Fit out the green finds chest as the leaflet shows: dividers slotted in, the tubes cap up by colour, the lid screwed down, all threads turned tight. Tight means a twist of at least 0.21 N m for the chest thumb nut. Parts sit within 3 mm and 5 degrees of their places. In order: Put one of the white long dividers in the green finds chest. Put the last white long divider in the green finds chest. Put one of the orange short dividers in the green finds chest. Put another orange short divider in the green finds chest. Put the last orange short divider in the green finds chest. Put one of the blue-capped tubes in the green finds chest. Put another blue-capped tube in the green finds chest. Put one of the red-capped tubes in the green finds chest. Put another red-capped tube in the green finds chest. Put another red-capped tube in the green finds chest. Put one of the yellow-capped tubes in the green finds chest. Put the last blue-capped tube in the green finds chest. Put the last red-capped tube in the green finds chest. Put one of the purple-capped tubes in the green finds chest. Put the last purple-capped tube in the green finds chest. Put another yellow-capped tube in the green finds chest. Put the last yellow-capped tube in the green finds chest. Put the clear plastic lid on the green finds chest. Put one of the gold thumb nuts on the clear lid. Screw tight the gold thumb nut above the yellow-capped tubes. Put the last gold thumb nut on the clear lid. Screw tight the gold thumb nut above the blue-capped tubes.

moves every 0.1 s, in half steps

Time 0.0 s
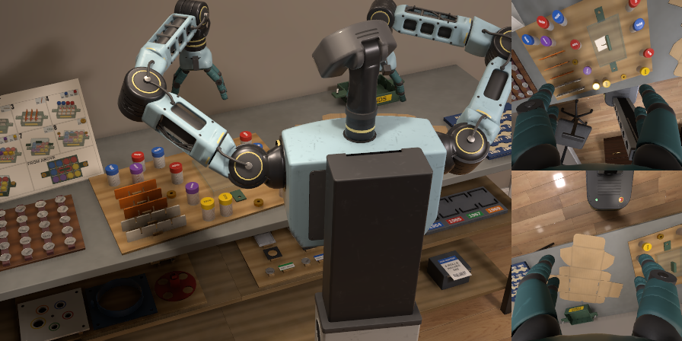C535 R571721641500600500400500490112t519434631i519566631m481566631r481434631e642680613 L457720647500600500600500509112t519566631i519434631m481434631r481566631e434680576

R501500497 L501498497
R501504497 L501504497
R501518497e498520501 L501518497e502518504
R502538499e500538500 L501538497e502538504
R502556499e501556502 L501554497e501554502
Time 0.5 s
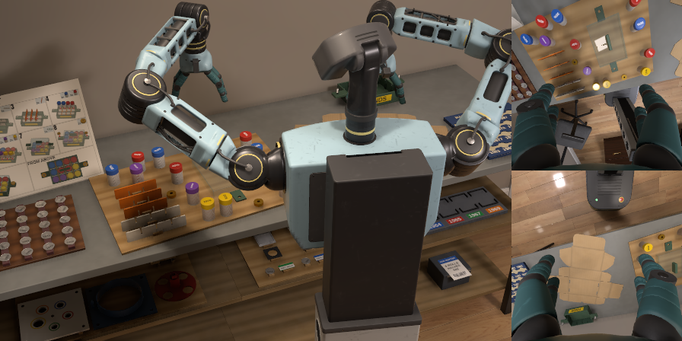C535 R571724641500600500400500490112t519434631i519566631m481566631r481434631e642682613 L457722647500600500600500509112t519566631i519434631m481434631r481566631e434683576

R502564499e501560502 L502562499e499558503
R501562497e501560502 L502562499e499558503
R503554497e500556500 L503556497e501556502
R503540497e497550499 L503540497e503550503
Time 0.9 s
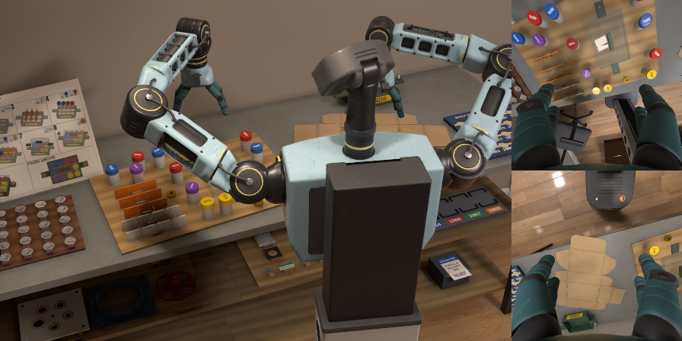C535 R571734641500600500400500490112t519434631i519566631m481566631r481434631e642692613 L457733648500600500600500509112t519566631i519434631m481434631r481566631e434692576

hold
R501508497
hold
L501500497
hold
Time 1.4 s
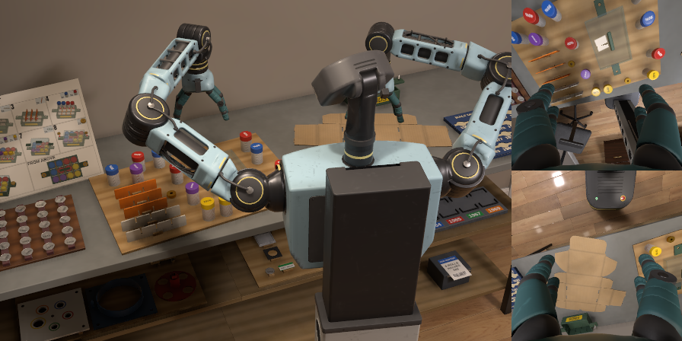C535 R571737641500600500400500490112t519434631i519566631m481566631r481434631e642696613 L457735647500600500600500509112t519566631i519434631m481434631r481566631e434696576

hold
hold
B500500502
B500500508
B500499516
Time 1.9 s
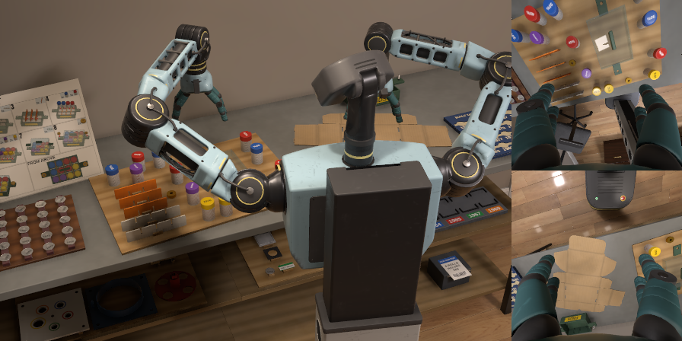C535 R570737641500600500401500489112t519434631i519566631m481566631r481434631e641696614 L455735646500600500599500511112t519566631i519434631m481434631r481566631e434696575

B500499524
B500498532
B500498539
B500498546
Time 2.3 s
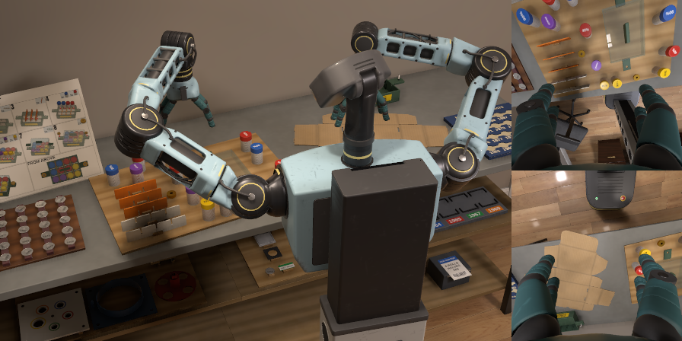C535 R562737642500600500402500481112t519434631i519566631m481566631r481434631e635696622 L448736638500600500598500519112t519566631i519434631m481434631r481566631e432696564

B500498552
B500497559
B500497564
B500497569
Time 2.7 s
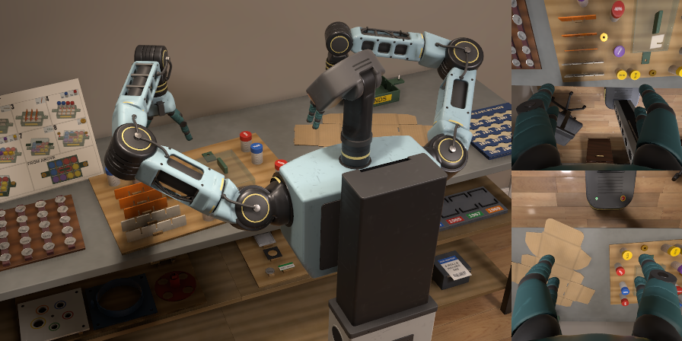C535 R544737643500600500407500463112t519434631i519566631m481566631r481434631e621696635 L432736617500600500593500537112t519566631i519434631m481434631r481566631e431696544

B500497574
B500496578
B500496581
B500496584
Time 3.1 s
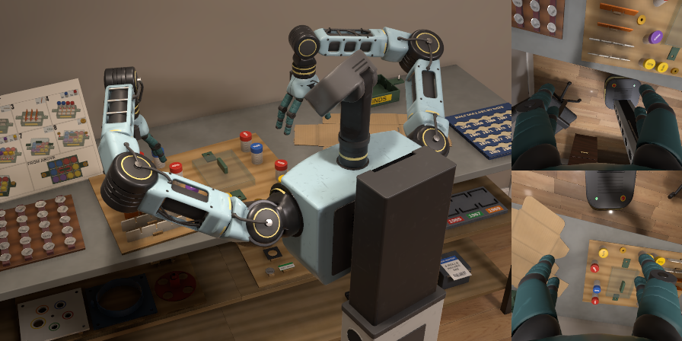C535 R522737639500600500418500442112t519434631i519566631m481566631r481434631e600696648 L419736588500600500582500558112t519566631i519434631m481434631r481566631e434696518

B500496586
B500496587
B500496587
B500496586
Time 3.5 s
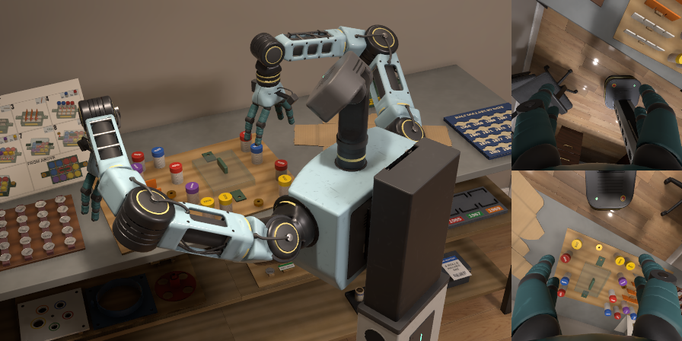C535 R500737629500600500435500424112t519434631i519566631m481566631r481434631e573696657 L413736554500600500565500576112t519566631i519434631m481434631r481566631e445696490

B500496585
B501496584
B501496582
B500496578
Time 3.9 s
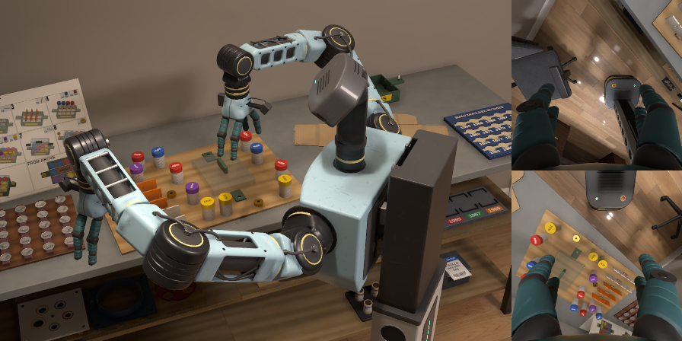C535 R481737615500600500456500410112t519434631i519566631m481566631r481434631e545696660 L415736521500600500544500590112t519566631i519434631m481434631r481566631e462696466

B500497574
B500497570
B500497565
B500497560
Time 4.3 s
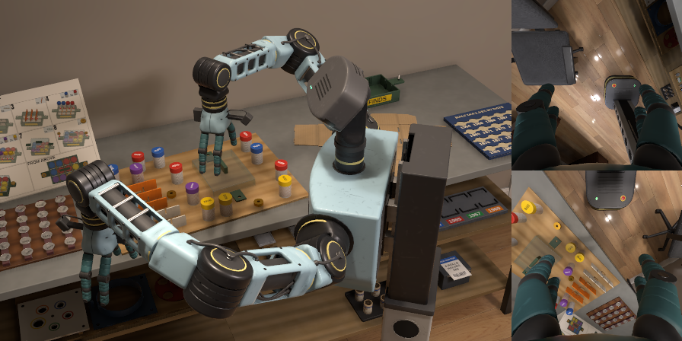C535 R469737599500600500474500403112t519434631i519566631m481566631r481434631e522696656 L423736494500600500526499597112t519566631i519434631m481434631r481566631e481696450

B500498553
B500498547
B500498540
B500498532
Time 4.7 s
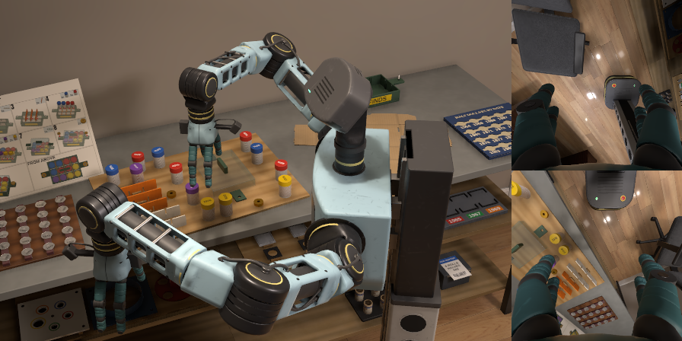C535 R464737589500600500486500401112t519434631i519566631m481566631r481434631e507696651 L431736479500600500514499599112t519566631i519434631m481434631r481566631e495696441

B500499524
B500499517
B500500510
hold
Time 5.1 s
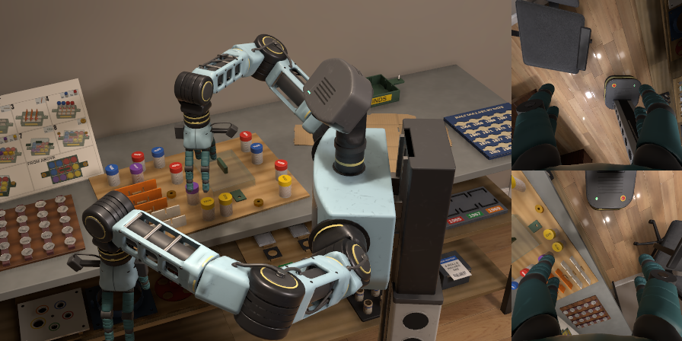C535 R461737585500600500492500400112t519434631i519566631m481566631r481434631e501696649 L435736473500600500508500600112t519566631i519434631m481434631r481566631e501696438

hold
hold
R492516508500522500500t500506500i500494500m500494500r500506500
R482532514500542500500t500512500i500488500m500488500r500512500
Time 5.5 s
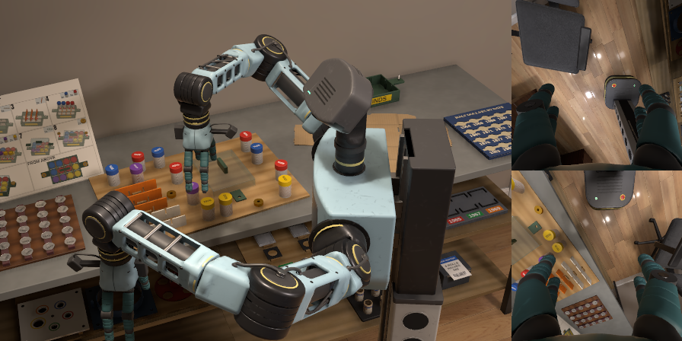C535 R461738585500600500486500401109t519438631i519563631m481563631r481437631e501696649 L435736473500600500508500600112t519566631i519434631m481434631r481566631e501696438

R471546519500562500500t500512500
R468550523500570500500t500511500i500489500m500489500r500511500
R467552523500574500500t500511500i500489500m500489500r500511500e498510505
R467552525501574502500t500511500i500489500m500489500r500511500e498510505
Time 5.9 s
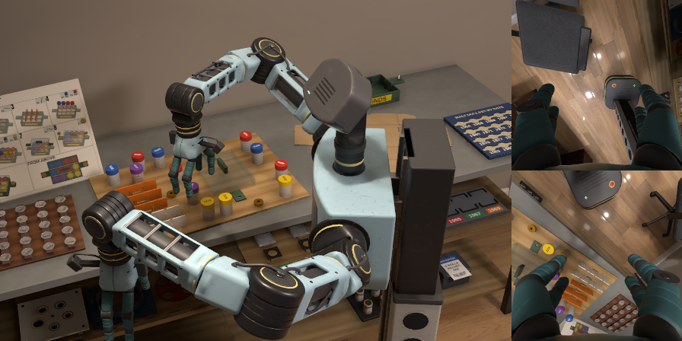C535 R455747588501600500449501414080t519453631i519549632m481549632r481451632e500698650 L434736473500600500509500600112t519566631i519434631m481434631r481566631e501696438

R466550526501574502500t500511500i500489500m500489500r500511500e497508503
R466550526501574502500t500511500i500490500m500490500r500510500e495512502
R464550527499574503500t500511500i500489500m500489500r500511500e494512501
R463550529499574503500t500512500i500489500m500489500r500511500e494512501
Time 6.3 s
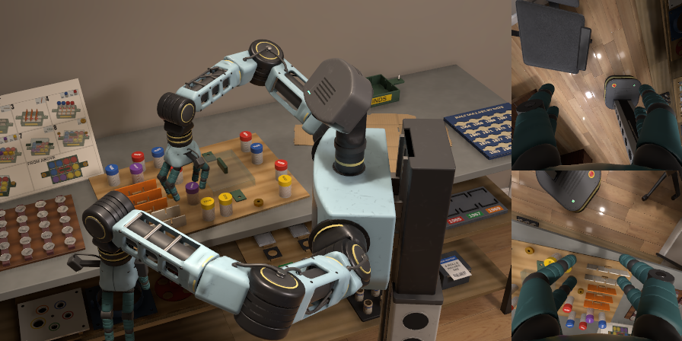C535 R449755593501600500418500443055t519466632i519537632m481537632r481463632e500700650 L434736473500600500508500600112t519566631i519434631m481434631r481566631e501696438

R463548529501572502500t500512500i500489500m500489500r500511500
R464546531500572500500t500513499i500488499m500488499r500512499
R462544532500574500500t500512499i500487499m500487499r500513499
R460542533501574502500t500506500i500487500m500487500r500513500
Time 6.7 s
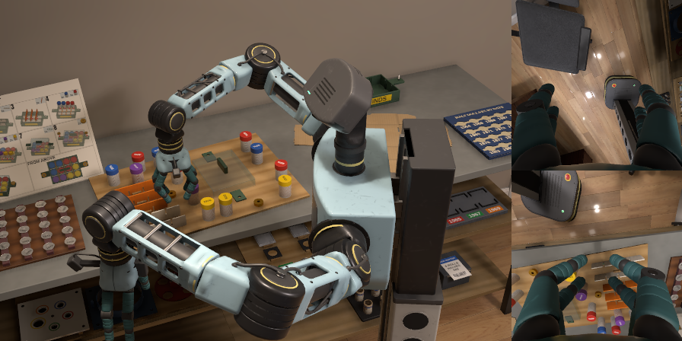C535 R442763598501600500402501482026t519481631i519523631m481523631r481477631e498702650 L434736473500600500509500600112t519566631i519434631m481434631r481566631e501696438

R459540536501574502500t500504500i500495500m500495500r500505500
R459538536501574502500i500495500m500495500r500505500e488510492
R458534538501574502500t500503499i500496499m500496499r500504499e487508490
R457530541501574502500t500506498i500491497m500491497r500509497e487508490
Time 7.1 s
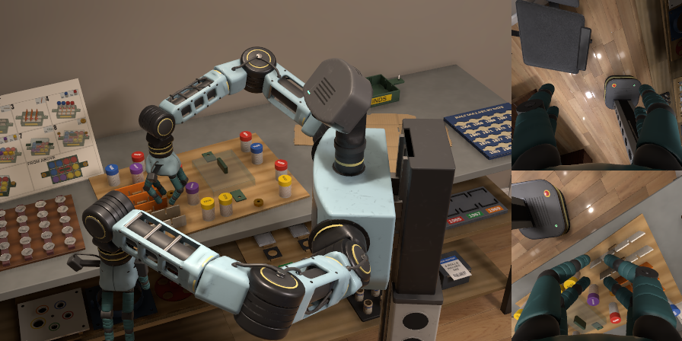C535 R436769603501600500402501519018t519484631i519518631m481518631r481482631e496704649 L434736473500600500509500600112t519566631i519434631m481434631r481566631e501696438

R457526541501574502500t500502500i500497499m500497499r500503499e487510490
R456522543501574502500t500498501i500501501m500501501r500499501e486510489
R455516546501572502500e485510487
R454510549501572502500e485510487
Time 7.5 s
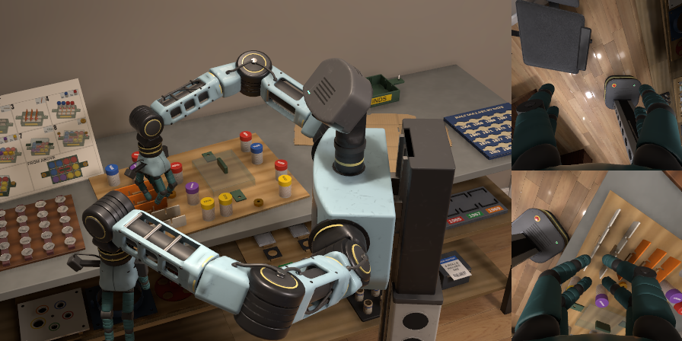C535 R427773611501600500422501562016t519484631i519516631m481516631r481484631e494706647 L434736473500600500509500600112t519566631i519434631m481434631r481566631e501696438

R454506551501574502500e485510485
R458508549501572502500e485512485
R467518539501560502500e485514485
R477526528501544502500
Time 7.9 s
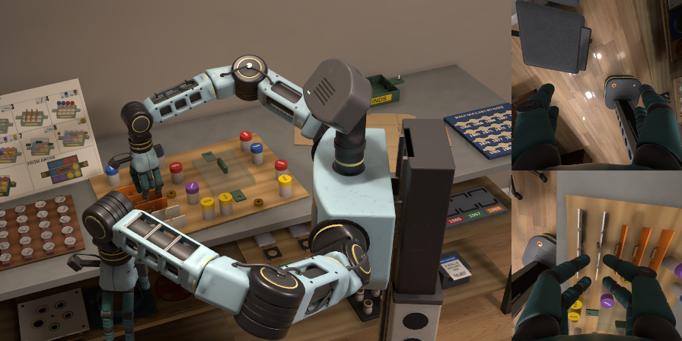C535 R420775618501600500451501587016t519484631i519516631m481516631r481484631e491708645 L434736473500600500508500600112t519566631i519434631m481434631r481566631e501696438

R489522514501526502500
R498514505
hold
hold
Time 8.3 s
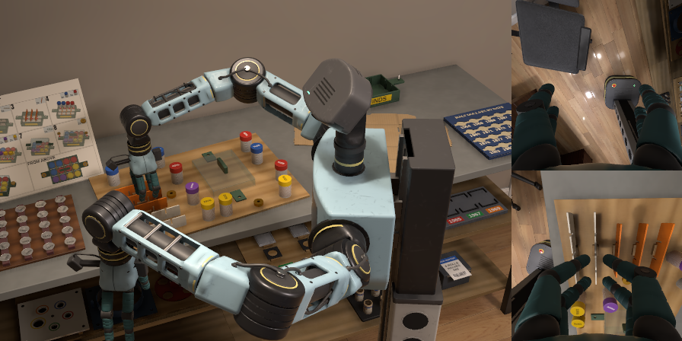C535 R419778619500600500459500591016t519484631i519516631m481516631r481484631e490709644 L434735473500600500509500600112t519566631i519434631m481434631r481566631e501696438

hold
hold
hold
R503498501
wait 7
R502520495
R499546494
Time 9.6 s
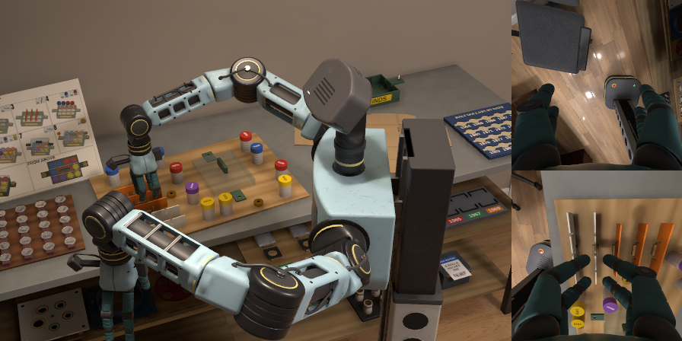C535 R419778619500600500458500591016t519484631i519516631m481516631r481484631e490709644 L434736473500600500509500600112t519566631i519434631m481434631r481566631e501696438

R499574494
R501588497
R502584499
R503570501
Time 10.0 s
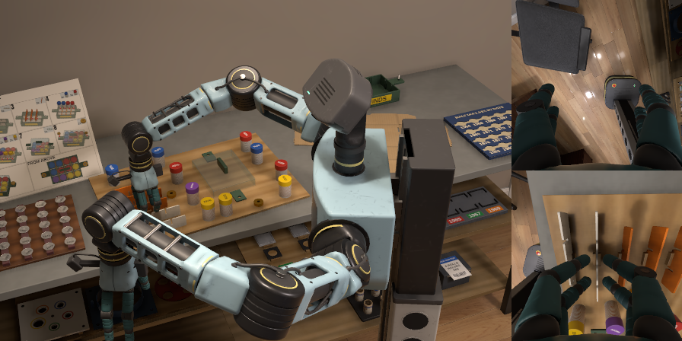C535 R418791618501600500458500591016t519484631i519516631m481516631r481484631e488715643 L434736473500600500509500600112t519566631i519434631m481434631r481566631e501696438

R504544500
hold
hold
hold
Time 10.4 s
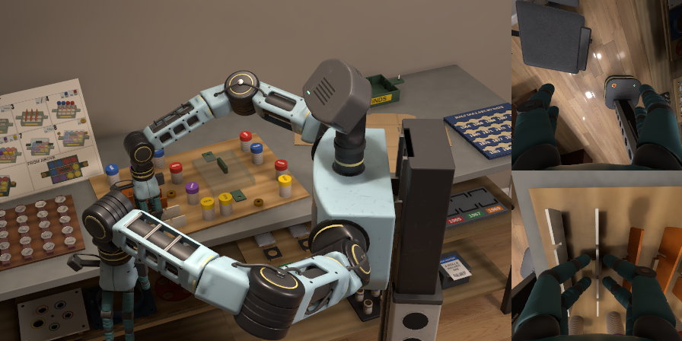C535 R419797618500600500458500591016t519484631i519516631m481516631r481484631e487718643 L434736473500600500509500600112t519566631i519434631m481434631r481566631e501696438

hold
Re498510501
Re503534512
Re505552517
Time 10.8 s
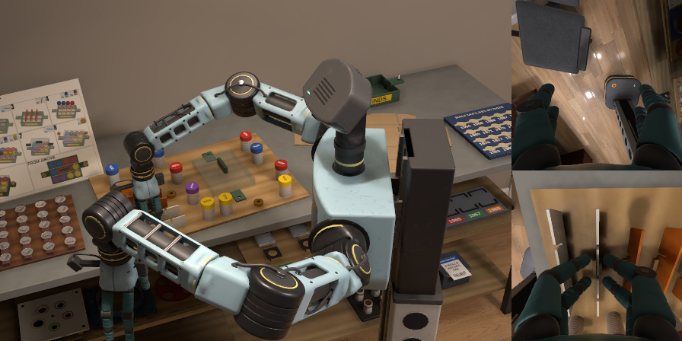C535 R419797618500600500458500591016t519484631i519516631m481516631r481484631e488719644 L434736473500600500509500600112t519566631i519434631m481434631r481566631e501696438

R503500501e505564517
Re505566511 Le497498503
Re505570507
Re503568501
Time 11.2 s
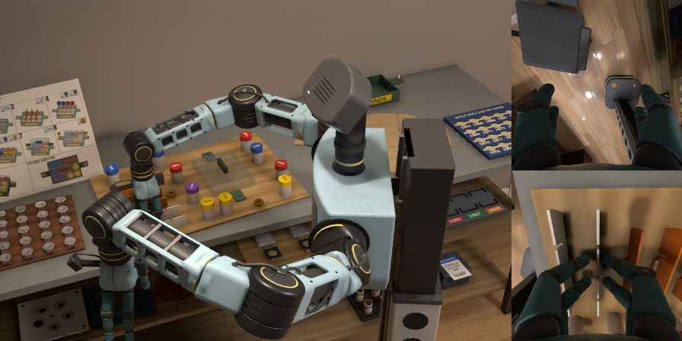C535 R419797618500600500458500591017t519484631i519516631m481516631r481484631e489730647 L434735473500600500509500600112t519566631i519434631m481434631r481566631e501696438

Rt500503500i500497500m500497500r500503500e505568498
Rt500505500i500494500m500494500r500506500
Rt500505500
R503500501t500505500i500494500m500494500r500506500
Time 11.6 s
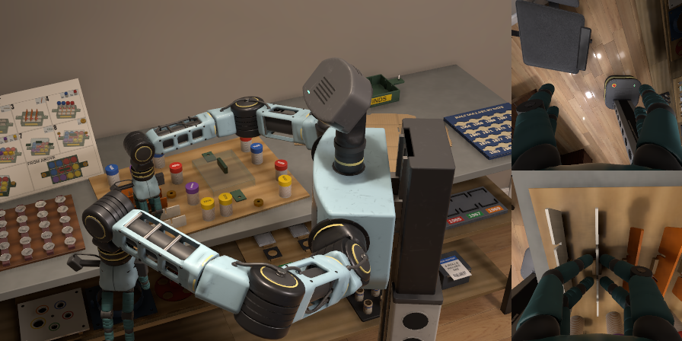C535 R419797618500600500458500591007t519488631i519511631m481511631r481489631e490738647 L434736473500600500509500600112t519566631i519434631m481434631r481566631e501696438

Rt500505500i500494500m500494500r500506500
Rt500505500i500494500m500494500r500506500
Rt500505500i500495500
Rt500506497i500490495m500490495r500510495
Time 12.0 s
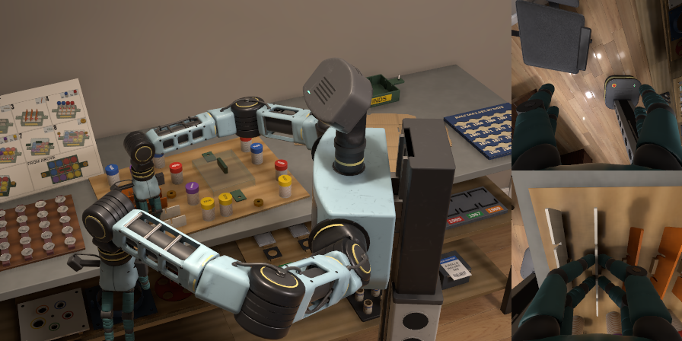C535 R419797618500600500458500591000t519492632i519508632m481508632r481492632e490738647 L434735473500600500509500600112t519566631i519434631m481434631r481566631e501696438

Rt500513492i500479487m500478487r500521487
R500500500500502500500t500520487i500469478m500469478r500531478
hold
Rm500470479
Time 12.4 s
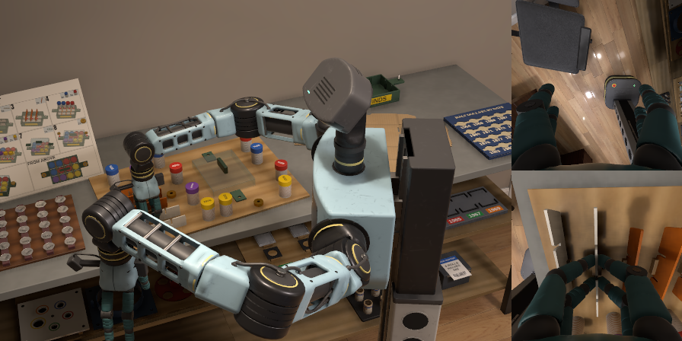C535 R418797618500600500459500591000t519493630i519506631m481506631r481494631e490738647 L434736473500600500509500600112t519566631i519434631m481434631r481566631e501696438

R503496501
R503480501
R503454501
R505418502500504500500
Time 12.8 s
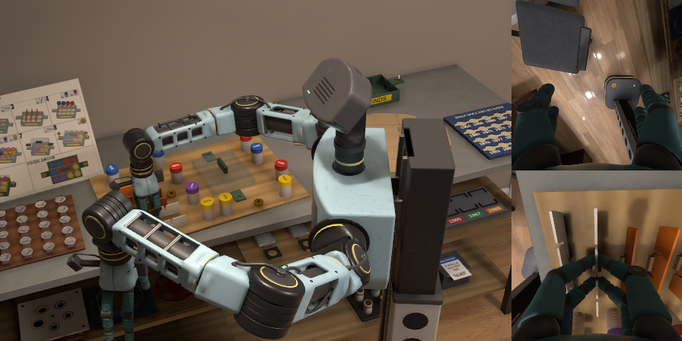C535 R418793618500600500459500591000t519493630i519506631m481506631r481494631e490737647 L434736473500600500509500600112t519566631i519434631m481434631r481566631e501696438

R509386505500514500500
R526380524500532500500
R550396550500552500500
R576430578500566500500e564474570
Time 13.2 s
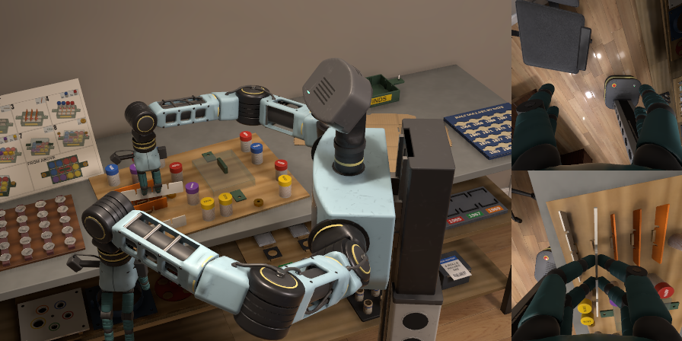C535 R423775623499600500477500597000t519493630i519506631m481506631r481494631e492731651 L434736473500600500509500600112t519566631i519434631m481434631r481566631e501696438

R595462596499574498500
R604484603499576498500
R608496606498578496500
R608502606499578498500
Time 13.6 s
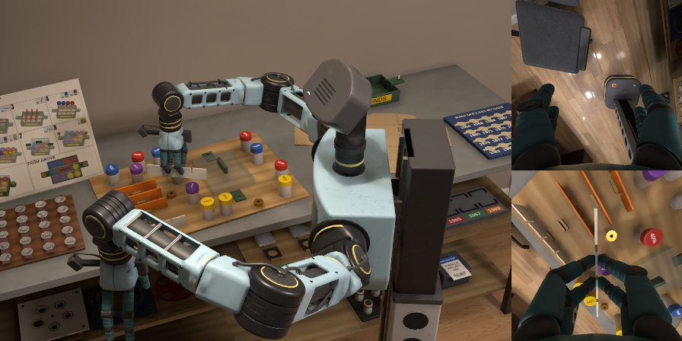C535 R437772637499600500515500599000t519493630i519506631m481506631r481494631e508730665 L435735473500600500508500600112t519566631i519434631m481434631r481566631e501696438

R606502606499578498500
R606504606499578498500
R608504606499578498500
R608504606498578496500
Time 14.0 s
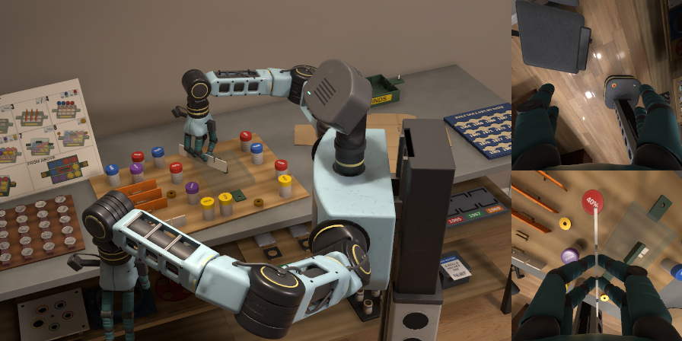C535 R454772655498600500555501583000t519493630i519506631m481506631r481494631e528730673 L434735473500600500508500600112t519566631i519434631m481434631r481566631e501696438

R608502606500578496500
R608502606501578497500
R607502604501576497500
R607502604500576500500
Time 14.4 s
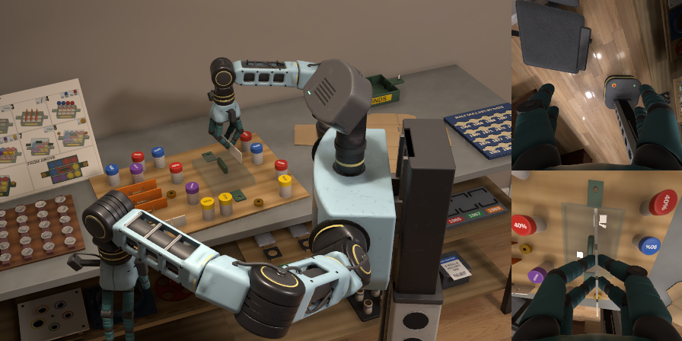C535 R473773674499600500588501547000t519493630i519506631m481506631r481494631e548727675 L434735473500600500508500600112t519566631i519434631m481434631r481566631e501696438

R607502604499576498500
R605502605500576500500
R605502605501576497500
R592502591501568497500t500518490
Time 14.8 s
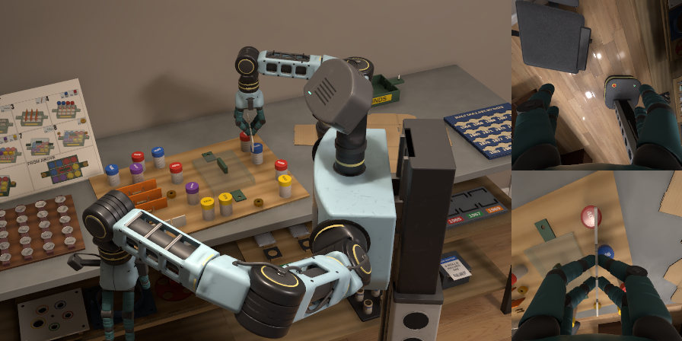C535 R490774692499600499600501505000t519493630i519506631m481506631r481494631e563725672 L435735473500600500508500600112t519566631i519434631m481434631r481566631e501696438

R575500572501554497500
R560500557502542499500e529480487
R554502548500536500500e522450486
R558502553500540500500e510400478
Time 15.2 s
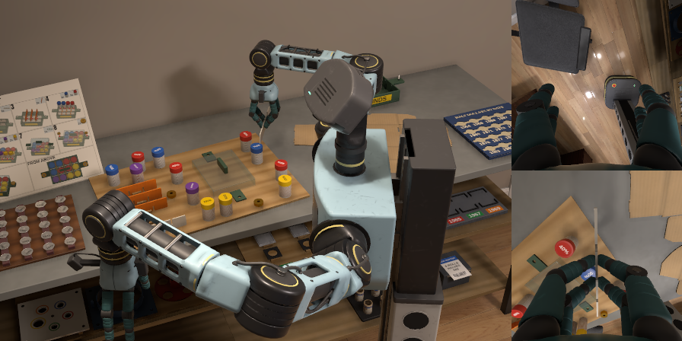C535 R500774702500600499598500479000t519493630i519506631m481506631r481494631e569721670 L434735473500600500509500600112t519566631i519434631m481434631r481566631e501696438

R572500569500552500500e494364467
R586498587502564499500e477368467
R594494599504572498500e462396473
R600496604504576498500e455430483
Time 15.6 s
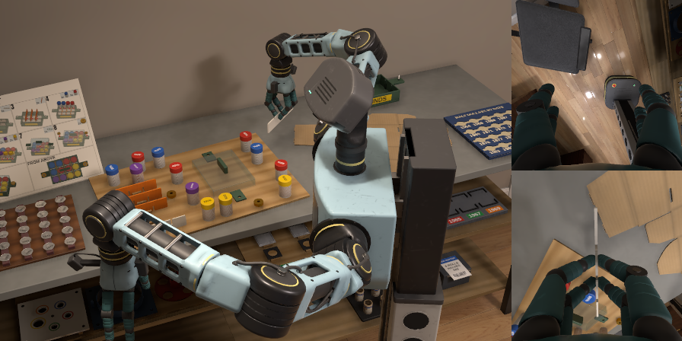C535 R514775716500600498584499446000t519493630i519506631m481506631r481494631e567701665 L435735473500600500509500600112t519566631i519434631m481434631r481566631e501696438

R604498607504576500500e452458495
R605498605504576500500e448480505
R604498603502574499500e443506519
R596500593502566499500e448526525
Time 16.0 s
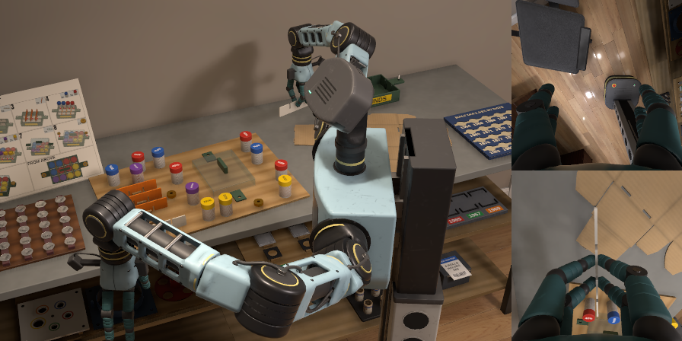C535 R531775734499600499554499416000t519493630i519506631m481506631r481494631e559697665 L435735473500600500508500600112t519566631i519434631m481434631r481566631e501696438

R579500575502550499500
R557502551502532499500
R534500527502516499500
hold
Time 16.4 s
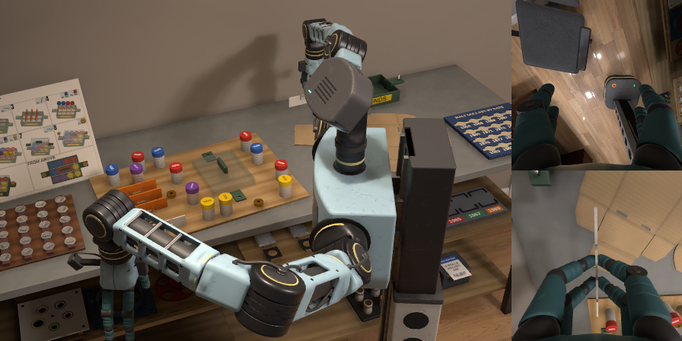C535 R539775742499600499537500407000t519493630i519506631m481506631r481494631e554703669 L435735474500600500508500600112t519566631i519434631m481434631r481566631e501696438

hold
hold
hold
R502500499
B497496500
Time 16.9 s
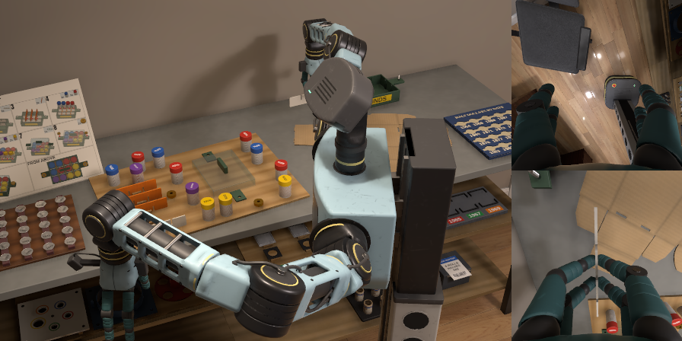C535 R540775743500600500537500407000t519493630i519506631m481506631r481494631e554703669 L434735473500600500508500600112t519566631i519434631m481434631r481566631e501696438

B491489500
B483479500
B476469500
B469461499
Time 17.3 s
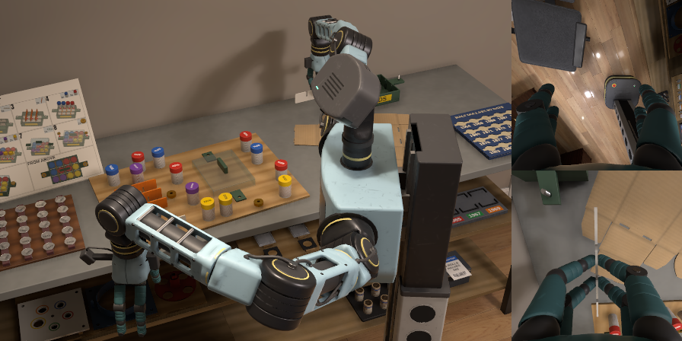C535 R546774749500600500537500407000t519493630i519506631m481506631r481494631e561703677 L441736480500600501509499600112t519566631i519434631m481434631r481566631e508696445

B464455499
B460451499
B459449499
Rt500517491i500470479m500469478r500530479 B458448499
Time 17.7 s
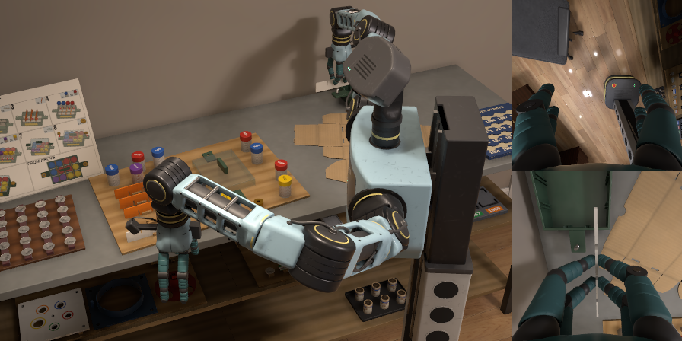C535 R565775768500600500537500407000t519493630i519506631m481506631r481494631e579703695 L459735500500600500509500600112t519566631i519434631m481434631r481566631e525696464

B459449499
B462452499
B467458499
B472465499
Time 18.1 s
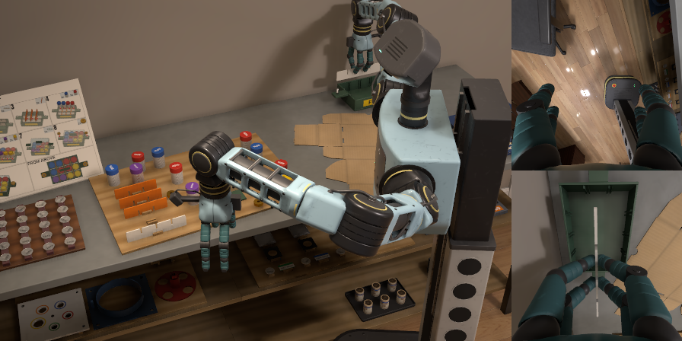C535 R582776786500600500536500407000t519493630i519506631m481506631r481494631e597703714 L475735517500600500509500600112t519566631i519434631m481434631r481566631e542696483

B478473499
B486482499
B494492500
hold
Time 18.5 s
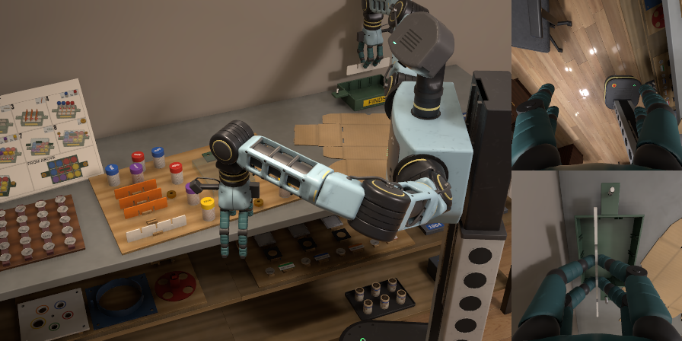C535 R591775795499600500536500407000t519493630i519506631m481506631r481494631e605703721 L484735527500600500509500600112t519566631i519434631m481434631r481566631e549696490

hold
hold
hold
hold
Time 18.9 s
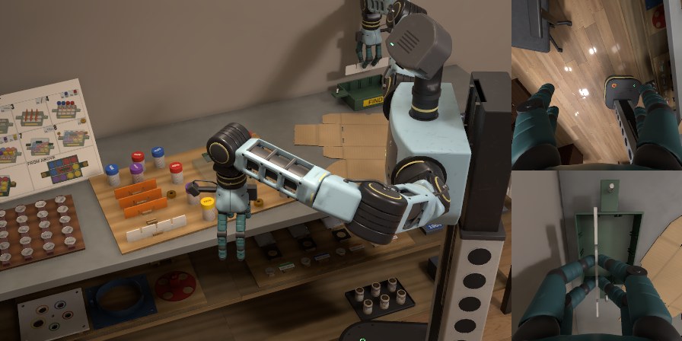C535 R590775794500600500536500407000t519493630i519506631m481506631r481494631e604703721 L483736526500600500509500600112t519566631i519434631m481434631r481566631e549696490

hold
hold
hold
R498520496
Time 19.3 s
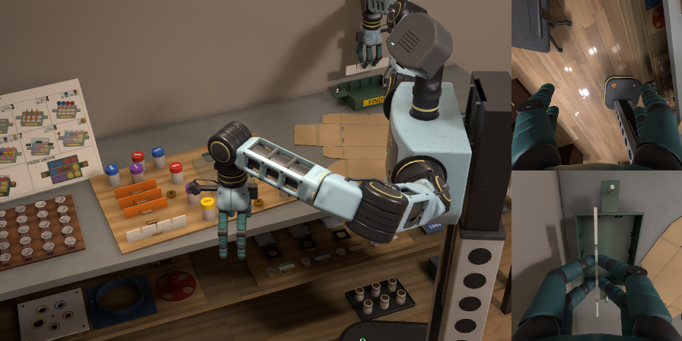C535 R590775794500600500536500407000t519493630i519506631m481506631r481494631e604703721 L483735526500600500509500600112t519566631i519434631m481434631r481566631e549696490

R498542496
R497556497
R498554496
R499534498
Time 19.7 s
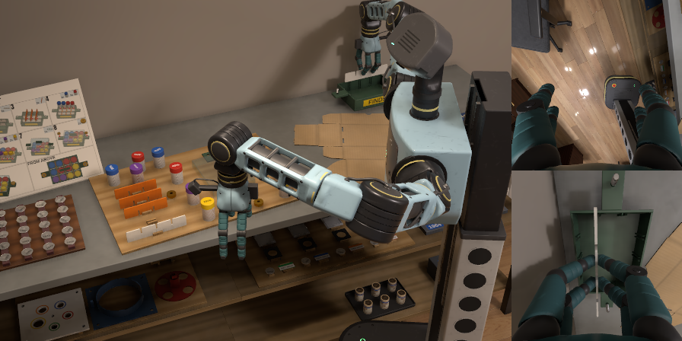C535 R590783794500600500536500407000t519493630i519506631m481506631r481494631e604706722 L483735526500600500509500600112t519566631i519434631m481434631r481566631e549696490

R501518497
hold
hold
hold
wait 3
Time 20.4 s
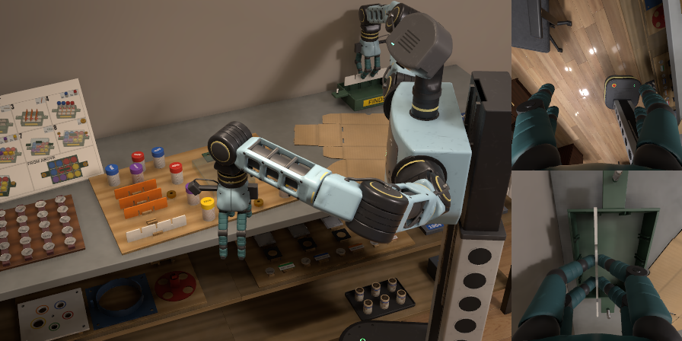C535 R590785794500600500536500407000t519493630i519506631m481506631r481494631e604707723 L483735526500600500509500600112t519566631i519434631m481434631r481566631e549696490

hold
hold
R497498493502500495500e479482496
R490502487503502492500e460470494
R490502487e460470494
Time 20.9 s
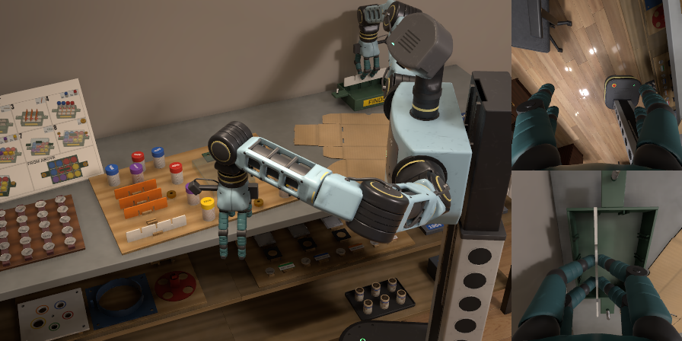C535 R589786793503600501536500407000t519493630i519506631m481506631r481494631e602705722 L483735526500600500509500600112t519566631i519434631m481434631r481566631e549696490

R493502490e477484497 L501500497
hold
hold
hold
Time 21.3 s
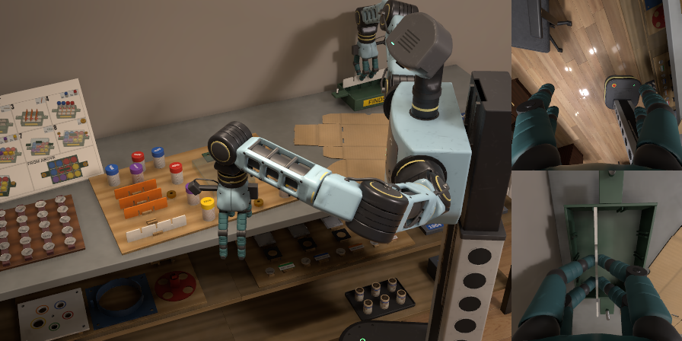C535 R588786793503600501535500406000t519493630i519506631m481506631r481494631e599703722 L483735526500600500509500600112t519566631i519434631m481434631r481566631e549696490

hold
hold
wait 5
R499500498
R499504498
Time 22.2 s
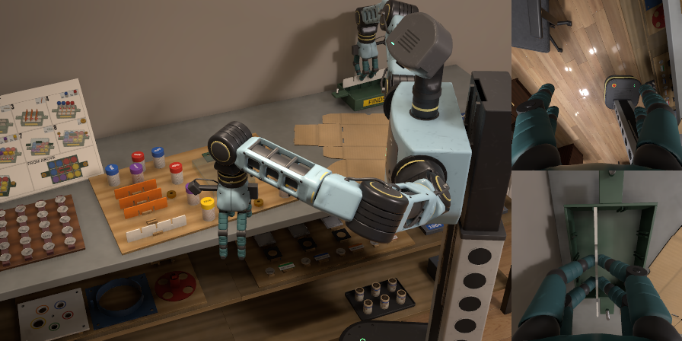C535 R588786793503600501535500406000t519493630i519506631m481506631r481494631e599703722 L483735526500600500509500600112t519566631i519434631m481434631r481566631e549696490

R501508497
R501510497
R501512497
R501512497
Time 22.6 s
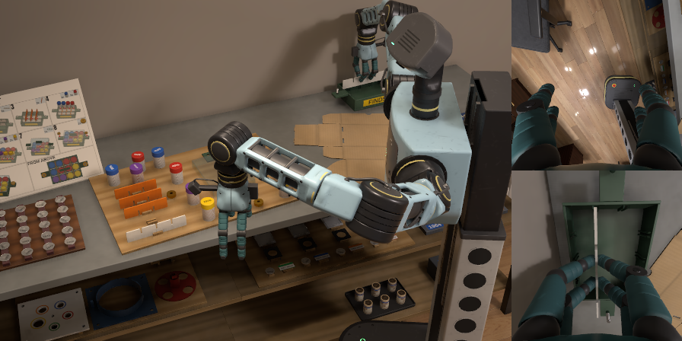C535 R588788793503600501535500406000t519493630i519506631m481506631r481494631e599704722 L483735526500600500509500600112t519566631i519434631m481434631r481566631e549696490

R501514497
R502516499
R502498499
hold
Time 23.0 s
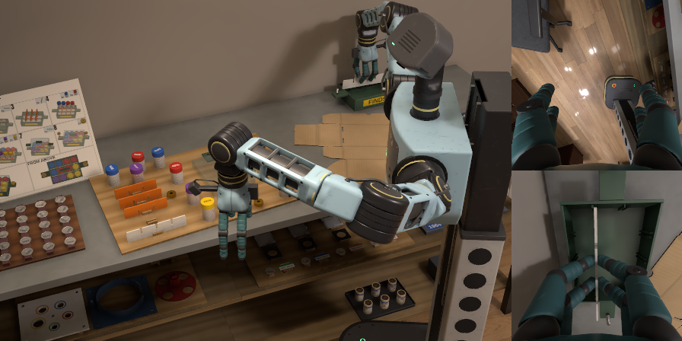C535 R588789792502600501535500406000t519493630i519506631m481506630r481494630e599705722 L483735526500600500509500600112t519566631i519434631m481434631r481566631e549696490

hold
hold
hold
hold
R502492499
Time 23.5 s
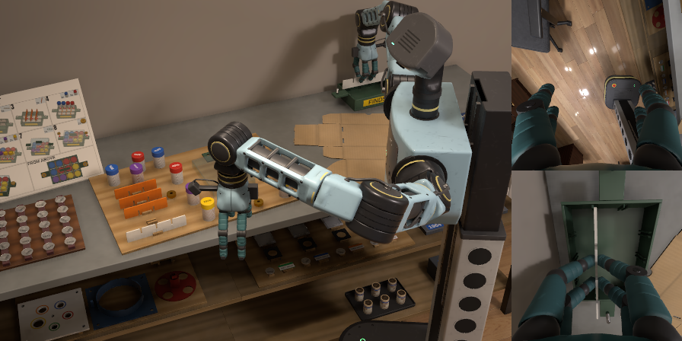C535 R588788792502600501535500406000t519493630i519506631m481506630r481494630e599704722 L483735526500600500509500600112t519566631i519434631m481434631r481566631e549696490

R502486499
R502486499
hold
hold
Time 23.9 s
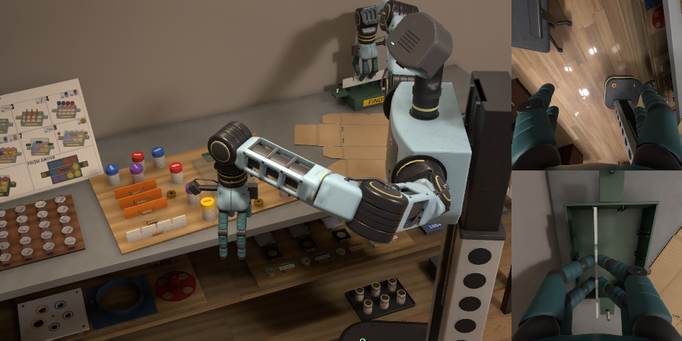C535 R588786793503600501535500406000t519493630i519506631m481506630r481493630e599703722 L483735526500600500509500600112t519566631i519434631m481434631r481566631e549696490

hold
R501498497
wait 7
R504500498
R504504500502498499500
R504508500
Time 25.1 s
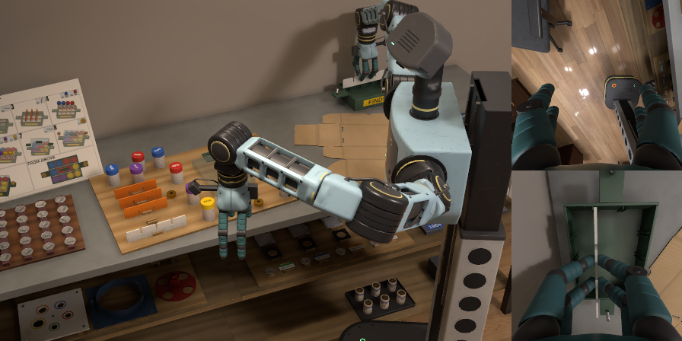C535 R588787793503600501536500407000t519493630i519506631m481506630r481493630e599703722 L483735526500600500509500600112t519566631i519434631m481434631r481566631e549696490

R504510498
R503512497500500500500
R501512497
R501514497
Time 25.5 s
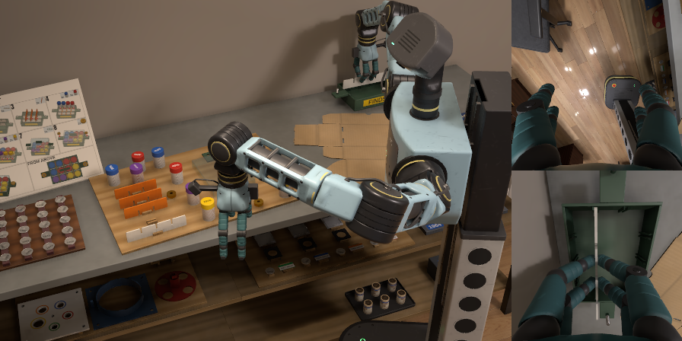C535 R588788793503600502536500407000t519493630i519506631m481506630r481493630e599704722 L483735526500600500509500600112t519566631i519434631m481434631r481566631e549696490

R502498499500500500500
R502496499
hold
hold
hold
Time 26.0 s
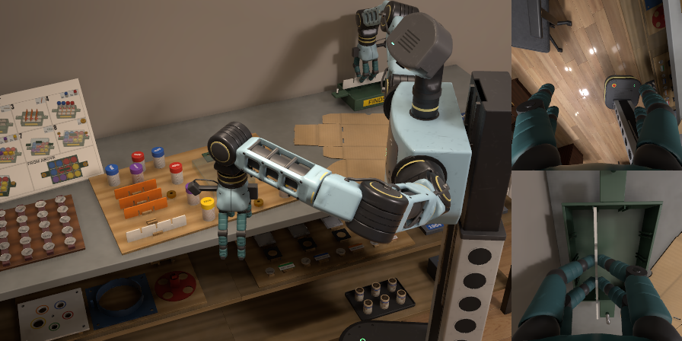C535 R588788793502600501536500407000t519493630i519506631m481506630r481494630e600704722 L483735526500600500509500600112t519566631i519434631m481434631r481566631e549696490

hold
R502494499501500497500
R502490499
R502488499
hold
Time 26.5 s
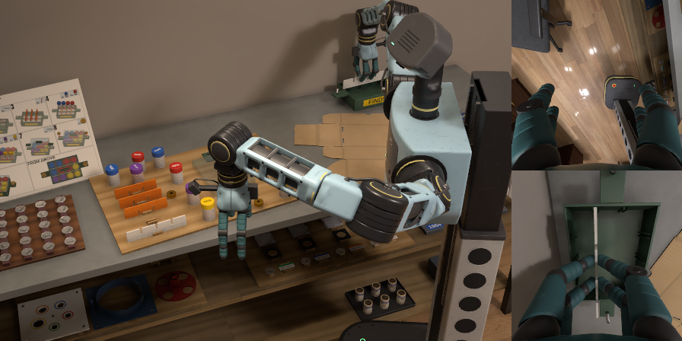C535 R588787793503600501536500407000t519493630i519506631m481506630r481493630e599704722 L483735526500600500509500600112t519566631i519434631m481434631r481566631e549696490

hold
hold
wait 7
R501500497i500470478r500530480
R503502497499500498500
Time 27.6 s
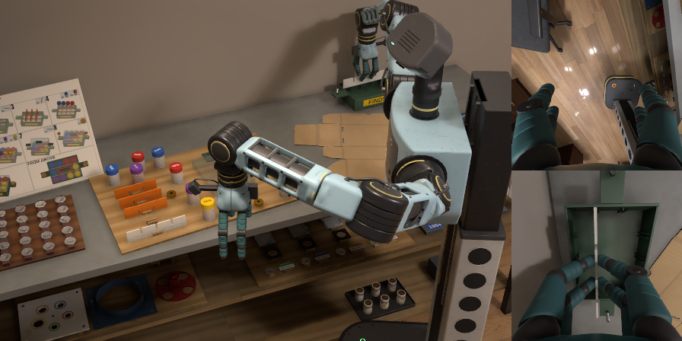C535 R588787793504600502536500407000t519493630i519506631m481506630r481493630e599703722 L483735526500600500509500600112t519566631i519434631m481434631r481566631e549696490

R503506497
R504510498
R502512499
R502514499
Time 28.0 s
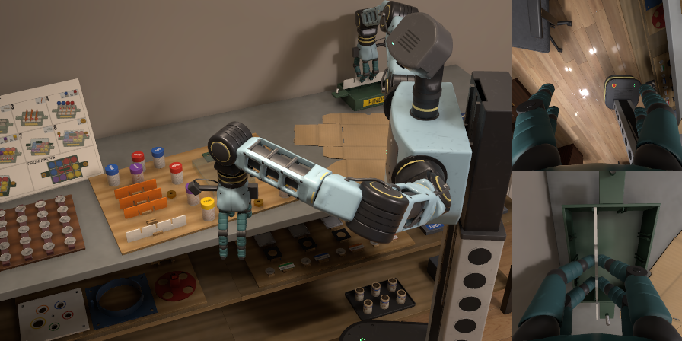C535 R589788793504600501536500407000t519493630i519506631m481506630r481493630e599704722 L483735526500600500509500600112t519566631i519434631m481434631r481566631e549696490

R502514499
R502498499
hold
hold
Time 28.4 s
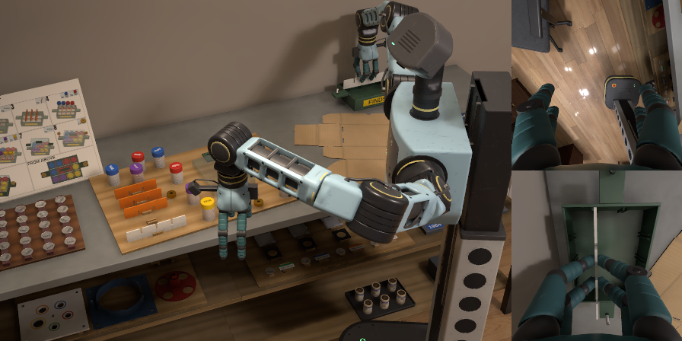C535 R589788793503600501536500407000t519493630i519506630m481506630r481493630e599705722 L483736526500600500509500600112t519566631i519434631m481434631r481566631e549696490

hold
hold
hold
R502496499501500502500
R502492499
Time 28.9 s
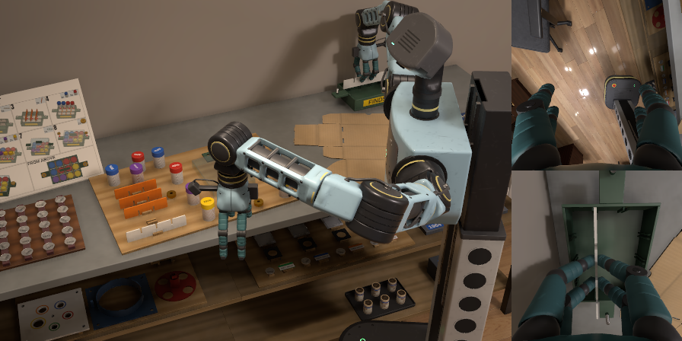C535 R589788793503600501536500407000t519493630i519506630m481506630r481493630e599705722 L483735526500600500509500600112t519566631i519434631m481434631r481566631e549696490

R504488500502500504500
R510488502501500502500e513500499
R509490500
R506494499
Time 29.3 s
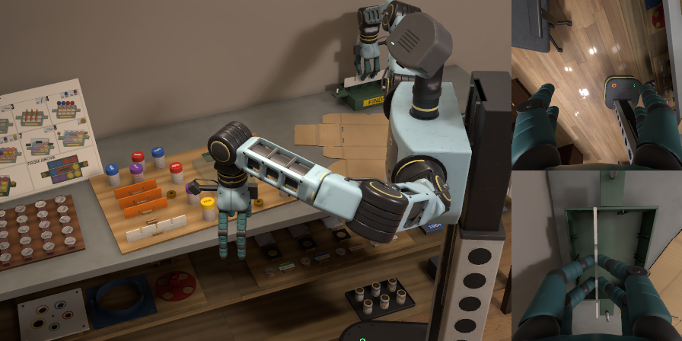C535 R589786793502600501536500407000t519493630i519506630m481506630r481493630e601704722 L483735526500600500509500600112t519566631i519434631m481434631r481566631e549696490

hold
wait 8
R501500497
R501504497498500501500
R501508497
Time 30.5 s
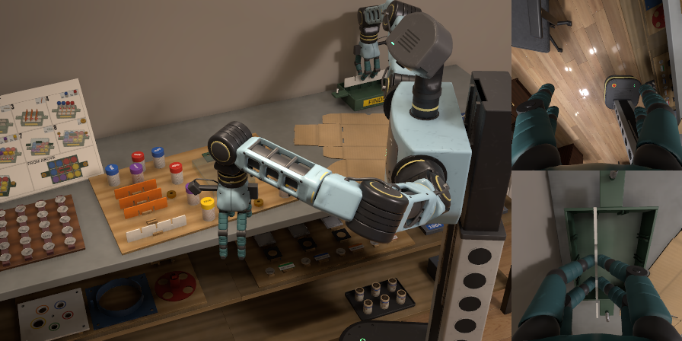C535 R589786793502600501536500407000t519493630i519506630m481506630r481493630e601704722 L483735526500600500509500600112t519566631i519434631m481434631r481566631e549696490

R502510499
R502512499
R501512497
R501512497
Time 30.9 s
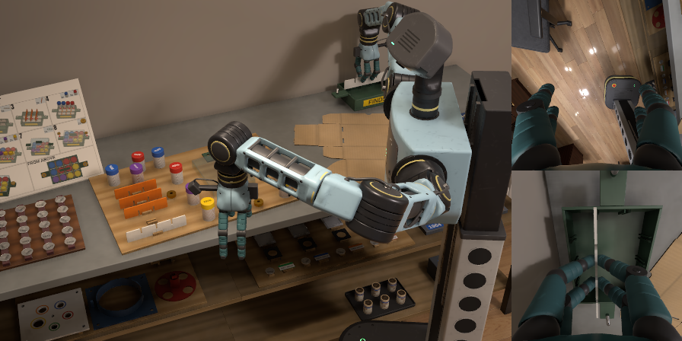C535 R589789793502600500536499407000t519493630i519506630m481506630r481493630e601706723 L483735526500600500509500600112t519566631i519434631m481434631r481566631e549696490

R503510497
R503512497
R502512499
R502512499
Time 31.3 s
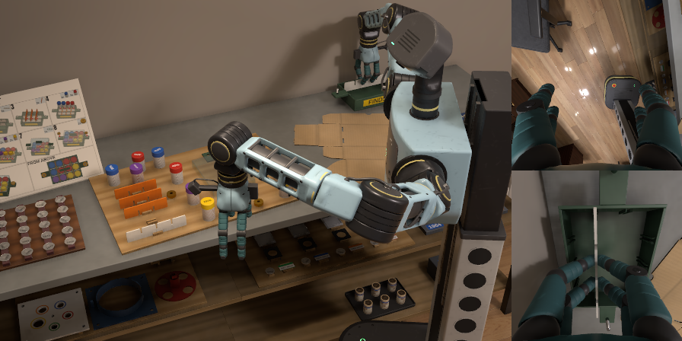C535 R590791793502600500536499407000t519493630i519506630m481506630r481493630e601707723 L483735526500600500509500600112t519566631i519434631m481434631r481566631e549696490

R502512499
R501512497
R501510497
R501510497
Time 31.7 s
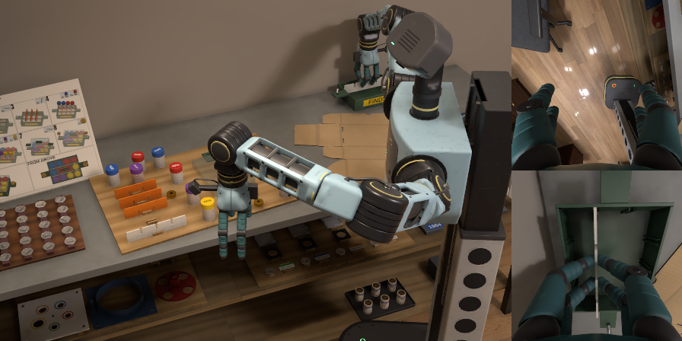C535 R589793793502600500536499407000t519493630i519506630m481506630r481493630e601708723 L483735526500600500509500600112t519566631i519434631m481434631r481566631e549696490

R502510499
R502512499
R502512499
R501512497
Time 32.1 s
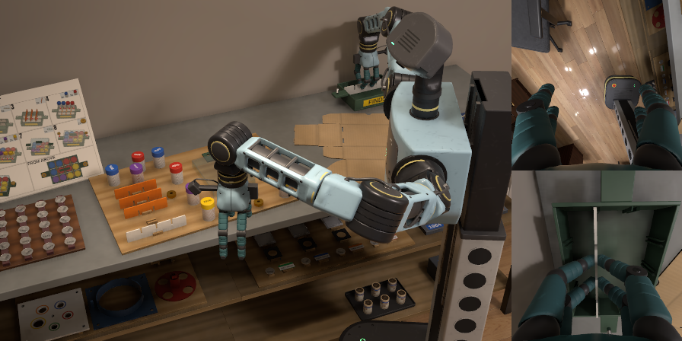C535 R590795793502600500536499407000t519493630i519506630m481506630r481493630e601710724 L483735526500600500509500600112t519566631i519434631m481434631r481566631e549696490

R501512497
R504512498
R504510498
hold
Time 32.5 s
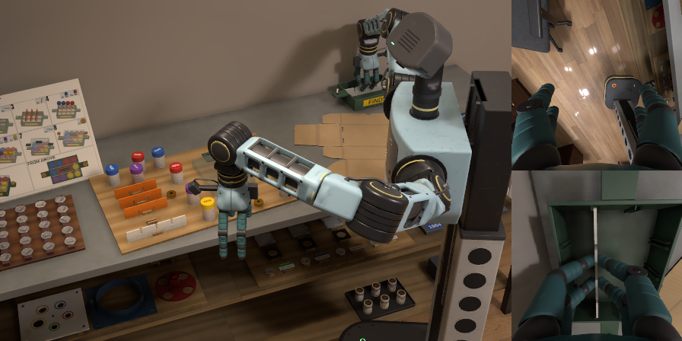C535 R590797793502600500536500407000t519493630i519506630m481506630r481493630e601711724 L483735526500600500509500600112t519566631i519434631m481434631r481566631e549696490

R501502497
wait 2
Rt500510495i500482489m500482490r500518490
Rt500501499i500498499m500498499r500502499
Rt500498500i500502500m500502500r500498500
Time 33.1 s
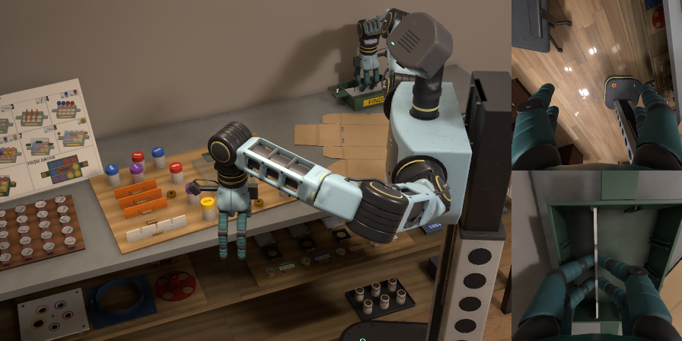C535 R590797793501600500536500407000t519492630i519507631m481507631r481492631e601711724 L483735526500600500509500600112t519566631i519434631m481434631r481566631e549696490

Rt500496500i500504500m500504500r500496500
Rt500493500i500508500m500508500r500493500
Rt500492500i500509500m500509500r500492500
Rt500495500i500506500m500506500r500495500
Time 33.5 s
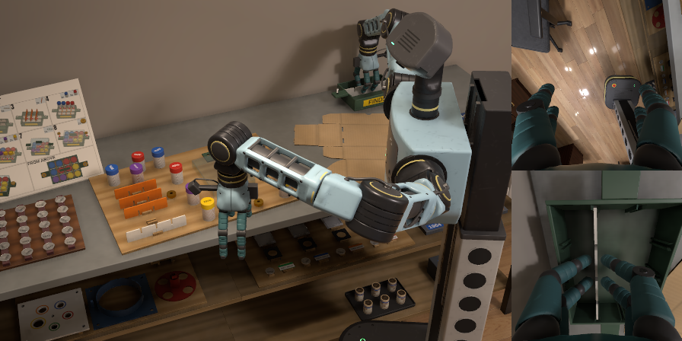C535 R590798793502600500536500407014t519484630i519515631m481515631r481485631e601711724 L483735526500600500509500600112t519566631i519434631m481434631r481566631e549696490

hold
hold
hold
R502486499
R501462497
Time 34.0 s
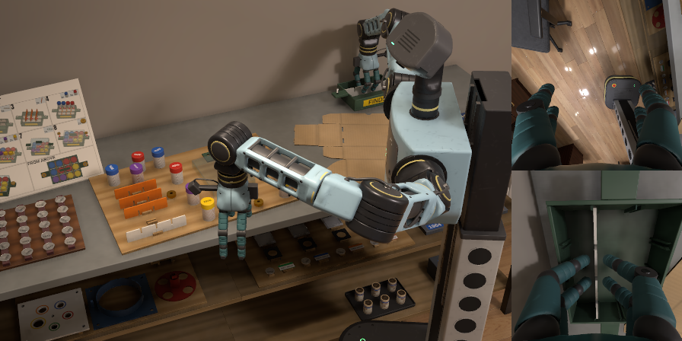C535 R590797793502600500536499407017t519483630i519516631m481516631r481484631e601711724 L483735526500600500509500600112t519566631i519434631m481434631r481566631e549696490

R504428489501484502500
R510394469501450502500e538420466
R522390436500418500500e560396443
R537418390500396500500
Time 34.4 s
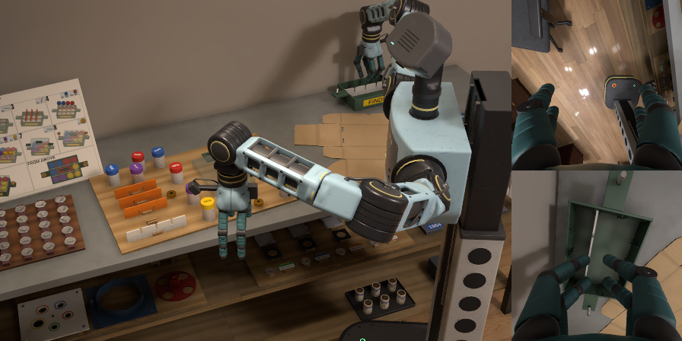C535 R591782788501600502561500421017t519483630i519516631m481516631r481484631e606700719 L483735526500600500509500600112t519566631i519434631m481434631r481566631e549696490

R538456352497388499500
R526482329497386499500e599418397
R500494330496392500500e590444406
R469500345496402500500e606496427
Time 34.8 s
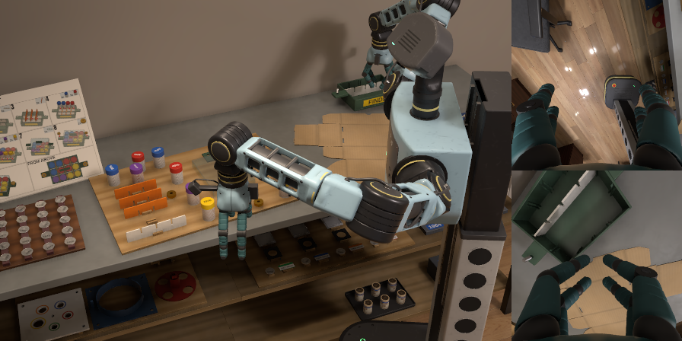C535 R594778761501600502596500472017t519483630i519516631m481516631r481484631e621684703 L483735526500600500509500600112t519566631i519434631m481434631r481566631e549696490

R448502366496412500500e624558454
R422502381498414501500e604580483
R395500391498412501500e554566509
R373498394498408501500e499538533
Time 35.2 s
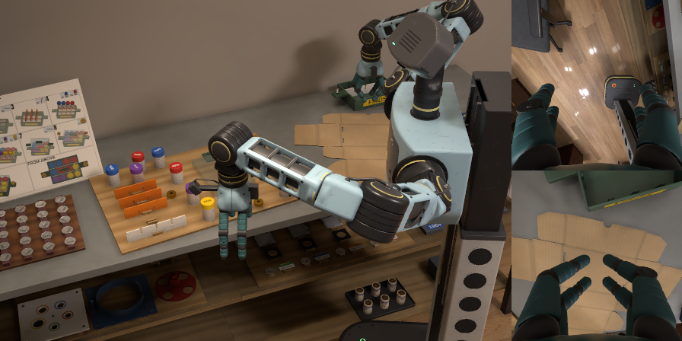C535 R581779741500600502598499521017t519483630i519516631m481516631r481484631e637692698 L484735526500600500509500600112t519566631i519434631m481434631r481566631e549696490

R358498394497408499500e465526555
R355500393498410501500
R356500391498412501500
R359502387498416501500
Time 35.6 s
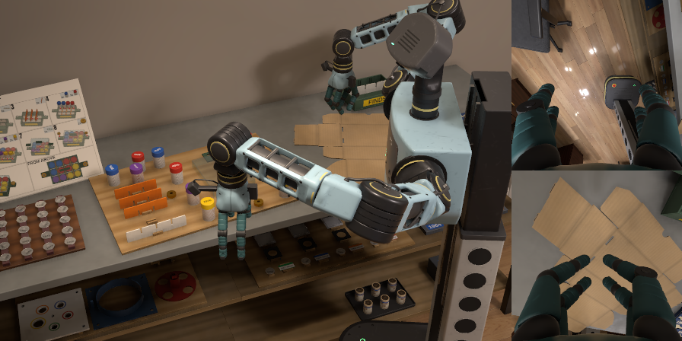C535 R557779724501600502575498566017t519483630i519516631m481516631r481484631e629696708 L483735526500600500509500600112t519566631i519434631m481434631r481566631e549696490

R362500384498418501500
R363500381498422501500
R364500379496426502500
R365502378497432503500
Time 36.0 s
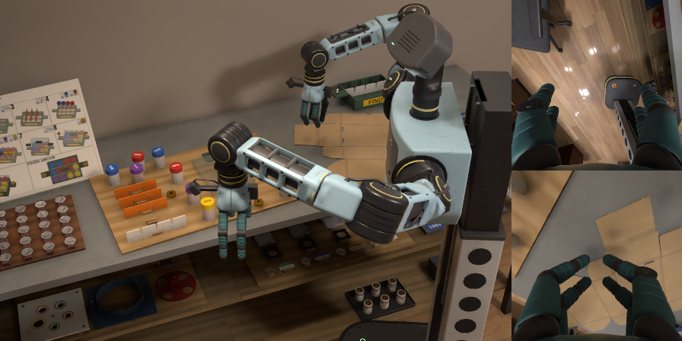C535 R535779705502600501539498592017t519483630i519516631m481516631r481484631e610708722 L483735526500600500509500600112t519566631i519434631m481434631r481566631e549696490

R367502377497436503500
R371502375497440503500e310714494
R371500371496444502500e304672457
R373498366499446503500e308598431
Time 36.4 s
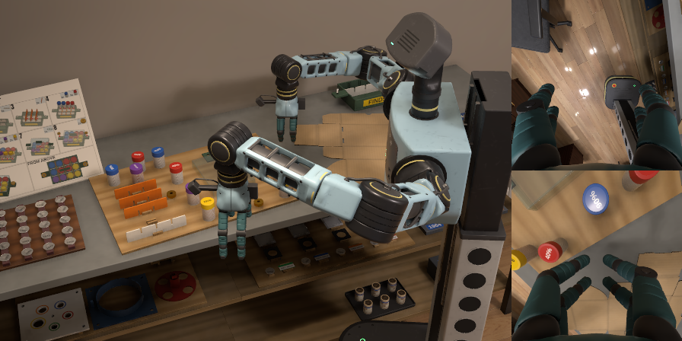C535 R513779685501600499506501600017t519483630i519516631m481516631r481484631e581740724 L483735526500600500509500600112t519566631i519434631m481434631r481566631e549696490

R376498362501448502500e325534424
R378496361501452502500e339488418
R381498362501456502500e356470410
R381498364502462504500e366472393
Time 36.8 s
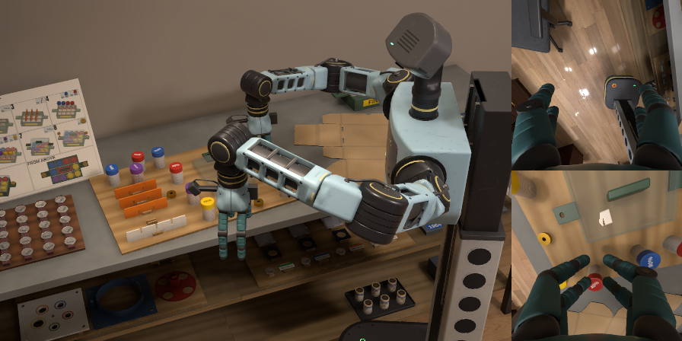C535 R495779665502600500482501598017t519483630i519516631m481516631r481484631e553743711 L483735526500600500509500600112t519566631i519434631m481434631r481566631e550696490

R383498363502466504500e378480377
R386498360500472504500e391482362
R388498359500476504500e405476349
R393498361500480504500
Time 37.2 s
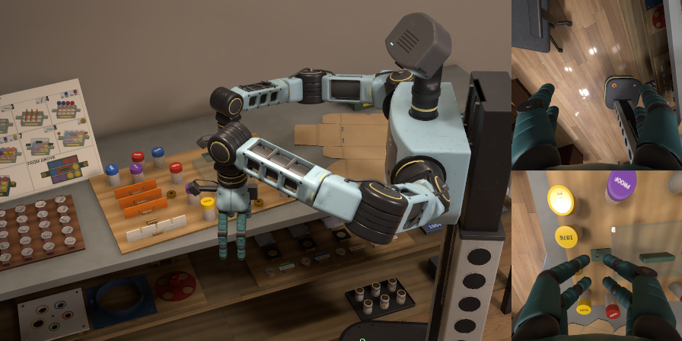C535 R474779640502600500464501593017t519483630i519516631m481516631r481484631e534740689 L483736526500600500509500600112t519566631i519434631m481434631r481566631e550696490

R398500368500486504500
R418500388500490504500
R438500414
R464498448
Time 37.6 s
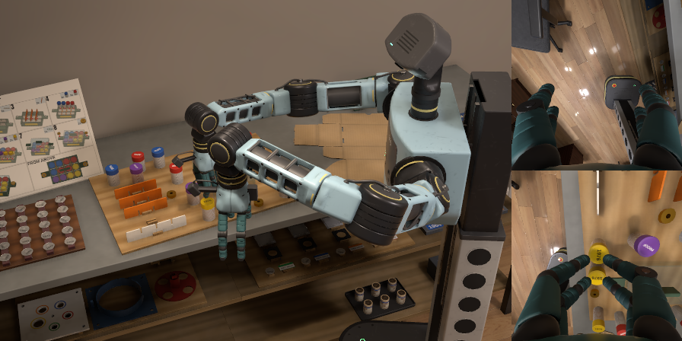C535 R460779622502600500459501591017t519483630i519516631m481516631r481484631e526734662 L483736525500600500509500600112t519566631i519434631m481434631r481566631e550696490

R482498475
hold
hold
hold
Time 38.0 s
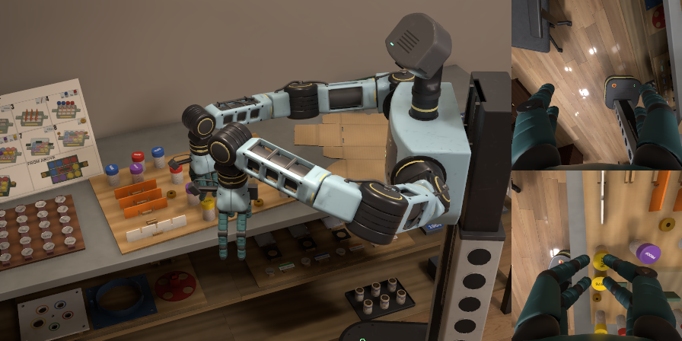C535 R459779620500600500459500591017t519483630i519516631m481516631r481484631e525732656 L483735526500600500509500600112t519566631i519434631m481434631r481566631e550696490

hold
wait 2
R504500505
R505500507
hold
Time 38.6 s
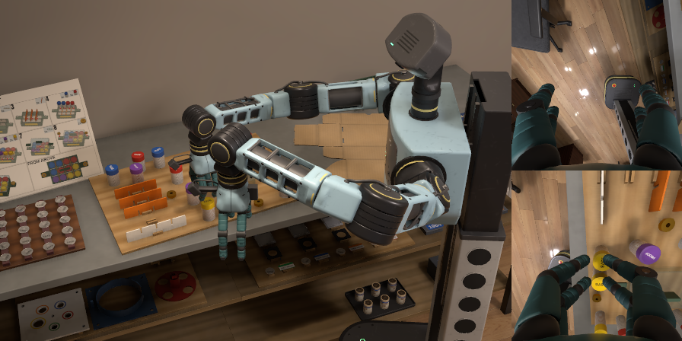C535 R459779620500600500459500591017t519483630i519516631m481516631r481484631e525732657 L483736526500600500509500600112t519566631i519434631m481434631r481566631e550696490

hold
hold
hold
B504502500
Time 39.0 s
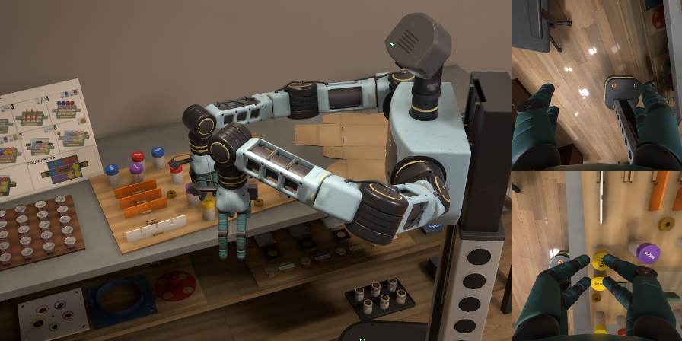C535 R459779620500600500459500591017t519483630i519516631m481516631r481484631e525733657 L483736526500600500509500600112t519566631i519434631m481434631r481566631e550696490

B514507500
B526512500
B537517500
B544521500
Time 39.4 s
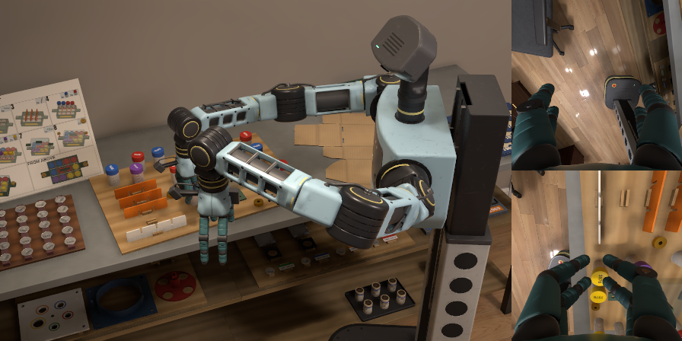C535 R449779617500600500459500591017t519483630i519516631m481516631r481484631e516732653 L474735522500600500509500600112t519566631i519434631m481434631r481566631e539696487

B547523500
B545522500
B540519500
B531515500
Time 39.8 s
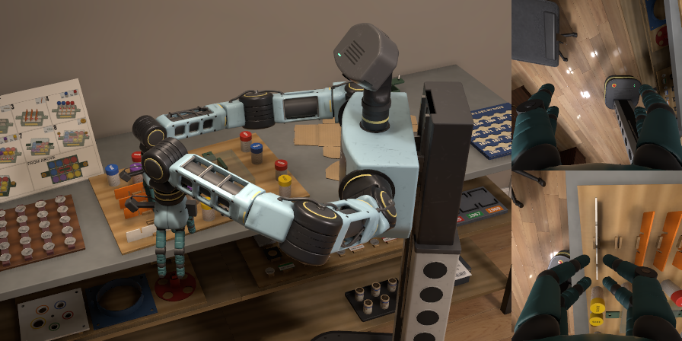C535 R427779608500600501459500591017t519483630i519516631m481516631r481484631e496733647 L452736514500600501509499600112t519566631i519434631m481434631r481566631e521696479

B520509500
hold
hold
hold
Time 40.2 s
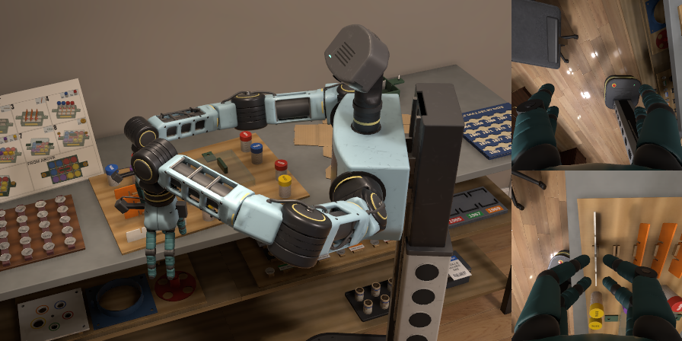C535 R424779608500600500459500591017t519483630i519516631m481516631r481484631e491733646 L449735513500600500509500600112t519566631i519434631m481434631r481566631e515696477

hold
hold
hold
hold
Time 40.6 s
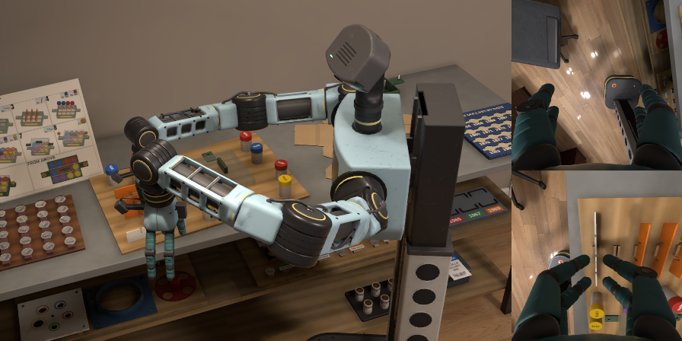C535 R424779607500600500459500591017t519483630i519516631m481516631r481484631e491733645 L449736513500600500509500600112t519566631i519434631m481434631r481566631e515696477

hold
hold
hold
hold
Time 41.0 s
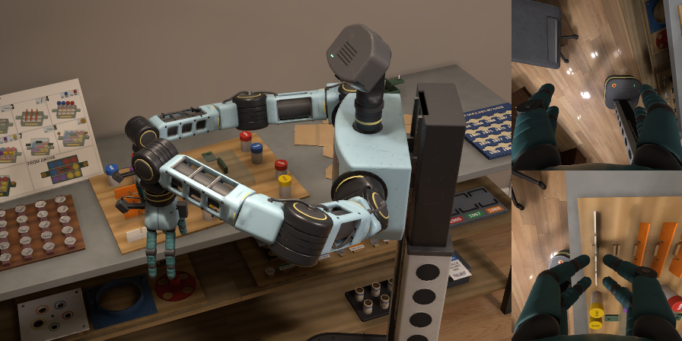C535 R424779608500600500459500591017t519483630i519516631m481516631r481484631e491733645 L449736513500600500509500600112t519566631i519434631m481434631r481566631e515696477

R504510498
R504522498
R505530498
R504528500
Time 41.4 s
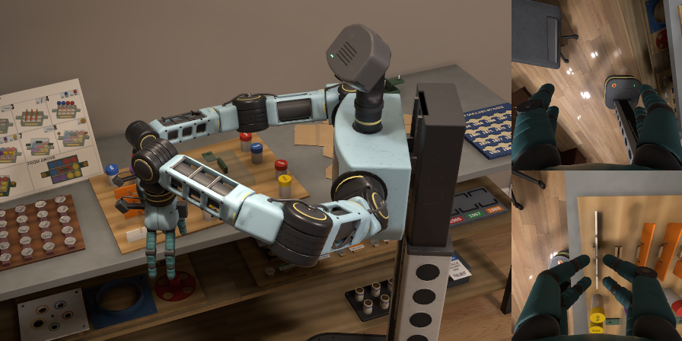C535 R424783607500600500459500591017t519483630i519516631m481516631r481484631e491734644 L449736513500600500509500600112t519566631i519434631m481434631r481566631e515696477

R503518501
R503508503
hold
hold
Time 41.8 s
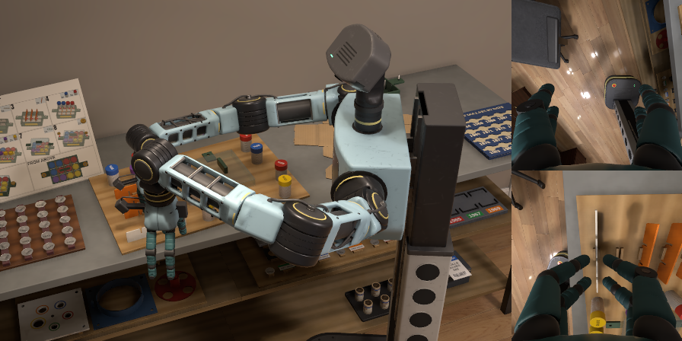C535 R424784607500600500459500591017t519483630i519516631m481516631r481484631e491735645 L449736513500600500509500600112t519566631i519434631m481434631r481566631e515696477

hold
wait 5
R503514503
R503530503
R503548503
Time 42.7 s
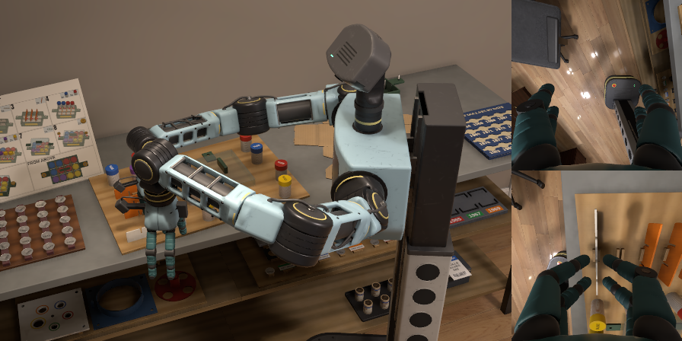C535 R424787607500600500459500591017t519483630i519516631m481516631r481484631e491736645 L449736513500600500509500600112t519566631i519434631m481434631r481566631e515696477

R503556501
R503552501
R503542503
hold
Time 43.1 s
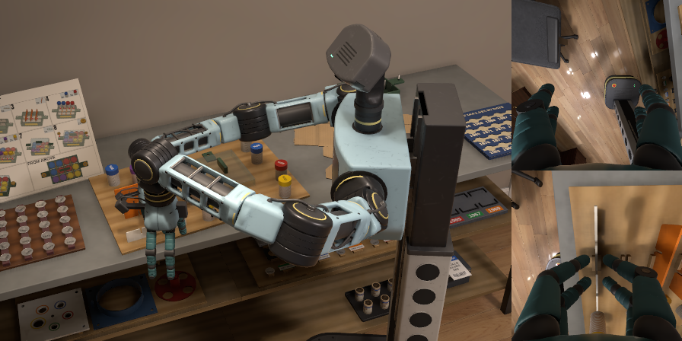C535 R424796607501600500459500591017t519483630i519516631m481516631r481484631e492740644 L449736513500600500509500600112t519566631i519434631m481434631r481566631e515696477

R505510502
hold
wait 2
Rt500503500i500496500m500496500r500504500
hold
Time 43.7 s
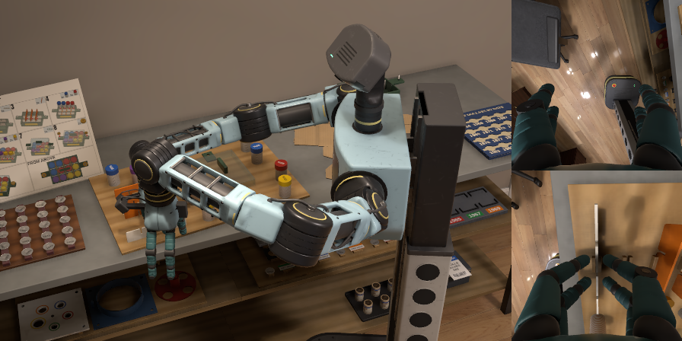C535 R425796607500600500459500591016t519484630i519516631m481516631r481485631e492741644 L449736513500600500509500600112t519566631i519434631m481434631r481566631e515696477

Rt500503500i500496500
Rt500503500i500496500m500496500r500504500
Rt500503500i500496500m500496500r500504500
Rt500503500i500496500m500496500r500504500
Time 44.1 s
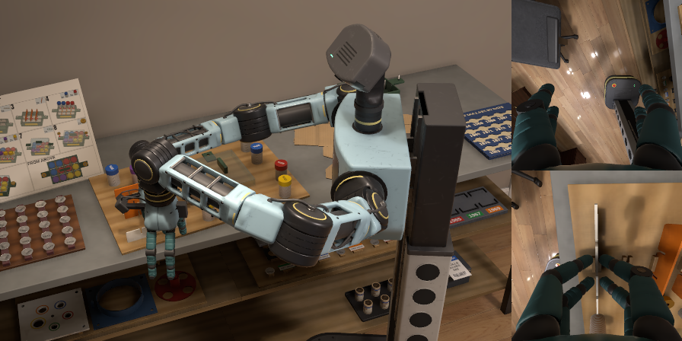C535 R425796607500600500459500591007t519488630i519511631m481511631r481489631e492741644 L449736513500600500509500600112t519566631i519434631m481434631r481566631e515696477

Rt500503500i500496500m500496500r500504500
Rt500503500i500496500m500496500r500504500
Rt500503500i500496500m500496500r500499500
Rt500499501i500499500m500499500r500501500
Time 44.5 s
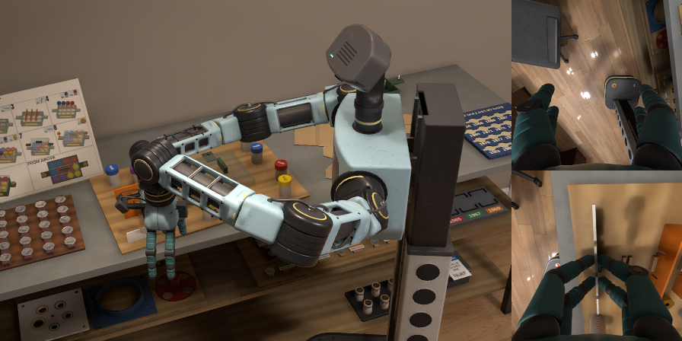C535 R425796607500600500459500591001t519491631i519508631m481508631r481491631e492741644 L449736513500600500509500600112t519566631i519434631m481434631r481566631e515696477

Rt500507497i500488494m500488494r500513494
Rt500515492i500477486m500477486r500525486
Rt500520488i500470480m500470480r500532479
Rr500530479
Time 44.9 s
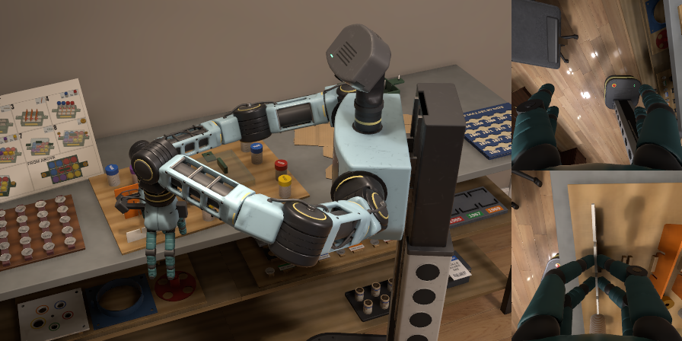C535 R425797607500600500459500591000t519492630i519505630m481506630r481493630e492741644 L449736513500600500509500600112t519566631i519434631m481434631r481566631e515696477

Ri500472481
Rr500529480
Rt500517490m500471480
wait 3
R503484503
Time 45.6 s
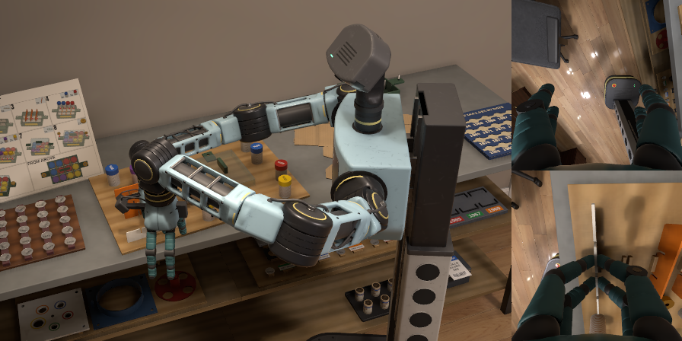C535 R425797607500600500459500591000t519493629i519505630m481506630r481494630e492741644 L449736513500600500509500600112t519566631i519434631m481434631r481566631e515696477

R503458503
R504420505
R508382509
R522372536e498454551
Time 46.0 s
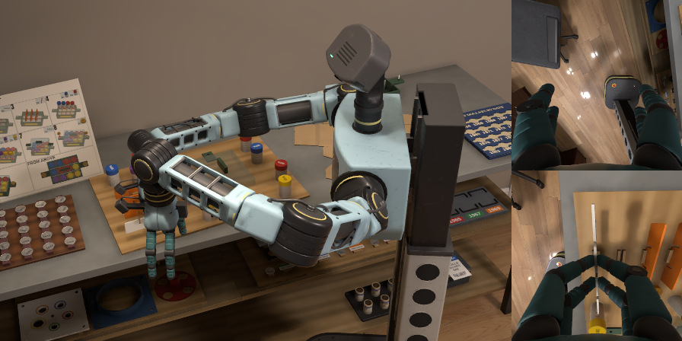C535 R425786608500600500459500591000t519493629i519505630m481506630r481494630e491737646 L449736513500600500509500600112t519566631i519434631m481434631r481566631e515696477

R545390578e508470603
R568428621
R585464648499502498500e548508669
R595490657e567510667
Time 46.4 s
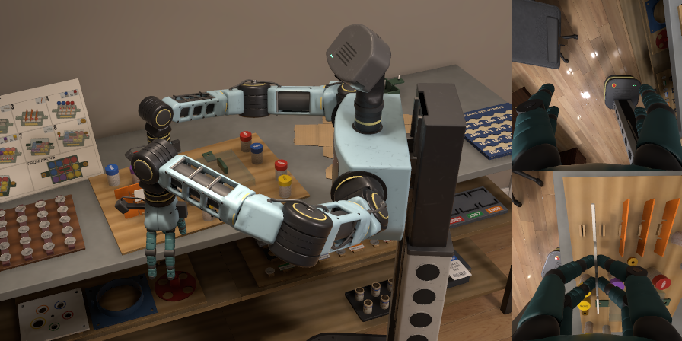C535 R433772623499600500459499591000t519493629i519505630m481506630r481494630e495734667 L449736513500600501509499600112t519566631i519434631m481434631r481566631e515696477

R600500657e584508657
R602504654
R604504653
R606502652500502496500
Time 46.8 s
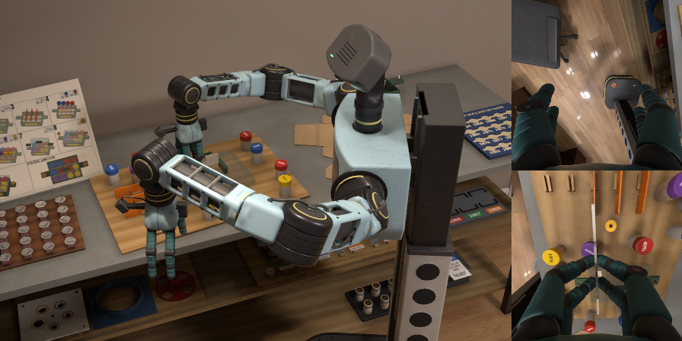C535 R449772648498600500459500591000t519493629i519505630m481506630r481494630e510736692 L449736513500600501509499600112t519566631i519434631m481434631r481566631e515696477

R610504651
R613504649
R616504646501502497500
R617502643
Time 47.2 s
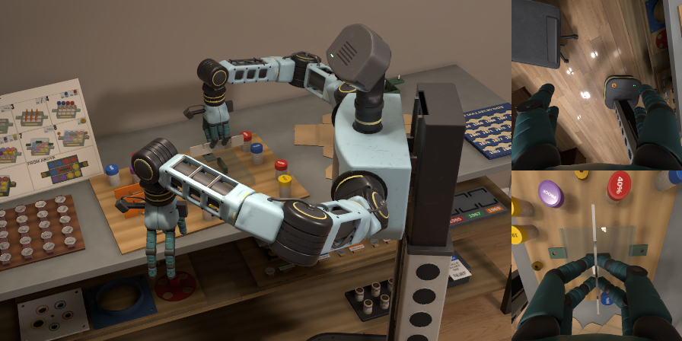C535 R467772673499600500460500592000t519493629i519505630m481506630r481494630e533735709 L449735513500600500509500600112t519566631i519434631m481434631r481566631e515696477

R620502639
R622502639
R625502635501502497500
R627502634
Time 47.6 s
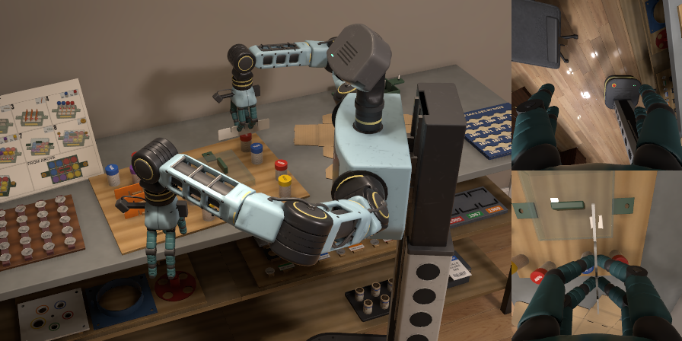C535 R486773696499600500461500592000t519493629i519505630m481506630r481494630e560727714 L449735513500600500509500600112t519566631i519434631m481434631r481566631e515696477

R630500631
R631500628e626450464
R633500625499502498500e617464457
R635502622
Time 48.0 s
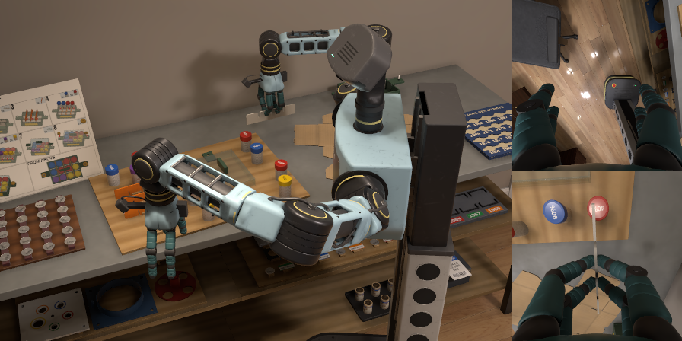C535 R507773718499600500461500592000t519493629i519505630m481506630r481494630e583717709 L449735513500600500509500600112t519566631i519434631m481434631r481566631e515696478

R636502620
R639502618502502499500
R640502615
R642502615e547500468
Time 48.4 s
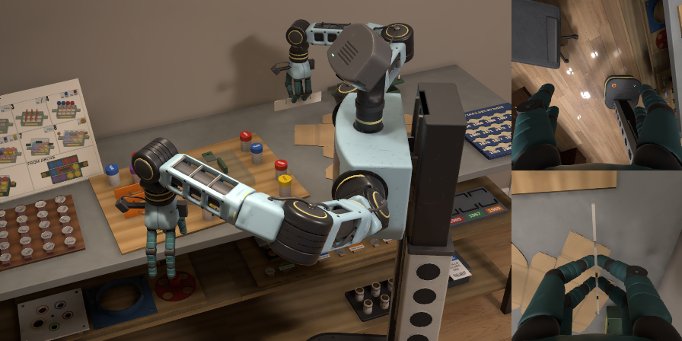C535 R529774738499600499462501593000t519493629i519505630m481506630r481494630e597714702 L449735513500600500509500600112t519566631i519434631m481434631r481566631e515696478

R644502614e539512474
R645502611502502499500e526514484
R648502608e516512491
R649502605e504508498
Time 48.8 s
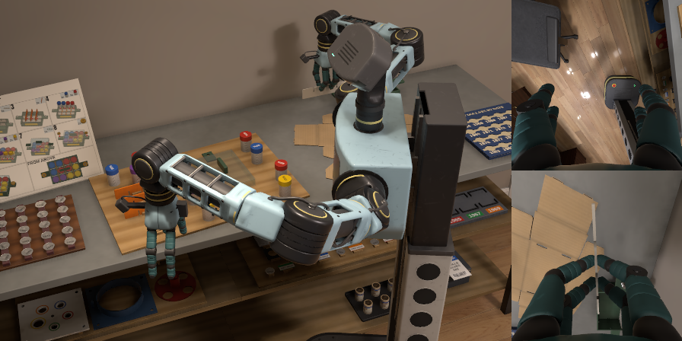C535 R552775756499600499463501593000t519493629i519505630m481506630r481494630e602716698 L449735514500600500509500600112t519566631i519434631m481434631r481566631e515696478

R650502602503502497500e491514510
R646502600e478518520
R641502593e464518531
R624502579
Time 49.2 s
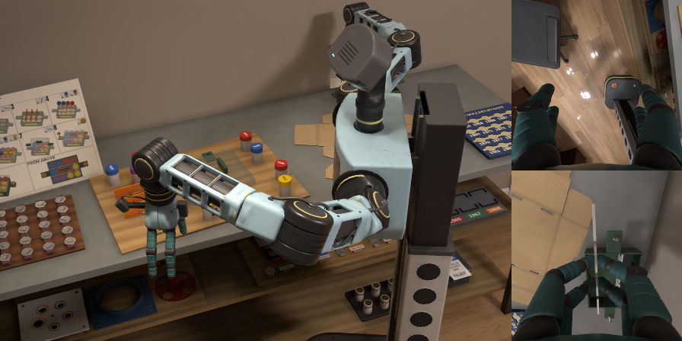C535 R577775773499600499464501593000t519493629i519505630m481506630r481494630e599719701 L449735513500600500509500600112t519566631i519434631m481434631r481566631e515696478

R597502562
R563500540
R533498520
hold
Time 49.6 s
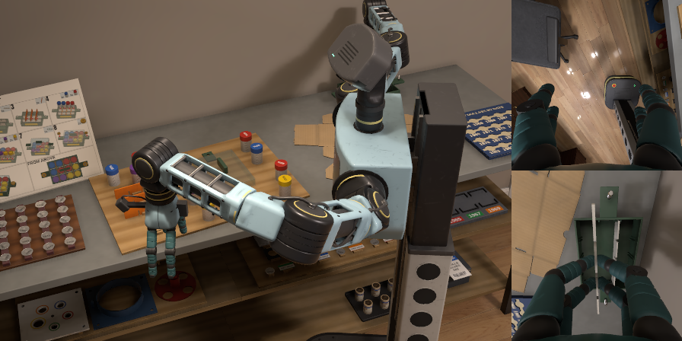C535 R590775782499600499464500593000t519493629i519505630m481506630r481494630e592721705 L449735514500600500509500600112t519566631i519434631m481434631r481566631e515696478

hold
hold
hold
hold
hold
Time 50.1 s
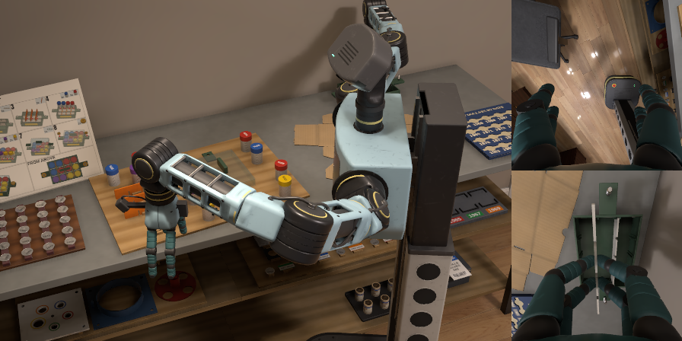C535 R590775782500600500464500593000t519493629i519505630m481506630r481494630e592721706 L449735514500600500509500600112t519566631i519434631m481434631r481566631e515696478

R498498495
Rt500516491
hold
hold
R501498497
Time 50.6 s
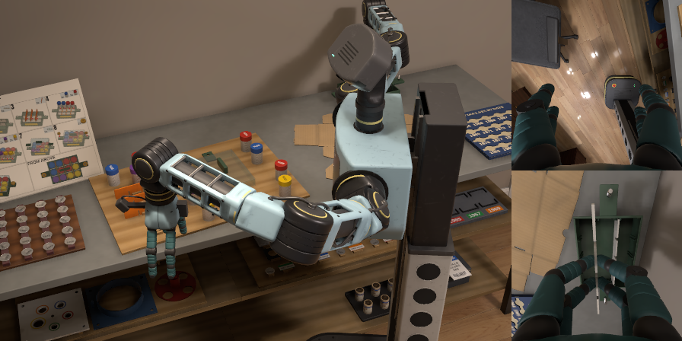C535 R590775782500600500464500593000t519493629i519505630m481506630r481494630e593721705 L449735514500600500509500600112t519566631i519434631m481434631r481566631e515696478

B497498501
B491495502
B488494502
hold
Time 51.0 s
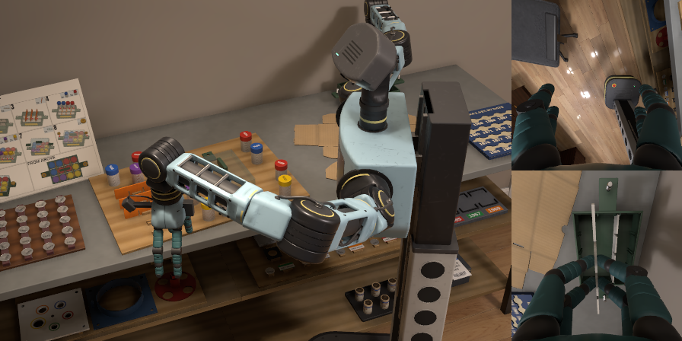C535 R592775783500600500464500593000t519493629i519505630m481506630r481494630e595721706 L452736514500600500509500600112t519566631i519434631m481434631r481566631e518696479

hold
R494496496500500500500
hold
hold
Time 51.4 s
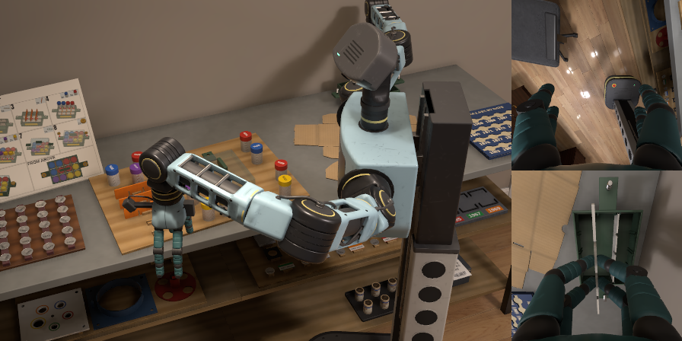C535 R592775783500600500464500593000t519493629i519505630m481506630r481494630e596721707 L452736514500600500509500600112t519566631i519434631m481434631r481566631e519696479

hold
hold
hold
hold
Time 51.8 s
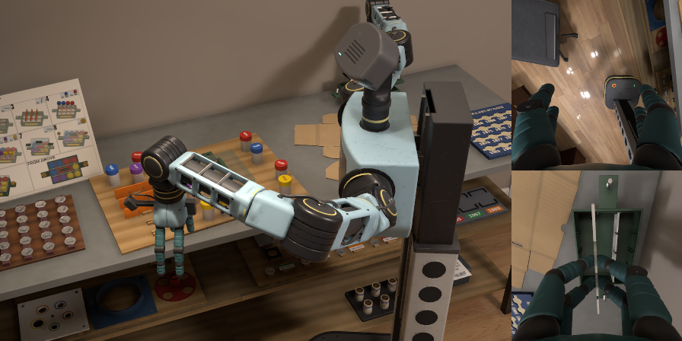C535 R592775783500600500464500593000t519493629i519505630m481506630r481494630e596721707 L453735515500600500509500600112t519566631i519434631m481434631r481566631e519696479

R500518496
R505538496
R505552496
R504550498
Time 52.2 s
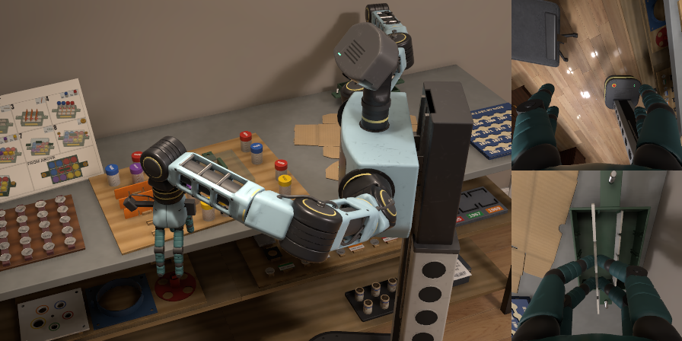C535 R593781783500600500464500593000t519493629i519505630m481506630r481494630e596723707 L453735514500600500509500600112t519566631i519434631m481434631r481566631e519696479

R501534497
Rt500516492m500470479r500530479
hold
hold
hold
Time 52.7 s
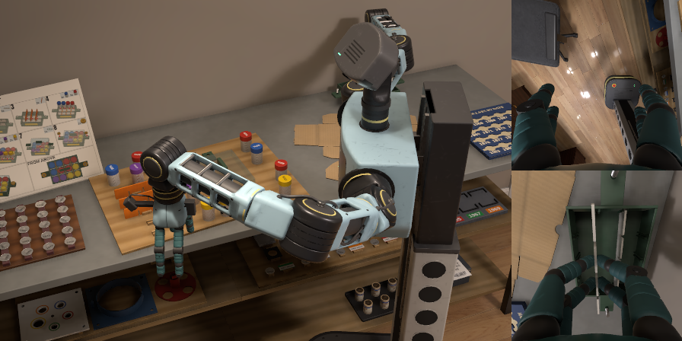C535 R593785783500600500464500593000t519492630i519505630m481506630r481494630e597725707 L453735514500600500509500600112t519566631i519434631m481434631r481566631e519696479

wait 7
R502500499502504499500
R503502501504506498500
R503506501
R503510501502504499500
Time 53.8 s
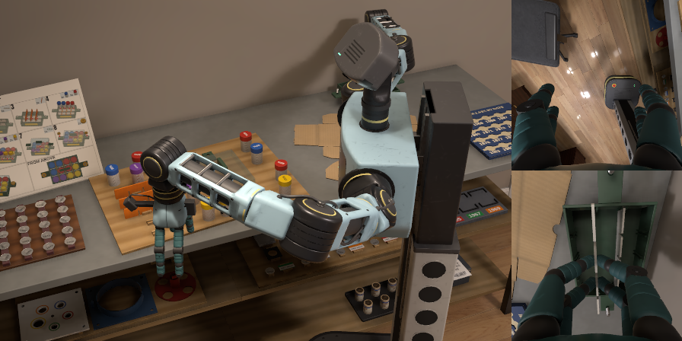C535 R593786783501600501466499594000t519492630i519505630m481506630r481494630e597725706 L453735514500600500509500600112t519566631i519434631m481434631r481566631e519696479

R502512499
R502512499
R501512497
R501512497
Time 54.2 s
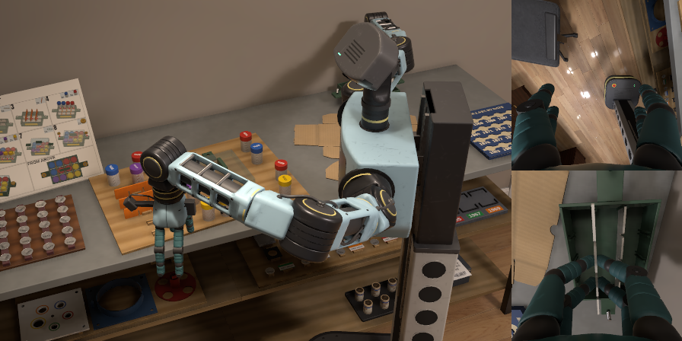C535 R593788783501600501467499594000t519492630i519505630m481506630r481494630e597725707 L453735514500600500509500600112t519566631i519434631m481434631r481566631e519696479

R501512497
R502514499
R502514499
R502514499
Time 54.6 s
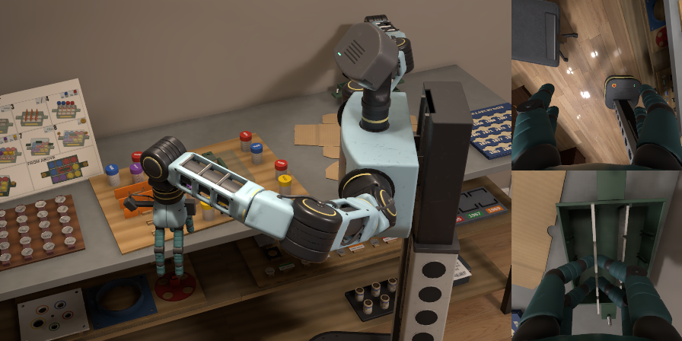C535 R593790783501600501467499594000t519492630i519505630m481506630r481494630e596727707 L453735514500600500509500600112t519566631i519434631m481434631r481566631e519696479

R502512499
R501512497
R501512497
R501514497
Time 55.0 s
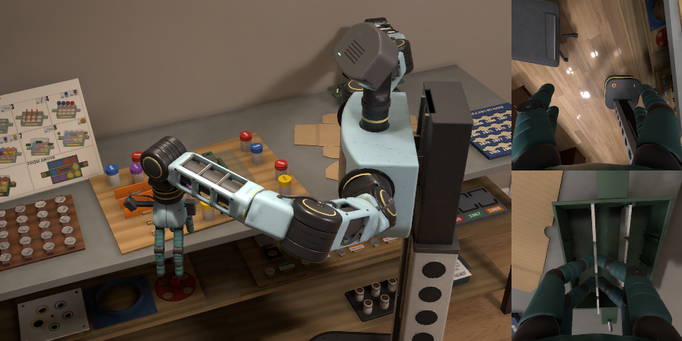C535 R593793783501600501467499594000t519492630i519505630m481506630r481494630e596728707 L453735514500600500509500600112t519566631i519434631m481434631r481566631e519696479

R502514499
R502512499
R502512499
R501512497
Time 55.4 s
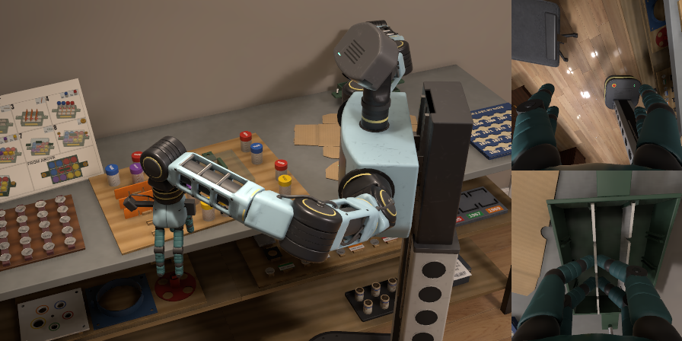C535 R593795783501600501467499594000t519492630i519505630m481506630r481494630e596729707 L453735514500600500509500600112t519566631i519434631m481434631r481566631e519696479

R501514497
R501512497
R502508499
hold
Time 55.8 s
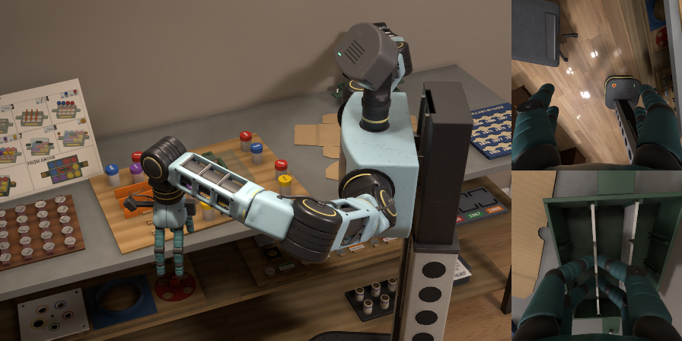C535 R593797783501600501467499594000t519492630i519505630m481506630r481494630e596729707 L453735514500600500509500600112t519566631i519434631m481434631r481566631e519696479

R502504499
hold
R502500499
hold
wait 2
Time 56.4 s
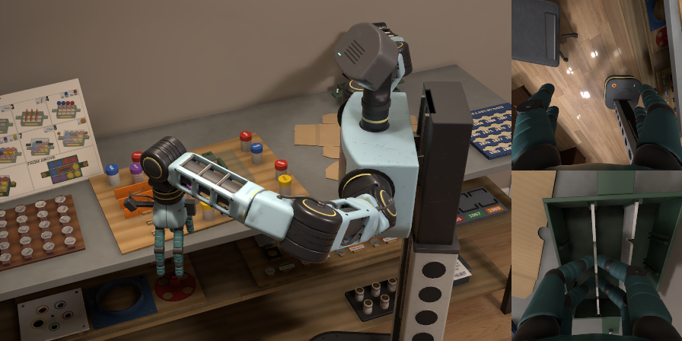C535 R593797783501600501467499594000t519492630i519505630m481506630r481494630e596730707 L453735514500600500509500600112t519566631i519434631m481434631r481566631e519696479

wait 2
Rt500512495i500480488m500478487r500522487
Rt500503499i500494497m500493497r500507497
Rt500499500i500501500m500501500r500499500
Rt500497500i500503500m500503500r500497500
Rt500495500i500506500m500506500r500494500
Rt500493500i500509500m500508500r500492500
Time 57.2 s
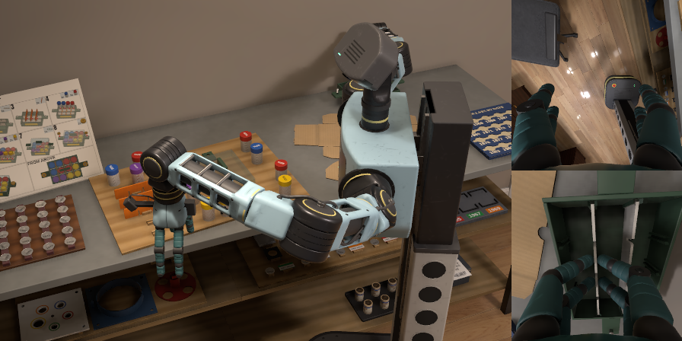C535 R593797783501600501467499594004t519489630i519509630m481510631r481490631e596730707 L453735514500600500509500600112t519566631i519434631m481434631r481566631e519696479

hold
Rt500497501
hold
hold
R501492497
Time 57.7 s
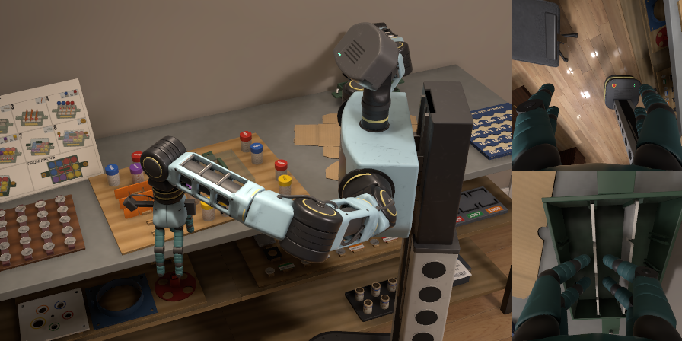C535 R593797783501600501467499594017t519484631i519516631m481516631r481484631e596730707 L453735514500600500509500600112t519566631i519434631m481434631r481566631e519696479

R501472497
R498444495
R481414482
R456398465500498500500
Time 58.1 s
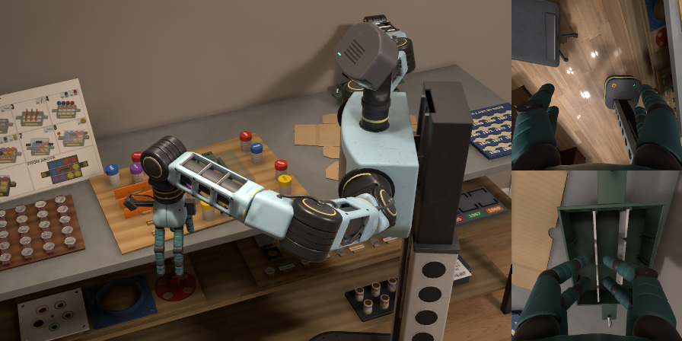C535 R591788782501600501467499594017t519484631i519516631m481517631r481484631e598726706 L453735515500600500509500600112t519566631i519434631m481434631r481566631e519696479

R421412441
R392440418
R372470403498498501500
R365488396
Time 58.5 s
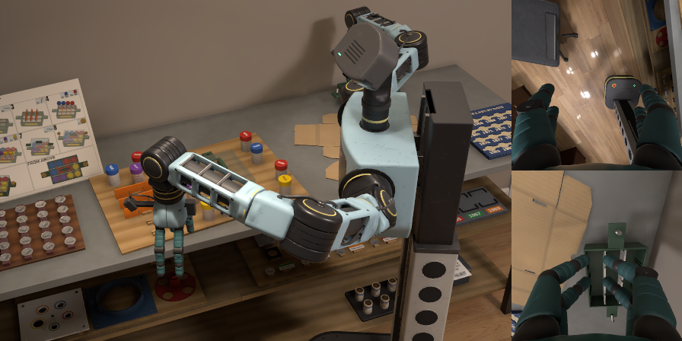C535 R577779772502600502466499594017t519484631i519516631m481517631r481484631e605719700 L453735514500600500509500600112t519566631i519434631m481434631r481566631e519696479

R362496395497498503500
R362498395497498503500
R362500395
R362498395497498503500
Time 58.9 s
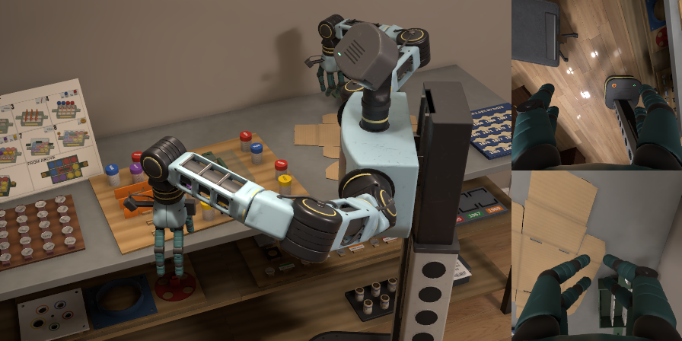C535 R551778753501600502465499594017t519484631i519516631m481517631r481484631e606717699 L453735514500600500509500600112t519566631i519434631m481434631r481566631e519696479

R362500395
R362500395498496501500
R362500395
R362500395e429520547
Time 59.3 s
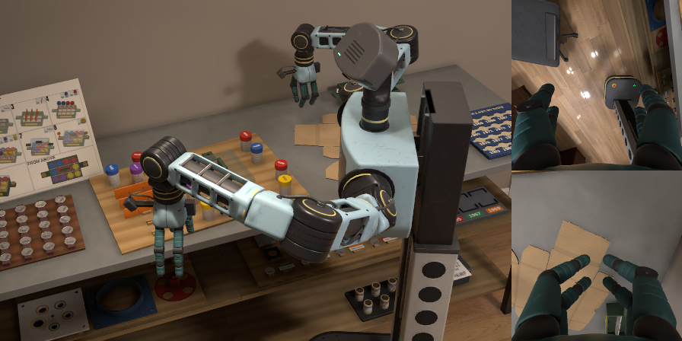C535 R528778736502600502463499593017t519484631i519516631m481517631r481484631e599716704 L453735514500600500509500600112t519566631i519434631m481434631r481566631e519696479

R361498393497498503500
R361498393497498503500
R362498395
R362500395499498503500
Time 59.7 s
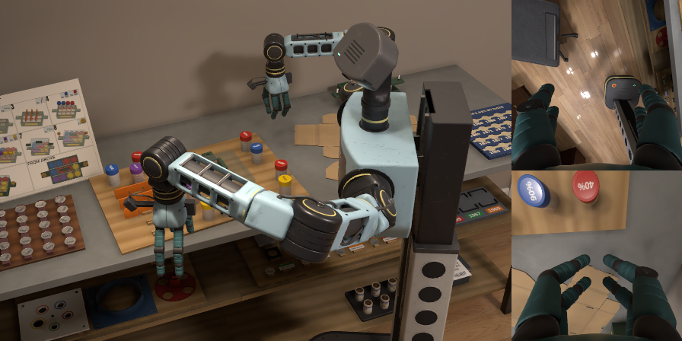C535 R506778719501600501462500593017t519484631i519516631m481517631r481484631e584721712 L453735514500600500509500600112t519566631i519434631m481434631r481566631e519696479

R362500395499498503500
R363500396499496503500
R365498396
R363498396
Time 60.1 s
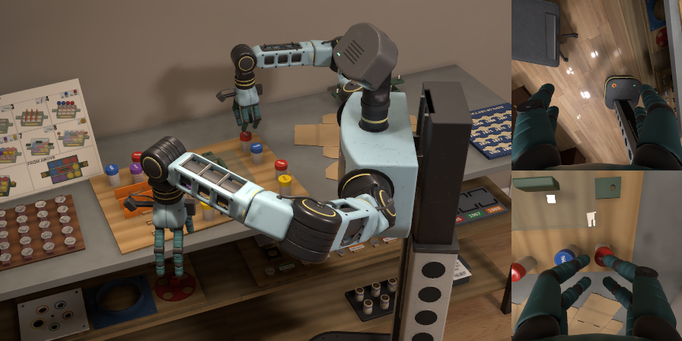C535 R483778702501600500461500592017t519484631i519516631m481517631r481484631e561728716 L453735514500600500509500600112t519566631i519434631m481434631r481566631e519696479

R362498395499498503500e341536471
R362500395e345532455
R363498396501498502500e346520439
R365498396501498502500
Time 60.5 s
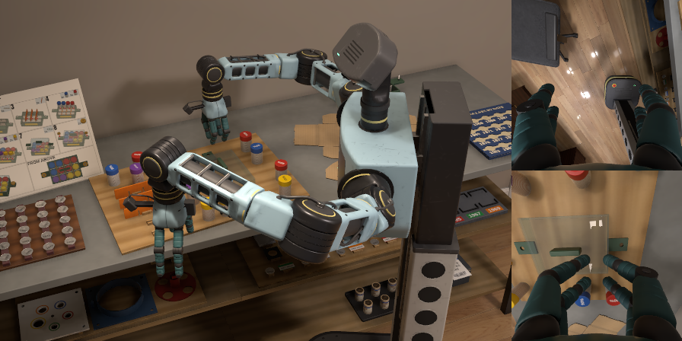C535 R460778685501600500460501592017t519484631i519516631m481517631r481484631e535734709 L453735514500600500509500600112t519566631i519434631m481434631r481566631e519696479

R365498396
R365498397502496504500
R372498403
R384498411
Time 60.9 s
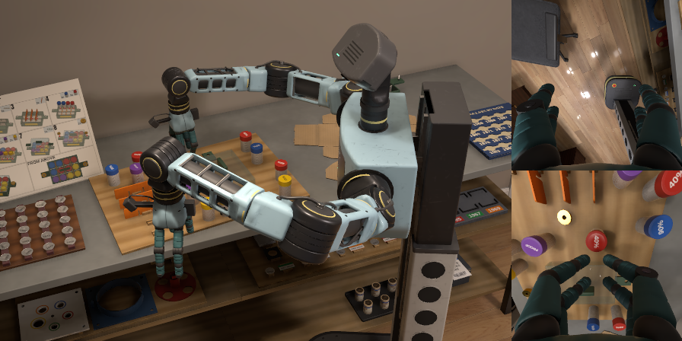C535 R437778668502600500459501591017t519484631i519516631m481517631r481484631e512735693 L453735514500600500509500600112t519566631i519434631m481434631r481566631e519696479

R408498429
R434498450
R464498472
hold
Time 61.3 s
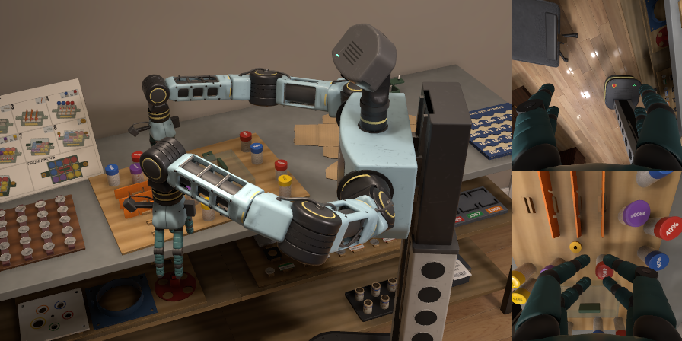C535 R427778660501600500459500591017t519484631i519516631m481517631r481484631e501733677 L453736514500600500509500600112t519566631i519434631m481434631r481566631e519696479

hold
hold
hold
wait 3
R504500505
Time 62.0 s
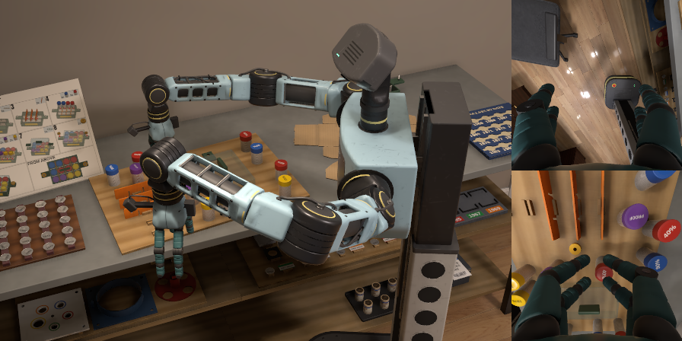C535 R426778660500600500459500591017t519484631i519516631m481517631r481484631e501732676 L453736514500600500509500600112t519566631i519434631m481434631r481566631e519696479

hold
hold
hold
hold
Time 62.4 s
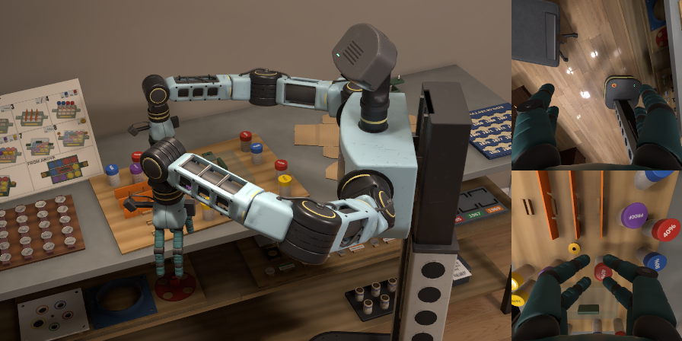C535 R426778660500600500459500591017t519484631i519516631m481517631r481484631e501733677 L453735514500600500509500600112t519566631i519434631m481434631r481566631e519696479

B504502500
B513506500
B526512500
B537517500
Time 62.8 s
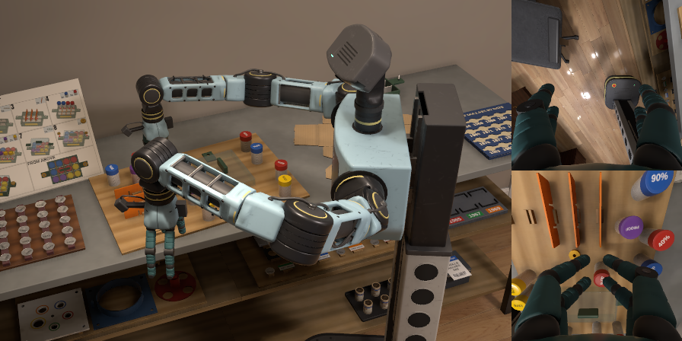C535 R420778658499600500459500591017t519484631i519516631m481517631r481484631e495733674 L446735512500600500509500600112t519566631i519434631m481434631r481566631e514696477

B543521499
B544521499
B540519500
B531514500
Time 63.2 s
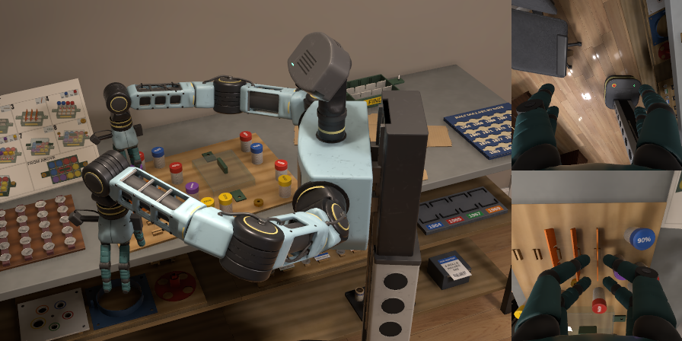C535 R400779651500600501459499591017t519484631i519516631m481517631r481484631e477733668 L426736504501600500509499600112t519566631i519434631m481434631r481566631e495696470

B518508500
R509496505498500501500
hold
hold
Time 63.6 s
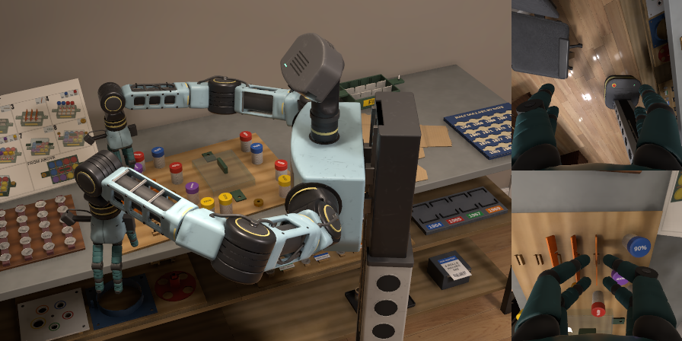C535 R398778650500600500459500591017t519484631i519516631m481517631r481484631e473733667 L425735504500600500509500600112t519566631i519434631m481434631r481566631e491696468

hold
hold
hold
hold
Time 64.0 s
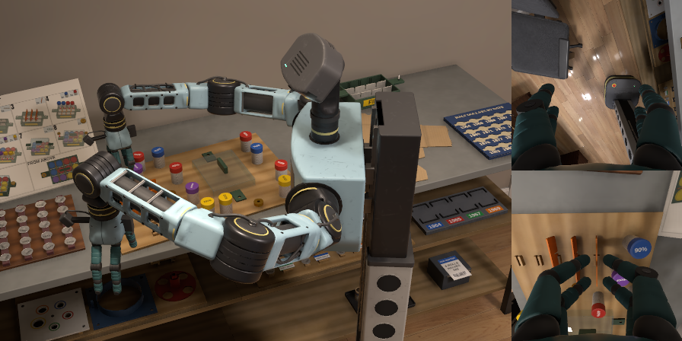C535 R398778650500600500459500591017t519484631i519516631m481517631r481484631e473733666 L424736504500600500509500600112t519566631i519434631m481434631r481566631e491696468

hold
hold
hold
hold
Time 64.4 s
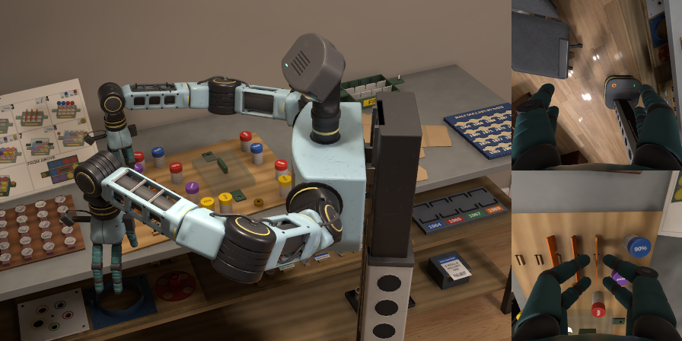C535 R398778650500600500459500591017t519484631i519516631m481517631r481484631e473733666 L424735504500600500509500600112t519566631i519434631m481434631r481566631e491696468

R502522499
R502544499
R502570499
R502582499
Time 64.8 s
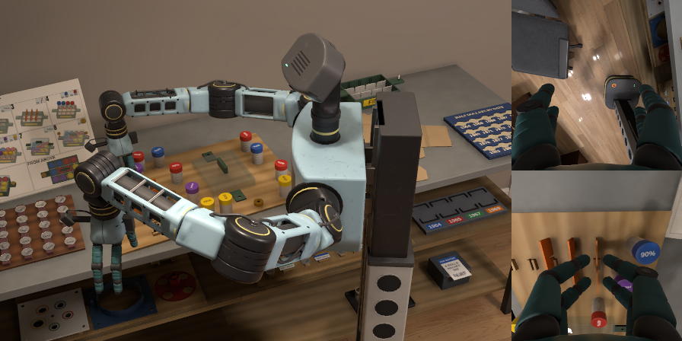C535 R398784650500600500459500591017t519484631i519516631m481517631r481484631e473735666 L424735504500600500509500600112t519566631i519434631m481434631r481566631e491696468

R503580501
R503566501
R503542501
hold
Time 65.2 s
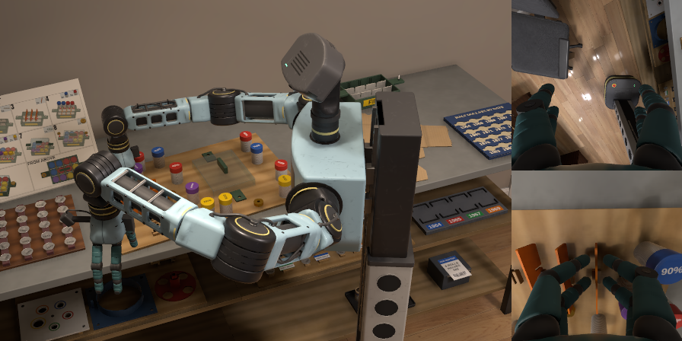C535 R398796650500600500459500591017t519484631i519516631m481517631r481484631e473740665 L424736504500600500509500600112t519566631i519434631m481434631r481566631e491696468

hold
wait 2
Rt500505500i500496500m500496500r500504500
hold
Rt500505500m500496500r500504500
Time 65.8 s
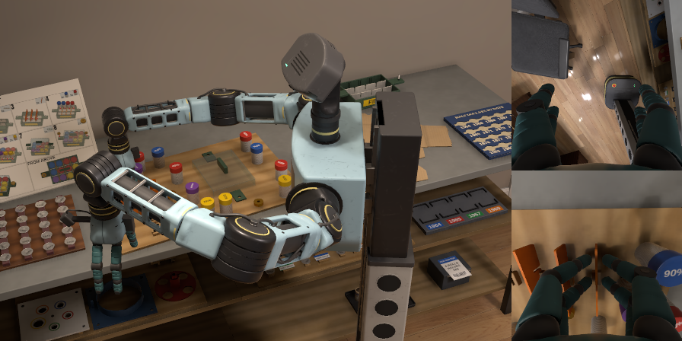C535 R398797650500600500459500591011t519487631i519514631m481514631r481486631e473741665 L424736504500600500509500600112t519566631i519434631m481434631r481566631e491696468

Rt500505500i500496500m500496500r500504500
Rt500505500m500496500r500504500
Rt500505500i500496500m500496500r500504500
Rt500505500i500496500m500496500r500504500
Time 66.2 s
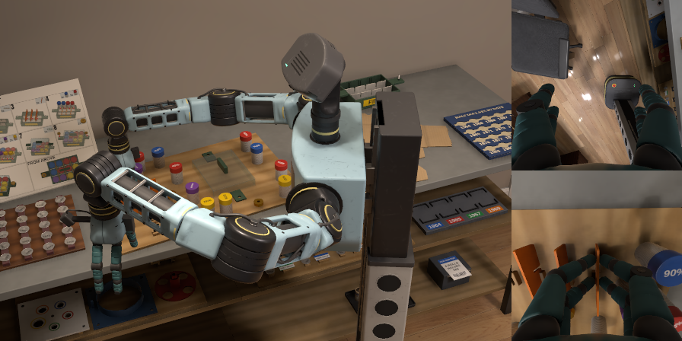C535 R398797650500600500459500591002t519493631i519510631m481510631r481490631e473741665 L424736504500600500509500600112t519566631i519434631m481434631r481566631e491696468

Rt500501500m500496500r500504500
Ri500501500m500501500r500504500
Rt500506498i500494498m500494498r500505498
Rt500514493i500482491m500482491r500517491
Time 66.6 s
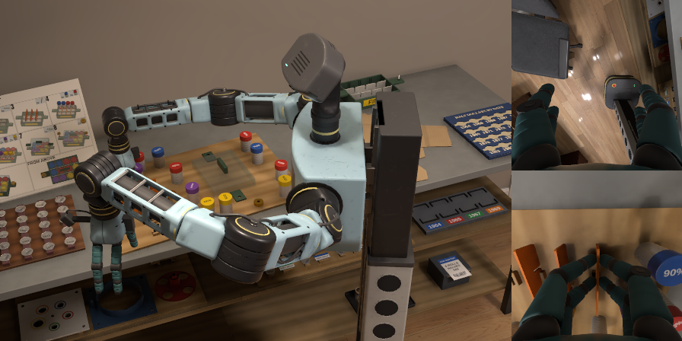C535 R398796650500600500459500591000t519493631i519510631m481509631r481493631e473741665 L424735504500600500509500600112t519566631i519434631m481434631r481566631e491696468

Rt500521488i500471482m500471481r500527482
Rt500522486i500469479m500469479r500529480
Rt500521487i500470480m500470480
Rr500528481
Rt500520488
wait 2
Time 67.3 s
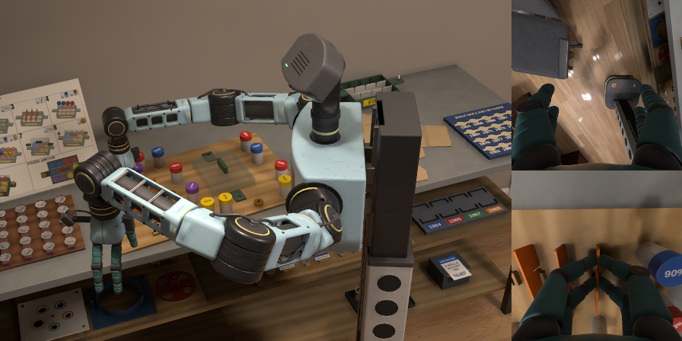C535 R398797650500600500458500591000t519495631i519508630m481507630r481494630e473741665 L424736504500600500509500600112t519566631i519434631m481434631r481566631e491696468

R503484501
R503460501
R505424502
R509388505500494500500
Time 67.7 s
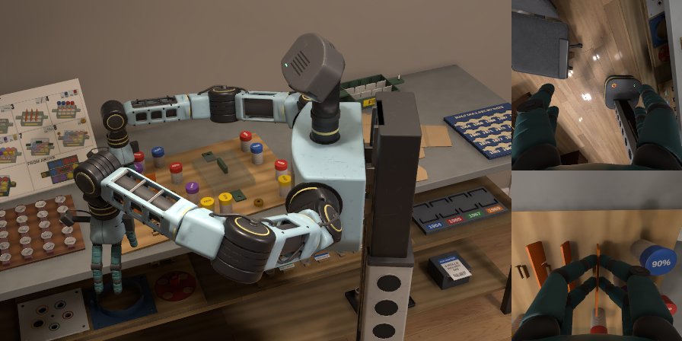C535 R398789650500600500459500591000t519496630i519508630m481507630r481494630e473739666 L424736504500600500509500600112t519566631i519434631m481434631r481566631e491696468

R531376521500486500500e512448536
R567390547500474500500
R601424576499468498500
R626460598499462498500
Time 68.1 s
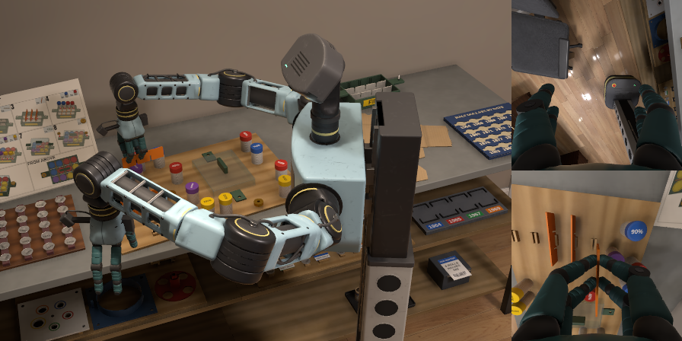C535 R408772658499600500446499584000t519496630i519508630m481507630r481494630e479733677 L424736504500600501509499600112t519566631i519434631m481434631r481566631e491696468

R638484605499460498500
R643498607499460498500
R642502606498460496500
R642504606500460496500
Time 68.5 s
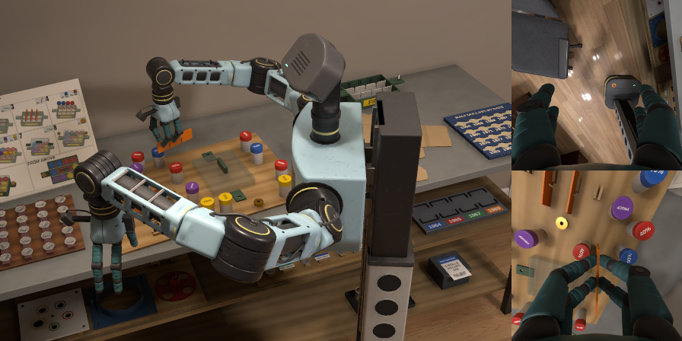C535 R430772675498600500429499570000t519496630i519508630m481507630r481494630e500734696 L424735504500600500509500600112t519566631i519434631m481434631r481566631e491696468

R642502606500460496500
R642504606500460496500
R642502606498460496500
R642502606498460496500
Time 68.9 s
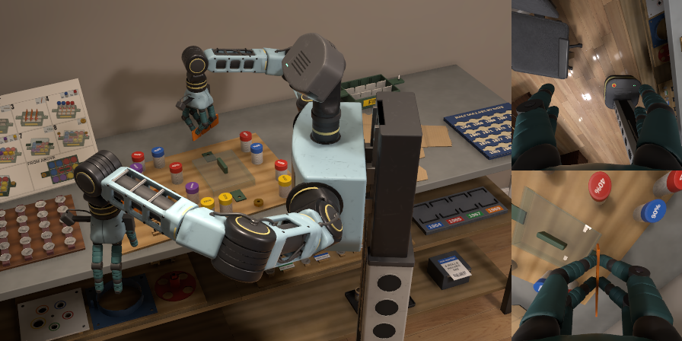C535 R453772693499600500415499552000t519496630i519508630m481507630r481494630e525730705 L424735504500600500509500600112t519566631i519434631m481434631r481566631e491696469

R642502606499460498500
R642502606501460497500e640456485
R642502606501460497500e630462473
R642502604501460497500e618472466
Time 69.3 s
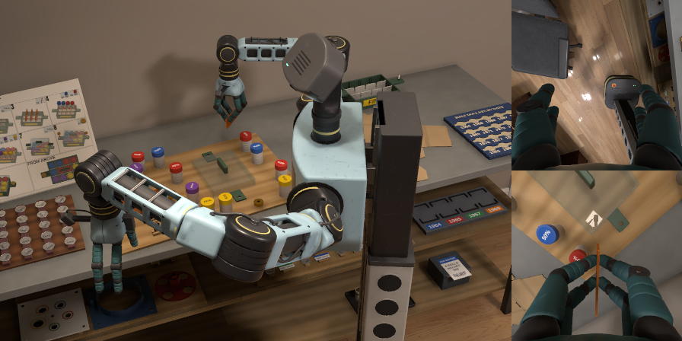C535 R476773711499600500405499531000t519496630i519508630m481507630r481494630e550723703 L424735504500600500509500600112t519566631i519434631m481434631r481566631e490696469

R642502604499460498500
R642504604499460498500
R642502606500460500500
R642502606502460499500
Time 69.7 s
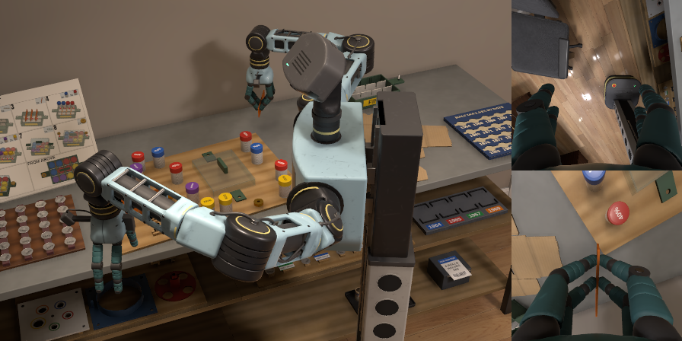C535 R499774728499600499400499509000t519496630i519508630m481507630r481494630e567719696 L424735504500600500509500600112t519566631i519434631m481434631r481566631e490696469

R642502606502462499500
R642502604502462499500e541504473
R642502604502460499500
R642502604501460497500
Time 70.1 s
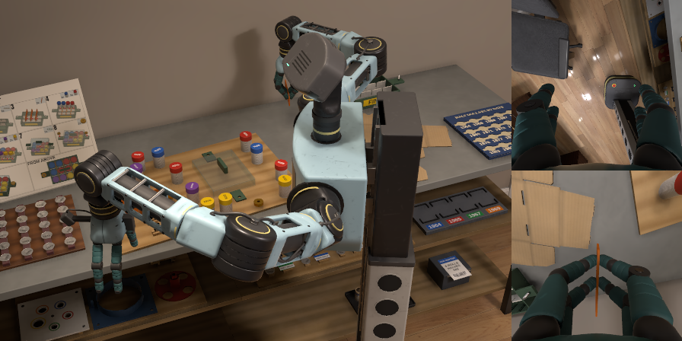C535 R522774746499600499401499486000t519496630i519508630m481507630r481494630e575719691 L424735504500600500509500600112t519566631i519434631m481434631r481566631e490696469

R638502601503462497500
R632502597504464498500
R615502583504470498500
R590500565502478499500
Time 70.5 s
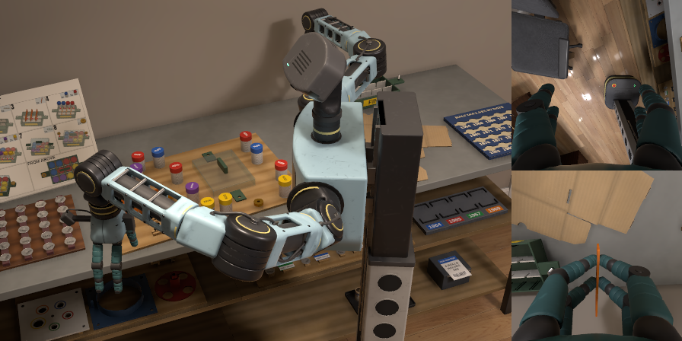C535 R542775761499600499405498467000t519496630i519508630m481507630r481494630e575720692 L424735504500600500509500600112t519566631i519434631m481434631r481566631e490696469

R560500541503486497500
R532500523
hold
R505498502502500499500
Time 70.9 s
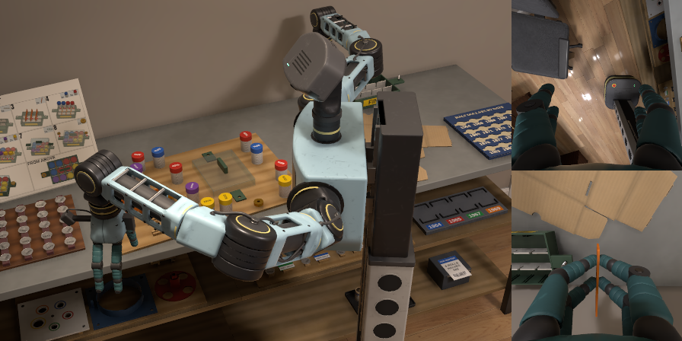C535 R547775765500600500407500463000t519496630i519508630m481507630r481494630e573721693 L424735504500600500509500600112t519566631i519434631m481434631r481566631e490696469

hold
hold
B499500500
B492496500
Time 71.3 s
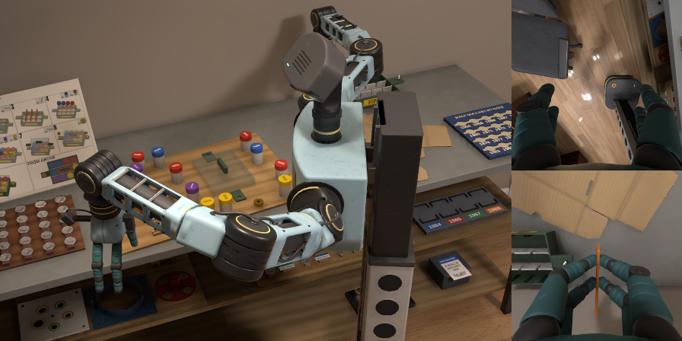C535 R548775766500600500407500463000t519496630i519508630m481507630r481494630e573721693 L424736504500600500509500600112t519566631i519434631m481434631r481566631e490696469

B479491499
B465484499
Rt500519489i500470480m500470480 B454480498
B448477498
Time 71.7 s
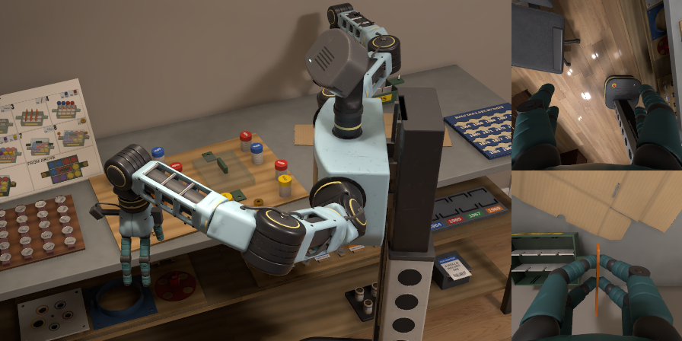C535 R565775771500600500407500464000t519496631i519508630m481507630r481494630e587721697 L441735510500600500509500600112t519566631i519434631m481434631r481566631e504696473

B449477498
B455480499
B465485499
B479491499
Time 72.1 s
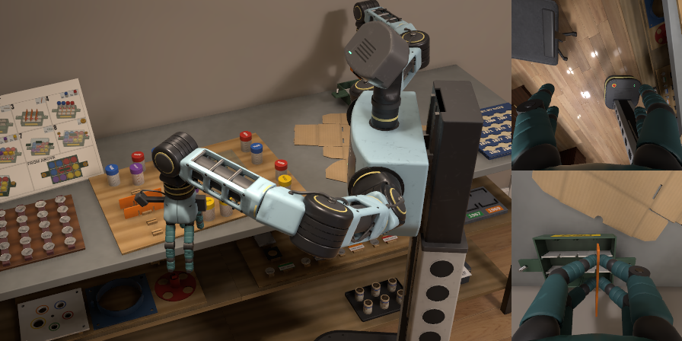C535 R584775777499600500407499464000t519496631i519508630m481507630r481494630e607720704 L459735517500600500510500600112t519566631i519434631m481434631r481566631e522696480

hold
hold
hold
hold
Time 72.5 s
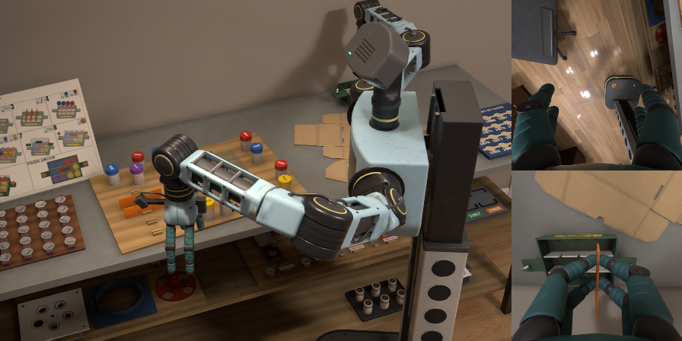C535 R583775777500600500407500464000t519496631i519508630m481507630r481494630e609720705 L458736517500600500510500600112t519566631i519434631m481434631r481566631e524696481

hold
hold
hold
hold
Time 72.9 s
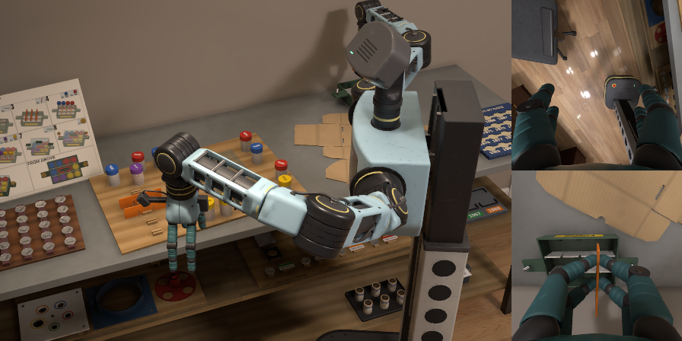C535 R584775777500600500407500464000t519496631i519508630m481507630r481494630e609721705 L459735517500600500510500600112t519566631i519434631m481434631r481566631e524696481

R495520498
R492540501
R492554501500498500500
R496554502
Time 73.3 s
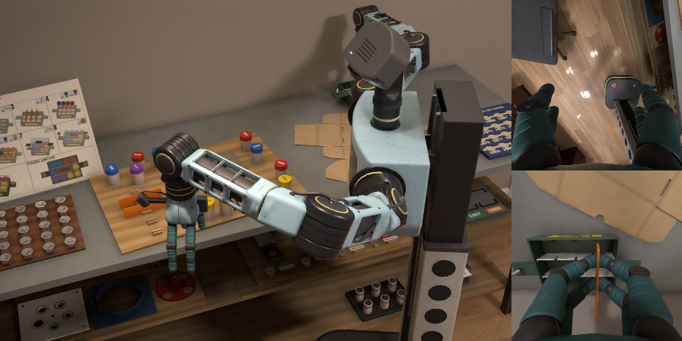C535 R583781778500600500407500464000t519496631i519508630m481507630r481494630e608722705 L459735517500600500510500600112t519566631i519434631m481434631r481566631e524696481

R499536498
R501518497
hold
hold
hold
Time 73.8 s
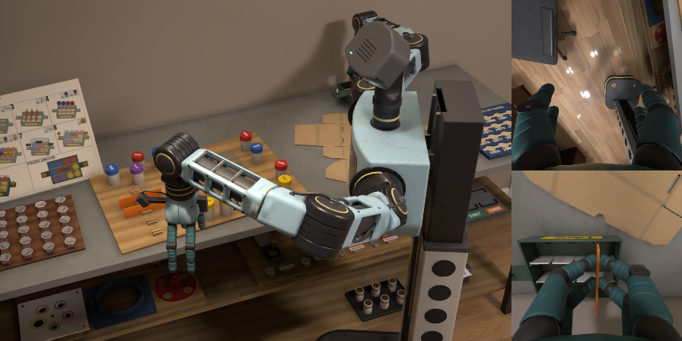C535 R583785778500600500407500463000t519496631i519508630m481507630r481494630e608724706 L459735517500600500510500600112t519566631i519434631m481434631r481566631e524696481

hold
hold
R501498497
R500498496
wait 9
R505500502500498500500
R508502503500494500500
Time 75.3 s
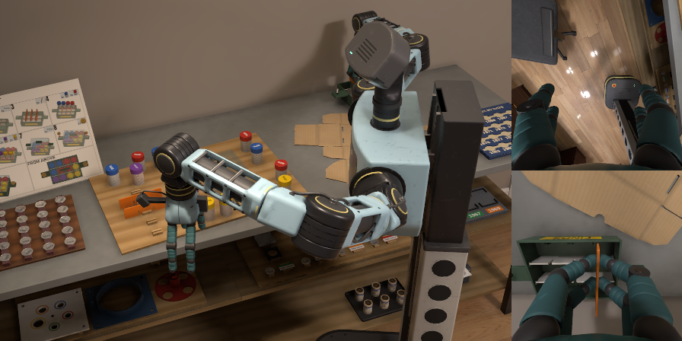C535 R583785777500600500407500463000t519496631i519508630m481507630r481494630e608723705 L459735517500600500510500600112t519566631i519434631m481434631r481566631e524696481

R509504505
R505508502500496500500
R503510501
R502512499
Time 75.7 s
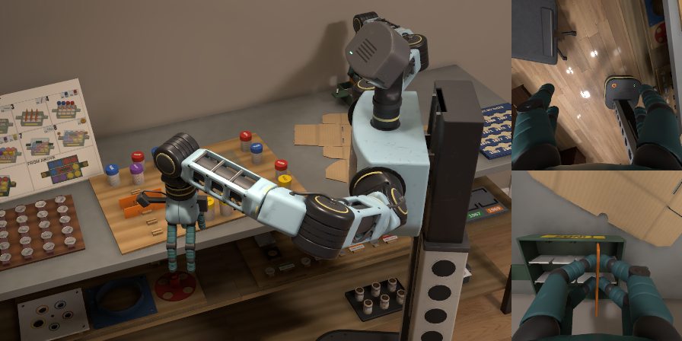C535 R583786778500600499408500461000t519496631i519508630m481507630r481494630e607724706 L459735517500600500510500600112t519566631i519434631m481434631r481566631e524696481

R501512497
R501514497t500518490i500469479m500470479r500528480
R501512497
R502512499
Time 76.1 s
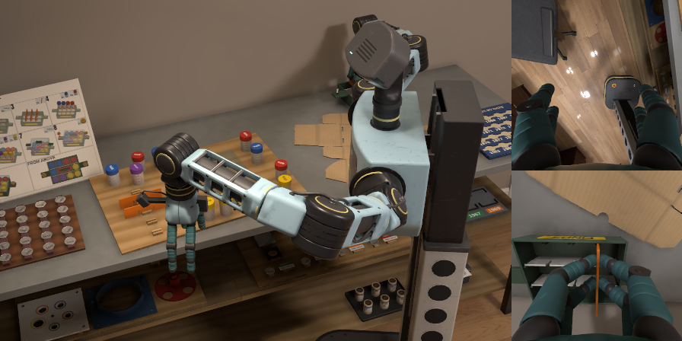C535 R583788778500600499408500461000t519495631i519508630m481507630r481494630e607725706 L459735517500600500510500600112t519566631i519434631m481434631r481566631e524696481

R504512498
R504514498
R503514497
R501514497
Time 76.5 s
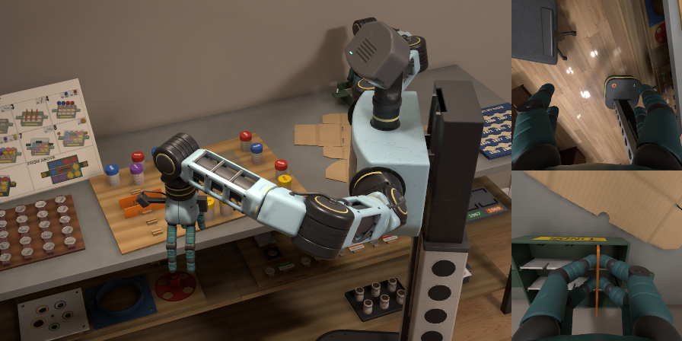C535 R583791778500600499408500461000t519495631i519508630m481507630r481494630e607726706 L459735517500600500510500600112t519566631i519434631m481434631r481566631e524696481

R502512499
R502512499
R502512499
R501512497
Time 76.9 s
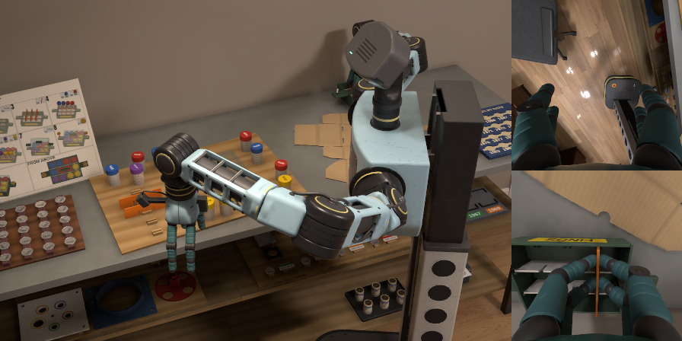C535 R583794778500600499408500461000t519495631i519508630m481507630r481494630e607726706 L459735517500600500510500600112t519566631i519434631m481434631r481566631e524696481

R501512497
R502512499
R502514499
R502514499
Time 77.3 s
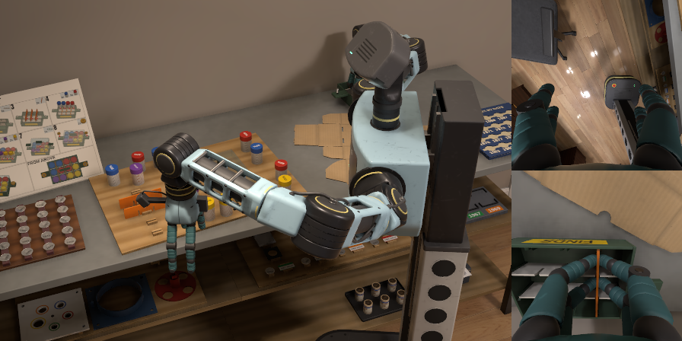C535 R583796778500600499408500461000t519495631i519508630m481507630r481494630e606727707 L459735517500600500510500600112t519566631i519434631m481434631r481566631e524696481

hold
hold
hold
hold
R502500499
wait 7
Rt500515492i500474484m500475484r500523485
Rt500506497i500489495m500490495r500510495
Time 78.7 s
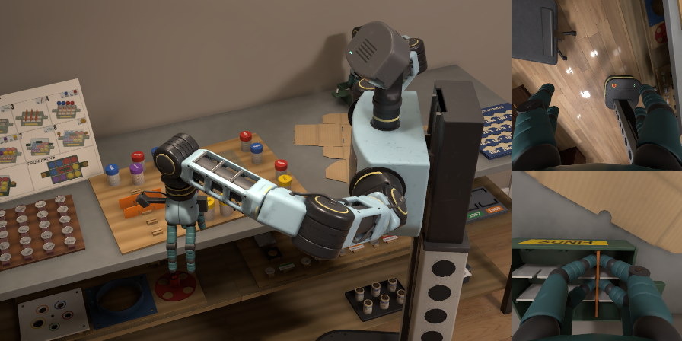C535 R583797778500600500408500461000t519495631i519508630m481507630r481494630e606727707 L459735517500600500510500600112t519566631i519434631m481434631r481566631e524696481

R503502497t500499500i500501500m500501500r500499500
Rt500497500i500503500m500503500r500497500
Rt500496500i500505500m500505500r500496500
R502502499t500490500i500509500m500509500r500491500
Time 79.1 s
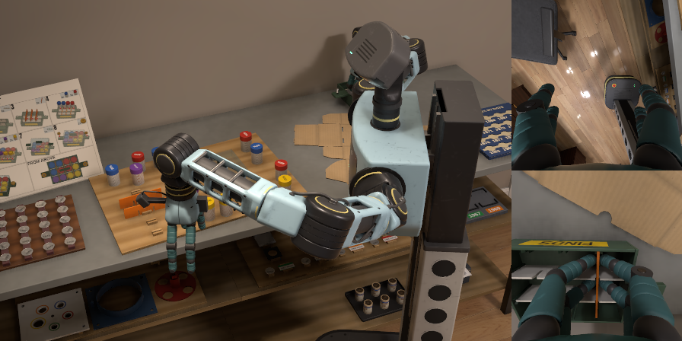C535 R584797778500600499408500461005t519491631i519512630m481511630r481490630e606727707 L459735517500600500510500600112t519566631i519434631m481434631r481566631e524696481

hold
Rt500494500i500503500m500504500r500495500
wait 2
R502496499
R502474499
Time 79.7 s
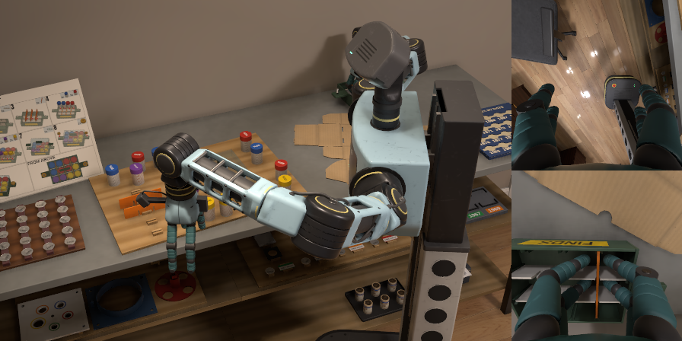C535 R584797778500600499408500461017t519484631i519517631m481517631r481484630e606727707 L459735517500600500510500600112t519566631i519434631m481434631r481566631e524696481

R498448496500498500500
R483416481500488500500
R461396460500476500500
R426410432500466500500
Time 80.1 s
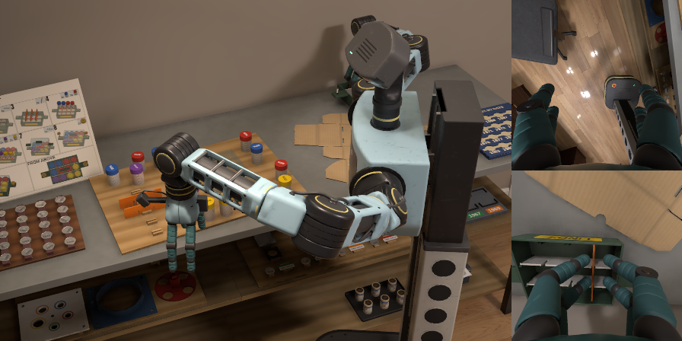C535 R581786776500600500410500456017t519484631i519517631m481517631r481484630e609724705 L459735517500600500510500600112t519566631i519434631m481434631r481566631e524696481

R398438407500460500500
R377470390498458501500
R370488382498458501500
R369496381498458501500
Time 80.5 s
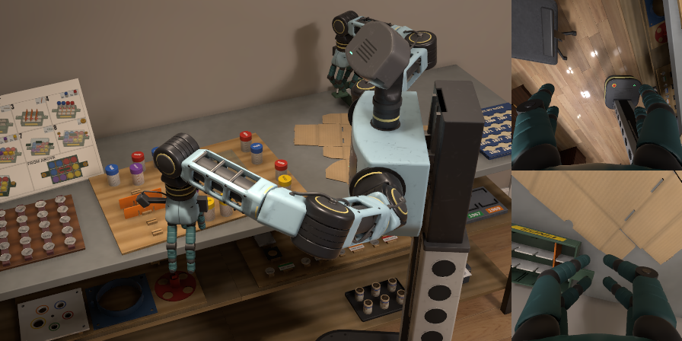C535 R563779760501600500422501437017t519484631i519517630m481517631r481484630e612720702 L459735517500600500510500600112t519566631i519434631m481434631r481566631e524696481

R368498379498456501500
R368498379496456502500e467510525
R366498380496456502500
R366500380497456503500
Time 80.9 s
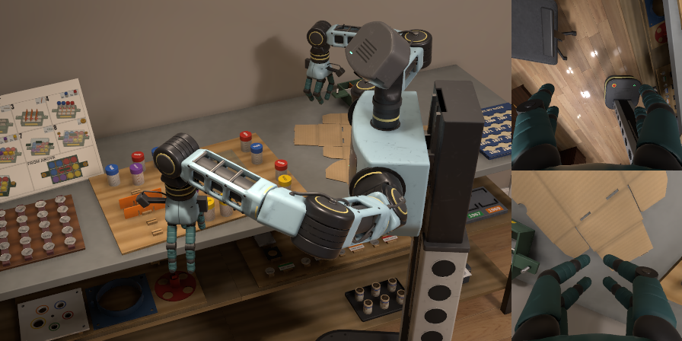C535 R541778741501600500440501420017t519484631i519516630m481517631r481484630e608720705 L459735517500600500510500600112t519566631i519434631m481434631r481566631e524696481

R366500380499458503500
R365500378499458503500
R365498378498458501500
R366498380498456501500
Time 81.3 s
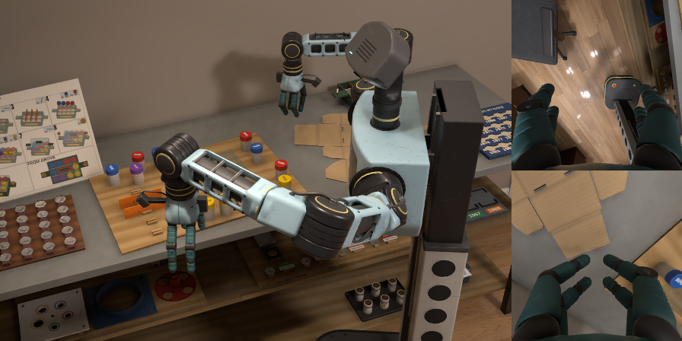C535 R519778721501600501461501408017t519484631i519517630m481517631r481484630e594722712 L459735517500600500510500600112t519566631i519434631m481434631r481566631e524696481

R368498379498456501500
R368500379499456503500
R368500379499458503500
R366500380499456503500
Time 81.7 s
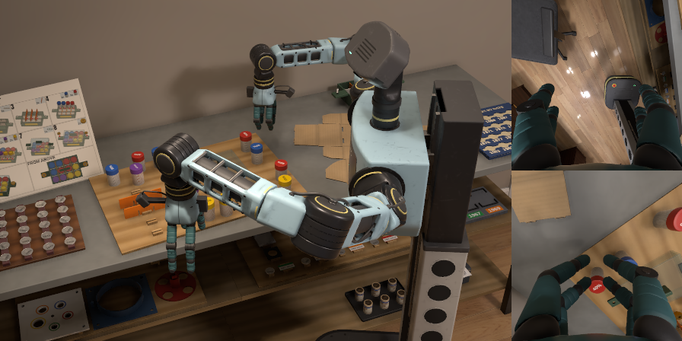C535 R497779702501600501485501401017t519484631i519517630m481517631r481484630e571728717 L458735517500600500510500600112t519566631i519434631m481434631r481566631e524696481

R366498380497458503500
R366498380499458503500e337524462
R368498379499458503500
R368498379501456502500
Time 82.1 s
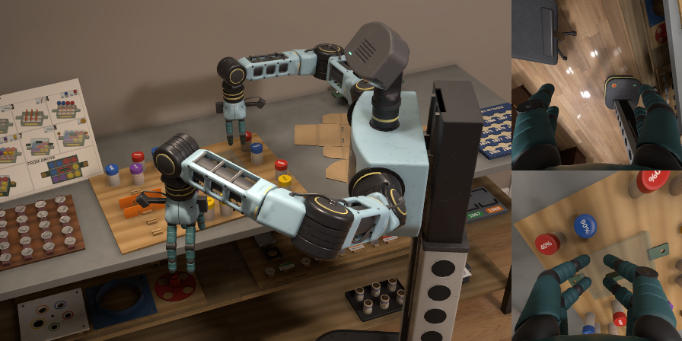C535 R475779682501600500509500400017t519484631i519517630m481517631r481484630e544733712 L458736517500600500510500600112t519566631i519434631m481434631r481566631e525696481

R368498379499456503500
R372498383500458504500
R380498391500462504500
R404498411500470504500
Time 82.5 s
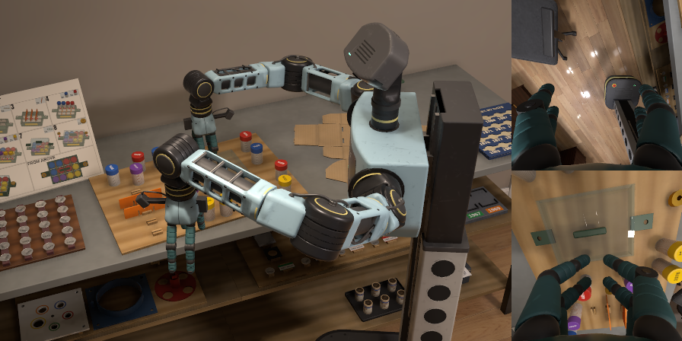C535 R456778666502600500530499404017t519484631i519516630m481517631r481484630e521734697 L458735517500600500510500600112t519566631i519434631m481434631r481566631e525696481

R429500433502480504500
R459498461502488504500
R481498482
hold
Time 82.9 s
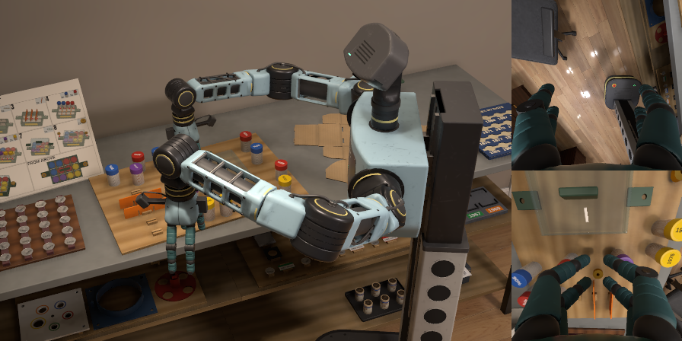C535 R444778655501600500541500409017t519484631i519517630m481517631r481484630e513733686 L458736517500600500510500600112t519566631i519434631m481434631r481566631e525696481

R500500500499500503500
hold
hold
B503501500
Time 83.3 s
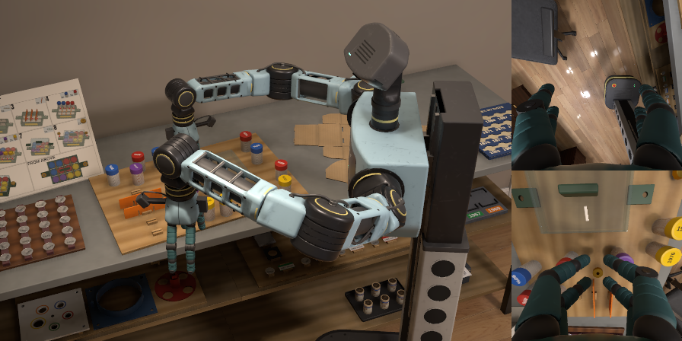C535 R444779654500600500541500409017t519484631i519517630m481517631r481484630e513733687 L458735517500600500510500600112t519566631i519434631m481434631r481566631e525696481

B511505500
B523511500
B535517501
B543520501
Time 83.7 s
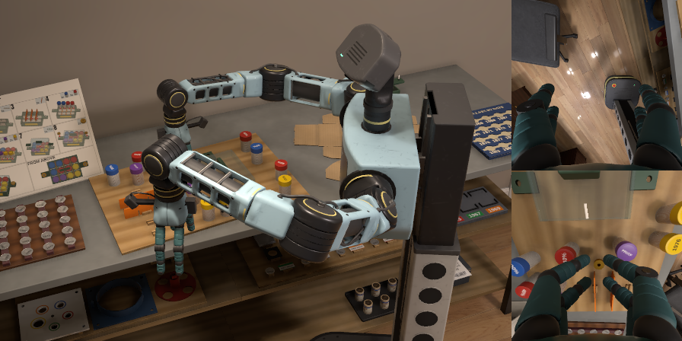C535 R438778653500600500541500409017t519484631i519517630m481517631r481484630e504733683 L453735515500600500510500600112t519566631i519434631m481434631r481566631e515696478

B545521501
B542519501
B534516501
B523511500
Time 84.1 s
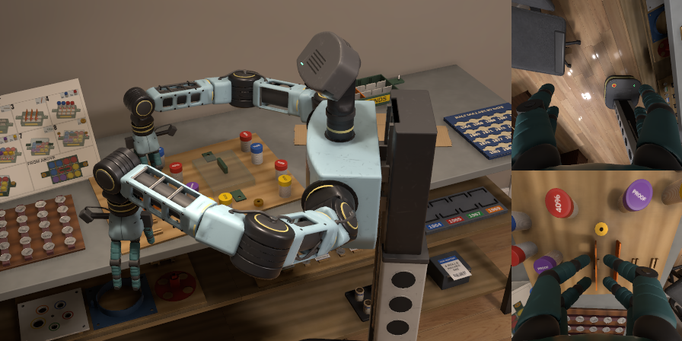C535 R417779645500600500541500409017t519484631i519517630m481517631r481484630e486733677 L433736507501600500509499600112t519566631i519434631m481434631r481566631e498696471

B510505500
hold
hold
hold
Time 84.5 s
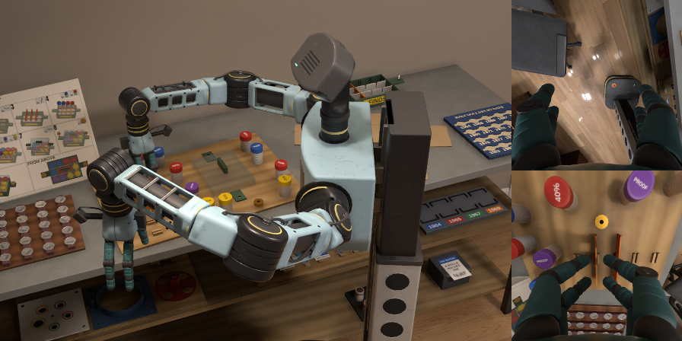C535 R415778644500600500541500409017t519484631i519517630m481517631r481484630e483733676 L430735506500600500509500600112t519566631i519434631m481434631r481566631e496696470

hold
hold
hold
hold
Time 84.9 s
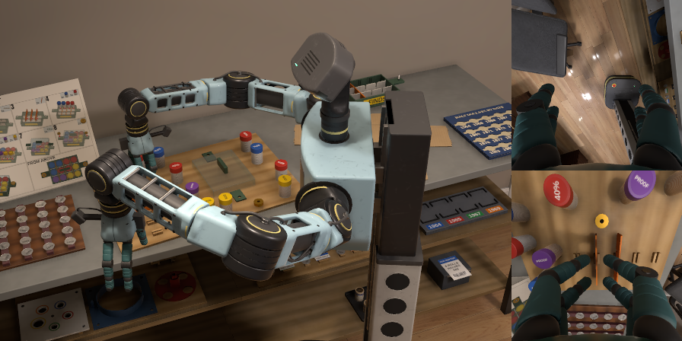C535 R414779643500600500541500409017t519484631i519517630m481517631r481484630e483733676 L429736506500600500509500600112t519566631i519434631m481434631r481566631e496696470

hold
hold
hold
R501522502
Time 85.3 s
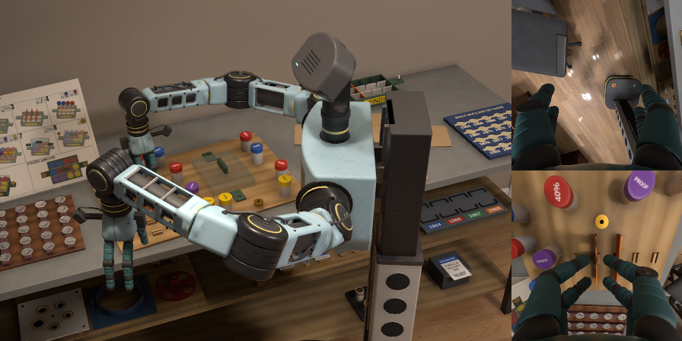C535 R414779643500600500541500409017t519484631i519517630m481517631r481484630e483733676 L429735506500600500509500600112t519566631i519434631m481434631r481566631e496696470

R501544502
R501570502
R501580502
R503578501
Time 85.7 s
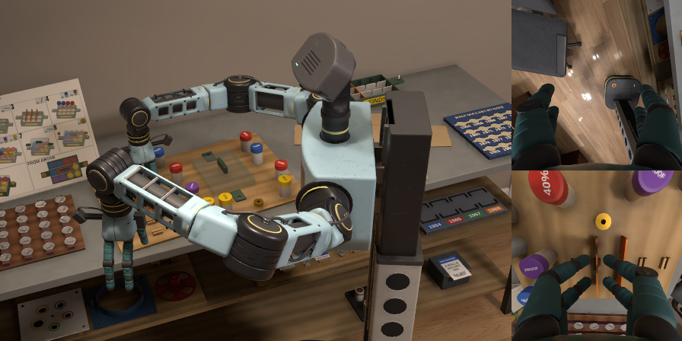C535 R414788644500600500541500409017t519484631i519517630m481517631r481484630e483737676 L429735506500600500509500600112t519566631i519434631m481434631r481566631e496696470

R503564501
R503540501
hold
hold
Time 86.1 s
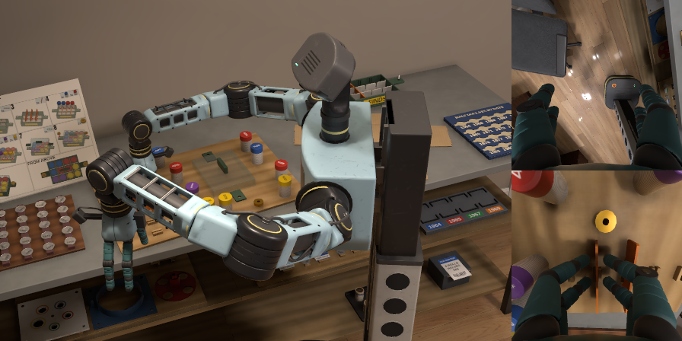C535 R414796644500600500541500409017t519484631i519517630m481517631r481484630e484741675 L429735506500600500509500600112t519566631i519434631m481434631r481566631e496696470

hold
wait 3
R503500503
hold
hold
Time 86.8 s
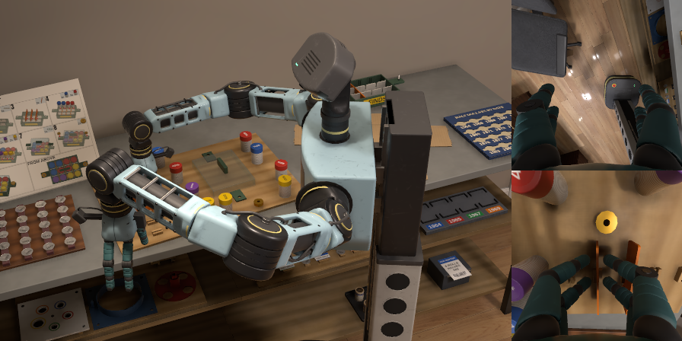C535 R414797644500600500541500409017t519484631i519517630m481517631r481484630e484741676 L429735506500600500509500600112t519566631i519434631m481434631r481566631e496696470

hold
Rt500505500i500496500m500496500r500503500
hold
Rt500505500
Rt500505500i500496501m500496501r500503501
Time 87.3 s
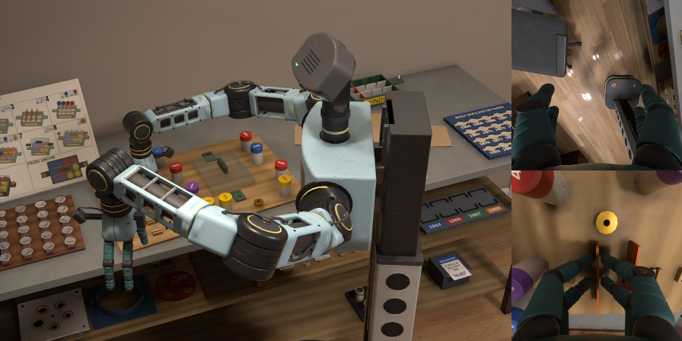C535 R414797644500600500541500409008t519489631i519513631m481513631r481487630e484741676 L429735506500600500509500600112t519566631i519434631m481434631r481566631e496696470

Rt500505500m500496501r500503501
Rt500505500i500496500m500496500r500504500
Rt500505500i500495500m500495500r500505500
Rt500501500i500494500m500494500r500505500
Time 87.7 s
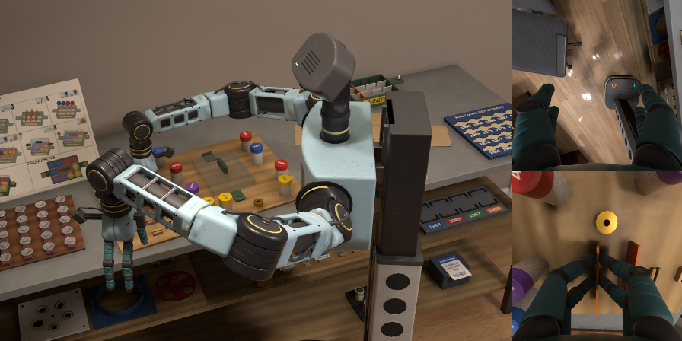C535 R414797644500600500541500409001t519493631i519510631m481510631r481490631e484741676 L429735506500600500509500600112t519566631i519434631m481434631r481566631e496696470

Ri500499500m500499500r500505500
Rt500505498i500493497m500493497r500505498
Rt500514493i500482490m500482490r500517491
Rt500521488i500471481m500471481r500527482
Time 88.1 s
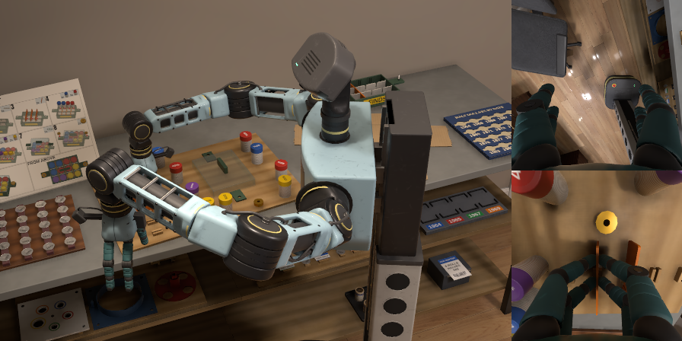C535 R414797644500600500541500409000t519494631i519508631m481508631r481494631e484741676 L429736506500600500509500600112t519566631i519434631m481434631r481566631e496696470

Rt500522487i500468479m500468479r500529480
Ri500469479m500469479
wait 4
R503494501
R503474501
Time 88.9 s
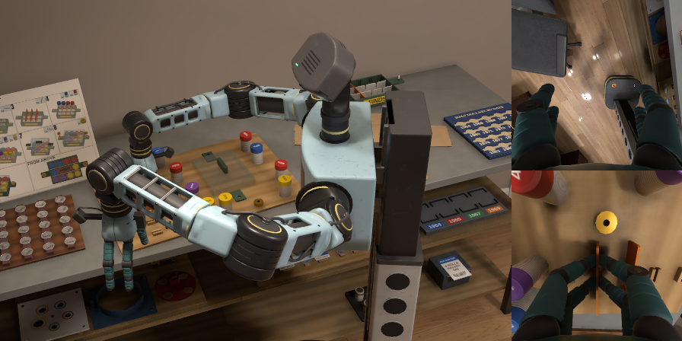C535 R414796644500600500541500409000t519495631i519508631m481507631r481494630e484741676 L429736506500600500509500600112t519566631i519434631m481434631r481566631e496696470

R503446501
R503406503500504500500
R513378510500508500500e503448512
R542380536500520500500
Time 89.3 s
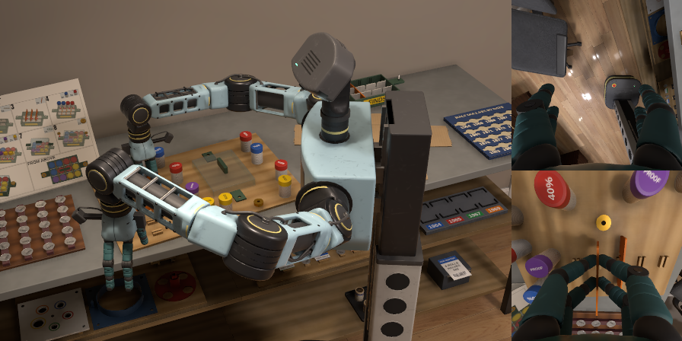C535 R414784644500600500540500408000t519495631i519508631m481507631r481494630e484736677 L429736506500600500509500600112t519566631i519434631m481434631r481566631e496696470

R576404565500530500500
R606442593500540500500
R622472608499542498500
R629492616499544498500
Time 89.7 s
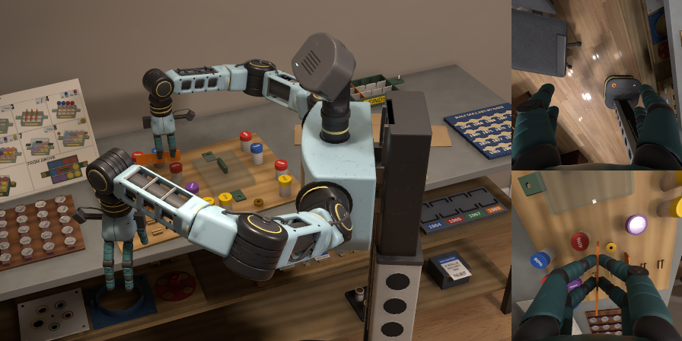C535 R431772659498600500519500402000t519495630i519508631m481507631r481494630e497732691 L429735506500600500509500600112t519566631i519434631m481434631r481566631e496696470

R631500615498542496500
R633502614498542496500
R633502614498542496500
R633502614500544496500
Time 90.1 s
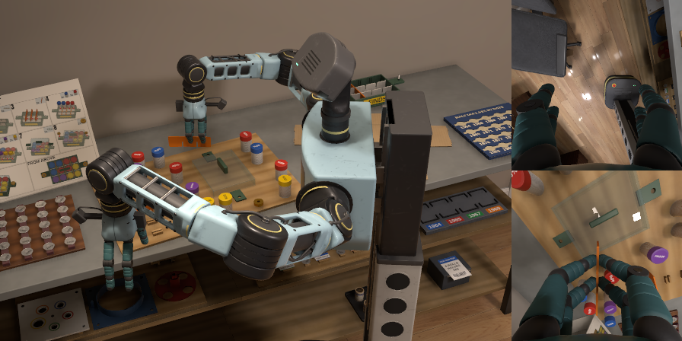C535 R452772678498600500495500400000t519495630i519508631m481507631r481494630e520731704 L429735506500600500509500600112t519566631i519434631m481434631r481566631e496696470

R633502614500544496500
R631502615501544497500
R631502615499544498500
R631502615499544498500e642472481
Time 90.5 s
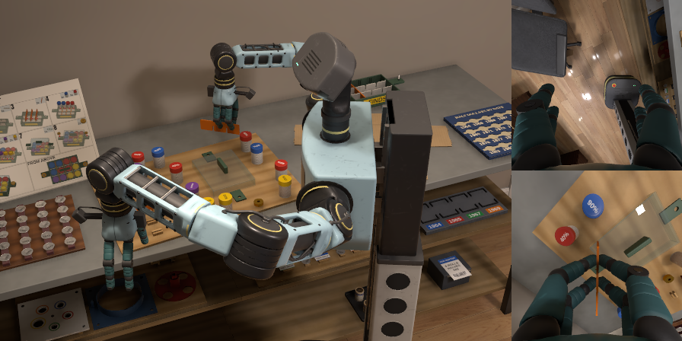C535 R473773697499600500470499405000t519495630i519508631m481507631r481494630e546726706 L429735506500600500509500600112t519566631i519434631m481434631r481566631e495696470

R632502612499542498500e633478470
R632504612501542497500e619484463
R632504612501542497500e604484459
R632502612501544497500e591490458
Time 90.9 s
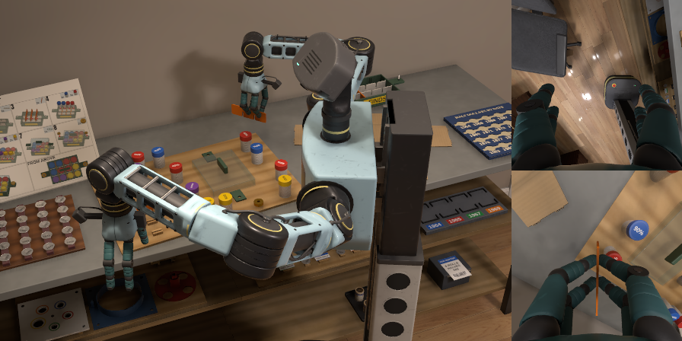C535 R492773714499600500451499413000t519495630i519508631m481507631r481494630e567723701 L429735506500600500509500600112t519566631i519434631m481434631r481566631e495696470

R632502612501544497500
R630502613502544499500
R630504613502542499500
R631502615502542499500
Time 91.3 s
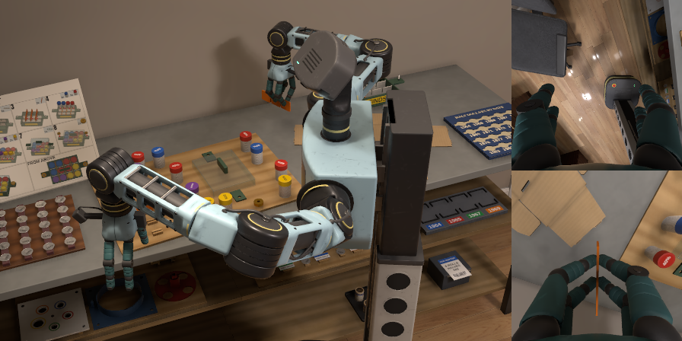C535 R515774735499600499429499429000t519495630i519508631m481507631r481494630e579722694 L429735506500600500509500600112t519566631i519434631m481434631r481566631e495696470

R633502614501542497500
R633502614501544497500
R632502610502542499500
R625502607502540499500
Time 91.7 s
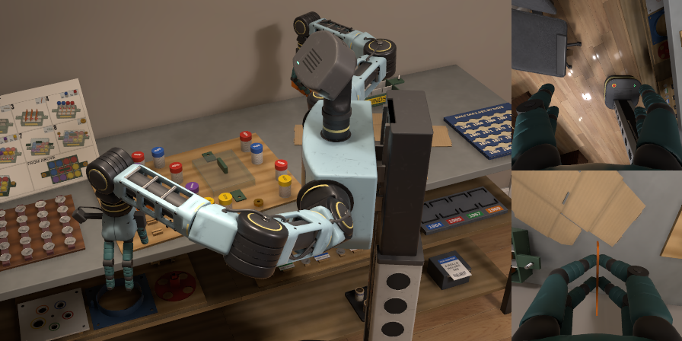C535 R536774754499600499414498448000t519495630i519508631m481507631r481494630e582721692 L429735506500600500509500600112t519566631i519434631m481434631r481566631e495696470

R617502597504538498500
R594502579503530497500
R570500559503520497500
R541500534
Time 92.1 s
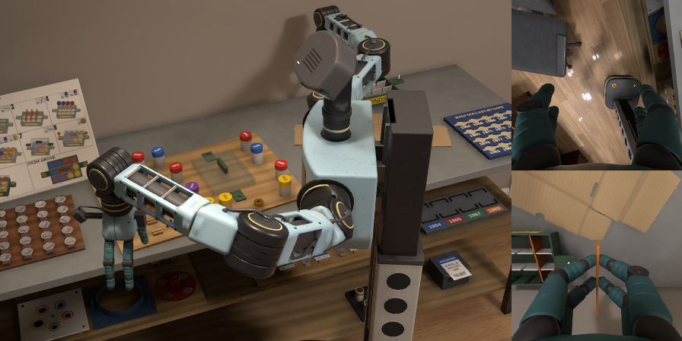C535 R551775767499600499407499463000t519495630i519508631m481507631r481494630e578721695 L430735506500600500509500600112t519566631i519434631m481434631r481566631e495696470

hold
hold
hold
hold
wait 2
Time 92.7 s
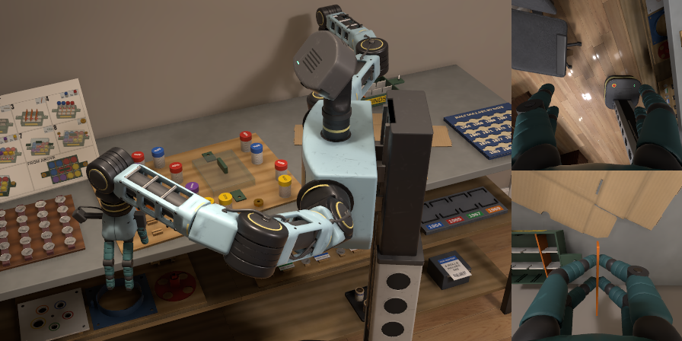C535 R552775768500600500407500463000t519495630i519508631m481507631r481494630e577721696 L429735506500600500509500600112t519566631i519434631m481434631r481566631e495696470

R501498497
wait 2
B499500500
B493496500
B481490500
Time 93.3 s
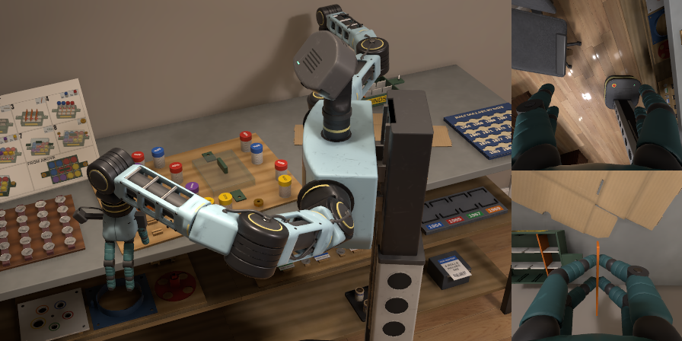C535 R553774768501600500407501463000t519495630i519508631m481507631r481494630e578721696 L430736506501600500509500600112t519566631i519434631m481434631r481566631e496696471

B467484500
B455478500
Rt500520489 B448474500
B446473500
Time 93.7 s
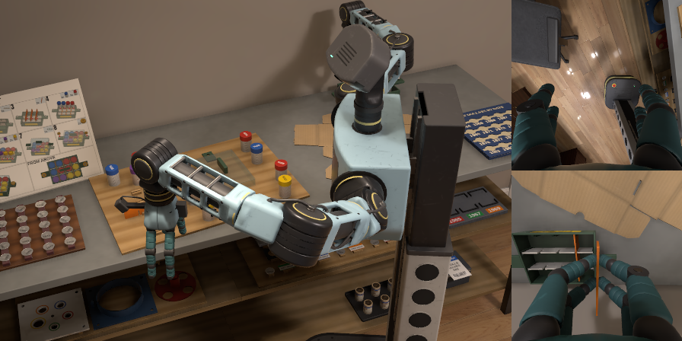C535 R575775776500600500407500464000t519495631i519508631m481507631r481494630e596721703 L452735514500600500509500600112t519566631i519434631m481434631r481566631e515696477

B449475500
R494498496500500500500 B455478501
R496496495 B465483501
B478489500
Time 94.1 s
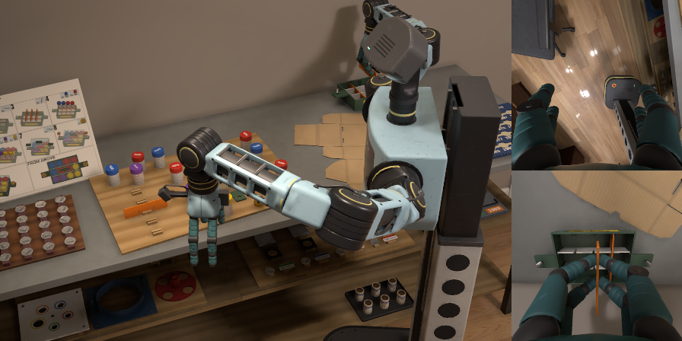C535 R593775783500600500407499463000t519495631i519508631m481507631r481494630e616721710 L470735521500600500509500600112t519566631i519434631m481434631r481566631e534696485

hold
hold
hold
hold
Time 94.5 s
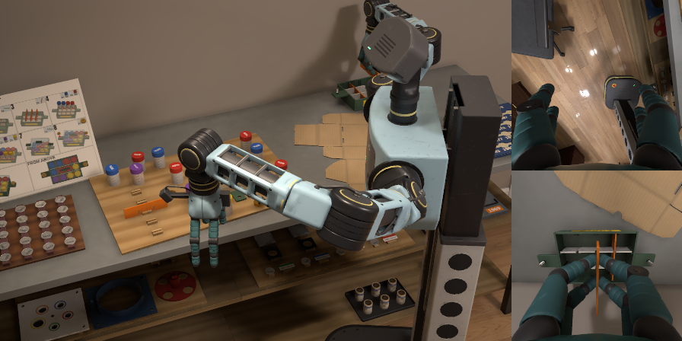C535 R592775783500600500407500463000t519495631i519508631m481507631r481494630e618721711 L470736521500600500509500600112t519566631i519434631m481434631r481566631e536696486

hold
hold
hold
hold
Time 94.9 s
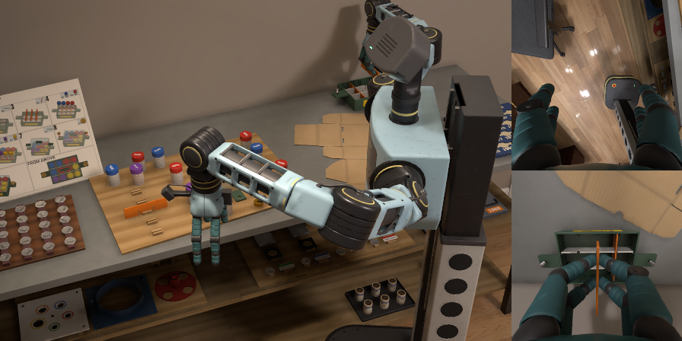C535 R593775783500600500407500463000t519495631i519508631m481507631r481494630e618721711 L470735522500600500509500600112t519566631i519434631m481434631r481566631e536696486

R500520496
R501542493
R502556495
R500552496
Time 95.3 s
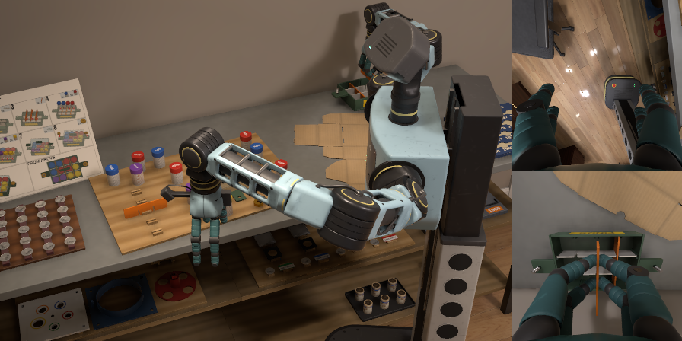C535 R593782783500600500407500464000t519495631i519508631m481507631r481494630e618723711 L470735522500600500509500600112t519566631i519434631m481434631r481566631e536696486

R501536497
hold
hold
hold
hold
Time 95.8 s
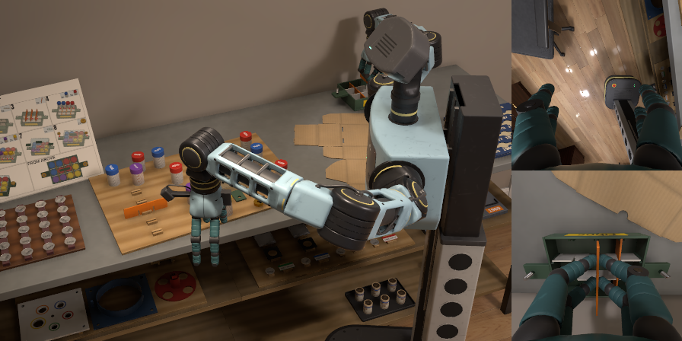C535 R593785783500600500407500463000t519495631i519508631m481507631r481494630e618724711 L470735522500600500509500600112t519566631i519434631m481434631r481566631e536696486

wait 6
R502500499500496500500
R503504501
R503508501499496498500
R502510499
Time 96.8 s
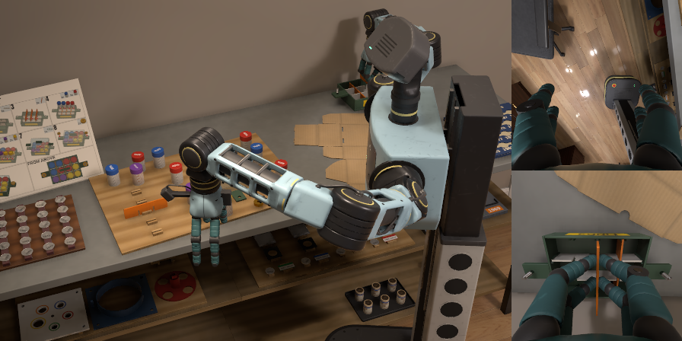C535 R593786783500600499408500462000t519495631i519508631m481507631r481494630e618724711 L470735522500600500509500600112t519566631i519434631m481434631r481566631e536696486

R501512497
R501512497
R501514497
R502512499
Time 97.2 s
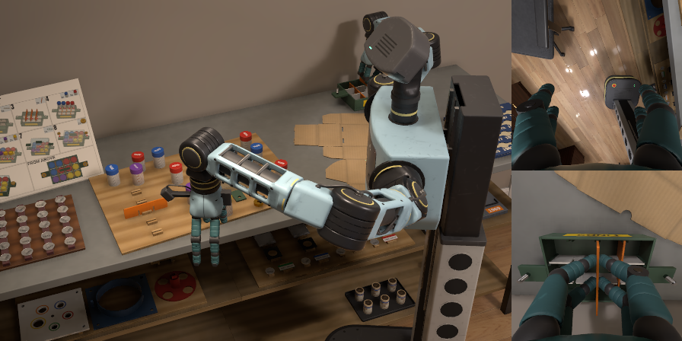C535 R593788783501600499408500461000t519495631i519508631m481507631r481494630e617725712 L470735522500600500509500600112t519566631i519434631m481434631r481566631e536696486

R502512499
R502512499
R502512499
R501514497
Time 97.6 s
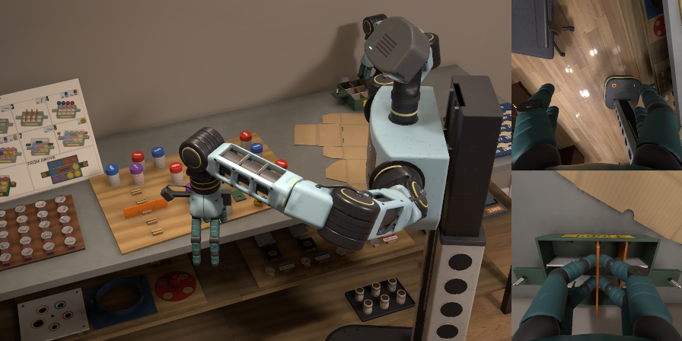C535 R593791783501600499408500461000t519495631i519508631m481507631r481494630e617726712 L470735522500600500509500600112t519566631i519434631m481434631r481566631e536696486

R501514497
R502514499
R502512499
R502512499
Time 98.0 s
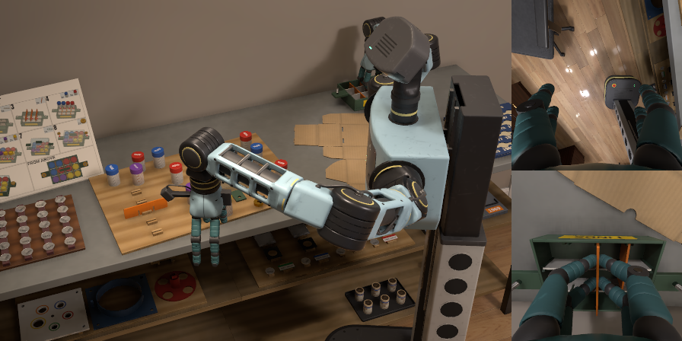C535 R593793783501600499408500461000t519495631i519508631m481507631r481494630e617726712 L470735522500600500509500600112t519566631i519434631m481434631r481566631e536696486

R502512499
R502512499
R502512499
R502514499
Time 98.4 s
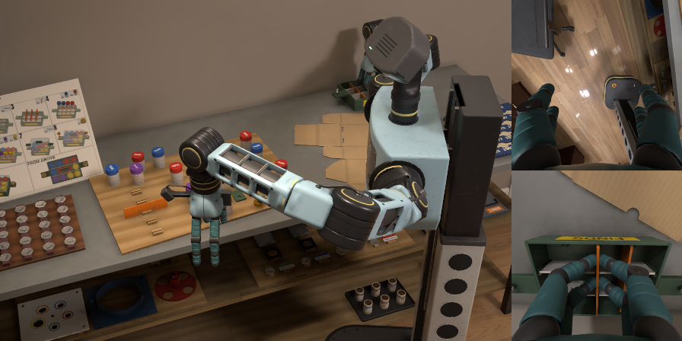C535 R593795783501600499408500461000t519495631i519508631m481507631r481494630e617727712 L470735521500600500509500600112t519566631i519434631m481434631r481566631e536696486

R502514499
R500512500
hold
hold
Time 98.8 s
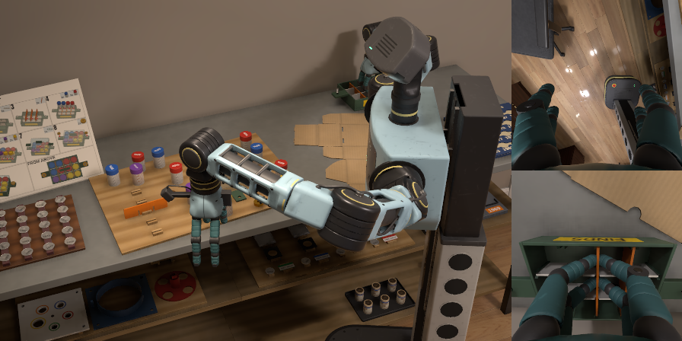C535 R593797783501600499408500462000t519495631i519508631m481507631r481494630e616728712 L470735521500600500509500600112t519566631i519434631m481434631r481566631e536696486

hold
R500500500
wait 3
Rt500517491i500471481m500472482r500526483
R502502499t500508496i500486493m500486493r500512493
Rt500499500i500501500m500501500r500499500
R502504499t500497500i500503500m500503500r500498500
Rt500496500i500504500m500505500r500496500
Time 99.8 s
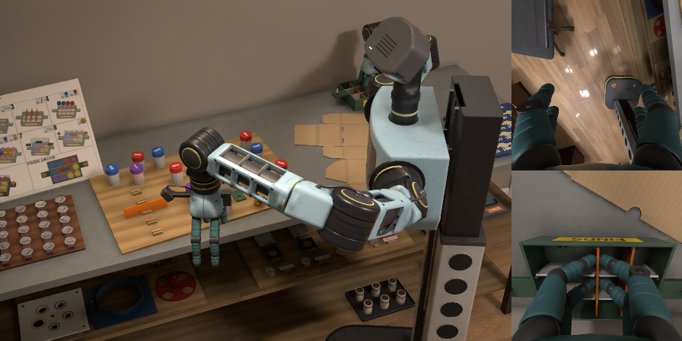C535 R593797783501600499408500461002t519493631i519510631m481509631r481492631e616728712 L470735521500600500509500600112t519566631i519434631m481434631r481566631e536696486

Rt500490500i500508500m500508500r500491500
Rr500491500
Rt500494500i500504500m500504500r500494501
hold
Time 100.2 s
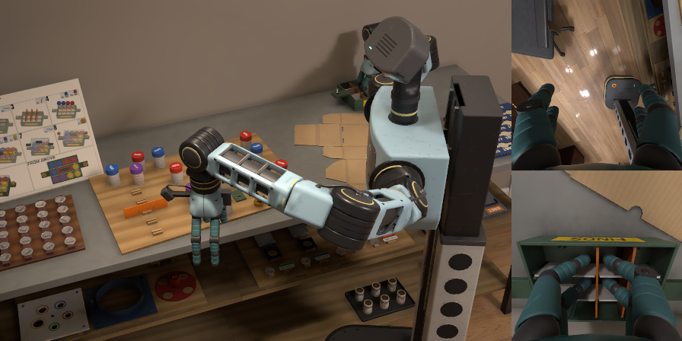C535 R593798783501600499408500461017t519484631i519517631m481516631r481483631e616728712 L470735522500600500509500600112t519566631i519434631m481434631r481566631e536696486

hold
R501496497
R501480497
R501454497
R491420489501492502500
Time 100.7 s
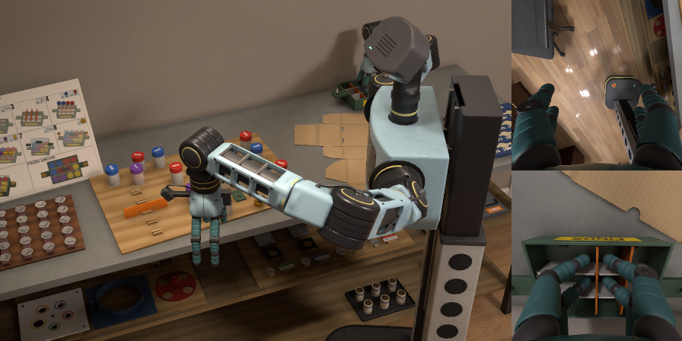C535 R593796783501600499408501461017t519484631i519517631m481516631r481483631e617727712 L470735522500600500509500600112t519566631i519434631m481434631r481566631e536696486

R474394474501480502500
R440402448500470500500
R408432420498464501500
R383464398498460501500
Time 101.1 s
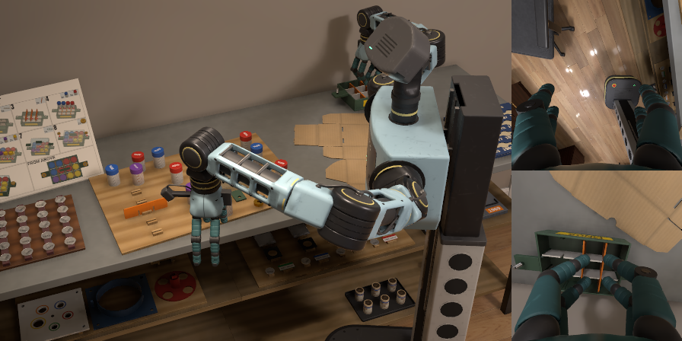C535 R585780777501600500414501450017t519484631i519517631m481516631r481483631e621722709 L470735522500600500509500600112t519566631i519434631m481434631r481566631e536696486

R372486388498460501500
R370494382498460501500
R369498381498460501500
R370498378498458501500e477504517
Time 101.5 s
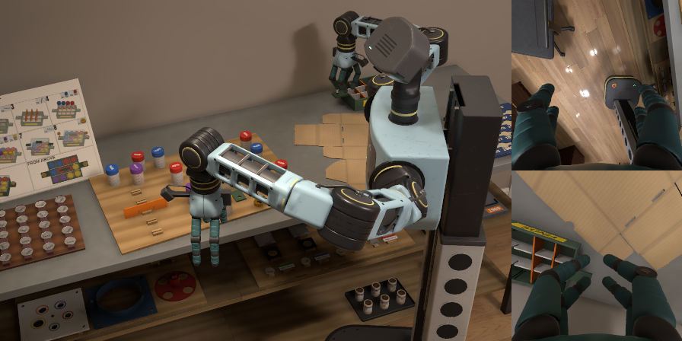C535 R564778758501600501427501431017t519484631i519517631m481516631r481483631e621720708 L470735522500600500509500600112t519566631i519434631m481434631r481566631e536696486

R370500378498458501500e462512528
R372498377496458502500
R372498377497460503500
R374500376497460503500
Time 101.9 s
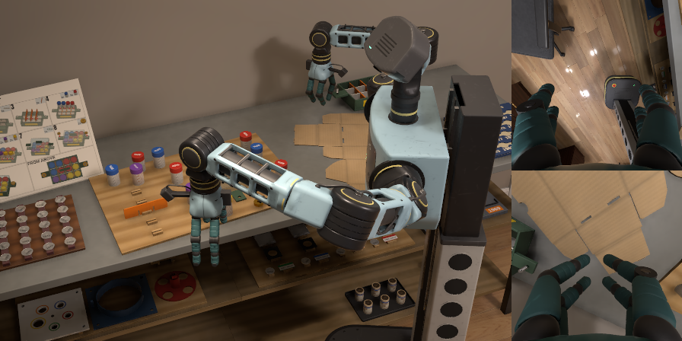C535 R542778739501600500445501416017t519484631i519517631m481516631r481483631e614722713 L470735522500600500509500600112t519566631i519434631m481434631r481566631e536695486

R373500375499460503500
R375498374498460501500
R376498373498458501500
R376498373498458501500
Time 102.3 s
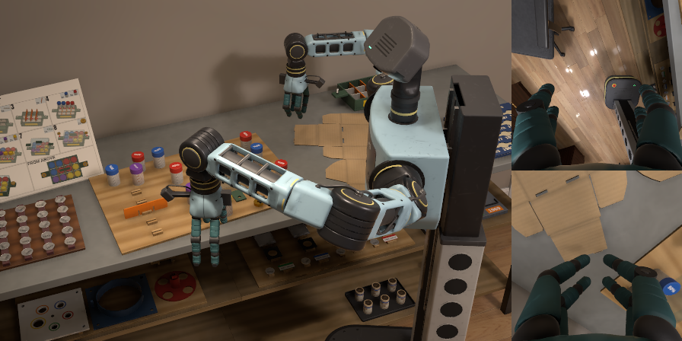C535 R522778719501600501465501406017t519484631i519517631m481516631r481483631e598724720 L470735521500600500509500600112t519566631i519434631m481434631r481566631e536695486

R378498370499458503500
R378500370499460503500
R379500370499460503500
R379498370499460503500
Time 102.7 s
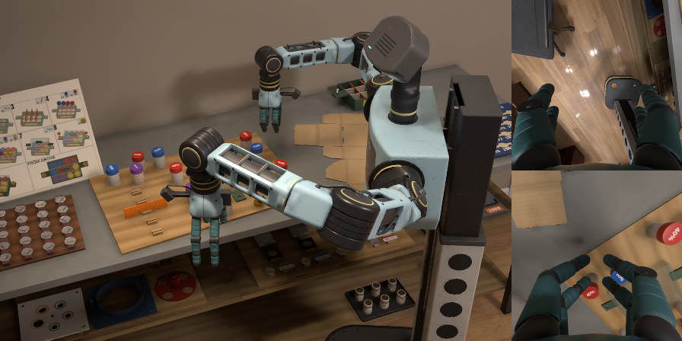C535 R501778698501600501488501401017t519484631i519517631m481516631r481483631e573729722 L470735521500600500509500600112t519566631i519434631m481434631r481566631e536696485

R381498369499460503500e342522458
R381498369499460503500e349514444
R383498368499460503500
R383498368499460503500
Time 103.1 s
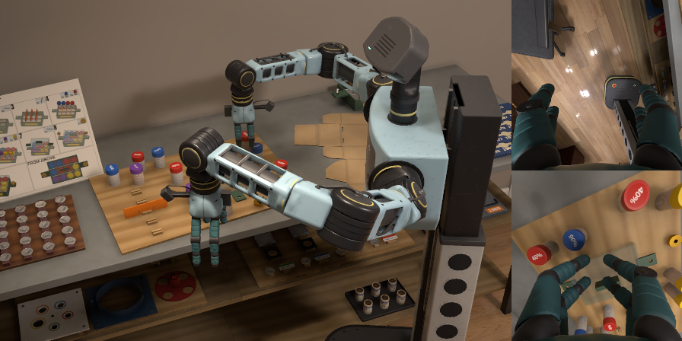C535 R482778677501600500510500401017t519484631i519517631m481516631r481483631e548732713 L470735521500600500509500600112t519566631i519434631m481434631r481566631e536696485

R385498367499458503500
R388498370499460503500
R395498376500462504500
R413498396500470504500
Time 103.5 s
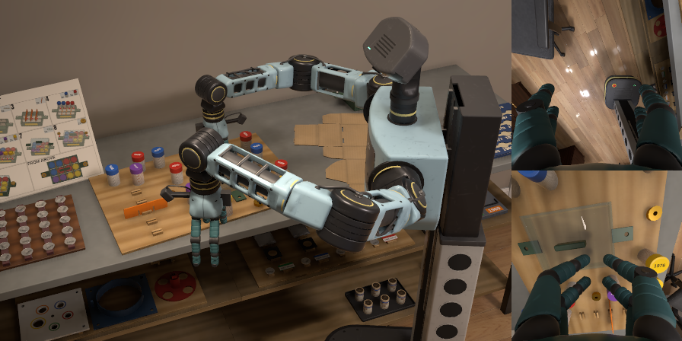C535 R463778655502600500532499405017t519484631i519517631m481516631r481483631e527733696 L470736521500600500509500600112t519566631i519434631m481434631r481566631e536696485

R435498422500478504500
R461498451
R481498476
hold
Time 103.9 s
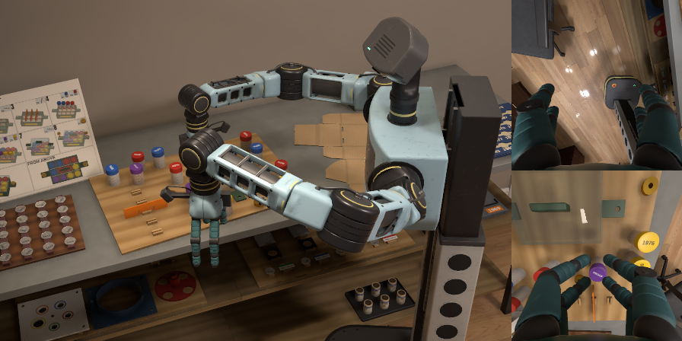C535 R454778645501600500541500409017t519484631i519517631m481516631r481483631e519732684 L470736521500600500509500600112t519566631i519434631m481434631r481566631e536696485

hold
hold
R503500501
hold
B501501500
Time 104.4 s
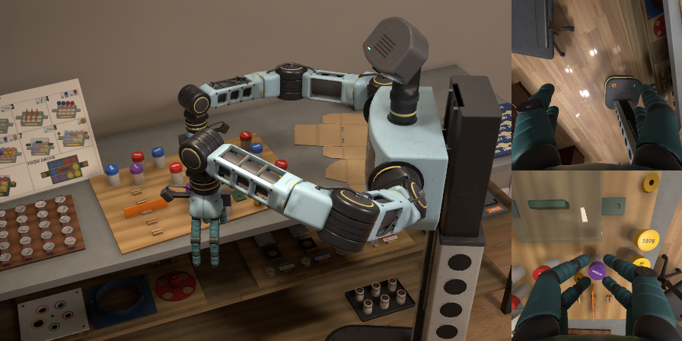C535 R454778645500600500541500409017t519484631i519517631m481516631r481483631e519732684 L470736521500600500509500600112t519566631i519434631m481434631r481566631e536696485

B508504500
B520509500
B532515500
B541519500
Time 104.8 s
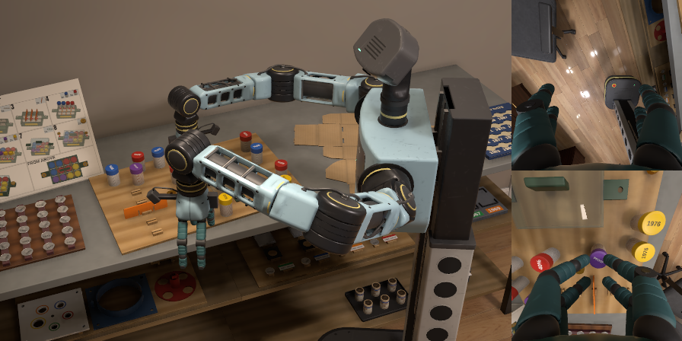C535 R444778641500600500541500409017t519484631i519517631m481516631r481483631e512732681 L461735518500600500509500600112t519566631i519434631m481434631r481566631e528696483

B546522500
B548522501
B544521501
B537517500
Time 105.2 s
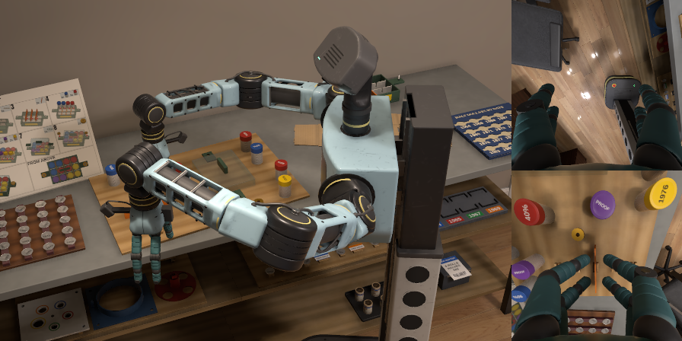C535 R423778633500600500542500409017t519484631i519517631m481516631r481483631e492732674 L440736510500600500509500600112t519566631i519434631m481434631r481566631e509696475

B527512500
B515507500
hold
hold
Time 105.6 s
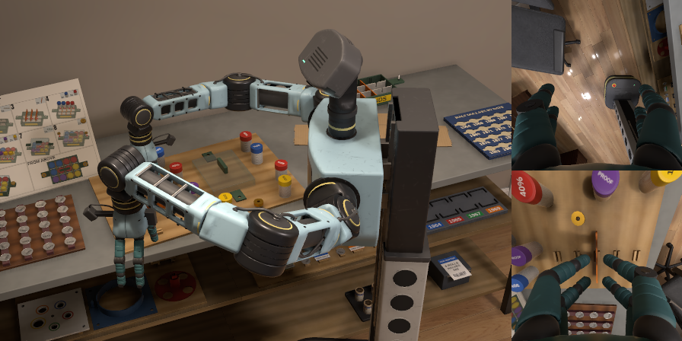C535 R418778632500600500541500409017t519484631i519517631m481516631r481483631e484732671 L435736508500600500509500600112t519566631i519434631m481434631r481566631e502696472

hold
hold
hold
hold
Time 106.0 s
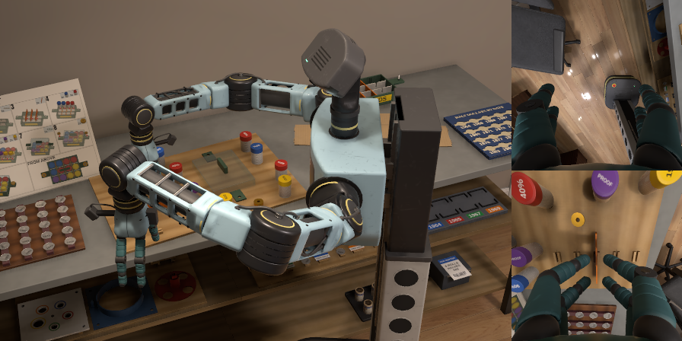C535 R418778632500600500542500409017t519484631i519517631m481516631r481483631e484732671 L435736508500600500509500600112t519566631i519434631m481434631r481566631e501696473

hold
hold
hold
hold
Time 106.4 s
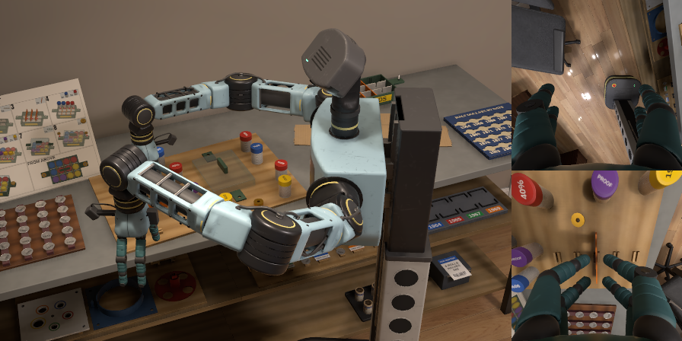C535 R419778632500600500542500409017t519484631i519517631m481516631r481483631e484732671 L435735508500600500509500600112t519566631i519434631m481434631r481566631e501696473

R503502501
R503514503
R506526504
R506534504
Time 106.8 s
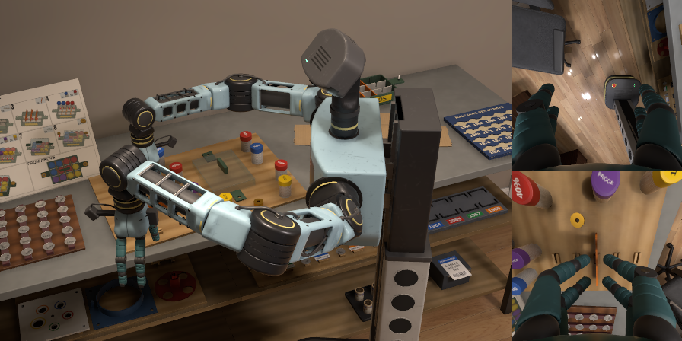C535 R419781632500600500542500409017t519484631i519517631m481516631r481483631e484733671 L435736508500600500509500600112t519566631i519434631m481434631r481566631e501696473

R506534504
R503522503
R503512501
hold
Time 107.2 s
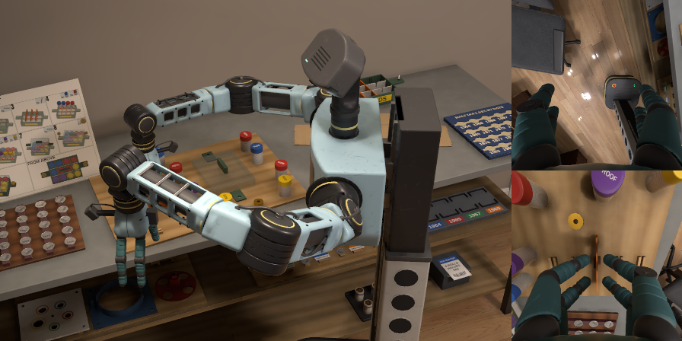C535 R419785632500600500542500409017t519484631i519517631m481516631r481483631e485735672 L435736508500600500509500600112t519566631i519434631m481434631r481566631e501696473

R503500501
hold
hold
hold
hold
R503498503
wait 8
R497512497
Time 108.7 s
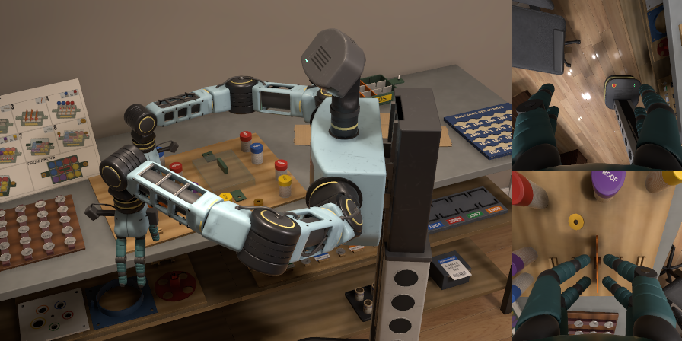C535 R419785632500600500542500409017t519484631i519517631m481516631r481483631e485735672 L435736508500600500509500600112t519566631i519434631m481434631r481566631e501696473

R493528494
R493546494
R497556497
R500554500
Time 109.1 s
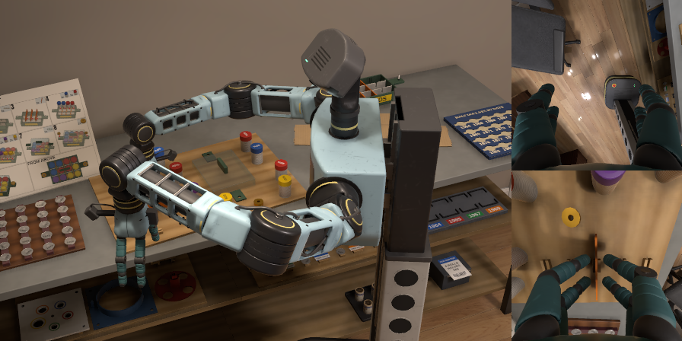C535 R418791631500600500542500409017t519484631i519517631m481516631r481483631e484738670 L435736508500600500509500600112t519566631i519434631m481434631r481566631e501696473

R503544503
R503526503
hold
hold
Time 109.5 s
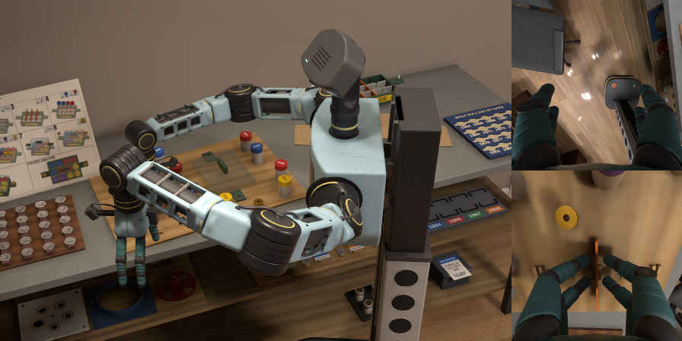C535 R418797632500600500542500409017t519484631i519517631m481516631r481483631e485740670 L435736508500600500509500600112t519566631i519434631m481434631r481566631e501696473

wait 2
Rt500504500i500495500m500495500r500506500
hold
Rt500505500i500495500m500495500r500506500
Rt500505500i500495500m500495500r500506500
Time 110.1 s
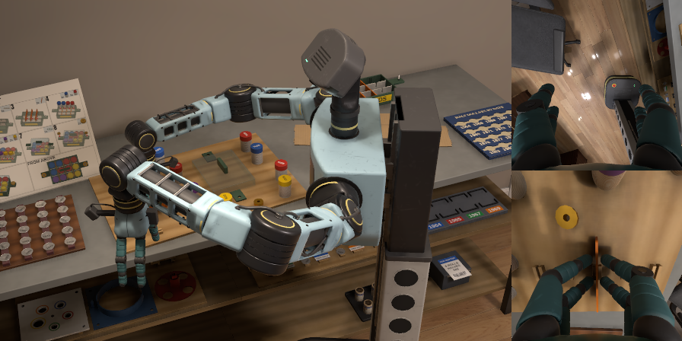C535 R418797632500600500542500409009t519487631i519512631m481512631r481488631e485740670 L435736508500600500509500600112t519566631i519434631m481434631r481566631e501696473

Rt500505500i500495500m500495500r500506500
Rt500505500i500495500m500495500r500506500
Rt500505500i500495500m500497500r500502500
Rt500503498i500494497m500494497r500507496
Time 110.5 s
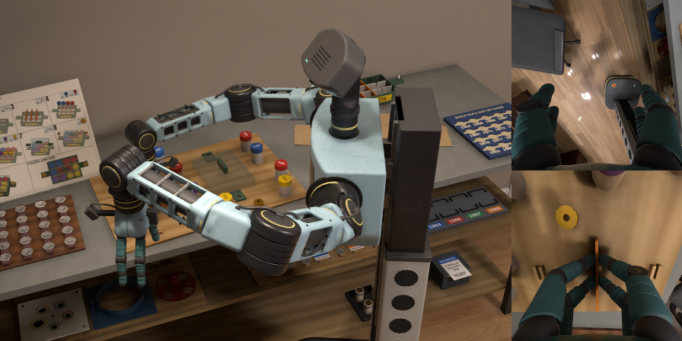C535 R418796632500600500542500409000t519492631i519509632m481509632r481492632e485740670 L435735508500600500509500600112t519566631i519434631m481434631r481566631e501696473

Rt500511494i500482490m500481490r500520489
Rt500518489i500471481m500471481r500530481
Rt500520488i500470479m500469478r500531478
Rt500519489m500469479r500531479
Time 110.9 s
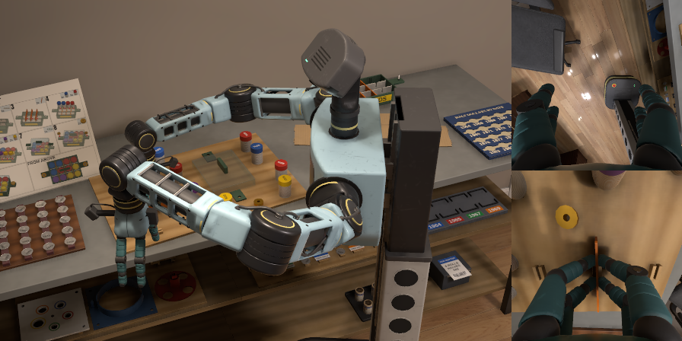C535 R418797632500600500542500409000t519494630i519507631m481507631r481494631e485740670 L435736508500600500509500600112t519566631i519434631m481434631r481566631e501696473

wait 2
Ri500471480
hold
R503484501
R503458501
R503420503500504500500
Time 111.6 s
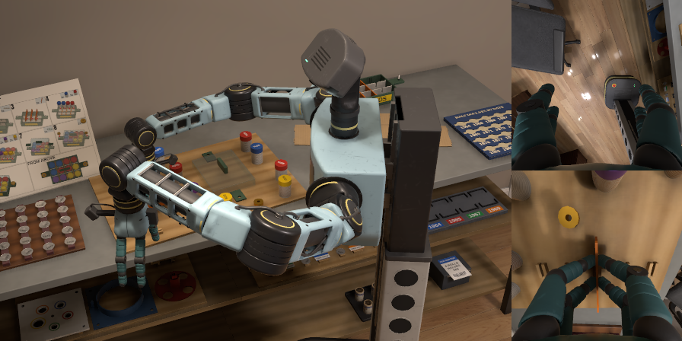C535 R418794632500600500542500409000t519494630i519506630m481507631r481494631e485739670 L435736508500600500509500600112t519566631i519434631m481434631r481566631e501696473

R510382507500508500500e497448508
R531372530500518500500e513444536
R564392566500530500500
R597430602499540498500
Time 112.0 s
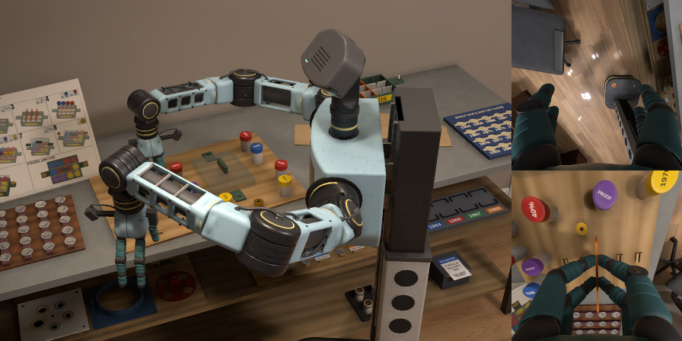C535 R423774638499600500531500405000t519494630i519506630m481507631r481494631e487732676 L435736508500600501509499600112t519566631i519434631m481434631r481566631e501696473

R617466623499544498500
R626488633499544498500
R629498634500546496500
R629502634500546496500
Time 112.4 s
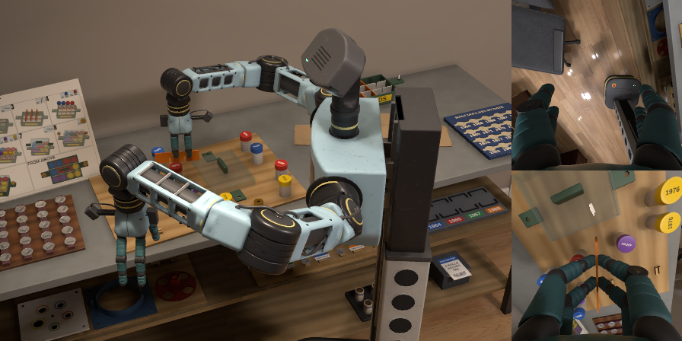C535 R443772659498600500506500400000t519494630i519506630m481507631r481494631e505732696 L435735509500600500509500600112t519566631i519434631m481434631r481566631e501696473

R628504632500546496500
R629504634501546497500
R629504634501546497500
R630504633498546496500
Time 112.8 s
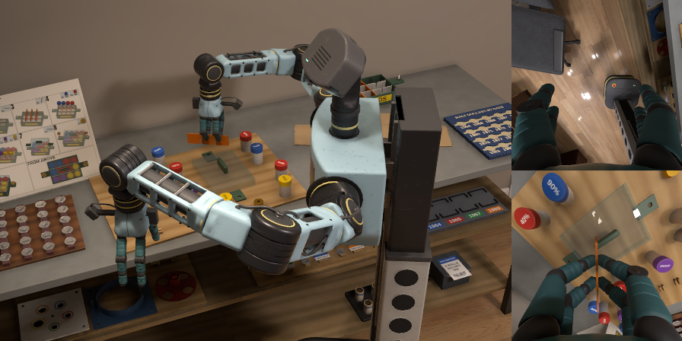C535 R463772681498600500480500402000t519494630i519506630m481507631r481494631e531730708 L435735509500600500509500600112t519566631i519434631m481434631r481566631e501696473

R628502632498546496500
R628502632498546496500e655470495
R628502632501546497500e642476481
R630504631501546497500
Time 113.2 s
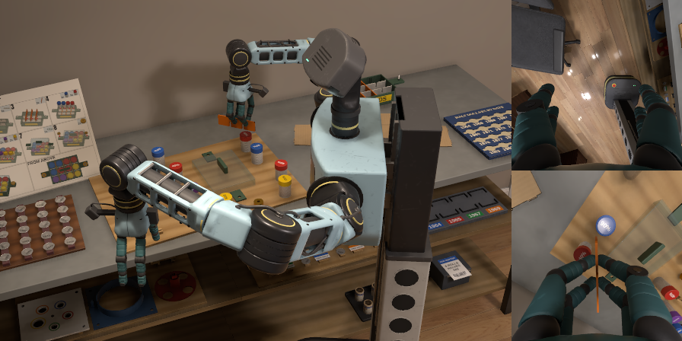C535 R484773703499600500455499410000t519494630i519506630m481507631r481494631e558725708 L435735509500600500509500600112t519566631i519434631m481434631r481566631e501696473

R630504631501546497500
R630502633501546497500
R630502633502546499500
R629502634502546499500
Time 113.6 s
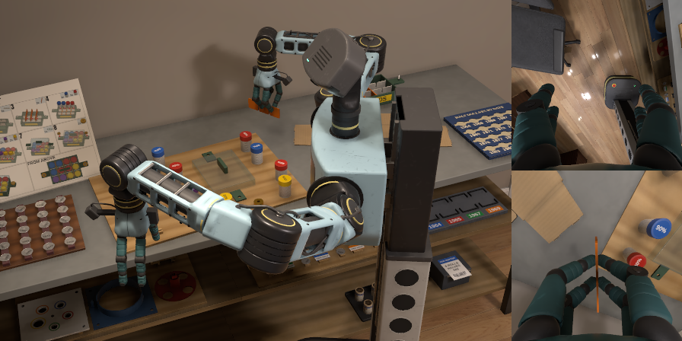C535 R504773725499600499434499425000t519494630i519506630m481507631r481494631e576722702 L435735509500600500509500600112t519566631i519434631m481434631r481566631e501696473

R629504634502546499500e551496471
R630504633501546497500
R630504633502546499500
R629502629502546499500
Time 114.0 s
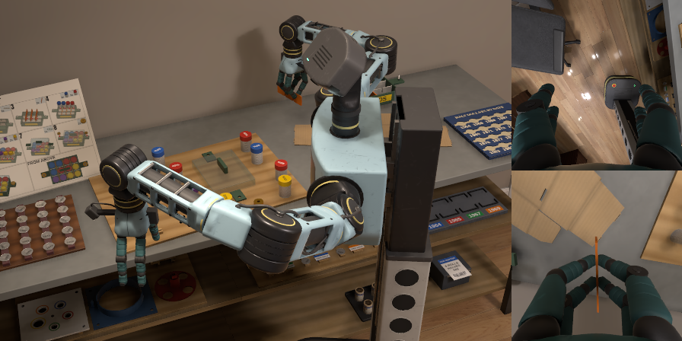C535 R525774747499600499417499444000t519494630i519506630m481507631r481494631e583721698 L435735509500600500509500600112t519566631i519434631m481434631r481566631e501696473

R622502623502544499500
R606502606503536497500
R585502583503526497500
R557500556504516498500
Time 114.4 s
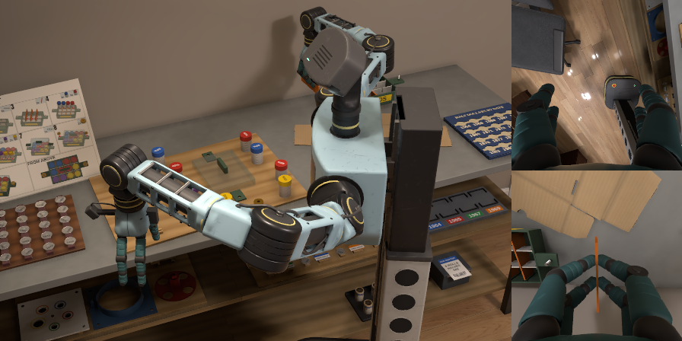C535 R541775764499600499408499461000t519494630i519506630m481507631r481494631e582721699 L435735509500600500509500600112t519566631i519434631m481434631r481566631e501696473

R533498529
hold
hold
hold
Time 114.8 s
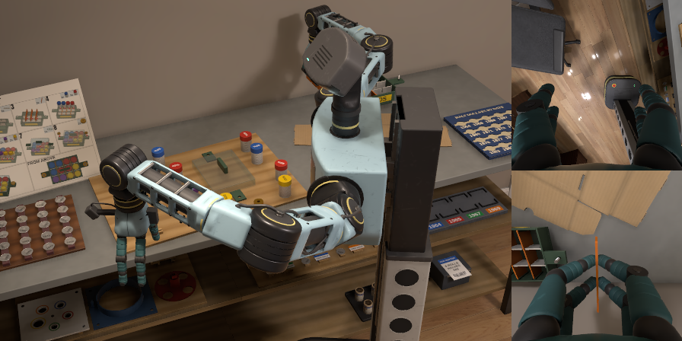C535 R543775766499600500407499464000t519494630i519506630m481507631r481494631e581721699 L435735509500600500509500600112t519566631i519434631m481434631r481566631e501696473

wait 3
R503498497
hold
hold
Rt500518490m500469479
hold
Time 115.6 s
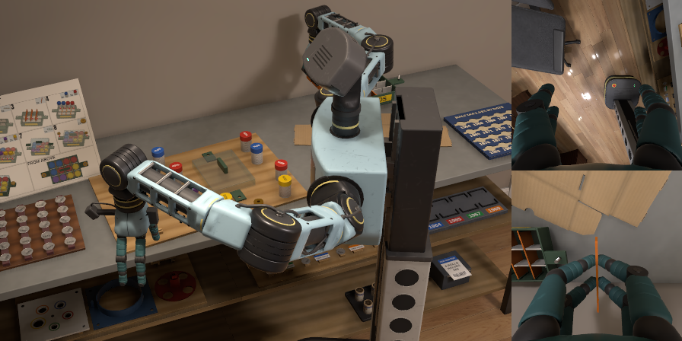C535 R543775766500600500407500464000t519494630i519506630m481507631r481494631e581721699 L435735509500600500509500600112t519566631i519434631m481434631r481566631e501696473

hold
B497499500
B489495500
B477490500
B465484500
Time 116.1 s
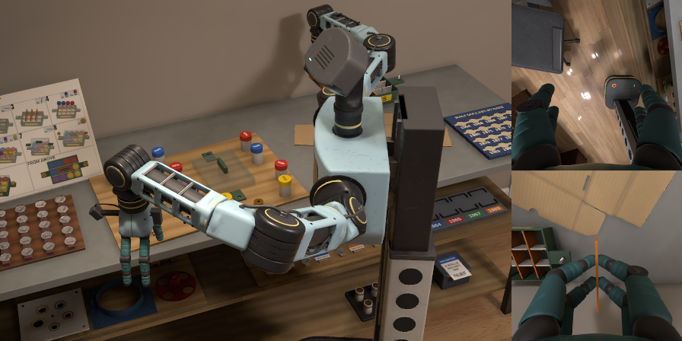C535 R547774767500600500407500464000t519494630i519506630m481507631r481494631e586721701 L438736510501600500509500600112t519566631i519434631m481434631r481566631e506696474

R510502502 B455480500
B448476500
B443474500
B440473500
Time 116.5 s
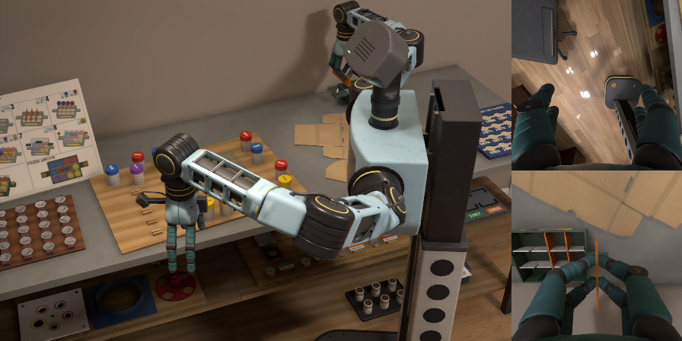C535 R570775775500600500407500464000t519494630i519506630m481507631r481494631e607721708 L462735518500600500509500600112t519566631i519434631m481434631r481566631e528696482

B440474499
B444475499
B450478500
B458481500
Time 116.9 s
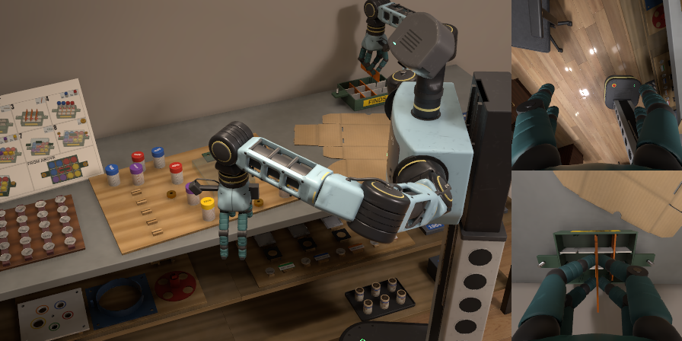C535 R595775784499600500407499464000t519494630i519506630m481507631r481494631e632721717 L486735526500600500509500600112t519566631i519434631m481434631r481566631e551696490

B468486500
B480491500
hold
hold
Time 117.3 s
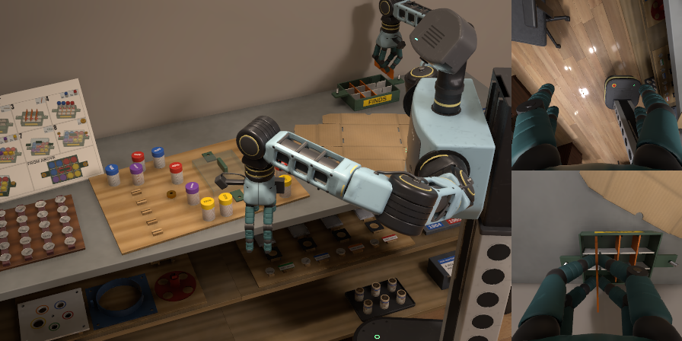C535 R605775787499600500407499464000t519494630i519506630m481507631r481494631e642721720 L497735530500600500509500600112t519566631i519434631m481434631r481566631e561696493

hold
hold
hold
hold
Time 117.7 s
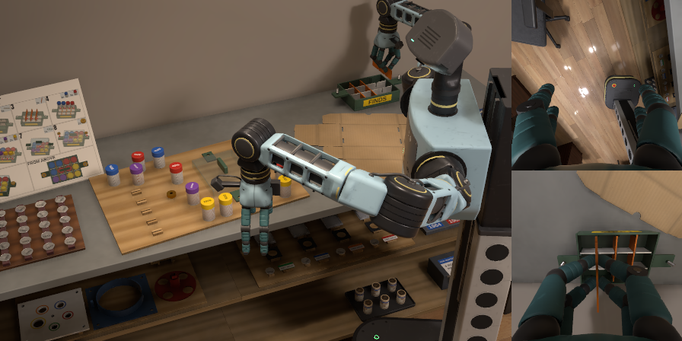C535 R603775787500600500407500464000t519494630i519506630m481507631r481494631e641721720 L495735529500600500509500600112t519566631i519434631m481434631r481566631e561696493

hold
hold
hold
hold
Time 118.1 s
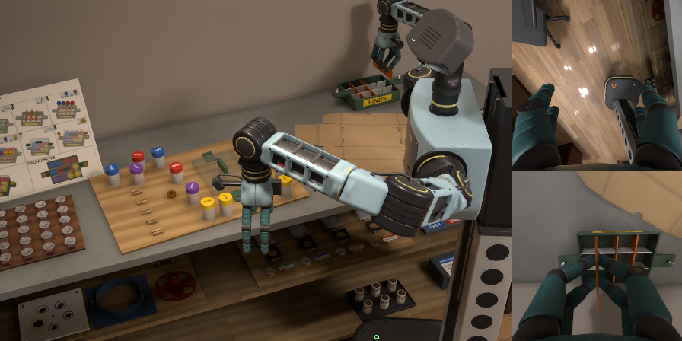C535 R604775787500600500407500464000t519494630i519506630m481507631r481494631e641721720 L495735529500600500509500600112t519566631i519434631m481434631r481566631e561696493

hold
R499520498
R496542500
R496556500
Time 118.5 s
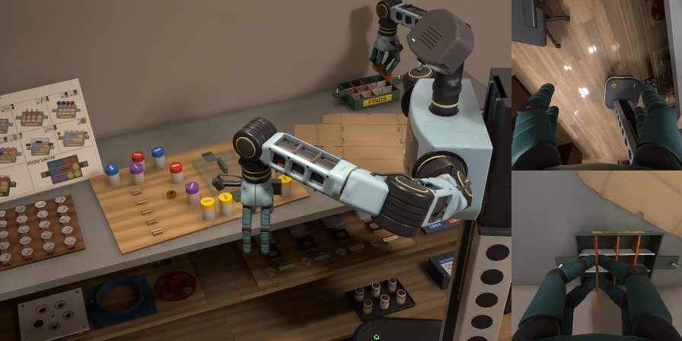C535 R603779787500600500407500464000t519494630i519506630m481507631r481494631e641721720 L495735529500600500509500600112t519566631i519434631m481434631r481566631e561696493

R497554499
R501536497
R503518497
hold
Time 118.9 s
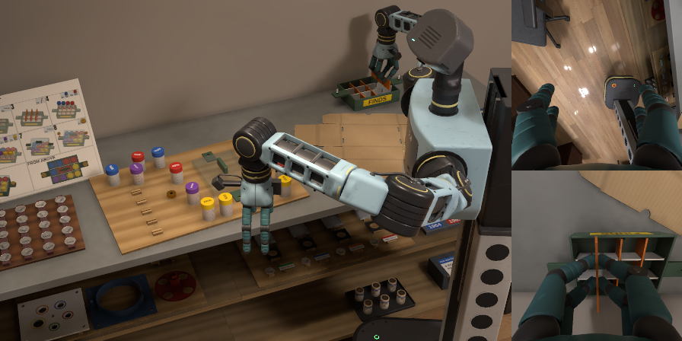C535 R603785787500600500407500464000t519494630i519506630m481507631r481494631e641723720 L495735529500600500509500600112t519566631i519434631m481434631r481566631e561696493

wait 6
Rt500517491m500469478
hold
R500500500
R501504502
R501508502
R500510500
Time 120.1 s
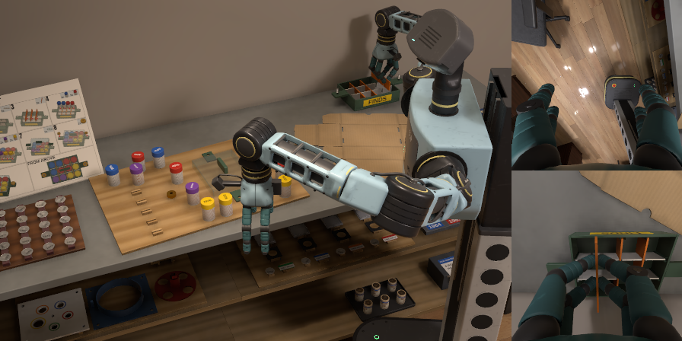C535 R603786787500600500407500464000t519494630i519506630m481507631r481494631e640723721 L495735529500600500509500600112t519566631i519434631m481434631r481566631e561696493

R502512499
R501512497
R501512497
R501512497
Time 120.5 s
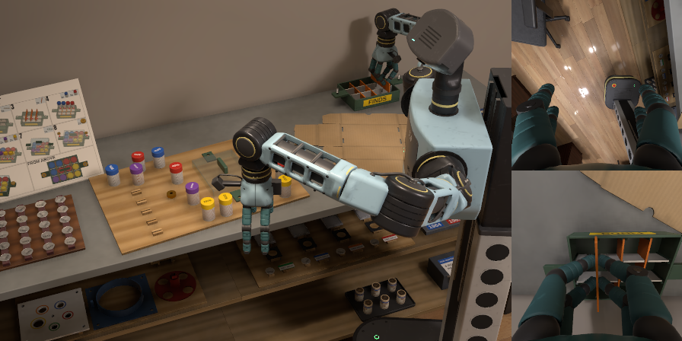C535 R603788787500600500407500464000t519494630i519506630m481507631r481494631e640724721 L495735529500600500509500600112t519566631i519434631m481434631r481566631e561695493

R502514499
R502498499
hold
hold
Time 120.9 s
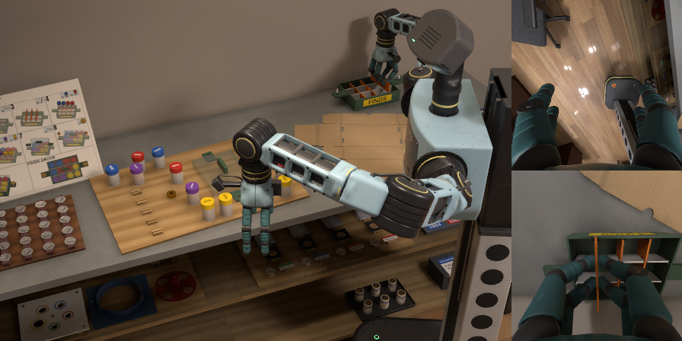C535 R602788787500600500407500464000t519494630i519506630m481507631r481494631e640724721 L495736529500600500509500600112t519566631i519434631m481434631r481566631e561696493

hold
hold
hold
R502488499
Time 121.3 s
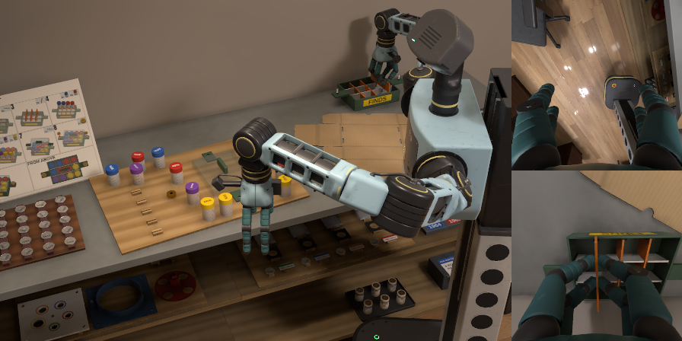C535 R603788787500600500407500464000t519494630i519506630m481507631r481494631e640724721 L495735529500600500509500600112t519566631i519434631m481434631r481566631e561696493

R504480498
R504478498
hold
hold
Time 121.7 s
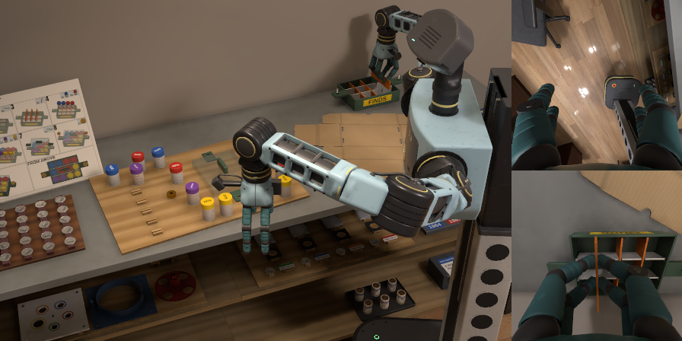C535 R603785787500600500407500464000t519494630i519506630m481507631r481494631e640723721 L495735529500600500509500600112t519566631i519434631m481434631r481566631e561696493

hold
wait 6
R501498497500502500500
R500500500
R498502501502504499500
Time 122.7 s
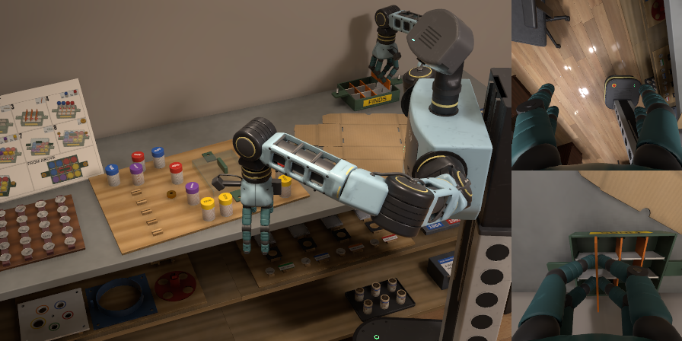C535 R603785787500600500407500464000t519494630i519506630m481507631r481494631e640723721 L495735529500600500509500600112t519566631i519434631m481434631r481566631e561696493

R499506503
R500510500
R502512499
R501512497
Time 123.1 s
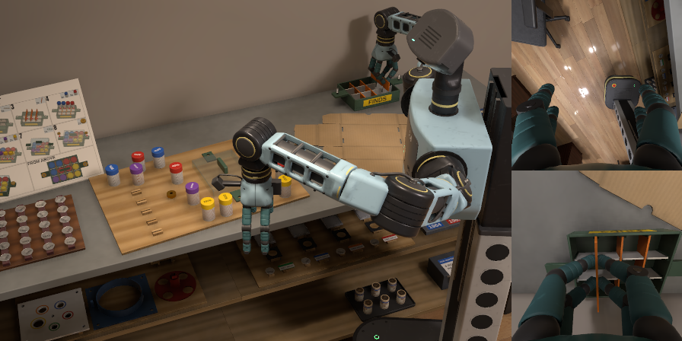C535 R602787788500600501406500466000t519494630i519506630m481507631r481494631e640723721 L495735529500600500509500600112t519566631i519434631m481434631r481566631e561696493

R501512497
R501512497
R502512499
R502498499i500472482m500468477
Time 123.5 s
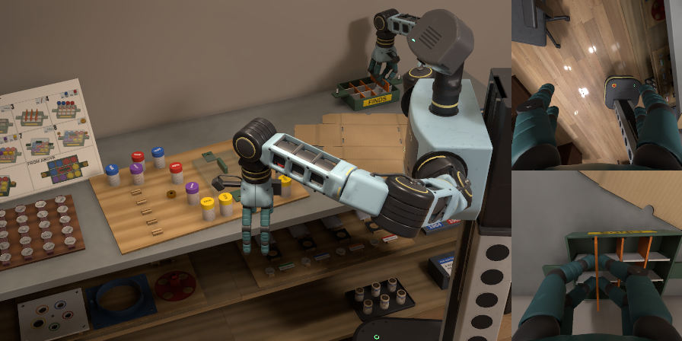C535 R602788787500600500406500466000t519494630i519506630m481507631r481494631e639723721 L495736529500600500509500600112t519566631i519434631m481434631r481566631e561695493

hold
hold
hold
hold
hold
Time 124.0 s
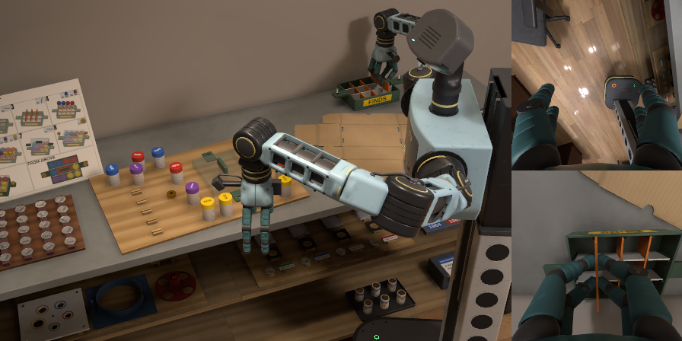C535 R602788788500600501406500466000t519494630i519506630m481507631r481494631e639723721 L495735529500600500509500600112t519566631i519434631m481434631r481566631e561696493

R504490498
R504480498
R502480499
hold
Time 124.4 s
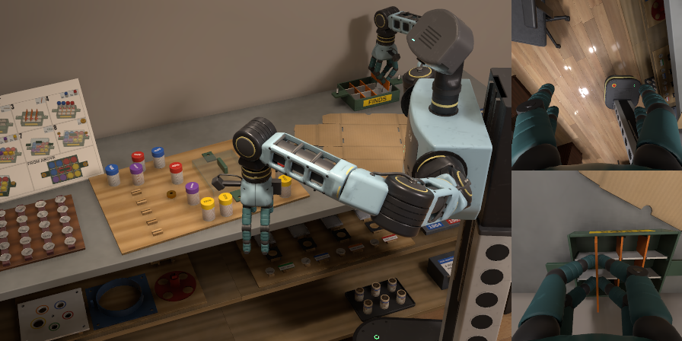C535 R602786788500600501406500466000t519494630i519506630m481507631r481494631e640723721 L495735529500600500509500600112t519566631i519434631m481434631r481566631e561696493

hold
hold
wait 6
R504498498501500502500
R504500498
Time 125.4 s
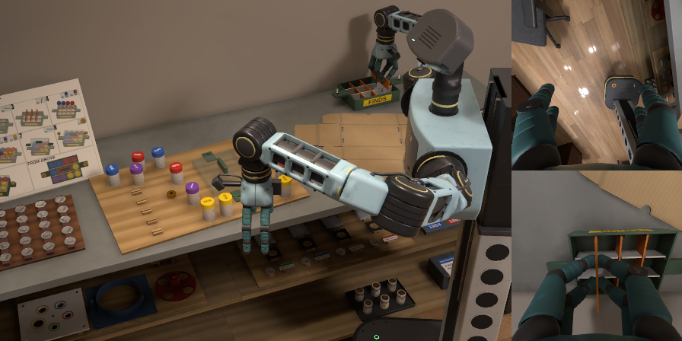C535 R602785788500600501406500466000t519494630i519506630m481507631r481494631e640723721 L495735529500600500509500600112t519566631i519434631m481434631r481566631e561696493

R502504499
R502508499
R502510499
R502512499
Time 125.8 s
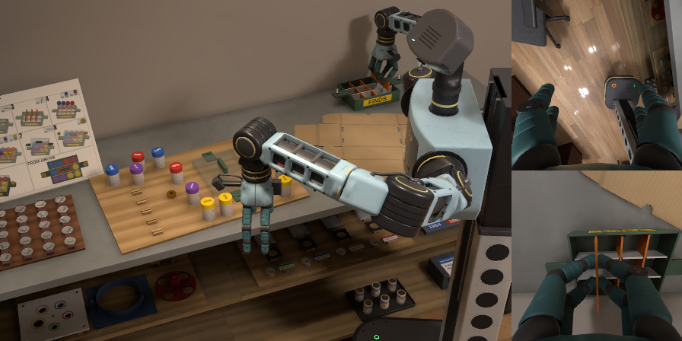C535 R602786788499600501406500466000t519494630i519506630m481507631r481494631e640723721 L495735529500600500509500600112t519566631i519434631m481434631r481566631e561696493

R502512499
R502512499
R502510499
R501512497
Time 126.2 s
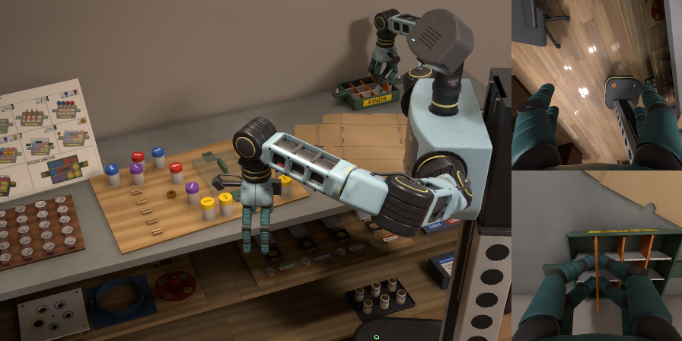C535 R602789788499600501406500466000t519494630i519506630m481507631r481494631e639724721 L495735529500600500509500600112t519566631i519434631m481434631r481566631e561696493

R501512497
R501512497
R504512498
R504512498
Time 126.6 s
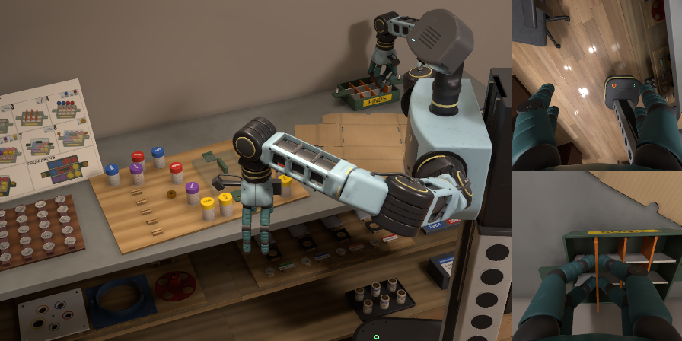C535 R602791788499600501406500465000t519494630i519506630m481507631r481494631e639724721 L495735529500600500509500600112t519566631i519434631m481434631r481566631e561696493

R504512498
R501510497
R501510497
R501512497
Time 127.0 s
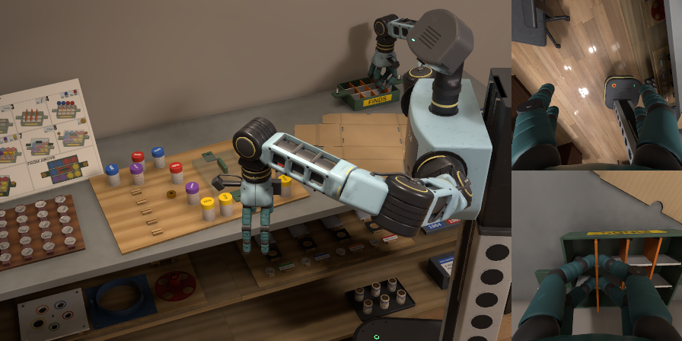C535 R602793788499600501406500465000t519494630i519506630m481507631r481494631e639724721 L495735529500600500509500600112t519566631i519434631m481434631r481566631e561696493

R504512498
R504512498
R502510499
R501510497
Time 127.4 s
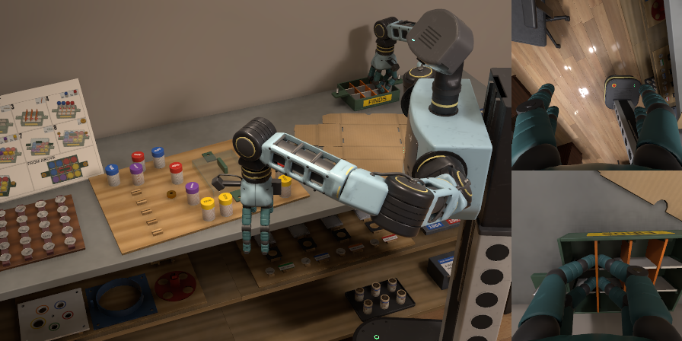C535 R602795788499600501406500465000t519494630i519506630m481507631r481494631e639725722 L495735529500600500509500600112t519566631i519434631m481434631r481566631e561696493

R501510497
hold
hold
hold
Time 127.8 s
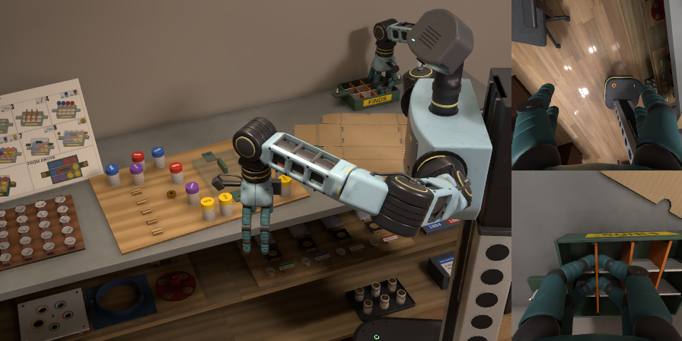C535 R602797788499600501406500466000t519494630i519506630m481507630r481494631e638725722 L495735529500600500509500600112t519566631i519434631m481434631r481566631e561696493

hold
R502500499
R501502497500498500500
R501504497
hold
R502498499500500500500
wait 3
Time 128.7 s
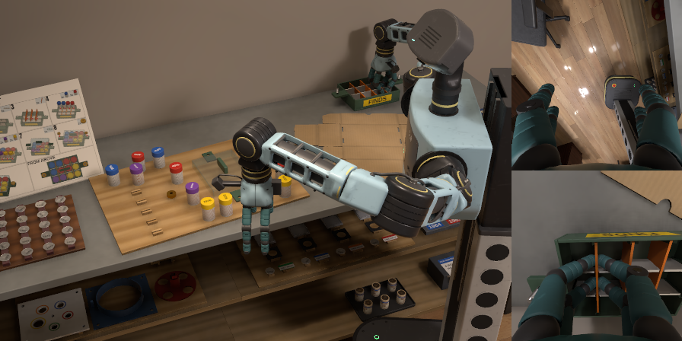C535 R602797788499600501406500465000t519493630i519507630m481507631r481494631e638725722 L495735529500600500509500600112t519566631i519434631m481434631r481566631e561696493

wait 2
Rt500514493i500475485m500472481r500527482
Rt500506498i500489495m500487494r500512494
Rt500499500i500501500m500501500r500499500
Rt500497500i500503500m500503500r500497500
Rt500496500i500504500m500504500r500496500
Rt500492500i500508500m500507500r500491500
Rm500507500
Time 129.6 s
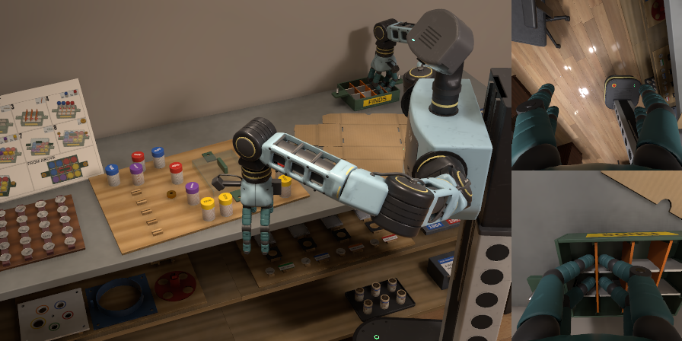C535 R602797788500600501406500465004t519490630i519510631m481510631r481490631e638725722 L495735529500600500509500600112t519566631i519434631m481434631r481566631e561696493

Ri500505500m500505500r500495500
Rm500502500
Rt500500501
hold
R501480497
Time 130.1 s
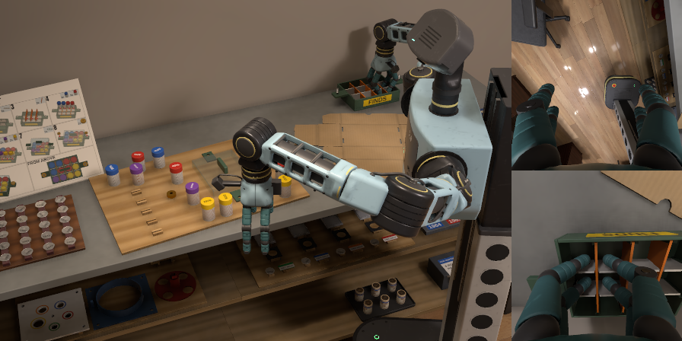C535 R602797788500600501406500465016t519484631i519516631m481516631r481484631e638725722 L495735529500600500509500600112t519566631i519434631m481434631r481566631e561696493

R501454497
R489420485
R474398470
R441406441
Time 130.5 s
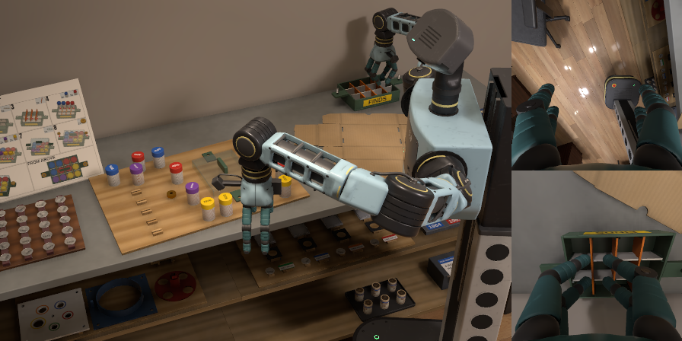C535 R599784786499600502406500465016t519484631i519516631m481516631r481484631e640723721 L495735529500600500509500600112t519566631i519434631m481434631r481566631e561695493

R413432416498500501500
R389462396
R380484387
R377494384
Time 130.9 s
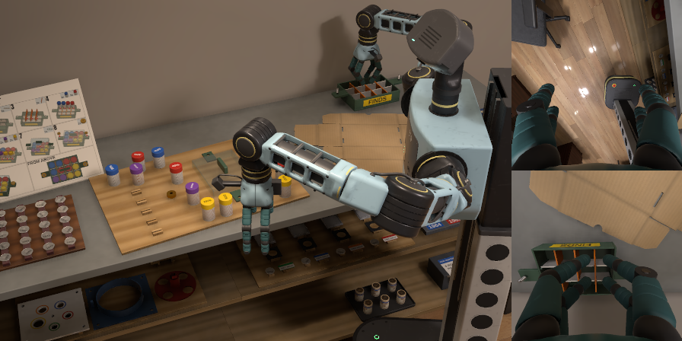C535 R582778769499600502406500465016t519484631i519516631m481516631r481484631e641720720 L495735529500600500509500600112t519566631i519434631m481434631r481566631e561695493

R376498382
R376498382e455514526
R375498380
R375498380498500501500
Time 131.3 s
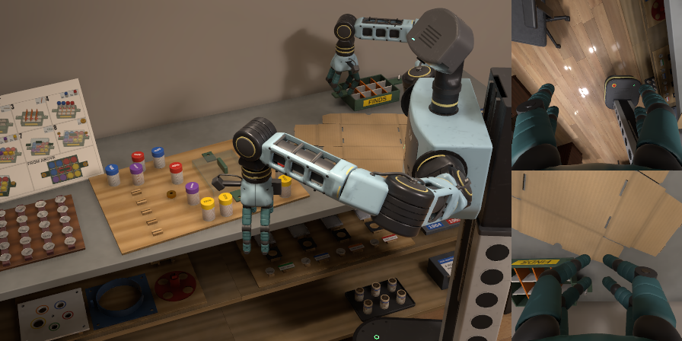C535 R564778753500600501406500465016t519484631i519516631m481516631r481484631e635721723 L495735529500600500509500600112t519566631i519434631m481434631r481566631e561695493

R376500382
R376500382
R376500382
R376498382
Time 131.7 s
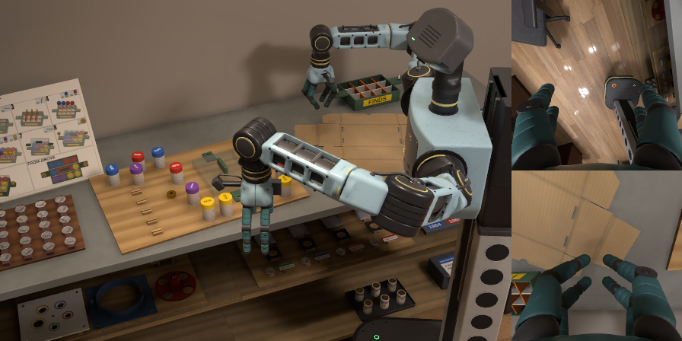C535 R543778734500600501406501465016t519484631i519516631m481516631r481484631e620724728 L495735529500600500509500600112t519566631i519434631m481434631r481566631e561695493

R376498382
R376498382
R376498382
R376498382498500501500
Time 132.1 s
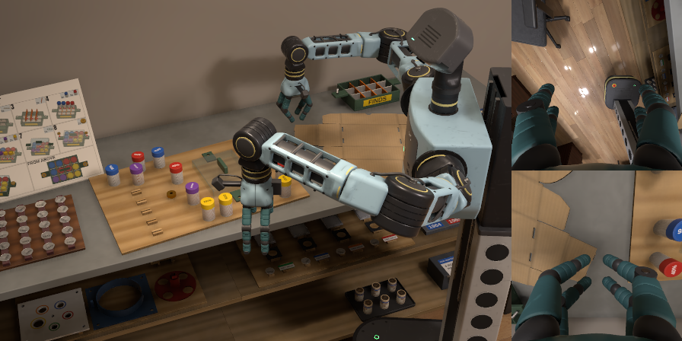C535 R520778712500600501406501465016t519484631i519516631m481516631r481484631e597729729 L495735529500600500509500600112t519566631i519434631m481434631r481566631e561695493

R377498384
R383500388
R391504395499500503500
R416514419
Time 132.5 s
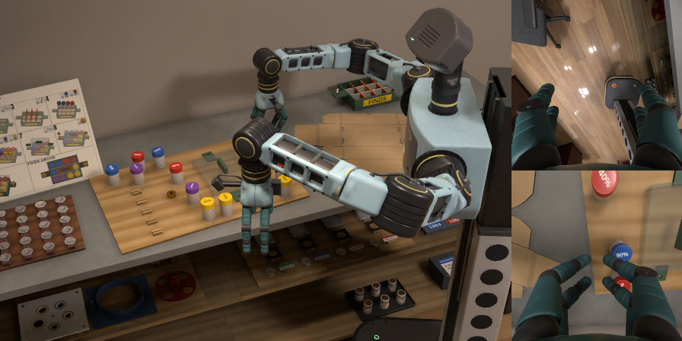C535 R501778694501600500406501466016t519484631i519516631m481516631r481484631e574733722 L495735529500600500509500600112t519566631i519434631m481434631r481566631e561695493

R444524446
R473522473
hold
hold
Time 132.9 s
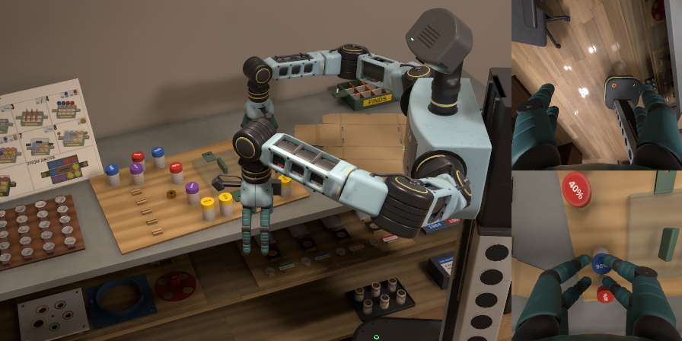C535 R495781689500600500406500466016t519484631i519516631m481516631r481484631e566735717 L495735529500600500509500600112t519566631i519434631m481434631r481566631e561695493

hold
R500500500
hold
hold
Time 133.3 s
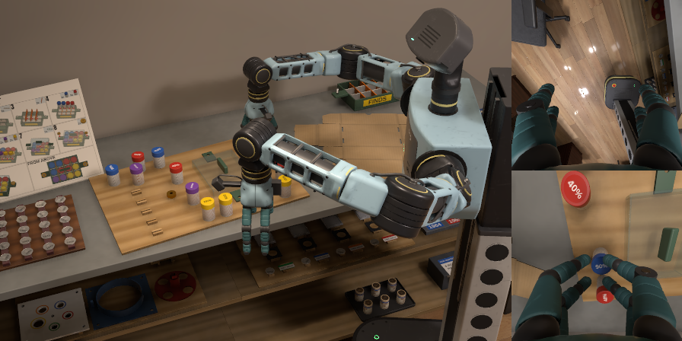C535 R495781689500600500406500465016t519484631i519516631m481516631r481484631e566735717 L495735529500600500509500600112t519566631i519434631m481434631r481566631e561695493

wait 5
Rt500492500i500508500m500508500r500492500
Rt500491500i500509500m500509500r500491500
hold
hold
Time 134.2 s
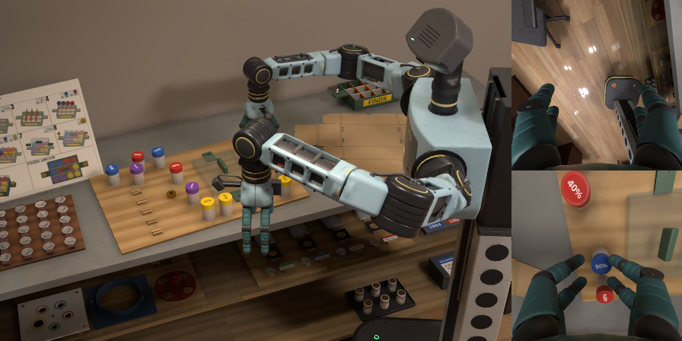C535 R495781689500600500406500465032t519476631i519524631m481524631r481476631e566735717 L495735529500600500509500600112t519566631i519434631m481434631r481566631e561695493

hold
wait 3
R493516503
R484532507
R484546507e487508490
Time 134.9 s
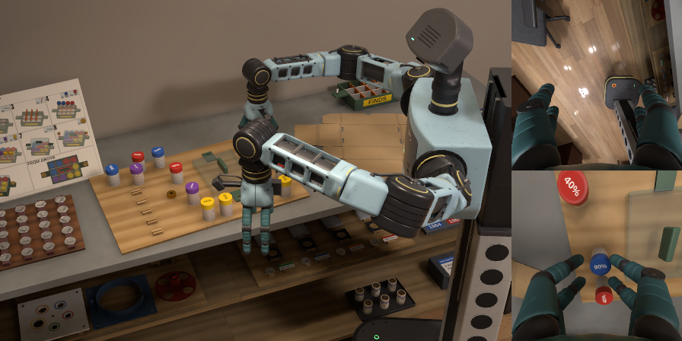C535 R494783689500600500406500466034t519475631i519525631m481525631r481475631e566736716 L495735529500600500509500600112t519566631i519434631m481434631r481566631e561695493

R491546504
R497532503
hold
hold
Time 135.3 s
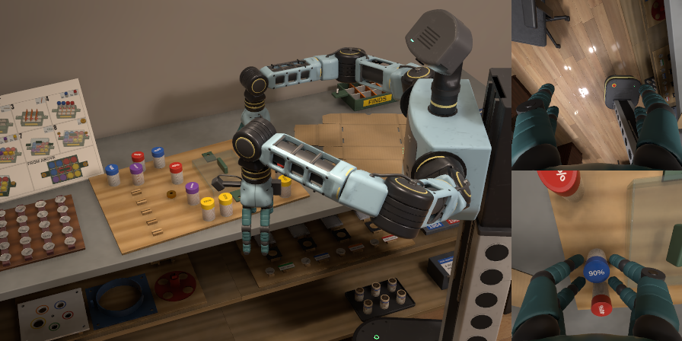C535 R492790690500600500406500465034t519475631i519525631m481525631r481475631e565737716 L495735529500600500509500600112t519566631i519434631m481434631r481566631e561696493

hold
R502500499
hold
Rt500506500i500496500m500495500r500505500
hold
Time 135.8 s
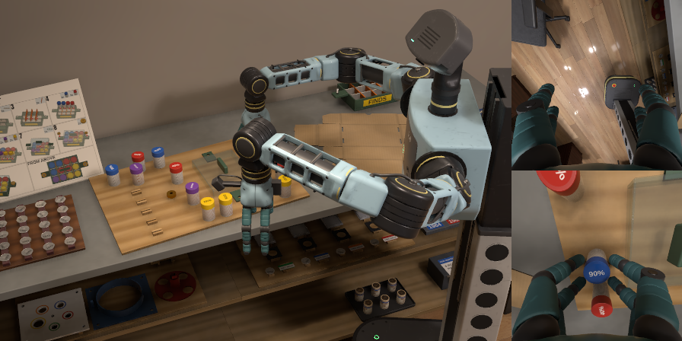C535 R492790690500600500406500465030t519478631i519524631m481523631r481477631e565737716 L495735529500600500509500600112t519566631i519434631m481434631r481566631e561696493

Rt500506500i500496500r500506500
Rt500506500i500496500m500495500r500506500
Rt500506500i500496500m500495500r500506500
Rt500501500i500496500m500495500r500506500
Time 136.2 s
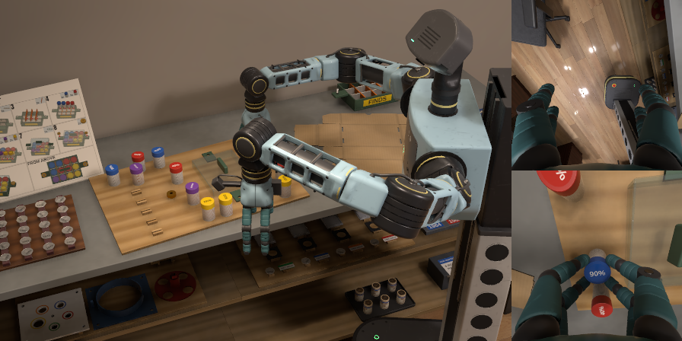C535 R492790690500600500406500465021t519483632i519520631m481519631r481483631e565737716 L495735529500600500509500600112t519566631i519434631m481434631r481566631e561696493

Rt500502499i500499500m500499500r500501500
Rt500506497i500494498m500493497r500507497
Rt500510496i500488496m500488495r500512495
Ri500489496
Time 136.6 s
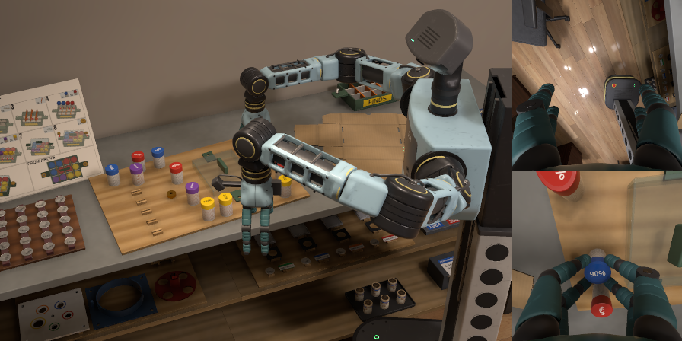C535 R492790690500600500406500465017t519485631i519518631m481518631r481485631e565737716 L495735529500600500509500600112t519566631i519434631m481434631r481566631e561696493

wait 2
Ri500490496m500489496
Ri500489496m500488496
R503482501r500511496
R503458501t499508497
R510424507
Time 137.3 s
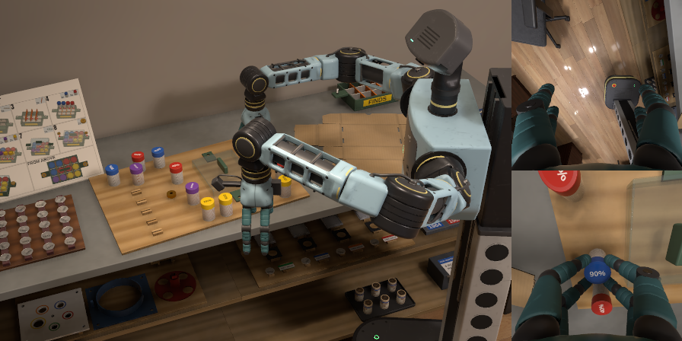C535 R492788690500600500406500465016t519485631i519518630m481517631r481485631e565736716 L495735529500600500509500600112t519566631i519434631m481434631r481566631e561696493

R522390521t499509497i500488496m500487495r500512495
R546388550500498500500t500510497i500487495m500485495r500513495
R576414584i500485495m500484494r500514494
R600450613
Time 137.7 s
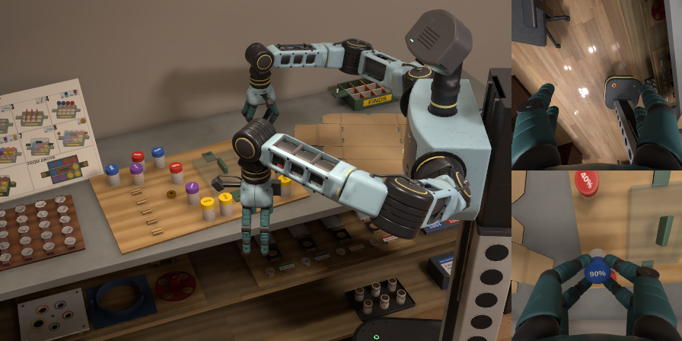C535 R498772697499600500406499465016t519486631i519517630m481517631r481486631e571731720 L495736529500600500509500600112t519566631i519434631m481434631r481566631e561696493

R614476631t499510496i500485494
R619490636
R619496638
R620498635
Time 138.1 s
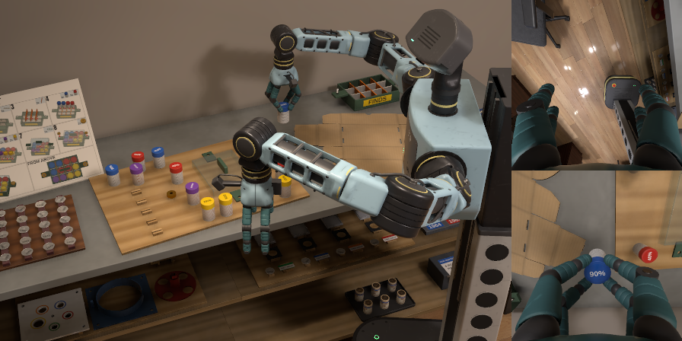C535 R514769716499600500406499465015t519486631i519517630m481517631r481486631e592729728 L495735529500600500509500600112t519566631i519434631m481434631r481566631e561696493

R620498635
R620496635
R620496635
R619496636e585488493
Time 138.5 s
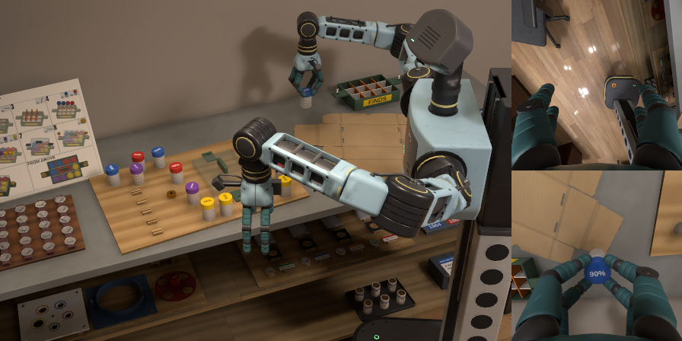C535 R533769739499600499406499465015t519486631i519517630m481517631r481486631e611726730 L495735529500600500509500600112t519566631i519434631m481434631r481566631e561696493

R619498636
R618498634502498499500
R620498633
R620498635
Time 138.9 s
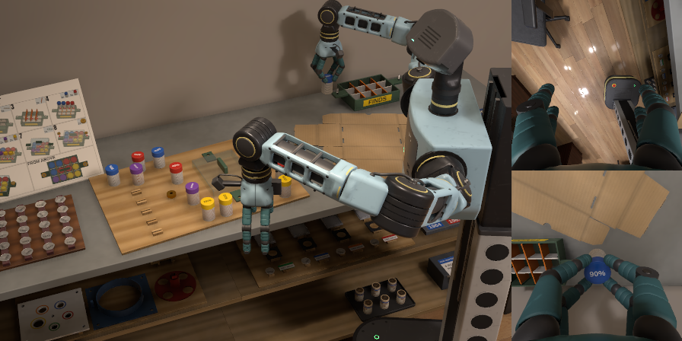C535 R554769764499600499407499464015t519486631i519517630m481517631r481486631e622724728 L495735529500600500509500600112t519566631i519434631m481434631r481566631e561696493

R620498635
R617500632
R612502626
R593510603
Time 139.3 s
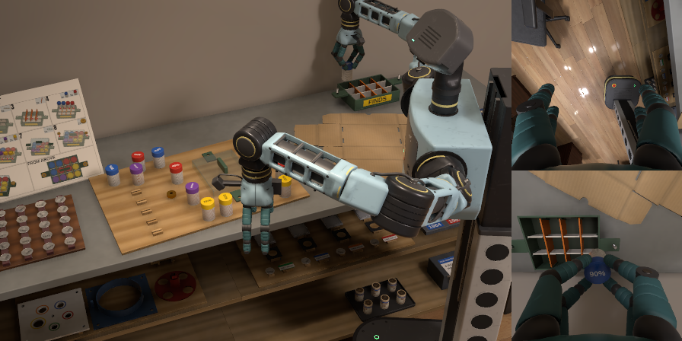C535 R571770784499600499407499464015t519486631i519517630m481517631r481486631e622723728 L495735529500600500509500600112t519566631i519434631m481434631r481566631e561696493

R566520571
R539522540
R518516516
hold
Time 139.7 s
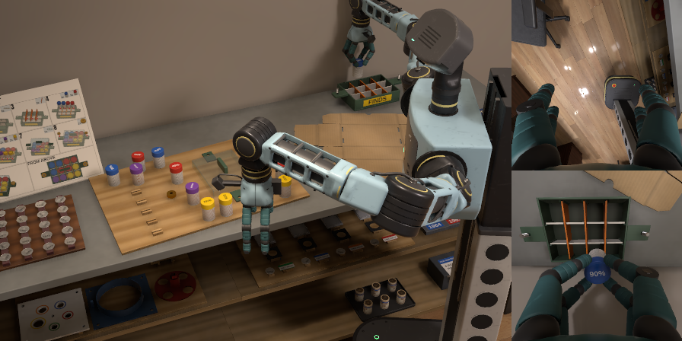C535 R582773796499600499407499464015t519486631i519517630m481517631r481486631e618724729 L495735529500600500509500600112t519566631i519434631m481434631r481566631e561696493

hold
hold
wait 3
R500496496
hold
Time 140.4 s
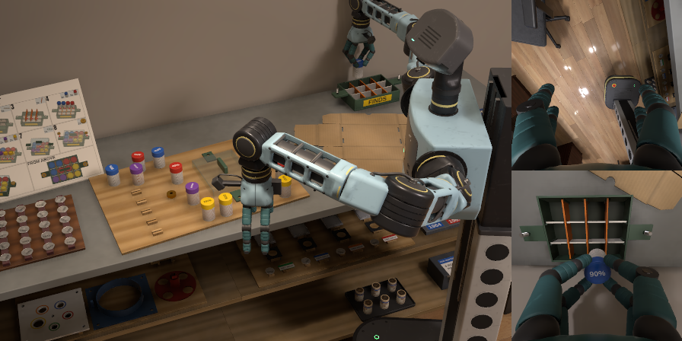C535 R582774796500600500407500464015t519486631i519517630m481517631r481486631e618724729 L495735529500600500509500600112t519566631i519434631m481434631r481566631e561696493

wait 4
Rt499509497i501485494m501484494r501514494
hold
Ri501485494m501484493r501514494
R501498497i501486494m501484493r501514494
R504514498i501486494m501484493r501514494
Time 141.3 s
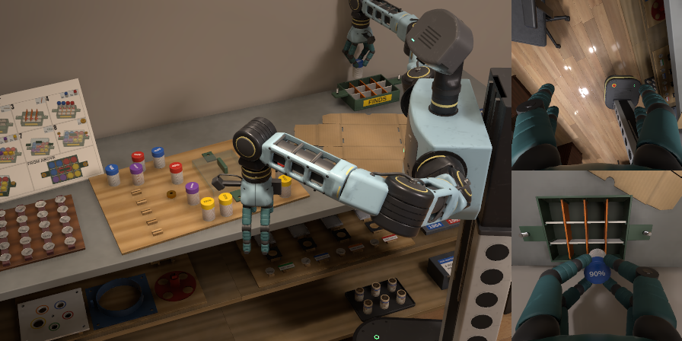C535 R582774796500600500407500464015t519486631i519517630m481516630r481486631e618724729 L495735529500600500509500600112t519566631i519434631m481434631r481566631e561696493

R504532498i501486494m501485493r501514494
R504550498i501486494m501485494r501514494
R504560498i501486494m501485494r501514494
R503556497i501486494m501485494r501514494
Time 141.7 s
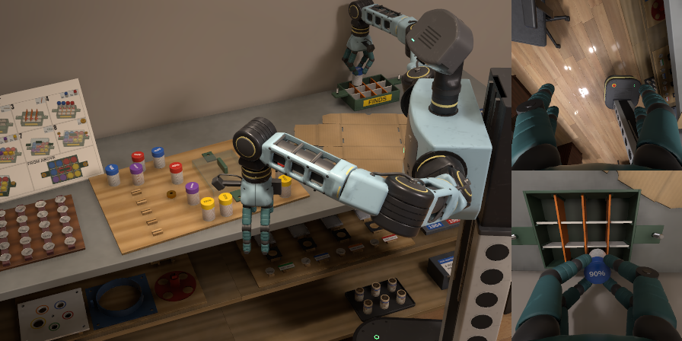C535 R582783796500600500407500464015t519486631i519517630m481516630r481486631e618725729 L495735529500600500509500600112t519566631i519434631m481434631r481566631e561696493

R503546497i501486494m501485494r501514494
R503534497i501486494m501485494r501514494
R503526497i501486494m501485494r501514494
R501516497i501486494m501485494r501514494
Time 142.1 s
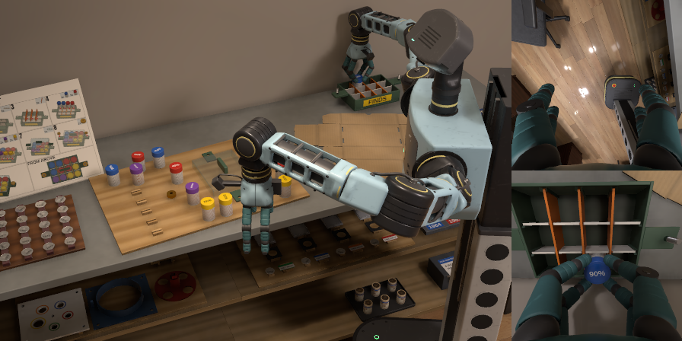C535 R582790796500600500407500464015t519486631i519517630m481516630r481486631e618726729 L495735529500600500509500600112t519566631i519434631m481434631r481566631e561696493

Ri501486494m501485494r501514494
Ri501486494m501485494r502514494
Ri502486494m502485494r502514494
Ri502486494m502485494r502514494
Ri502486494m502485494r502514494
Rt499505498i501492497m501491497r501508497
Rt500501500i500499500m500499500r500501500
Rt500498500i500502500m500502500r500498500
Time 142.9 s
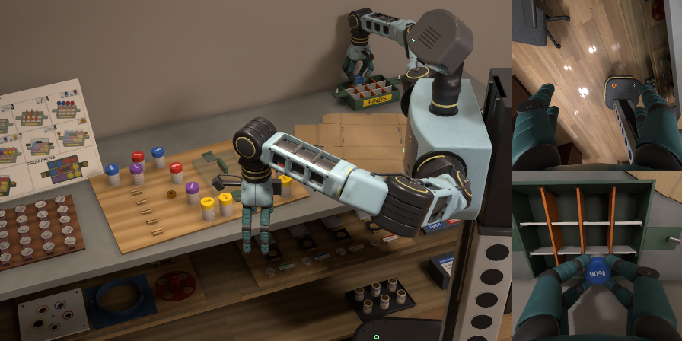C535 R582790796500600500407500464017t519485631i519518630m481518631r481485631e618726729 L495735529500600500509500600112t519566631i519434631m481434631r481566631e561696493

Rt500496500i500504500m500504500r500496500
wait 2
Rm500500499
Rt500498500i500498500m500499500r500498500
Ri500499500
Rm500500501
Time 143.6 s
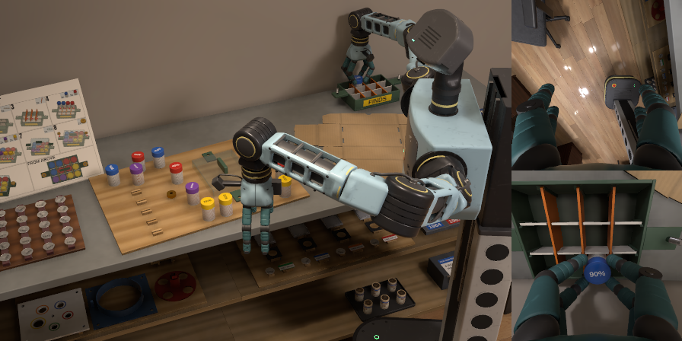C535 R582790796500600500407500464024t519480631i519520630m481520630r481480631e618726729 L495735529500600500509500600112t519566631i519434631m481434631r481566631e561696493

R502488499
R502466499
R491442489i500500501
R464426468
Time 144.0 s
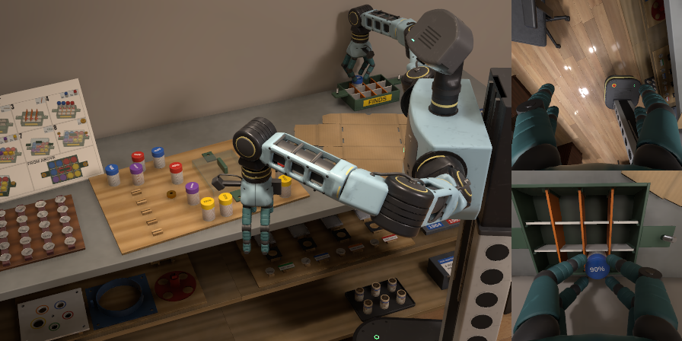C535 R582786796500600500407500464025t519480631i519520630m481521631r481480631e618725729 L495735529500600500509500600112t519566631i519434631m481434631r481566631e561696493

R432430440t499500500
R402450416
R385472402
R375488393
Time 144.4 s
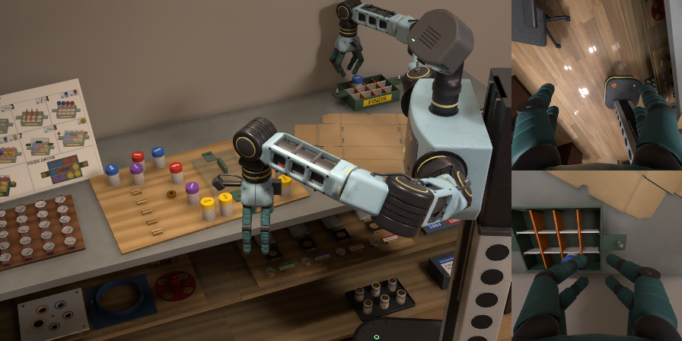C535 R568777785500600501407500464025t518480631i519520631m481521631r481480631e620724728 L495735529500600500509500600112t519566631i519434631m481434631r481566631e561696493

R371496391
R370498389
R370498389498502501500
R370498389
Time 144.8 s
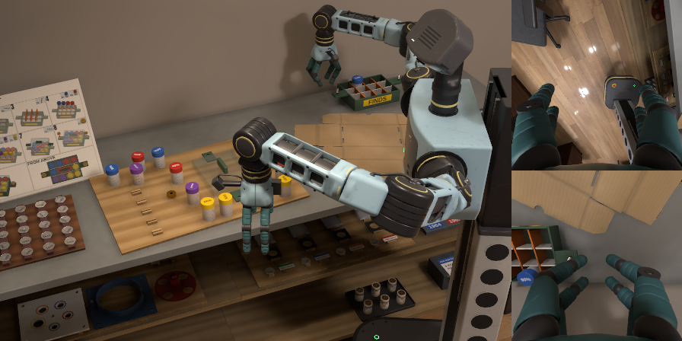C535 R547776767500600501407501464025t518480631i519520631m481521631r481480631e613725730 L495735529500600500509500600112t519566631i519434631m481434631r481566631e561696493

R371498391
R371498391
R372498392e399516494
R371498391499500503500e393514486
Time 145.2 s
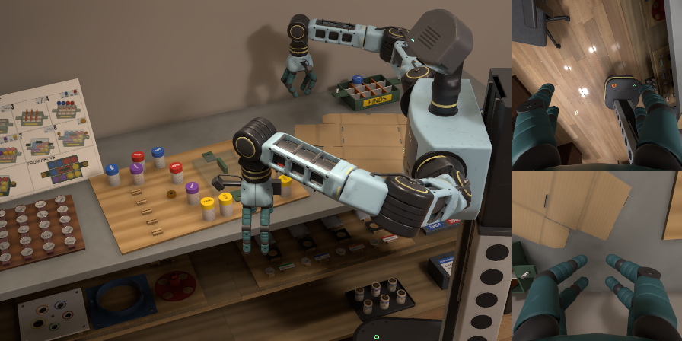C535 R525776749501600500406501465025t518480631i519520631m481521631r481480631e599729730 L495735529500600500509500600112t519566631i519434631m481434631r481566631e561695493

R372498392e387506477
R371498391e382512465
R372496392e377510454
R372498392e373508440
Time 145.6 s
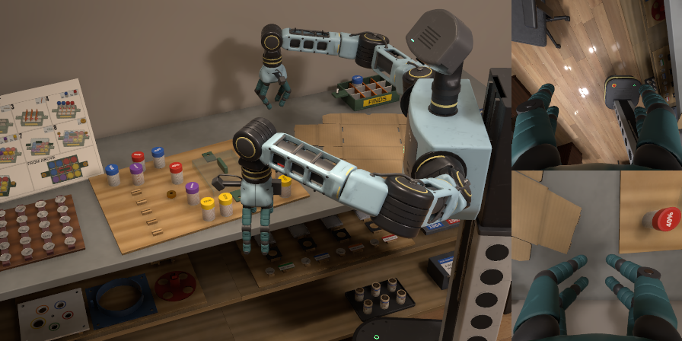C535 R503776732500600500406500465025t518480631i519520631m481521631r481480631e579730725 L495735529500600500509500600112t519566631i519434631m481434631r481566631e561696493

R375498395e375498428
R383498398
R400498411501502502500
R422498432
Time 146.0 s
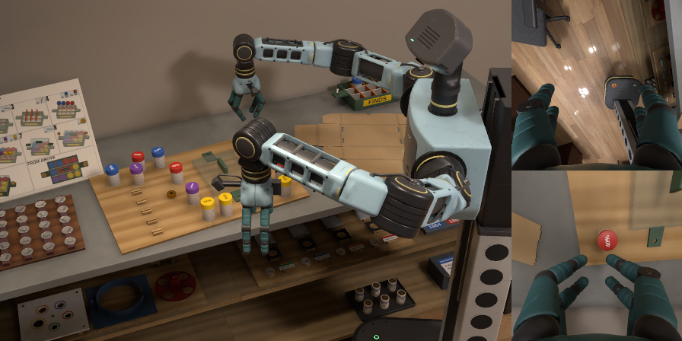C535 R484776715501600499406500465025t518480631i519520631m481521631r481480631e560730712 L495735529500600500509500600112t519566631i519434631m481434631r481566631e561695493

R448498455
R474498476
hold
hold
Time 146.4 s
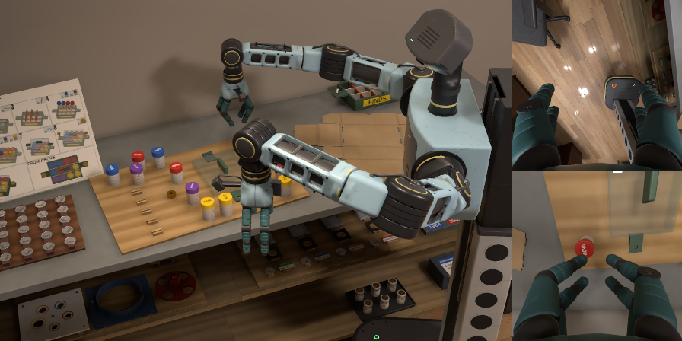C535 R477776709500600500406500466025t518480631i519520631m481521631r481480631e553729705 L495735529500600500509500600112t519566631i519434631m481434631r481566631e562696493

hold
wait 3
R503500501
R503500503
hold
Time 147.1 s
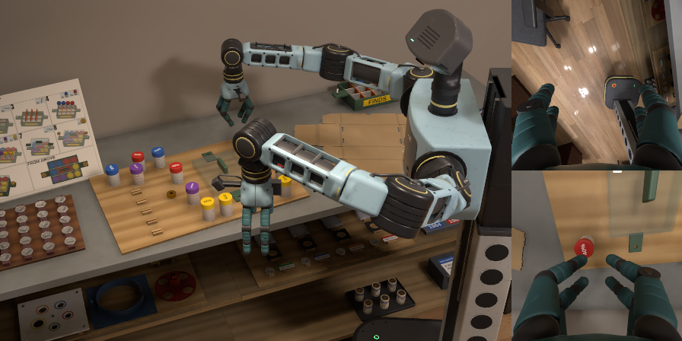C535 R477776709500600500406500466025t518480631i519520631m481521631r481480631e553729705 L495735529500600500509500600112t519566631i519434631m481434631r481566631e561696493

hold
hold
hold
B504502500
B513506500
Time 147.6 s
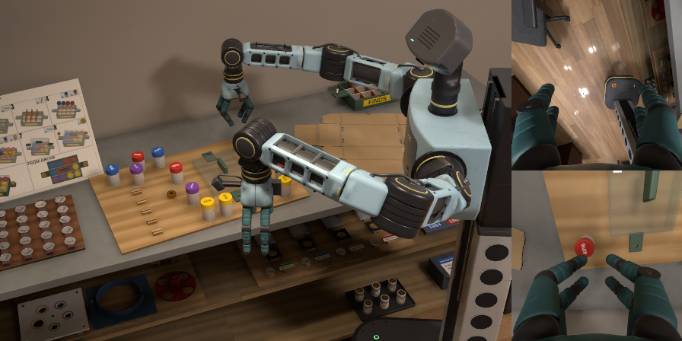C535 R477776710500600500406500466025t518480631i519520631m481521631r481480631e553729705 L495735529500600500509500600112t519566631i519434631m481434631r481566631e561696493

B523510500
B532514501
B540518501
B547521501
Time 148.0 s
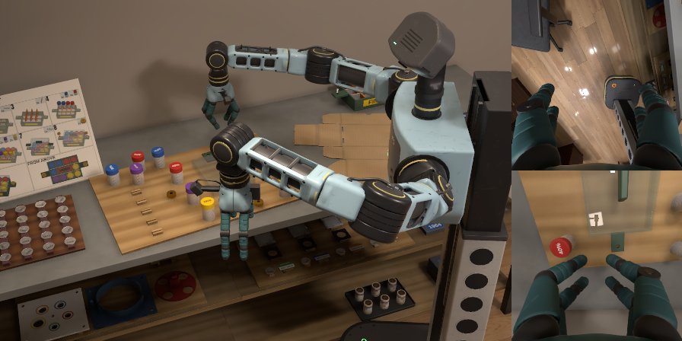C535 R463776705500600500406500466025t518480631i519520631m481521631r481480631e539729700 L482735525500600500509500600112t519566631i519434631m481434631r481566631e548695489

B551523501
B553524501
B553525501
B552524501
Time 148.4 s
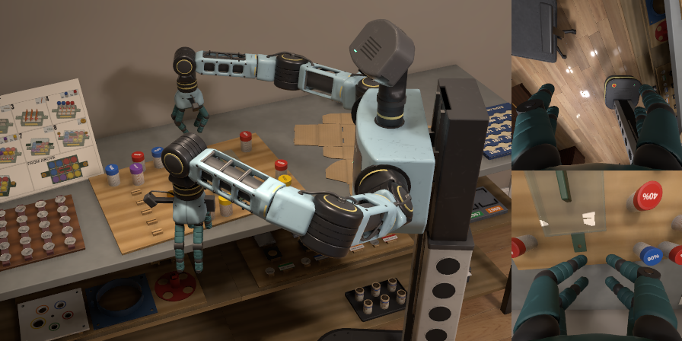C535 R440776697500600500406500465025t518480631i519520631m481521631r481480631e517729692 L459736516500600500509500600112t519566631i519434631m481434631r481566631e526696480

B548522501
B542519501
B534515500
B526511500
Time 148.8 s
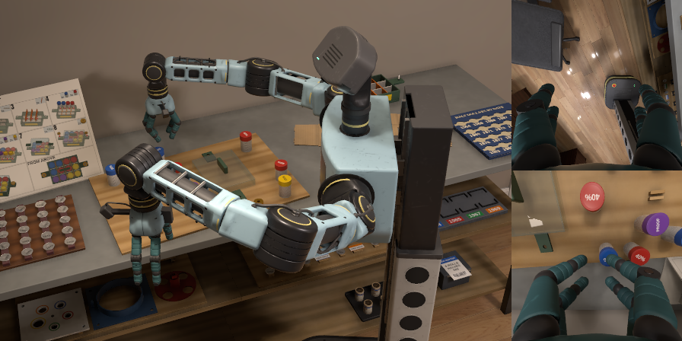C535 R421776689500600500406500465025t518480631i519520631m481521631r481480631e498729686 L440736509500600500509500600112t519566631i519434631m481434631r481566631e508696474

B516507500
B507503500
hold
hold
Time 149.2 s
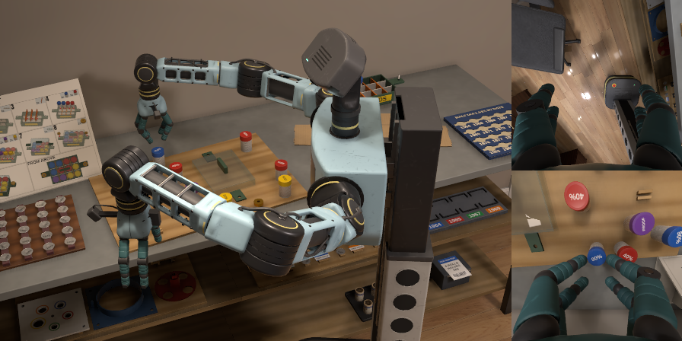C535 R417776688500600500406500465025t518480631i519520631m481521631r481480631e494729685 L437735508500600500509500600112t519566631i519434631m481434631r481566631e503696472

hold
hold
hold
hold
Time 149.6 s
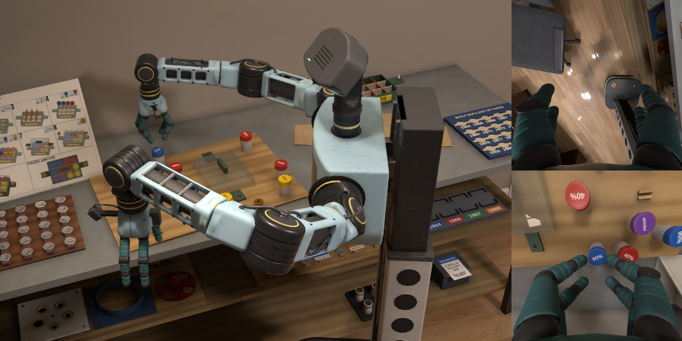C535 R417776688500600500406500465025t518480631i519520631m481521631r481480631e494729684 L436736508500600500509500600112t519566631i519434631m481434631r481566631e503696472

hold
hold
hold
hold
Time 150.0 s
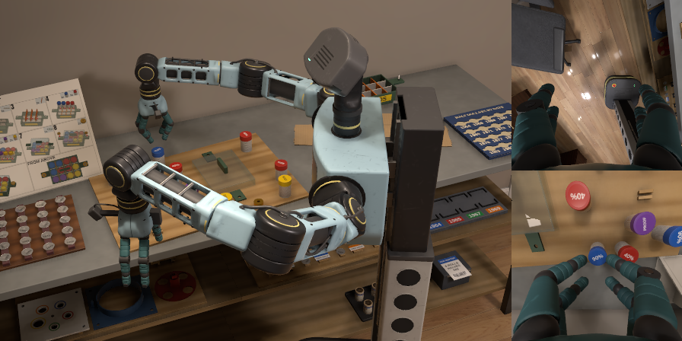C535 R417776688500600500406500465025t518480631i519520631m481521631r481480631e494729685 L437735508500600500509500600112t519566631i519434631m481434631r481566631e503696472

R501512502
R499524503
R501532502
R501530502
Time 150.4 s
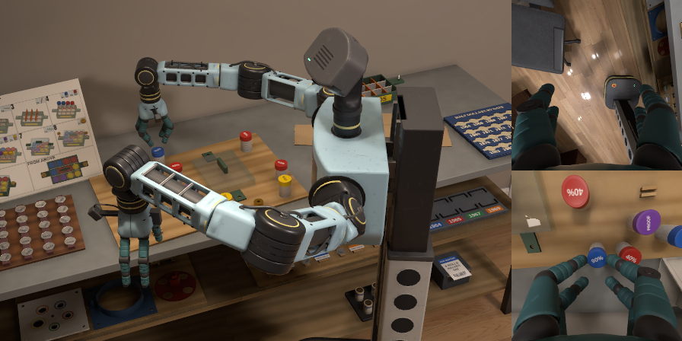C535 R417780689500600500406500465025t518480631i519520631m481521631r481480631e493731684 L437735508500600500509500600112t519566631i519434631m481434631r481566631e503696472

R502520499
hold
hold
hold
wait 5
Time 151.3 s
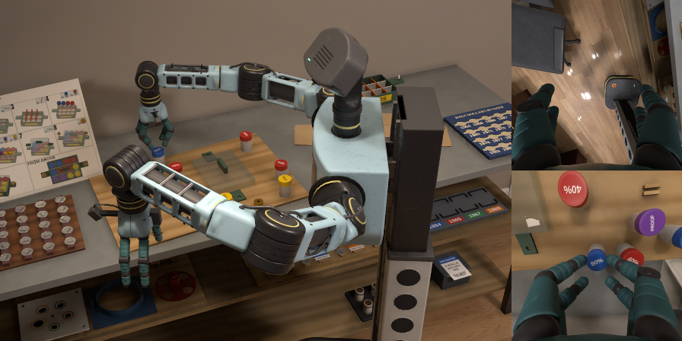C535 R417782689500600500406500465025t518480631i519520631m481521631r481480631e493732684 L437735508500600500509500600112t519566631i519434631m481434631r481566631e503696472

R504516498t500496500i500504500m500504500r500495500
R503532497
R503544497i500504500m500504500r500496500
R501542497
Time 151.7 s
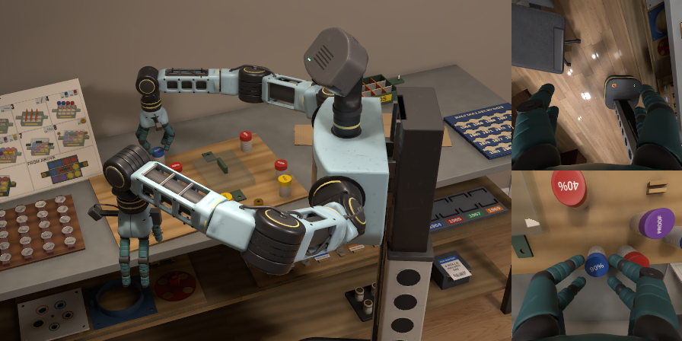C535 R417787688500600500406500465032t518476631i519524631m481524631r481475631e493734684 L437735508500600500509500600112t519566631i519434631m481434631r481566631e503696472

R504528498
hold
hold
hold
Rt500505500i500494500m500495500r500505500
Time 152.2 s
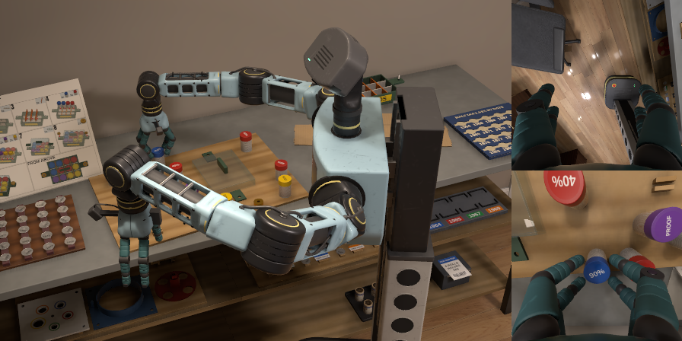C535 R417790688500600500406500465033t518476631i519525631m481525631r481475631e494735684 L437735508500600500509500600112t519566631i519434631m481434631r481566631e503696472

hold
Rt500505500i500494500m500495500
Rt500505500i500494500m500495500r500505500
Rt500505500i500494500m500495500r500505500
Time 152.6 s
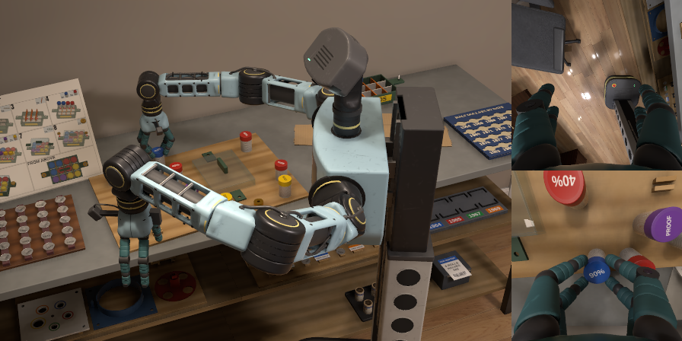C535 R417790688500600500406500465022t518481631i519519631m481520631r481480631e494735684 L437735508500600500509500600112t519566631i519434631m481434631r481566631e503696472

Rt501500500i500499500m500495500
Rt500501500i500498499m500499500r500501500
Rt500505498i500491497m500493497r500506498
Rt500509497i500486495m500488495r500511496
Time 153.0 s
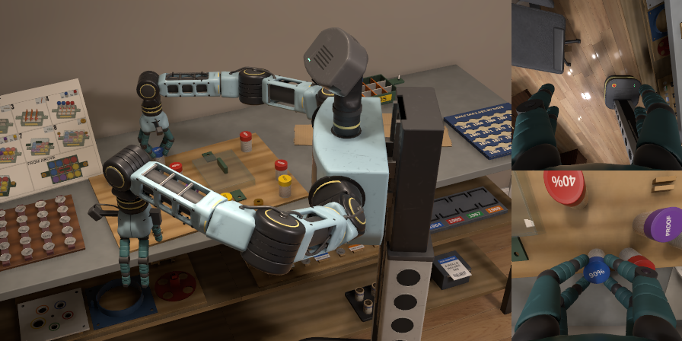C535 R417790688500600500406500465018t519483631i519517631m481517631r481483631e494735684 L437735508500600500509500600112t519566631i519434631m481434631r481566631e503696472

Rt500509497
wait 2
Rr500510496
hold
R503494501
R503474501
R502446499
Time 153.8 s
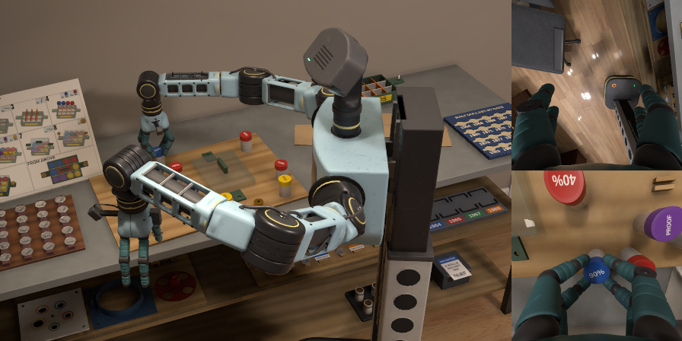C535 R417789688500600500406500465016t519484631i519516631m481516631r481484630e494735684 L437735508500600500509500600112t519566631i519434631m481434631r481566631e503696472

R504406498
R510378502
R539374524t499509496i500486494m500487495r500512495
R571392547t499510496i500484493m500485494r500514494e552462554
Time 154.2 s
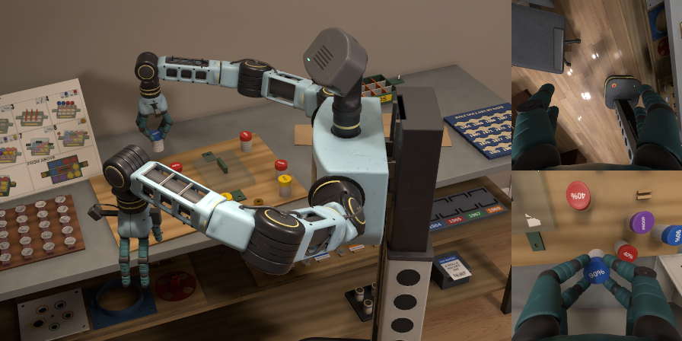C535 R418772689499600500406499465016t519484631i519516631m481516631r481484630e494729685 L437736508500600500509500600112t519566631i519434631m481434631r481566631e503696472

R605430574e588480581
R626466589
R638490596
R641502597
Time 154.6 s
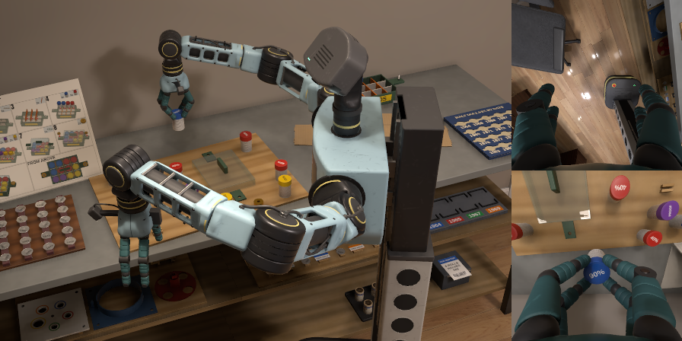C535 R433764700499600500406499465015t519484630i519515631m481516631r481484630e511727700 L437735508500600500509500600112t519566631i519434631m481434631r481566631e503695472

R640506596
R640506596
R640506596499498498500
R641506597
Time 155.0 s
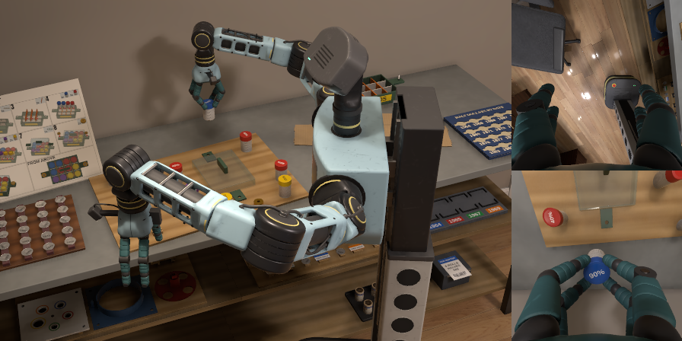C535 R458765719499600500406499465015t519484630i519515631m481516631r481484630e533727708 L437735508500600500509500600112t519566631i519434631m481434631r481566631e503695472

R641506597
R641504597
R640504596e600492498
R640504594
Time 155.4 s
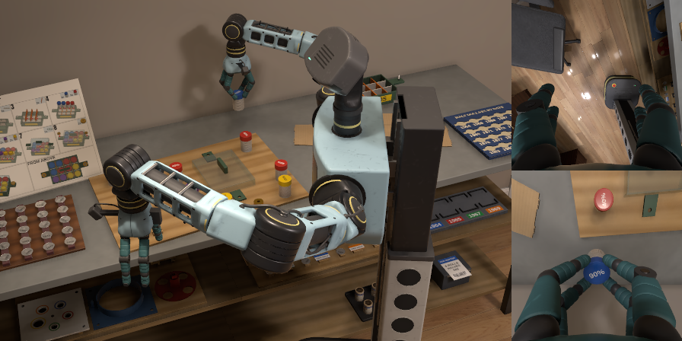C535 R481767735499600500407499464015t519484630i519515631m481516631r481484630e552725709 L437735508500600500509500600112t519566631i519434631m481434631r481566631e503695472

R638506595
R637506593501500497500
R631504589
R621504582
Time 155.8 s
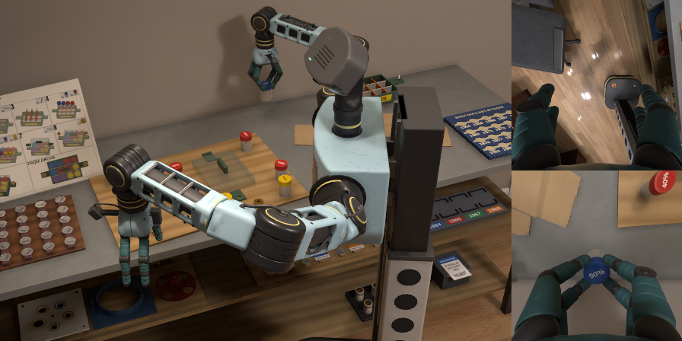C535 R503768751499600499407499464015t519484630i519515631m481516631r481484630e565724707 L437735508500600500509500600112t519566631i519434631m481434631r481566631e503695472

R598502564
R571500547
R542498525
hold
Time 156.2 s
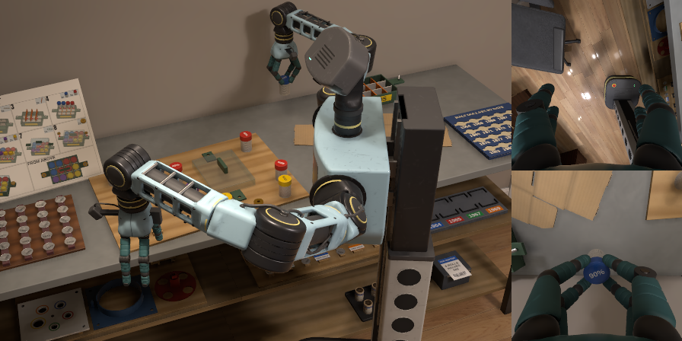C535 R516769761500600499407499464015t519484630i519515631m481516631r481484630e569723706 L437735508500600500509500600112t519566631i519434631m481434631r481566631e503695473

hold
hold
R502496499
hold
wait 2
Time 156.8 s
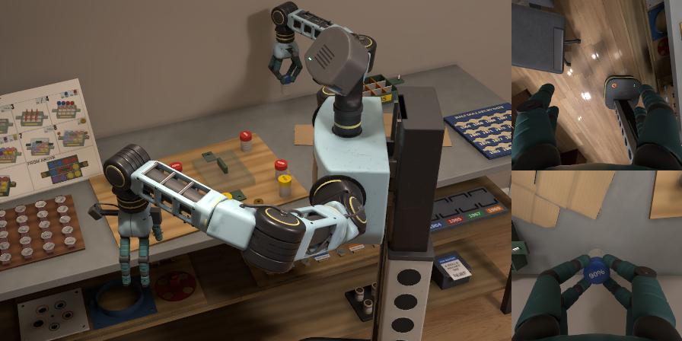C535 R517769761500600500407500464015t519484630i519515631m481516631r481484630e569723706 L437735508500600500509500600112t519566631i519434631m481434631r481566631e503695473

hold
Ri501484494m501484494r501514495
R502496495
hold
R500494496
hold
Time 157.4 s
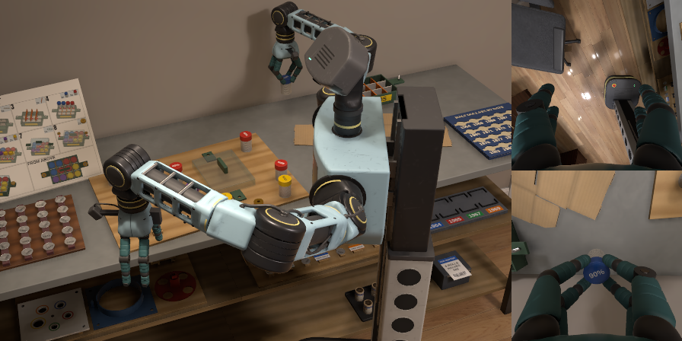C535 R517769761500600500407500464015t519484630i519515631m481516631r481484630e569723706 L437735508500600500509500600112t519566631i519434631m481434631r481566631e503695473

hold
hold
B499500500
B494497500
B484492500
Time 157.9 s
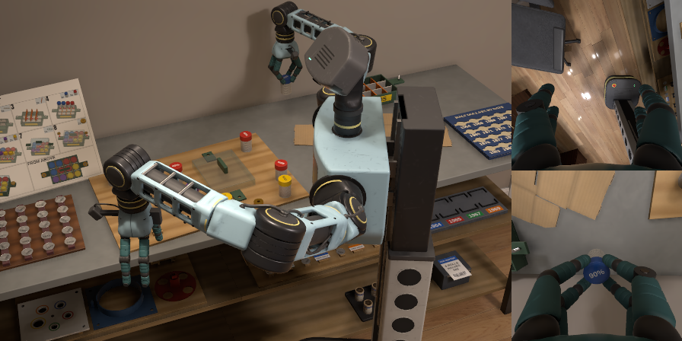C535 R517769761500600500407500464015t519484630i519515631m481516631r481484630e570723706 L437735508500600500509500600112t519566631i519434631m481434631r481566631e504695473

B471486500
R512498501i501484494m501485494r501514495 B460481500
Ri501484494m501485494r501514495 B451477500
Ri501484493m501485493r501514494 B445474499
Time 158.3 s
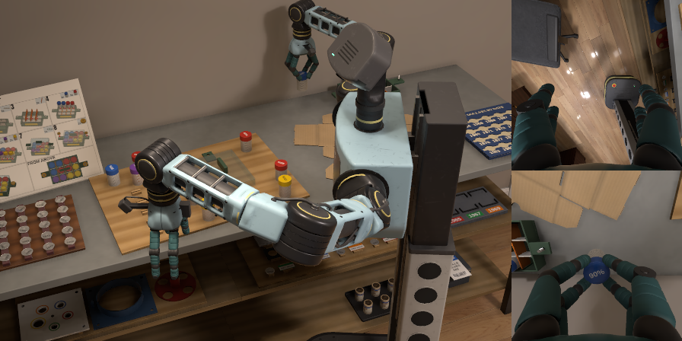C535 R534769767500600500407500464015t519484630i519515631m481516631r481484630e586723712 L454735514500600500509500600112t519566631i519434631m481434631r481566631e520695478

Ri501484493m501485494r501514494 B441472499
Ri501484493m501485494r501514494 B441472500
Ri501484493m501485494r501514494 B443473500
Ri501484494m501485494r501514495 B448475500
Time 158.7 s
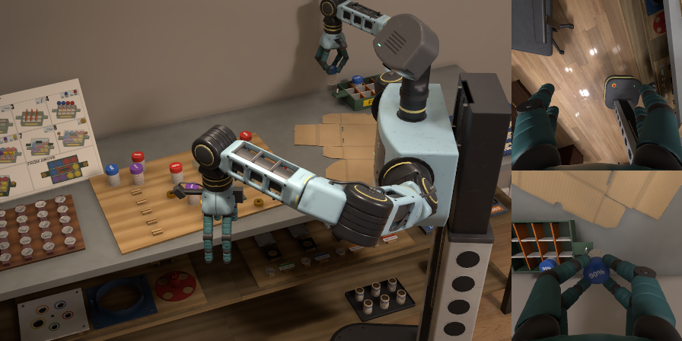C535 R559769777500600500407500464015t519484630i519515631m481516631r481484630e611723721 L479735524500600500509500600112t519566631i519434631m481434631r481566631e545695488

Ri501484494m501485494r501514495 B455478500
Ri501484493m501485494r501514494 B465483500
Ri501484493m501485494r501514494 B477489500
Ri501484493m501485494r501514494 B489495500
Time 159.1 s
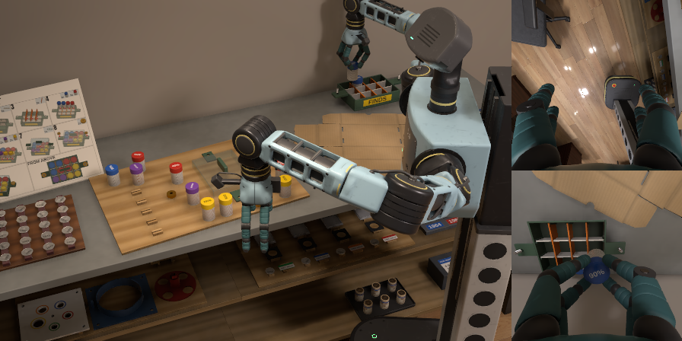C535 R576769783500600500407500464015t519484630i519515631m481516631r481484630e627723727 L496735530500600500509500600112t519566631i519434631m481434631r481566631e561695494

R493496494i501484493m501485494r501514494
Ri501484493m501485494r501514494
Ri501484493m501485494r501514494
Ri501484493m501485494r501514494
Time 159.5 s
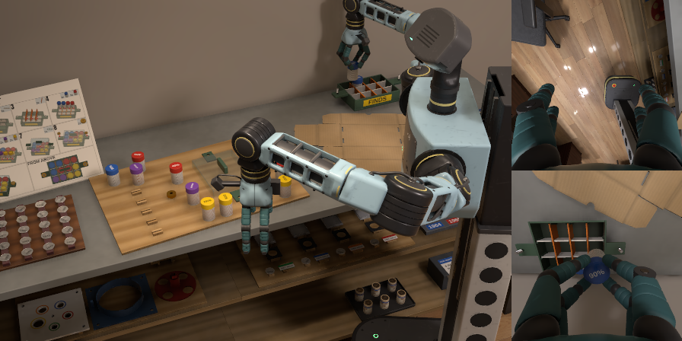C535 R575769782500600500407500464015t519484630i519515631m481516631r481484630e628723727 L495736530500600500509500600112t519566631i519434631m481434631r481566631e561695494

Ri502484493m502485494r502514494
Rt499509497i502484493m502485494r502514494
Ri502484493m502485494r502514494
Ri502484493m502485494r502514494
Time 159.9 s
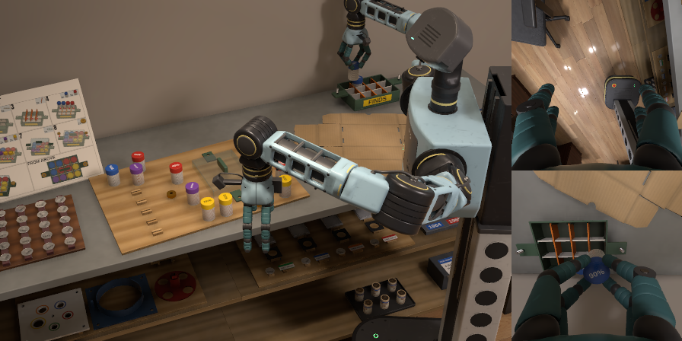C535 R576769783500600500407500464015t519484631i519515631m481516631r481484630e628723727 L495735530500600500509500600112t519566631i519434631m481434631r481566631e561695494

Ri502484493m502485493r502514494
Ri502484493m502485493r502514494
Ri502484494m502485494r502514495
Ri502485493m502485494r502514494
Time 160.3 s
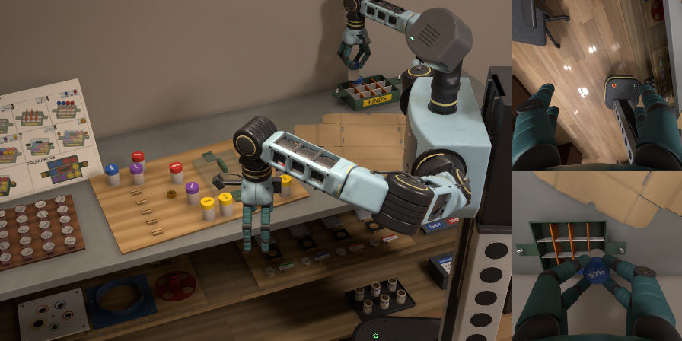C535 R576769783500600500407500464015t518484631i519515631m481516630r481484630e628723727 L495735530500600500509500600112t519566631i519434631m481434631r481566631e562695494

Ri502485493m502485494r502514494
R497496508i502484494m502485494r502514494
R491498524i502485494m502485494r502514494
R483502540i502485494m502485494r502514494
R479506551i502484493m502485494r502514494
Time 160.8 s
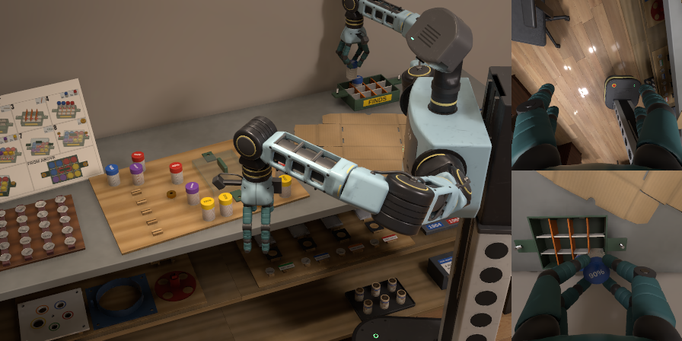C535 R575769786500600500407500464015t518484631i519515631m481516630r481484630e624724729 L495735530500600500509500600112t519566631i519434631m481434631r481566631e562695494

R482516543i502484493m502485494r502514494
R490522526i502484493m502485494r502514494
R496518511i502484493m502485494r502514494
Ri502485494m502485494r502514494
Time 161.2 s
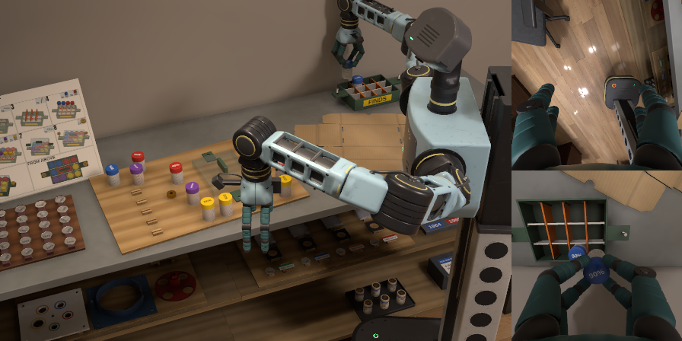C535 R572773792500600499407500464015t518484631i519515631m481516630r481484630e617725730 L495735530500600500509500600112t519566631i519434631m481434631r481566631e562695494

Ri502485494m502485494r502514494
Ri502485494m502485494r502514494
Ri502484494m502485494r502514494
Ri502484494m502485494r502514494
Ri502484493m502485494r502514494
R503496497i502484493m502485494r502514494
Ri502484493m502485494r502514494
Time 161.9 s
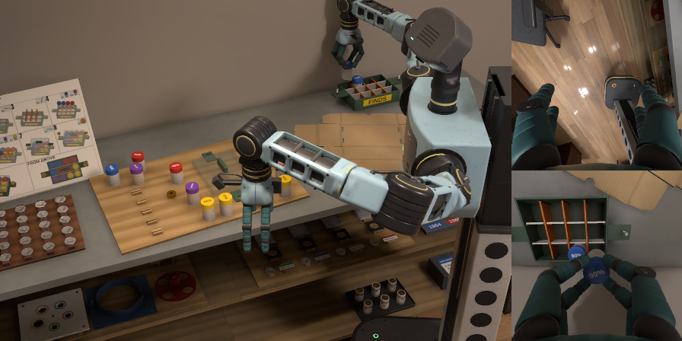C535 R572773792500600500407500464015t518484631i519515631m481516630r481484630e617725730 L495735530500600500509500600112t519566631i519434631m481434631r481566631e562695494

Ri502485493m502485494r502514494
Ri502485493m502485494r502515494
R501502497i502485494m502485494r502515494
R501520497i502485494m502485494r502515494
R501540497i502485494m502485494r502515494
R503558497i502485494m502485494r502514494
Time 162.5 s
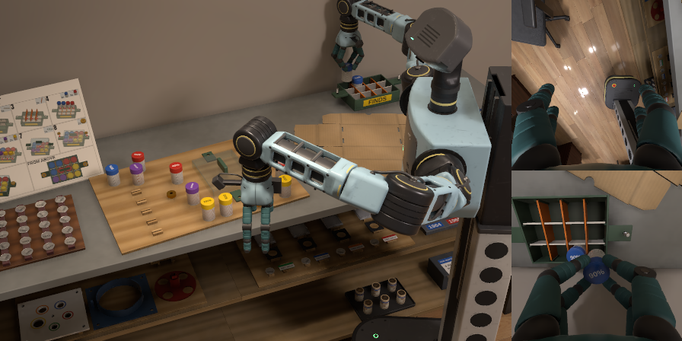C535 R572776792500600500407500464015t518484631i519515631m481516630r481484630e617725730 L495735530500600500509500600112t519566631i519434631m481434631r481566631e562695494

R503562497i502485494m502485494r502515494
R503556497i502485494m502485494r502515494
R501544497i502485494m502485494r502515494
R501534497i502485494m502485494r502515494
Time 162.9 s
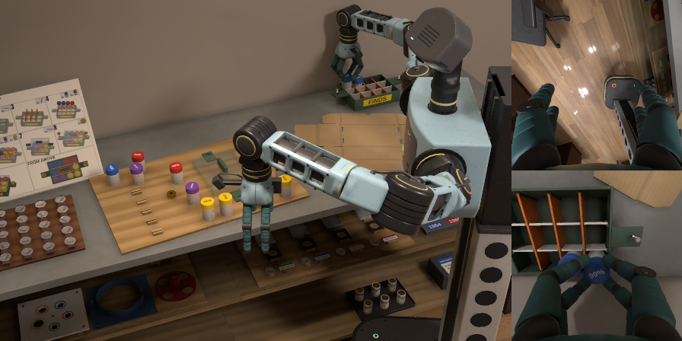C535 R572787792500600500407500464015t518484631i519515631m481516630r481484630e617726730 L495735530500600500509500600112t519566631i519434631m481434631r481566631e562695494

R503524497i502485494m502485494r502515494
R503514497i502485494m502485494r502515494
Ri502485494m502485494r502515494
Ri502485494m502485494r502515494
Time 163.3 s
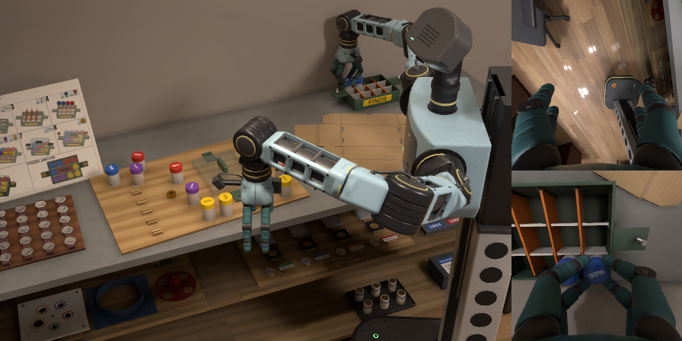C535 R572790792500600500407500464015t518484631i519515631m481516630r481484630e617726730 L495735530500600500509500600112t519566631i519434631m481434631r481566631e562695494

Ri502485494m502485494r502515494
Ri502485494m502485494r502515494
R502498499i502485494m502485494r502515494
Ri502485494m502485494r502515494
Ri502485494m502485494r502515494
Ri502485494m502485494r502515494
Ri502485494m502485494r502515494
Ri502485494m502485494r502515494
Ri502485494m502485494r502515494
Ri502485494m502485494r502515494
Ri502485494m502485494r502515494
Rt500506498i501491497m501491497r501509497
R501500497t500501500i500498500m500498500r500502500
Rt500498500i500502500m500502500r500498500
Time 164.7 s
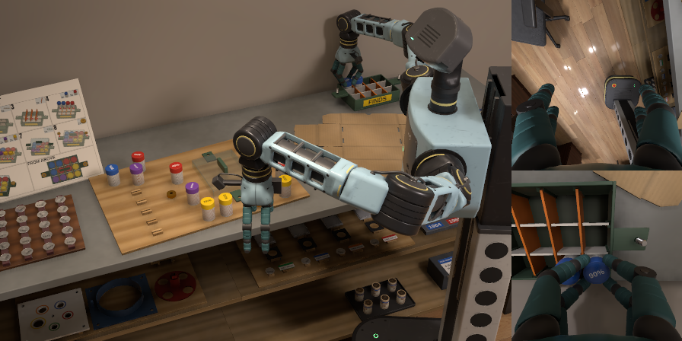C535 R572790792500600500407500464017t519483631i519516631m481517631r481483631e617726730 L495735530500600500509500600112t519566631i519434631m481434631r481566631e562695494

Rt500497500i500503500m500503500r500497500
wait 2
Rt500499500
Rr500499500
Rr500498500
hold
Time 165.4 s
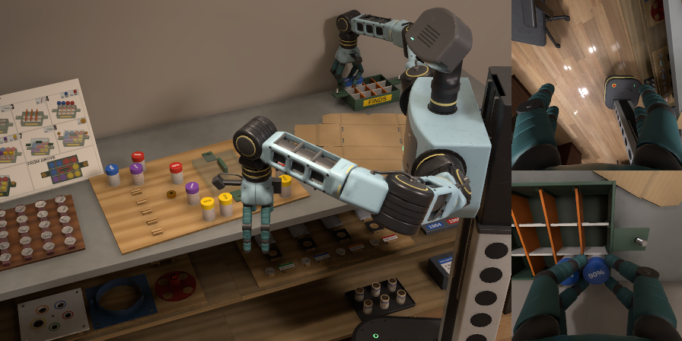C535 R572790792500600500407500464023t519480631i519519631m481519631r481481630e617726730 L495735530500600500509500600112t519566631i519434631m481434631r481566631e562695494

R502490499
R502466499
R491442489
R467426464r500501500
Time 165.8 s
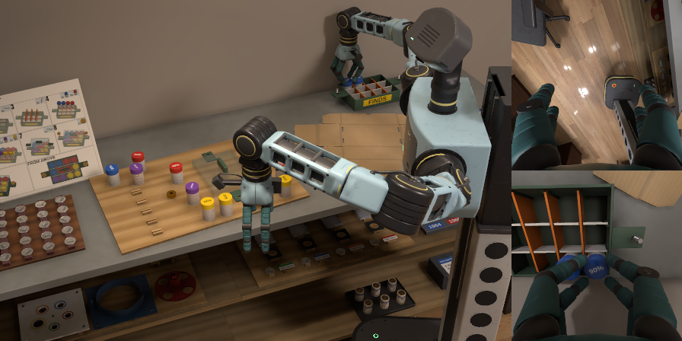C535 R571786792500600500407500464023t519480631i519519631m481519631r481480630e617725730 L495735530500600500509500600112t519566631i519434631m481434631r481566631e562695494

R438430438i500501500r500501500
R410450410i500502500m500501500r500500501
R391470395t500499500
R381488384r500499501
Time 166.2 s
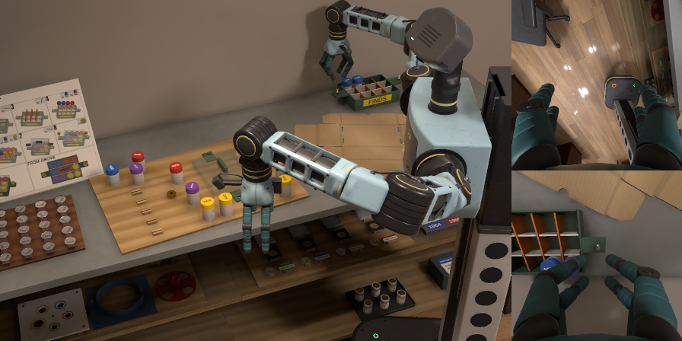C535 R559777780500600501407501464024t519480631i519520631m481520631r481480631e617724730 L495735530500600500509500600112t519566631i519434631m481434631r481566631e561695495

R378496381m500501500r500499500
R377498379
R377498379
R377498379
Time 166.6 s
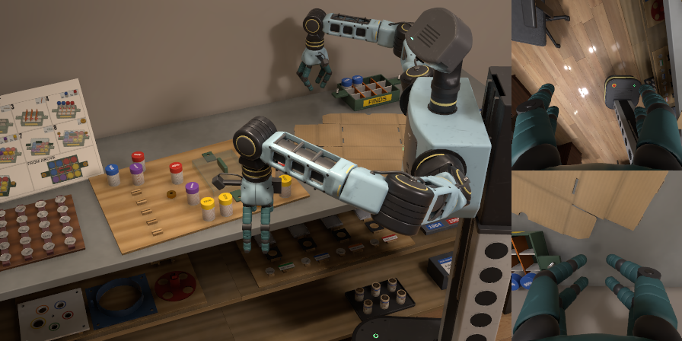C535 R539777761501600501407501464026t519479631i519521631m481521631r481479631e609726731 L495735530500600500509500600112t519566631i519434631m481434631r481566631e562695494

R377500379
R377500379
R378498381
R378498381e389512477
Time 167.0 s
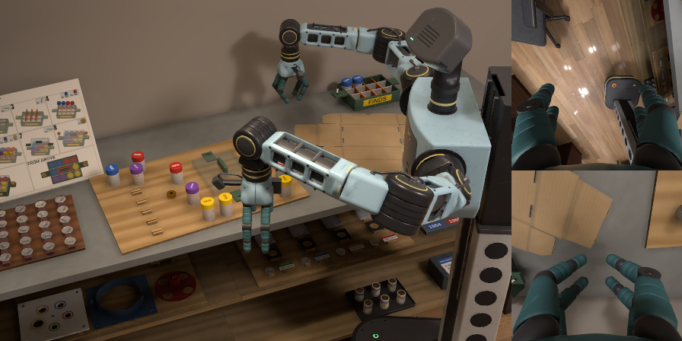C535 R518777741501600500407501464026t519479631i519521631m481521631r481479631e593730730 L495735530500600500509500600112t519566631i519434631m481434631r481566631e562695494

R380498380
R380498380
R381500384
R388506390501502502500
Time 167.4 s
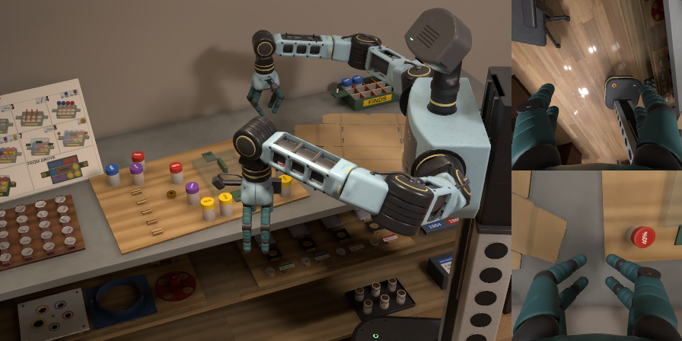C535 R498777722501600500407501464026t519479631i519521631m481521631r481479631e574731724 L495735530500600500509500600112t519566631i519434631m481434631r481566631e562696494

R404516407
R434528435
R463532461
R486524484
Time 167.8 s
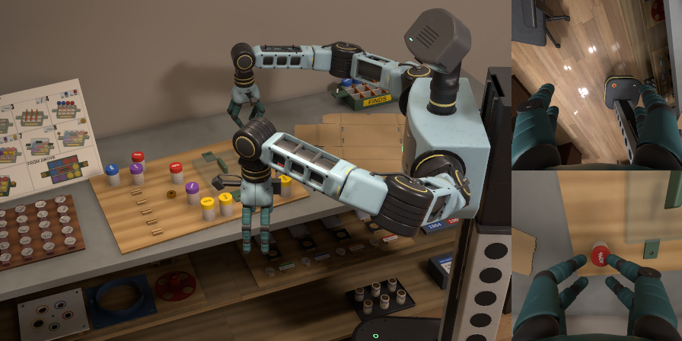C535 R484780709501600500406501465026t519479631i519521631m481521631r481479631e561733715 L495736530500600500509500600112t519566631i519434631m481434631r481566631e562696494

hold
hold
hold
hold
hold
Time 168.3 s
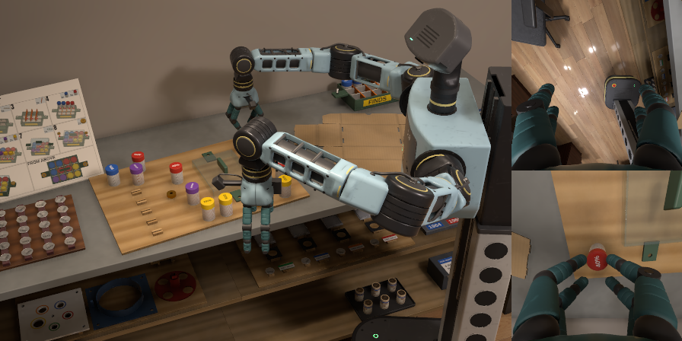C535 R484782708500600500406500465026t519479631i519521631m481521631r481479631e560733714 L495735530500600500509500600112t519566631i519434631m481434631r481566631e562696494

R503500501
R503500503
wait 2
R503500501
hold
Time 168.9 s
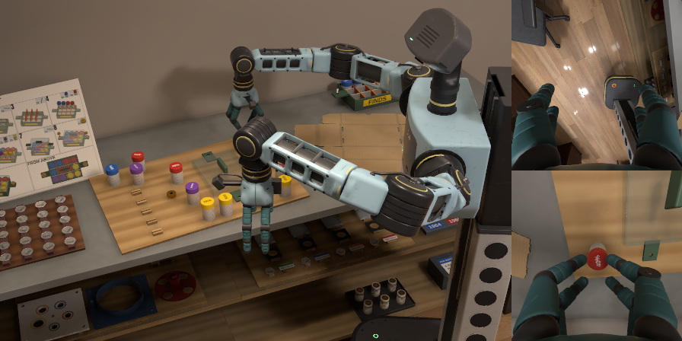C535 R484782709500600500406500465026t519479631i519521631m481521631r481479631e560733714 L495735530500600500509500600112t519566631i519434631m481434631r481566631e562696494

hold
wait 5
R502514495t500497500i500503500m500503500r500497500
R500530491t500496500i500504500m500504500r500496500
R500542491
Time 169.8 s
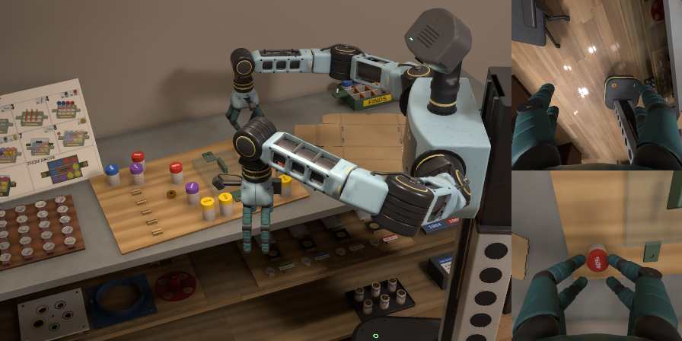C535 R484784708500600500406500465030t519477631i519523631m481523631r481477631e560734714 L495735530500600500509500600112t519566631i519434631m481434631r481566631e562696494

R500540496
R501528497
hold
hold
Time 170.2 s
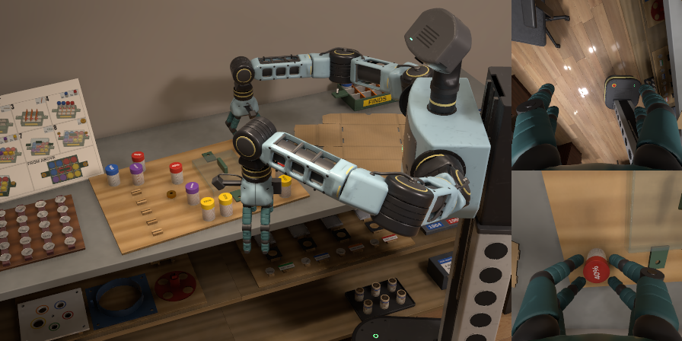C535 R484790707500600500406500465033t519475631i519525631m481524631r481475631e560736714 L495735530500600500509500600112t519566631i519434631m481434631r481566631e562696494

hold
hold
Rt500505500i500494500m500495500r500505500
R503498501
Rt500505500r500505500
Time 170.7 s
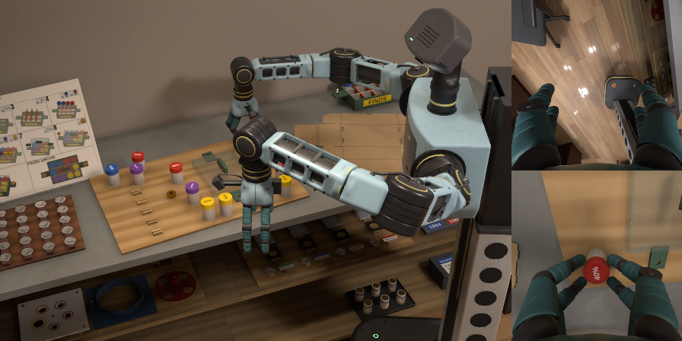C535 R484790707500600500406500465029t519477631i519522631m481523631r481477631e560736714 L495735530500600500509500600112t519566631i519434631m481434631r481566631e562696494

Rt500505500i500494500m500495500r500505500
Rt500505500i500494500m500495500r500505500
Rt500502500i500499500m500495500r500505500
Ri500498499m500499500r500501500
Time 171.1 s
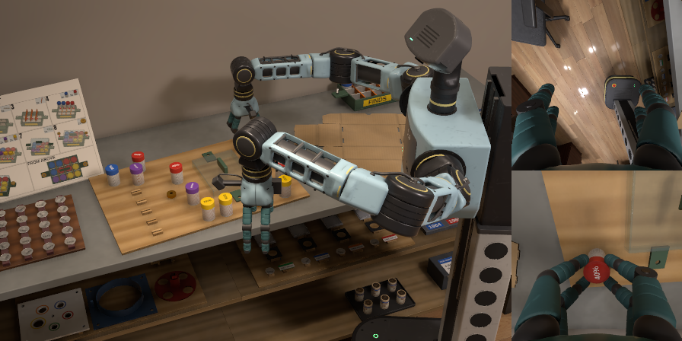C535 R484790707500600500406500465020t519482631i519518632m481517631r481482632e560736714 L495735530500600500509500600112t519566631i519434631m481434631r481566631e562696494

Rt500505499i500491497m500494498r500506498
Rt500508497i500485495m500489496r500511496
Ri500486495r500512496
Rm500490496r500511496
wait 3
R502484499
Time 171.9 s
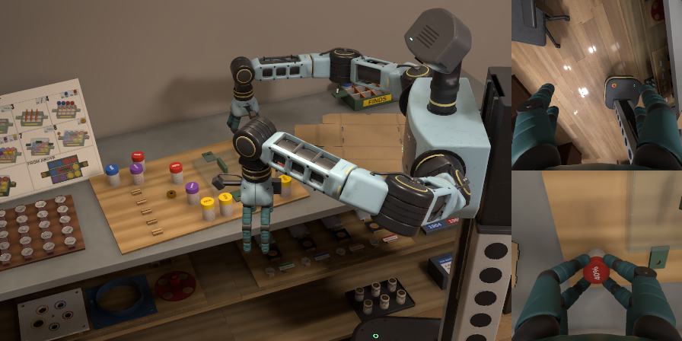C535 R484790707500600500406500465016t519484631i519516631m481515630r481484631e560736714 L495735530500600500509500600112t519566631i519434631m481434631r481566631e562696494

R502462499
R508428503e502472504
R519396513e509456511
R546390535m500490496r500512495
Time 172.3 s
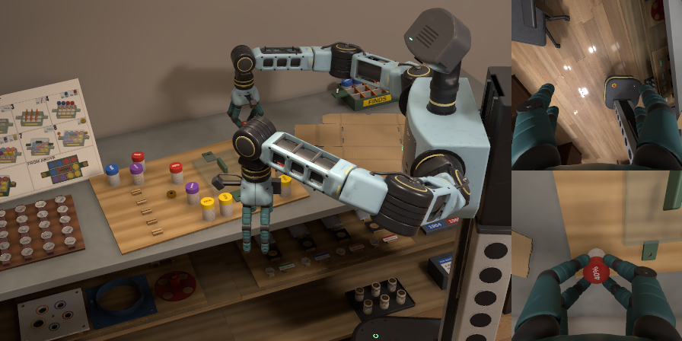C535 R485778709500600500406500465016t519484631i519516631m481515630r481484631e561733715 L495735530500600500509500600112t519566631i519434631m481434631r481566631e562696494

R578410562t499508497i500486494m500489495r500513494
R607442589t499509497i500484494m500487495r500515494
R624472603500498500500i500484493m500486494
R631488609r500515494
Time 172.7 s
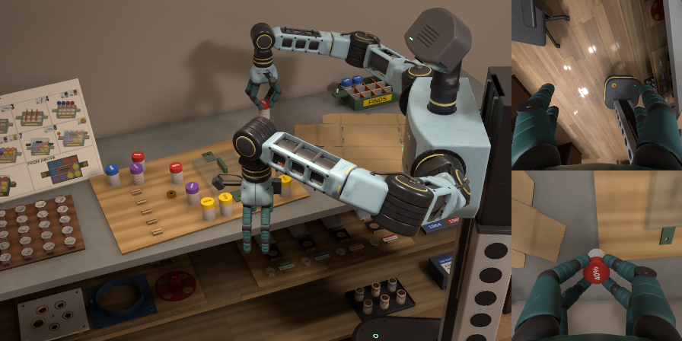C535 R501769723499600501406499465016t519484630i519516631m481515630r481484630e575729724 L495735530500600500509500600112t519566631i519434631m481434631r481566631e562695494

R633496608
R633498608499500498500
R633498608
R633498610
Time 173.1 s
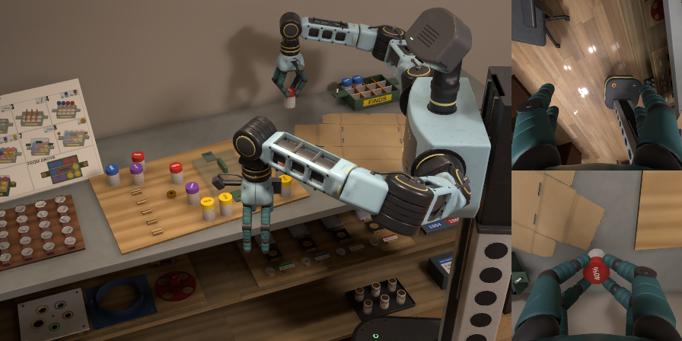C535 R522769741499600500407499464015t519484630i519516631m481515630r481484630e596728731 L495735530500600500509500600112t519566631i519434631m481434631r481566631e562695494

R633498610
R633496608
R632496606
R632496606e577492490
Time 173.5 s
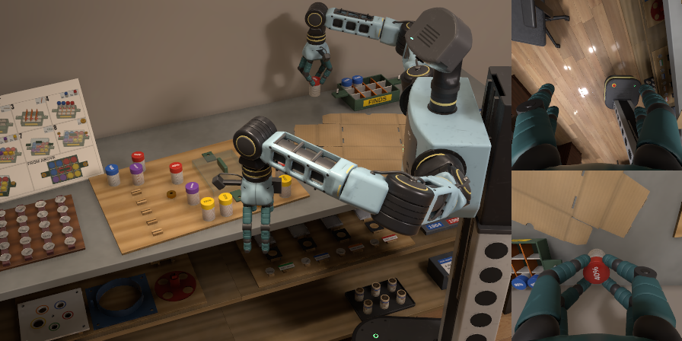C535 R541769757499600500407499464015t519484630i519516631m481515630r481484630e613725731 L495735530500600500509500600112t519566631i519434631m481434631r481566631e562695494

R630496607
R630498607
R630498607502498499500
R630498607
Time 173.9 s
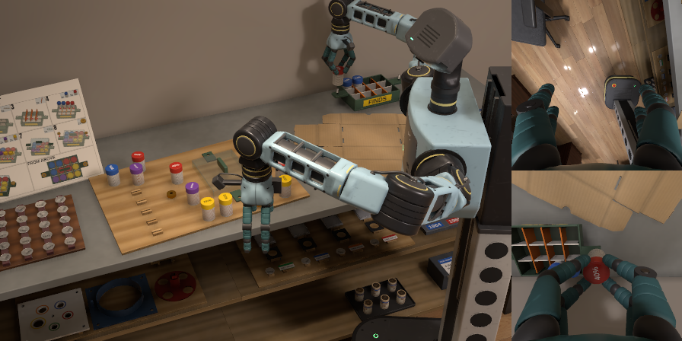C535 R565769777499600500407499464015t519484630i519516631m481515630r481484630e623724729 L495735530500600500509500600112t519566631i519434631m481434631r481566631e562696494

R632496606
R628498603
R621502597
R598512579
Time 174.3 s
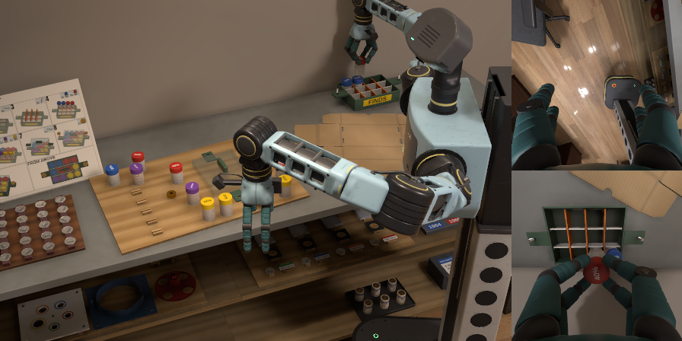C535 R585770795499600499407498464015t519484630i519516631m481515630r481484630e624723729 L495735530500600500509500600112t519566631i519434631m481434631r481566631e561696495

R570522555
R539524529
hold
hold
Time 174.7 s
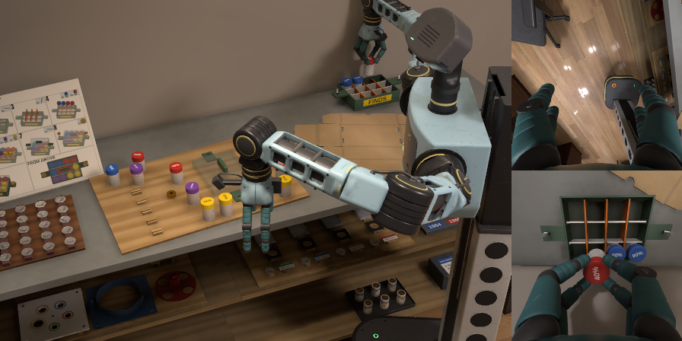C535 R592774800499600500407499464015t519484630i519516631m481515630r481484630e621724729 L495735530500600500509500600112t519566631i519434631m481434631r481566631e561696495

R502498499
hold
hold
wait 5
R500516496
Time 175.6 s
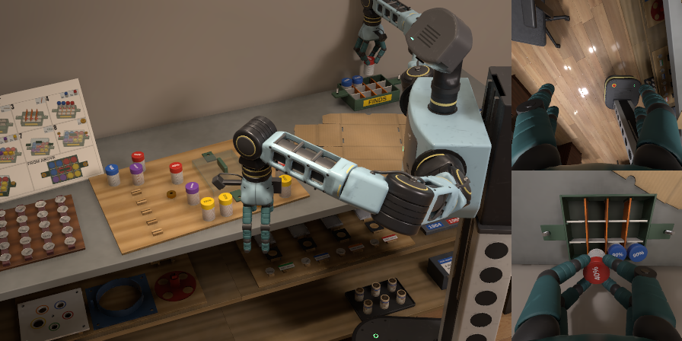C535 R592774800500600500407500464015t519484630i519516631m481515630r481484630e621724729 L495735530500600500509500600112t519566631i519434631m481434631r481566631e561696495

R500536496
R502556495
R503562497
R503556497
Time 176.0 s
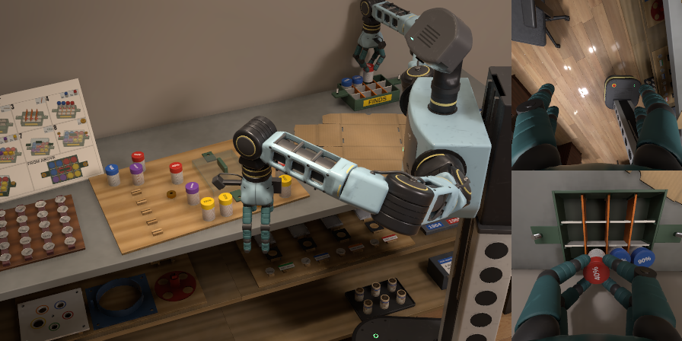C535 R592782800500600500407500464015t519484630i519516631m481515630r481484630e622725729 L495735530500600500509500600112t519566631i519434631m481434631r481566631e561696495

R501546497
R501534497
R501526497500500500500
hold
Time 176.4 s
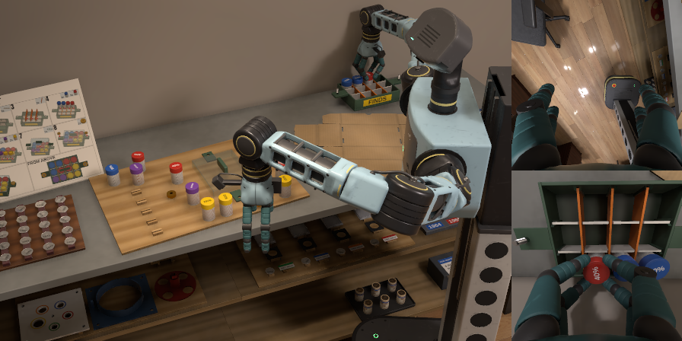C535 R592789800500600500407500464015t519484630i519516631m481515630r481484630e621726729 L495735530500600500509500600112t519566631i519434631m481434631r481566631e561696495

hold
R501500497
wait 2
R502498499
hold
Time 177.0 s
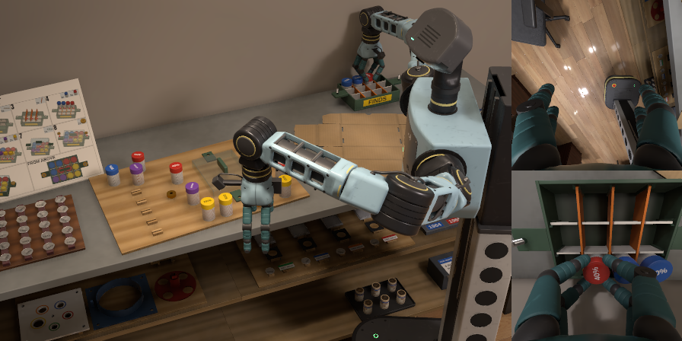C535 R592790800500600500407500464015t519484630i519515631m481515630r481484630e621726730 L495735530500600500509500600112t519566631i519434631m481434631r481566631e561696495

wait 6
Ri500485495m500488496
Rt500504499i500493498m500494498r500507498
R501500497t500499500i500501500m500501500r500499500
R501502497t500497500i500502500m500502500r500497500
Rt500497500i500502500m500503500r500497500
hold
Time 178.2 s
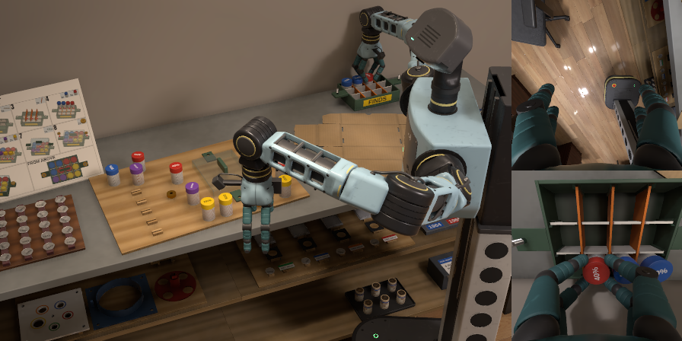C535 R592790800500600500407500464021t519481631i519518631m481518630r481481631e621726730 L495735530500600500509500600112t519566631i519434631m481434631r481566631e561696495

hold
Ri500501500
hold
R501482497i500502500
R501458497
R490434478
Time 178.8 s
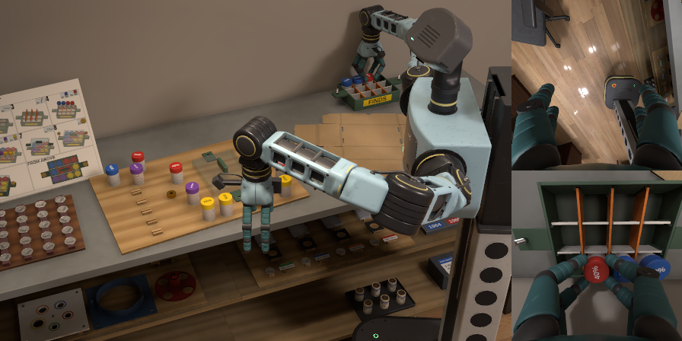C535 R592789800500600500407500464022t519481631i519519631m481519630r481480631e621726730 L495735530500600500509500600112t519566631i519434631m481434631r481566631e561696495

R472420447
R449432409i500501500m500501500
R431456377t500499500r500499500
R418480357m500502500
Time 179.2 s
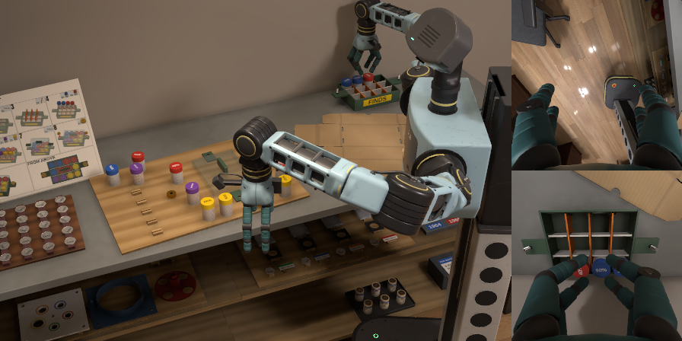C535 R584777788500600501407500464024t519480631i519520631m481519630r481480631e631722726 L495735530500600500509500600112t519566631i519434631m481434631r481566631e561696495

R414492348
R410496345e520502491
R412498344
R410500345
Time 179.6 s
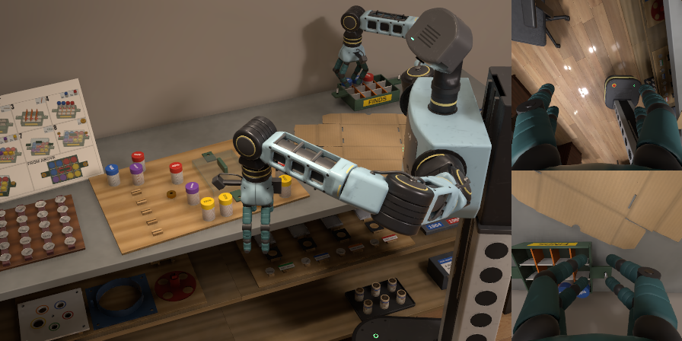C535 R570777764500600502407501464025t519480631i519521631m481521631r481479631e636722724 L495735530500600500509500600112t519566631i519434631m481434631r481566631e561695495

R412500344
R410500345
R410498345496502502500
R410498345
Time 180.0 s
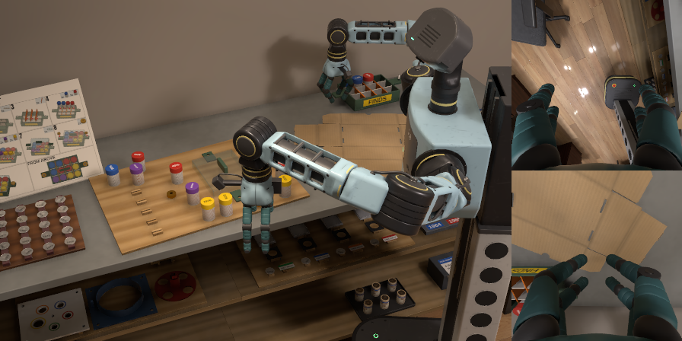C535 R555777739500600501407501464025t519480631i519521631m481521631r481479631e631722726 L495735530500600500509500600112t519566631i519434631m481434631r481566631e561695495

R410498345
R410500345
R410500345
R410500345
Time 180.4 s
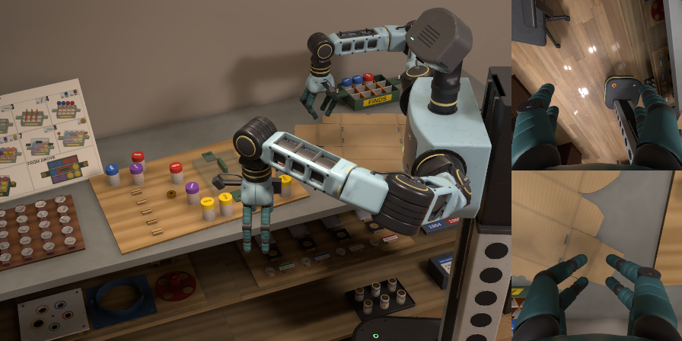C535 R540776714500600501406500465025t519480631i519521631m481521631r481479631e614725731 L495735530500600500509500600112t519566631i519434631m481434631r481566631e561695495

R410500345
R409498343e339532486
R409498343
R412500349498500501500
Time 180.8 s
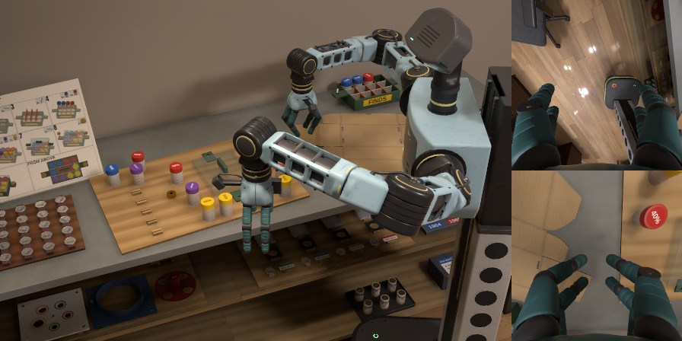C535 R525777689500600501406500465025t519480631i519521631m481521631r481479631e589730729 L495735530500600500509500600112t519566631i519434631m481434631r481566631e562696494

R418506357
R436518384
R457532423
R480534459
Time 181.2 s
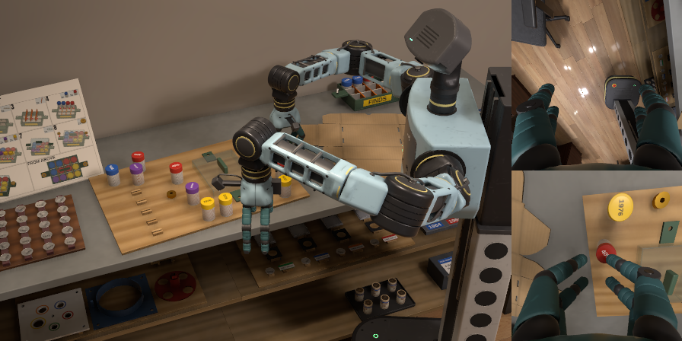C535 R513779669501600501406501465025t519480631i519521631m481521631r481479631e569734720 L495736530500600500509500600112t519566631i519434631m481434631r481566631e562696494

R493524484
hold
hold
hold
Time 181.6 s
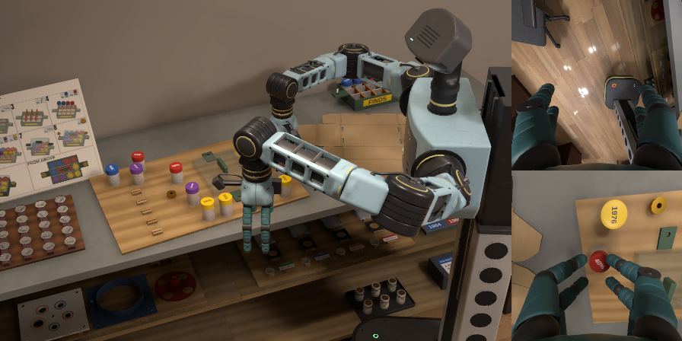C535 R512782667500600500406500465025t519480631i519521631m481521631r481479631e567735719 L495735530500600500509500600112t519566631i519434631m481434631r481566631e562696494

hold
hold
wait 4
R496516502t499495500i500504500m500504500r500496500
R492532501
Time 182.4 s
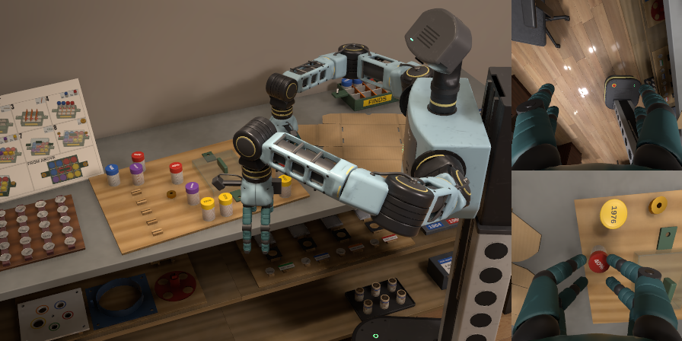C535 R512782667500600500406500465026t519479631i519521631m481521631r481479631e567735719 L495735530500600500509500600112t519566631i519434631m481434631r481566631e562696494

R492544501
R496542500i500502500
R500528500
hold
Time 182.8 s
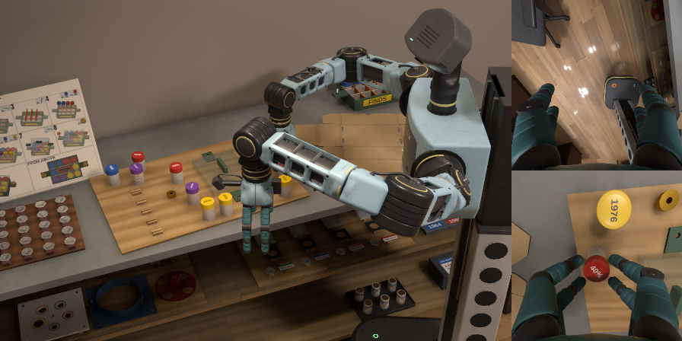C535 R510789667500600500406500465034t518475631i519525631m481525631r481476631e567738719 L495736530500600500509500600112t519566631i519434631m481434631r481566631e562696494

hold
hold
R502500499
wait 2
Rt500504500i500495500m500496500r500505500
hold
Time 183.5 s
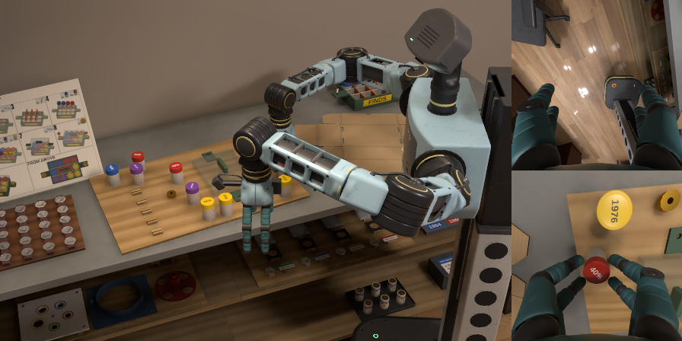C535 R510790667500600500406500465033t518475631i519524631m481524631r481476631e567738719 L495735530500600500509500600112t519566631i519434631m481434631r481566631e562696494

Rt500504500i500495500
Rt500504500i500495500m500496500r500505500
Rt500504500i500495500m500496500r500505500
Rt500504500i500495500
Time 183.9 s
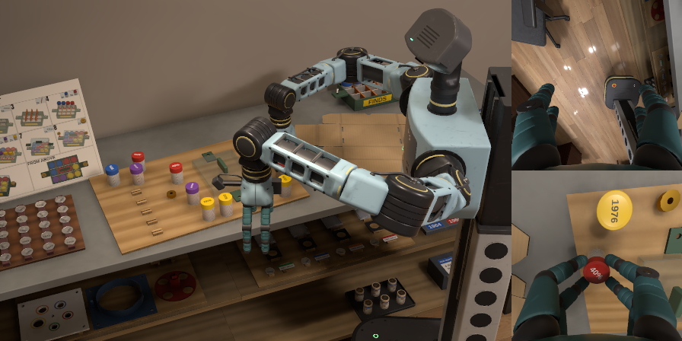C535 R510790667500600500406500465022t518481631i519518631m481519631r481482631e567738719 L495735530500600500509500600112t519566631i519434631m481434631r481566631e562696494

Rt500502500i500499499m500496500r500499500
Rt500499500i500500499r500499500
Rt500501500i500496499m500499500r500503499
Rt500506498i500489497m500494498r500511497
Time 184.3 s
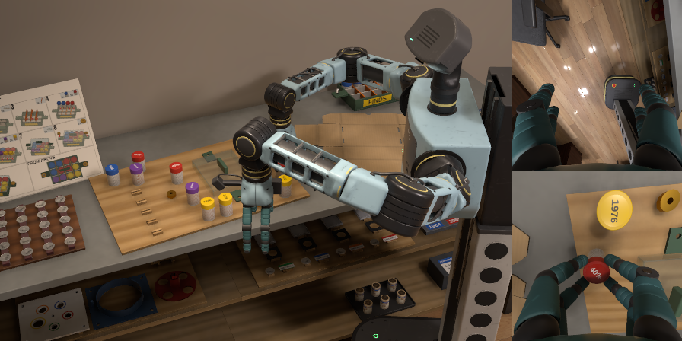C535 R510790667500600500406500465021t518481631i519518631m481517631r481481631e567738719 L495735530500600500509500600112t519566631i519434631m481434631r481566631e562696494

Rt500509497i500486495m500491496r500514495
Ri500488496m500490497
R503498501i500488496r500511496
Rt500506498m500491497
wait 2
R503494501
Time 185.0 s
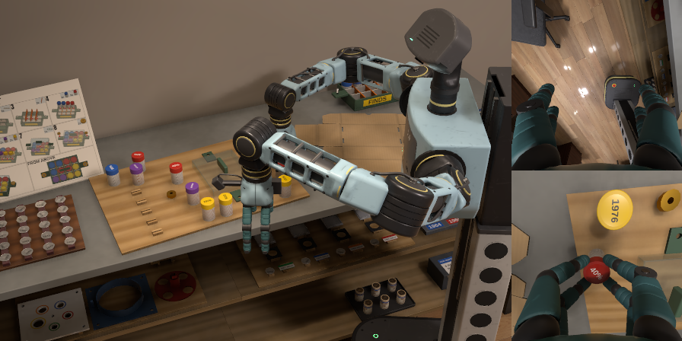C535 R510790667500600500406500465017t518483630i519516631m481516630r481484631e567738719 L495735530500600500509500600112t519566631i519434631m481434631r481566631e562696494

R503472501e495486498
R503444501e496474502
R509404511
R521380528
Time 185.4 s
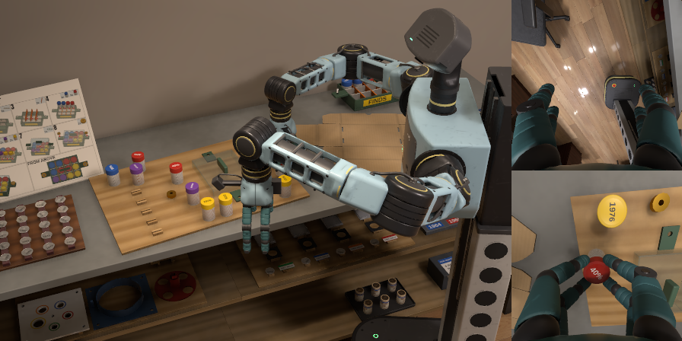C535 R511783667500600500406500465017t518483630i519516631m481516630r481484631e567735719 L495736530500600500509500600112t519566631i519434631m481434631r481566631e562696494

R545396568t500507498i500487495m500489496r500512496
R569432607t500508497i500485494m500487495r500514495
R588468636t500509497i500483493m500486494r500516494
R596488648
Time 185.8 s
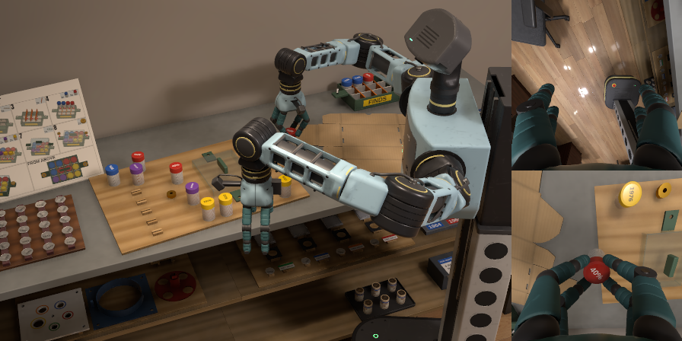C535 R519769681499600500406499465016t519484630i519516631m481516630r481484631e580730727 L495736530500600500509500600112t519566631i519434631m481434631r481566631e562696494

R599496651
R600498648
R600498648
R602498647
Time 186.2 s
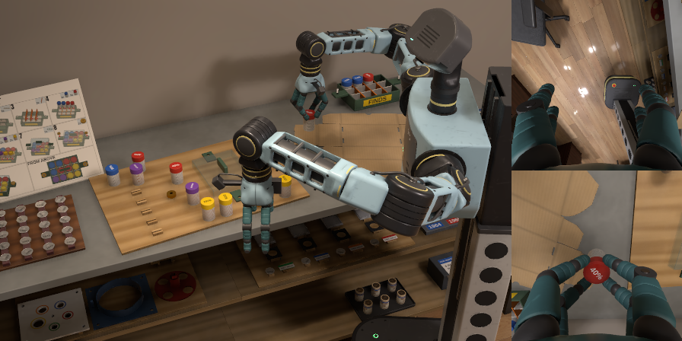C535 R535769706499600499407499465016t519484630i519516631m481516630r481485631e607726731 L495735530500600500509500600112t519566631i519434631m481434631r481566631e562696494

R603498649e629482480
R603498649e615486474
R603498649e596492471
R605498649
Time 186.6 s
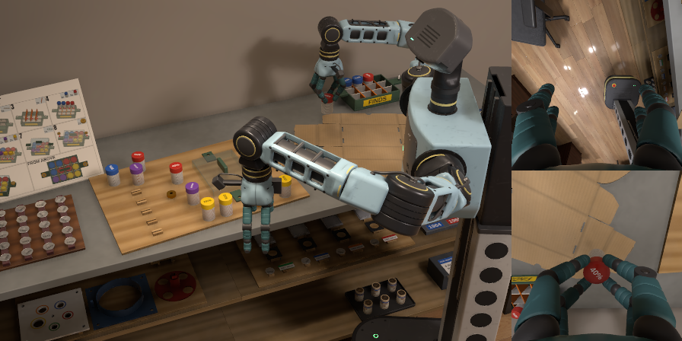C535 R551769731499600499407499465016t519484630i519516631m481516630r481485631e627723728 L495735530500600500509500600112t519566631i519434631m481434631r481566631e562695494

R605498649
R606498646
R606498646
R606498646504498498500e521498489
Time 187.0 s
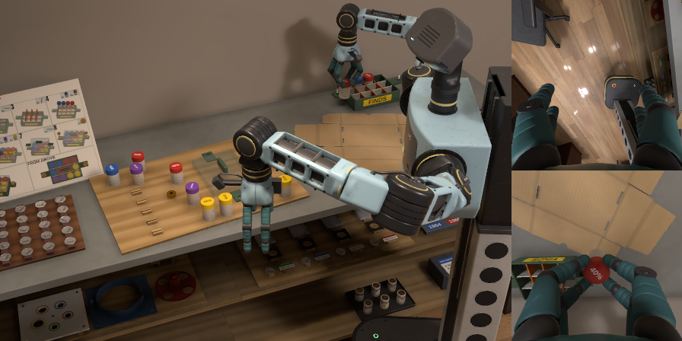C535 R567769755499600499406499465016t519484630i519516631m481516630r481485631e637722723 L495735530500600500509500600112t519566631i519434631m481434631r481566631e561696495

R606498646e504500498
R607498645e490506507
R607498645e475504513
R607498643
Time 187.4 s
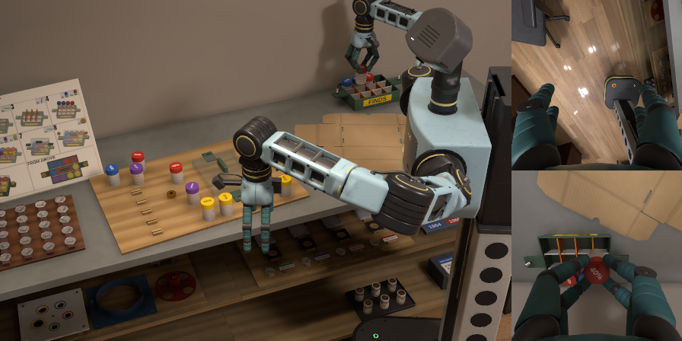C535 R584769779499600499407499464016t519484630i519516631m481516630r481485631e636723724 L495735530500600500509500600112t519566631i519434631m481434631r481566631e561695495

R604500638
R597504626
R573516592
R549526557
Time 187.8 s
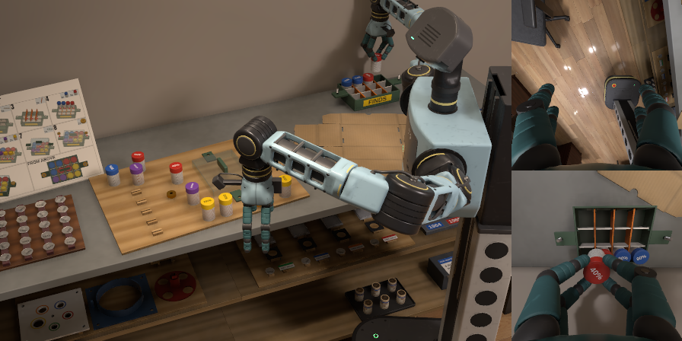C535 R599770800499600498407498464016t519484630i519516631m481516630r481485631e624723729 L495735530500600500509500600112t519566631i519434631m481434631r481566631e561695494

R526522526
hold
R507502501
hold
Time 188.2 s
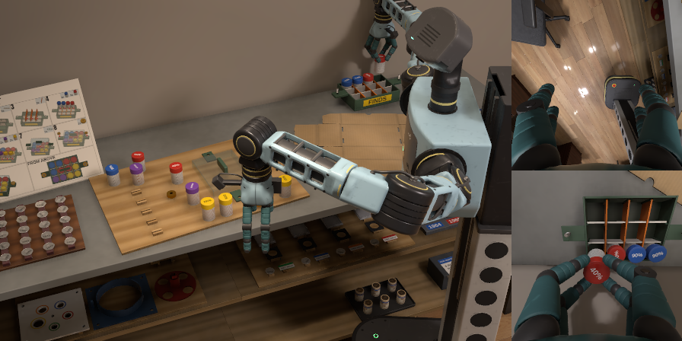C535 R602773804500600500407500464016t519484630i519516631m481516630r481485631e620724730 L495735530500600500509500600112t519566631i519434631m481434631r481566631e562695494

hold
hold
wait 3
R500496496i501484493m501486494r501515493
hold
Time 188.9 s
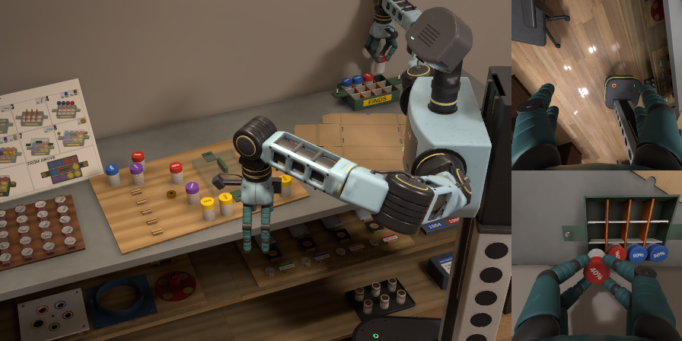C535 R602774804500600500407500464016t519484630i519516631m481516630r481485631e621724730 L495735530500600500509500600112t519566631i519434631m481434631r481566631e562695494

hold
Ri501484494m501486494r501515494
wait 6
Ri501484494m501486494r501515494
R503504497i501484494m501486494r501515494
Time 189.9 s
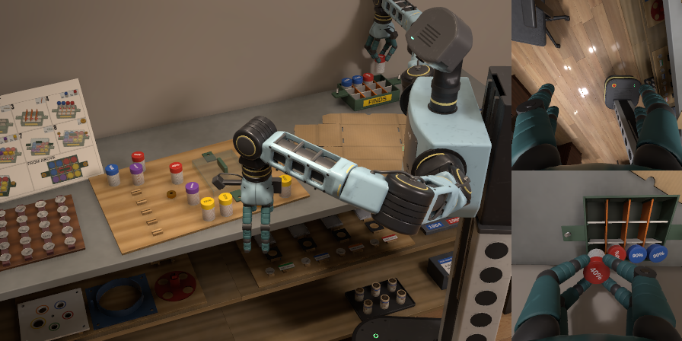C535 R602774804500600500407500464016t519484630i519516631m481515630r481484630e621724730 L495735530500600500509500600112t519566631i519434631m481434631r481566631e561695494

R504522498499500503500i501484494m501486494r501515494
R502544499i501484494m501486494r501515494
R502558499i501484493m501486494r501515494
R501560497i501484493m501486494r501515494
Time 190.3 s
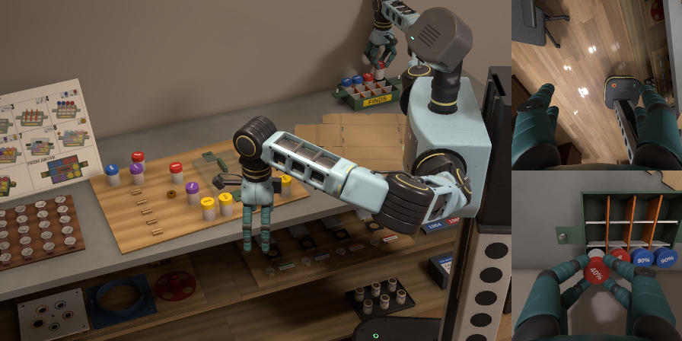C535 R602782804499600500407499464016t519484630i519516631m481515630r481484630e620725730 L495735530500600500509500600112t519566631i519434631m481434631r481566631e562695494

R503552497i501484493m501486494r501515494
R503540497i501484494m501486494r501515494
R503530497i501484494m501486494r501515494
R501520497i501484494m501486494r501515494
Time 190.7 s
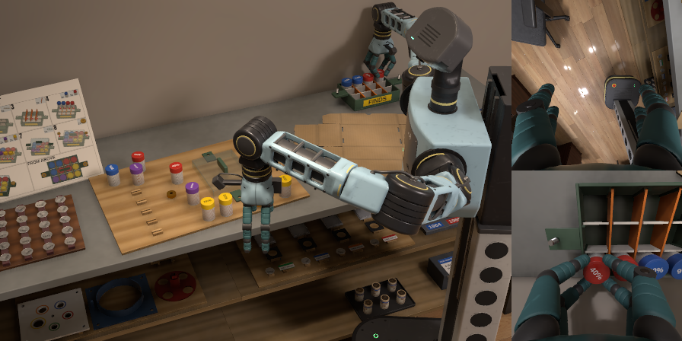C535 R602789804499600500407499464016t519484630i519516631m481515630r481484630e620727730 L495735530500600500509500600112t519566631i519434631m481434631r481566631e562695494

R501510497i502484493m501486494r501515494
Ri502484493m502486494r502515494
Ri502484493m502486494r502515494
Ri502484494m502486494r502515494
Ri502484494m502486494r502515494
R502500499t499507498i501487496m501489496r501512496
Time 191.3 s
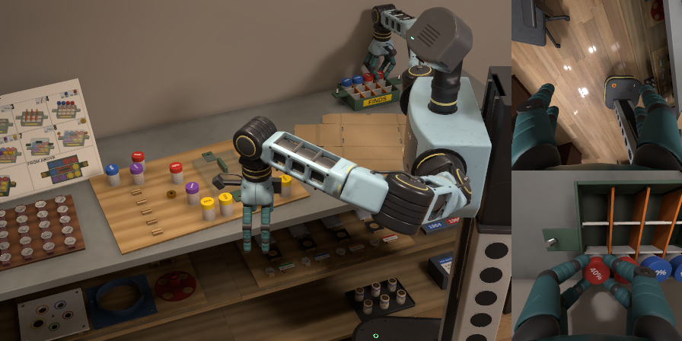C535 R602790804499600500407499464016t519484630i519515631m481515630r481484630e620727730 L495735530500600500509500600112t519566631i519434631m481434631r481566631e561695494

Rt500503499i501495498m501496498r501505498
Rt500499500i500501500m500501500r500499500
Rt500497500i500503500m500502500r500497500
hold
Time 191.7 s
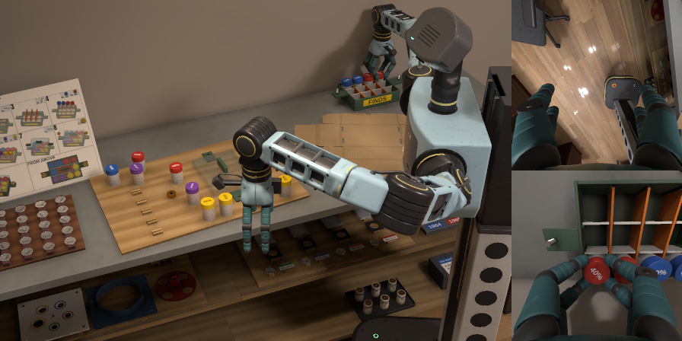C535 R602790804499600500407499464021t519481630i519518631m481518630r481482631e620727730 L495735530500600500509500600112t519566631i519434631m481434631r481566631e561695494

Rm500501500
hold
Rt500501500
R501496497
R503476497
R500452496
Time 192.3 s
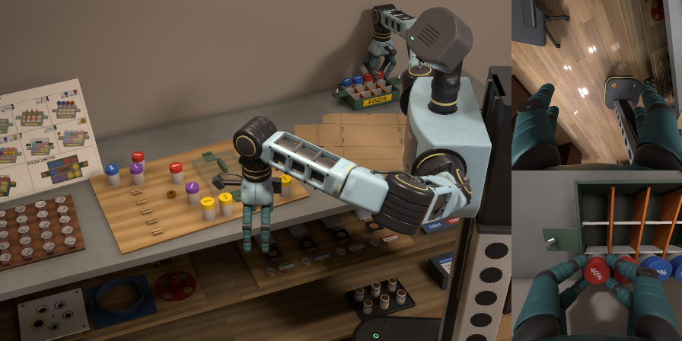C535 R602790804499600500407499464022t519481630i519519631m481518630r481481631e620727730 L495735530500600500509500600112t519566631i519434631m481434631r481566631e561695494

R475432478
R443424455i500502500r500499500
R408440429t500499500m500501500
R386462410t500498501m500502501
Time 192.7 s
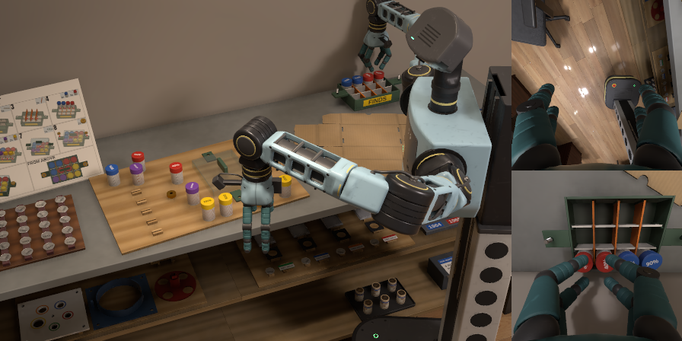C535 R596780800499600500407499464022t519481630i519520631m481519630r481481631e626724728 L495735530500600500509500600112t519566631i519434631m481434631r481566631e561695494

R373482399
R366492395r500499501
R364496394r500499500
R364498394
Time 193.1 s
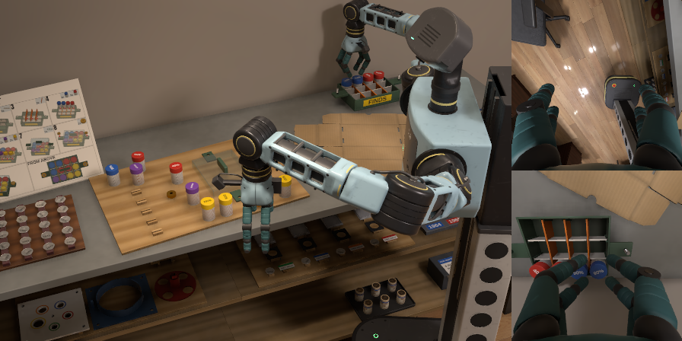C535 R576777784500600501407500464025t519479631i519521631m481520631r481480631e627723728 L495735530500600500509500600112t519566631i519434631m481434631r481566631e561695495

R363498392
R364498394
R364498394498502501500
R364500394
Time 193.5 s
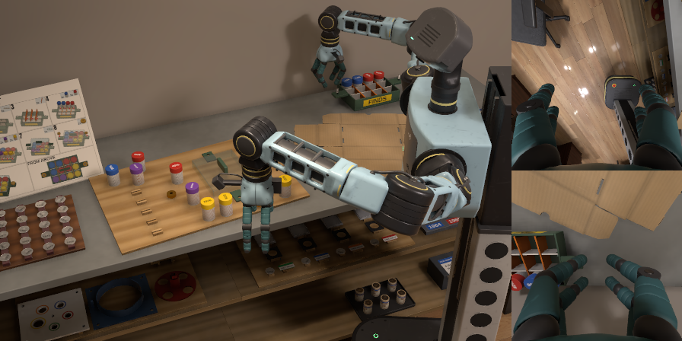C535 R550776765500600500407500464026t519479631i519521631m481520631r481479631e619724730 L495735530500600500509500600112t519566631i519434631m481434631r481566631e561695494

R364500394
R364498394
R364498394
R364498394
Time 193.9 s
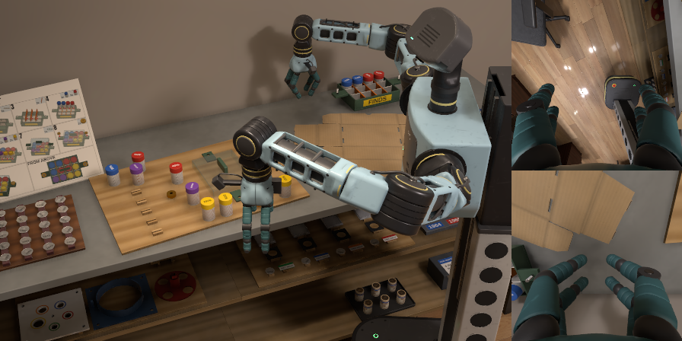C535 R531777750500600500406500465026t519479631i519521631m481520631r481479631e602727731 L495735530500600500509500600112t519566631i519434631m481434631r481566631e562695494

R365498396
R365498396e371514469
R365498397e365506457
R367496397
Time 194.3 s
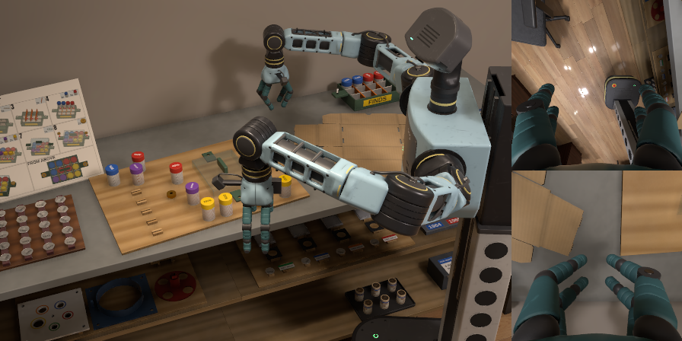C535 R505777731500600499406500465026t519479631i519521631m481520631r481479631e581730727 L495735530500600500509500600112t519566631i519434631m481434631r481566631e562695494

R373496401501500502500
R381496408
R403498424
R429498444
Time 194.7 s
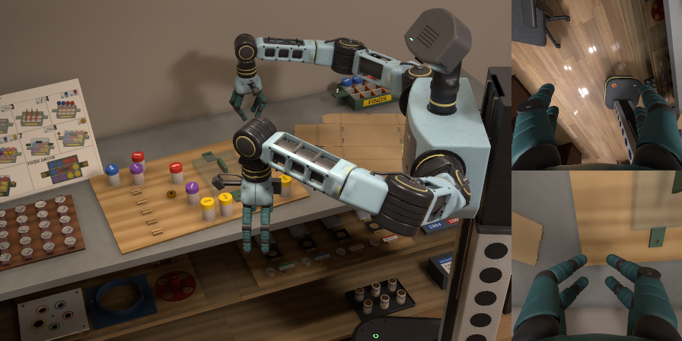C535 R485776716501600499406500465026t519479631i519521631m481520631r481479631e561730715 L495735530500600500509500600112t519566631i519434631m481434631r481566631e562696494

R460498468
R483498486
hold
hold
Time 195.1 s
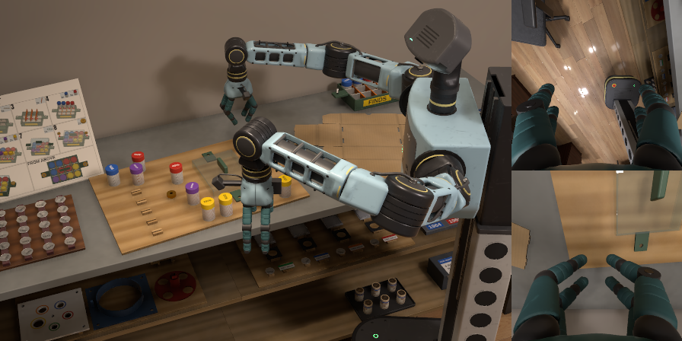C535 R479776711500600500406500465026t519479631i519521631m481520631r481479631e556730710 L495735530500600500509500600112t519566631i519434631m481434631r481566631e562696494

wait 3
R503500501
hold
hold
R503498501 B502501500
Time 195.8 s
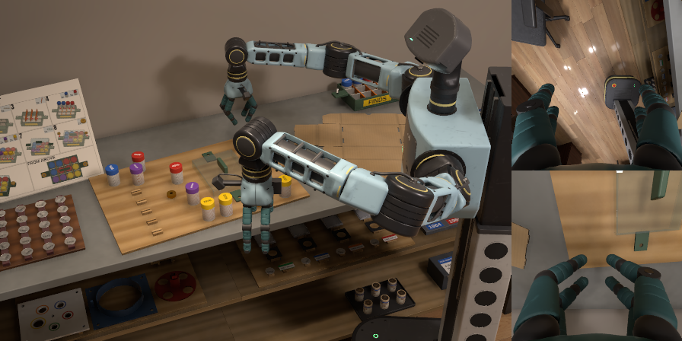C535 R479776712500600500406500465026t519479631i519521631m481520631r481479631e556730710 L495735530500600500509500600112t519566631i519434631m481434631r481566631e562696494

B507503500
B515507500
B524511500
R497502497 B532516500
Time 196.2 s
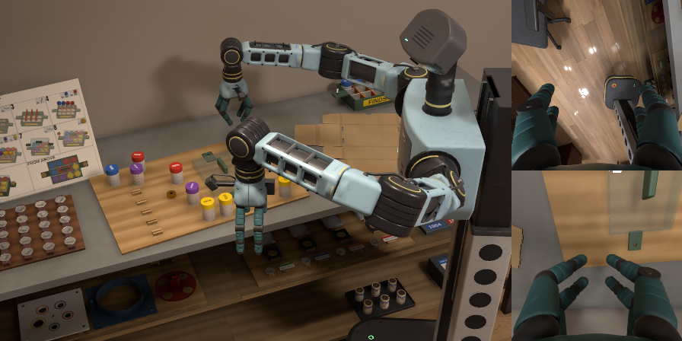C535 R474776710499600499406499465026t519479631i519521631m481520631r481479631e550730708 L490735528500600500509500600112t519566631i519434631m481434631r481566631e556696492

B539519500
B545522500
B550524500
B553526500
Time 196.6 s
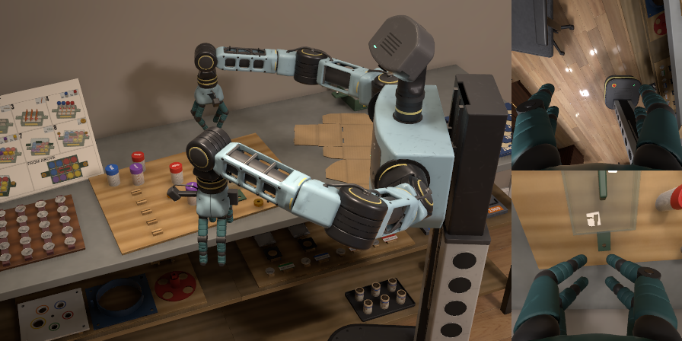C535 R455776703500600500406499465026t519479631i519521631m481520631r481479631e531730701 L471735521500600500509500600112t519566631i519434631m481434631r481566631e537696485

B555526500
B556527500
B556527499
B554526499
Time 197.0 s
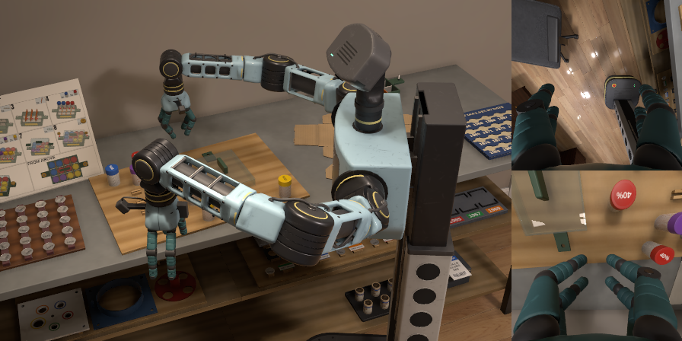C535 R433777695500600500406500465026t519479631i519521631m481520631r481479631e507730692 L449735513500600500509500600112t519566631i519434631m481434631r481566631e513696476

B550524500
B545522500
B540519500
B533515500
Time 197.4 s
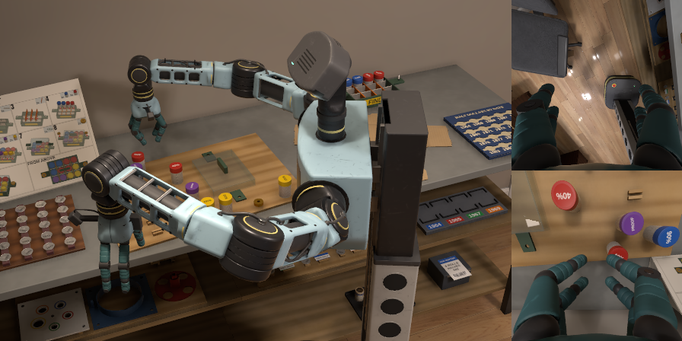C535 R410776686500600500406500465026t519479631i519521631m481520631r481479631e487730685 L426736504500600500509500600112t519566631i519434631m481434631r481566631e493696468

B525512500
B516508500
B508504500
hold
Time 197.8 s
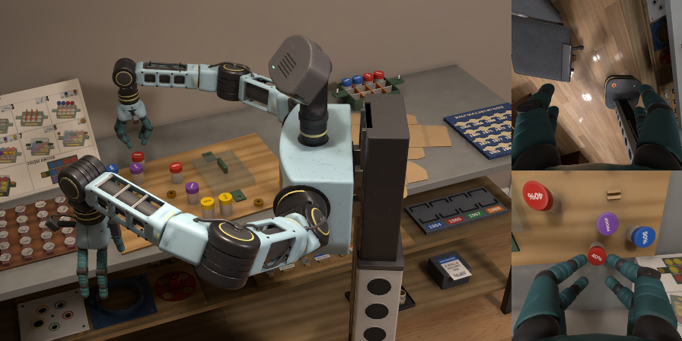C535 R402776683500600500406500465026t519479631i519521631m481520631r481479631e479730682 L418736501500600500509500600112t519566631i519434631m481434631r481566631e485696465

hold
hold
hold
hold
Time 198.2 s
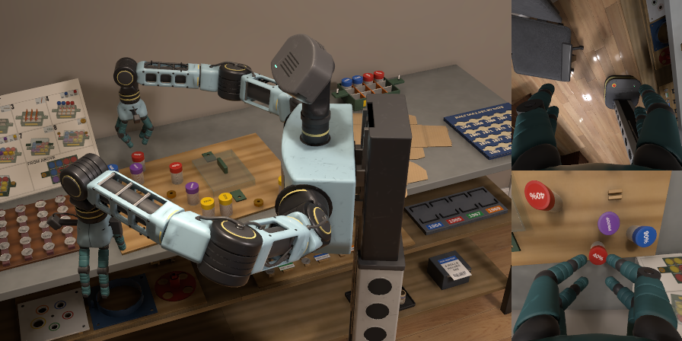C535 R403776683500600500406500465026t519479631i519521631m481520631r481479631e479730682 L418735501500600500509500600112t519566631i519434631m481434631r481566631e485696466

hold
hold
hold
hold
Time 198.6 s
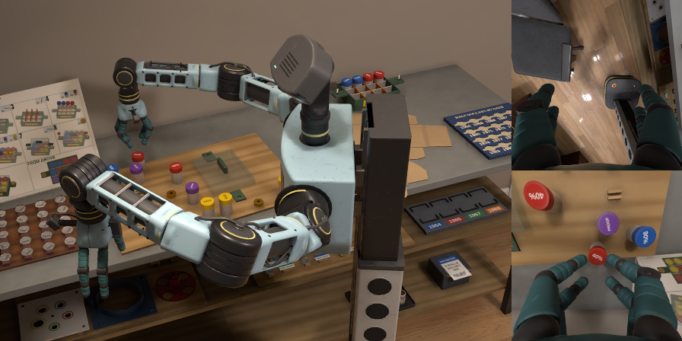C535 R403776683500600500406500465026t519479631i519521631m481520631r481479631e479730682 L418735501500600500509500600112t519566631i519434631m481434631r481566631e485696465

hold
R499512498
R499522498
R499530498
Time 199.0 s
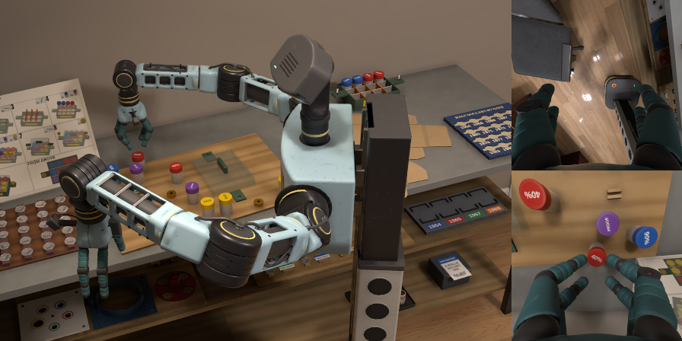C535 R402779683500600500406500465026t519479631i519521631m481520631r481479631e479730681 L418735501500600500509500600112t519566631i519434631m481434631r481566631e485696465

R502528499
R502520499
hold
hold
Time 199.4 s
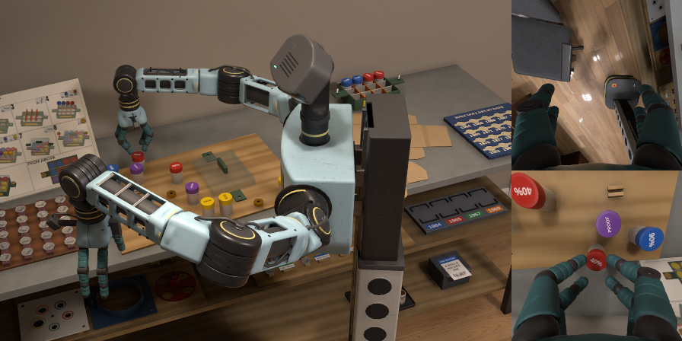C535 R402782683500600500406500465026t519479631i519521631m481520631r481479631e479732681 L418735501500600500509500600112t519566631i519434631m481434631r481566631e485696465

hold
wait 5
R504516500t500496500i500504500m500504500r500496500
R505534498
R505544498m500504500
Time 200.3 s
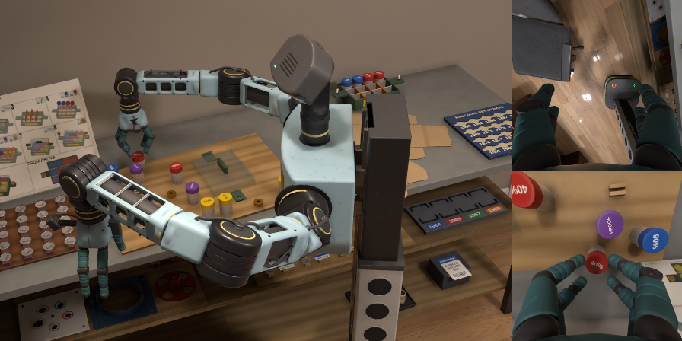C535 R402785683500600500406500465032t519476631i519524631m481523631r481476631e479733681 L418735501500600500509500600112t519566631i519434631m481434631r481566631e485696465

R504542498
R502528499
hold
hold
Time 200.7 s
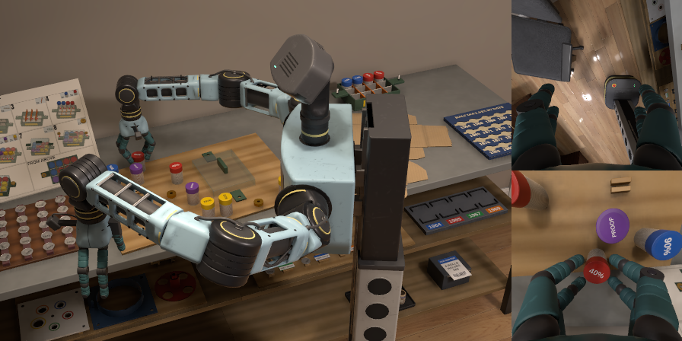C535 R402790683500600500406500465033t519475631i519525631m481525631r481476631e479735681 L418735501500600500509500600112t519566631i519434631m481434631r481566631e485696465

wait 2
Rt500506500i500494500m500494500r500504501
R503498501r500504501
Rt500506500i500494500r500505500
Rt500506500i500494500m500494500r500506500
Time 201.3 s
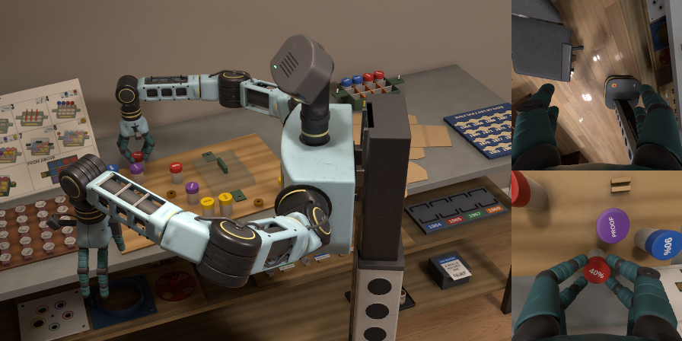C535 R402790683500600500406500465023t519481631i519520631m481520631r481479632e479735681 L418735501500600500509500600112t519566631i519434631m481434631r481566631e485696465

Rt500503500i500497500m500494500r500506500
Rt500500499i500499500m500494500r500506500
Ri500500499m500500499r500506499
Rt500506498i500492497m500493497r500506497
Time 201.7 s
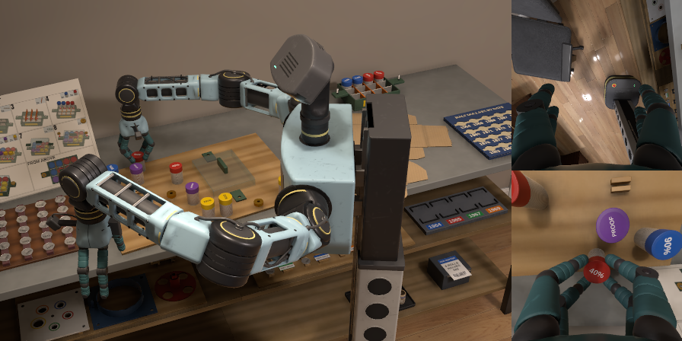C535 R402790683500600500406500465022t519481631i519519632m481517632r481484632e479735681 L418735501500600500509500600112t519566631i519434631m481434631r481566631e485696465

Rt500511497i500486495m500488495r500510495
Ri500485495m500487495r500510495
Rr500510496
hold
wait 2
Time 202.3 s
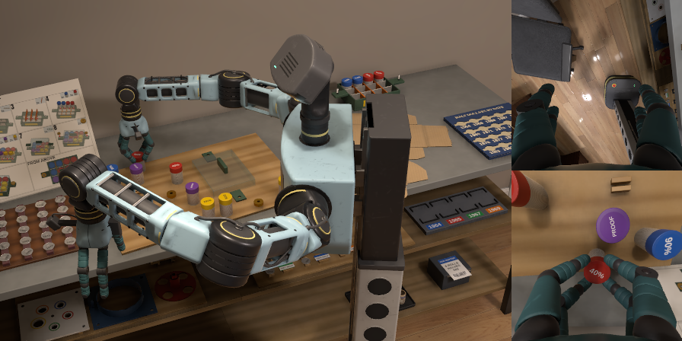C535 R402790683500600500406500465017t519484631i519517631m481516631r481485630e479735681 L418735501500600500509500600112t519566631i519434631m481434631r481566631e485696465

R504484498
R504460498
R511424504
R523392514
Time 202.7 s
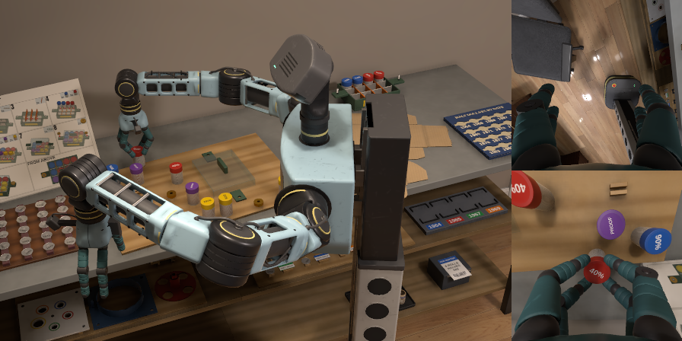C535 R403783683500600500406500465017t519484631i519517631m481516631r481485630e480734682 L418735501500600500509500600112t519566631i519434631m481434631r481566631e485696465

R556388532
R593410557t500510497i500484494m500486495r500512496e576470565
R626444578t500511496i500482493m500485494r500513495
R644474590m500484494r500514495
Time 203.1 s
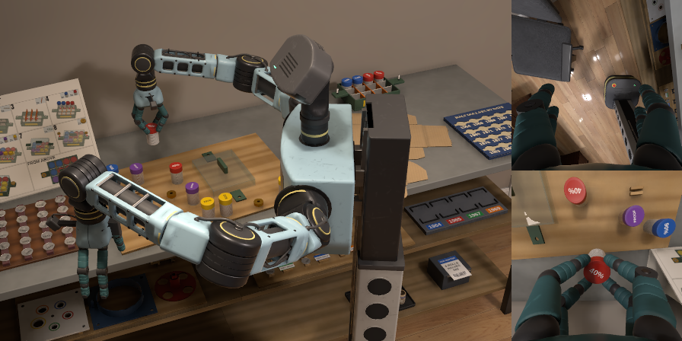C535 R417769692499600500406499465017t519484631i519517631m481515631r481485630e491729691 L418735501500600500509500600112t519566631i519434631m481434631r481566631e485696465

R651490595t499511496
R651496595r500514494
R651496595
R652496593
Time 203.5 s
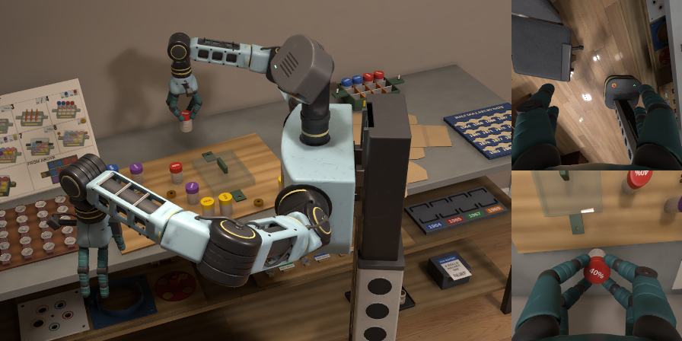C535 R438769706499600500406499465017t519484631i519517631m481515631r481486630e514728701 L418735501500600500509500600112t519566631i519434631m481434631r481566631e485696466

R652496593
R652498593
R653498594501498497500
R653498594e609490485
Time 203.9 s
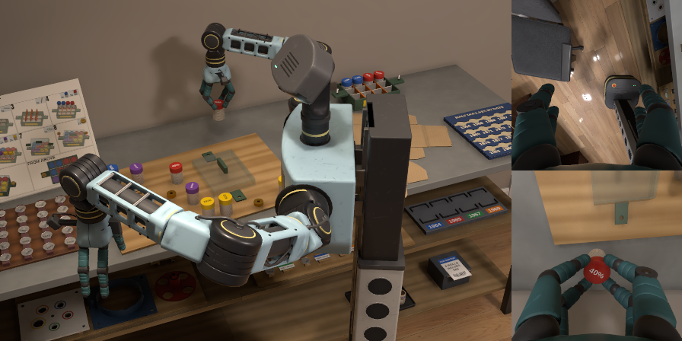C535 R466769724499600500407499464017t519484631i519517631m481515631r481486630e536725702 L418735502500600500509500600112t519566631i519434631m481434631r481566631e484696466

R652496593e598492479
R649496592
R650498593499500498500
R650498593
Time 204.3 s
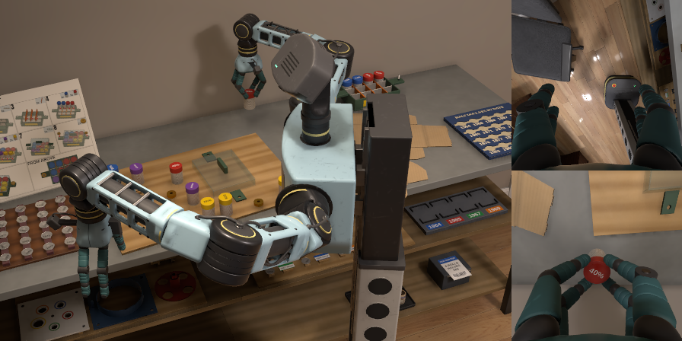C535 R490769740499600500407499464017t519484631i519517631m481515631r481486630e552724698 L418735502500600500509500600112t519566631i519434631m481434631r481566631e484695466

R652496593
R652496593
R649496590
R640496585
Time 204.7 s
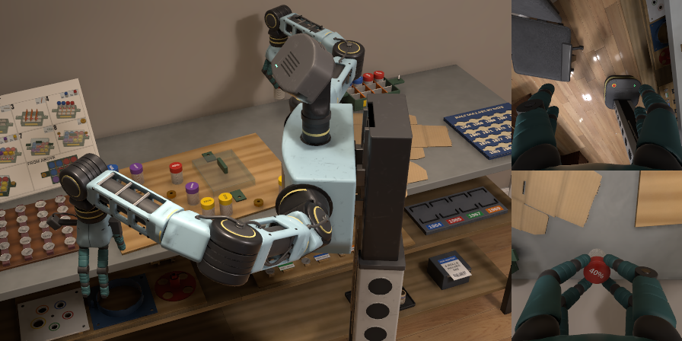C535 R514769756499600499407499464017t519484631i519517631m481515631r481486630e559723695 L418735502500600500509500600112t519566631i519434631m481434631r481566631e484695466

R622496573
R595496557
R564496537
hold
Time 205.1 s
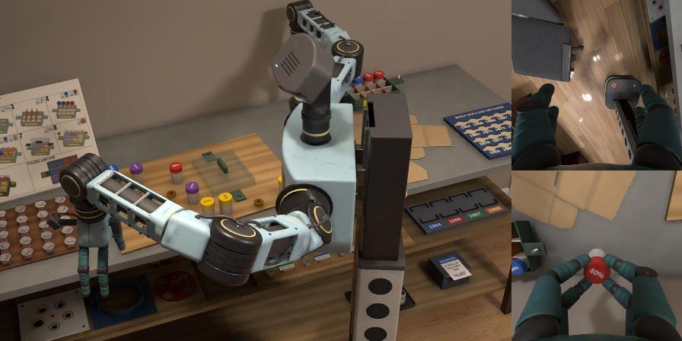C535 R529769765499600499407499464017t519484631i519517631m481515631r481486630e559722695 L418735502500600500509500600112t519566631i519434631m481434631r481566631e484695466

hold
hold
hold
hold
hold
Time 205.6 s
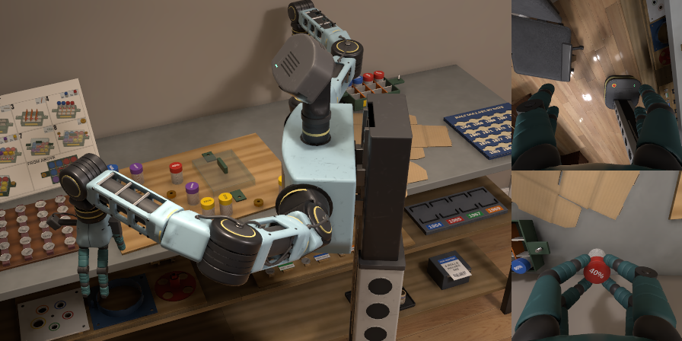C535 R530769766500600500407500464017t519484631i519517631m481515631r481486630e559722695 L418735502500600500509500600112t519566631i519434631m481434631r481566631e484695466

hold
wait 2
B497499500
B490495500
B479490500
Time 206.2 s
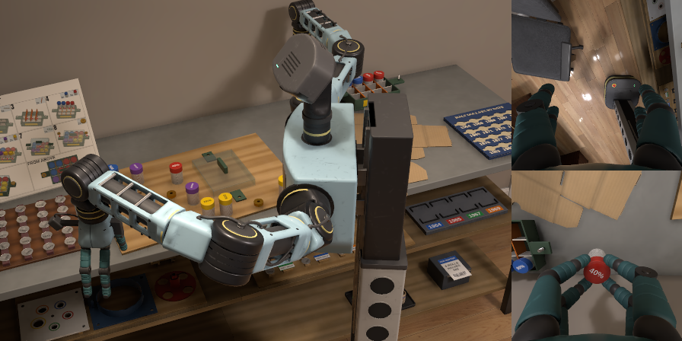C535 R532769766500600500407500464017t519484631i519517631m481515631r481486630e560722696 L420736502501600500509500600112t519566631i519434631m481434631r481566631e486695466

R508498499 B468484500
B457480500
Ri501482493m501485494r501514495 B449476500
Ri501482493m501485494r501514495 B444473500
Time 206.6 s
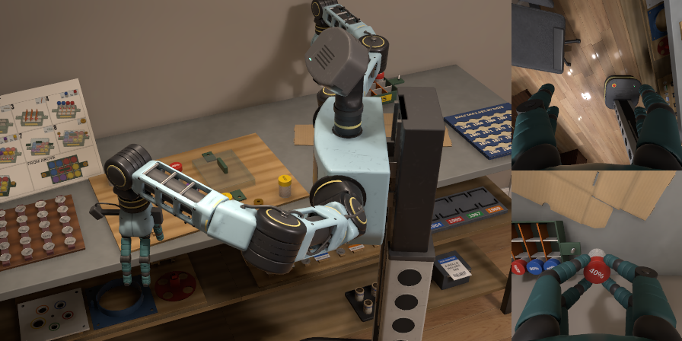C535 R552769774500600500407500464017t519484631i519517631m481515631r481486631e578722702 L440735510500600500509500600112t519566631i519434631m481434631r481566631e504696472

Ri501482493m501485494r501514495 B441471499
Ri501482493m501485494r501514494 B440471499
Ri501482493m501485494r501514494 B442472500
Ri501482493m501485494r501514494 B446474500
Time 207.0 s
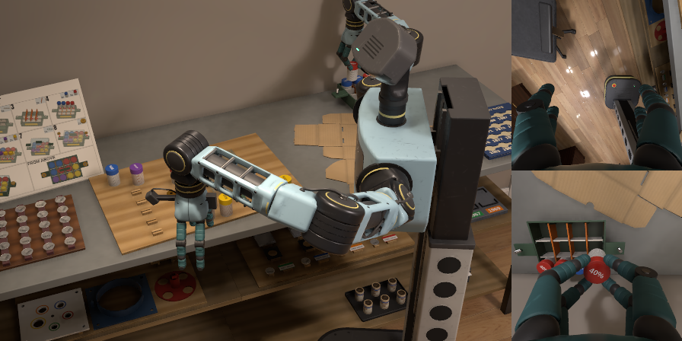C535 R578769784500600500407500464017t519484631i519517631m481515631r481486631e604722712 L466735520500600500509500600112t519566631i519434631m481434631r481566631e529695482

Ri501482493m501485494r501514494 B451477500
Ri501482493m501485494r501514494 B459481500
Ri501482493m501485494r501514494 B469485500
Ri501482493m501485494r501514494 B480491500
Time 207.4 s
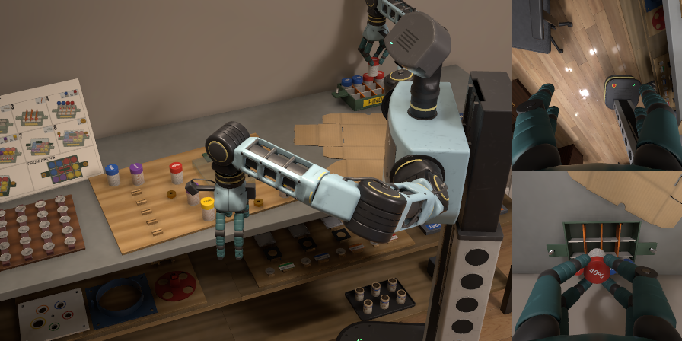C535 R595769790500600500407500464017t519484631i519517631m481515631r481486631e622722718 L483735526500600500509500600112t519566631i519434631m481434631r481566631e547696489

Ri501482493m501485494r501514494
Ri501482493m501485494r501514494
Ri501482493m501485494r501514494
Ri501482493m501485494r501514494
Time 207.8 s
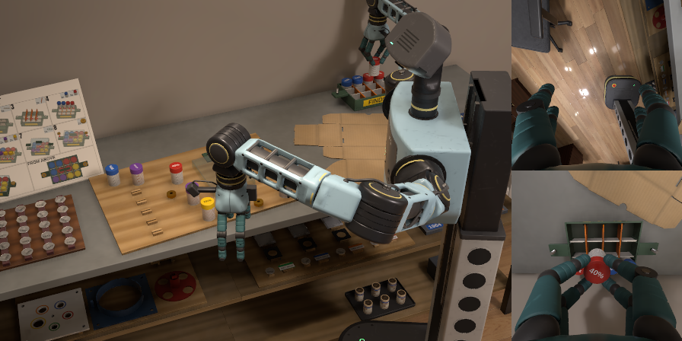C535 R594769789500600500407500464017t519484631i519517631m481515631r481486631e624722719 L482736525500600500509500600112t519566631i519434631m481434631r481566631e549696490

Ri501482493m502485494r502514494
Ri502482493m502485494r502514494
Ri502482493m502485494r502514494
Ri502482493m502485494r502514494
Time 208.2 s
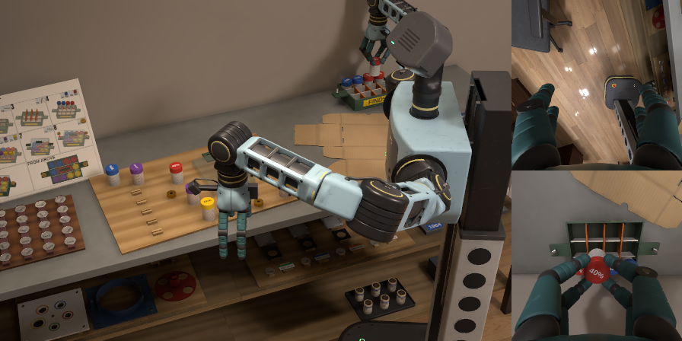C535 R595769790500600500407500464017t519484631i519517631m481515631r481486631e624722719 L483735526500600500509500600112t519566631i519434631m481434631r481566631e549695490

Ri502482493m502485494r502514494
Ri502482493m502485494r502514494
Ri502482493m502485494r502514494
Rt499511496i502482493m502485494r502514494
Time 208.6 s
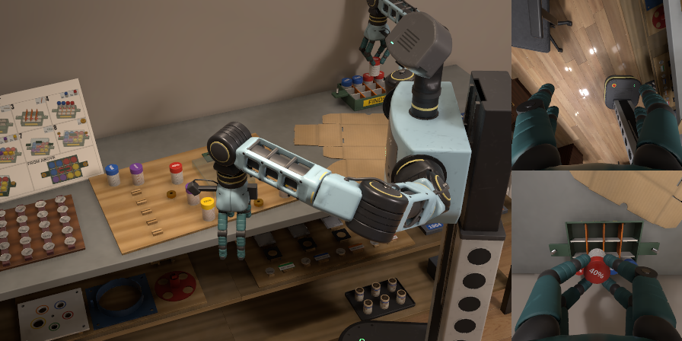C535 R595769790500600500407500464017t519484631i519517631m481515631r481486631e624722719 L483735526500600500509500600112t519566631i519434631m481434631r481566631e549695490

Ri502482493m502485494r502514494
R501498497i502482493m502485494r502514494
R504506498i502482493m502485494r502514494
R506516499i502482493m502485494r502514494
R506520499i502482493m502485494r502514494
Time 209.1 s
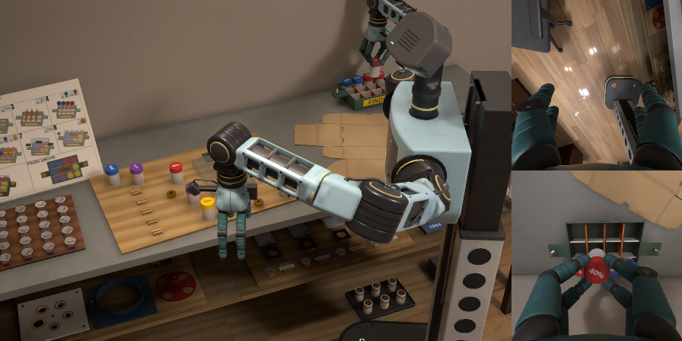C535 R595771790500600500407500464017t519484631i519517631m481515631r481486631e624722719 L483735526500600500509500600112t519566631i519434631m481434631r481566631e549695490

R505520498i502482493m502485494r502514494
R504512498i502482493m502485494r502514494
Ri502482493m502485494r502514494
Ri502482493m502485494r502514494
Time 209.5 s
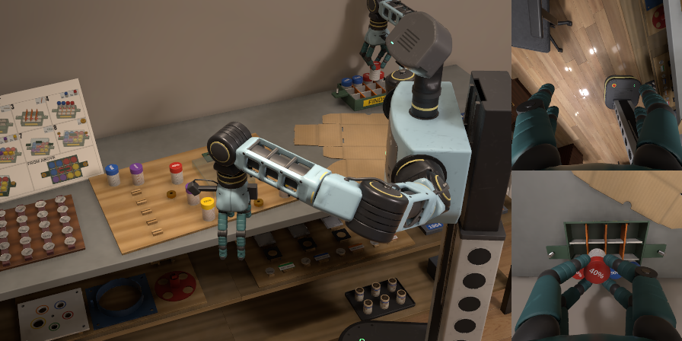C535 R596773790500600500407500464017t519484631i519517631m481515631r481486631e624723719 L483735526500600500509500600112t519566631i519434631m481434631r481566631e549695490

Ri502482493m502485494r502514494
Ri502482493m502485494r502514494
Ri502482493m502485494r502514494
Ri502482493m502485494r502514494
Ri502482493m502485494r502514494
Ri502482493m502485494r502514494
Ri502482493m502485494r502514494
Ri502482493m502485494r502514494
R501506497i502482493m502485494r502514494
R501524497i502482493m502485494r502514494
R502544499i502482493m502485494r502514494
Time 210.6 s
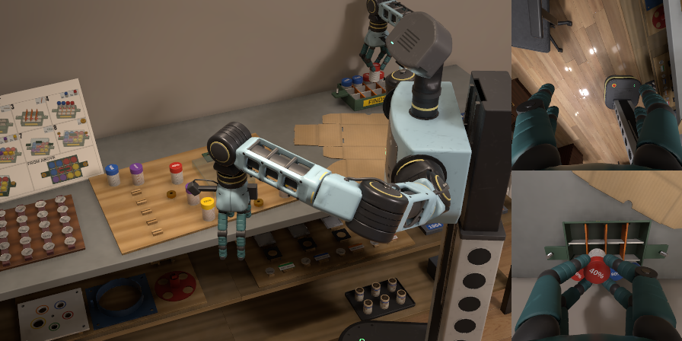C535 R596776790500600500407500464017t519484631i519517631m481515631r481486631e624723719 L483735526500600500509500600112t519566631i519434631m481434631r481566631e549695490

R504560498i502482493m502485494r502514494
R504562498i502482493m502485494r502514494
R501554497i502482493m502485494r502514494
R501542497i502482493m502485494r502514494
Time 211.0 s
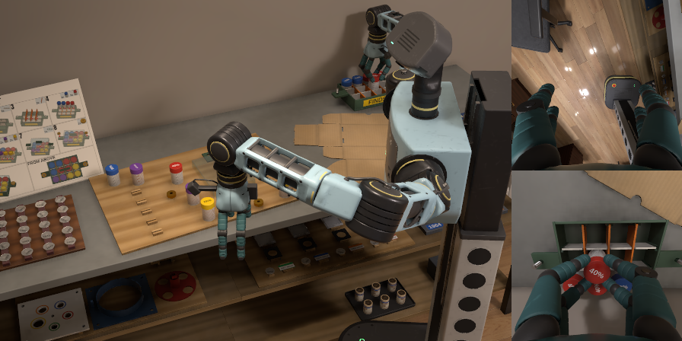C535 R596786790500600500407500464017t519484631i519517631m481515631r481486631e624726719 L483735526500600500509500600112t519566631i519434631m481434631r481566631e549695490

R503532497i502482493m502485494r502514494
R503522497i502482493m502485494r502514494
Ri502482493m502485494r502514494
R501502497i502482493m502485494r502514494
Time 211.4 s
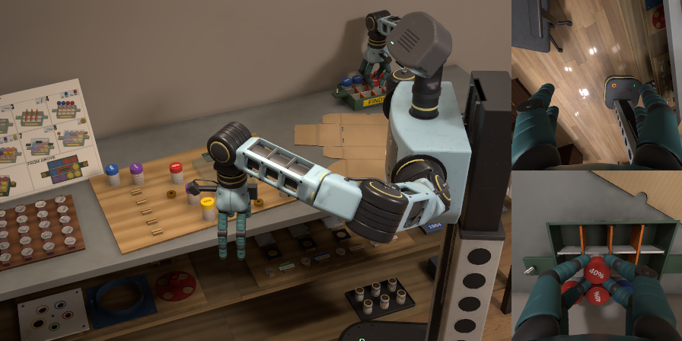C535 R596790790500600500407500464017t519484631i519517631m481515631r481486631e624727719 L483735526500600500509500600112t519566631i519434631m481434631r481566631e549695490

Ri502482493m502485494r502514494
Ri502482493m502485494r502514494
Ri502482493m502485494r502514494
R502498499i502482493m502485494r502514494
Ri502482493m502485494r502514494
Ri502482493m502485494r502514494
Ri502482493m502485494r502514494
Ri502482493m502485494r502514494
Ri502482493m502485494r502514494
Ri502482493m502485494r502514494
Ri502482493m502485494r502514494
Ri502482493m502485494r502514494
Rt499506498i501491497m501492497r501507497
R501500497t500499500i500499500m500499500r500499500
Rt500498500i500502500m500502500r500498500
Rt500496500i500504500m500504500r500496500
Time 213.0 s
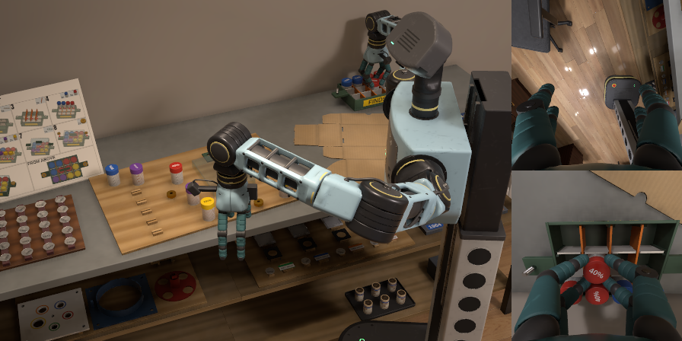C535 R596790790500600500407500464021t519482631i519518631m481516631r481484631e624727719 L483735526500600500509500600112t519566631i519434631m481434631r481566631e549695490

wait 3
Rm500501500r500499500
Rm500501500r500498500
Rm500501500
R502484499m500501500
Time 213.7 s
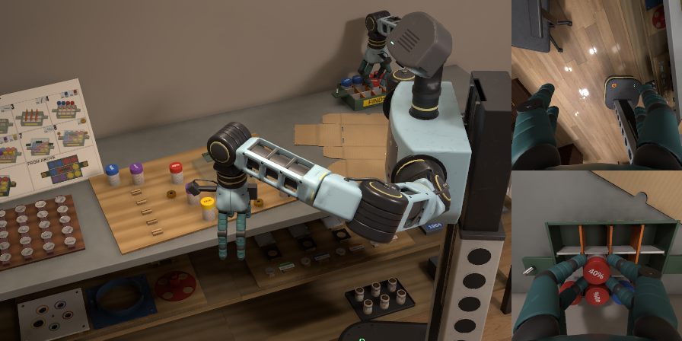C535 R596790790500600500407500464026t519479631i519521631m481520631r481480631e624727719 L483735526500600500509500600112t519566631i519434631m481434631r481566631e549695490

R502460499
R487436486
R461422460
R428432431
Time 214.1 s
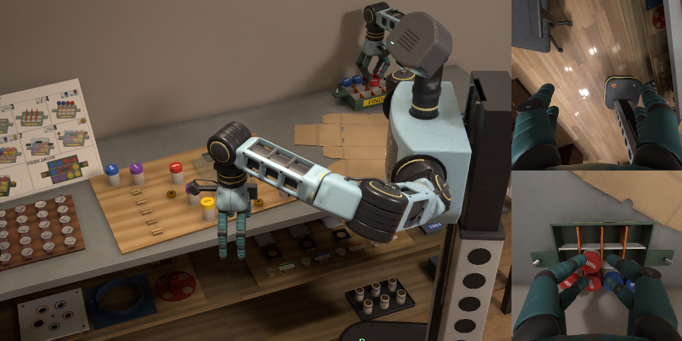C535 R592781787500600500407500464026t519479631i519521631m481521631r481479631e625725719 L483735526500600500509500600112t519566631i519434631m481434631r481566631e549695490

R402454406
R387478388
R381492378
R382498371
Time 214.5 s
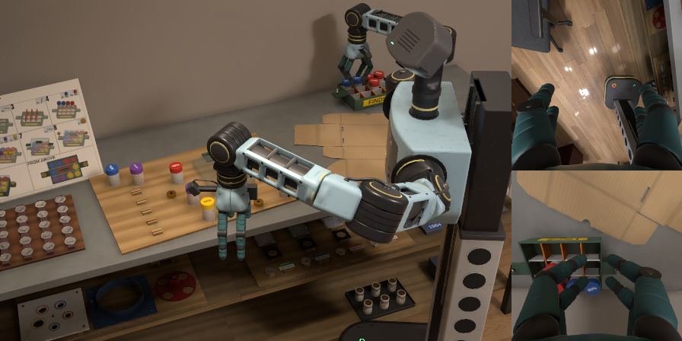C535 R574777770501600501407501464026t519479631i519521631m481521631r481479631e629723716 L483735526500600500509500600112t519566631i519434631m481434631r481566631e549695490

R384500365e490506507
R389500361
R393498357
R399498354
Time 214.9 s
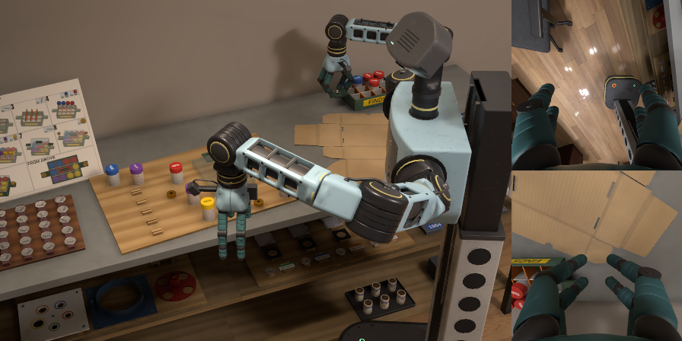C535 R555777747501600501407501464026t519479631i519521631m481521631r481479631e627723718 L483735526500600500509500600112t519566631i519434631m481434631r481566631e549695490

R404500350
R409500348
R415500345e428514530
R419500341
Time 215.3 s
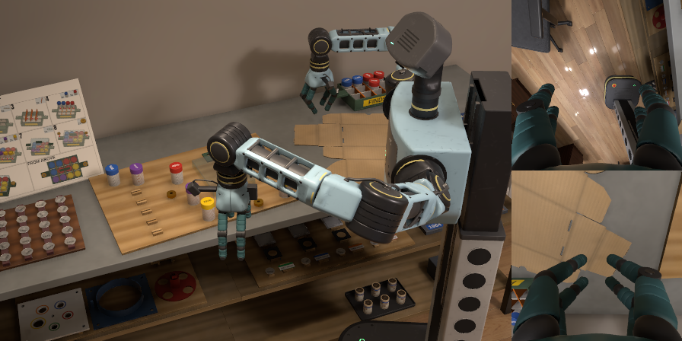C535 R542777726501600501407501464026t519479631i519521631m481521631r481479631e618723722 L483735526500600500509500600112t519566631i519434631m481434631r481566631e549695490

R423498339
R427498338
R432498335
R438500333498502501500
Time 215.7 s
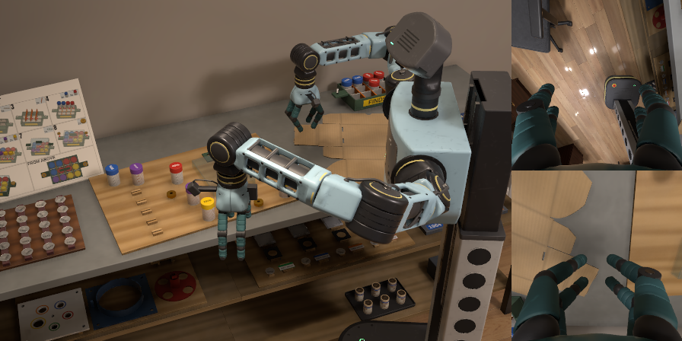C535 R528777696501600501407501464026t519479631i519521631m481521631r481479631e601726726 L483735525500600500509500600112t519566631i519434631m481434631r481566631e549695490

R443500331
R448500331
R451500329e338518464
R457502333e341510447
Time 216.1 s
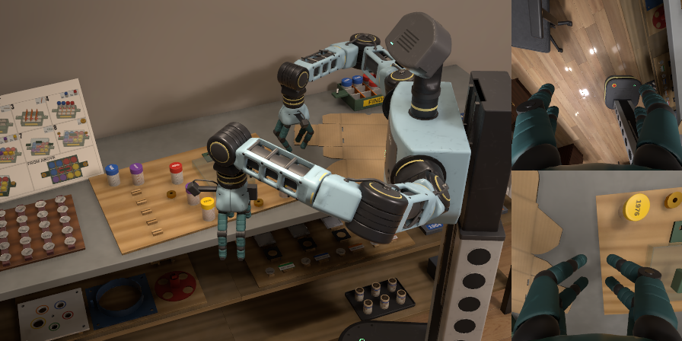C535 R519777669501600501406501465026t519479631i519521631m481521631r481479631e575730724 L483735525500600500509500600112t519566631i519434631m481434631r481566631e549695490

R462506340
R473516368
R482530410
R491534449
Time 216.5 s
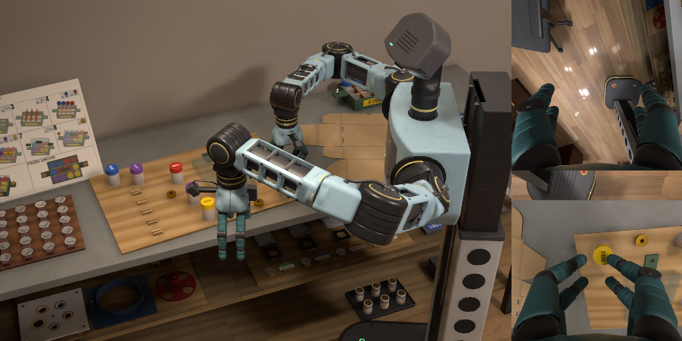C535 R514780649501600501406501465026t519479631i519521631m481521631r481479631e554732714 L483736525500600500509500600112t519566631i519434631m481434631r481566631e549696490

R497524479
hold
hold
hold
hold
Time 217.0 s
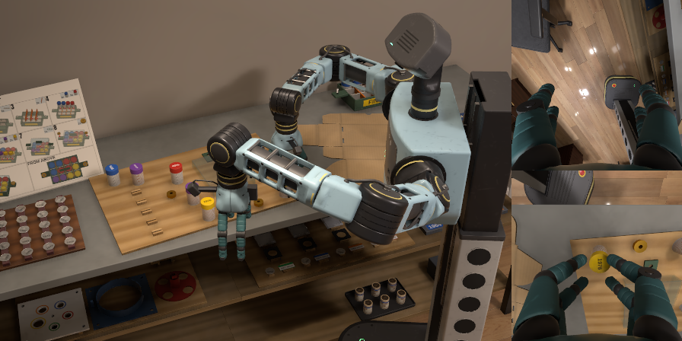C535 R514782647500600500406500465026t519479631i519521631m481521631r481479631e552733713 L483736525500600500509500600112t519566631i519434631m481434631r481566631e549696490

hold
R503500501
R503500503
hold
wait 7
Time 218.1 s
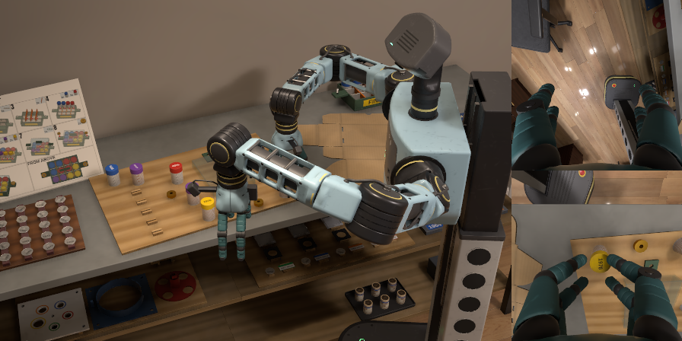C535 R514782647500600500406500465026t519479631i519521631m481521631r481479631e553733713 L483735525500600500509500600112t519566631i519434631m481434631r481566631e549696490

R496516500t500496500i500504500m500504500r500496500
R491530500
R491542500i500503500
R496540500
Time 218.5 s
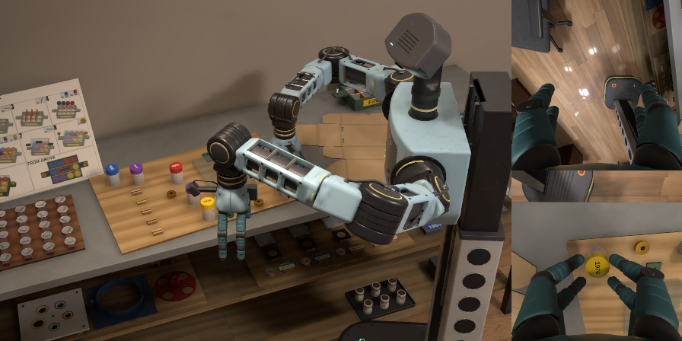C535 R513786647500600500406501465033t519476631i519525631m481524631r481476631e552735712 L483735525500600500509500600112t519566631i519434631m481434631r481566631e549696490

R498528501
hold
hold
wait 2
Rt500505500i500494500m500495500r500505500
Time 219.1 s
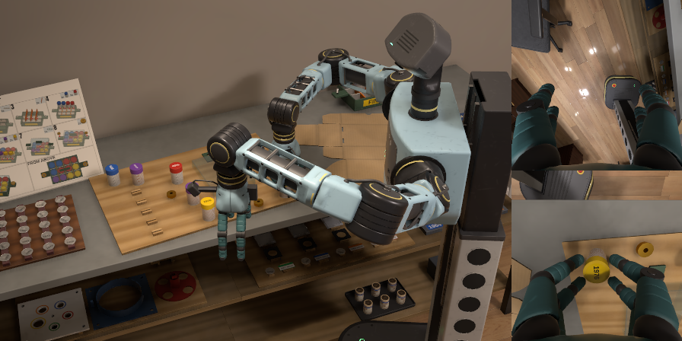C535 R512790647500600500406500465033t519475631i519525631m481524631r481475631e552736712 L483735525500600500509500600112t519566631i519434631m481434631r481566631e549696490

hold
Rt500505500i500494500m500495500
Rt500505500i500494500m500495500r500505500
Rt500505500i500494500m500495500r500505500
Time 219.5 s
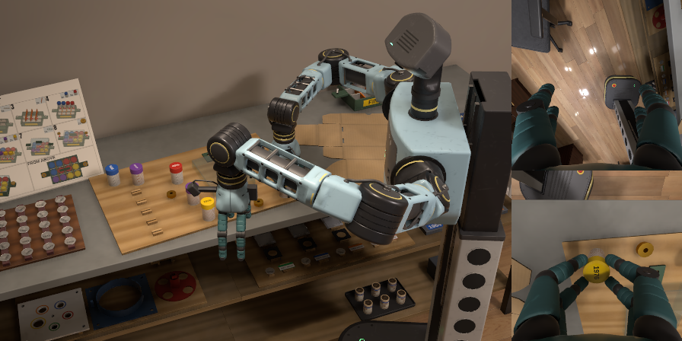C535 R512790647500600500406500465023t519480631i519519631m481520631r481480631e552736712 L483735525500600500509500600112t519566631i519434631m481434631r481566631e549696490

Rt499500500i500499499m500495500
Rt500499500i500500499m500495500r500505500
R503500501t500504499i500493498m500496499r500504499
Rt500509497i500487496m500491496r500509496
Rt500510496i500485495m500489495r500511495
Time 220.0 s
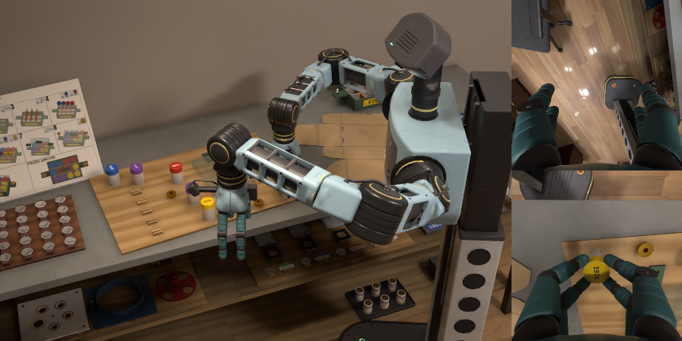C535 R512790647500600500406500465019t519482631i519517631m481516632r481483631e552736712 L483736525500600500509500600112t519566631i519434631m481434631r481566631e549696490

Rt500509497
hold
Rt500507498
hold
R502484499
R502460499
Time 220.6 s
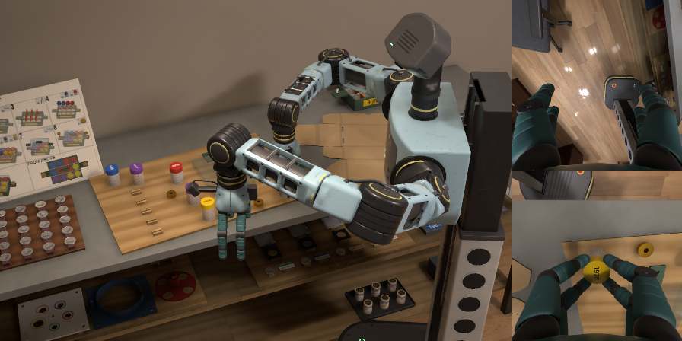C535 R512790647500600500406500465017t519483631i519516631m481515631r481484630e552736712 L483736525500600500509500600112t519566631i519434631m481434631r481566631e549696490

R503424507
R508392523
R516386556
R529412601t499509496i500485494m500488495r500512495
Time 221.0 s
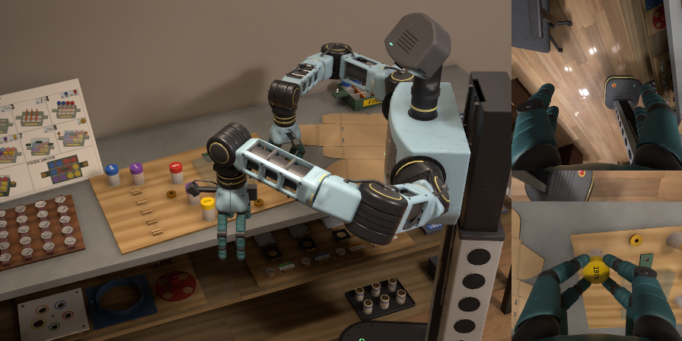C535 R513775650500600500406500465017t519483631i519516631m481515631r481484630e554731714 L483736525500600500509500600112t519566631i519434631m481434631r481566631e549696490

R540448640t499510496i500483493m500486494r500514494
R549478662500500500500t499511496r500515494
R554492668
R559498669
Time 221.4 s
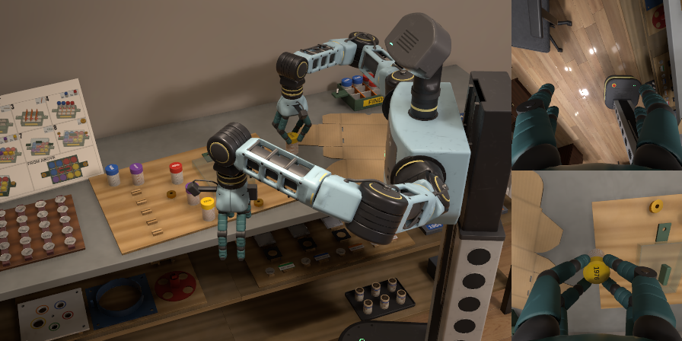C535 R520769674499600499406499465016t519484630i519516631m481515630r481485630e577728724 L483735526500600500509500600112t519566631i519434631m481434631r481566631e549696490

R562498667m500485494
R566498665
R572498663
R578498662e621492482
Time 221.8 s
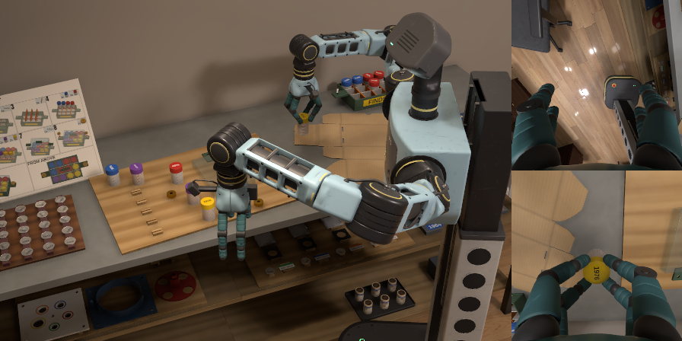C535 R529769702499600499406499465016t519484630i519516631m481515631r481485630e602725726 L483735525500600500509500600112t519566631i519434631m481434631r481566631e549696490

R583498660
R588498656502498499500
R593498651
R596498650
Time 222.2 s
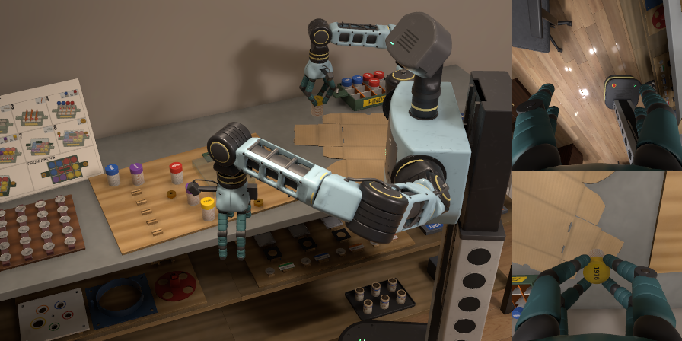C535 R543769728499600499407499464016t519484630i519516631m481515631r481485630e619724722 L483735526500600500509500600112t519566631i519434631m481434631r481566631e549696490

R604498647e556496473
R609498644e548498475
R614498640e539500479
R619498636e530500483
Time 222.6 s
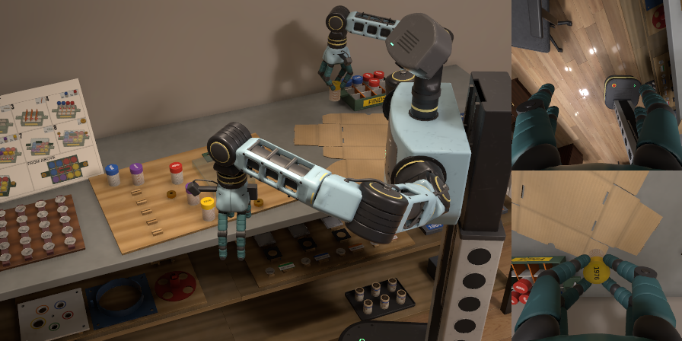C535 R559769752499600499407499464016t519484630i519516631m481515631r481485630e627724717 L483735526500600500509500600112t519566631i519434631m481434631r481566631e549696490

R622496630e518500490
R627498625
R632498621
R636498615
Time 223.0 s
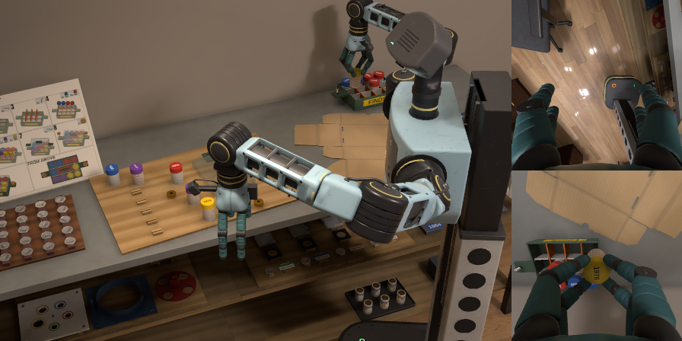C535 R579769773499600498407498464016t519484630i519516631m481515631r481485630e629724716 L483735526500600500509500600112t519566631i519434631m481434631r481566631e549696490

R637500608
R633500599
R613510579
R581522554
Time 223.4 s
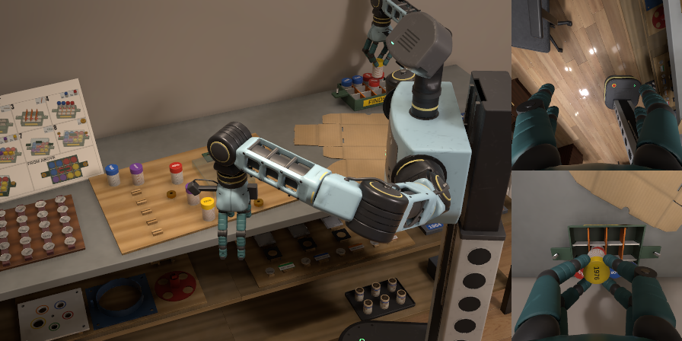C535 R600770790498600498407498464016t519484630i519516631m481515631r481485630e625723719 L483735526500600500509500600112t519566631i519434631m481434631r481566631e549695490

R548524529
R523516514
hold
hold
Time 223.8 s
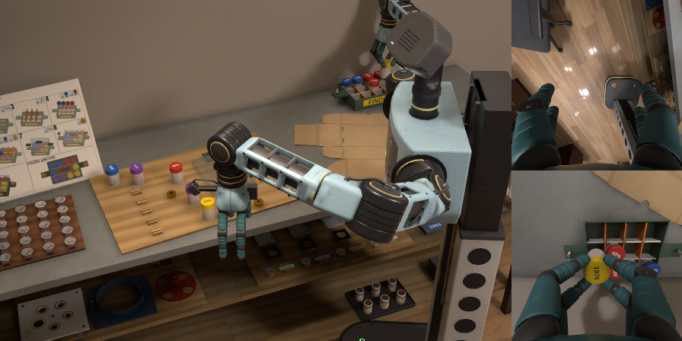C535 R605774794499600499407499464016t519484630i519516631m481515631r481485630e623724720 L483735526500600500509500600112t519566631i519434631m481434631r481566631e549696490

hold
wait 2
R503496497
R502496495
hold
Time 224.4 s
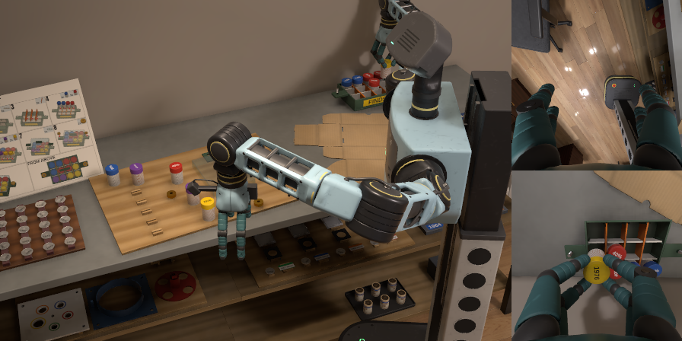C535 R606774794500600500407500464016t519484630i519516631m481515631r481485630e623724720 L483735526500600500509500600112t519566631i519434631m481434631r481566631e549696490

hold
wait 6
R501516497501498502500
R503536497499500503500
R503556497499500503500
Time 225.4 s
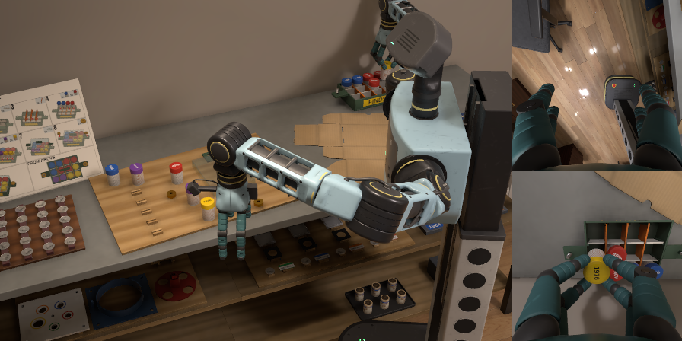C535 R606775794499600500407499464016t519484630i519516631m481515631r481485630e623725720 L483735526500600500509500600112t519566631i519434631m481434631r481566631e549696490

R503562497
R501556497
R501544497
R501532497
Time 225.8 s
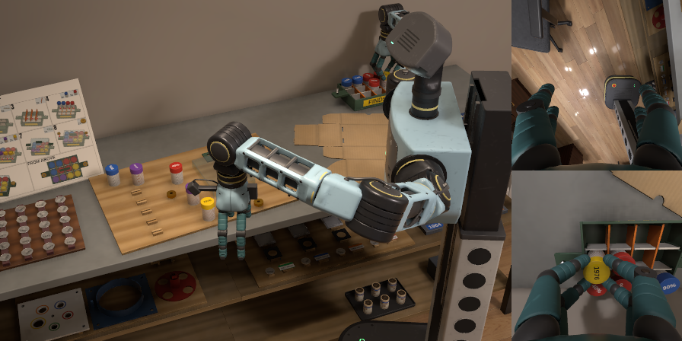C535 R606787794499600499407498464016t519484630i519516631m481515631r481485630e623728720 L483735526500600500509500600112t519566631i519434631m481434631r481566631e549696490

R501524497
R502514499
Rt500510497m500485493r500514495
hold
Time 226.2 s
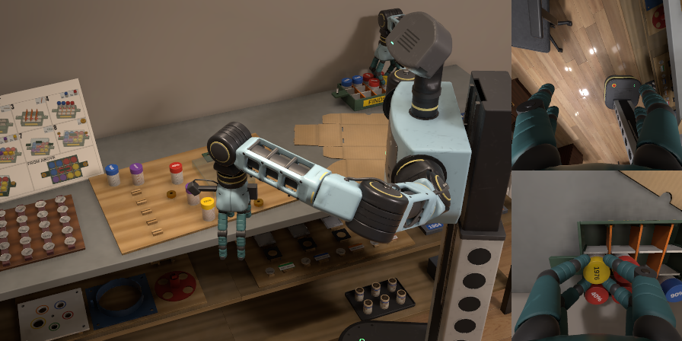C535 R606790794498600499407498464016t519484630i519516631m481515630r481485630e623729720 L483735526500600500509500600112t519566631i519434631m481434631r481566631e549696490

hold
R501500497t500505498i500491497m500492497r500507497
Rt499500500i500501500m500501500r500500499
Rt500498500i500502500m500502500r500498500
Rt500497500i500503500m500503500r500497500
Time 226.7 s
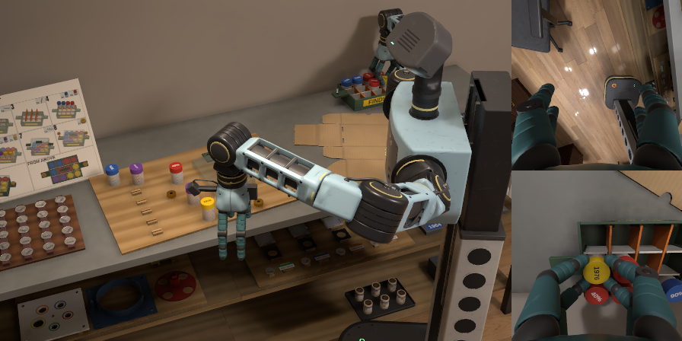C535 R606790794499600499407498464020t519482631i519518631m481517631r481483630e623729720 L483735526500600500509500600112t519566631i519434631m481434631r481566631e549695490

Rr500498500
hold
Ri500502500
hold
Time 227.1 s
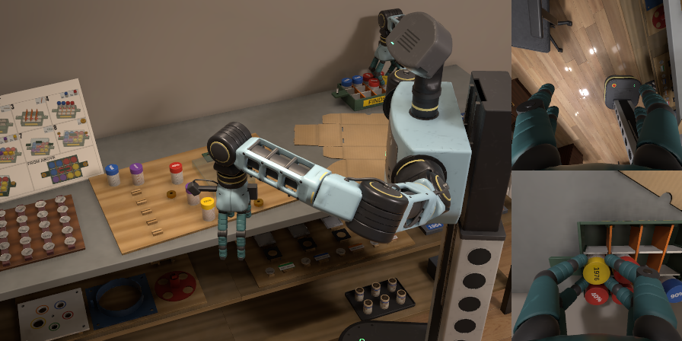C535 R606790794498600499407498464022t519480631i519519631m481518630r481481630e623729720 L483735526500600500509500600112t519566631i519434631m481434631r481566631e549695490

R502484499t500501500i500502500
R502460499
R485436485
R453424462i500501500m500501500
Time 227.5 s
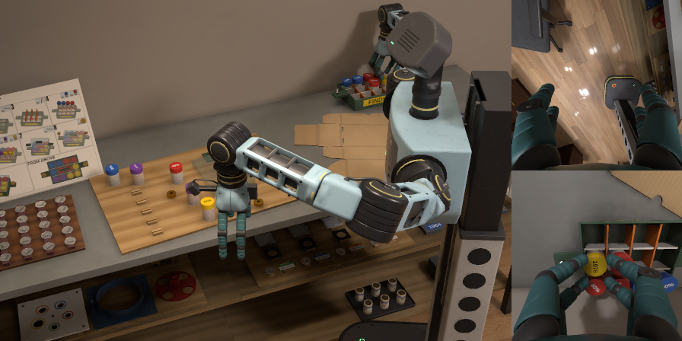C535 R604784793498600499407498464023t519481631i519520631m481518630r481481630e624728720 L483735526500600500509500600112t519566631i519434631m481434631r481566631e549695490

R415432435t500499500m500502500r500499500
R384454415t499498500
R366478404r500498500
R356492397r500499500
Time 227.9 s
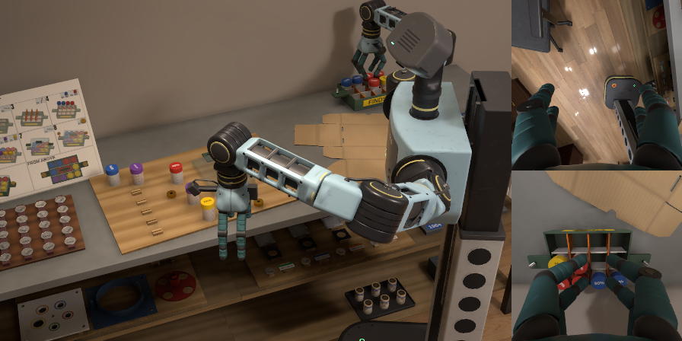C535 R586777780499600500407499464025t518479631i519521631m481520631r481480630e629725717 L483735526500600500509500600112t519566631i519434631m481434631r481566631e549695490

R356498395r500499500e490508507
R355498393r500499500
R355498393m500501501r500500501
R353498394498500501500
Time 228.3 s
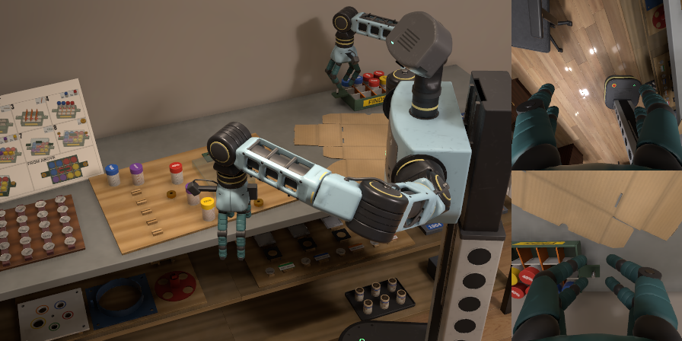C535 R562777763499600500407499464026t518479631i519521631m481521631r481479631e626725718 L483735526500600500509500600112t519566631i519434631m481434631r481566631e549695490

R355498393
R355498393
R355500393
R353500394
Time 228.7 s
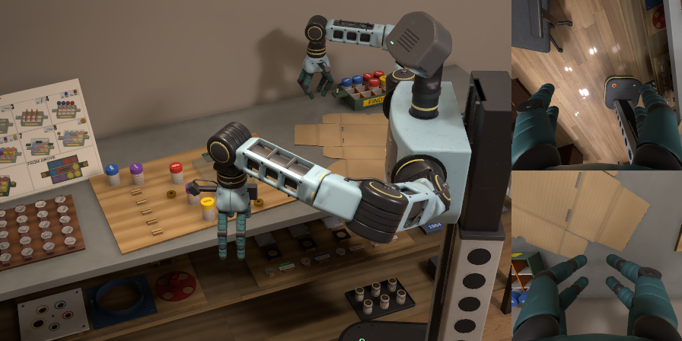C535 R538776746500600500407500464026t518479631i519521631m481521631r481480631e613725724 L483735526500600500509500600112t519566631i519434631m481434631r481566631e549695490

R353500394
R355500393
R355498393
R355498393501502502500
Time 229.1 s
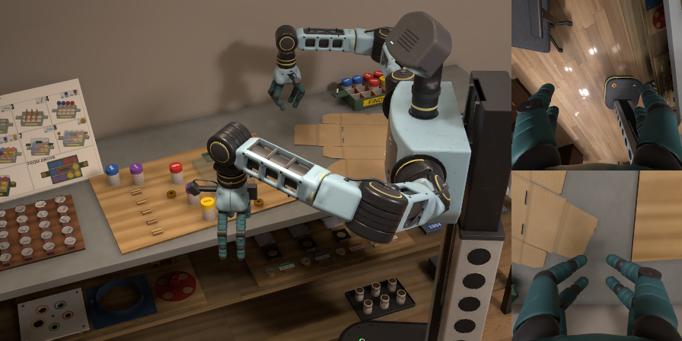C535 R514777730500600500407500464026t518479631i519521631m481521631r481480631e593727727 L483735526500600500509500600112t519566631i519434631m481434631r481566631e549695490

R355498393
R355498393e350506467
R355498393e350500452
R356498395
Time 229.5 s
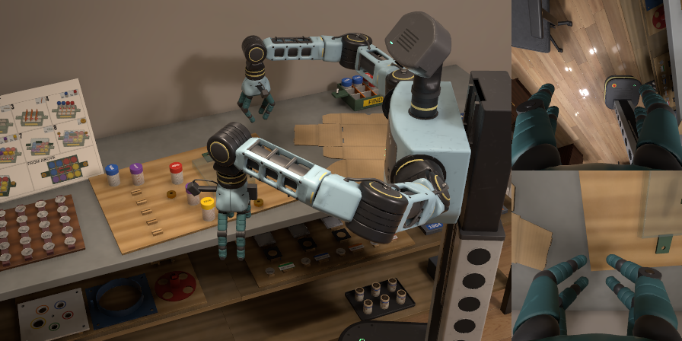C535 R490777713500600500406500465026t518479631i519521631m481521631r481480631e569728722 L483735526500600500509500600112t519566631i519434631m481434631r481566631e549695490

R358498396501500502500
R365498402
R383498414
R411498432
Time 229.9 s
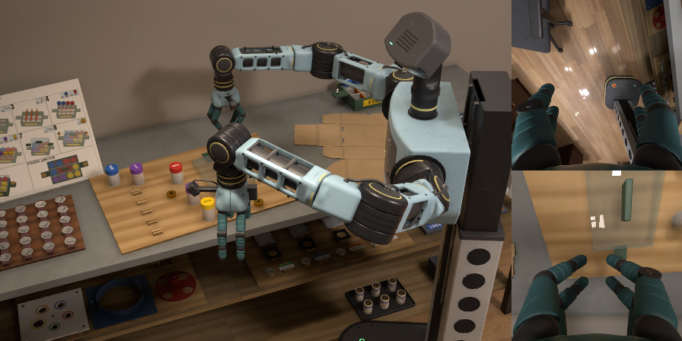C535 R468777697501600500406501465026t518479631i519521631m481521631r481480631e546728708 L483736525500600500509500600112t519566631i519434631m481434631r481566631e549695490

R442498453
R470498476
hold
hold
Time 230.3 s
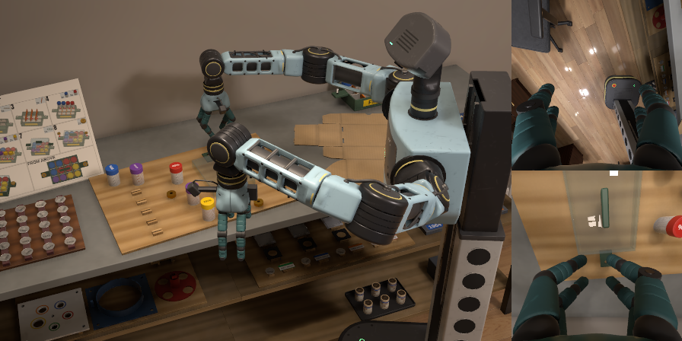C535 R463776693500600500406500465026t518479631i519521631m481521631r481480631e539728700 L483735525500600500509500600112t519566631i519434631m481434631r481566631e550696489

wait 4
R503500501
hold
hold
B502501500
B507503500
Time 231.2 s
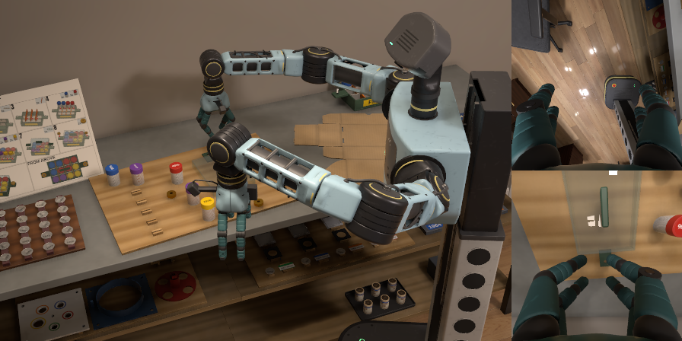C535 R463777693500600500406500465026t518479631i519521631m481521631r481480631e539728700 L483735525500600500509500600112t519566631i519434631m481434631r481566631e549696489

B516507500
B525511500
B533515500
B539518500
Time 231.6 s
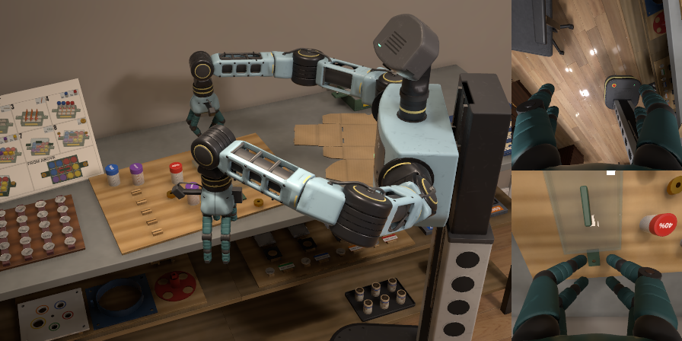C535 R453777690500600500406500465026t518479631i519521631m481521631r481480631e529728696 L473735522500600500509500600112t519566631i519434631m481434631r481566631e539695486

B545521500
B550523500
B553525500
B555526501
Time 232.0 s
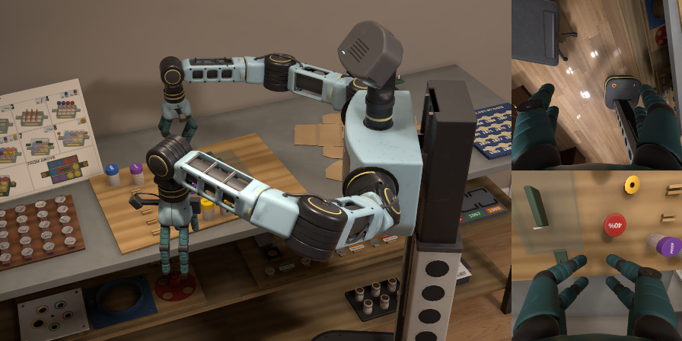C535 R432777682500600500406500465026t518479631i519521631m481521631r481480631e508728689 L452735515500600500509500600112t519566631i519434631m481434631r481566631e518695479

B556526501
B556525500
B554525500
B550523500
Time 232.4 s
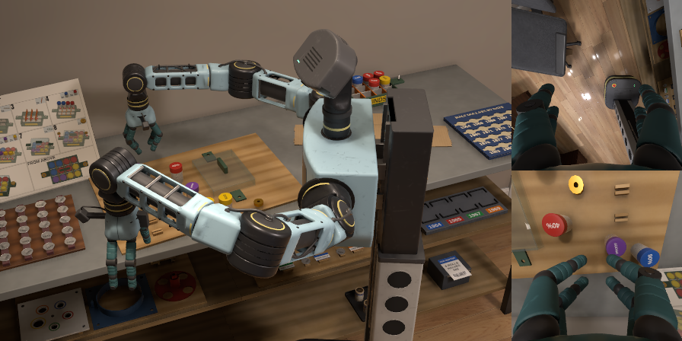C535 R407777673500600500406500465026t518479631i519521631m481521631r481480631e484728680 L428736506500600500509500600112t519566631i519434631m481434631r481566631e495696470

B545521500
B539518500
B532515500
B525511500
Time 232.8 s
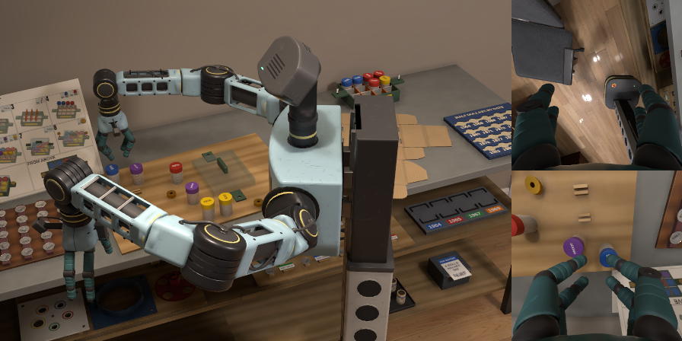C535 R390777667500600500406500465026t518479631i519521631m481521631r481480631e467728674 L410736499500600500509500600112t519566631i519434631m481434631r481566631e477696463

B517507500
B508504500
hold
hold
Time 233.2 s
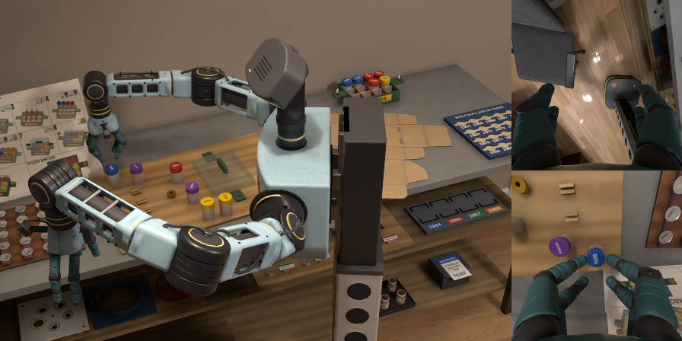C535 R385777666500600500406500465026t518479631i519521631m481521631r481480631e462728673 L406736498500600500509500600112t519566631i519434631m481434631r481566631e473696462

hold
hold
hold
hold
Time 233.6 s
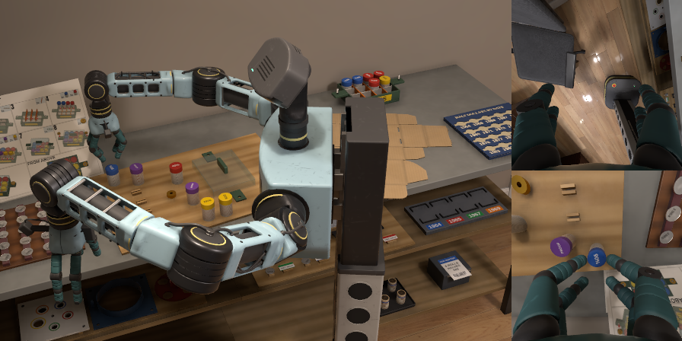C535 R385777666500600500406500465026t518479631i519521631m481521631r481480631e462728672 L406735498500600500509500600112t519566631i519434631m481434631r481566631e473696462

hold
hold
R503498501
hold
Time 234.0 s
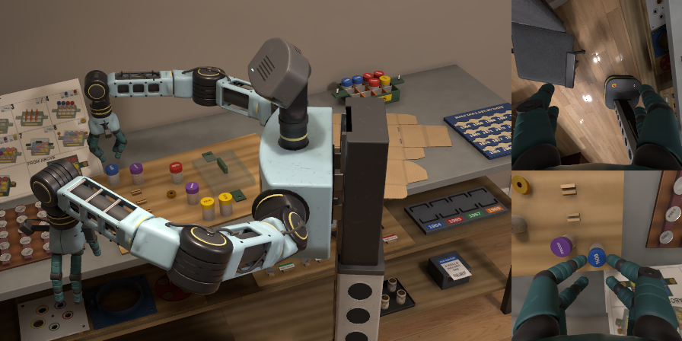C535 R385777666500600500406500465026t518479631i519521631m481521631r481480631e462728672 L406735498500600500509500600112t519566631i519434631m481434631r481566631e473696462

hold
hold
R501510502
R502522504
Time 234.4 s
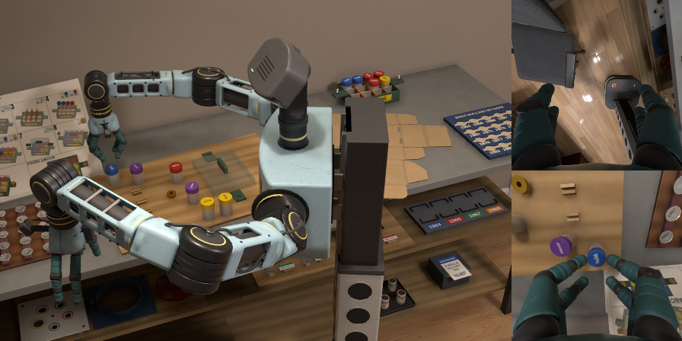C535 R385777666500600500406500465026t518479631i519521631m481521631r481480631e462728672 L406735498500600500509500600112t519566631i519434631m481434631r481566631e473696462

R502530504
R502528504
R501518502
hold
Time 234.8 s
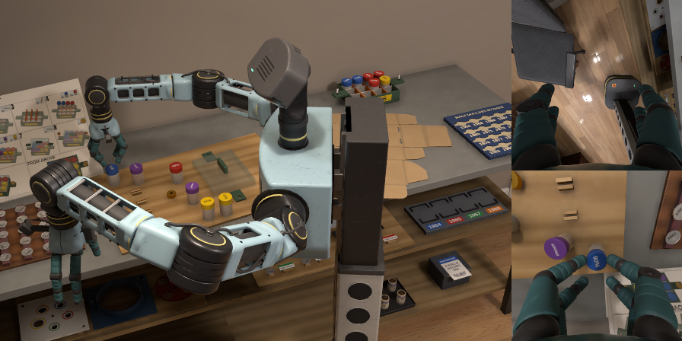C535 R385781666500600500406500465026t518479631i519521631m481521631r481480631e462730672 L406735498500600500509500600112t519566631i519434631m481434631r481566631e473696462

hold
hold
R504500500
hold
hold
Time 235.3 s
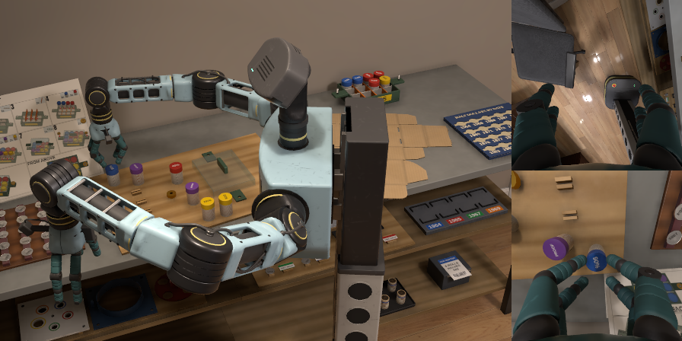C535 R385782666500600500406500465026t518479631i519521631m481521631r481480631e462730672 L406735498500600500509500600112t519566631i519434631m481434631r481566631e473696462

hold
hold
R502516499t500496500i500504500m500504499r500496500
R502532499
R502544499m500503500r500496500
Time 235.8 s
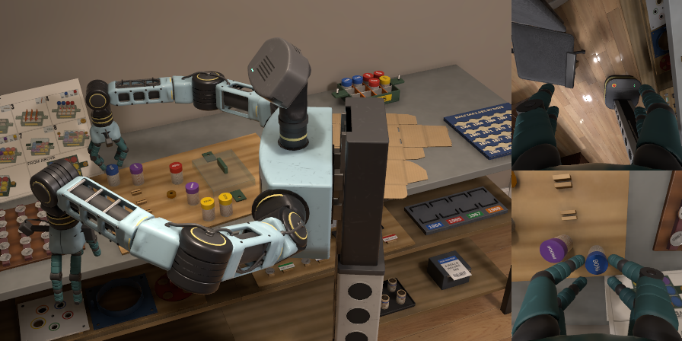C535 R385785666500600500406500465032t518476631i519524631m481524631r481477631e462731672 L406735498500600500509500600112t519566631i519434631m481434631r481566631e473696462

R503542501
R503528501
hold
hold
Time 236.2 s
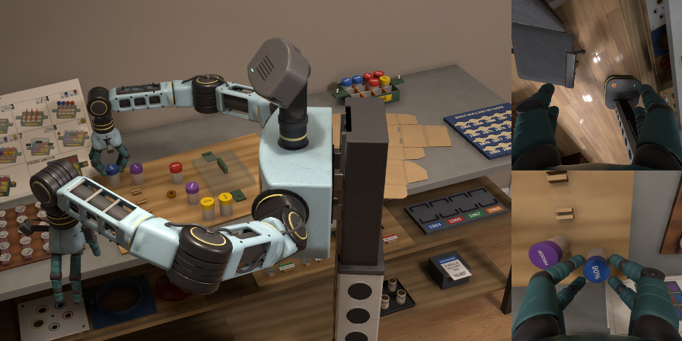C535 R385790666500600500406500465033t518475631i519525631m481525631r481475631e462733672 L406735498500600500509500600112t519566631i519434631m481434631r481566631e473696462

R504500498
hold
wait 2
Rt500504500i500495500m500495500r500505500
hold
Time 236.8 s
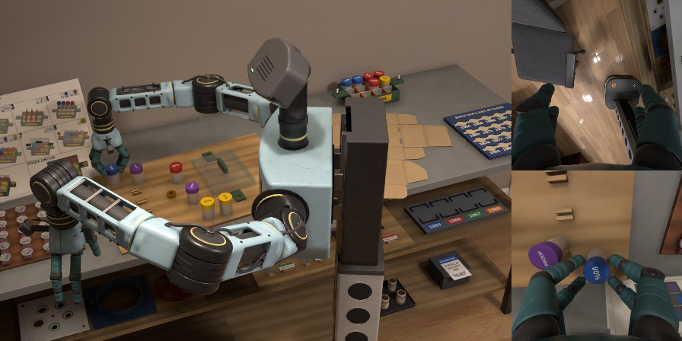C535 R385790666500600500406500465032t518476631i519524631m481524631r481476631e462734672 L406735498500600500509500600112t519566631i519434631m481434631r481566631e473696462

Rt500504500m500494500r500505500
Rt500504500i500495500m500494500r500505500
Rt500504500i500495500m500494500r500505500
Rt500504500m500494500r500505500
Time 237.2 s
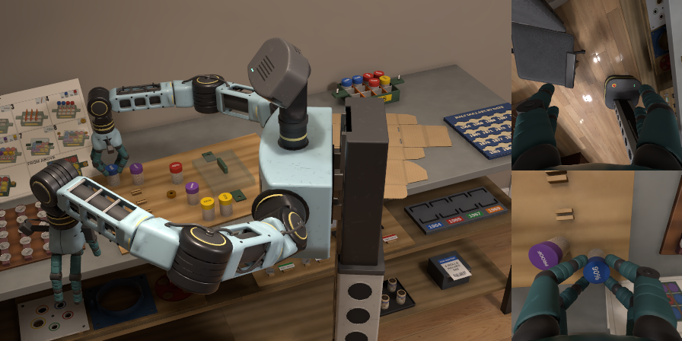C535 R385790666500600500406500465022t518481631i519518631m481518631r481482631e462734672 L406735498500600500509500600112t519566631i519434631m481434631r481566631e473696462

Rt501500500i500499500m500498499r500502499
Rt500504499i500493498m500492497r500508497
Rt500508497i500486495m500486494r500514494
hold
Rt500506498i500490496m500490496r500510496
Ri500490496
Ri500489496r500510496
Rm500490496
R503482501r500511496
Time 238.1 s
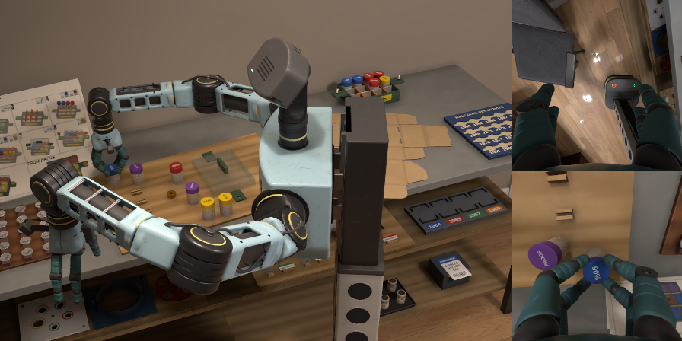C535 R385790666500600500406500465018t519483630i519517631m481515631r481484630e462734672 L406735498500600500509500600112t519566631i519434631m481434631r481566631e473696462

R503458501t499506498i500488495m500489496
R504418500
R508378503t500507498r500512496
R532364519t500508497i500486495m500487495r500513495e518444521
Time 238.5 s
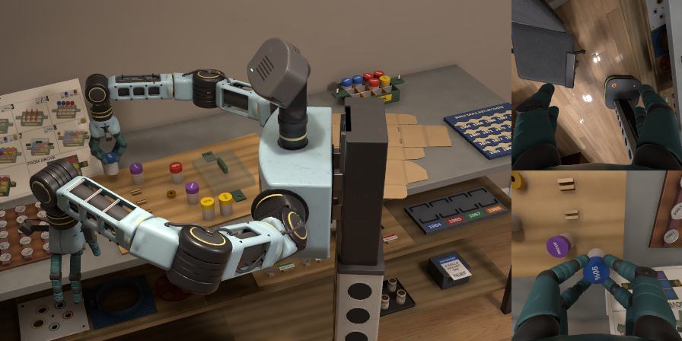C535 R385777667499600500406500465017t519483630i519516631m481515631r481484630e462730673 L406735498500600500509500600112t519566631i519434631m481434631r481566631e473696462

R570380546t500509497i500485494m500486495r500514495
R609420574499500498500
R636458595
R648486603
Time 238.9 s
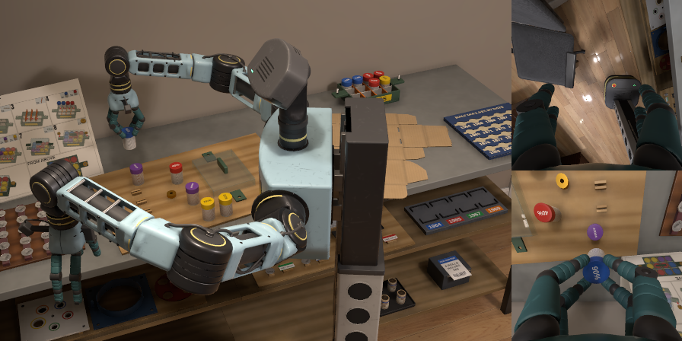C535 R402764679499600500406499465017t519483630i519516631m481514631r481484631e475725685 L406735498500600500509500600112t519566631i519434631m481434631r481566631e473696462

R651500606
R652504603
R652504603
R654504603
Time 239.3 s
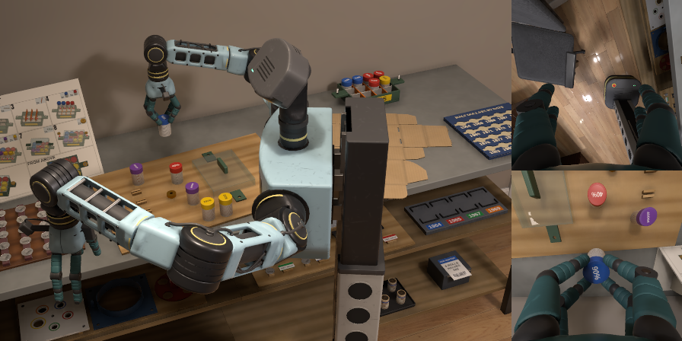C535 R426765696499600500406499465017t519483630i519516631m481514631r481485631e499727697 L406735498500600500509500600112t519566631i519434631m481434631r481566631e473696462

R652504603
R652504603
R652504603
R652504603
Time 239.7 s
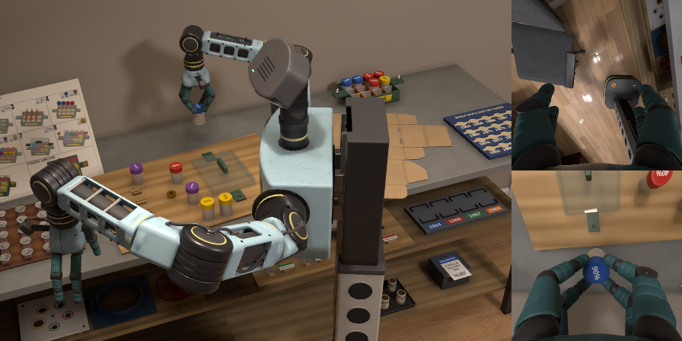C535 R451766713499600500406499465017t519483630i519516631m481514631r481485631e522726699 L406735498500600500509500600112t519566631i519434631m481434631r481566631e472696462

R654504603e609500480
R652504603e600502474
R652506603e585508474
R652506603
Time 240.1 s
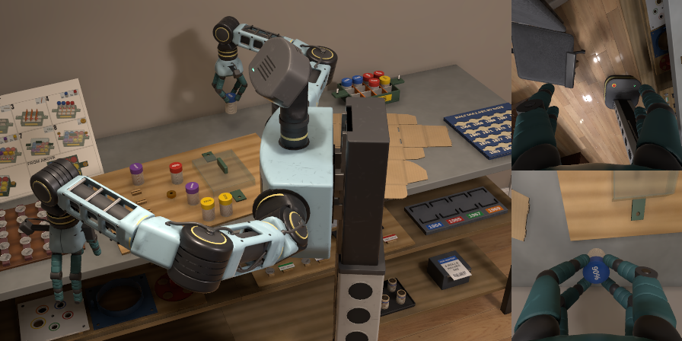C535 R472767729499600499406499465017t519483630i519516631m481514631r481485631e540726695 L406735498500600500509500600112t519566631i519434631m481434631r481566631e472696462

R652506603501498497500
R654504603
R654504603
R651504600502500499500i501485494m501487495r501514495
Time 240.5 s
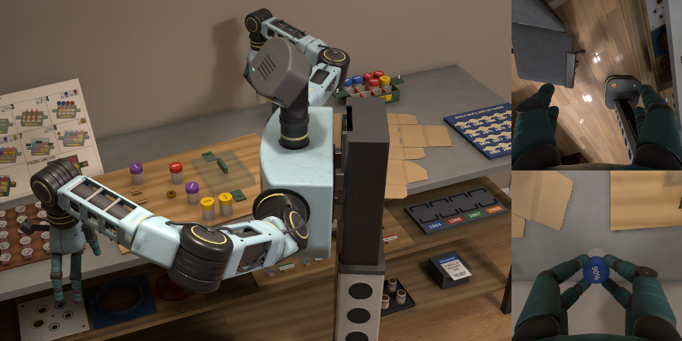C535 R500768748500600499407499464017t519483630i519516631m481514631r481485631e548726691 L406735498500600500509500600112t519566631i519434631m481434631r481566631e472695462

R646504598i501485494m501487495r501514495
R626502582i501485494m501487495r501514495
R598500564i501485494m501487495r501514495
R566498541i501485494m501487495r501514495
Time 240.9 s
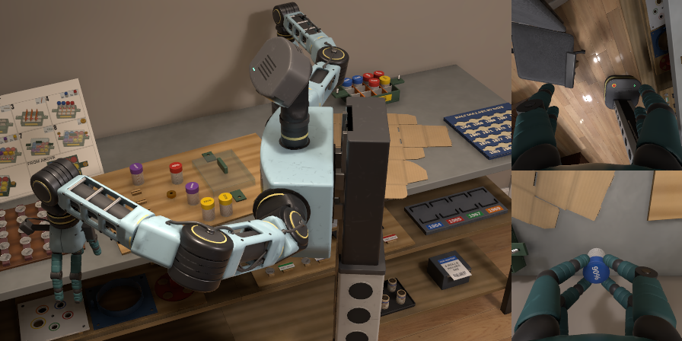C535 R519769762499600499407499464017t519483630i519516631m481514631r481485631e547725692 L406735498500600500509500600112t519566631i519434631m481434631r481566631e472695462

R537498521i501485494m501487495r501514495
Ri501485493m501487494r501514494
Ri501485493m501487494r501514494
Rt499508497i501485494m501487495r501514494
R502496499i501485494m502488495r502514494
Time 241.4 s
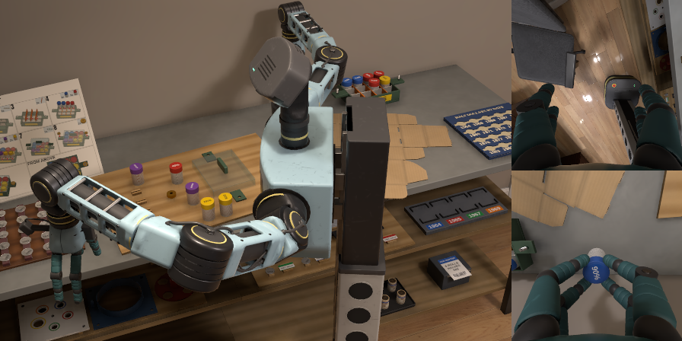C535 R522769764500600500407500464017t519483630i519516630m481514631r481485631e546725692 L406735498500600500509500600112t519566631i519434631m481434631r481566631e472695462

Ri502485494m502488495r502514494
Ri502485494m502487495r502514494
Rt499509497i502485494m502487495r502514494 B499500500
Ri502485494m502487495r502514494 B493497500
Ri502485494m502487494r502514494 B483492500
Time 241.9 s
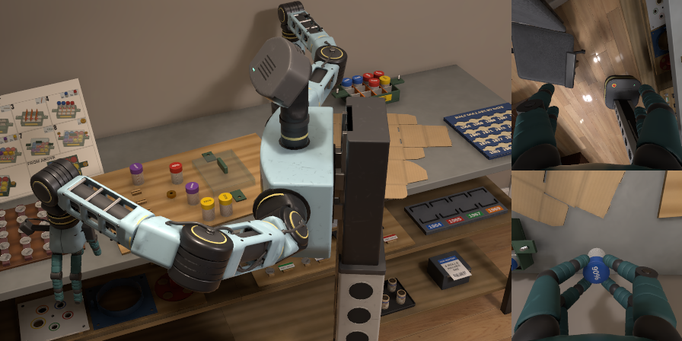C535 R522769764500600500407500464017t519483630i519516630m481514631r481485631e547725692 L406735498500600500509500600112t519566631i519434631m481434631r481566631e473695462

Ri502485494m502487494r502514494 B470486500
Ri502485494m502487494r502514494 B459481500
Ri502485494m502487494r502514494 B450477500
Ri502485494m502487495r502514494 B444475500
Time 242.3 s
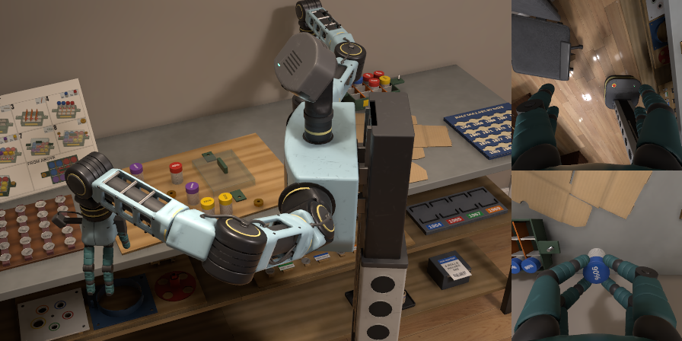C535 R539769770500600500407500464017t519483630i519516630m481514630r481485631e564725698 L424735504500600500509500600112t519566631i519434631m481434631r481566631e490696468

Ri502485494m502487495r502514494 B442474499
Ri502485494m502487495r502514494 B443474499
Ri502485494m502487494r502514494 B447476500
Ri502485494m502487494r502514494 B454479500
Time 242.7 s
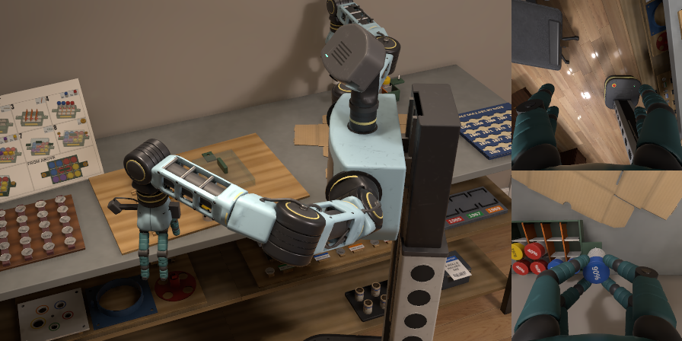C535 R561769778500600500407500464017t519483630i519516630m481514631r481485631e588725707 L445735512500600500509500600112t519566631i519434631m481434631r481566631e514695477

Ri502485494m502487494r502514494 B463483500
Ri502485494m502487495r502514494 B475489500
Ri502485494m502487495r502514494 B488495500
Ri502485494m502487495r502514494
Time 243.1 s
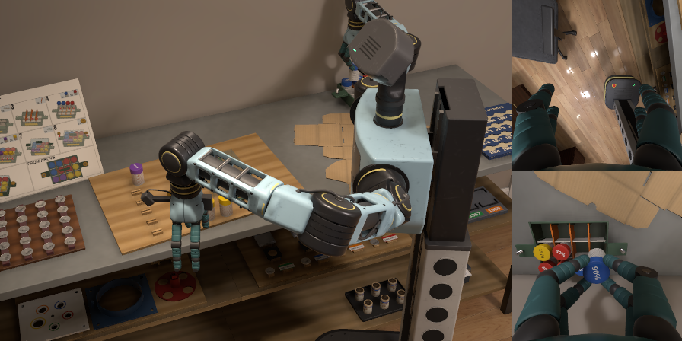C535 R577769783499600500407499464017t519483630i519516630m481514630r481485631e600725711 L461735517500600500509500600112t519566631i519434631m481434631r481566631e526696481

Ri502485494m502487495r502514494
Ri502485494m502487495r502514494
Ri502485494m502487495r502514494
Ri502485494m502487495r502514494
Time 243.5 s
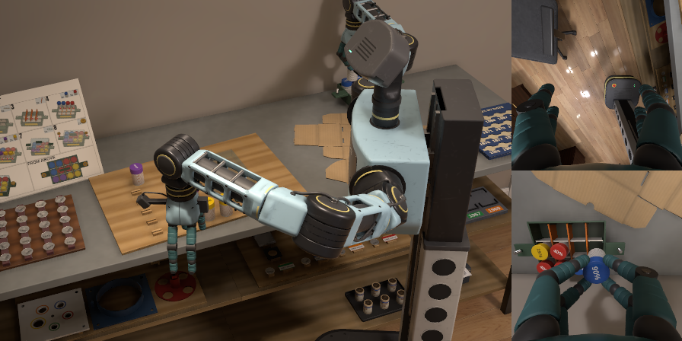C535 R575769782500600500407500464017t519483630i519516630m481514630r481485631e600725711 L459736517500600500509500600112t519566631i519434631m481434631r481566631e525695481

Ri502485494m502487495r502514494
Ri502485494m502487495r502514494
Ri502485494m502487495r502514494
Ri502485494m502487495r502514494
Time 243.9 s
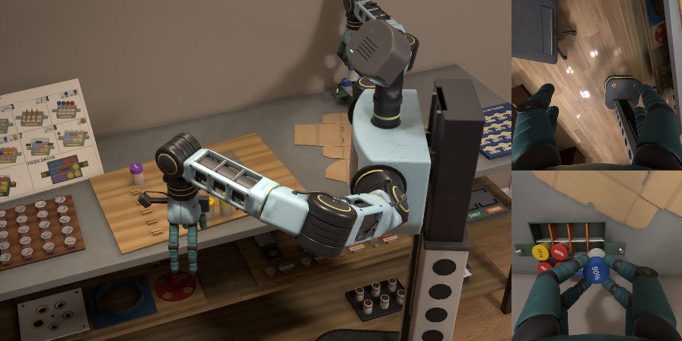C535 R575769782500600500407500464017t519483630i519516630m481514630r481485631e600725711 L459735517500600500509500600112t519566631i519434631m481434631r481566631e525695481

Ri502485494m502487495r502514494
Ri502485494m502487495r502514494
Ri502485494m502487495r502514494
Ri502485494m502487495r502514494
R500504496i502485494m502487495r502514494
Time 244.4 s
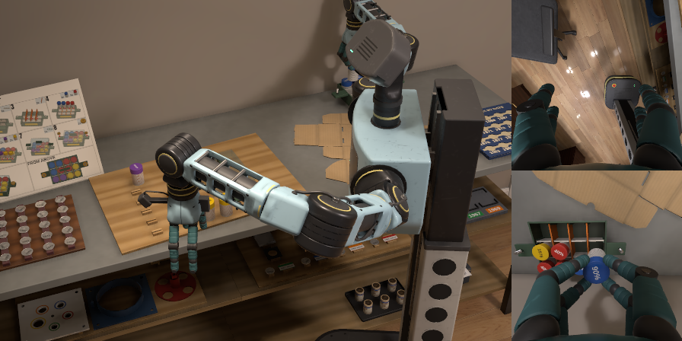C535 R576769782500600500407500464017t519483630i519516630m481514630r481485631e600725711 L459735517500600500509500600112t519566631i519434631m481434631r481566631e526695481

R502512495i502485494m502487495r502514494
R502518495i502485494m502487495r502514494
R502518495i502485494m502487495r502514494
R501512497i502485494m502487495r502514494
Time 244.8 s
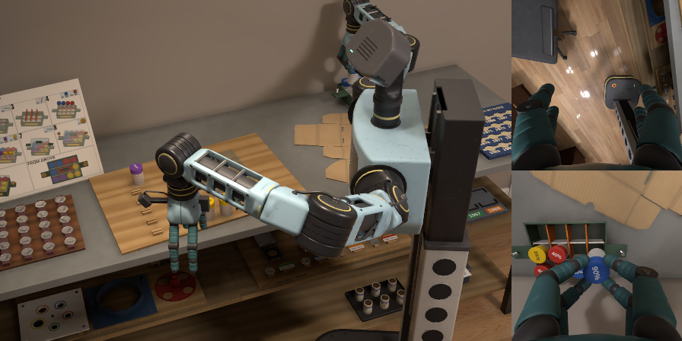C535 R575773782500600500407500464017t519483630i519516630m481514630r481485631e601726710 L460735517500600500509500600112t519566631i519434631m481434631r481566631e526695481

Ri502485494m502487495r502514494
Ri502485494m502487495r502514494
Ri502485494m502487495r502514494
Ri502485494m502487495r502514494
Rt499509496i502485494m502488495r502514494
Ri502485494m502488495r502514494
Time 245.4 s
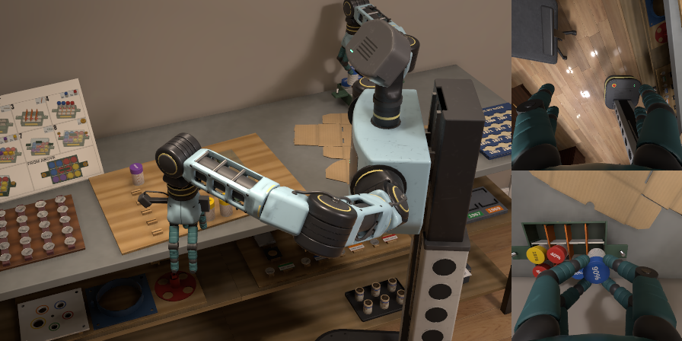C535 R575773782500600500407500464017t519483630i519516630m481514630r481485631e601726710 L459735517500600500509500600112t519566631i519434631m481434631r481566631e526695481

Ri502485494m502487495r502513494
R502496495i502485494m502487495r502513494
Ri502485494m502487495r502513494
Ri502485494m502487495r502513495
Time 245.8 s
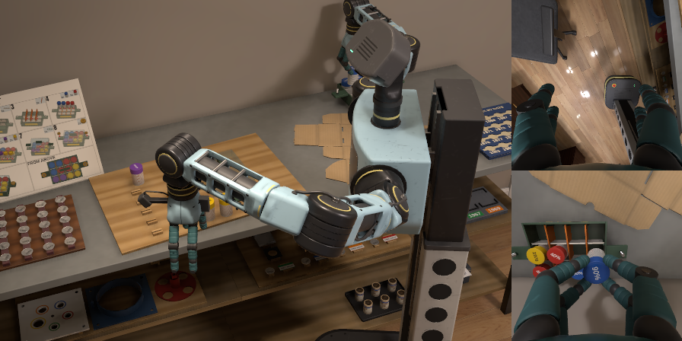C535 R575773782500600500407500464017t519483630i519516630m481514631r481485630e601726710 L459735517500600500509500600112t519566631i519434631m481434631r481566631e526695481

Ri502485494m502487495r502513495
Ri502485494m502487495r502513495
Ri502485494m502487495r502513495
Ri502485494m503487495r502513495
Ri502485494m503487495r502513495
Ri502485494m503487495r503513495
Ri502485494m503487495r503513495
Ri502485494m503487495r503513495
Ri503485494m503487495r503513495
R501502497i503485494m503487495r503513495
R502520499503500503500i503485494m503487495r503513495
R503540501i503485494m503487495r503513495
R504556500503500503500i503485494m503487495r503513495
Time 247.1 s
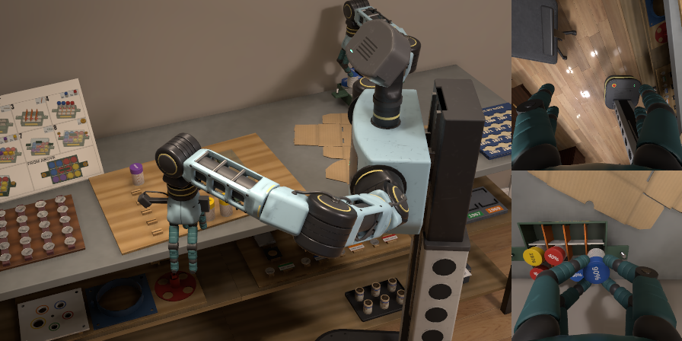C535 R575776782499600501407500464017t519483630i519516630m481514631r481485630e602727710 L459735517500600500509500600112t519566631i519434631m481434631r481566631e525695481

R502562499t499508497i503485494m503487495r503513495
R501556497i503485494m503487495r503513495
R501546497i503485494m503487495r503513495
R503534497i503485494m503487495r503513495
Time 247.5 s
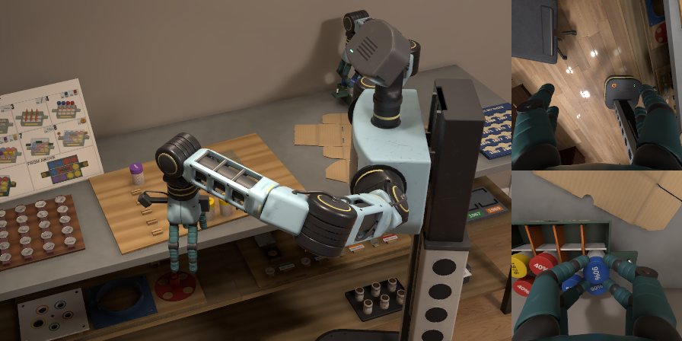C535 R575786782499600501407499464017t518483630i519516630m481514631r481485630e602729710 L459735517500600500509500600112t519566631i519434631m481434631r481566631e525695481

R503524497i503485494m503487495r503513495
Ri503485494m503487495r503513495
R501504497i503485494m503487495r503513495
Ri503485494m503487495r503513495
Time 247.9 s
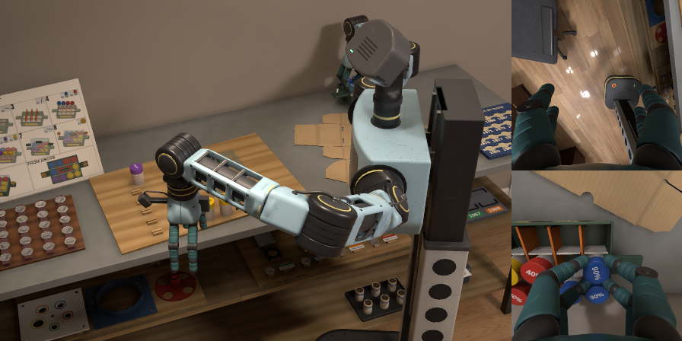C535 R576790782499600501407499464017t518483630i519516630m481514631r481485630e602730709 L459735517500600500509500600112t519566631i519434631m481434631r481566631e526695481

Ri503485494m503487495r503513495
Ri503485494m503487495r503513495
Ri502487495m502489496r502512496
Rt500503499i501494498m501495498r501505498
Rt500499500i500501500m500501500r500499500
Rt500498500i500502500m500502500r500498500
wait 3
R502480499
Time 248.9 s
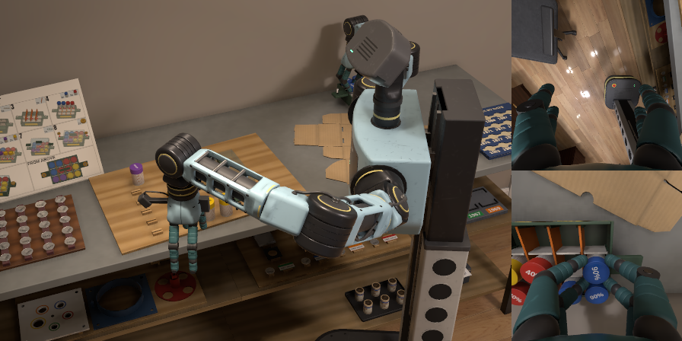C535 R576790782499600501407499464022t519481630i519518630m481517631r481482631e602730710 L459735517500600500509500600112t519566631i519434631m481434631r481566631e525695481

R501456497
R480434480
R449422454m500501500r500499500
R416436428i500501500m500503500r500498500
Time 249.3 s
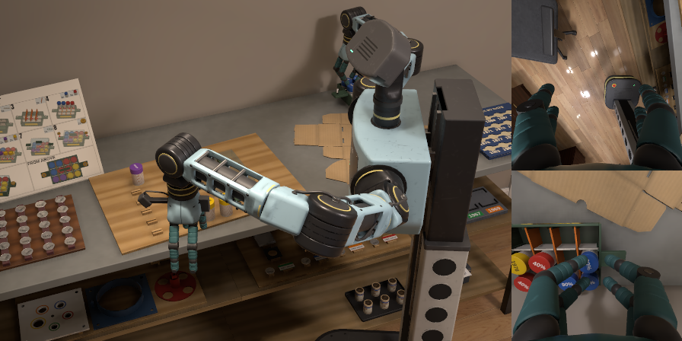C535 R571780778499600502407499464022t518481630i519518630m481517631r481482631e604728709 L460735517500600500509500600112t519566631i519434631m481434631r481566631e525695481

R389458407t500499501i500502500
R374482396m500503500r500498500
R367492390e495504504
R365498387e481506513
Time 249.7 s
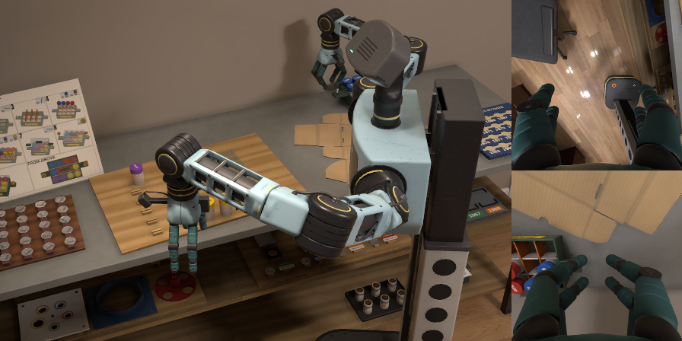C535 R550777762499600502407500464025t518480631i519520630m481520631r481480631e606727707 L459735517500600500509500600112t519566631i519434631m481434631r481566631e525695481

R365498387e467508519
R365498387
R363498388
R363498388
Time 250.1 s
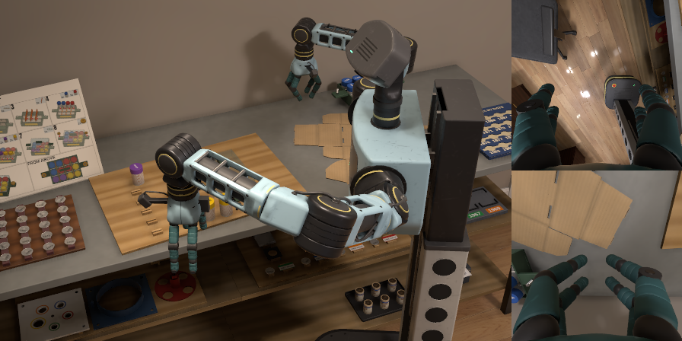C535 R528777744499600502407500464025t518480631i519520630m481521631r481480631e600728711 L459735517500600500509500600112t519566631i519434631m481434631r481566631e525696481

R363500388
R365500387
R364500385498500501500
R364500385
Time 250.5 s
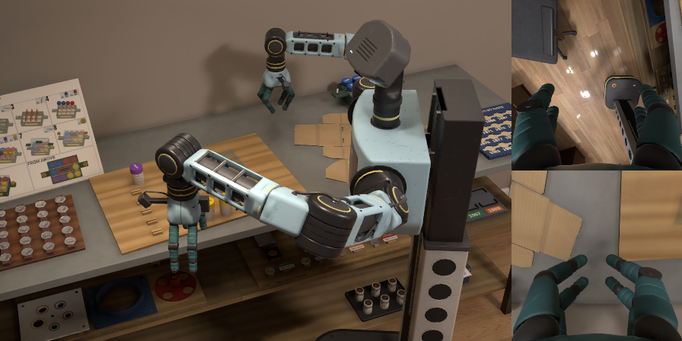C535 R506777726500600502407501464025t518480631i519520630m481521631r481480631e584727716 L459735517500600500509500600112t519566631i519434631m481434631r481566631e526696481

R362500386498502501500
R363498388
R363498388e355500489
R365498387e354496477 Le500494500
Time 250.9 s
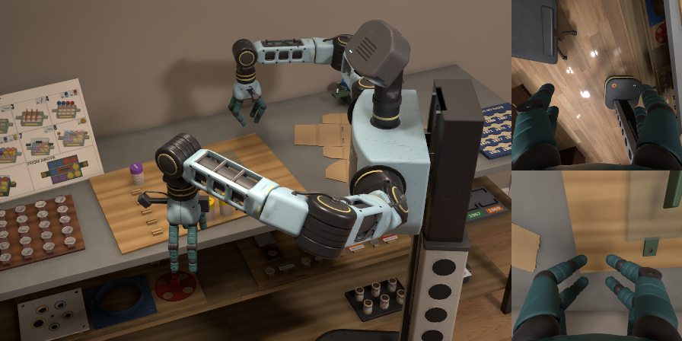C535 R483777708501600501406501465025t518480631i519520630m481521631r481480631e562728717 L459735517500600500509500600112t519566631i519434631m481434631r481566631e526695481

R364498385e352496460
R364498385499500503500e354496446
R363498388e354496431
R363498388499500503500
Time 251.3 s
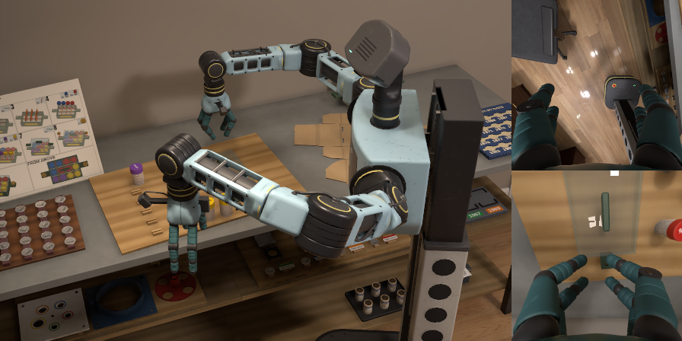C535 R461777690501600501406501465025t518480631i519520630m481521631r481480631e538727710 L459735517500600500509500600112t519566631i519434631m481434631r481566631e526695481

R365500387
R371502391
R378508396
R405520417
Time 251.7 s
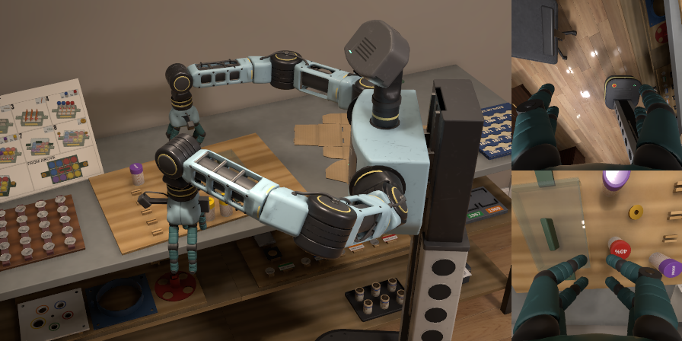C535 R439778672501600500406501465025t518480631i519520630m481521631r481480631e516727692 L459736517500600500509500600112t519566631i519434631m481434631r481566631e526695481

R436532445
R467530471
R487520490
hold
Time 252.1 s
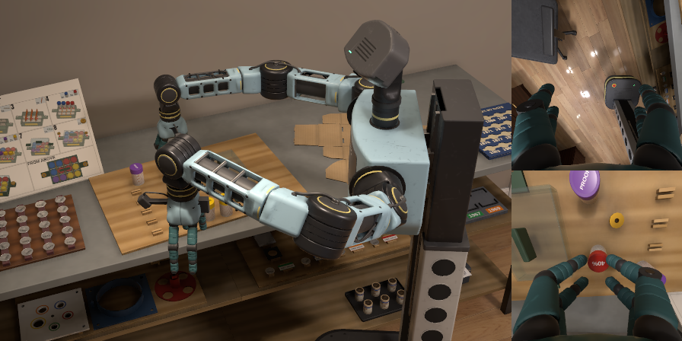C535 R433782667501600500406501465025t518480631i519520630m481521631r481480631e509728681 L459736516500600500509500600112t519566631i519434631m481434631r481566631e526695481

hold
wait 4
R503500503
hold
hold
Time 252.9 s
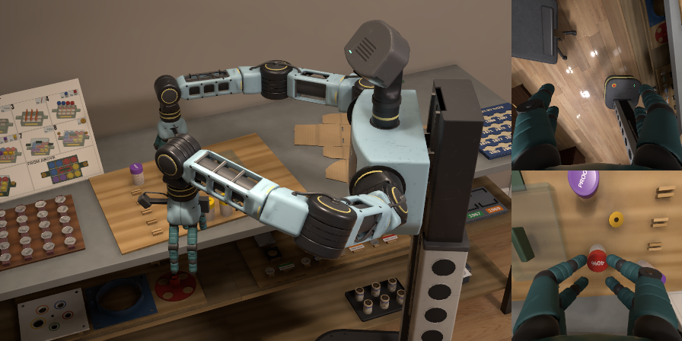C535 R433782667500600500406500465025t518480631i519520630m481521631r481480631e509729681 L459735516500600500509500600112t519566631i519434631m481434631r481566631e526695481

hold
hold
R504498500
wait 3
R503502501t500498500i500502500m500502500r500498500
R500516500t500496500i500504500m500504500r500496500
R499530498t500496500
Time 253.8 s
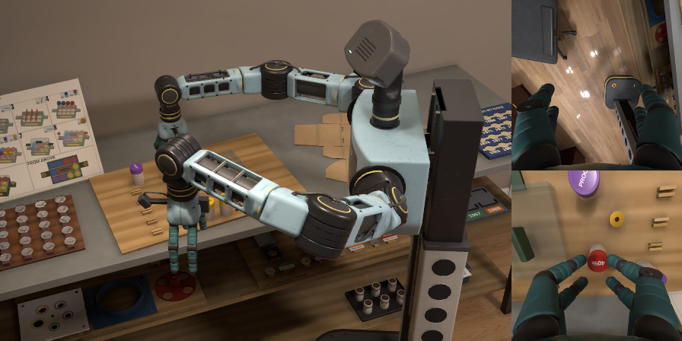C535 R433783667500600500406500465028t518478631i519522630m481522631r481478631e509729681 L459735516500600500509500600112t519566631i519434631m481434631r481566631e526695481

R499540498
R500538500
R503526501
R503514501
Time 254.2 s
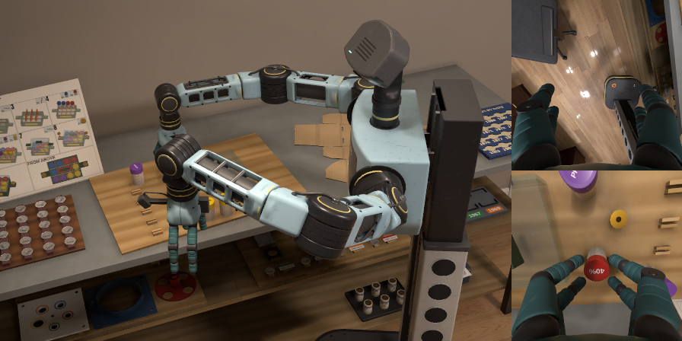C535 R433789667500600500406500465033t518475631i519524631m481524631r481476631e509732680 L459736516500600500509500600112t519566631i519434631m481434631r481566631e526695481

R503504501500500500500
hold
hold
hold
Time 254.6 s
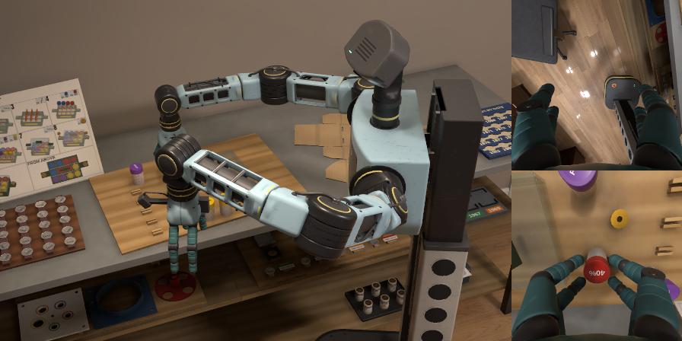C535 R433790667500600500406500465033t518475631i519524631m481524631r481476631e508732679 L459735516500600500509500600112t519566631i519434631m481434631r481566631e526695481

Rt500504500i500496500m500496500r500504500
hold
Rt500504500m500496500r500504500
Rt500504500i500496500m500496500r500504500
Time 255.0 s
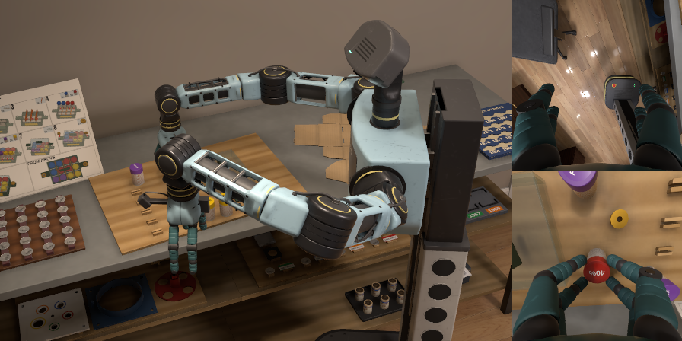C535 R433790667500600500406500465026t518479631i519521630m481521631r481479631e508732679 L459735516500600500509500600112t519566631i519434631m481434631r481566631e526695481

Rt500504500m500496500r500504500
Rt500504500i500496500m500496500r500504500
Rt500499500i500501500m500496500r500504500
Rm500496500r500504500
Rt500502500i500499500m500499500r500501500
Rt500506499i500492499m500494498r500506498
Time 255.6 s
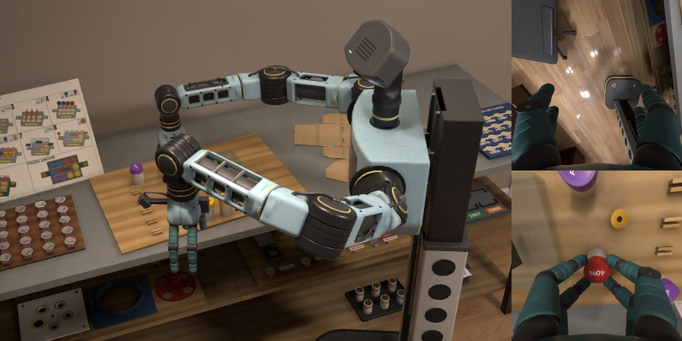C535 R432790667500600500406500465023t518481631i519520631m481517631r481483631e508732679 L459736516500600500509500600112t519566631i519434631m481434631r481566631e526695481

Rt500509497i500487496m500489495r500511495
Rm500488495
Ri500490496m500489496r500510496
hold
Rt500507498
Ri500489496
R504484500m500489496r500510496
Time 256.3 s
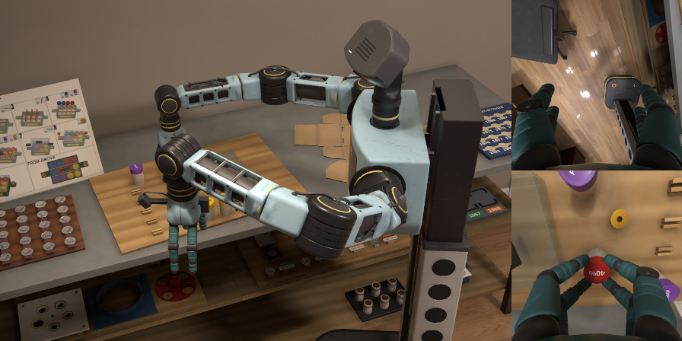C535 R432790667500600500406500465018t519483631i519517630m481515630r481485630e508732680 L459735516500600500509500600112t519566631i519434631m481434631r481566631e526695481

R504458500t500508497
R511424506i500488496r500511496e502464510
R525392517m500489496e510448524
R554388538t499509497i500486495m500487495r500513495
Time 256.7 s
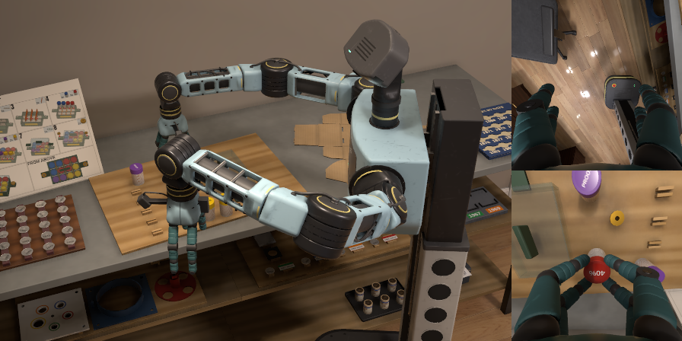C535 R434778668500600501406500465018t519484630i519518630m481515630r481485630e510727682 L459736516500600500509500600112t519566631i519434631m481434631r481566631e526695481

R588412566i500485494m500486494
R618446590r500513495
R638474605
R644488609t500510497
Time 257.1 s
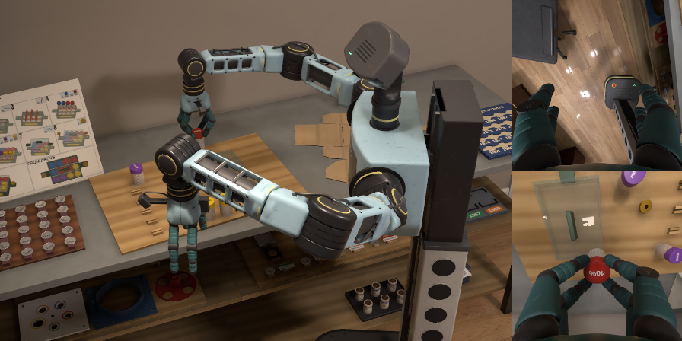C535 R452769683499600501406499465018t519483630i519517630m481515630r481486630e524724700 L459735517500600500509500600112t519566631i519434631m481434631r481566631e526696481

R646496608
R643498607e641504573
R643498607
R643498607
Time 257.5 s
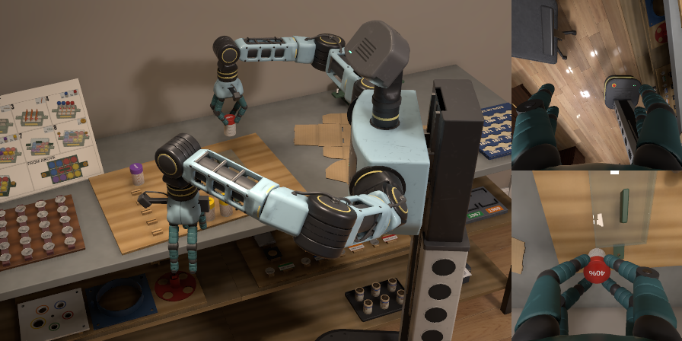C535 R475769701499600501406499465017t519484631i519517630m481515630r481486630e548725714 L459735517500600500509500600112t519566631i519434631m481434631r481566631e526695481

R645500607
R645500607
R645498607498498496500
R643498607
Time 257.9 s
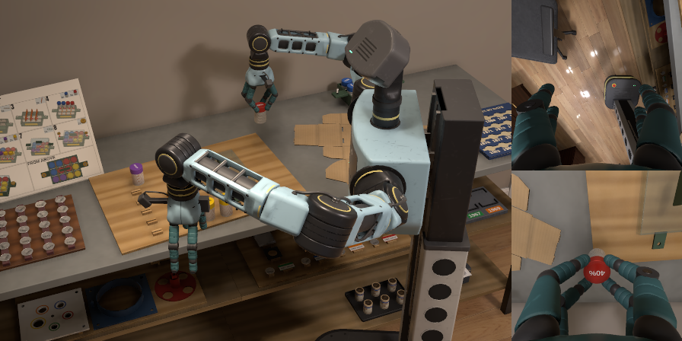C535 R498769718499600500407499464017t519484631i519517630m481515630r481486630e572727718 L459735517500600500509500600112t519566631i519434631m481434631r481566631e526695481

R643496607
R642498606
R645498607
R645498607e588510468
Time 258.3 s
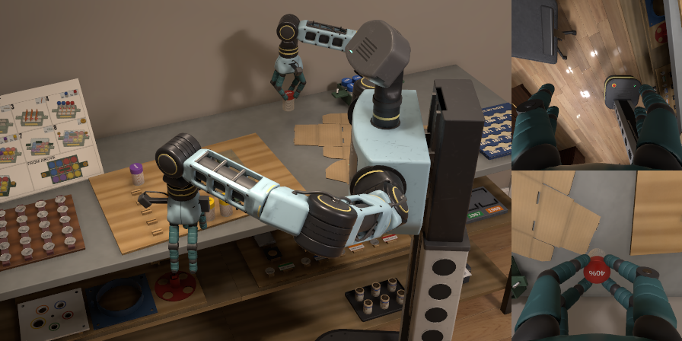C535 R521769736499600499407499464017t519484631i519517630m481515630r481486630e591728714 L459735517500600500509500600112t519566631i519434631m481434631r481566631e526695481

R645496607e573510468
R642496606e561508471
R643498607e551500473
R645498607e537500479
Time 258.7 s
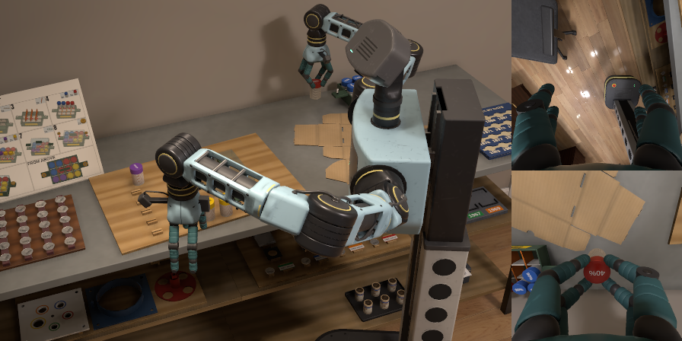C535 R544769754499600499407499464017t519484631i519517630m481515630r481486630e603729709 L460735517500600500509500600112t519566631i519434631m481434631r481566631e526695481

R645498607
R644496605
R644498605
R642500604i501484494m501487495r501512495
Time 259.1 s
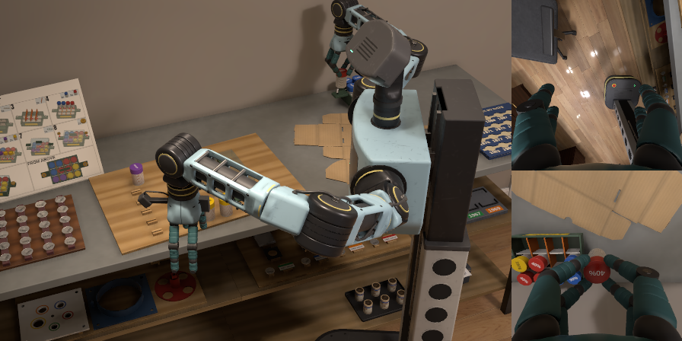C535 R564769770499600499407499464017t519484631i519517630m481515630r481486630e606728708 L460735517500600500509500600112t519566631i519434631m481434631r481566631e526695481

R635502598
R614512581
R581522554
R549524531
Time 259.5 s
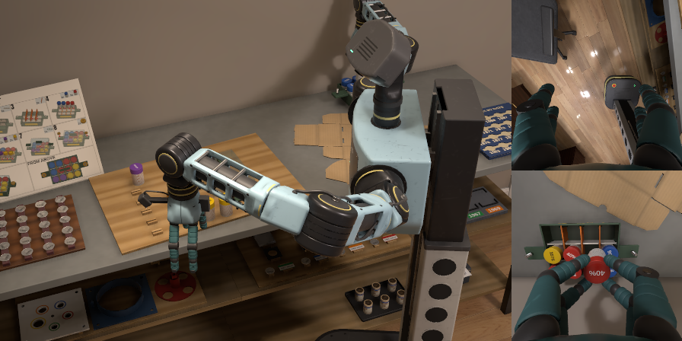C535 R584772785499600498407499464017t519484631i519517630m481515630r481486630e600726711 L460735517500600500509500600112t519566631i519434631m481434631r481566631e526695481

hold
R511504504
hold
R502498499502498499500
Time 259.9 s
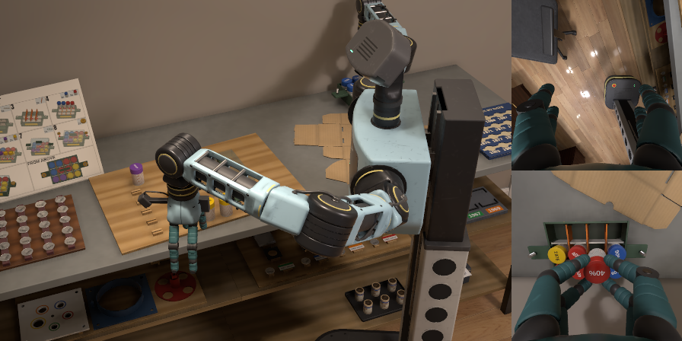C535 R586773786500600499407500464017t519484631i519517630m481515630r481486630e599727711 L459735517500600500509500600112t519566631i519434631m481434631r481566631e526695481

hold
hold
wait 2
Rt499510496i501484494m501487496r501512496
Ri501484494m501488496r501512496
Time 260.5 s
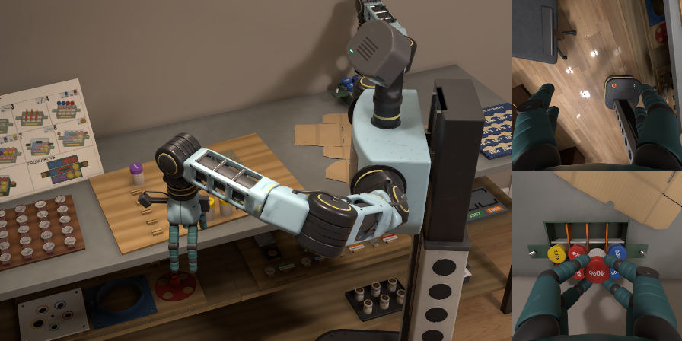C535 R586773786500600500407500463017t519484631i519517630m481515630r481486630e599727711 L459735517500600500509500600112t519566631i519434631m481434631r481566631e526695481

Ri501484493m501487495r501512495
R503498497i501484493m501487495r501512495
R501514497
R501534497
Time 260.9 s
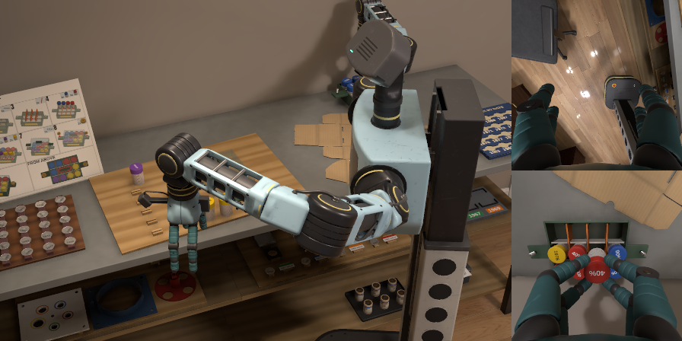C535 R586774786500600500407500463017t519484630i519517630m481515631r481486630e599727711 L459735517500600500509500600112t519566631i519434631m481434631r481566631e526695481

R501554497
R501562497
R501558497i501484493m501487494r501512495
R501548497i501484493m501487495r501512495
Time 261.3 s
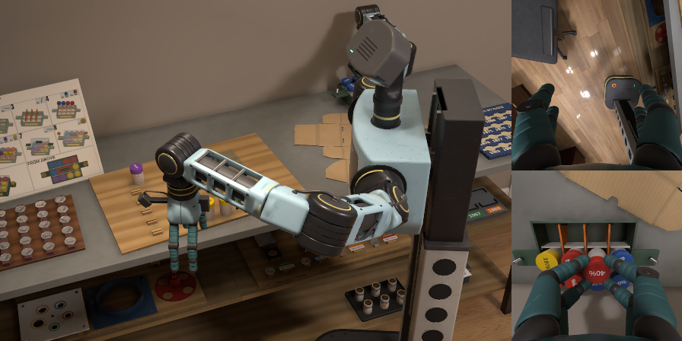C535 R586784787500600500407500463017t519484630i519517630m481515631r481486630e599730711 L459735517500600500509500600112t519566631i519434631m481434631r481566631e526695481

R503536497i501484493m501487495r501512495
R503528497i501484493m501487495r501512495
R503516497i501484493m501487495r501512495
Ri501484493m501487495r501512495
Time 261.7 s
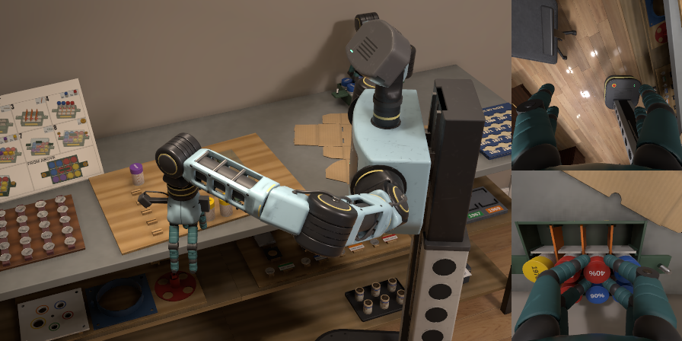C535 R586790786500600500407500463017t519484630i519517630m481515630r481486630e599732711 L459735517500600500509500600112t519566631i519434631m481434631r481566631e526695481

Ri501484493m501487495r501512495
Ri501484493m501487495r501512495
Ri501484493m501487495r501512495
Ri501484493m501487495r501512495
R501500497t500506498i501491497m501493498r501507498
Rt500501500i500499500m500499500r500501500
Rt500498500i500502500m500502500r500498500
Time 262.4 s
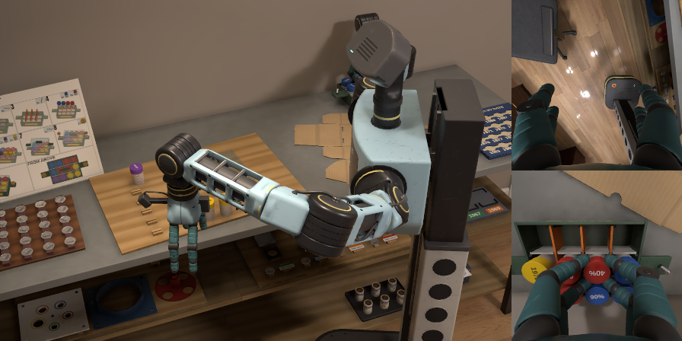C535 R586790786500600500407500463019t519483631i519518631m481516631r481485631e599732711 L460735517500600500509500600112t519566631i519434631m481434631r481566631e526695481

Rt500497500i500502500m500503500r500497500
hold
R502500499i500501500r500499500
hold
Ri500501500
R502488499
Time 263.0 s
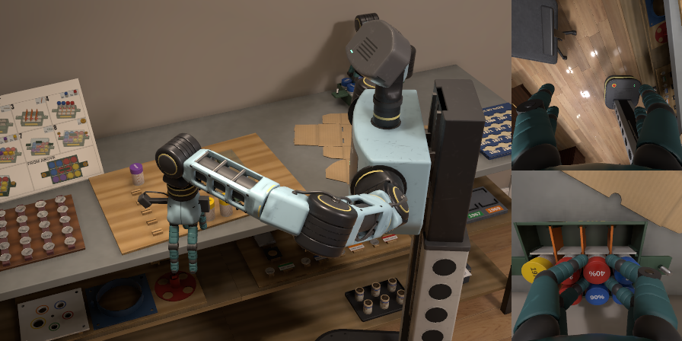C535 R586790786500600500407500463023t519481630i519520630m481518631r481482631e599732711 L459735517500600500509500600112t519566631i519434631m481434631r481566631e526695481

R502464499i500501500
R488440488
R459422461
R428428431i500499500m500502500r500498500
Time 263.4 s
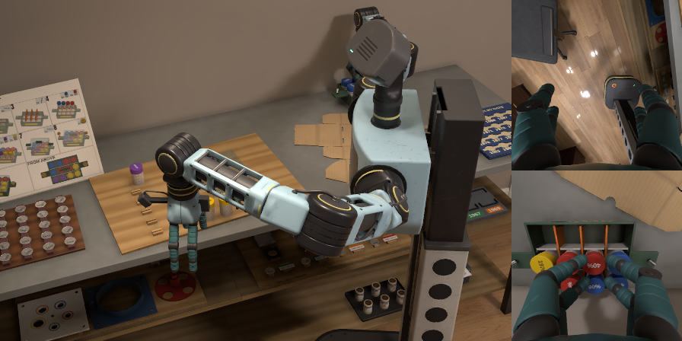C535 R584783785500600500407500463024t519480631i519520630m481518631r481482631e601730710 L459735517500600500509500600112t519566631i519434631m481434631r481566631e526695481

R399452405
R383476388498502501500t500499500i500500501r500497500e541510473
R373492379e525516482
R371498375m500501500e513516490
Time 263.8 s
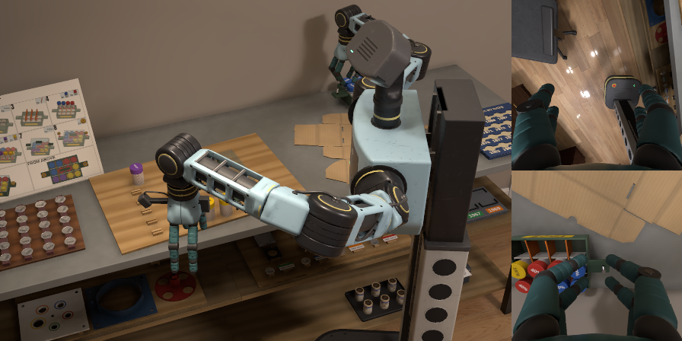C535 R568777771501600501407501464024t519480631i519520631m481520631r481480631e609730706 L460735517500600500509500600112t519566631i519434631m481434631r481566631e526695481

R372498373e498510501
R372498373e488508507
R372498373
R374498372
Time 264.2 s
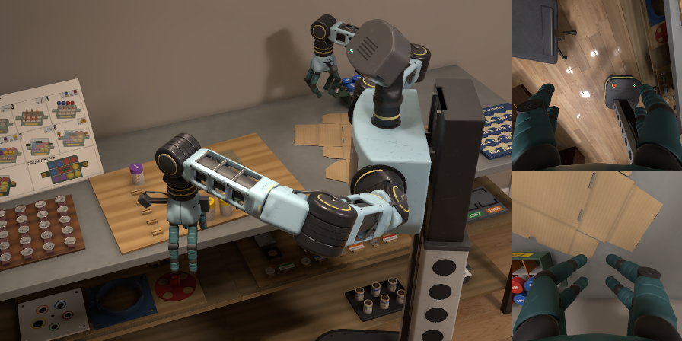C535 R544776748501600501407501464025t519479631i519520631m481521631r481479631e608732706 L459735517500600500509500600112t519566631i519434631m481434631r481566631e526695481

R376500371
R376500371
R375500369e417496539
R375500369
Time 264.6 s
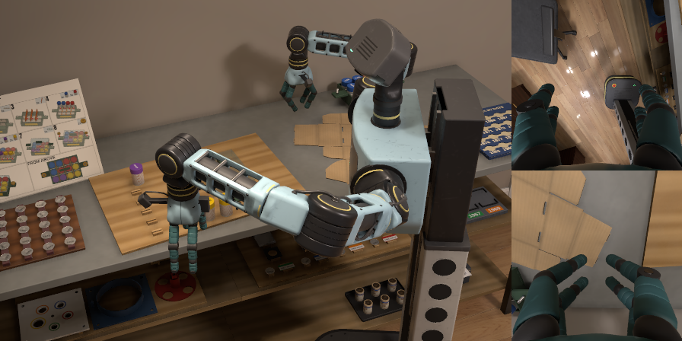C535 R524777727501600501407501464025t519479631i519520631m481521631r481479631e598730712 L459735517500600500509500600112t519566631i519434631m481434631r481566631e526695481

R377498368
R379498368499500503500
R380498367
R380500365
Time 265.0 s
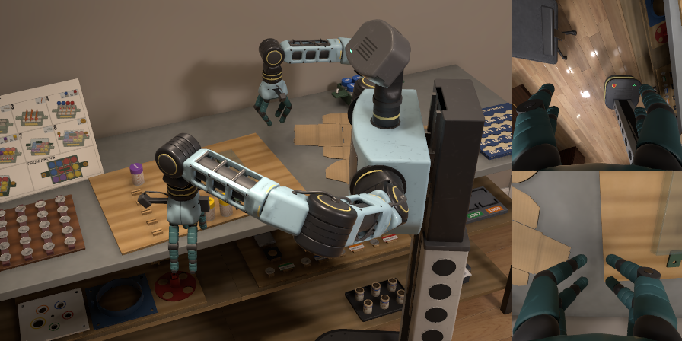C535 R503777706501600501407501464025t519479631i519520631m481521631r481479631e579728717 L459735517500600500509500600112t519566631i519434631m481434631r481566631e526695481

R380500365
R380500365498502501500
R381498364e341486467
R383498363e343482451
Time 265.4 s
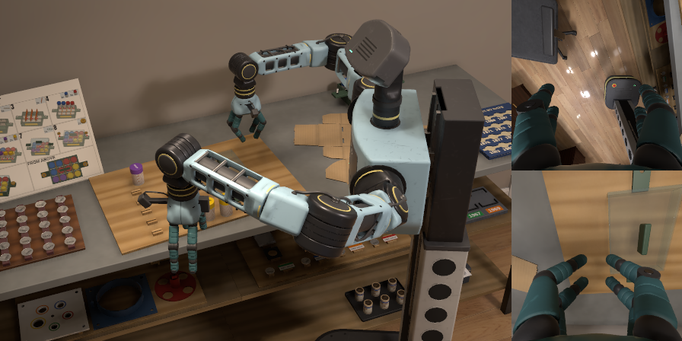C535 R483777685501600500406501465025t519479631i519520631m481521631r481479631e553726716 L459735517500600500509500600112t519566631i519434631m481434631r481566631e526695481

R383498363
R383498363
R384500361
R388502364
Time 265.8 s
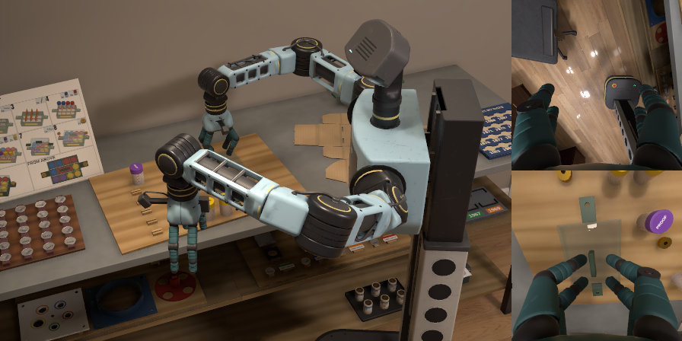C535 R466776666502600500406502465025t519479631i519520631m481521631r481479631e528724703 L459735517500600500509500600112t519566631i519434631m481434631r481566631e526695481

R395506369e388496383
R412516388
R439528422
R467532455500500504500
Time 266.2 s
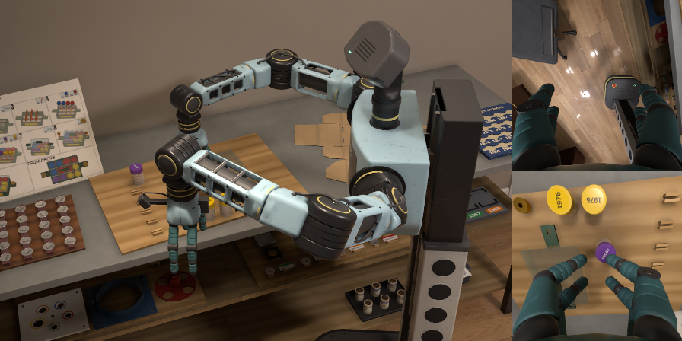C535 R448779644502600500406502465025t519479631i519520631m481521631r481479631e512724686 L459736516500600500509500600112t519566631i519434631m481434631r481566631e526695481

R487524481
hold
R500504500
hold
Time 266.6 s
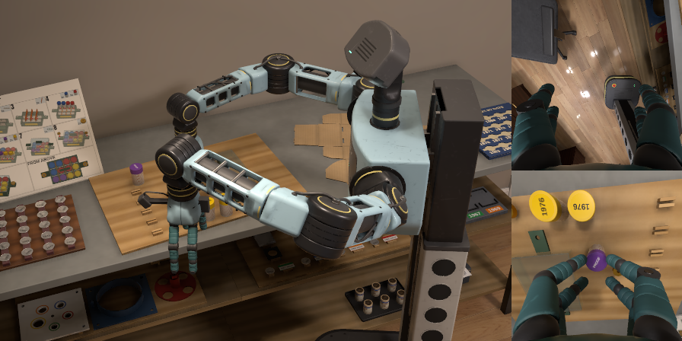C535 R446782641500600500406500465025t519479631i519520631m481521631r481479631e510725683 L459735517500600500509500600112t519566631i519434631m481434631r481566631e526695481

hold
hold
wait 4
R503516501t500496500i500504499m500504500r500496500
R503532503
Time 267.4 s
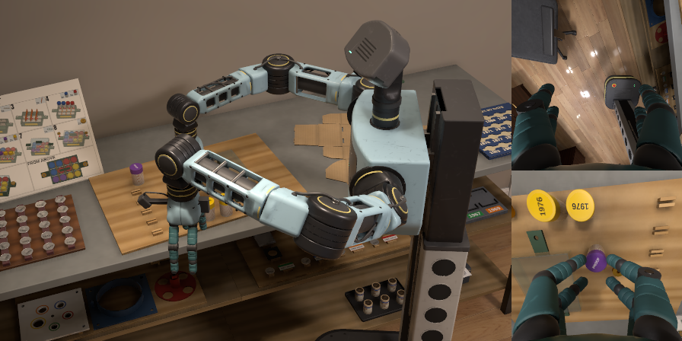C535 R446783641500600500406500465028t519477631i519522631m481522631r481478631e511726684 L459735516500600500509500600112t519566631i519434631m481434631r481566631e526695481

R505542502i500504500
R505540502
R503528501
hold
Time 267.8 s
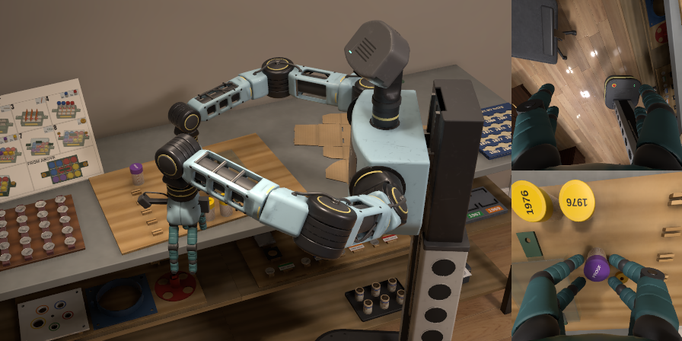C535 R447789641500600500406500465033t519475631i519525631m481525631r481475631e511728684 L459736516500600500509500600112t519566631i519434631m481434631r481566631e526695481

hold
R503500501
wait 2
Rt500504500i500495500m500495500r500504500
hold
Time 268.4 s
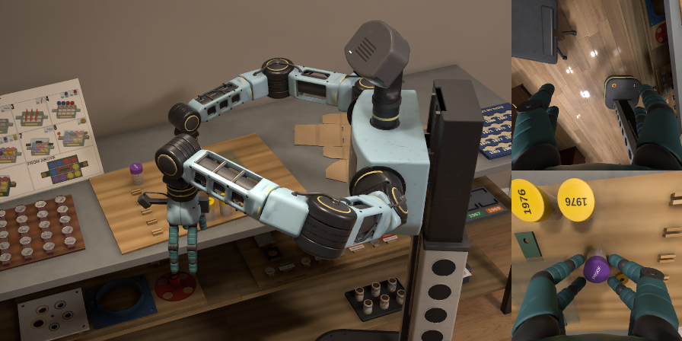C535 R447790641500600500406500465030t519477631i519523631m481523631r481477631e511729684 L459736516500600500509500600112t519566631i519434631m481434631r481566631e526695481

Rt500504500i500495500r500504500
Rt500504500i500495500m500495500r500504500
Rt500504500i500495500m500495500r500504500
Rt500504500i500495500m500495500r500504500
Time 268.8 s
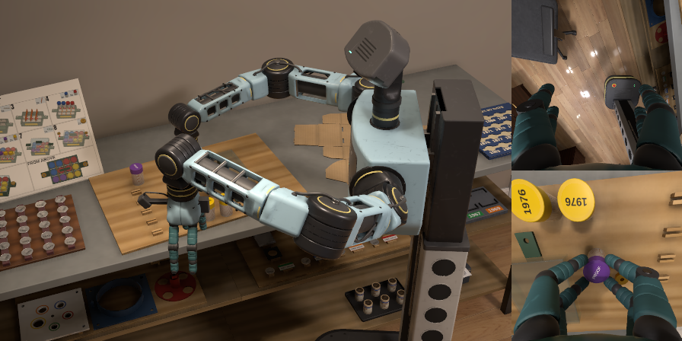C535 R447790641500600500406500465022t519481631i519519632m481517631r481481631e511729684 L459736516500600500509500600112t519566631i519434631m481434631r481566631e526695481

Rt500499500i500500499m500495500r500504500
Ri500500499m500501500r500504500
Rt500503499i500494498m500497499r500502499
Rt500507498i500489497m500492497r500507498
Rt500509498i500486496m500487496r500511496
Rm500489496
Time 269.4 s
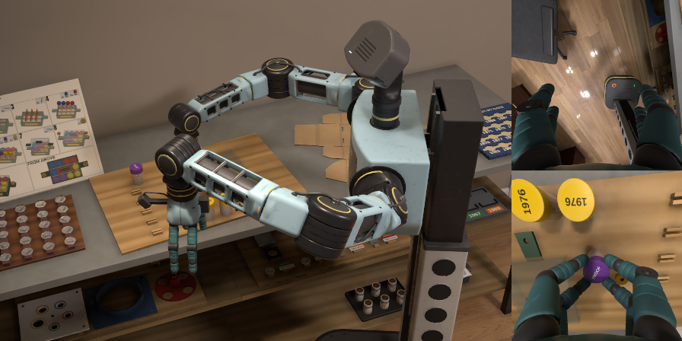C535 R446790641500600500406500465019t519482631i519517631m481515631r481484631e511729684 L459736516500600500509500600112t519566631i519434631m481434631r481566631e526695481

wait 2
R503498501
hold
R503484501
R503458501
R508422508t499507497i500487495m500490496r500511496
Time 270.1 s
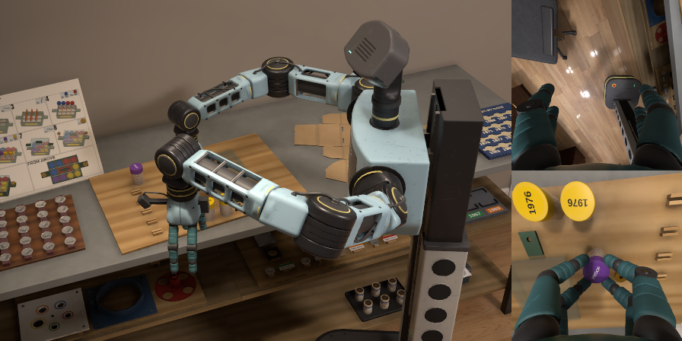C535 R446786641500600500406500465018t519483631i519517631m481514631r481484631e511728684 L459736516500600500509500600112t519566631i519434631m481434631r481566631e526695481

R518388521e515452520
R541386550e536450547
R571414587t499508497i500485494m500488495r500512495e563466579
R595452618t500509497i500484494m500487495r500514495e593486603
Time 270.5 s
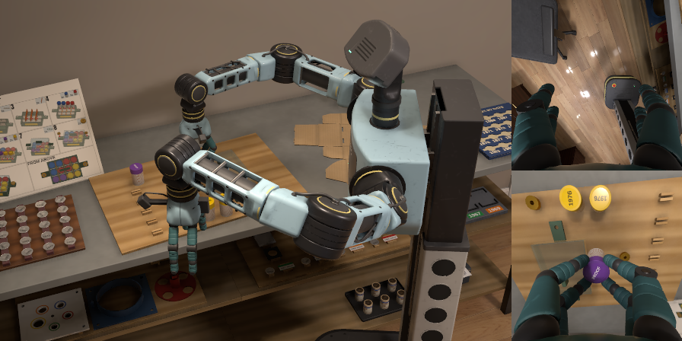C535 R453770650499600500406499465018t519483630i519516631m481514631r481485630e516721691 L459736516500600501509499600112t519566631i519434631m481434631r481566631e526695481

R608478636t500510497i500483493m500486494r500514494e613500608
R617492641
R618496640
R621498637
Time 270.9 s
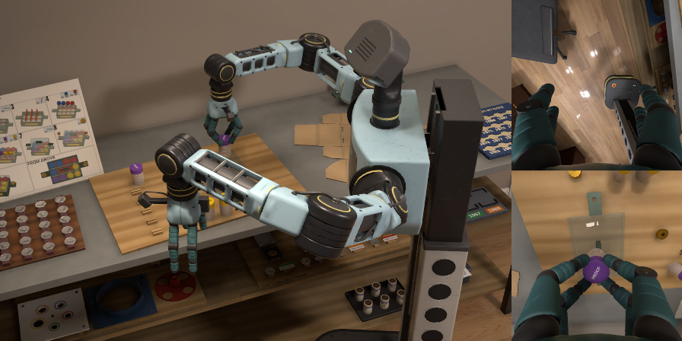C535 R472769673499600500406499465017t519483630i519516631m481514630r481485630e536722709 L459735517500600500509500600112t519566631i519434631m481434631r481566631e526695481

R622498634
R626500633501498497500
R628500632
R629498629
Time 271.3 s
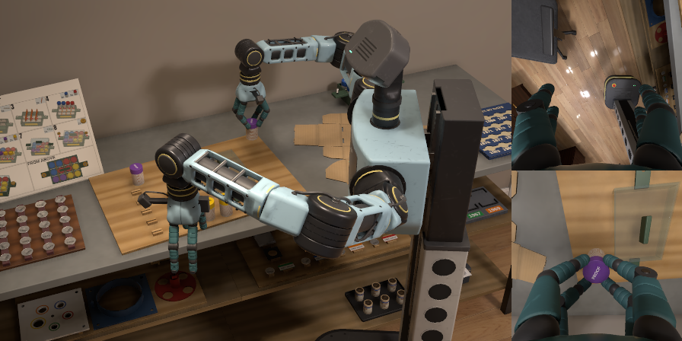C535 R491769695499600500407499464017t519483630i519516631m481514630r481485630e562726717 L459735517500600500509500600112t519566631i519434631m481434631r481566631e526695481

R630498626
R632498626e637522484
R633498623e631526475
R636498621e621530467
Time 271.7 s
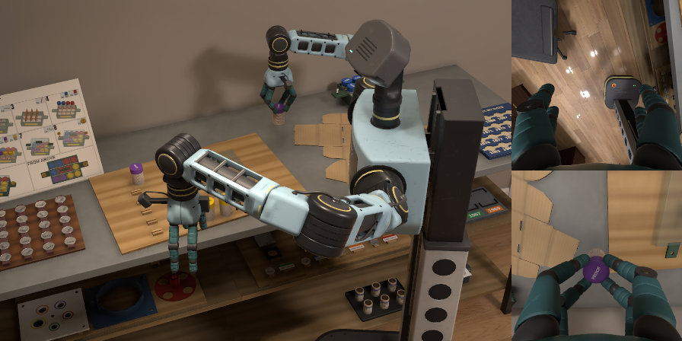C535 R512769716499600500407499464017t519483630i519516631m481514630r481485630e586729716 L459735517500600500509500600112t519566631i519434631m481434631r481566631e526695481

R637500619e608518461
R641500617e597500457
R640500615e589478454 Le498502501
R644498614
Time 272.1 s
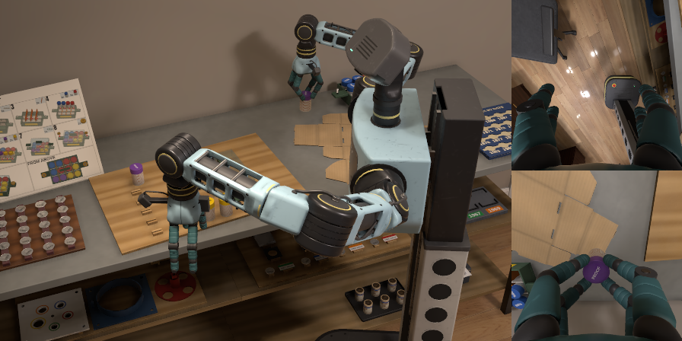C535 R535769736499600499407499464017t519483630i519516631m481514630r481485630e603731709 L460735517500600500509500600112t519566631i519434631m481434631r481566631e526695481

R645496611
R647494610
R648496608
R650498607
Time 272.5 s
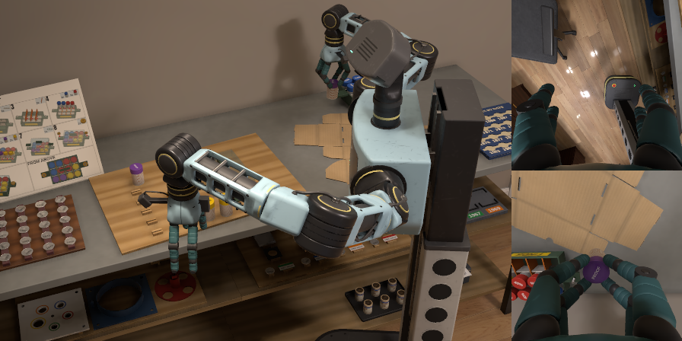C535 R555769752499600499407499464017t519483630i519516631m481514630r481485630e612728703 L460735517500600500509500600112t519566631i519434631m481434631r481566631e526695481

R651498604
R648500599
R645502591502498499500
R623510575
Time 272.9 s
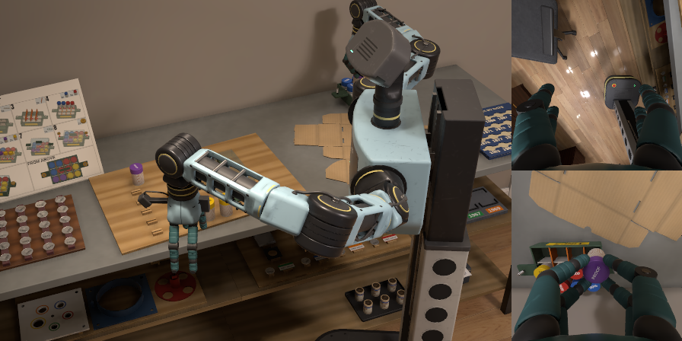C535 R581770771499600499407498464017t519483630i519516631m481514630r481485630e614727702 L460735517500600500509500600112t519566631i519434631m481434631r481566631e525695481

R589520553
R550524530
hold
R510506502
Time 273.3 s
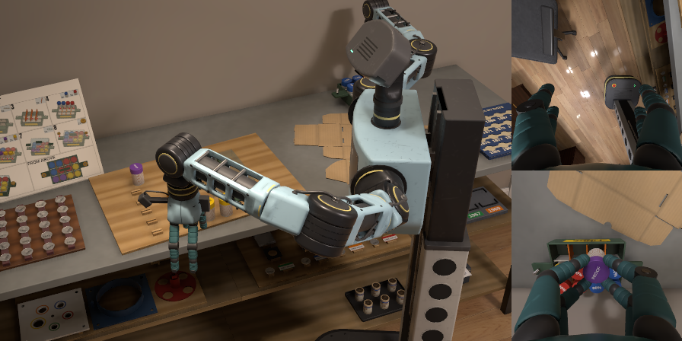C535 R590773776499600499407499464017t519483630i519516631m481514630r481485630e612727703 L460735517500600500509500600112t519566631i519434631m481434631r481566631e525695481

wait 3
Ri501483493m501487495
hold
hold
R500496496
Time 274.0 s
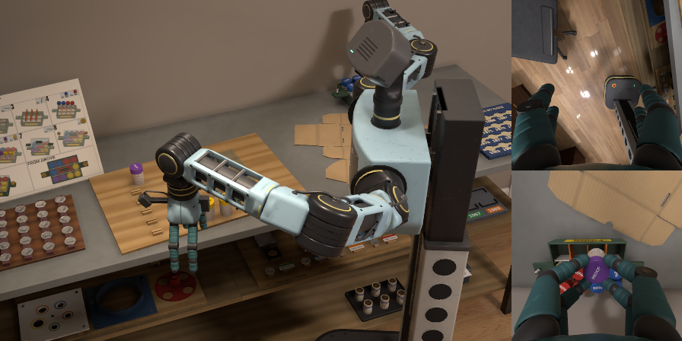C535 R590774776499600500407499463017t519483630i519516631m481514631r481485630e612727703 L460735517500600500509500600112t519566631i519434631m481434631r481566631e525695481

hold
R500496496
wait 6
Ri501482492m501487495r501514494
R501504497
R498524501
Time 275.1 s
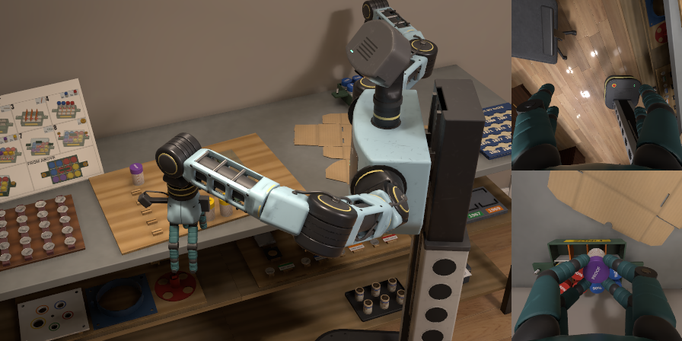C535 R590774776499600500407499463017t519483630i519516631m481514631r481485630e612727703 L460735517500600500509500600112t519566631i519434631m481434631r481566631e525695481

R498544501
R498558501
R500560500e498530501
R501554497e501526497
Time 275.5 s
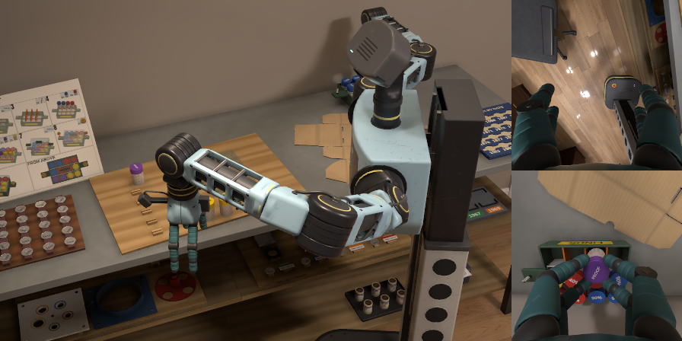C535 R589783776500600500407499463017t519483630i519516631m481514631r481485630e612730703 L460735517500600500509500600112t519566631i519434631m481434631r481566631e525695481

R501542497
R501532497t499510496i501482492m501488495r501514494
R501522497i501482492m501488495r501514494
Ri501482492m501488495r501514494
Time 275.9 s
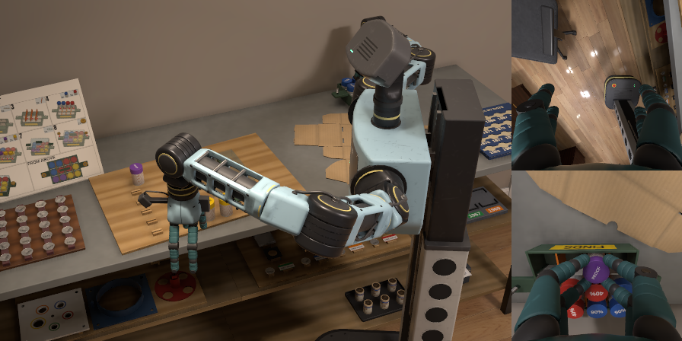C535 R589789776499600500407499464016t519483630i519516631m481514631r481485630e612733703 L460735517500600500509500600112t519566631i519434631m481434631r481566631e525695481

Ri501482493m501488495r501514495
Rt499509497i501482493m501487495r501513495
Ri501482492m501487495r501513495
Ri501482492m501488495r501513495
R502500499t499508497i501486494m501490496r501510496
Rt500503499i500494498m500496499r500504499
Rt500499500i500501500m500501500r500499500
Rt500497500i500503500m500503500r500497500
hold
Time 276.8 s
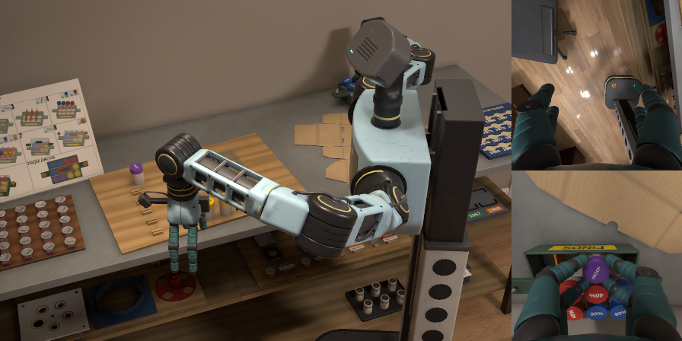C535 R589790776499600500407499464020t519482630i519518631m481516631r481483631e612733703 L459735517500600500509500600112t519566631i519434631m481434631r481566631e525695481

hold
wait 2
R501496497
R501474497
R498448495
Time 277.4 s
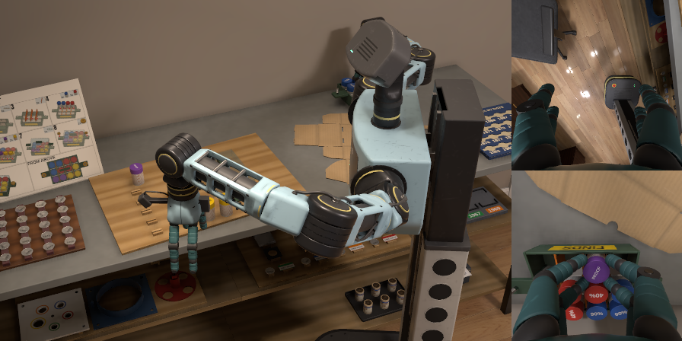C535 R589790776499600500407499463024t519480630i519519631m481517631r481482630e612733703 L460735517500600500509500600112t519566631i519434631m481434631r481566631e525695481

R468430477
R432426454t500501500i500501500m500503500r500499500
R392444429t500500501r500498500
R367466412
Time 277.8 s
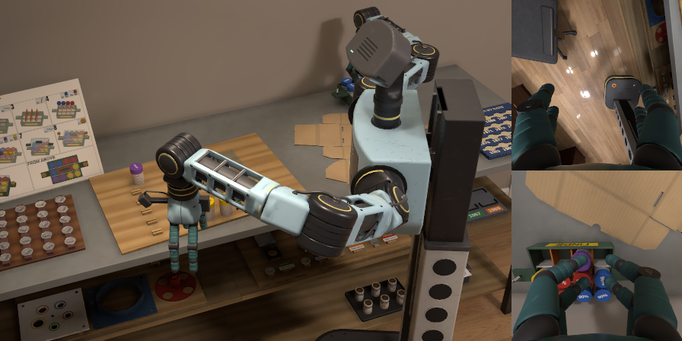C535 R580778771500600501407500464024t519480631i519520631m481519631r481481631e614730702 L460735517500600500509500600112t519566631i519434631m481434631r481566631e525695481

R353486403
R347496401498502501500t500499500m500501500e480510515
R347500401
R348500398
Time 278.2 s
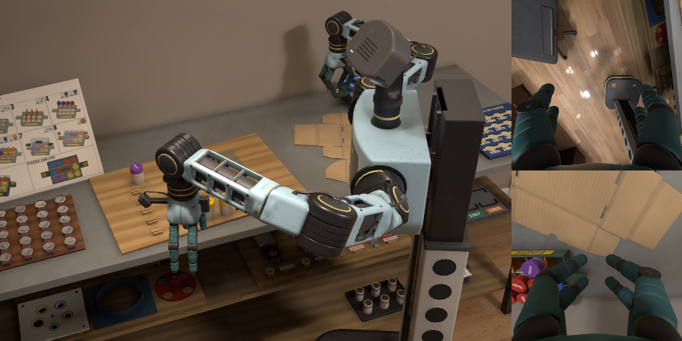C535 R556777755500600501407501464025t519479631i519520631m481520631r481480631e612730703 L459735517500600500509500600112t519566631i519434631m481434631r481566631e525695481

R348500398
R348498398
R348498398
R347500399
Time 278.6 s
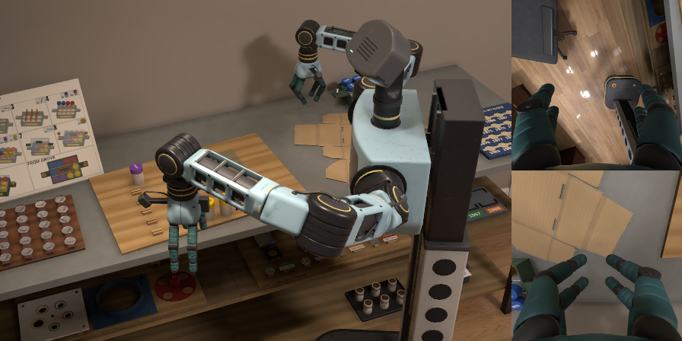C535 R531777739501600501406501465025t519479631i519520631m481521631r481480631e601729710 L459735517500600500509500600112t519566631i519434631m481434631r481566631e525695481

R347500399
R347500399
R348498398
R348500398
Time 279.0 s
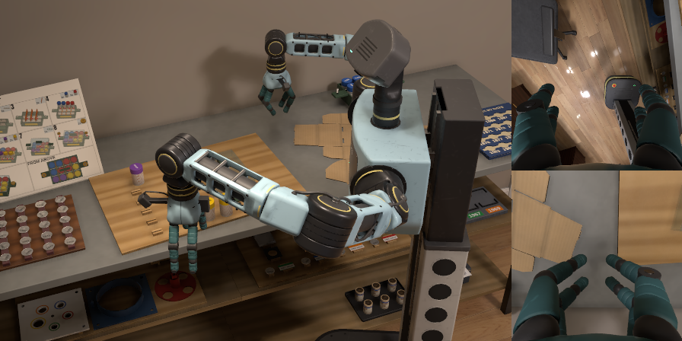C535 R506777723501600500407501465025t519479631i519520631m481521631r481480631e582727717 L459735517500600500509500600112t519566631i519434631m481434631r481566631e526695481

R348498398
R346500397
R346498397501502502500e339490477 Le500500500
R348500397
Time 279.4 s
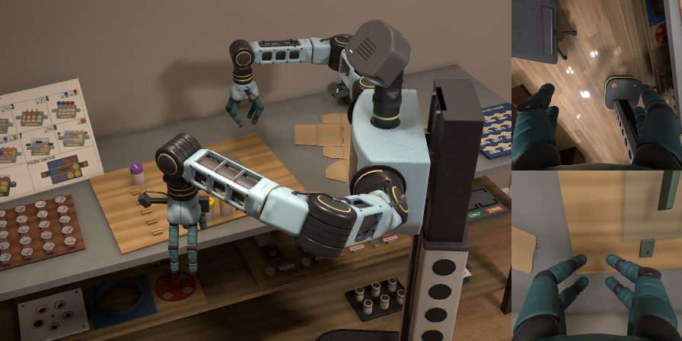C535 R481777707501600500406501465025t519479631i519520631m481521631r481480631e556727716 L459735517500600500509500600112t519566631i519434631m481434631r481566631e526695481

R348498398
R349498400
R353498403
R361498408
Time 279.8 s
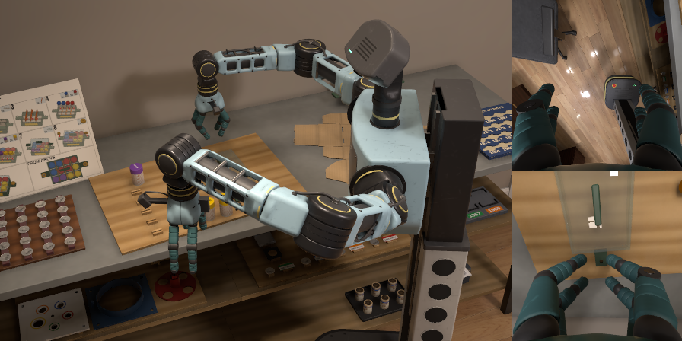C535 R456777691502600500406502465025t519479631i519520631m481521631r481480631e531726705 L459735517500600500509500600112t519566631i519434631m481434631r481566631e526695481

R387498423
R417500440
R451500463
hold
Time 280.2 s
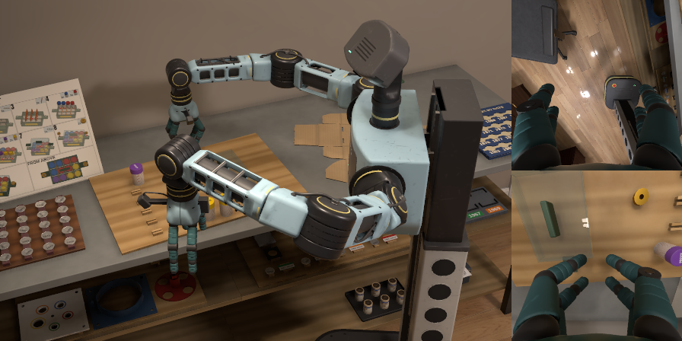C535 R440777680501600500406501465025t519479631i519520631m481521631r481480631e516726691 L459736516500600500509500600112t519566631i519434631m481434631r481566631e526695481

hold
hold
hold
hold
hold
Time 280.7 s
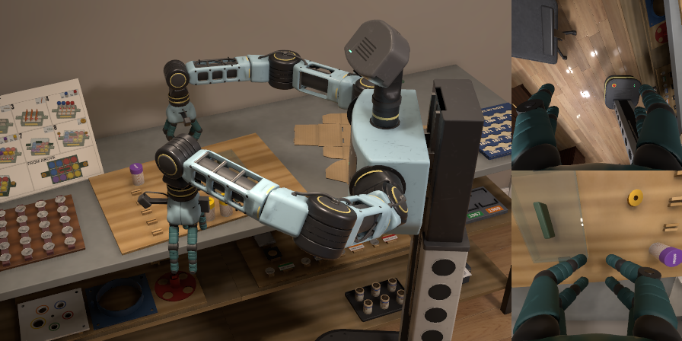C535 R439777679500600500406500465025t519479631i519520631m481521631r481480631e515726690 L459735516500600500509500600112t519566631i519434631m481434631r481566631e526695481

hold
R503498503
hold
hold
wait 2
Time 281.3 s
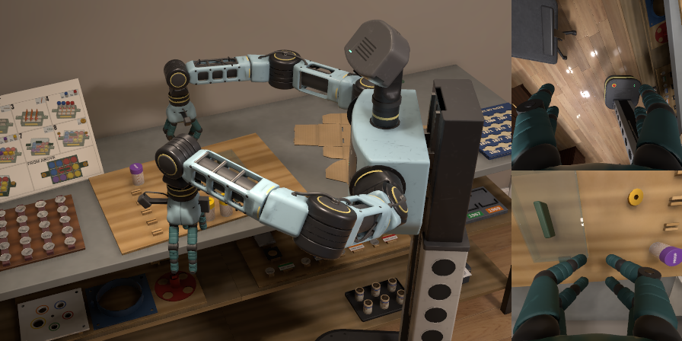C535 R439777680500600500406500465025t519479631i519520631m481521631r481480631e515726690 L459735517500600500509500600112t519566631i519434631m481434631r481566631e526695481

B506503500
B516507500
B528513500
B538517500
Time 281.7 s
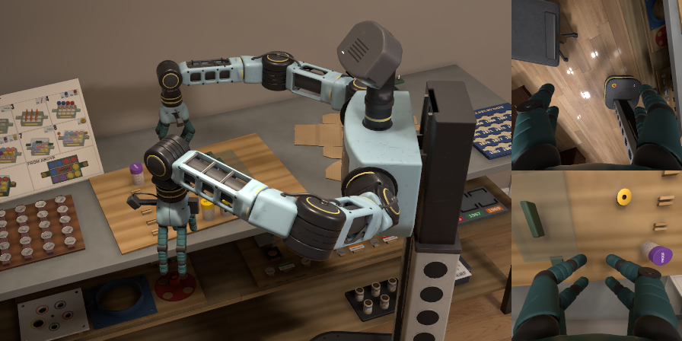C535 R431777677500600500406500465025t519479631i519520631m481521631r481480631e508726688 L452735514500600500509500600112t519566631i519434631m481434631r481566631e519695479

B545520501
R499500498 B548521501
B547521500
B541519500
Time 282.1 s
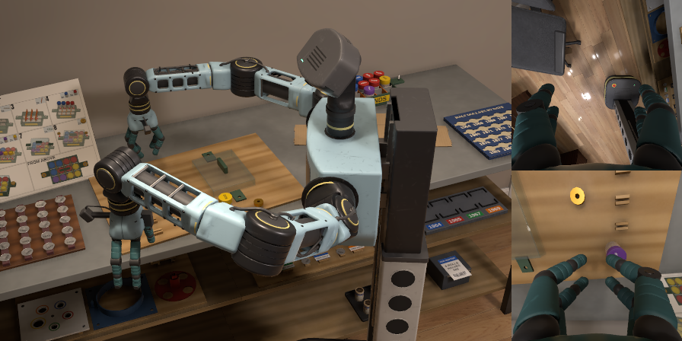C535 R410777670500600500406500465025t519479631i519520631m481521631r481480631e489726681 L430736506500600500509500600112t519566631i519434631m481434631r481566631e500695472

B532515500
B520509500
B509503500
hold
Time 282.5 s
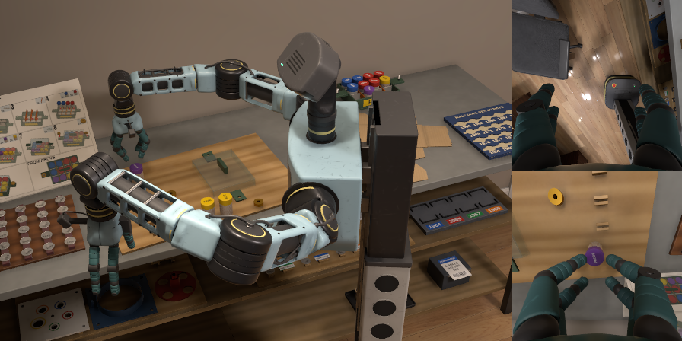C535 R402777667500600501406500465025t519479631i519520631m481521631r481480631e479726678 L423736504500600500509500600112t519566631i519434631m481434631r481566631e490695468

hold
hold
hold
hold
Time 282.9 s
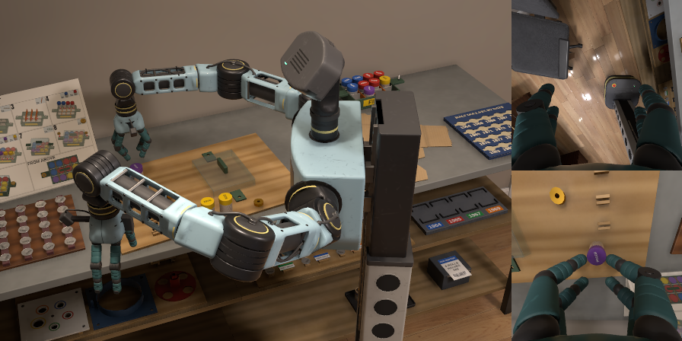C535 R403777667500600500406500465025t519479631i519520631m481521631r481480631e479726678 L423736504500600500509500600112t519566631i519434631m481434631r481566631e490695468

hold
hold
hold
hold
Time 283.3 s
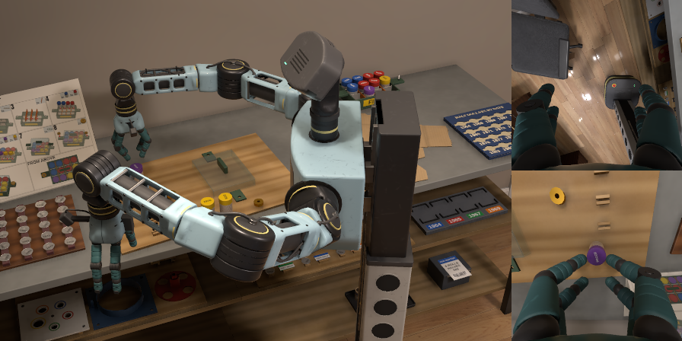C535 R403777667500600500406500465025t519479631i519520631m481521631r481480631e479726678 L424735504500600500509500600112t519566631i519434631m481434631r481566631e490695468

hold
R504510498
R505520498
R505526498
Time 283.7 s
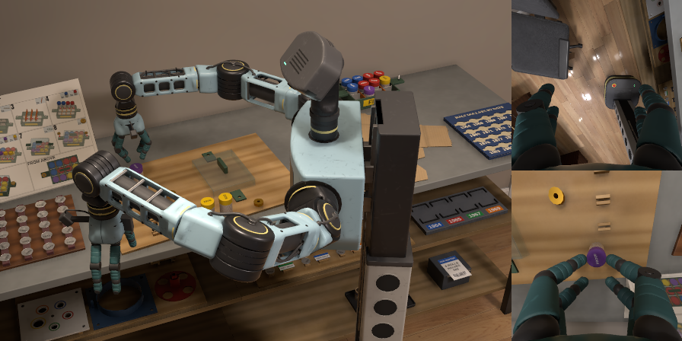C535 R403779667500600500406500465025t519479631i519520631m481521631r481480631e479726678 L424735504500600500509500600112t519566631i519434631m481434631r481566631e490695468

R504524498
R504518498
hold
hold
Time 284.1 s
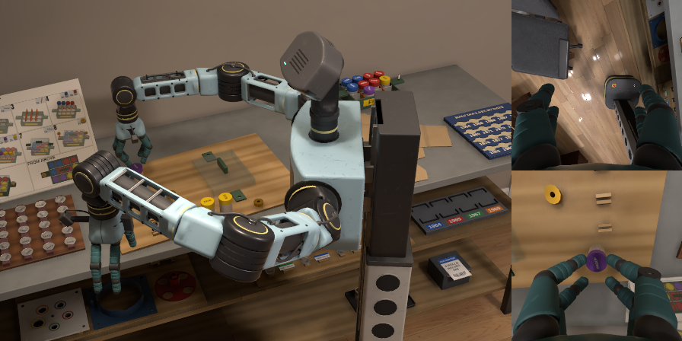C535 R403782667500600500406500465025t519479631i519520631m481521631r481480631e479728678 L424735504500600500509500600112t519566631i519434631m481434631r481566631e490695468

R503498501
R503498501
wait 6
R503516501t499496500i500504500m500504500r500496500
R503532501
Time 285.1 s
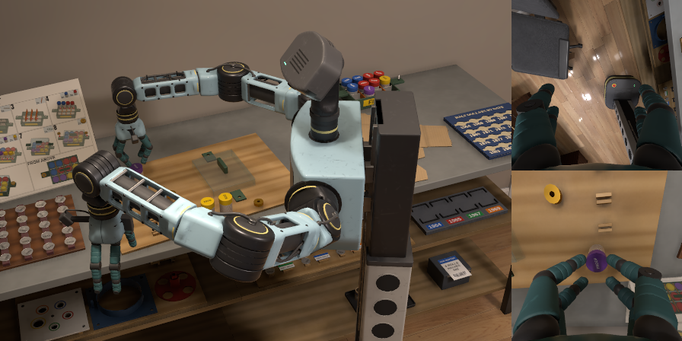C535 R403782667500600500406500465027t519478631i519521631m481521631r481479631e479728678 L424735504500600500509500600112t519566631i519434631m481434631r481566631e490695468

R503544501i500504500
R502542499t500499500
R502528499
hold
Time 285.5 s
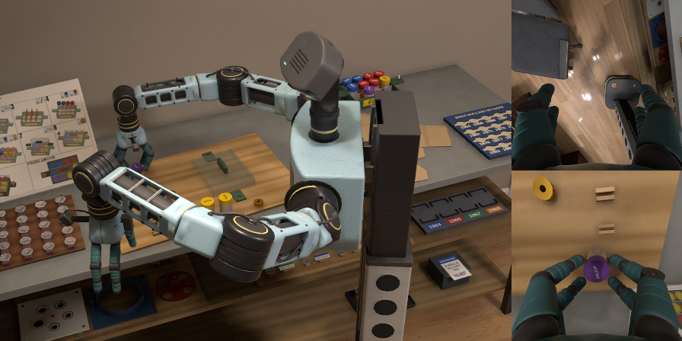C535 R403790667500600500406500465033t518475631i519525631m481524631r481476631e479731678 L424735504500600500509500600112t519566631i519434631m481434631r481566631e490695468

hold
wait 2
Rt500505500i500495500m500496500r500504500
hold
Rt500505500i500495500m500496500
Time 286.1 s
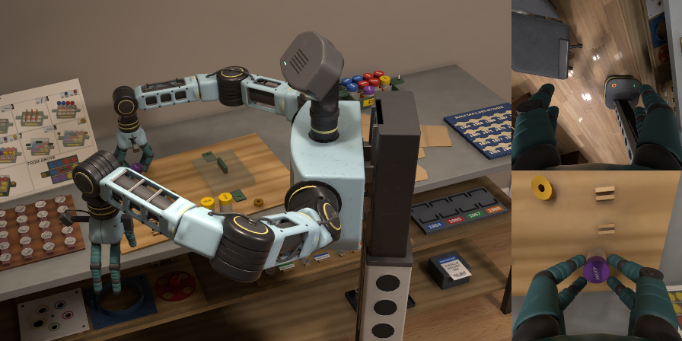C535 R403790667500600500406500465027t518479631i519522631m481522631r481478631e479731678 L424735504500600500509500600112t519566631i519434631m481434631r481566631e490695468

Rt500505500i500495500m500496500r500504500
Rt500505500i500495500m500496500r500504500
Rt501500500i500495500m500496500
Rt500499500i500501500m500496501r500504501
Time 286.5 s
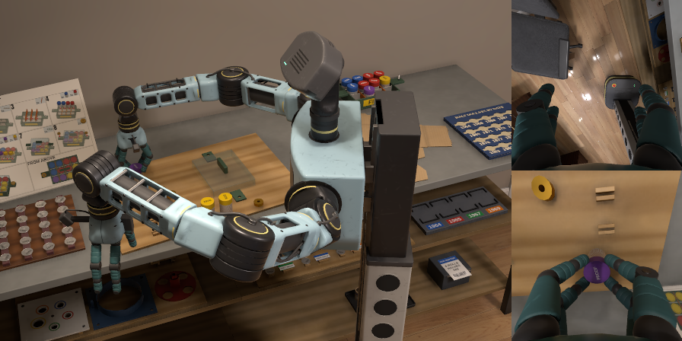C535 R403790667500600500406500465020t519481632i519518631m481518631r481482631e479731678 L424735504500600500509500600112t519566631i519434631m481434631r481566631e490695468

Rt500501499i500499499m500499500r500499500
Rt500507498i500493498m500494498r500506498
Rt500510497i500487496m500489496r500511496
Ri500487496m500489496r500511496
hold
Rm500490496
hold
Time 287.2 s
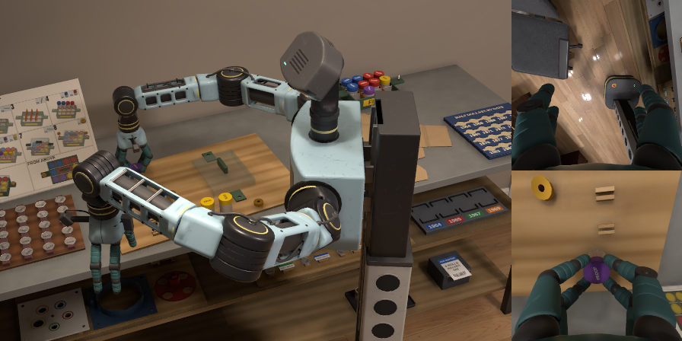C535 R403790667500600500406500465016t519484631i519516631m481516631r481484630e479731678 L424735504500600500509500600112t519566631i519434631m481434631r481566631e490695468

R504484500
R504458500
R511424506
R527392517
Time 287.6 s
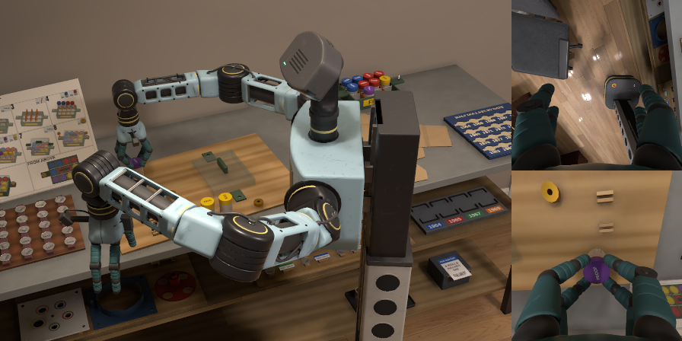C535 R404783667500600500406500465016t519484631i519516631m481516631r481484630e480729679 L423736504500600500509500600112t519566631i519434631m481434631r481566631e490695468

R558388538e546454550
R598412564t500509497i500486494m500488495r500512495
R629448585i500485494m500487495r500514495
R646476598t499510496i500484493m500486494r500514494
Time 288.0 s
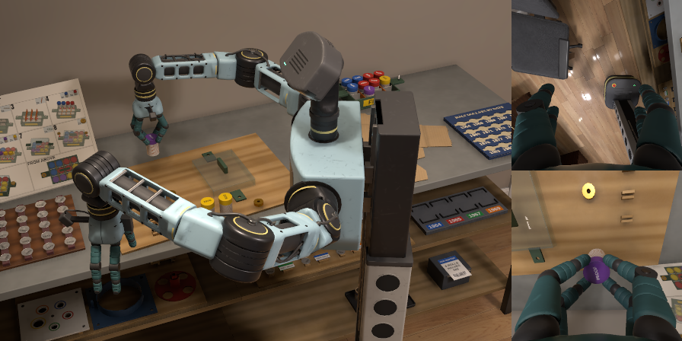C535 R416770676499600501406499465016t519484631i519516631m481515630r481484630e491724691 L424736504500600500509500600112t519566631i519434631m481434631r481566631e490695468

R652492602
R652496602
R653498601
R653498601498498496500
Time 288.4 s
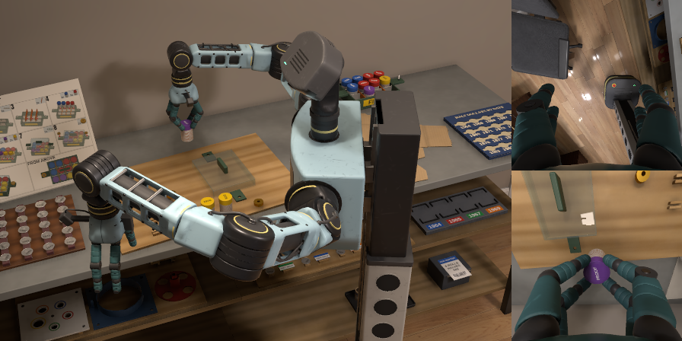C535 R443769695499600501406499465015t519485630i519516631m481515630r481484630e516726703 L424735504500600500509500600112t519566631i519434631m481434631r481566631e490695468

R653500601
R653500601
R653500599499500498500
R653498599e630512482 Le500500500
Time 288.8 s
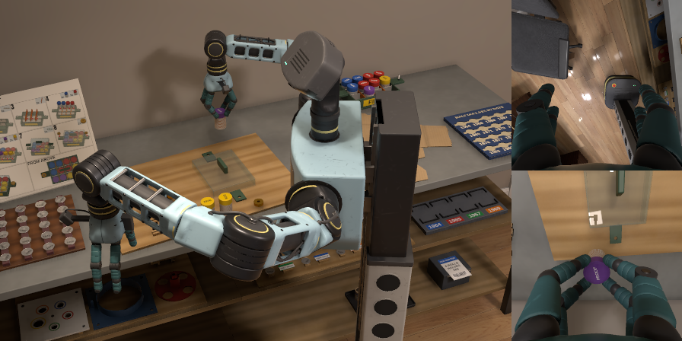C535 R467769712499600500407499464015t519485630i519516631m481515630r481484630e541727705 L424735504500600500509500600112t519566631i519434631m481434631r481566631e490695468

R653498599e620514474
R653498599e608516468
R653500599e596512464
R653498599501498497500e584508463
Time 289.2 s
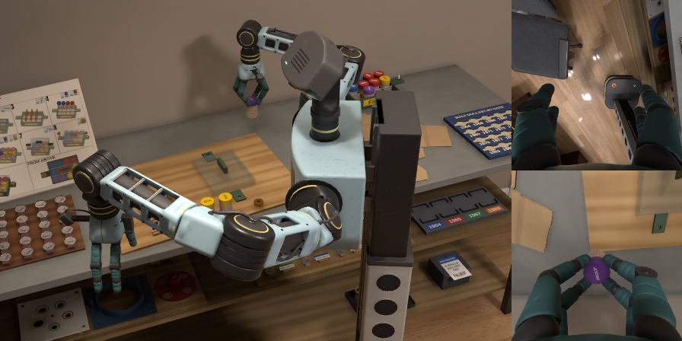C535 R492769728499600499407499464015t519485630i519516631m481515630r481484630e560729700 L424735504500600500509500600112t519566631i519434631m481434631r481566631e490695468

R653498601e570506465
R653498599
R650498598e549484472
R644498594e535480480
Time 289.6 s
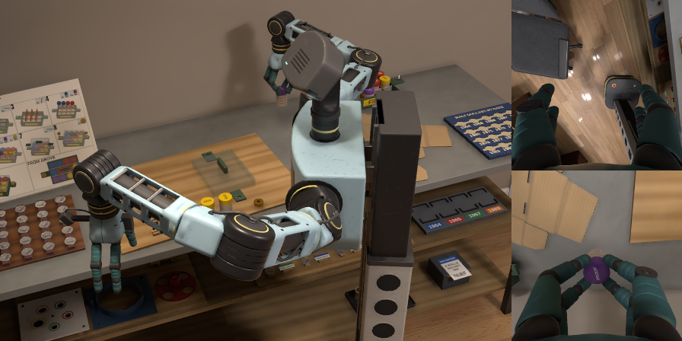C535 R516770745499600499407499464015t519485630i519516631m481515630r481484630e571730695 L424735504500600500509500600112t519566631i519434631m481434631r481566631e490695469

R625496581e521476484
R600496563e513488490
R568498540
hold
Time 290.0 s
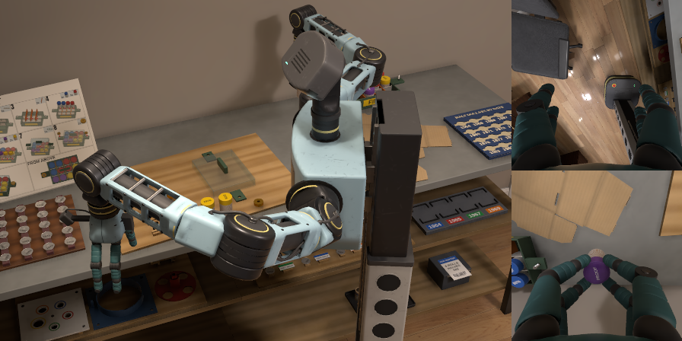C535 R531770755499600499407499464015t519485630i519516631m481515630r481484630e574727693 L424735504500600500509500600112t519566631i519434631m481434631r481566631e490695469

hold
R505496502
hold
hold
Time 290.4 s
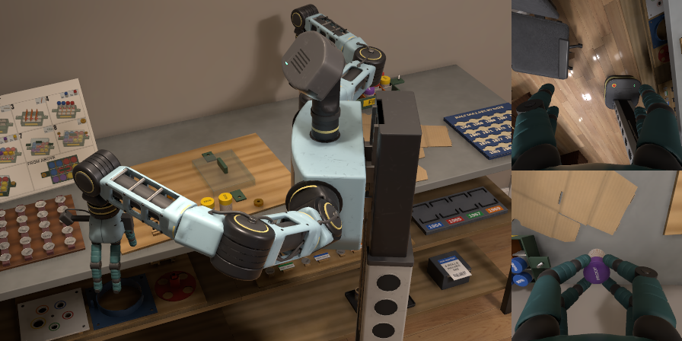C535 R532770756500600500407500464015t519485630i519516631m481515630r481484630e574727693 L424735504500600500509500600112t519566631i519434631m481434631r481566631e490695469

B499500500
B493497500
R503496497 B481492500
B468485500
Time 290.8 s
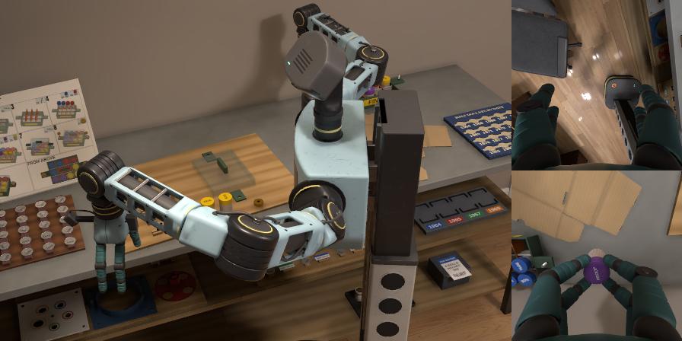C535 R536769757501600500407501464015t519485630i519516631m481515630r481484630e577727694 L427736505501600500509500600112t519566631i519434631m481434631r481566631e493696470

B456480500
B448477499
B444476499
B444475499
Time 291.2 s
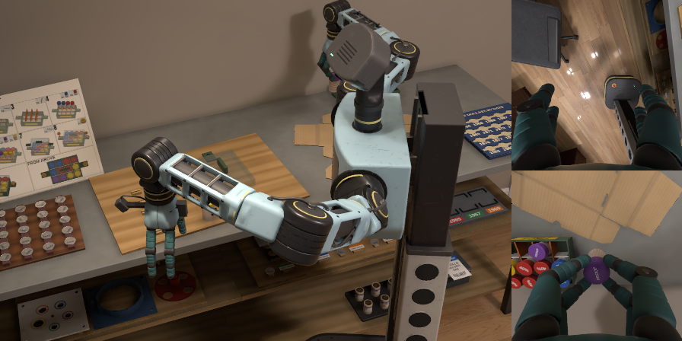C535 R561770766500600500407500464015t519485630i519516631m481515630r481484630e599727701 L452735514500600500509500600112t519566631i519434631m481434631r481566631e514696477

B447477500
B455480500
B466485500
B479490500
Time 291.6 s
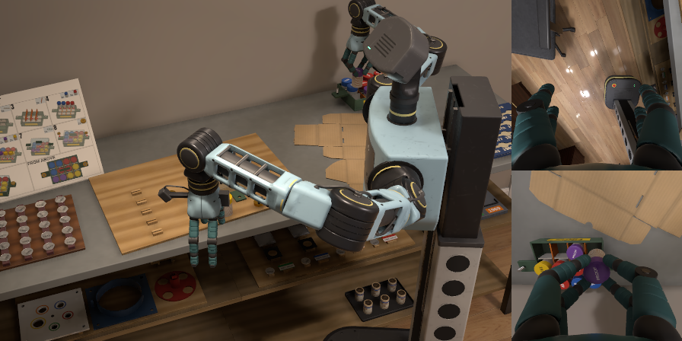C535 R579770772499600500407499464015t519485630i519516631m481515630r481484630e618727708 L470735520500600500509500600112t519566631i519434631m481434631r481566631e534696484

hold
hold
hold
hold
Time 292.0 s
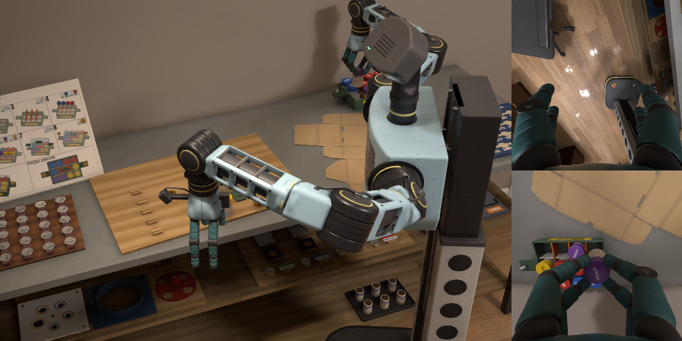C535 R578769772500600500407500464015t519485630i519516631m481515630r481484630e620727708 L469736520500600500509500600112t519566631i519434631m481434631r481566631e536696484

hold
hold
hold
hold
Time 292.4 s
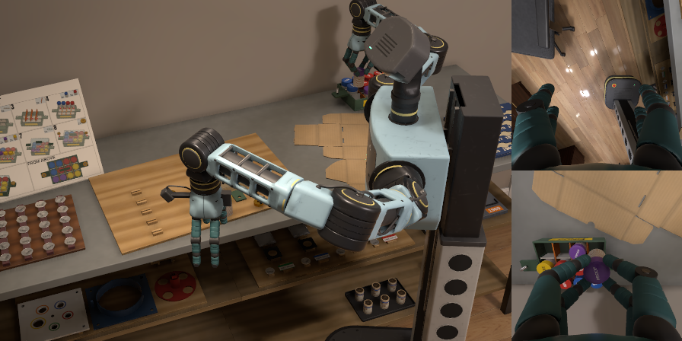C535 R579770772500600500407500464015t519485630i519516631m481515630r481484630e620727708 L470735521500600500509500600112t519566631i519434631m481434631r481566631e536695485

hold
hold
Ri500483493r500513496
hold
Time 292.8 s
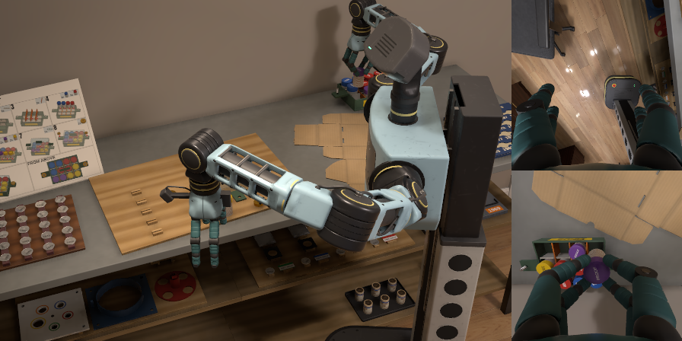C535 R579770772500600500407500464015t519485630i519516631m481515630r481484630e620727708 L470735521500600500509500600112t519566631i519434631m481434631r481566631e536695485

hold
R504510498
R504522500
R504522500
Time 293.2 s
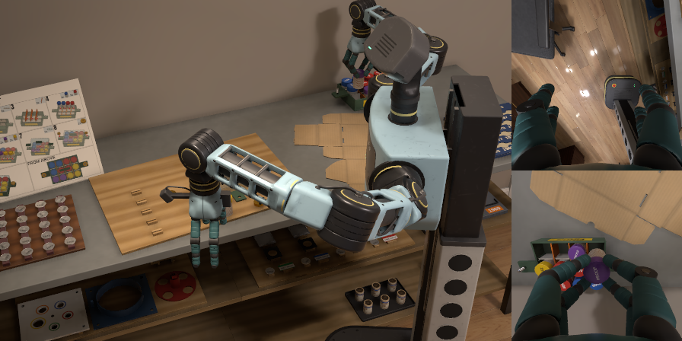C535 R579772772500600500407500464015t519485630i519516631m481515630r481484631e620727708 L470735520500600500509500600112t519566631i519434631m481434631r481566631e536695485

R504512498
hold
hold
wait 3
R502496495
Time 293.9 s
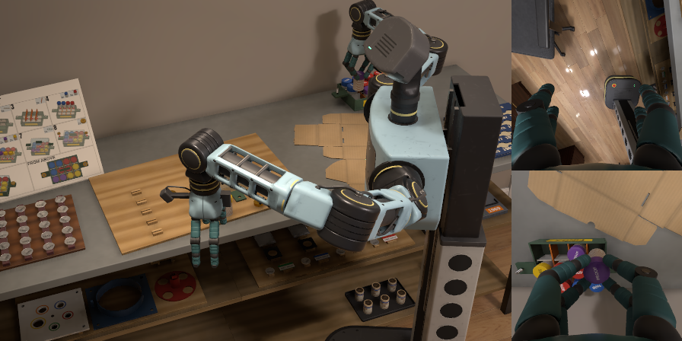C535 R579773772500600500407500464015t519485630i519516631m481515630r481484631e621727708 L470735521500600500509500600112t519566631i519434631m481434631r481566631e536695485

hold
hold
hold
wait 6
R502516499502500499500
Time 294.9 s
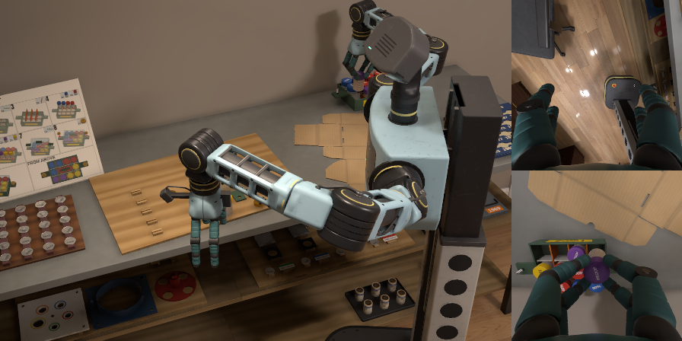C535 R579773772500600500407500464015t519485630i519516631m481515630r481484631e621727708 L470735521500600500509500600112t519566631i519434631m481434631r481566631e536695485

R503536501r500514494
R504558500
R504564500
R504560498
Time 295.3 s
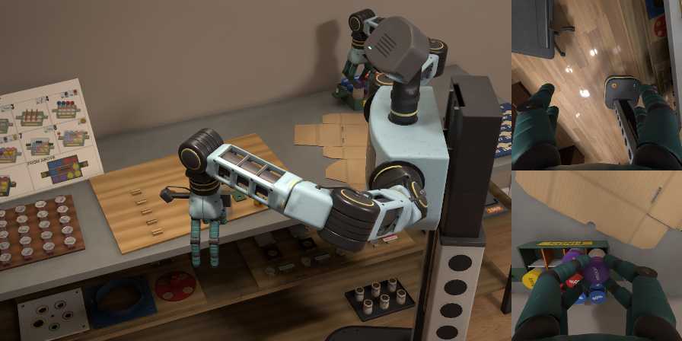C535 R580783772501600500407501464015t519485630i519516631m481515630r481484630e621729708 L470735521500600500509500600112t519566631i519434631m481434631r481566631e536695485

R501548497
R501536497
R501526497
R501516497
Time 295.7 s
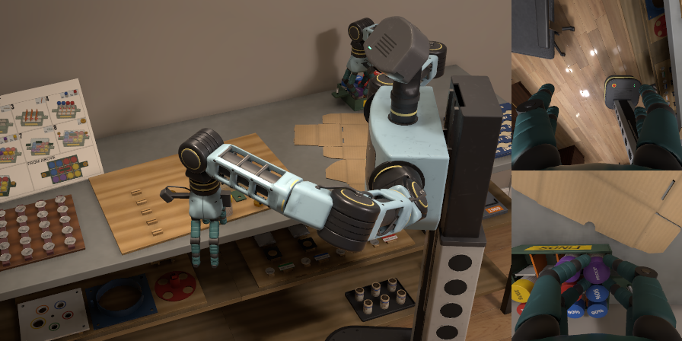C535 R580790772501600500407501464015t519485630i519516631m481515630r481484630e621730708 L470735521500600500509500600112t519566631i519434631m481434631r481566631e536695485

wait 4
Rt500505499i500491497m500493498r500507498
Rt500500501i500500501m500500501r500500501
Rt500498500i500502500m500502500r500498500
Rt500497500i500503500m500503500r500497500
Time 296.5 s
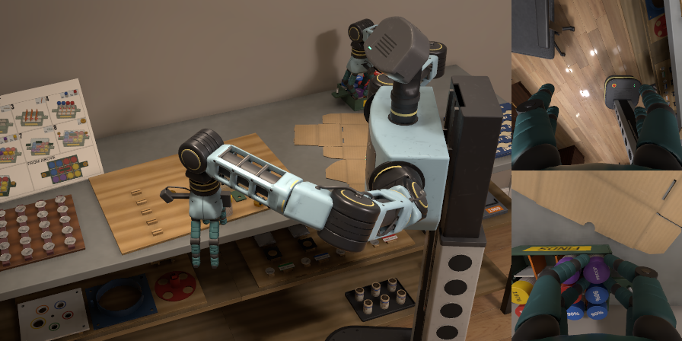C535 R580790772500600501407501464019t519483631i519518631m481517631r481482631e621731708 L470735520500600500509500600112t519566631i519434631m481434631r481566631e536695485

Rt500498499m500502499r500498499
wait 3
Rr500499500
hold
R502484499
R502460499
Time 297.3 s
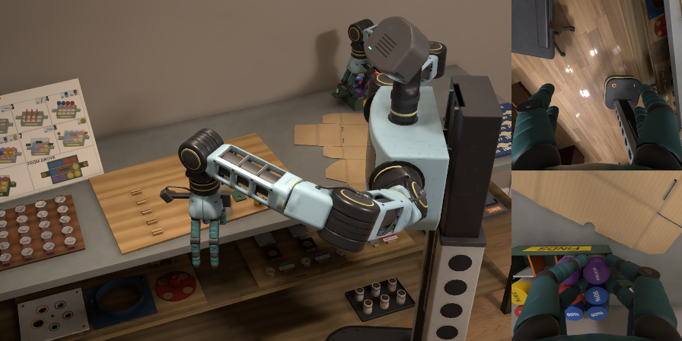C535 R580790772500600501407501464022t519481630i519519631m481519630r481481630e621730708 L470735520500600500509500600112t519566631i519434631m481434631r481566631e536695485

R485436487500494500500
R453424464500482500500e500490500
R418434438500470500500t500499501i500501500m500501501e493496505
R387456416500464500500m500502501r500499501
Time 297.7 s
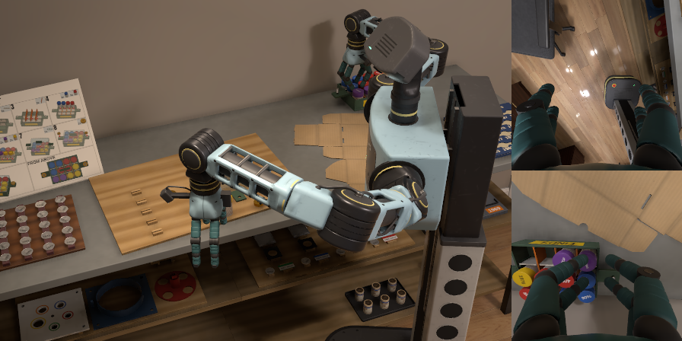C535 R574779768500600501410501457023t519481631i519520631m481519630r481480630e621729708 L470735520500600500509500600112t519566631i519434631m481434631r481566631e536696485

R370480402500462500500t500499501
R363494392500460500500
R362498386498460501500
R367500381498460501500t499499500
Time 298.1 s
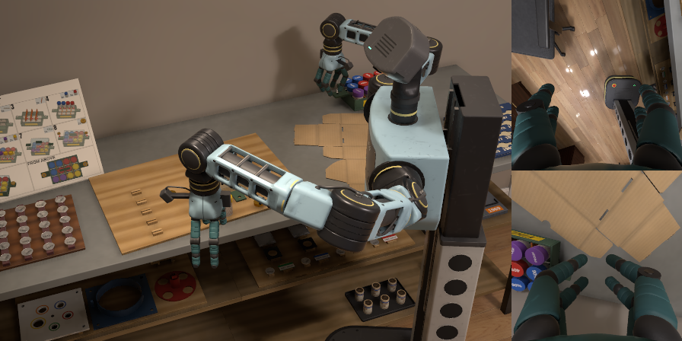C535 R554777754501600502420502440025t519480631i519520631m481520631r481479631e617728711 L470735520500600500509500600112t519566631i519434631m481434631r481566631e536695485

R370500378498460501500e437500536
R373500375498460501500e427502537
R375498369496460502500e413502536
R380498367496460502500e403498534
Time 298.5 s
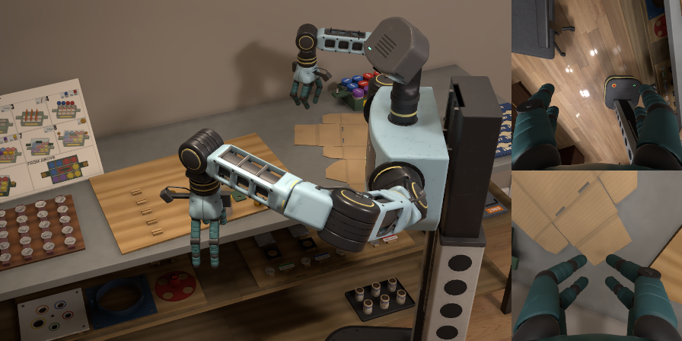C535 R533777734501600502435502424025t518479631i519520631m481520631r481479631e605728717 L470735520500600500509500600112t519566631i519434631m481434631r481566631e536696485

R383498363496460502500e393498530
R388500359498460501500
R393500355498460501500
R396500353498460501500
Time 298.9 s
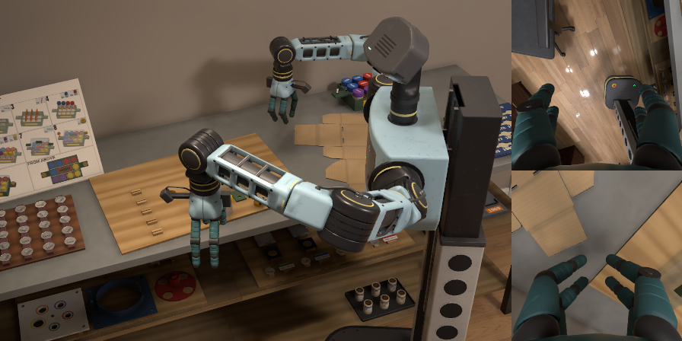C535 R514777712501600501453501412026t518479631i519520631m481520631r481479631e587728721 L470735520500600500509500600112t519566631i519434631m481434631r481566631e536696485

R402500351499460503500
R406500347499460503500e356496480
R411500342498460501500e355494468
R415498341498460501500e356492456
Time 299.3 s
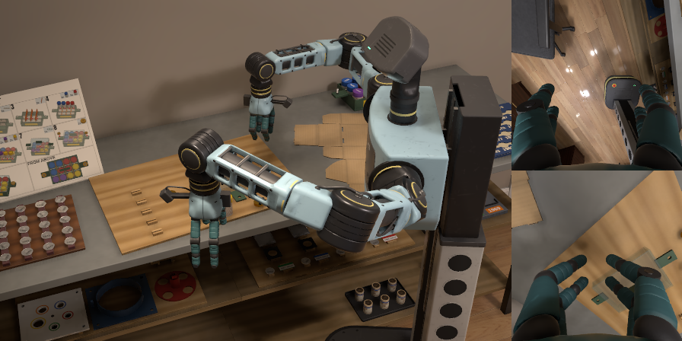C535 R495777685501600501477501403026t518479631i519520631m481520631r481479631e563727719 L470735520500600500509500600112t519566631i519434631m481434631r481566631e536695484

R418500339498460501500e356494441
R422498338499460503500e360494426
R428498335499460503500e368494414
R433498333499460503500
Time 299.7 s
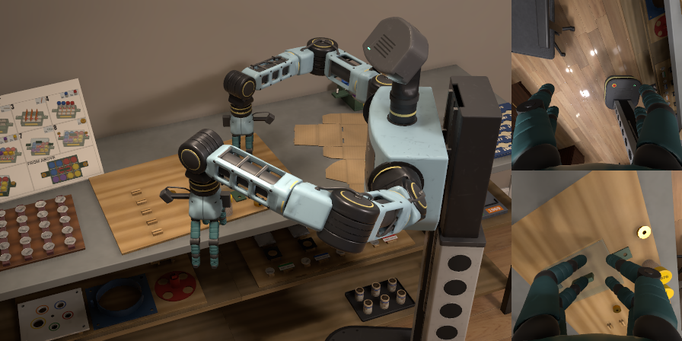C535 R482777659501600501499501400026t518479631i519520631m481520631r481479631e540726708 L470736520500600500509500600112t519566631i519434631m481434631r481566631e536696484

R439502337498460501500
R446508342496462502500
R457518368496468502500
R473532409497476503500
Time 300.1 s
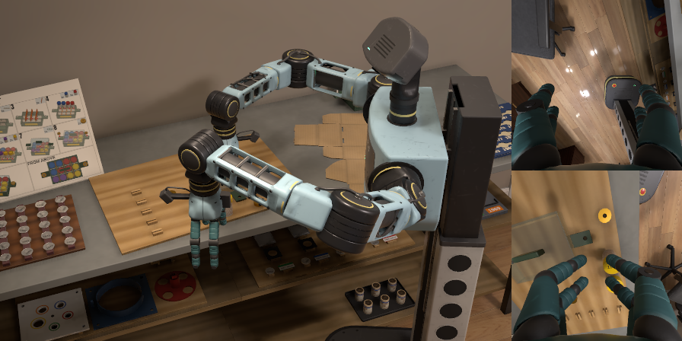C535 R473778633501600501521500402026t518479631i519520631m481520631r481479631e523726690 L470736520500600500509500600112t519566631i519434631m481434631r481566631e536696484

R487534451499486503500
R496524480
hold
hold
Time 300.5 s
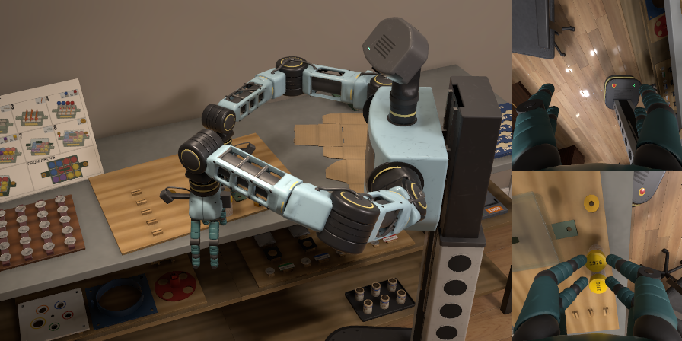C535 R471782627501600501526500404026t518479631i519520631m481520631r481479631e520728685 L470735520500600500509500600112t519566631i519434631m481434631r481566631e536696484

hold
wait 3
R502500504
R502500505
hold
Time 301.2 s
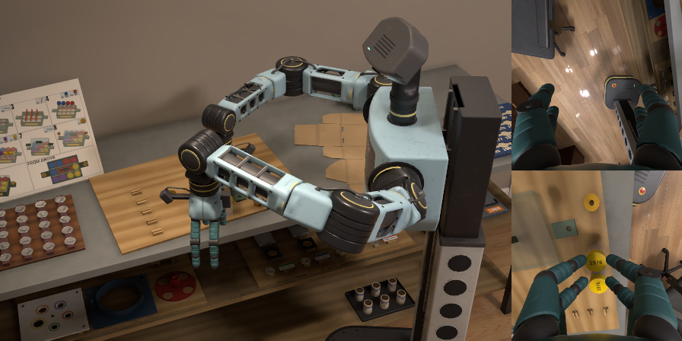C535 R471782627500600500527500404026t518479631i519520631m481520631r481479631e520729685 L470736520500600500509500600112t519566631i519434631m481434631r481566631e536696484

R502500504
hold
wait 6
R503514503t500496500i500504500m500504500r500496500
R505530502e500506500
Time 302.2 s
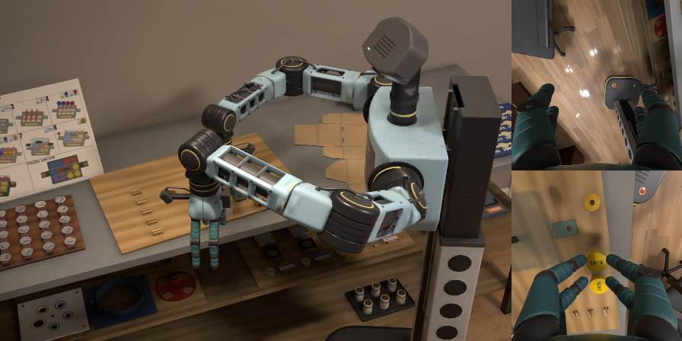C535 R470783627500600500527500404027t518478631i519521631m481521631r481479631e520729686 L470736520500600500509500600112t519566631i519434631m481434631r481566631e536696484

R505540502i500504500m500504500
R503540501
R503526501
R503514501
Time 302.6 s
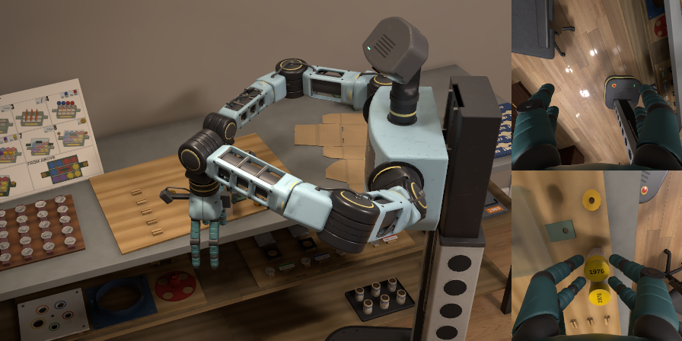C535 R471789627500600501527500404034t518475631i519525631m481525631r481475631e520731686 L470736520500600500509500600112t519566631i519434631m481434631r481566631e536696484

hold
hold
hold
Rt500506500i500495500m500494500r500505500
hold
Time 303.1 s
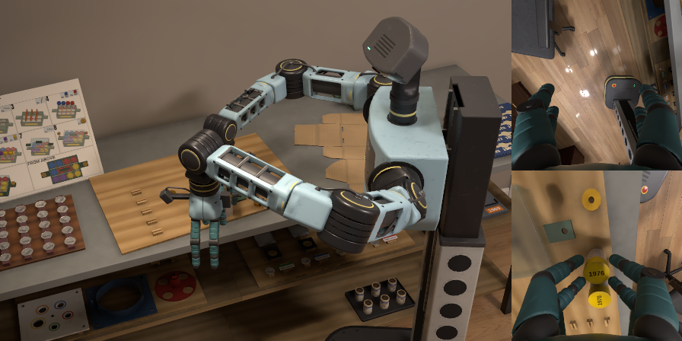C535 R471790627500600500527500404032t518476631i519524631m481524631r481476631e520731686 L470736520500600500509500600112t519566631i519434631m481434631r481566631e536696484

Rt500506500i500495500r500505500
Rt500506500i500495500m500494500r500506500
Rt500506500i500495500m500494500r500505500
Rt500501500i500495500m500494500r500505500
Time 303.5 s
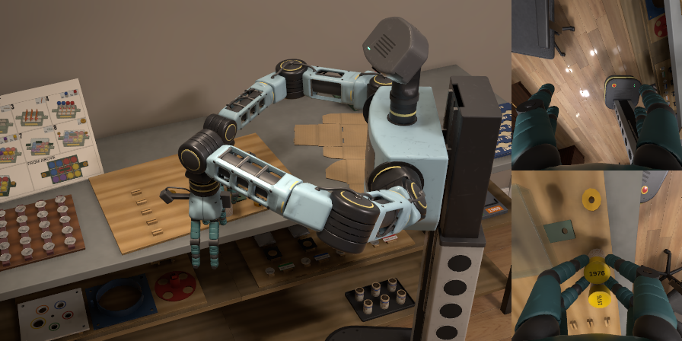C535 R471790627500600500527500404020t518483632i519519631m481518632r481482631e520731686 L470736520500600500509500600112t519566631i519434631m481434631r481566631e536696484

Rt500503499i500498499m500497499r500502499
Rt500507497i500492497m500491496r500508497
Rt500511496i500487495m500486494r500514495
Rt500511496i500486495m500485494r500514495
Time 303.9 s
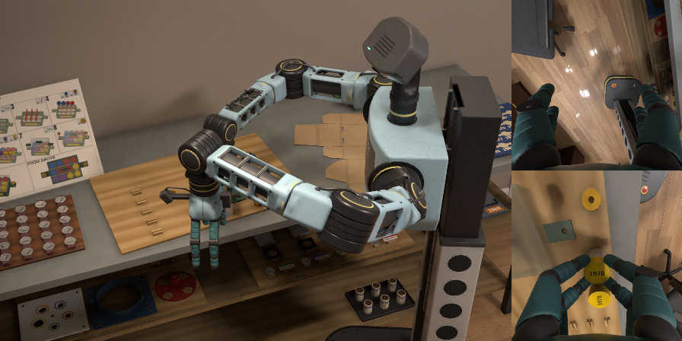C535 R471790627500600500527500404017t518484631i519517631m481517631r481484631e520731686 L470736520500600500509500600112t519566631i519434631m481434631r481566631e536696484

Rr500513495
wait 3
R503492501
R503470501
R503440501
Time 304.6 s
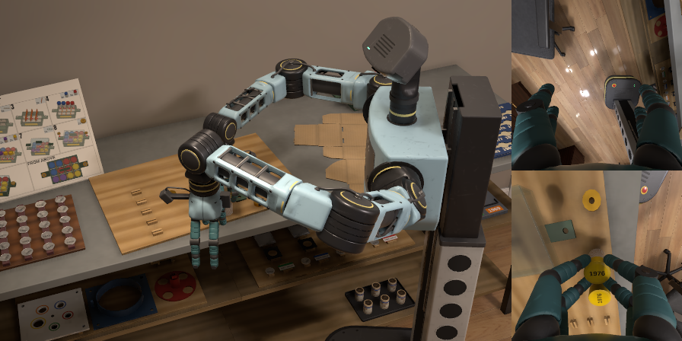C535 R471788627500600500527500404016t519485631i519517631m481516631r481485631e520731686 L470736520500600500509500600112t519566631i519434631m481434631r481566631e536696484

R503400503498502501500
R507370512500508500500t500510496i500486495m500485494r500513495
R520372550500516500500t500511496i500484494m500483493r500515494e523446533
R535394594500526500500
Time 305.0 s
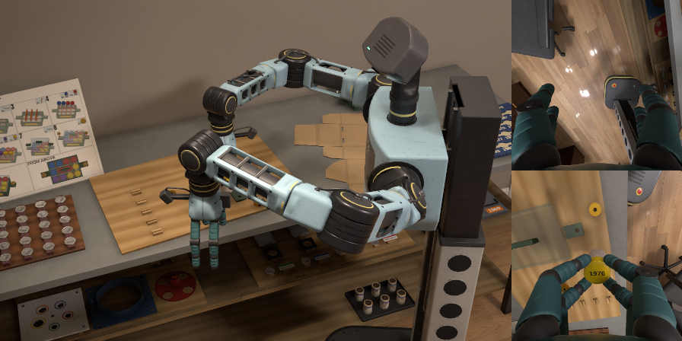C535 R472769631500600500521500402016t519485631i519517631m481516631r481485631e521724688 L470736520500600500509499600112t519566631i519434631m481434631r481566631e536695484

R551436635500532500500
R560470657500536500500
R567494667499536498500
R571502667501536497500
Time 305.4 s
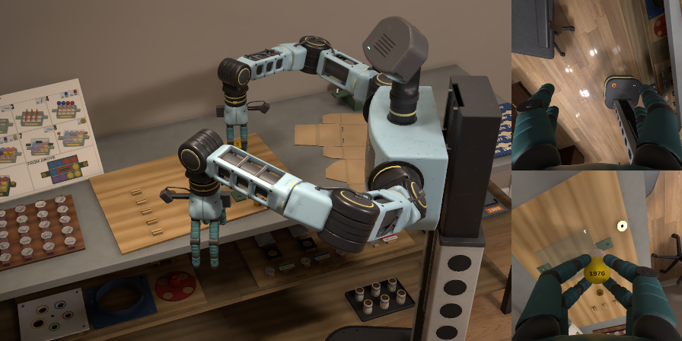C535 R481764656499600499502499400016t519485631i519517631m481516631r481485631e536722705 L470735520500600500509500600112t519566631i519434631m481434631r481566631e536695484

R577504665501536497500e628510582
R582504661501536497500e635506569
R587504658501536497500
R593504656501536497500
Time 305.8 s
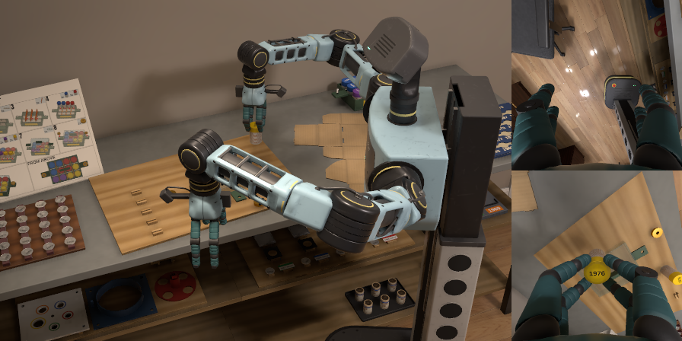C535 R494764683499600499482499402016t519485631i519517631m481516631r481485631e558724717 L470735520500600500509500600112t519566631i519434631m481434631r481566631e536696484

R598504654501536497500
R602504652502536499500
R606504648502536499500
R612504645502538499500
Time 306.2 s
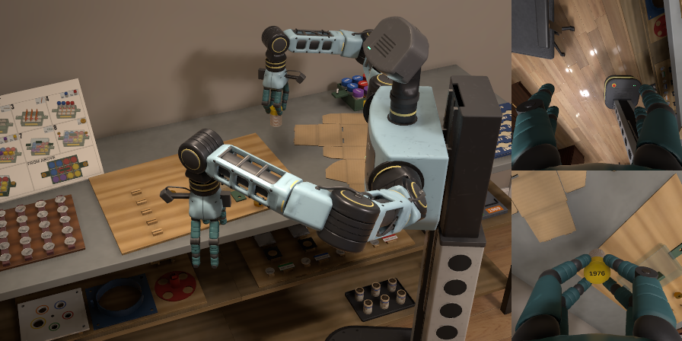C535 R510765708499600499462499407016t519485631i519517631m481516631r481485631e582726721 L470735520500600500509500600112t519566631i519434631m481434631r481566631e536696484

R617504641501538497500
R621504637501536497500e610514478
R624504633501536497500e601514471
R629504629502536499500e588516468
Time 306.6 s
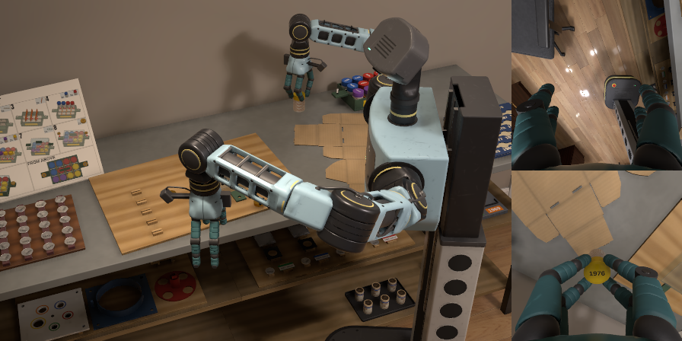C535 R529766730499600499444499417016t519485631i519517631m481516631r481485631e601728718 L470735520500600500509500600112t519566631i519434631m481434631r481566631e536696485

R633504623502536499500e583508466
R637504619502536499500t499510496i501484493m501484493r501514494e576492464
R642504615501536497500i501484493m501484493r501514494
R647502610501536497500i501484493m501484493r501514494
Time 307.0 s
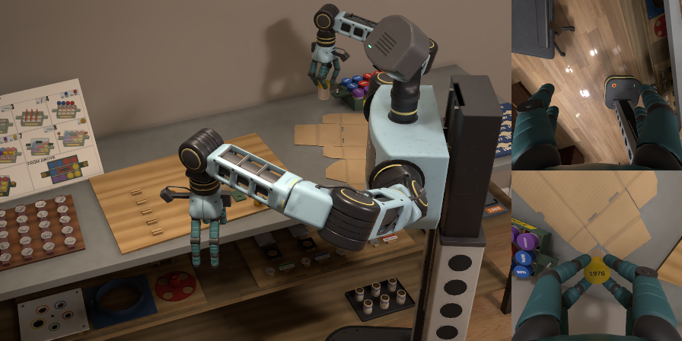C535 R551767750499600499429498430015t519485631i519516631m481516631r481485631e614729712 L470735520500600500509500600112t519566631i519434631m481434631r481566631e536695484

R651502604503538497500i501484494m501484493r501514494
R653504601504538498500i501485494m501484493r501514494
R656504596504536498500i501485494m501484493r501514494
R658504590502536499500i501485494m501484493r501514494
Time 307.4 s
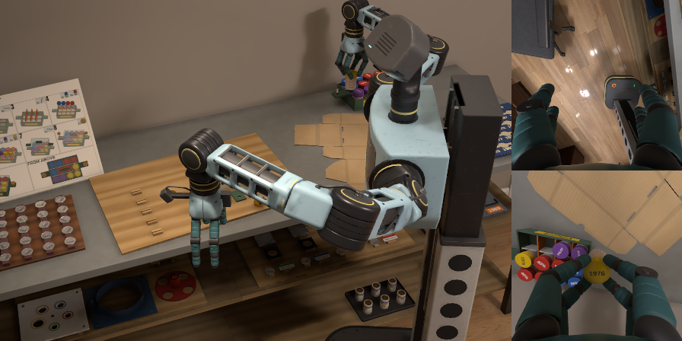C535 R575768767499600499416499446015t519485631i519516631m481516631r481485631e621727708 L470735520500600500509500600112t519566631i519434631m481434631r481566631e536695484

R654506583501534497500i501485494m501484493r501514494e507498495
R644510574501532497500i502485494m502484494r502514494
R609520555503526497500i502485494m502484494r502515494
R572526534504518498500i502485494m502484494r502515494
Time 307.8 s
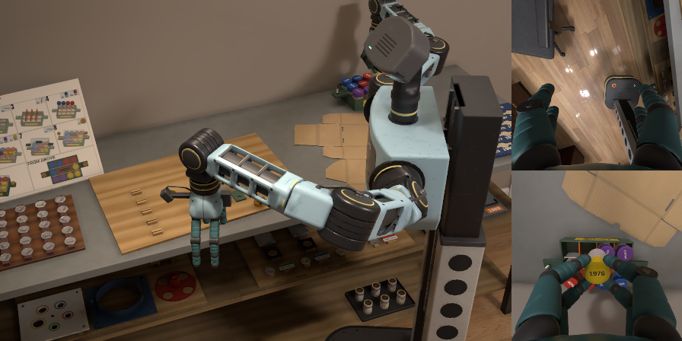C535 R595770778499600498408498460015t519485631i519516631m481516631r481485631e621727708 L470735521500600500509500600112t519566631i519434631m481434631r481566631e536695485

R538522516i502485494m502484493r502514494
R518512505i502485494m502484493r502514494
Ri502485494m502484493r502514494
Ri502485494m502484493r502515494
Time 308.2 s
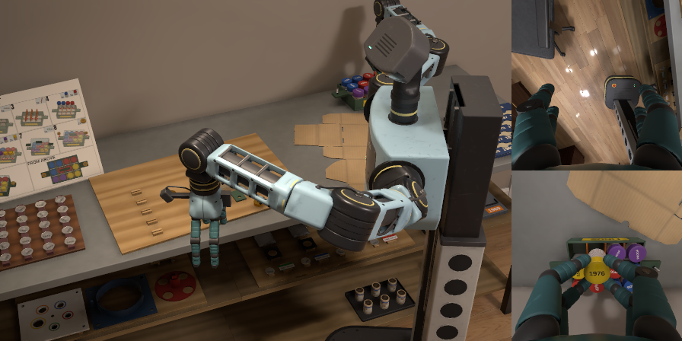C535 R599774781499600500407499464015t519485631i519516631m481516631r481485631e621728708 L470735520500600500509500600112t519566631i519434631m481434631r481566631e536695485

Ri502485494m502484493r502515494
Ri502485494m502484493r502515494
Ri502484493m502484493r502514493
Ri502484493m502484493r502515493
R502494495i502485494m502484493r502514494
R501494493t499510496i502485494m502484493r502514494
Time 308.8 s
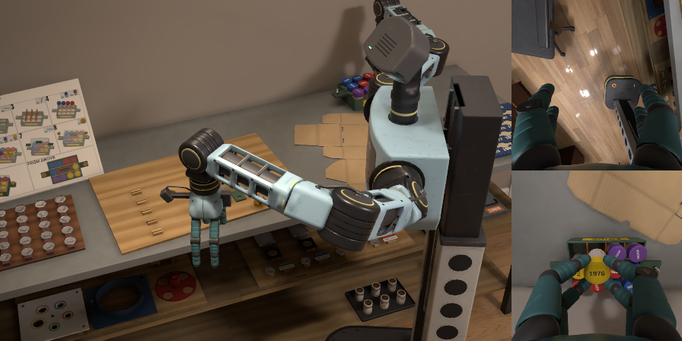C535 R599774781500600500407500464015t519485631i519516631m481516631r481485630e621728708 L470735521500600500509500600112t519566631i519434631m481434631r481566631e536695485

Ri502485493m502484493r502514494
Ri502485493m502484493r502514494
Ri502485494m502484493r502514494
Ri502485494m502484493r502514494
Ri502485494m502484493r502514494
Ri502485494m502484493r502514494
Ri502485494m502484493r502514494
Ri502485494m502484493r502514494
Ri502485494m502484493r502514494
Ri502485494m502484493r502514494
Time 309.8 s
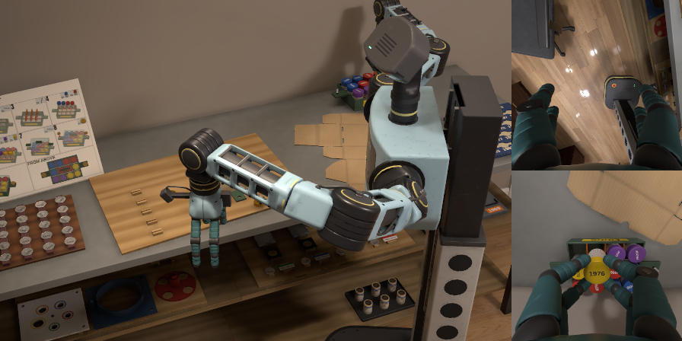C535 R599773780500600500407500464016t519485631i519516630m481516631r481485630e622728707 L470735521500600500509500600112t519566631i519434631m481434631r481566631e536695485

R502506499i502485494m502484493r502514494
R504524498i502485494m502484493r502514494
R504546500i502485494m502484493r502514494
R504560498i502485494m502484493r502514494
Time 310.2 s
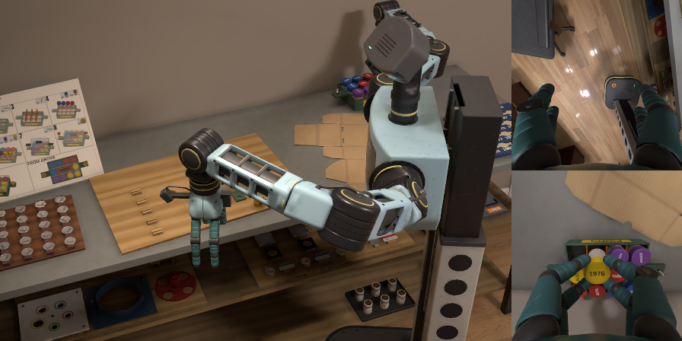C535 R600779780500600500407500464016t519485631i519516630m481516631r481485630e622729707 L470735520500600500509500600112t519566631i519434631m481434631r481566631e536695485

R502562499i502485494m502484493r502514494
R501554497i502485494m502484493r502514494
R501544497i502485494m503484493r503514494
R503532497i503485494m503484493r503514494
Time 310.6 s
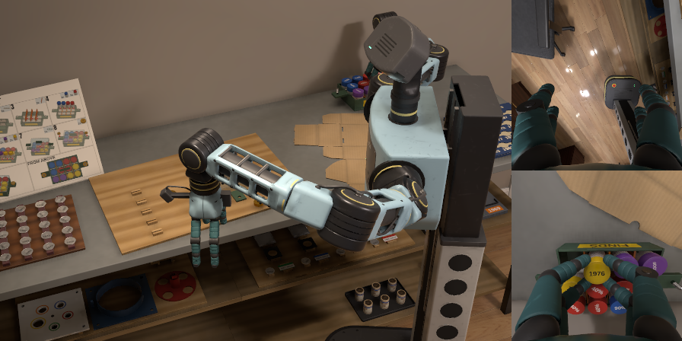C535 R600788780500600500407500464016t519485631i519516630m481516631r481485630e622732707 L470735521500600500509500600112t519566631i519434631m481434631r481566631e536695485

R503522497i503485494m503484493r503514494
R501510497i503485494m503484493r503514494
Ri503485494m503484493r503514494
R501500497i503485494m503484493r503514494
Ri503485494m503484493r503514494
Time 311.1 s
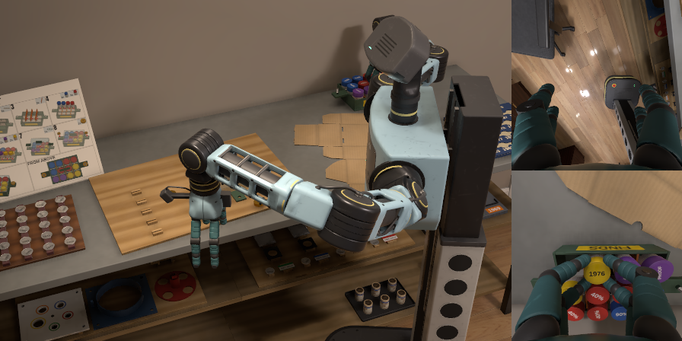C535 R600790780500600500407500464015t519485631i519516630m481516631r481485630e622733707 L470735520500600500509500600112t519566631i519434631m481434631r481566631e536695485

Ri503485494m503484493r503514494
R502498499i503485494m503484493r503514494
Ri503485494m503484493r503514494
Ri503485494m503484493r503514494
Ri503485494m503484493r503514494
Ri503485494m503484493r503514494
Ri503485494m503484493r503514494
Ri503485494m503484493r503514494
Ri503485494m503484493r503514494
Ri503485494m503484493r503514494
Rt499505498i502492497m502492497r502507497
R501500497t500501500i500500499m500501500r500501500
R501502497t500498500i500502500m500502500r500498500
Rt500496500i500503500m500503500r500496500
Rt500497500r500497500
Ri500502500
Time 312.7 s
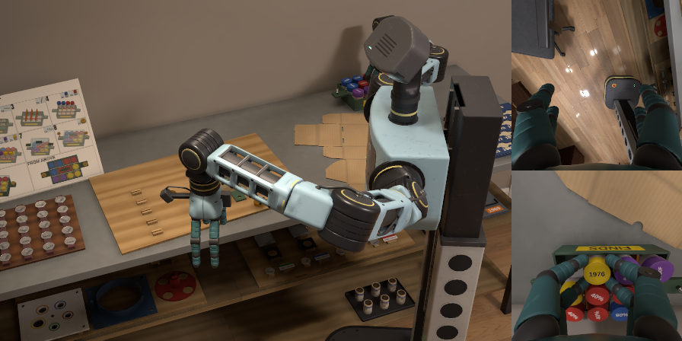C535 R600790780500600500407500464022t519481631i519519630m481519631r481481631e622733707 L470735520500600500509500600112t519566631i519434631m481434631r481566631e536695485

Rm500501500
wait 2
Ri500502500
R502484499
R502460499m500501500
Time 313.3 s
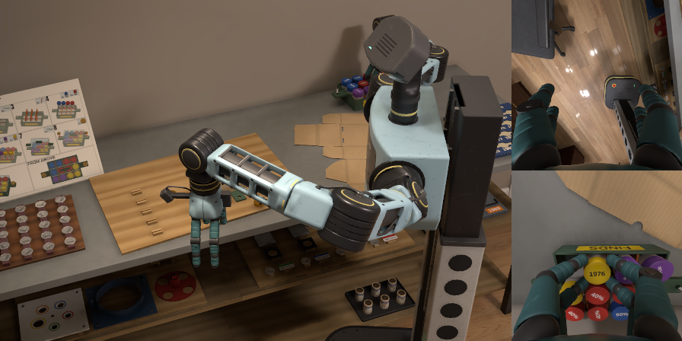C535 R600789780499600500407500464024t519481631i519521630m481520631r481481631e622733707 L470735520500600500509500600112t519566631i519434631m481434631r481566631e536695485

R484436488
R449422468t500499500i500499501r500499500
R412432445
R379456424t500499500r500498500
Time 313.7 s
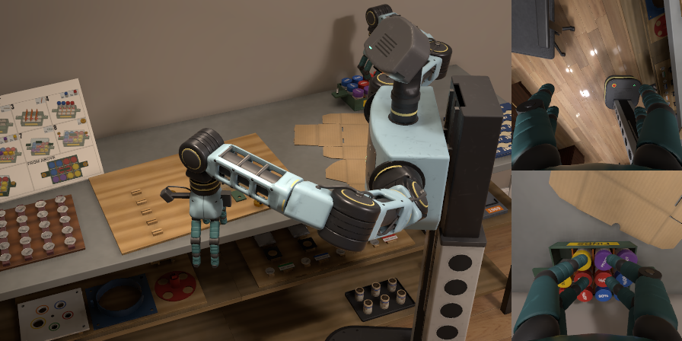C535 R591778775500600501407500464024t519480631i519521631m481520631r481480631e623730706 L470735520500600500509500600112t519566631i519434631m481434631r481566631e536695485

R360480411t500499500
R353492403
R353498399e480506515
R354498396i500501500e470510522
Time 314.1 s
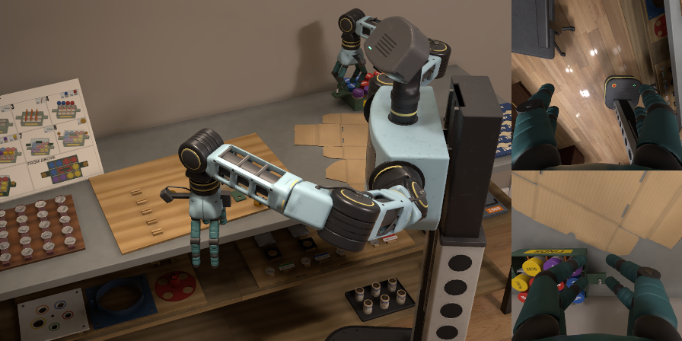C535 R567777760500600501407501464025t519479631i519520631m481520631r481479631e623729707 L470735520500600500509500600112t519566631i519434631m481434631r481566631e536695485

R357500393
R360500389
R362500386
R364500380
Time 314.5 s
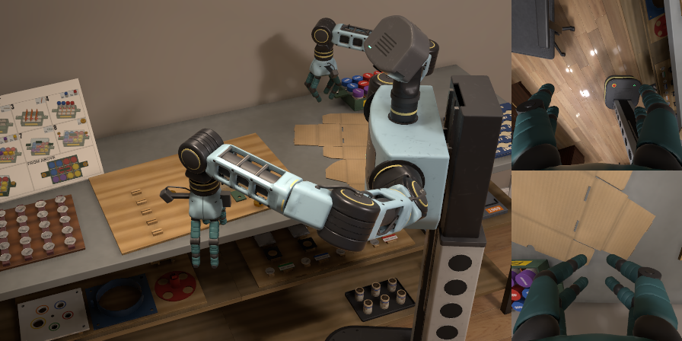C535 R544777742500600501407501464026t519479631i519521631m481520631r481479631e615730712 L470735520500600500509500600112t519566631i519434631m481434631r481566631e536695484

R367498377498502501500e417498541
R371498375
R374498372
R377500368
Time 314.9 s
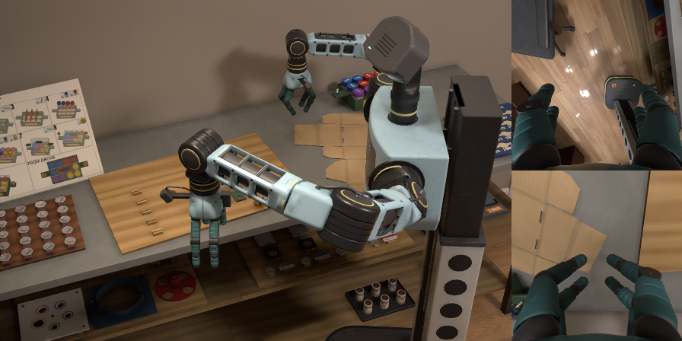C535 R522777722501600501407501465026t519479631i519521631m481520631r481479631e601729718 L470735520500600500509500600112t519566631i519434631m481434631r481566631e536695484

R380500365
R382500362
R388498359
R391498356
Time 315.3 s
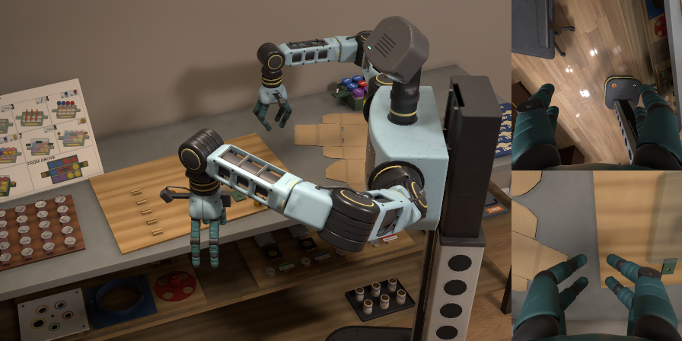C535 R503777700501600501407501465026t519479631i519521631m481520631r481479631e579727721 L470735520500600500509500600112t519566631i519434631m481434631r481566631e536695484

R394498354e353490475
R397500351e350486461
R401498349
R405498347
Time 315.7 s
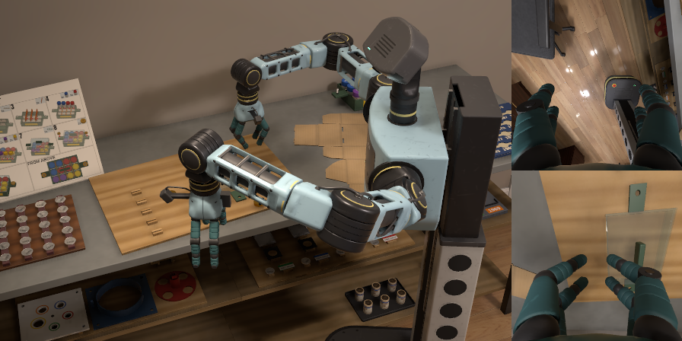C535 R486777676501600501407501465026t519479631i519521631m481520631r481479631e554725716 L470735520500600500509500600112t519566631i519434631m481434631r481566631e536696484

R410498345
R413498342
R417498340
R420500338e387494377
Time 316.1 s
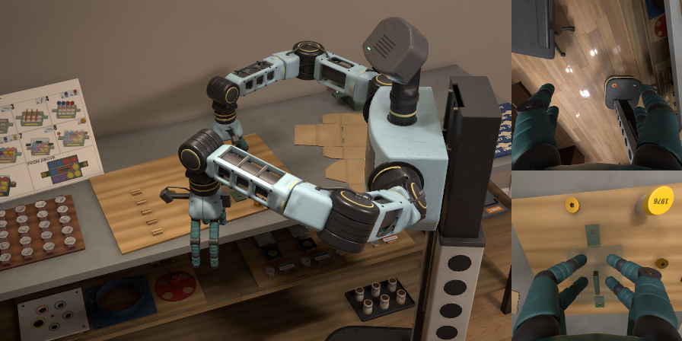C535 R471777650501600501407502464026t519479631i519521631m481520631r481479631e532725701 L470735520500600500509500600112t519566631i519434631m481434631r481566631e536696484

R426504342
R431508349
R445518374
R463530411
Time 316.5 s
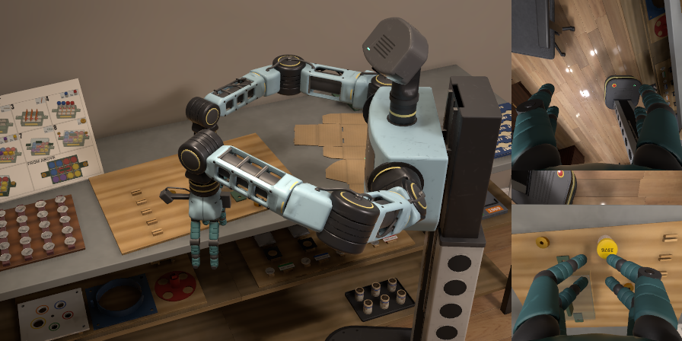C535 R460779627502600501407502465026t519479631i519521631m481520631r481479631e518725680 L470736520500600500509500600112t519566631i519434631m481434631r481566631e536696484

R481532452
hold
hold
R500502500
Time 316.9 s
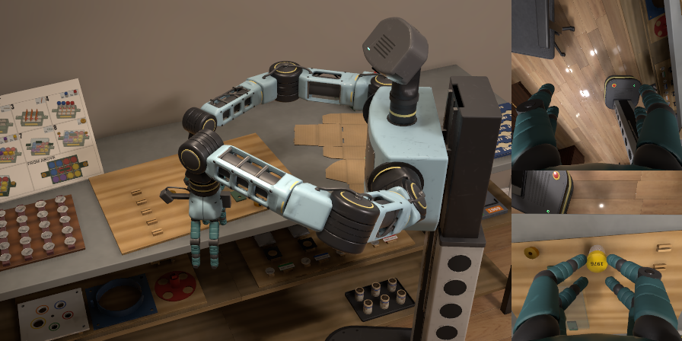C535 R459782623501600500407501465026t519479631i519521631m481520631r481479631e515727674 L470735520500600500509500600112t519566631i519434631m481434631r481566631e536696484

hold
hold
hold
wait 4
R503516503500502500500t500496500i500504500m500504500r500496500
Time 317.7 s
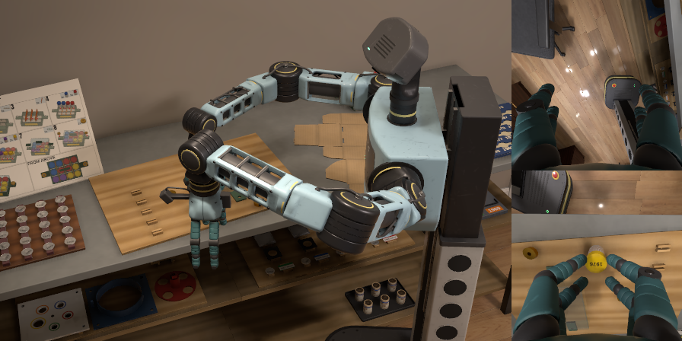C535 R459782622500600500407500464026t519479631i519521631m481520631r481479631e515727674 L470736520500600500509500600112t519566631i519434631m481434631r481566631e536696484

R504532505
R503542507m500504500
R502540505
R503526503498500501500
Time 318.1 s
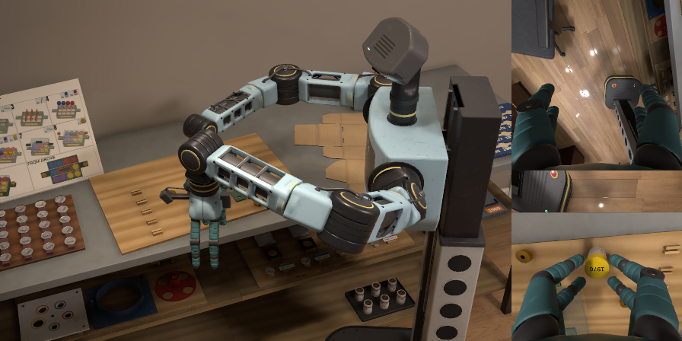C535 R459787623500600501406501465033t519476631i519525631m481524631r481476631e515730675 L470736520500600500509500600112t519566631i519434631m481434631r481566631e536696484

R503514501
hold
hold
hold
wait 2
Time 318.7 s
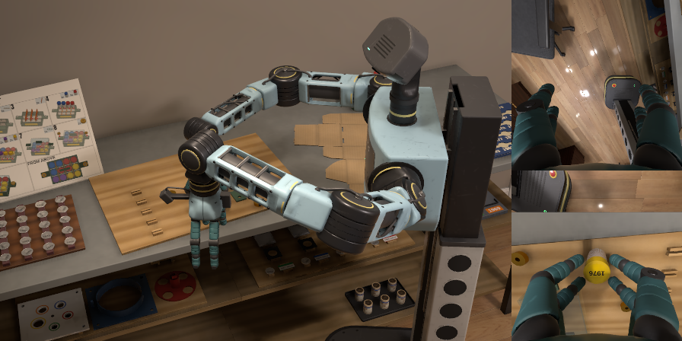C535 R459790623500600500406500465034t519475631i519525631m481525631r481475631e515731675 L470736520500600500509500600112t519566631i519434631m481434631r481566631e536696484

R503498503
R504500505
hold
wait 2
Rt500505500i500495500m500495500r500504500
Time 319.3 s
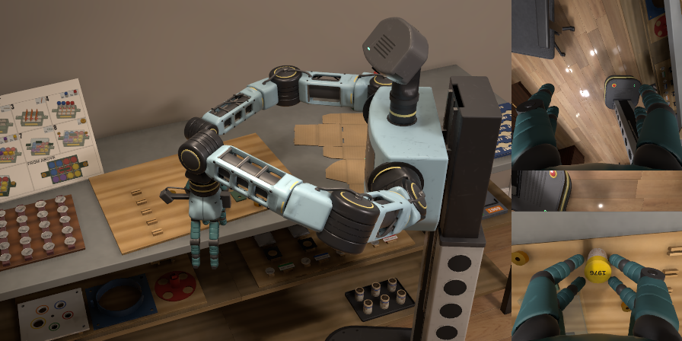C535 R459790623500600500406500465034t519475631i519525631m481525631r481475631e516731675 L470736520500600500509500600112t519566631i519434631m481434631r481566631e536696484

hold
Rt500505500i500495500m500495500r500504500
Rt500505500i500495500m500495500r500504500
Rt500505500i500499500m500495500r500504500
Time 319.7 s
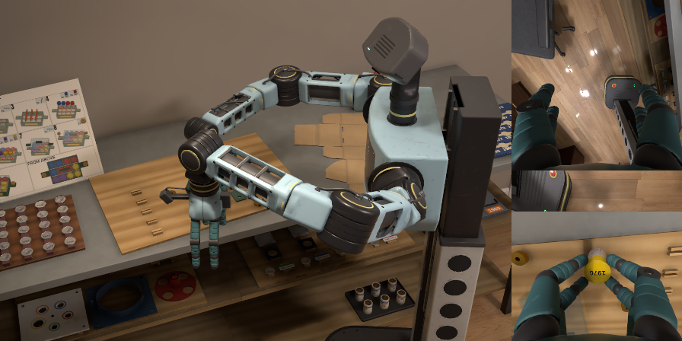C535 R459790623500600500406500465023t519482631i519520632m481519631r481480631e516731675 L470736520500600500509500600112t519566631i519434631m481434631r481566631e536696484

Rt500502500m500495500r500504500
Rt500499500m500498500r500504500
Rm500501500r500504501
Rm500501500r500504501
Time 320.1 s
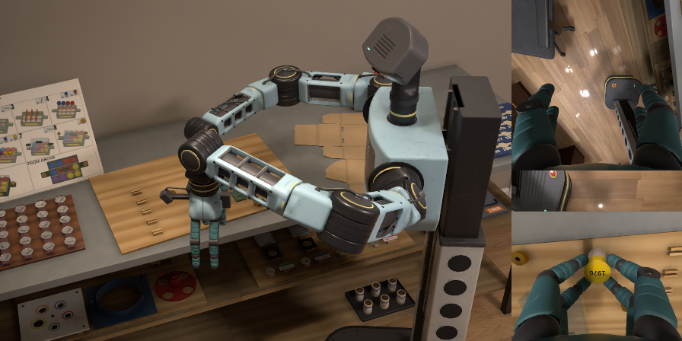C535 R459790623500600500406500465024t519481631i519521632m481518631r481484631e516731675 L470736520500600500509500600112t519566631i519434631m481434631r481566631e536696484

Rr500505500
Rt500505499i500493498m500493498r500505498
Rt500508497i500487496m500487496r500510495
R501498502t500510496i500484494m500484494r500513493
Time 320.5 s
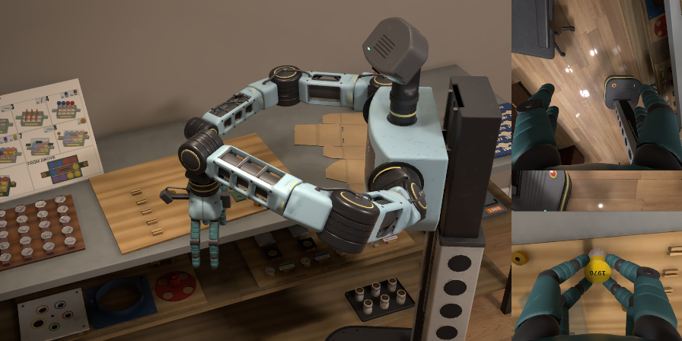C535 R459790624500600500406500465020t519483631i519519631m481515631r481487631e516731675 L470736520500600500509500600112t519566631i519434631m481434631r481566631e536696484

Rt500507497i500487495m500488495r500510495
Ri500489496m500490496r500509496
Rm500491497r500508497
R503492501e498492496
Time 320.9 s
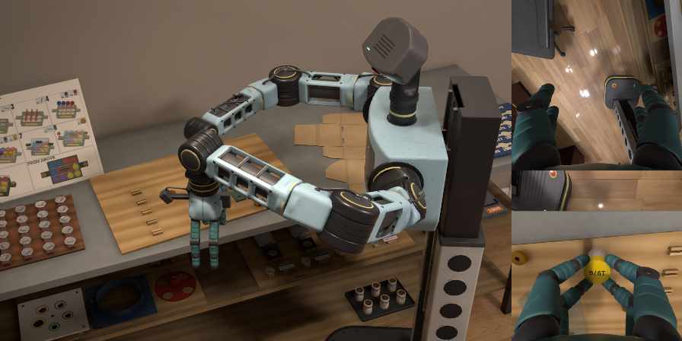C535 R459790624500600500406500465019t519483630i519519631m481515630r481487630e516731675 L470736520500600500509500600112t519566631i519434631m481434631r481566631e536696484

R503470501e500478500
R504442505e501468502
R510406518
R521382537t499508498i500487496m500489496r500510496
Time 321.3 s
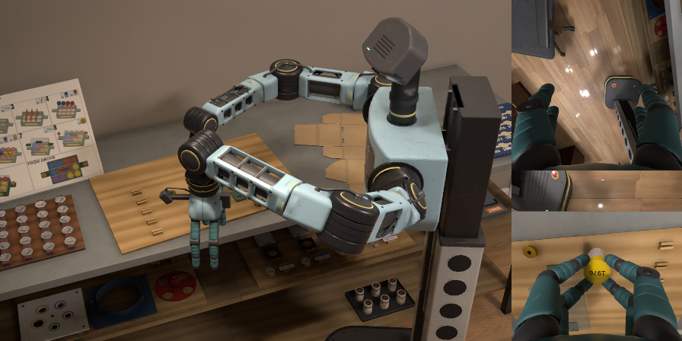C535 R459780625500600500406500465019t519484630i519519631m481515631r481487630e516726676 L470736520500600500509500600112t519566631i519434631m481434631r481566631e536696484

R539396579t499509497i500486495m500488495r500512495
R559428618t499510496i500484494m500486494r500513494
R573464647r500513495e578490623
R581484659e593500623
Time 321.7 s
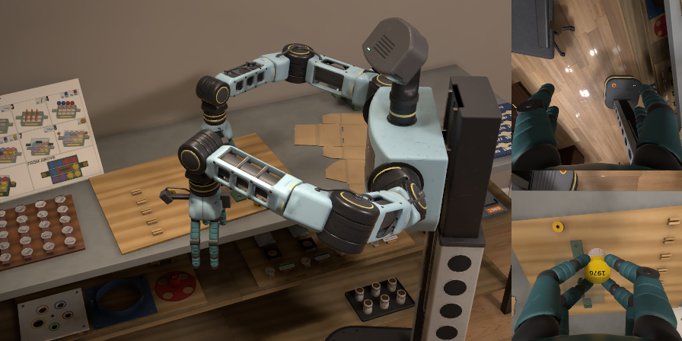C535 R468769643499600499406499465018t519484630i519518631m481514630r481488630e524722691 L470735520500600500509500600112t519566631i519434631m481434631r481566631e536696484

R586494661t499509497e608506616
R590498659e618512605
R593500658e625512591
R596500654e632510577
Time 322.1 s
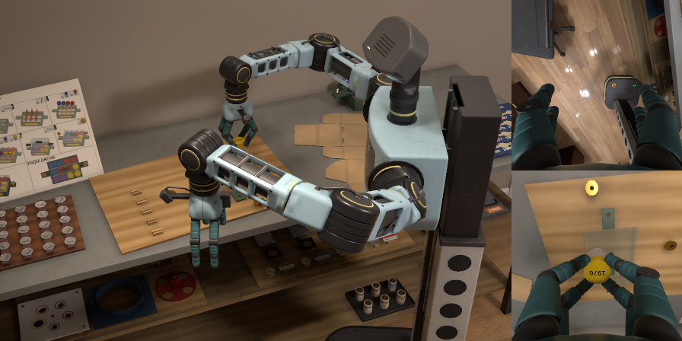C535 R482769669499600499406499465019t519484630i519518631m481514630r481488630e543723710 L470735520500600500509500600112t519566631i519434631m481434631r481566631e536695484

R600498653
R605498649
R607498645
R613500643
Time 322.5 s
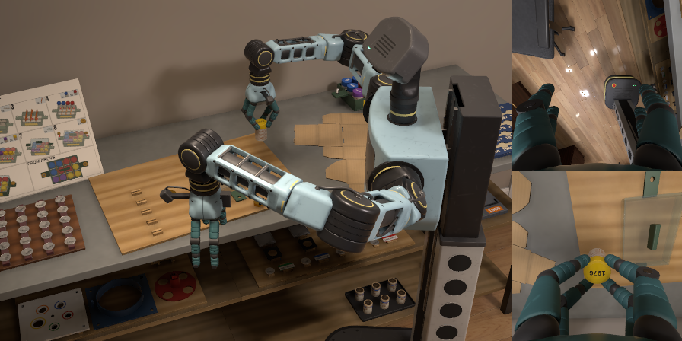C535 R498769694499600499406499465019t519484630i519518631m481514630r481488630e567725720 L470735520500600500509500600112t519566631i519434631m481434631r481566631e536696484

R616498639
R619498638
R622498634
R625498631502498499500e620518476
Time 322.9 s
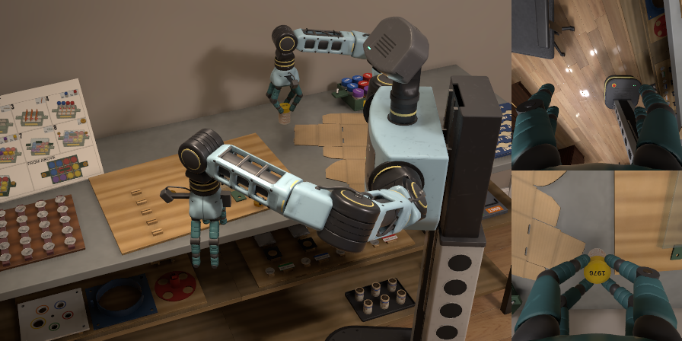C535 R515769714499600499406499465019t519484630i519518631m481514630r481488630e590728721 L470735520500600500509500600112t519566631i519434631m481434631r481566631e536696484

R629498629e610518471
R633498625e601516467
R636500621e587514464
R638500616e582496462
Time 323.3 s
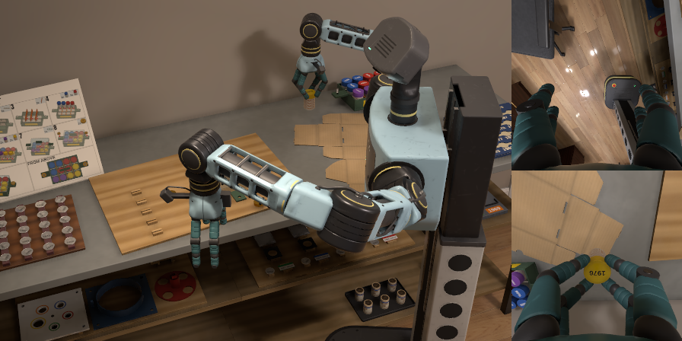C535 R535769735499600499407498464019t519484630i519518631m481514630r481488630e608731715 L470735520500600500509500600112t519566631i519434631m481434631r481566631e536696485

R643498612
R646498608r500511495
R649496605e553474466 Le502500499
R650496602503500497500
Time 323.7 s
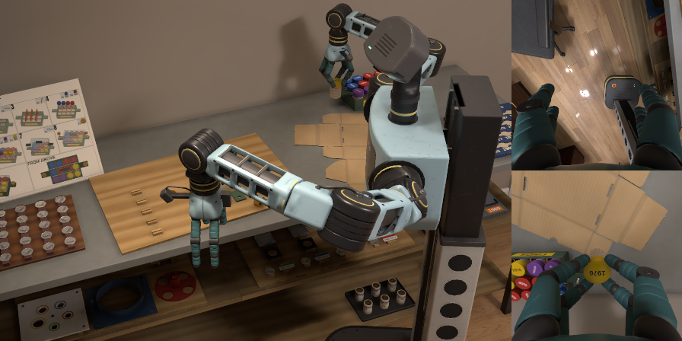C535 R561769755499600499407498464019t519484630i519518631m481514630r481488630e619729709 L470735520500600500509500600112t519566631i519434631m481434631r481566631e536695484

R653496599
R656496596
R660496591
R660496587
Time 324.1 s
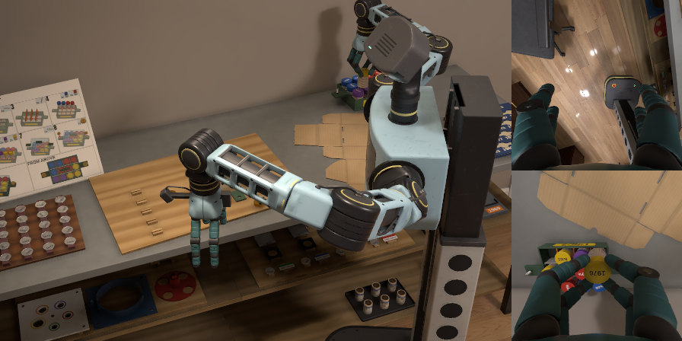C535 R586769772499600499407499464019t519484630i519518631m481514630r481488630e623726706 L470735520500600500509500600112t519566631i519434631m481434631r481566631e536695485

R655500580
R642506571
R610518552
R573526531
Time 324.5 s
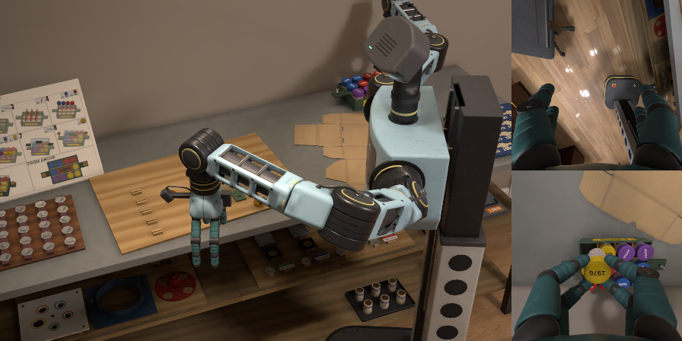C535 R607771783499600499407499464019t519484630i519518631m481514630r481488630e621725708 L470735521500600500509500600112t519566631i519434631m481434631r481566631e536695485

R538522516
hold
hold
hold
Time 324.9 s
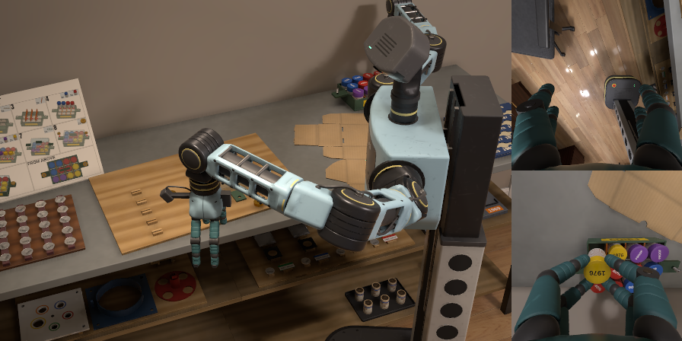C535 R610774784500600500407500464019t519484630i519518631m481514630r481488630e620725709 L470735520500600500509500600112t519566631i519434631m481434631r481566631e536695485

hold
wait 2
R502496495
hold
Ri500483493r500510496
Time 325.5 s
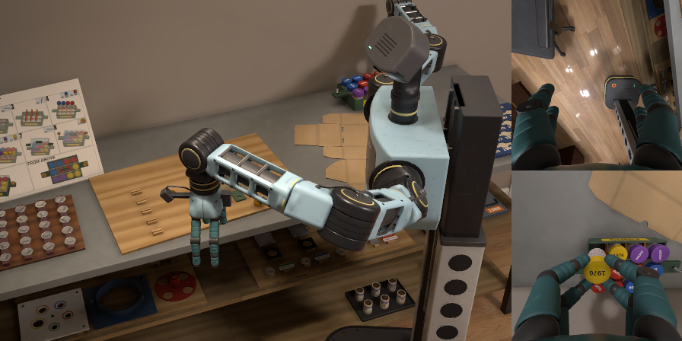C535 R610774784500600500407500464019t519484630i519518631m481514630r481488630e620725709 L470735521500600500509500600112t519566631i519434631m481434631r481566631e536695485

R500496496
hold
hold
hold
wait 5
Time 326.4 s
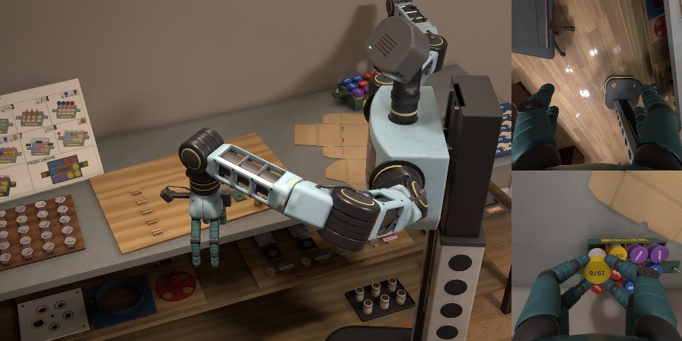C535 R610774784500600500407500464018t519484630i519518631m481514630r481487630e620725708 L470735521500600500509500600112t519566631i519434631m481434631r481566631e536695485

R500516500
R496536502
R496556502
R498564501
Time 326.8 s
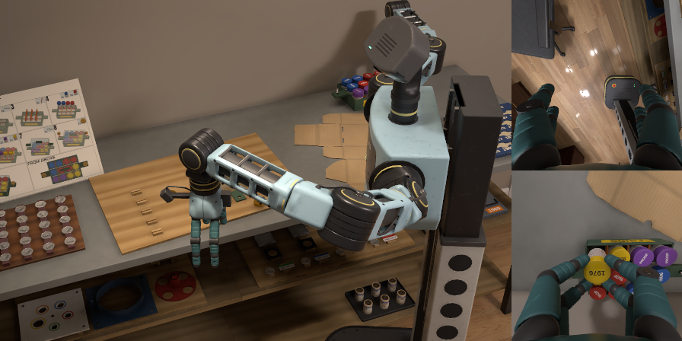C535 R610780785500600500407500464018t519484630i519518631m481514630r481487630e620727709 L470735521500600500509500600112t519566631i519434631m481434631r481566631e536695485

R501558497
R501548497
R503536497
R501526497
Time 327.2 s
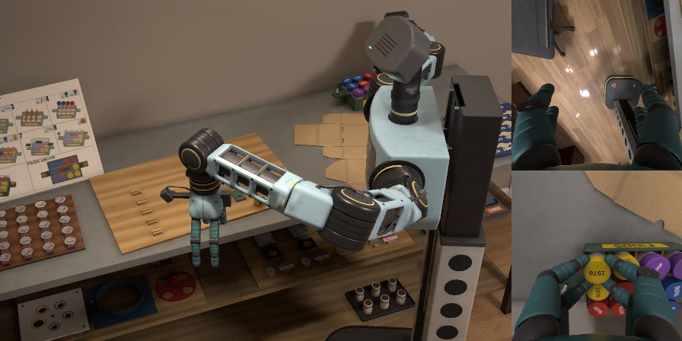C535 R610789785500600500407500464018t519484630i519518631m481514630r481487630e620731709 L470735520500600500509500600112t519566631i519434631m481434631r481566631e536695485

R501516497
hold
hold
hold
R502498499
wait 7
Ri501485494m501487495r501510497
Rt500505499i500493498m500494498r500505499
R501500497t500499500i500501500m500501500r500499500
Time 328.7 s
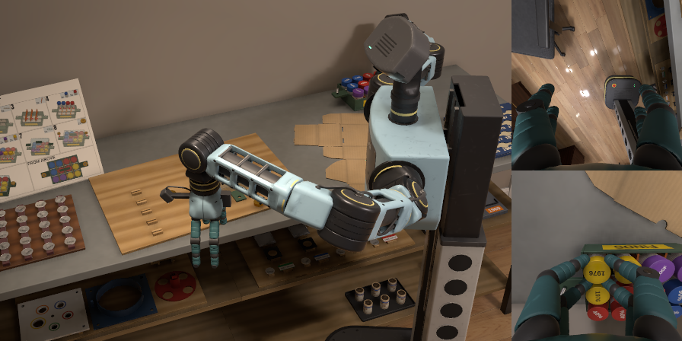C535 R610790785500600500407500464019t519483631i519518630m481514630r481487631e620732709 L470735520500600500509500600112t519566631i519434631m481434631r481566631e536695485

Rt500498500i500502500m500502500r500498500
R501502497t500497500i500503500m500503500r500497500
Ri500502500
Rm500501500r500499500
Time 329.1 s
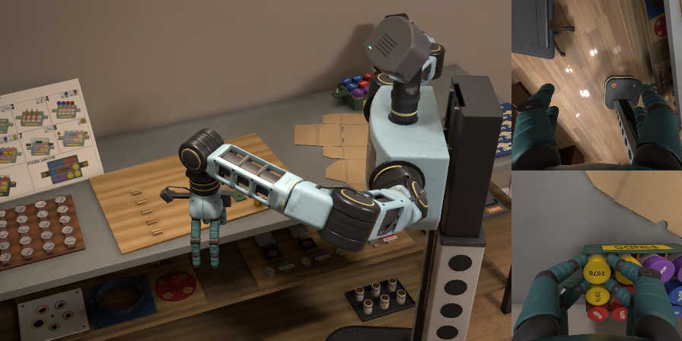C535 R610790784500600500407500464024t519480631i519520630m481517631r481484631e620732709 L470735520500600500509500600112t519566631i519434631m481434631r481566631e536695485

hold
Rr500500499
R500484500t500501500
R500460500i500502500
R482434484
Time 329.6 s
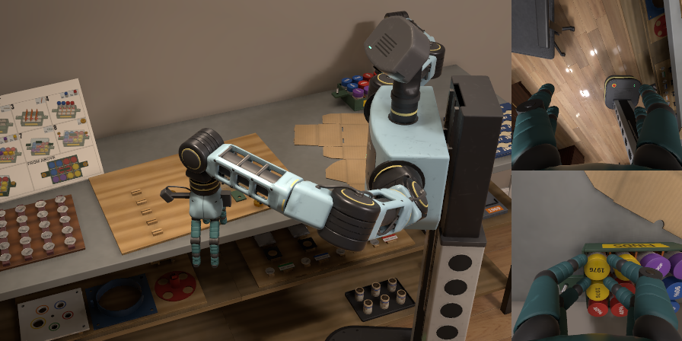C535 R609787785500600500407500464025t519480631i519522631m481517631r481484630e620731709 L470735521500600500509500600112t519566631i519434631m481434631r481566631e536695485

R454422461
R420432432500498500500i500498500m500502500r500497501
R392454412t499499500m500503500r500496501
R374478398i500499500r500496501
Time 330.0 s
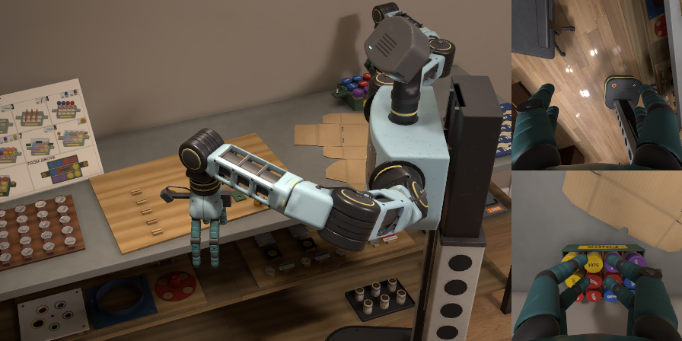C535 R596777774501600501407501463024t519480631i519521630m481519631r481482631e625728704 L470735520500600500509500600112t519566631i519434631m481434631r481566631e536695485

R366492393498498501500
R364498389t500499500
R364498389497498503500
R363498388497498503500e484508514
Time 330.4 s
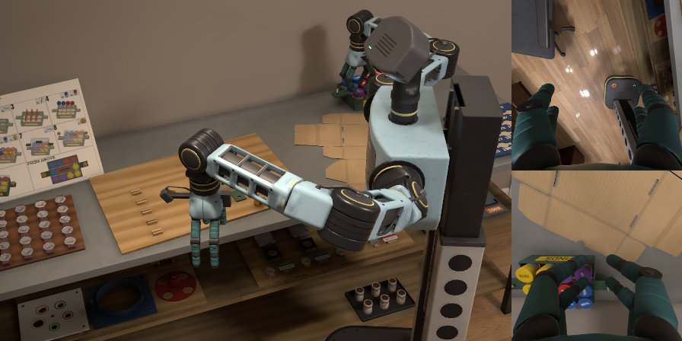C535 R574777757501600501407501463025t518479631i519521631m481520631r481480631e628727702 L470735520500600500509500600112t519566631i519434631m481434631r481566631e536695485

R364498389r500499500e472506525
R364500389496498502500e461506535
R364500389e446504541
R364500389496496502500
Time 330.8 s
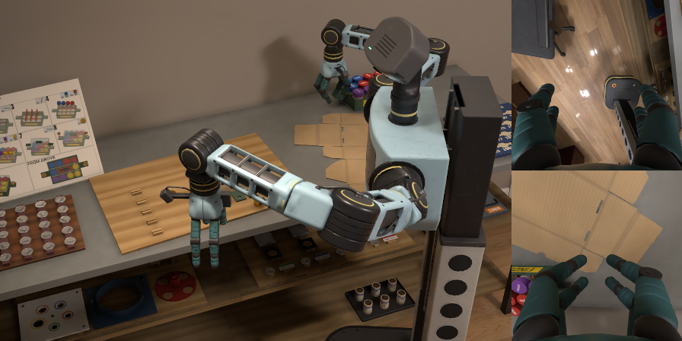C535 R551777739501600501408501462026t519479631i519521631m481520631r481479631e622728707 L470735520500600500509500600112t519566631i519434631m481434631r481566631e536696485

R364498389
R364498389
R364498389499498503500
R363500388
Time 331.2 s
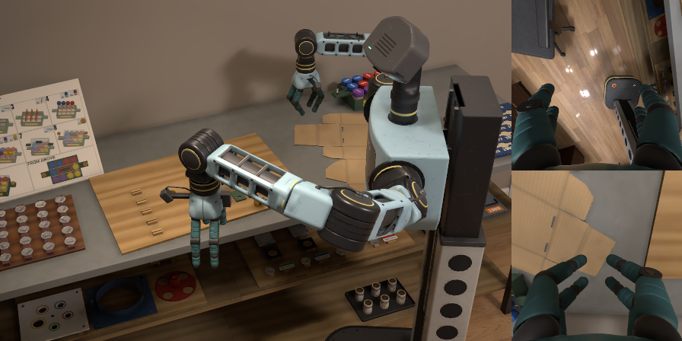C535 R529777721501600501408501461026t519479631i519521631m481520631r481479631e607727716 L470735520500600500509500600112t519566631i519434631m481434631r481566631e536695485

R364500389499498503500
R364500389
R364498389499498503500
R363498388
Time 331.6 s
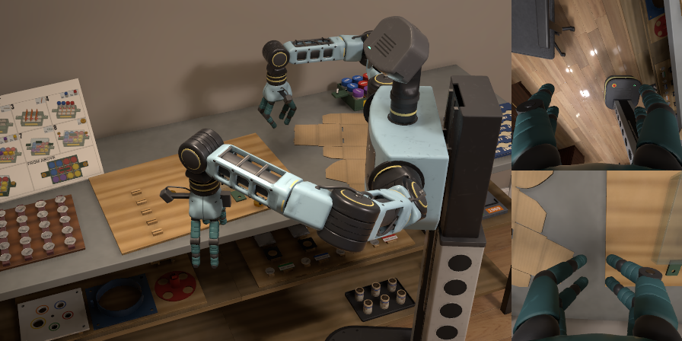C535 R506777704501600501408501460026t519479631i519521631m481520631r481479631e583727721 L470735520500600500509500600112t519566631i519434631m481434631r481566631e536695484

R365498387499498503500e338498484 Le500500500
R365500387
R364498389499498503500
R368502394
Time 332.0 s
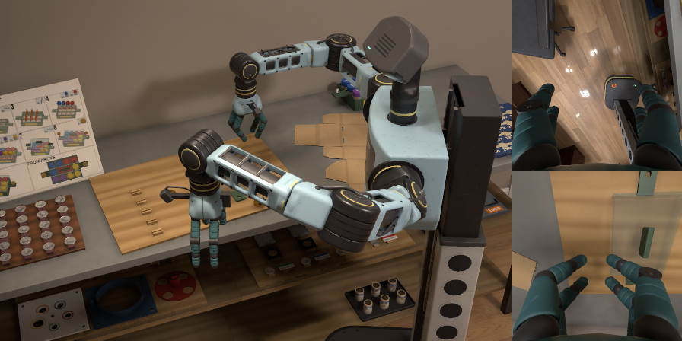C535 R484777686502600500409501459026t519479631i519521631m481520631r481479631e557727717 L470735520500600500509500600112t519566631i519434631m481434631r481566631e536695484

R376506397
R400516417500498504500
R433528442
R464528468
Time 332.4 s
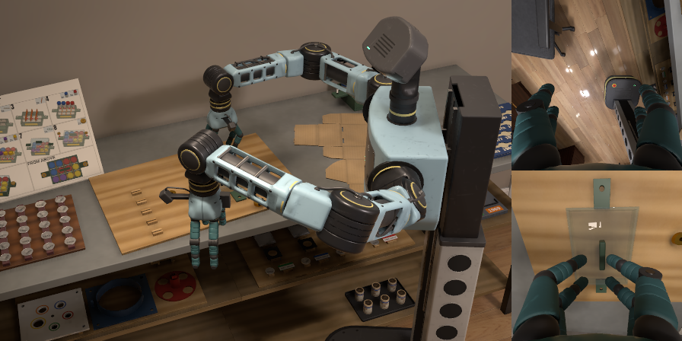C535 R468780673501600500409501458026t519479631i519521631m481520631r481479631e538728706 L470736520500600500509500600112t519566631i519434631m481434631r481566631e536695484

R485520487
hold
hold
hold
hold
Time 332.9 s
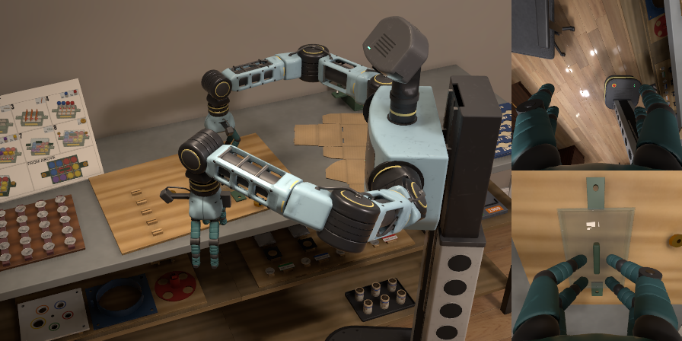C535 R467782672500600500409500458026t519479631i519521631m481520631r481479631e536729705 L470735520500600500509500600112t519566631i519434631m481434631r481566631e536695484

hold
hold
R503498501
hold
hold
hold
R503500501
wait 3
R503522501
R502546499e497510497
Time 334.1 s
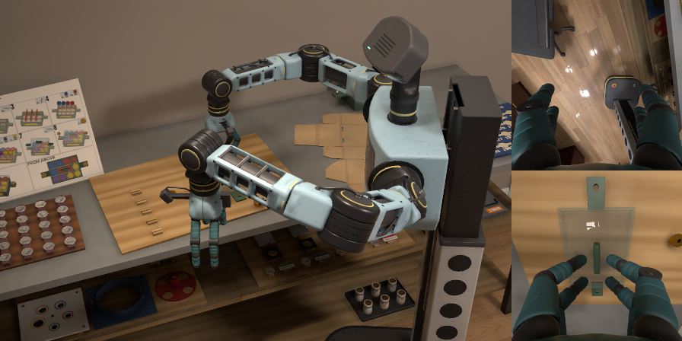C535 R467782672500600500409500458026t519479631i519521631m481520631r481479631e536729705 L470735520500600500509500600112t519566631i519434631m481434631r481566631e536695484

R503560501
R502558499500500500500
R502540499
hold
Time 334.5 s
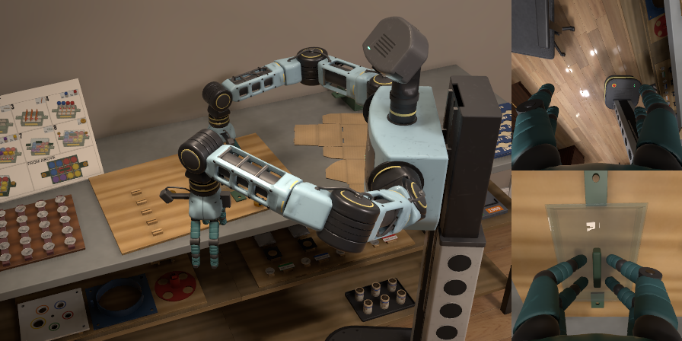C535 R467792672500600500409500458026t519479631i519521631m481520631r481479631e536731705 L470735520500600500509500600112t519566631i519434631m481434631r481566631e536695484

hold
R503500501
hold
hold
Rt500504500i500496500m500496500r500505500
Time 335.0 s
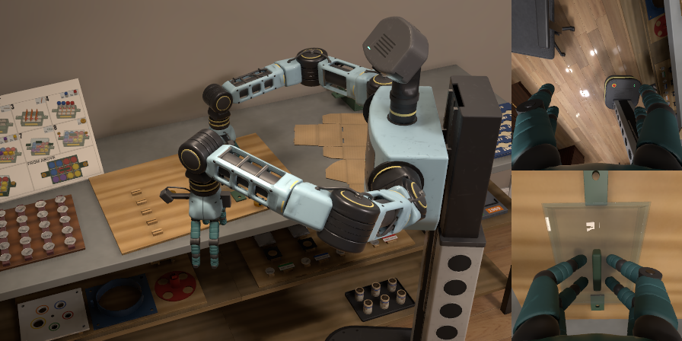C535 R467793672500600500409500458026t519479631i519521631m481520631r481479631e536732705 L470735520500600500509500600112t519566631i519434631m481434631r481566631e536695484

hold
Rt500504500
Rt500505500i500496500m500496500r500505500
Rm500496500r500504500
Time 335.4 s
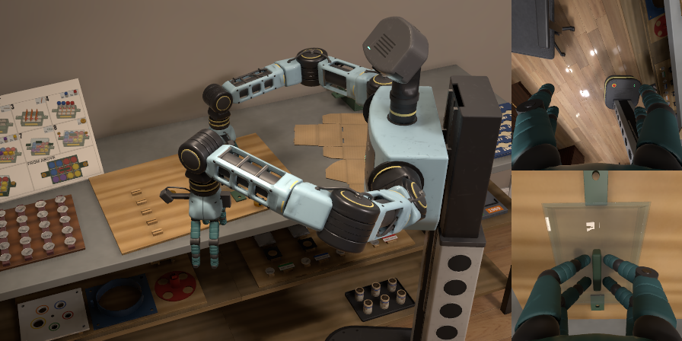C535 R467793672500600500409500458015t519485631i519516630m481516631r481485631e536732705 L470735520500600500509500600112t519566631i519434631m481434631r481566631e536695484

Rt500505500i500496500r500505500
Rt500505500i500496500m500496500r500505500
Rt500505500m500496500r500505500
Rt500501500i500501500m500499500r500501500
Rt500508496i500488495m500488495r500513494
Rt500516491i500476487m500476487r500524486
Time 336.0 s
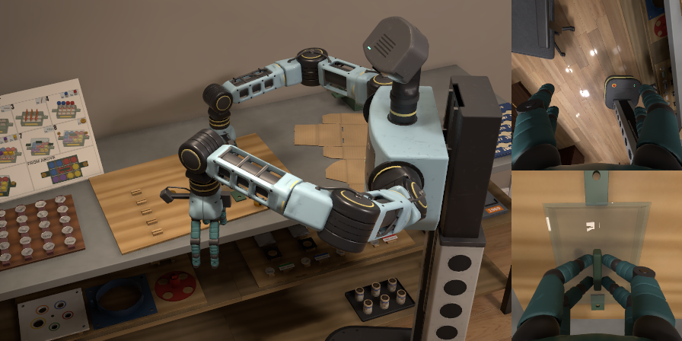C535 R467793672500600500409500458009t519489631i519514631m481513631r481489631e536732705 L470735520500600500509500600112t519566631i519434631m481434631r481566631e536695484

Rt500521488i500469481m500468480r500531480
Ri500470482m500469481
Rt500519490r500529482
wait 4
R502484499
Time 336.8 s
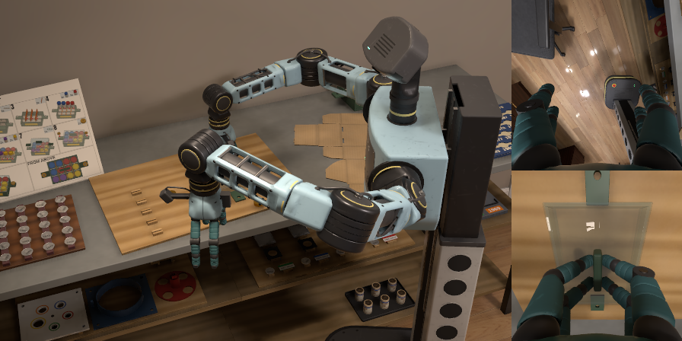C535 R467793672500600500409500458006t519491630i519512630m481512630r481490630e536732705 L470735520500600500509500600112t519566631i519434631m481434631r481566631e536695484

R502460499
R510426507500510500500
R520394522500526500500
R543388549500542500500
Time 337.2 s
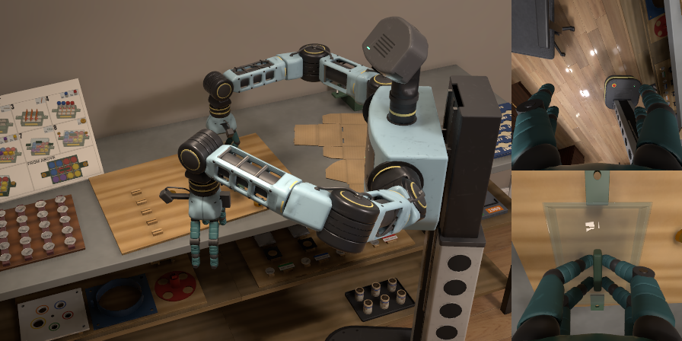C535 R468781674500600500406500465006t519491630i519512630m481512630r481490630e537729706 L470736520500600500509500600112t519566631i519434631m481434631r481566631e536695484

R570406581500550500500
R596440609499556498500
R609468625499556498500
R614486631499558498500
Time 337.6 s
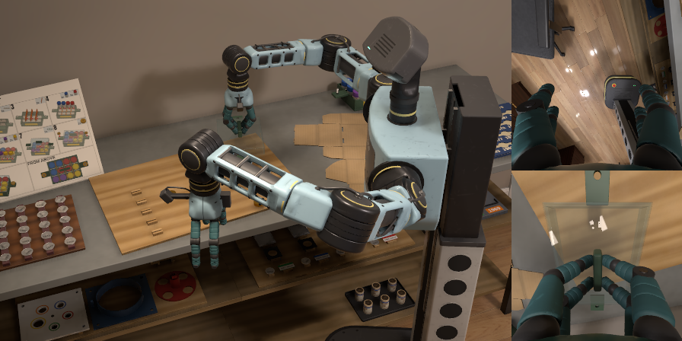C535 R483771691499600500400499495006t519491630i519512630m481512630r481490630e552726715 L470735520500600500509500600112t519566631i519434631m481434631r481566631e536695484

R614496631501558497500
R616498630501558497500
R616498630501558497500
R617498632499558498500
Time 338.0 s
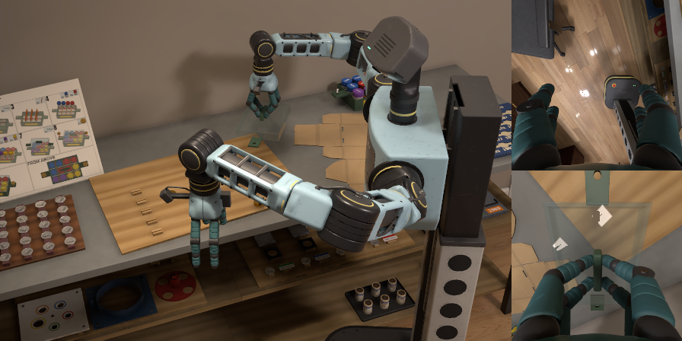C535 R501771713500600500404500527006t519491630i519512630m481512630r481490630e574727721 L470735520500600500509500600112t519566631i519434631m481434631r481566631e536695484

R617498632499558498500
R617498632502558499500e603506492 Le500500500
R617498632502558499500e590510487
R616498630502558499500
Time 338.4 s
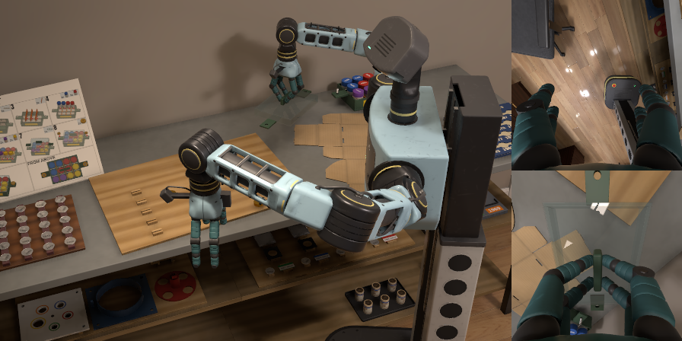C535 R519771735499600500418500557006t519491630i519512630m481512630r481490630e592727720 L470735520500600500509500600112t519566631i519434631m481434631r481566631e536695484

R618500629501558497500
R618498629501558497500
R619498631501558497500
R615498628502556499500
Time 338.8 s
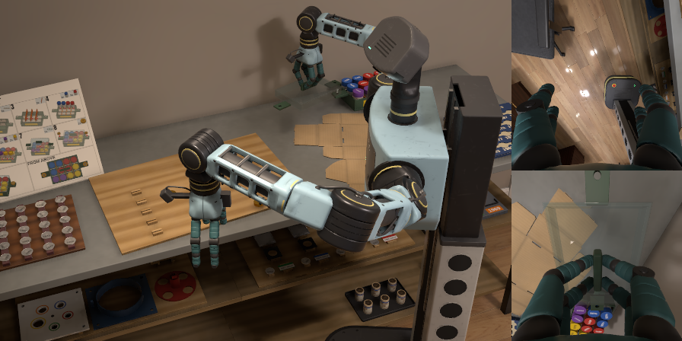C535 R538771756500600499440501580006t519491630i519512630m481512630r481490630e602728718 L470735520500600500509500600112t519566631i519434631m481434631r481566631e536696484

R610498622502554499500
R594498605502544499500e503502501
R575498581502532499500e495502504
R549498553504520498500e495504502
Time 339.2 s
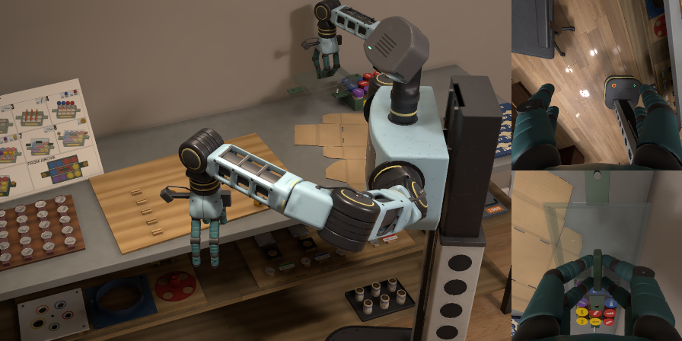C535 R552771773500600499461501592006t519491630i519512630m481512630r481490630e603728717 L470735521500600500509500600112t519566631i519434631m481434631r481566631e536696484

R529498527504510498500
hold
hold
hold
hold
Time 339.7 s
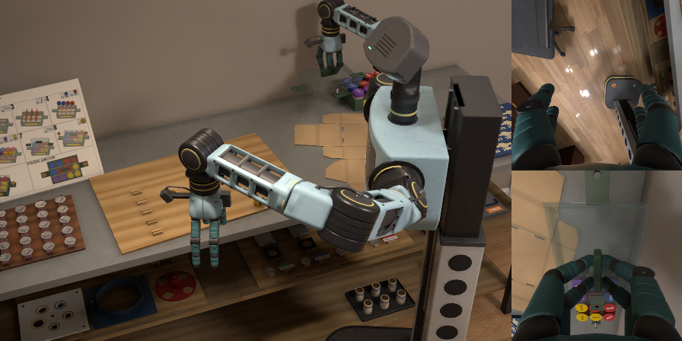C535 R555771775500600500464500593006t519491630i519512630m481512630r481490630e603728717 L470735520500600500509500600112t519566631i519434631m481434631r481566631e536696484

hold
R501496497
hold
R500494496t500518491i500470482m500469481
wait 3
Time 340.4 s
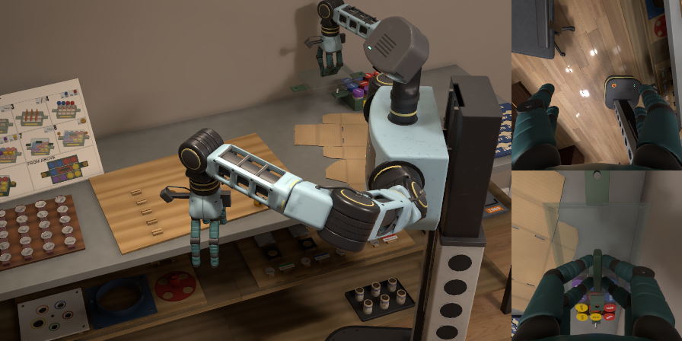C535 R554771775500600500464500593006t519490630i519512630m481512630r481490630e603728717 L470735520500600500509500600112t519566631i519434631m481434631r481566631e536696484

B499500500
B492496500
B480490500
B466484500
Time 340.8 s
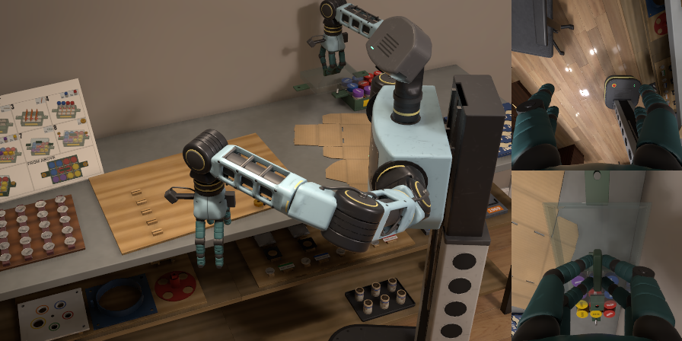C535 R557771776501600500463500593006t519490630i519512630m481512630r481490630e607728719 L472736521501600500509499600112t519566631i519434631m481434631r481566631e540696486

B455479500
B449476500
B448476500
B453478500
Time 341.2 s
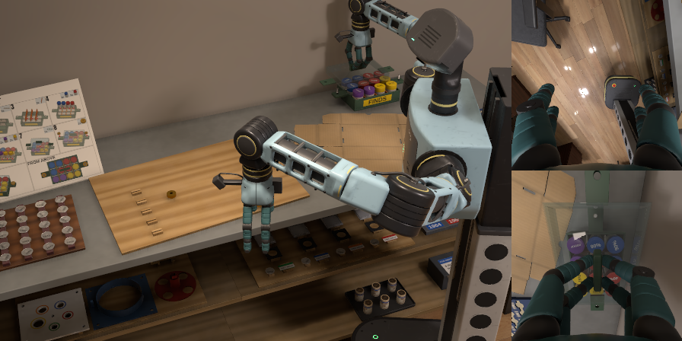C535 R583771785500600500464500593006t519490630i519512630m481512630r481490630e628728726 L498735531500600500509500600112t519566631i519434631m481434631r481566631e561696493

B462482500
B476489500
B490496500
hold
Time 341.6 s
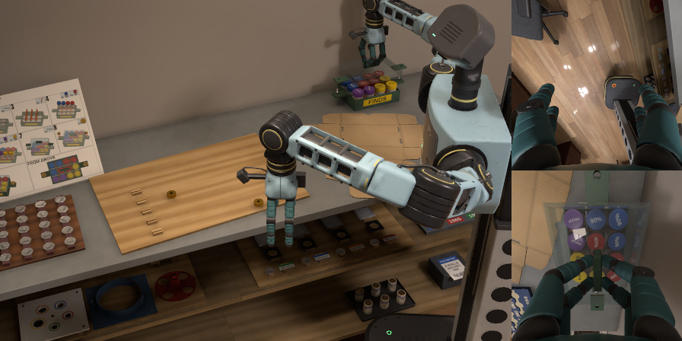C535 R592771789500600500464500593006t519490630i519512630m481512630r481490630e640728730 L508735534500600500509500600112t519566631i519434631m481434631r481566631e572696497

hold
hold
hold
hold
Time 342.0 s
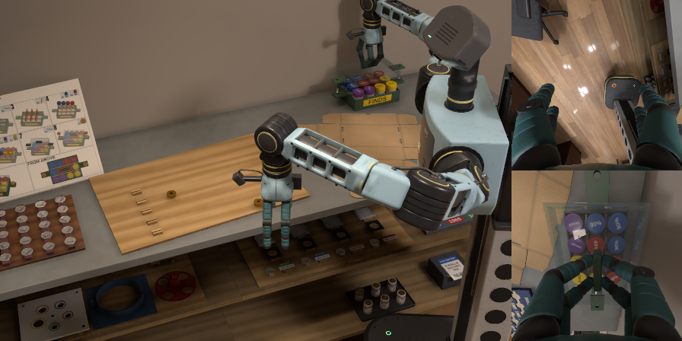C535 R590771788500600500464500593006t519490630i519512630m481512630r481490630e639728730 L506735533500600500509500600112t519566631i519434631m481434631r481566631e572696497

hold
hold
hold
hold
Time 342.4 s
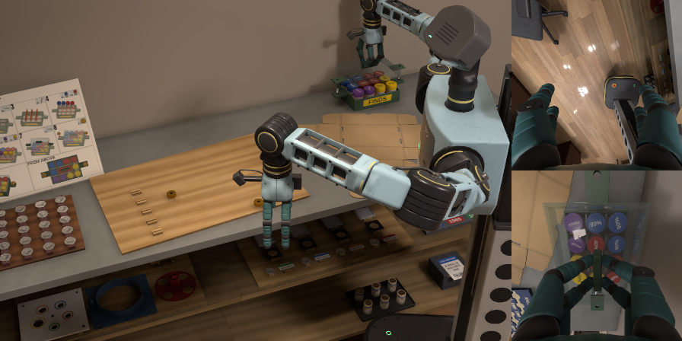C535 R590771788500600500464500593006t519490630i519512630m481512630r481490630e639728730 L506736533500600500509500600112t519566631i519434631m481434631r481566631e572696497

hold
R505508498
R505518498
R505524498
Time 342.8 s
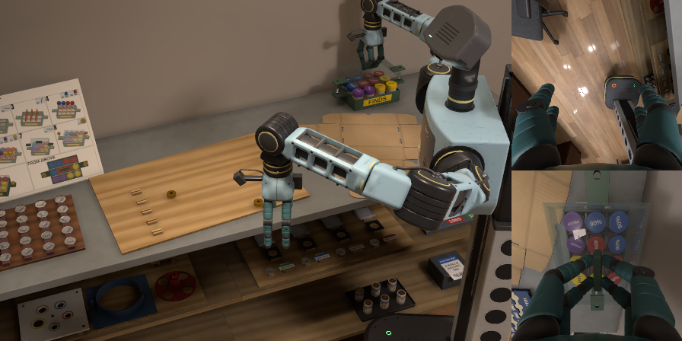C535 R591772788500600500464500593006t519490630i519512630m481512630r481490630e640728730 L506735533500600500509500600112t519566631i519434631m481434631r481566631e572696497

R504522498
hold
hold
R501500497
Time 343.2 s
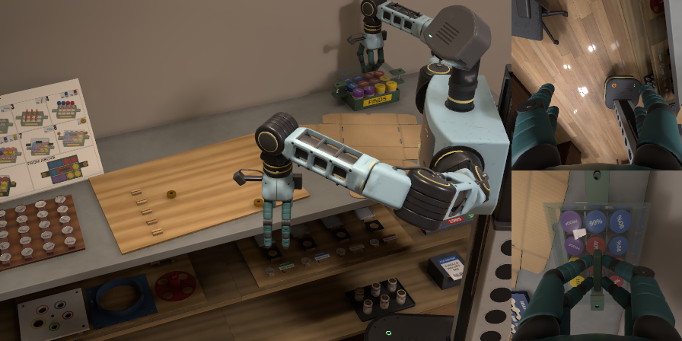C535 R591776788500600500464500593006t519490630i519512630m481512630r481490630e640728730 L506735533500600500509500600112t519566631i519434631m481434631r481566631e572696497

R501498497
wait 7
R503498497501500502500
hold
R504502494501498502500
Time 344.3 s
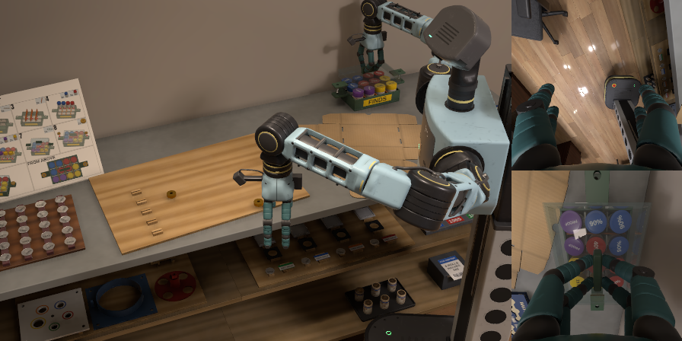C535 R591776788500600500464500593006t519490630i519512630m481512630r481490630e640728730 L506735533500600500509500600112t519566631i519434631m481434631r481566631e572696497

R502504495
R503508497
R502510499
R502510499
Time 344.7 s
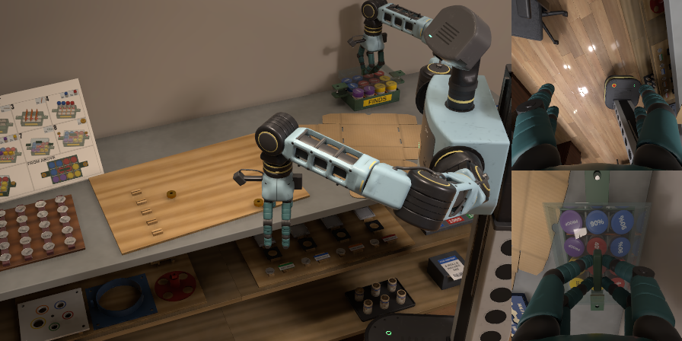C535 R591777788499600500463500593006t519490630i519512630m481512630r481490630e641728730 L506735533500600500509500600112t519566631i519434631m481434631r481566631e572696497

R501510497
R501508497
R503510497
R503510497t500517492m500469480
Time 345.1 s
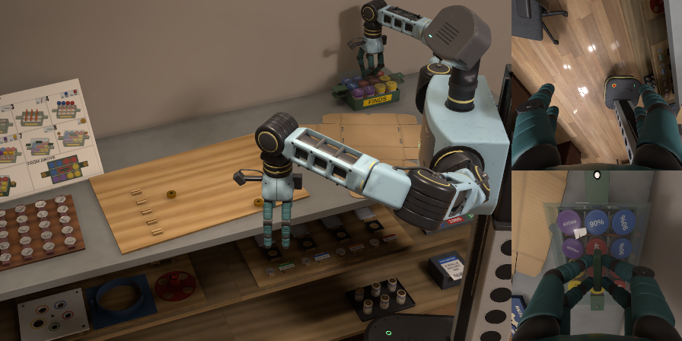C535 R591780788499600500463500593006t519490630i519512630m481512630r481490630e641729730 L506735533500600500509500600112t519566631i519434631m481434631r481566631e572696497

R503510497
R501510497
R502508499
R502510499
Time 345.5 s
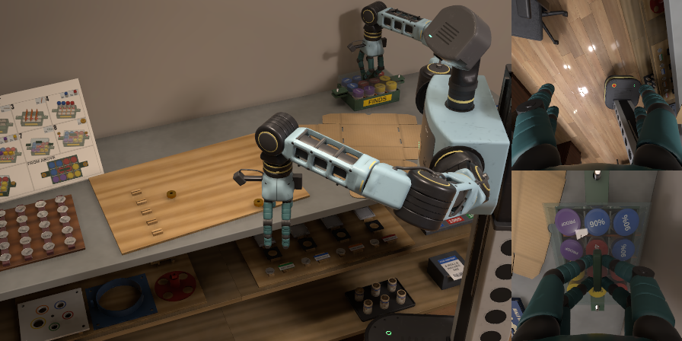C535 R591782788499600500463500593006t519490630i519512630m481512630r481490630e641729729 L506735533500600500509500600112t519566631i519434631m481434631r481566631e572696497

R501510497
R501508497
R501504497501500502500
hold
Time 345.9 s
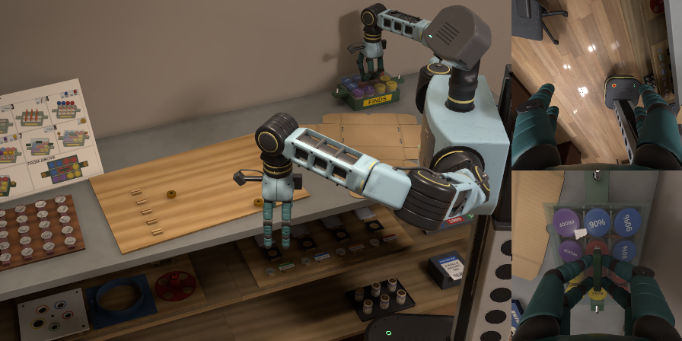C535 R591783788500600500463500593006t519490630i519512630m481512630r481490630e641729730 L506735533500600500509500600112t519566631i519434631m481434631r481566631e572696497

hold
hold
R502498499
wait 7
Rt500513494i500477488m500476487r500523488
R502500499t500505498i500492496m500491496r500508496
R502502499t500499500i500501500m500501500r500499500
Rt500497500i500503500m500503500r500497500
Rt500495500i500505500m500505500r500495500
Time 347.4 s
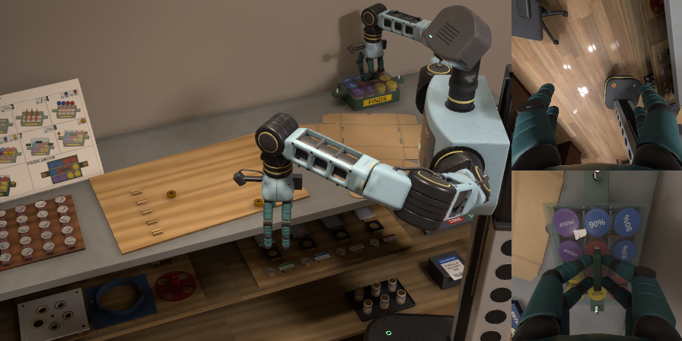C535 R591783788499600501463499593011t519487631i519515630m481514630r481487631e641729729 L506735533500600500509500600112t519566631i519434631m481434631r481566631e572696497

Rt500491500i500509500m500508500r500491500
Ri500507500
Ri500503501m500504501
hold
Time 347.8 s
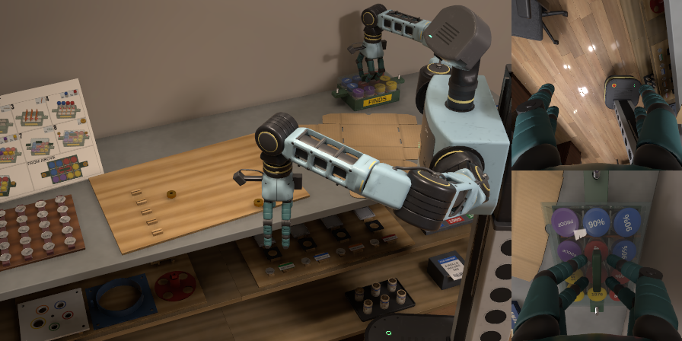C535 R591784788499600500463499593026t519480631i519521630m481521631r481480631e641729729 L506735533500600500509500600112t519566631i519434631m481434631r481566631e572696497

hold
R501494497
R501474497
R498450490
R478440459500496500500
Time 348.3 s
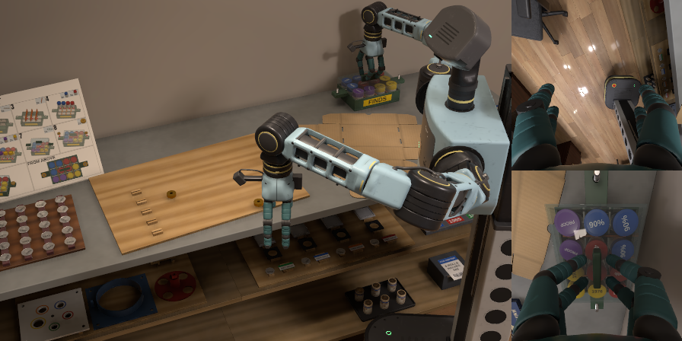C535 R591781788499600501463499593025t519479631i519521631m481521631r481479631e642729729 L506735533500600500509500600112t519566631i519434631m481434631r481566631e572696497

R452444421500490500500
R428462385500486500500
R414478363500484500500
R410492354499484498500e495504504
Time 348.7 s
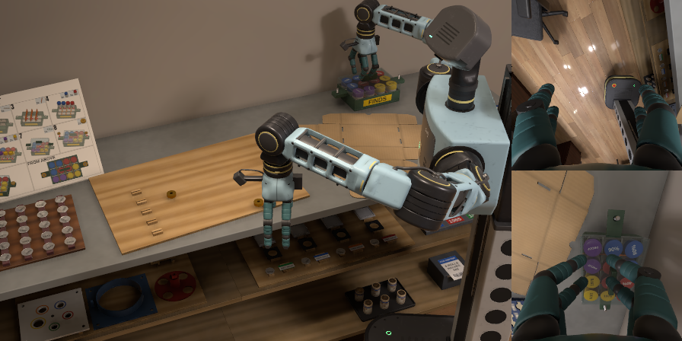C535 R583774775499600501458498591025t519479631i519521631m481521631r481479631e644728728 L506735533500600500509500600112t519566631i519434631m481434631r481566631e572695497

R408496350497484499500e482504510
R408498350497484499500e467504514
R407500349496484502500e454498520
R407500349496484502500e438498523
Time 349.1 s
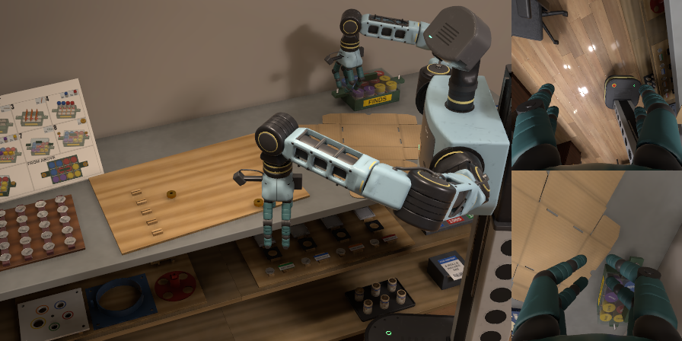C535 R566773748500600502449498586025t519479631i519521631m481521631r481479631e640728730 L506735533500600500509500600112t519566631i519434631m481434631r481566631e572696498

R407500349496484502500e422498521
R408500350498484501500
R407500349498484501500
R407500349498484501500
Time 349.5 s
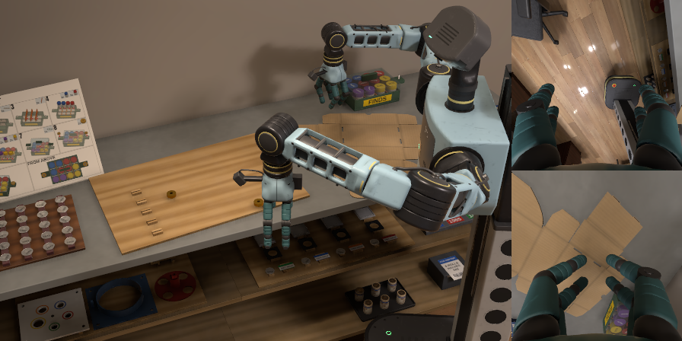C535 R550773724500600502442498581025t519479631i519521631m481521631r481479631e626727734 L506735533500600500509500600112t519566631i519434631m481434631r481566631e572696497

R407500349497484499500
R407500349498484501500
R407500349496484502500e354492477
R407500349496484502500e352490462
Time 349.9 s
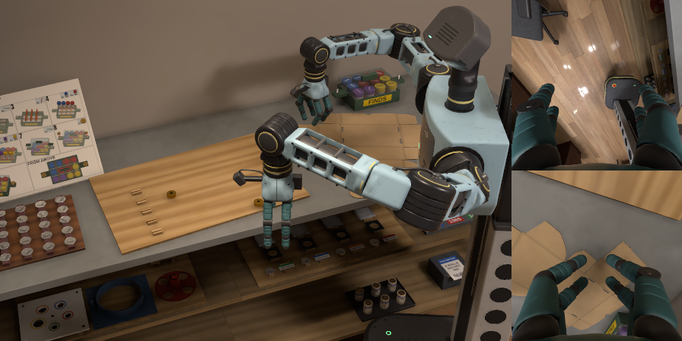C535 R535773700500600501435499576025t519479631i519521631m481521631r481479631e603727733 L506735533500600500509500600112t519566631i519434631m481434631r481566631e572696497

R408500350498484501500e353488449
R408500350498484501500
R408500350499484503500
R407500349499484503500
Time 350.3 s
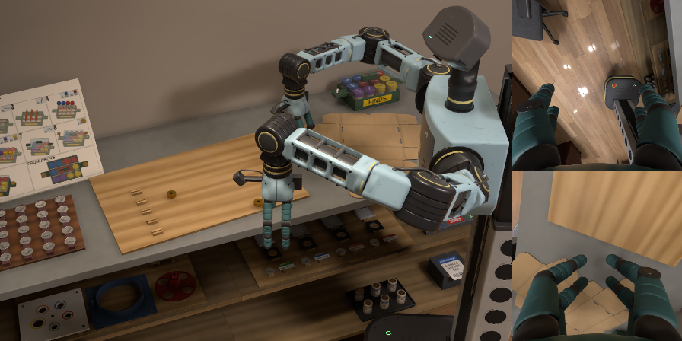C535 R521773679501600501429500570025t519479631i519521631m481521631r481479631e579725723 L506735533500600500509500600112t519566631i519434631m481434631r481566631e572696497

R407502349499484503500
R408512350499484503500e387500377
R413528357499484503500e405504373
R427560379499484503500e429518387
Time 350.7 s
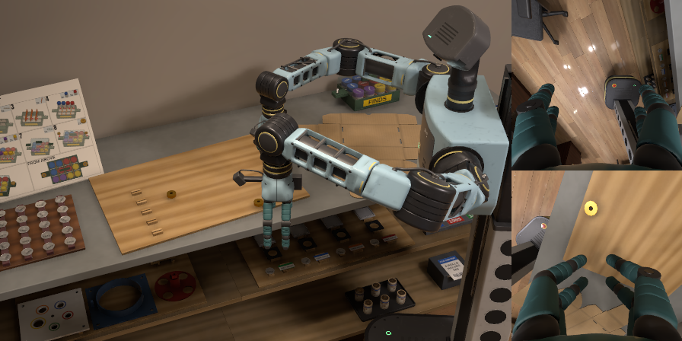C535 R504775652501600501422500563025t519479631i519521631m481521631r481479631e559725704 L506735533500600500509500600112t519566631i519434631m481434631r481566631e572695497

R446586408499486503500
R467590445497488503500
R486578473
R497550493
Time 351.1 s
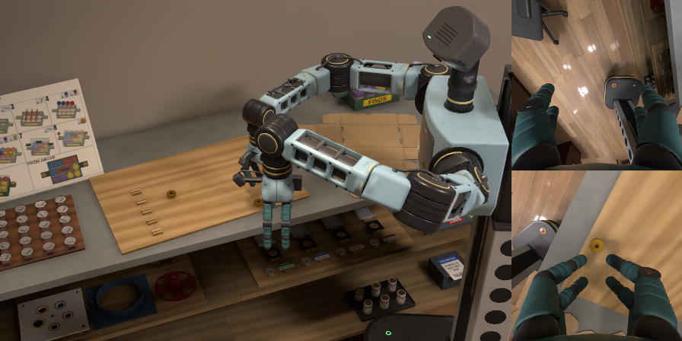C535 R496788640501600500418501558025t519479631i519521631m481521631r481479631e553731691 L506736533500600500509500600112t519566631i519434631m481434631r481566631e572696497

R502526499499498503500
hold
hold
hold
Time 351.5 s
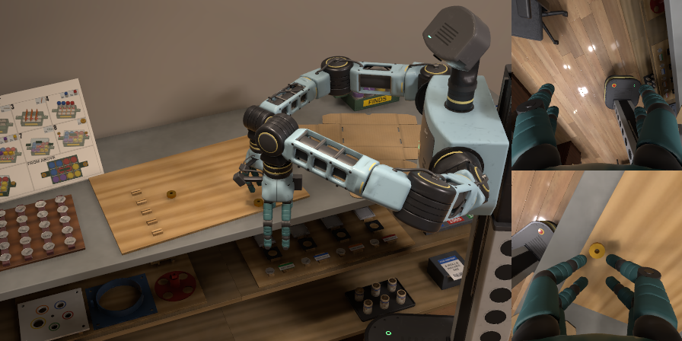C535 R496792639500600500418500557025t519479631i519521631m481521631r481479631e553732691 L506736533500600500509500600112t519566631i519434631m481434631r481566631e572696497

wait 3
R502500504
R502500505
hold
hold
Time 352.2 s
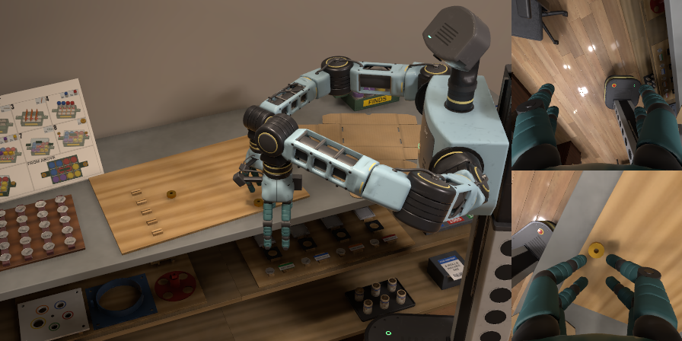C535 R496792640500600500418500557025t519479631i519521631m481521631r481479631e553732692 L506736533500600500509500600112t519566631i519434631m481434631r481566631e572696497

hold
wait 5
R502518499t500495501i500506500m500505500r500495501
R501536497t500494501i500507500m500506500r500494501
R501550497t500495500i500506500
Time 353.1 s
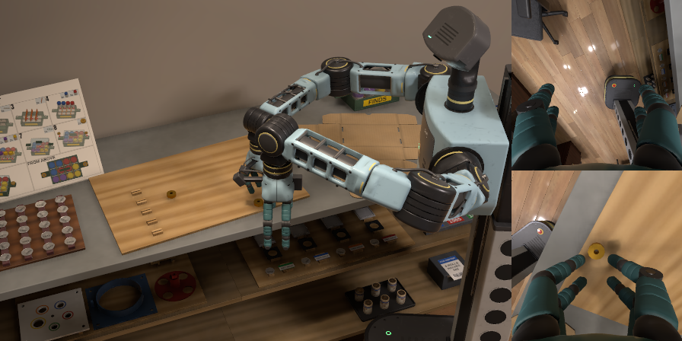C535 R496794640500600500418500557033t519475631i519524631m481524631r481476631e553734691 L506736533500600500509500600112t519566631i519434631m481434631r481566631e572696497

R502548499r500497500
R503532501
R503516501
hold
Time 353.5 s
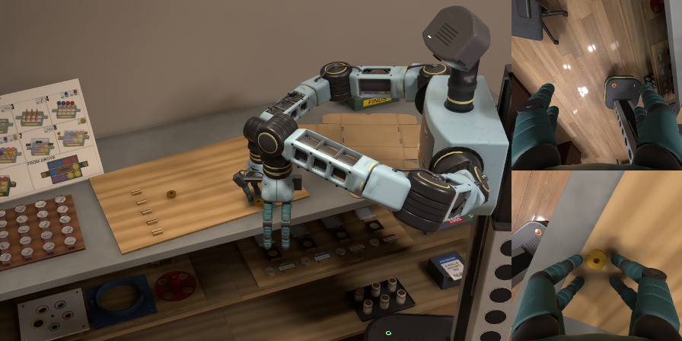C535 R496801639500600500418500557038t519473631i519527631m481527631r481473631e553736690 L506736533500600500509500600112t519566631i519434631m481434631r481566631e572696497

hold
hold
Rt500505500i500495500m500494500r500506500
hold
Ri500495500
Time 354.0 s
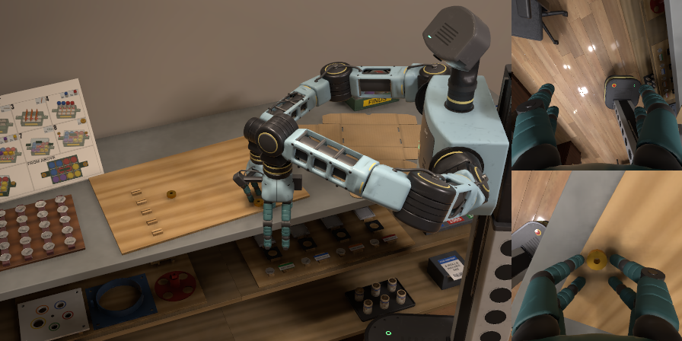C535 R496801639500600500418500557032t519477631i519524631m481524631r481477631e553737690 L506736533500600500509500600112t519566631i519434631m481434631r481566631e572696497

Rt500505500i500495500m500494500r500506500
Ri500495500m500494500r500506500
Rt500505500i500495500m500494500r500506500
Rt500499500i500499500m500494500r500506500
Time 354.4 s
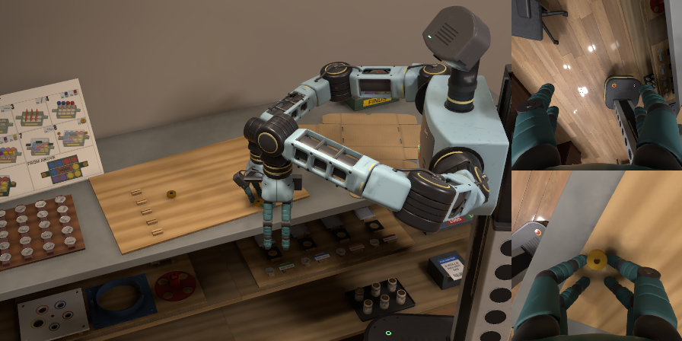C535 R496801639500600500418500557024t519480631i519521631m481518631r481482631e553737690 L506736533500600500509500600112t519566631i519434631m481434631r481566631e572696497

Rt500499500m500494500r500506500
Rm500494500r500506500
Rm500494500r500506500
Rm500494500r500506500
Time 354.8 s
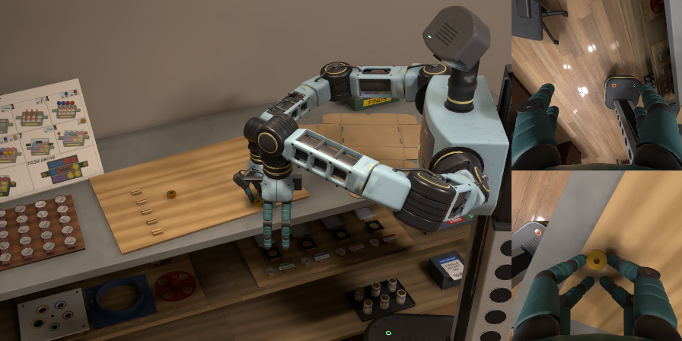C535 R496801639500600500418500557025t519479631i519520631m481511631r481489631e553737690 L506736533500600500509500600112t519566631i519434631m481434631r481566631e572696497

Rm500494500r500506500
Rt500501499i500497499m500498499r500502499
Rt500509497i500486495m500489494r500511494
Rt500516494i500476490m500480488r500520488
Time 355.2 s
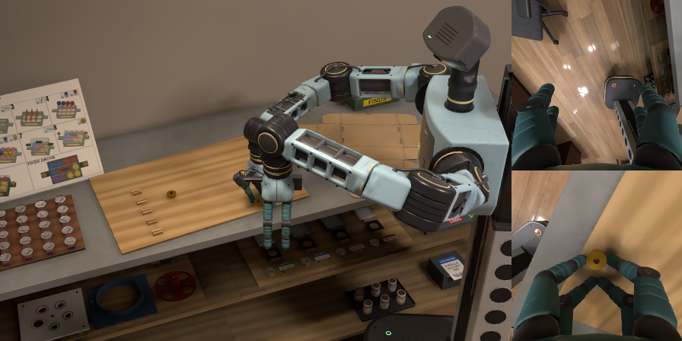C535 R496801639500600500418500557024t519480631i519520631m481507631r481493631e553737690 L506736533500600500509500600112t519566631i519434631m481434631r481566631e572696497

Rt500519492i500471486m500474483r500525483
Rm500476484
Rm500476485
Rr500524485
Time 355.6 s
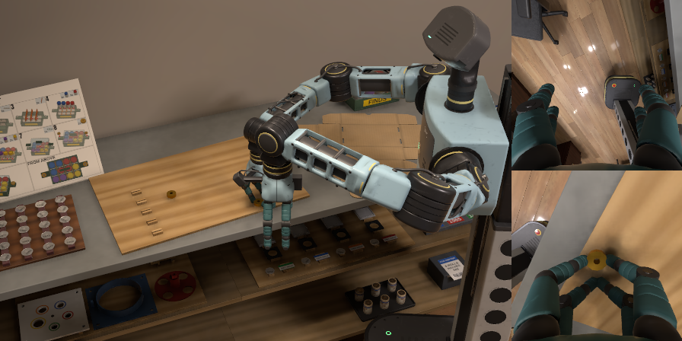C535 R496801639500600500418500557020t519482630i519518631m481505630r481495630e553737690 L506736533500600500509500600112t519566631i519434631m481434631r481566631e572696497

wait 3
R503492501
R503470501
R503440503e501470506
R507400510e501454513
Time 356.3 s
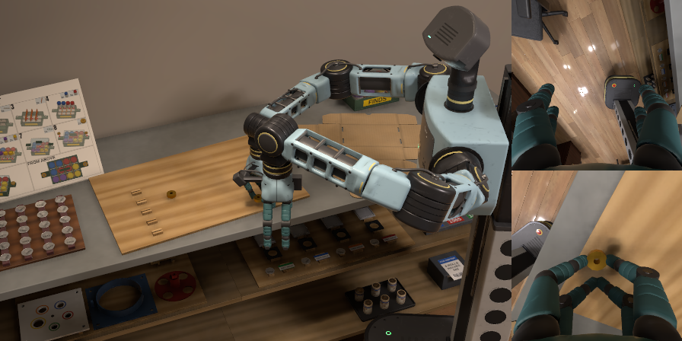C535 R496795639500600500418500557020t519482630i519518631m481505630r481495630e553735691 L506736533500600500509500600112t519566631i519434631m481434631r481566631e572696497

R516372526500498500500e508442529
R536374558e528448560
R557396595e550458589
R576436628500498500500e577474615
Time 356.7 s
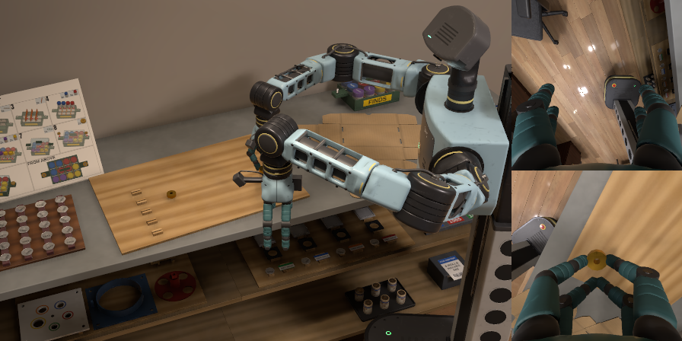C535 R502776649499600500417499556020t519482630i519518631m481505630r481495630e557726700 L506736533500600501509499600112t519566631i519434631m481434631r481566631e572695497

R588468647
R596490654501496497500
R599498655
R601500655
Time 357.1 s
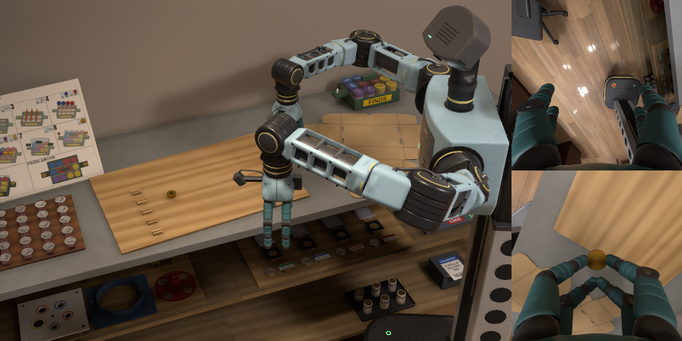C535 R515774671498600500416499555020t519482630i519518631m481505630r481495630e575725720 L506735533500600500509500600112t519566631i519434631m481434631r481566631e572696497

R602500654501498497500
R606500652501498497500
R608500651
R608500651501498497500
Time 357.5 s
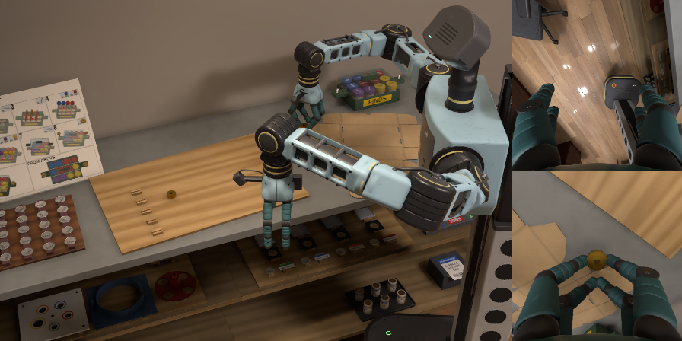C535 R533774699499600500416499554020t519482630i519518631m481505630r481495630e599727732 L506735533500600500509500600112t519566631i519434631m481434631r481566631e572696497

R609500649501498497500
R611500648501498497500
R612498645501496497500e634504491
R614498644e624506483
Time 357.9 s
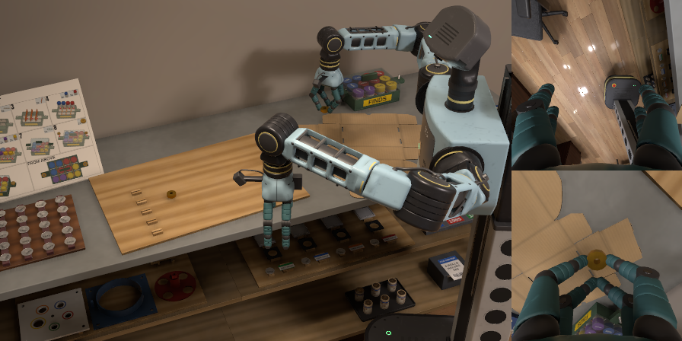C535 R551774724499600499415500552020t519482630i519518631m481505630r481495630e624727734 L506735533500600500509500600112t519566631i519434631m481434631r481566631e572696497

R616500644e612508477
R617500643502498499500e598506470
R619500642e584504467
R621500641504498498500e570506469
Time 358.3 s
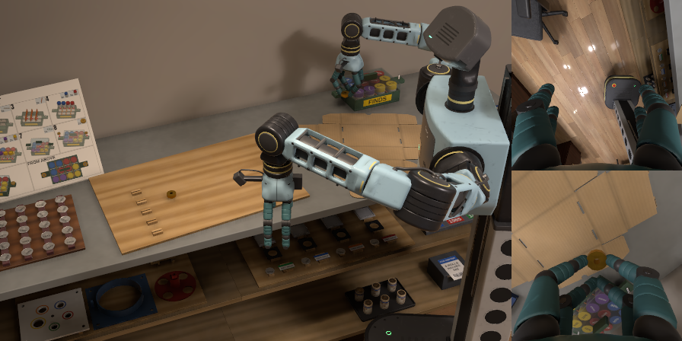C535 R569774747499600499414499551020t519482630i519518631m481505630r481495630e642728729 L506735533500600500509500600112t519566631i519434631m481434631r481566631e572696497

R624500638503498497500e554504474
R626500637e539500480
R625498635501498497500t500516494i500471485e527498486
R627498634502498499500e516498491
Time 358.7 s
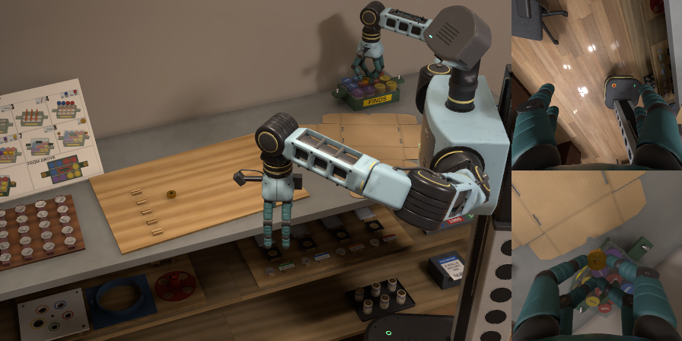C535 R589774770500600499414500550020t518482630i519518631m481505630r481495630e650729725 L506735533500600500509500600112t519566631i519434631m481434631r481566631e572696497

R629498634502496499500
R630500631
R631504628
R624518618504498498500
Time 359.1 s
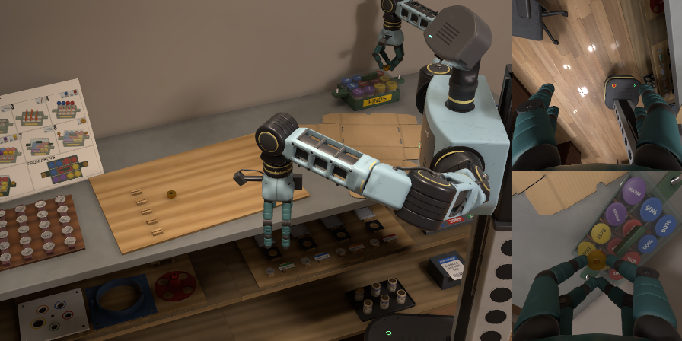C535 R609774792499600498413500549020t518482630i519518631m481505630r481495630e649728726 L506735533500600500509500600112t519566631i519434631m481434631r481566631e572696497

R609536603
R577552571
R546556541
R522540516
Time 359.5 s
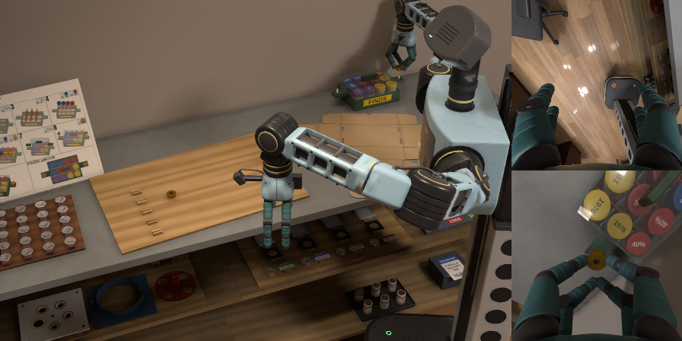C535 R621783803499600498413500548020t518482630i519518631m481505630r481495630e641728730 L506735534500600500509500600112t519566631i519434631m481434631r481566631e572696497

hold
hold
hold
hold
R502498499502498499500
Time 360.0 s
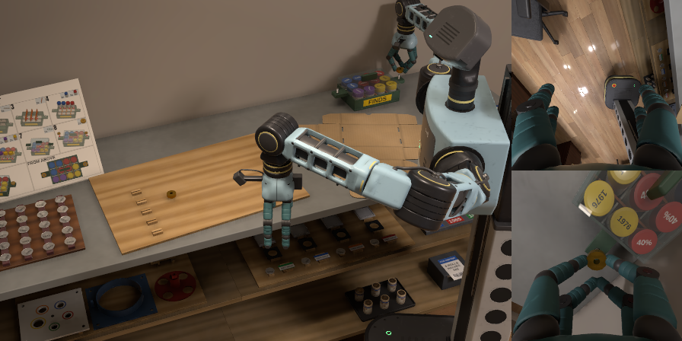C535 R622784804500600500413500548020t518482630i519518631m481505630r481495630e641729730 L506735533500600500509500600112t519566631i519434631m481434631r481566631e572696497

R501498497
R501498497
hold
hold
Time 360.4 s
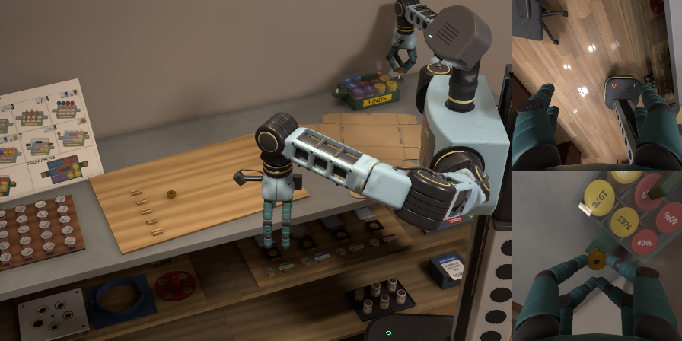C535 R622784804500600500412500548020t518482630i519518631m481505630r481495630e641729729 L506735533500600500509500600112t519566631i519434631m481434631r481566631e572696497

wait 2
R501498497
R500500496
R498504495
R500508496
R501510497
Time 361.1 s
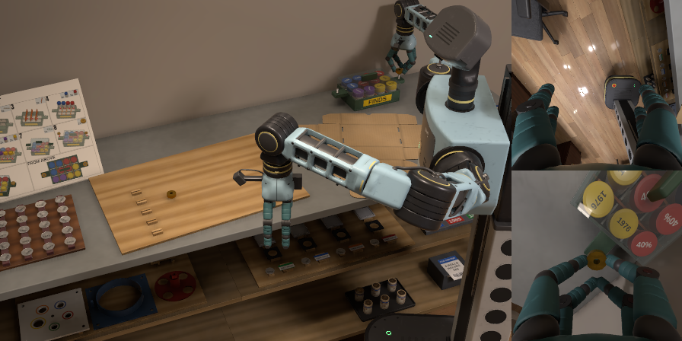C535 R621785803500600500412500548020t518482630i519518631m481505630r481495630e642729729 L506735533500600500509500600112t519566631i519434631m481434631r481566631e572696498

R503512497
R501512497
R501512497
R501512497
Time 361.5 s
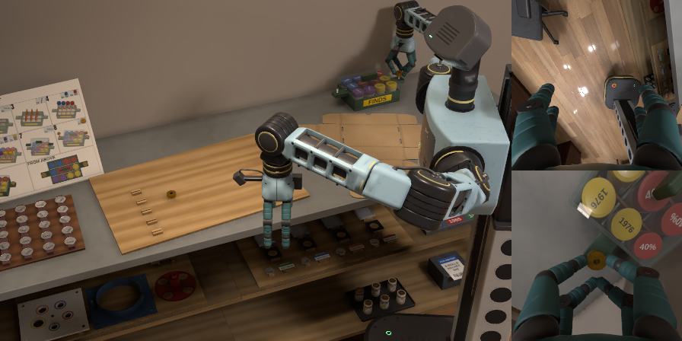C535 R621787803500600500412500548020t518482630i519518631m481505630r481495630e642730729 L506735533500600500509500600112t519566631i519434631m481434631r481566631e572696498

R501512497
R502510499
hold
hold
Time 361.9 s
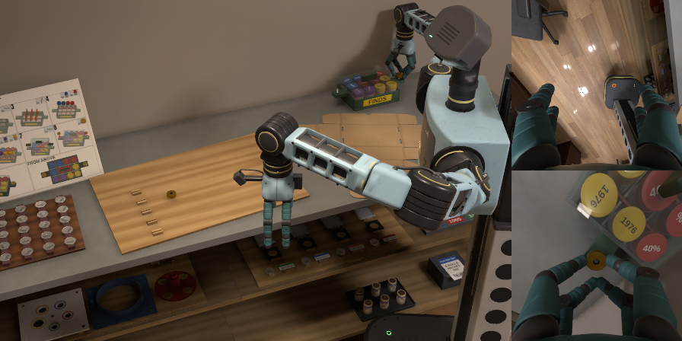C535 R621789803500600500412500548020t518482630i519518630m481505630r481495630e641730729 L506735533500600500509500600112t519566631i519434631m481434631r481566631e572696498

R501498497
hold
hold
hold
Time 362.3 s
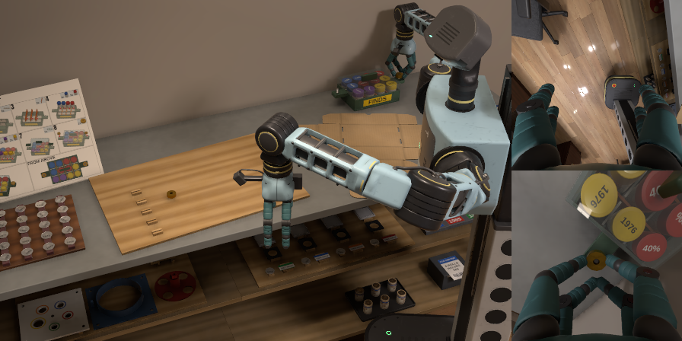C535 R621789803500600500412500548020t518482630i519518630m481505630r481495630e641730729 L506735533500600500509500600112t519566631i519434631m481434631r481566631e572696498

hold
hold
R505498496500526500500
R508498492500552500500
R511498491500574500500
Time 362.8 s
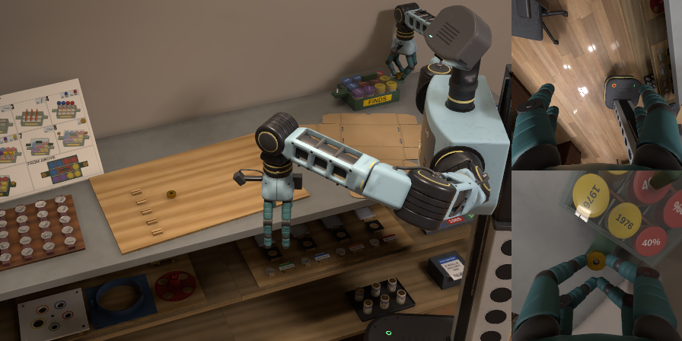C535 R622789803500600500421500562020t518482630i519518630m481505630r481495630e642730729 L506735533500600500509500600112t519566631i519434631m481434631r481566631e572696498

R510498489500580500500
R510498487500582500500
R507498486500582500500
R507498486500580500500
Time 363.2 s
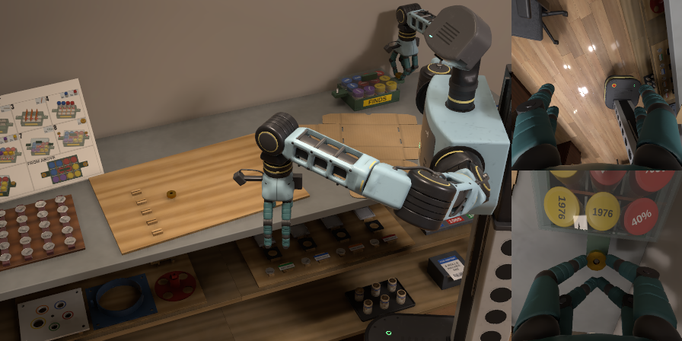C535 R623789801500600500458500591020t518482630i519518630m481505630r481495630e645730728 L506735533500600500509500600112t519566631i519434631m481434631r481566631e572696498

R504498485500580500500
R504498485501580502500
R502498484501582502500
R500498485500582500500
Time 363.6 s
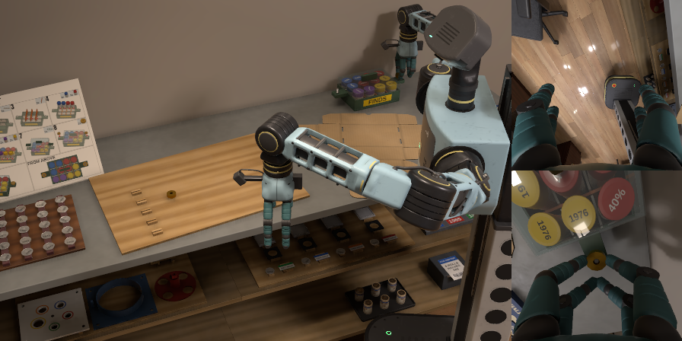C535 R624789799500600500502500600020t518482630i519518630m481505630r481495630e648729727 L506735533500600500509500600112t519566631i519434631m481434631r481566631e572696498

R498498486500578500500
R500498489500556500500
hold
R500498496
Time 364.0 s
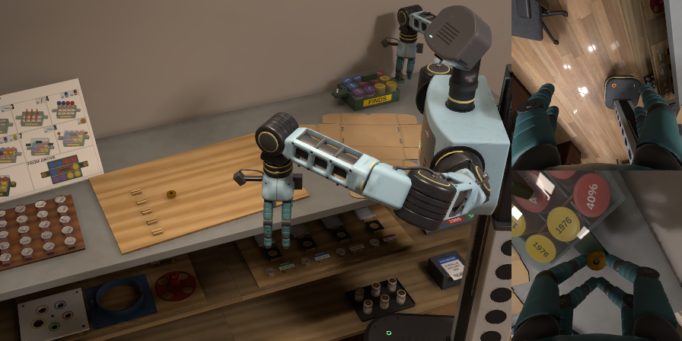C535 R624789798500600500532500595020t518482630i519518630m481505630r481495630e649729726 L506735533500600500509500600112t519566631i519434631m481434631r481566631e572696498

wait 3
Rt500509497i500485494m500487493r500513493
Rt500499500i500499500m500499500r500499500
Rt500498500i500502500m500502500r500498500
Rt500496500i500504500m500504500r500496500
Rt500491500i500508500m500515500r500486500
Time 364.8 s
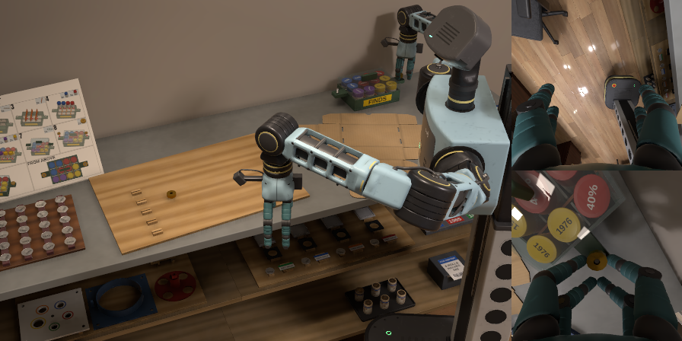C535 R623789798500600500532500595027t518478630i519521631m481509630r481492630e649729726 L506735533500600500509500600112t519566631i519434631m481434631r481566631e572696497

Rt500492501i500509500m500516501r500484501
Rt500497501i500505500m500514501r500486501
Rt500501500i500499500r500491500
Rt500502500i500498500m500504500
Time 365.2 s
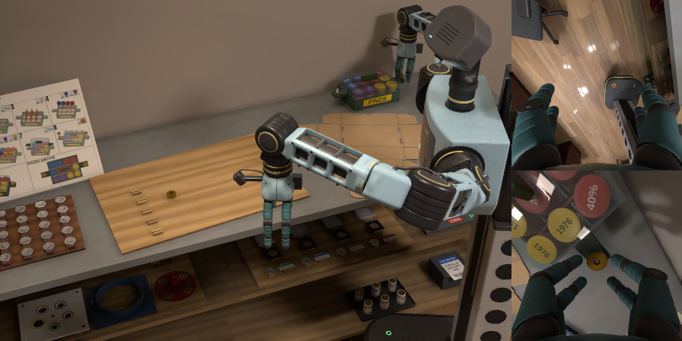C535 R623789798500600500532500595037t518474631i519527631m481524631r481476631e649729726 L506735533500600500509500600112t519566631i519434631m481434631r481566631e572696497

Rr500498500
R497488499
R492472501m500501500
R485462505
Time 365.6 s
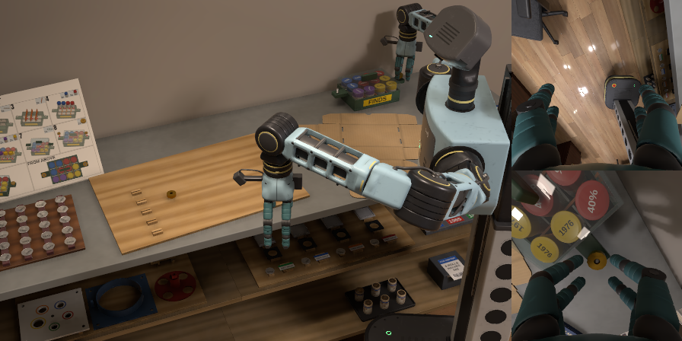C535 R622787798500600500532500595036t518474631i519526631m481525631r481475631e649729726 L506735533500600500509500600112t519566631i519434631m481434631r481566631e572696498

R476462506
R476472506
hold
R494492501
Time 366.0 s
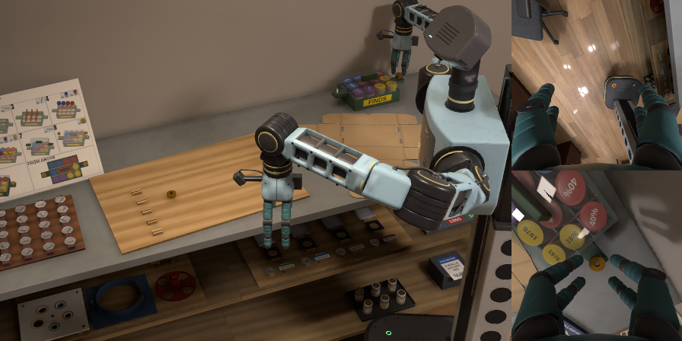C535 R619783799500600500532500595036t518474631i519526631m481525631r481475631e646728727 L506735533500600500509500600112t519566631i519434631m481434631r481566631e572696497

hold
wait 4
R501498497
R502498495
hold
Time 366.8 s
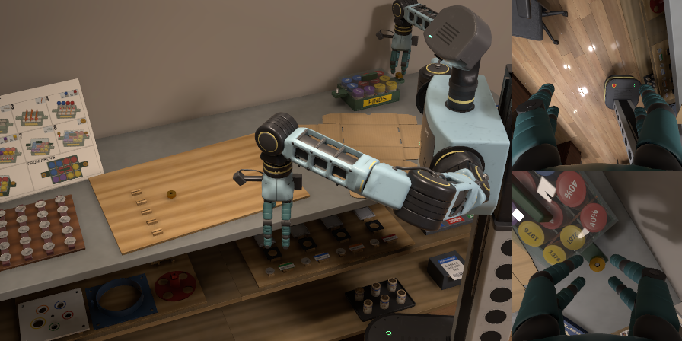C535 R619782799500600500532500595036t518474631i519526631m481525631r481475631e646727727 L506735533500600500509500600112t519566631i519434631m481434631r481566631e572696498

hold
hold
hold
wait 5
R502498499500468500500t500510500i500490500m500489500r500510500
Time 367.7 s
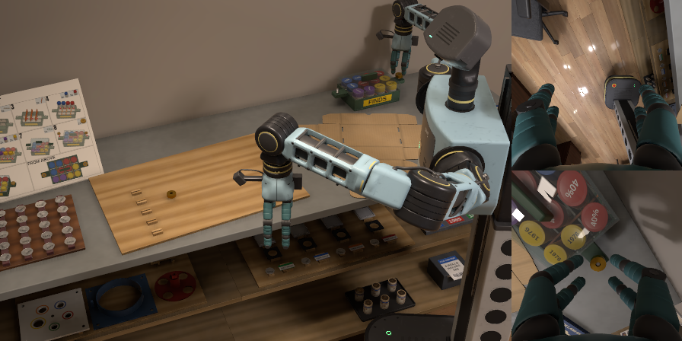C535 R619782799500600500532500595036t518474631i519526631m481525631r481475631e646727727 L506735533500600500509500600112t519566631i519434631m481434631r481566631e572696498

R502498499500434500500t500503499i500495499m500495499r500505499
R502498499500398500500t500510497i500484495m500484495r500516495
R502498499500380500500t500504500i500496500m500495500r500505500
R502498499500370500500t500502501r500502501
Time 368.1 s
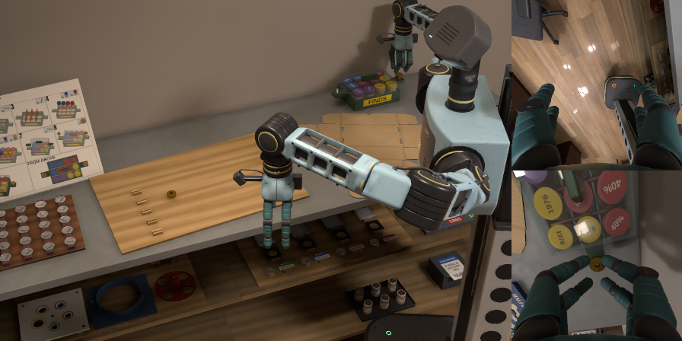C535 R619782799500600500477500597015t518484630i519515629m481513629r481486629e646727727 L506735533500600500509500600112t519566631i519434631m481434631r481566631e572696498

R504498498500366500500t500501502i500501503r500499503
R504498498500364500500t500502499i500497499m500497499r500503499e501506502
R504498498500364500500t500511496i500484493m500484493r500516493
R502498499500364500500t500503500i500496499m500496499r500504499
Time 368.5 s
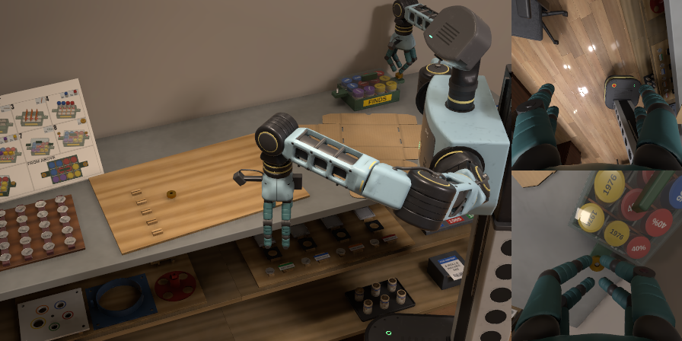C535 R619782799500600500415500553003t518489629i519508628m481507628r481493628e646728727 L506735533500600500509500600112t519566631i519434631m481434631r481566631e572696498

R502498499500364500500t500506499i500491497m500491497r500509497
R502498499500364500500t500496503i500507504m500508504r500493504
R502498499500364500500i500507503m500507503r500493503
R502498499500366500500
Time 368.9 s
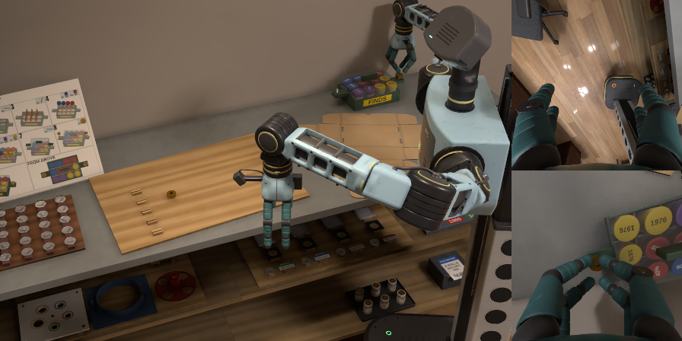C535 R619782799500600500402500478009t518487631i519512630m481512631r481488631e646728727 L506735533500600500509500600112t519566631i519434631m481434631r481566631e572696498

R502498499500366500500
R502498499500364500500
R503498497500364500500
R503498497500364500500
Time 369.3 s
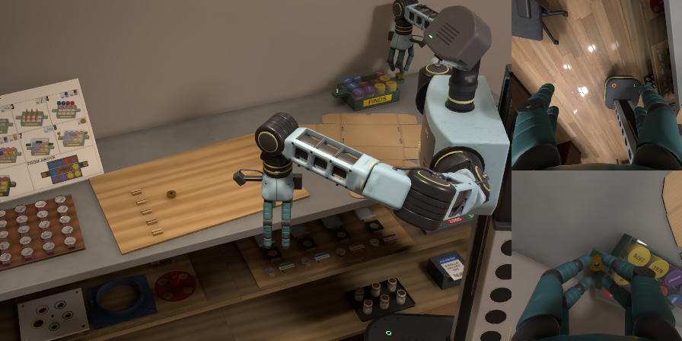C535 R619782799500600500445500416012t518486632i519514631m481514631r481486631e646727728 L506735533500600500509500600112t519566631i519434631m481434631r481566631e572696498

R503498497500366500500
R502498499500376500500
R502502499500392500500
R502522499501426502500
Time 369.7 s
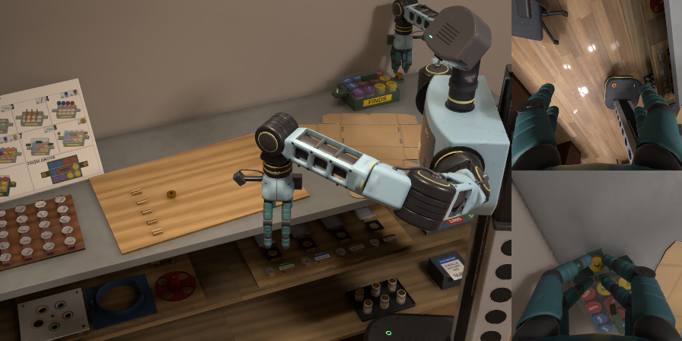C535 R619783799500600499511499401012t518486632i519514631m481514631r481486631e645727728 L506735533500600500509500600112t519566631i519434631m481434631r481566631e572696498

R501542497
R501540497
R501524497502496499500
hold
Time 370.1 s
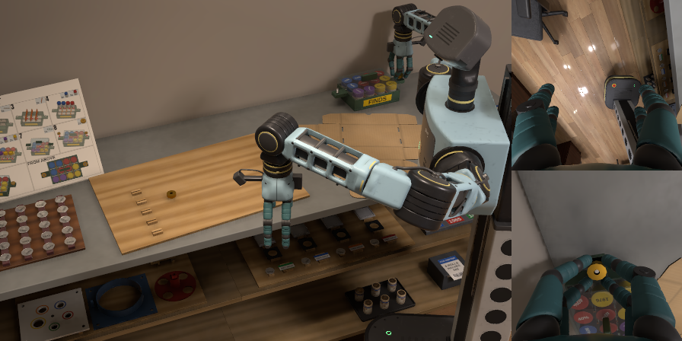C535 R619789799500600499522499402012t518486632i519514631m481514631r481486631e645728728 L506735533500600500509500600112t519566631i519434631m481434631r481566631e572696498

hold
hold
Rt500506500i500496500m500495500r500505500
hold
Rt500506499i500496500m500495500r500506500
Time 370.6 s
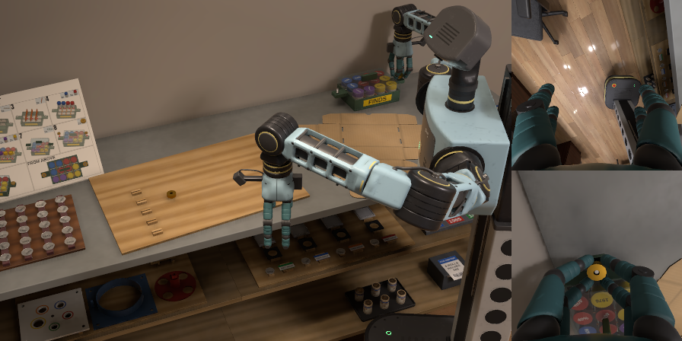C535 R619789799500600500522500402007t518489632i519512631m481511631r481489631e646728728 L506735533500600500509500600112t519566631i519434631m481434631r481566631e572696498

Rt500500499i500496500m500495500r500506500
Ri500496500m500494500r500506500
Ri500495500r500502499
Rt500502500i500499500m500498499r500503499
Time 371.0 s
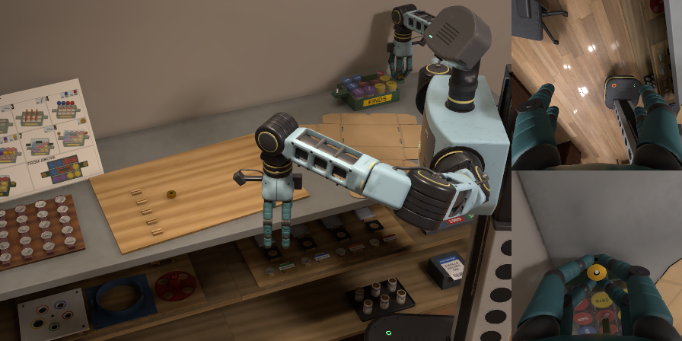C535 R619789799500600500522500402004t518489631i519509631m481508632r481493632e646728728 L506735533500600500509500600112t519566631i519434631m481434631r481566631e572696498

Rt500510496i500488494m500487493r500515493
Rt500518492i500477486m500476485r500526485
Rt500521488i500470480m500469479r500532478
R502496499500508500500t500515491i500475484m500473482r500528481
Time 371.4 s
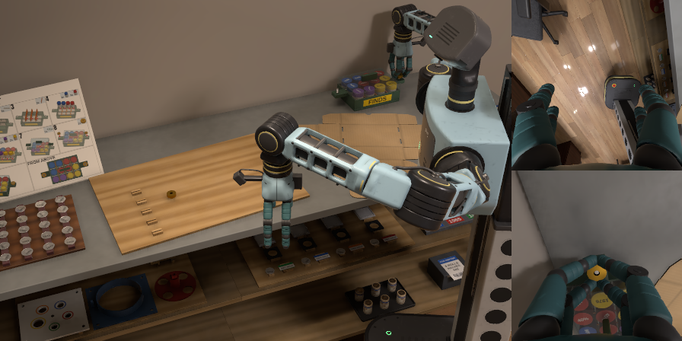C535 R619789799500600500522500402000t519496629i519505630m481505630r481495631e646729728 L506735533500600500509500600112t519566631i519434631m481434631r481566631e572696498

R502496499500546500500t500511494i500480489m500478487r500523486e497506499
R502496499500590500500t499511494i500479487m500478486r500524484
R501496497500624500500t499513493i500476484m500475483r500526482
R501496497500640500500t499514492i500474482m500473481r500529480
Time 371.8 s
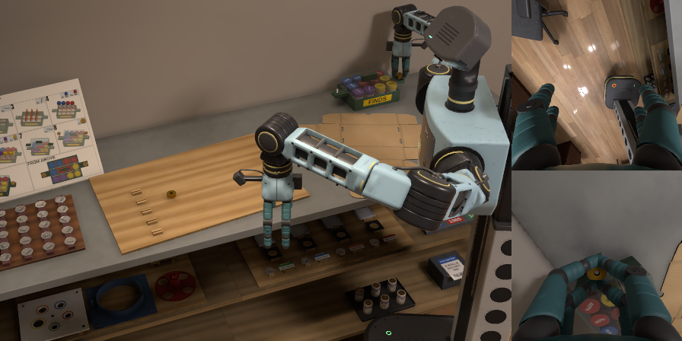C535 R619789799500600500483500402000t519498628i519504630m481503630r481497630e645729728 L506735533500600500509500600112t519566631i519434631m481434631r481566631e572696498

R501496497500644500500i500474481
R501496497500644500500r500529479
R502496499500644500500
R502496499502646499500
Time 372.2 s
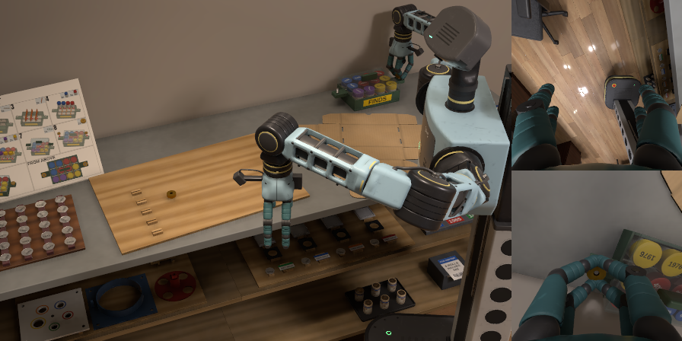C535 R619789799500600499416500446000t519498628i519503629m481502629r481496631e645729728 L506735533500600500509500600112t519566631i519434631m481434631r481566631e572696498

R504496498502646499500i500474482
R503496497500646500500e502504499 Le500498500
R503496497500644500500
R501496497500644500500
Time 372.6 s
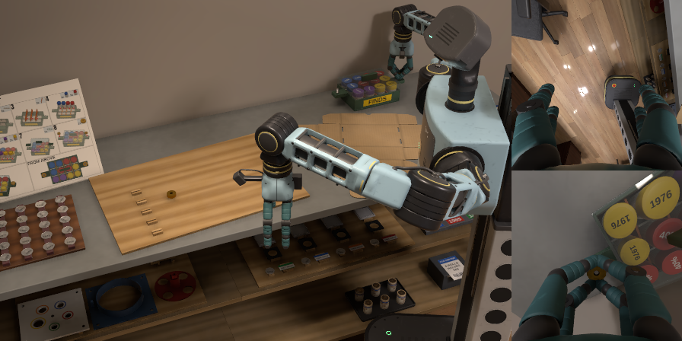C535 R619789799500600500403500525000t519498628i519504630m481502629r481496631e646729728 L506735533500600500509500600112t519566631i519434631m481434631r481566631e572696498

R501496497500644500500
R501496497500646500500
R501496497500646500500
R501496497500646500500
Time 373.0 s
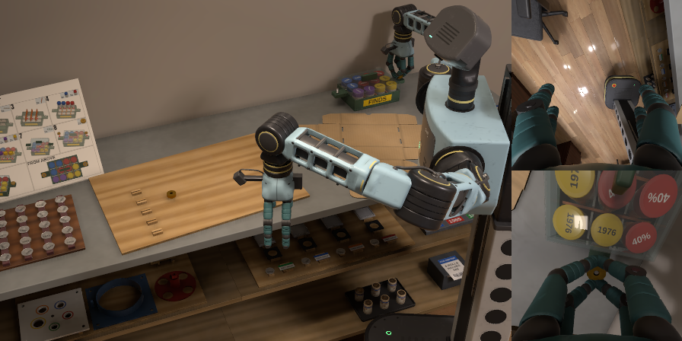C535 R619789799500600499453501588000t519498628i519504630m481502629r481496631e645729728 L506735533500600500509500600112t519566631i519434631m481434631r481566631e572696497

R501496497500644500500
R501494497501644502500
R501494497500644500500e502504499
R501496497502644499500
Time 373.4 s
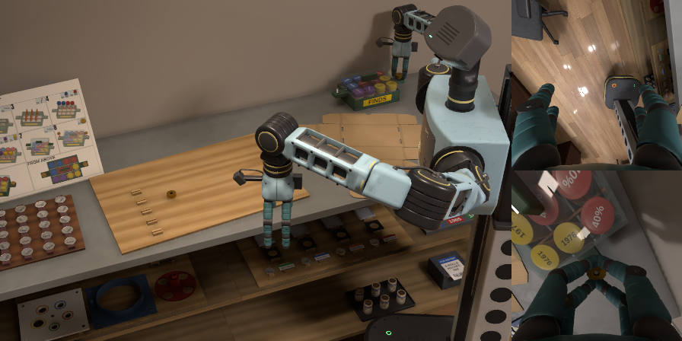C535 R619789799500600499533501594000t519498628i519504630m481502629r481496631e645728728 L506735533500600500509500600112t519566631i519434631m481434631r481566631e572696498

R501496497502646499500
R501496497502646499500t499515492
R501494497500646500500
R501496497500644500500i500473481
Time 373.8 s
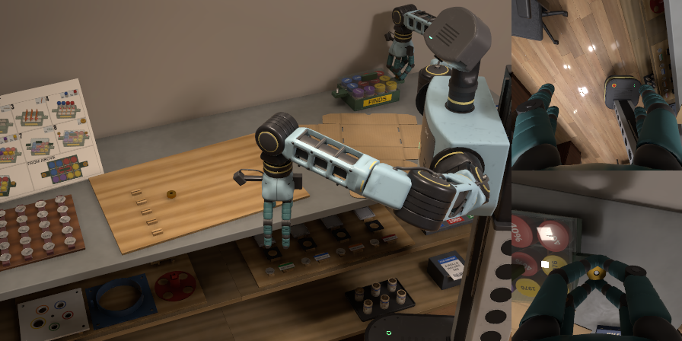C535 R619789799500600500592500539000t519498628i519504630m481502629r481496631e646728728 L506735533500600500509500600112t519566631i519434631m481434631r481566631e572696498

R501496497500644500500m500473481r500531478
R501496497500644500500
R502494499500646500500i500472480e501502502
R502496499500638500500
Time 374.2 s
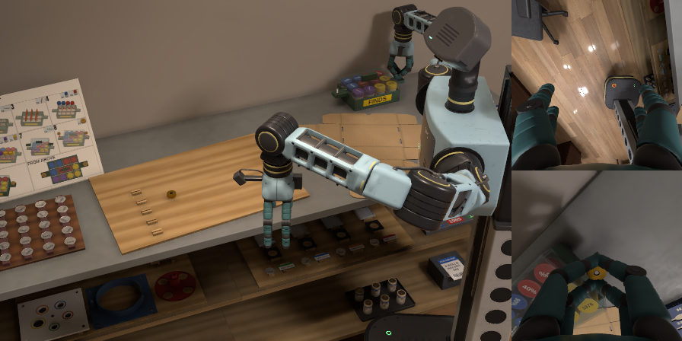C535 R619789799500600499591500459000t519498628i519505630m481502629r481495632e646728728 L506735533500600500509500600112t519566631i519434631m481434631r481566631e572696498

R502496499500600500500r500532477
hold
hold
hold
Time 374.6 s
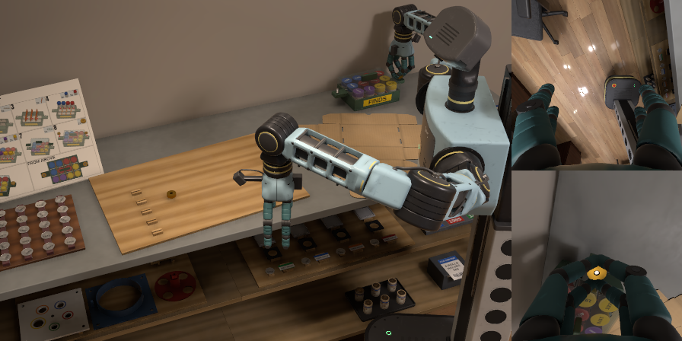C535 R619789799500600499565500424000t519499628i519505630m481502629r481495632e645728728 L506735533500600500509500600112t519566631i519434631m481434631r481566631e572696498

hold
hold
Rt499512493i500474482m500476483r500529479
Rt499502498i500487492m500490493r500515490
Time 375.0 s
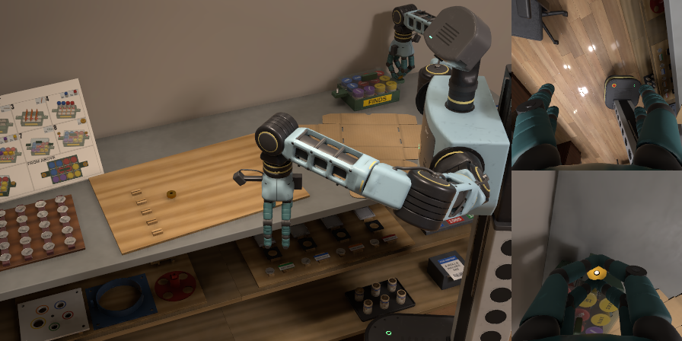C535 R619789799500600499565500424000t519499628i519505631m481501629r481495632e645728728 L506735533500600500509500600112t519566631i519434631m481434631r481566631e572696498

Rt499491502i500503498m500507500r500497497
Rt499487503i500509501m500513502r500491499
R501494497502500499500t499487504i500511502m500514503r500488501
R503494497t500490502i500510502m500512502r500489501
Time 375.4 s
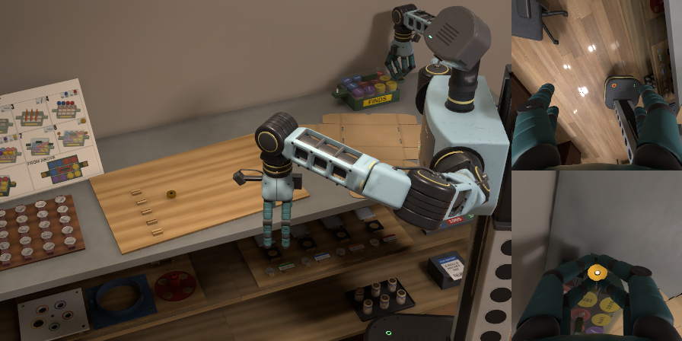C535 R619789799500600500565500424004t518490630i519509630m481508630r481491630e645728728 L506735533500600500509500600112t519566631i519434631m481434631r481566631e572696498

Rt500497501r500495501
Rt500501500i500501500m500501500r500499500
R502496499500480500500t500502500r500501500
R502488499500446500500m500498500
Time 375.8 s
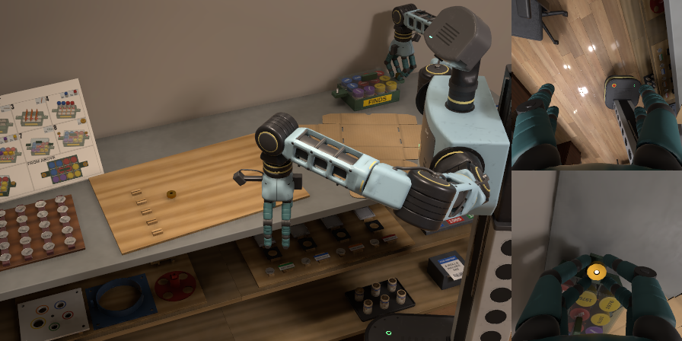C535 R619789799500600500566500425014t518485631i519516631m481516631r481484631e646728728 L506735533500600500509500600112t519566631i519434631m481434631r481566631e572696498

R501484497500408500500
R501486497500378500500i500499500
R501492497500362500500
R504496498500354500500
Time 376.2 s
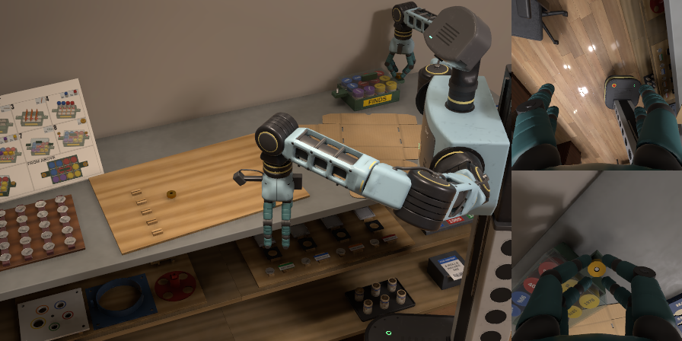C535 R619787799500600500597500476013t518485631i519515631m481515631r481485631e646728728 L506735533500600500509500600112t519566631i519434631m481434631r481566631e572696498

R504498498500352500500
R504498498500350500500
R501498497500350500500
R501498497500350500500
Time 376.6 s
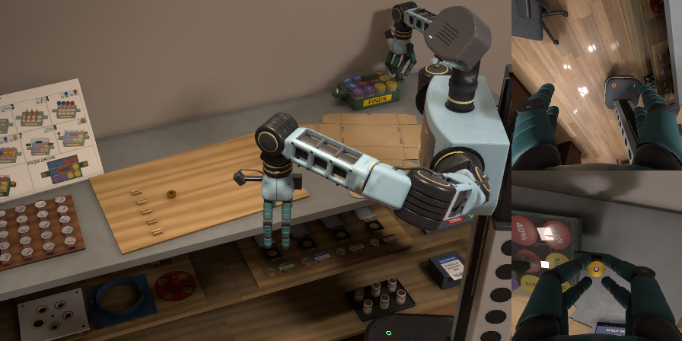C535 R619787799501600500582499557013t518486631i519514631m481515631r481485631e646727727 L506735533500600500509500600112t519566631i519434631m481434631r481566631e572696498

R501498497500350500500
R502498499500350500500
R502498499498350501500e501508502
R502498499498352501500
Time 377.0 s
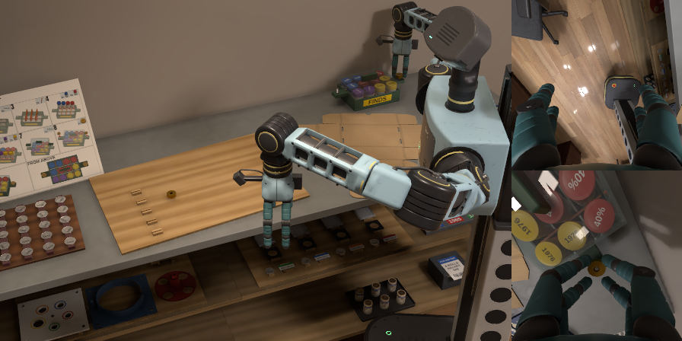C535 R619787799500600501521499598013t518486631i519514631m481515631r481485631e646728727 L506735533500600500509500600112t519566631i519434631m481434631r481566631e572696498

R502498499500352500500
R504498498500352500500
R503498497500350500500
R503498497500350500500
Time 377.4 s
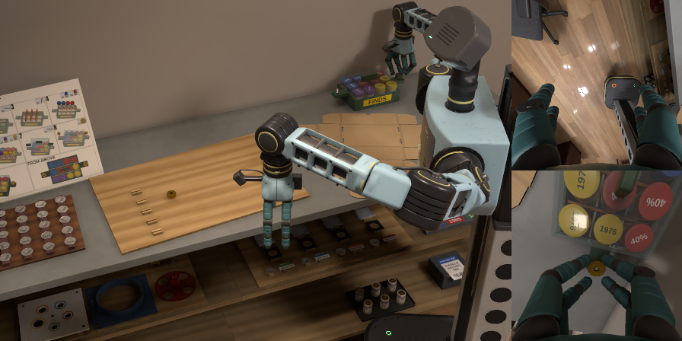C535 R619787799500600500432500574013t518486631i519514631m481515631r481485631e646728727 L506735533500600500509500600112t519566631i519434631m481434631r481566631e572696498

R501498497500350500500
R502498499500350500500
R502498499500350500500
R502498499500350500500
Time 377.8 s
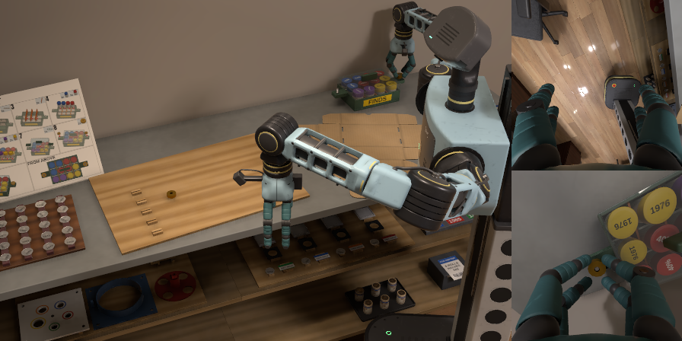C535 R619787799500600500400500497013t518486631i519514631m481515631r481485631e646728727 L506735533500600500509500600112t519566631i519434631m481434631r481566631e572696498

R501498497500350500500
R501498497500350500500
R501498497502350499500
R504498498502352499500
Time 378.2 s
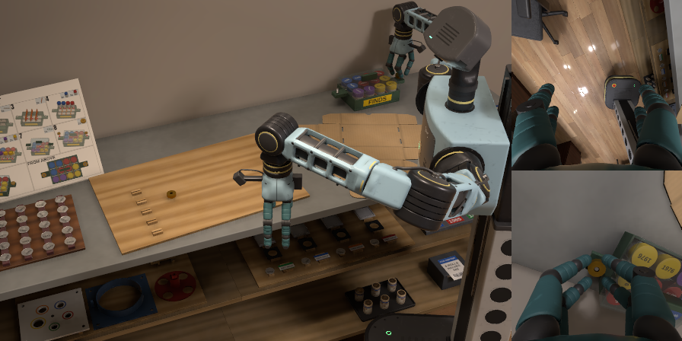C535 R619787799500600500437500422013t518486631i519514631m481515631r481485631e646728728 L506735533500600500509500600112t519566631i519434631m481434631r481566631e572696498

R504498498502358499500
R504498498500368500500
R501502497500398500500
R501510497500438500500
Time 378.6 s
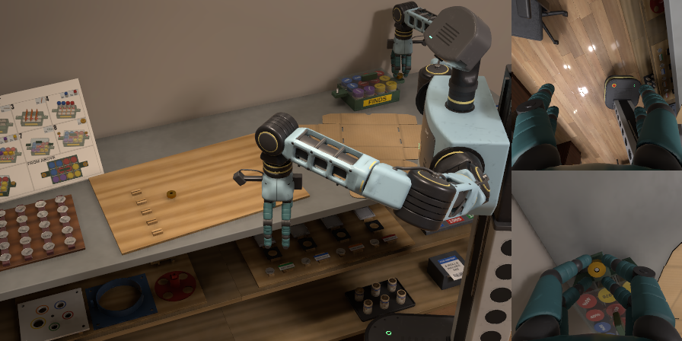C535 R619787799500600500508500400013t518486631i519514631m481515631r481485631e646728728 L506735533500600500509500600112t519566631i519434631m481434631r481566631e572696498

R501514497
hold
hold
hold
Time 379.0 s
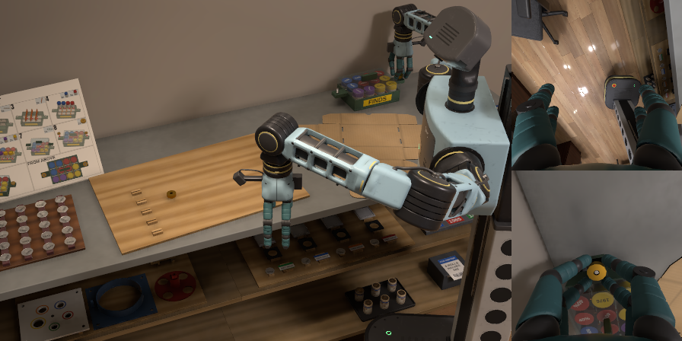C535 R619789799500600500520500402013t518486631i519514631m481515631r481485631e646728728 L506735533500600500509500600112t519566631i519434631m481434631r481566631e572696498

hold
Rt500505500i500495500m500495500r500504500
hold
Rt500506500i500495500m500495500r500504500
Rt500506500i500495500m500495500r500504500
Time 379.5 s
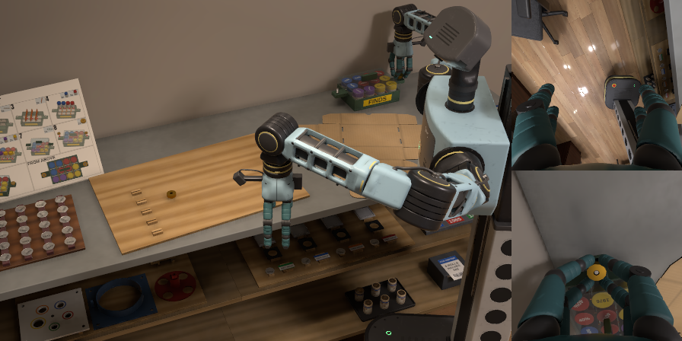C535 R619789799500600500519500402003t518491632i519510631m481511631r481489631e646728728 L506735533500600500509500600112t519566631i519434631m481434631r481566631e572696498

Rt500501500i500495500m500497500r500504500
Ri500495500m500500499r500505500
Rt500506497i500493497m500492496r500507497
Rt500515493i500482489m500480489r500518490
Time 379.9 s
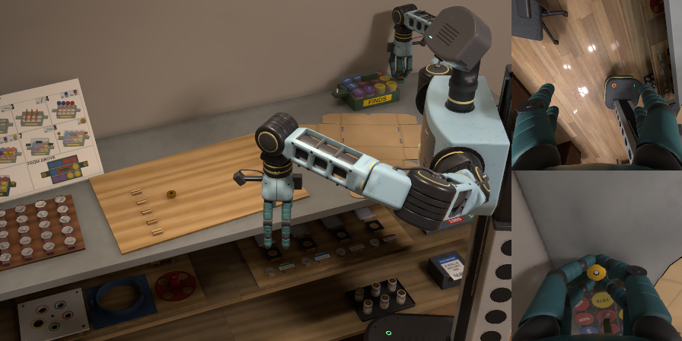C535 R619789799500600500519500402000t519493631i519506631m481509631r481491631e646728728 L506735533500600500509500600112t519566631i519434631m481434631r481566631e572696498

Rt500521488i500472481m500470482r500528482
Rt500518490i500474483m500474484r500526484
R502496499500524500500t500513493i500479488m500482490r500519489
R502496499500568500500e500506500 Le499500498
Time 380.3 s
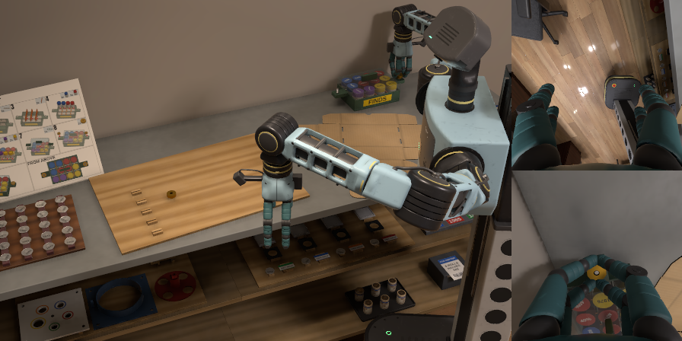C535 R619789799500600500517500401000t519496630i519506630m481504629r481493630e646728728 L506735533500600500509500600112t519566631i519434631m481434631r481566631e572696498

R502496499500610500500
R503496497500634500500t500515492i500477485m500482489r500520488
R503496497500642500500t500517490i500474482m500479486r500522485
R503496497501644502500t500519489i500471480m500477484r500525483
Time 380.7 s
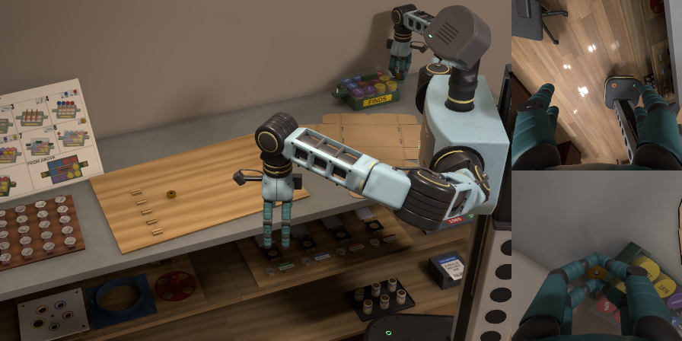C535 R619789799500600500443500418000t519496630i519506630m481501628r481495629e646729728 L506735533500600500509500600112t519566631i519434631m481434631r481566631e572696497

R504496498501644502500
R504496498500644500500
R504496498500644500500
R503496497500646500500
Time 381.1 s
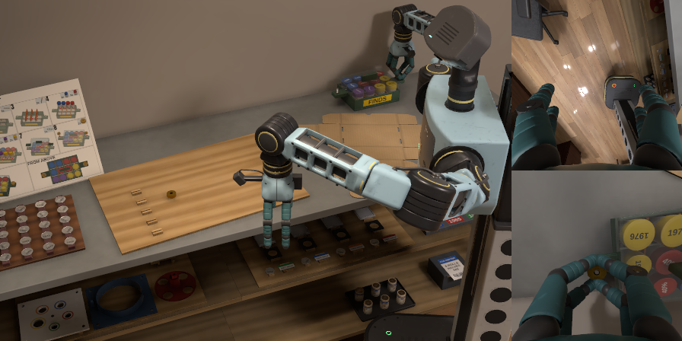C535 R619789799500600500401500486000t519496630i519506630m481501628r481495629e646728728 L506735533500600500509500600112t519566631i519434631m481434631r481566631e572696497

R503496497500646500500
R503496497500646500500e500502500
R501496497500644500500
R501496497500644500500
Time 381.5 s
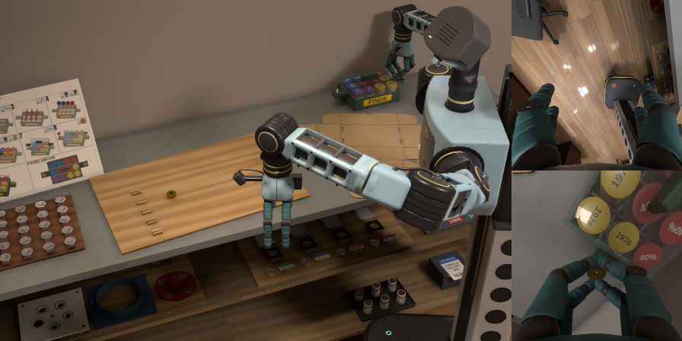C535 R619789799500600500417500555000t519498629i519505630m481501628r481495629e646728728 L506735533500600500509500600112t519566631i519434631m481434631r481566631e572696497

R503496497500644500500m500477484
R503496497500646500500t499517490
R503496497500646500500r500526482
R503496497502646499500e502504499 Le497500499
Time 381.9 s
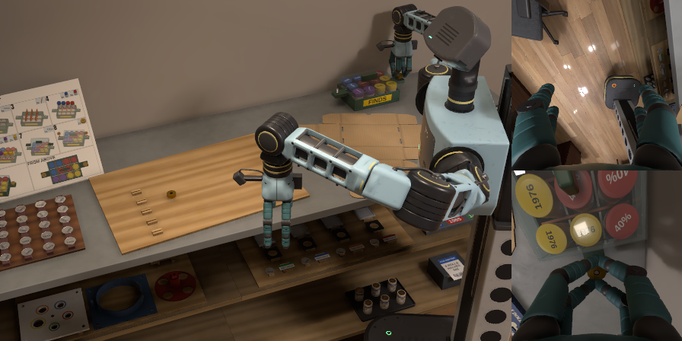C535 R619789799500600499495501600000t520499628i519505630m481501628r481495629e646728728 L506735533500600500509500600112t519566631i519434631m481434631r481566631e572696497

R503496497502644499500
R502496499502644499500
R502496499501644502500
R502496499501644502500
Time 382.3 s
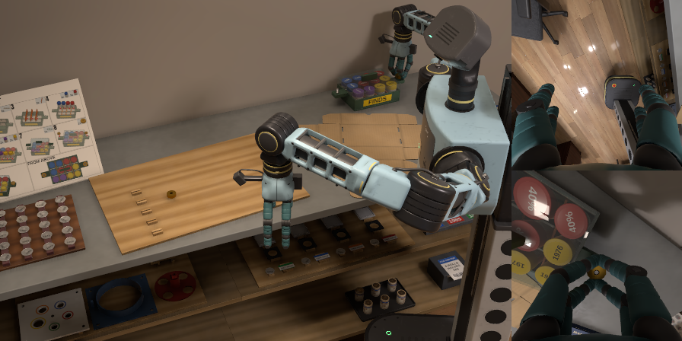C535 R619789799500600500562500579000t520499628i519506631m481501628r481494630e646728728 L506735533500600500509500600112t519566631i519434631m481434631r481566631e572696497

R501496497501644502500
R501496497500646500500m500477484
R502496499500646500500
R502496499500646500500
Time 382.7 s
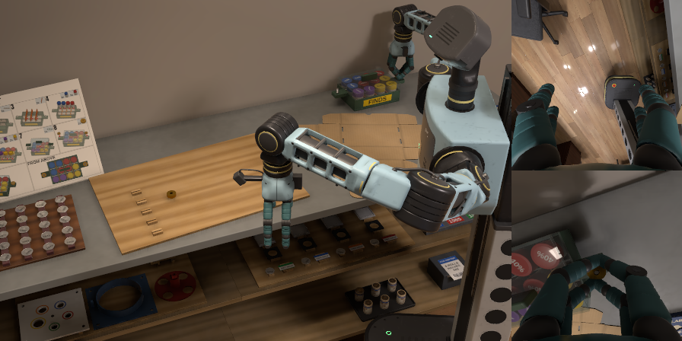C535 R619789799500600500600500497000t520500628i519506631m481501628r481494630e646728728 L506735533500600500509500600112t519566631i519434631m481434631r481566631e572696497

R502496499500644500500i500470479
R502496499500644500500e501502502
R502496499500620500500
R504496498500576500500
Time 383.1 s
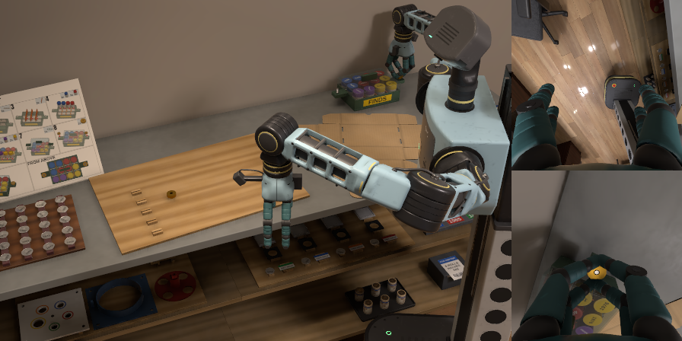C535 R619789799500600500570500429000t520501627i519507631m481500628r481494630e646728728 L506735533500600500509500600112t519566631i519434631m481434631r481566631e572696497

hold
hold
Rr500528481
hold
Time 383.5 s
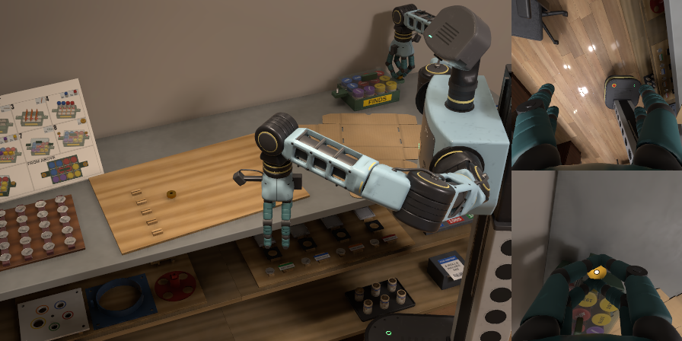C535 R619789799500600500564500423000t520501627i519508632m481500627r481493631e646728728 L506735533500600500509500600112t519566631i519434631m481434631r481566631e572696497

Rt499513492r500528481
R502498499500500500500t499506496i500477485m500486491r500521487
Rt499494502i500493495m500502500r500505496
R502498499t499486504i500505499m500514504r500494500
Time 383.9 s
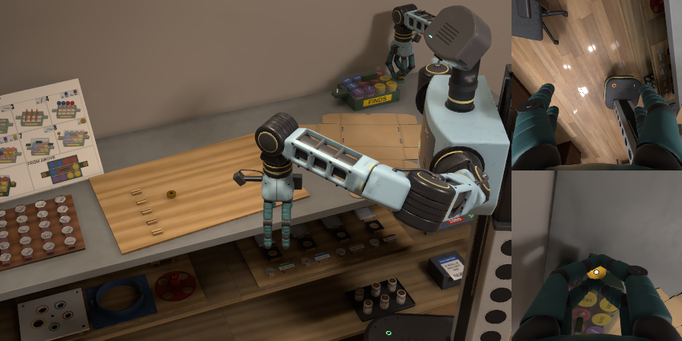C535 R619789799500600500564500423000t519499627i519507631m481500626r481493630e646728728 L506735533500600500509500600112t519566631i519434631m481434631r481566631e572696497

Rt499485505i500507500m500515505r500493501
Rt499486504i500509501m500516505r500492502
Rt500491502m500513504
Rt500498500i500502500m500510502r500498500
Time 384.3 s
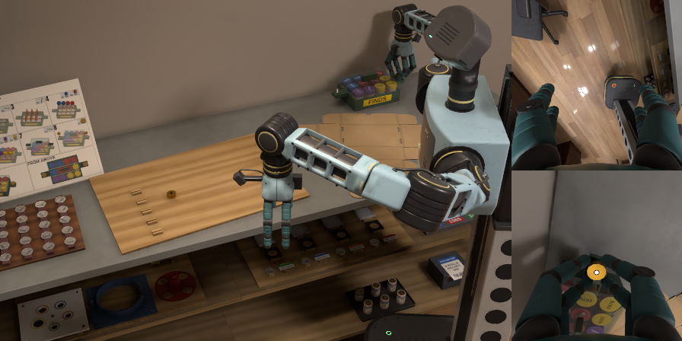C535 R619789799500600500564500423015t518483632i519515631m481516632r481486631e646728728 L506735533500600500509500600112t519566631i519434631m481434631r481566631e572696497

R501496497502494499500m500502500
R501490497502466499500t500502500m500498500
R501484497500434500500t500502500m500496499
R504484498500400500500
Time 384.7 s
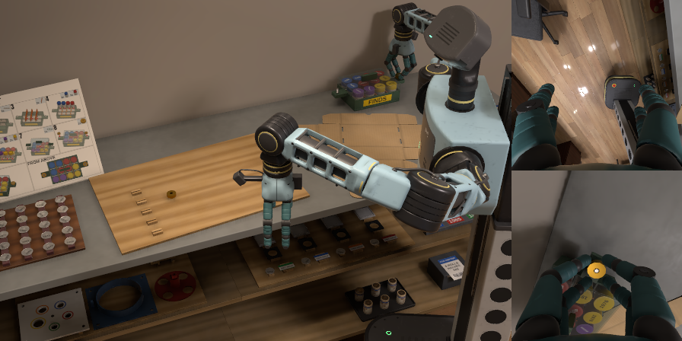C535 R619788799500600500575500434014t518485631i519515631m481516632r481485631e646727727 L506735533500600500509500600112t519566631i519434631m481434631r481566631e572696497

R502490499500378500500
R502496499500366500500
R501498497500362500500
R503498497500360500500
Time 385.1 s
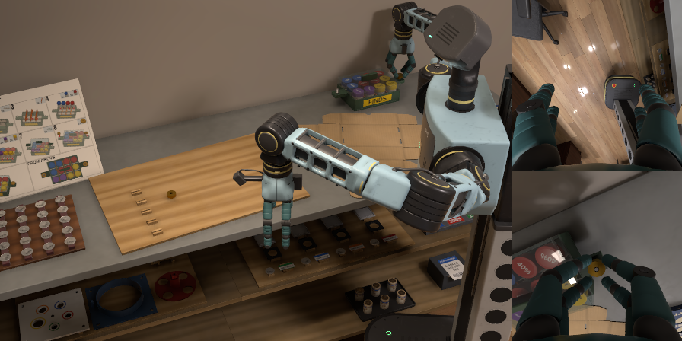C535 R619787799500600500600500500013t518486631i519515631m481515631r481485631e646727728 L506735533500600500509500600112t519566631i519434631m481434631r481566631e572696497

R503498497500360500500
R504498498500360500500
R502498499500360500500
R502498499500360500500
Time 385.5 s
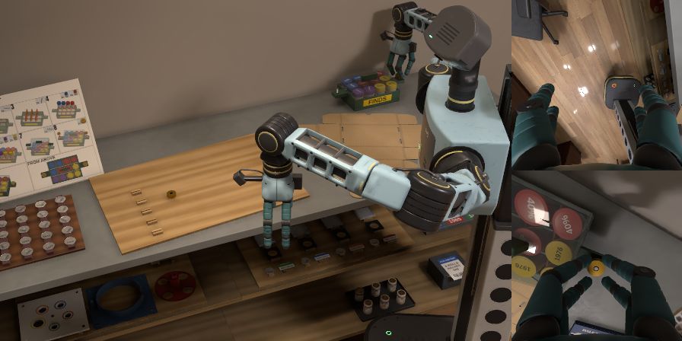C535 R619787799500600500562499578013t518486631i519515631m481515631r481485631e646727727 L506735533500600500509500600112t519566631i519434631m481434631r481566631e572696497

R502498499500360500500
R501498497500360500500
R501498497500362500500e501506502
R501498497500362500500
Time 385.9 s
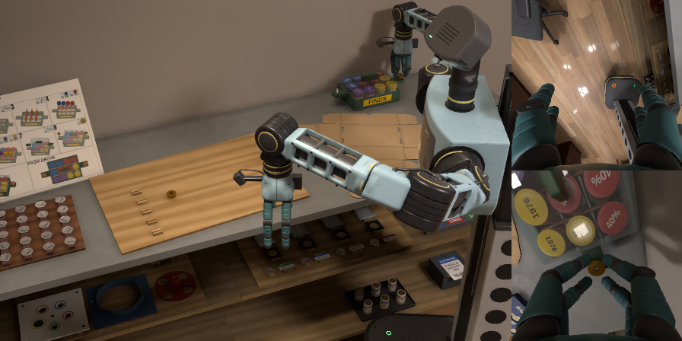C535 R619787799500600501488499599013t518486631i519515631m481515631r481485631e646727727 L506735533500600500509500600112t519566631i519434631m481434631r481566631e572696497

R502498499500360500500
R504498498500360500500
R504498498499360498500
R501498497499360498500
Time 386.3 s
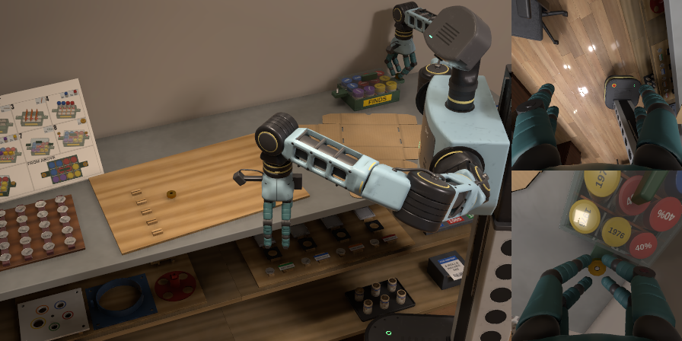C535 R619787799500600500420500561013t518486631i519515631m481515631r481485631e646728727 L506735533500600500509500600112t519566631i519434631m481434631r481566631e572696497

R501498497499360498500
R501498497500360500500
R502498499500360500500
R502498499500360500500
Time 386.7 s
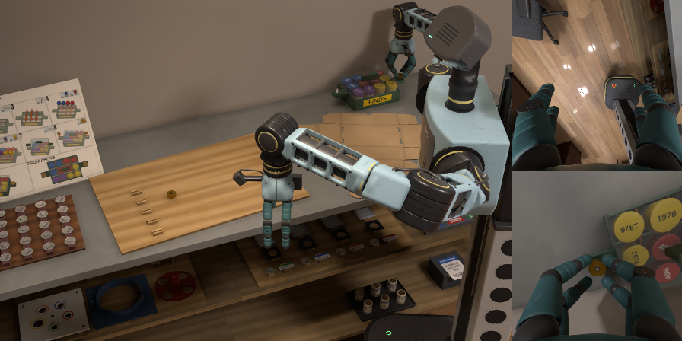C535 R619787799500600500401500485013t518486631i519515631m481515631r481485631e646728727 L506735533500600500509500600112t519566631i519434631m481434631r481566631e572696497

R502498499500360500500
R501498497500362500500
R501498497500362500500
R503498497500360500500
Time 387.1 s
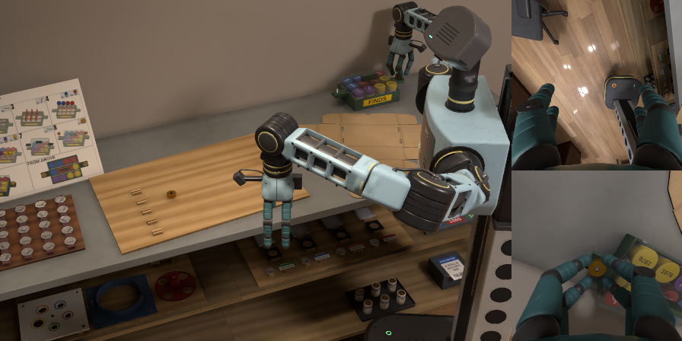C535 R619787799500600500441500419013t518486631i519515631m481515631r481485631e646728727 L506735533500600500509500600112t519566631i519434631m481434631r481566631e572696497

R504498498500362500500
R504498498500372500500e502506499
R502500499500388500500
R501508497502424499500
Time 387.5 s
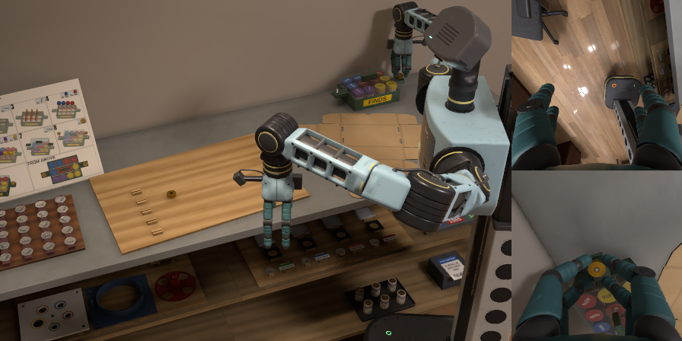C535 R619787799500600500509500400013t518486631i519515631m481515631r481485631e646728728 L506735533500600500509500600112t519566631i519434631m481434631r481566631e572696497

R501516497
R501514497500486500500
hold
hold
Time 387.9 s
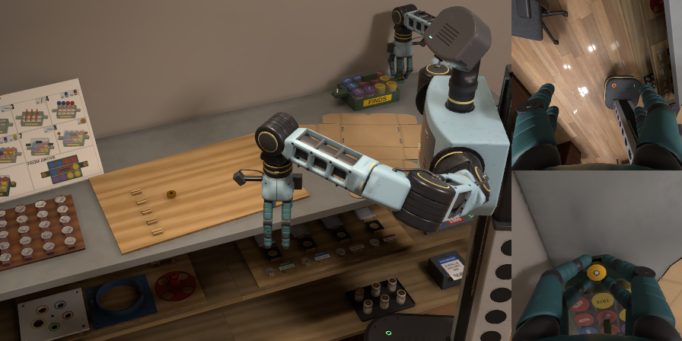C535 R619789799500600500520500402013t518486631i519515631m481515631r481485631e646729728 L506735533500600500509500600112t519566631i519434631m481434631r481566631e572696497

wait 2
Rt500506500i500495500m500495500r500505500
hold
Rt500506500i500495500m500495500r500505500
Rt500506500i500495500m500495500r500505500
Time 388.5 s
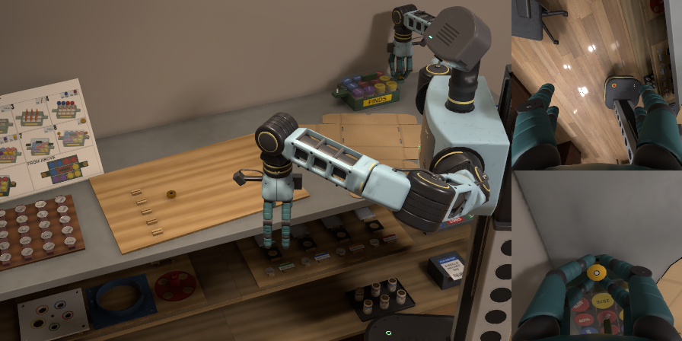C535 R619789799500600500519500402003t518491632i519511631m481511631r481489631e646729728 L506735533500600500509500600112t519566631i519434631m481434631r481566631e572696497

Rt500501500i500495500m500495500r500501500
Ri500495500m500499500
Rt500507497i500493497m500492497r500509497
Rt500516492i500483490m500481489r500521489
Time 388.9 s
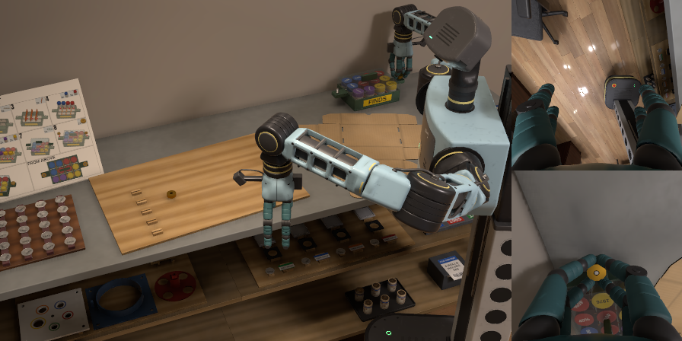C535 R619789799500600500519500402000t519493631i519506631m481508631r481491631e646729728 L506735533500600500509500600112t519566631i519434631m481434631r481566631e572696497

Rt500522487i500473482m500471481r500531480
R504498498t500519489m500473483r500526483
R504496498502508499500t500515492i500480488m500479488r500519489
R504496498500522500500i500480488m500480488r500517490
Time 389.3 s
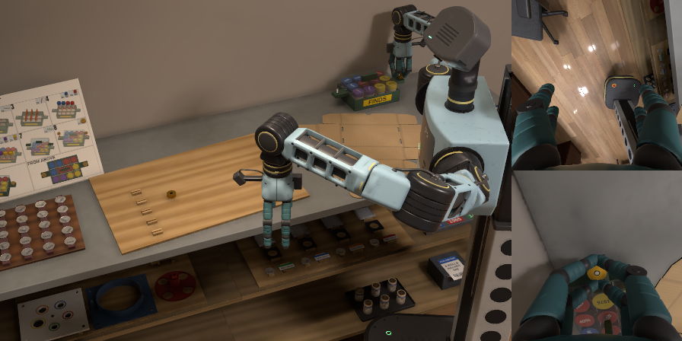C535 R619789799500600500518500402000t520497630i519504630m481504630r481498628e646729728 L506735533500600500509500600112t519566631i519434631m481434631r481566631e572697497

R504496498500536500500
R504496498500544500500t499516491i500477485m500477485r500520488
R504496498502548499500t499518489i500474482m500474482r500522485
R504496498502548499500i500473481m500473481r500523484
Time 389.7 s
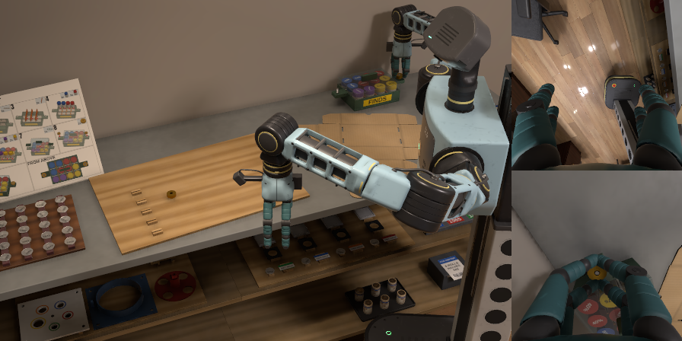C535 R619789799501600500494500400000t520497630i519504630m481505630r481498628e646729728 L506735533500600500509500600112t519566631i519434631m481434631r481566631e572697497

R504496498501566502500m500472480
R503496497501594502500
R503496497500622500500t499519489r500523484
R503496497500638500500
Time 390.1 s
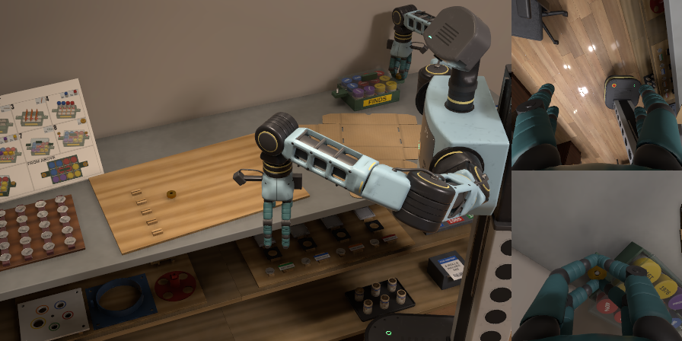C535 R619789799500600500443500418000t520497630i519505630m481505630r481499628e646728727 L506735533500600500509500600112t519566631i519434631m481434631r481566631e572697497

R503496497500644500500
R503496497500646500500e500504500 Le497500499
R503496497500646500500 Le501492502
R503496497500646500500
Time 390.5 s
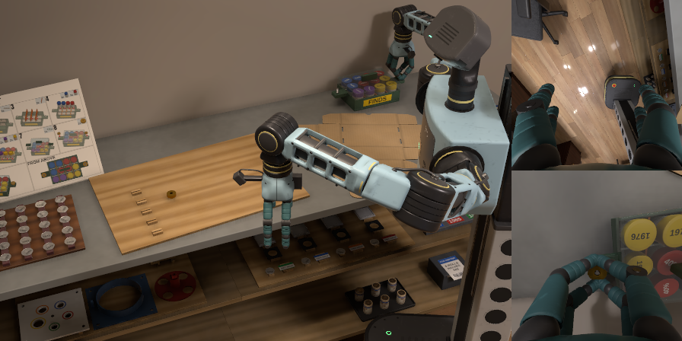C535 R619789799500600500401500486000t520497630i519505630m481506630r481499628e646729728 L506735533500600500509500600112t519566631i519434631m481434631r481566631e572696497

R503496497501644502500
R502496499501644502500
R502496499501644502500
R502496499500646500500
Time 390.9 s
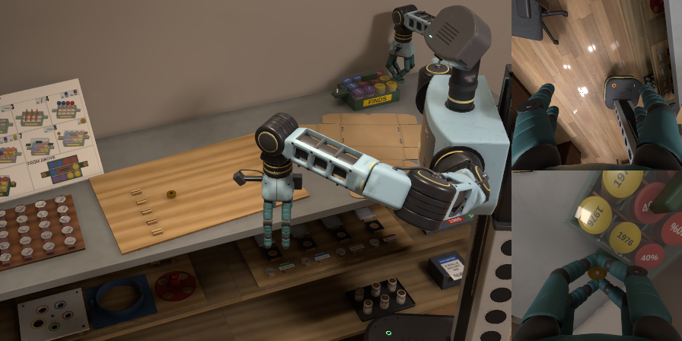C535 R619789799500600500423500563000t520497630i519505630m481506630r481499628e646728727 L506735533500600500509500600112t519566631i519434631m481434631r481566631e572696497

R502496499500646500500i500472481
R502496499500646500500
R502496499500644500500
R502496499502644499500t498519488m500471480e503502501
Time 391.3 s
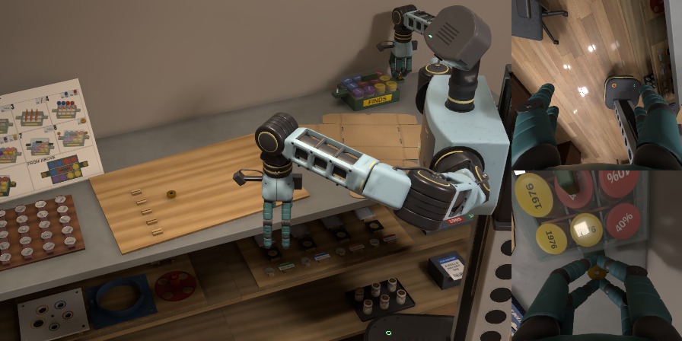C535 R619789799500600499484501599000t520497630i519505630m481506631r481499628e645728728 L506735533500600500509500600112t519566631i519434631m481434631r481566631e572696497

R502496499502644499500
R502496499503646501500
R504496498503646501500
R504496498501646502500
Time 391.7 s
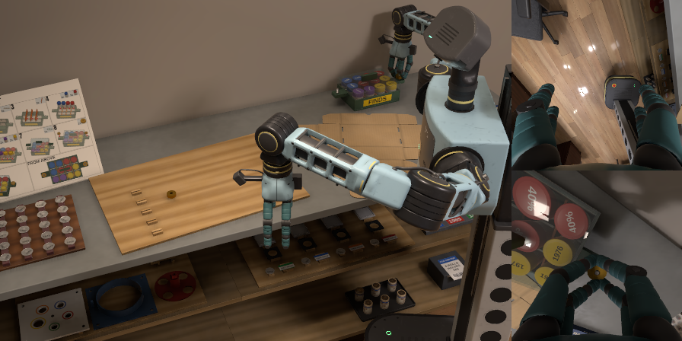C535 R619789799500600500570500572000t520496630i519504630m481506631r481500627e646728727 L506735533500600500509500600112t519566631i519434631m481434631r481566631e572696498

R504496500500644500500t499520488
R504496500500644500500m500470479
R504496498500644500500
R504496498502646499500
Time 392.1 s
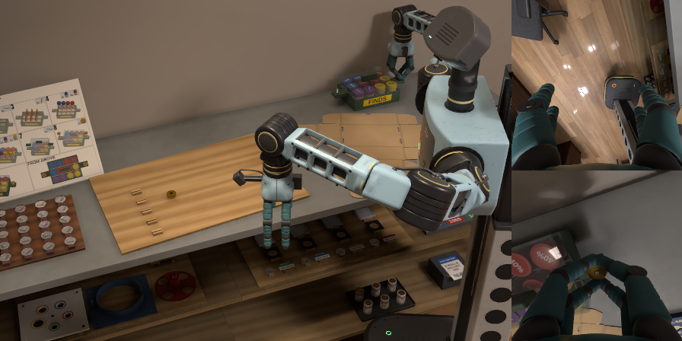C535 R619789799500600500600500498000t520495631i519505630m481506631r481500627e646727728 L506735533500600500509500600112t519566631i519434631m481434631r481566631e572696497

R504496498502646499500e502502499 Le498498501
R504496498500646500500
R504496498500620500500
R504496498500576500500
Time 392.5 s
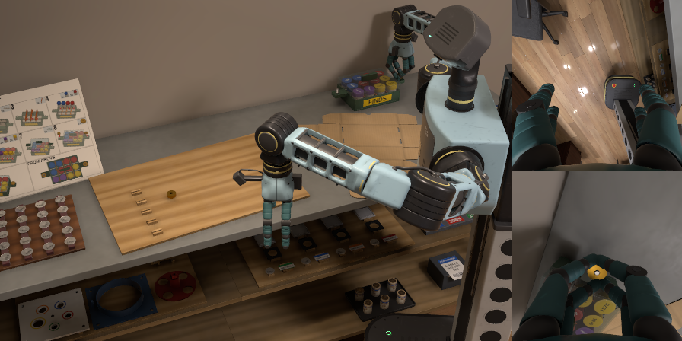C535 R619789799500600500570500429000t520495631i519505630m481506631r481500627e646727728 L506735533500600500509500600112t519566631i519434631m481434631r481566631e572696497

hold
hold
hold
hold
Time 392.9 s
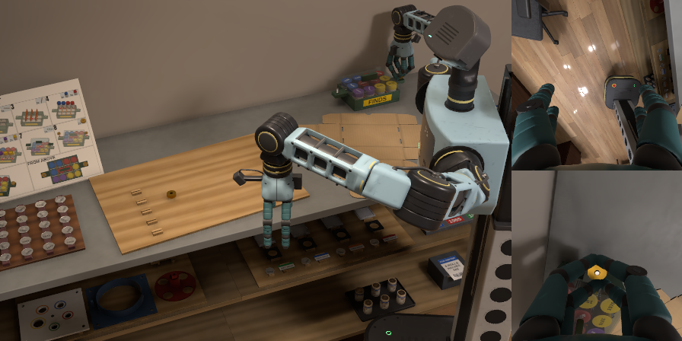C535 R619789799500600500564500423000t520495631i519505630m481508632r481501627e646727728 L506735533500600500509500600112t519566631i519434631m481434631r481566631e572696497

hold
Rt499514491i500480487m500477485r500513491
Rt499501497i500496496m500494495r500498500
Rt499492500i500508501m500506499r500486504
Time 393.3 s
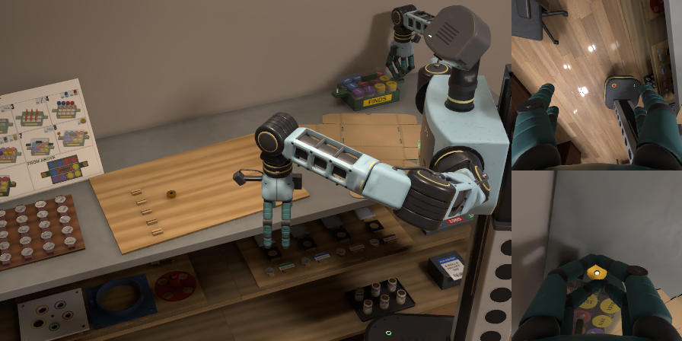C535 R619790799500600500564500423000t520494630i519505629m481507631r481500627e646727728 L506735533500600500509500600112t519566631i519434631m481434631r481566631e572696497

Rt499491501i500510502m500508500r500485505
Rm500509501r500485504
Ri500507501m500506501r500489503
Ri500502500m500502500r500492501
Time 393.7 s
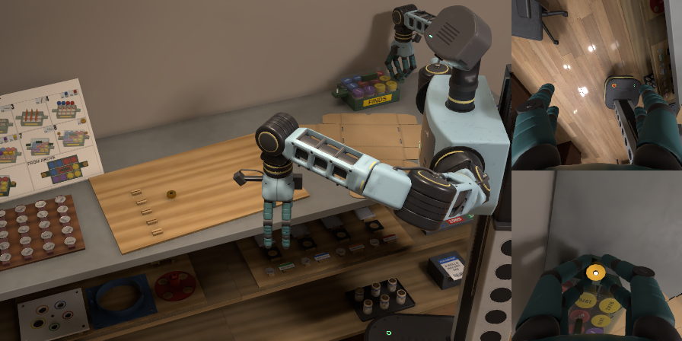C535 R619789799500600500564500423013t519486631i519515631m481515631r481484631e646727728 L506735533500600500509500600112t519566631i519434631m481434631r481566631e572696497

R502498499500494500500r500499500
R501490497500468500500r500502500
R501484497500434500500
R501484497500398500500m500500501r500503500
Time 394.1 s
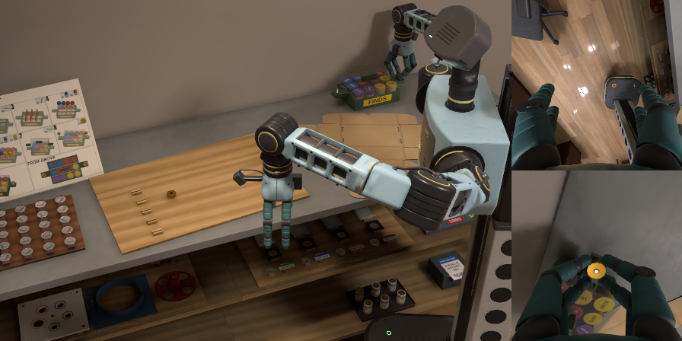C535 R619788799500600500579500439013t519485631i519515631m481515631r481484631e646727728 L506735533500600500509500600112t519566631i519434631m481434631r481566631e572696498

R504490498500376500500
R504494498500366500500
R504498498500362500500
R503498497500362500500
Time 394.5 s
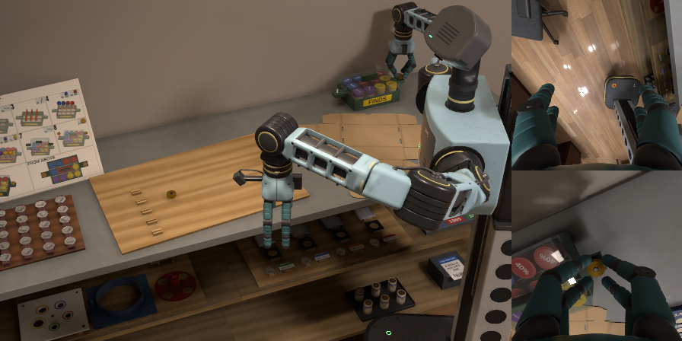C535 R619787799501600500600499500013t519485631i519515631m481515631r481486631e646727728 L506735533500600500509500600112t519566631i519434631m481434631r481566631e572696498

R503498497500360500500
R501498497500360500500
R502498499500360500500
R502498499500360500500
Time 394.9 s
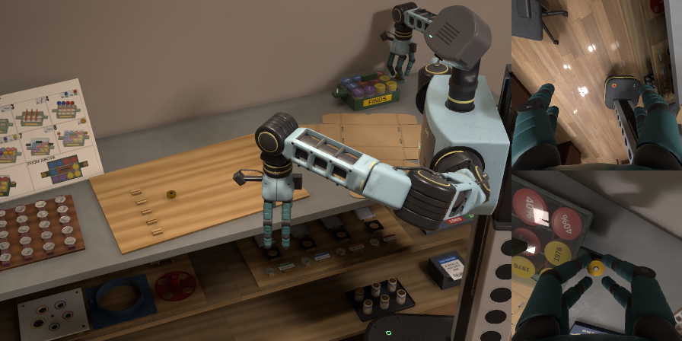C535 R619787799501600501562499578013t519485631i519515631m481515631r481486631e646727727 L506735533500600500509500600112t519566631i519434631m481434631r481566631e572696497

R502498499500360500500
R501498497498360501500
R501498497498360501500e500508500
R501498497500360500500
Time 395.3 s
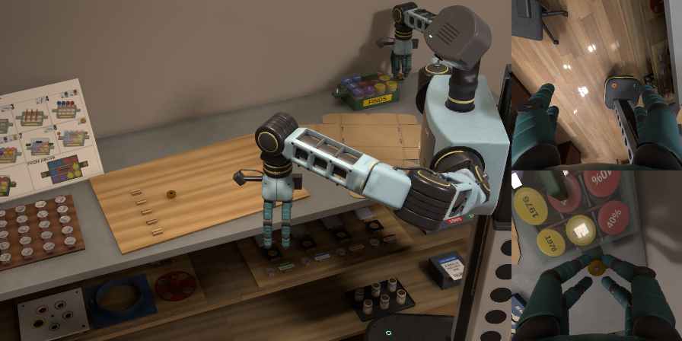C535 R619787799500600500487500599013t519485631i519515631m481515631r481486631e646727727 L506735533500600500509500600112t519566631i519434631m481434631r481566631e572696498

R504498498500360500500
R504498498500360500500
R502498499500360500500
R501498497500360500500
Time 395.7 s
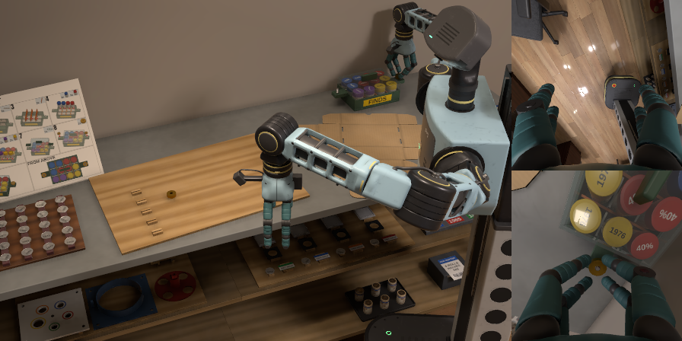C535 R620787799500600500420500560013t519485631i519515631m481515631r481486631e646728727 L506735533500600500509500600112t519566631i519434631m481434631r481566631e572696498

R501498497500362500500
R501498497500362500500
R502498499500360500500
R502498499500360500500
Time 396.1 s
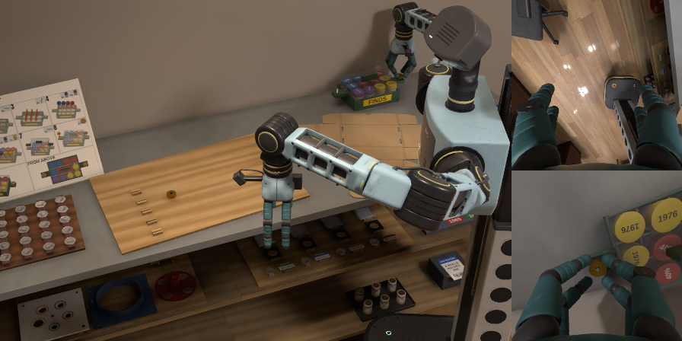C535 R619787799500600500401500485013t519485631i519515631m481515631r481486631e646728727 L506735533500600500509500600112t519566631i519434631m481434631r481566631e572696498

R502498499502360499500
R501498497502360499500
R501498497502360499500
R503498497500360500500
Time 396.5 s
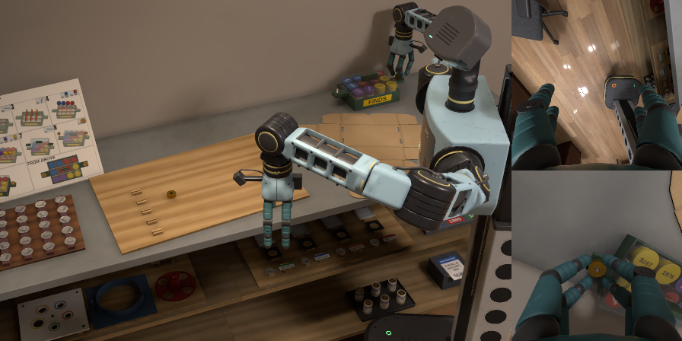C535 R619787799500600500434500425013t519485631i519515631m481515631r481486631e646728727 L506735533500600500509500600112t519566631i519434631m481434631r481566631e572696498

R501498497500362500500
R502498499500372500500
R502500499502388499500
R502506499502424499500
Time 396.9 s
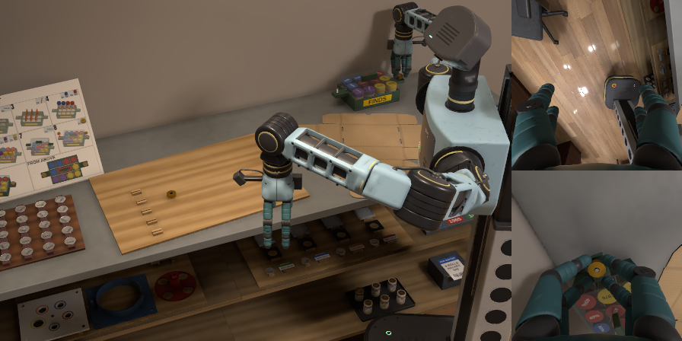C535 R619787799500600500503500400013t519485631i519515631m481515631r481486631e646728727 L506735533500600500509500600112t519566631i519434631m481434631r481566631e572696498

R503512497
R503512497500486500500
hold
hold
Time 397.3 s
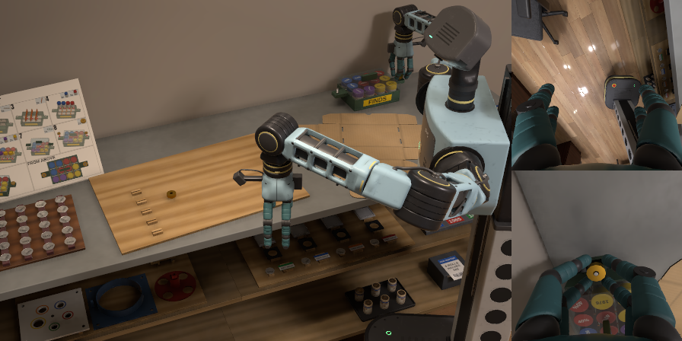C535 R620789799500600500520500402013t519485631i519515631m481515631r481486631e646728727 L506735533500600500509500600112t519566631i519434631m481434631r481566631e572696498

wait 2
Rt500505500i500495500m500494500r500506500
hold
Rt500505500m500494500r500506500
Rt500505500i500495500m500499499r500500499
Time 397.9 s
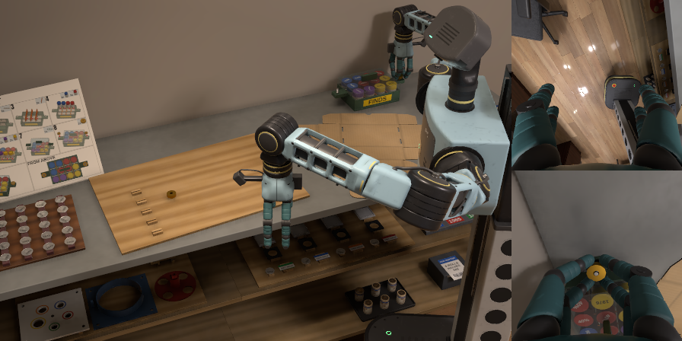C535 R619789799500600500520500402005t519490631i519511631m481511632r481489632e646728727 L506735533500600500509500600112t519566631i519434631m481434631r481566631e572696498

R502498499t500505500i500495500
Rt500505500i500495500
R502498499500522500500t500503499i500496498m500493498r500507498
R502498499500564500500t500507496i500488494m500484494r500515494e500506500
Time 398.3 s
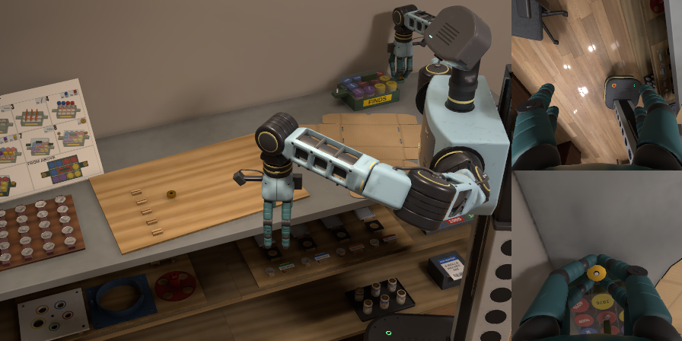C535 R619789799500600500518500402000t519494632i519507631m481512631r481489631e646728727 L506735533500600500509500600112t519566631i519434631m481434631r481566631e572696498

R501498497500604500500t500509495i500486492m500482492r500517493
R504498498500626500500t500511494i500484491m500482491r500517492
R504496498500634500500t500510494i500484491m500483491r500517491
R504496498500636500500t500512494i500482490m500480489r500519490
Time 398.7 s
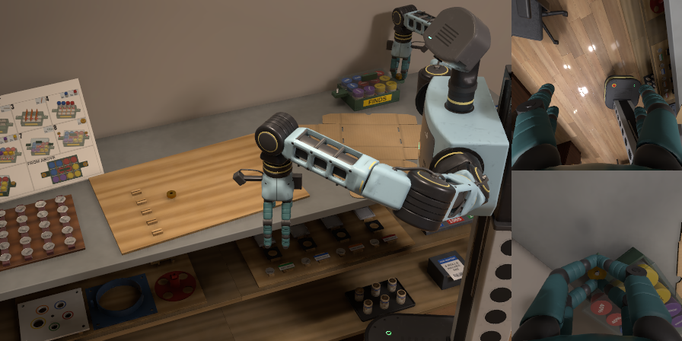C535 R619790799500600500456500410000t519497629i519503629m481505629r481497629e646729727 L506735533500600500509500600112t519566631i519434631m481434631r481566631e572696498

R503496497500638500500t499513493i500479487m500478487r500520488
R503496497501638502500t499515491i500476484m500476484r500522485
R503496497501638502500t499517489i500473481m500472481r500525482
R504496498500638500500
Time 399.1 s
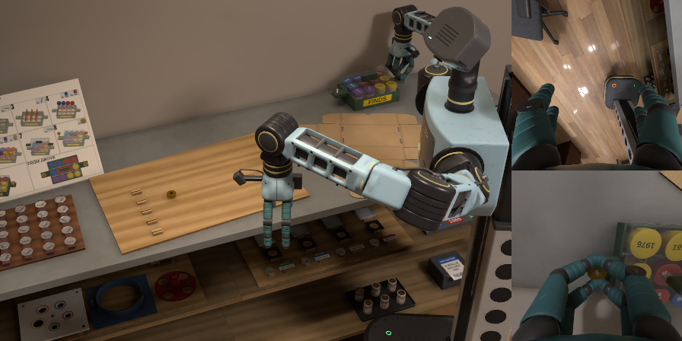C535 R619790799500600500405500468000t519498629i519503630m481505630r481499628e646728727 L506735533500600500509500600112t519566631i519434631m481434631r481566631e572696498

R503496497500638500500r500524483e501504502
R503496497500636500500t499517490
R504496498500636500500i500472480m500471480
R502496499500636500500
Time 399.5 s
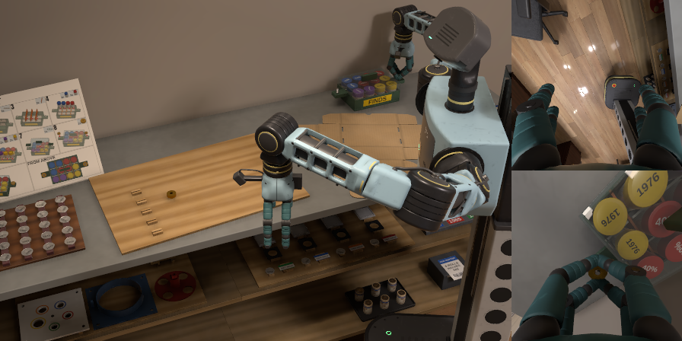C535 R619789799500600500410500544000t520499628i519505630m481505630r481499628e646728727 L506735533500600500509500600112t519566631i519434631m481434631r481566631e572696498

R502496499500638500500
R502496499501638502500
R502496499501638502500
R504496498501638502500
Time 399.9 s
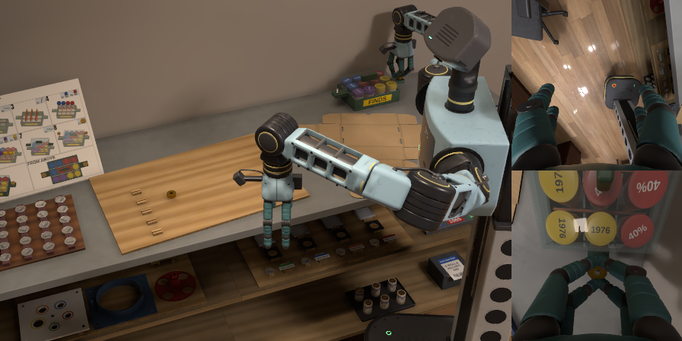C535 R619789799500600500467500594000t520498629i519505631m481505631r481499628e646728727 L506735533500600500509500600112t519566631i519434631m481434631r481566631e572696498

R504496500500636500500
R504496500500636500500
R504496500500638500500e501502502
R504496500502638499500
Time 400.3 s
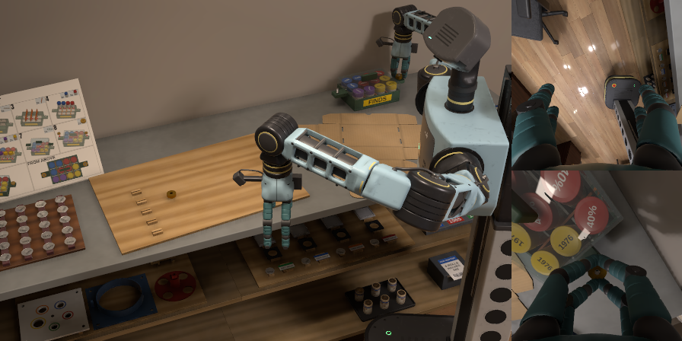C535 R619789799500600500543500590000t520498629i519504630m481505631r481499628e646727728 L506735533500600500509500600112t519566631i519434631m481434631r481566631e572696498

R504496500502638499500
R504496500502638499500
R504496500500638500500
R504496498501638502500m500471479
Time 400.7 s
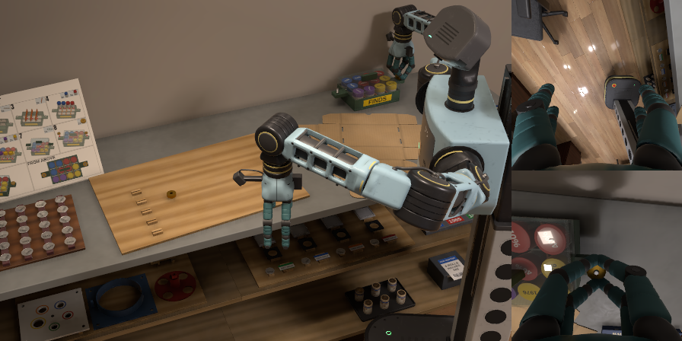C535 R619789799500600500594500533000t520497629i519505631m481506631r481499628e646727728 L506735533500600500509500600112t519566631i519434631m481434631r481566631e572696497

R503496497501636502500
R499496498500636500500
R499498498500614500500m500468478
R496498500500572500500i500470479r500521485
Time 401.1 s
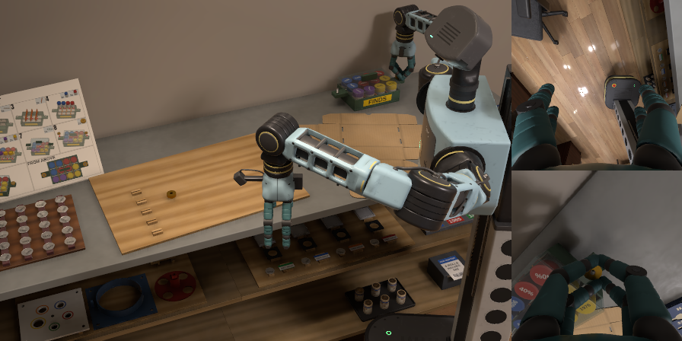C535 R620789799500600500591500459000t519498629i519506631m481509632r481502626e646727727 L506735533500600500509500600112t519566631i519434631m481434631r481566631e572696498

Rr500520486
R497502503500510500500
hold
R500502500
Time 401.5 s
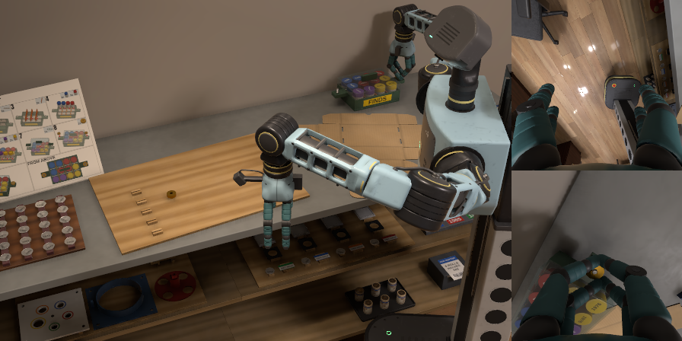C535 R620789799500600500584500446000t519500628i519507631m481510632r481502626e646726728 L506735533500600500509500600112t519566631i519434631m481434631r481566631e572696497

hold
hold
R502500499500500500500
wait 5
Rt500513492m500467477r500519486
Rt500512492i500469477
Rt500511492i500469478m500468478r500518486
Rt500507494i500473481m500473482r500514489
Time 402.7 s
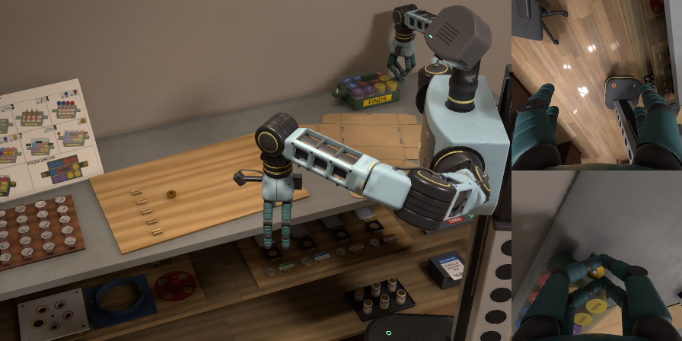C535 R620789799500600500584500446000t519501626i519509632m481509632r481502626e646726727 L506735533500600500509500600112t519566631i519434631m481434631r481566631e572696497

Rt500496499i500488491m500487491r500500497
R500500500t500484503i500505499m500504499r500485503
Rt500481505i500511501m500510501r500481505
R502500499
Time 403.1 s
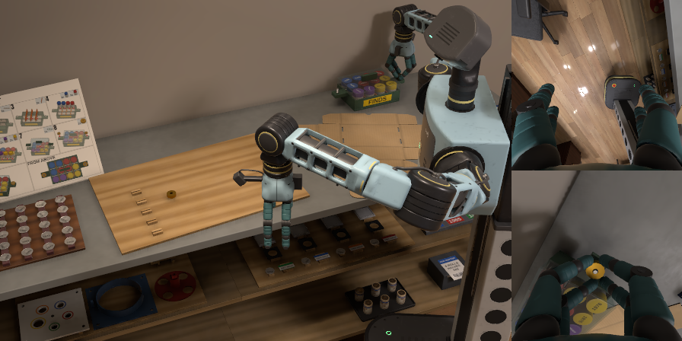C535 R619789799500600500584500446007t519488628i519511631m481512631r481494626e646726728 L506735533500600500509500600112t519566631i519434631m481434631r481566631e572696497

Rt500494502i500507501m500507501r500485505
R503492501i500502500m500502500r500493502
R502476499t499501501i500499500m500499500r500498502
R501466497t499502501
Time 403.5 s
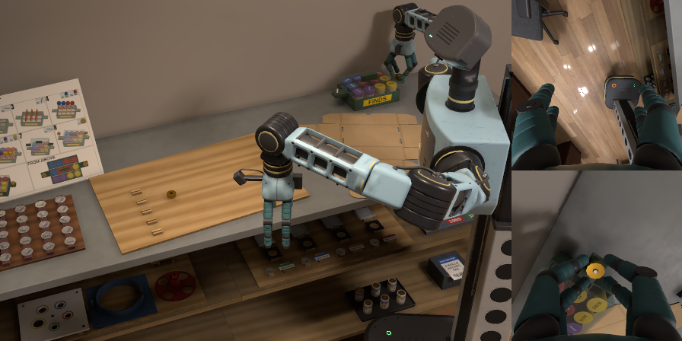C535 R620787799500600500584500446019t519482631i519517632m481517632r481482631e646726728 L506735533500600500509500600112t519566631i519434631m481434631r481566631e572696498

R501462497r500502501
R501470497t500502500i500499500m500499500r500502500
hold
Rm500499500r500502500
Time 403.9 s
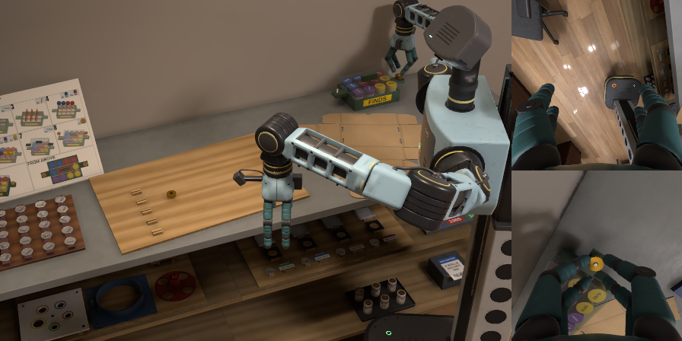C535 R620783799500600500584500446016t518484631i519516632m481516632r481484631e646725727 L506735533500600500509500600112t519566631i519434631m481434631r481566631e572696497

Ri500499500
Ri500499499m500499499
Rt500501500i500498499m500499499r500501500
R502498499500492500500t500493500i500507499m500507499r500493500
R503496501500464500500t500490500i500510500m500510500r500489500
R504494505500432500500
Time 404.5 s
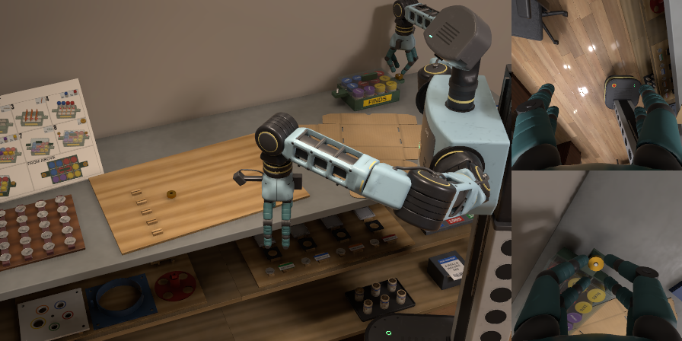C535 R620783799500600500587500451025t518479631i519520631m481520631r481480631e646725727 L506735533500600500509500600112t519566631i519434631m481434631r481566631e572696497

R507494506500402500500r500494500
R508496508500384500500
R508498509501374502500
R507498510501370502500i500501500
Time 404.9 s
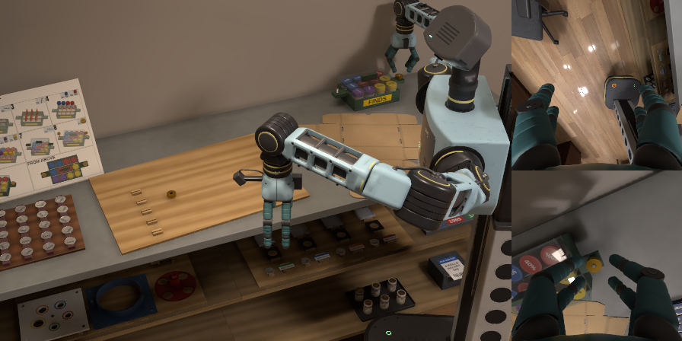C535 R620782801500600500600500509034t518475631i519525631m481525631r481475631e644725728 L506735533500600500509500600112t519566631i519434631m481434631r481566631e572696497

R507498510501368502500
R507498510502368499500
R506498508502368499500
R505498507502368499500
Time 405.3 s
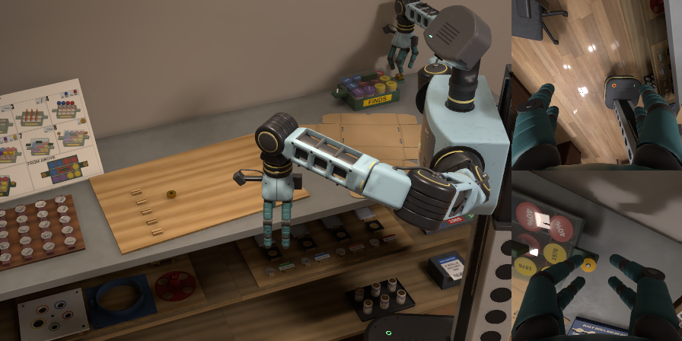C535 R621782803500600500566500575035t518475631i519525631m481525631r481474631e642725729 L506735533500600500509500600112t519566631i519434631m481434631r481566631e572696497

R503498503500368500500
R504498500500368500500
R504498498500368500500
R504498498500368500500
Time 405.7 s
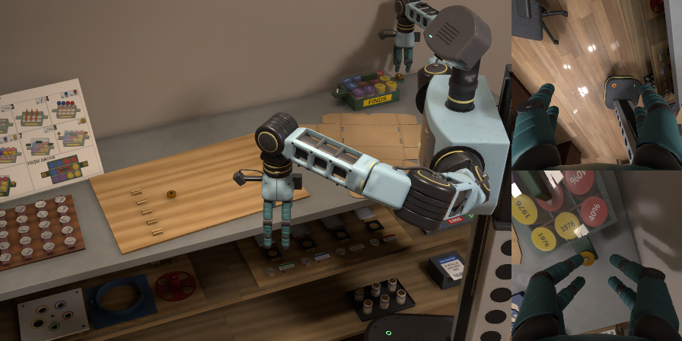C535 R621782803500600500497500600035t518475631i519525631m481525631r481474631e641726729 L506735533500600500509500600112t519566631i519434631m481434631r481566631e572696497

R501498497500368500500
R501498497500370500500
R501498497500380500500
R502504499500396500500
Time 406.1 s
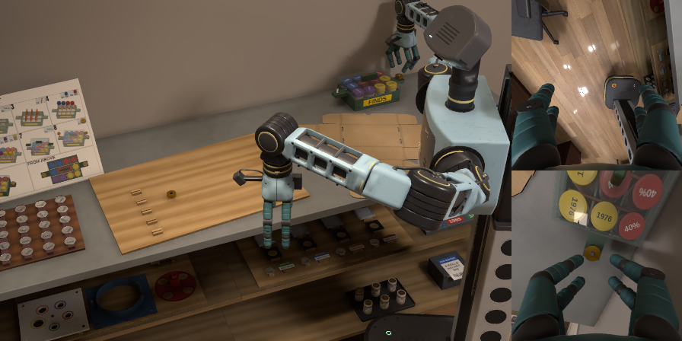C535 R621782803500600500430500572035t518475631i519525631m481525631r481474631e641726729 L506735533500600500509500600112t519566631i519434631m481434631r481566631e572696497

R502522499500432500500
R502538499500464500500
R501538497
R501528497
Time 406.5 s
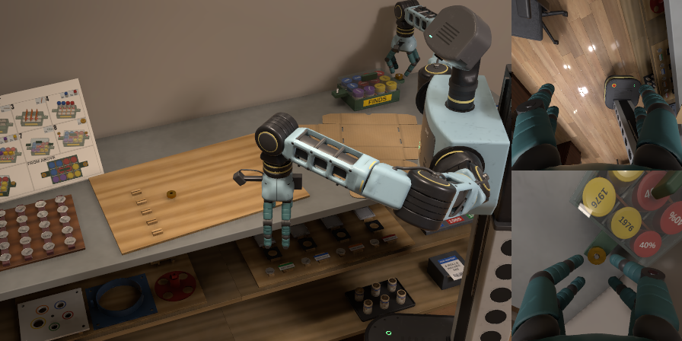C535 R621787803500600500412500548035t518475631i519525631m481525631r481474631e641727730 L506735533500600500509500600112t519566631i519434631m481434631r481566631e572696497

hold
hold
hold
Rt500501500i500498500m500499500r500502500
Rt500505500i500495500m500495500r500506500
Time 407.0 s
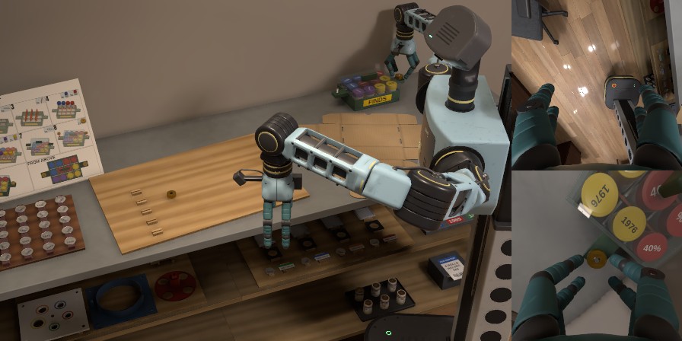C535 R621789803500600500412500548034t518475631i519525631m481525631r481475631e641728730 L506735533500600500509500600112t519566631i519434631m481434631r481566631e572696497

Ri500495500
Rt500505500i500495500m500495500r500506500
Rt500505500i500495500m500495500r500506500
Rt500505500i500495500m500495500r500506500
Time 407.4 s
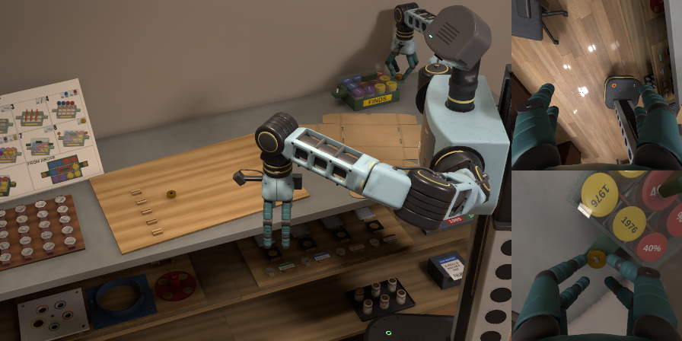C535 R621789803500600500412500548023t518481631i519520632m481519631r481482631e641728730 L506735533500600500509500600112t519566631i519434631m481434631r481566631e572696497

Rt500499500i500499500m500495500r500506500
Rt500499500m500495500r500506500
Rm500495500r500506500
Rm500495500r500506500
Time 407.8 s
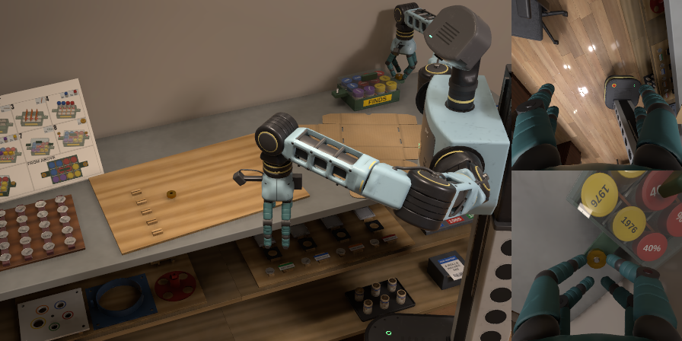C535 R621789803500600500412500548025t518480631i519520632m481513631r481489631e641727730 L506735533500600500509500600112t519566631i519434631m481434631r481566631e572696497

Rm500495500r500506500
Rm500495500r500506500
Rm500495500
Rm500495500
Rt500506498i500490497m500492496r500508496
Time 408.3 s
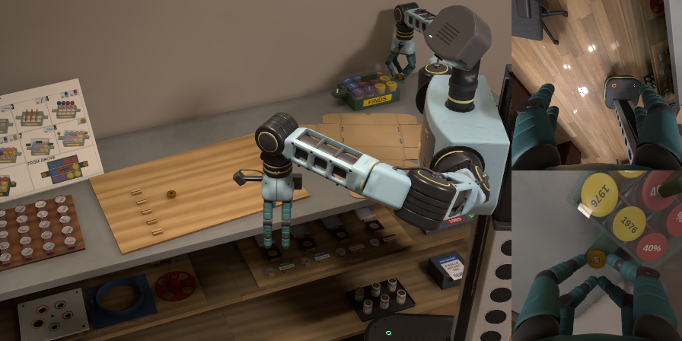C535 R621789803500600500412500548022t518481631i519519631m481507631r481495631e641727730 L506735533500600500509500600112t519566631i519434631m481434631r481566631e572696497

Rt500515495i500478491m500481489r500520488
Rt500522490i500467483m500471480r500530479
R504498498500506500500t500522490i500467482m500471480r500531478
R503498497500514500500i500467482m500471480
R505498496500522500500
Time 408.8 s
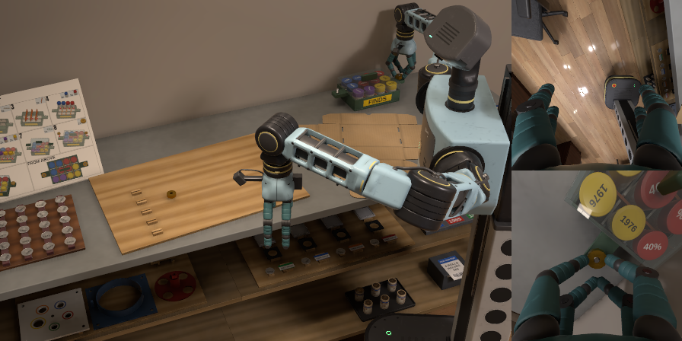C535 R622789803500600500413500550020t518483630i519518631m481506630r481496631e641728730 L506735533500600500509500600112t519566631i519434631m481434631r481566631e572696497

R505498496500526500500
R507498495500526500500
R507498495500528500500
R507498495500528500500
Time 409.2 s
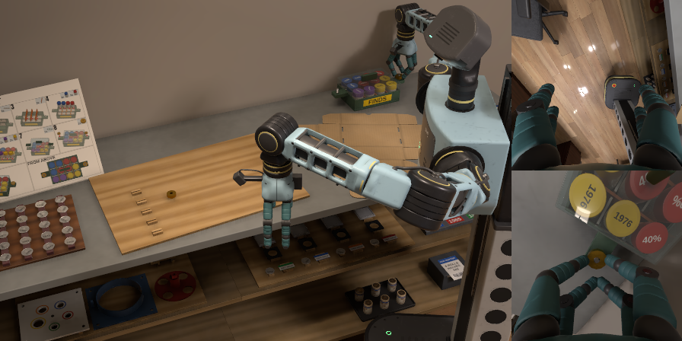C535 R622789803500600500421500562019t518483630i519518631m481506630r481496631e642727729 L506735533500600500509500600112t519566631i519434631m481434631r481566631e572696497

R507498495500528500500
R505498496500524500500
R505498496500518500500
R504498498500514500500
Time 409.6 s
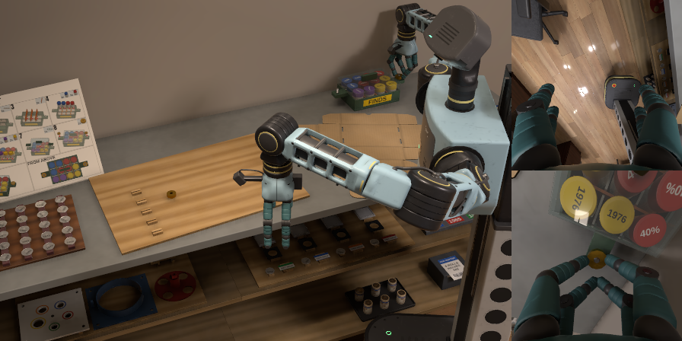C535 R623789802500600500431500572019t518483630i519518631m481506630r481496631e643727729 L506735533500600500509500600112t519566631i519434631m481434631r481566631e572696497

R504498498500512500500
R504498498500510500500
R503498497500510500500
R504498498500510500500
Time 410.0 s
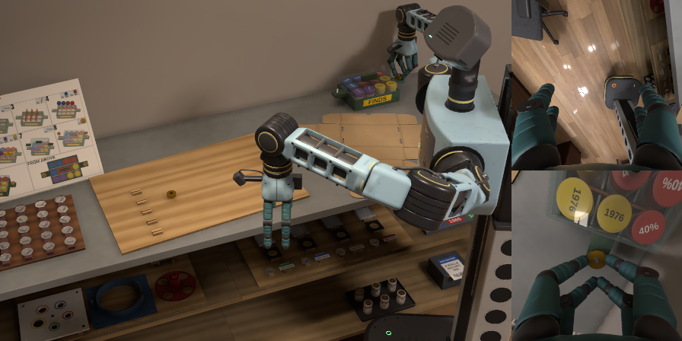C535 R623789802500600500435500576020t518483630i519518631m481506630r481496631e643727729 L506735533500600500509500600112t519566631i519434631m481434631r481566631e572696497

R504498498500510500500
R504498498501510502500
R503498497501510502500
R503498497500512500500
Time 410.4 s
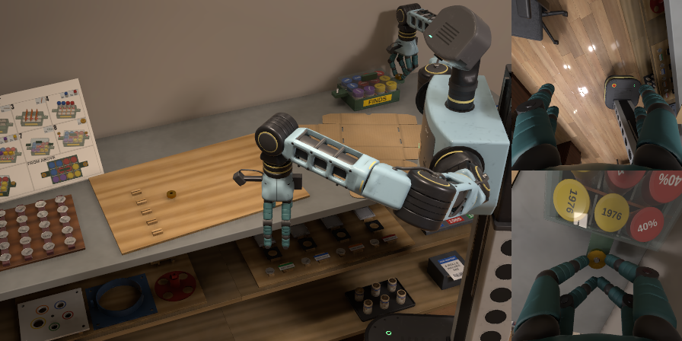C535 R623789802500600500439500579020t518483630i519518631m481506630r481496631e643727729 L506735533500600500509500600112t519566631i519434631m481434631r481566631e572696497

R504498498500512500500
R504498498500510500500
R504498498500510500500
R503498497500510500500i499467482
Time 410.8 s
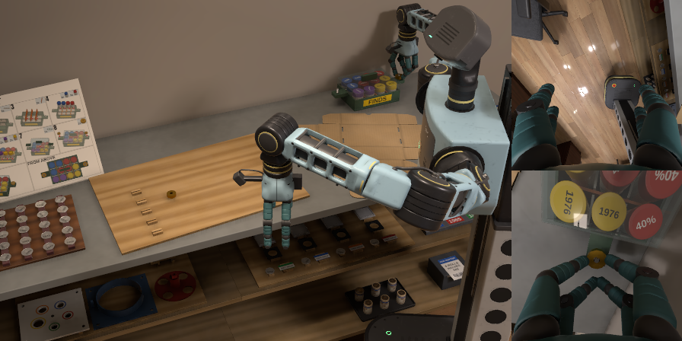C535 R623789802500600500443500582020t517483630i519518631m481506630r481496631e644727729 L506735533500600500509500600112t519566631i519434631m481434631r481566631e572696497

R503498497500512500500i499467482
R503498497500512500500i499466482
R503498497500510500500i499466482
R503498497500510500500i499466482
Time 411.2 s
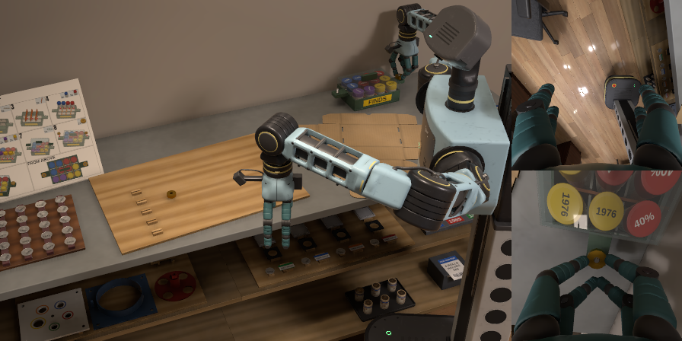C535 R623789802500600500448500585020t517483630i519518631m481506630r481496631e644727728 L506735533500600500509500600112t519566631i519434631m481434631r481566631e572696497

R504498498500510500500i498466481
R504498498500512500500i498466481
R503498497500512500500i498466481
R501498497500498500500i498466482
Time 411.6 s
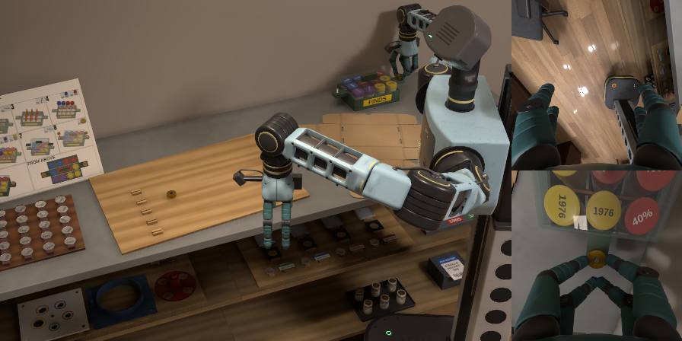C535 R623789801500600500452500588020t517483630i519518631m481506630r481496631e644727728 L506735533500600500509500600112t519566631i519434631m481434631r481566631e572696497

Ri498466481
Ri498466481
Ri498466481
Ri498466481
R501498497500502500500i498466481
R503498497500508500500i498466481
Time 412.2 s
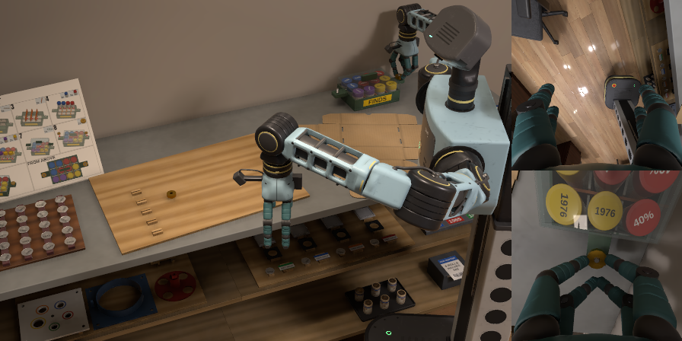C535 R623789802500600500449500586020t517483630i519518631m481506630r481496631e644727728 L506735533500600500509500600112t519566631i519434631m481434631r481566631e572696498

R503498497500514500500i498466481
R503498497500518500500i497466481
R503498497500518500500i497466481
R503498497i497466481
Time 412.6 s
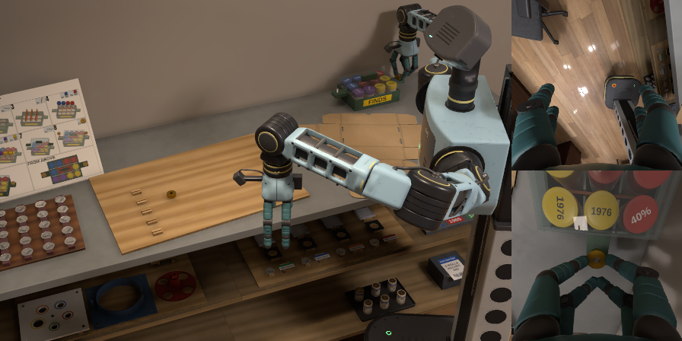C535 R623789801500600500456500590020t517482630i519518631m481506630r481496631e644727728 L506735533500600500509500600112t519566631i519434631m481434631r481566631e572696498

Rt502521491i497466481
Ri497466481
Ri497466481
Ri497466481
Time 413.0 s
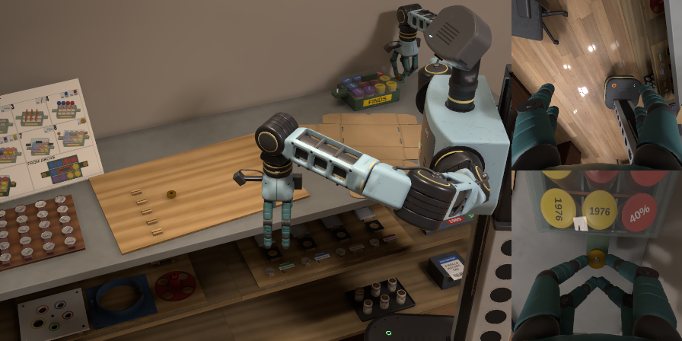C535 R624789801500600500458500591020t518482630i519518631m481506630r481496631e645727728 L506735533500600500509500600112t519566631i519434631m481434631r481566631e572696497

Rt501519492i498469484m500474483r500528481
Rt500509497i499485494m500487493r500513493
Rt500499500i500501500m500501500r500499500
Rt500497500i500503500m500503500r500497500
Rt501496500i500504500m500504500r500496500
Rt501490500i500509500m500516500r500483500
Rt501490500i500509500m500516500r500482500
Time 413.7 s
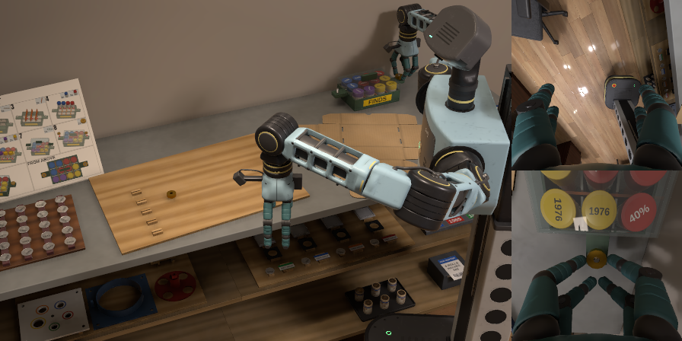C535 R623789801500600500459500591030t518477631i519523631m481512631r481490631e645727728 L506735533500600500509500600112t519566631i519434631m481434631r481566631e572696497

Rt500496500i500503500
Rt500502500i500499500
Rm500503500
hold
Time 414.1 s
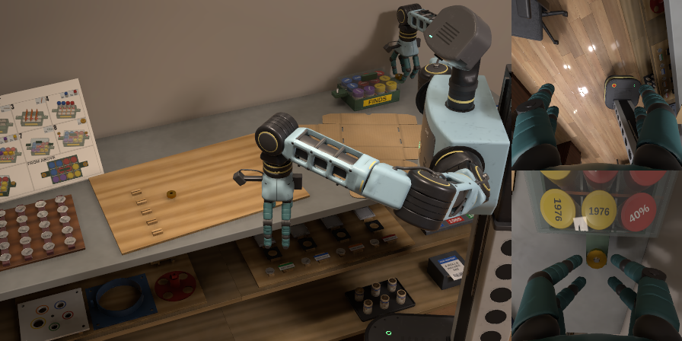C535 R623789801500600500459500591037t518474631i519527631m481525631r481476631e645727728 L506735533500600500509500600112t519566631i519434631m481434631r481566631e572696497

R501480497r500499500
R501456497
R488426483500494500500
R467408464501484502500
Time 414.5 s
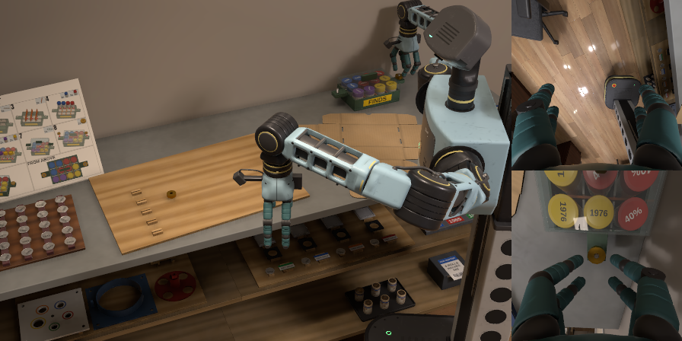C535 R623784801500600500458500591036t518474631i519526631m481525631r481475631e645725728 L506735533500600500509500600112t519566631i519434631m481434631r481566631e572696498

R435416437500476500500
R407442412500470500500
R388470394500466500500
R379488385500464500500
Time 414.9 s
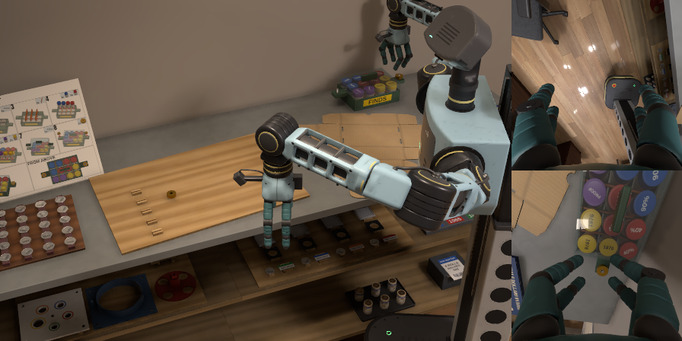C535 R610773789500600501445500583036t518474631i519526631m481525631r481475631e651721724 L506735533500600500509500600112t519566631i519434631m481434631r481566631e572695498

R376494382498464501500
R375498380498464501500
R375498380496464502500
R375500380496464502500e464512522
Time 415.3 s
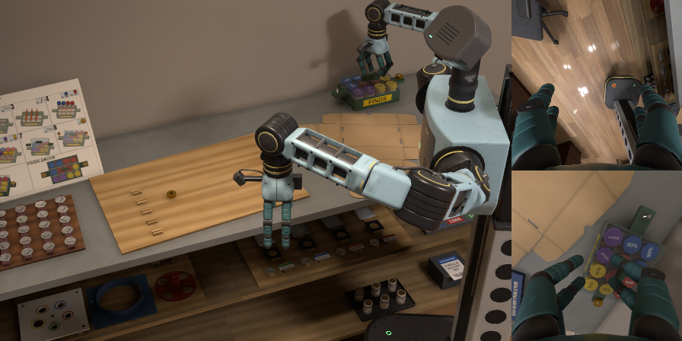C535 R589773770501600501429500570036t518474631i519526631m481525631r481475631e651721724 L506735533500600500509500600112t519566631i519434631m481434631r481566631e572696498

R375500380496464502500
R373500381499464503500
R373498381499464503500
R373498379499464503500
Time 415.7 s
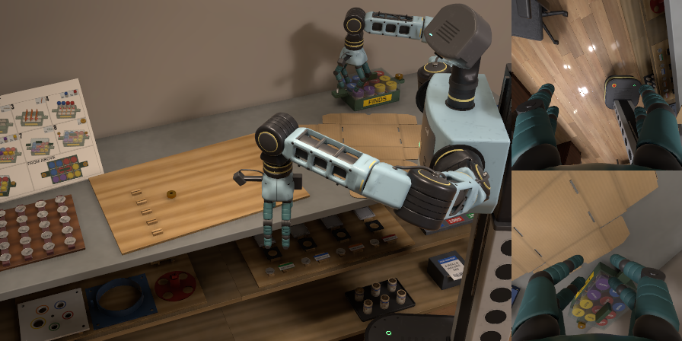C535 R569773751500600501416500555036t518474631i519526631m481525631r481475631e642722729 L506735533500600500509500600112t519566631i519434631m481434631r481566631e572695497

R374498378498464501500
R374500378498464501500
R375500380498464501500
R373498381498464501500
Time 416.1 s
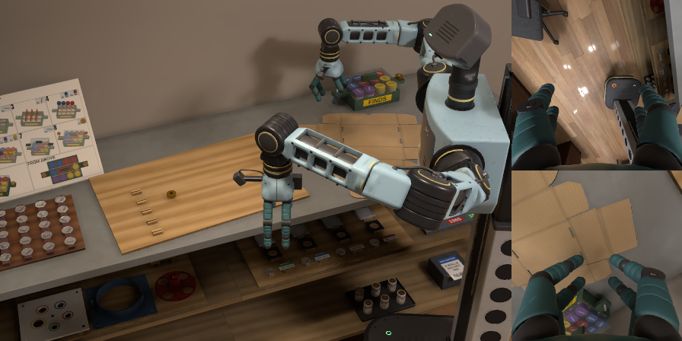C535 R548773731501600501407500537036t518474631i519526631m481525631r481475631e624725734 L506735533500600500509500600112t519566631i519434631m481434631r481566631e572695497

R373498381499464503500
R373498381499464503500
R375500380499464503500
R376498382499464503500
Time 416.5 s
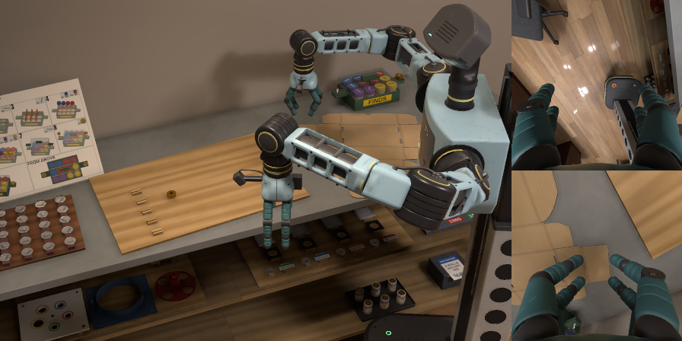C535 R527773712501600500401501517036t518474631i519526631m481525631r481475631e599729732 L506735533500600500509500600112t519566631i519434631m481434631r481566631e572695497

R376498382499464503500
R375498380499464503500
R375498380501464502500
R375500380501464502500
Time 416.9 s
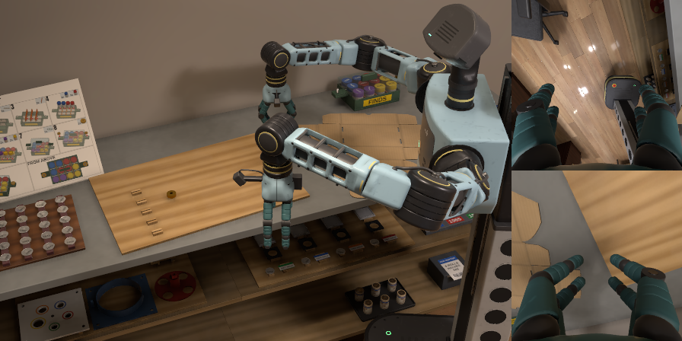C535 R506773693501600500400501497036t518474631i519526631m481525631r481475631e576731721 L506735533500600500509500600112t519566631i519434631m481434631r481566631e572695497

R380498387502464504500
R387498392500466504500
R406498410500474504500
R428498431502482504500
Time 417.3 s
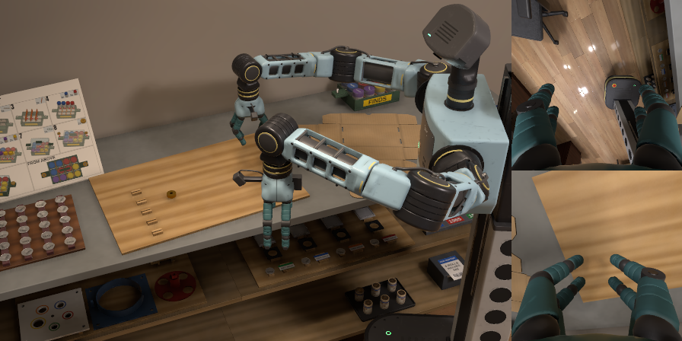C535 R487773675501600500402501478036t518474631i519526631m481525631r481475631e558730701 L506736533500600500509500600112t519566631i519434631m481434631r481566631e572695497

R457500458502490504500
R480498480
hold
hold
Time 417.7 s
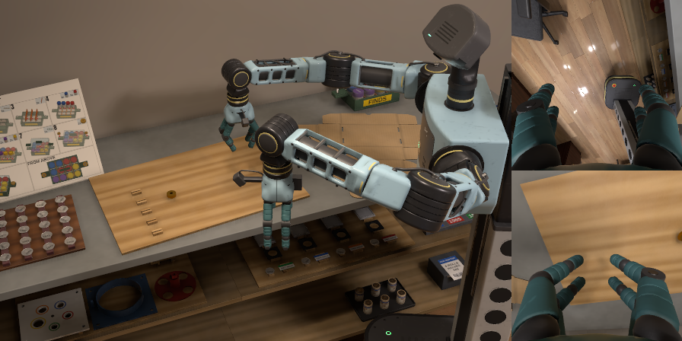C535 R481773669501600500404501474036t518474631i519526631m481525631r481475631e553729693 L506736533500600500509500600112t519566631i519434631m481434631r481566631e572695497

R501500502
hold
hold
B501500500
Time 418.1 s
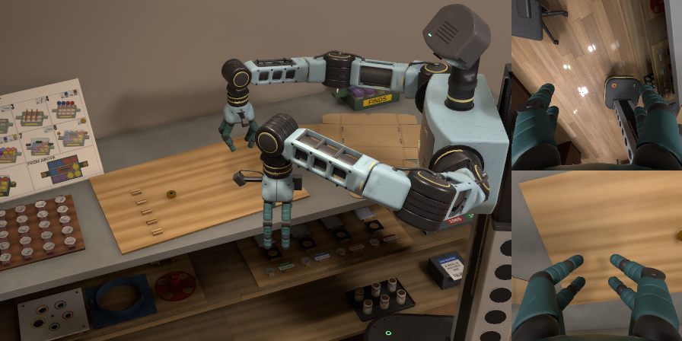C535 R481773669500600500404500474036t518474631i519526631m481525631r481475631e553729693 L506736533500600500509500600112t519566631i519434631m481434631r481566631e572695497

B507503500
B516507500
B527512500
B536515500
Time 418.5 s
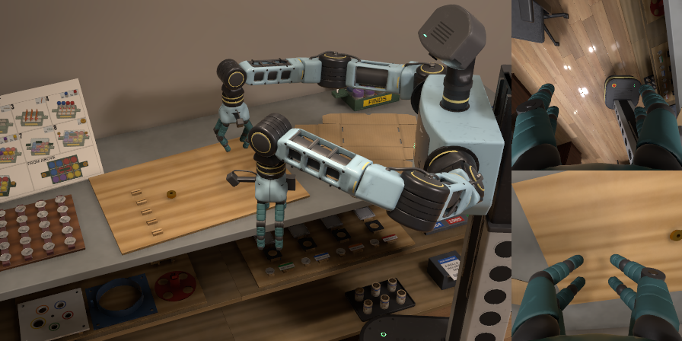C535 R476772668500600500404500474036t518474631i519526631m481525631r481475631e547729691 L500735531500600500509500600112t519566631i519434631m481434631r481566631e566695495

B543519500
B548521500
B551522499
B552522500
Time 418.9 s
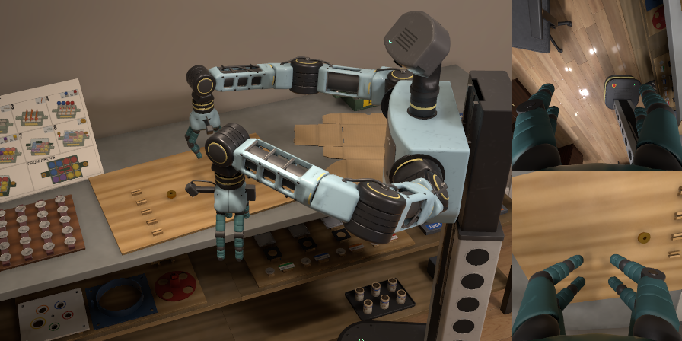C535 R457773662500600500404500474036t518474631i519526631m481525631r481475631e527729684 L482736525500600500509500600112t519566631i519434631m481434631r481566631e546695488

B550522500
B546520500
B540517500
B533514500
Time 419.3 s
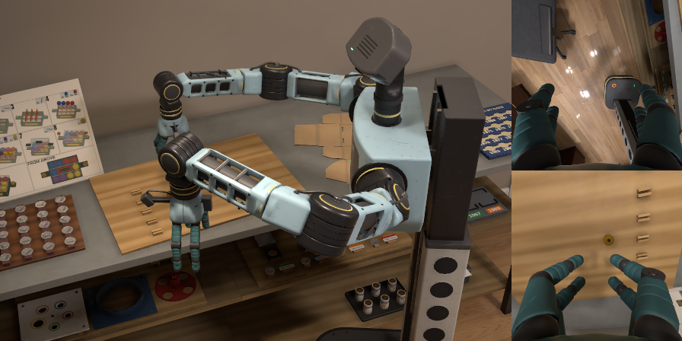C535 R434773654500600501404500474036t518474631i519526631m481525631r481475631e507729678 L459736517500600500509499600112t519566631i519434631m481434631r481566631e526695482

B523510500
B513506500
hold
hold
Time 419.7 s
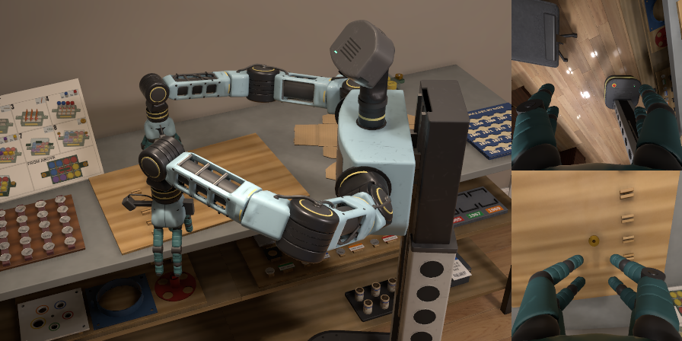C535 R427773652500600501403500474036t518474631i519526631m481525631r481475631e500729676 L452736515500600500509500600112t519566631i519434631m481434631r481566631e519695479

R505498502
hold
hold
hold
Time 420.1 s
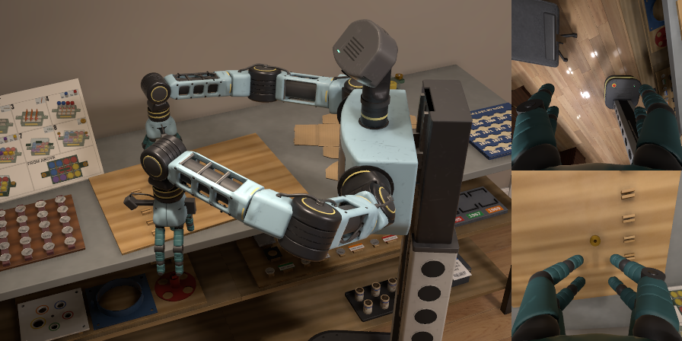C535 R428773652500600500404500474036t518474631i519526631m481525631r481475631e500729676 L453736515500600500509500600112t519566631i519434631m481434631r481566631e519695480

hold
hold
hold
hold
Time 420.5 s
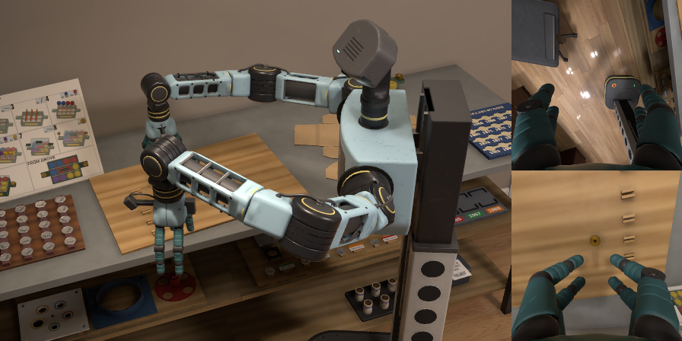C535 R428773652500600500404500474036t518474631i519526631m481525631r481475631e500729676 L453735516500600500509500600112t519566631i519434631m481434631r481566631e519695479

hold
R507522501 Le496508506
R510544502
R510570502
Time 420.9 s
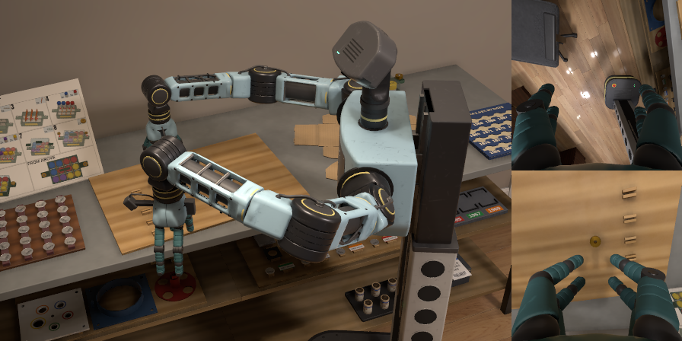C535 R428774652500600501404500474036t518474631i519526631m481525631r481475631e501731676 L453736515500600500509500600112t519566631i519434631m481434631r481566631e519696480

R505580502
R505580502
R503566501
R503542501
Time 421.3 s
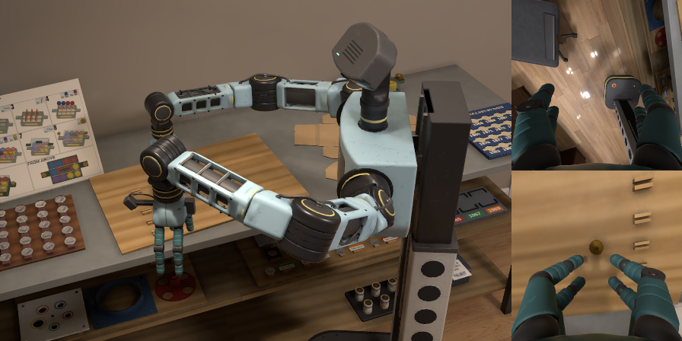C535 R429788652500600500403500474036t518474631i519526631m481525631r481475631e501737677 L453735516500600500509500600112t519566631i519434631m481434631r481566631e519696480

hold
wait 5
R503500503
hold
hold
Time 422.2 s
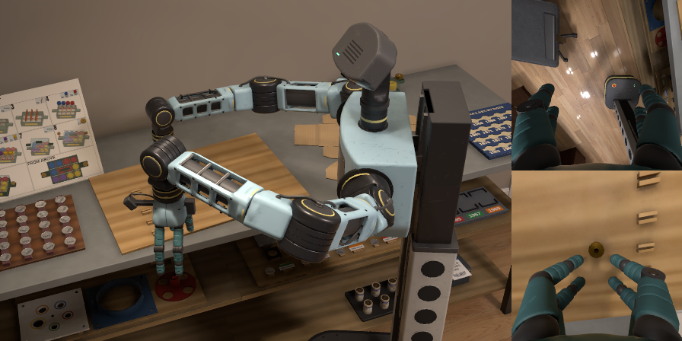C535 R429791652500600500404500474036t518474631i519526631m481525631r481475631e502738677 L453736516500600500509500600112t519566631i519434631m481434631r481566631e519696480

hold
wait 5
R503520501t500498500i500501500m500502500r500498500
R504540498
R504554498
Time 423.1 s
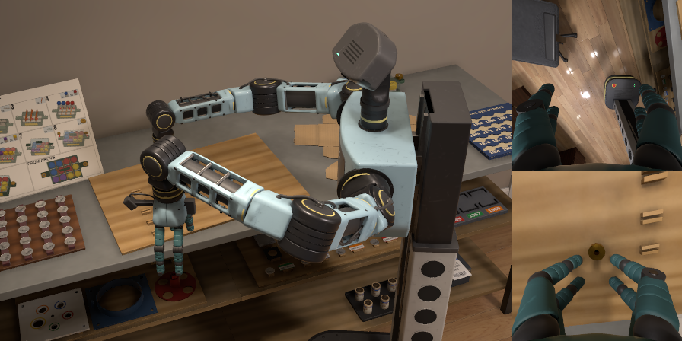C535 R429795652500600501403500474038t518473631i519527631m481526631r481473631e502740677 L453735515500600500509500600112t519566631i519434631m481434631r481566631e519696480

R504550498
R503534501
hold
R503504501
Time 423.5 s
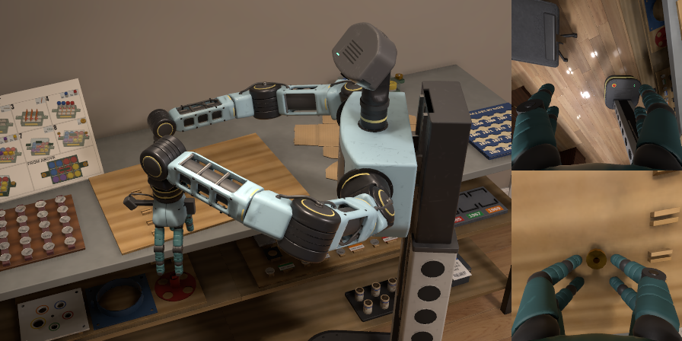C535 R429801652500600500404500474038t518473631i519527631m481527631r481473631e502742676 L453736516500600500509500600112t519566631i519434631m481434631r481566631e519696480

hold
hold
Rt500504500i500494500m500496500r500505500
hold
Rt500504500m500496500r500505500
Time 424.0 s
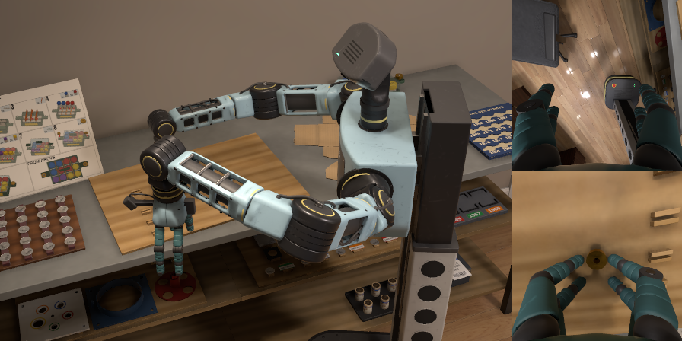C535 R429801652500600500404500474030t518476631i519522631m481524631r481477631e502743676 L453736515500600500509500600112t519566631i519434631m481434631r481566631e519696480

Rt500504500i500494500m500496500r500505500
Rt500504500i500494500m500496500r500505500
Rt500504500i500494500m500496500r500505500
Rt500499500i500499499m500496500r500505500
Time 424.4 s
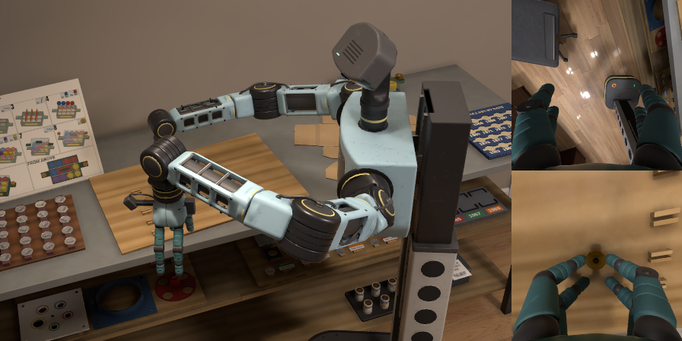C535 R429801652500600500404500474025t518479631i519519632m481520631r481482631e502743676 L453735515500600500509500600112t519566631i519434631m481434631r481566631e519696480

Ri500500499m500496500r500505500
Rm500496500r500505500
Rm500496500r500505500
Rm500496500r500505500
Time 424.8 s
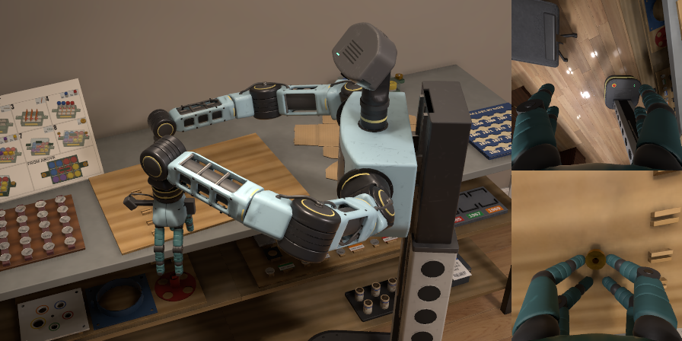C535 R429801652500600500404500474027t518477631i519520631m481515631r481488631e502743676 L453736515500600500509500600112t519566631i519434631m481434631r481566631e519696480

Rm500496500r500505500
Rm500501500r500505500
Rr500505500
Rr500505500
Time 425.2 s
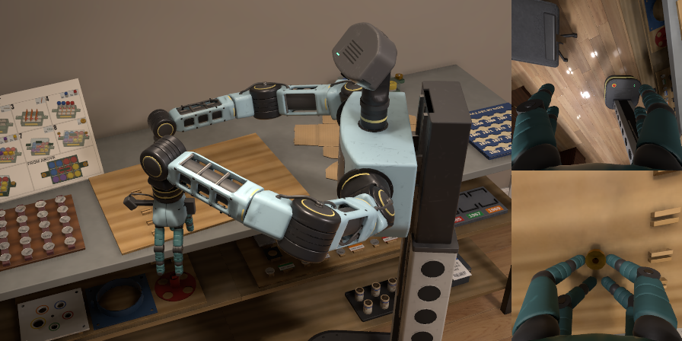C535 R429801652500600500404500474027t518477631i519520631m481515631r481493631e502743676 L453736515500600500509500600112t519566631i519434631m481434631r481566631e519696480

Rt500507498i500489496m500489496r500509495
Rt500514495i500478491m500478490r500518489
Rt500519493i500471486m500472485r500523484
Ri500473487m500477487r500520486
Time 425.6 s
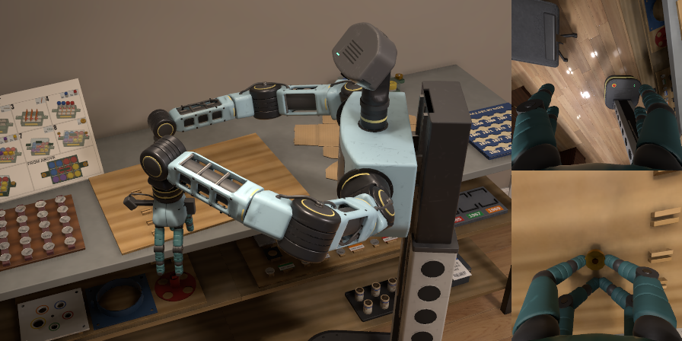C535 R429801652500600500404500474021t518480630i519516630m481509629r481498628e502743676 L453736516500600500509500600112t519566631i519434631m481434631r481566631e519696480

Rm500477487
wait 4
R503486501498498501500
R503462501498496501500
R507428506500486500500
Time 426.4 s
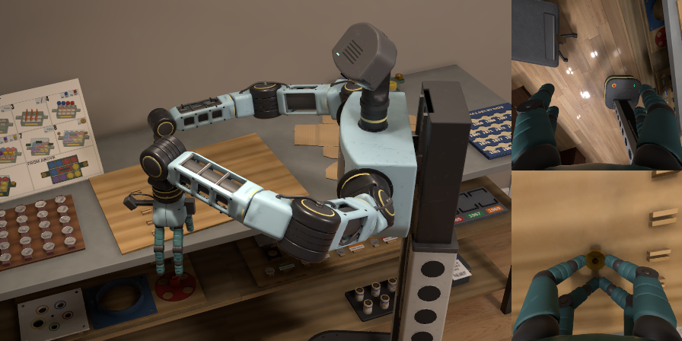C535 R429800652500600500404500473020t518480630i519516630m481508629r481498628e502742677 L453736515500600500509500600112t519566631i519434631m481434631r481566631e519696480

R512392512500468500500e502452519
R528376534500450500500e513446540
R550380563500438500500e534448568
R572408595499434498500
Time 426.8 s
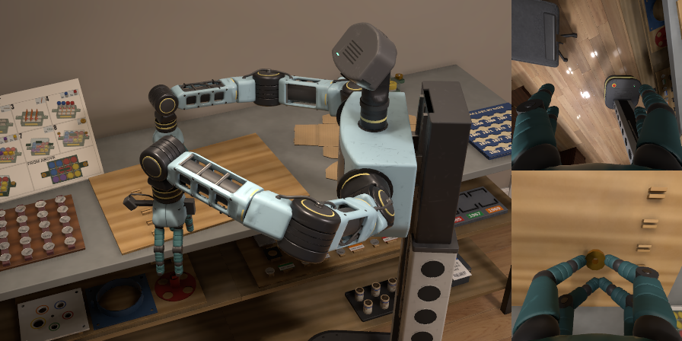C535 R432781657499600500412499452020t518480630i519516630m481508629r481498628e505734683 L452736515500600500509500600112t519566631i519434631m481434631r481566631e519696480

R589446618499432498500
R597476632499432498500
R602492637501432497500
R604498638501432497500
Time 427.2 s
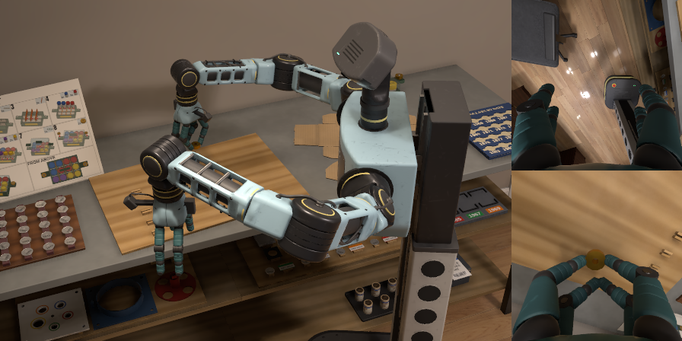C535 R445774674498600500433499425020t518480630i519516630m481508629r481498628e519733701 L453735516500600500509500600112t519566631i519434631m481434631r481566631e519696480

R606498637501432497500
R606498637501432497500
R606500637501430497500
R604500638501430497500
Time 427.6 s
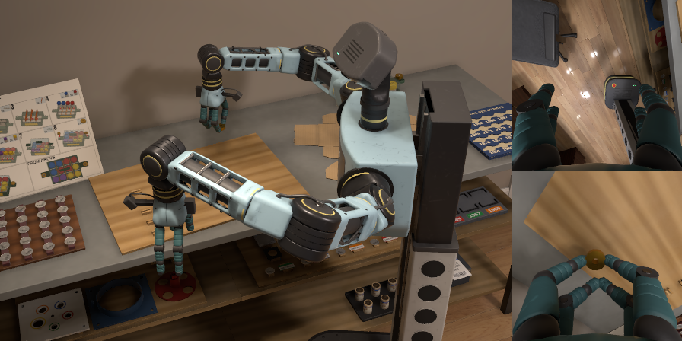C535 R463774699499600500471500404020t518480630i519516630m481508629r481498628e539732712 L453735516500600500509500600112t519566631i519434631m481434631r481566631e519696480

R603500636501430497500
R603500636501432497500
R605498635502432499500
R605498635500432500500
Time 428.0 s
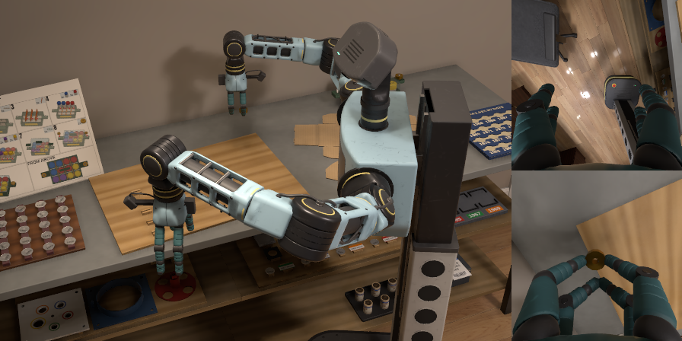C535 R480774722500600500510500401020t518480630i519516630m481508629r481498628e556729716 L453735516500600500509500600112t519566631i519434631m481434631r481566631e519696480

R603498636500432500500
R601498630502434499500
R596498624502438499500
R582498606502448499500e532496499
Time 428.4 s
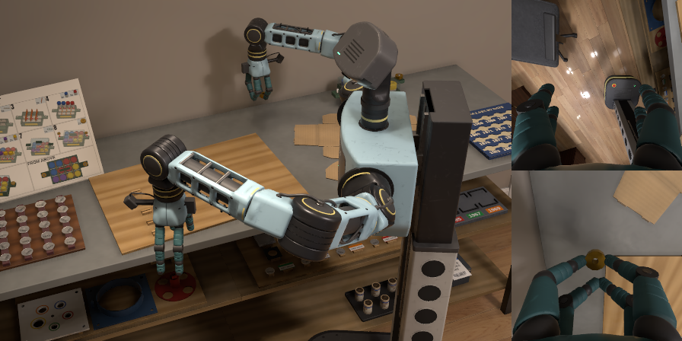C535 R496774744499600499547499411020t518480630i519516630m481508629r481498628e568726717 L453735516500600500509500600112t519566631i519434631m481434631r481566631e519696480

R564498581502464499500e520502500
R542498551502478499500
R523498527
hold
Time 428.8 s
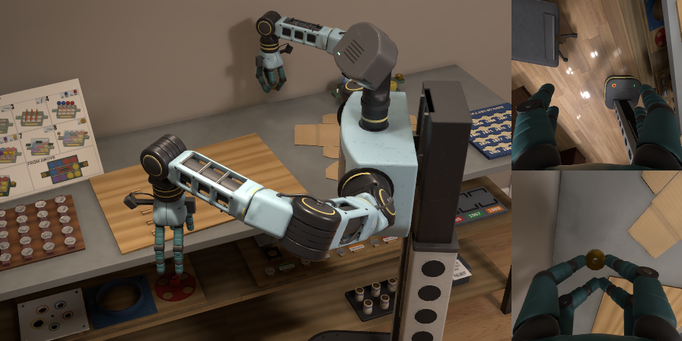C535 R504774755500600499560499420020t518480630i519516630m481508629r481498628e570726716 L453735516500600500509500600112t519566631i519434631m481434631r481566631e519696480

hold
hold
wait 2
R500498496
hold
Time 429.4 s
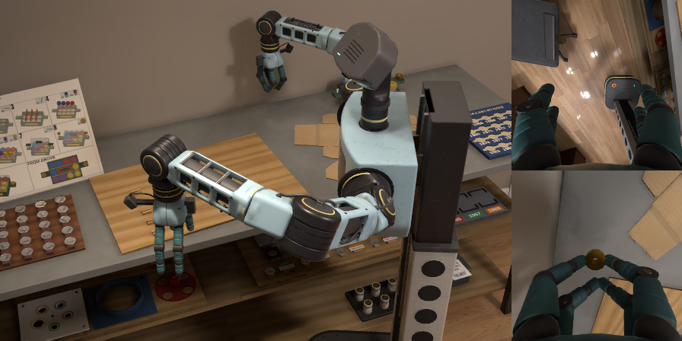C535 R504774756500600499561500421020t518480630i519516630m481508629r481498628e570726716 L453735516500600500509500600112t519566631i519434631m481434631r481566631e519696480

hold
hold
B499500500
B493497500
B483492500
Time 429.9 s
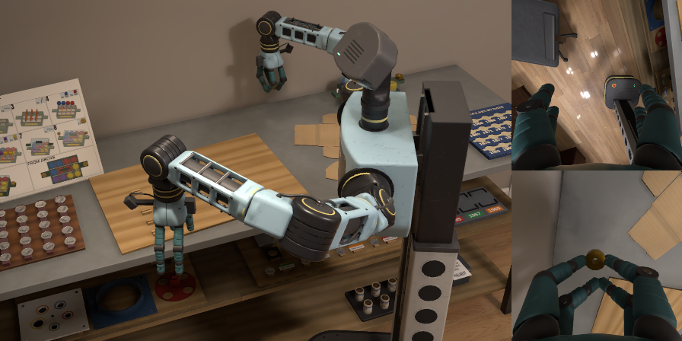C535 R505774755500600500561499421020t518480630i519516630m481508629r481498628e571726717 L453736516500600500509500600112t519566631i519434631m481434631r481566631e520696480

B470486500
B459481500
B450477500
B444475499
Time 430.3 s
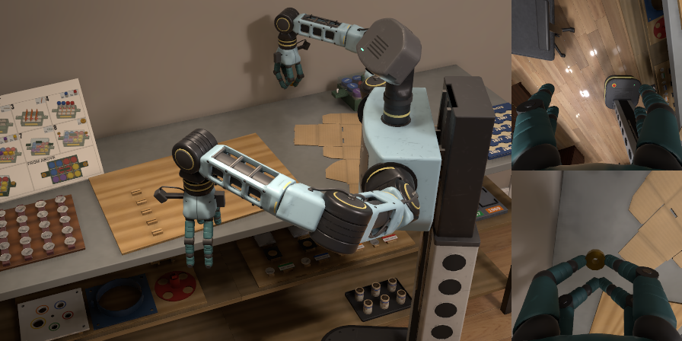C535 R519774760500600500561500421020t518480630i519516630m481508629r481498628e588726722 L467735521500600500509500600112t519566631i519434631m481434631r481566631e537696486

B441474499
B443474500
B447475500
B454479500
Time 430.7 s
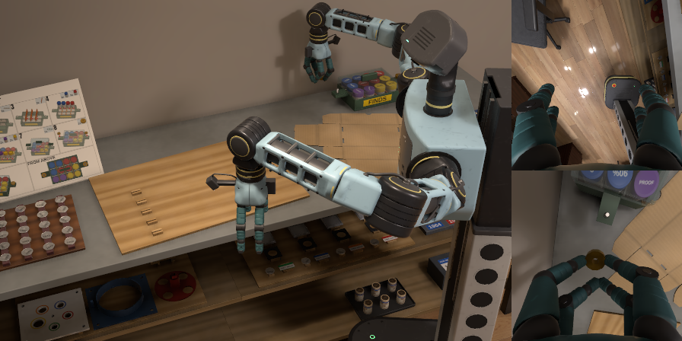C535 R547774770500600499561500421020t518480630i519516630m481508629r481498628e612726731 L495735531500600500509500600112t519566631i519434631m481434631r481566631e560696495

R498498496 B463483500
B475489500
B488495500
hold
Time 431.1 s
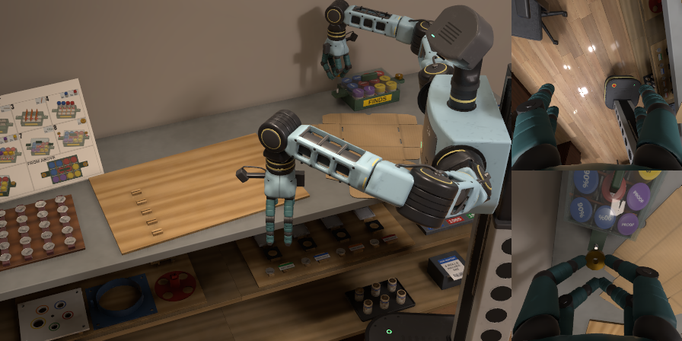C535 R559774774499600499561500421020t518480630i519516630m481508629r481498628e624726735 L507735535500600500509500600112t519566631i519434631m481434631r481566631e572696499

hold
hold
hold
hold
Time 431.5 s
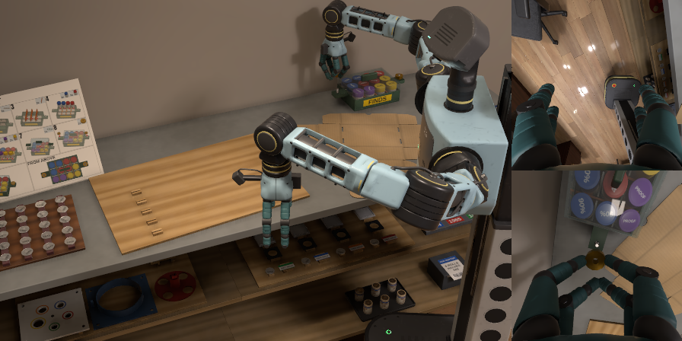C535 R558774774500600499561499421020t518480630i519516630m481508629r481498628e624726735 L506736535500600500509500600112t519566631i519434631m481434631r481566631e572696499

hold
hold
hold
hold
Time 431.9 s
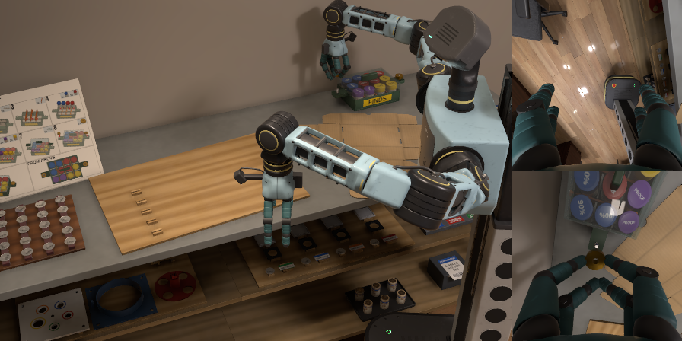C535 R558774774500600499561500421020t518480630i519516630m481508629r481498628e624726735 L506735535500600500509500600112t519566631i519434631m481434631r481566631e572696499

hold
R504518498
R504540498
R502554499
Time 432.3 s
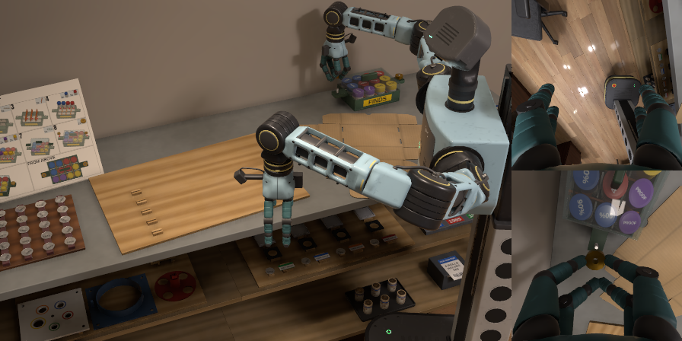C535 R558777774500600499561499421020t518480630i519516630m481508629r481498628e624726735 L506735535500600500509500600112t519566631i519434631m481434631r481566631e572696499

R502550499
R502534499
hold
hold
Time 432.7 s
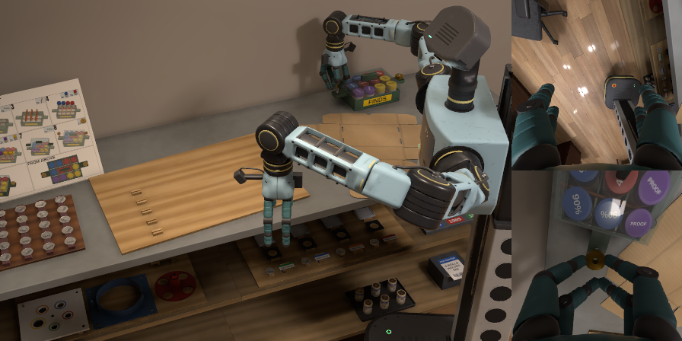C535 R558784774500600499561499421020t518480630i519516630m481508629r481498628e624727735 L506735535500600500509500600112t519566631i519434631m481434631r481566631e572696499

hold
hold
R501498497
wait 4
R504498498
R505500498
R507504497
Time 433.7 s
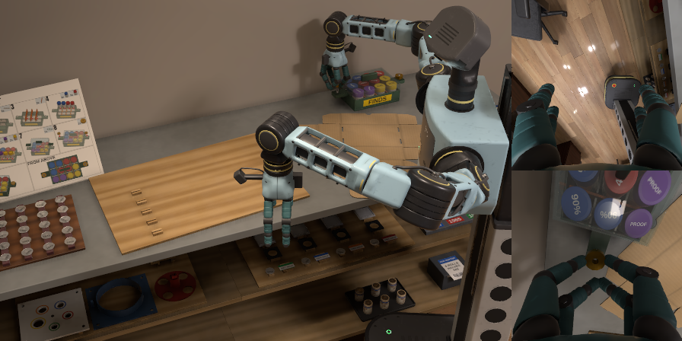C535 R559784774500600499561500421020t518480630i519516630m481508629r481498628e624726735 L506735535500600500509500600112t519566631i519434631m481434631r481566631e572696499

R505508498
R504510498
R502512499
R501512497
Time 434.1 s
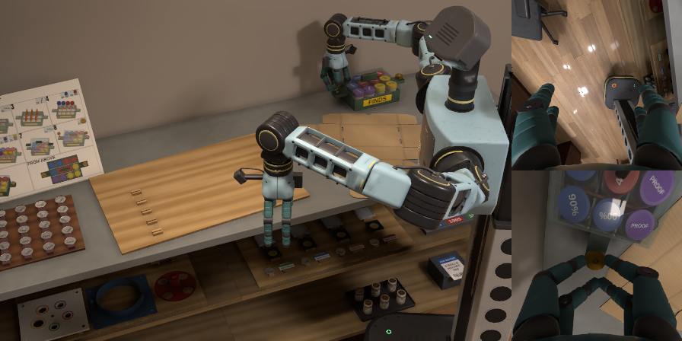C535 R559786774500600499561499421020t518480630i519516630m481508629r481498628e625726735 L506735535500600500509500600112t519566631i519434631m481434631r481566631e572696499

R501512497
R503512497
R504514498
R502512499
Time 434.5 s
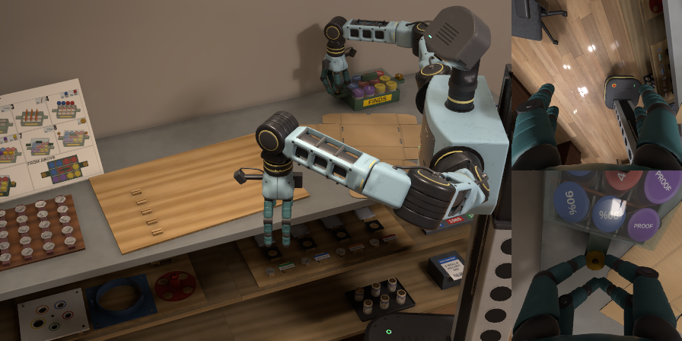C535 R559789774500600499561500421020t518480630i519516630m481508629r481498628e625727735 L506735535500600500509500600112t519566631i519434631m481434631r481566631e572696499

hold
hold
R502498499
hold
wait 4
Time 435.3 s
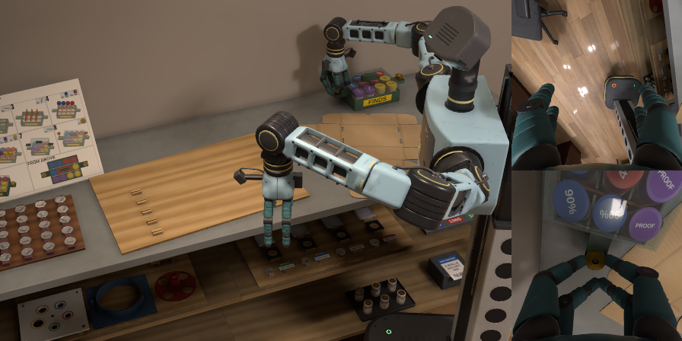C535 R559789774500600500561500421020t518480630i519516630m481508629r481498628e624727735 L506735535500600500509500600112t519566631i519434631m481434631r481566631e572696499

R501498502500522500500
R500498504500544500500
R499498507500560500500
R500498509500566500500
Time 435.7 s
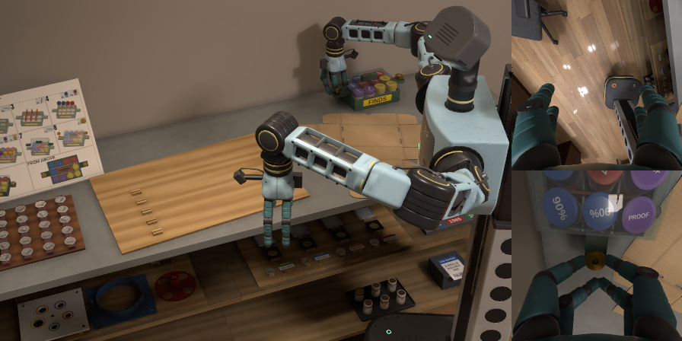C535 R558789775500600499541500409020t518480630i519516630m481508629r481498628e624727735 L506735535500600500509500600112t519566631i519434631m481434631r481566631e572696499

R500498509500568500500
R500498509500570500500
R500498511500570500500
R502498510500568500500
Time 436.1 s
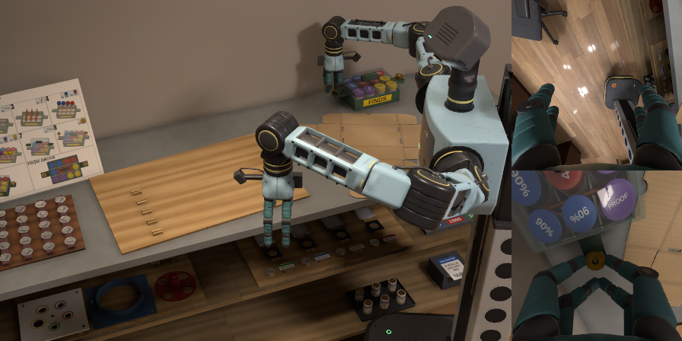C535 R558789776500600499503499400020t518480630i519517630m481508629r481498628e622727735 L506735535500600500509500600112t519566631i519434631m481434631r481566631e572696499

R504498509502568499500
R504498509502564499500i499473487r500520487
R505498507500546500500i499473487
R503498503501526502500i499473487
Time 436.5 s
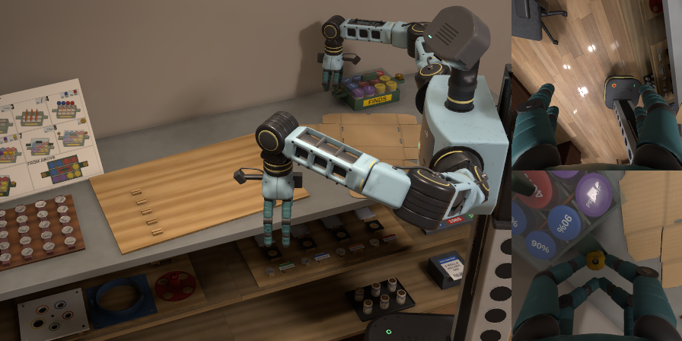C535 R558789778500600500470500405020t518480630i519517630m481508629r481498628e621727735 L506735535500600500509500600112t519566631i519434631m481434631r481566631e572696499

Ri499473487
Ri499473487
R504498498500500500500i499473487
Ri499473487
Rt500508497i499486494m500488494r500511494
Rt500499500i500499500m500500499r500501500
Rt500498500i500502500m500502500r500498500
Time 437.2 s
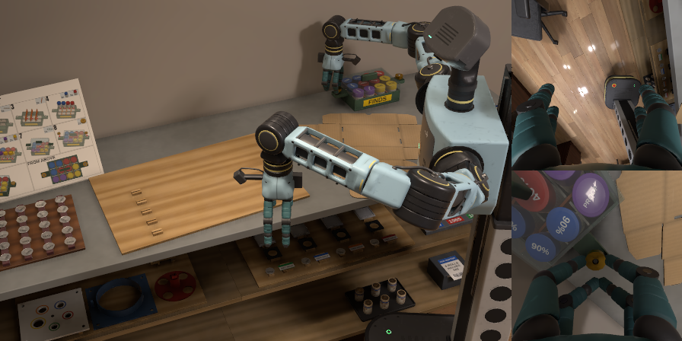C535 R558789778499600500468500405022t518480630i519518630m481509629r481498629e622727735 L506735535500600500509500600112t519566631i519434631m481434631r481566631e572696499

Rt500496500i500504500m500504500r500496500
Rt500493501i500507500m500511501r500486501
Rt501493501i500508500m500512502r500481502
Rt501498501i500504501m500511502r500483502
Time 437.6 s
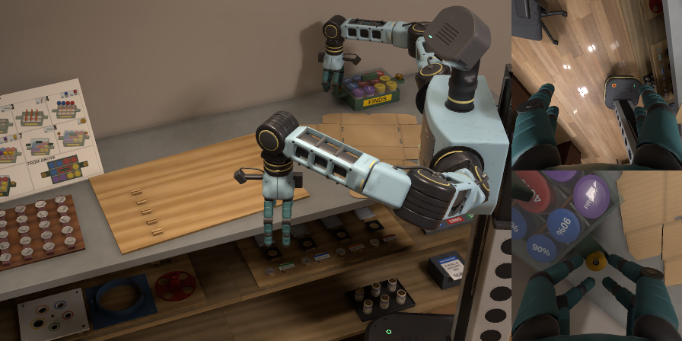C535 R558789778500600500468500405032t518474630i519523631m481516630r481490630e622727735 L506735535500600500509500600112t519566631i519434631m481434631r481566631e572696499

Rt501502500i500501500r500489501
Rm500504500r500494500
Rm500502500
R505490498r500498500
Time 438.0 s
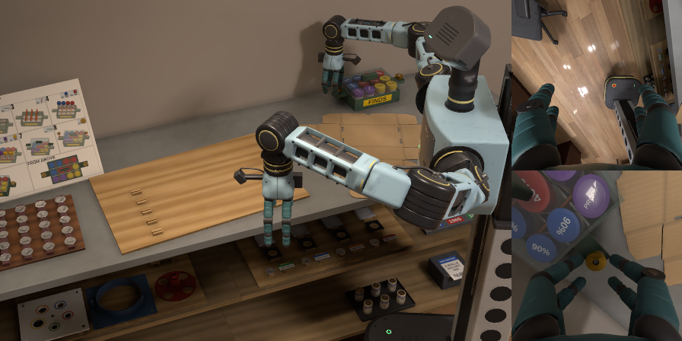C535 R558789778499600500468500405034t519475631i519525631m481525631r481475631e622727735 L506735535500600500509500600112t519566631i519434631m481434631r481566631e572696499

R511474495m500501500
R519462494
R526460491
R526470491
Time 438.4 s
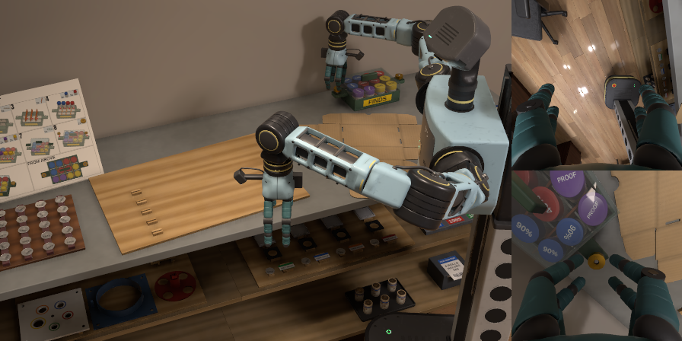C535 R561784777499600500468500405034t519475631i519525631m481525631r481475631e625726735 L506735535500600500509500600112t519566631i519434631m481434631r481566631e572696499

R519482494499500498500
hold
hold
hold
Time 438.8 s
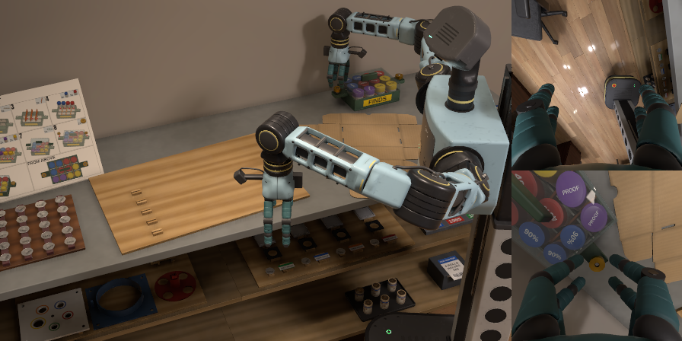C535 R563783777500600500468500405034t519475631i519525631m481525631r481475631e626725735 L506735535500600500509500600112t519566631i519434631m481434631r481566631e572696499

hold
hold
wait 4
R501498497500478500500t500504500i500496500m500496500r500504500
R501498497500456500500i500497500m500497500r500503500
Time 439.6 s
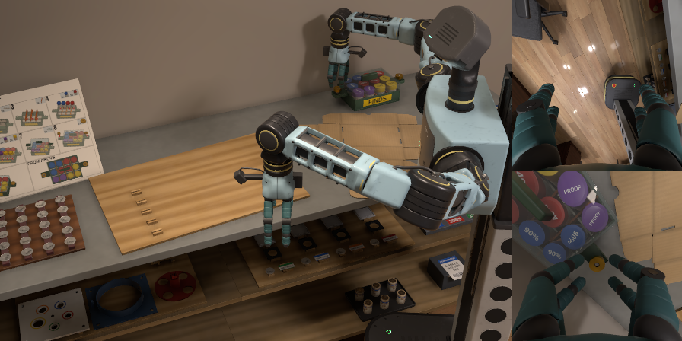C535 R563782777500600500470500405033t519476631i519524631m481525631r481475631e626725735 L506735535500600500509500600112t519566631i519434631m481434631r481566631e572696499

R501498497500434500500t500506499i500490498m500490498r500510498
R501498497501422502500t500503500i500496500m500496500r500504500
R501498497501414502500t500504500i500496500m500496500r500504500
R501498497500410500500t500503501i500497501m500497501r500503501
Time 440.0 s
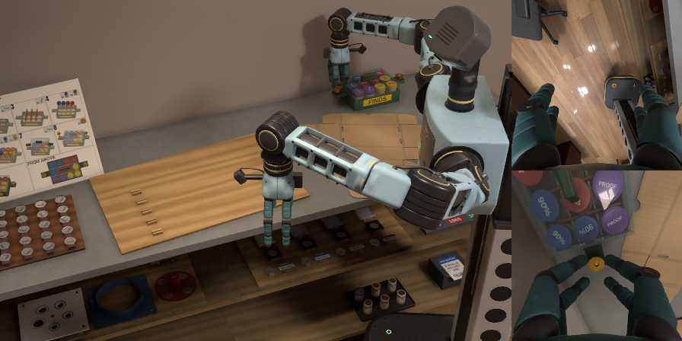C535 R562782777500600500511500401021t519481630i519518630m481519630r481482630e626725735 L506735535500600500509500600112t519566631i519434631m481434631r481566631e572696499

R501498497502410499500t500503501
R502500499502412499500t500501500i500499500m500498500r500501500
R502500499500418500500t500509497i500486495m500486495r500514495
R502502499500428500500t500501500i500499500m500499500r500501500
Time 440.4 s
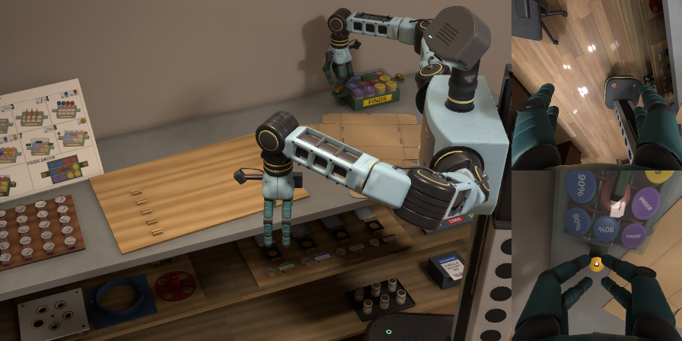C535 R562783777500600500562500422008t519487630i519511629m481511629r481489629e626725735 L506735535500600500509500600112t519566631i519434631m481434631r481566631e572696499

R501522497500452500500t500506498i500492497m500492497r500508497
R501542497501474502500t500498501i500505502m500505502r500495502
R501540497
R502524499
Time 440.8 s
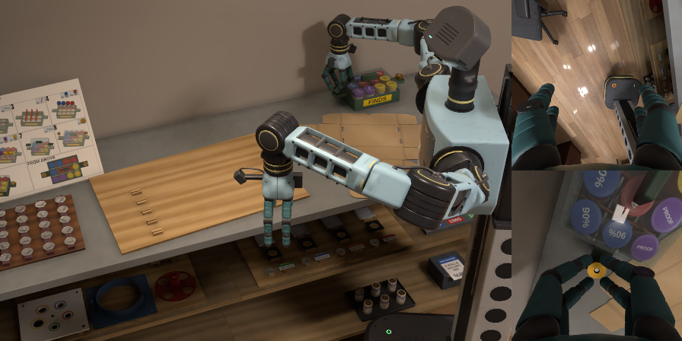C535 R562788777500600500574500433010t519487630i519513630m481513630r481487630e626725735 L506735535500600500509500600112t519566631i519434631m481434631r481566631e572696499

R502508499500500500500m500502501
hold
hold
hold
Rt500504500i500496500m500495500r500504500
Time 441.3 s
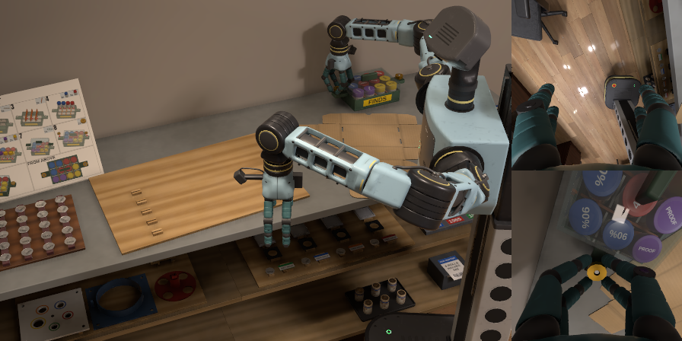C535 R562789777500600500574500433012t519486631i519514631m481514631r481486631e626725735 L506735535500600500509500600112t519566631i519434631m481434631r481566631e572696499

hold
Ri500496500r500504500
Rt500504500i500496500m500495500r500504500
Ri500496500m500495500r500504500
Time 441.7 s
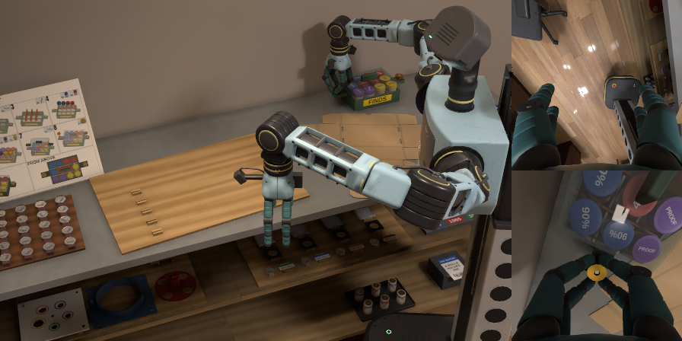C535 R562789777500600500574500433003t519491631i519510631m481509631r481490631e626725735 L506735535500600500509500600112t519566631i519434631m481434631r481566631e572696499

Rt500504500i500496500r500504500
Rt500504500i500495500m500496500r500504500
Rt500503499i500494498m500494498r500505498
Rt500511494i500481490m500481490r500518491
Rt500519489i500471481m500470481r500529482
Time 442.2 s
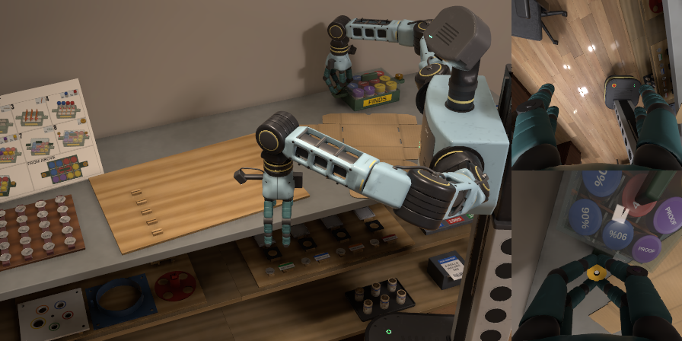C535 R562789777500600500574500433000t519495630i519506631m481505631r481494631e626725735 L506735535500600500509500600112t519566631i519434631m481434631r481566631e572696499

R501498497500524500500t499520488i500469479m500468478r500531479
R501496497500568500500t499512494i500478487m500479487r500521487
R501496497500610500500t499510495i500480488m500480488r500520488e501506502
R501496497500634500500t499511494i500478486m500479486r500521487
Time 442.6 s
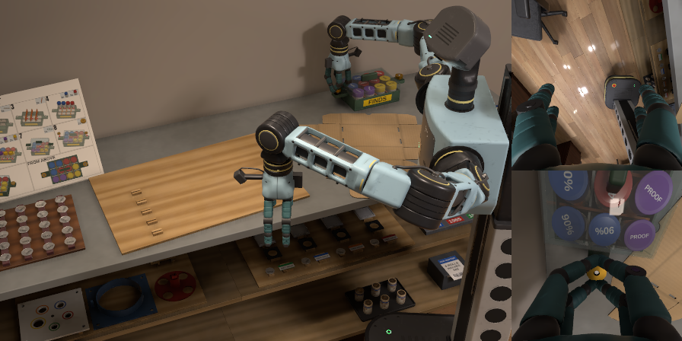C535 R562789777500600500551500414000t520498628i519505630m481502630r481496630e626726735 L506735535500600500509500600112t519566631i519434631m481434631r481566631e572696499

R501496497500642500500t499513493i500475484m500476484r500524485
R501496497500644500500t499515491i500473481m500473481r500527482
R501496497500646500500t499516490i500471479m500472479r500528480
R501496497500646500500
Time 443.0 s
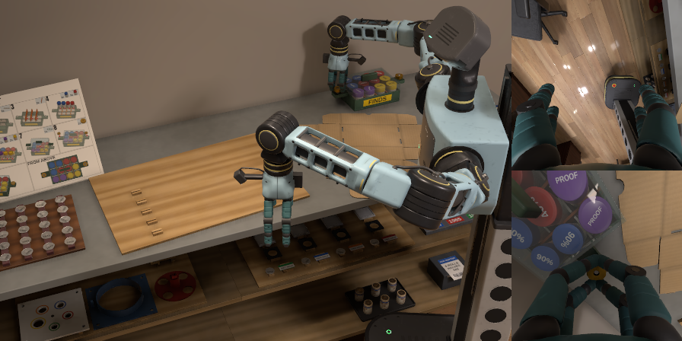C535 R562789777500600500462500407000t520498628i519505630m481502630r481496630e626726735 L506735535500600500509500600112t519566631i519434631m481434631r481566631e572696499

R502496499500646500500
R501496497500644500500
R501496497500644500500m500473480
R503496497500644500500
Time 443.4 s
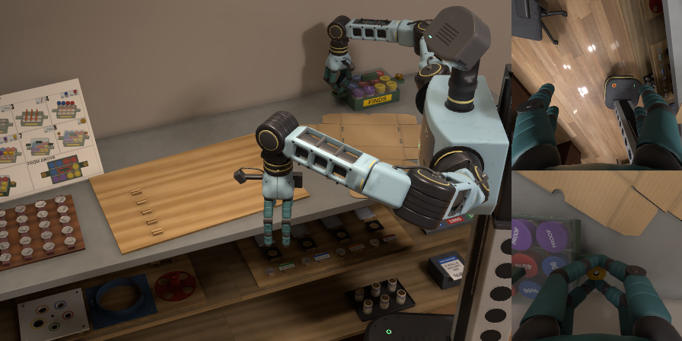C535 R562789777500600500406500465000t520499628i519505631m481501629r481495631e626726735 L506735535500600500509500600112t519566631i519434631m481434631r481566631e572696499

R503496497500646500500
R503496497500646500500
R501496497500646500500t499515491e501506502
R501496497501644502500
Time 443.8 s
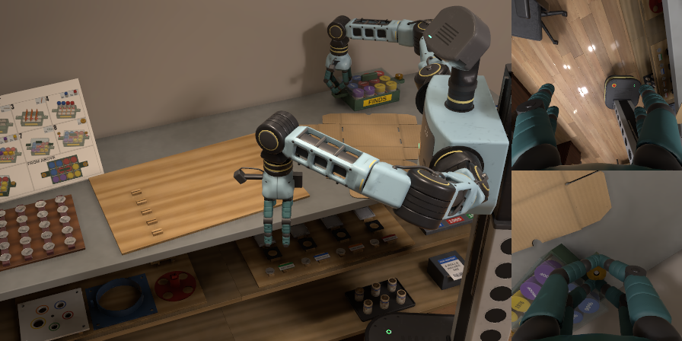C535 R562789777500600500411500546000t520499628i519505631m481501629r481495631e626725735 L506735535500600500509500600112t519566631i519434631m481434631r481566631e572696499

R501496497501644502500
R501496497500644500500
R501496497500646500500
R501496497500646500500
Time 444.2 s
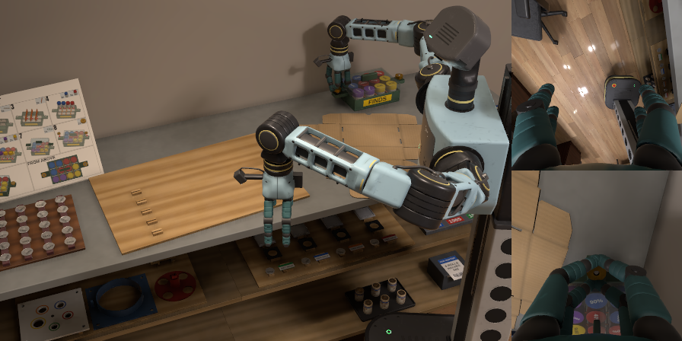C535 R562789777500600500473500596000t520499628i519506631m481501629r481495631e626726735 L506735535500600500509500600112t519566631i519434631m481434631r481566631e572696499

R501496497500646500500
R501496497500644500500
R501496497500644500500
R501496497503644501500
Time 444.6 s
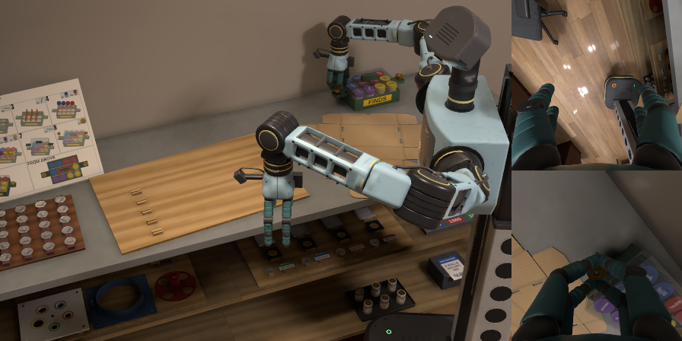C535 R562789777500600500552500585000t520500627i519506631m481501629r481494631e626726735 L506735535500600500509500600112t519566631i519434631m481434631r481566631e572696499

R501496497503646501500
R501496497500646500500
R501496497500646500500m500474481e499506503
R501496497500644500500r500531478
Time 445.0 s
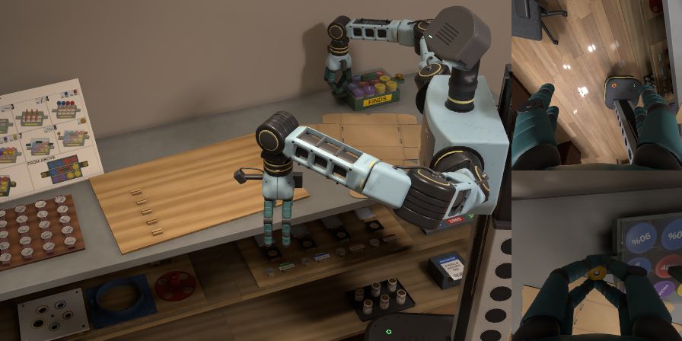C535 R562789777500600500598500519000t520500627i519507632m481500629r481494631e626725735 L506735535500600500509500600112t519566631i519434631m481434631r481566631e572696499

R501496497500620500500
R501494497500576500500
hold
Rt499511494i500471481m500477484r500529481
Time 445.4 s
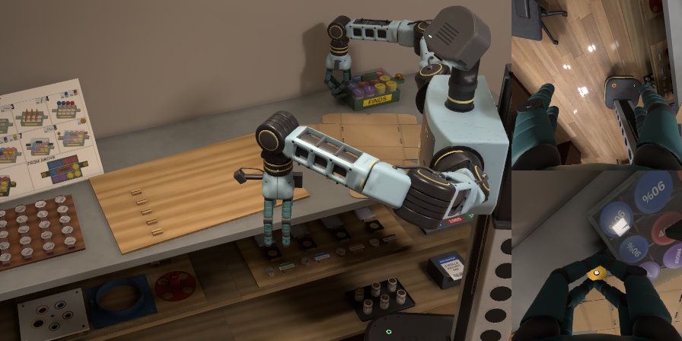C535 R562789777500600500597500476000t520500627i519507632m481500629r481493632e626726735 L506735535500600500509500600112t519566631i519434631m481434631r481566631e572696499

Rt499508496i500476485m500482488r500524485
Rt499509496i500474484m500481488r500525485
Rt499508496i500475485m500482489r500524486
Rr500523486
Rt499506497i500478487m500485490r500521487
Rt499498500i500489493m500496496r500510493
Rt499489503i500502498m500509501r500497498
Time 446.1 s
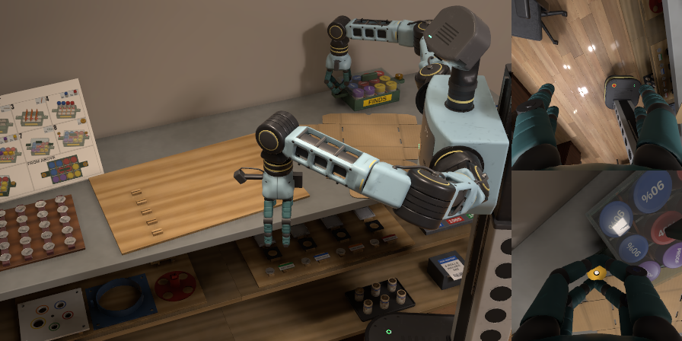C535 R562789777500600500597500475000t520500628i519507632m481501629r481494631e626726735 L506735535500600500509500600112t519566631i519434631m481434631r481566631e572696499

Rt499486503i500508499m500514502r500492500
Rt499486504i500510501m500514503r500490502
Rt499490502i500508501m500513502r500492501
R502500499t500497501i500503501m500505501r500497501
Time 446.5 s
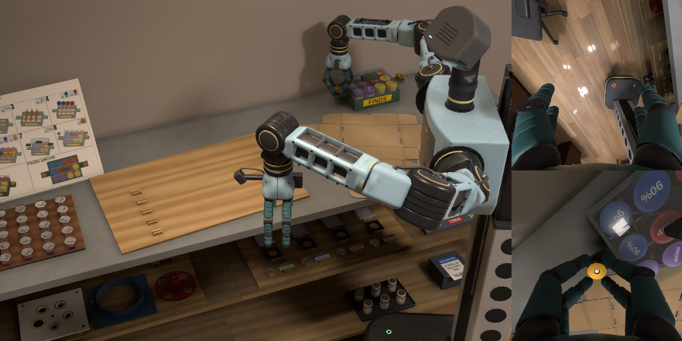C535 R562789777500600500597500475014t519484632i519514631m481516631r481485631e626726735 L506735534500600500509500600112t519566631i519434631m481434631r481566631e572696499

Rt500501500m500501500r500499500
R502496499500482500500m500498500
R504488498500450500500i500502501
R502484499500416500500i500502500
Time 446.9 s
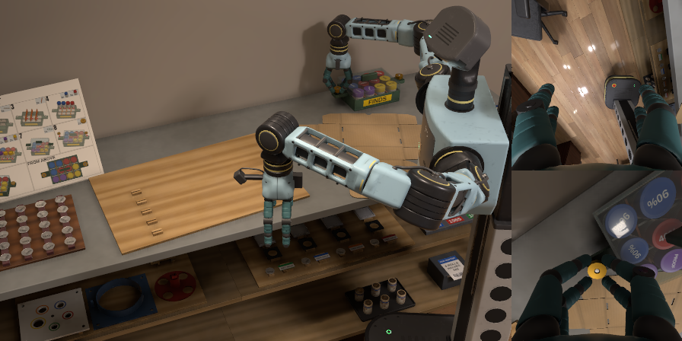C535 R562788777500600500600500490013t519485631i519515631m481515631r481485631e626726735 L506735535500600500509500600112t519566631i519434631m481434631r481566631e572696499

R502486499501388502500i500501500
R502492499501372502500i500499500
R502496499500364500500i500499500
R501498497500360500500
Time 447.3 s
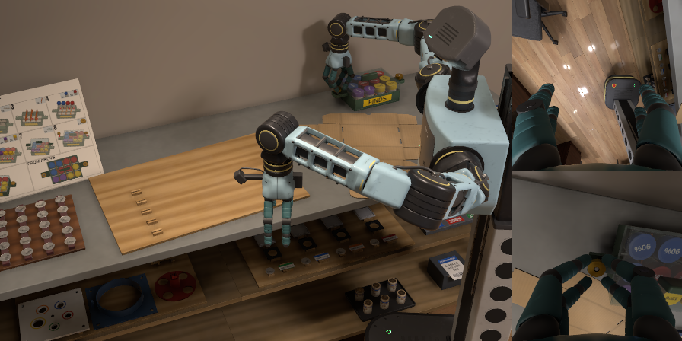C535 R562787777500600500581500558013t519486631i519515631m481515631r481485631e626725735 L506735535500600500509500600112t519566631i519434631m481434631r481566631e572696499

R501498497500360500500
R501498497500360500500
R502498499500360500500
R502498499500360500500
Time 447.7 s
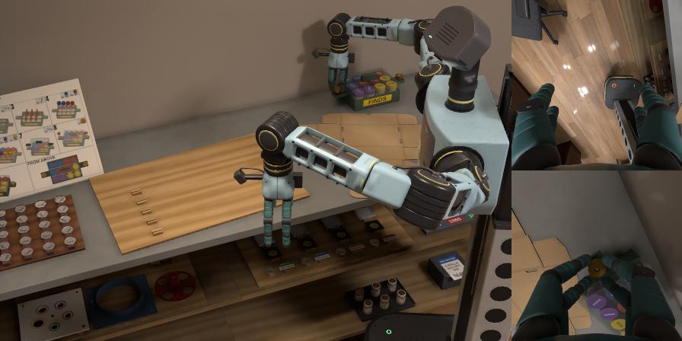C535 R562787777500600500515500599013t519486631i519515631m481515631r481485631e626725735 L506735535500600500509500600112t519566631i519434631m481434631r481566631e572696499

R502498499501360502500e501504502
R502498499501360502500
R502498499500360500500
R502498499500360500500
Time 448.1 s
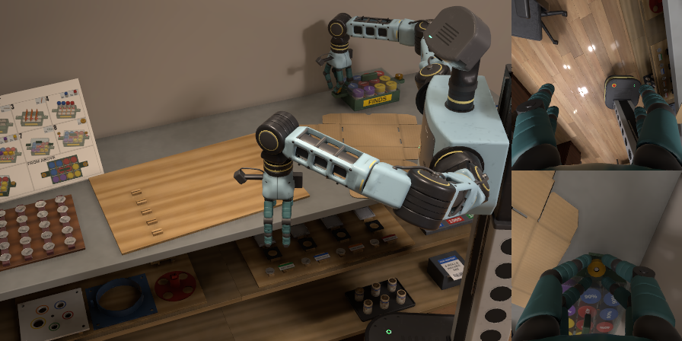C535 R562787777500600500439500579013t519486631i519515631m481515631r481485631e626725735 L506735535500600500509500600112t519566631i519434631m481434631r481566631e572696499

R501498497500360500500
R501498497500360500500
R501498497502360499500
R502498499502360499500
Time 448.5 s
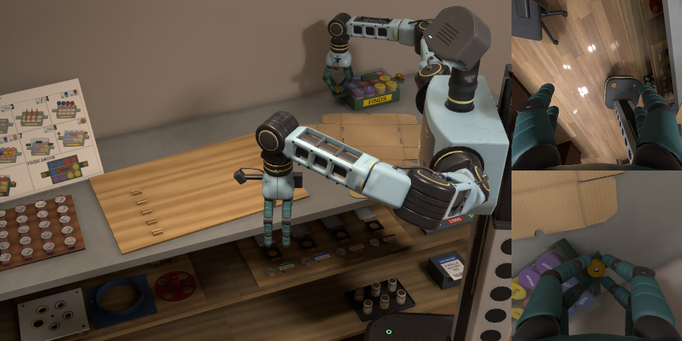C535 R562787777500600500401500512013t519486631i519515631m481515631r481485631e626725735 L506735535500600500509500600112t519566631i519434631m481434631r481566631e572696499

R502498499502360499500
R502498499500360500500
R502498499500360500500
R501498497500360500500e499506503
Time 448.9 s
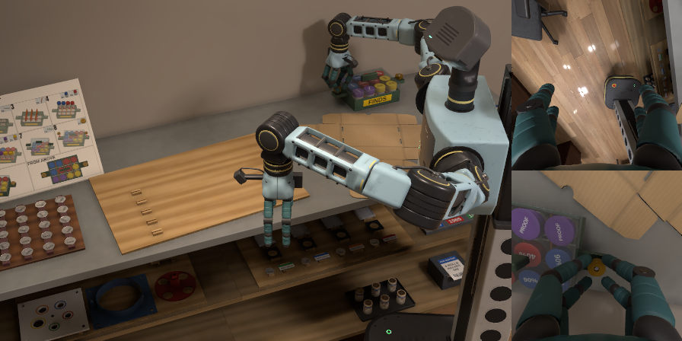C535 R562787777499600500417500445013t519486631i519515631m481515631r481485631e626725735 L506735535500600500509500600112t519566631i519434631m481434631r481566631e572696499

R501498497502360499500
R501498497502360499500
R502498499502360499500
R502498499502360499500
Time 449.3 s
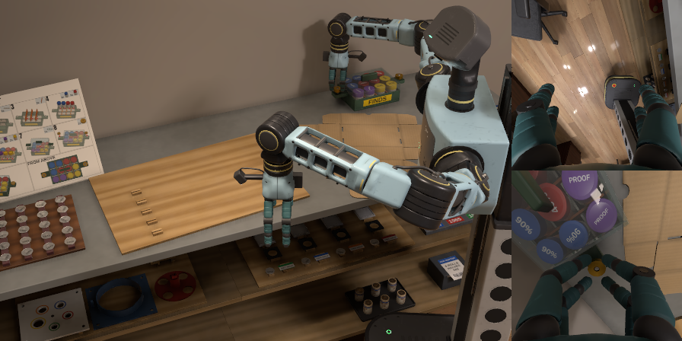C535 R562787777500600500492500400013t519486631i519515631m481515631r481485631e626726735 L506735535500600500509500600112t519566631i519434631m481434631r481566631e572696499

R502498499500362500500
R501498497500368500500
R501498497500378500500
R501502497502404499500
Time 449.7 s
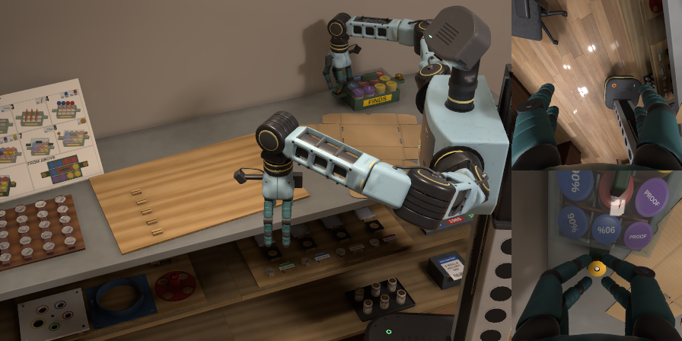C535 R562787777500600500561500421013t519486631i519515631m481515631r481485631e626725735 L506735535500600500509500600112t519566631i519434631m481434631r481566631e572696499

R502510499502442499500
R504514498
R504510498500492500500
hold
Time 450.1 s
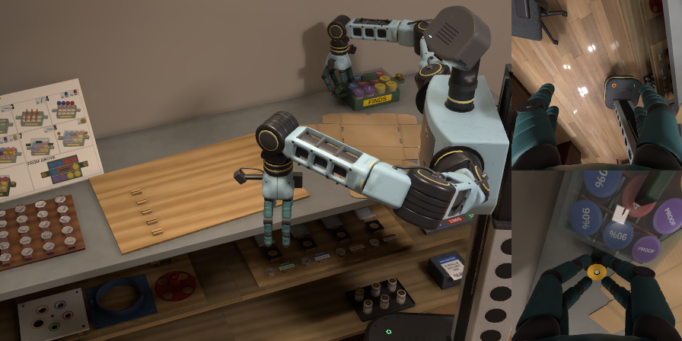C535 R562789777500600500574500433013t519486631i519515631m481515631r481485631e626725735 L506735535500600500509500600112t519566631i519434631m481434631r481566631e572696499

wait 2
Rt500506500i500495500m500495500r500505500
hold
Rt500506500i500495500m500495500r500505500
Rt500506500i500494500m500495500r500505500
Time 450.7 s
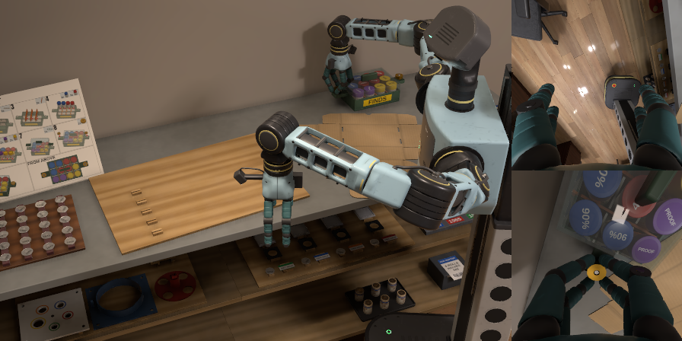C535 R562789777500600500574500433004t519490632i519511631m481511631r481489631e626725735 L506735535500600500509500600112t519566631i519434631m481434631r481566631e572696499

Rt500501500i500494500m500495500r500505500
Rt500505498i500494498m500494498r500506498
R501498497t500512493i500483490m500482490r500518490
Rt500520489i500473482m500472482r500528482
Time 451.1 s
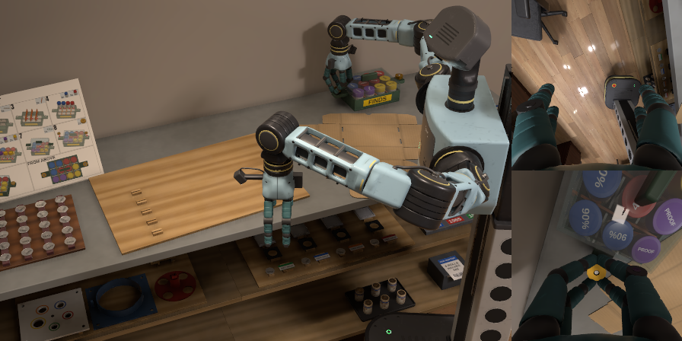C535 R562789777500600500574500433000t519495630i519506631m481507630r481493630e626725735 L506735535500600500509500600112t519566631i519434631m481434631r481566631e572696499

R499498498500508500500t500515491i500478486m500477486r500523486
R500496500501546502500t499515492i500477486m500478487r500521488
R500496500501590502500t499517491i500475484m500475485r500523486
R500496500501624502500t499518489i500472481m500472482r500526483
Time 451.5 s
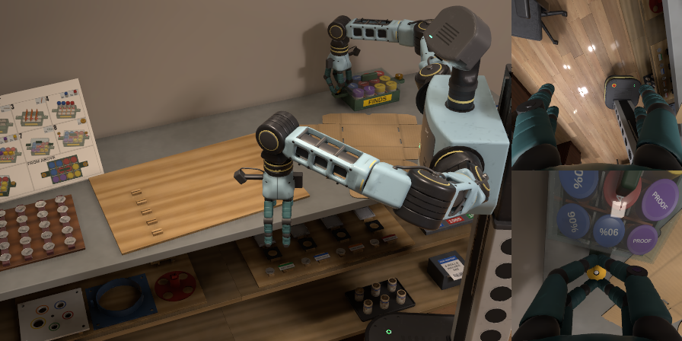C535 R562789777500600500552500414000t519496630i519506630m481506630r481495629e626725735 L506735535500600500509500600112t519566631i519434631m481434631r481566631e572696499

R500496500500640500500t499519489i500471480m500471481r500527482e500504500
R502496499500646500500
R502496499500646500500
R502496499501646502500
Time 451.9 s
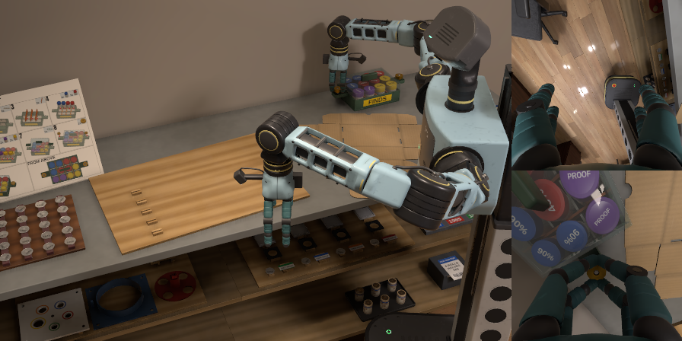C535 R562789777500600500473500404000t519496630i519506630m481506630r481496629e626726735 L506735535500600500509500600112t519566631i519434631m481434631r481566631e572696499

R502496499501646502500
R502496499501646502500
R502496499498646501500
R502496499498646501500
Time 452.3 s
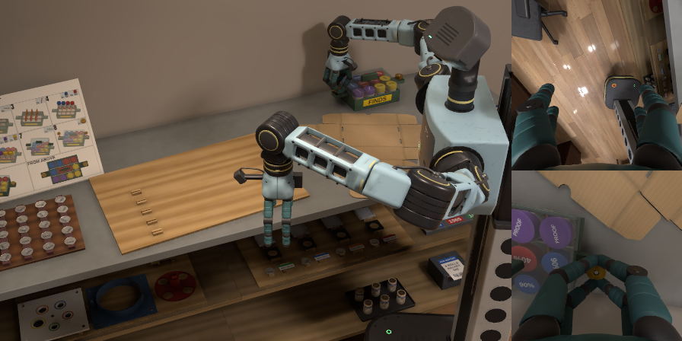C535 R562789777500600500411500455000t519496630i519506630m481506630r481496629e626725735 L506735535500600500509500600112t519566631i519434631m481434631r481566631e572696499

R502496499500646500500
R502496499500644500500e501506502
R502496499500644500500
R502496499501644502500
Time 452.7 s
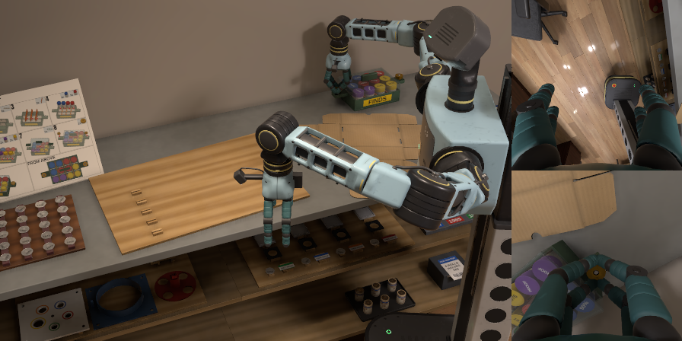C535 R562789777500600500406500535000t519496630i519506630m481506630r481495629e626726735 L506735535500600500509500600112t519566631i519434631m481434631r481566631e572696499

R503496497501646502500
R503494497500646500500
R501494497500646500500
R501494497500644500500
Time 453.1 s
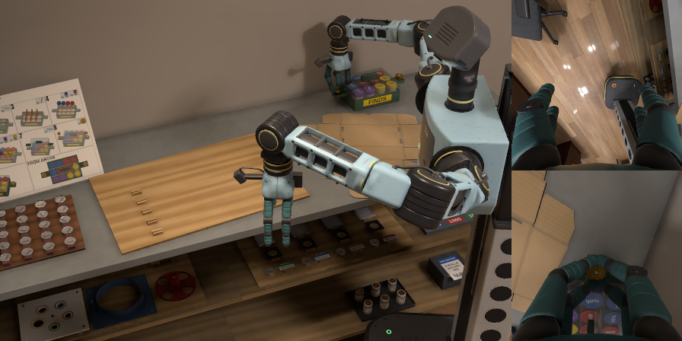C535 R562789777500600500463500593000t519496630i519506630m481506630r481495629e626726735 L506735535500600500509500600112t519566631i519434631m481434631r481566631e572696499

R501494497501644502500
R501494497501644502500
R501494497501646502500
R501494497500646500500
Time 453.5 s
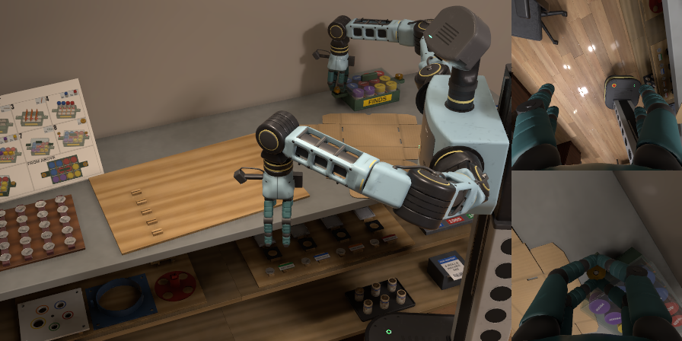C535 R562789777500600500543500590000t519496630i519506630m481506630r481495629e626725735 L506735535500600500509500600112t519566631i519434631m481434631r481566631e572696499

R501494497500646500500
R501494497500644500500e499506503
R501494497500644500500
R499494498501644502500
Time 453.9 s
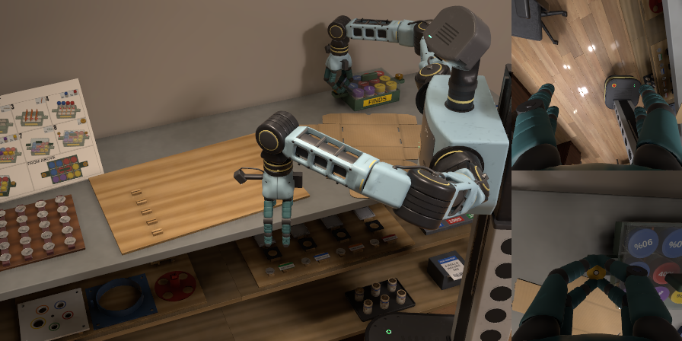C535 R562789777500600500596500529000t519496630i519506630m481506630r481496629e626726735 L506735535500600500509500600112t519566631i519434631m481434631r481566631e572696499

R499494498500638500500
R499494498500600500500
hold
hold
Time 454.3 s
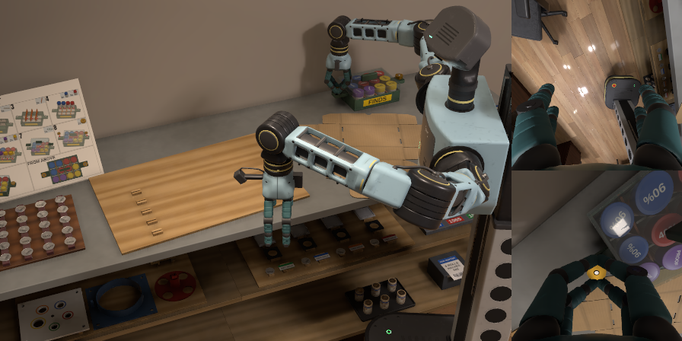C535 R562789777500600500597500477000t519496630i519506630m481506630r481496629e626726735 L506735535500600500509500600112t519566631i519434631m481434631r481566631e572696499

hold
hold
hold
R501498497500500500500
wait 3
R501498497500500500500
hold
Rm500472481r500526482
Rt500518489i500472480m500473481
Rt500516489i500473480m500474481r500524482
R499496498t500509493i500483488m500483488r500515489
R499494498501498502500t499495499i500500497m500500497r500499498
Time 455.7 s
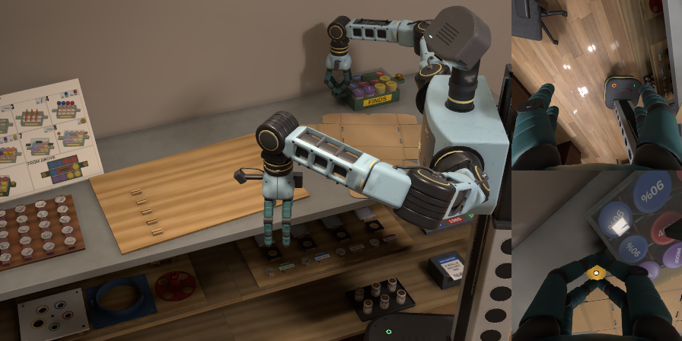C535 R562789777500600500597500475000t519496629i519506630m481506630r481496629e626726735 L506735535500600500509500600112t519566631i519434631m481434631r481566631e572696499

Rt499487502i500511501m500511501r500488502
Rt499487503i500512502m500512502r500487503
Rr500487503
R502494499500494500500t500497501i500506502m500505502r500493502
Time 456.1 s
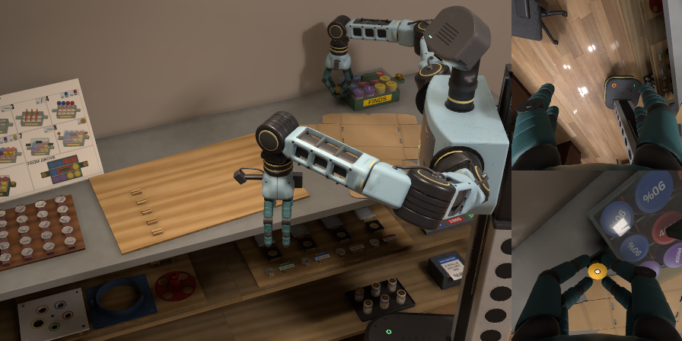C535 R562789777500600500597500476015t518483631i519515630m481516630r481484631e626726735 L506735534500600500509500600112t519566631i519434631m481434631r481566631e572696499

R504490500500464500500m500501500r500499500
R504484500500430500500t500501500i500503501m500499500
R504486498502396499500t500502500i500501501m500498500r500502500
R502490499502376499500i500500501
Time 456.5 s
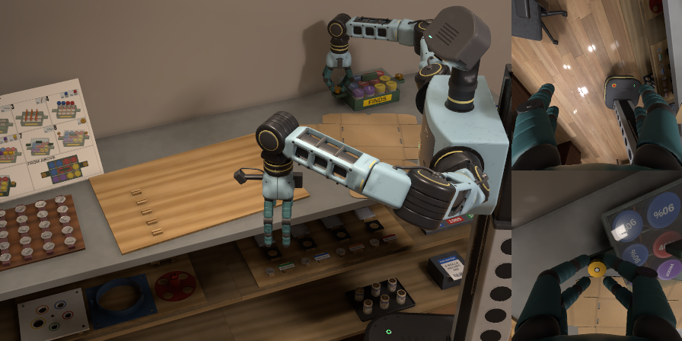C535 R562787777500600500600500507018t519483631i519518631m481517631r481483631e626725735 L506735535500600500509500600112t519566631i519434631m481434631r481566631e572696499

R501496497502366499500i500498500r500502500
R501498497500362500500m500499500
R501498497500360500500i500498499
R502498499500360500500t500501500i500498499m500499500r500501500
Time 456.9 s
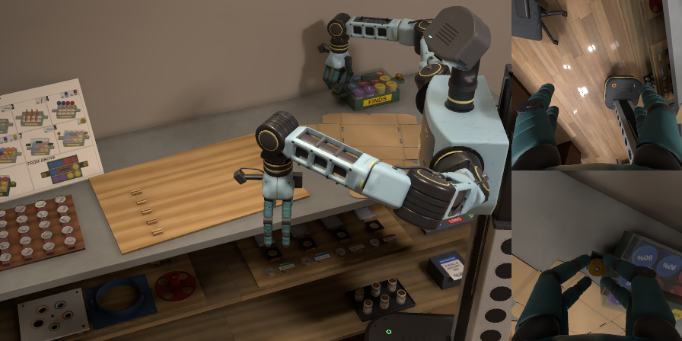C535 R562787777500600500566500575015t519485631i519516632m481516631r481485631e626725735 L506735535500600500509500600112t519566631i519434631m481434631r481566631e572696499

R502498499500360500500m500499500
R502498499500360500500i500499500
R502498499500360500500
R502498499500360500500
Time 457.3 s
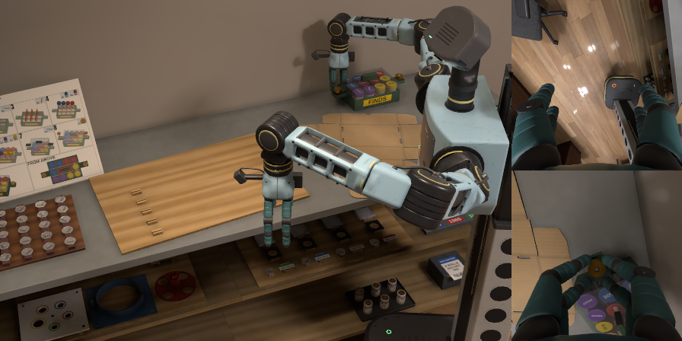C535 R562787777500600500492500600013t519485631i519515631m481515631r481485631e626725735 L506735535500600500509500600112t519566631i519434631m481434631r481566631e572696499

R502498499500362500500
R501498497500362500500
R501498497500360500500
R501498497500360500500e499508503
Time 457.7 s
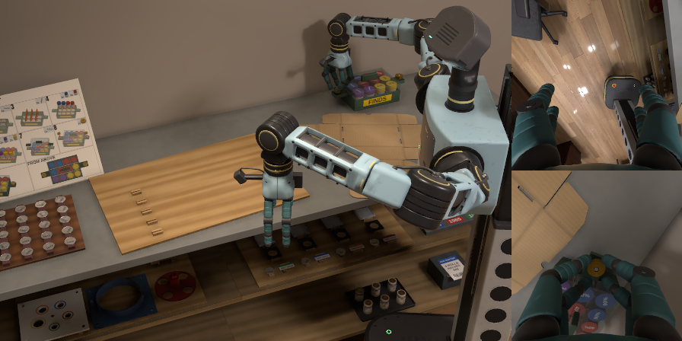C535 R562787777500600500423499564013t519485631i519515631m481515631r481485631e626725735 L506735535500600500509500600112t519566631i519434631m481434631r481566631e572696499

R502498499502360499500
R502498499502360499500
R502498499502360499500
R501498497500360500500
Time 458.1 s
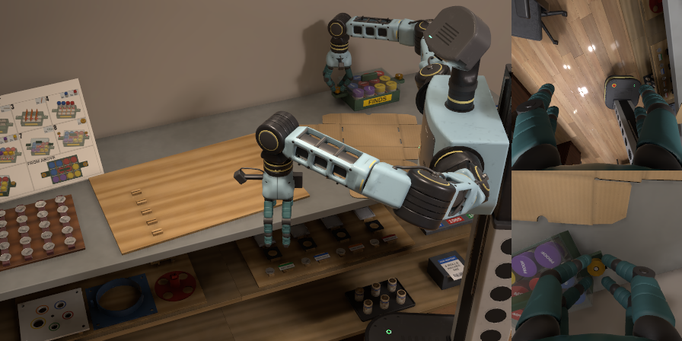C535 R562787777500600501401500489013t519485631i519515631m481515631r481485631e626725735 L506735535500600500509500600112t519566631i519434631m481434631r481566631e572696499

R501498497500360500500
R501498497500360500500
R502498499502360499500
R502498499502360499500
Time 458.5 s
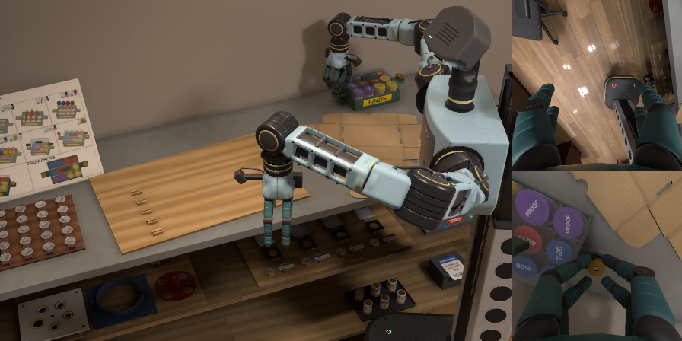C535 R562787777499600500438500421013t519485631i519515631m481515631r481485631e626725735 L506735535500600500509500600112t519566631i519434631m481434631r481566631e572696499

R502498499502360499500
R501498497502362499500
R501498497500362500500
R501498497500364500500
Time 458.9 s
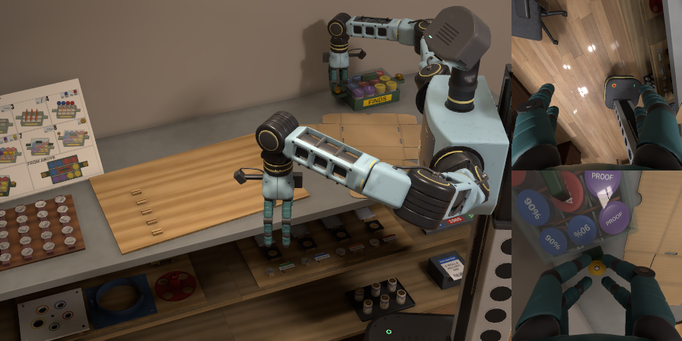C535 R562787777500600500503500400013t519485631i519515631m481515631r481485631e626725735 L506735535500600500509500600112t519566631i519434631m481434631r481566631e572696499

R502498499500372500500
R502500499502390499500
R502508499502426499500
R503514497
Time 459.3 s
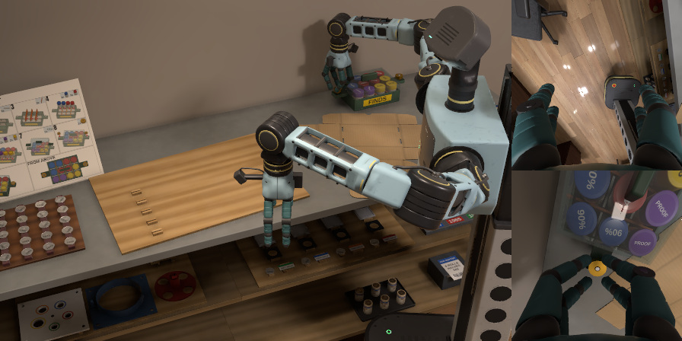C535 R562787777500600500570500429013t519485631i519515631m481515631r481485631e626725735 L506735535500600500509500600112t519566631i519434631m481434631r481566631e572696499

R503512497
hold
R502502499
hold
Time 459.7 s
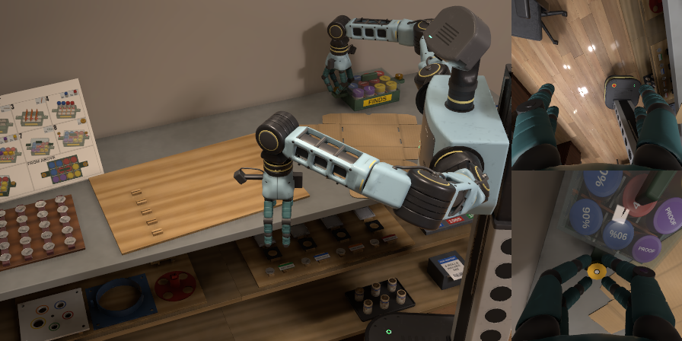C535 R562789777500600500574500433013t519485631i519515631m481515631r481485631e626725735 L506735535500600500509500600112t519566631i519434631m481434631r481566631e572696499

hold
Rt500501500i500499500m500499500r500501500
Rt500505500i500495500m500495500r500505500
hold
Rt500505500i500495500m500495500r500505500
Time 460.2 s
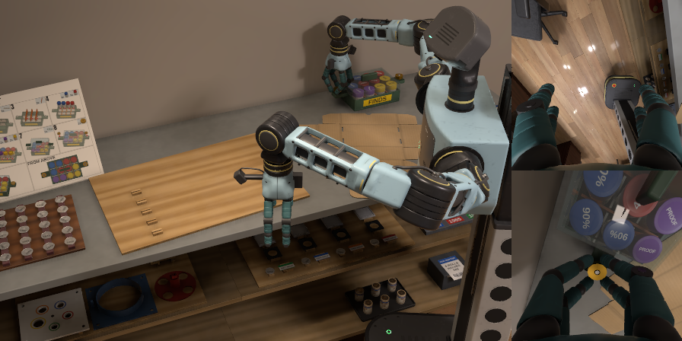C535 R562789777500600500574500433008t519488631i519512631m481513631r481487631e626725735 L506735535500600500509500600112t519566631i519434631m481434631r481566631e572696499

Rt500505500i500495500m500495500r500505500
Rt500505500i500495500m500495500r500505500
Rt500504500i500495500m500495500r500505500
Rt500505498i500491497m500492497r500508497
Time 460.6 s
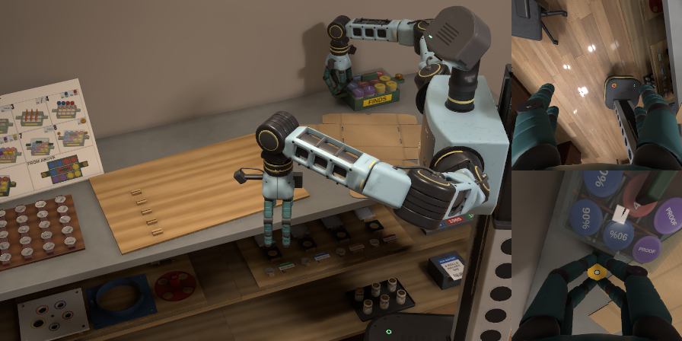C535 R562789777500600500574500433000t519493632i519508632m481508632r481493632e626725735 L506735535500600500509500600112t519566631i519434631m481434631r481566631e572696499

Rt500513493i500480489m500481490r500519490
Rt500520489i500471481m500471482r500528482
Rt500519489i500471481m500473482r500527482
R501496497501528502500t499512494i500478487m500480488r500520488
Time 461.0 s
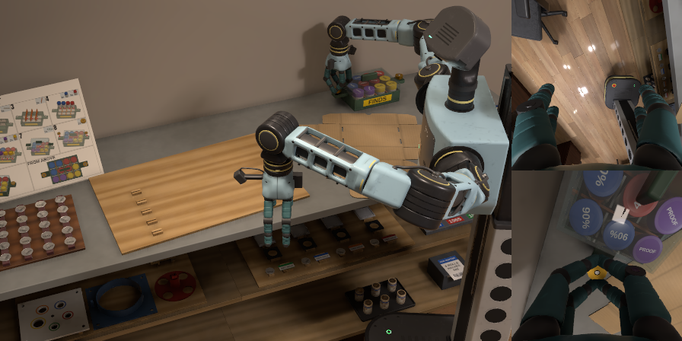C535 R562789777500600500574500433000t520499629i519505631m481503630r481498630e626725735 L506735535500600500509500600112t519566631i519434631m481434631r481566631e572696499

R501496497501574502500e501506502
R501496497500614500500
R501496497498636501500t499513493i500475485m500478486r500521487
R501496497498642501500t499514492i500474483m500476484r500523485
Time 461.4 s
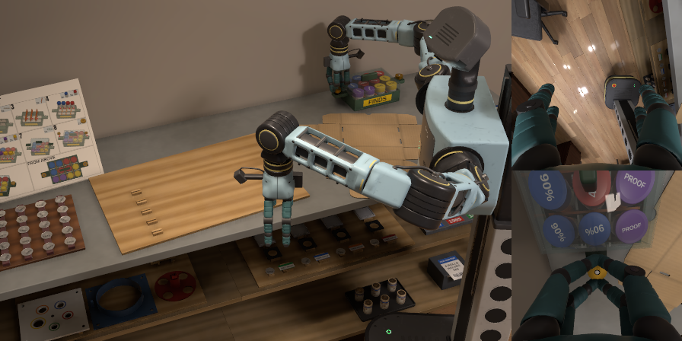C535 R562789777500600500521500402000t520499629i519505631m481504630r481498630e626726735 L506735535500600500509500600112t519566631i519434631m481434631r481566631e572696499

R501496497500644500500t499515491i500472482m500474483r500524484
R501496497500644500500t499516490i500471480m500473482r500525482
R501496497500644500500r500526482
R501496497501646502500m500474482
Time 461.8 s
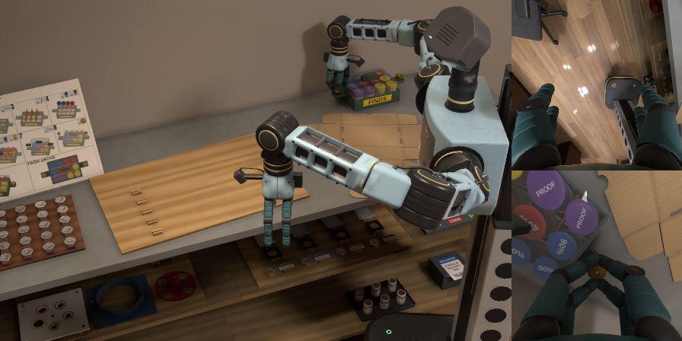C535 R562789777500600500443500418000t520499629i519505631m481503630r481498630e626725735 L506735535500600500509500600112t519566631i519434631m481434631r481566631e572696499

R501496497501646502500t499517490i500470479m500473481r500527481
R501496497501646502500i500469478m500472480r500527480
R501496497498644501500
R499496498498644501500i500470479r500527481
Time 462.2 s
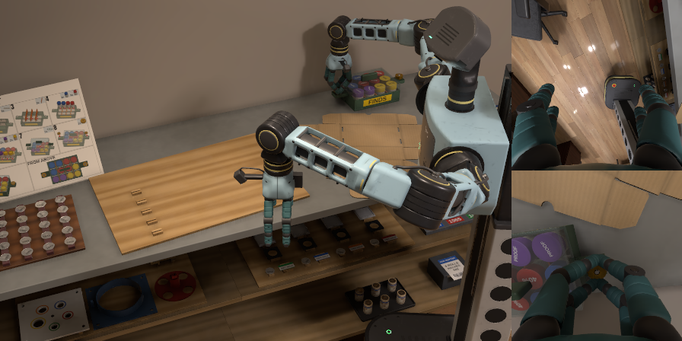C535 R562789777500600500401500487000t520499629i519505632m481503630r481497630e626725735 L506735535500600500509500600112t519566631i519434631m481434631r481566631e572696499

R499496498500644500500i500469478
R499496498500646500500e499506503
R499496498501646502500i500469478
R499496498501646502500t498516491i500471480m500474482r500527482
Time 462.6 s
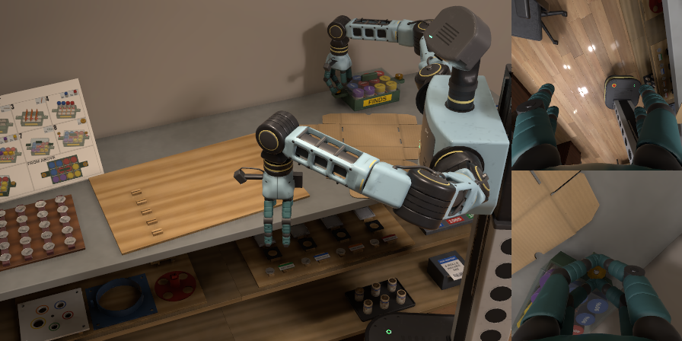C535 R562789777500600500423500564000t520499629i519505632m481502630r481496631e626725735 L506735535500600500509500600112t519566631i519434631m481434631r481566631e572696499

R501496497501644502500r500527481
R501496497500644500500t498516491m500475483
R499496498500644500500t498515491i500471480m500477484r500526482
R499496498500646500500i500470480m500476484
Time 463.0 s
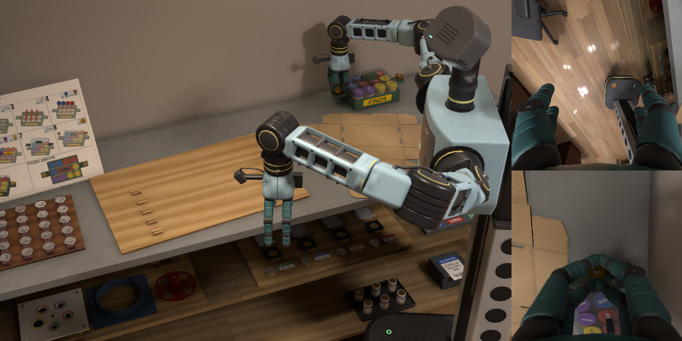C535 R562789777500600500495500600000t520499629i519507632m481502630r481496631e626725735 L506735535500600500509500600112t519566631i519434631m481434631r481566631e572696499

R499496498501646502500t499518489i500466476m500473480r500530479
R499496498501646502500m500473481r500529480
R499496498501644502500t499517490i500467477
R499496498500644500500i500468478m500474482r500528481
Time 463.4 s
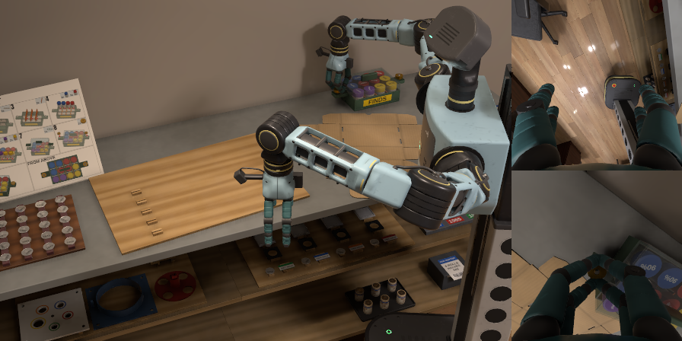C535 R562789777500600500570500571000t520500629i519506632m481502630r481497631e626725735 L506735535500600500509500600112t519566631i519434631m481434631r481566631e572696499

R500496500500644500500t498514492i500471480m500476483r500526482
R500496500500646500500e499508503
R500496500500644500500i500469479m500475482r500526482
R502496499500616500500t499516490i500466477m500472480r500528480
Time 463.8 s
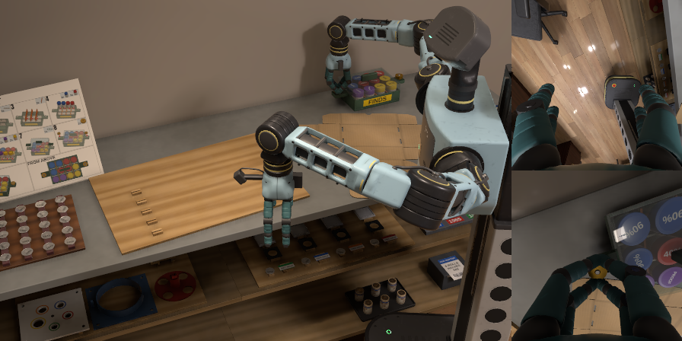C535 R562789777500600500600500497000t520500628i519507632m481504630r481498630e626725735 L506735535500600500509500600112t519566631i519434631m481434631r481566631e572696499

R502496499500572500500t499515491i500468478m500472481r500527481
Ri500467477m500472480
Rt498512493i500470481m500476484r500523484
Rt498509495i500475485m500480488r500518488
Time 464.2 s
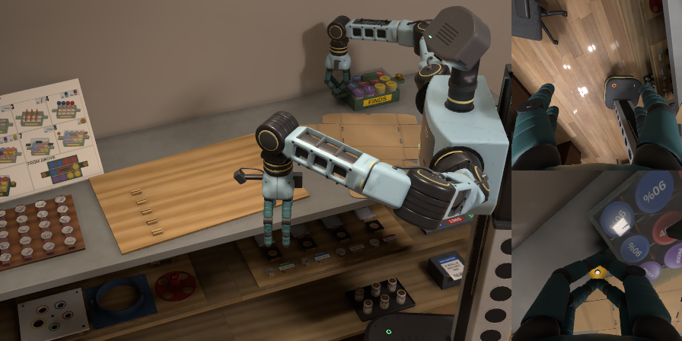C535 R562789777500600500597500475000t520501628i519507632m481503630r481497630e626726735 L506735535500600500509500600112t519566631i519434631m481434631r481566631e572696499

Rt499508496i500477486m500481489r500517489
Rt499509495i500475485m500480488r500519488
Rt499510495i500474484m500479487r500520488
Rt499507496i500477486m500483489r500517490
Rt499498500i500490493m500495496r500505496
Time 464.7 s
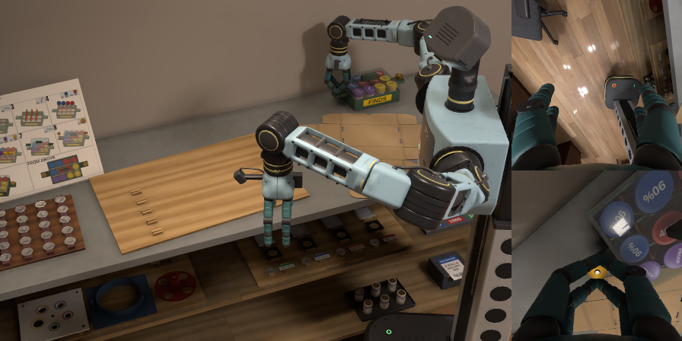C535 R562789777500600500597500476000t520501628i519507632m481503630r481497630e626726735 L506735535500600500509500600112t519566631i519434631m481434631r481566631e572696499

Rt499488502i500503498m500508500r500493500
Rt499485503i500508499m500512501r500489501
Rt499485503i500510500m500513502r500488502
Rt499492502i500508501m500511502r500490502
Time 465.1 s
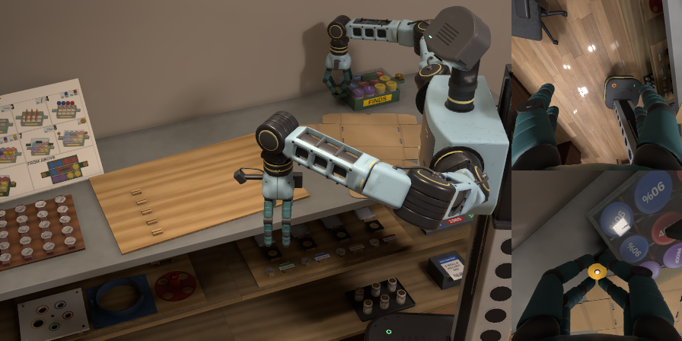C535 R562789777500600500597500476009t519487631i519512631m481512630r481488630e626726735 L506735535500600500509500600112t519566631i519434631m481434631r481566631e572696499

Rt499498501i500503501m500505501r500496501
Rt500501500i500502501m500501500r500499500
R504494498500480500500i500502501m500498500r500501500
R504486498500448500500
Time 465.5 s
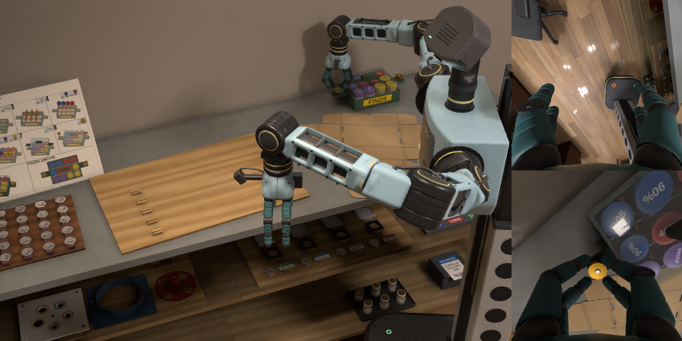C535 R562789777500600500597500478013t519485631i519514631m481516631r481485631e626726735 L506735535500600500509500600112t519566631i519434631m481434631r481566631e572696499

R504484498500412500500
R501488497500384500500
R501494497501368502500i500499500
R501498497501362502500
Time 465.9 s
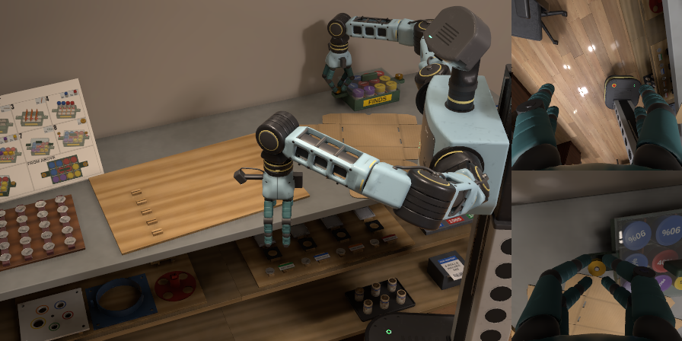C535 R562787777500600500594500534014t519485631i519515631m481514631r481485631e626725735 L506735535500600500509500600112t519566631i519434631m481434631r481566631e572696499

R502498499501360502500
R502498499502360499500
R502498499502360499500
R502498499502362499500
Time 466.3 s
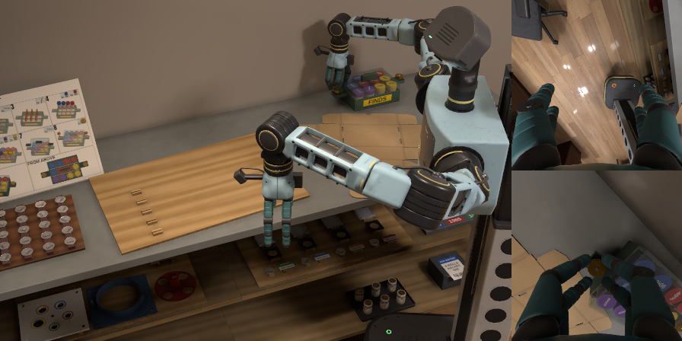C535 R562787777500600500541500591013t519485631i519514631m481514631r481485631e626725735 L506735535500600500509500600112t519566631i519434631m481434631r481566631e572696499

R502498499500362500500
R502498499500360500500
R503498497500360500500
R503498497500360500500
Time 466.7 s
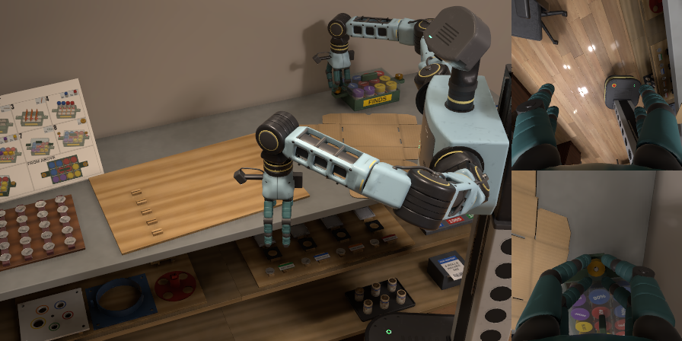C535 R562787777500600500463499593013t519485631i519514631m481514631r481485631e626725735 L506735535500600500509500600112t519566631i519434631m481434631r481566631e572696499

R504498498500360500500
R502498499500360500500e499508503
R502498499502360499500
R499498498502360499500
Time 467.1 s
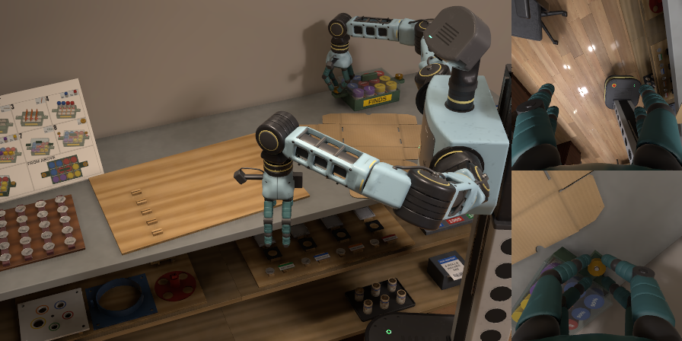C535 R562787777499600500408499538013t519485631i519514631m481514631r481485631e626725735 L506735535500600500509500600112t519566631i519434631m481434631r481566631e572696499

R501498497502360499500
R502498499500360500500
R502498499500362500500
R502498499500362500500
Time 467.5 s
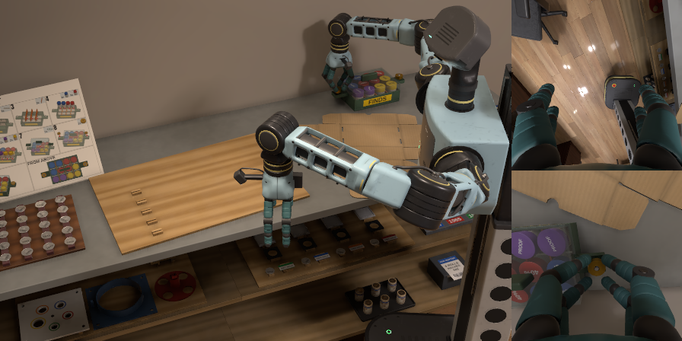C535 R562787777499600500408499461013t519485631i519514631m481514631r481485631e626725735 L506735535500600500509500600112t519566631i519434631m481434631r481566631e572696499

R501498497502360499500
R501498497502360499500
R501498497502360499500
R502498499502360499500
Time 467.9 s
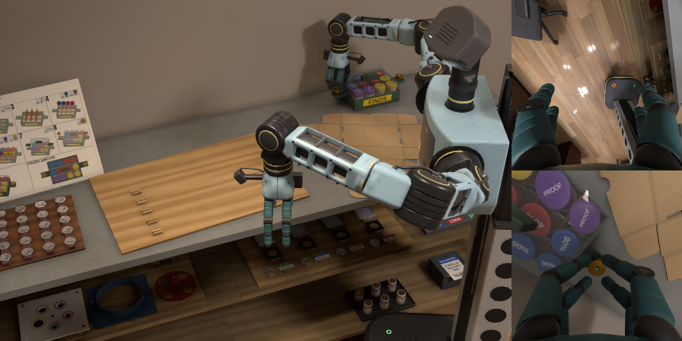C535 R562787777500600500464500407013t519485631i519514631m481514631r481485631e626725735 L506735535500600500509500600112t519566631i519434631m481434631r481566631e572696499

R502498499502360499500
R502498499500360500500
R501498497500368500500
R501498497500378500500
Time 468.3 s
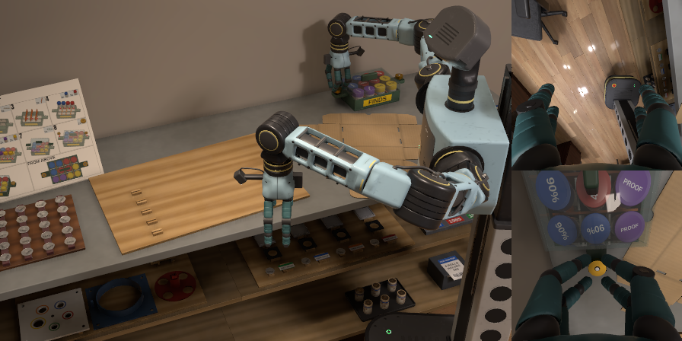C535 R562787777500600500541500409013t519485631i519514631m481514631r481485631e626725735 L506735535500600500509500600112t519566631i519434631m481434631r481566631e572696499

R501504497502408499500
R504512498502446499500
R504516498
hold
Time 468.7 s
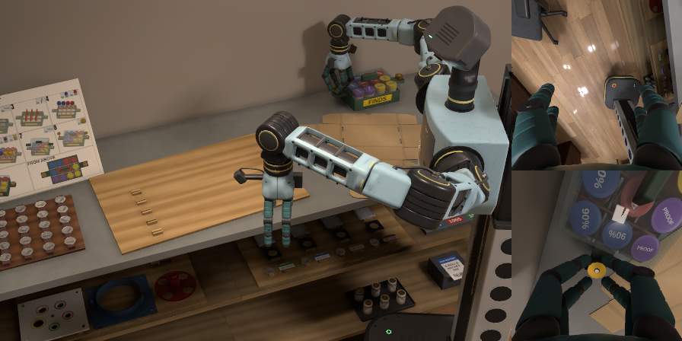C535 R562788777500600500573500432013t519485631i519514631m481514631r481485631e626725735 L506735535500600500509500600112t519566631i519434631m481434631r481566631e572696499

hold
Ri500501500
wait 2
Rt500506500i500495500m500495500r500505500
hold
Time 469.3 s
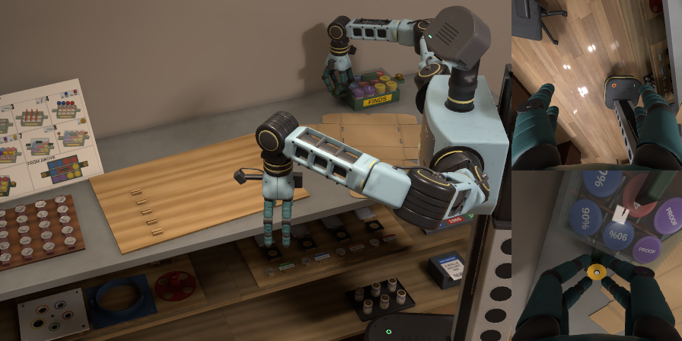C535 R562789777500600500574500433011t519486631i519513631m481514631r481486631e626725735 L506735535500600500509500600112t519566631i519434631m481434631r481566631e572696499

Rt500506500m500495500r500505500
Rt500506500i500495500m500495500r500506500
R501498497500510500500t500505500i500495500m500499500r500501500
R501498497498550501500t500502499i500499499m500498499r500502499e501508502
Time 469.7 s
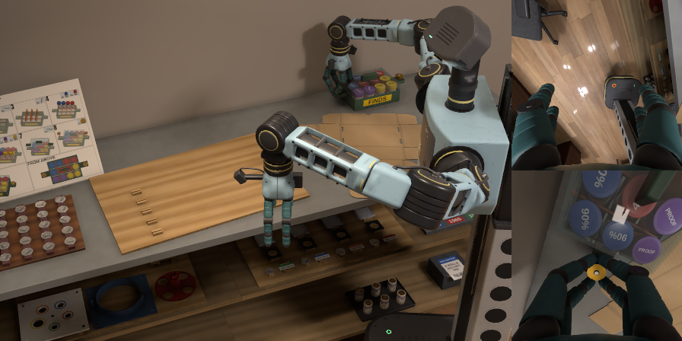C535 R562789777500600500573500432000t519493632i519508631m481510632r481490632e626725735 L506735535500600500509500600112t519566631i519434631m481434631r481566631e572696499

R501498497499594503500t500508495i500487493m500485493r500515493
R500498500501626502500t500516490i500476485m500474485r500526485
R502498499500640500500t500521487i500470479m500469479r500531479
R502496499500644500500t499517490i500474482m500474482r500526482
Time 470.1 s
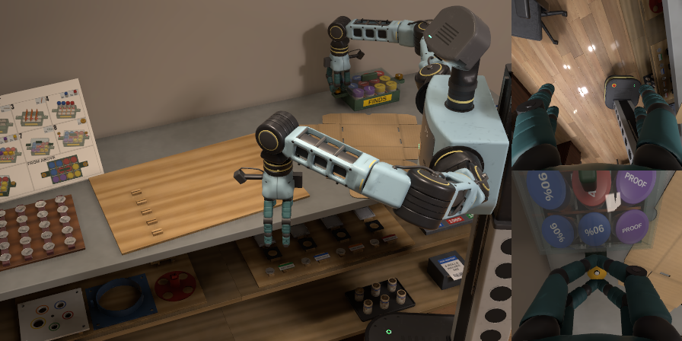C535 R562790777500600500522500402000t520498629i519504629m481504629r481498629e626726735 L506735535500600500509500600112t519566631i519434631m481434631r481566631e572696499

R502496499500646500500
R502496499500644500500r500524483
R501496497500644500500
R501496497500644500500
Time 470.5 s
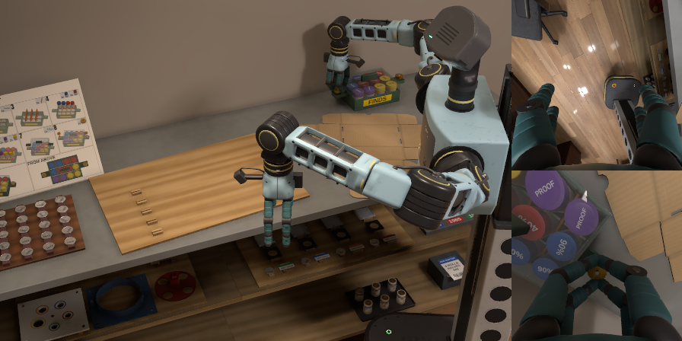C535 R562790777500600500443500418000t520498629i519504630m481504629r481498628e626725735 L506735535500600500509500600112t519566631i519434631m481434631r481566631e572696499

R501496497501646502500
R501496497501646502500
R501496497501646502500m500473481
R501496497498644501500
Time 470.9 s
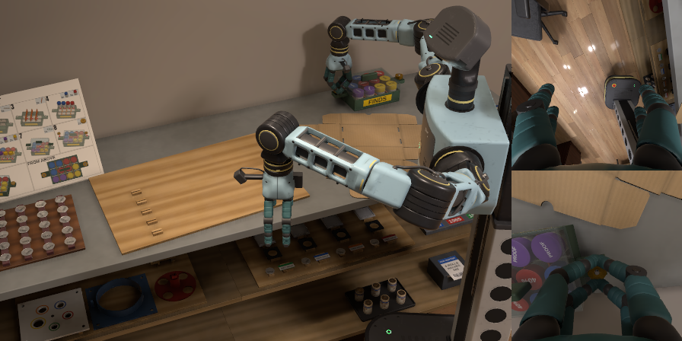C535 R562790777500600501401500487000t520498629i519504630m481504629r481498628e626725735 L506735535500600500509500600112t519566631i519434631m481434631r481566631e572696499

R502496499498644501500e499508503
R502496499500644500500
R502496499500646500500
R501496497501646502500
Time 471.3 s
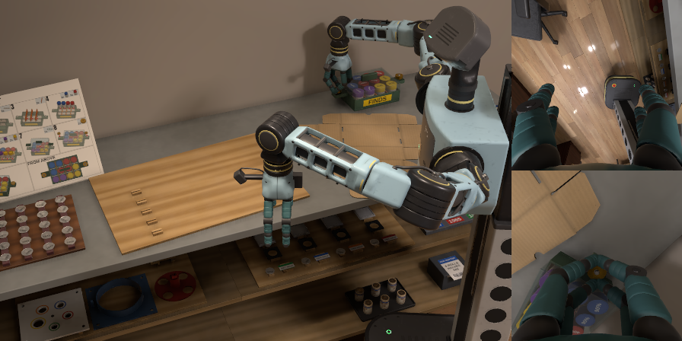C535 R562789777500600500417500555000t520497629i519504630m481504629r481498629e626726735 L506735535500600500509500600112t519566631i519434631m481434631r481566631e572696499

R501496497501646502500
R501496497501644502500m500474482
R502496499500644500500
R502496499500644500500
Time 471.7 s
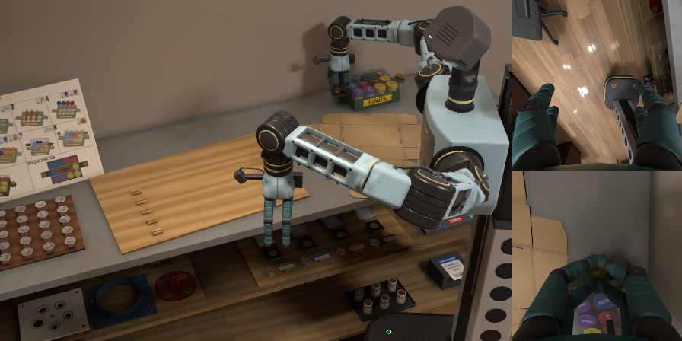C535 R562790777500600500495500600000t520497629i519504630m481503629r481498629e626725735 L506735535500600500509500600112t519566631i519434631m481434631r481566631e572696499

R502496499500646500500
R502496499500646500500
R502496499500646500500m500473481
R502496499500646500500r500524483
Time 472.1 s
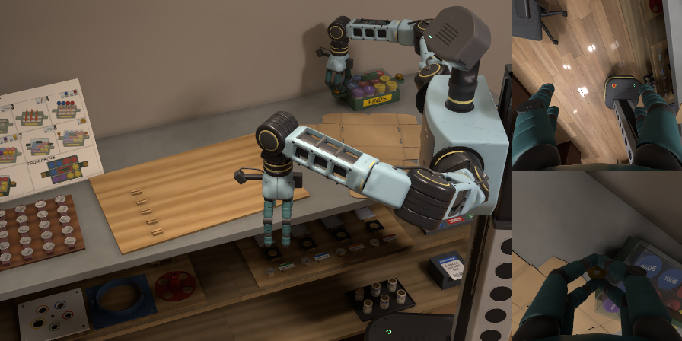C535 R562789777500600500570500571000t520496630i519504630m481505630r481498628e626725735 L506735535500600500509500600112t519566631i519434631m481434631r481566631e572696499

R502496499500646500500
R501498497500644500500t499519489
R499498498501634502500i500471480m500470479
R497498499500594500500i500473481m500468478r500520486
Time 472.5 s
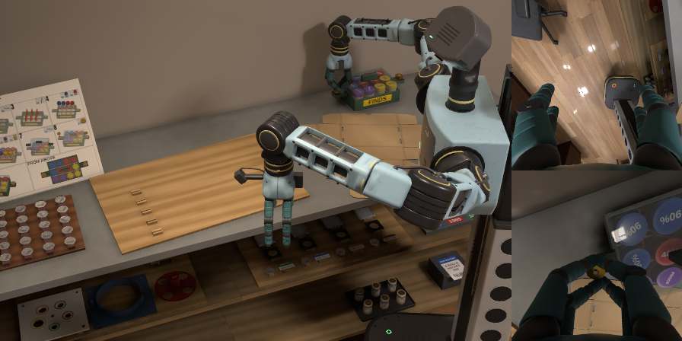C535 R563789777500600500600500498000t519496629i519504630m481510632r481503626e626725735 L506735535500600500509500600112t519566631i519434631m481434631r481566631e572696499

R500500500500552500500t499516491i500476484m500469481r500516490
Rt499518489i500473480m500466477r500518487
Ri500472480m500469479r500519487
hold
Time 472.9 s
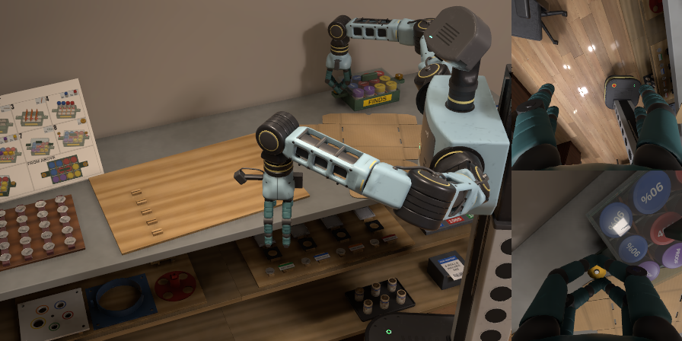C535 R562789777500600500597500475000t519496629i519505630m481508631r481503626e626725735 L506735534500600500509500600112t519566631i519434631m481434631r481566631e572696499

R502500499
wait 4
Ri500472480
Rt499512493i500479487m500477486r500511493
Rt499500499i500496496m500493495r500496501
Rt499491502i500508501m500505500r500484505
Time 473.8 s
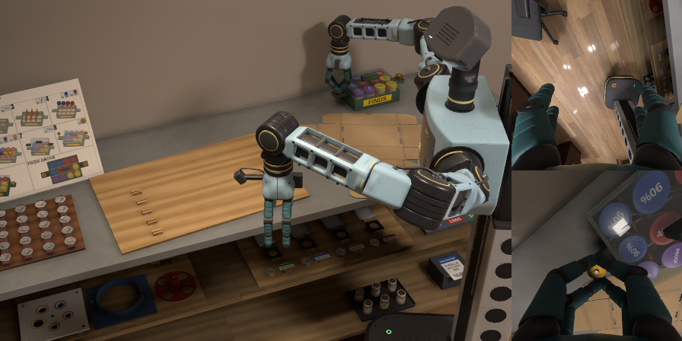C535 R562789777500600500597500476000t519494629i519506630m481508631r481502626e626725735 L506735534500600500509500600112t519566631i519434631m481434631r481566631e572696499

R500500500t500491502i500509501m500507500r500483505
hold
R500500500i500505501r500487504
Rr500492502
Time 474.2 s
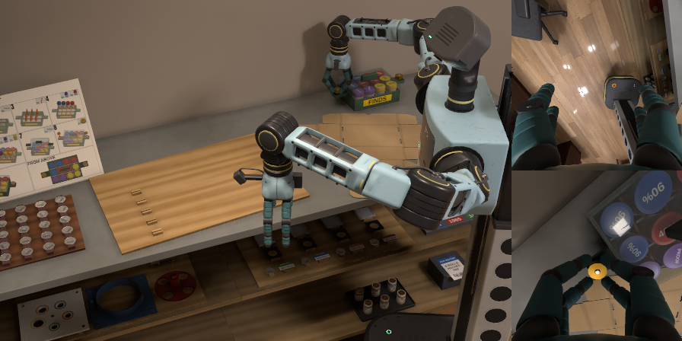C535 R562789777500600500597500476011t519486631i519513631m481514631r481486631e626725735 L506735535500600500509500600112t519566631i519434631m481434631r481566631e572696499

R504496498r500498501
R504484498i500503501r500501500
R504472498
R502464499
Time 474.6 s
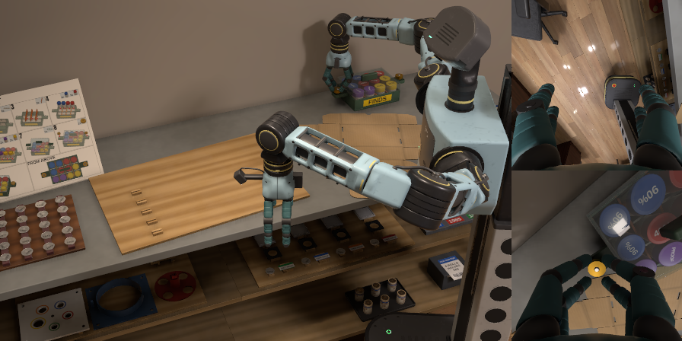C535 R562786777500600500597500476013t519486631i519515631m481515631r481484631e626724735 L506735535500600500509500600112t519566631i519434631m481434631r481566631e572696499

R502464499i500501500r500501500
Ri500499500
R501486497
hold
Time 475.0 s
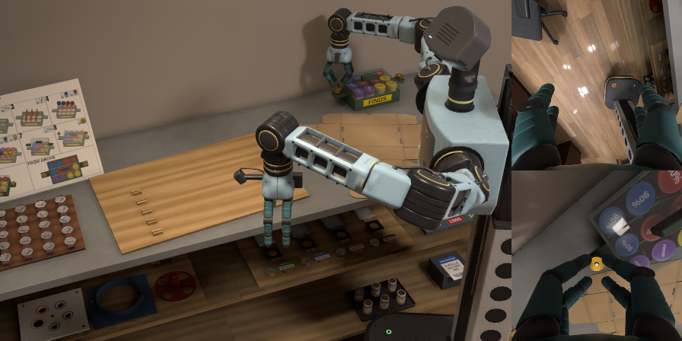C535 R562783777500600500597500476013t519486631i519515631m481515631r481485631e626724734 L506735535500600500509500600112t519566631i519434631m481434631r481566631e572696499

hold
hold
R499498498500466500500t500494500i500505500m500505500r500495500
R498496496500430500500t500489500i500511500m500511500r500489500
R498496495500392500500m500510500
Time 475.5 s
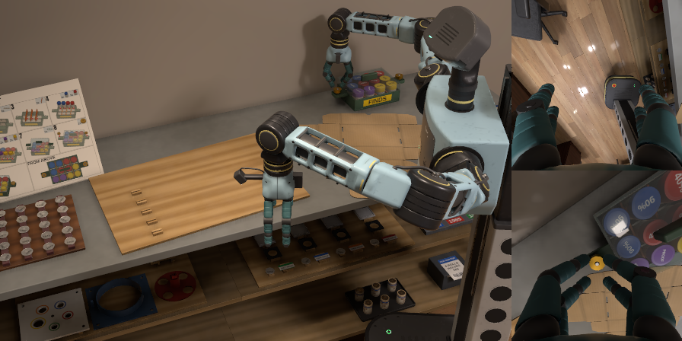C535 R562783777500600500600500490021t519481631i519518632m481519631r481481632e626724735 L506735535500600500509500600112t519566631i519434631m481434631r481566631e572696499

R495496493500372500500
R494498492500360500500
R494498492500356500500
R494500492500354500500
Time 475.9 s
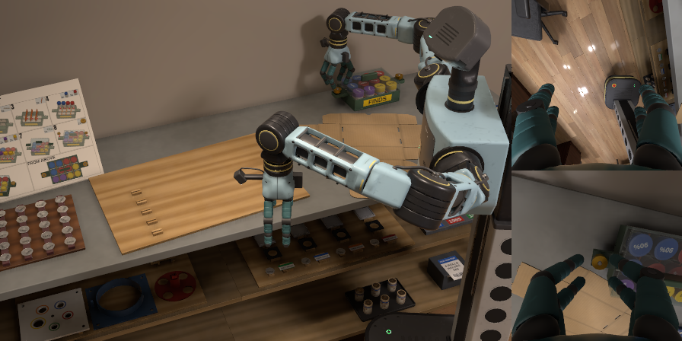C535 R561782776500600500579500561034t519475631i519525632m481525631r481475631e625724735 L506735535500600500509500600112t519566631i519434631m481434631r481566631e572696499

R495498493500354500500
R495498493500354500500
R495498493500356500500
R495498493500356500500
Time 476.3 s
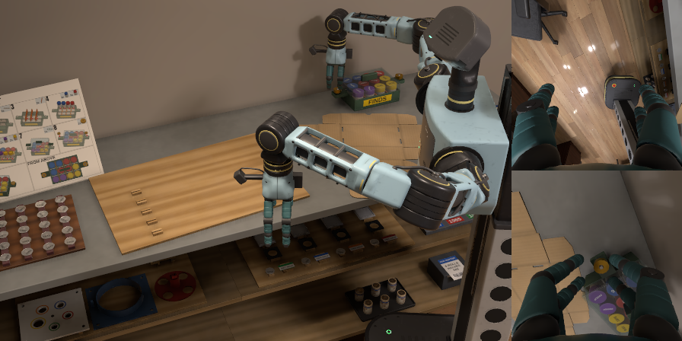C535 R560782775500600500508500600034t519475631i519525632m481525631r481474631e625724735 L506735535500600500509500600112t519566631i519434631m481434631r481566631e572696499

R495498493500356500500
R497498493500354500500
R497498493500354500500
R498498495500354500500
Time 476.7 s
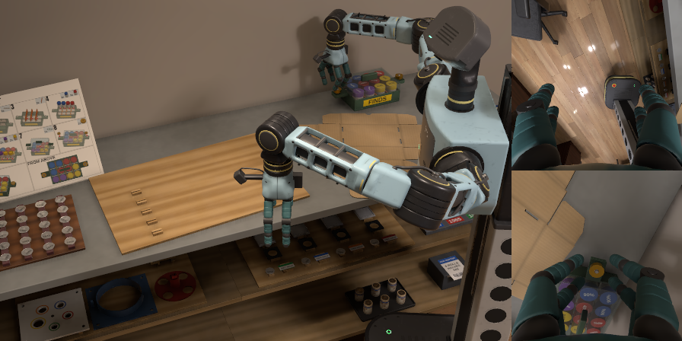C535 R559782774500600500431500573034t519475631i519525632m481525631r481474631e625724735 L506735535500600500509500600112t519566631i519434631m481434631r481566631e572696499

R498498496500356500500
R501498497500356500500
R502498499500356500500
R502498499500354500500e499508503
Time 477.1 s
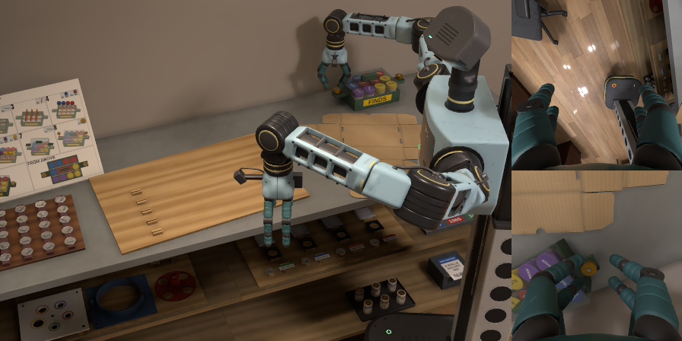C535 R559782774500600500400500499034t519475631i519525632m481526631r481474631e625724735 L506735535500600500509500600112t519566631i519434631m481434631r481566631e572696499

R502498499500354500500
R501498497500354500500
R502500499500354500500
R501500497500354500500
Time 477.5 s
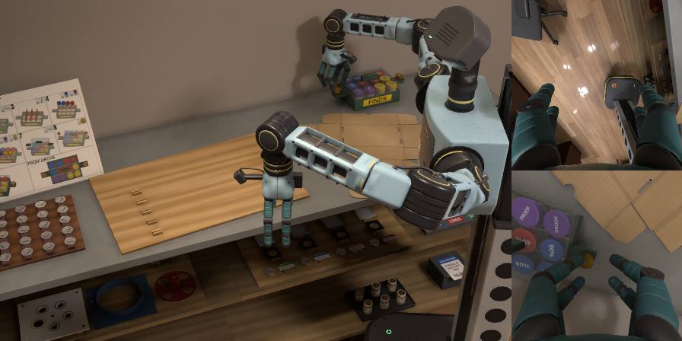C535 R558782774500600500434500425034t519475631i519525632m481526631r481474631e625725735 L506735535500600500509500600112t519566631i519434631m481434631r481566631e572696499

R502498499500356500500
R502498499502356499500
R502498499502358499500
R501498497502366499500
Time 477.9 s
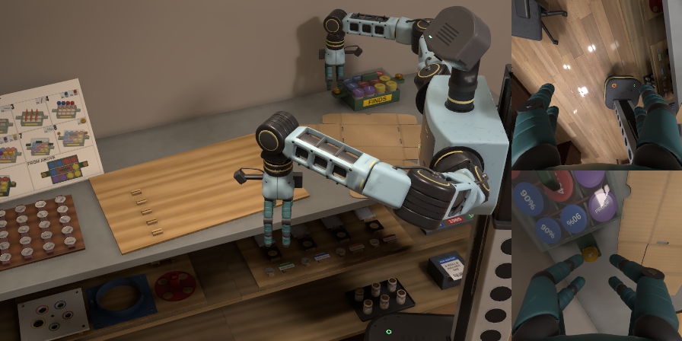C535 R558782774500600500510500401034t519475631i519525632m481526631r481474631e624725735 L506735535500600500509500600112t519566631i519434631m481434631r481566631e572696499

R503502497500382500500
R503518497500420500500
R504536498
R502540499
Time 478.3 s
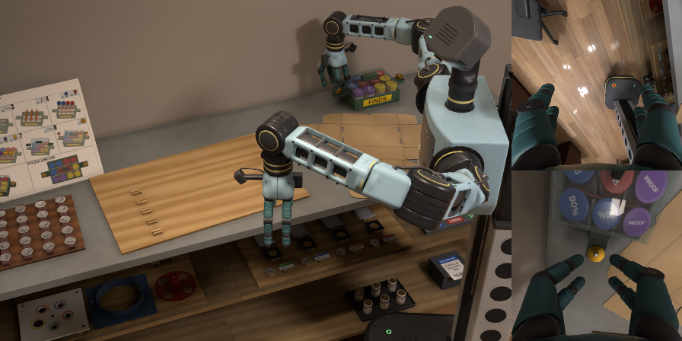C535 R559785774500600500559500419034t519475631i519525632m481526631r481474631e624725735 L506735535500600500509500600112t519566631i519434631m481434631r481566631e572696499

R502530499
R502516499
hold
R501500497
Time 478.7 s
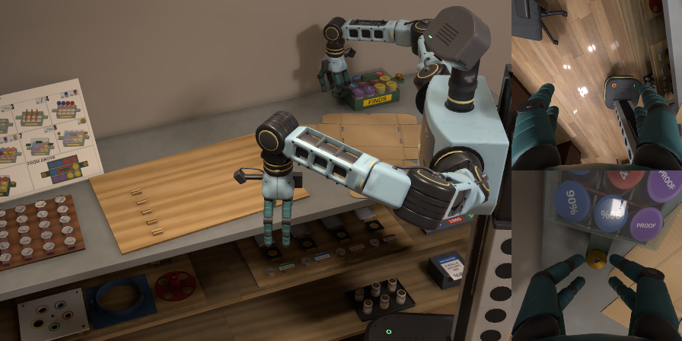C535 R559789774500600500560500420034t519475631i519525632m481526631r481474631e624725735 L506735535500600500509500600112t519566631i519434631m481434631r481566631e572696499

hold
hold
Rt500506500i500494500m500495500r500506500
hold
Rt500506500i500494500m500495500r500506500
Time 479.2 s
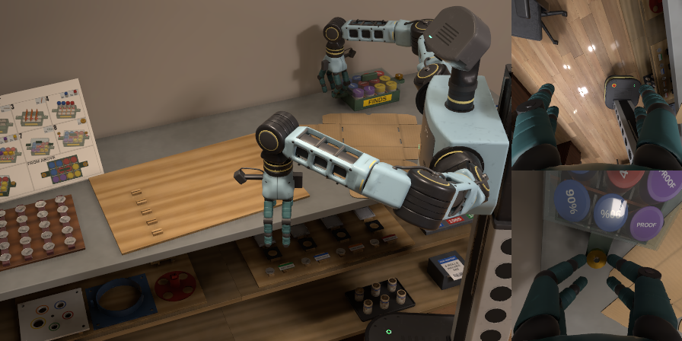C535 R558789774500600500560500420025t519479632i519521632m481522631r481479631e624725735 L506735535500600500509500600112t519566631i519434631m481434631r481566631e572696499

Ri500494500m500495500r500506500
Rt500501500i500499500m500495500r500506500
Ri500499499m500495500r500506499
Rm500495500r500506500
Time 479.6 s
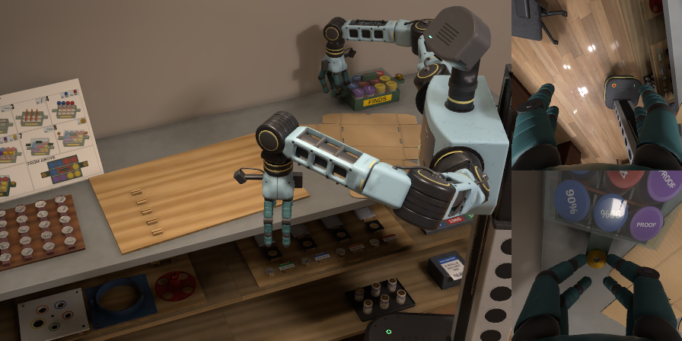C535 R558789774500600500560500420025t519480632i519520632m481516631r481485631e624725735 L506735535500600500509500600112t519566631i519434631m481434631r481566631e572696499

Rm500495500r500506500
Rm500495500r500505500
Rm500495500r500505500
Rm500495500r500506500
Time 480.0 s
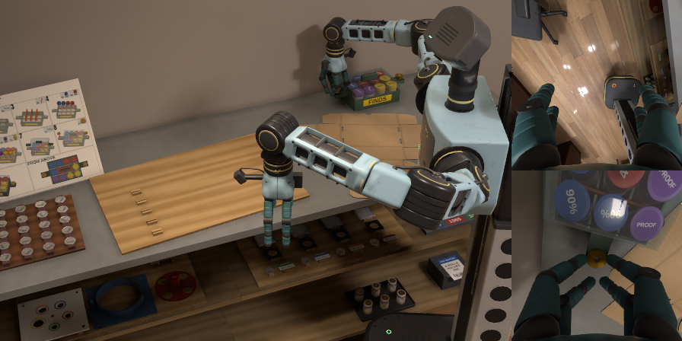C535 R558789774500600500560500420025t519480632i519521631m481511631r481491631e624725735 L506735535500600500509500600112t519566631i519434631m481434631r481566631e572696499

Rm500495500r500505500
Rm500495500r500504500
Rt500503499m500499499r500501499
Rt500511496i500486495m500488494r500513493
Rt500519492i500474489m500477486r500524485
Rt500524489i500466483m500470480r500531479
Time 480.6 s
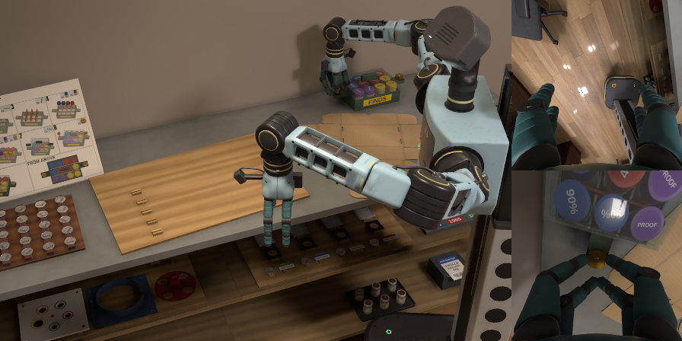C535 R558789774500600500560500420021t519482631i519519631m481506630r481496630e624725735 L506735535500600500509500600112t519566631i519434631m481434631r481566631e572696499

Ri500467483
R502498499500504500500t499522490
R502498499500512500500r500528480
R500498500500518500500
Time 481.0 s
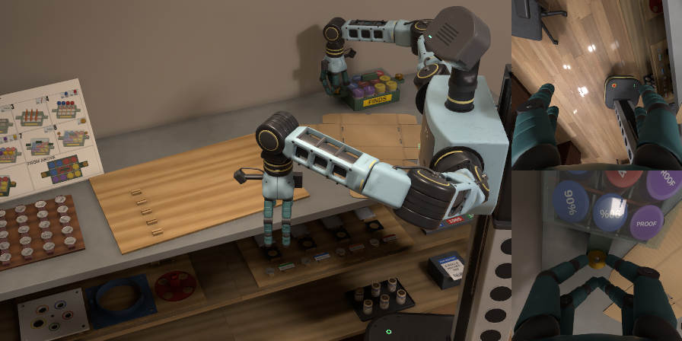C535 R558789774500600500557500418020t518482631i519518631m481506630r481497630e624725735 L506735535500600500509500600112t519566631i519434631m481434631r481566631e572696499

R500498500500522500500
R498496501501524502500
R498496501501526502500
R498496501500528500500
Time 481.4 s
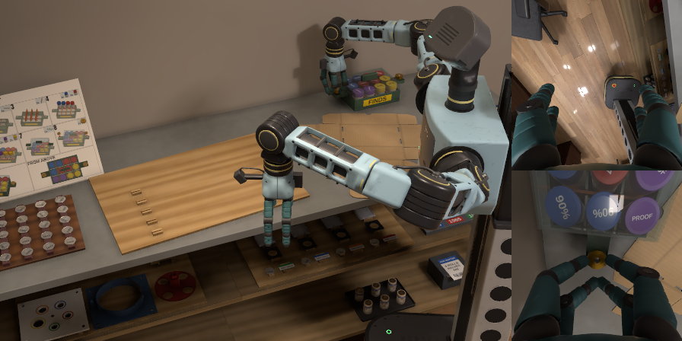C535 R558789775500600500545500411020t518483630i519518631m481506630r481497630e623725735 L506735535500600500509500600112t519566631i519434631m481434631r481566631e572696499

R501498502500528500500
R501498502502526499500
R501496502502526499500
R501496502500524500500
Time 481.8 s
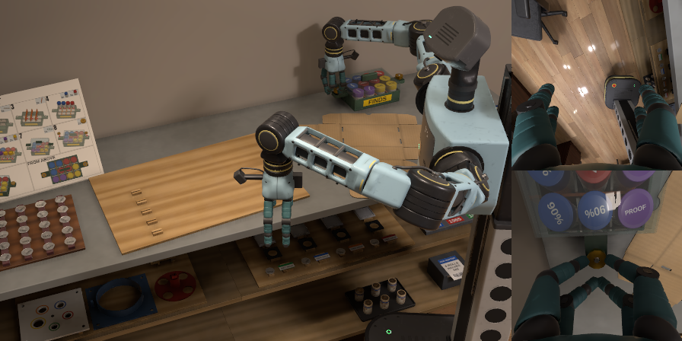C535 R558789775500600500533500406019t517483630i519518631m481506630r481497630e623726735 L506735535500600500509500600112t519566631i519434631m481434631r481566631e572696499

R500496500500520500500
R500498500501514502500
R502498499501510502500
R502496499500510500500t502521491i499468483
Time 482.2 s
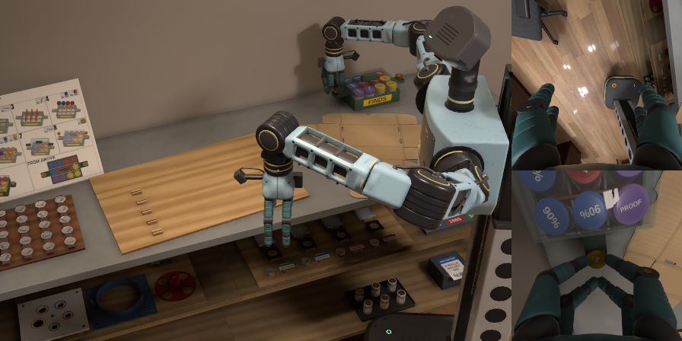C535 R558789776500600500525500403019t517483630i519518631m481506630r481497630e622726735 L506735535500600500509500600112t519566631i519434631m481434631r481566631e572696499

R502496499500510500500i499468483
R502498499500510500500i499468483
R502498499502510499500i498468483
R502498499502510499500i498468483
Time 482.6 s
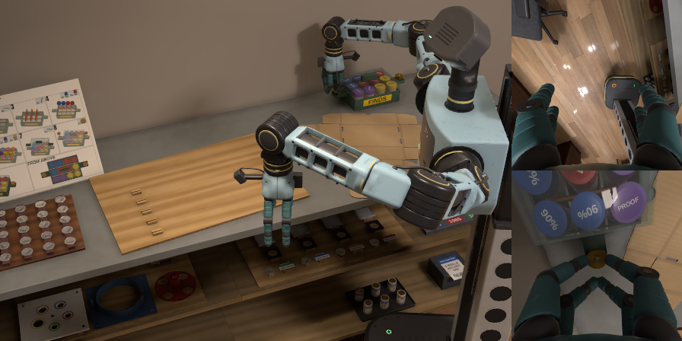C535 R558789776500600500520500402020t518483630i519518631m481506630r481497630e622726735 L506735535500600500509500600112t519566631i519434631m481434631r481566631e572696499

R502496499500510500500i498468482
R502496499500510500500i498468482
R502496499500510500500i498468482
R502498499500512500500i498468482
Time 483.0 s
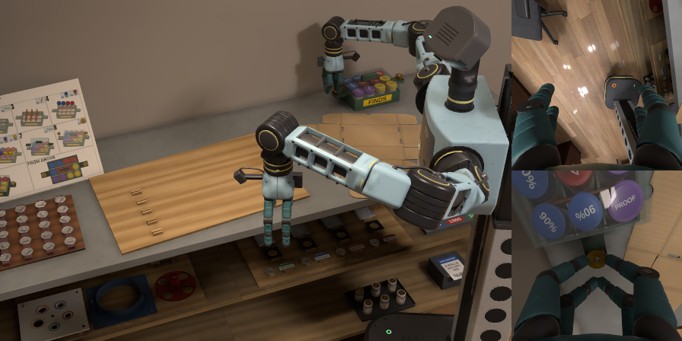C535 R558789776500600500515500401020t518483630i519518631m481506630r481497630e622726735 L506735535500600500509500600112t519566631i519434631m481434631r481566631e572696499

R502498499500512500500i498468482
R502498499500510500500i498468482
R502496499500510500500i498468482
R501498497500498500500i498468482
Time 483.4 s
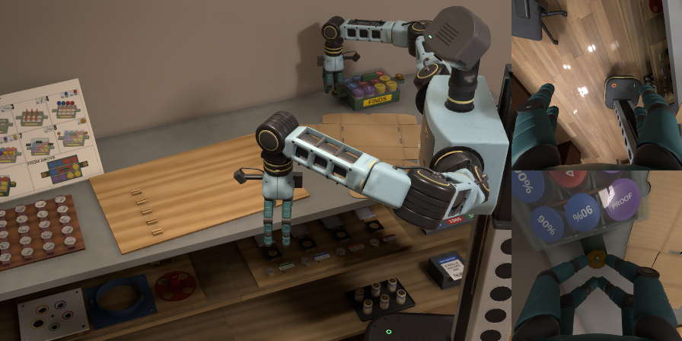C535 R558789777500600500510500401020t518483630i519518631m481506630r481497630e622726735 L506735535500600500509500600112t519566631i519434631m481434631r481566631e572696499

Ri498468482
Ri498468482
Ri497468482
Ri497468482
R502498499500504500500i497468482
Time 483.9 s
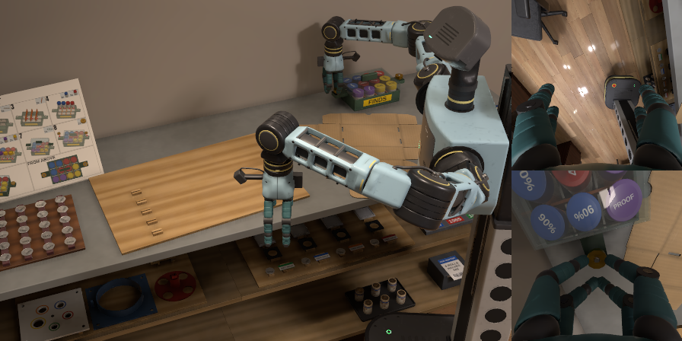C535 R557789776500600500513500401020t518483630i519518631m481506630r481497630e622726735 L506735535500600500509500600112t519566631i519434631m481434631r481566631e572696499

R502498499500510500500i497468482
R502498499500516500500i497468482
R503498501500518500500i497468482
R503498501500516500500i497468482
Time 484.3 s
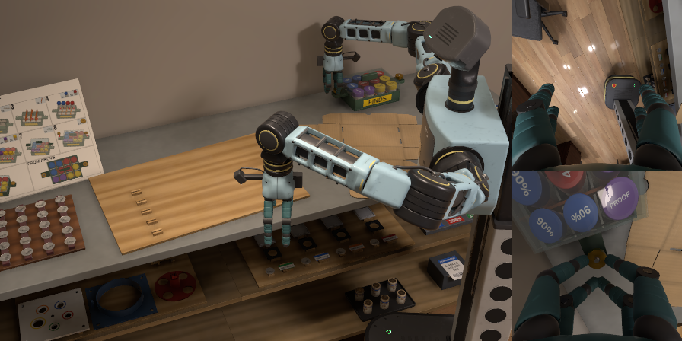C535 R557789777500600499506499400020t518483630i519518631m481506630r481497630e621726735 L506735535500600500509500600112t519566631i519434631m481434631r481566631e572696499

Ri497468482
R502498499i497467482
Ri497467482
Ri497467482
Ri497467482
Rt501517493i498473486m500476485r500524484
Rt500507498i499489496m500490495r500510495
Rt500499500i500501500m500501500r500499500
Rt500497500i500503500m500503500r500497500
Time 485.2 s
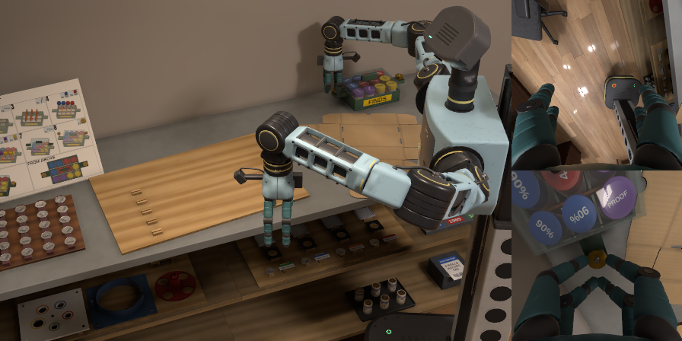C535 R558789777500600499503499400022t518482631i519520631m481508630r481496630e621727735 L506735535500600500509500600112t519566631i519434631m481434631r481566631e572696499

Rt500495500i500504500m500505500r500495500
Rt501490500i500510500m500516500r500482500
Ri500508500r500482500
Rt501498500i500503500r500485500
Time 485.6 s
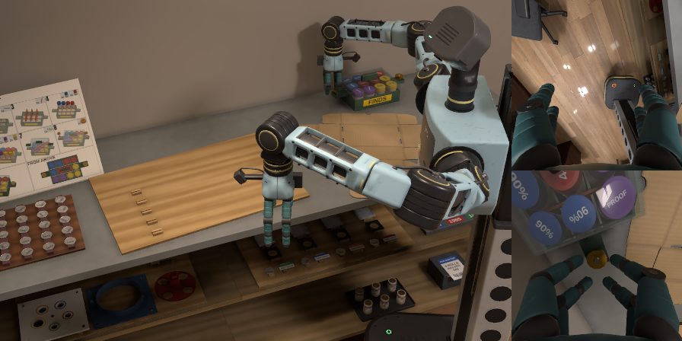C535 R557789777500600499503499400039t518473631i519527631m481519631r481482631e621727735 L506735535500600500509500600112t519566631i519434631m481434631r481566631e572696499

R501494497i500498500m500506500
R501476497
R501448497
R504410494
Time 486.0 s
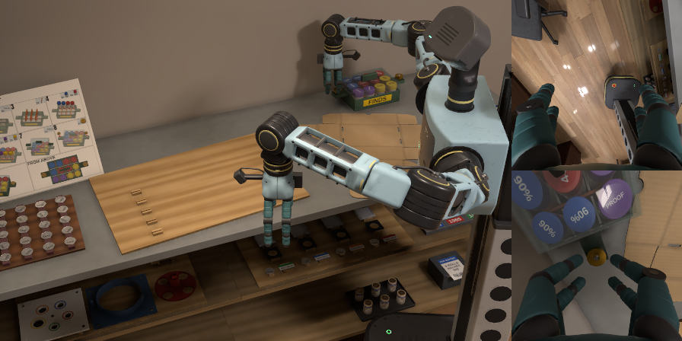C535 R557786777500600499502499400036t519474631i519526631m481525631r481475631e621726735 L506735535500600500509500600112t519566631i519434631m481434631r481566631e572696499

R508378488
R519360468
R531358445500502500500
R546388416
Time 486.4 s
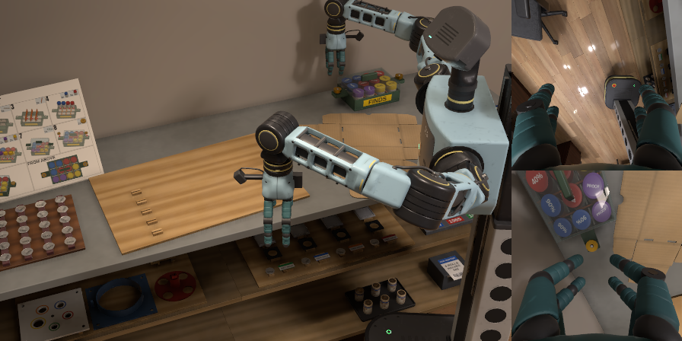C535 R559766773500600500502500400035t519474631i519526631m481525631r481475631e625723735 L506735535500600500509500600112t519566631i519434631m481434631r481566631e572696499

R555426397500500500500
R555462402
R545486419e561484480
R528496449
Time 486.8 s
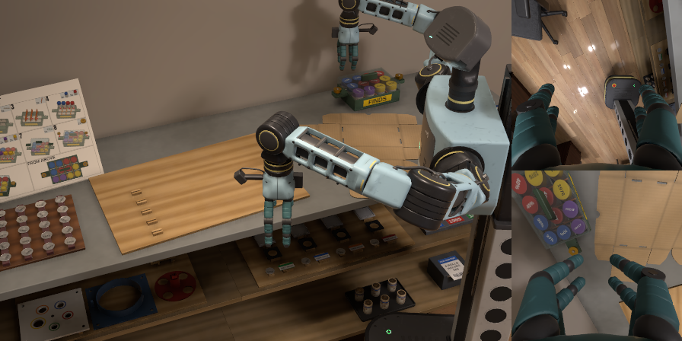C535 R568756758499600502502502400035t519474631i519525631m481525631r481475631e638718731 L506735534500600500509500600112t519566631i519434631m481434631r481566631e572696499

hold
hold
R503500497
hold
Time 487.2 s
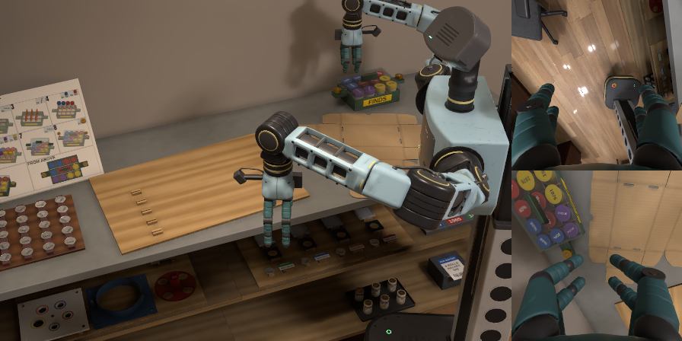C535 R569756755500600500502500400035t519474631i519525631m481525631r481475631e640718730 L506735535500600500509500600112t519566631i519434631m481434631r481566631e572696499

hold
hold
hold
hold
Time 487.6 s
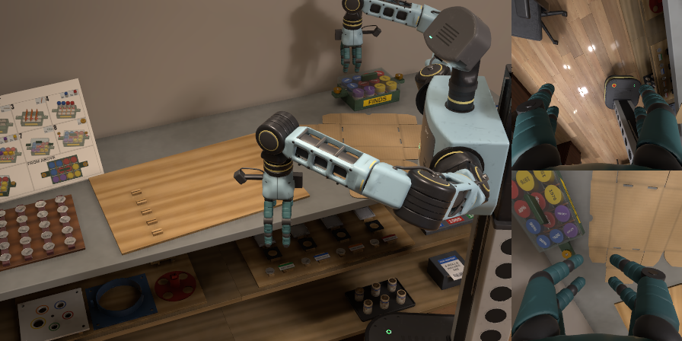C535 R569756755500600500502500400035t519474631i519525631m481525631r481475631e640718730 L506735535500600500509500600112t519566631i519434631m481434631r481566631e572696499

hold
hold
hold
hold
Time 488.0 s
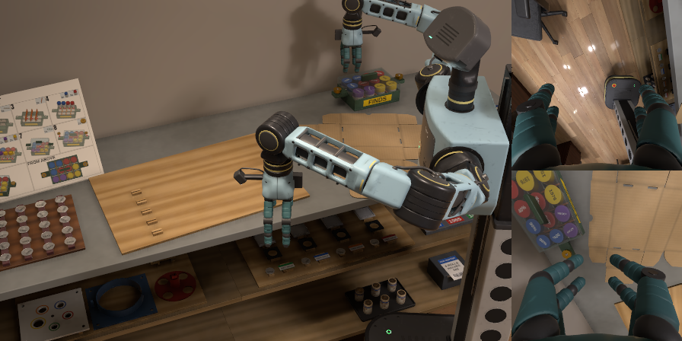C535 R569756755500600500502500400035t519474631i519525631m481525631r481475631e640718730 L506735535500600500509500600112t519566631i519434631m481434631r481566631e572696499

done
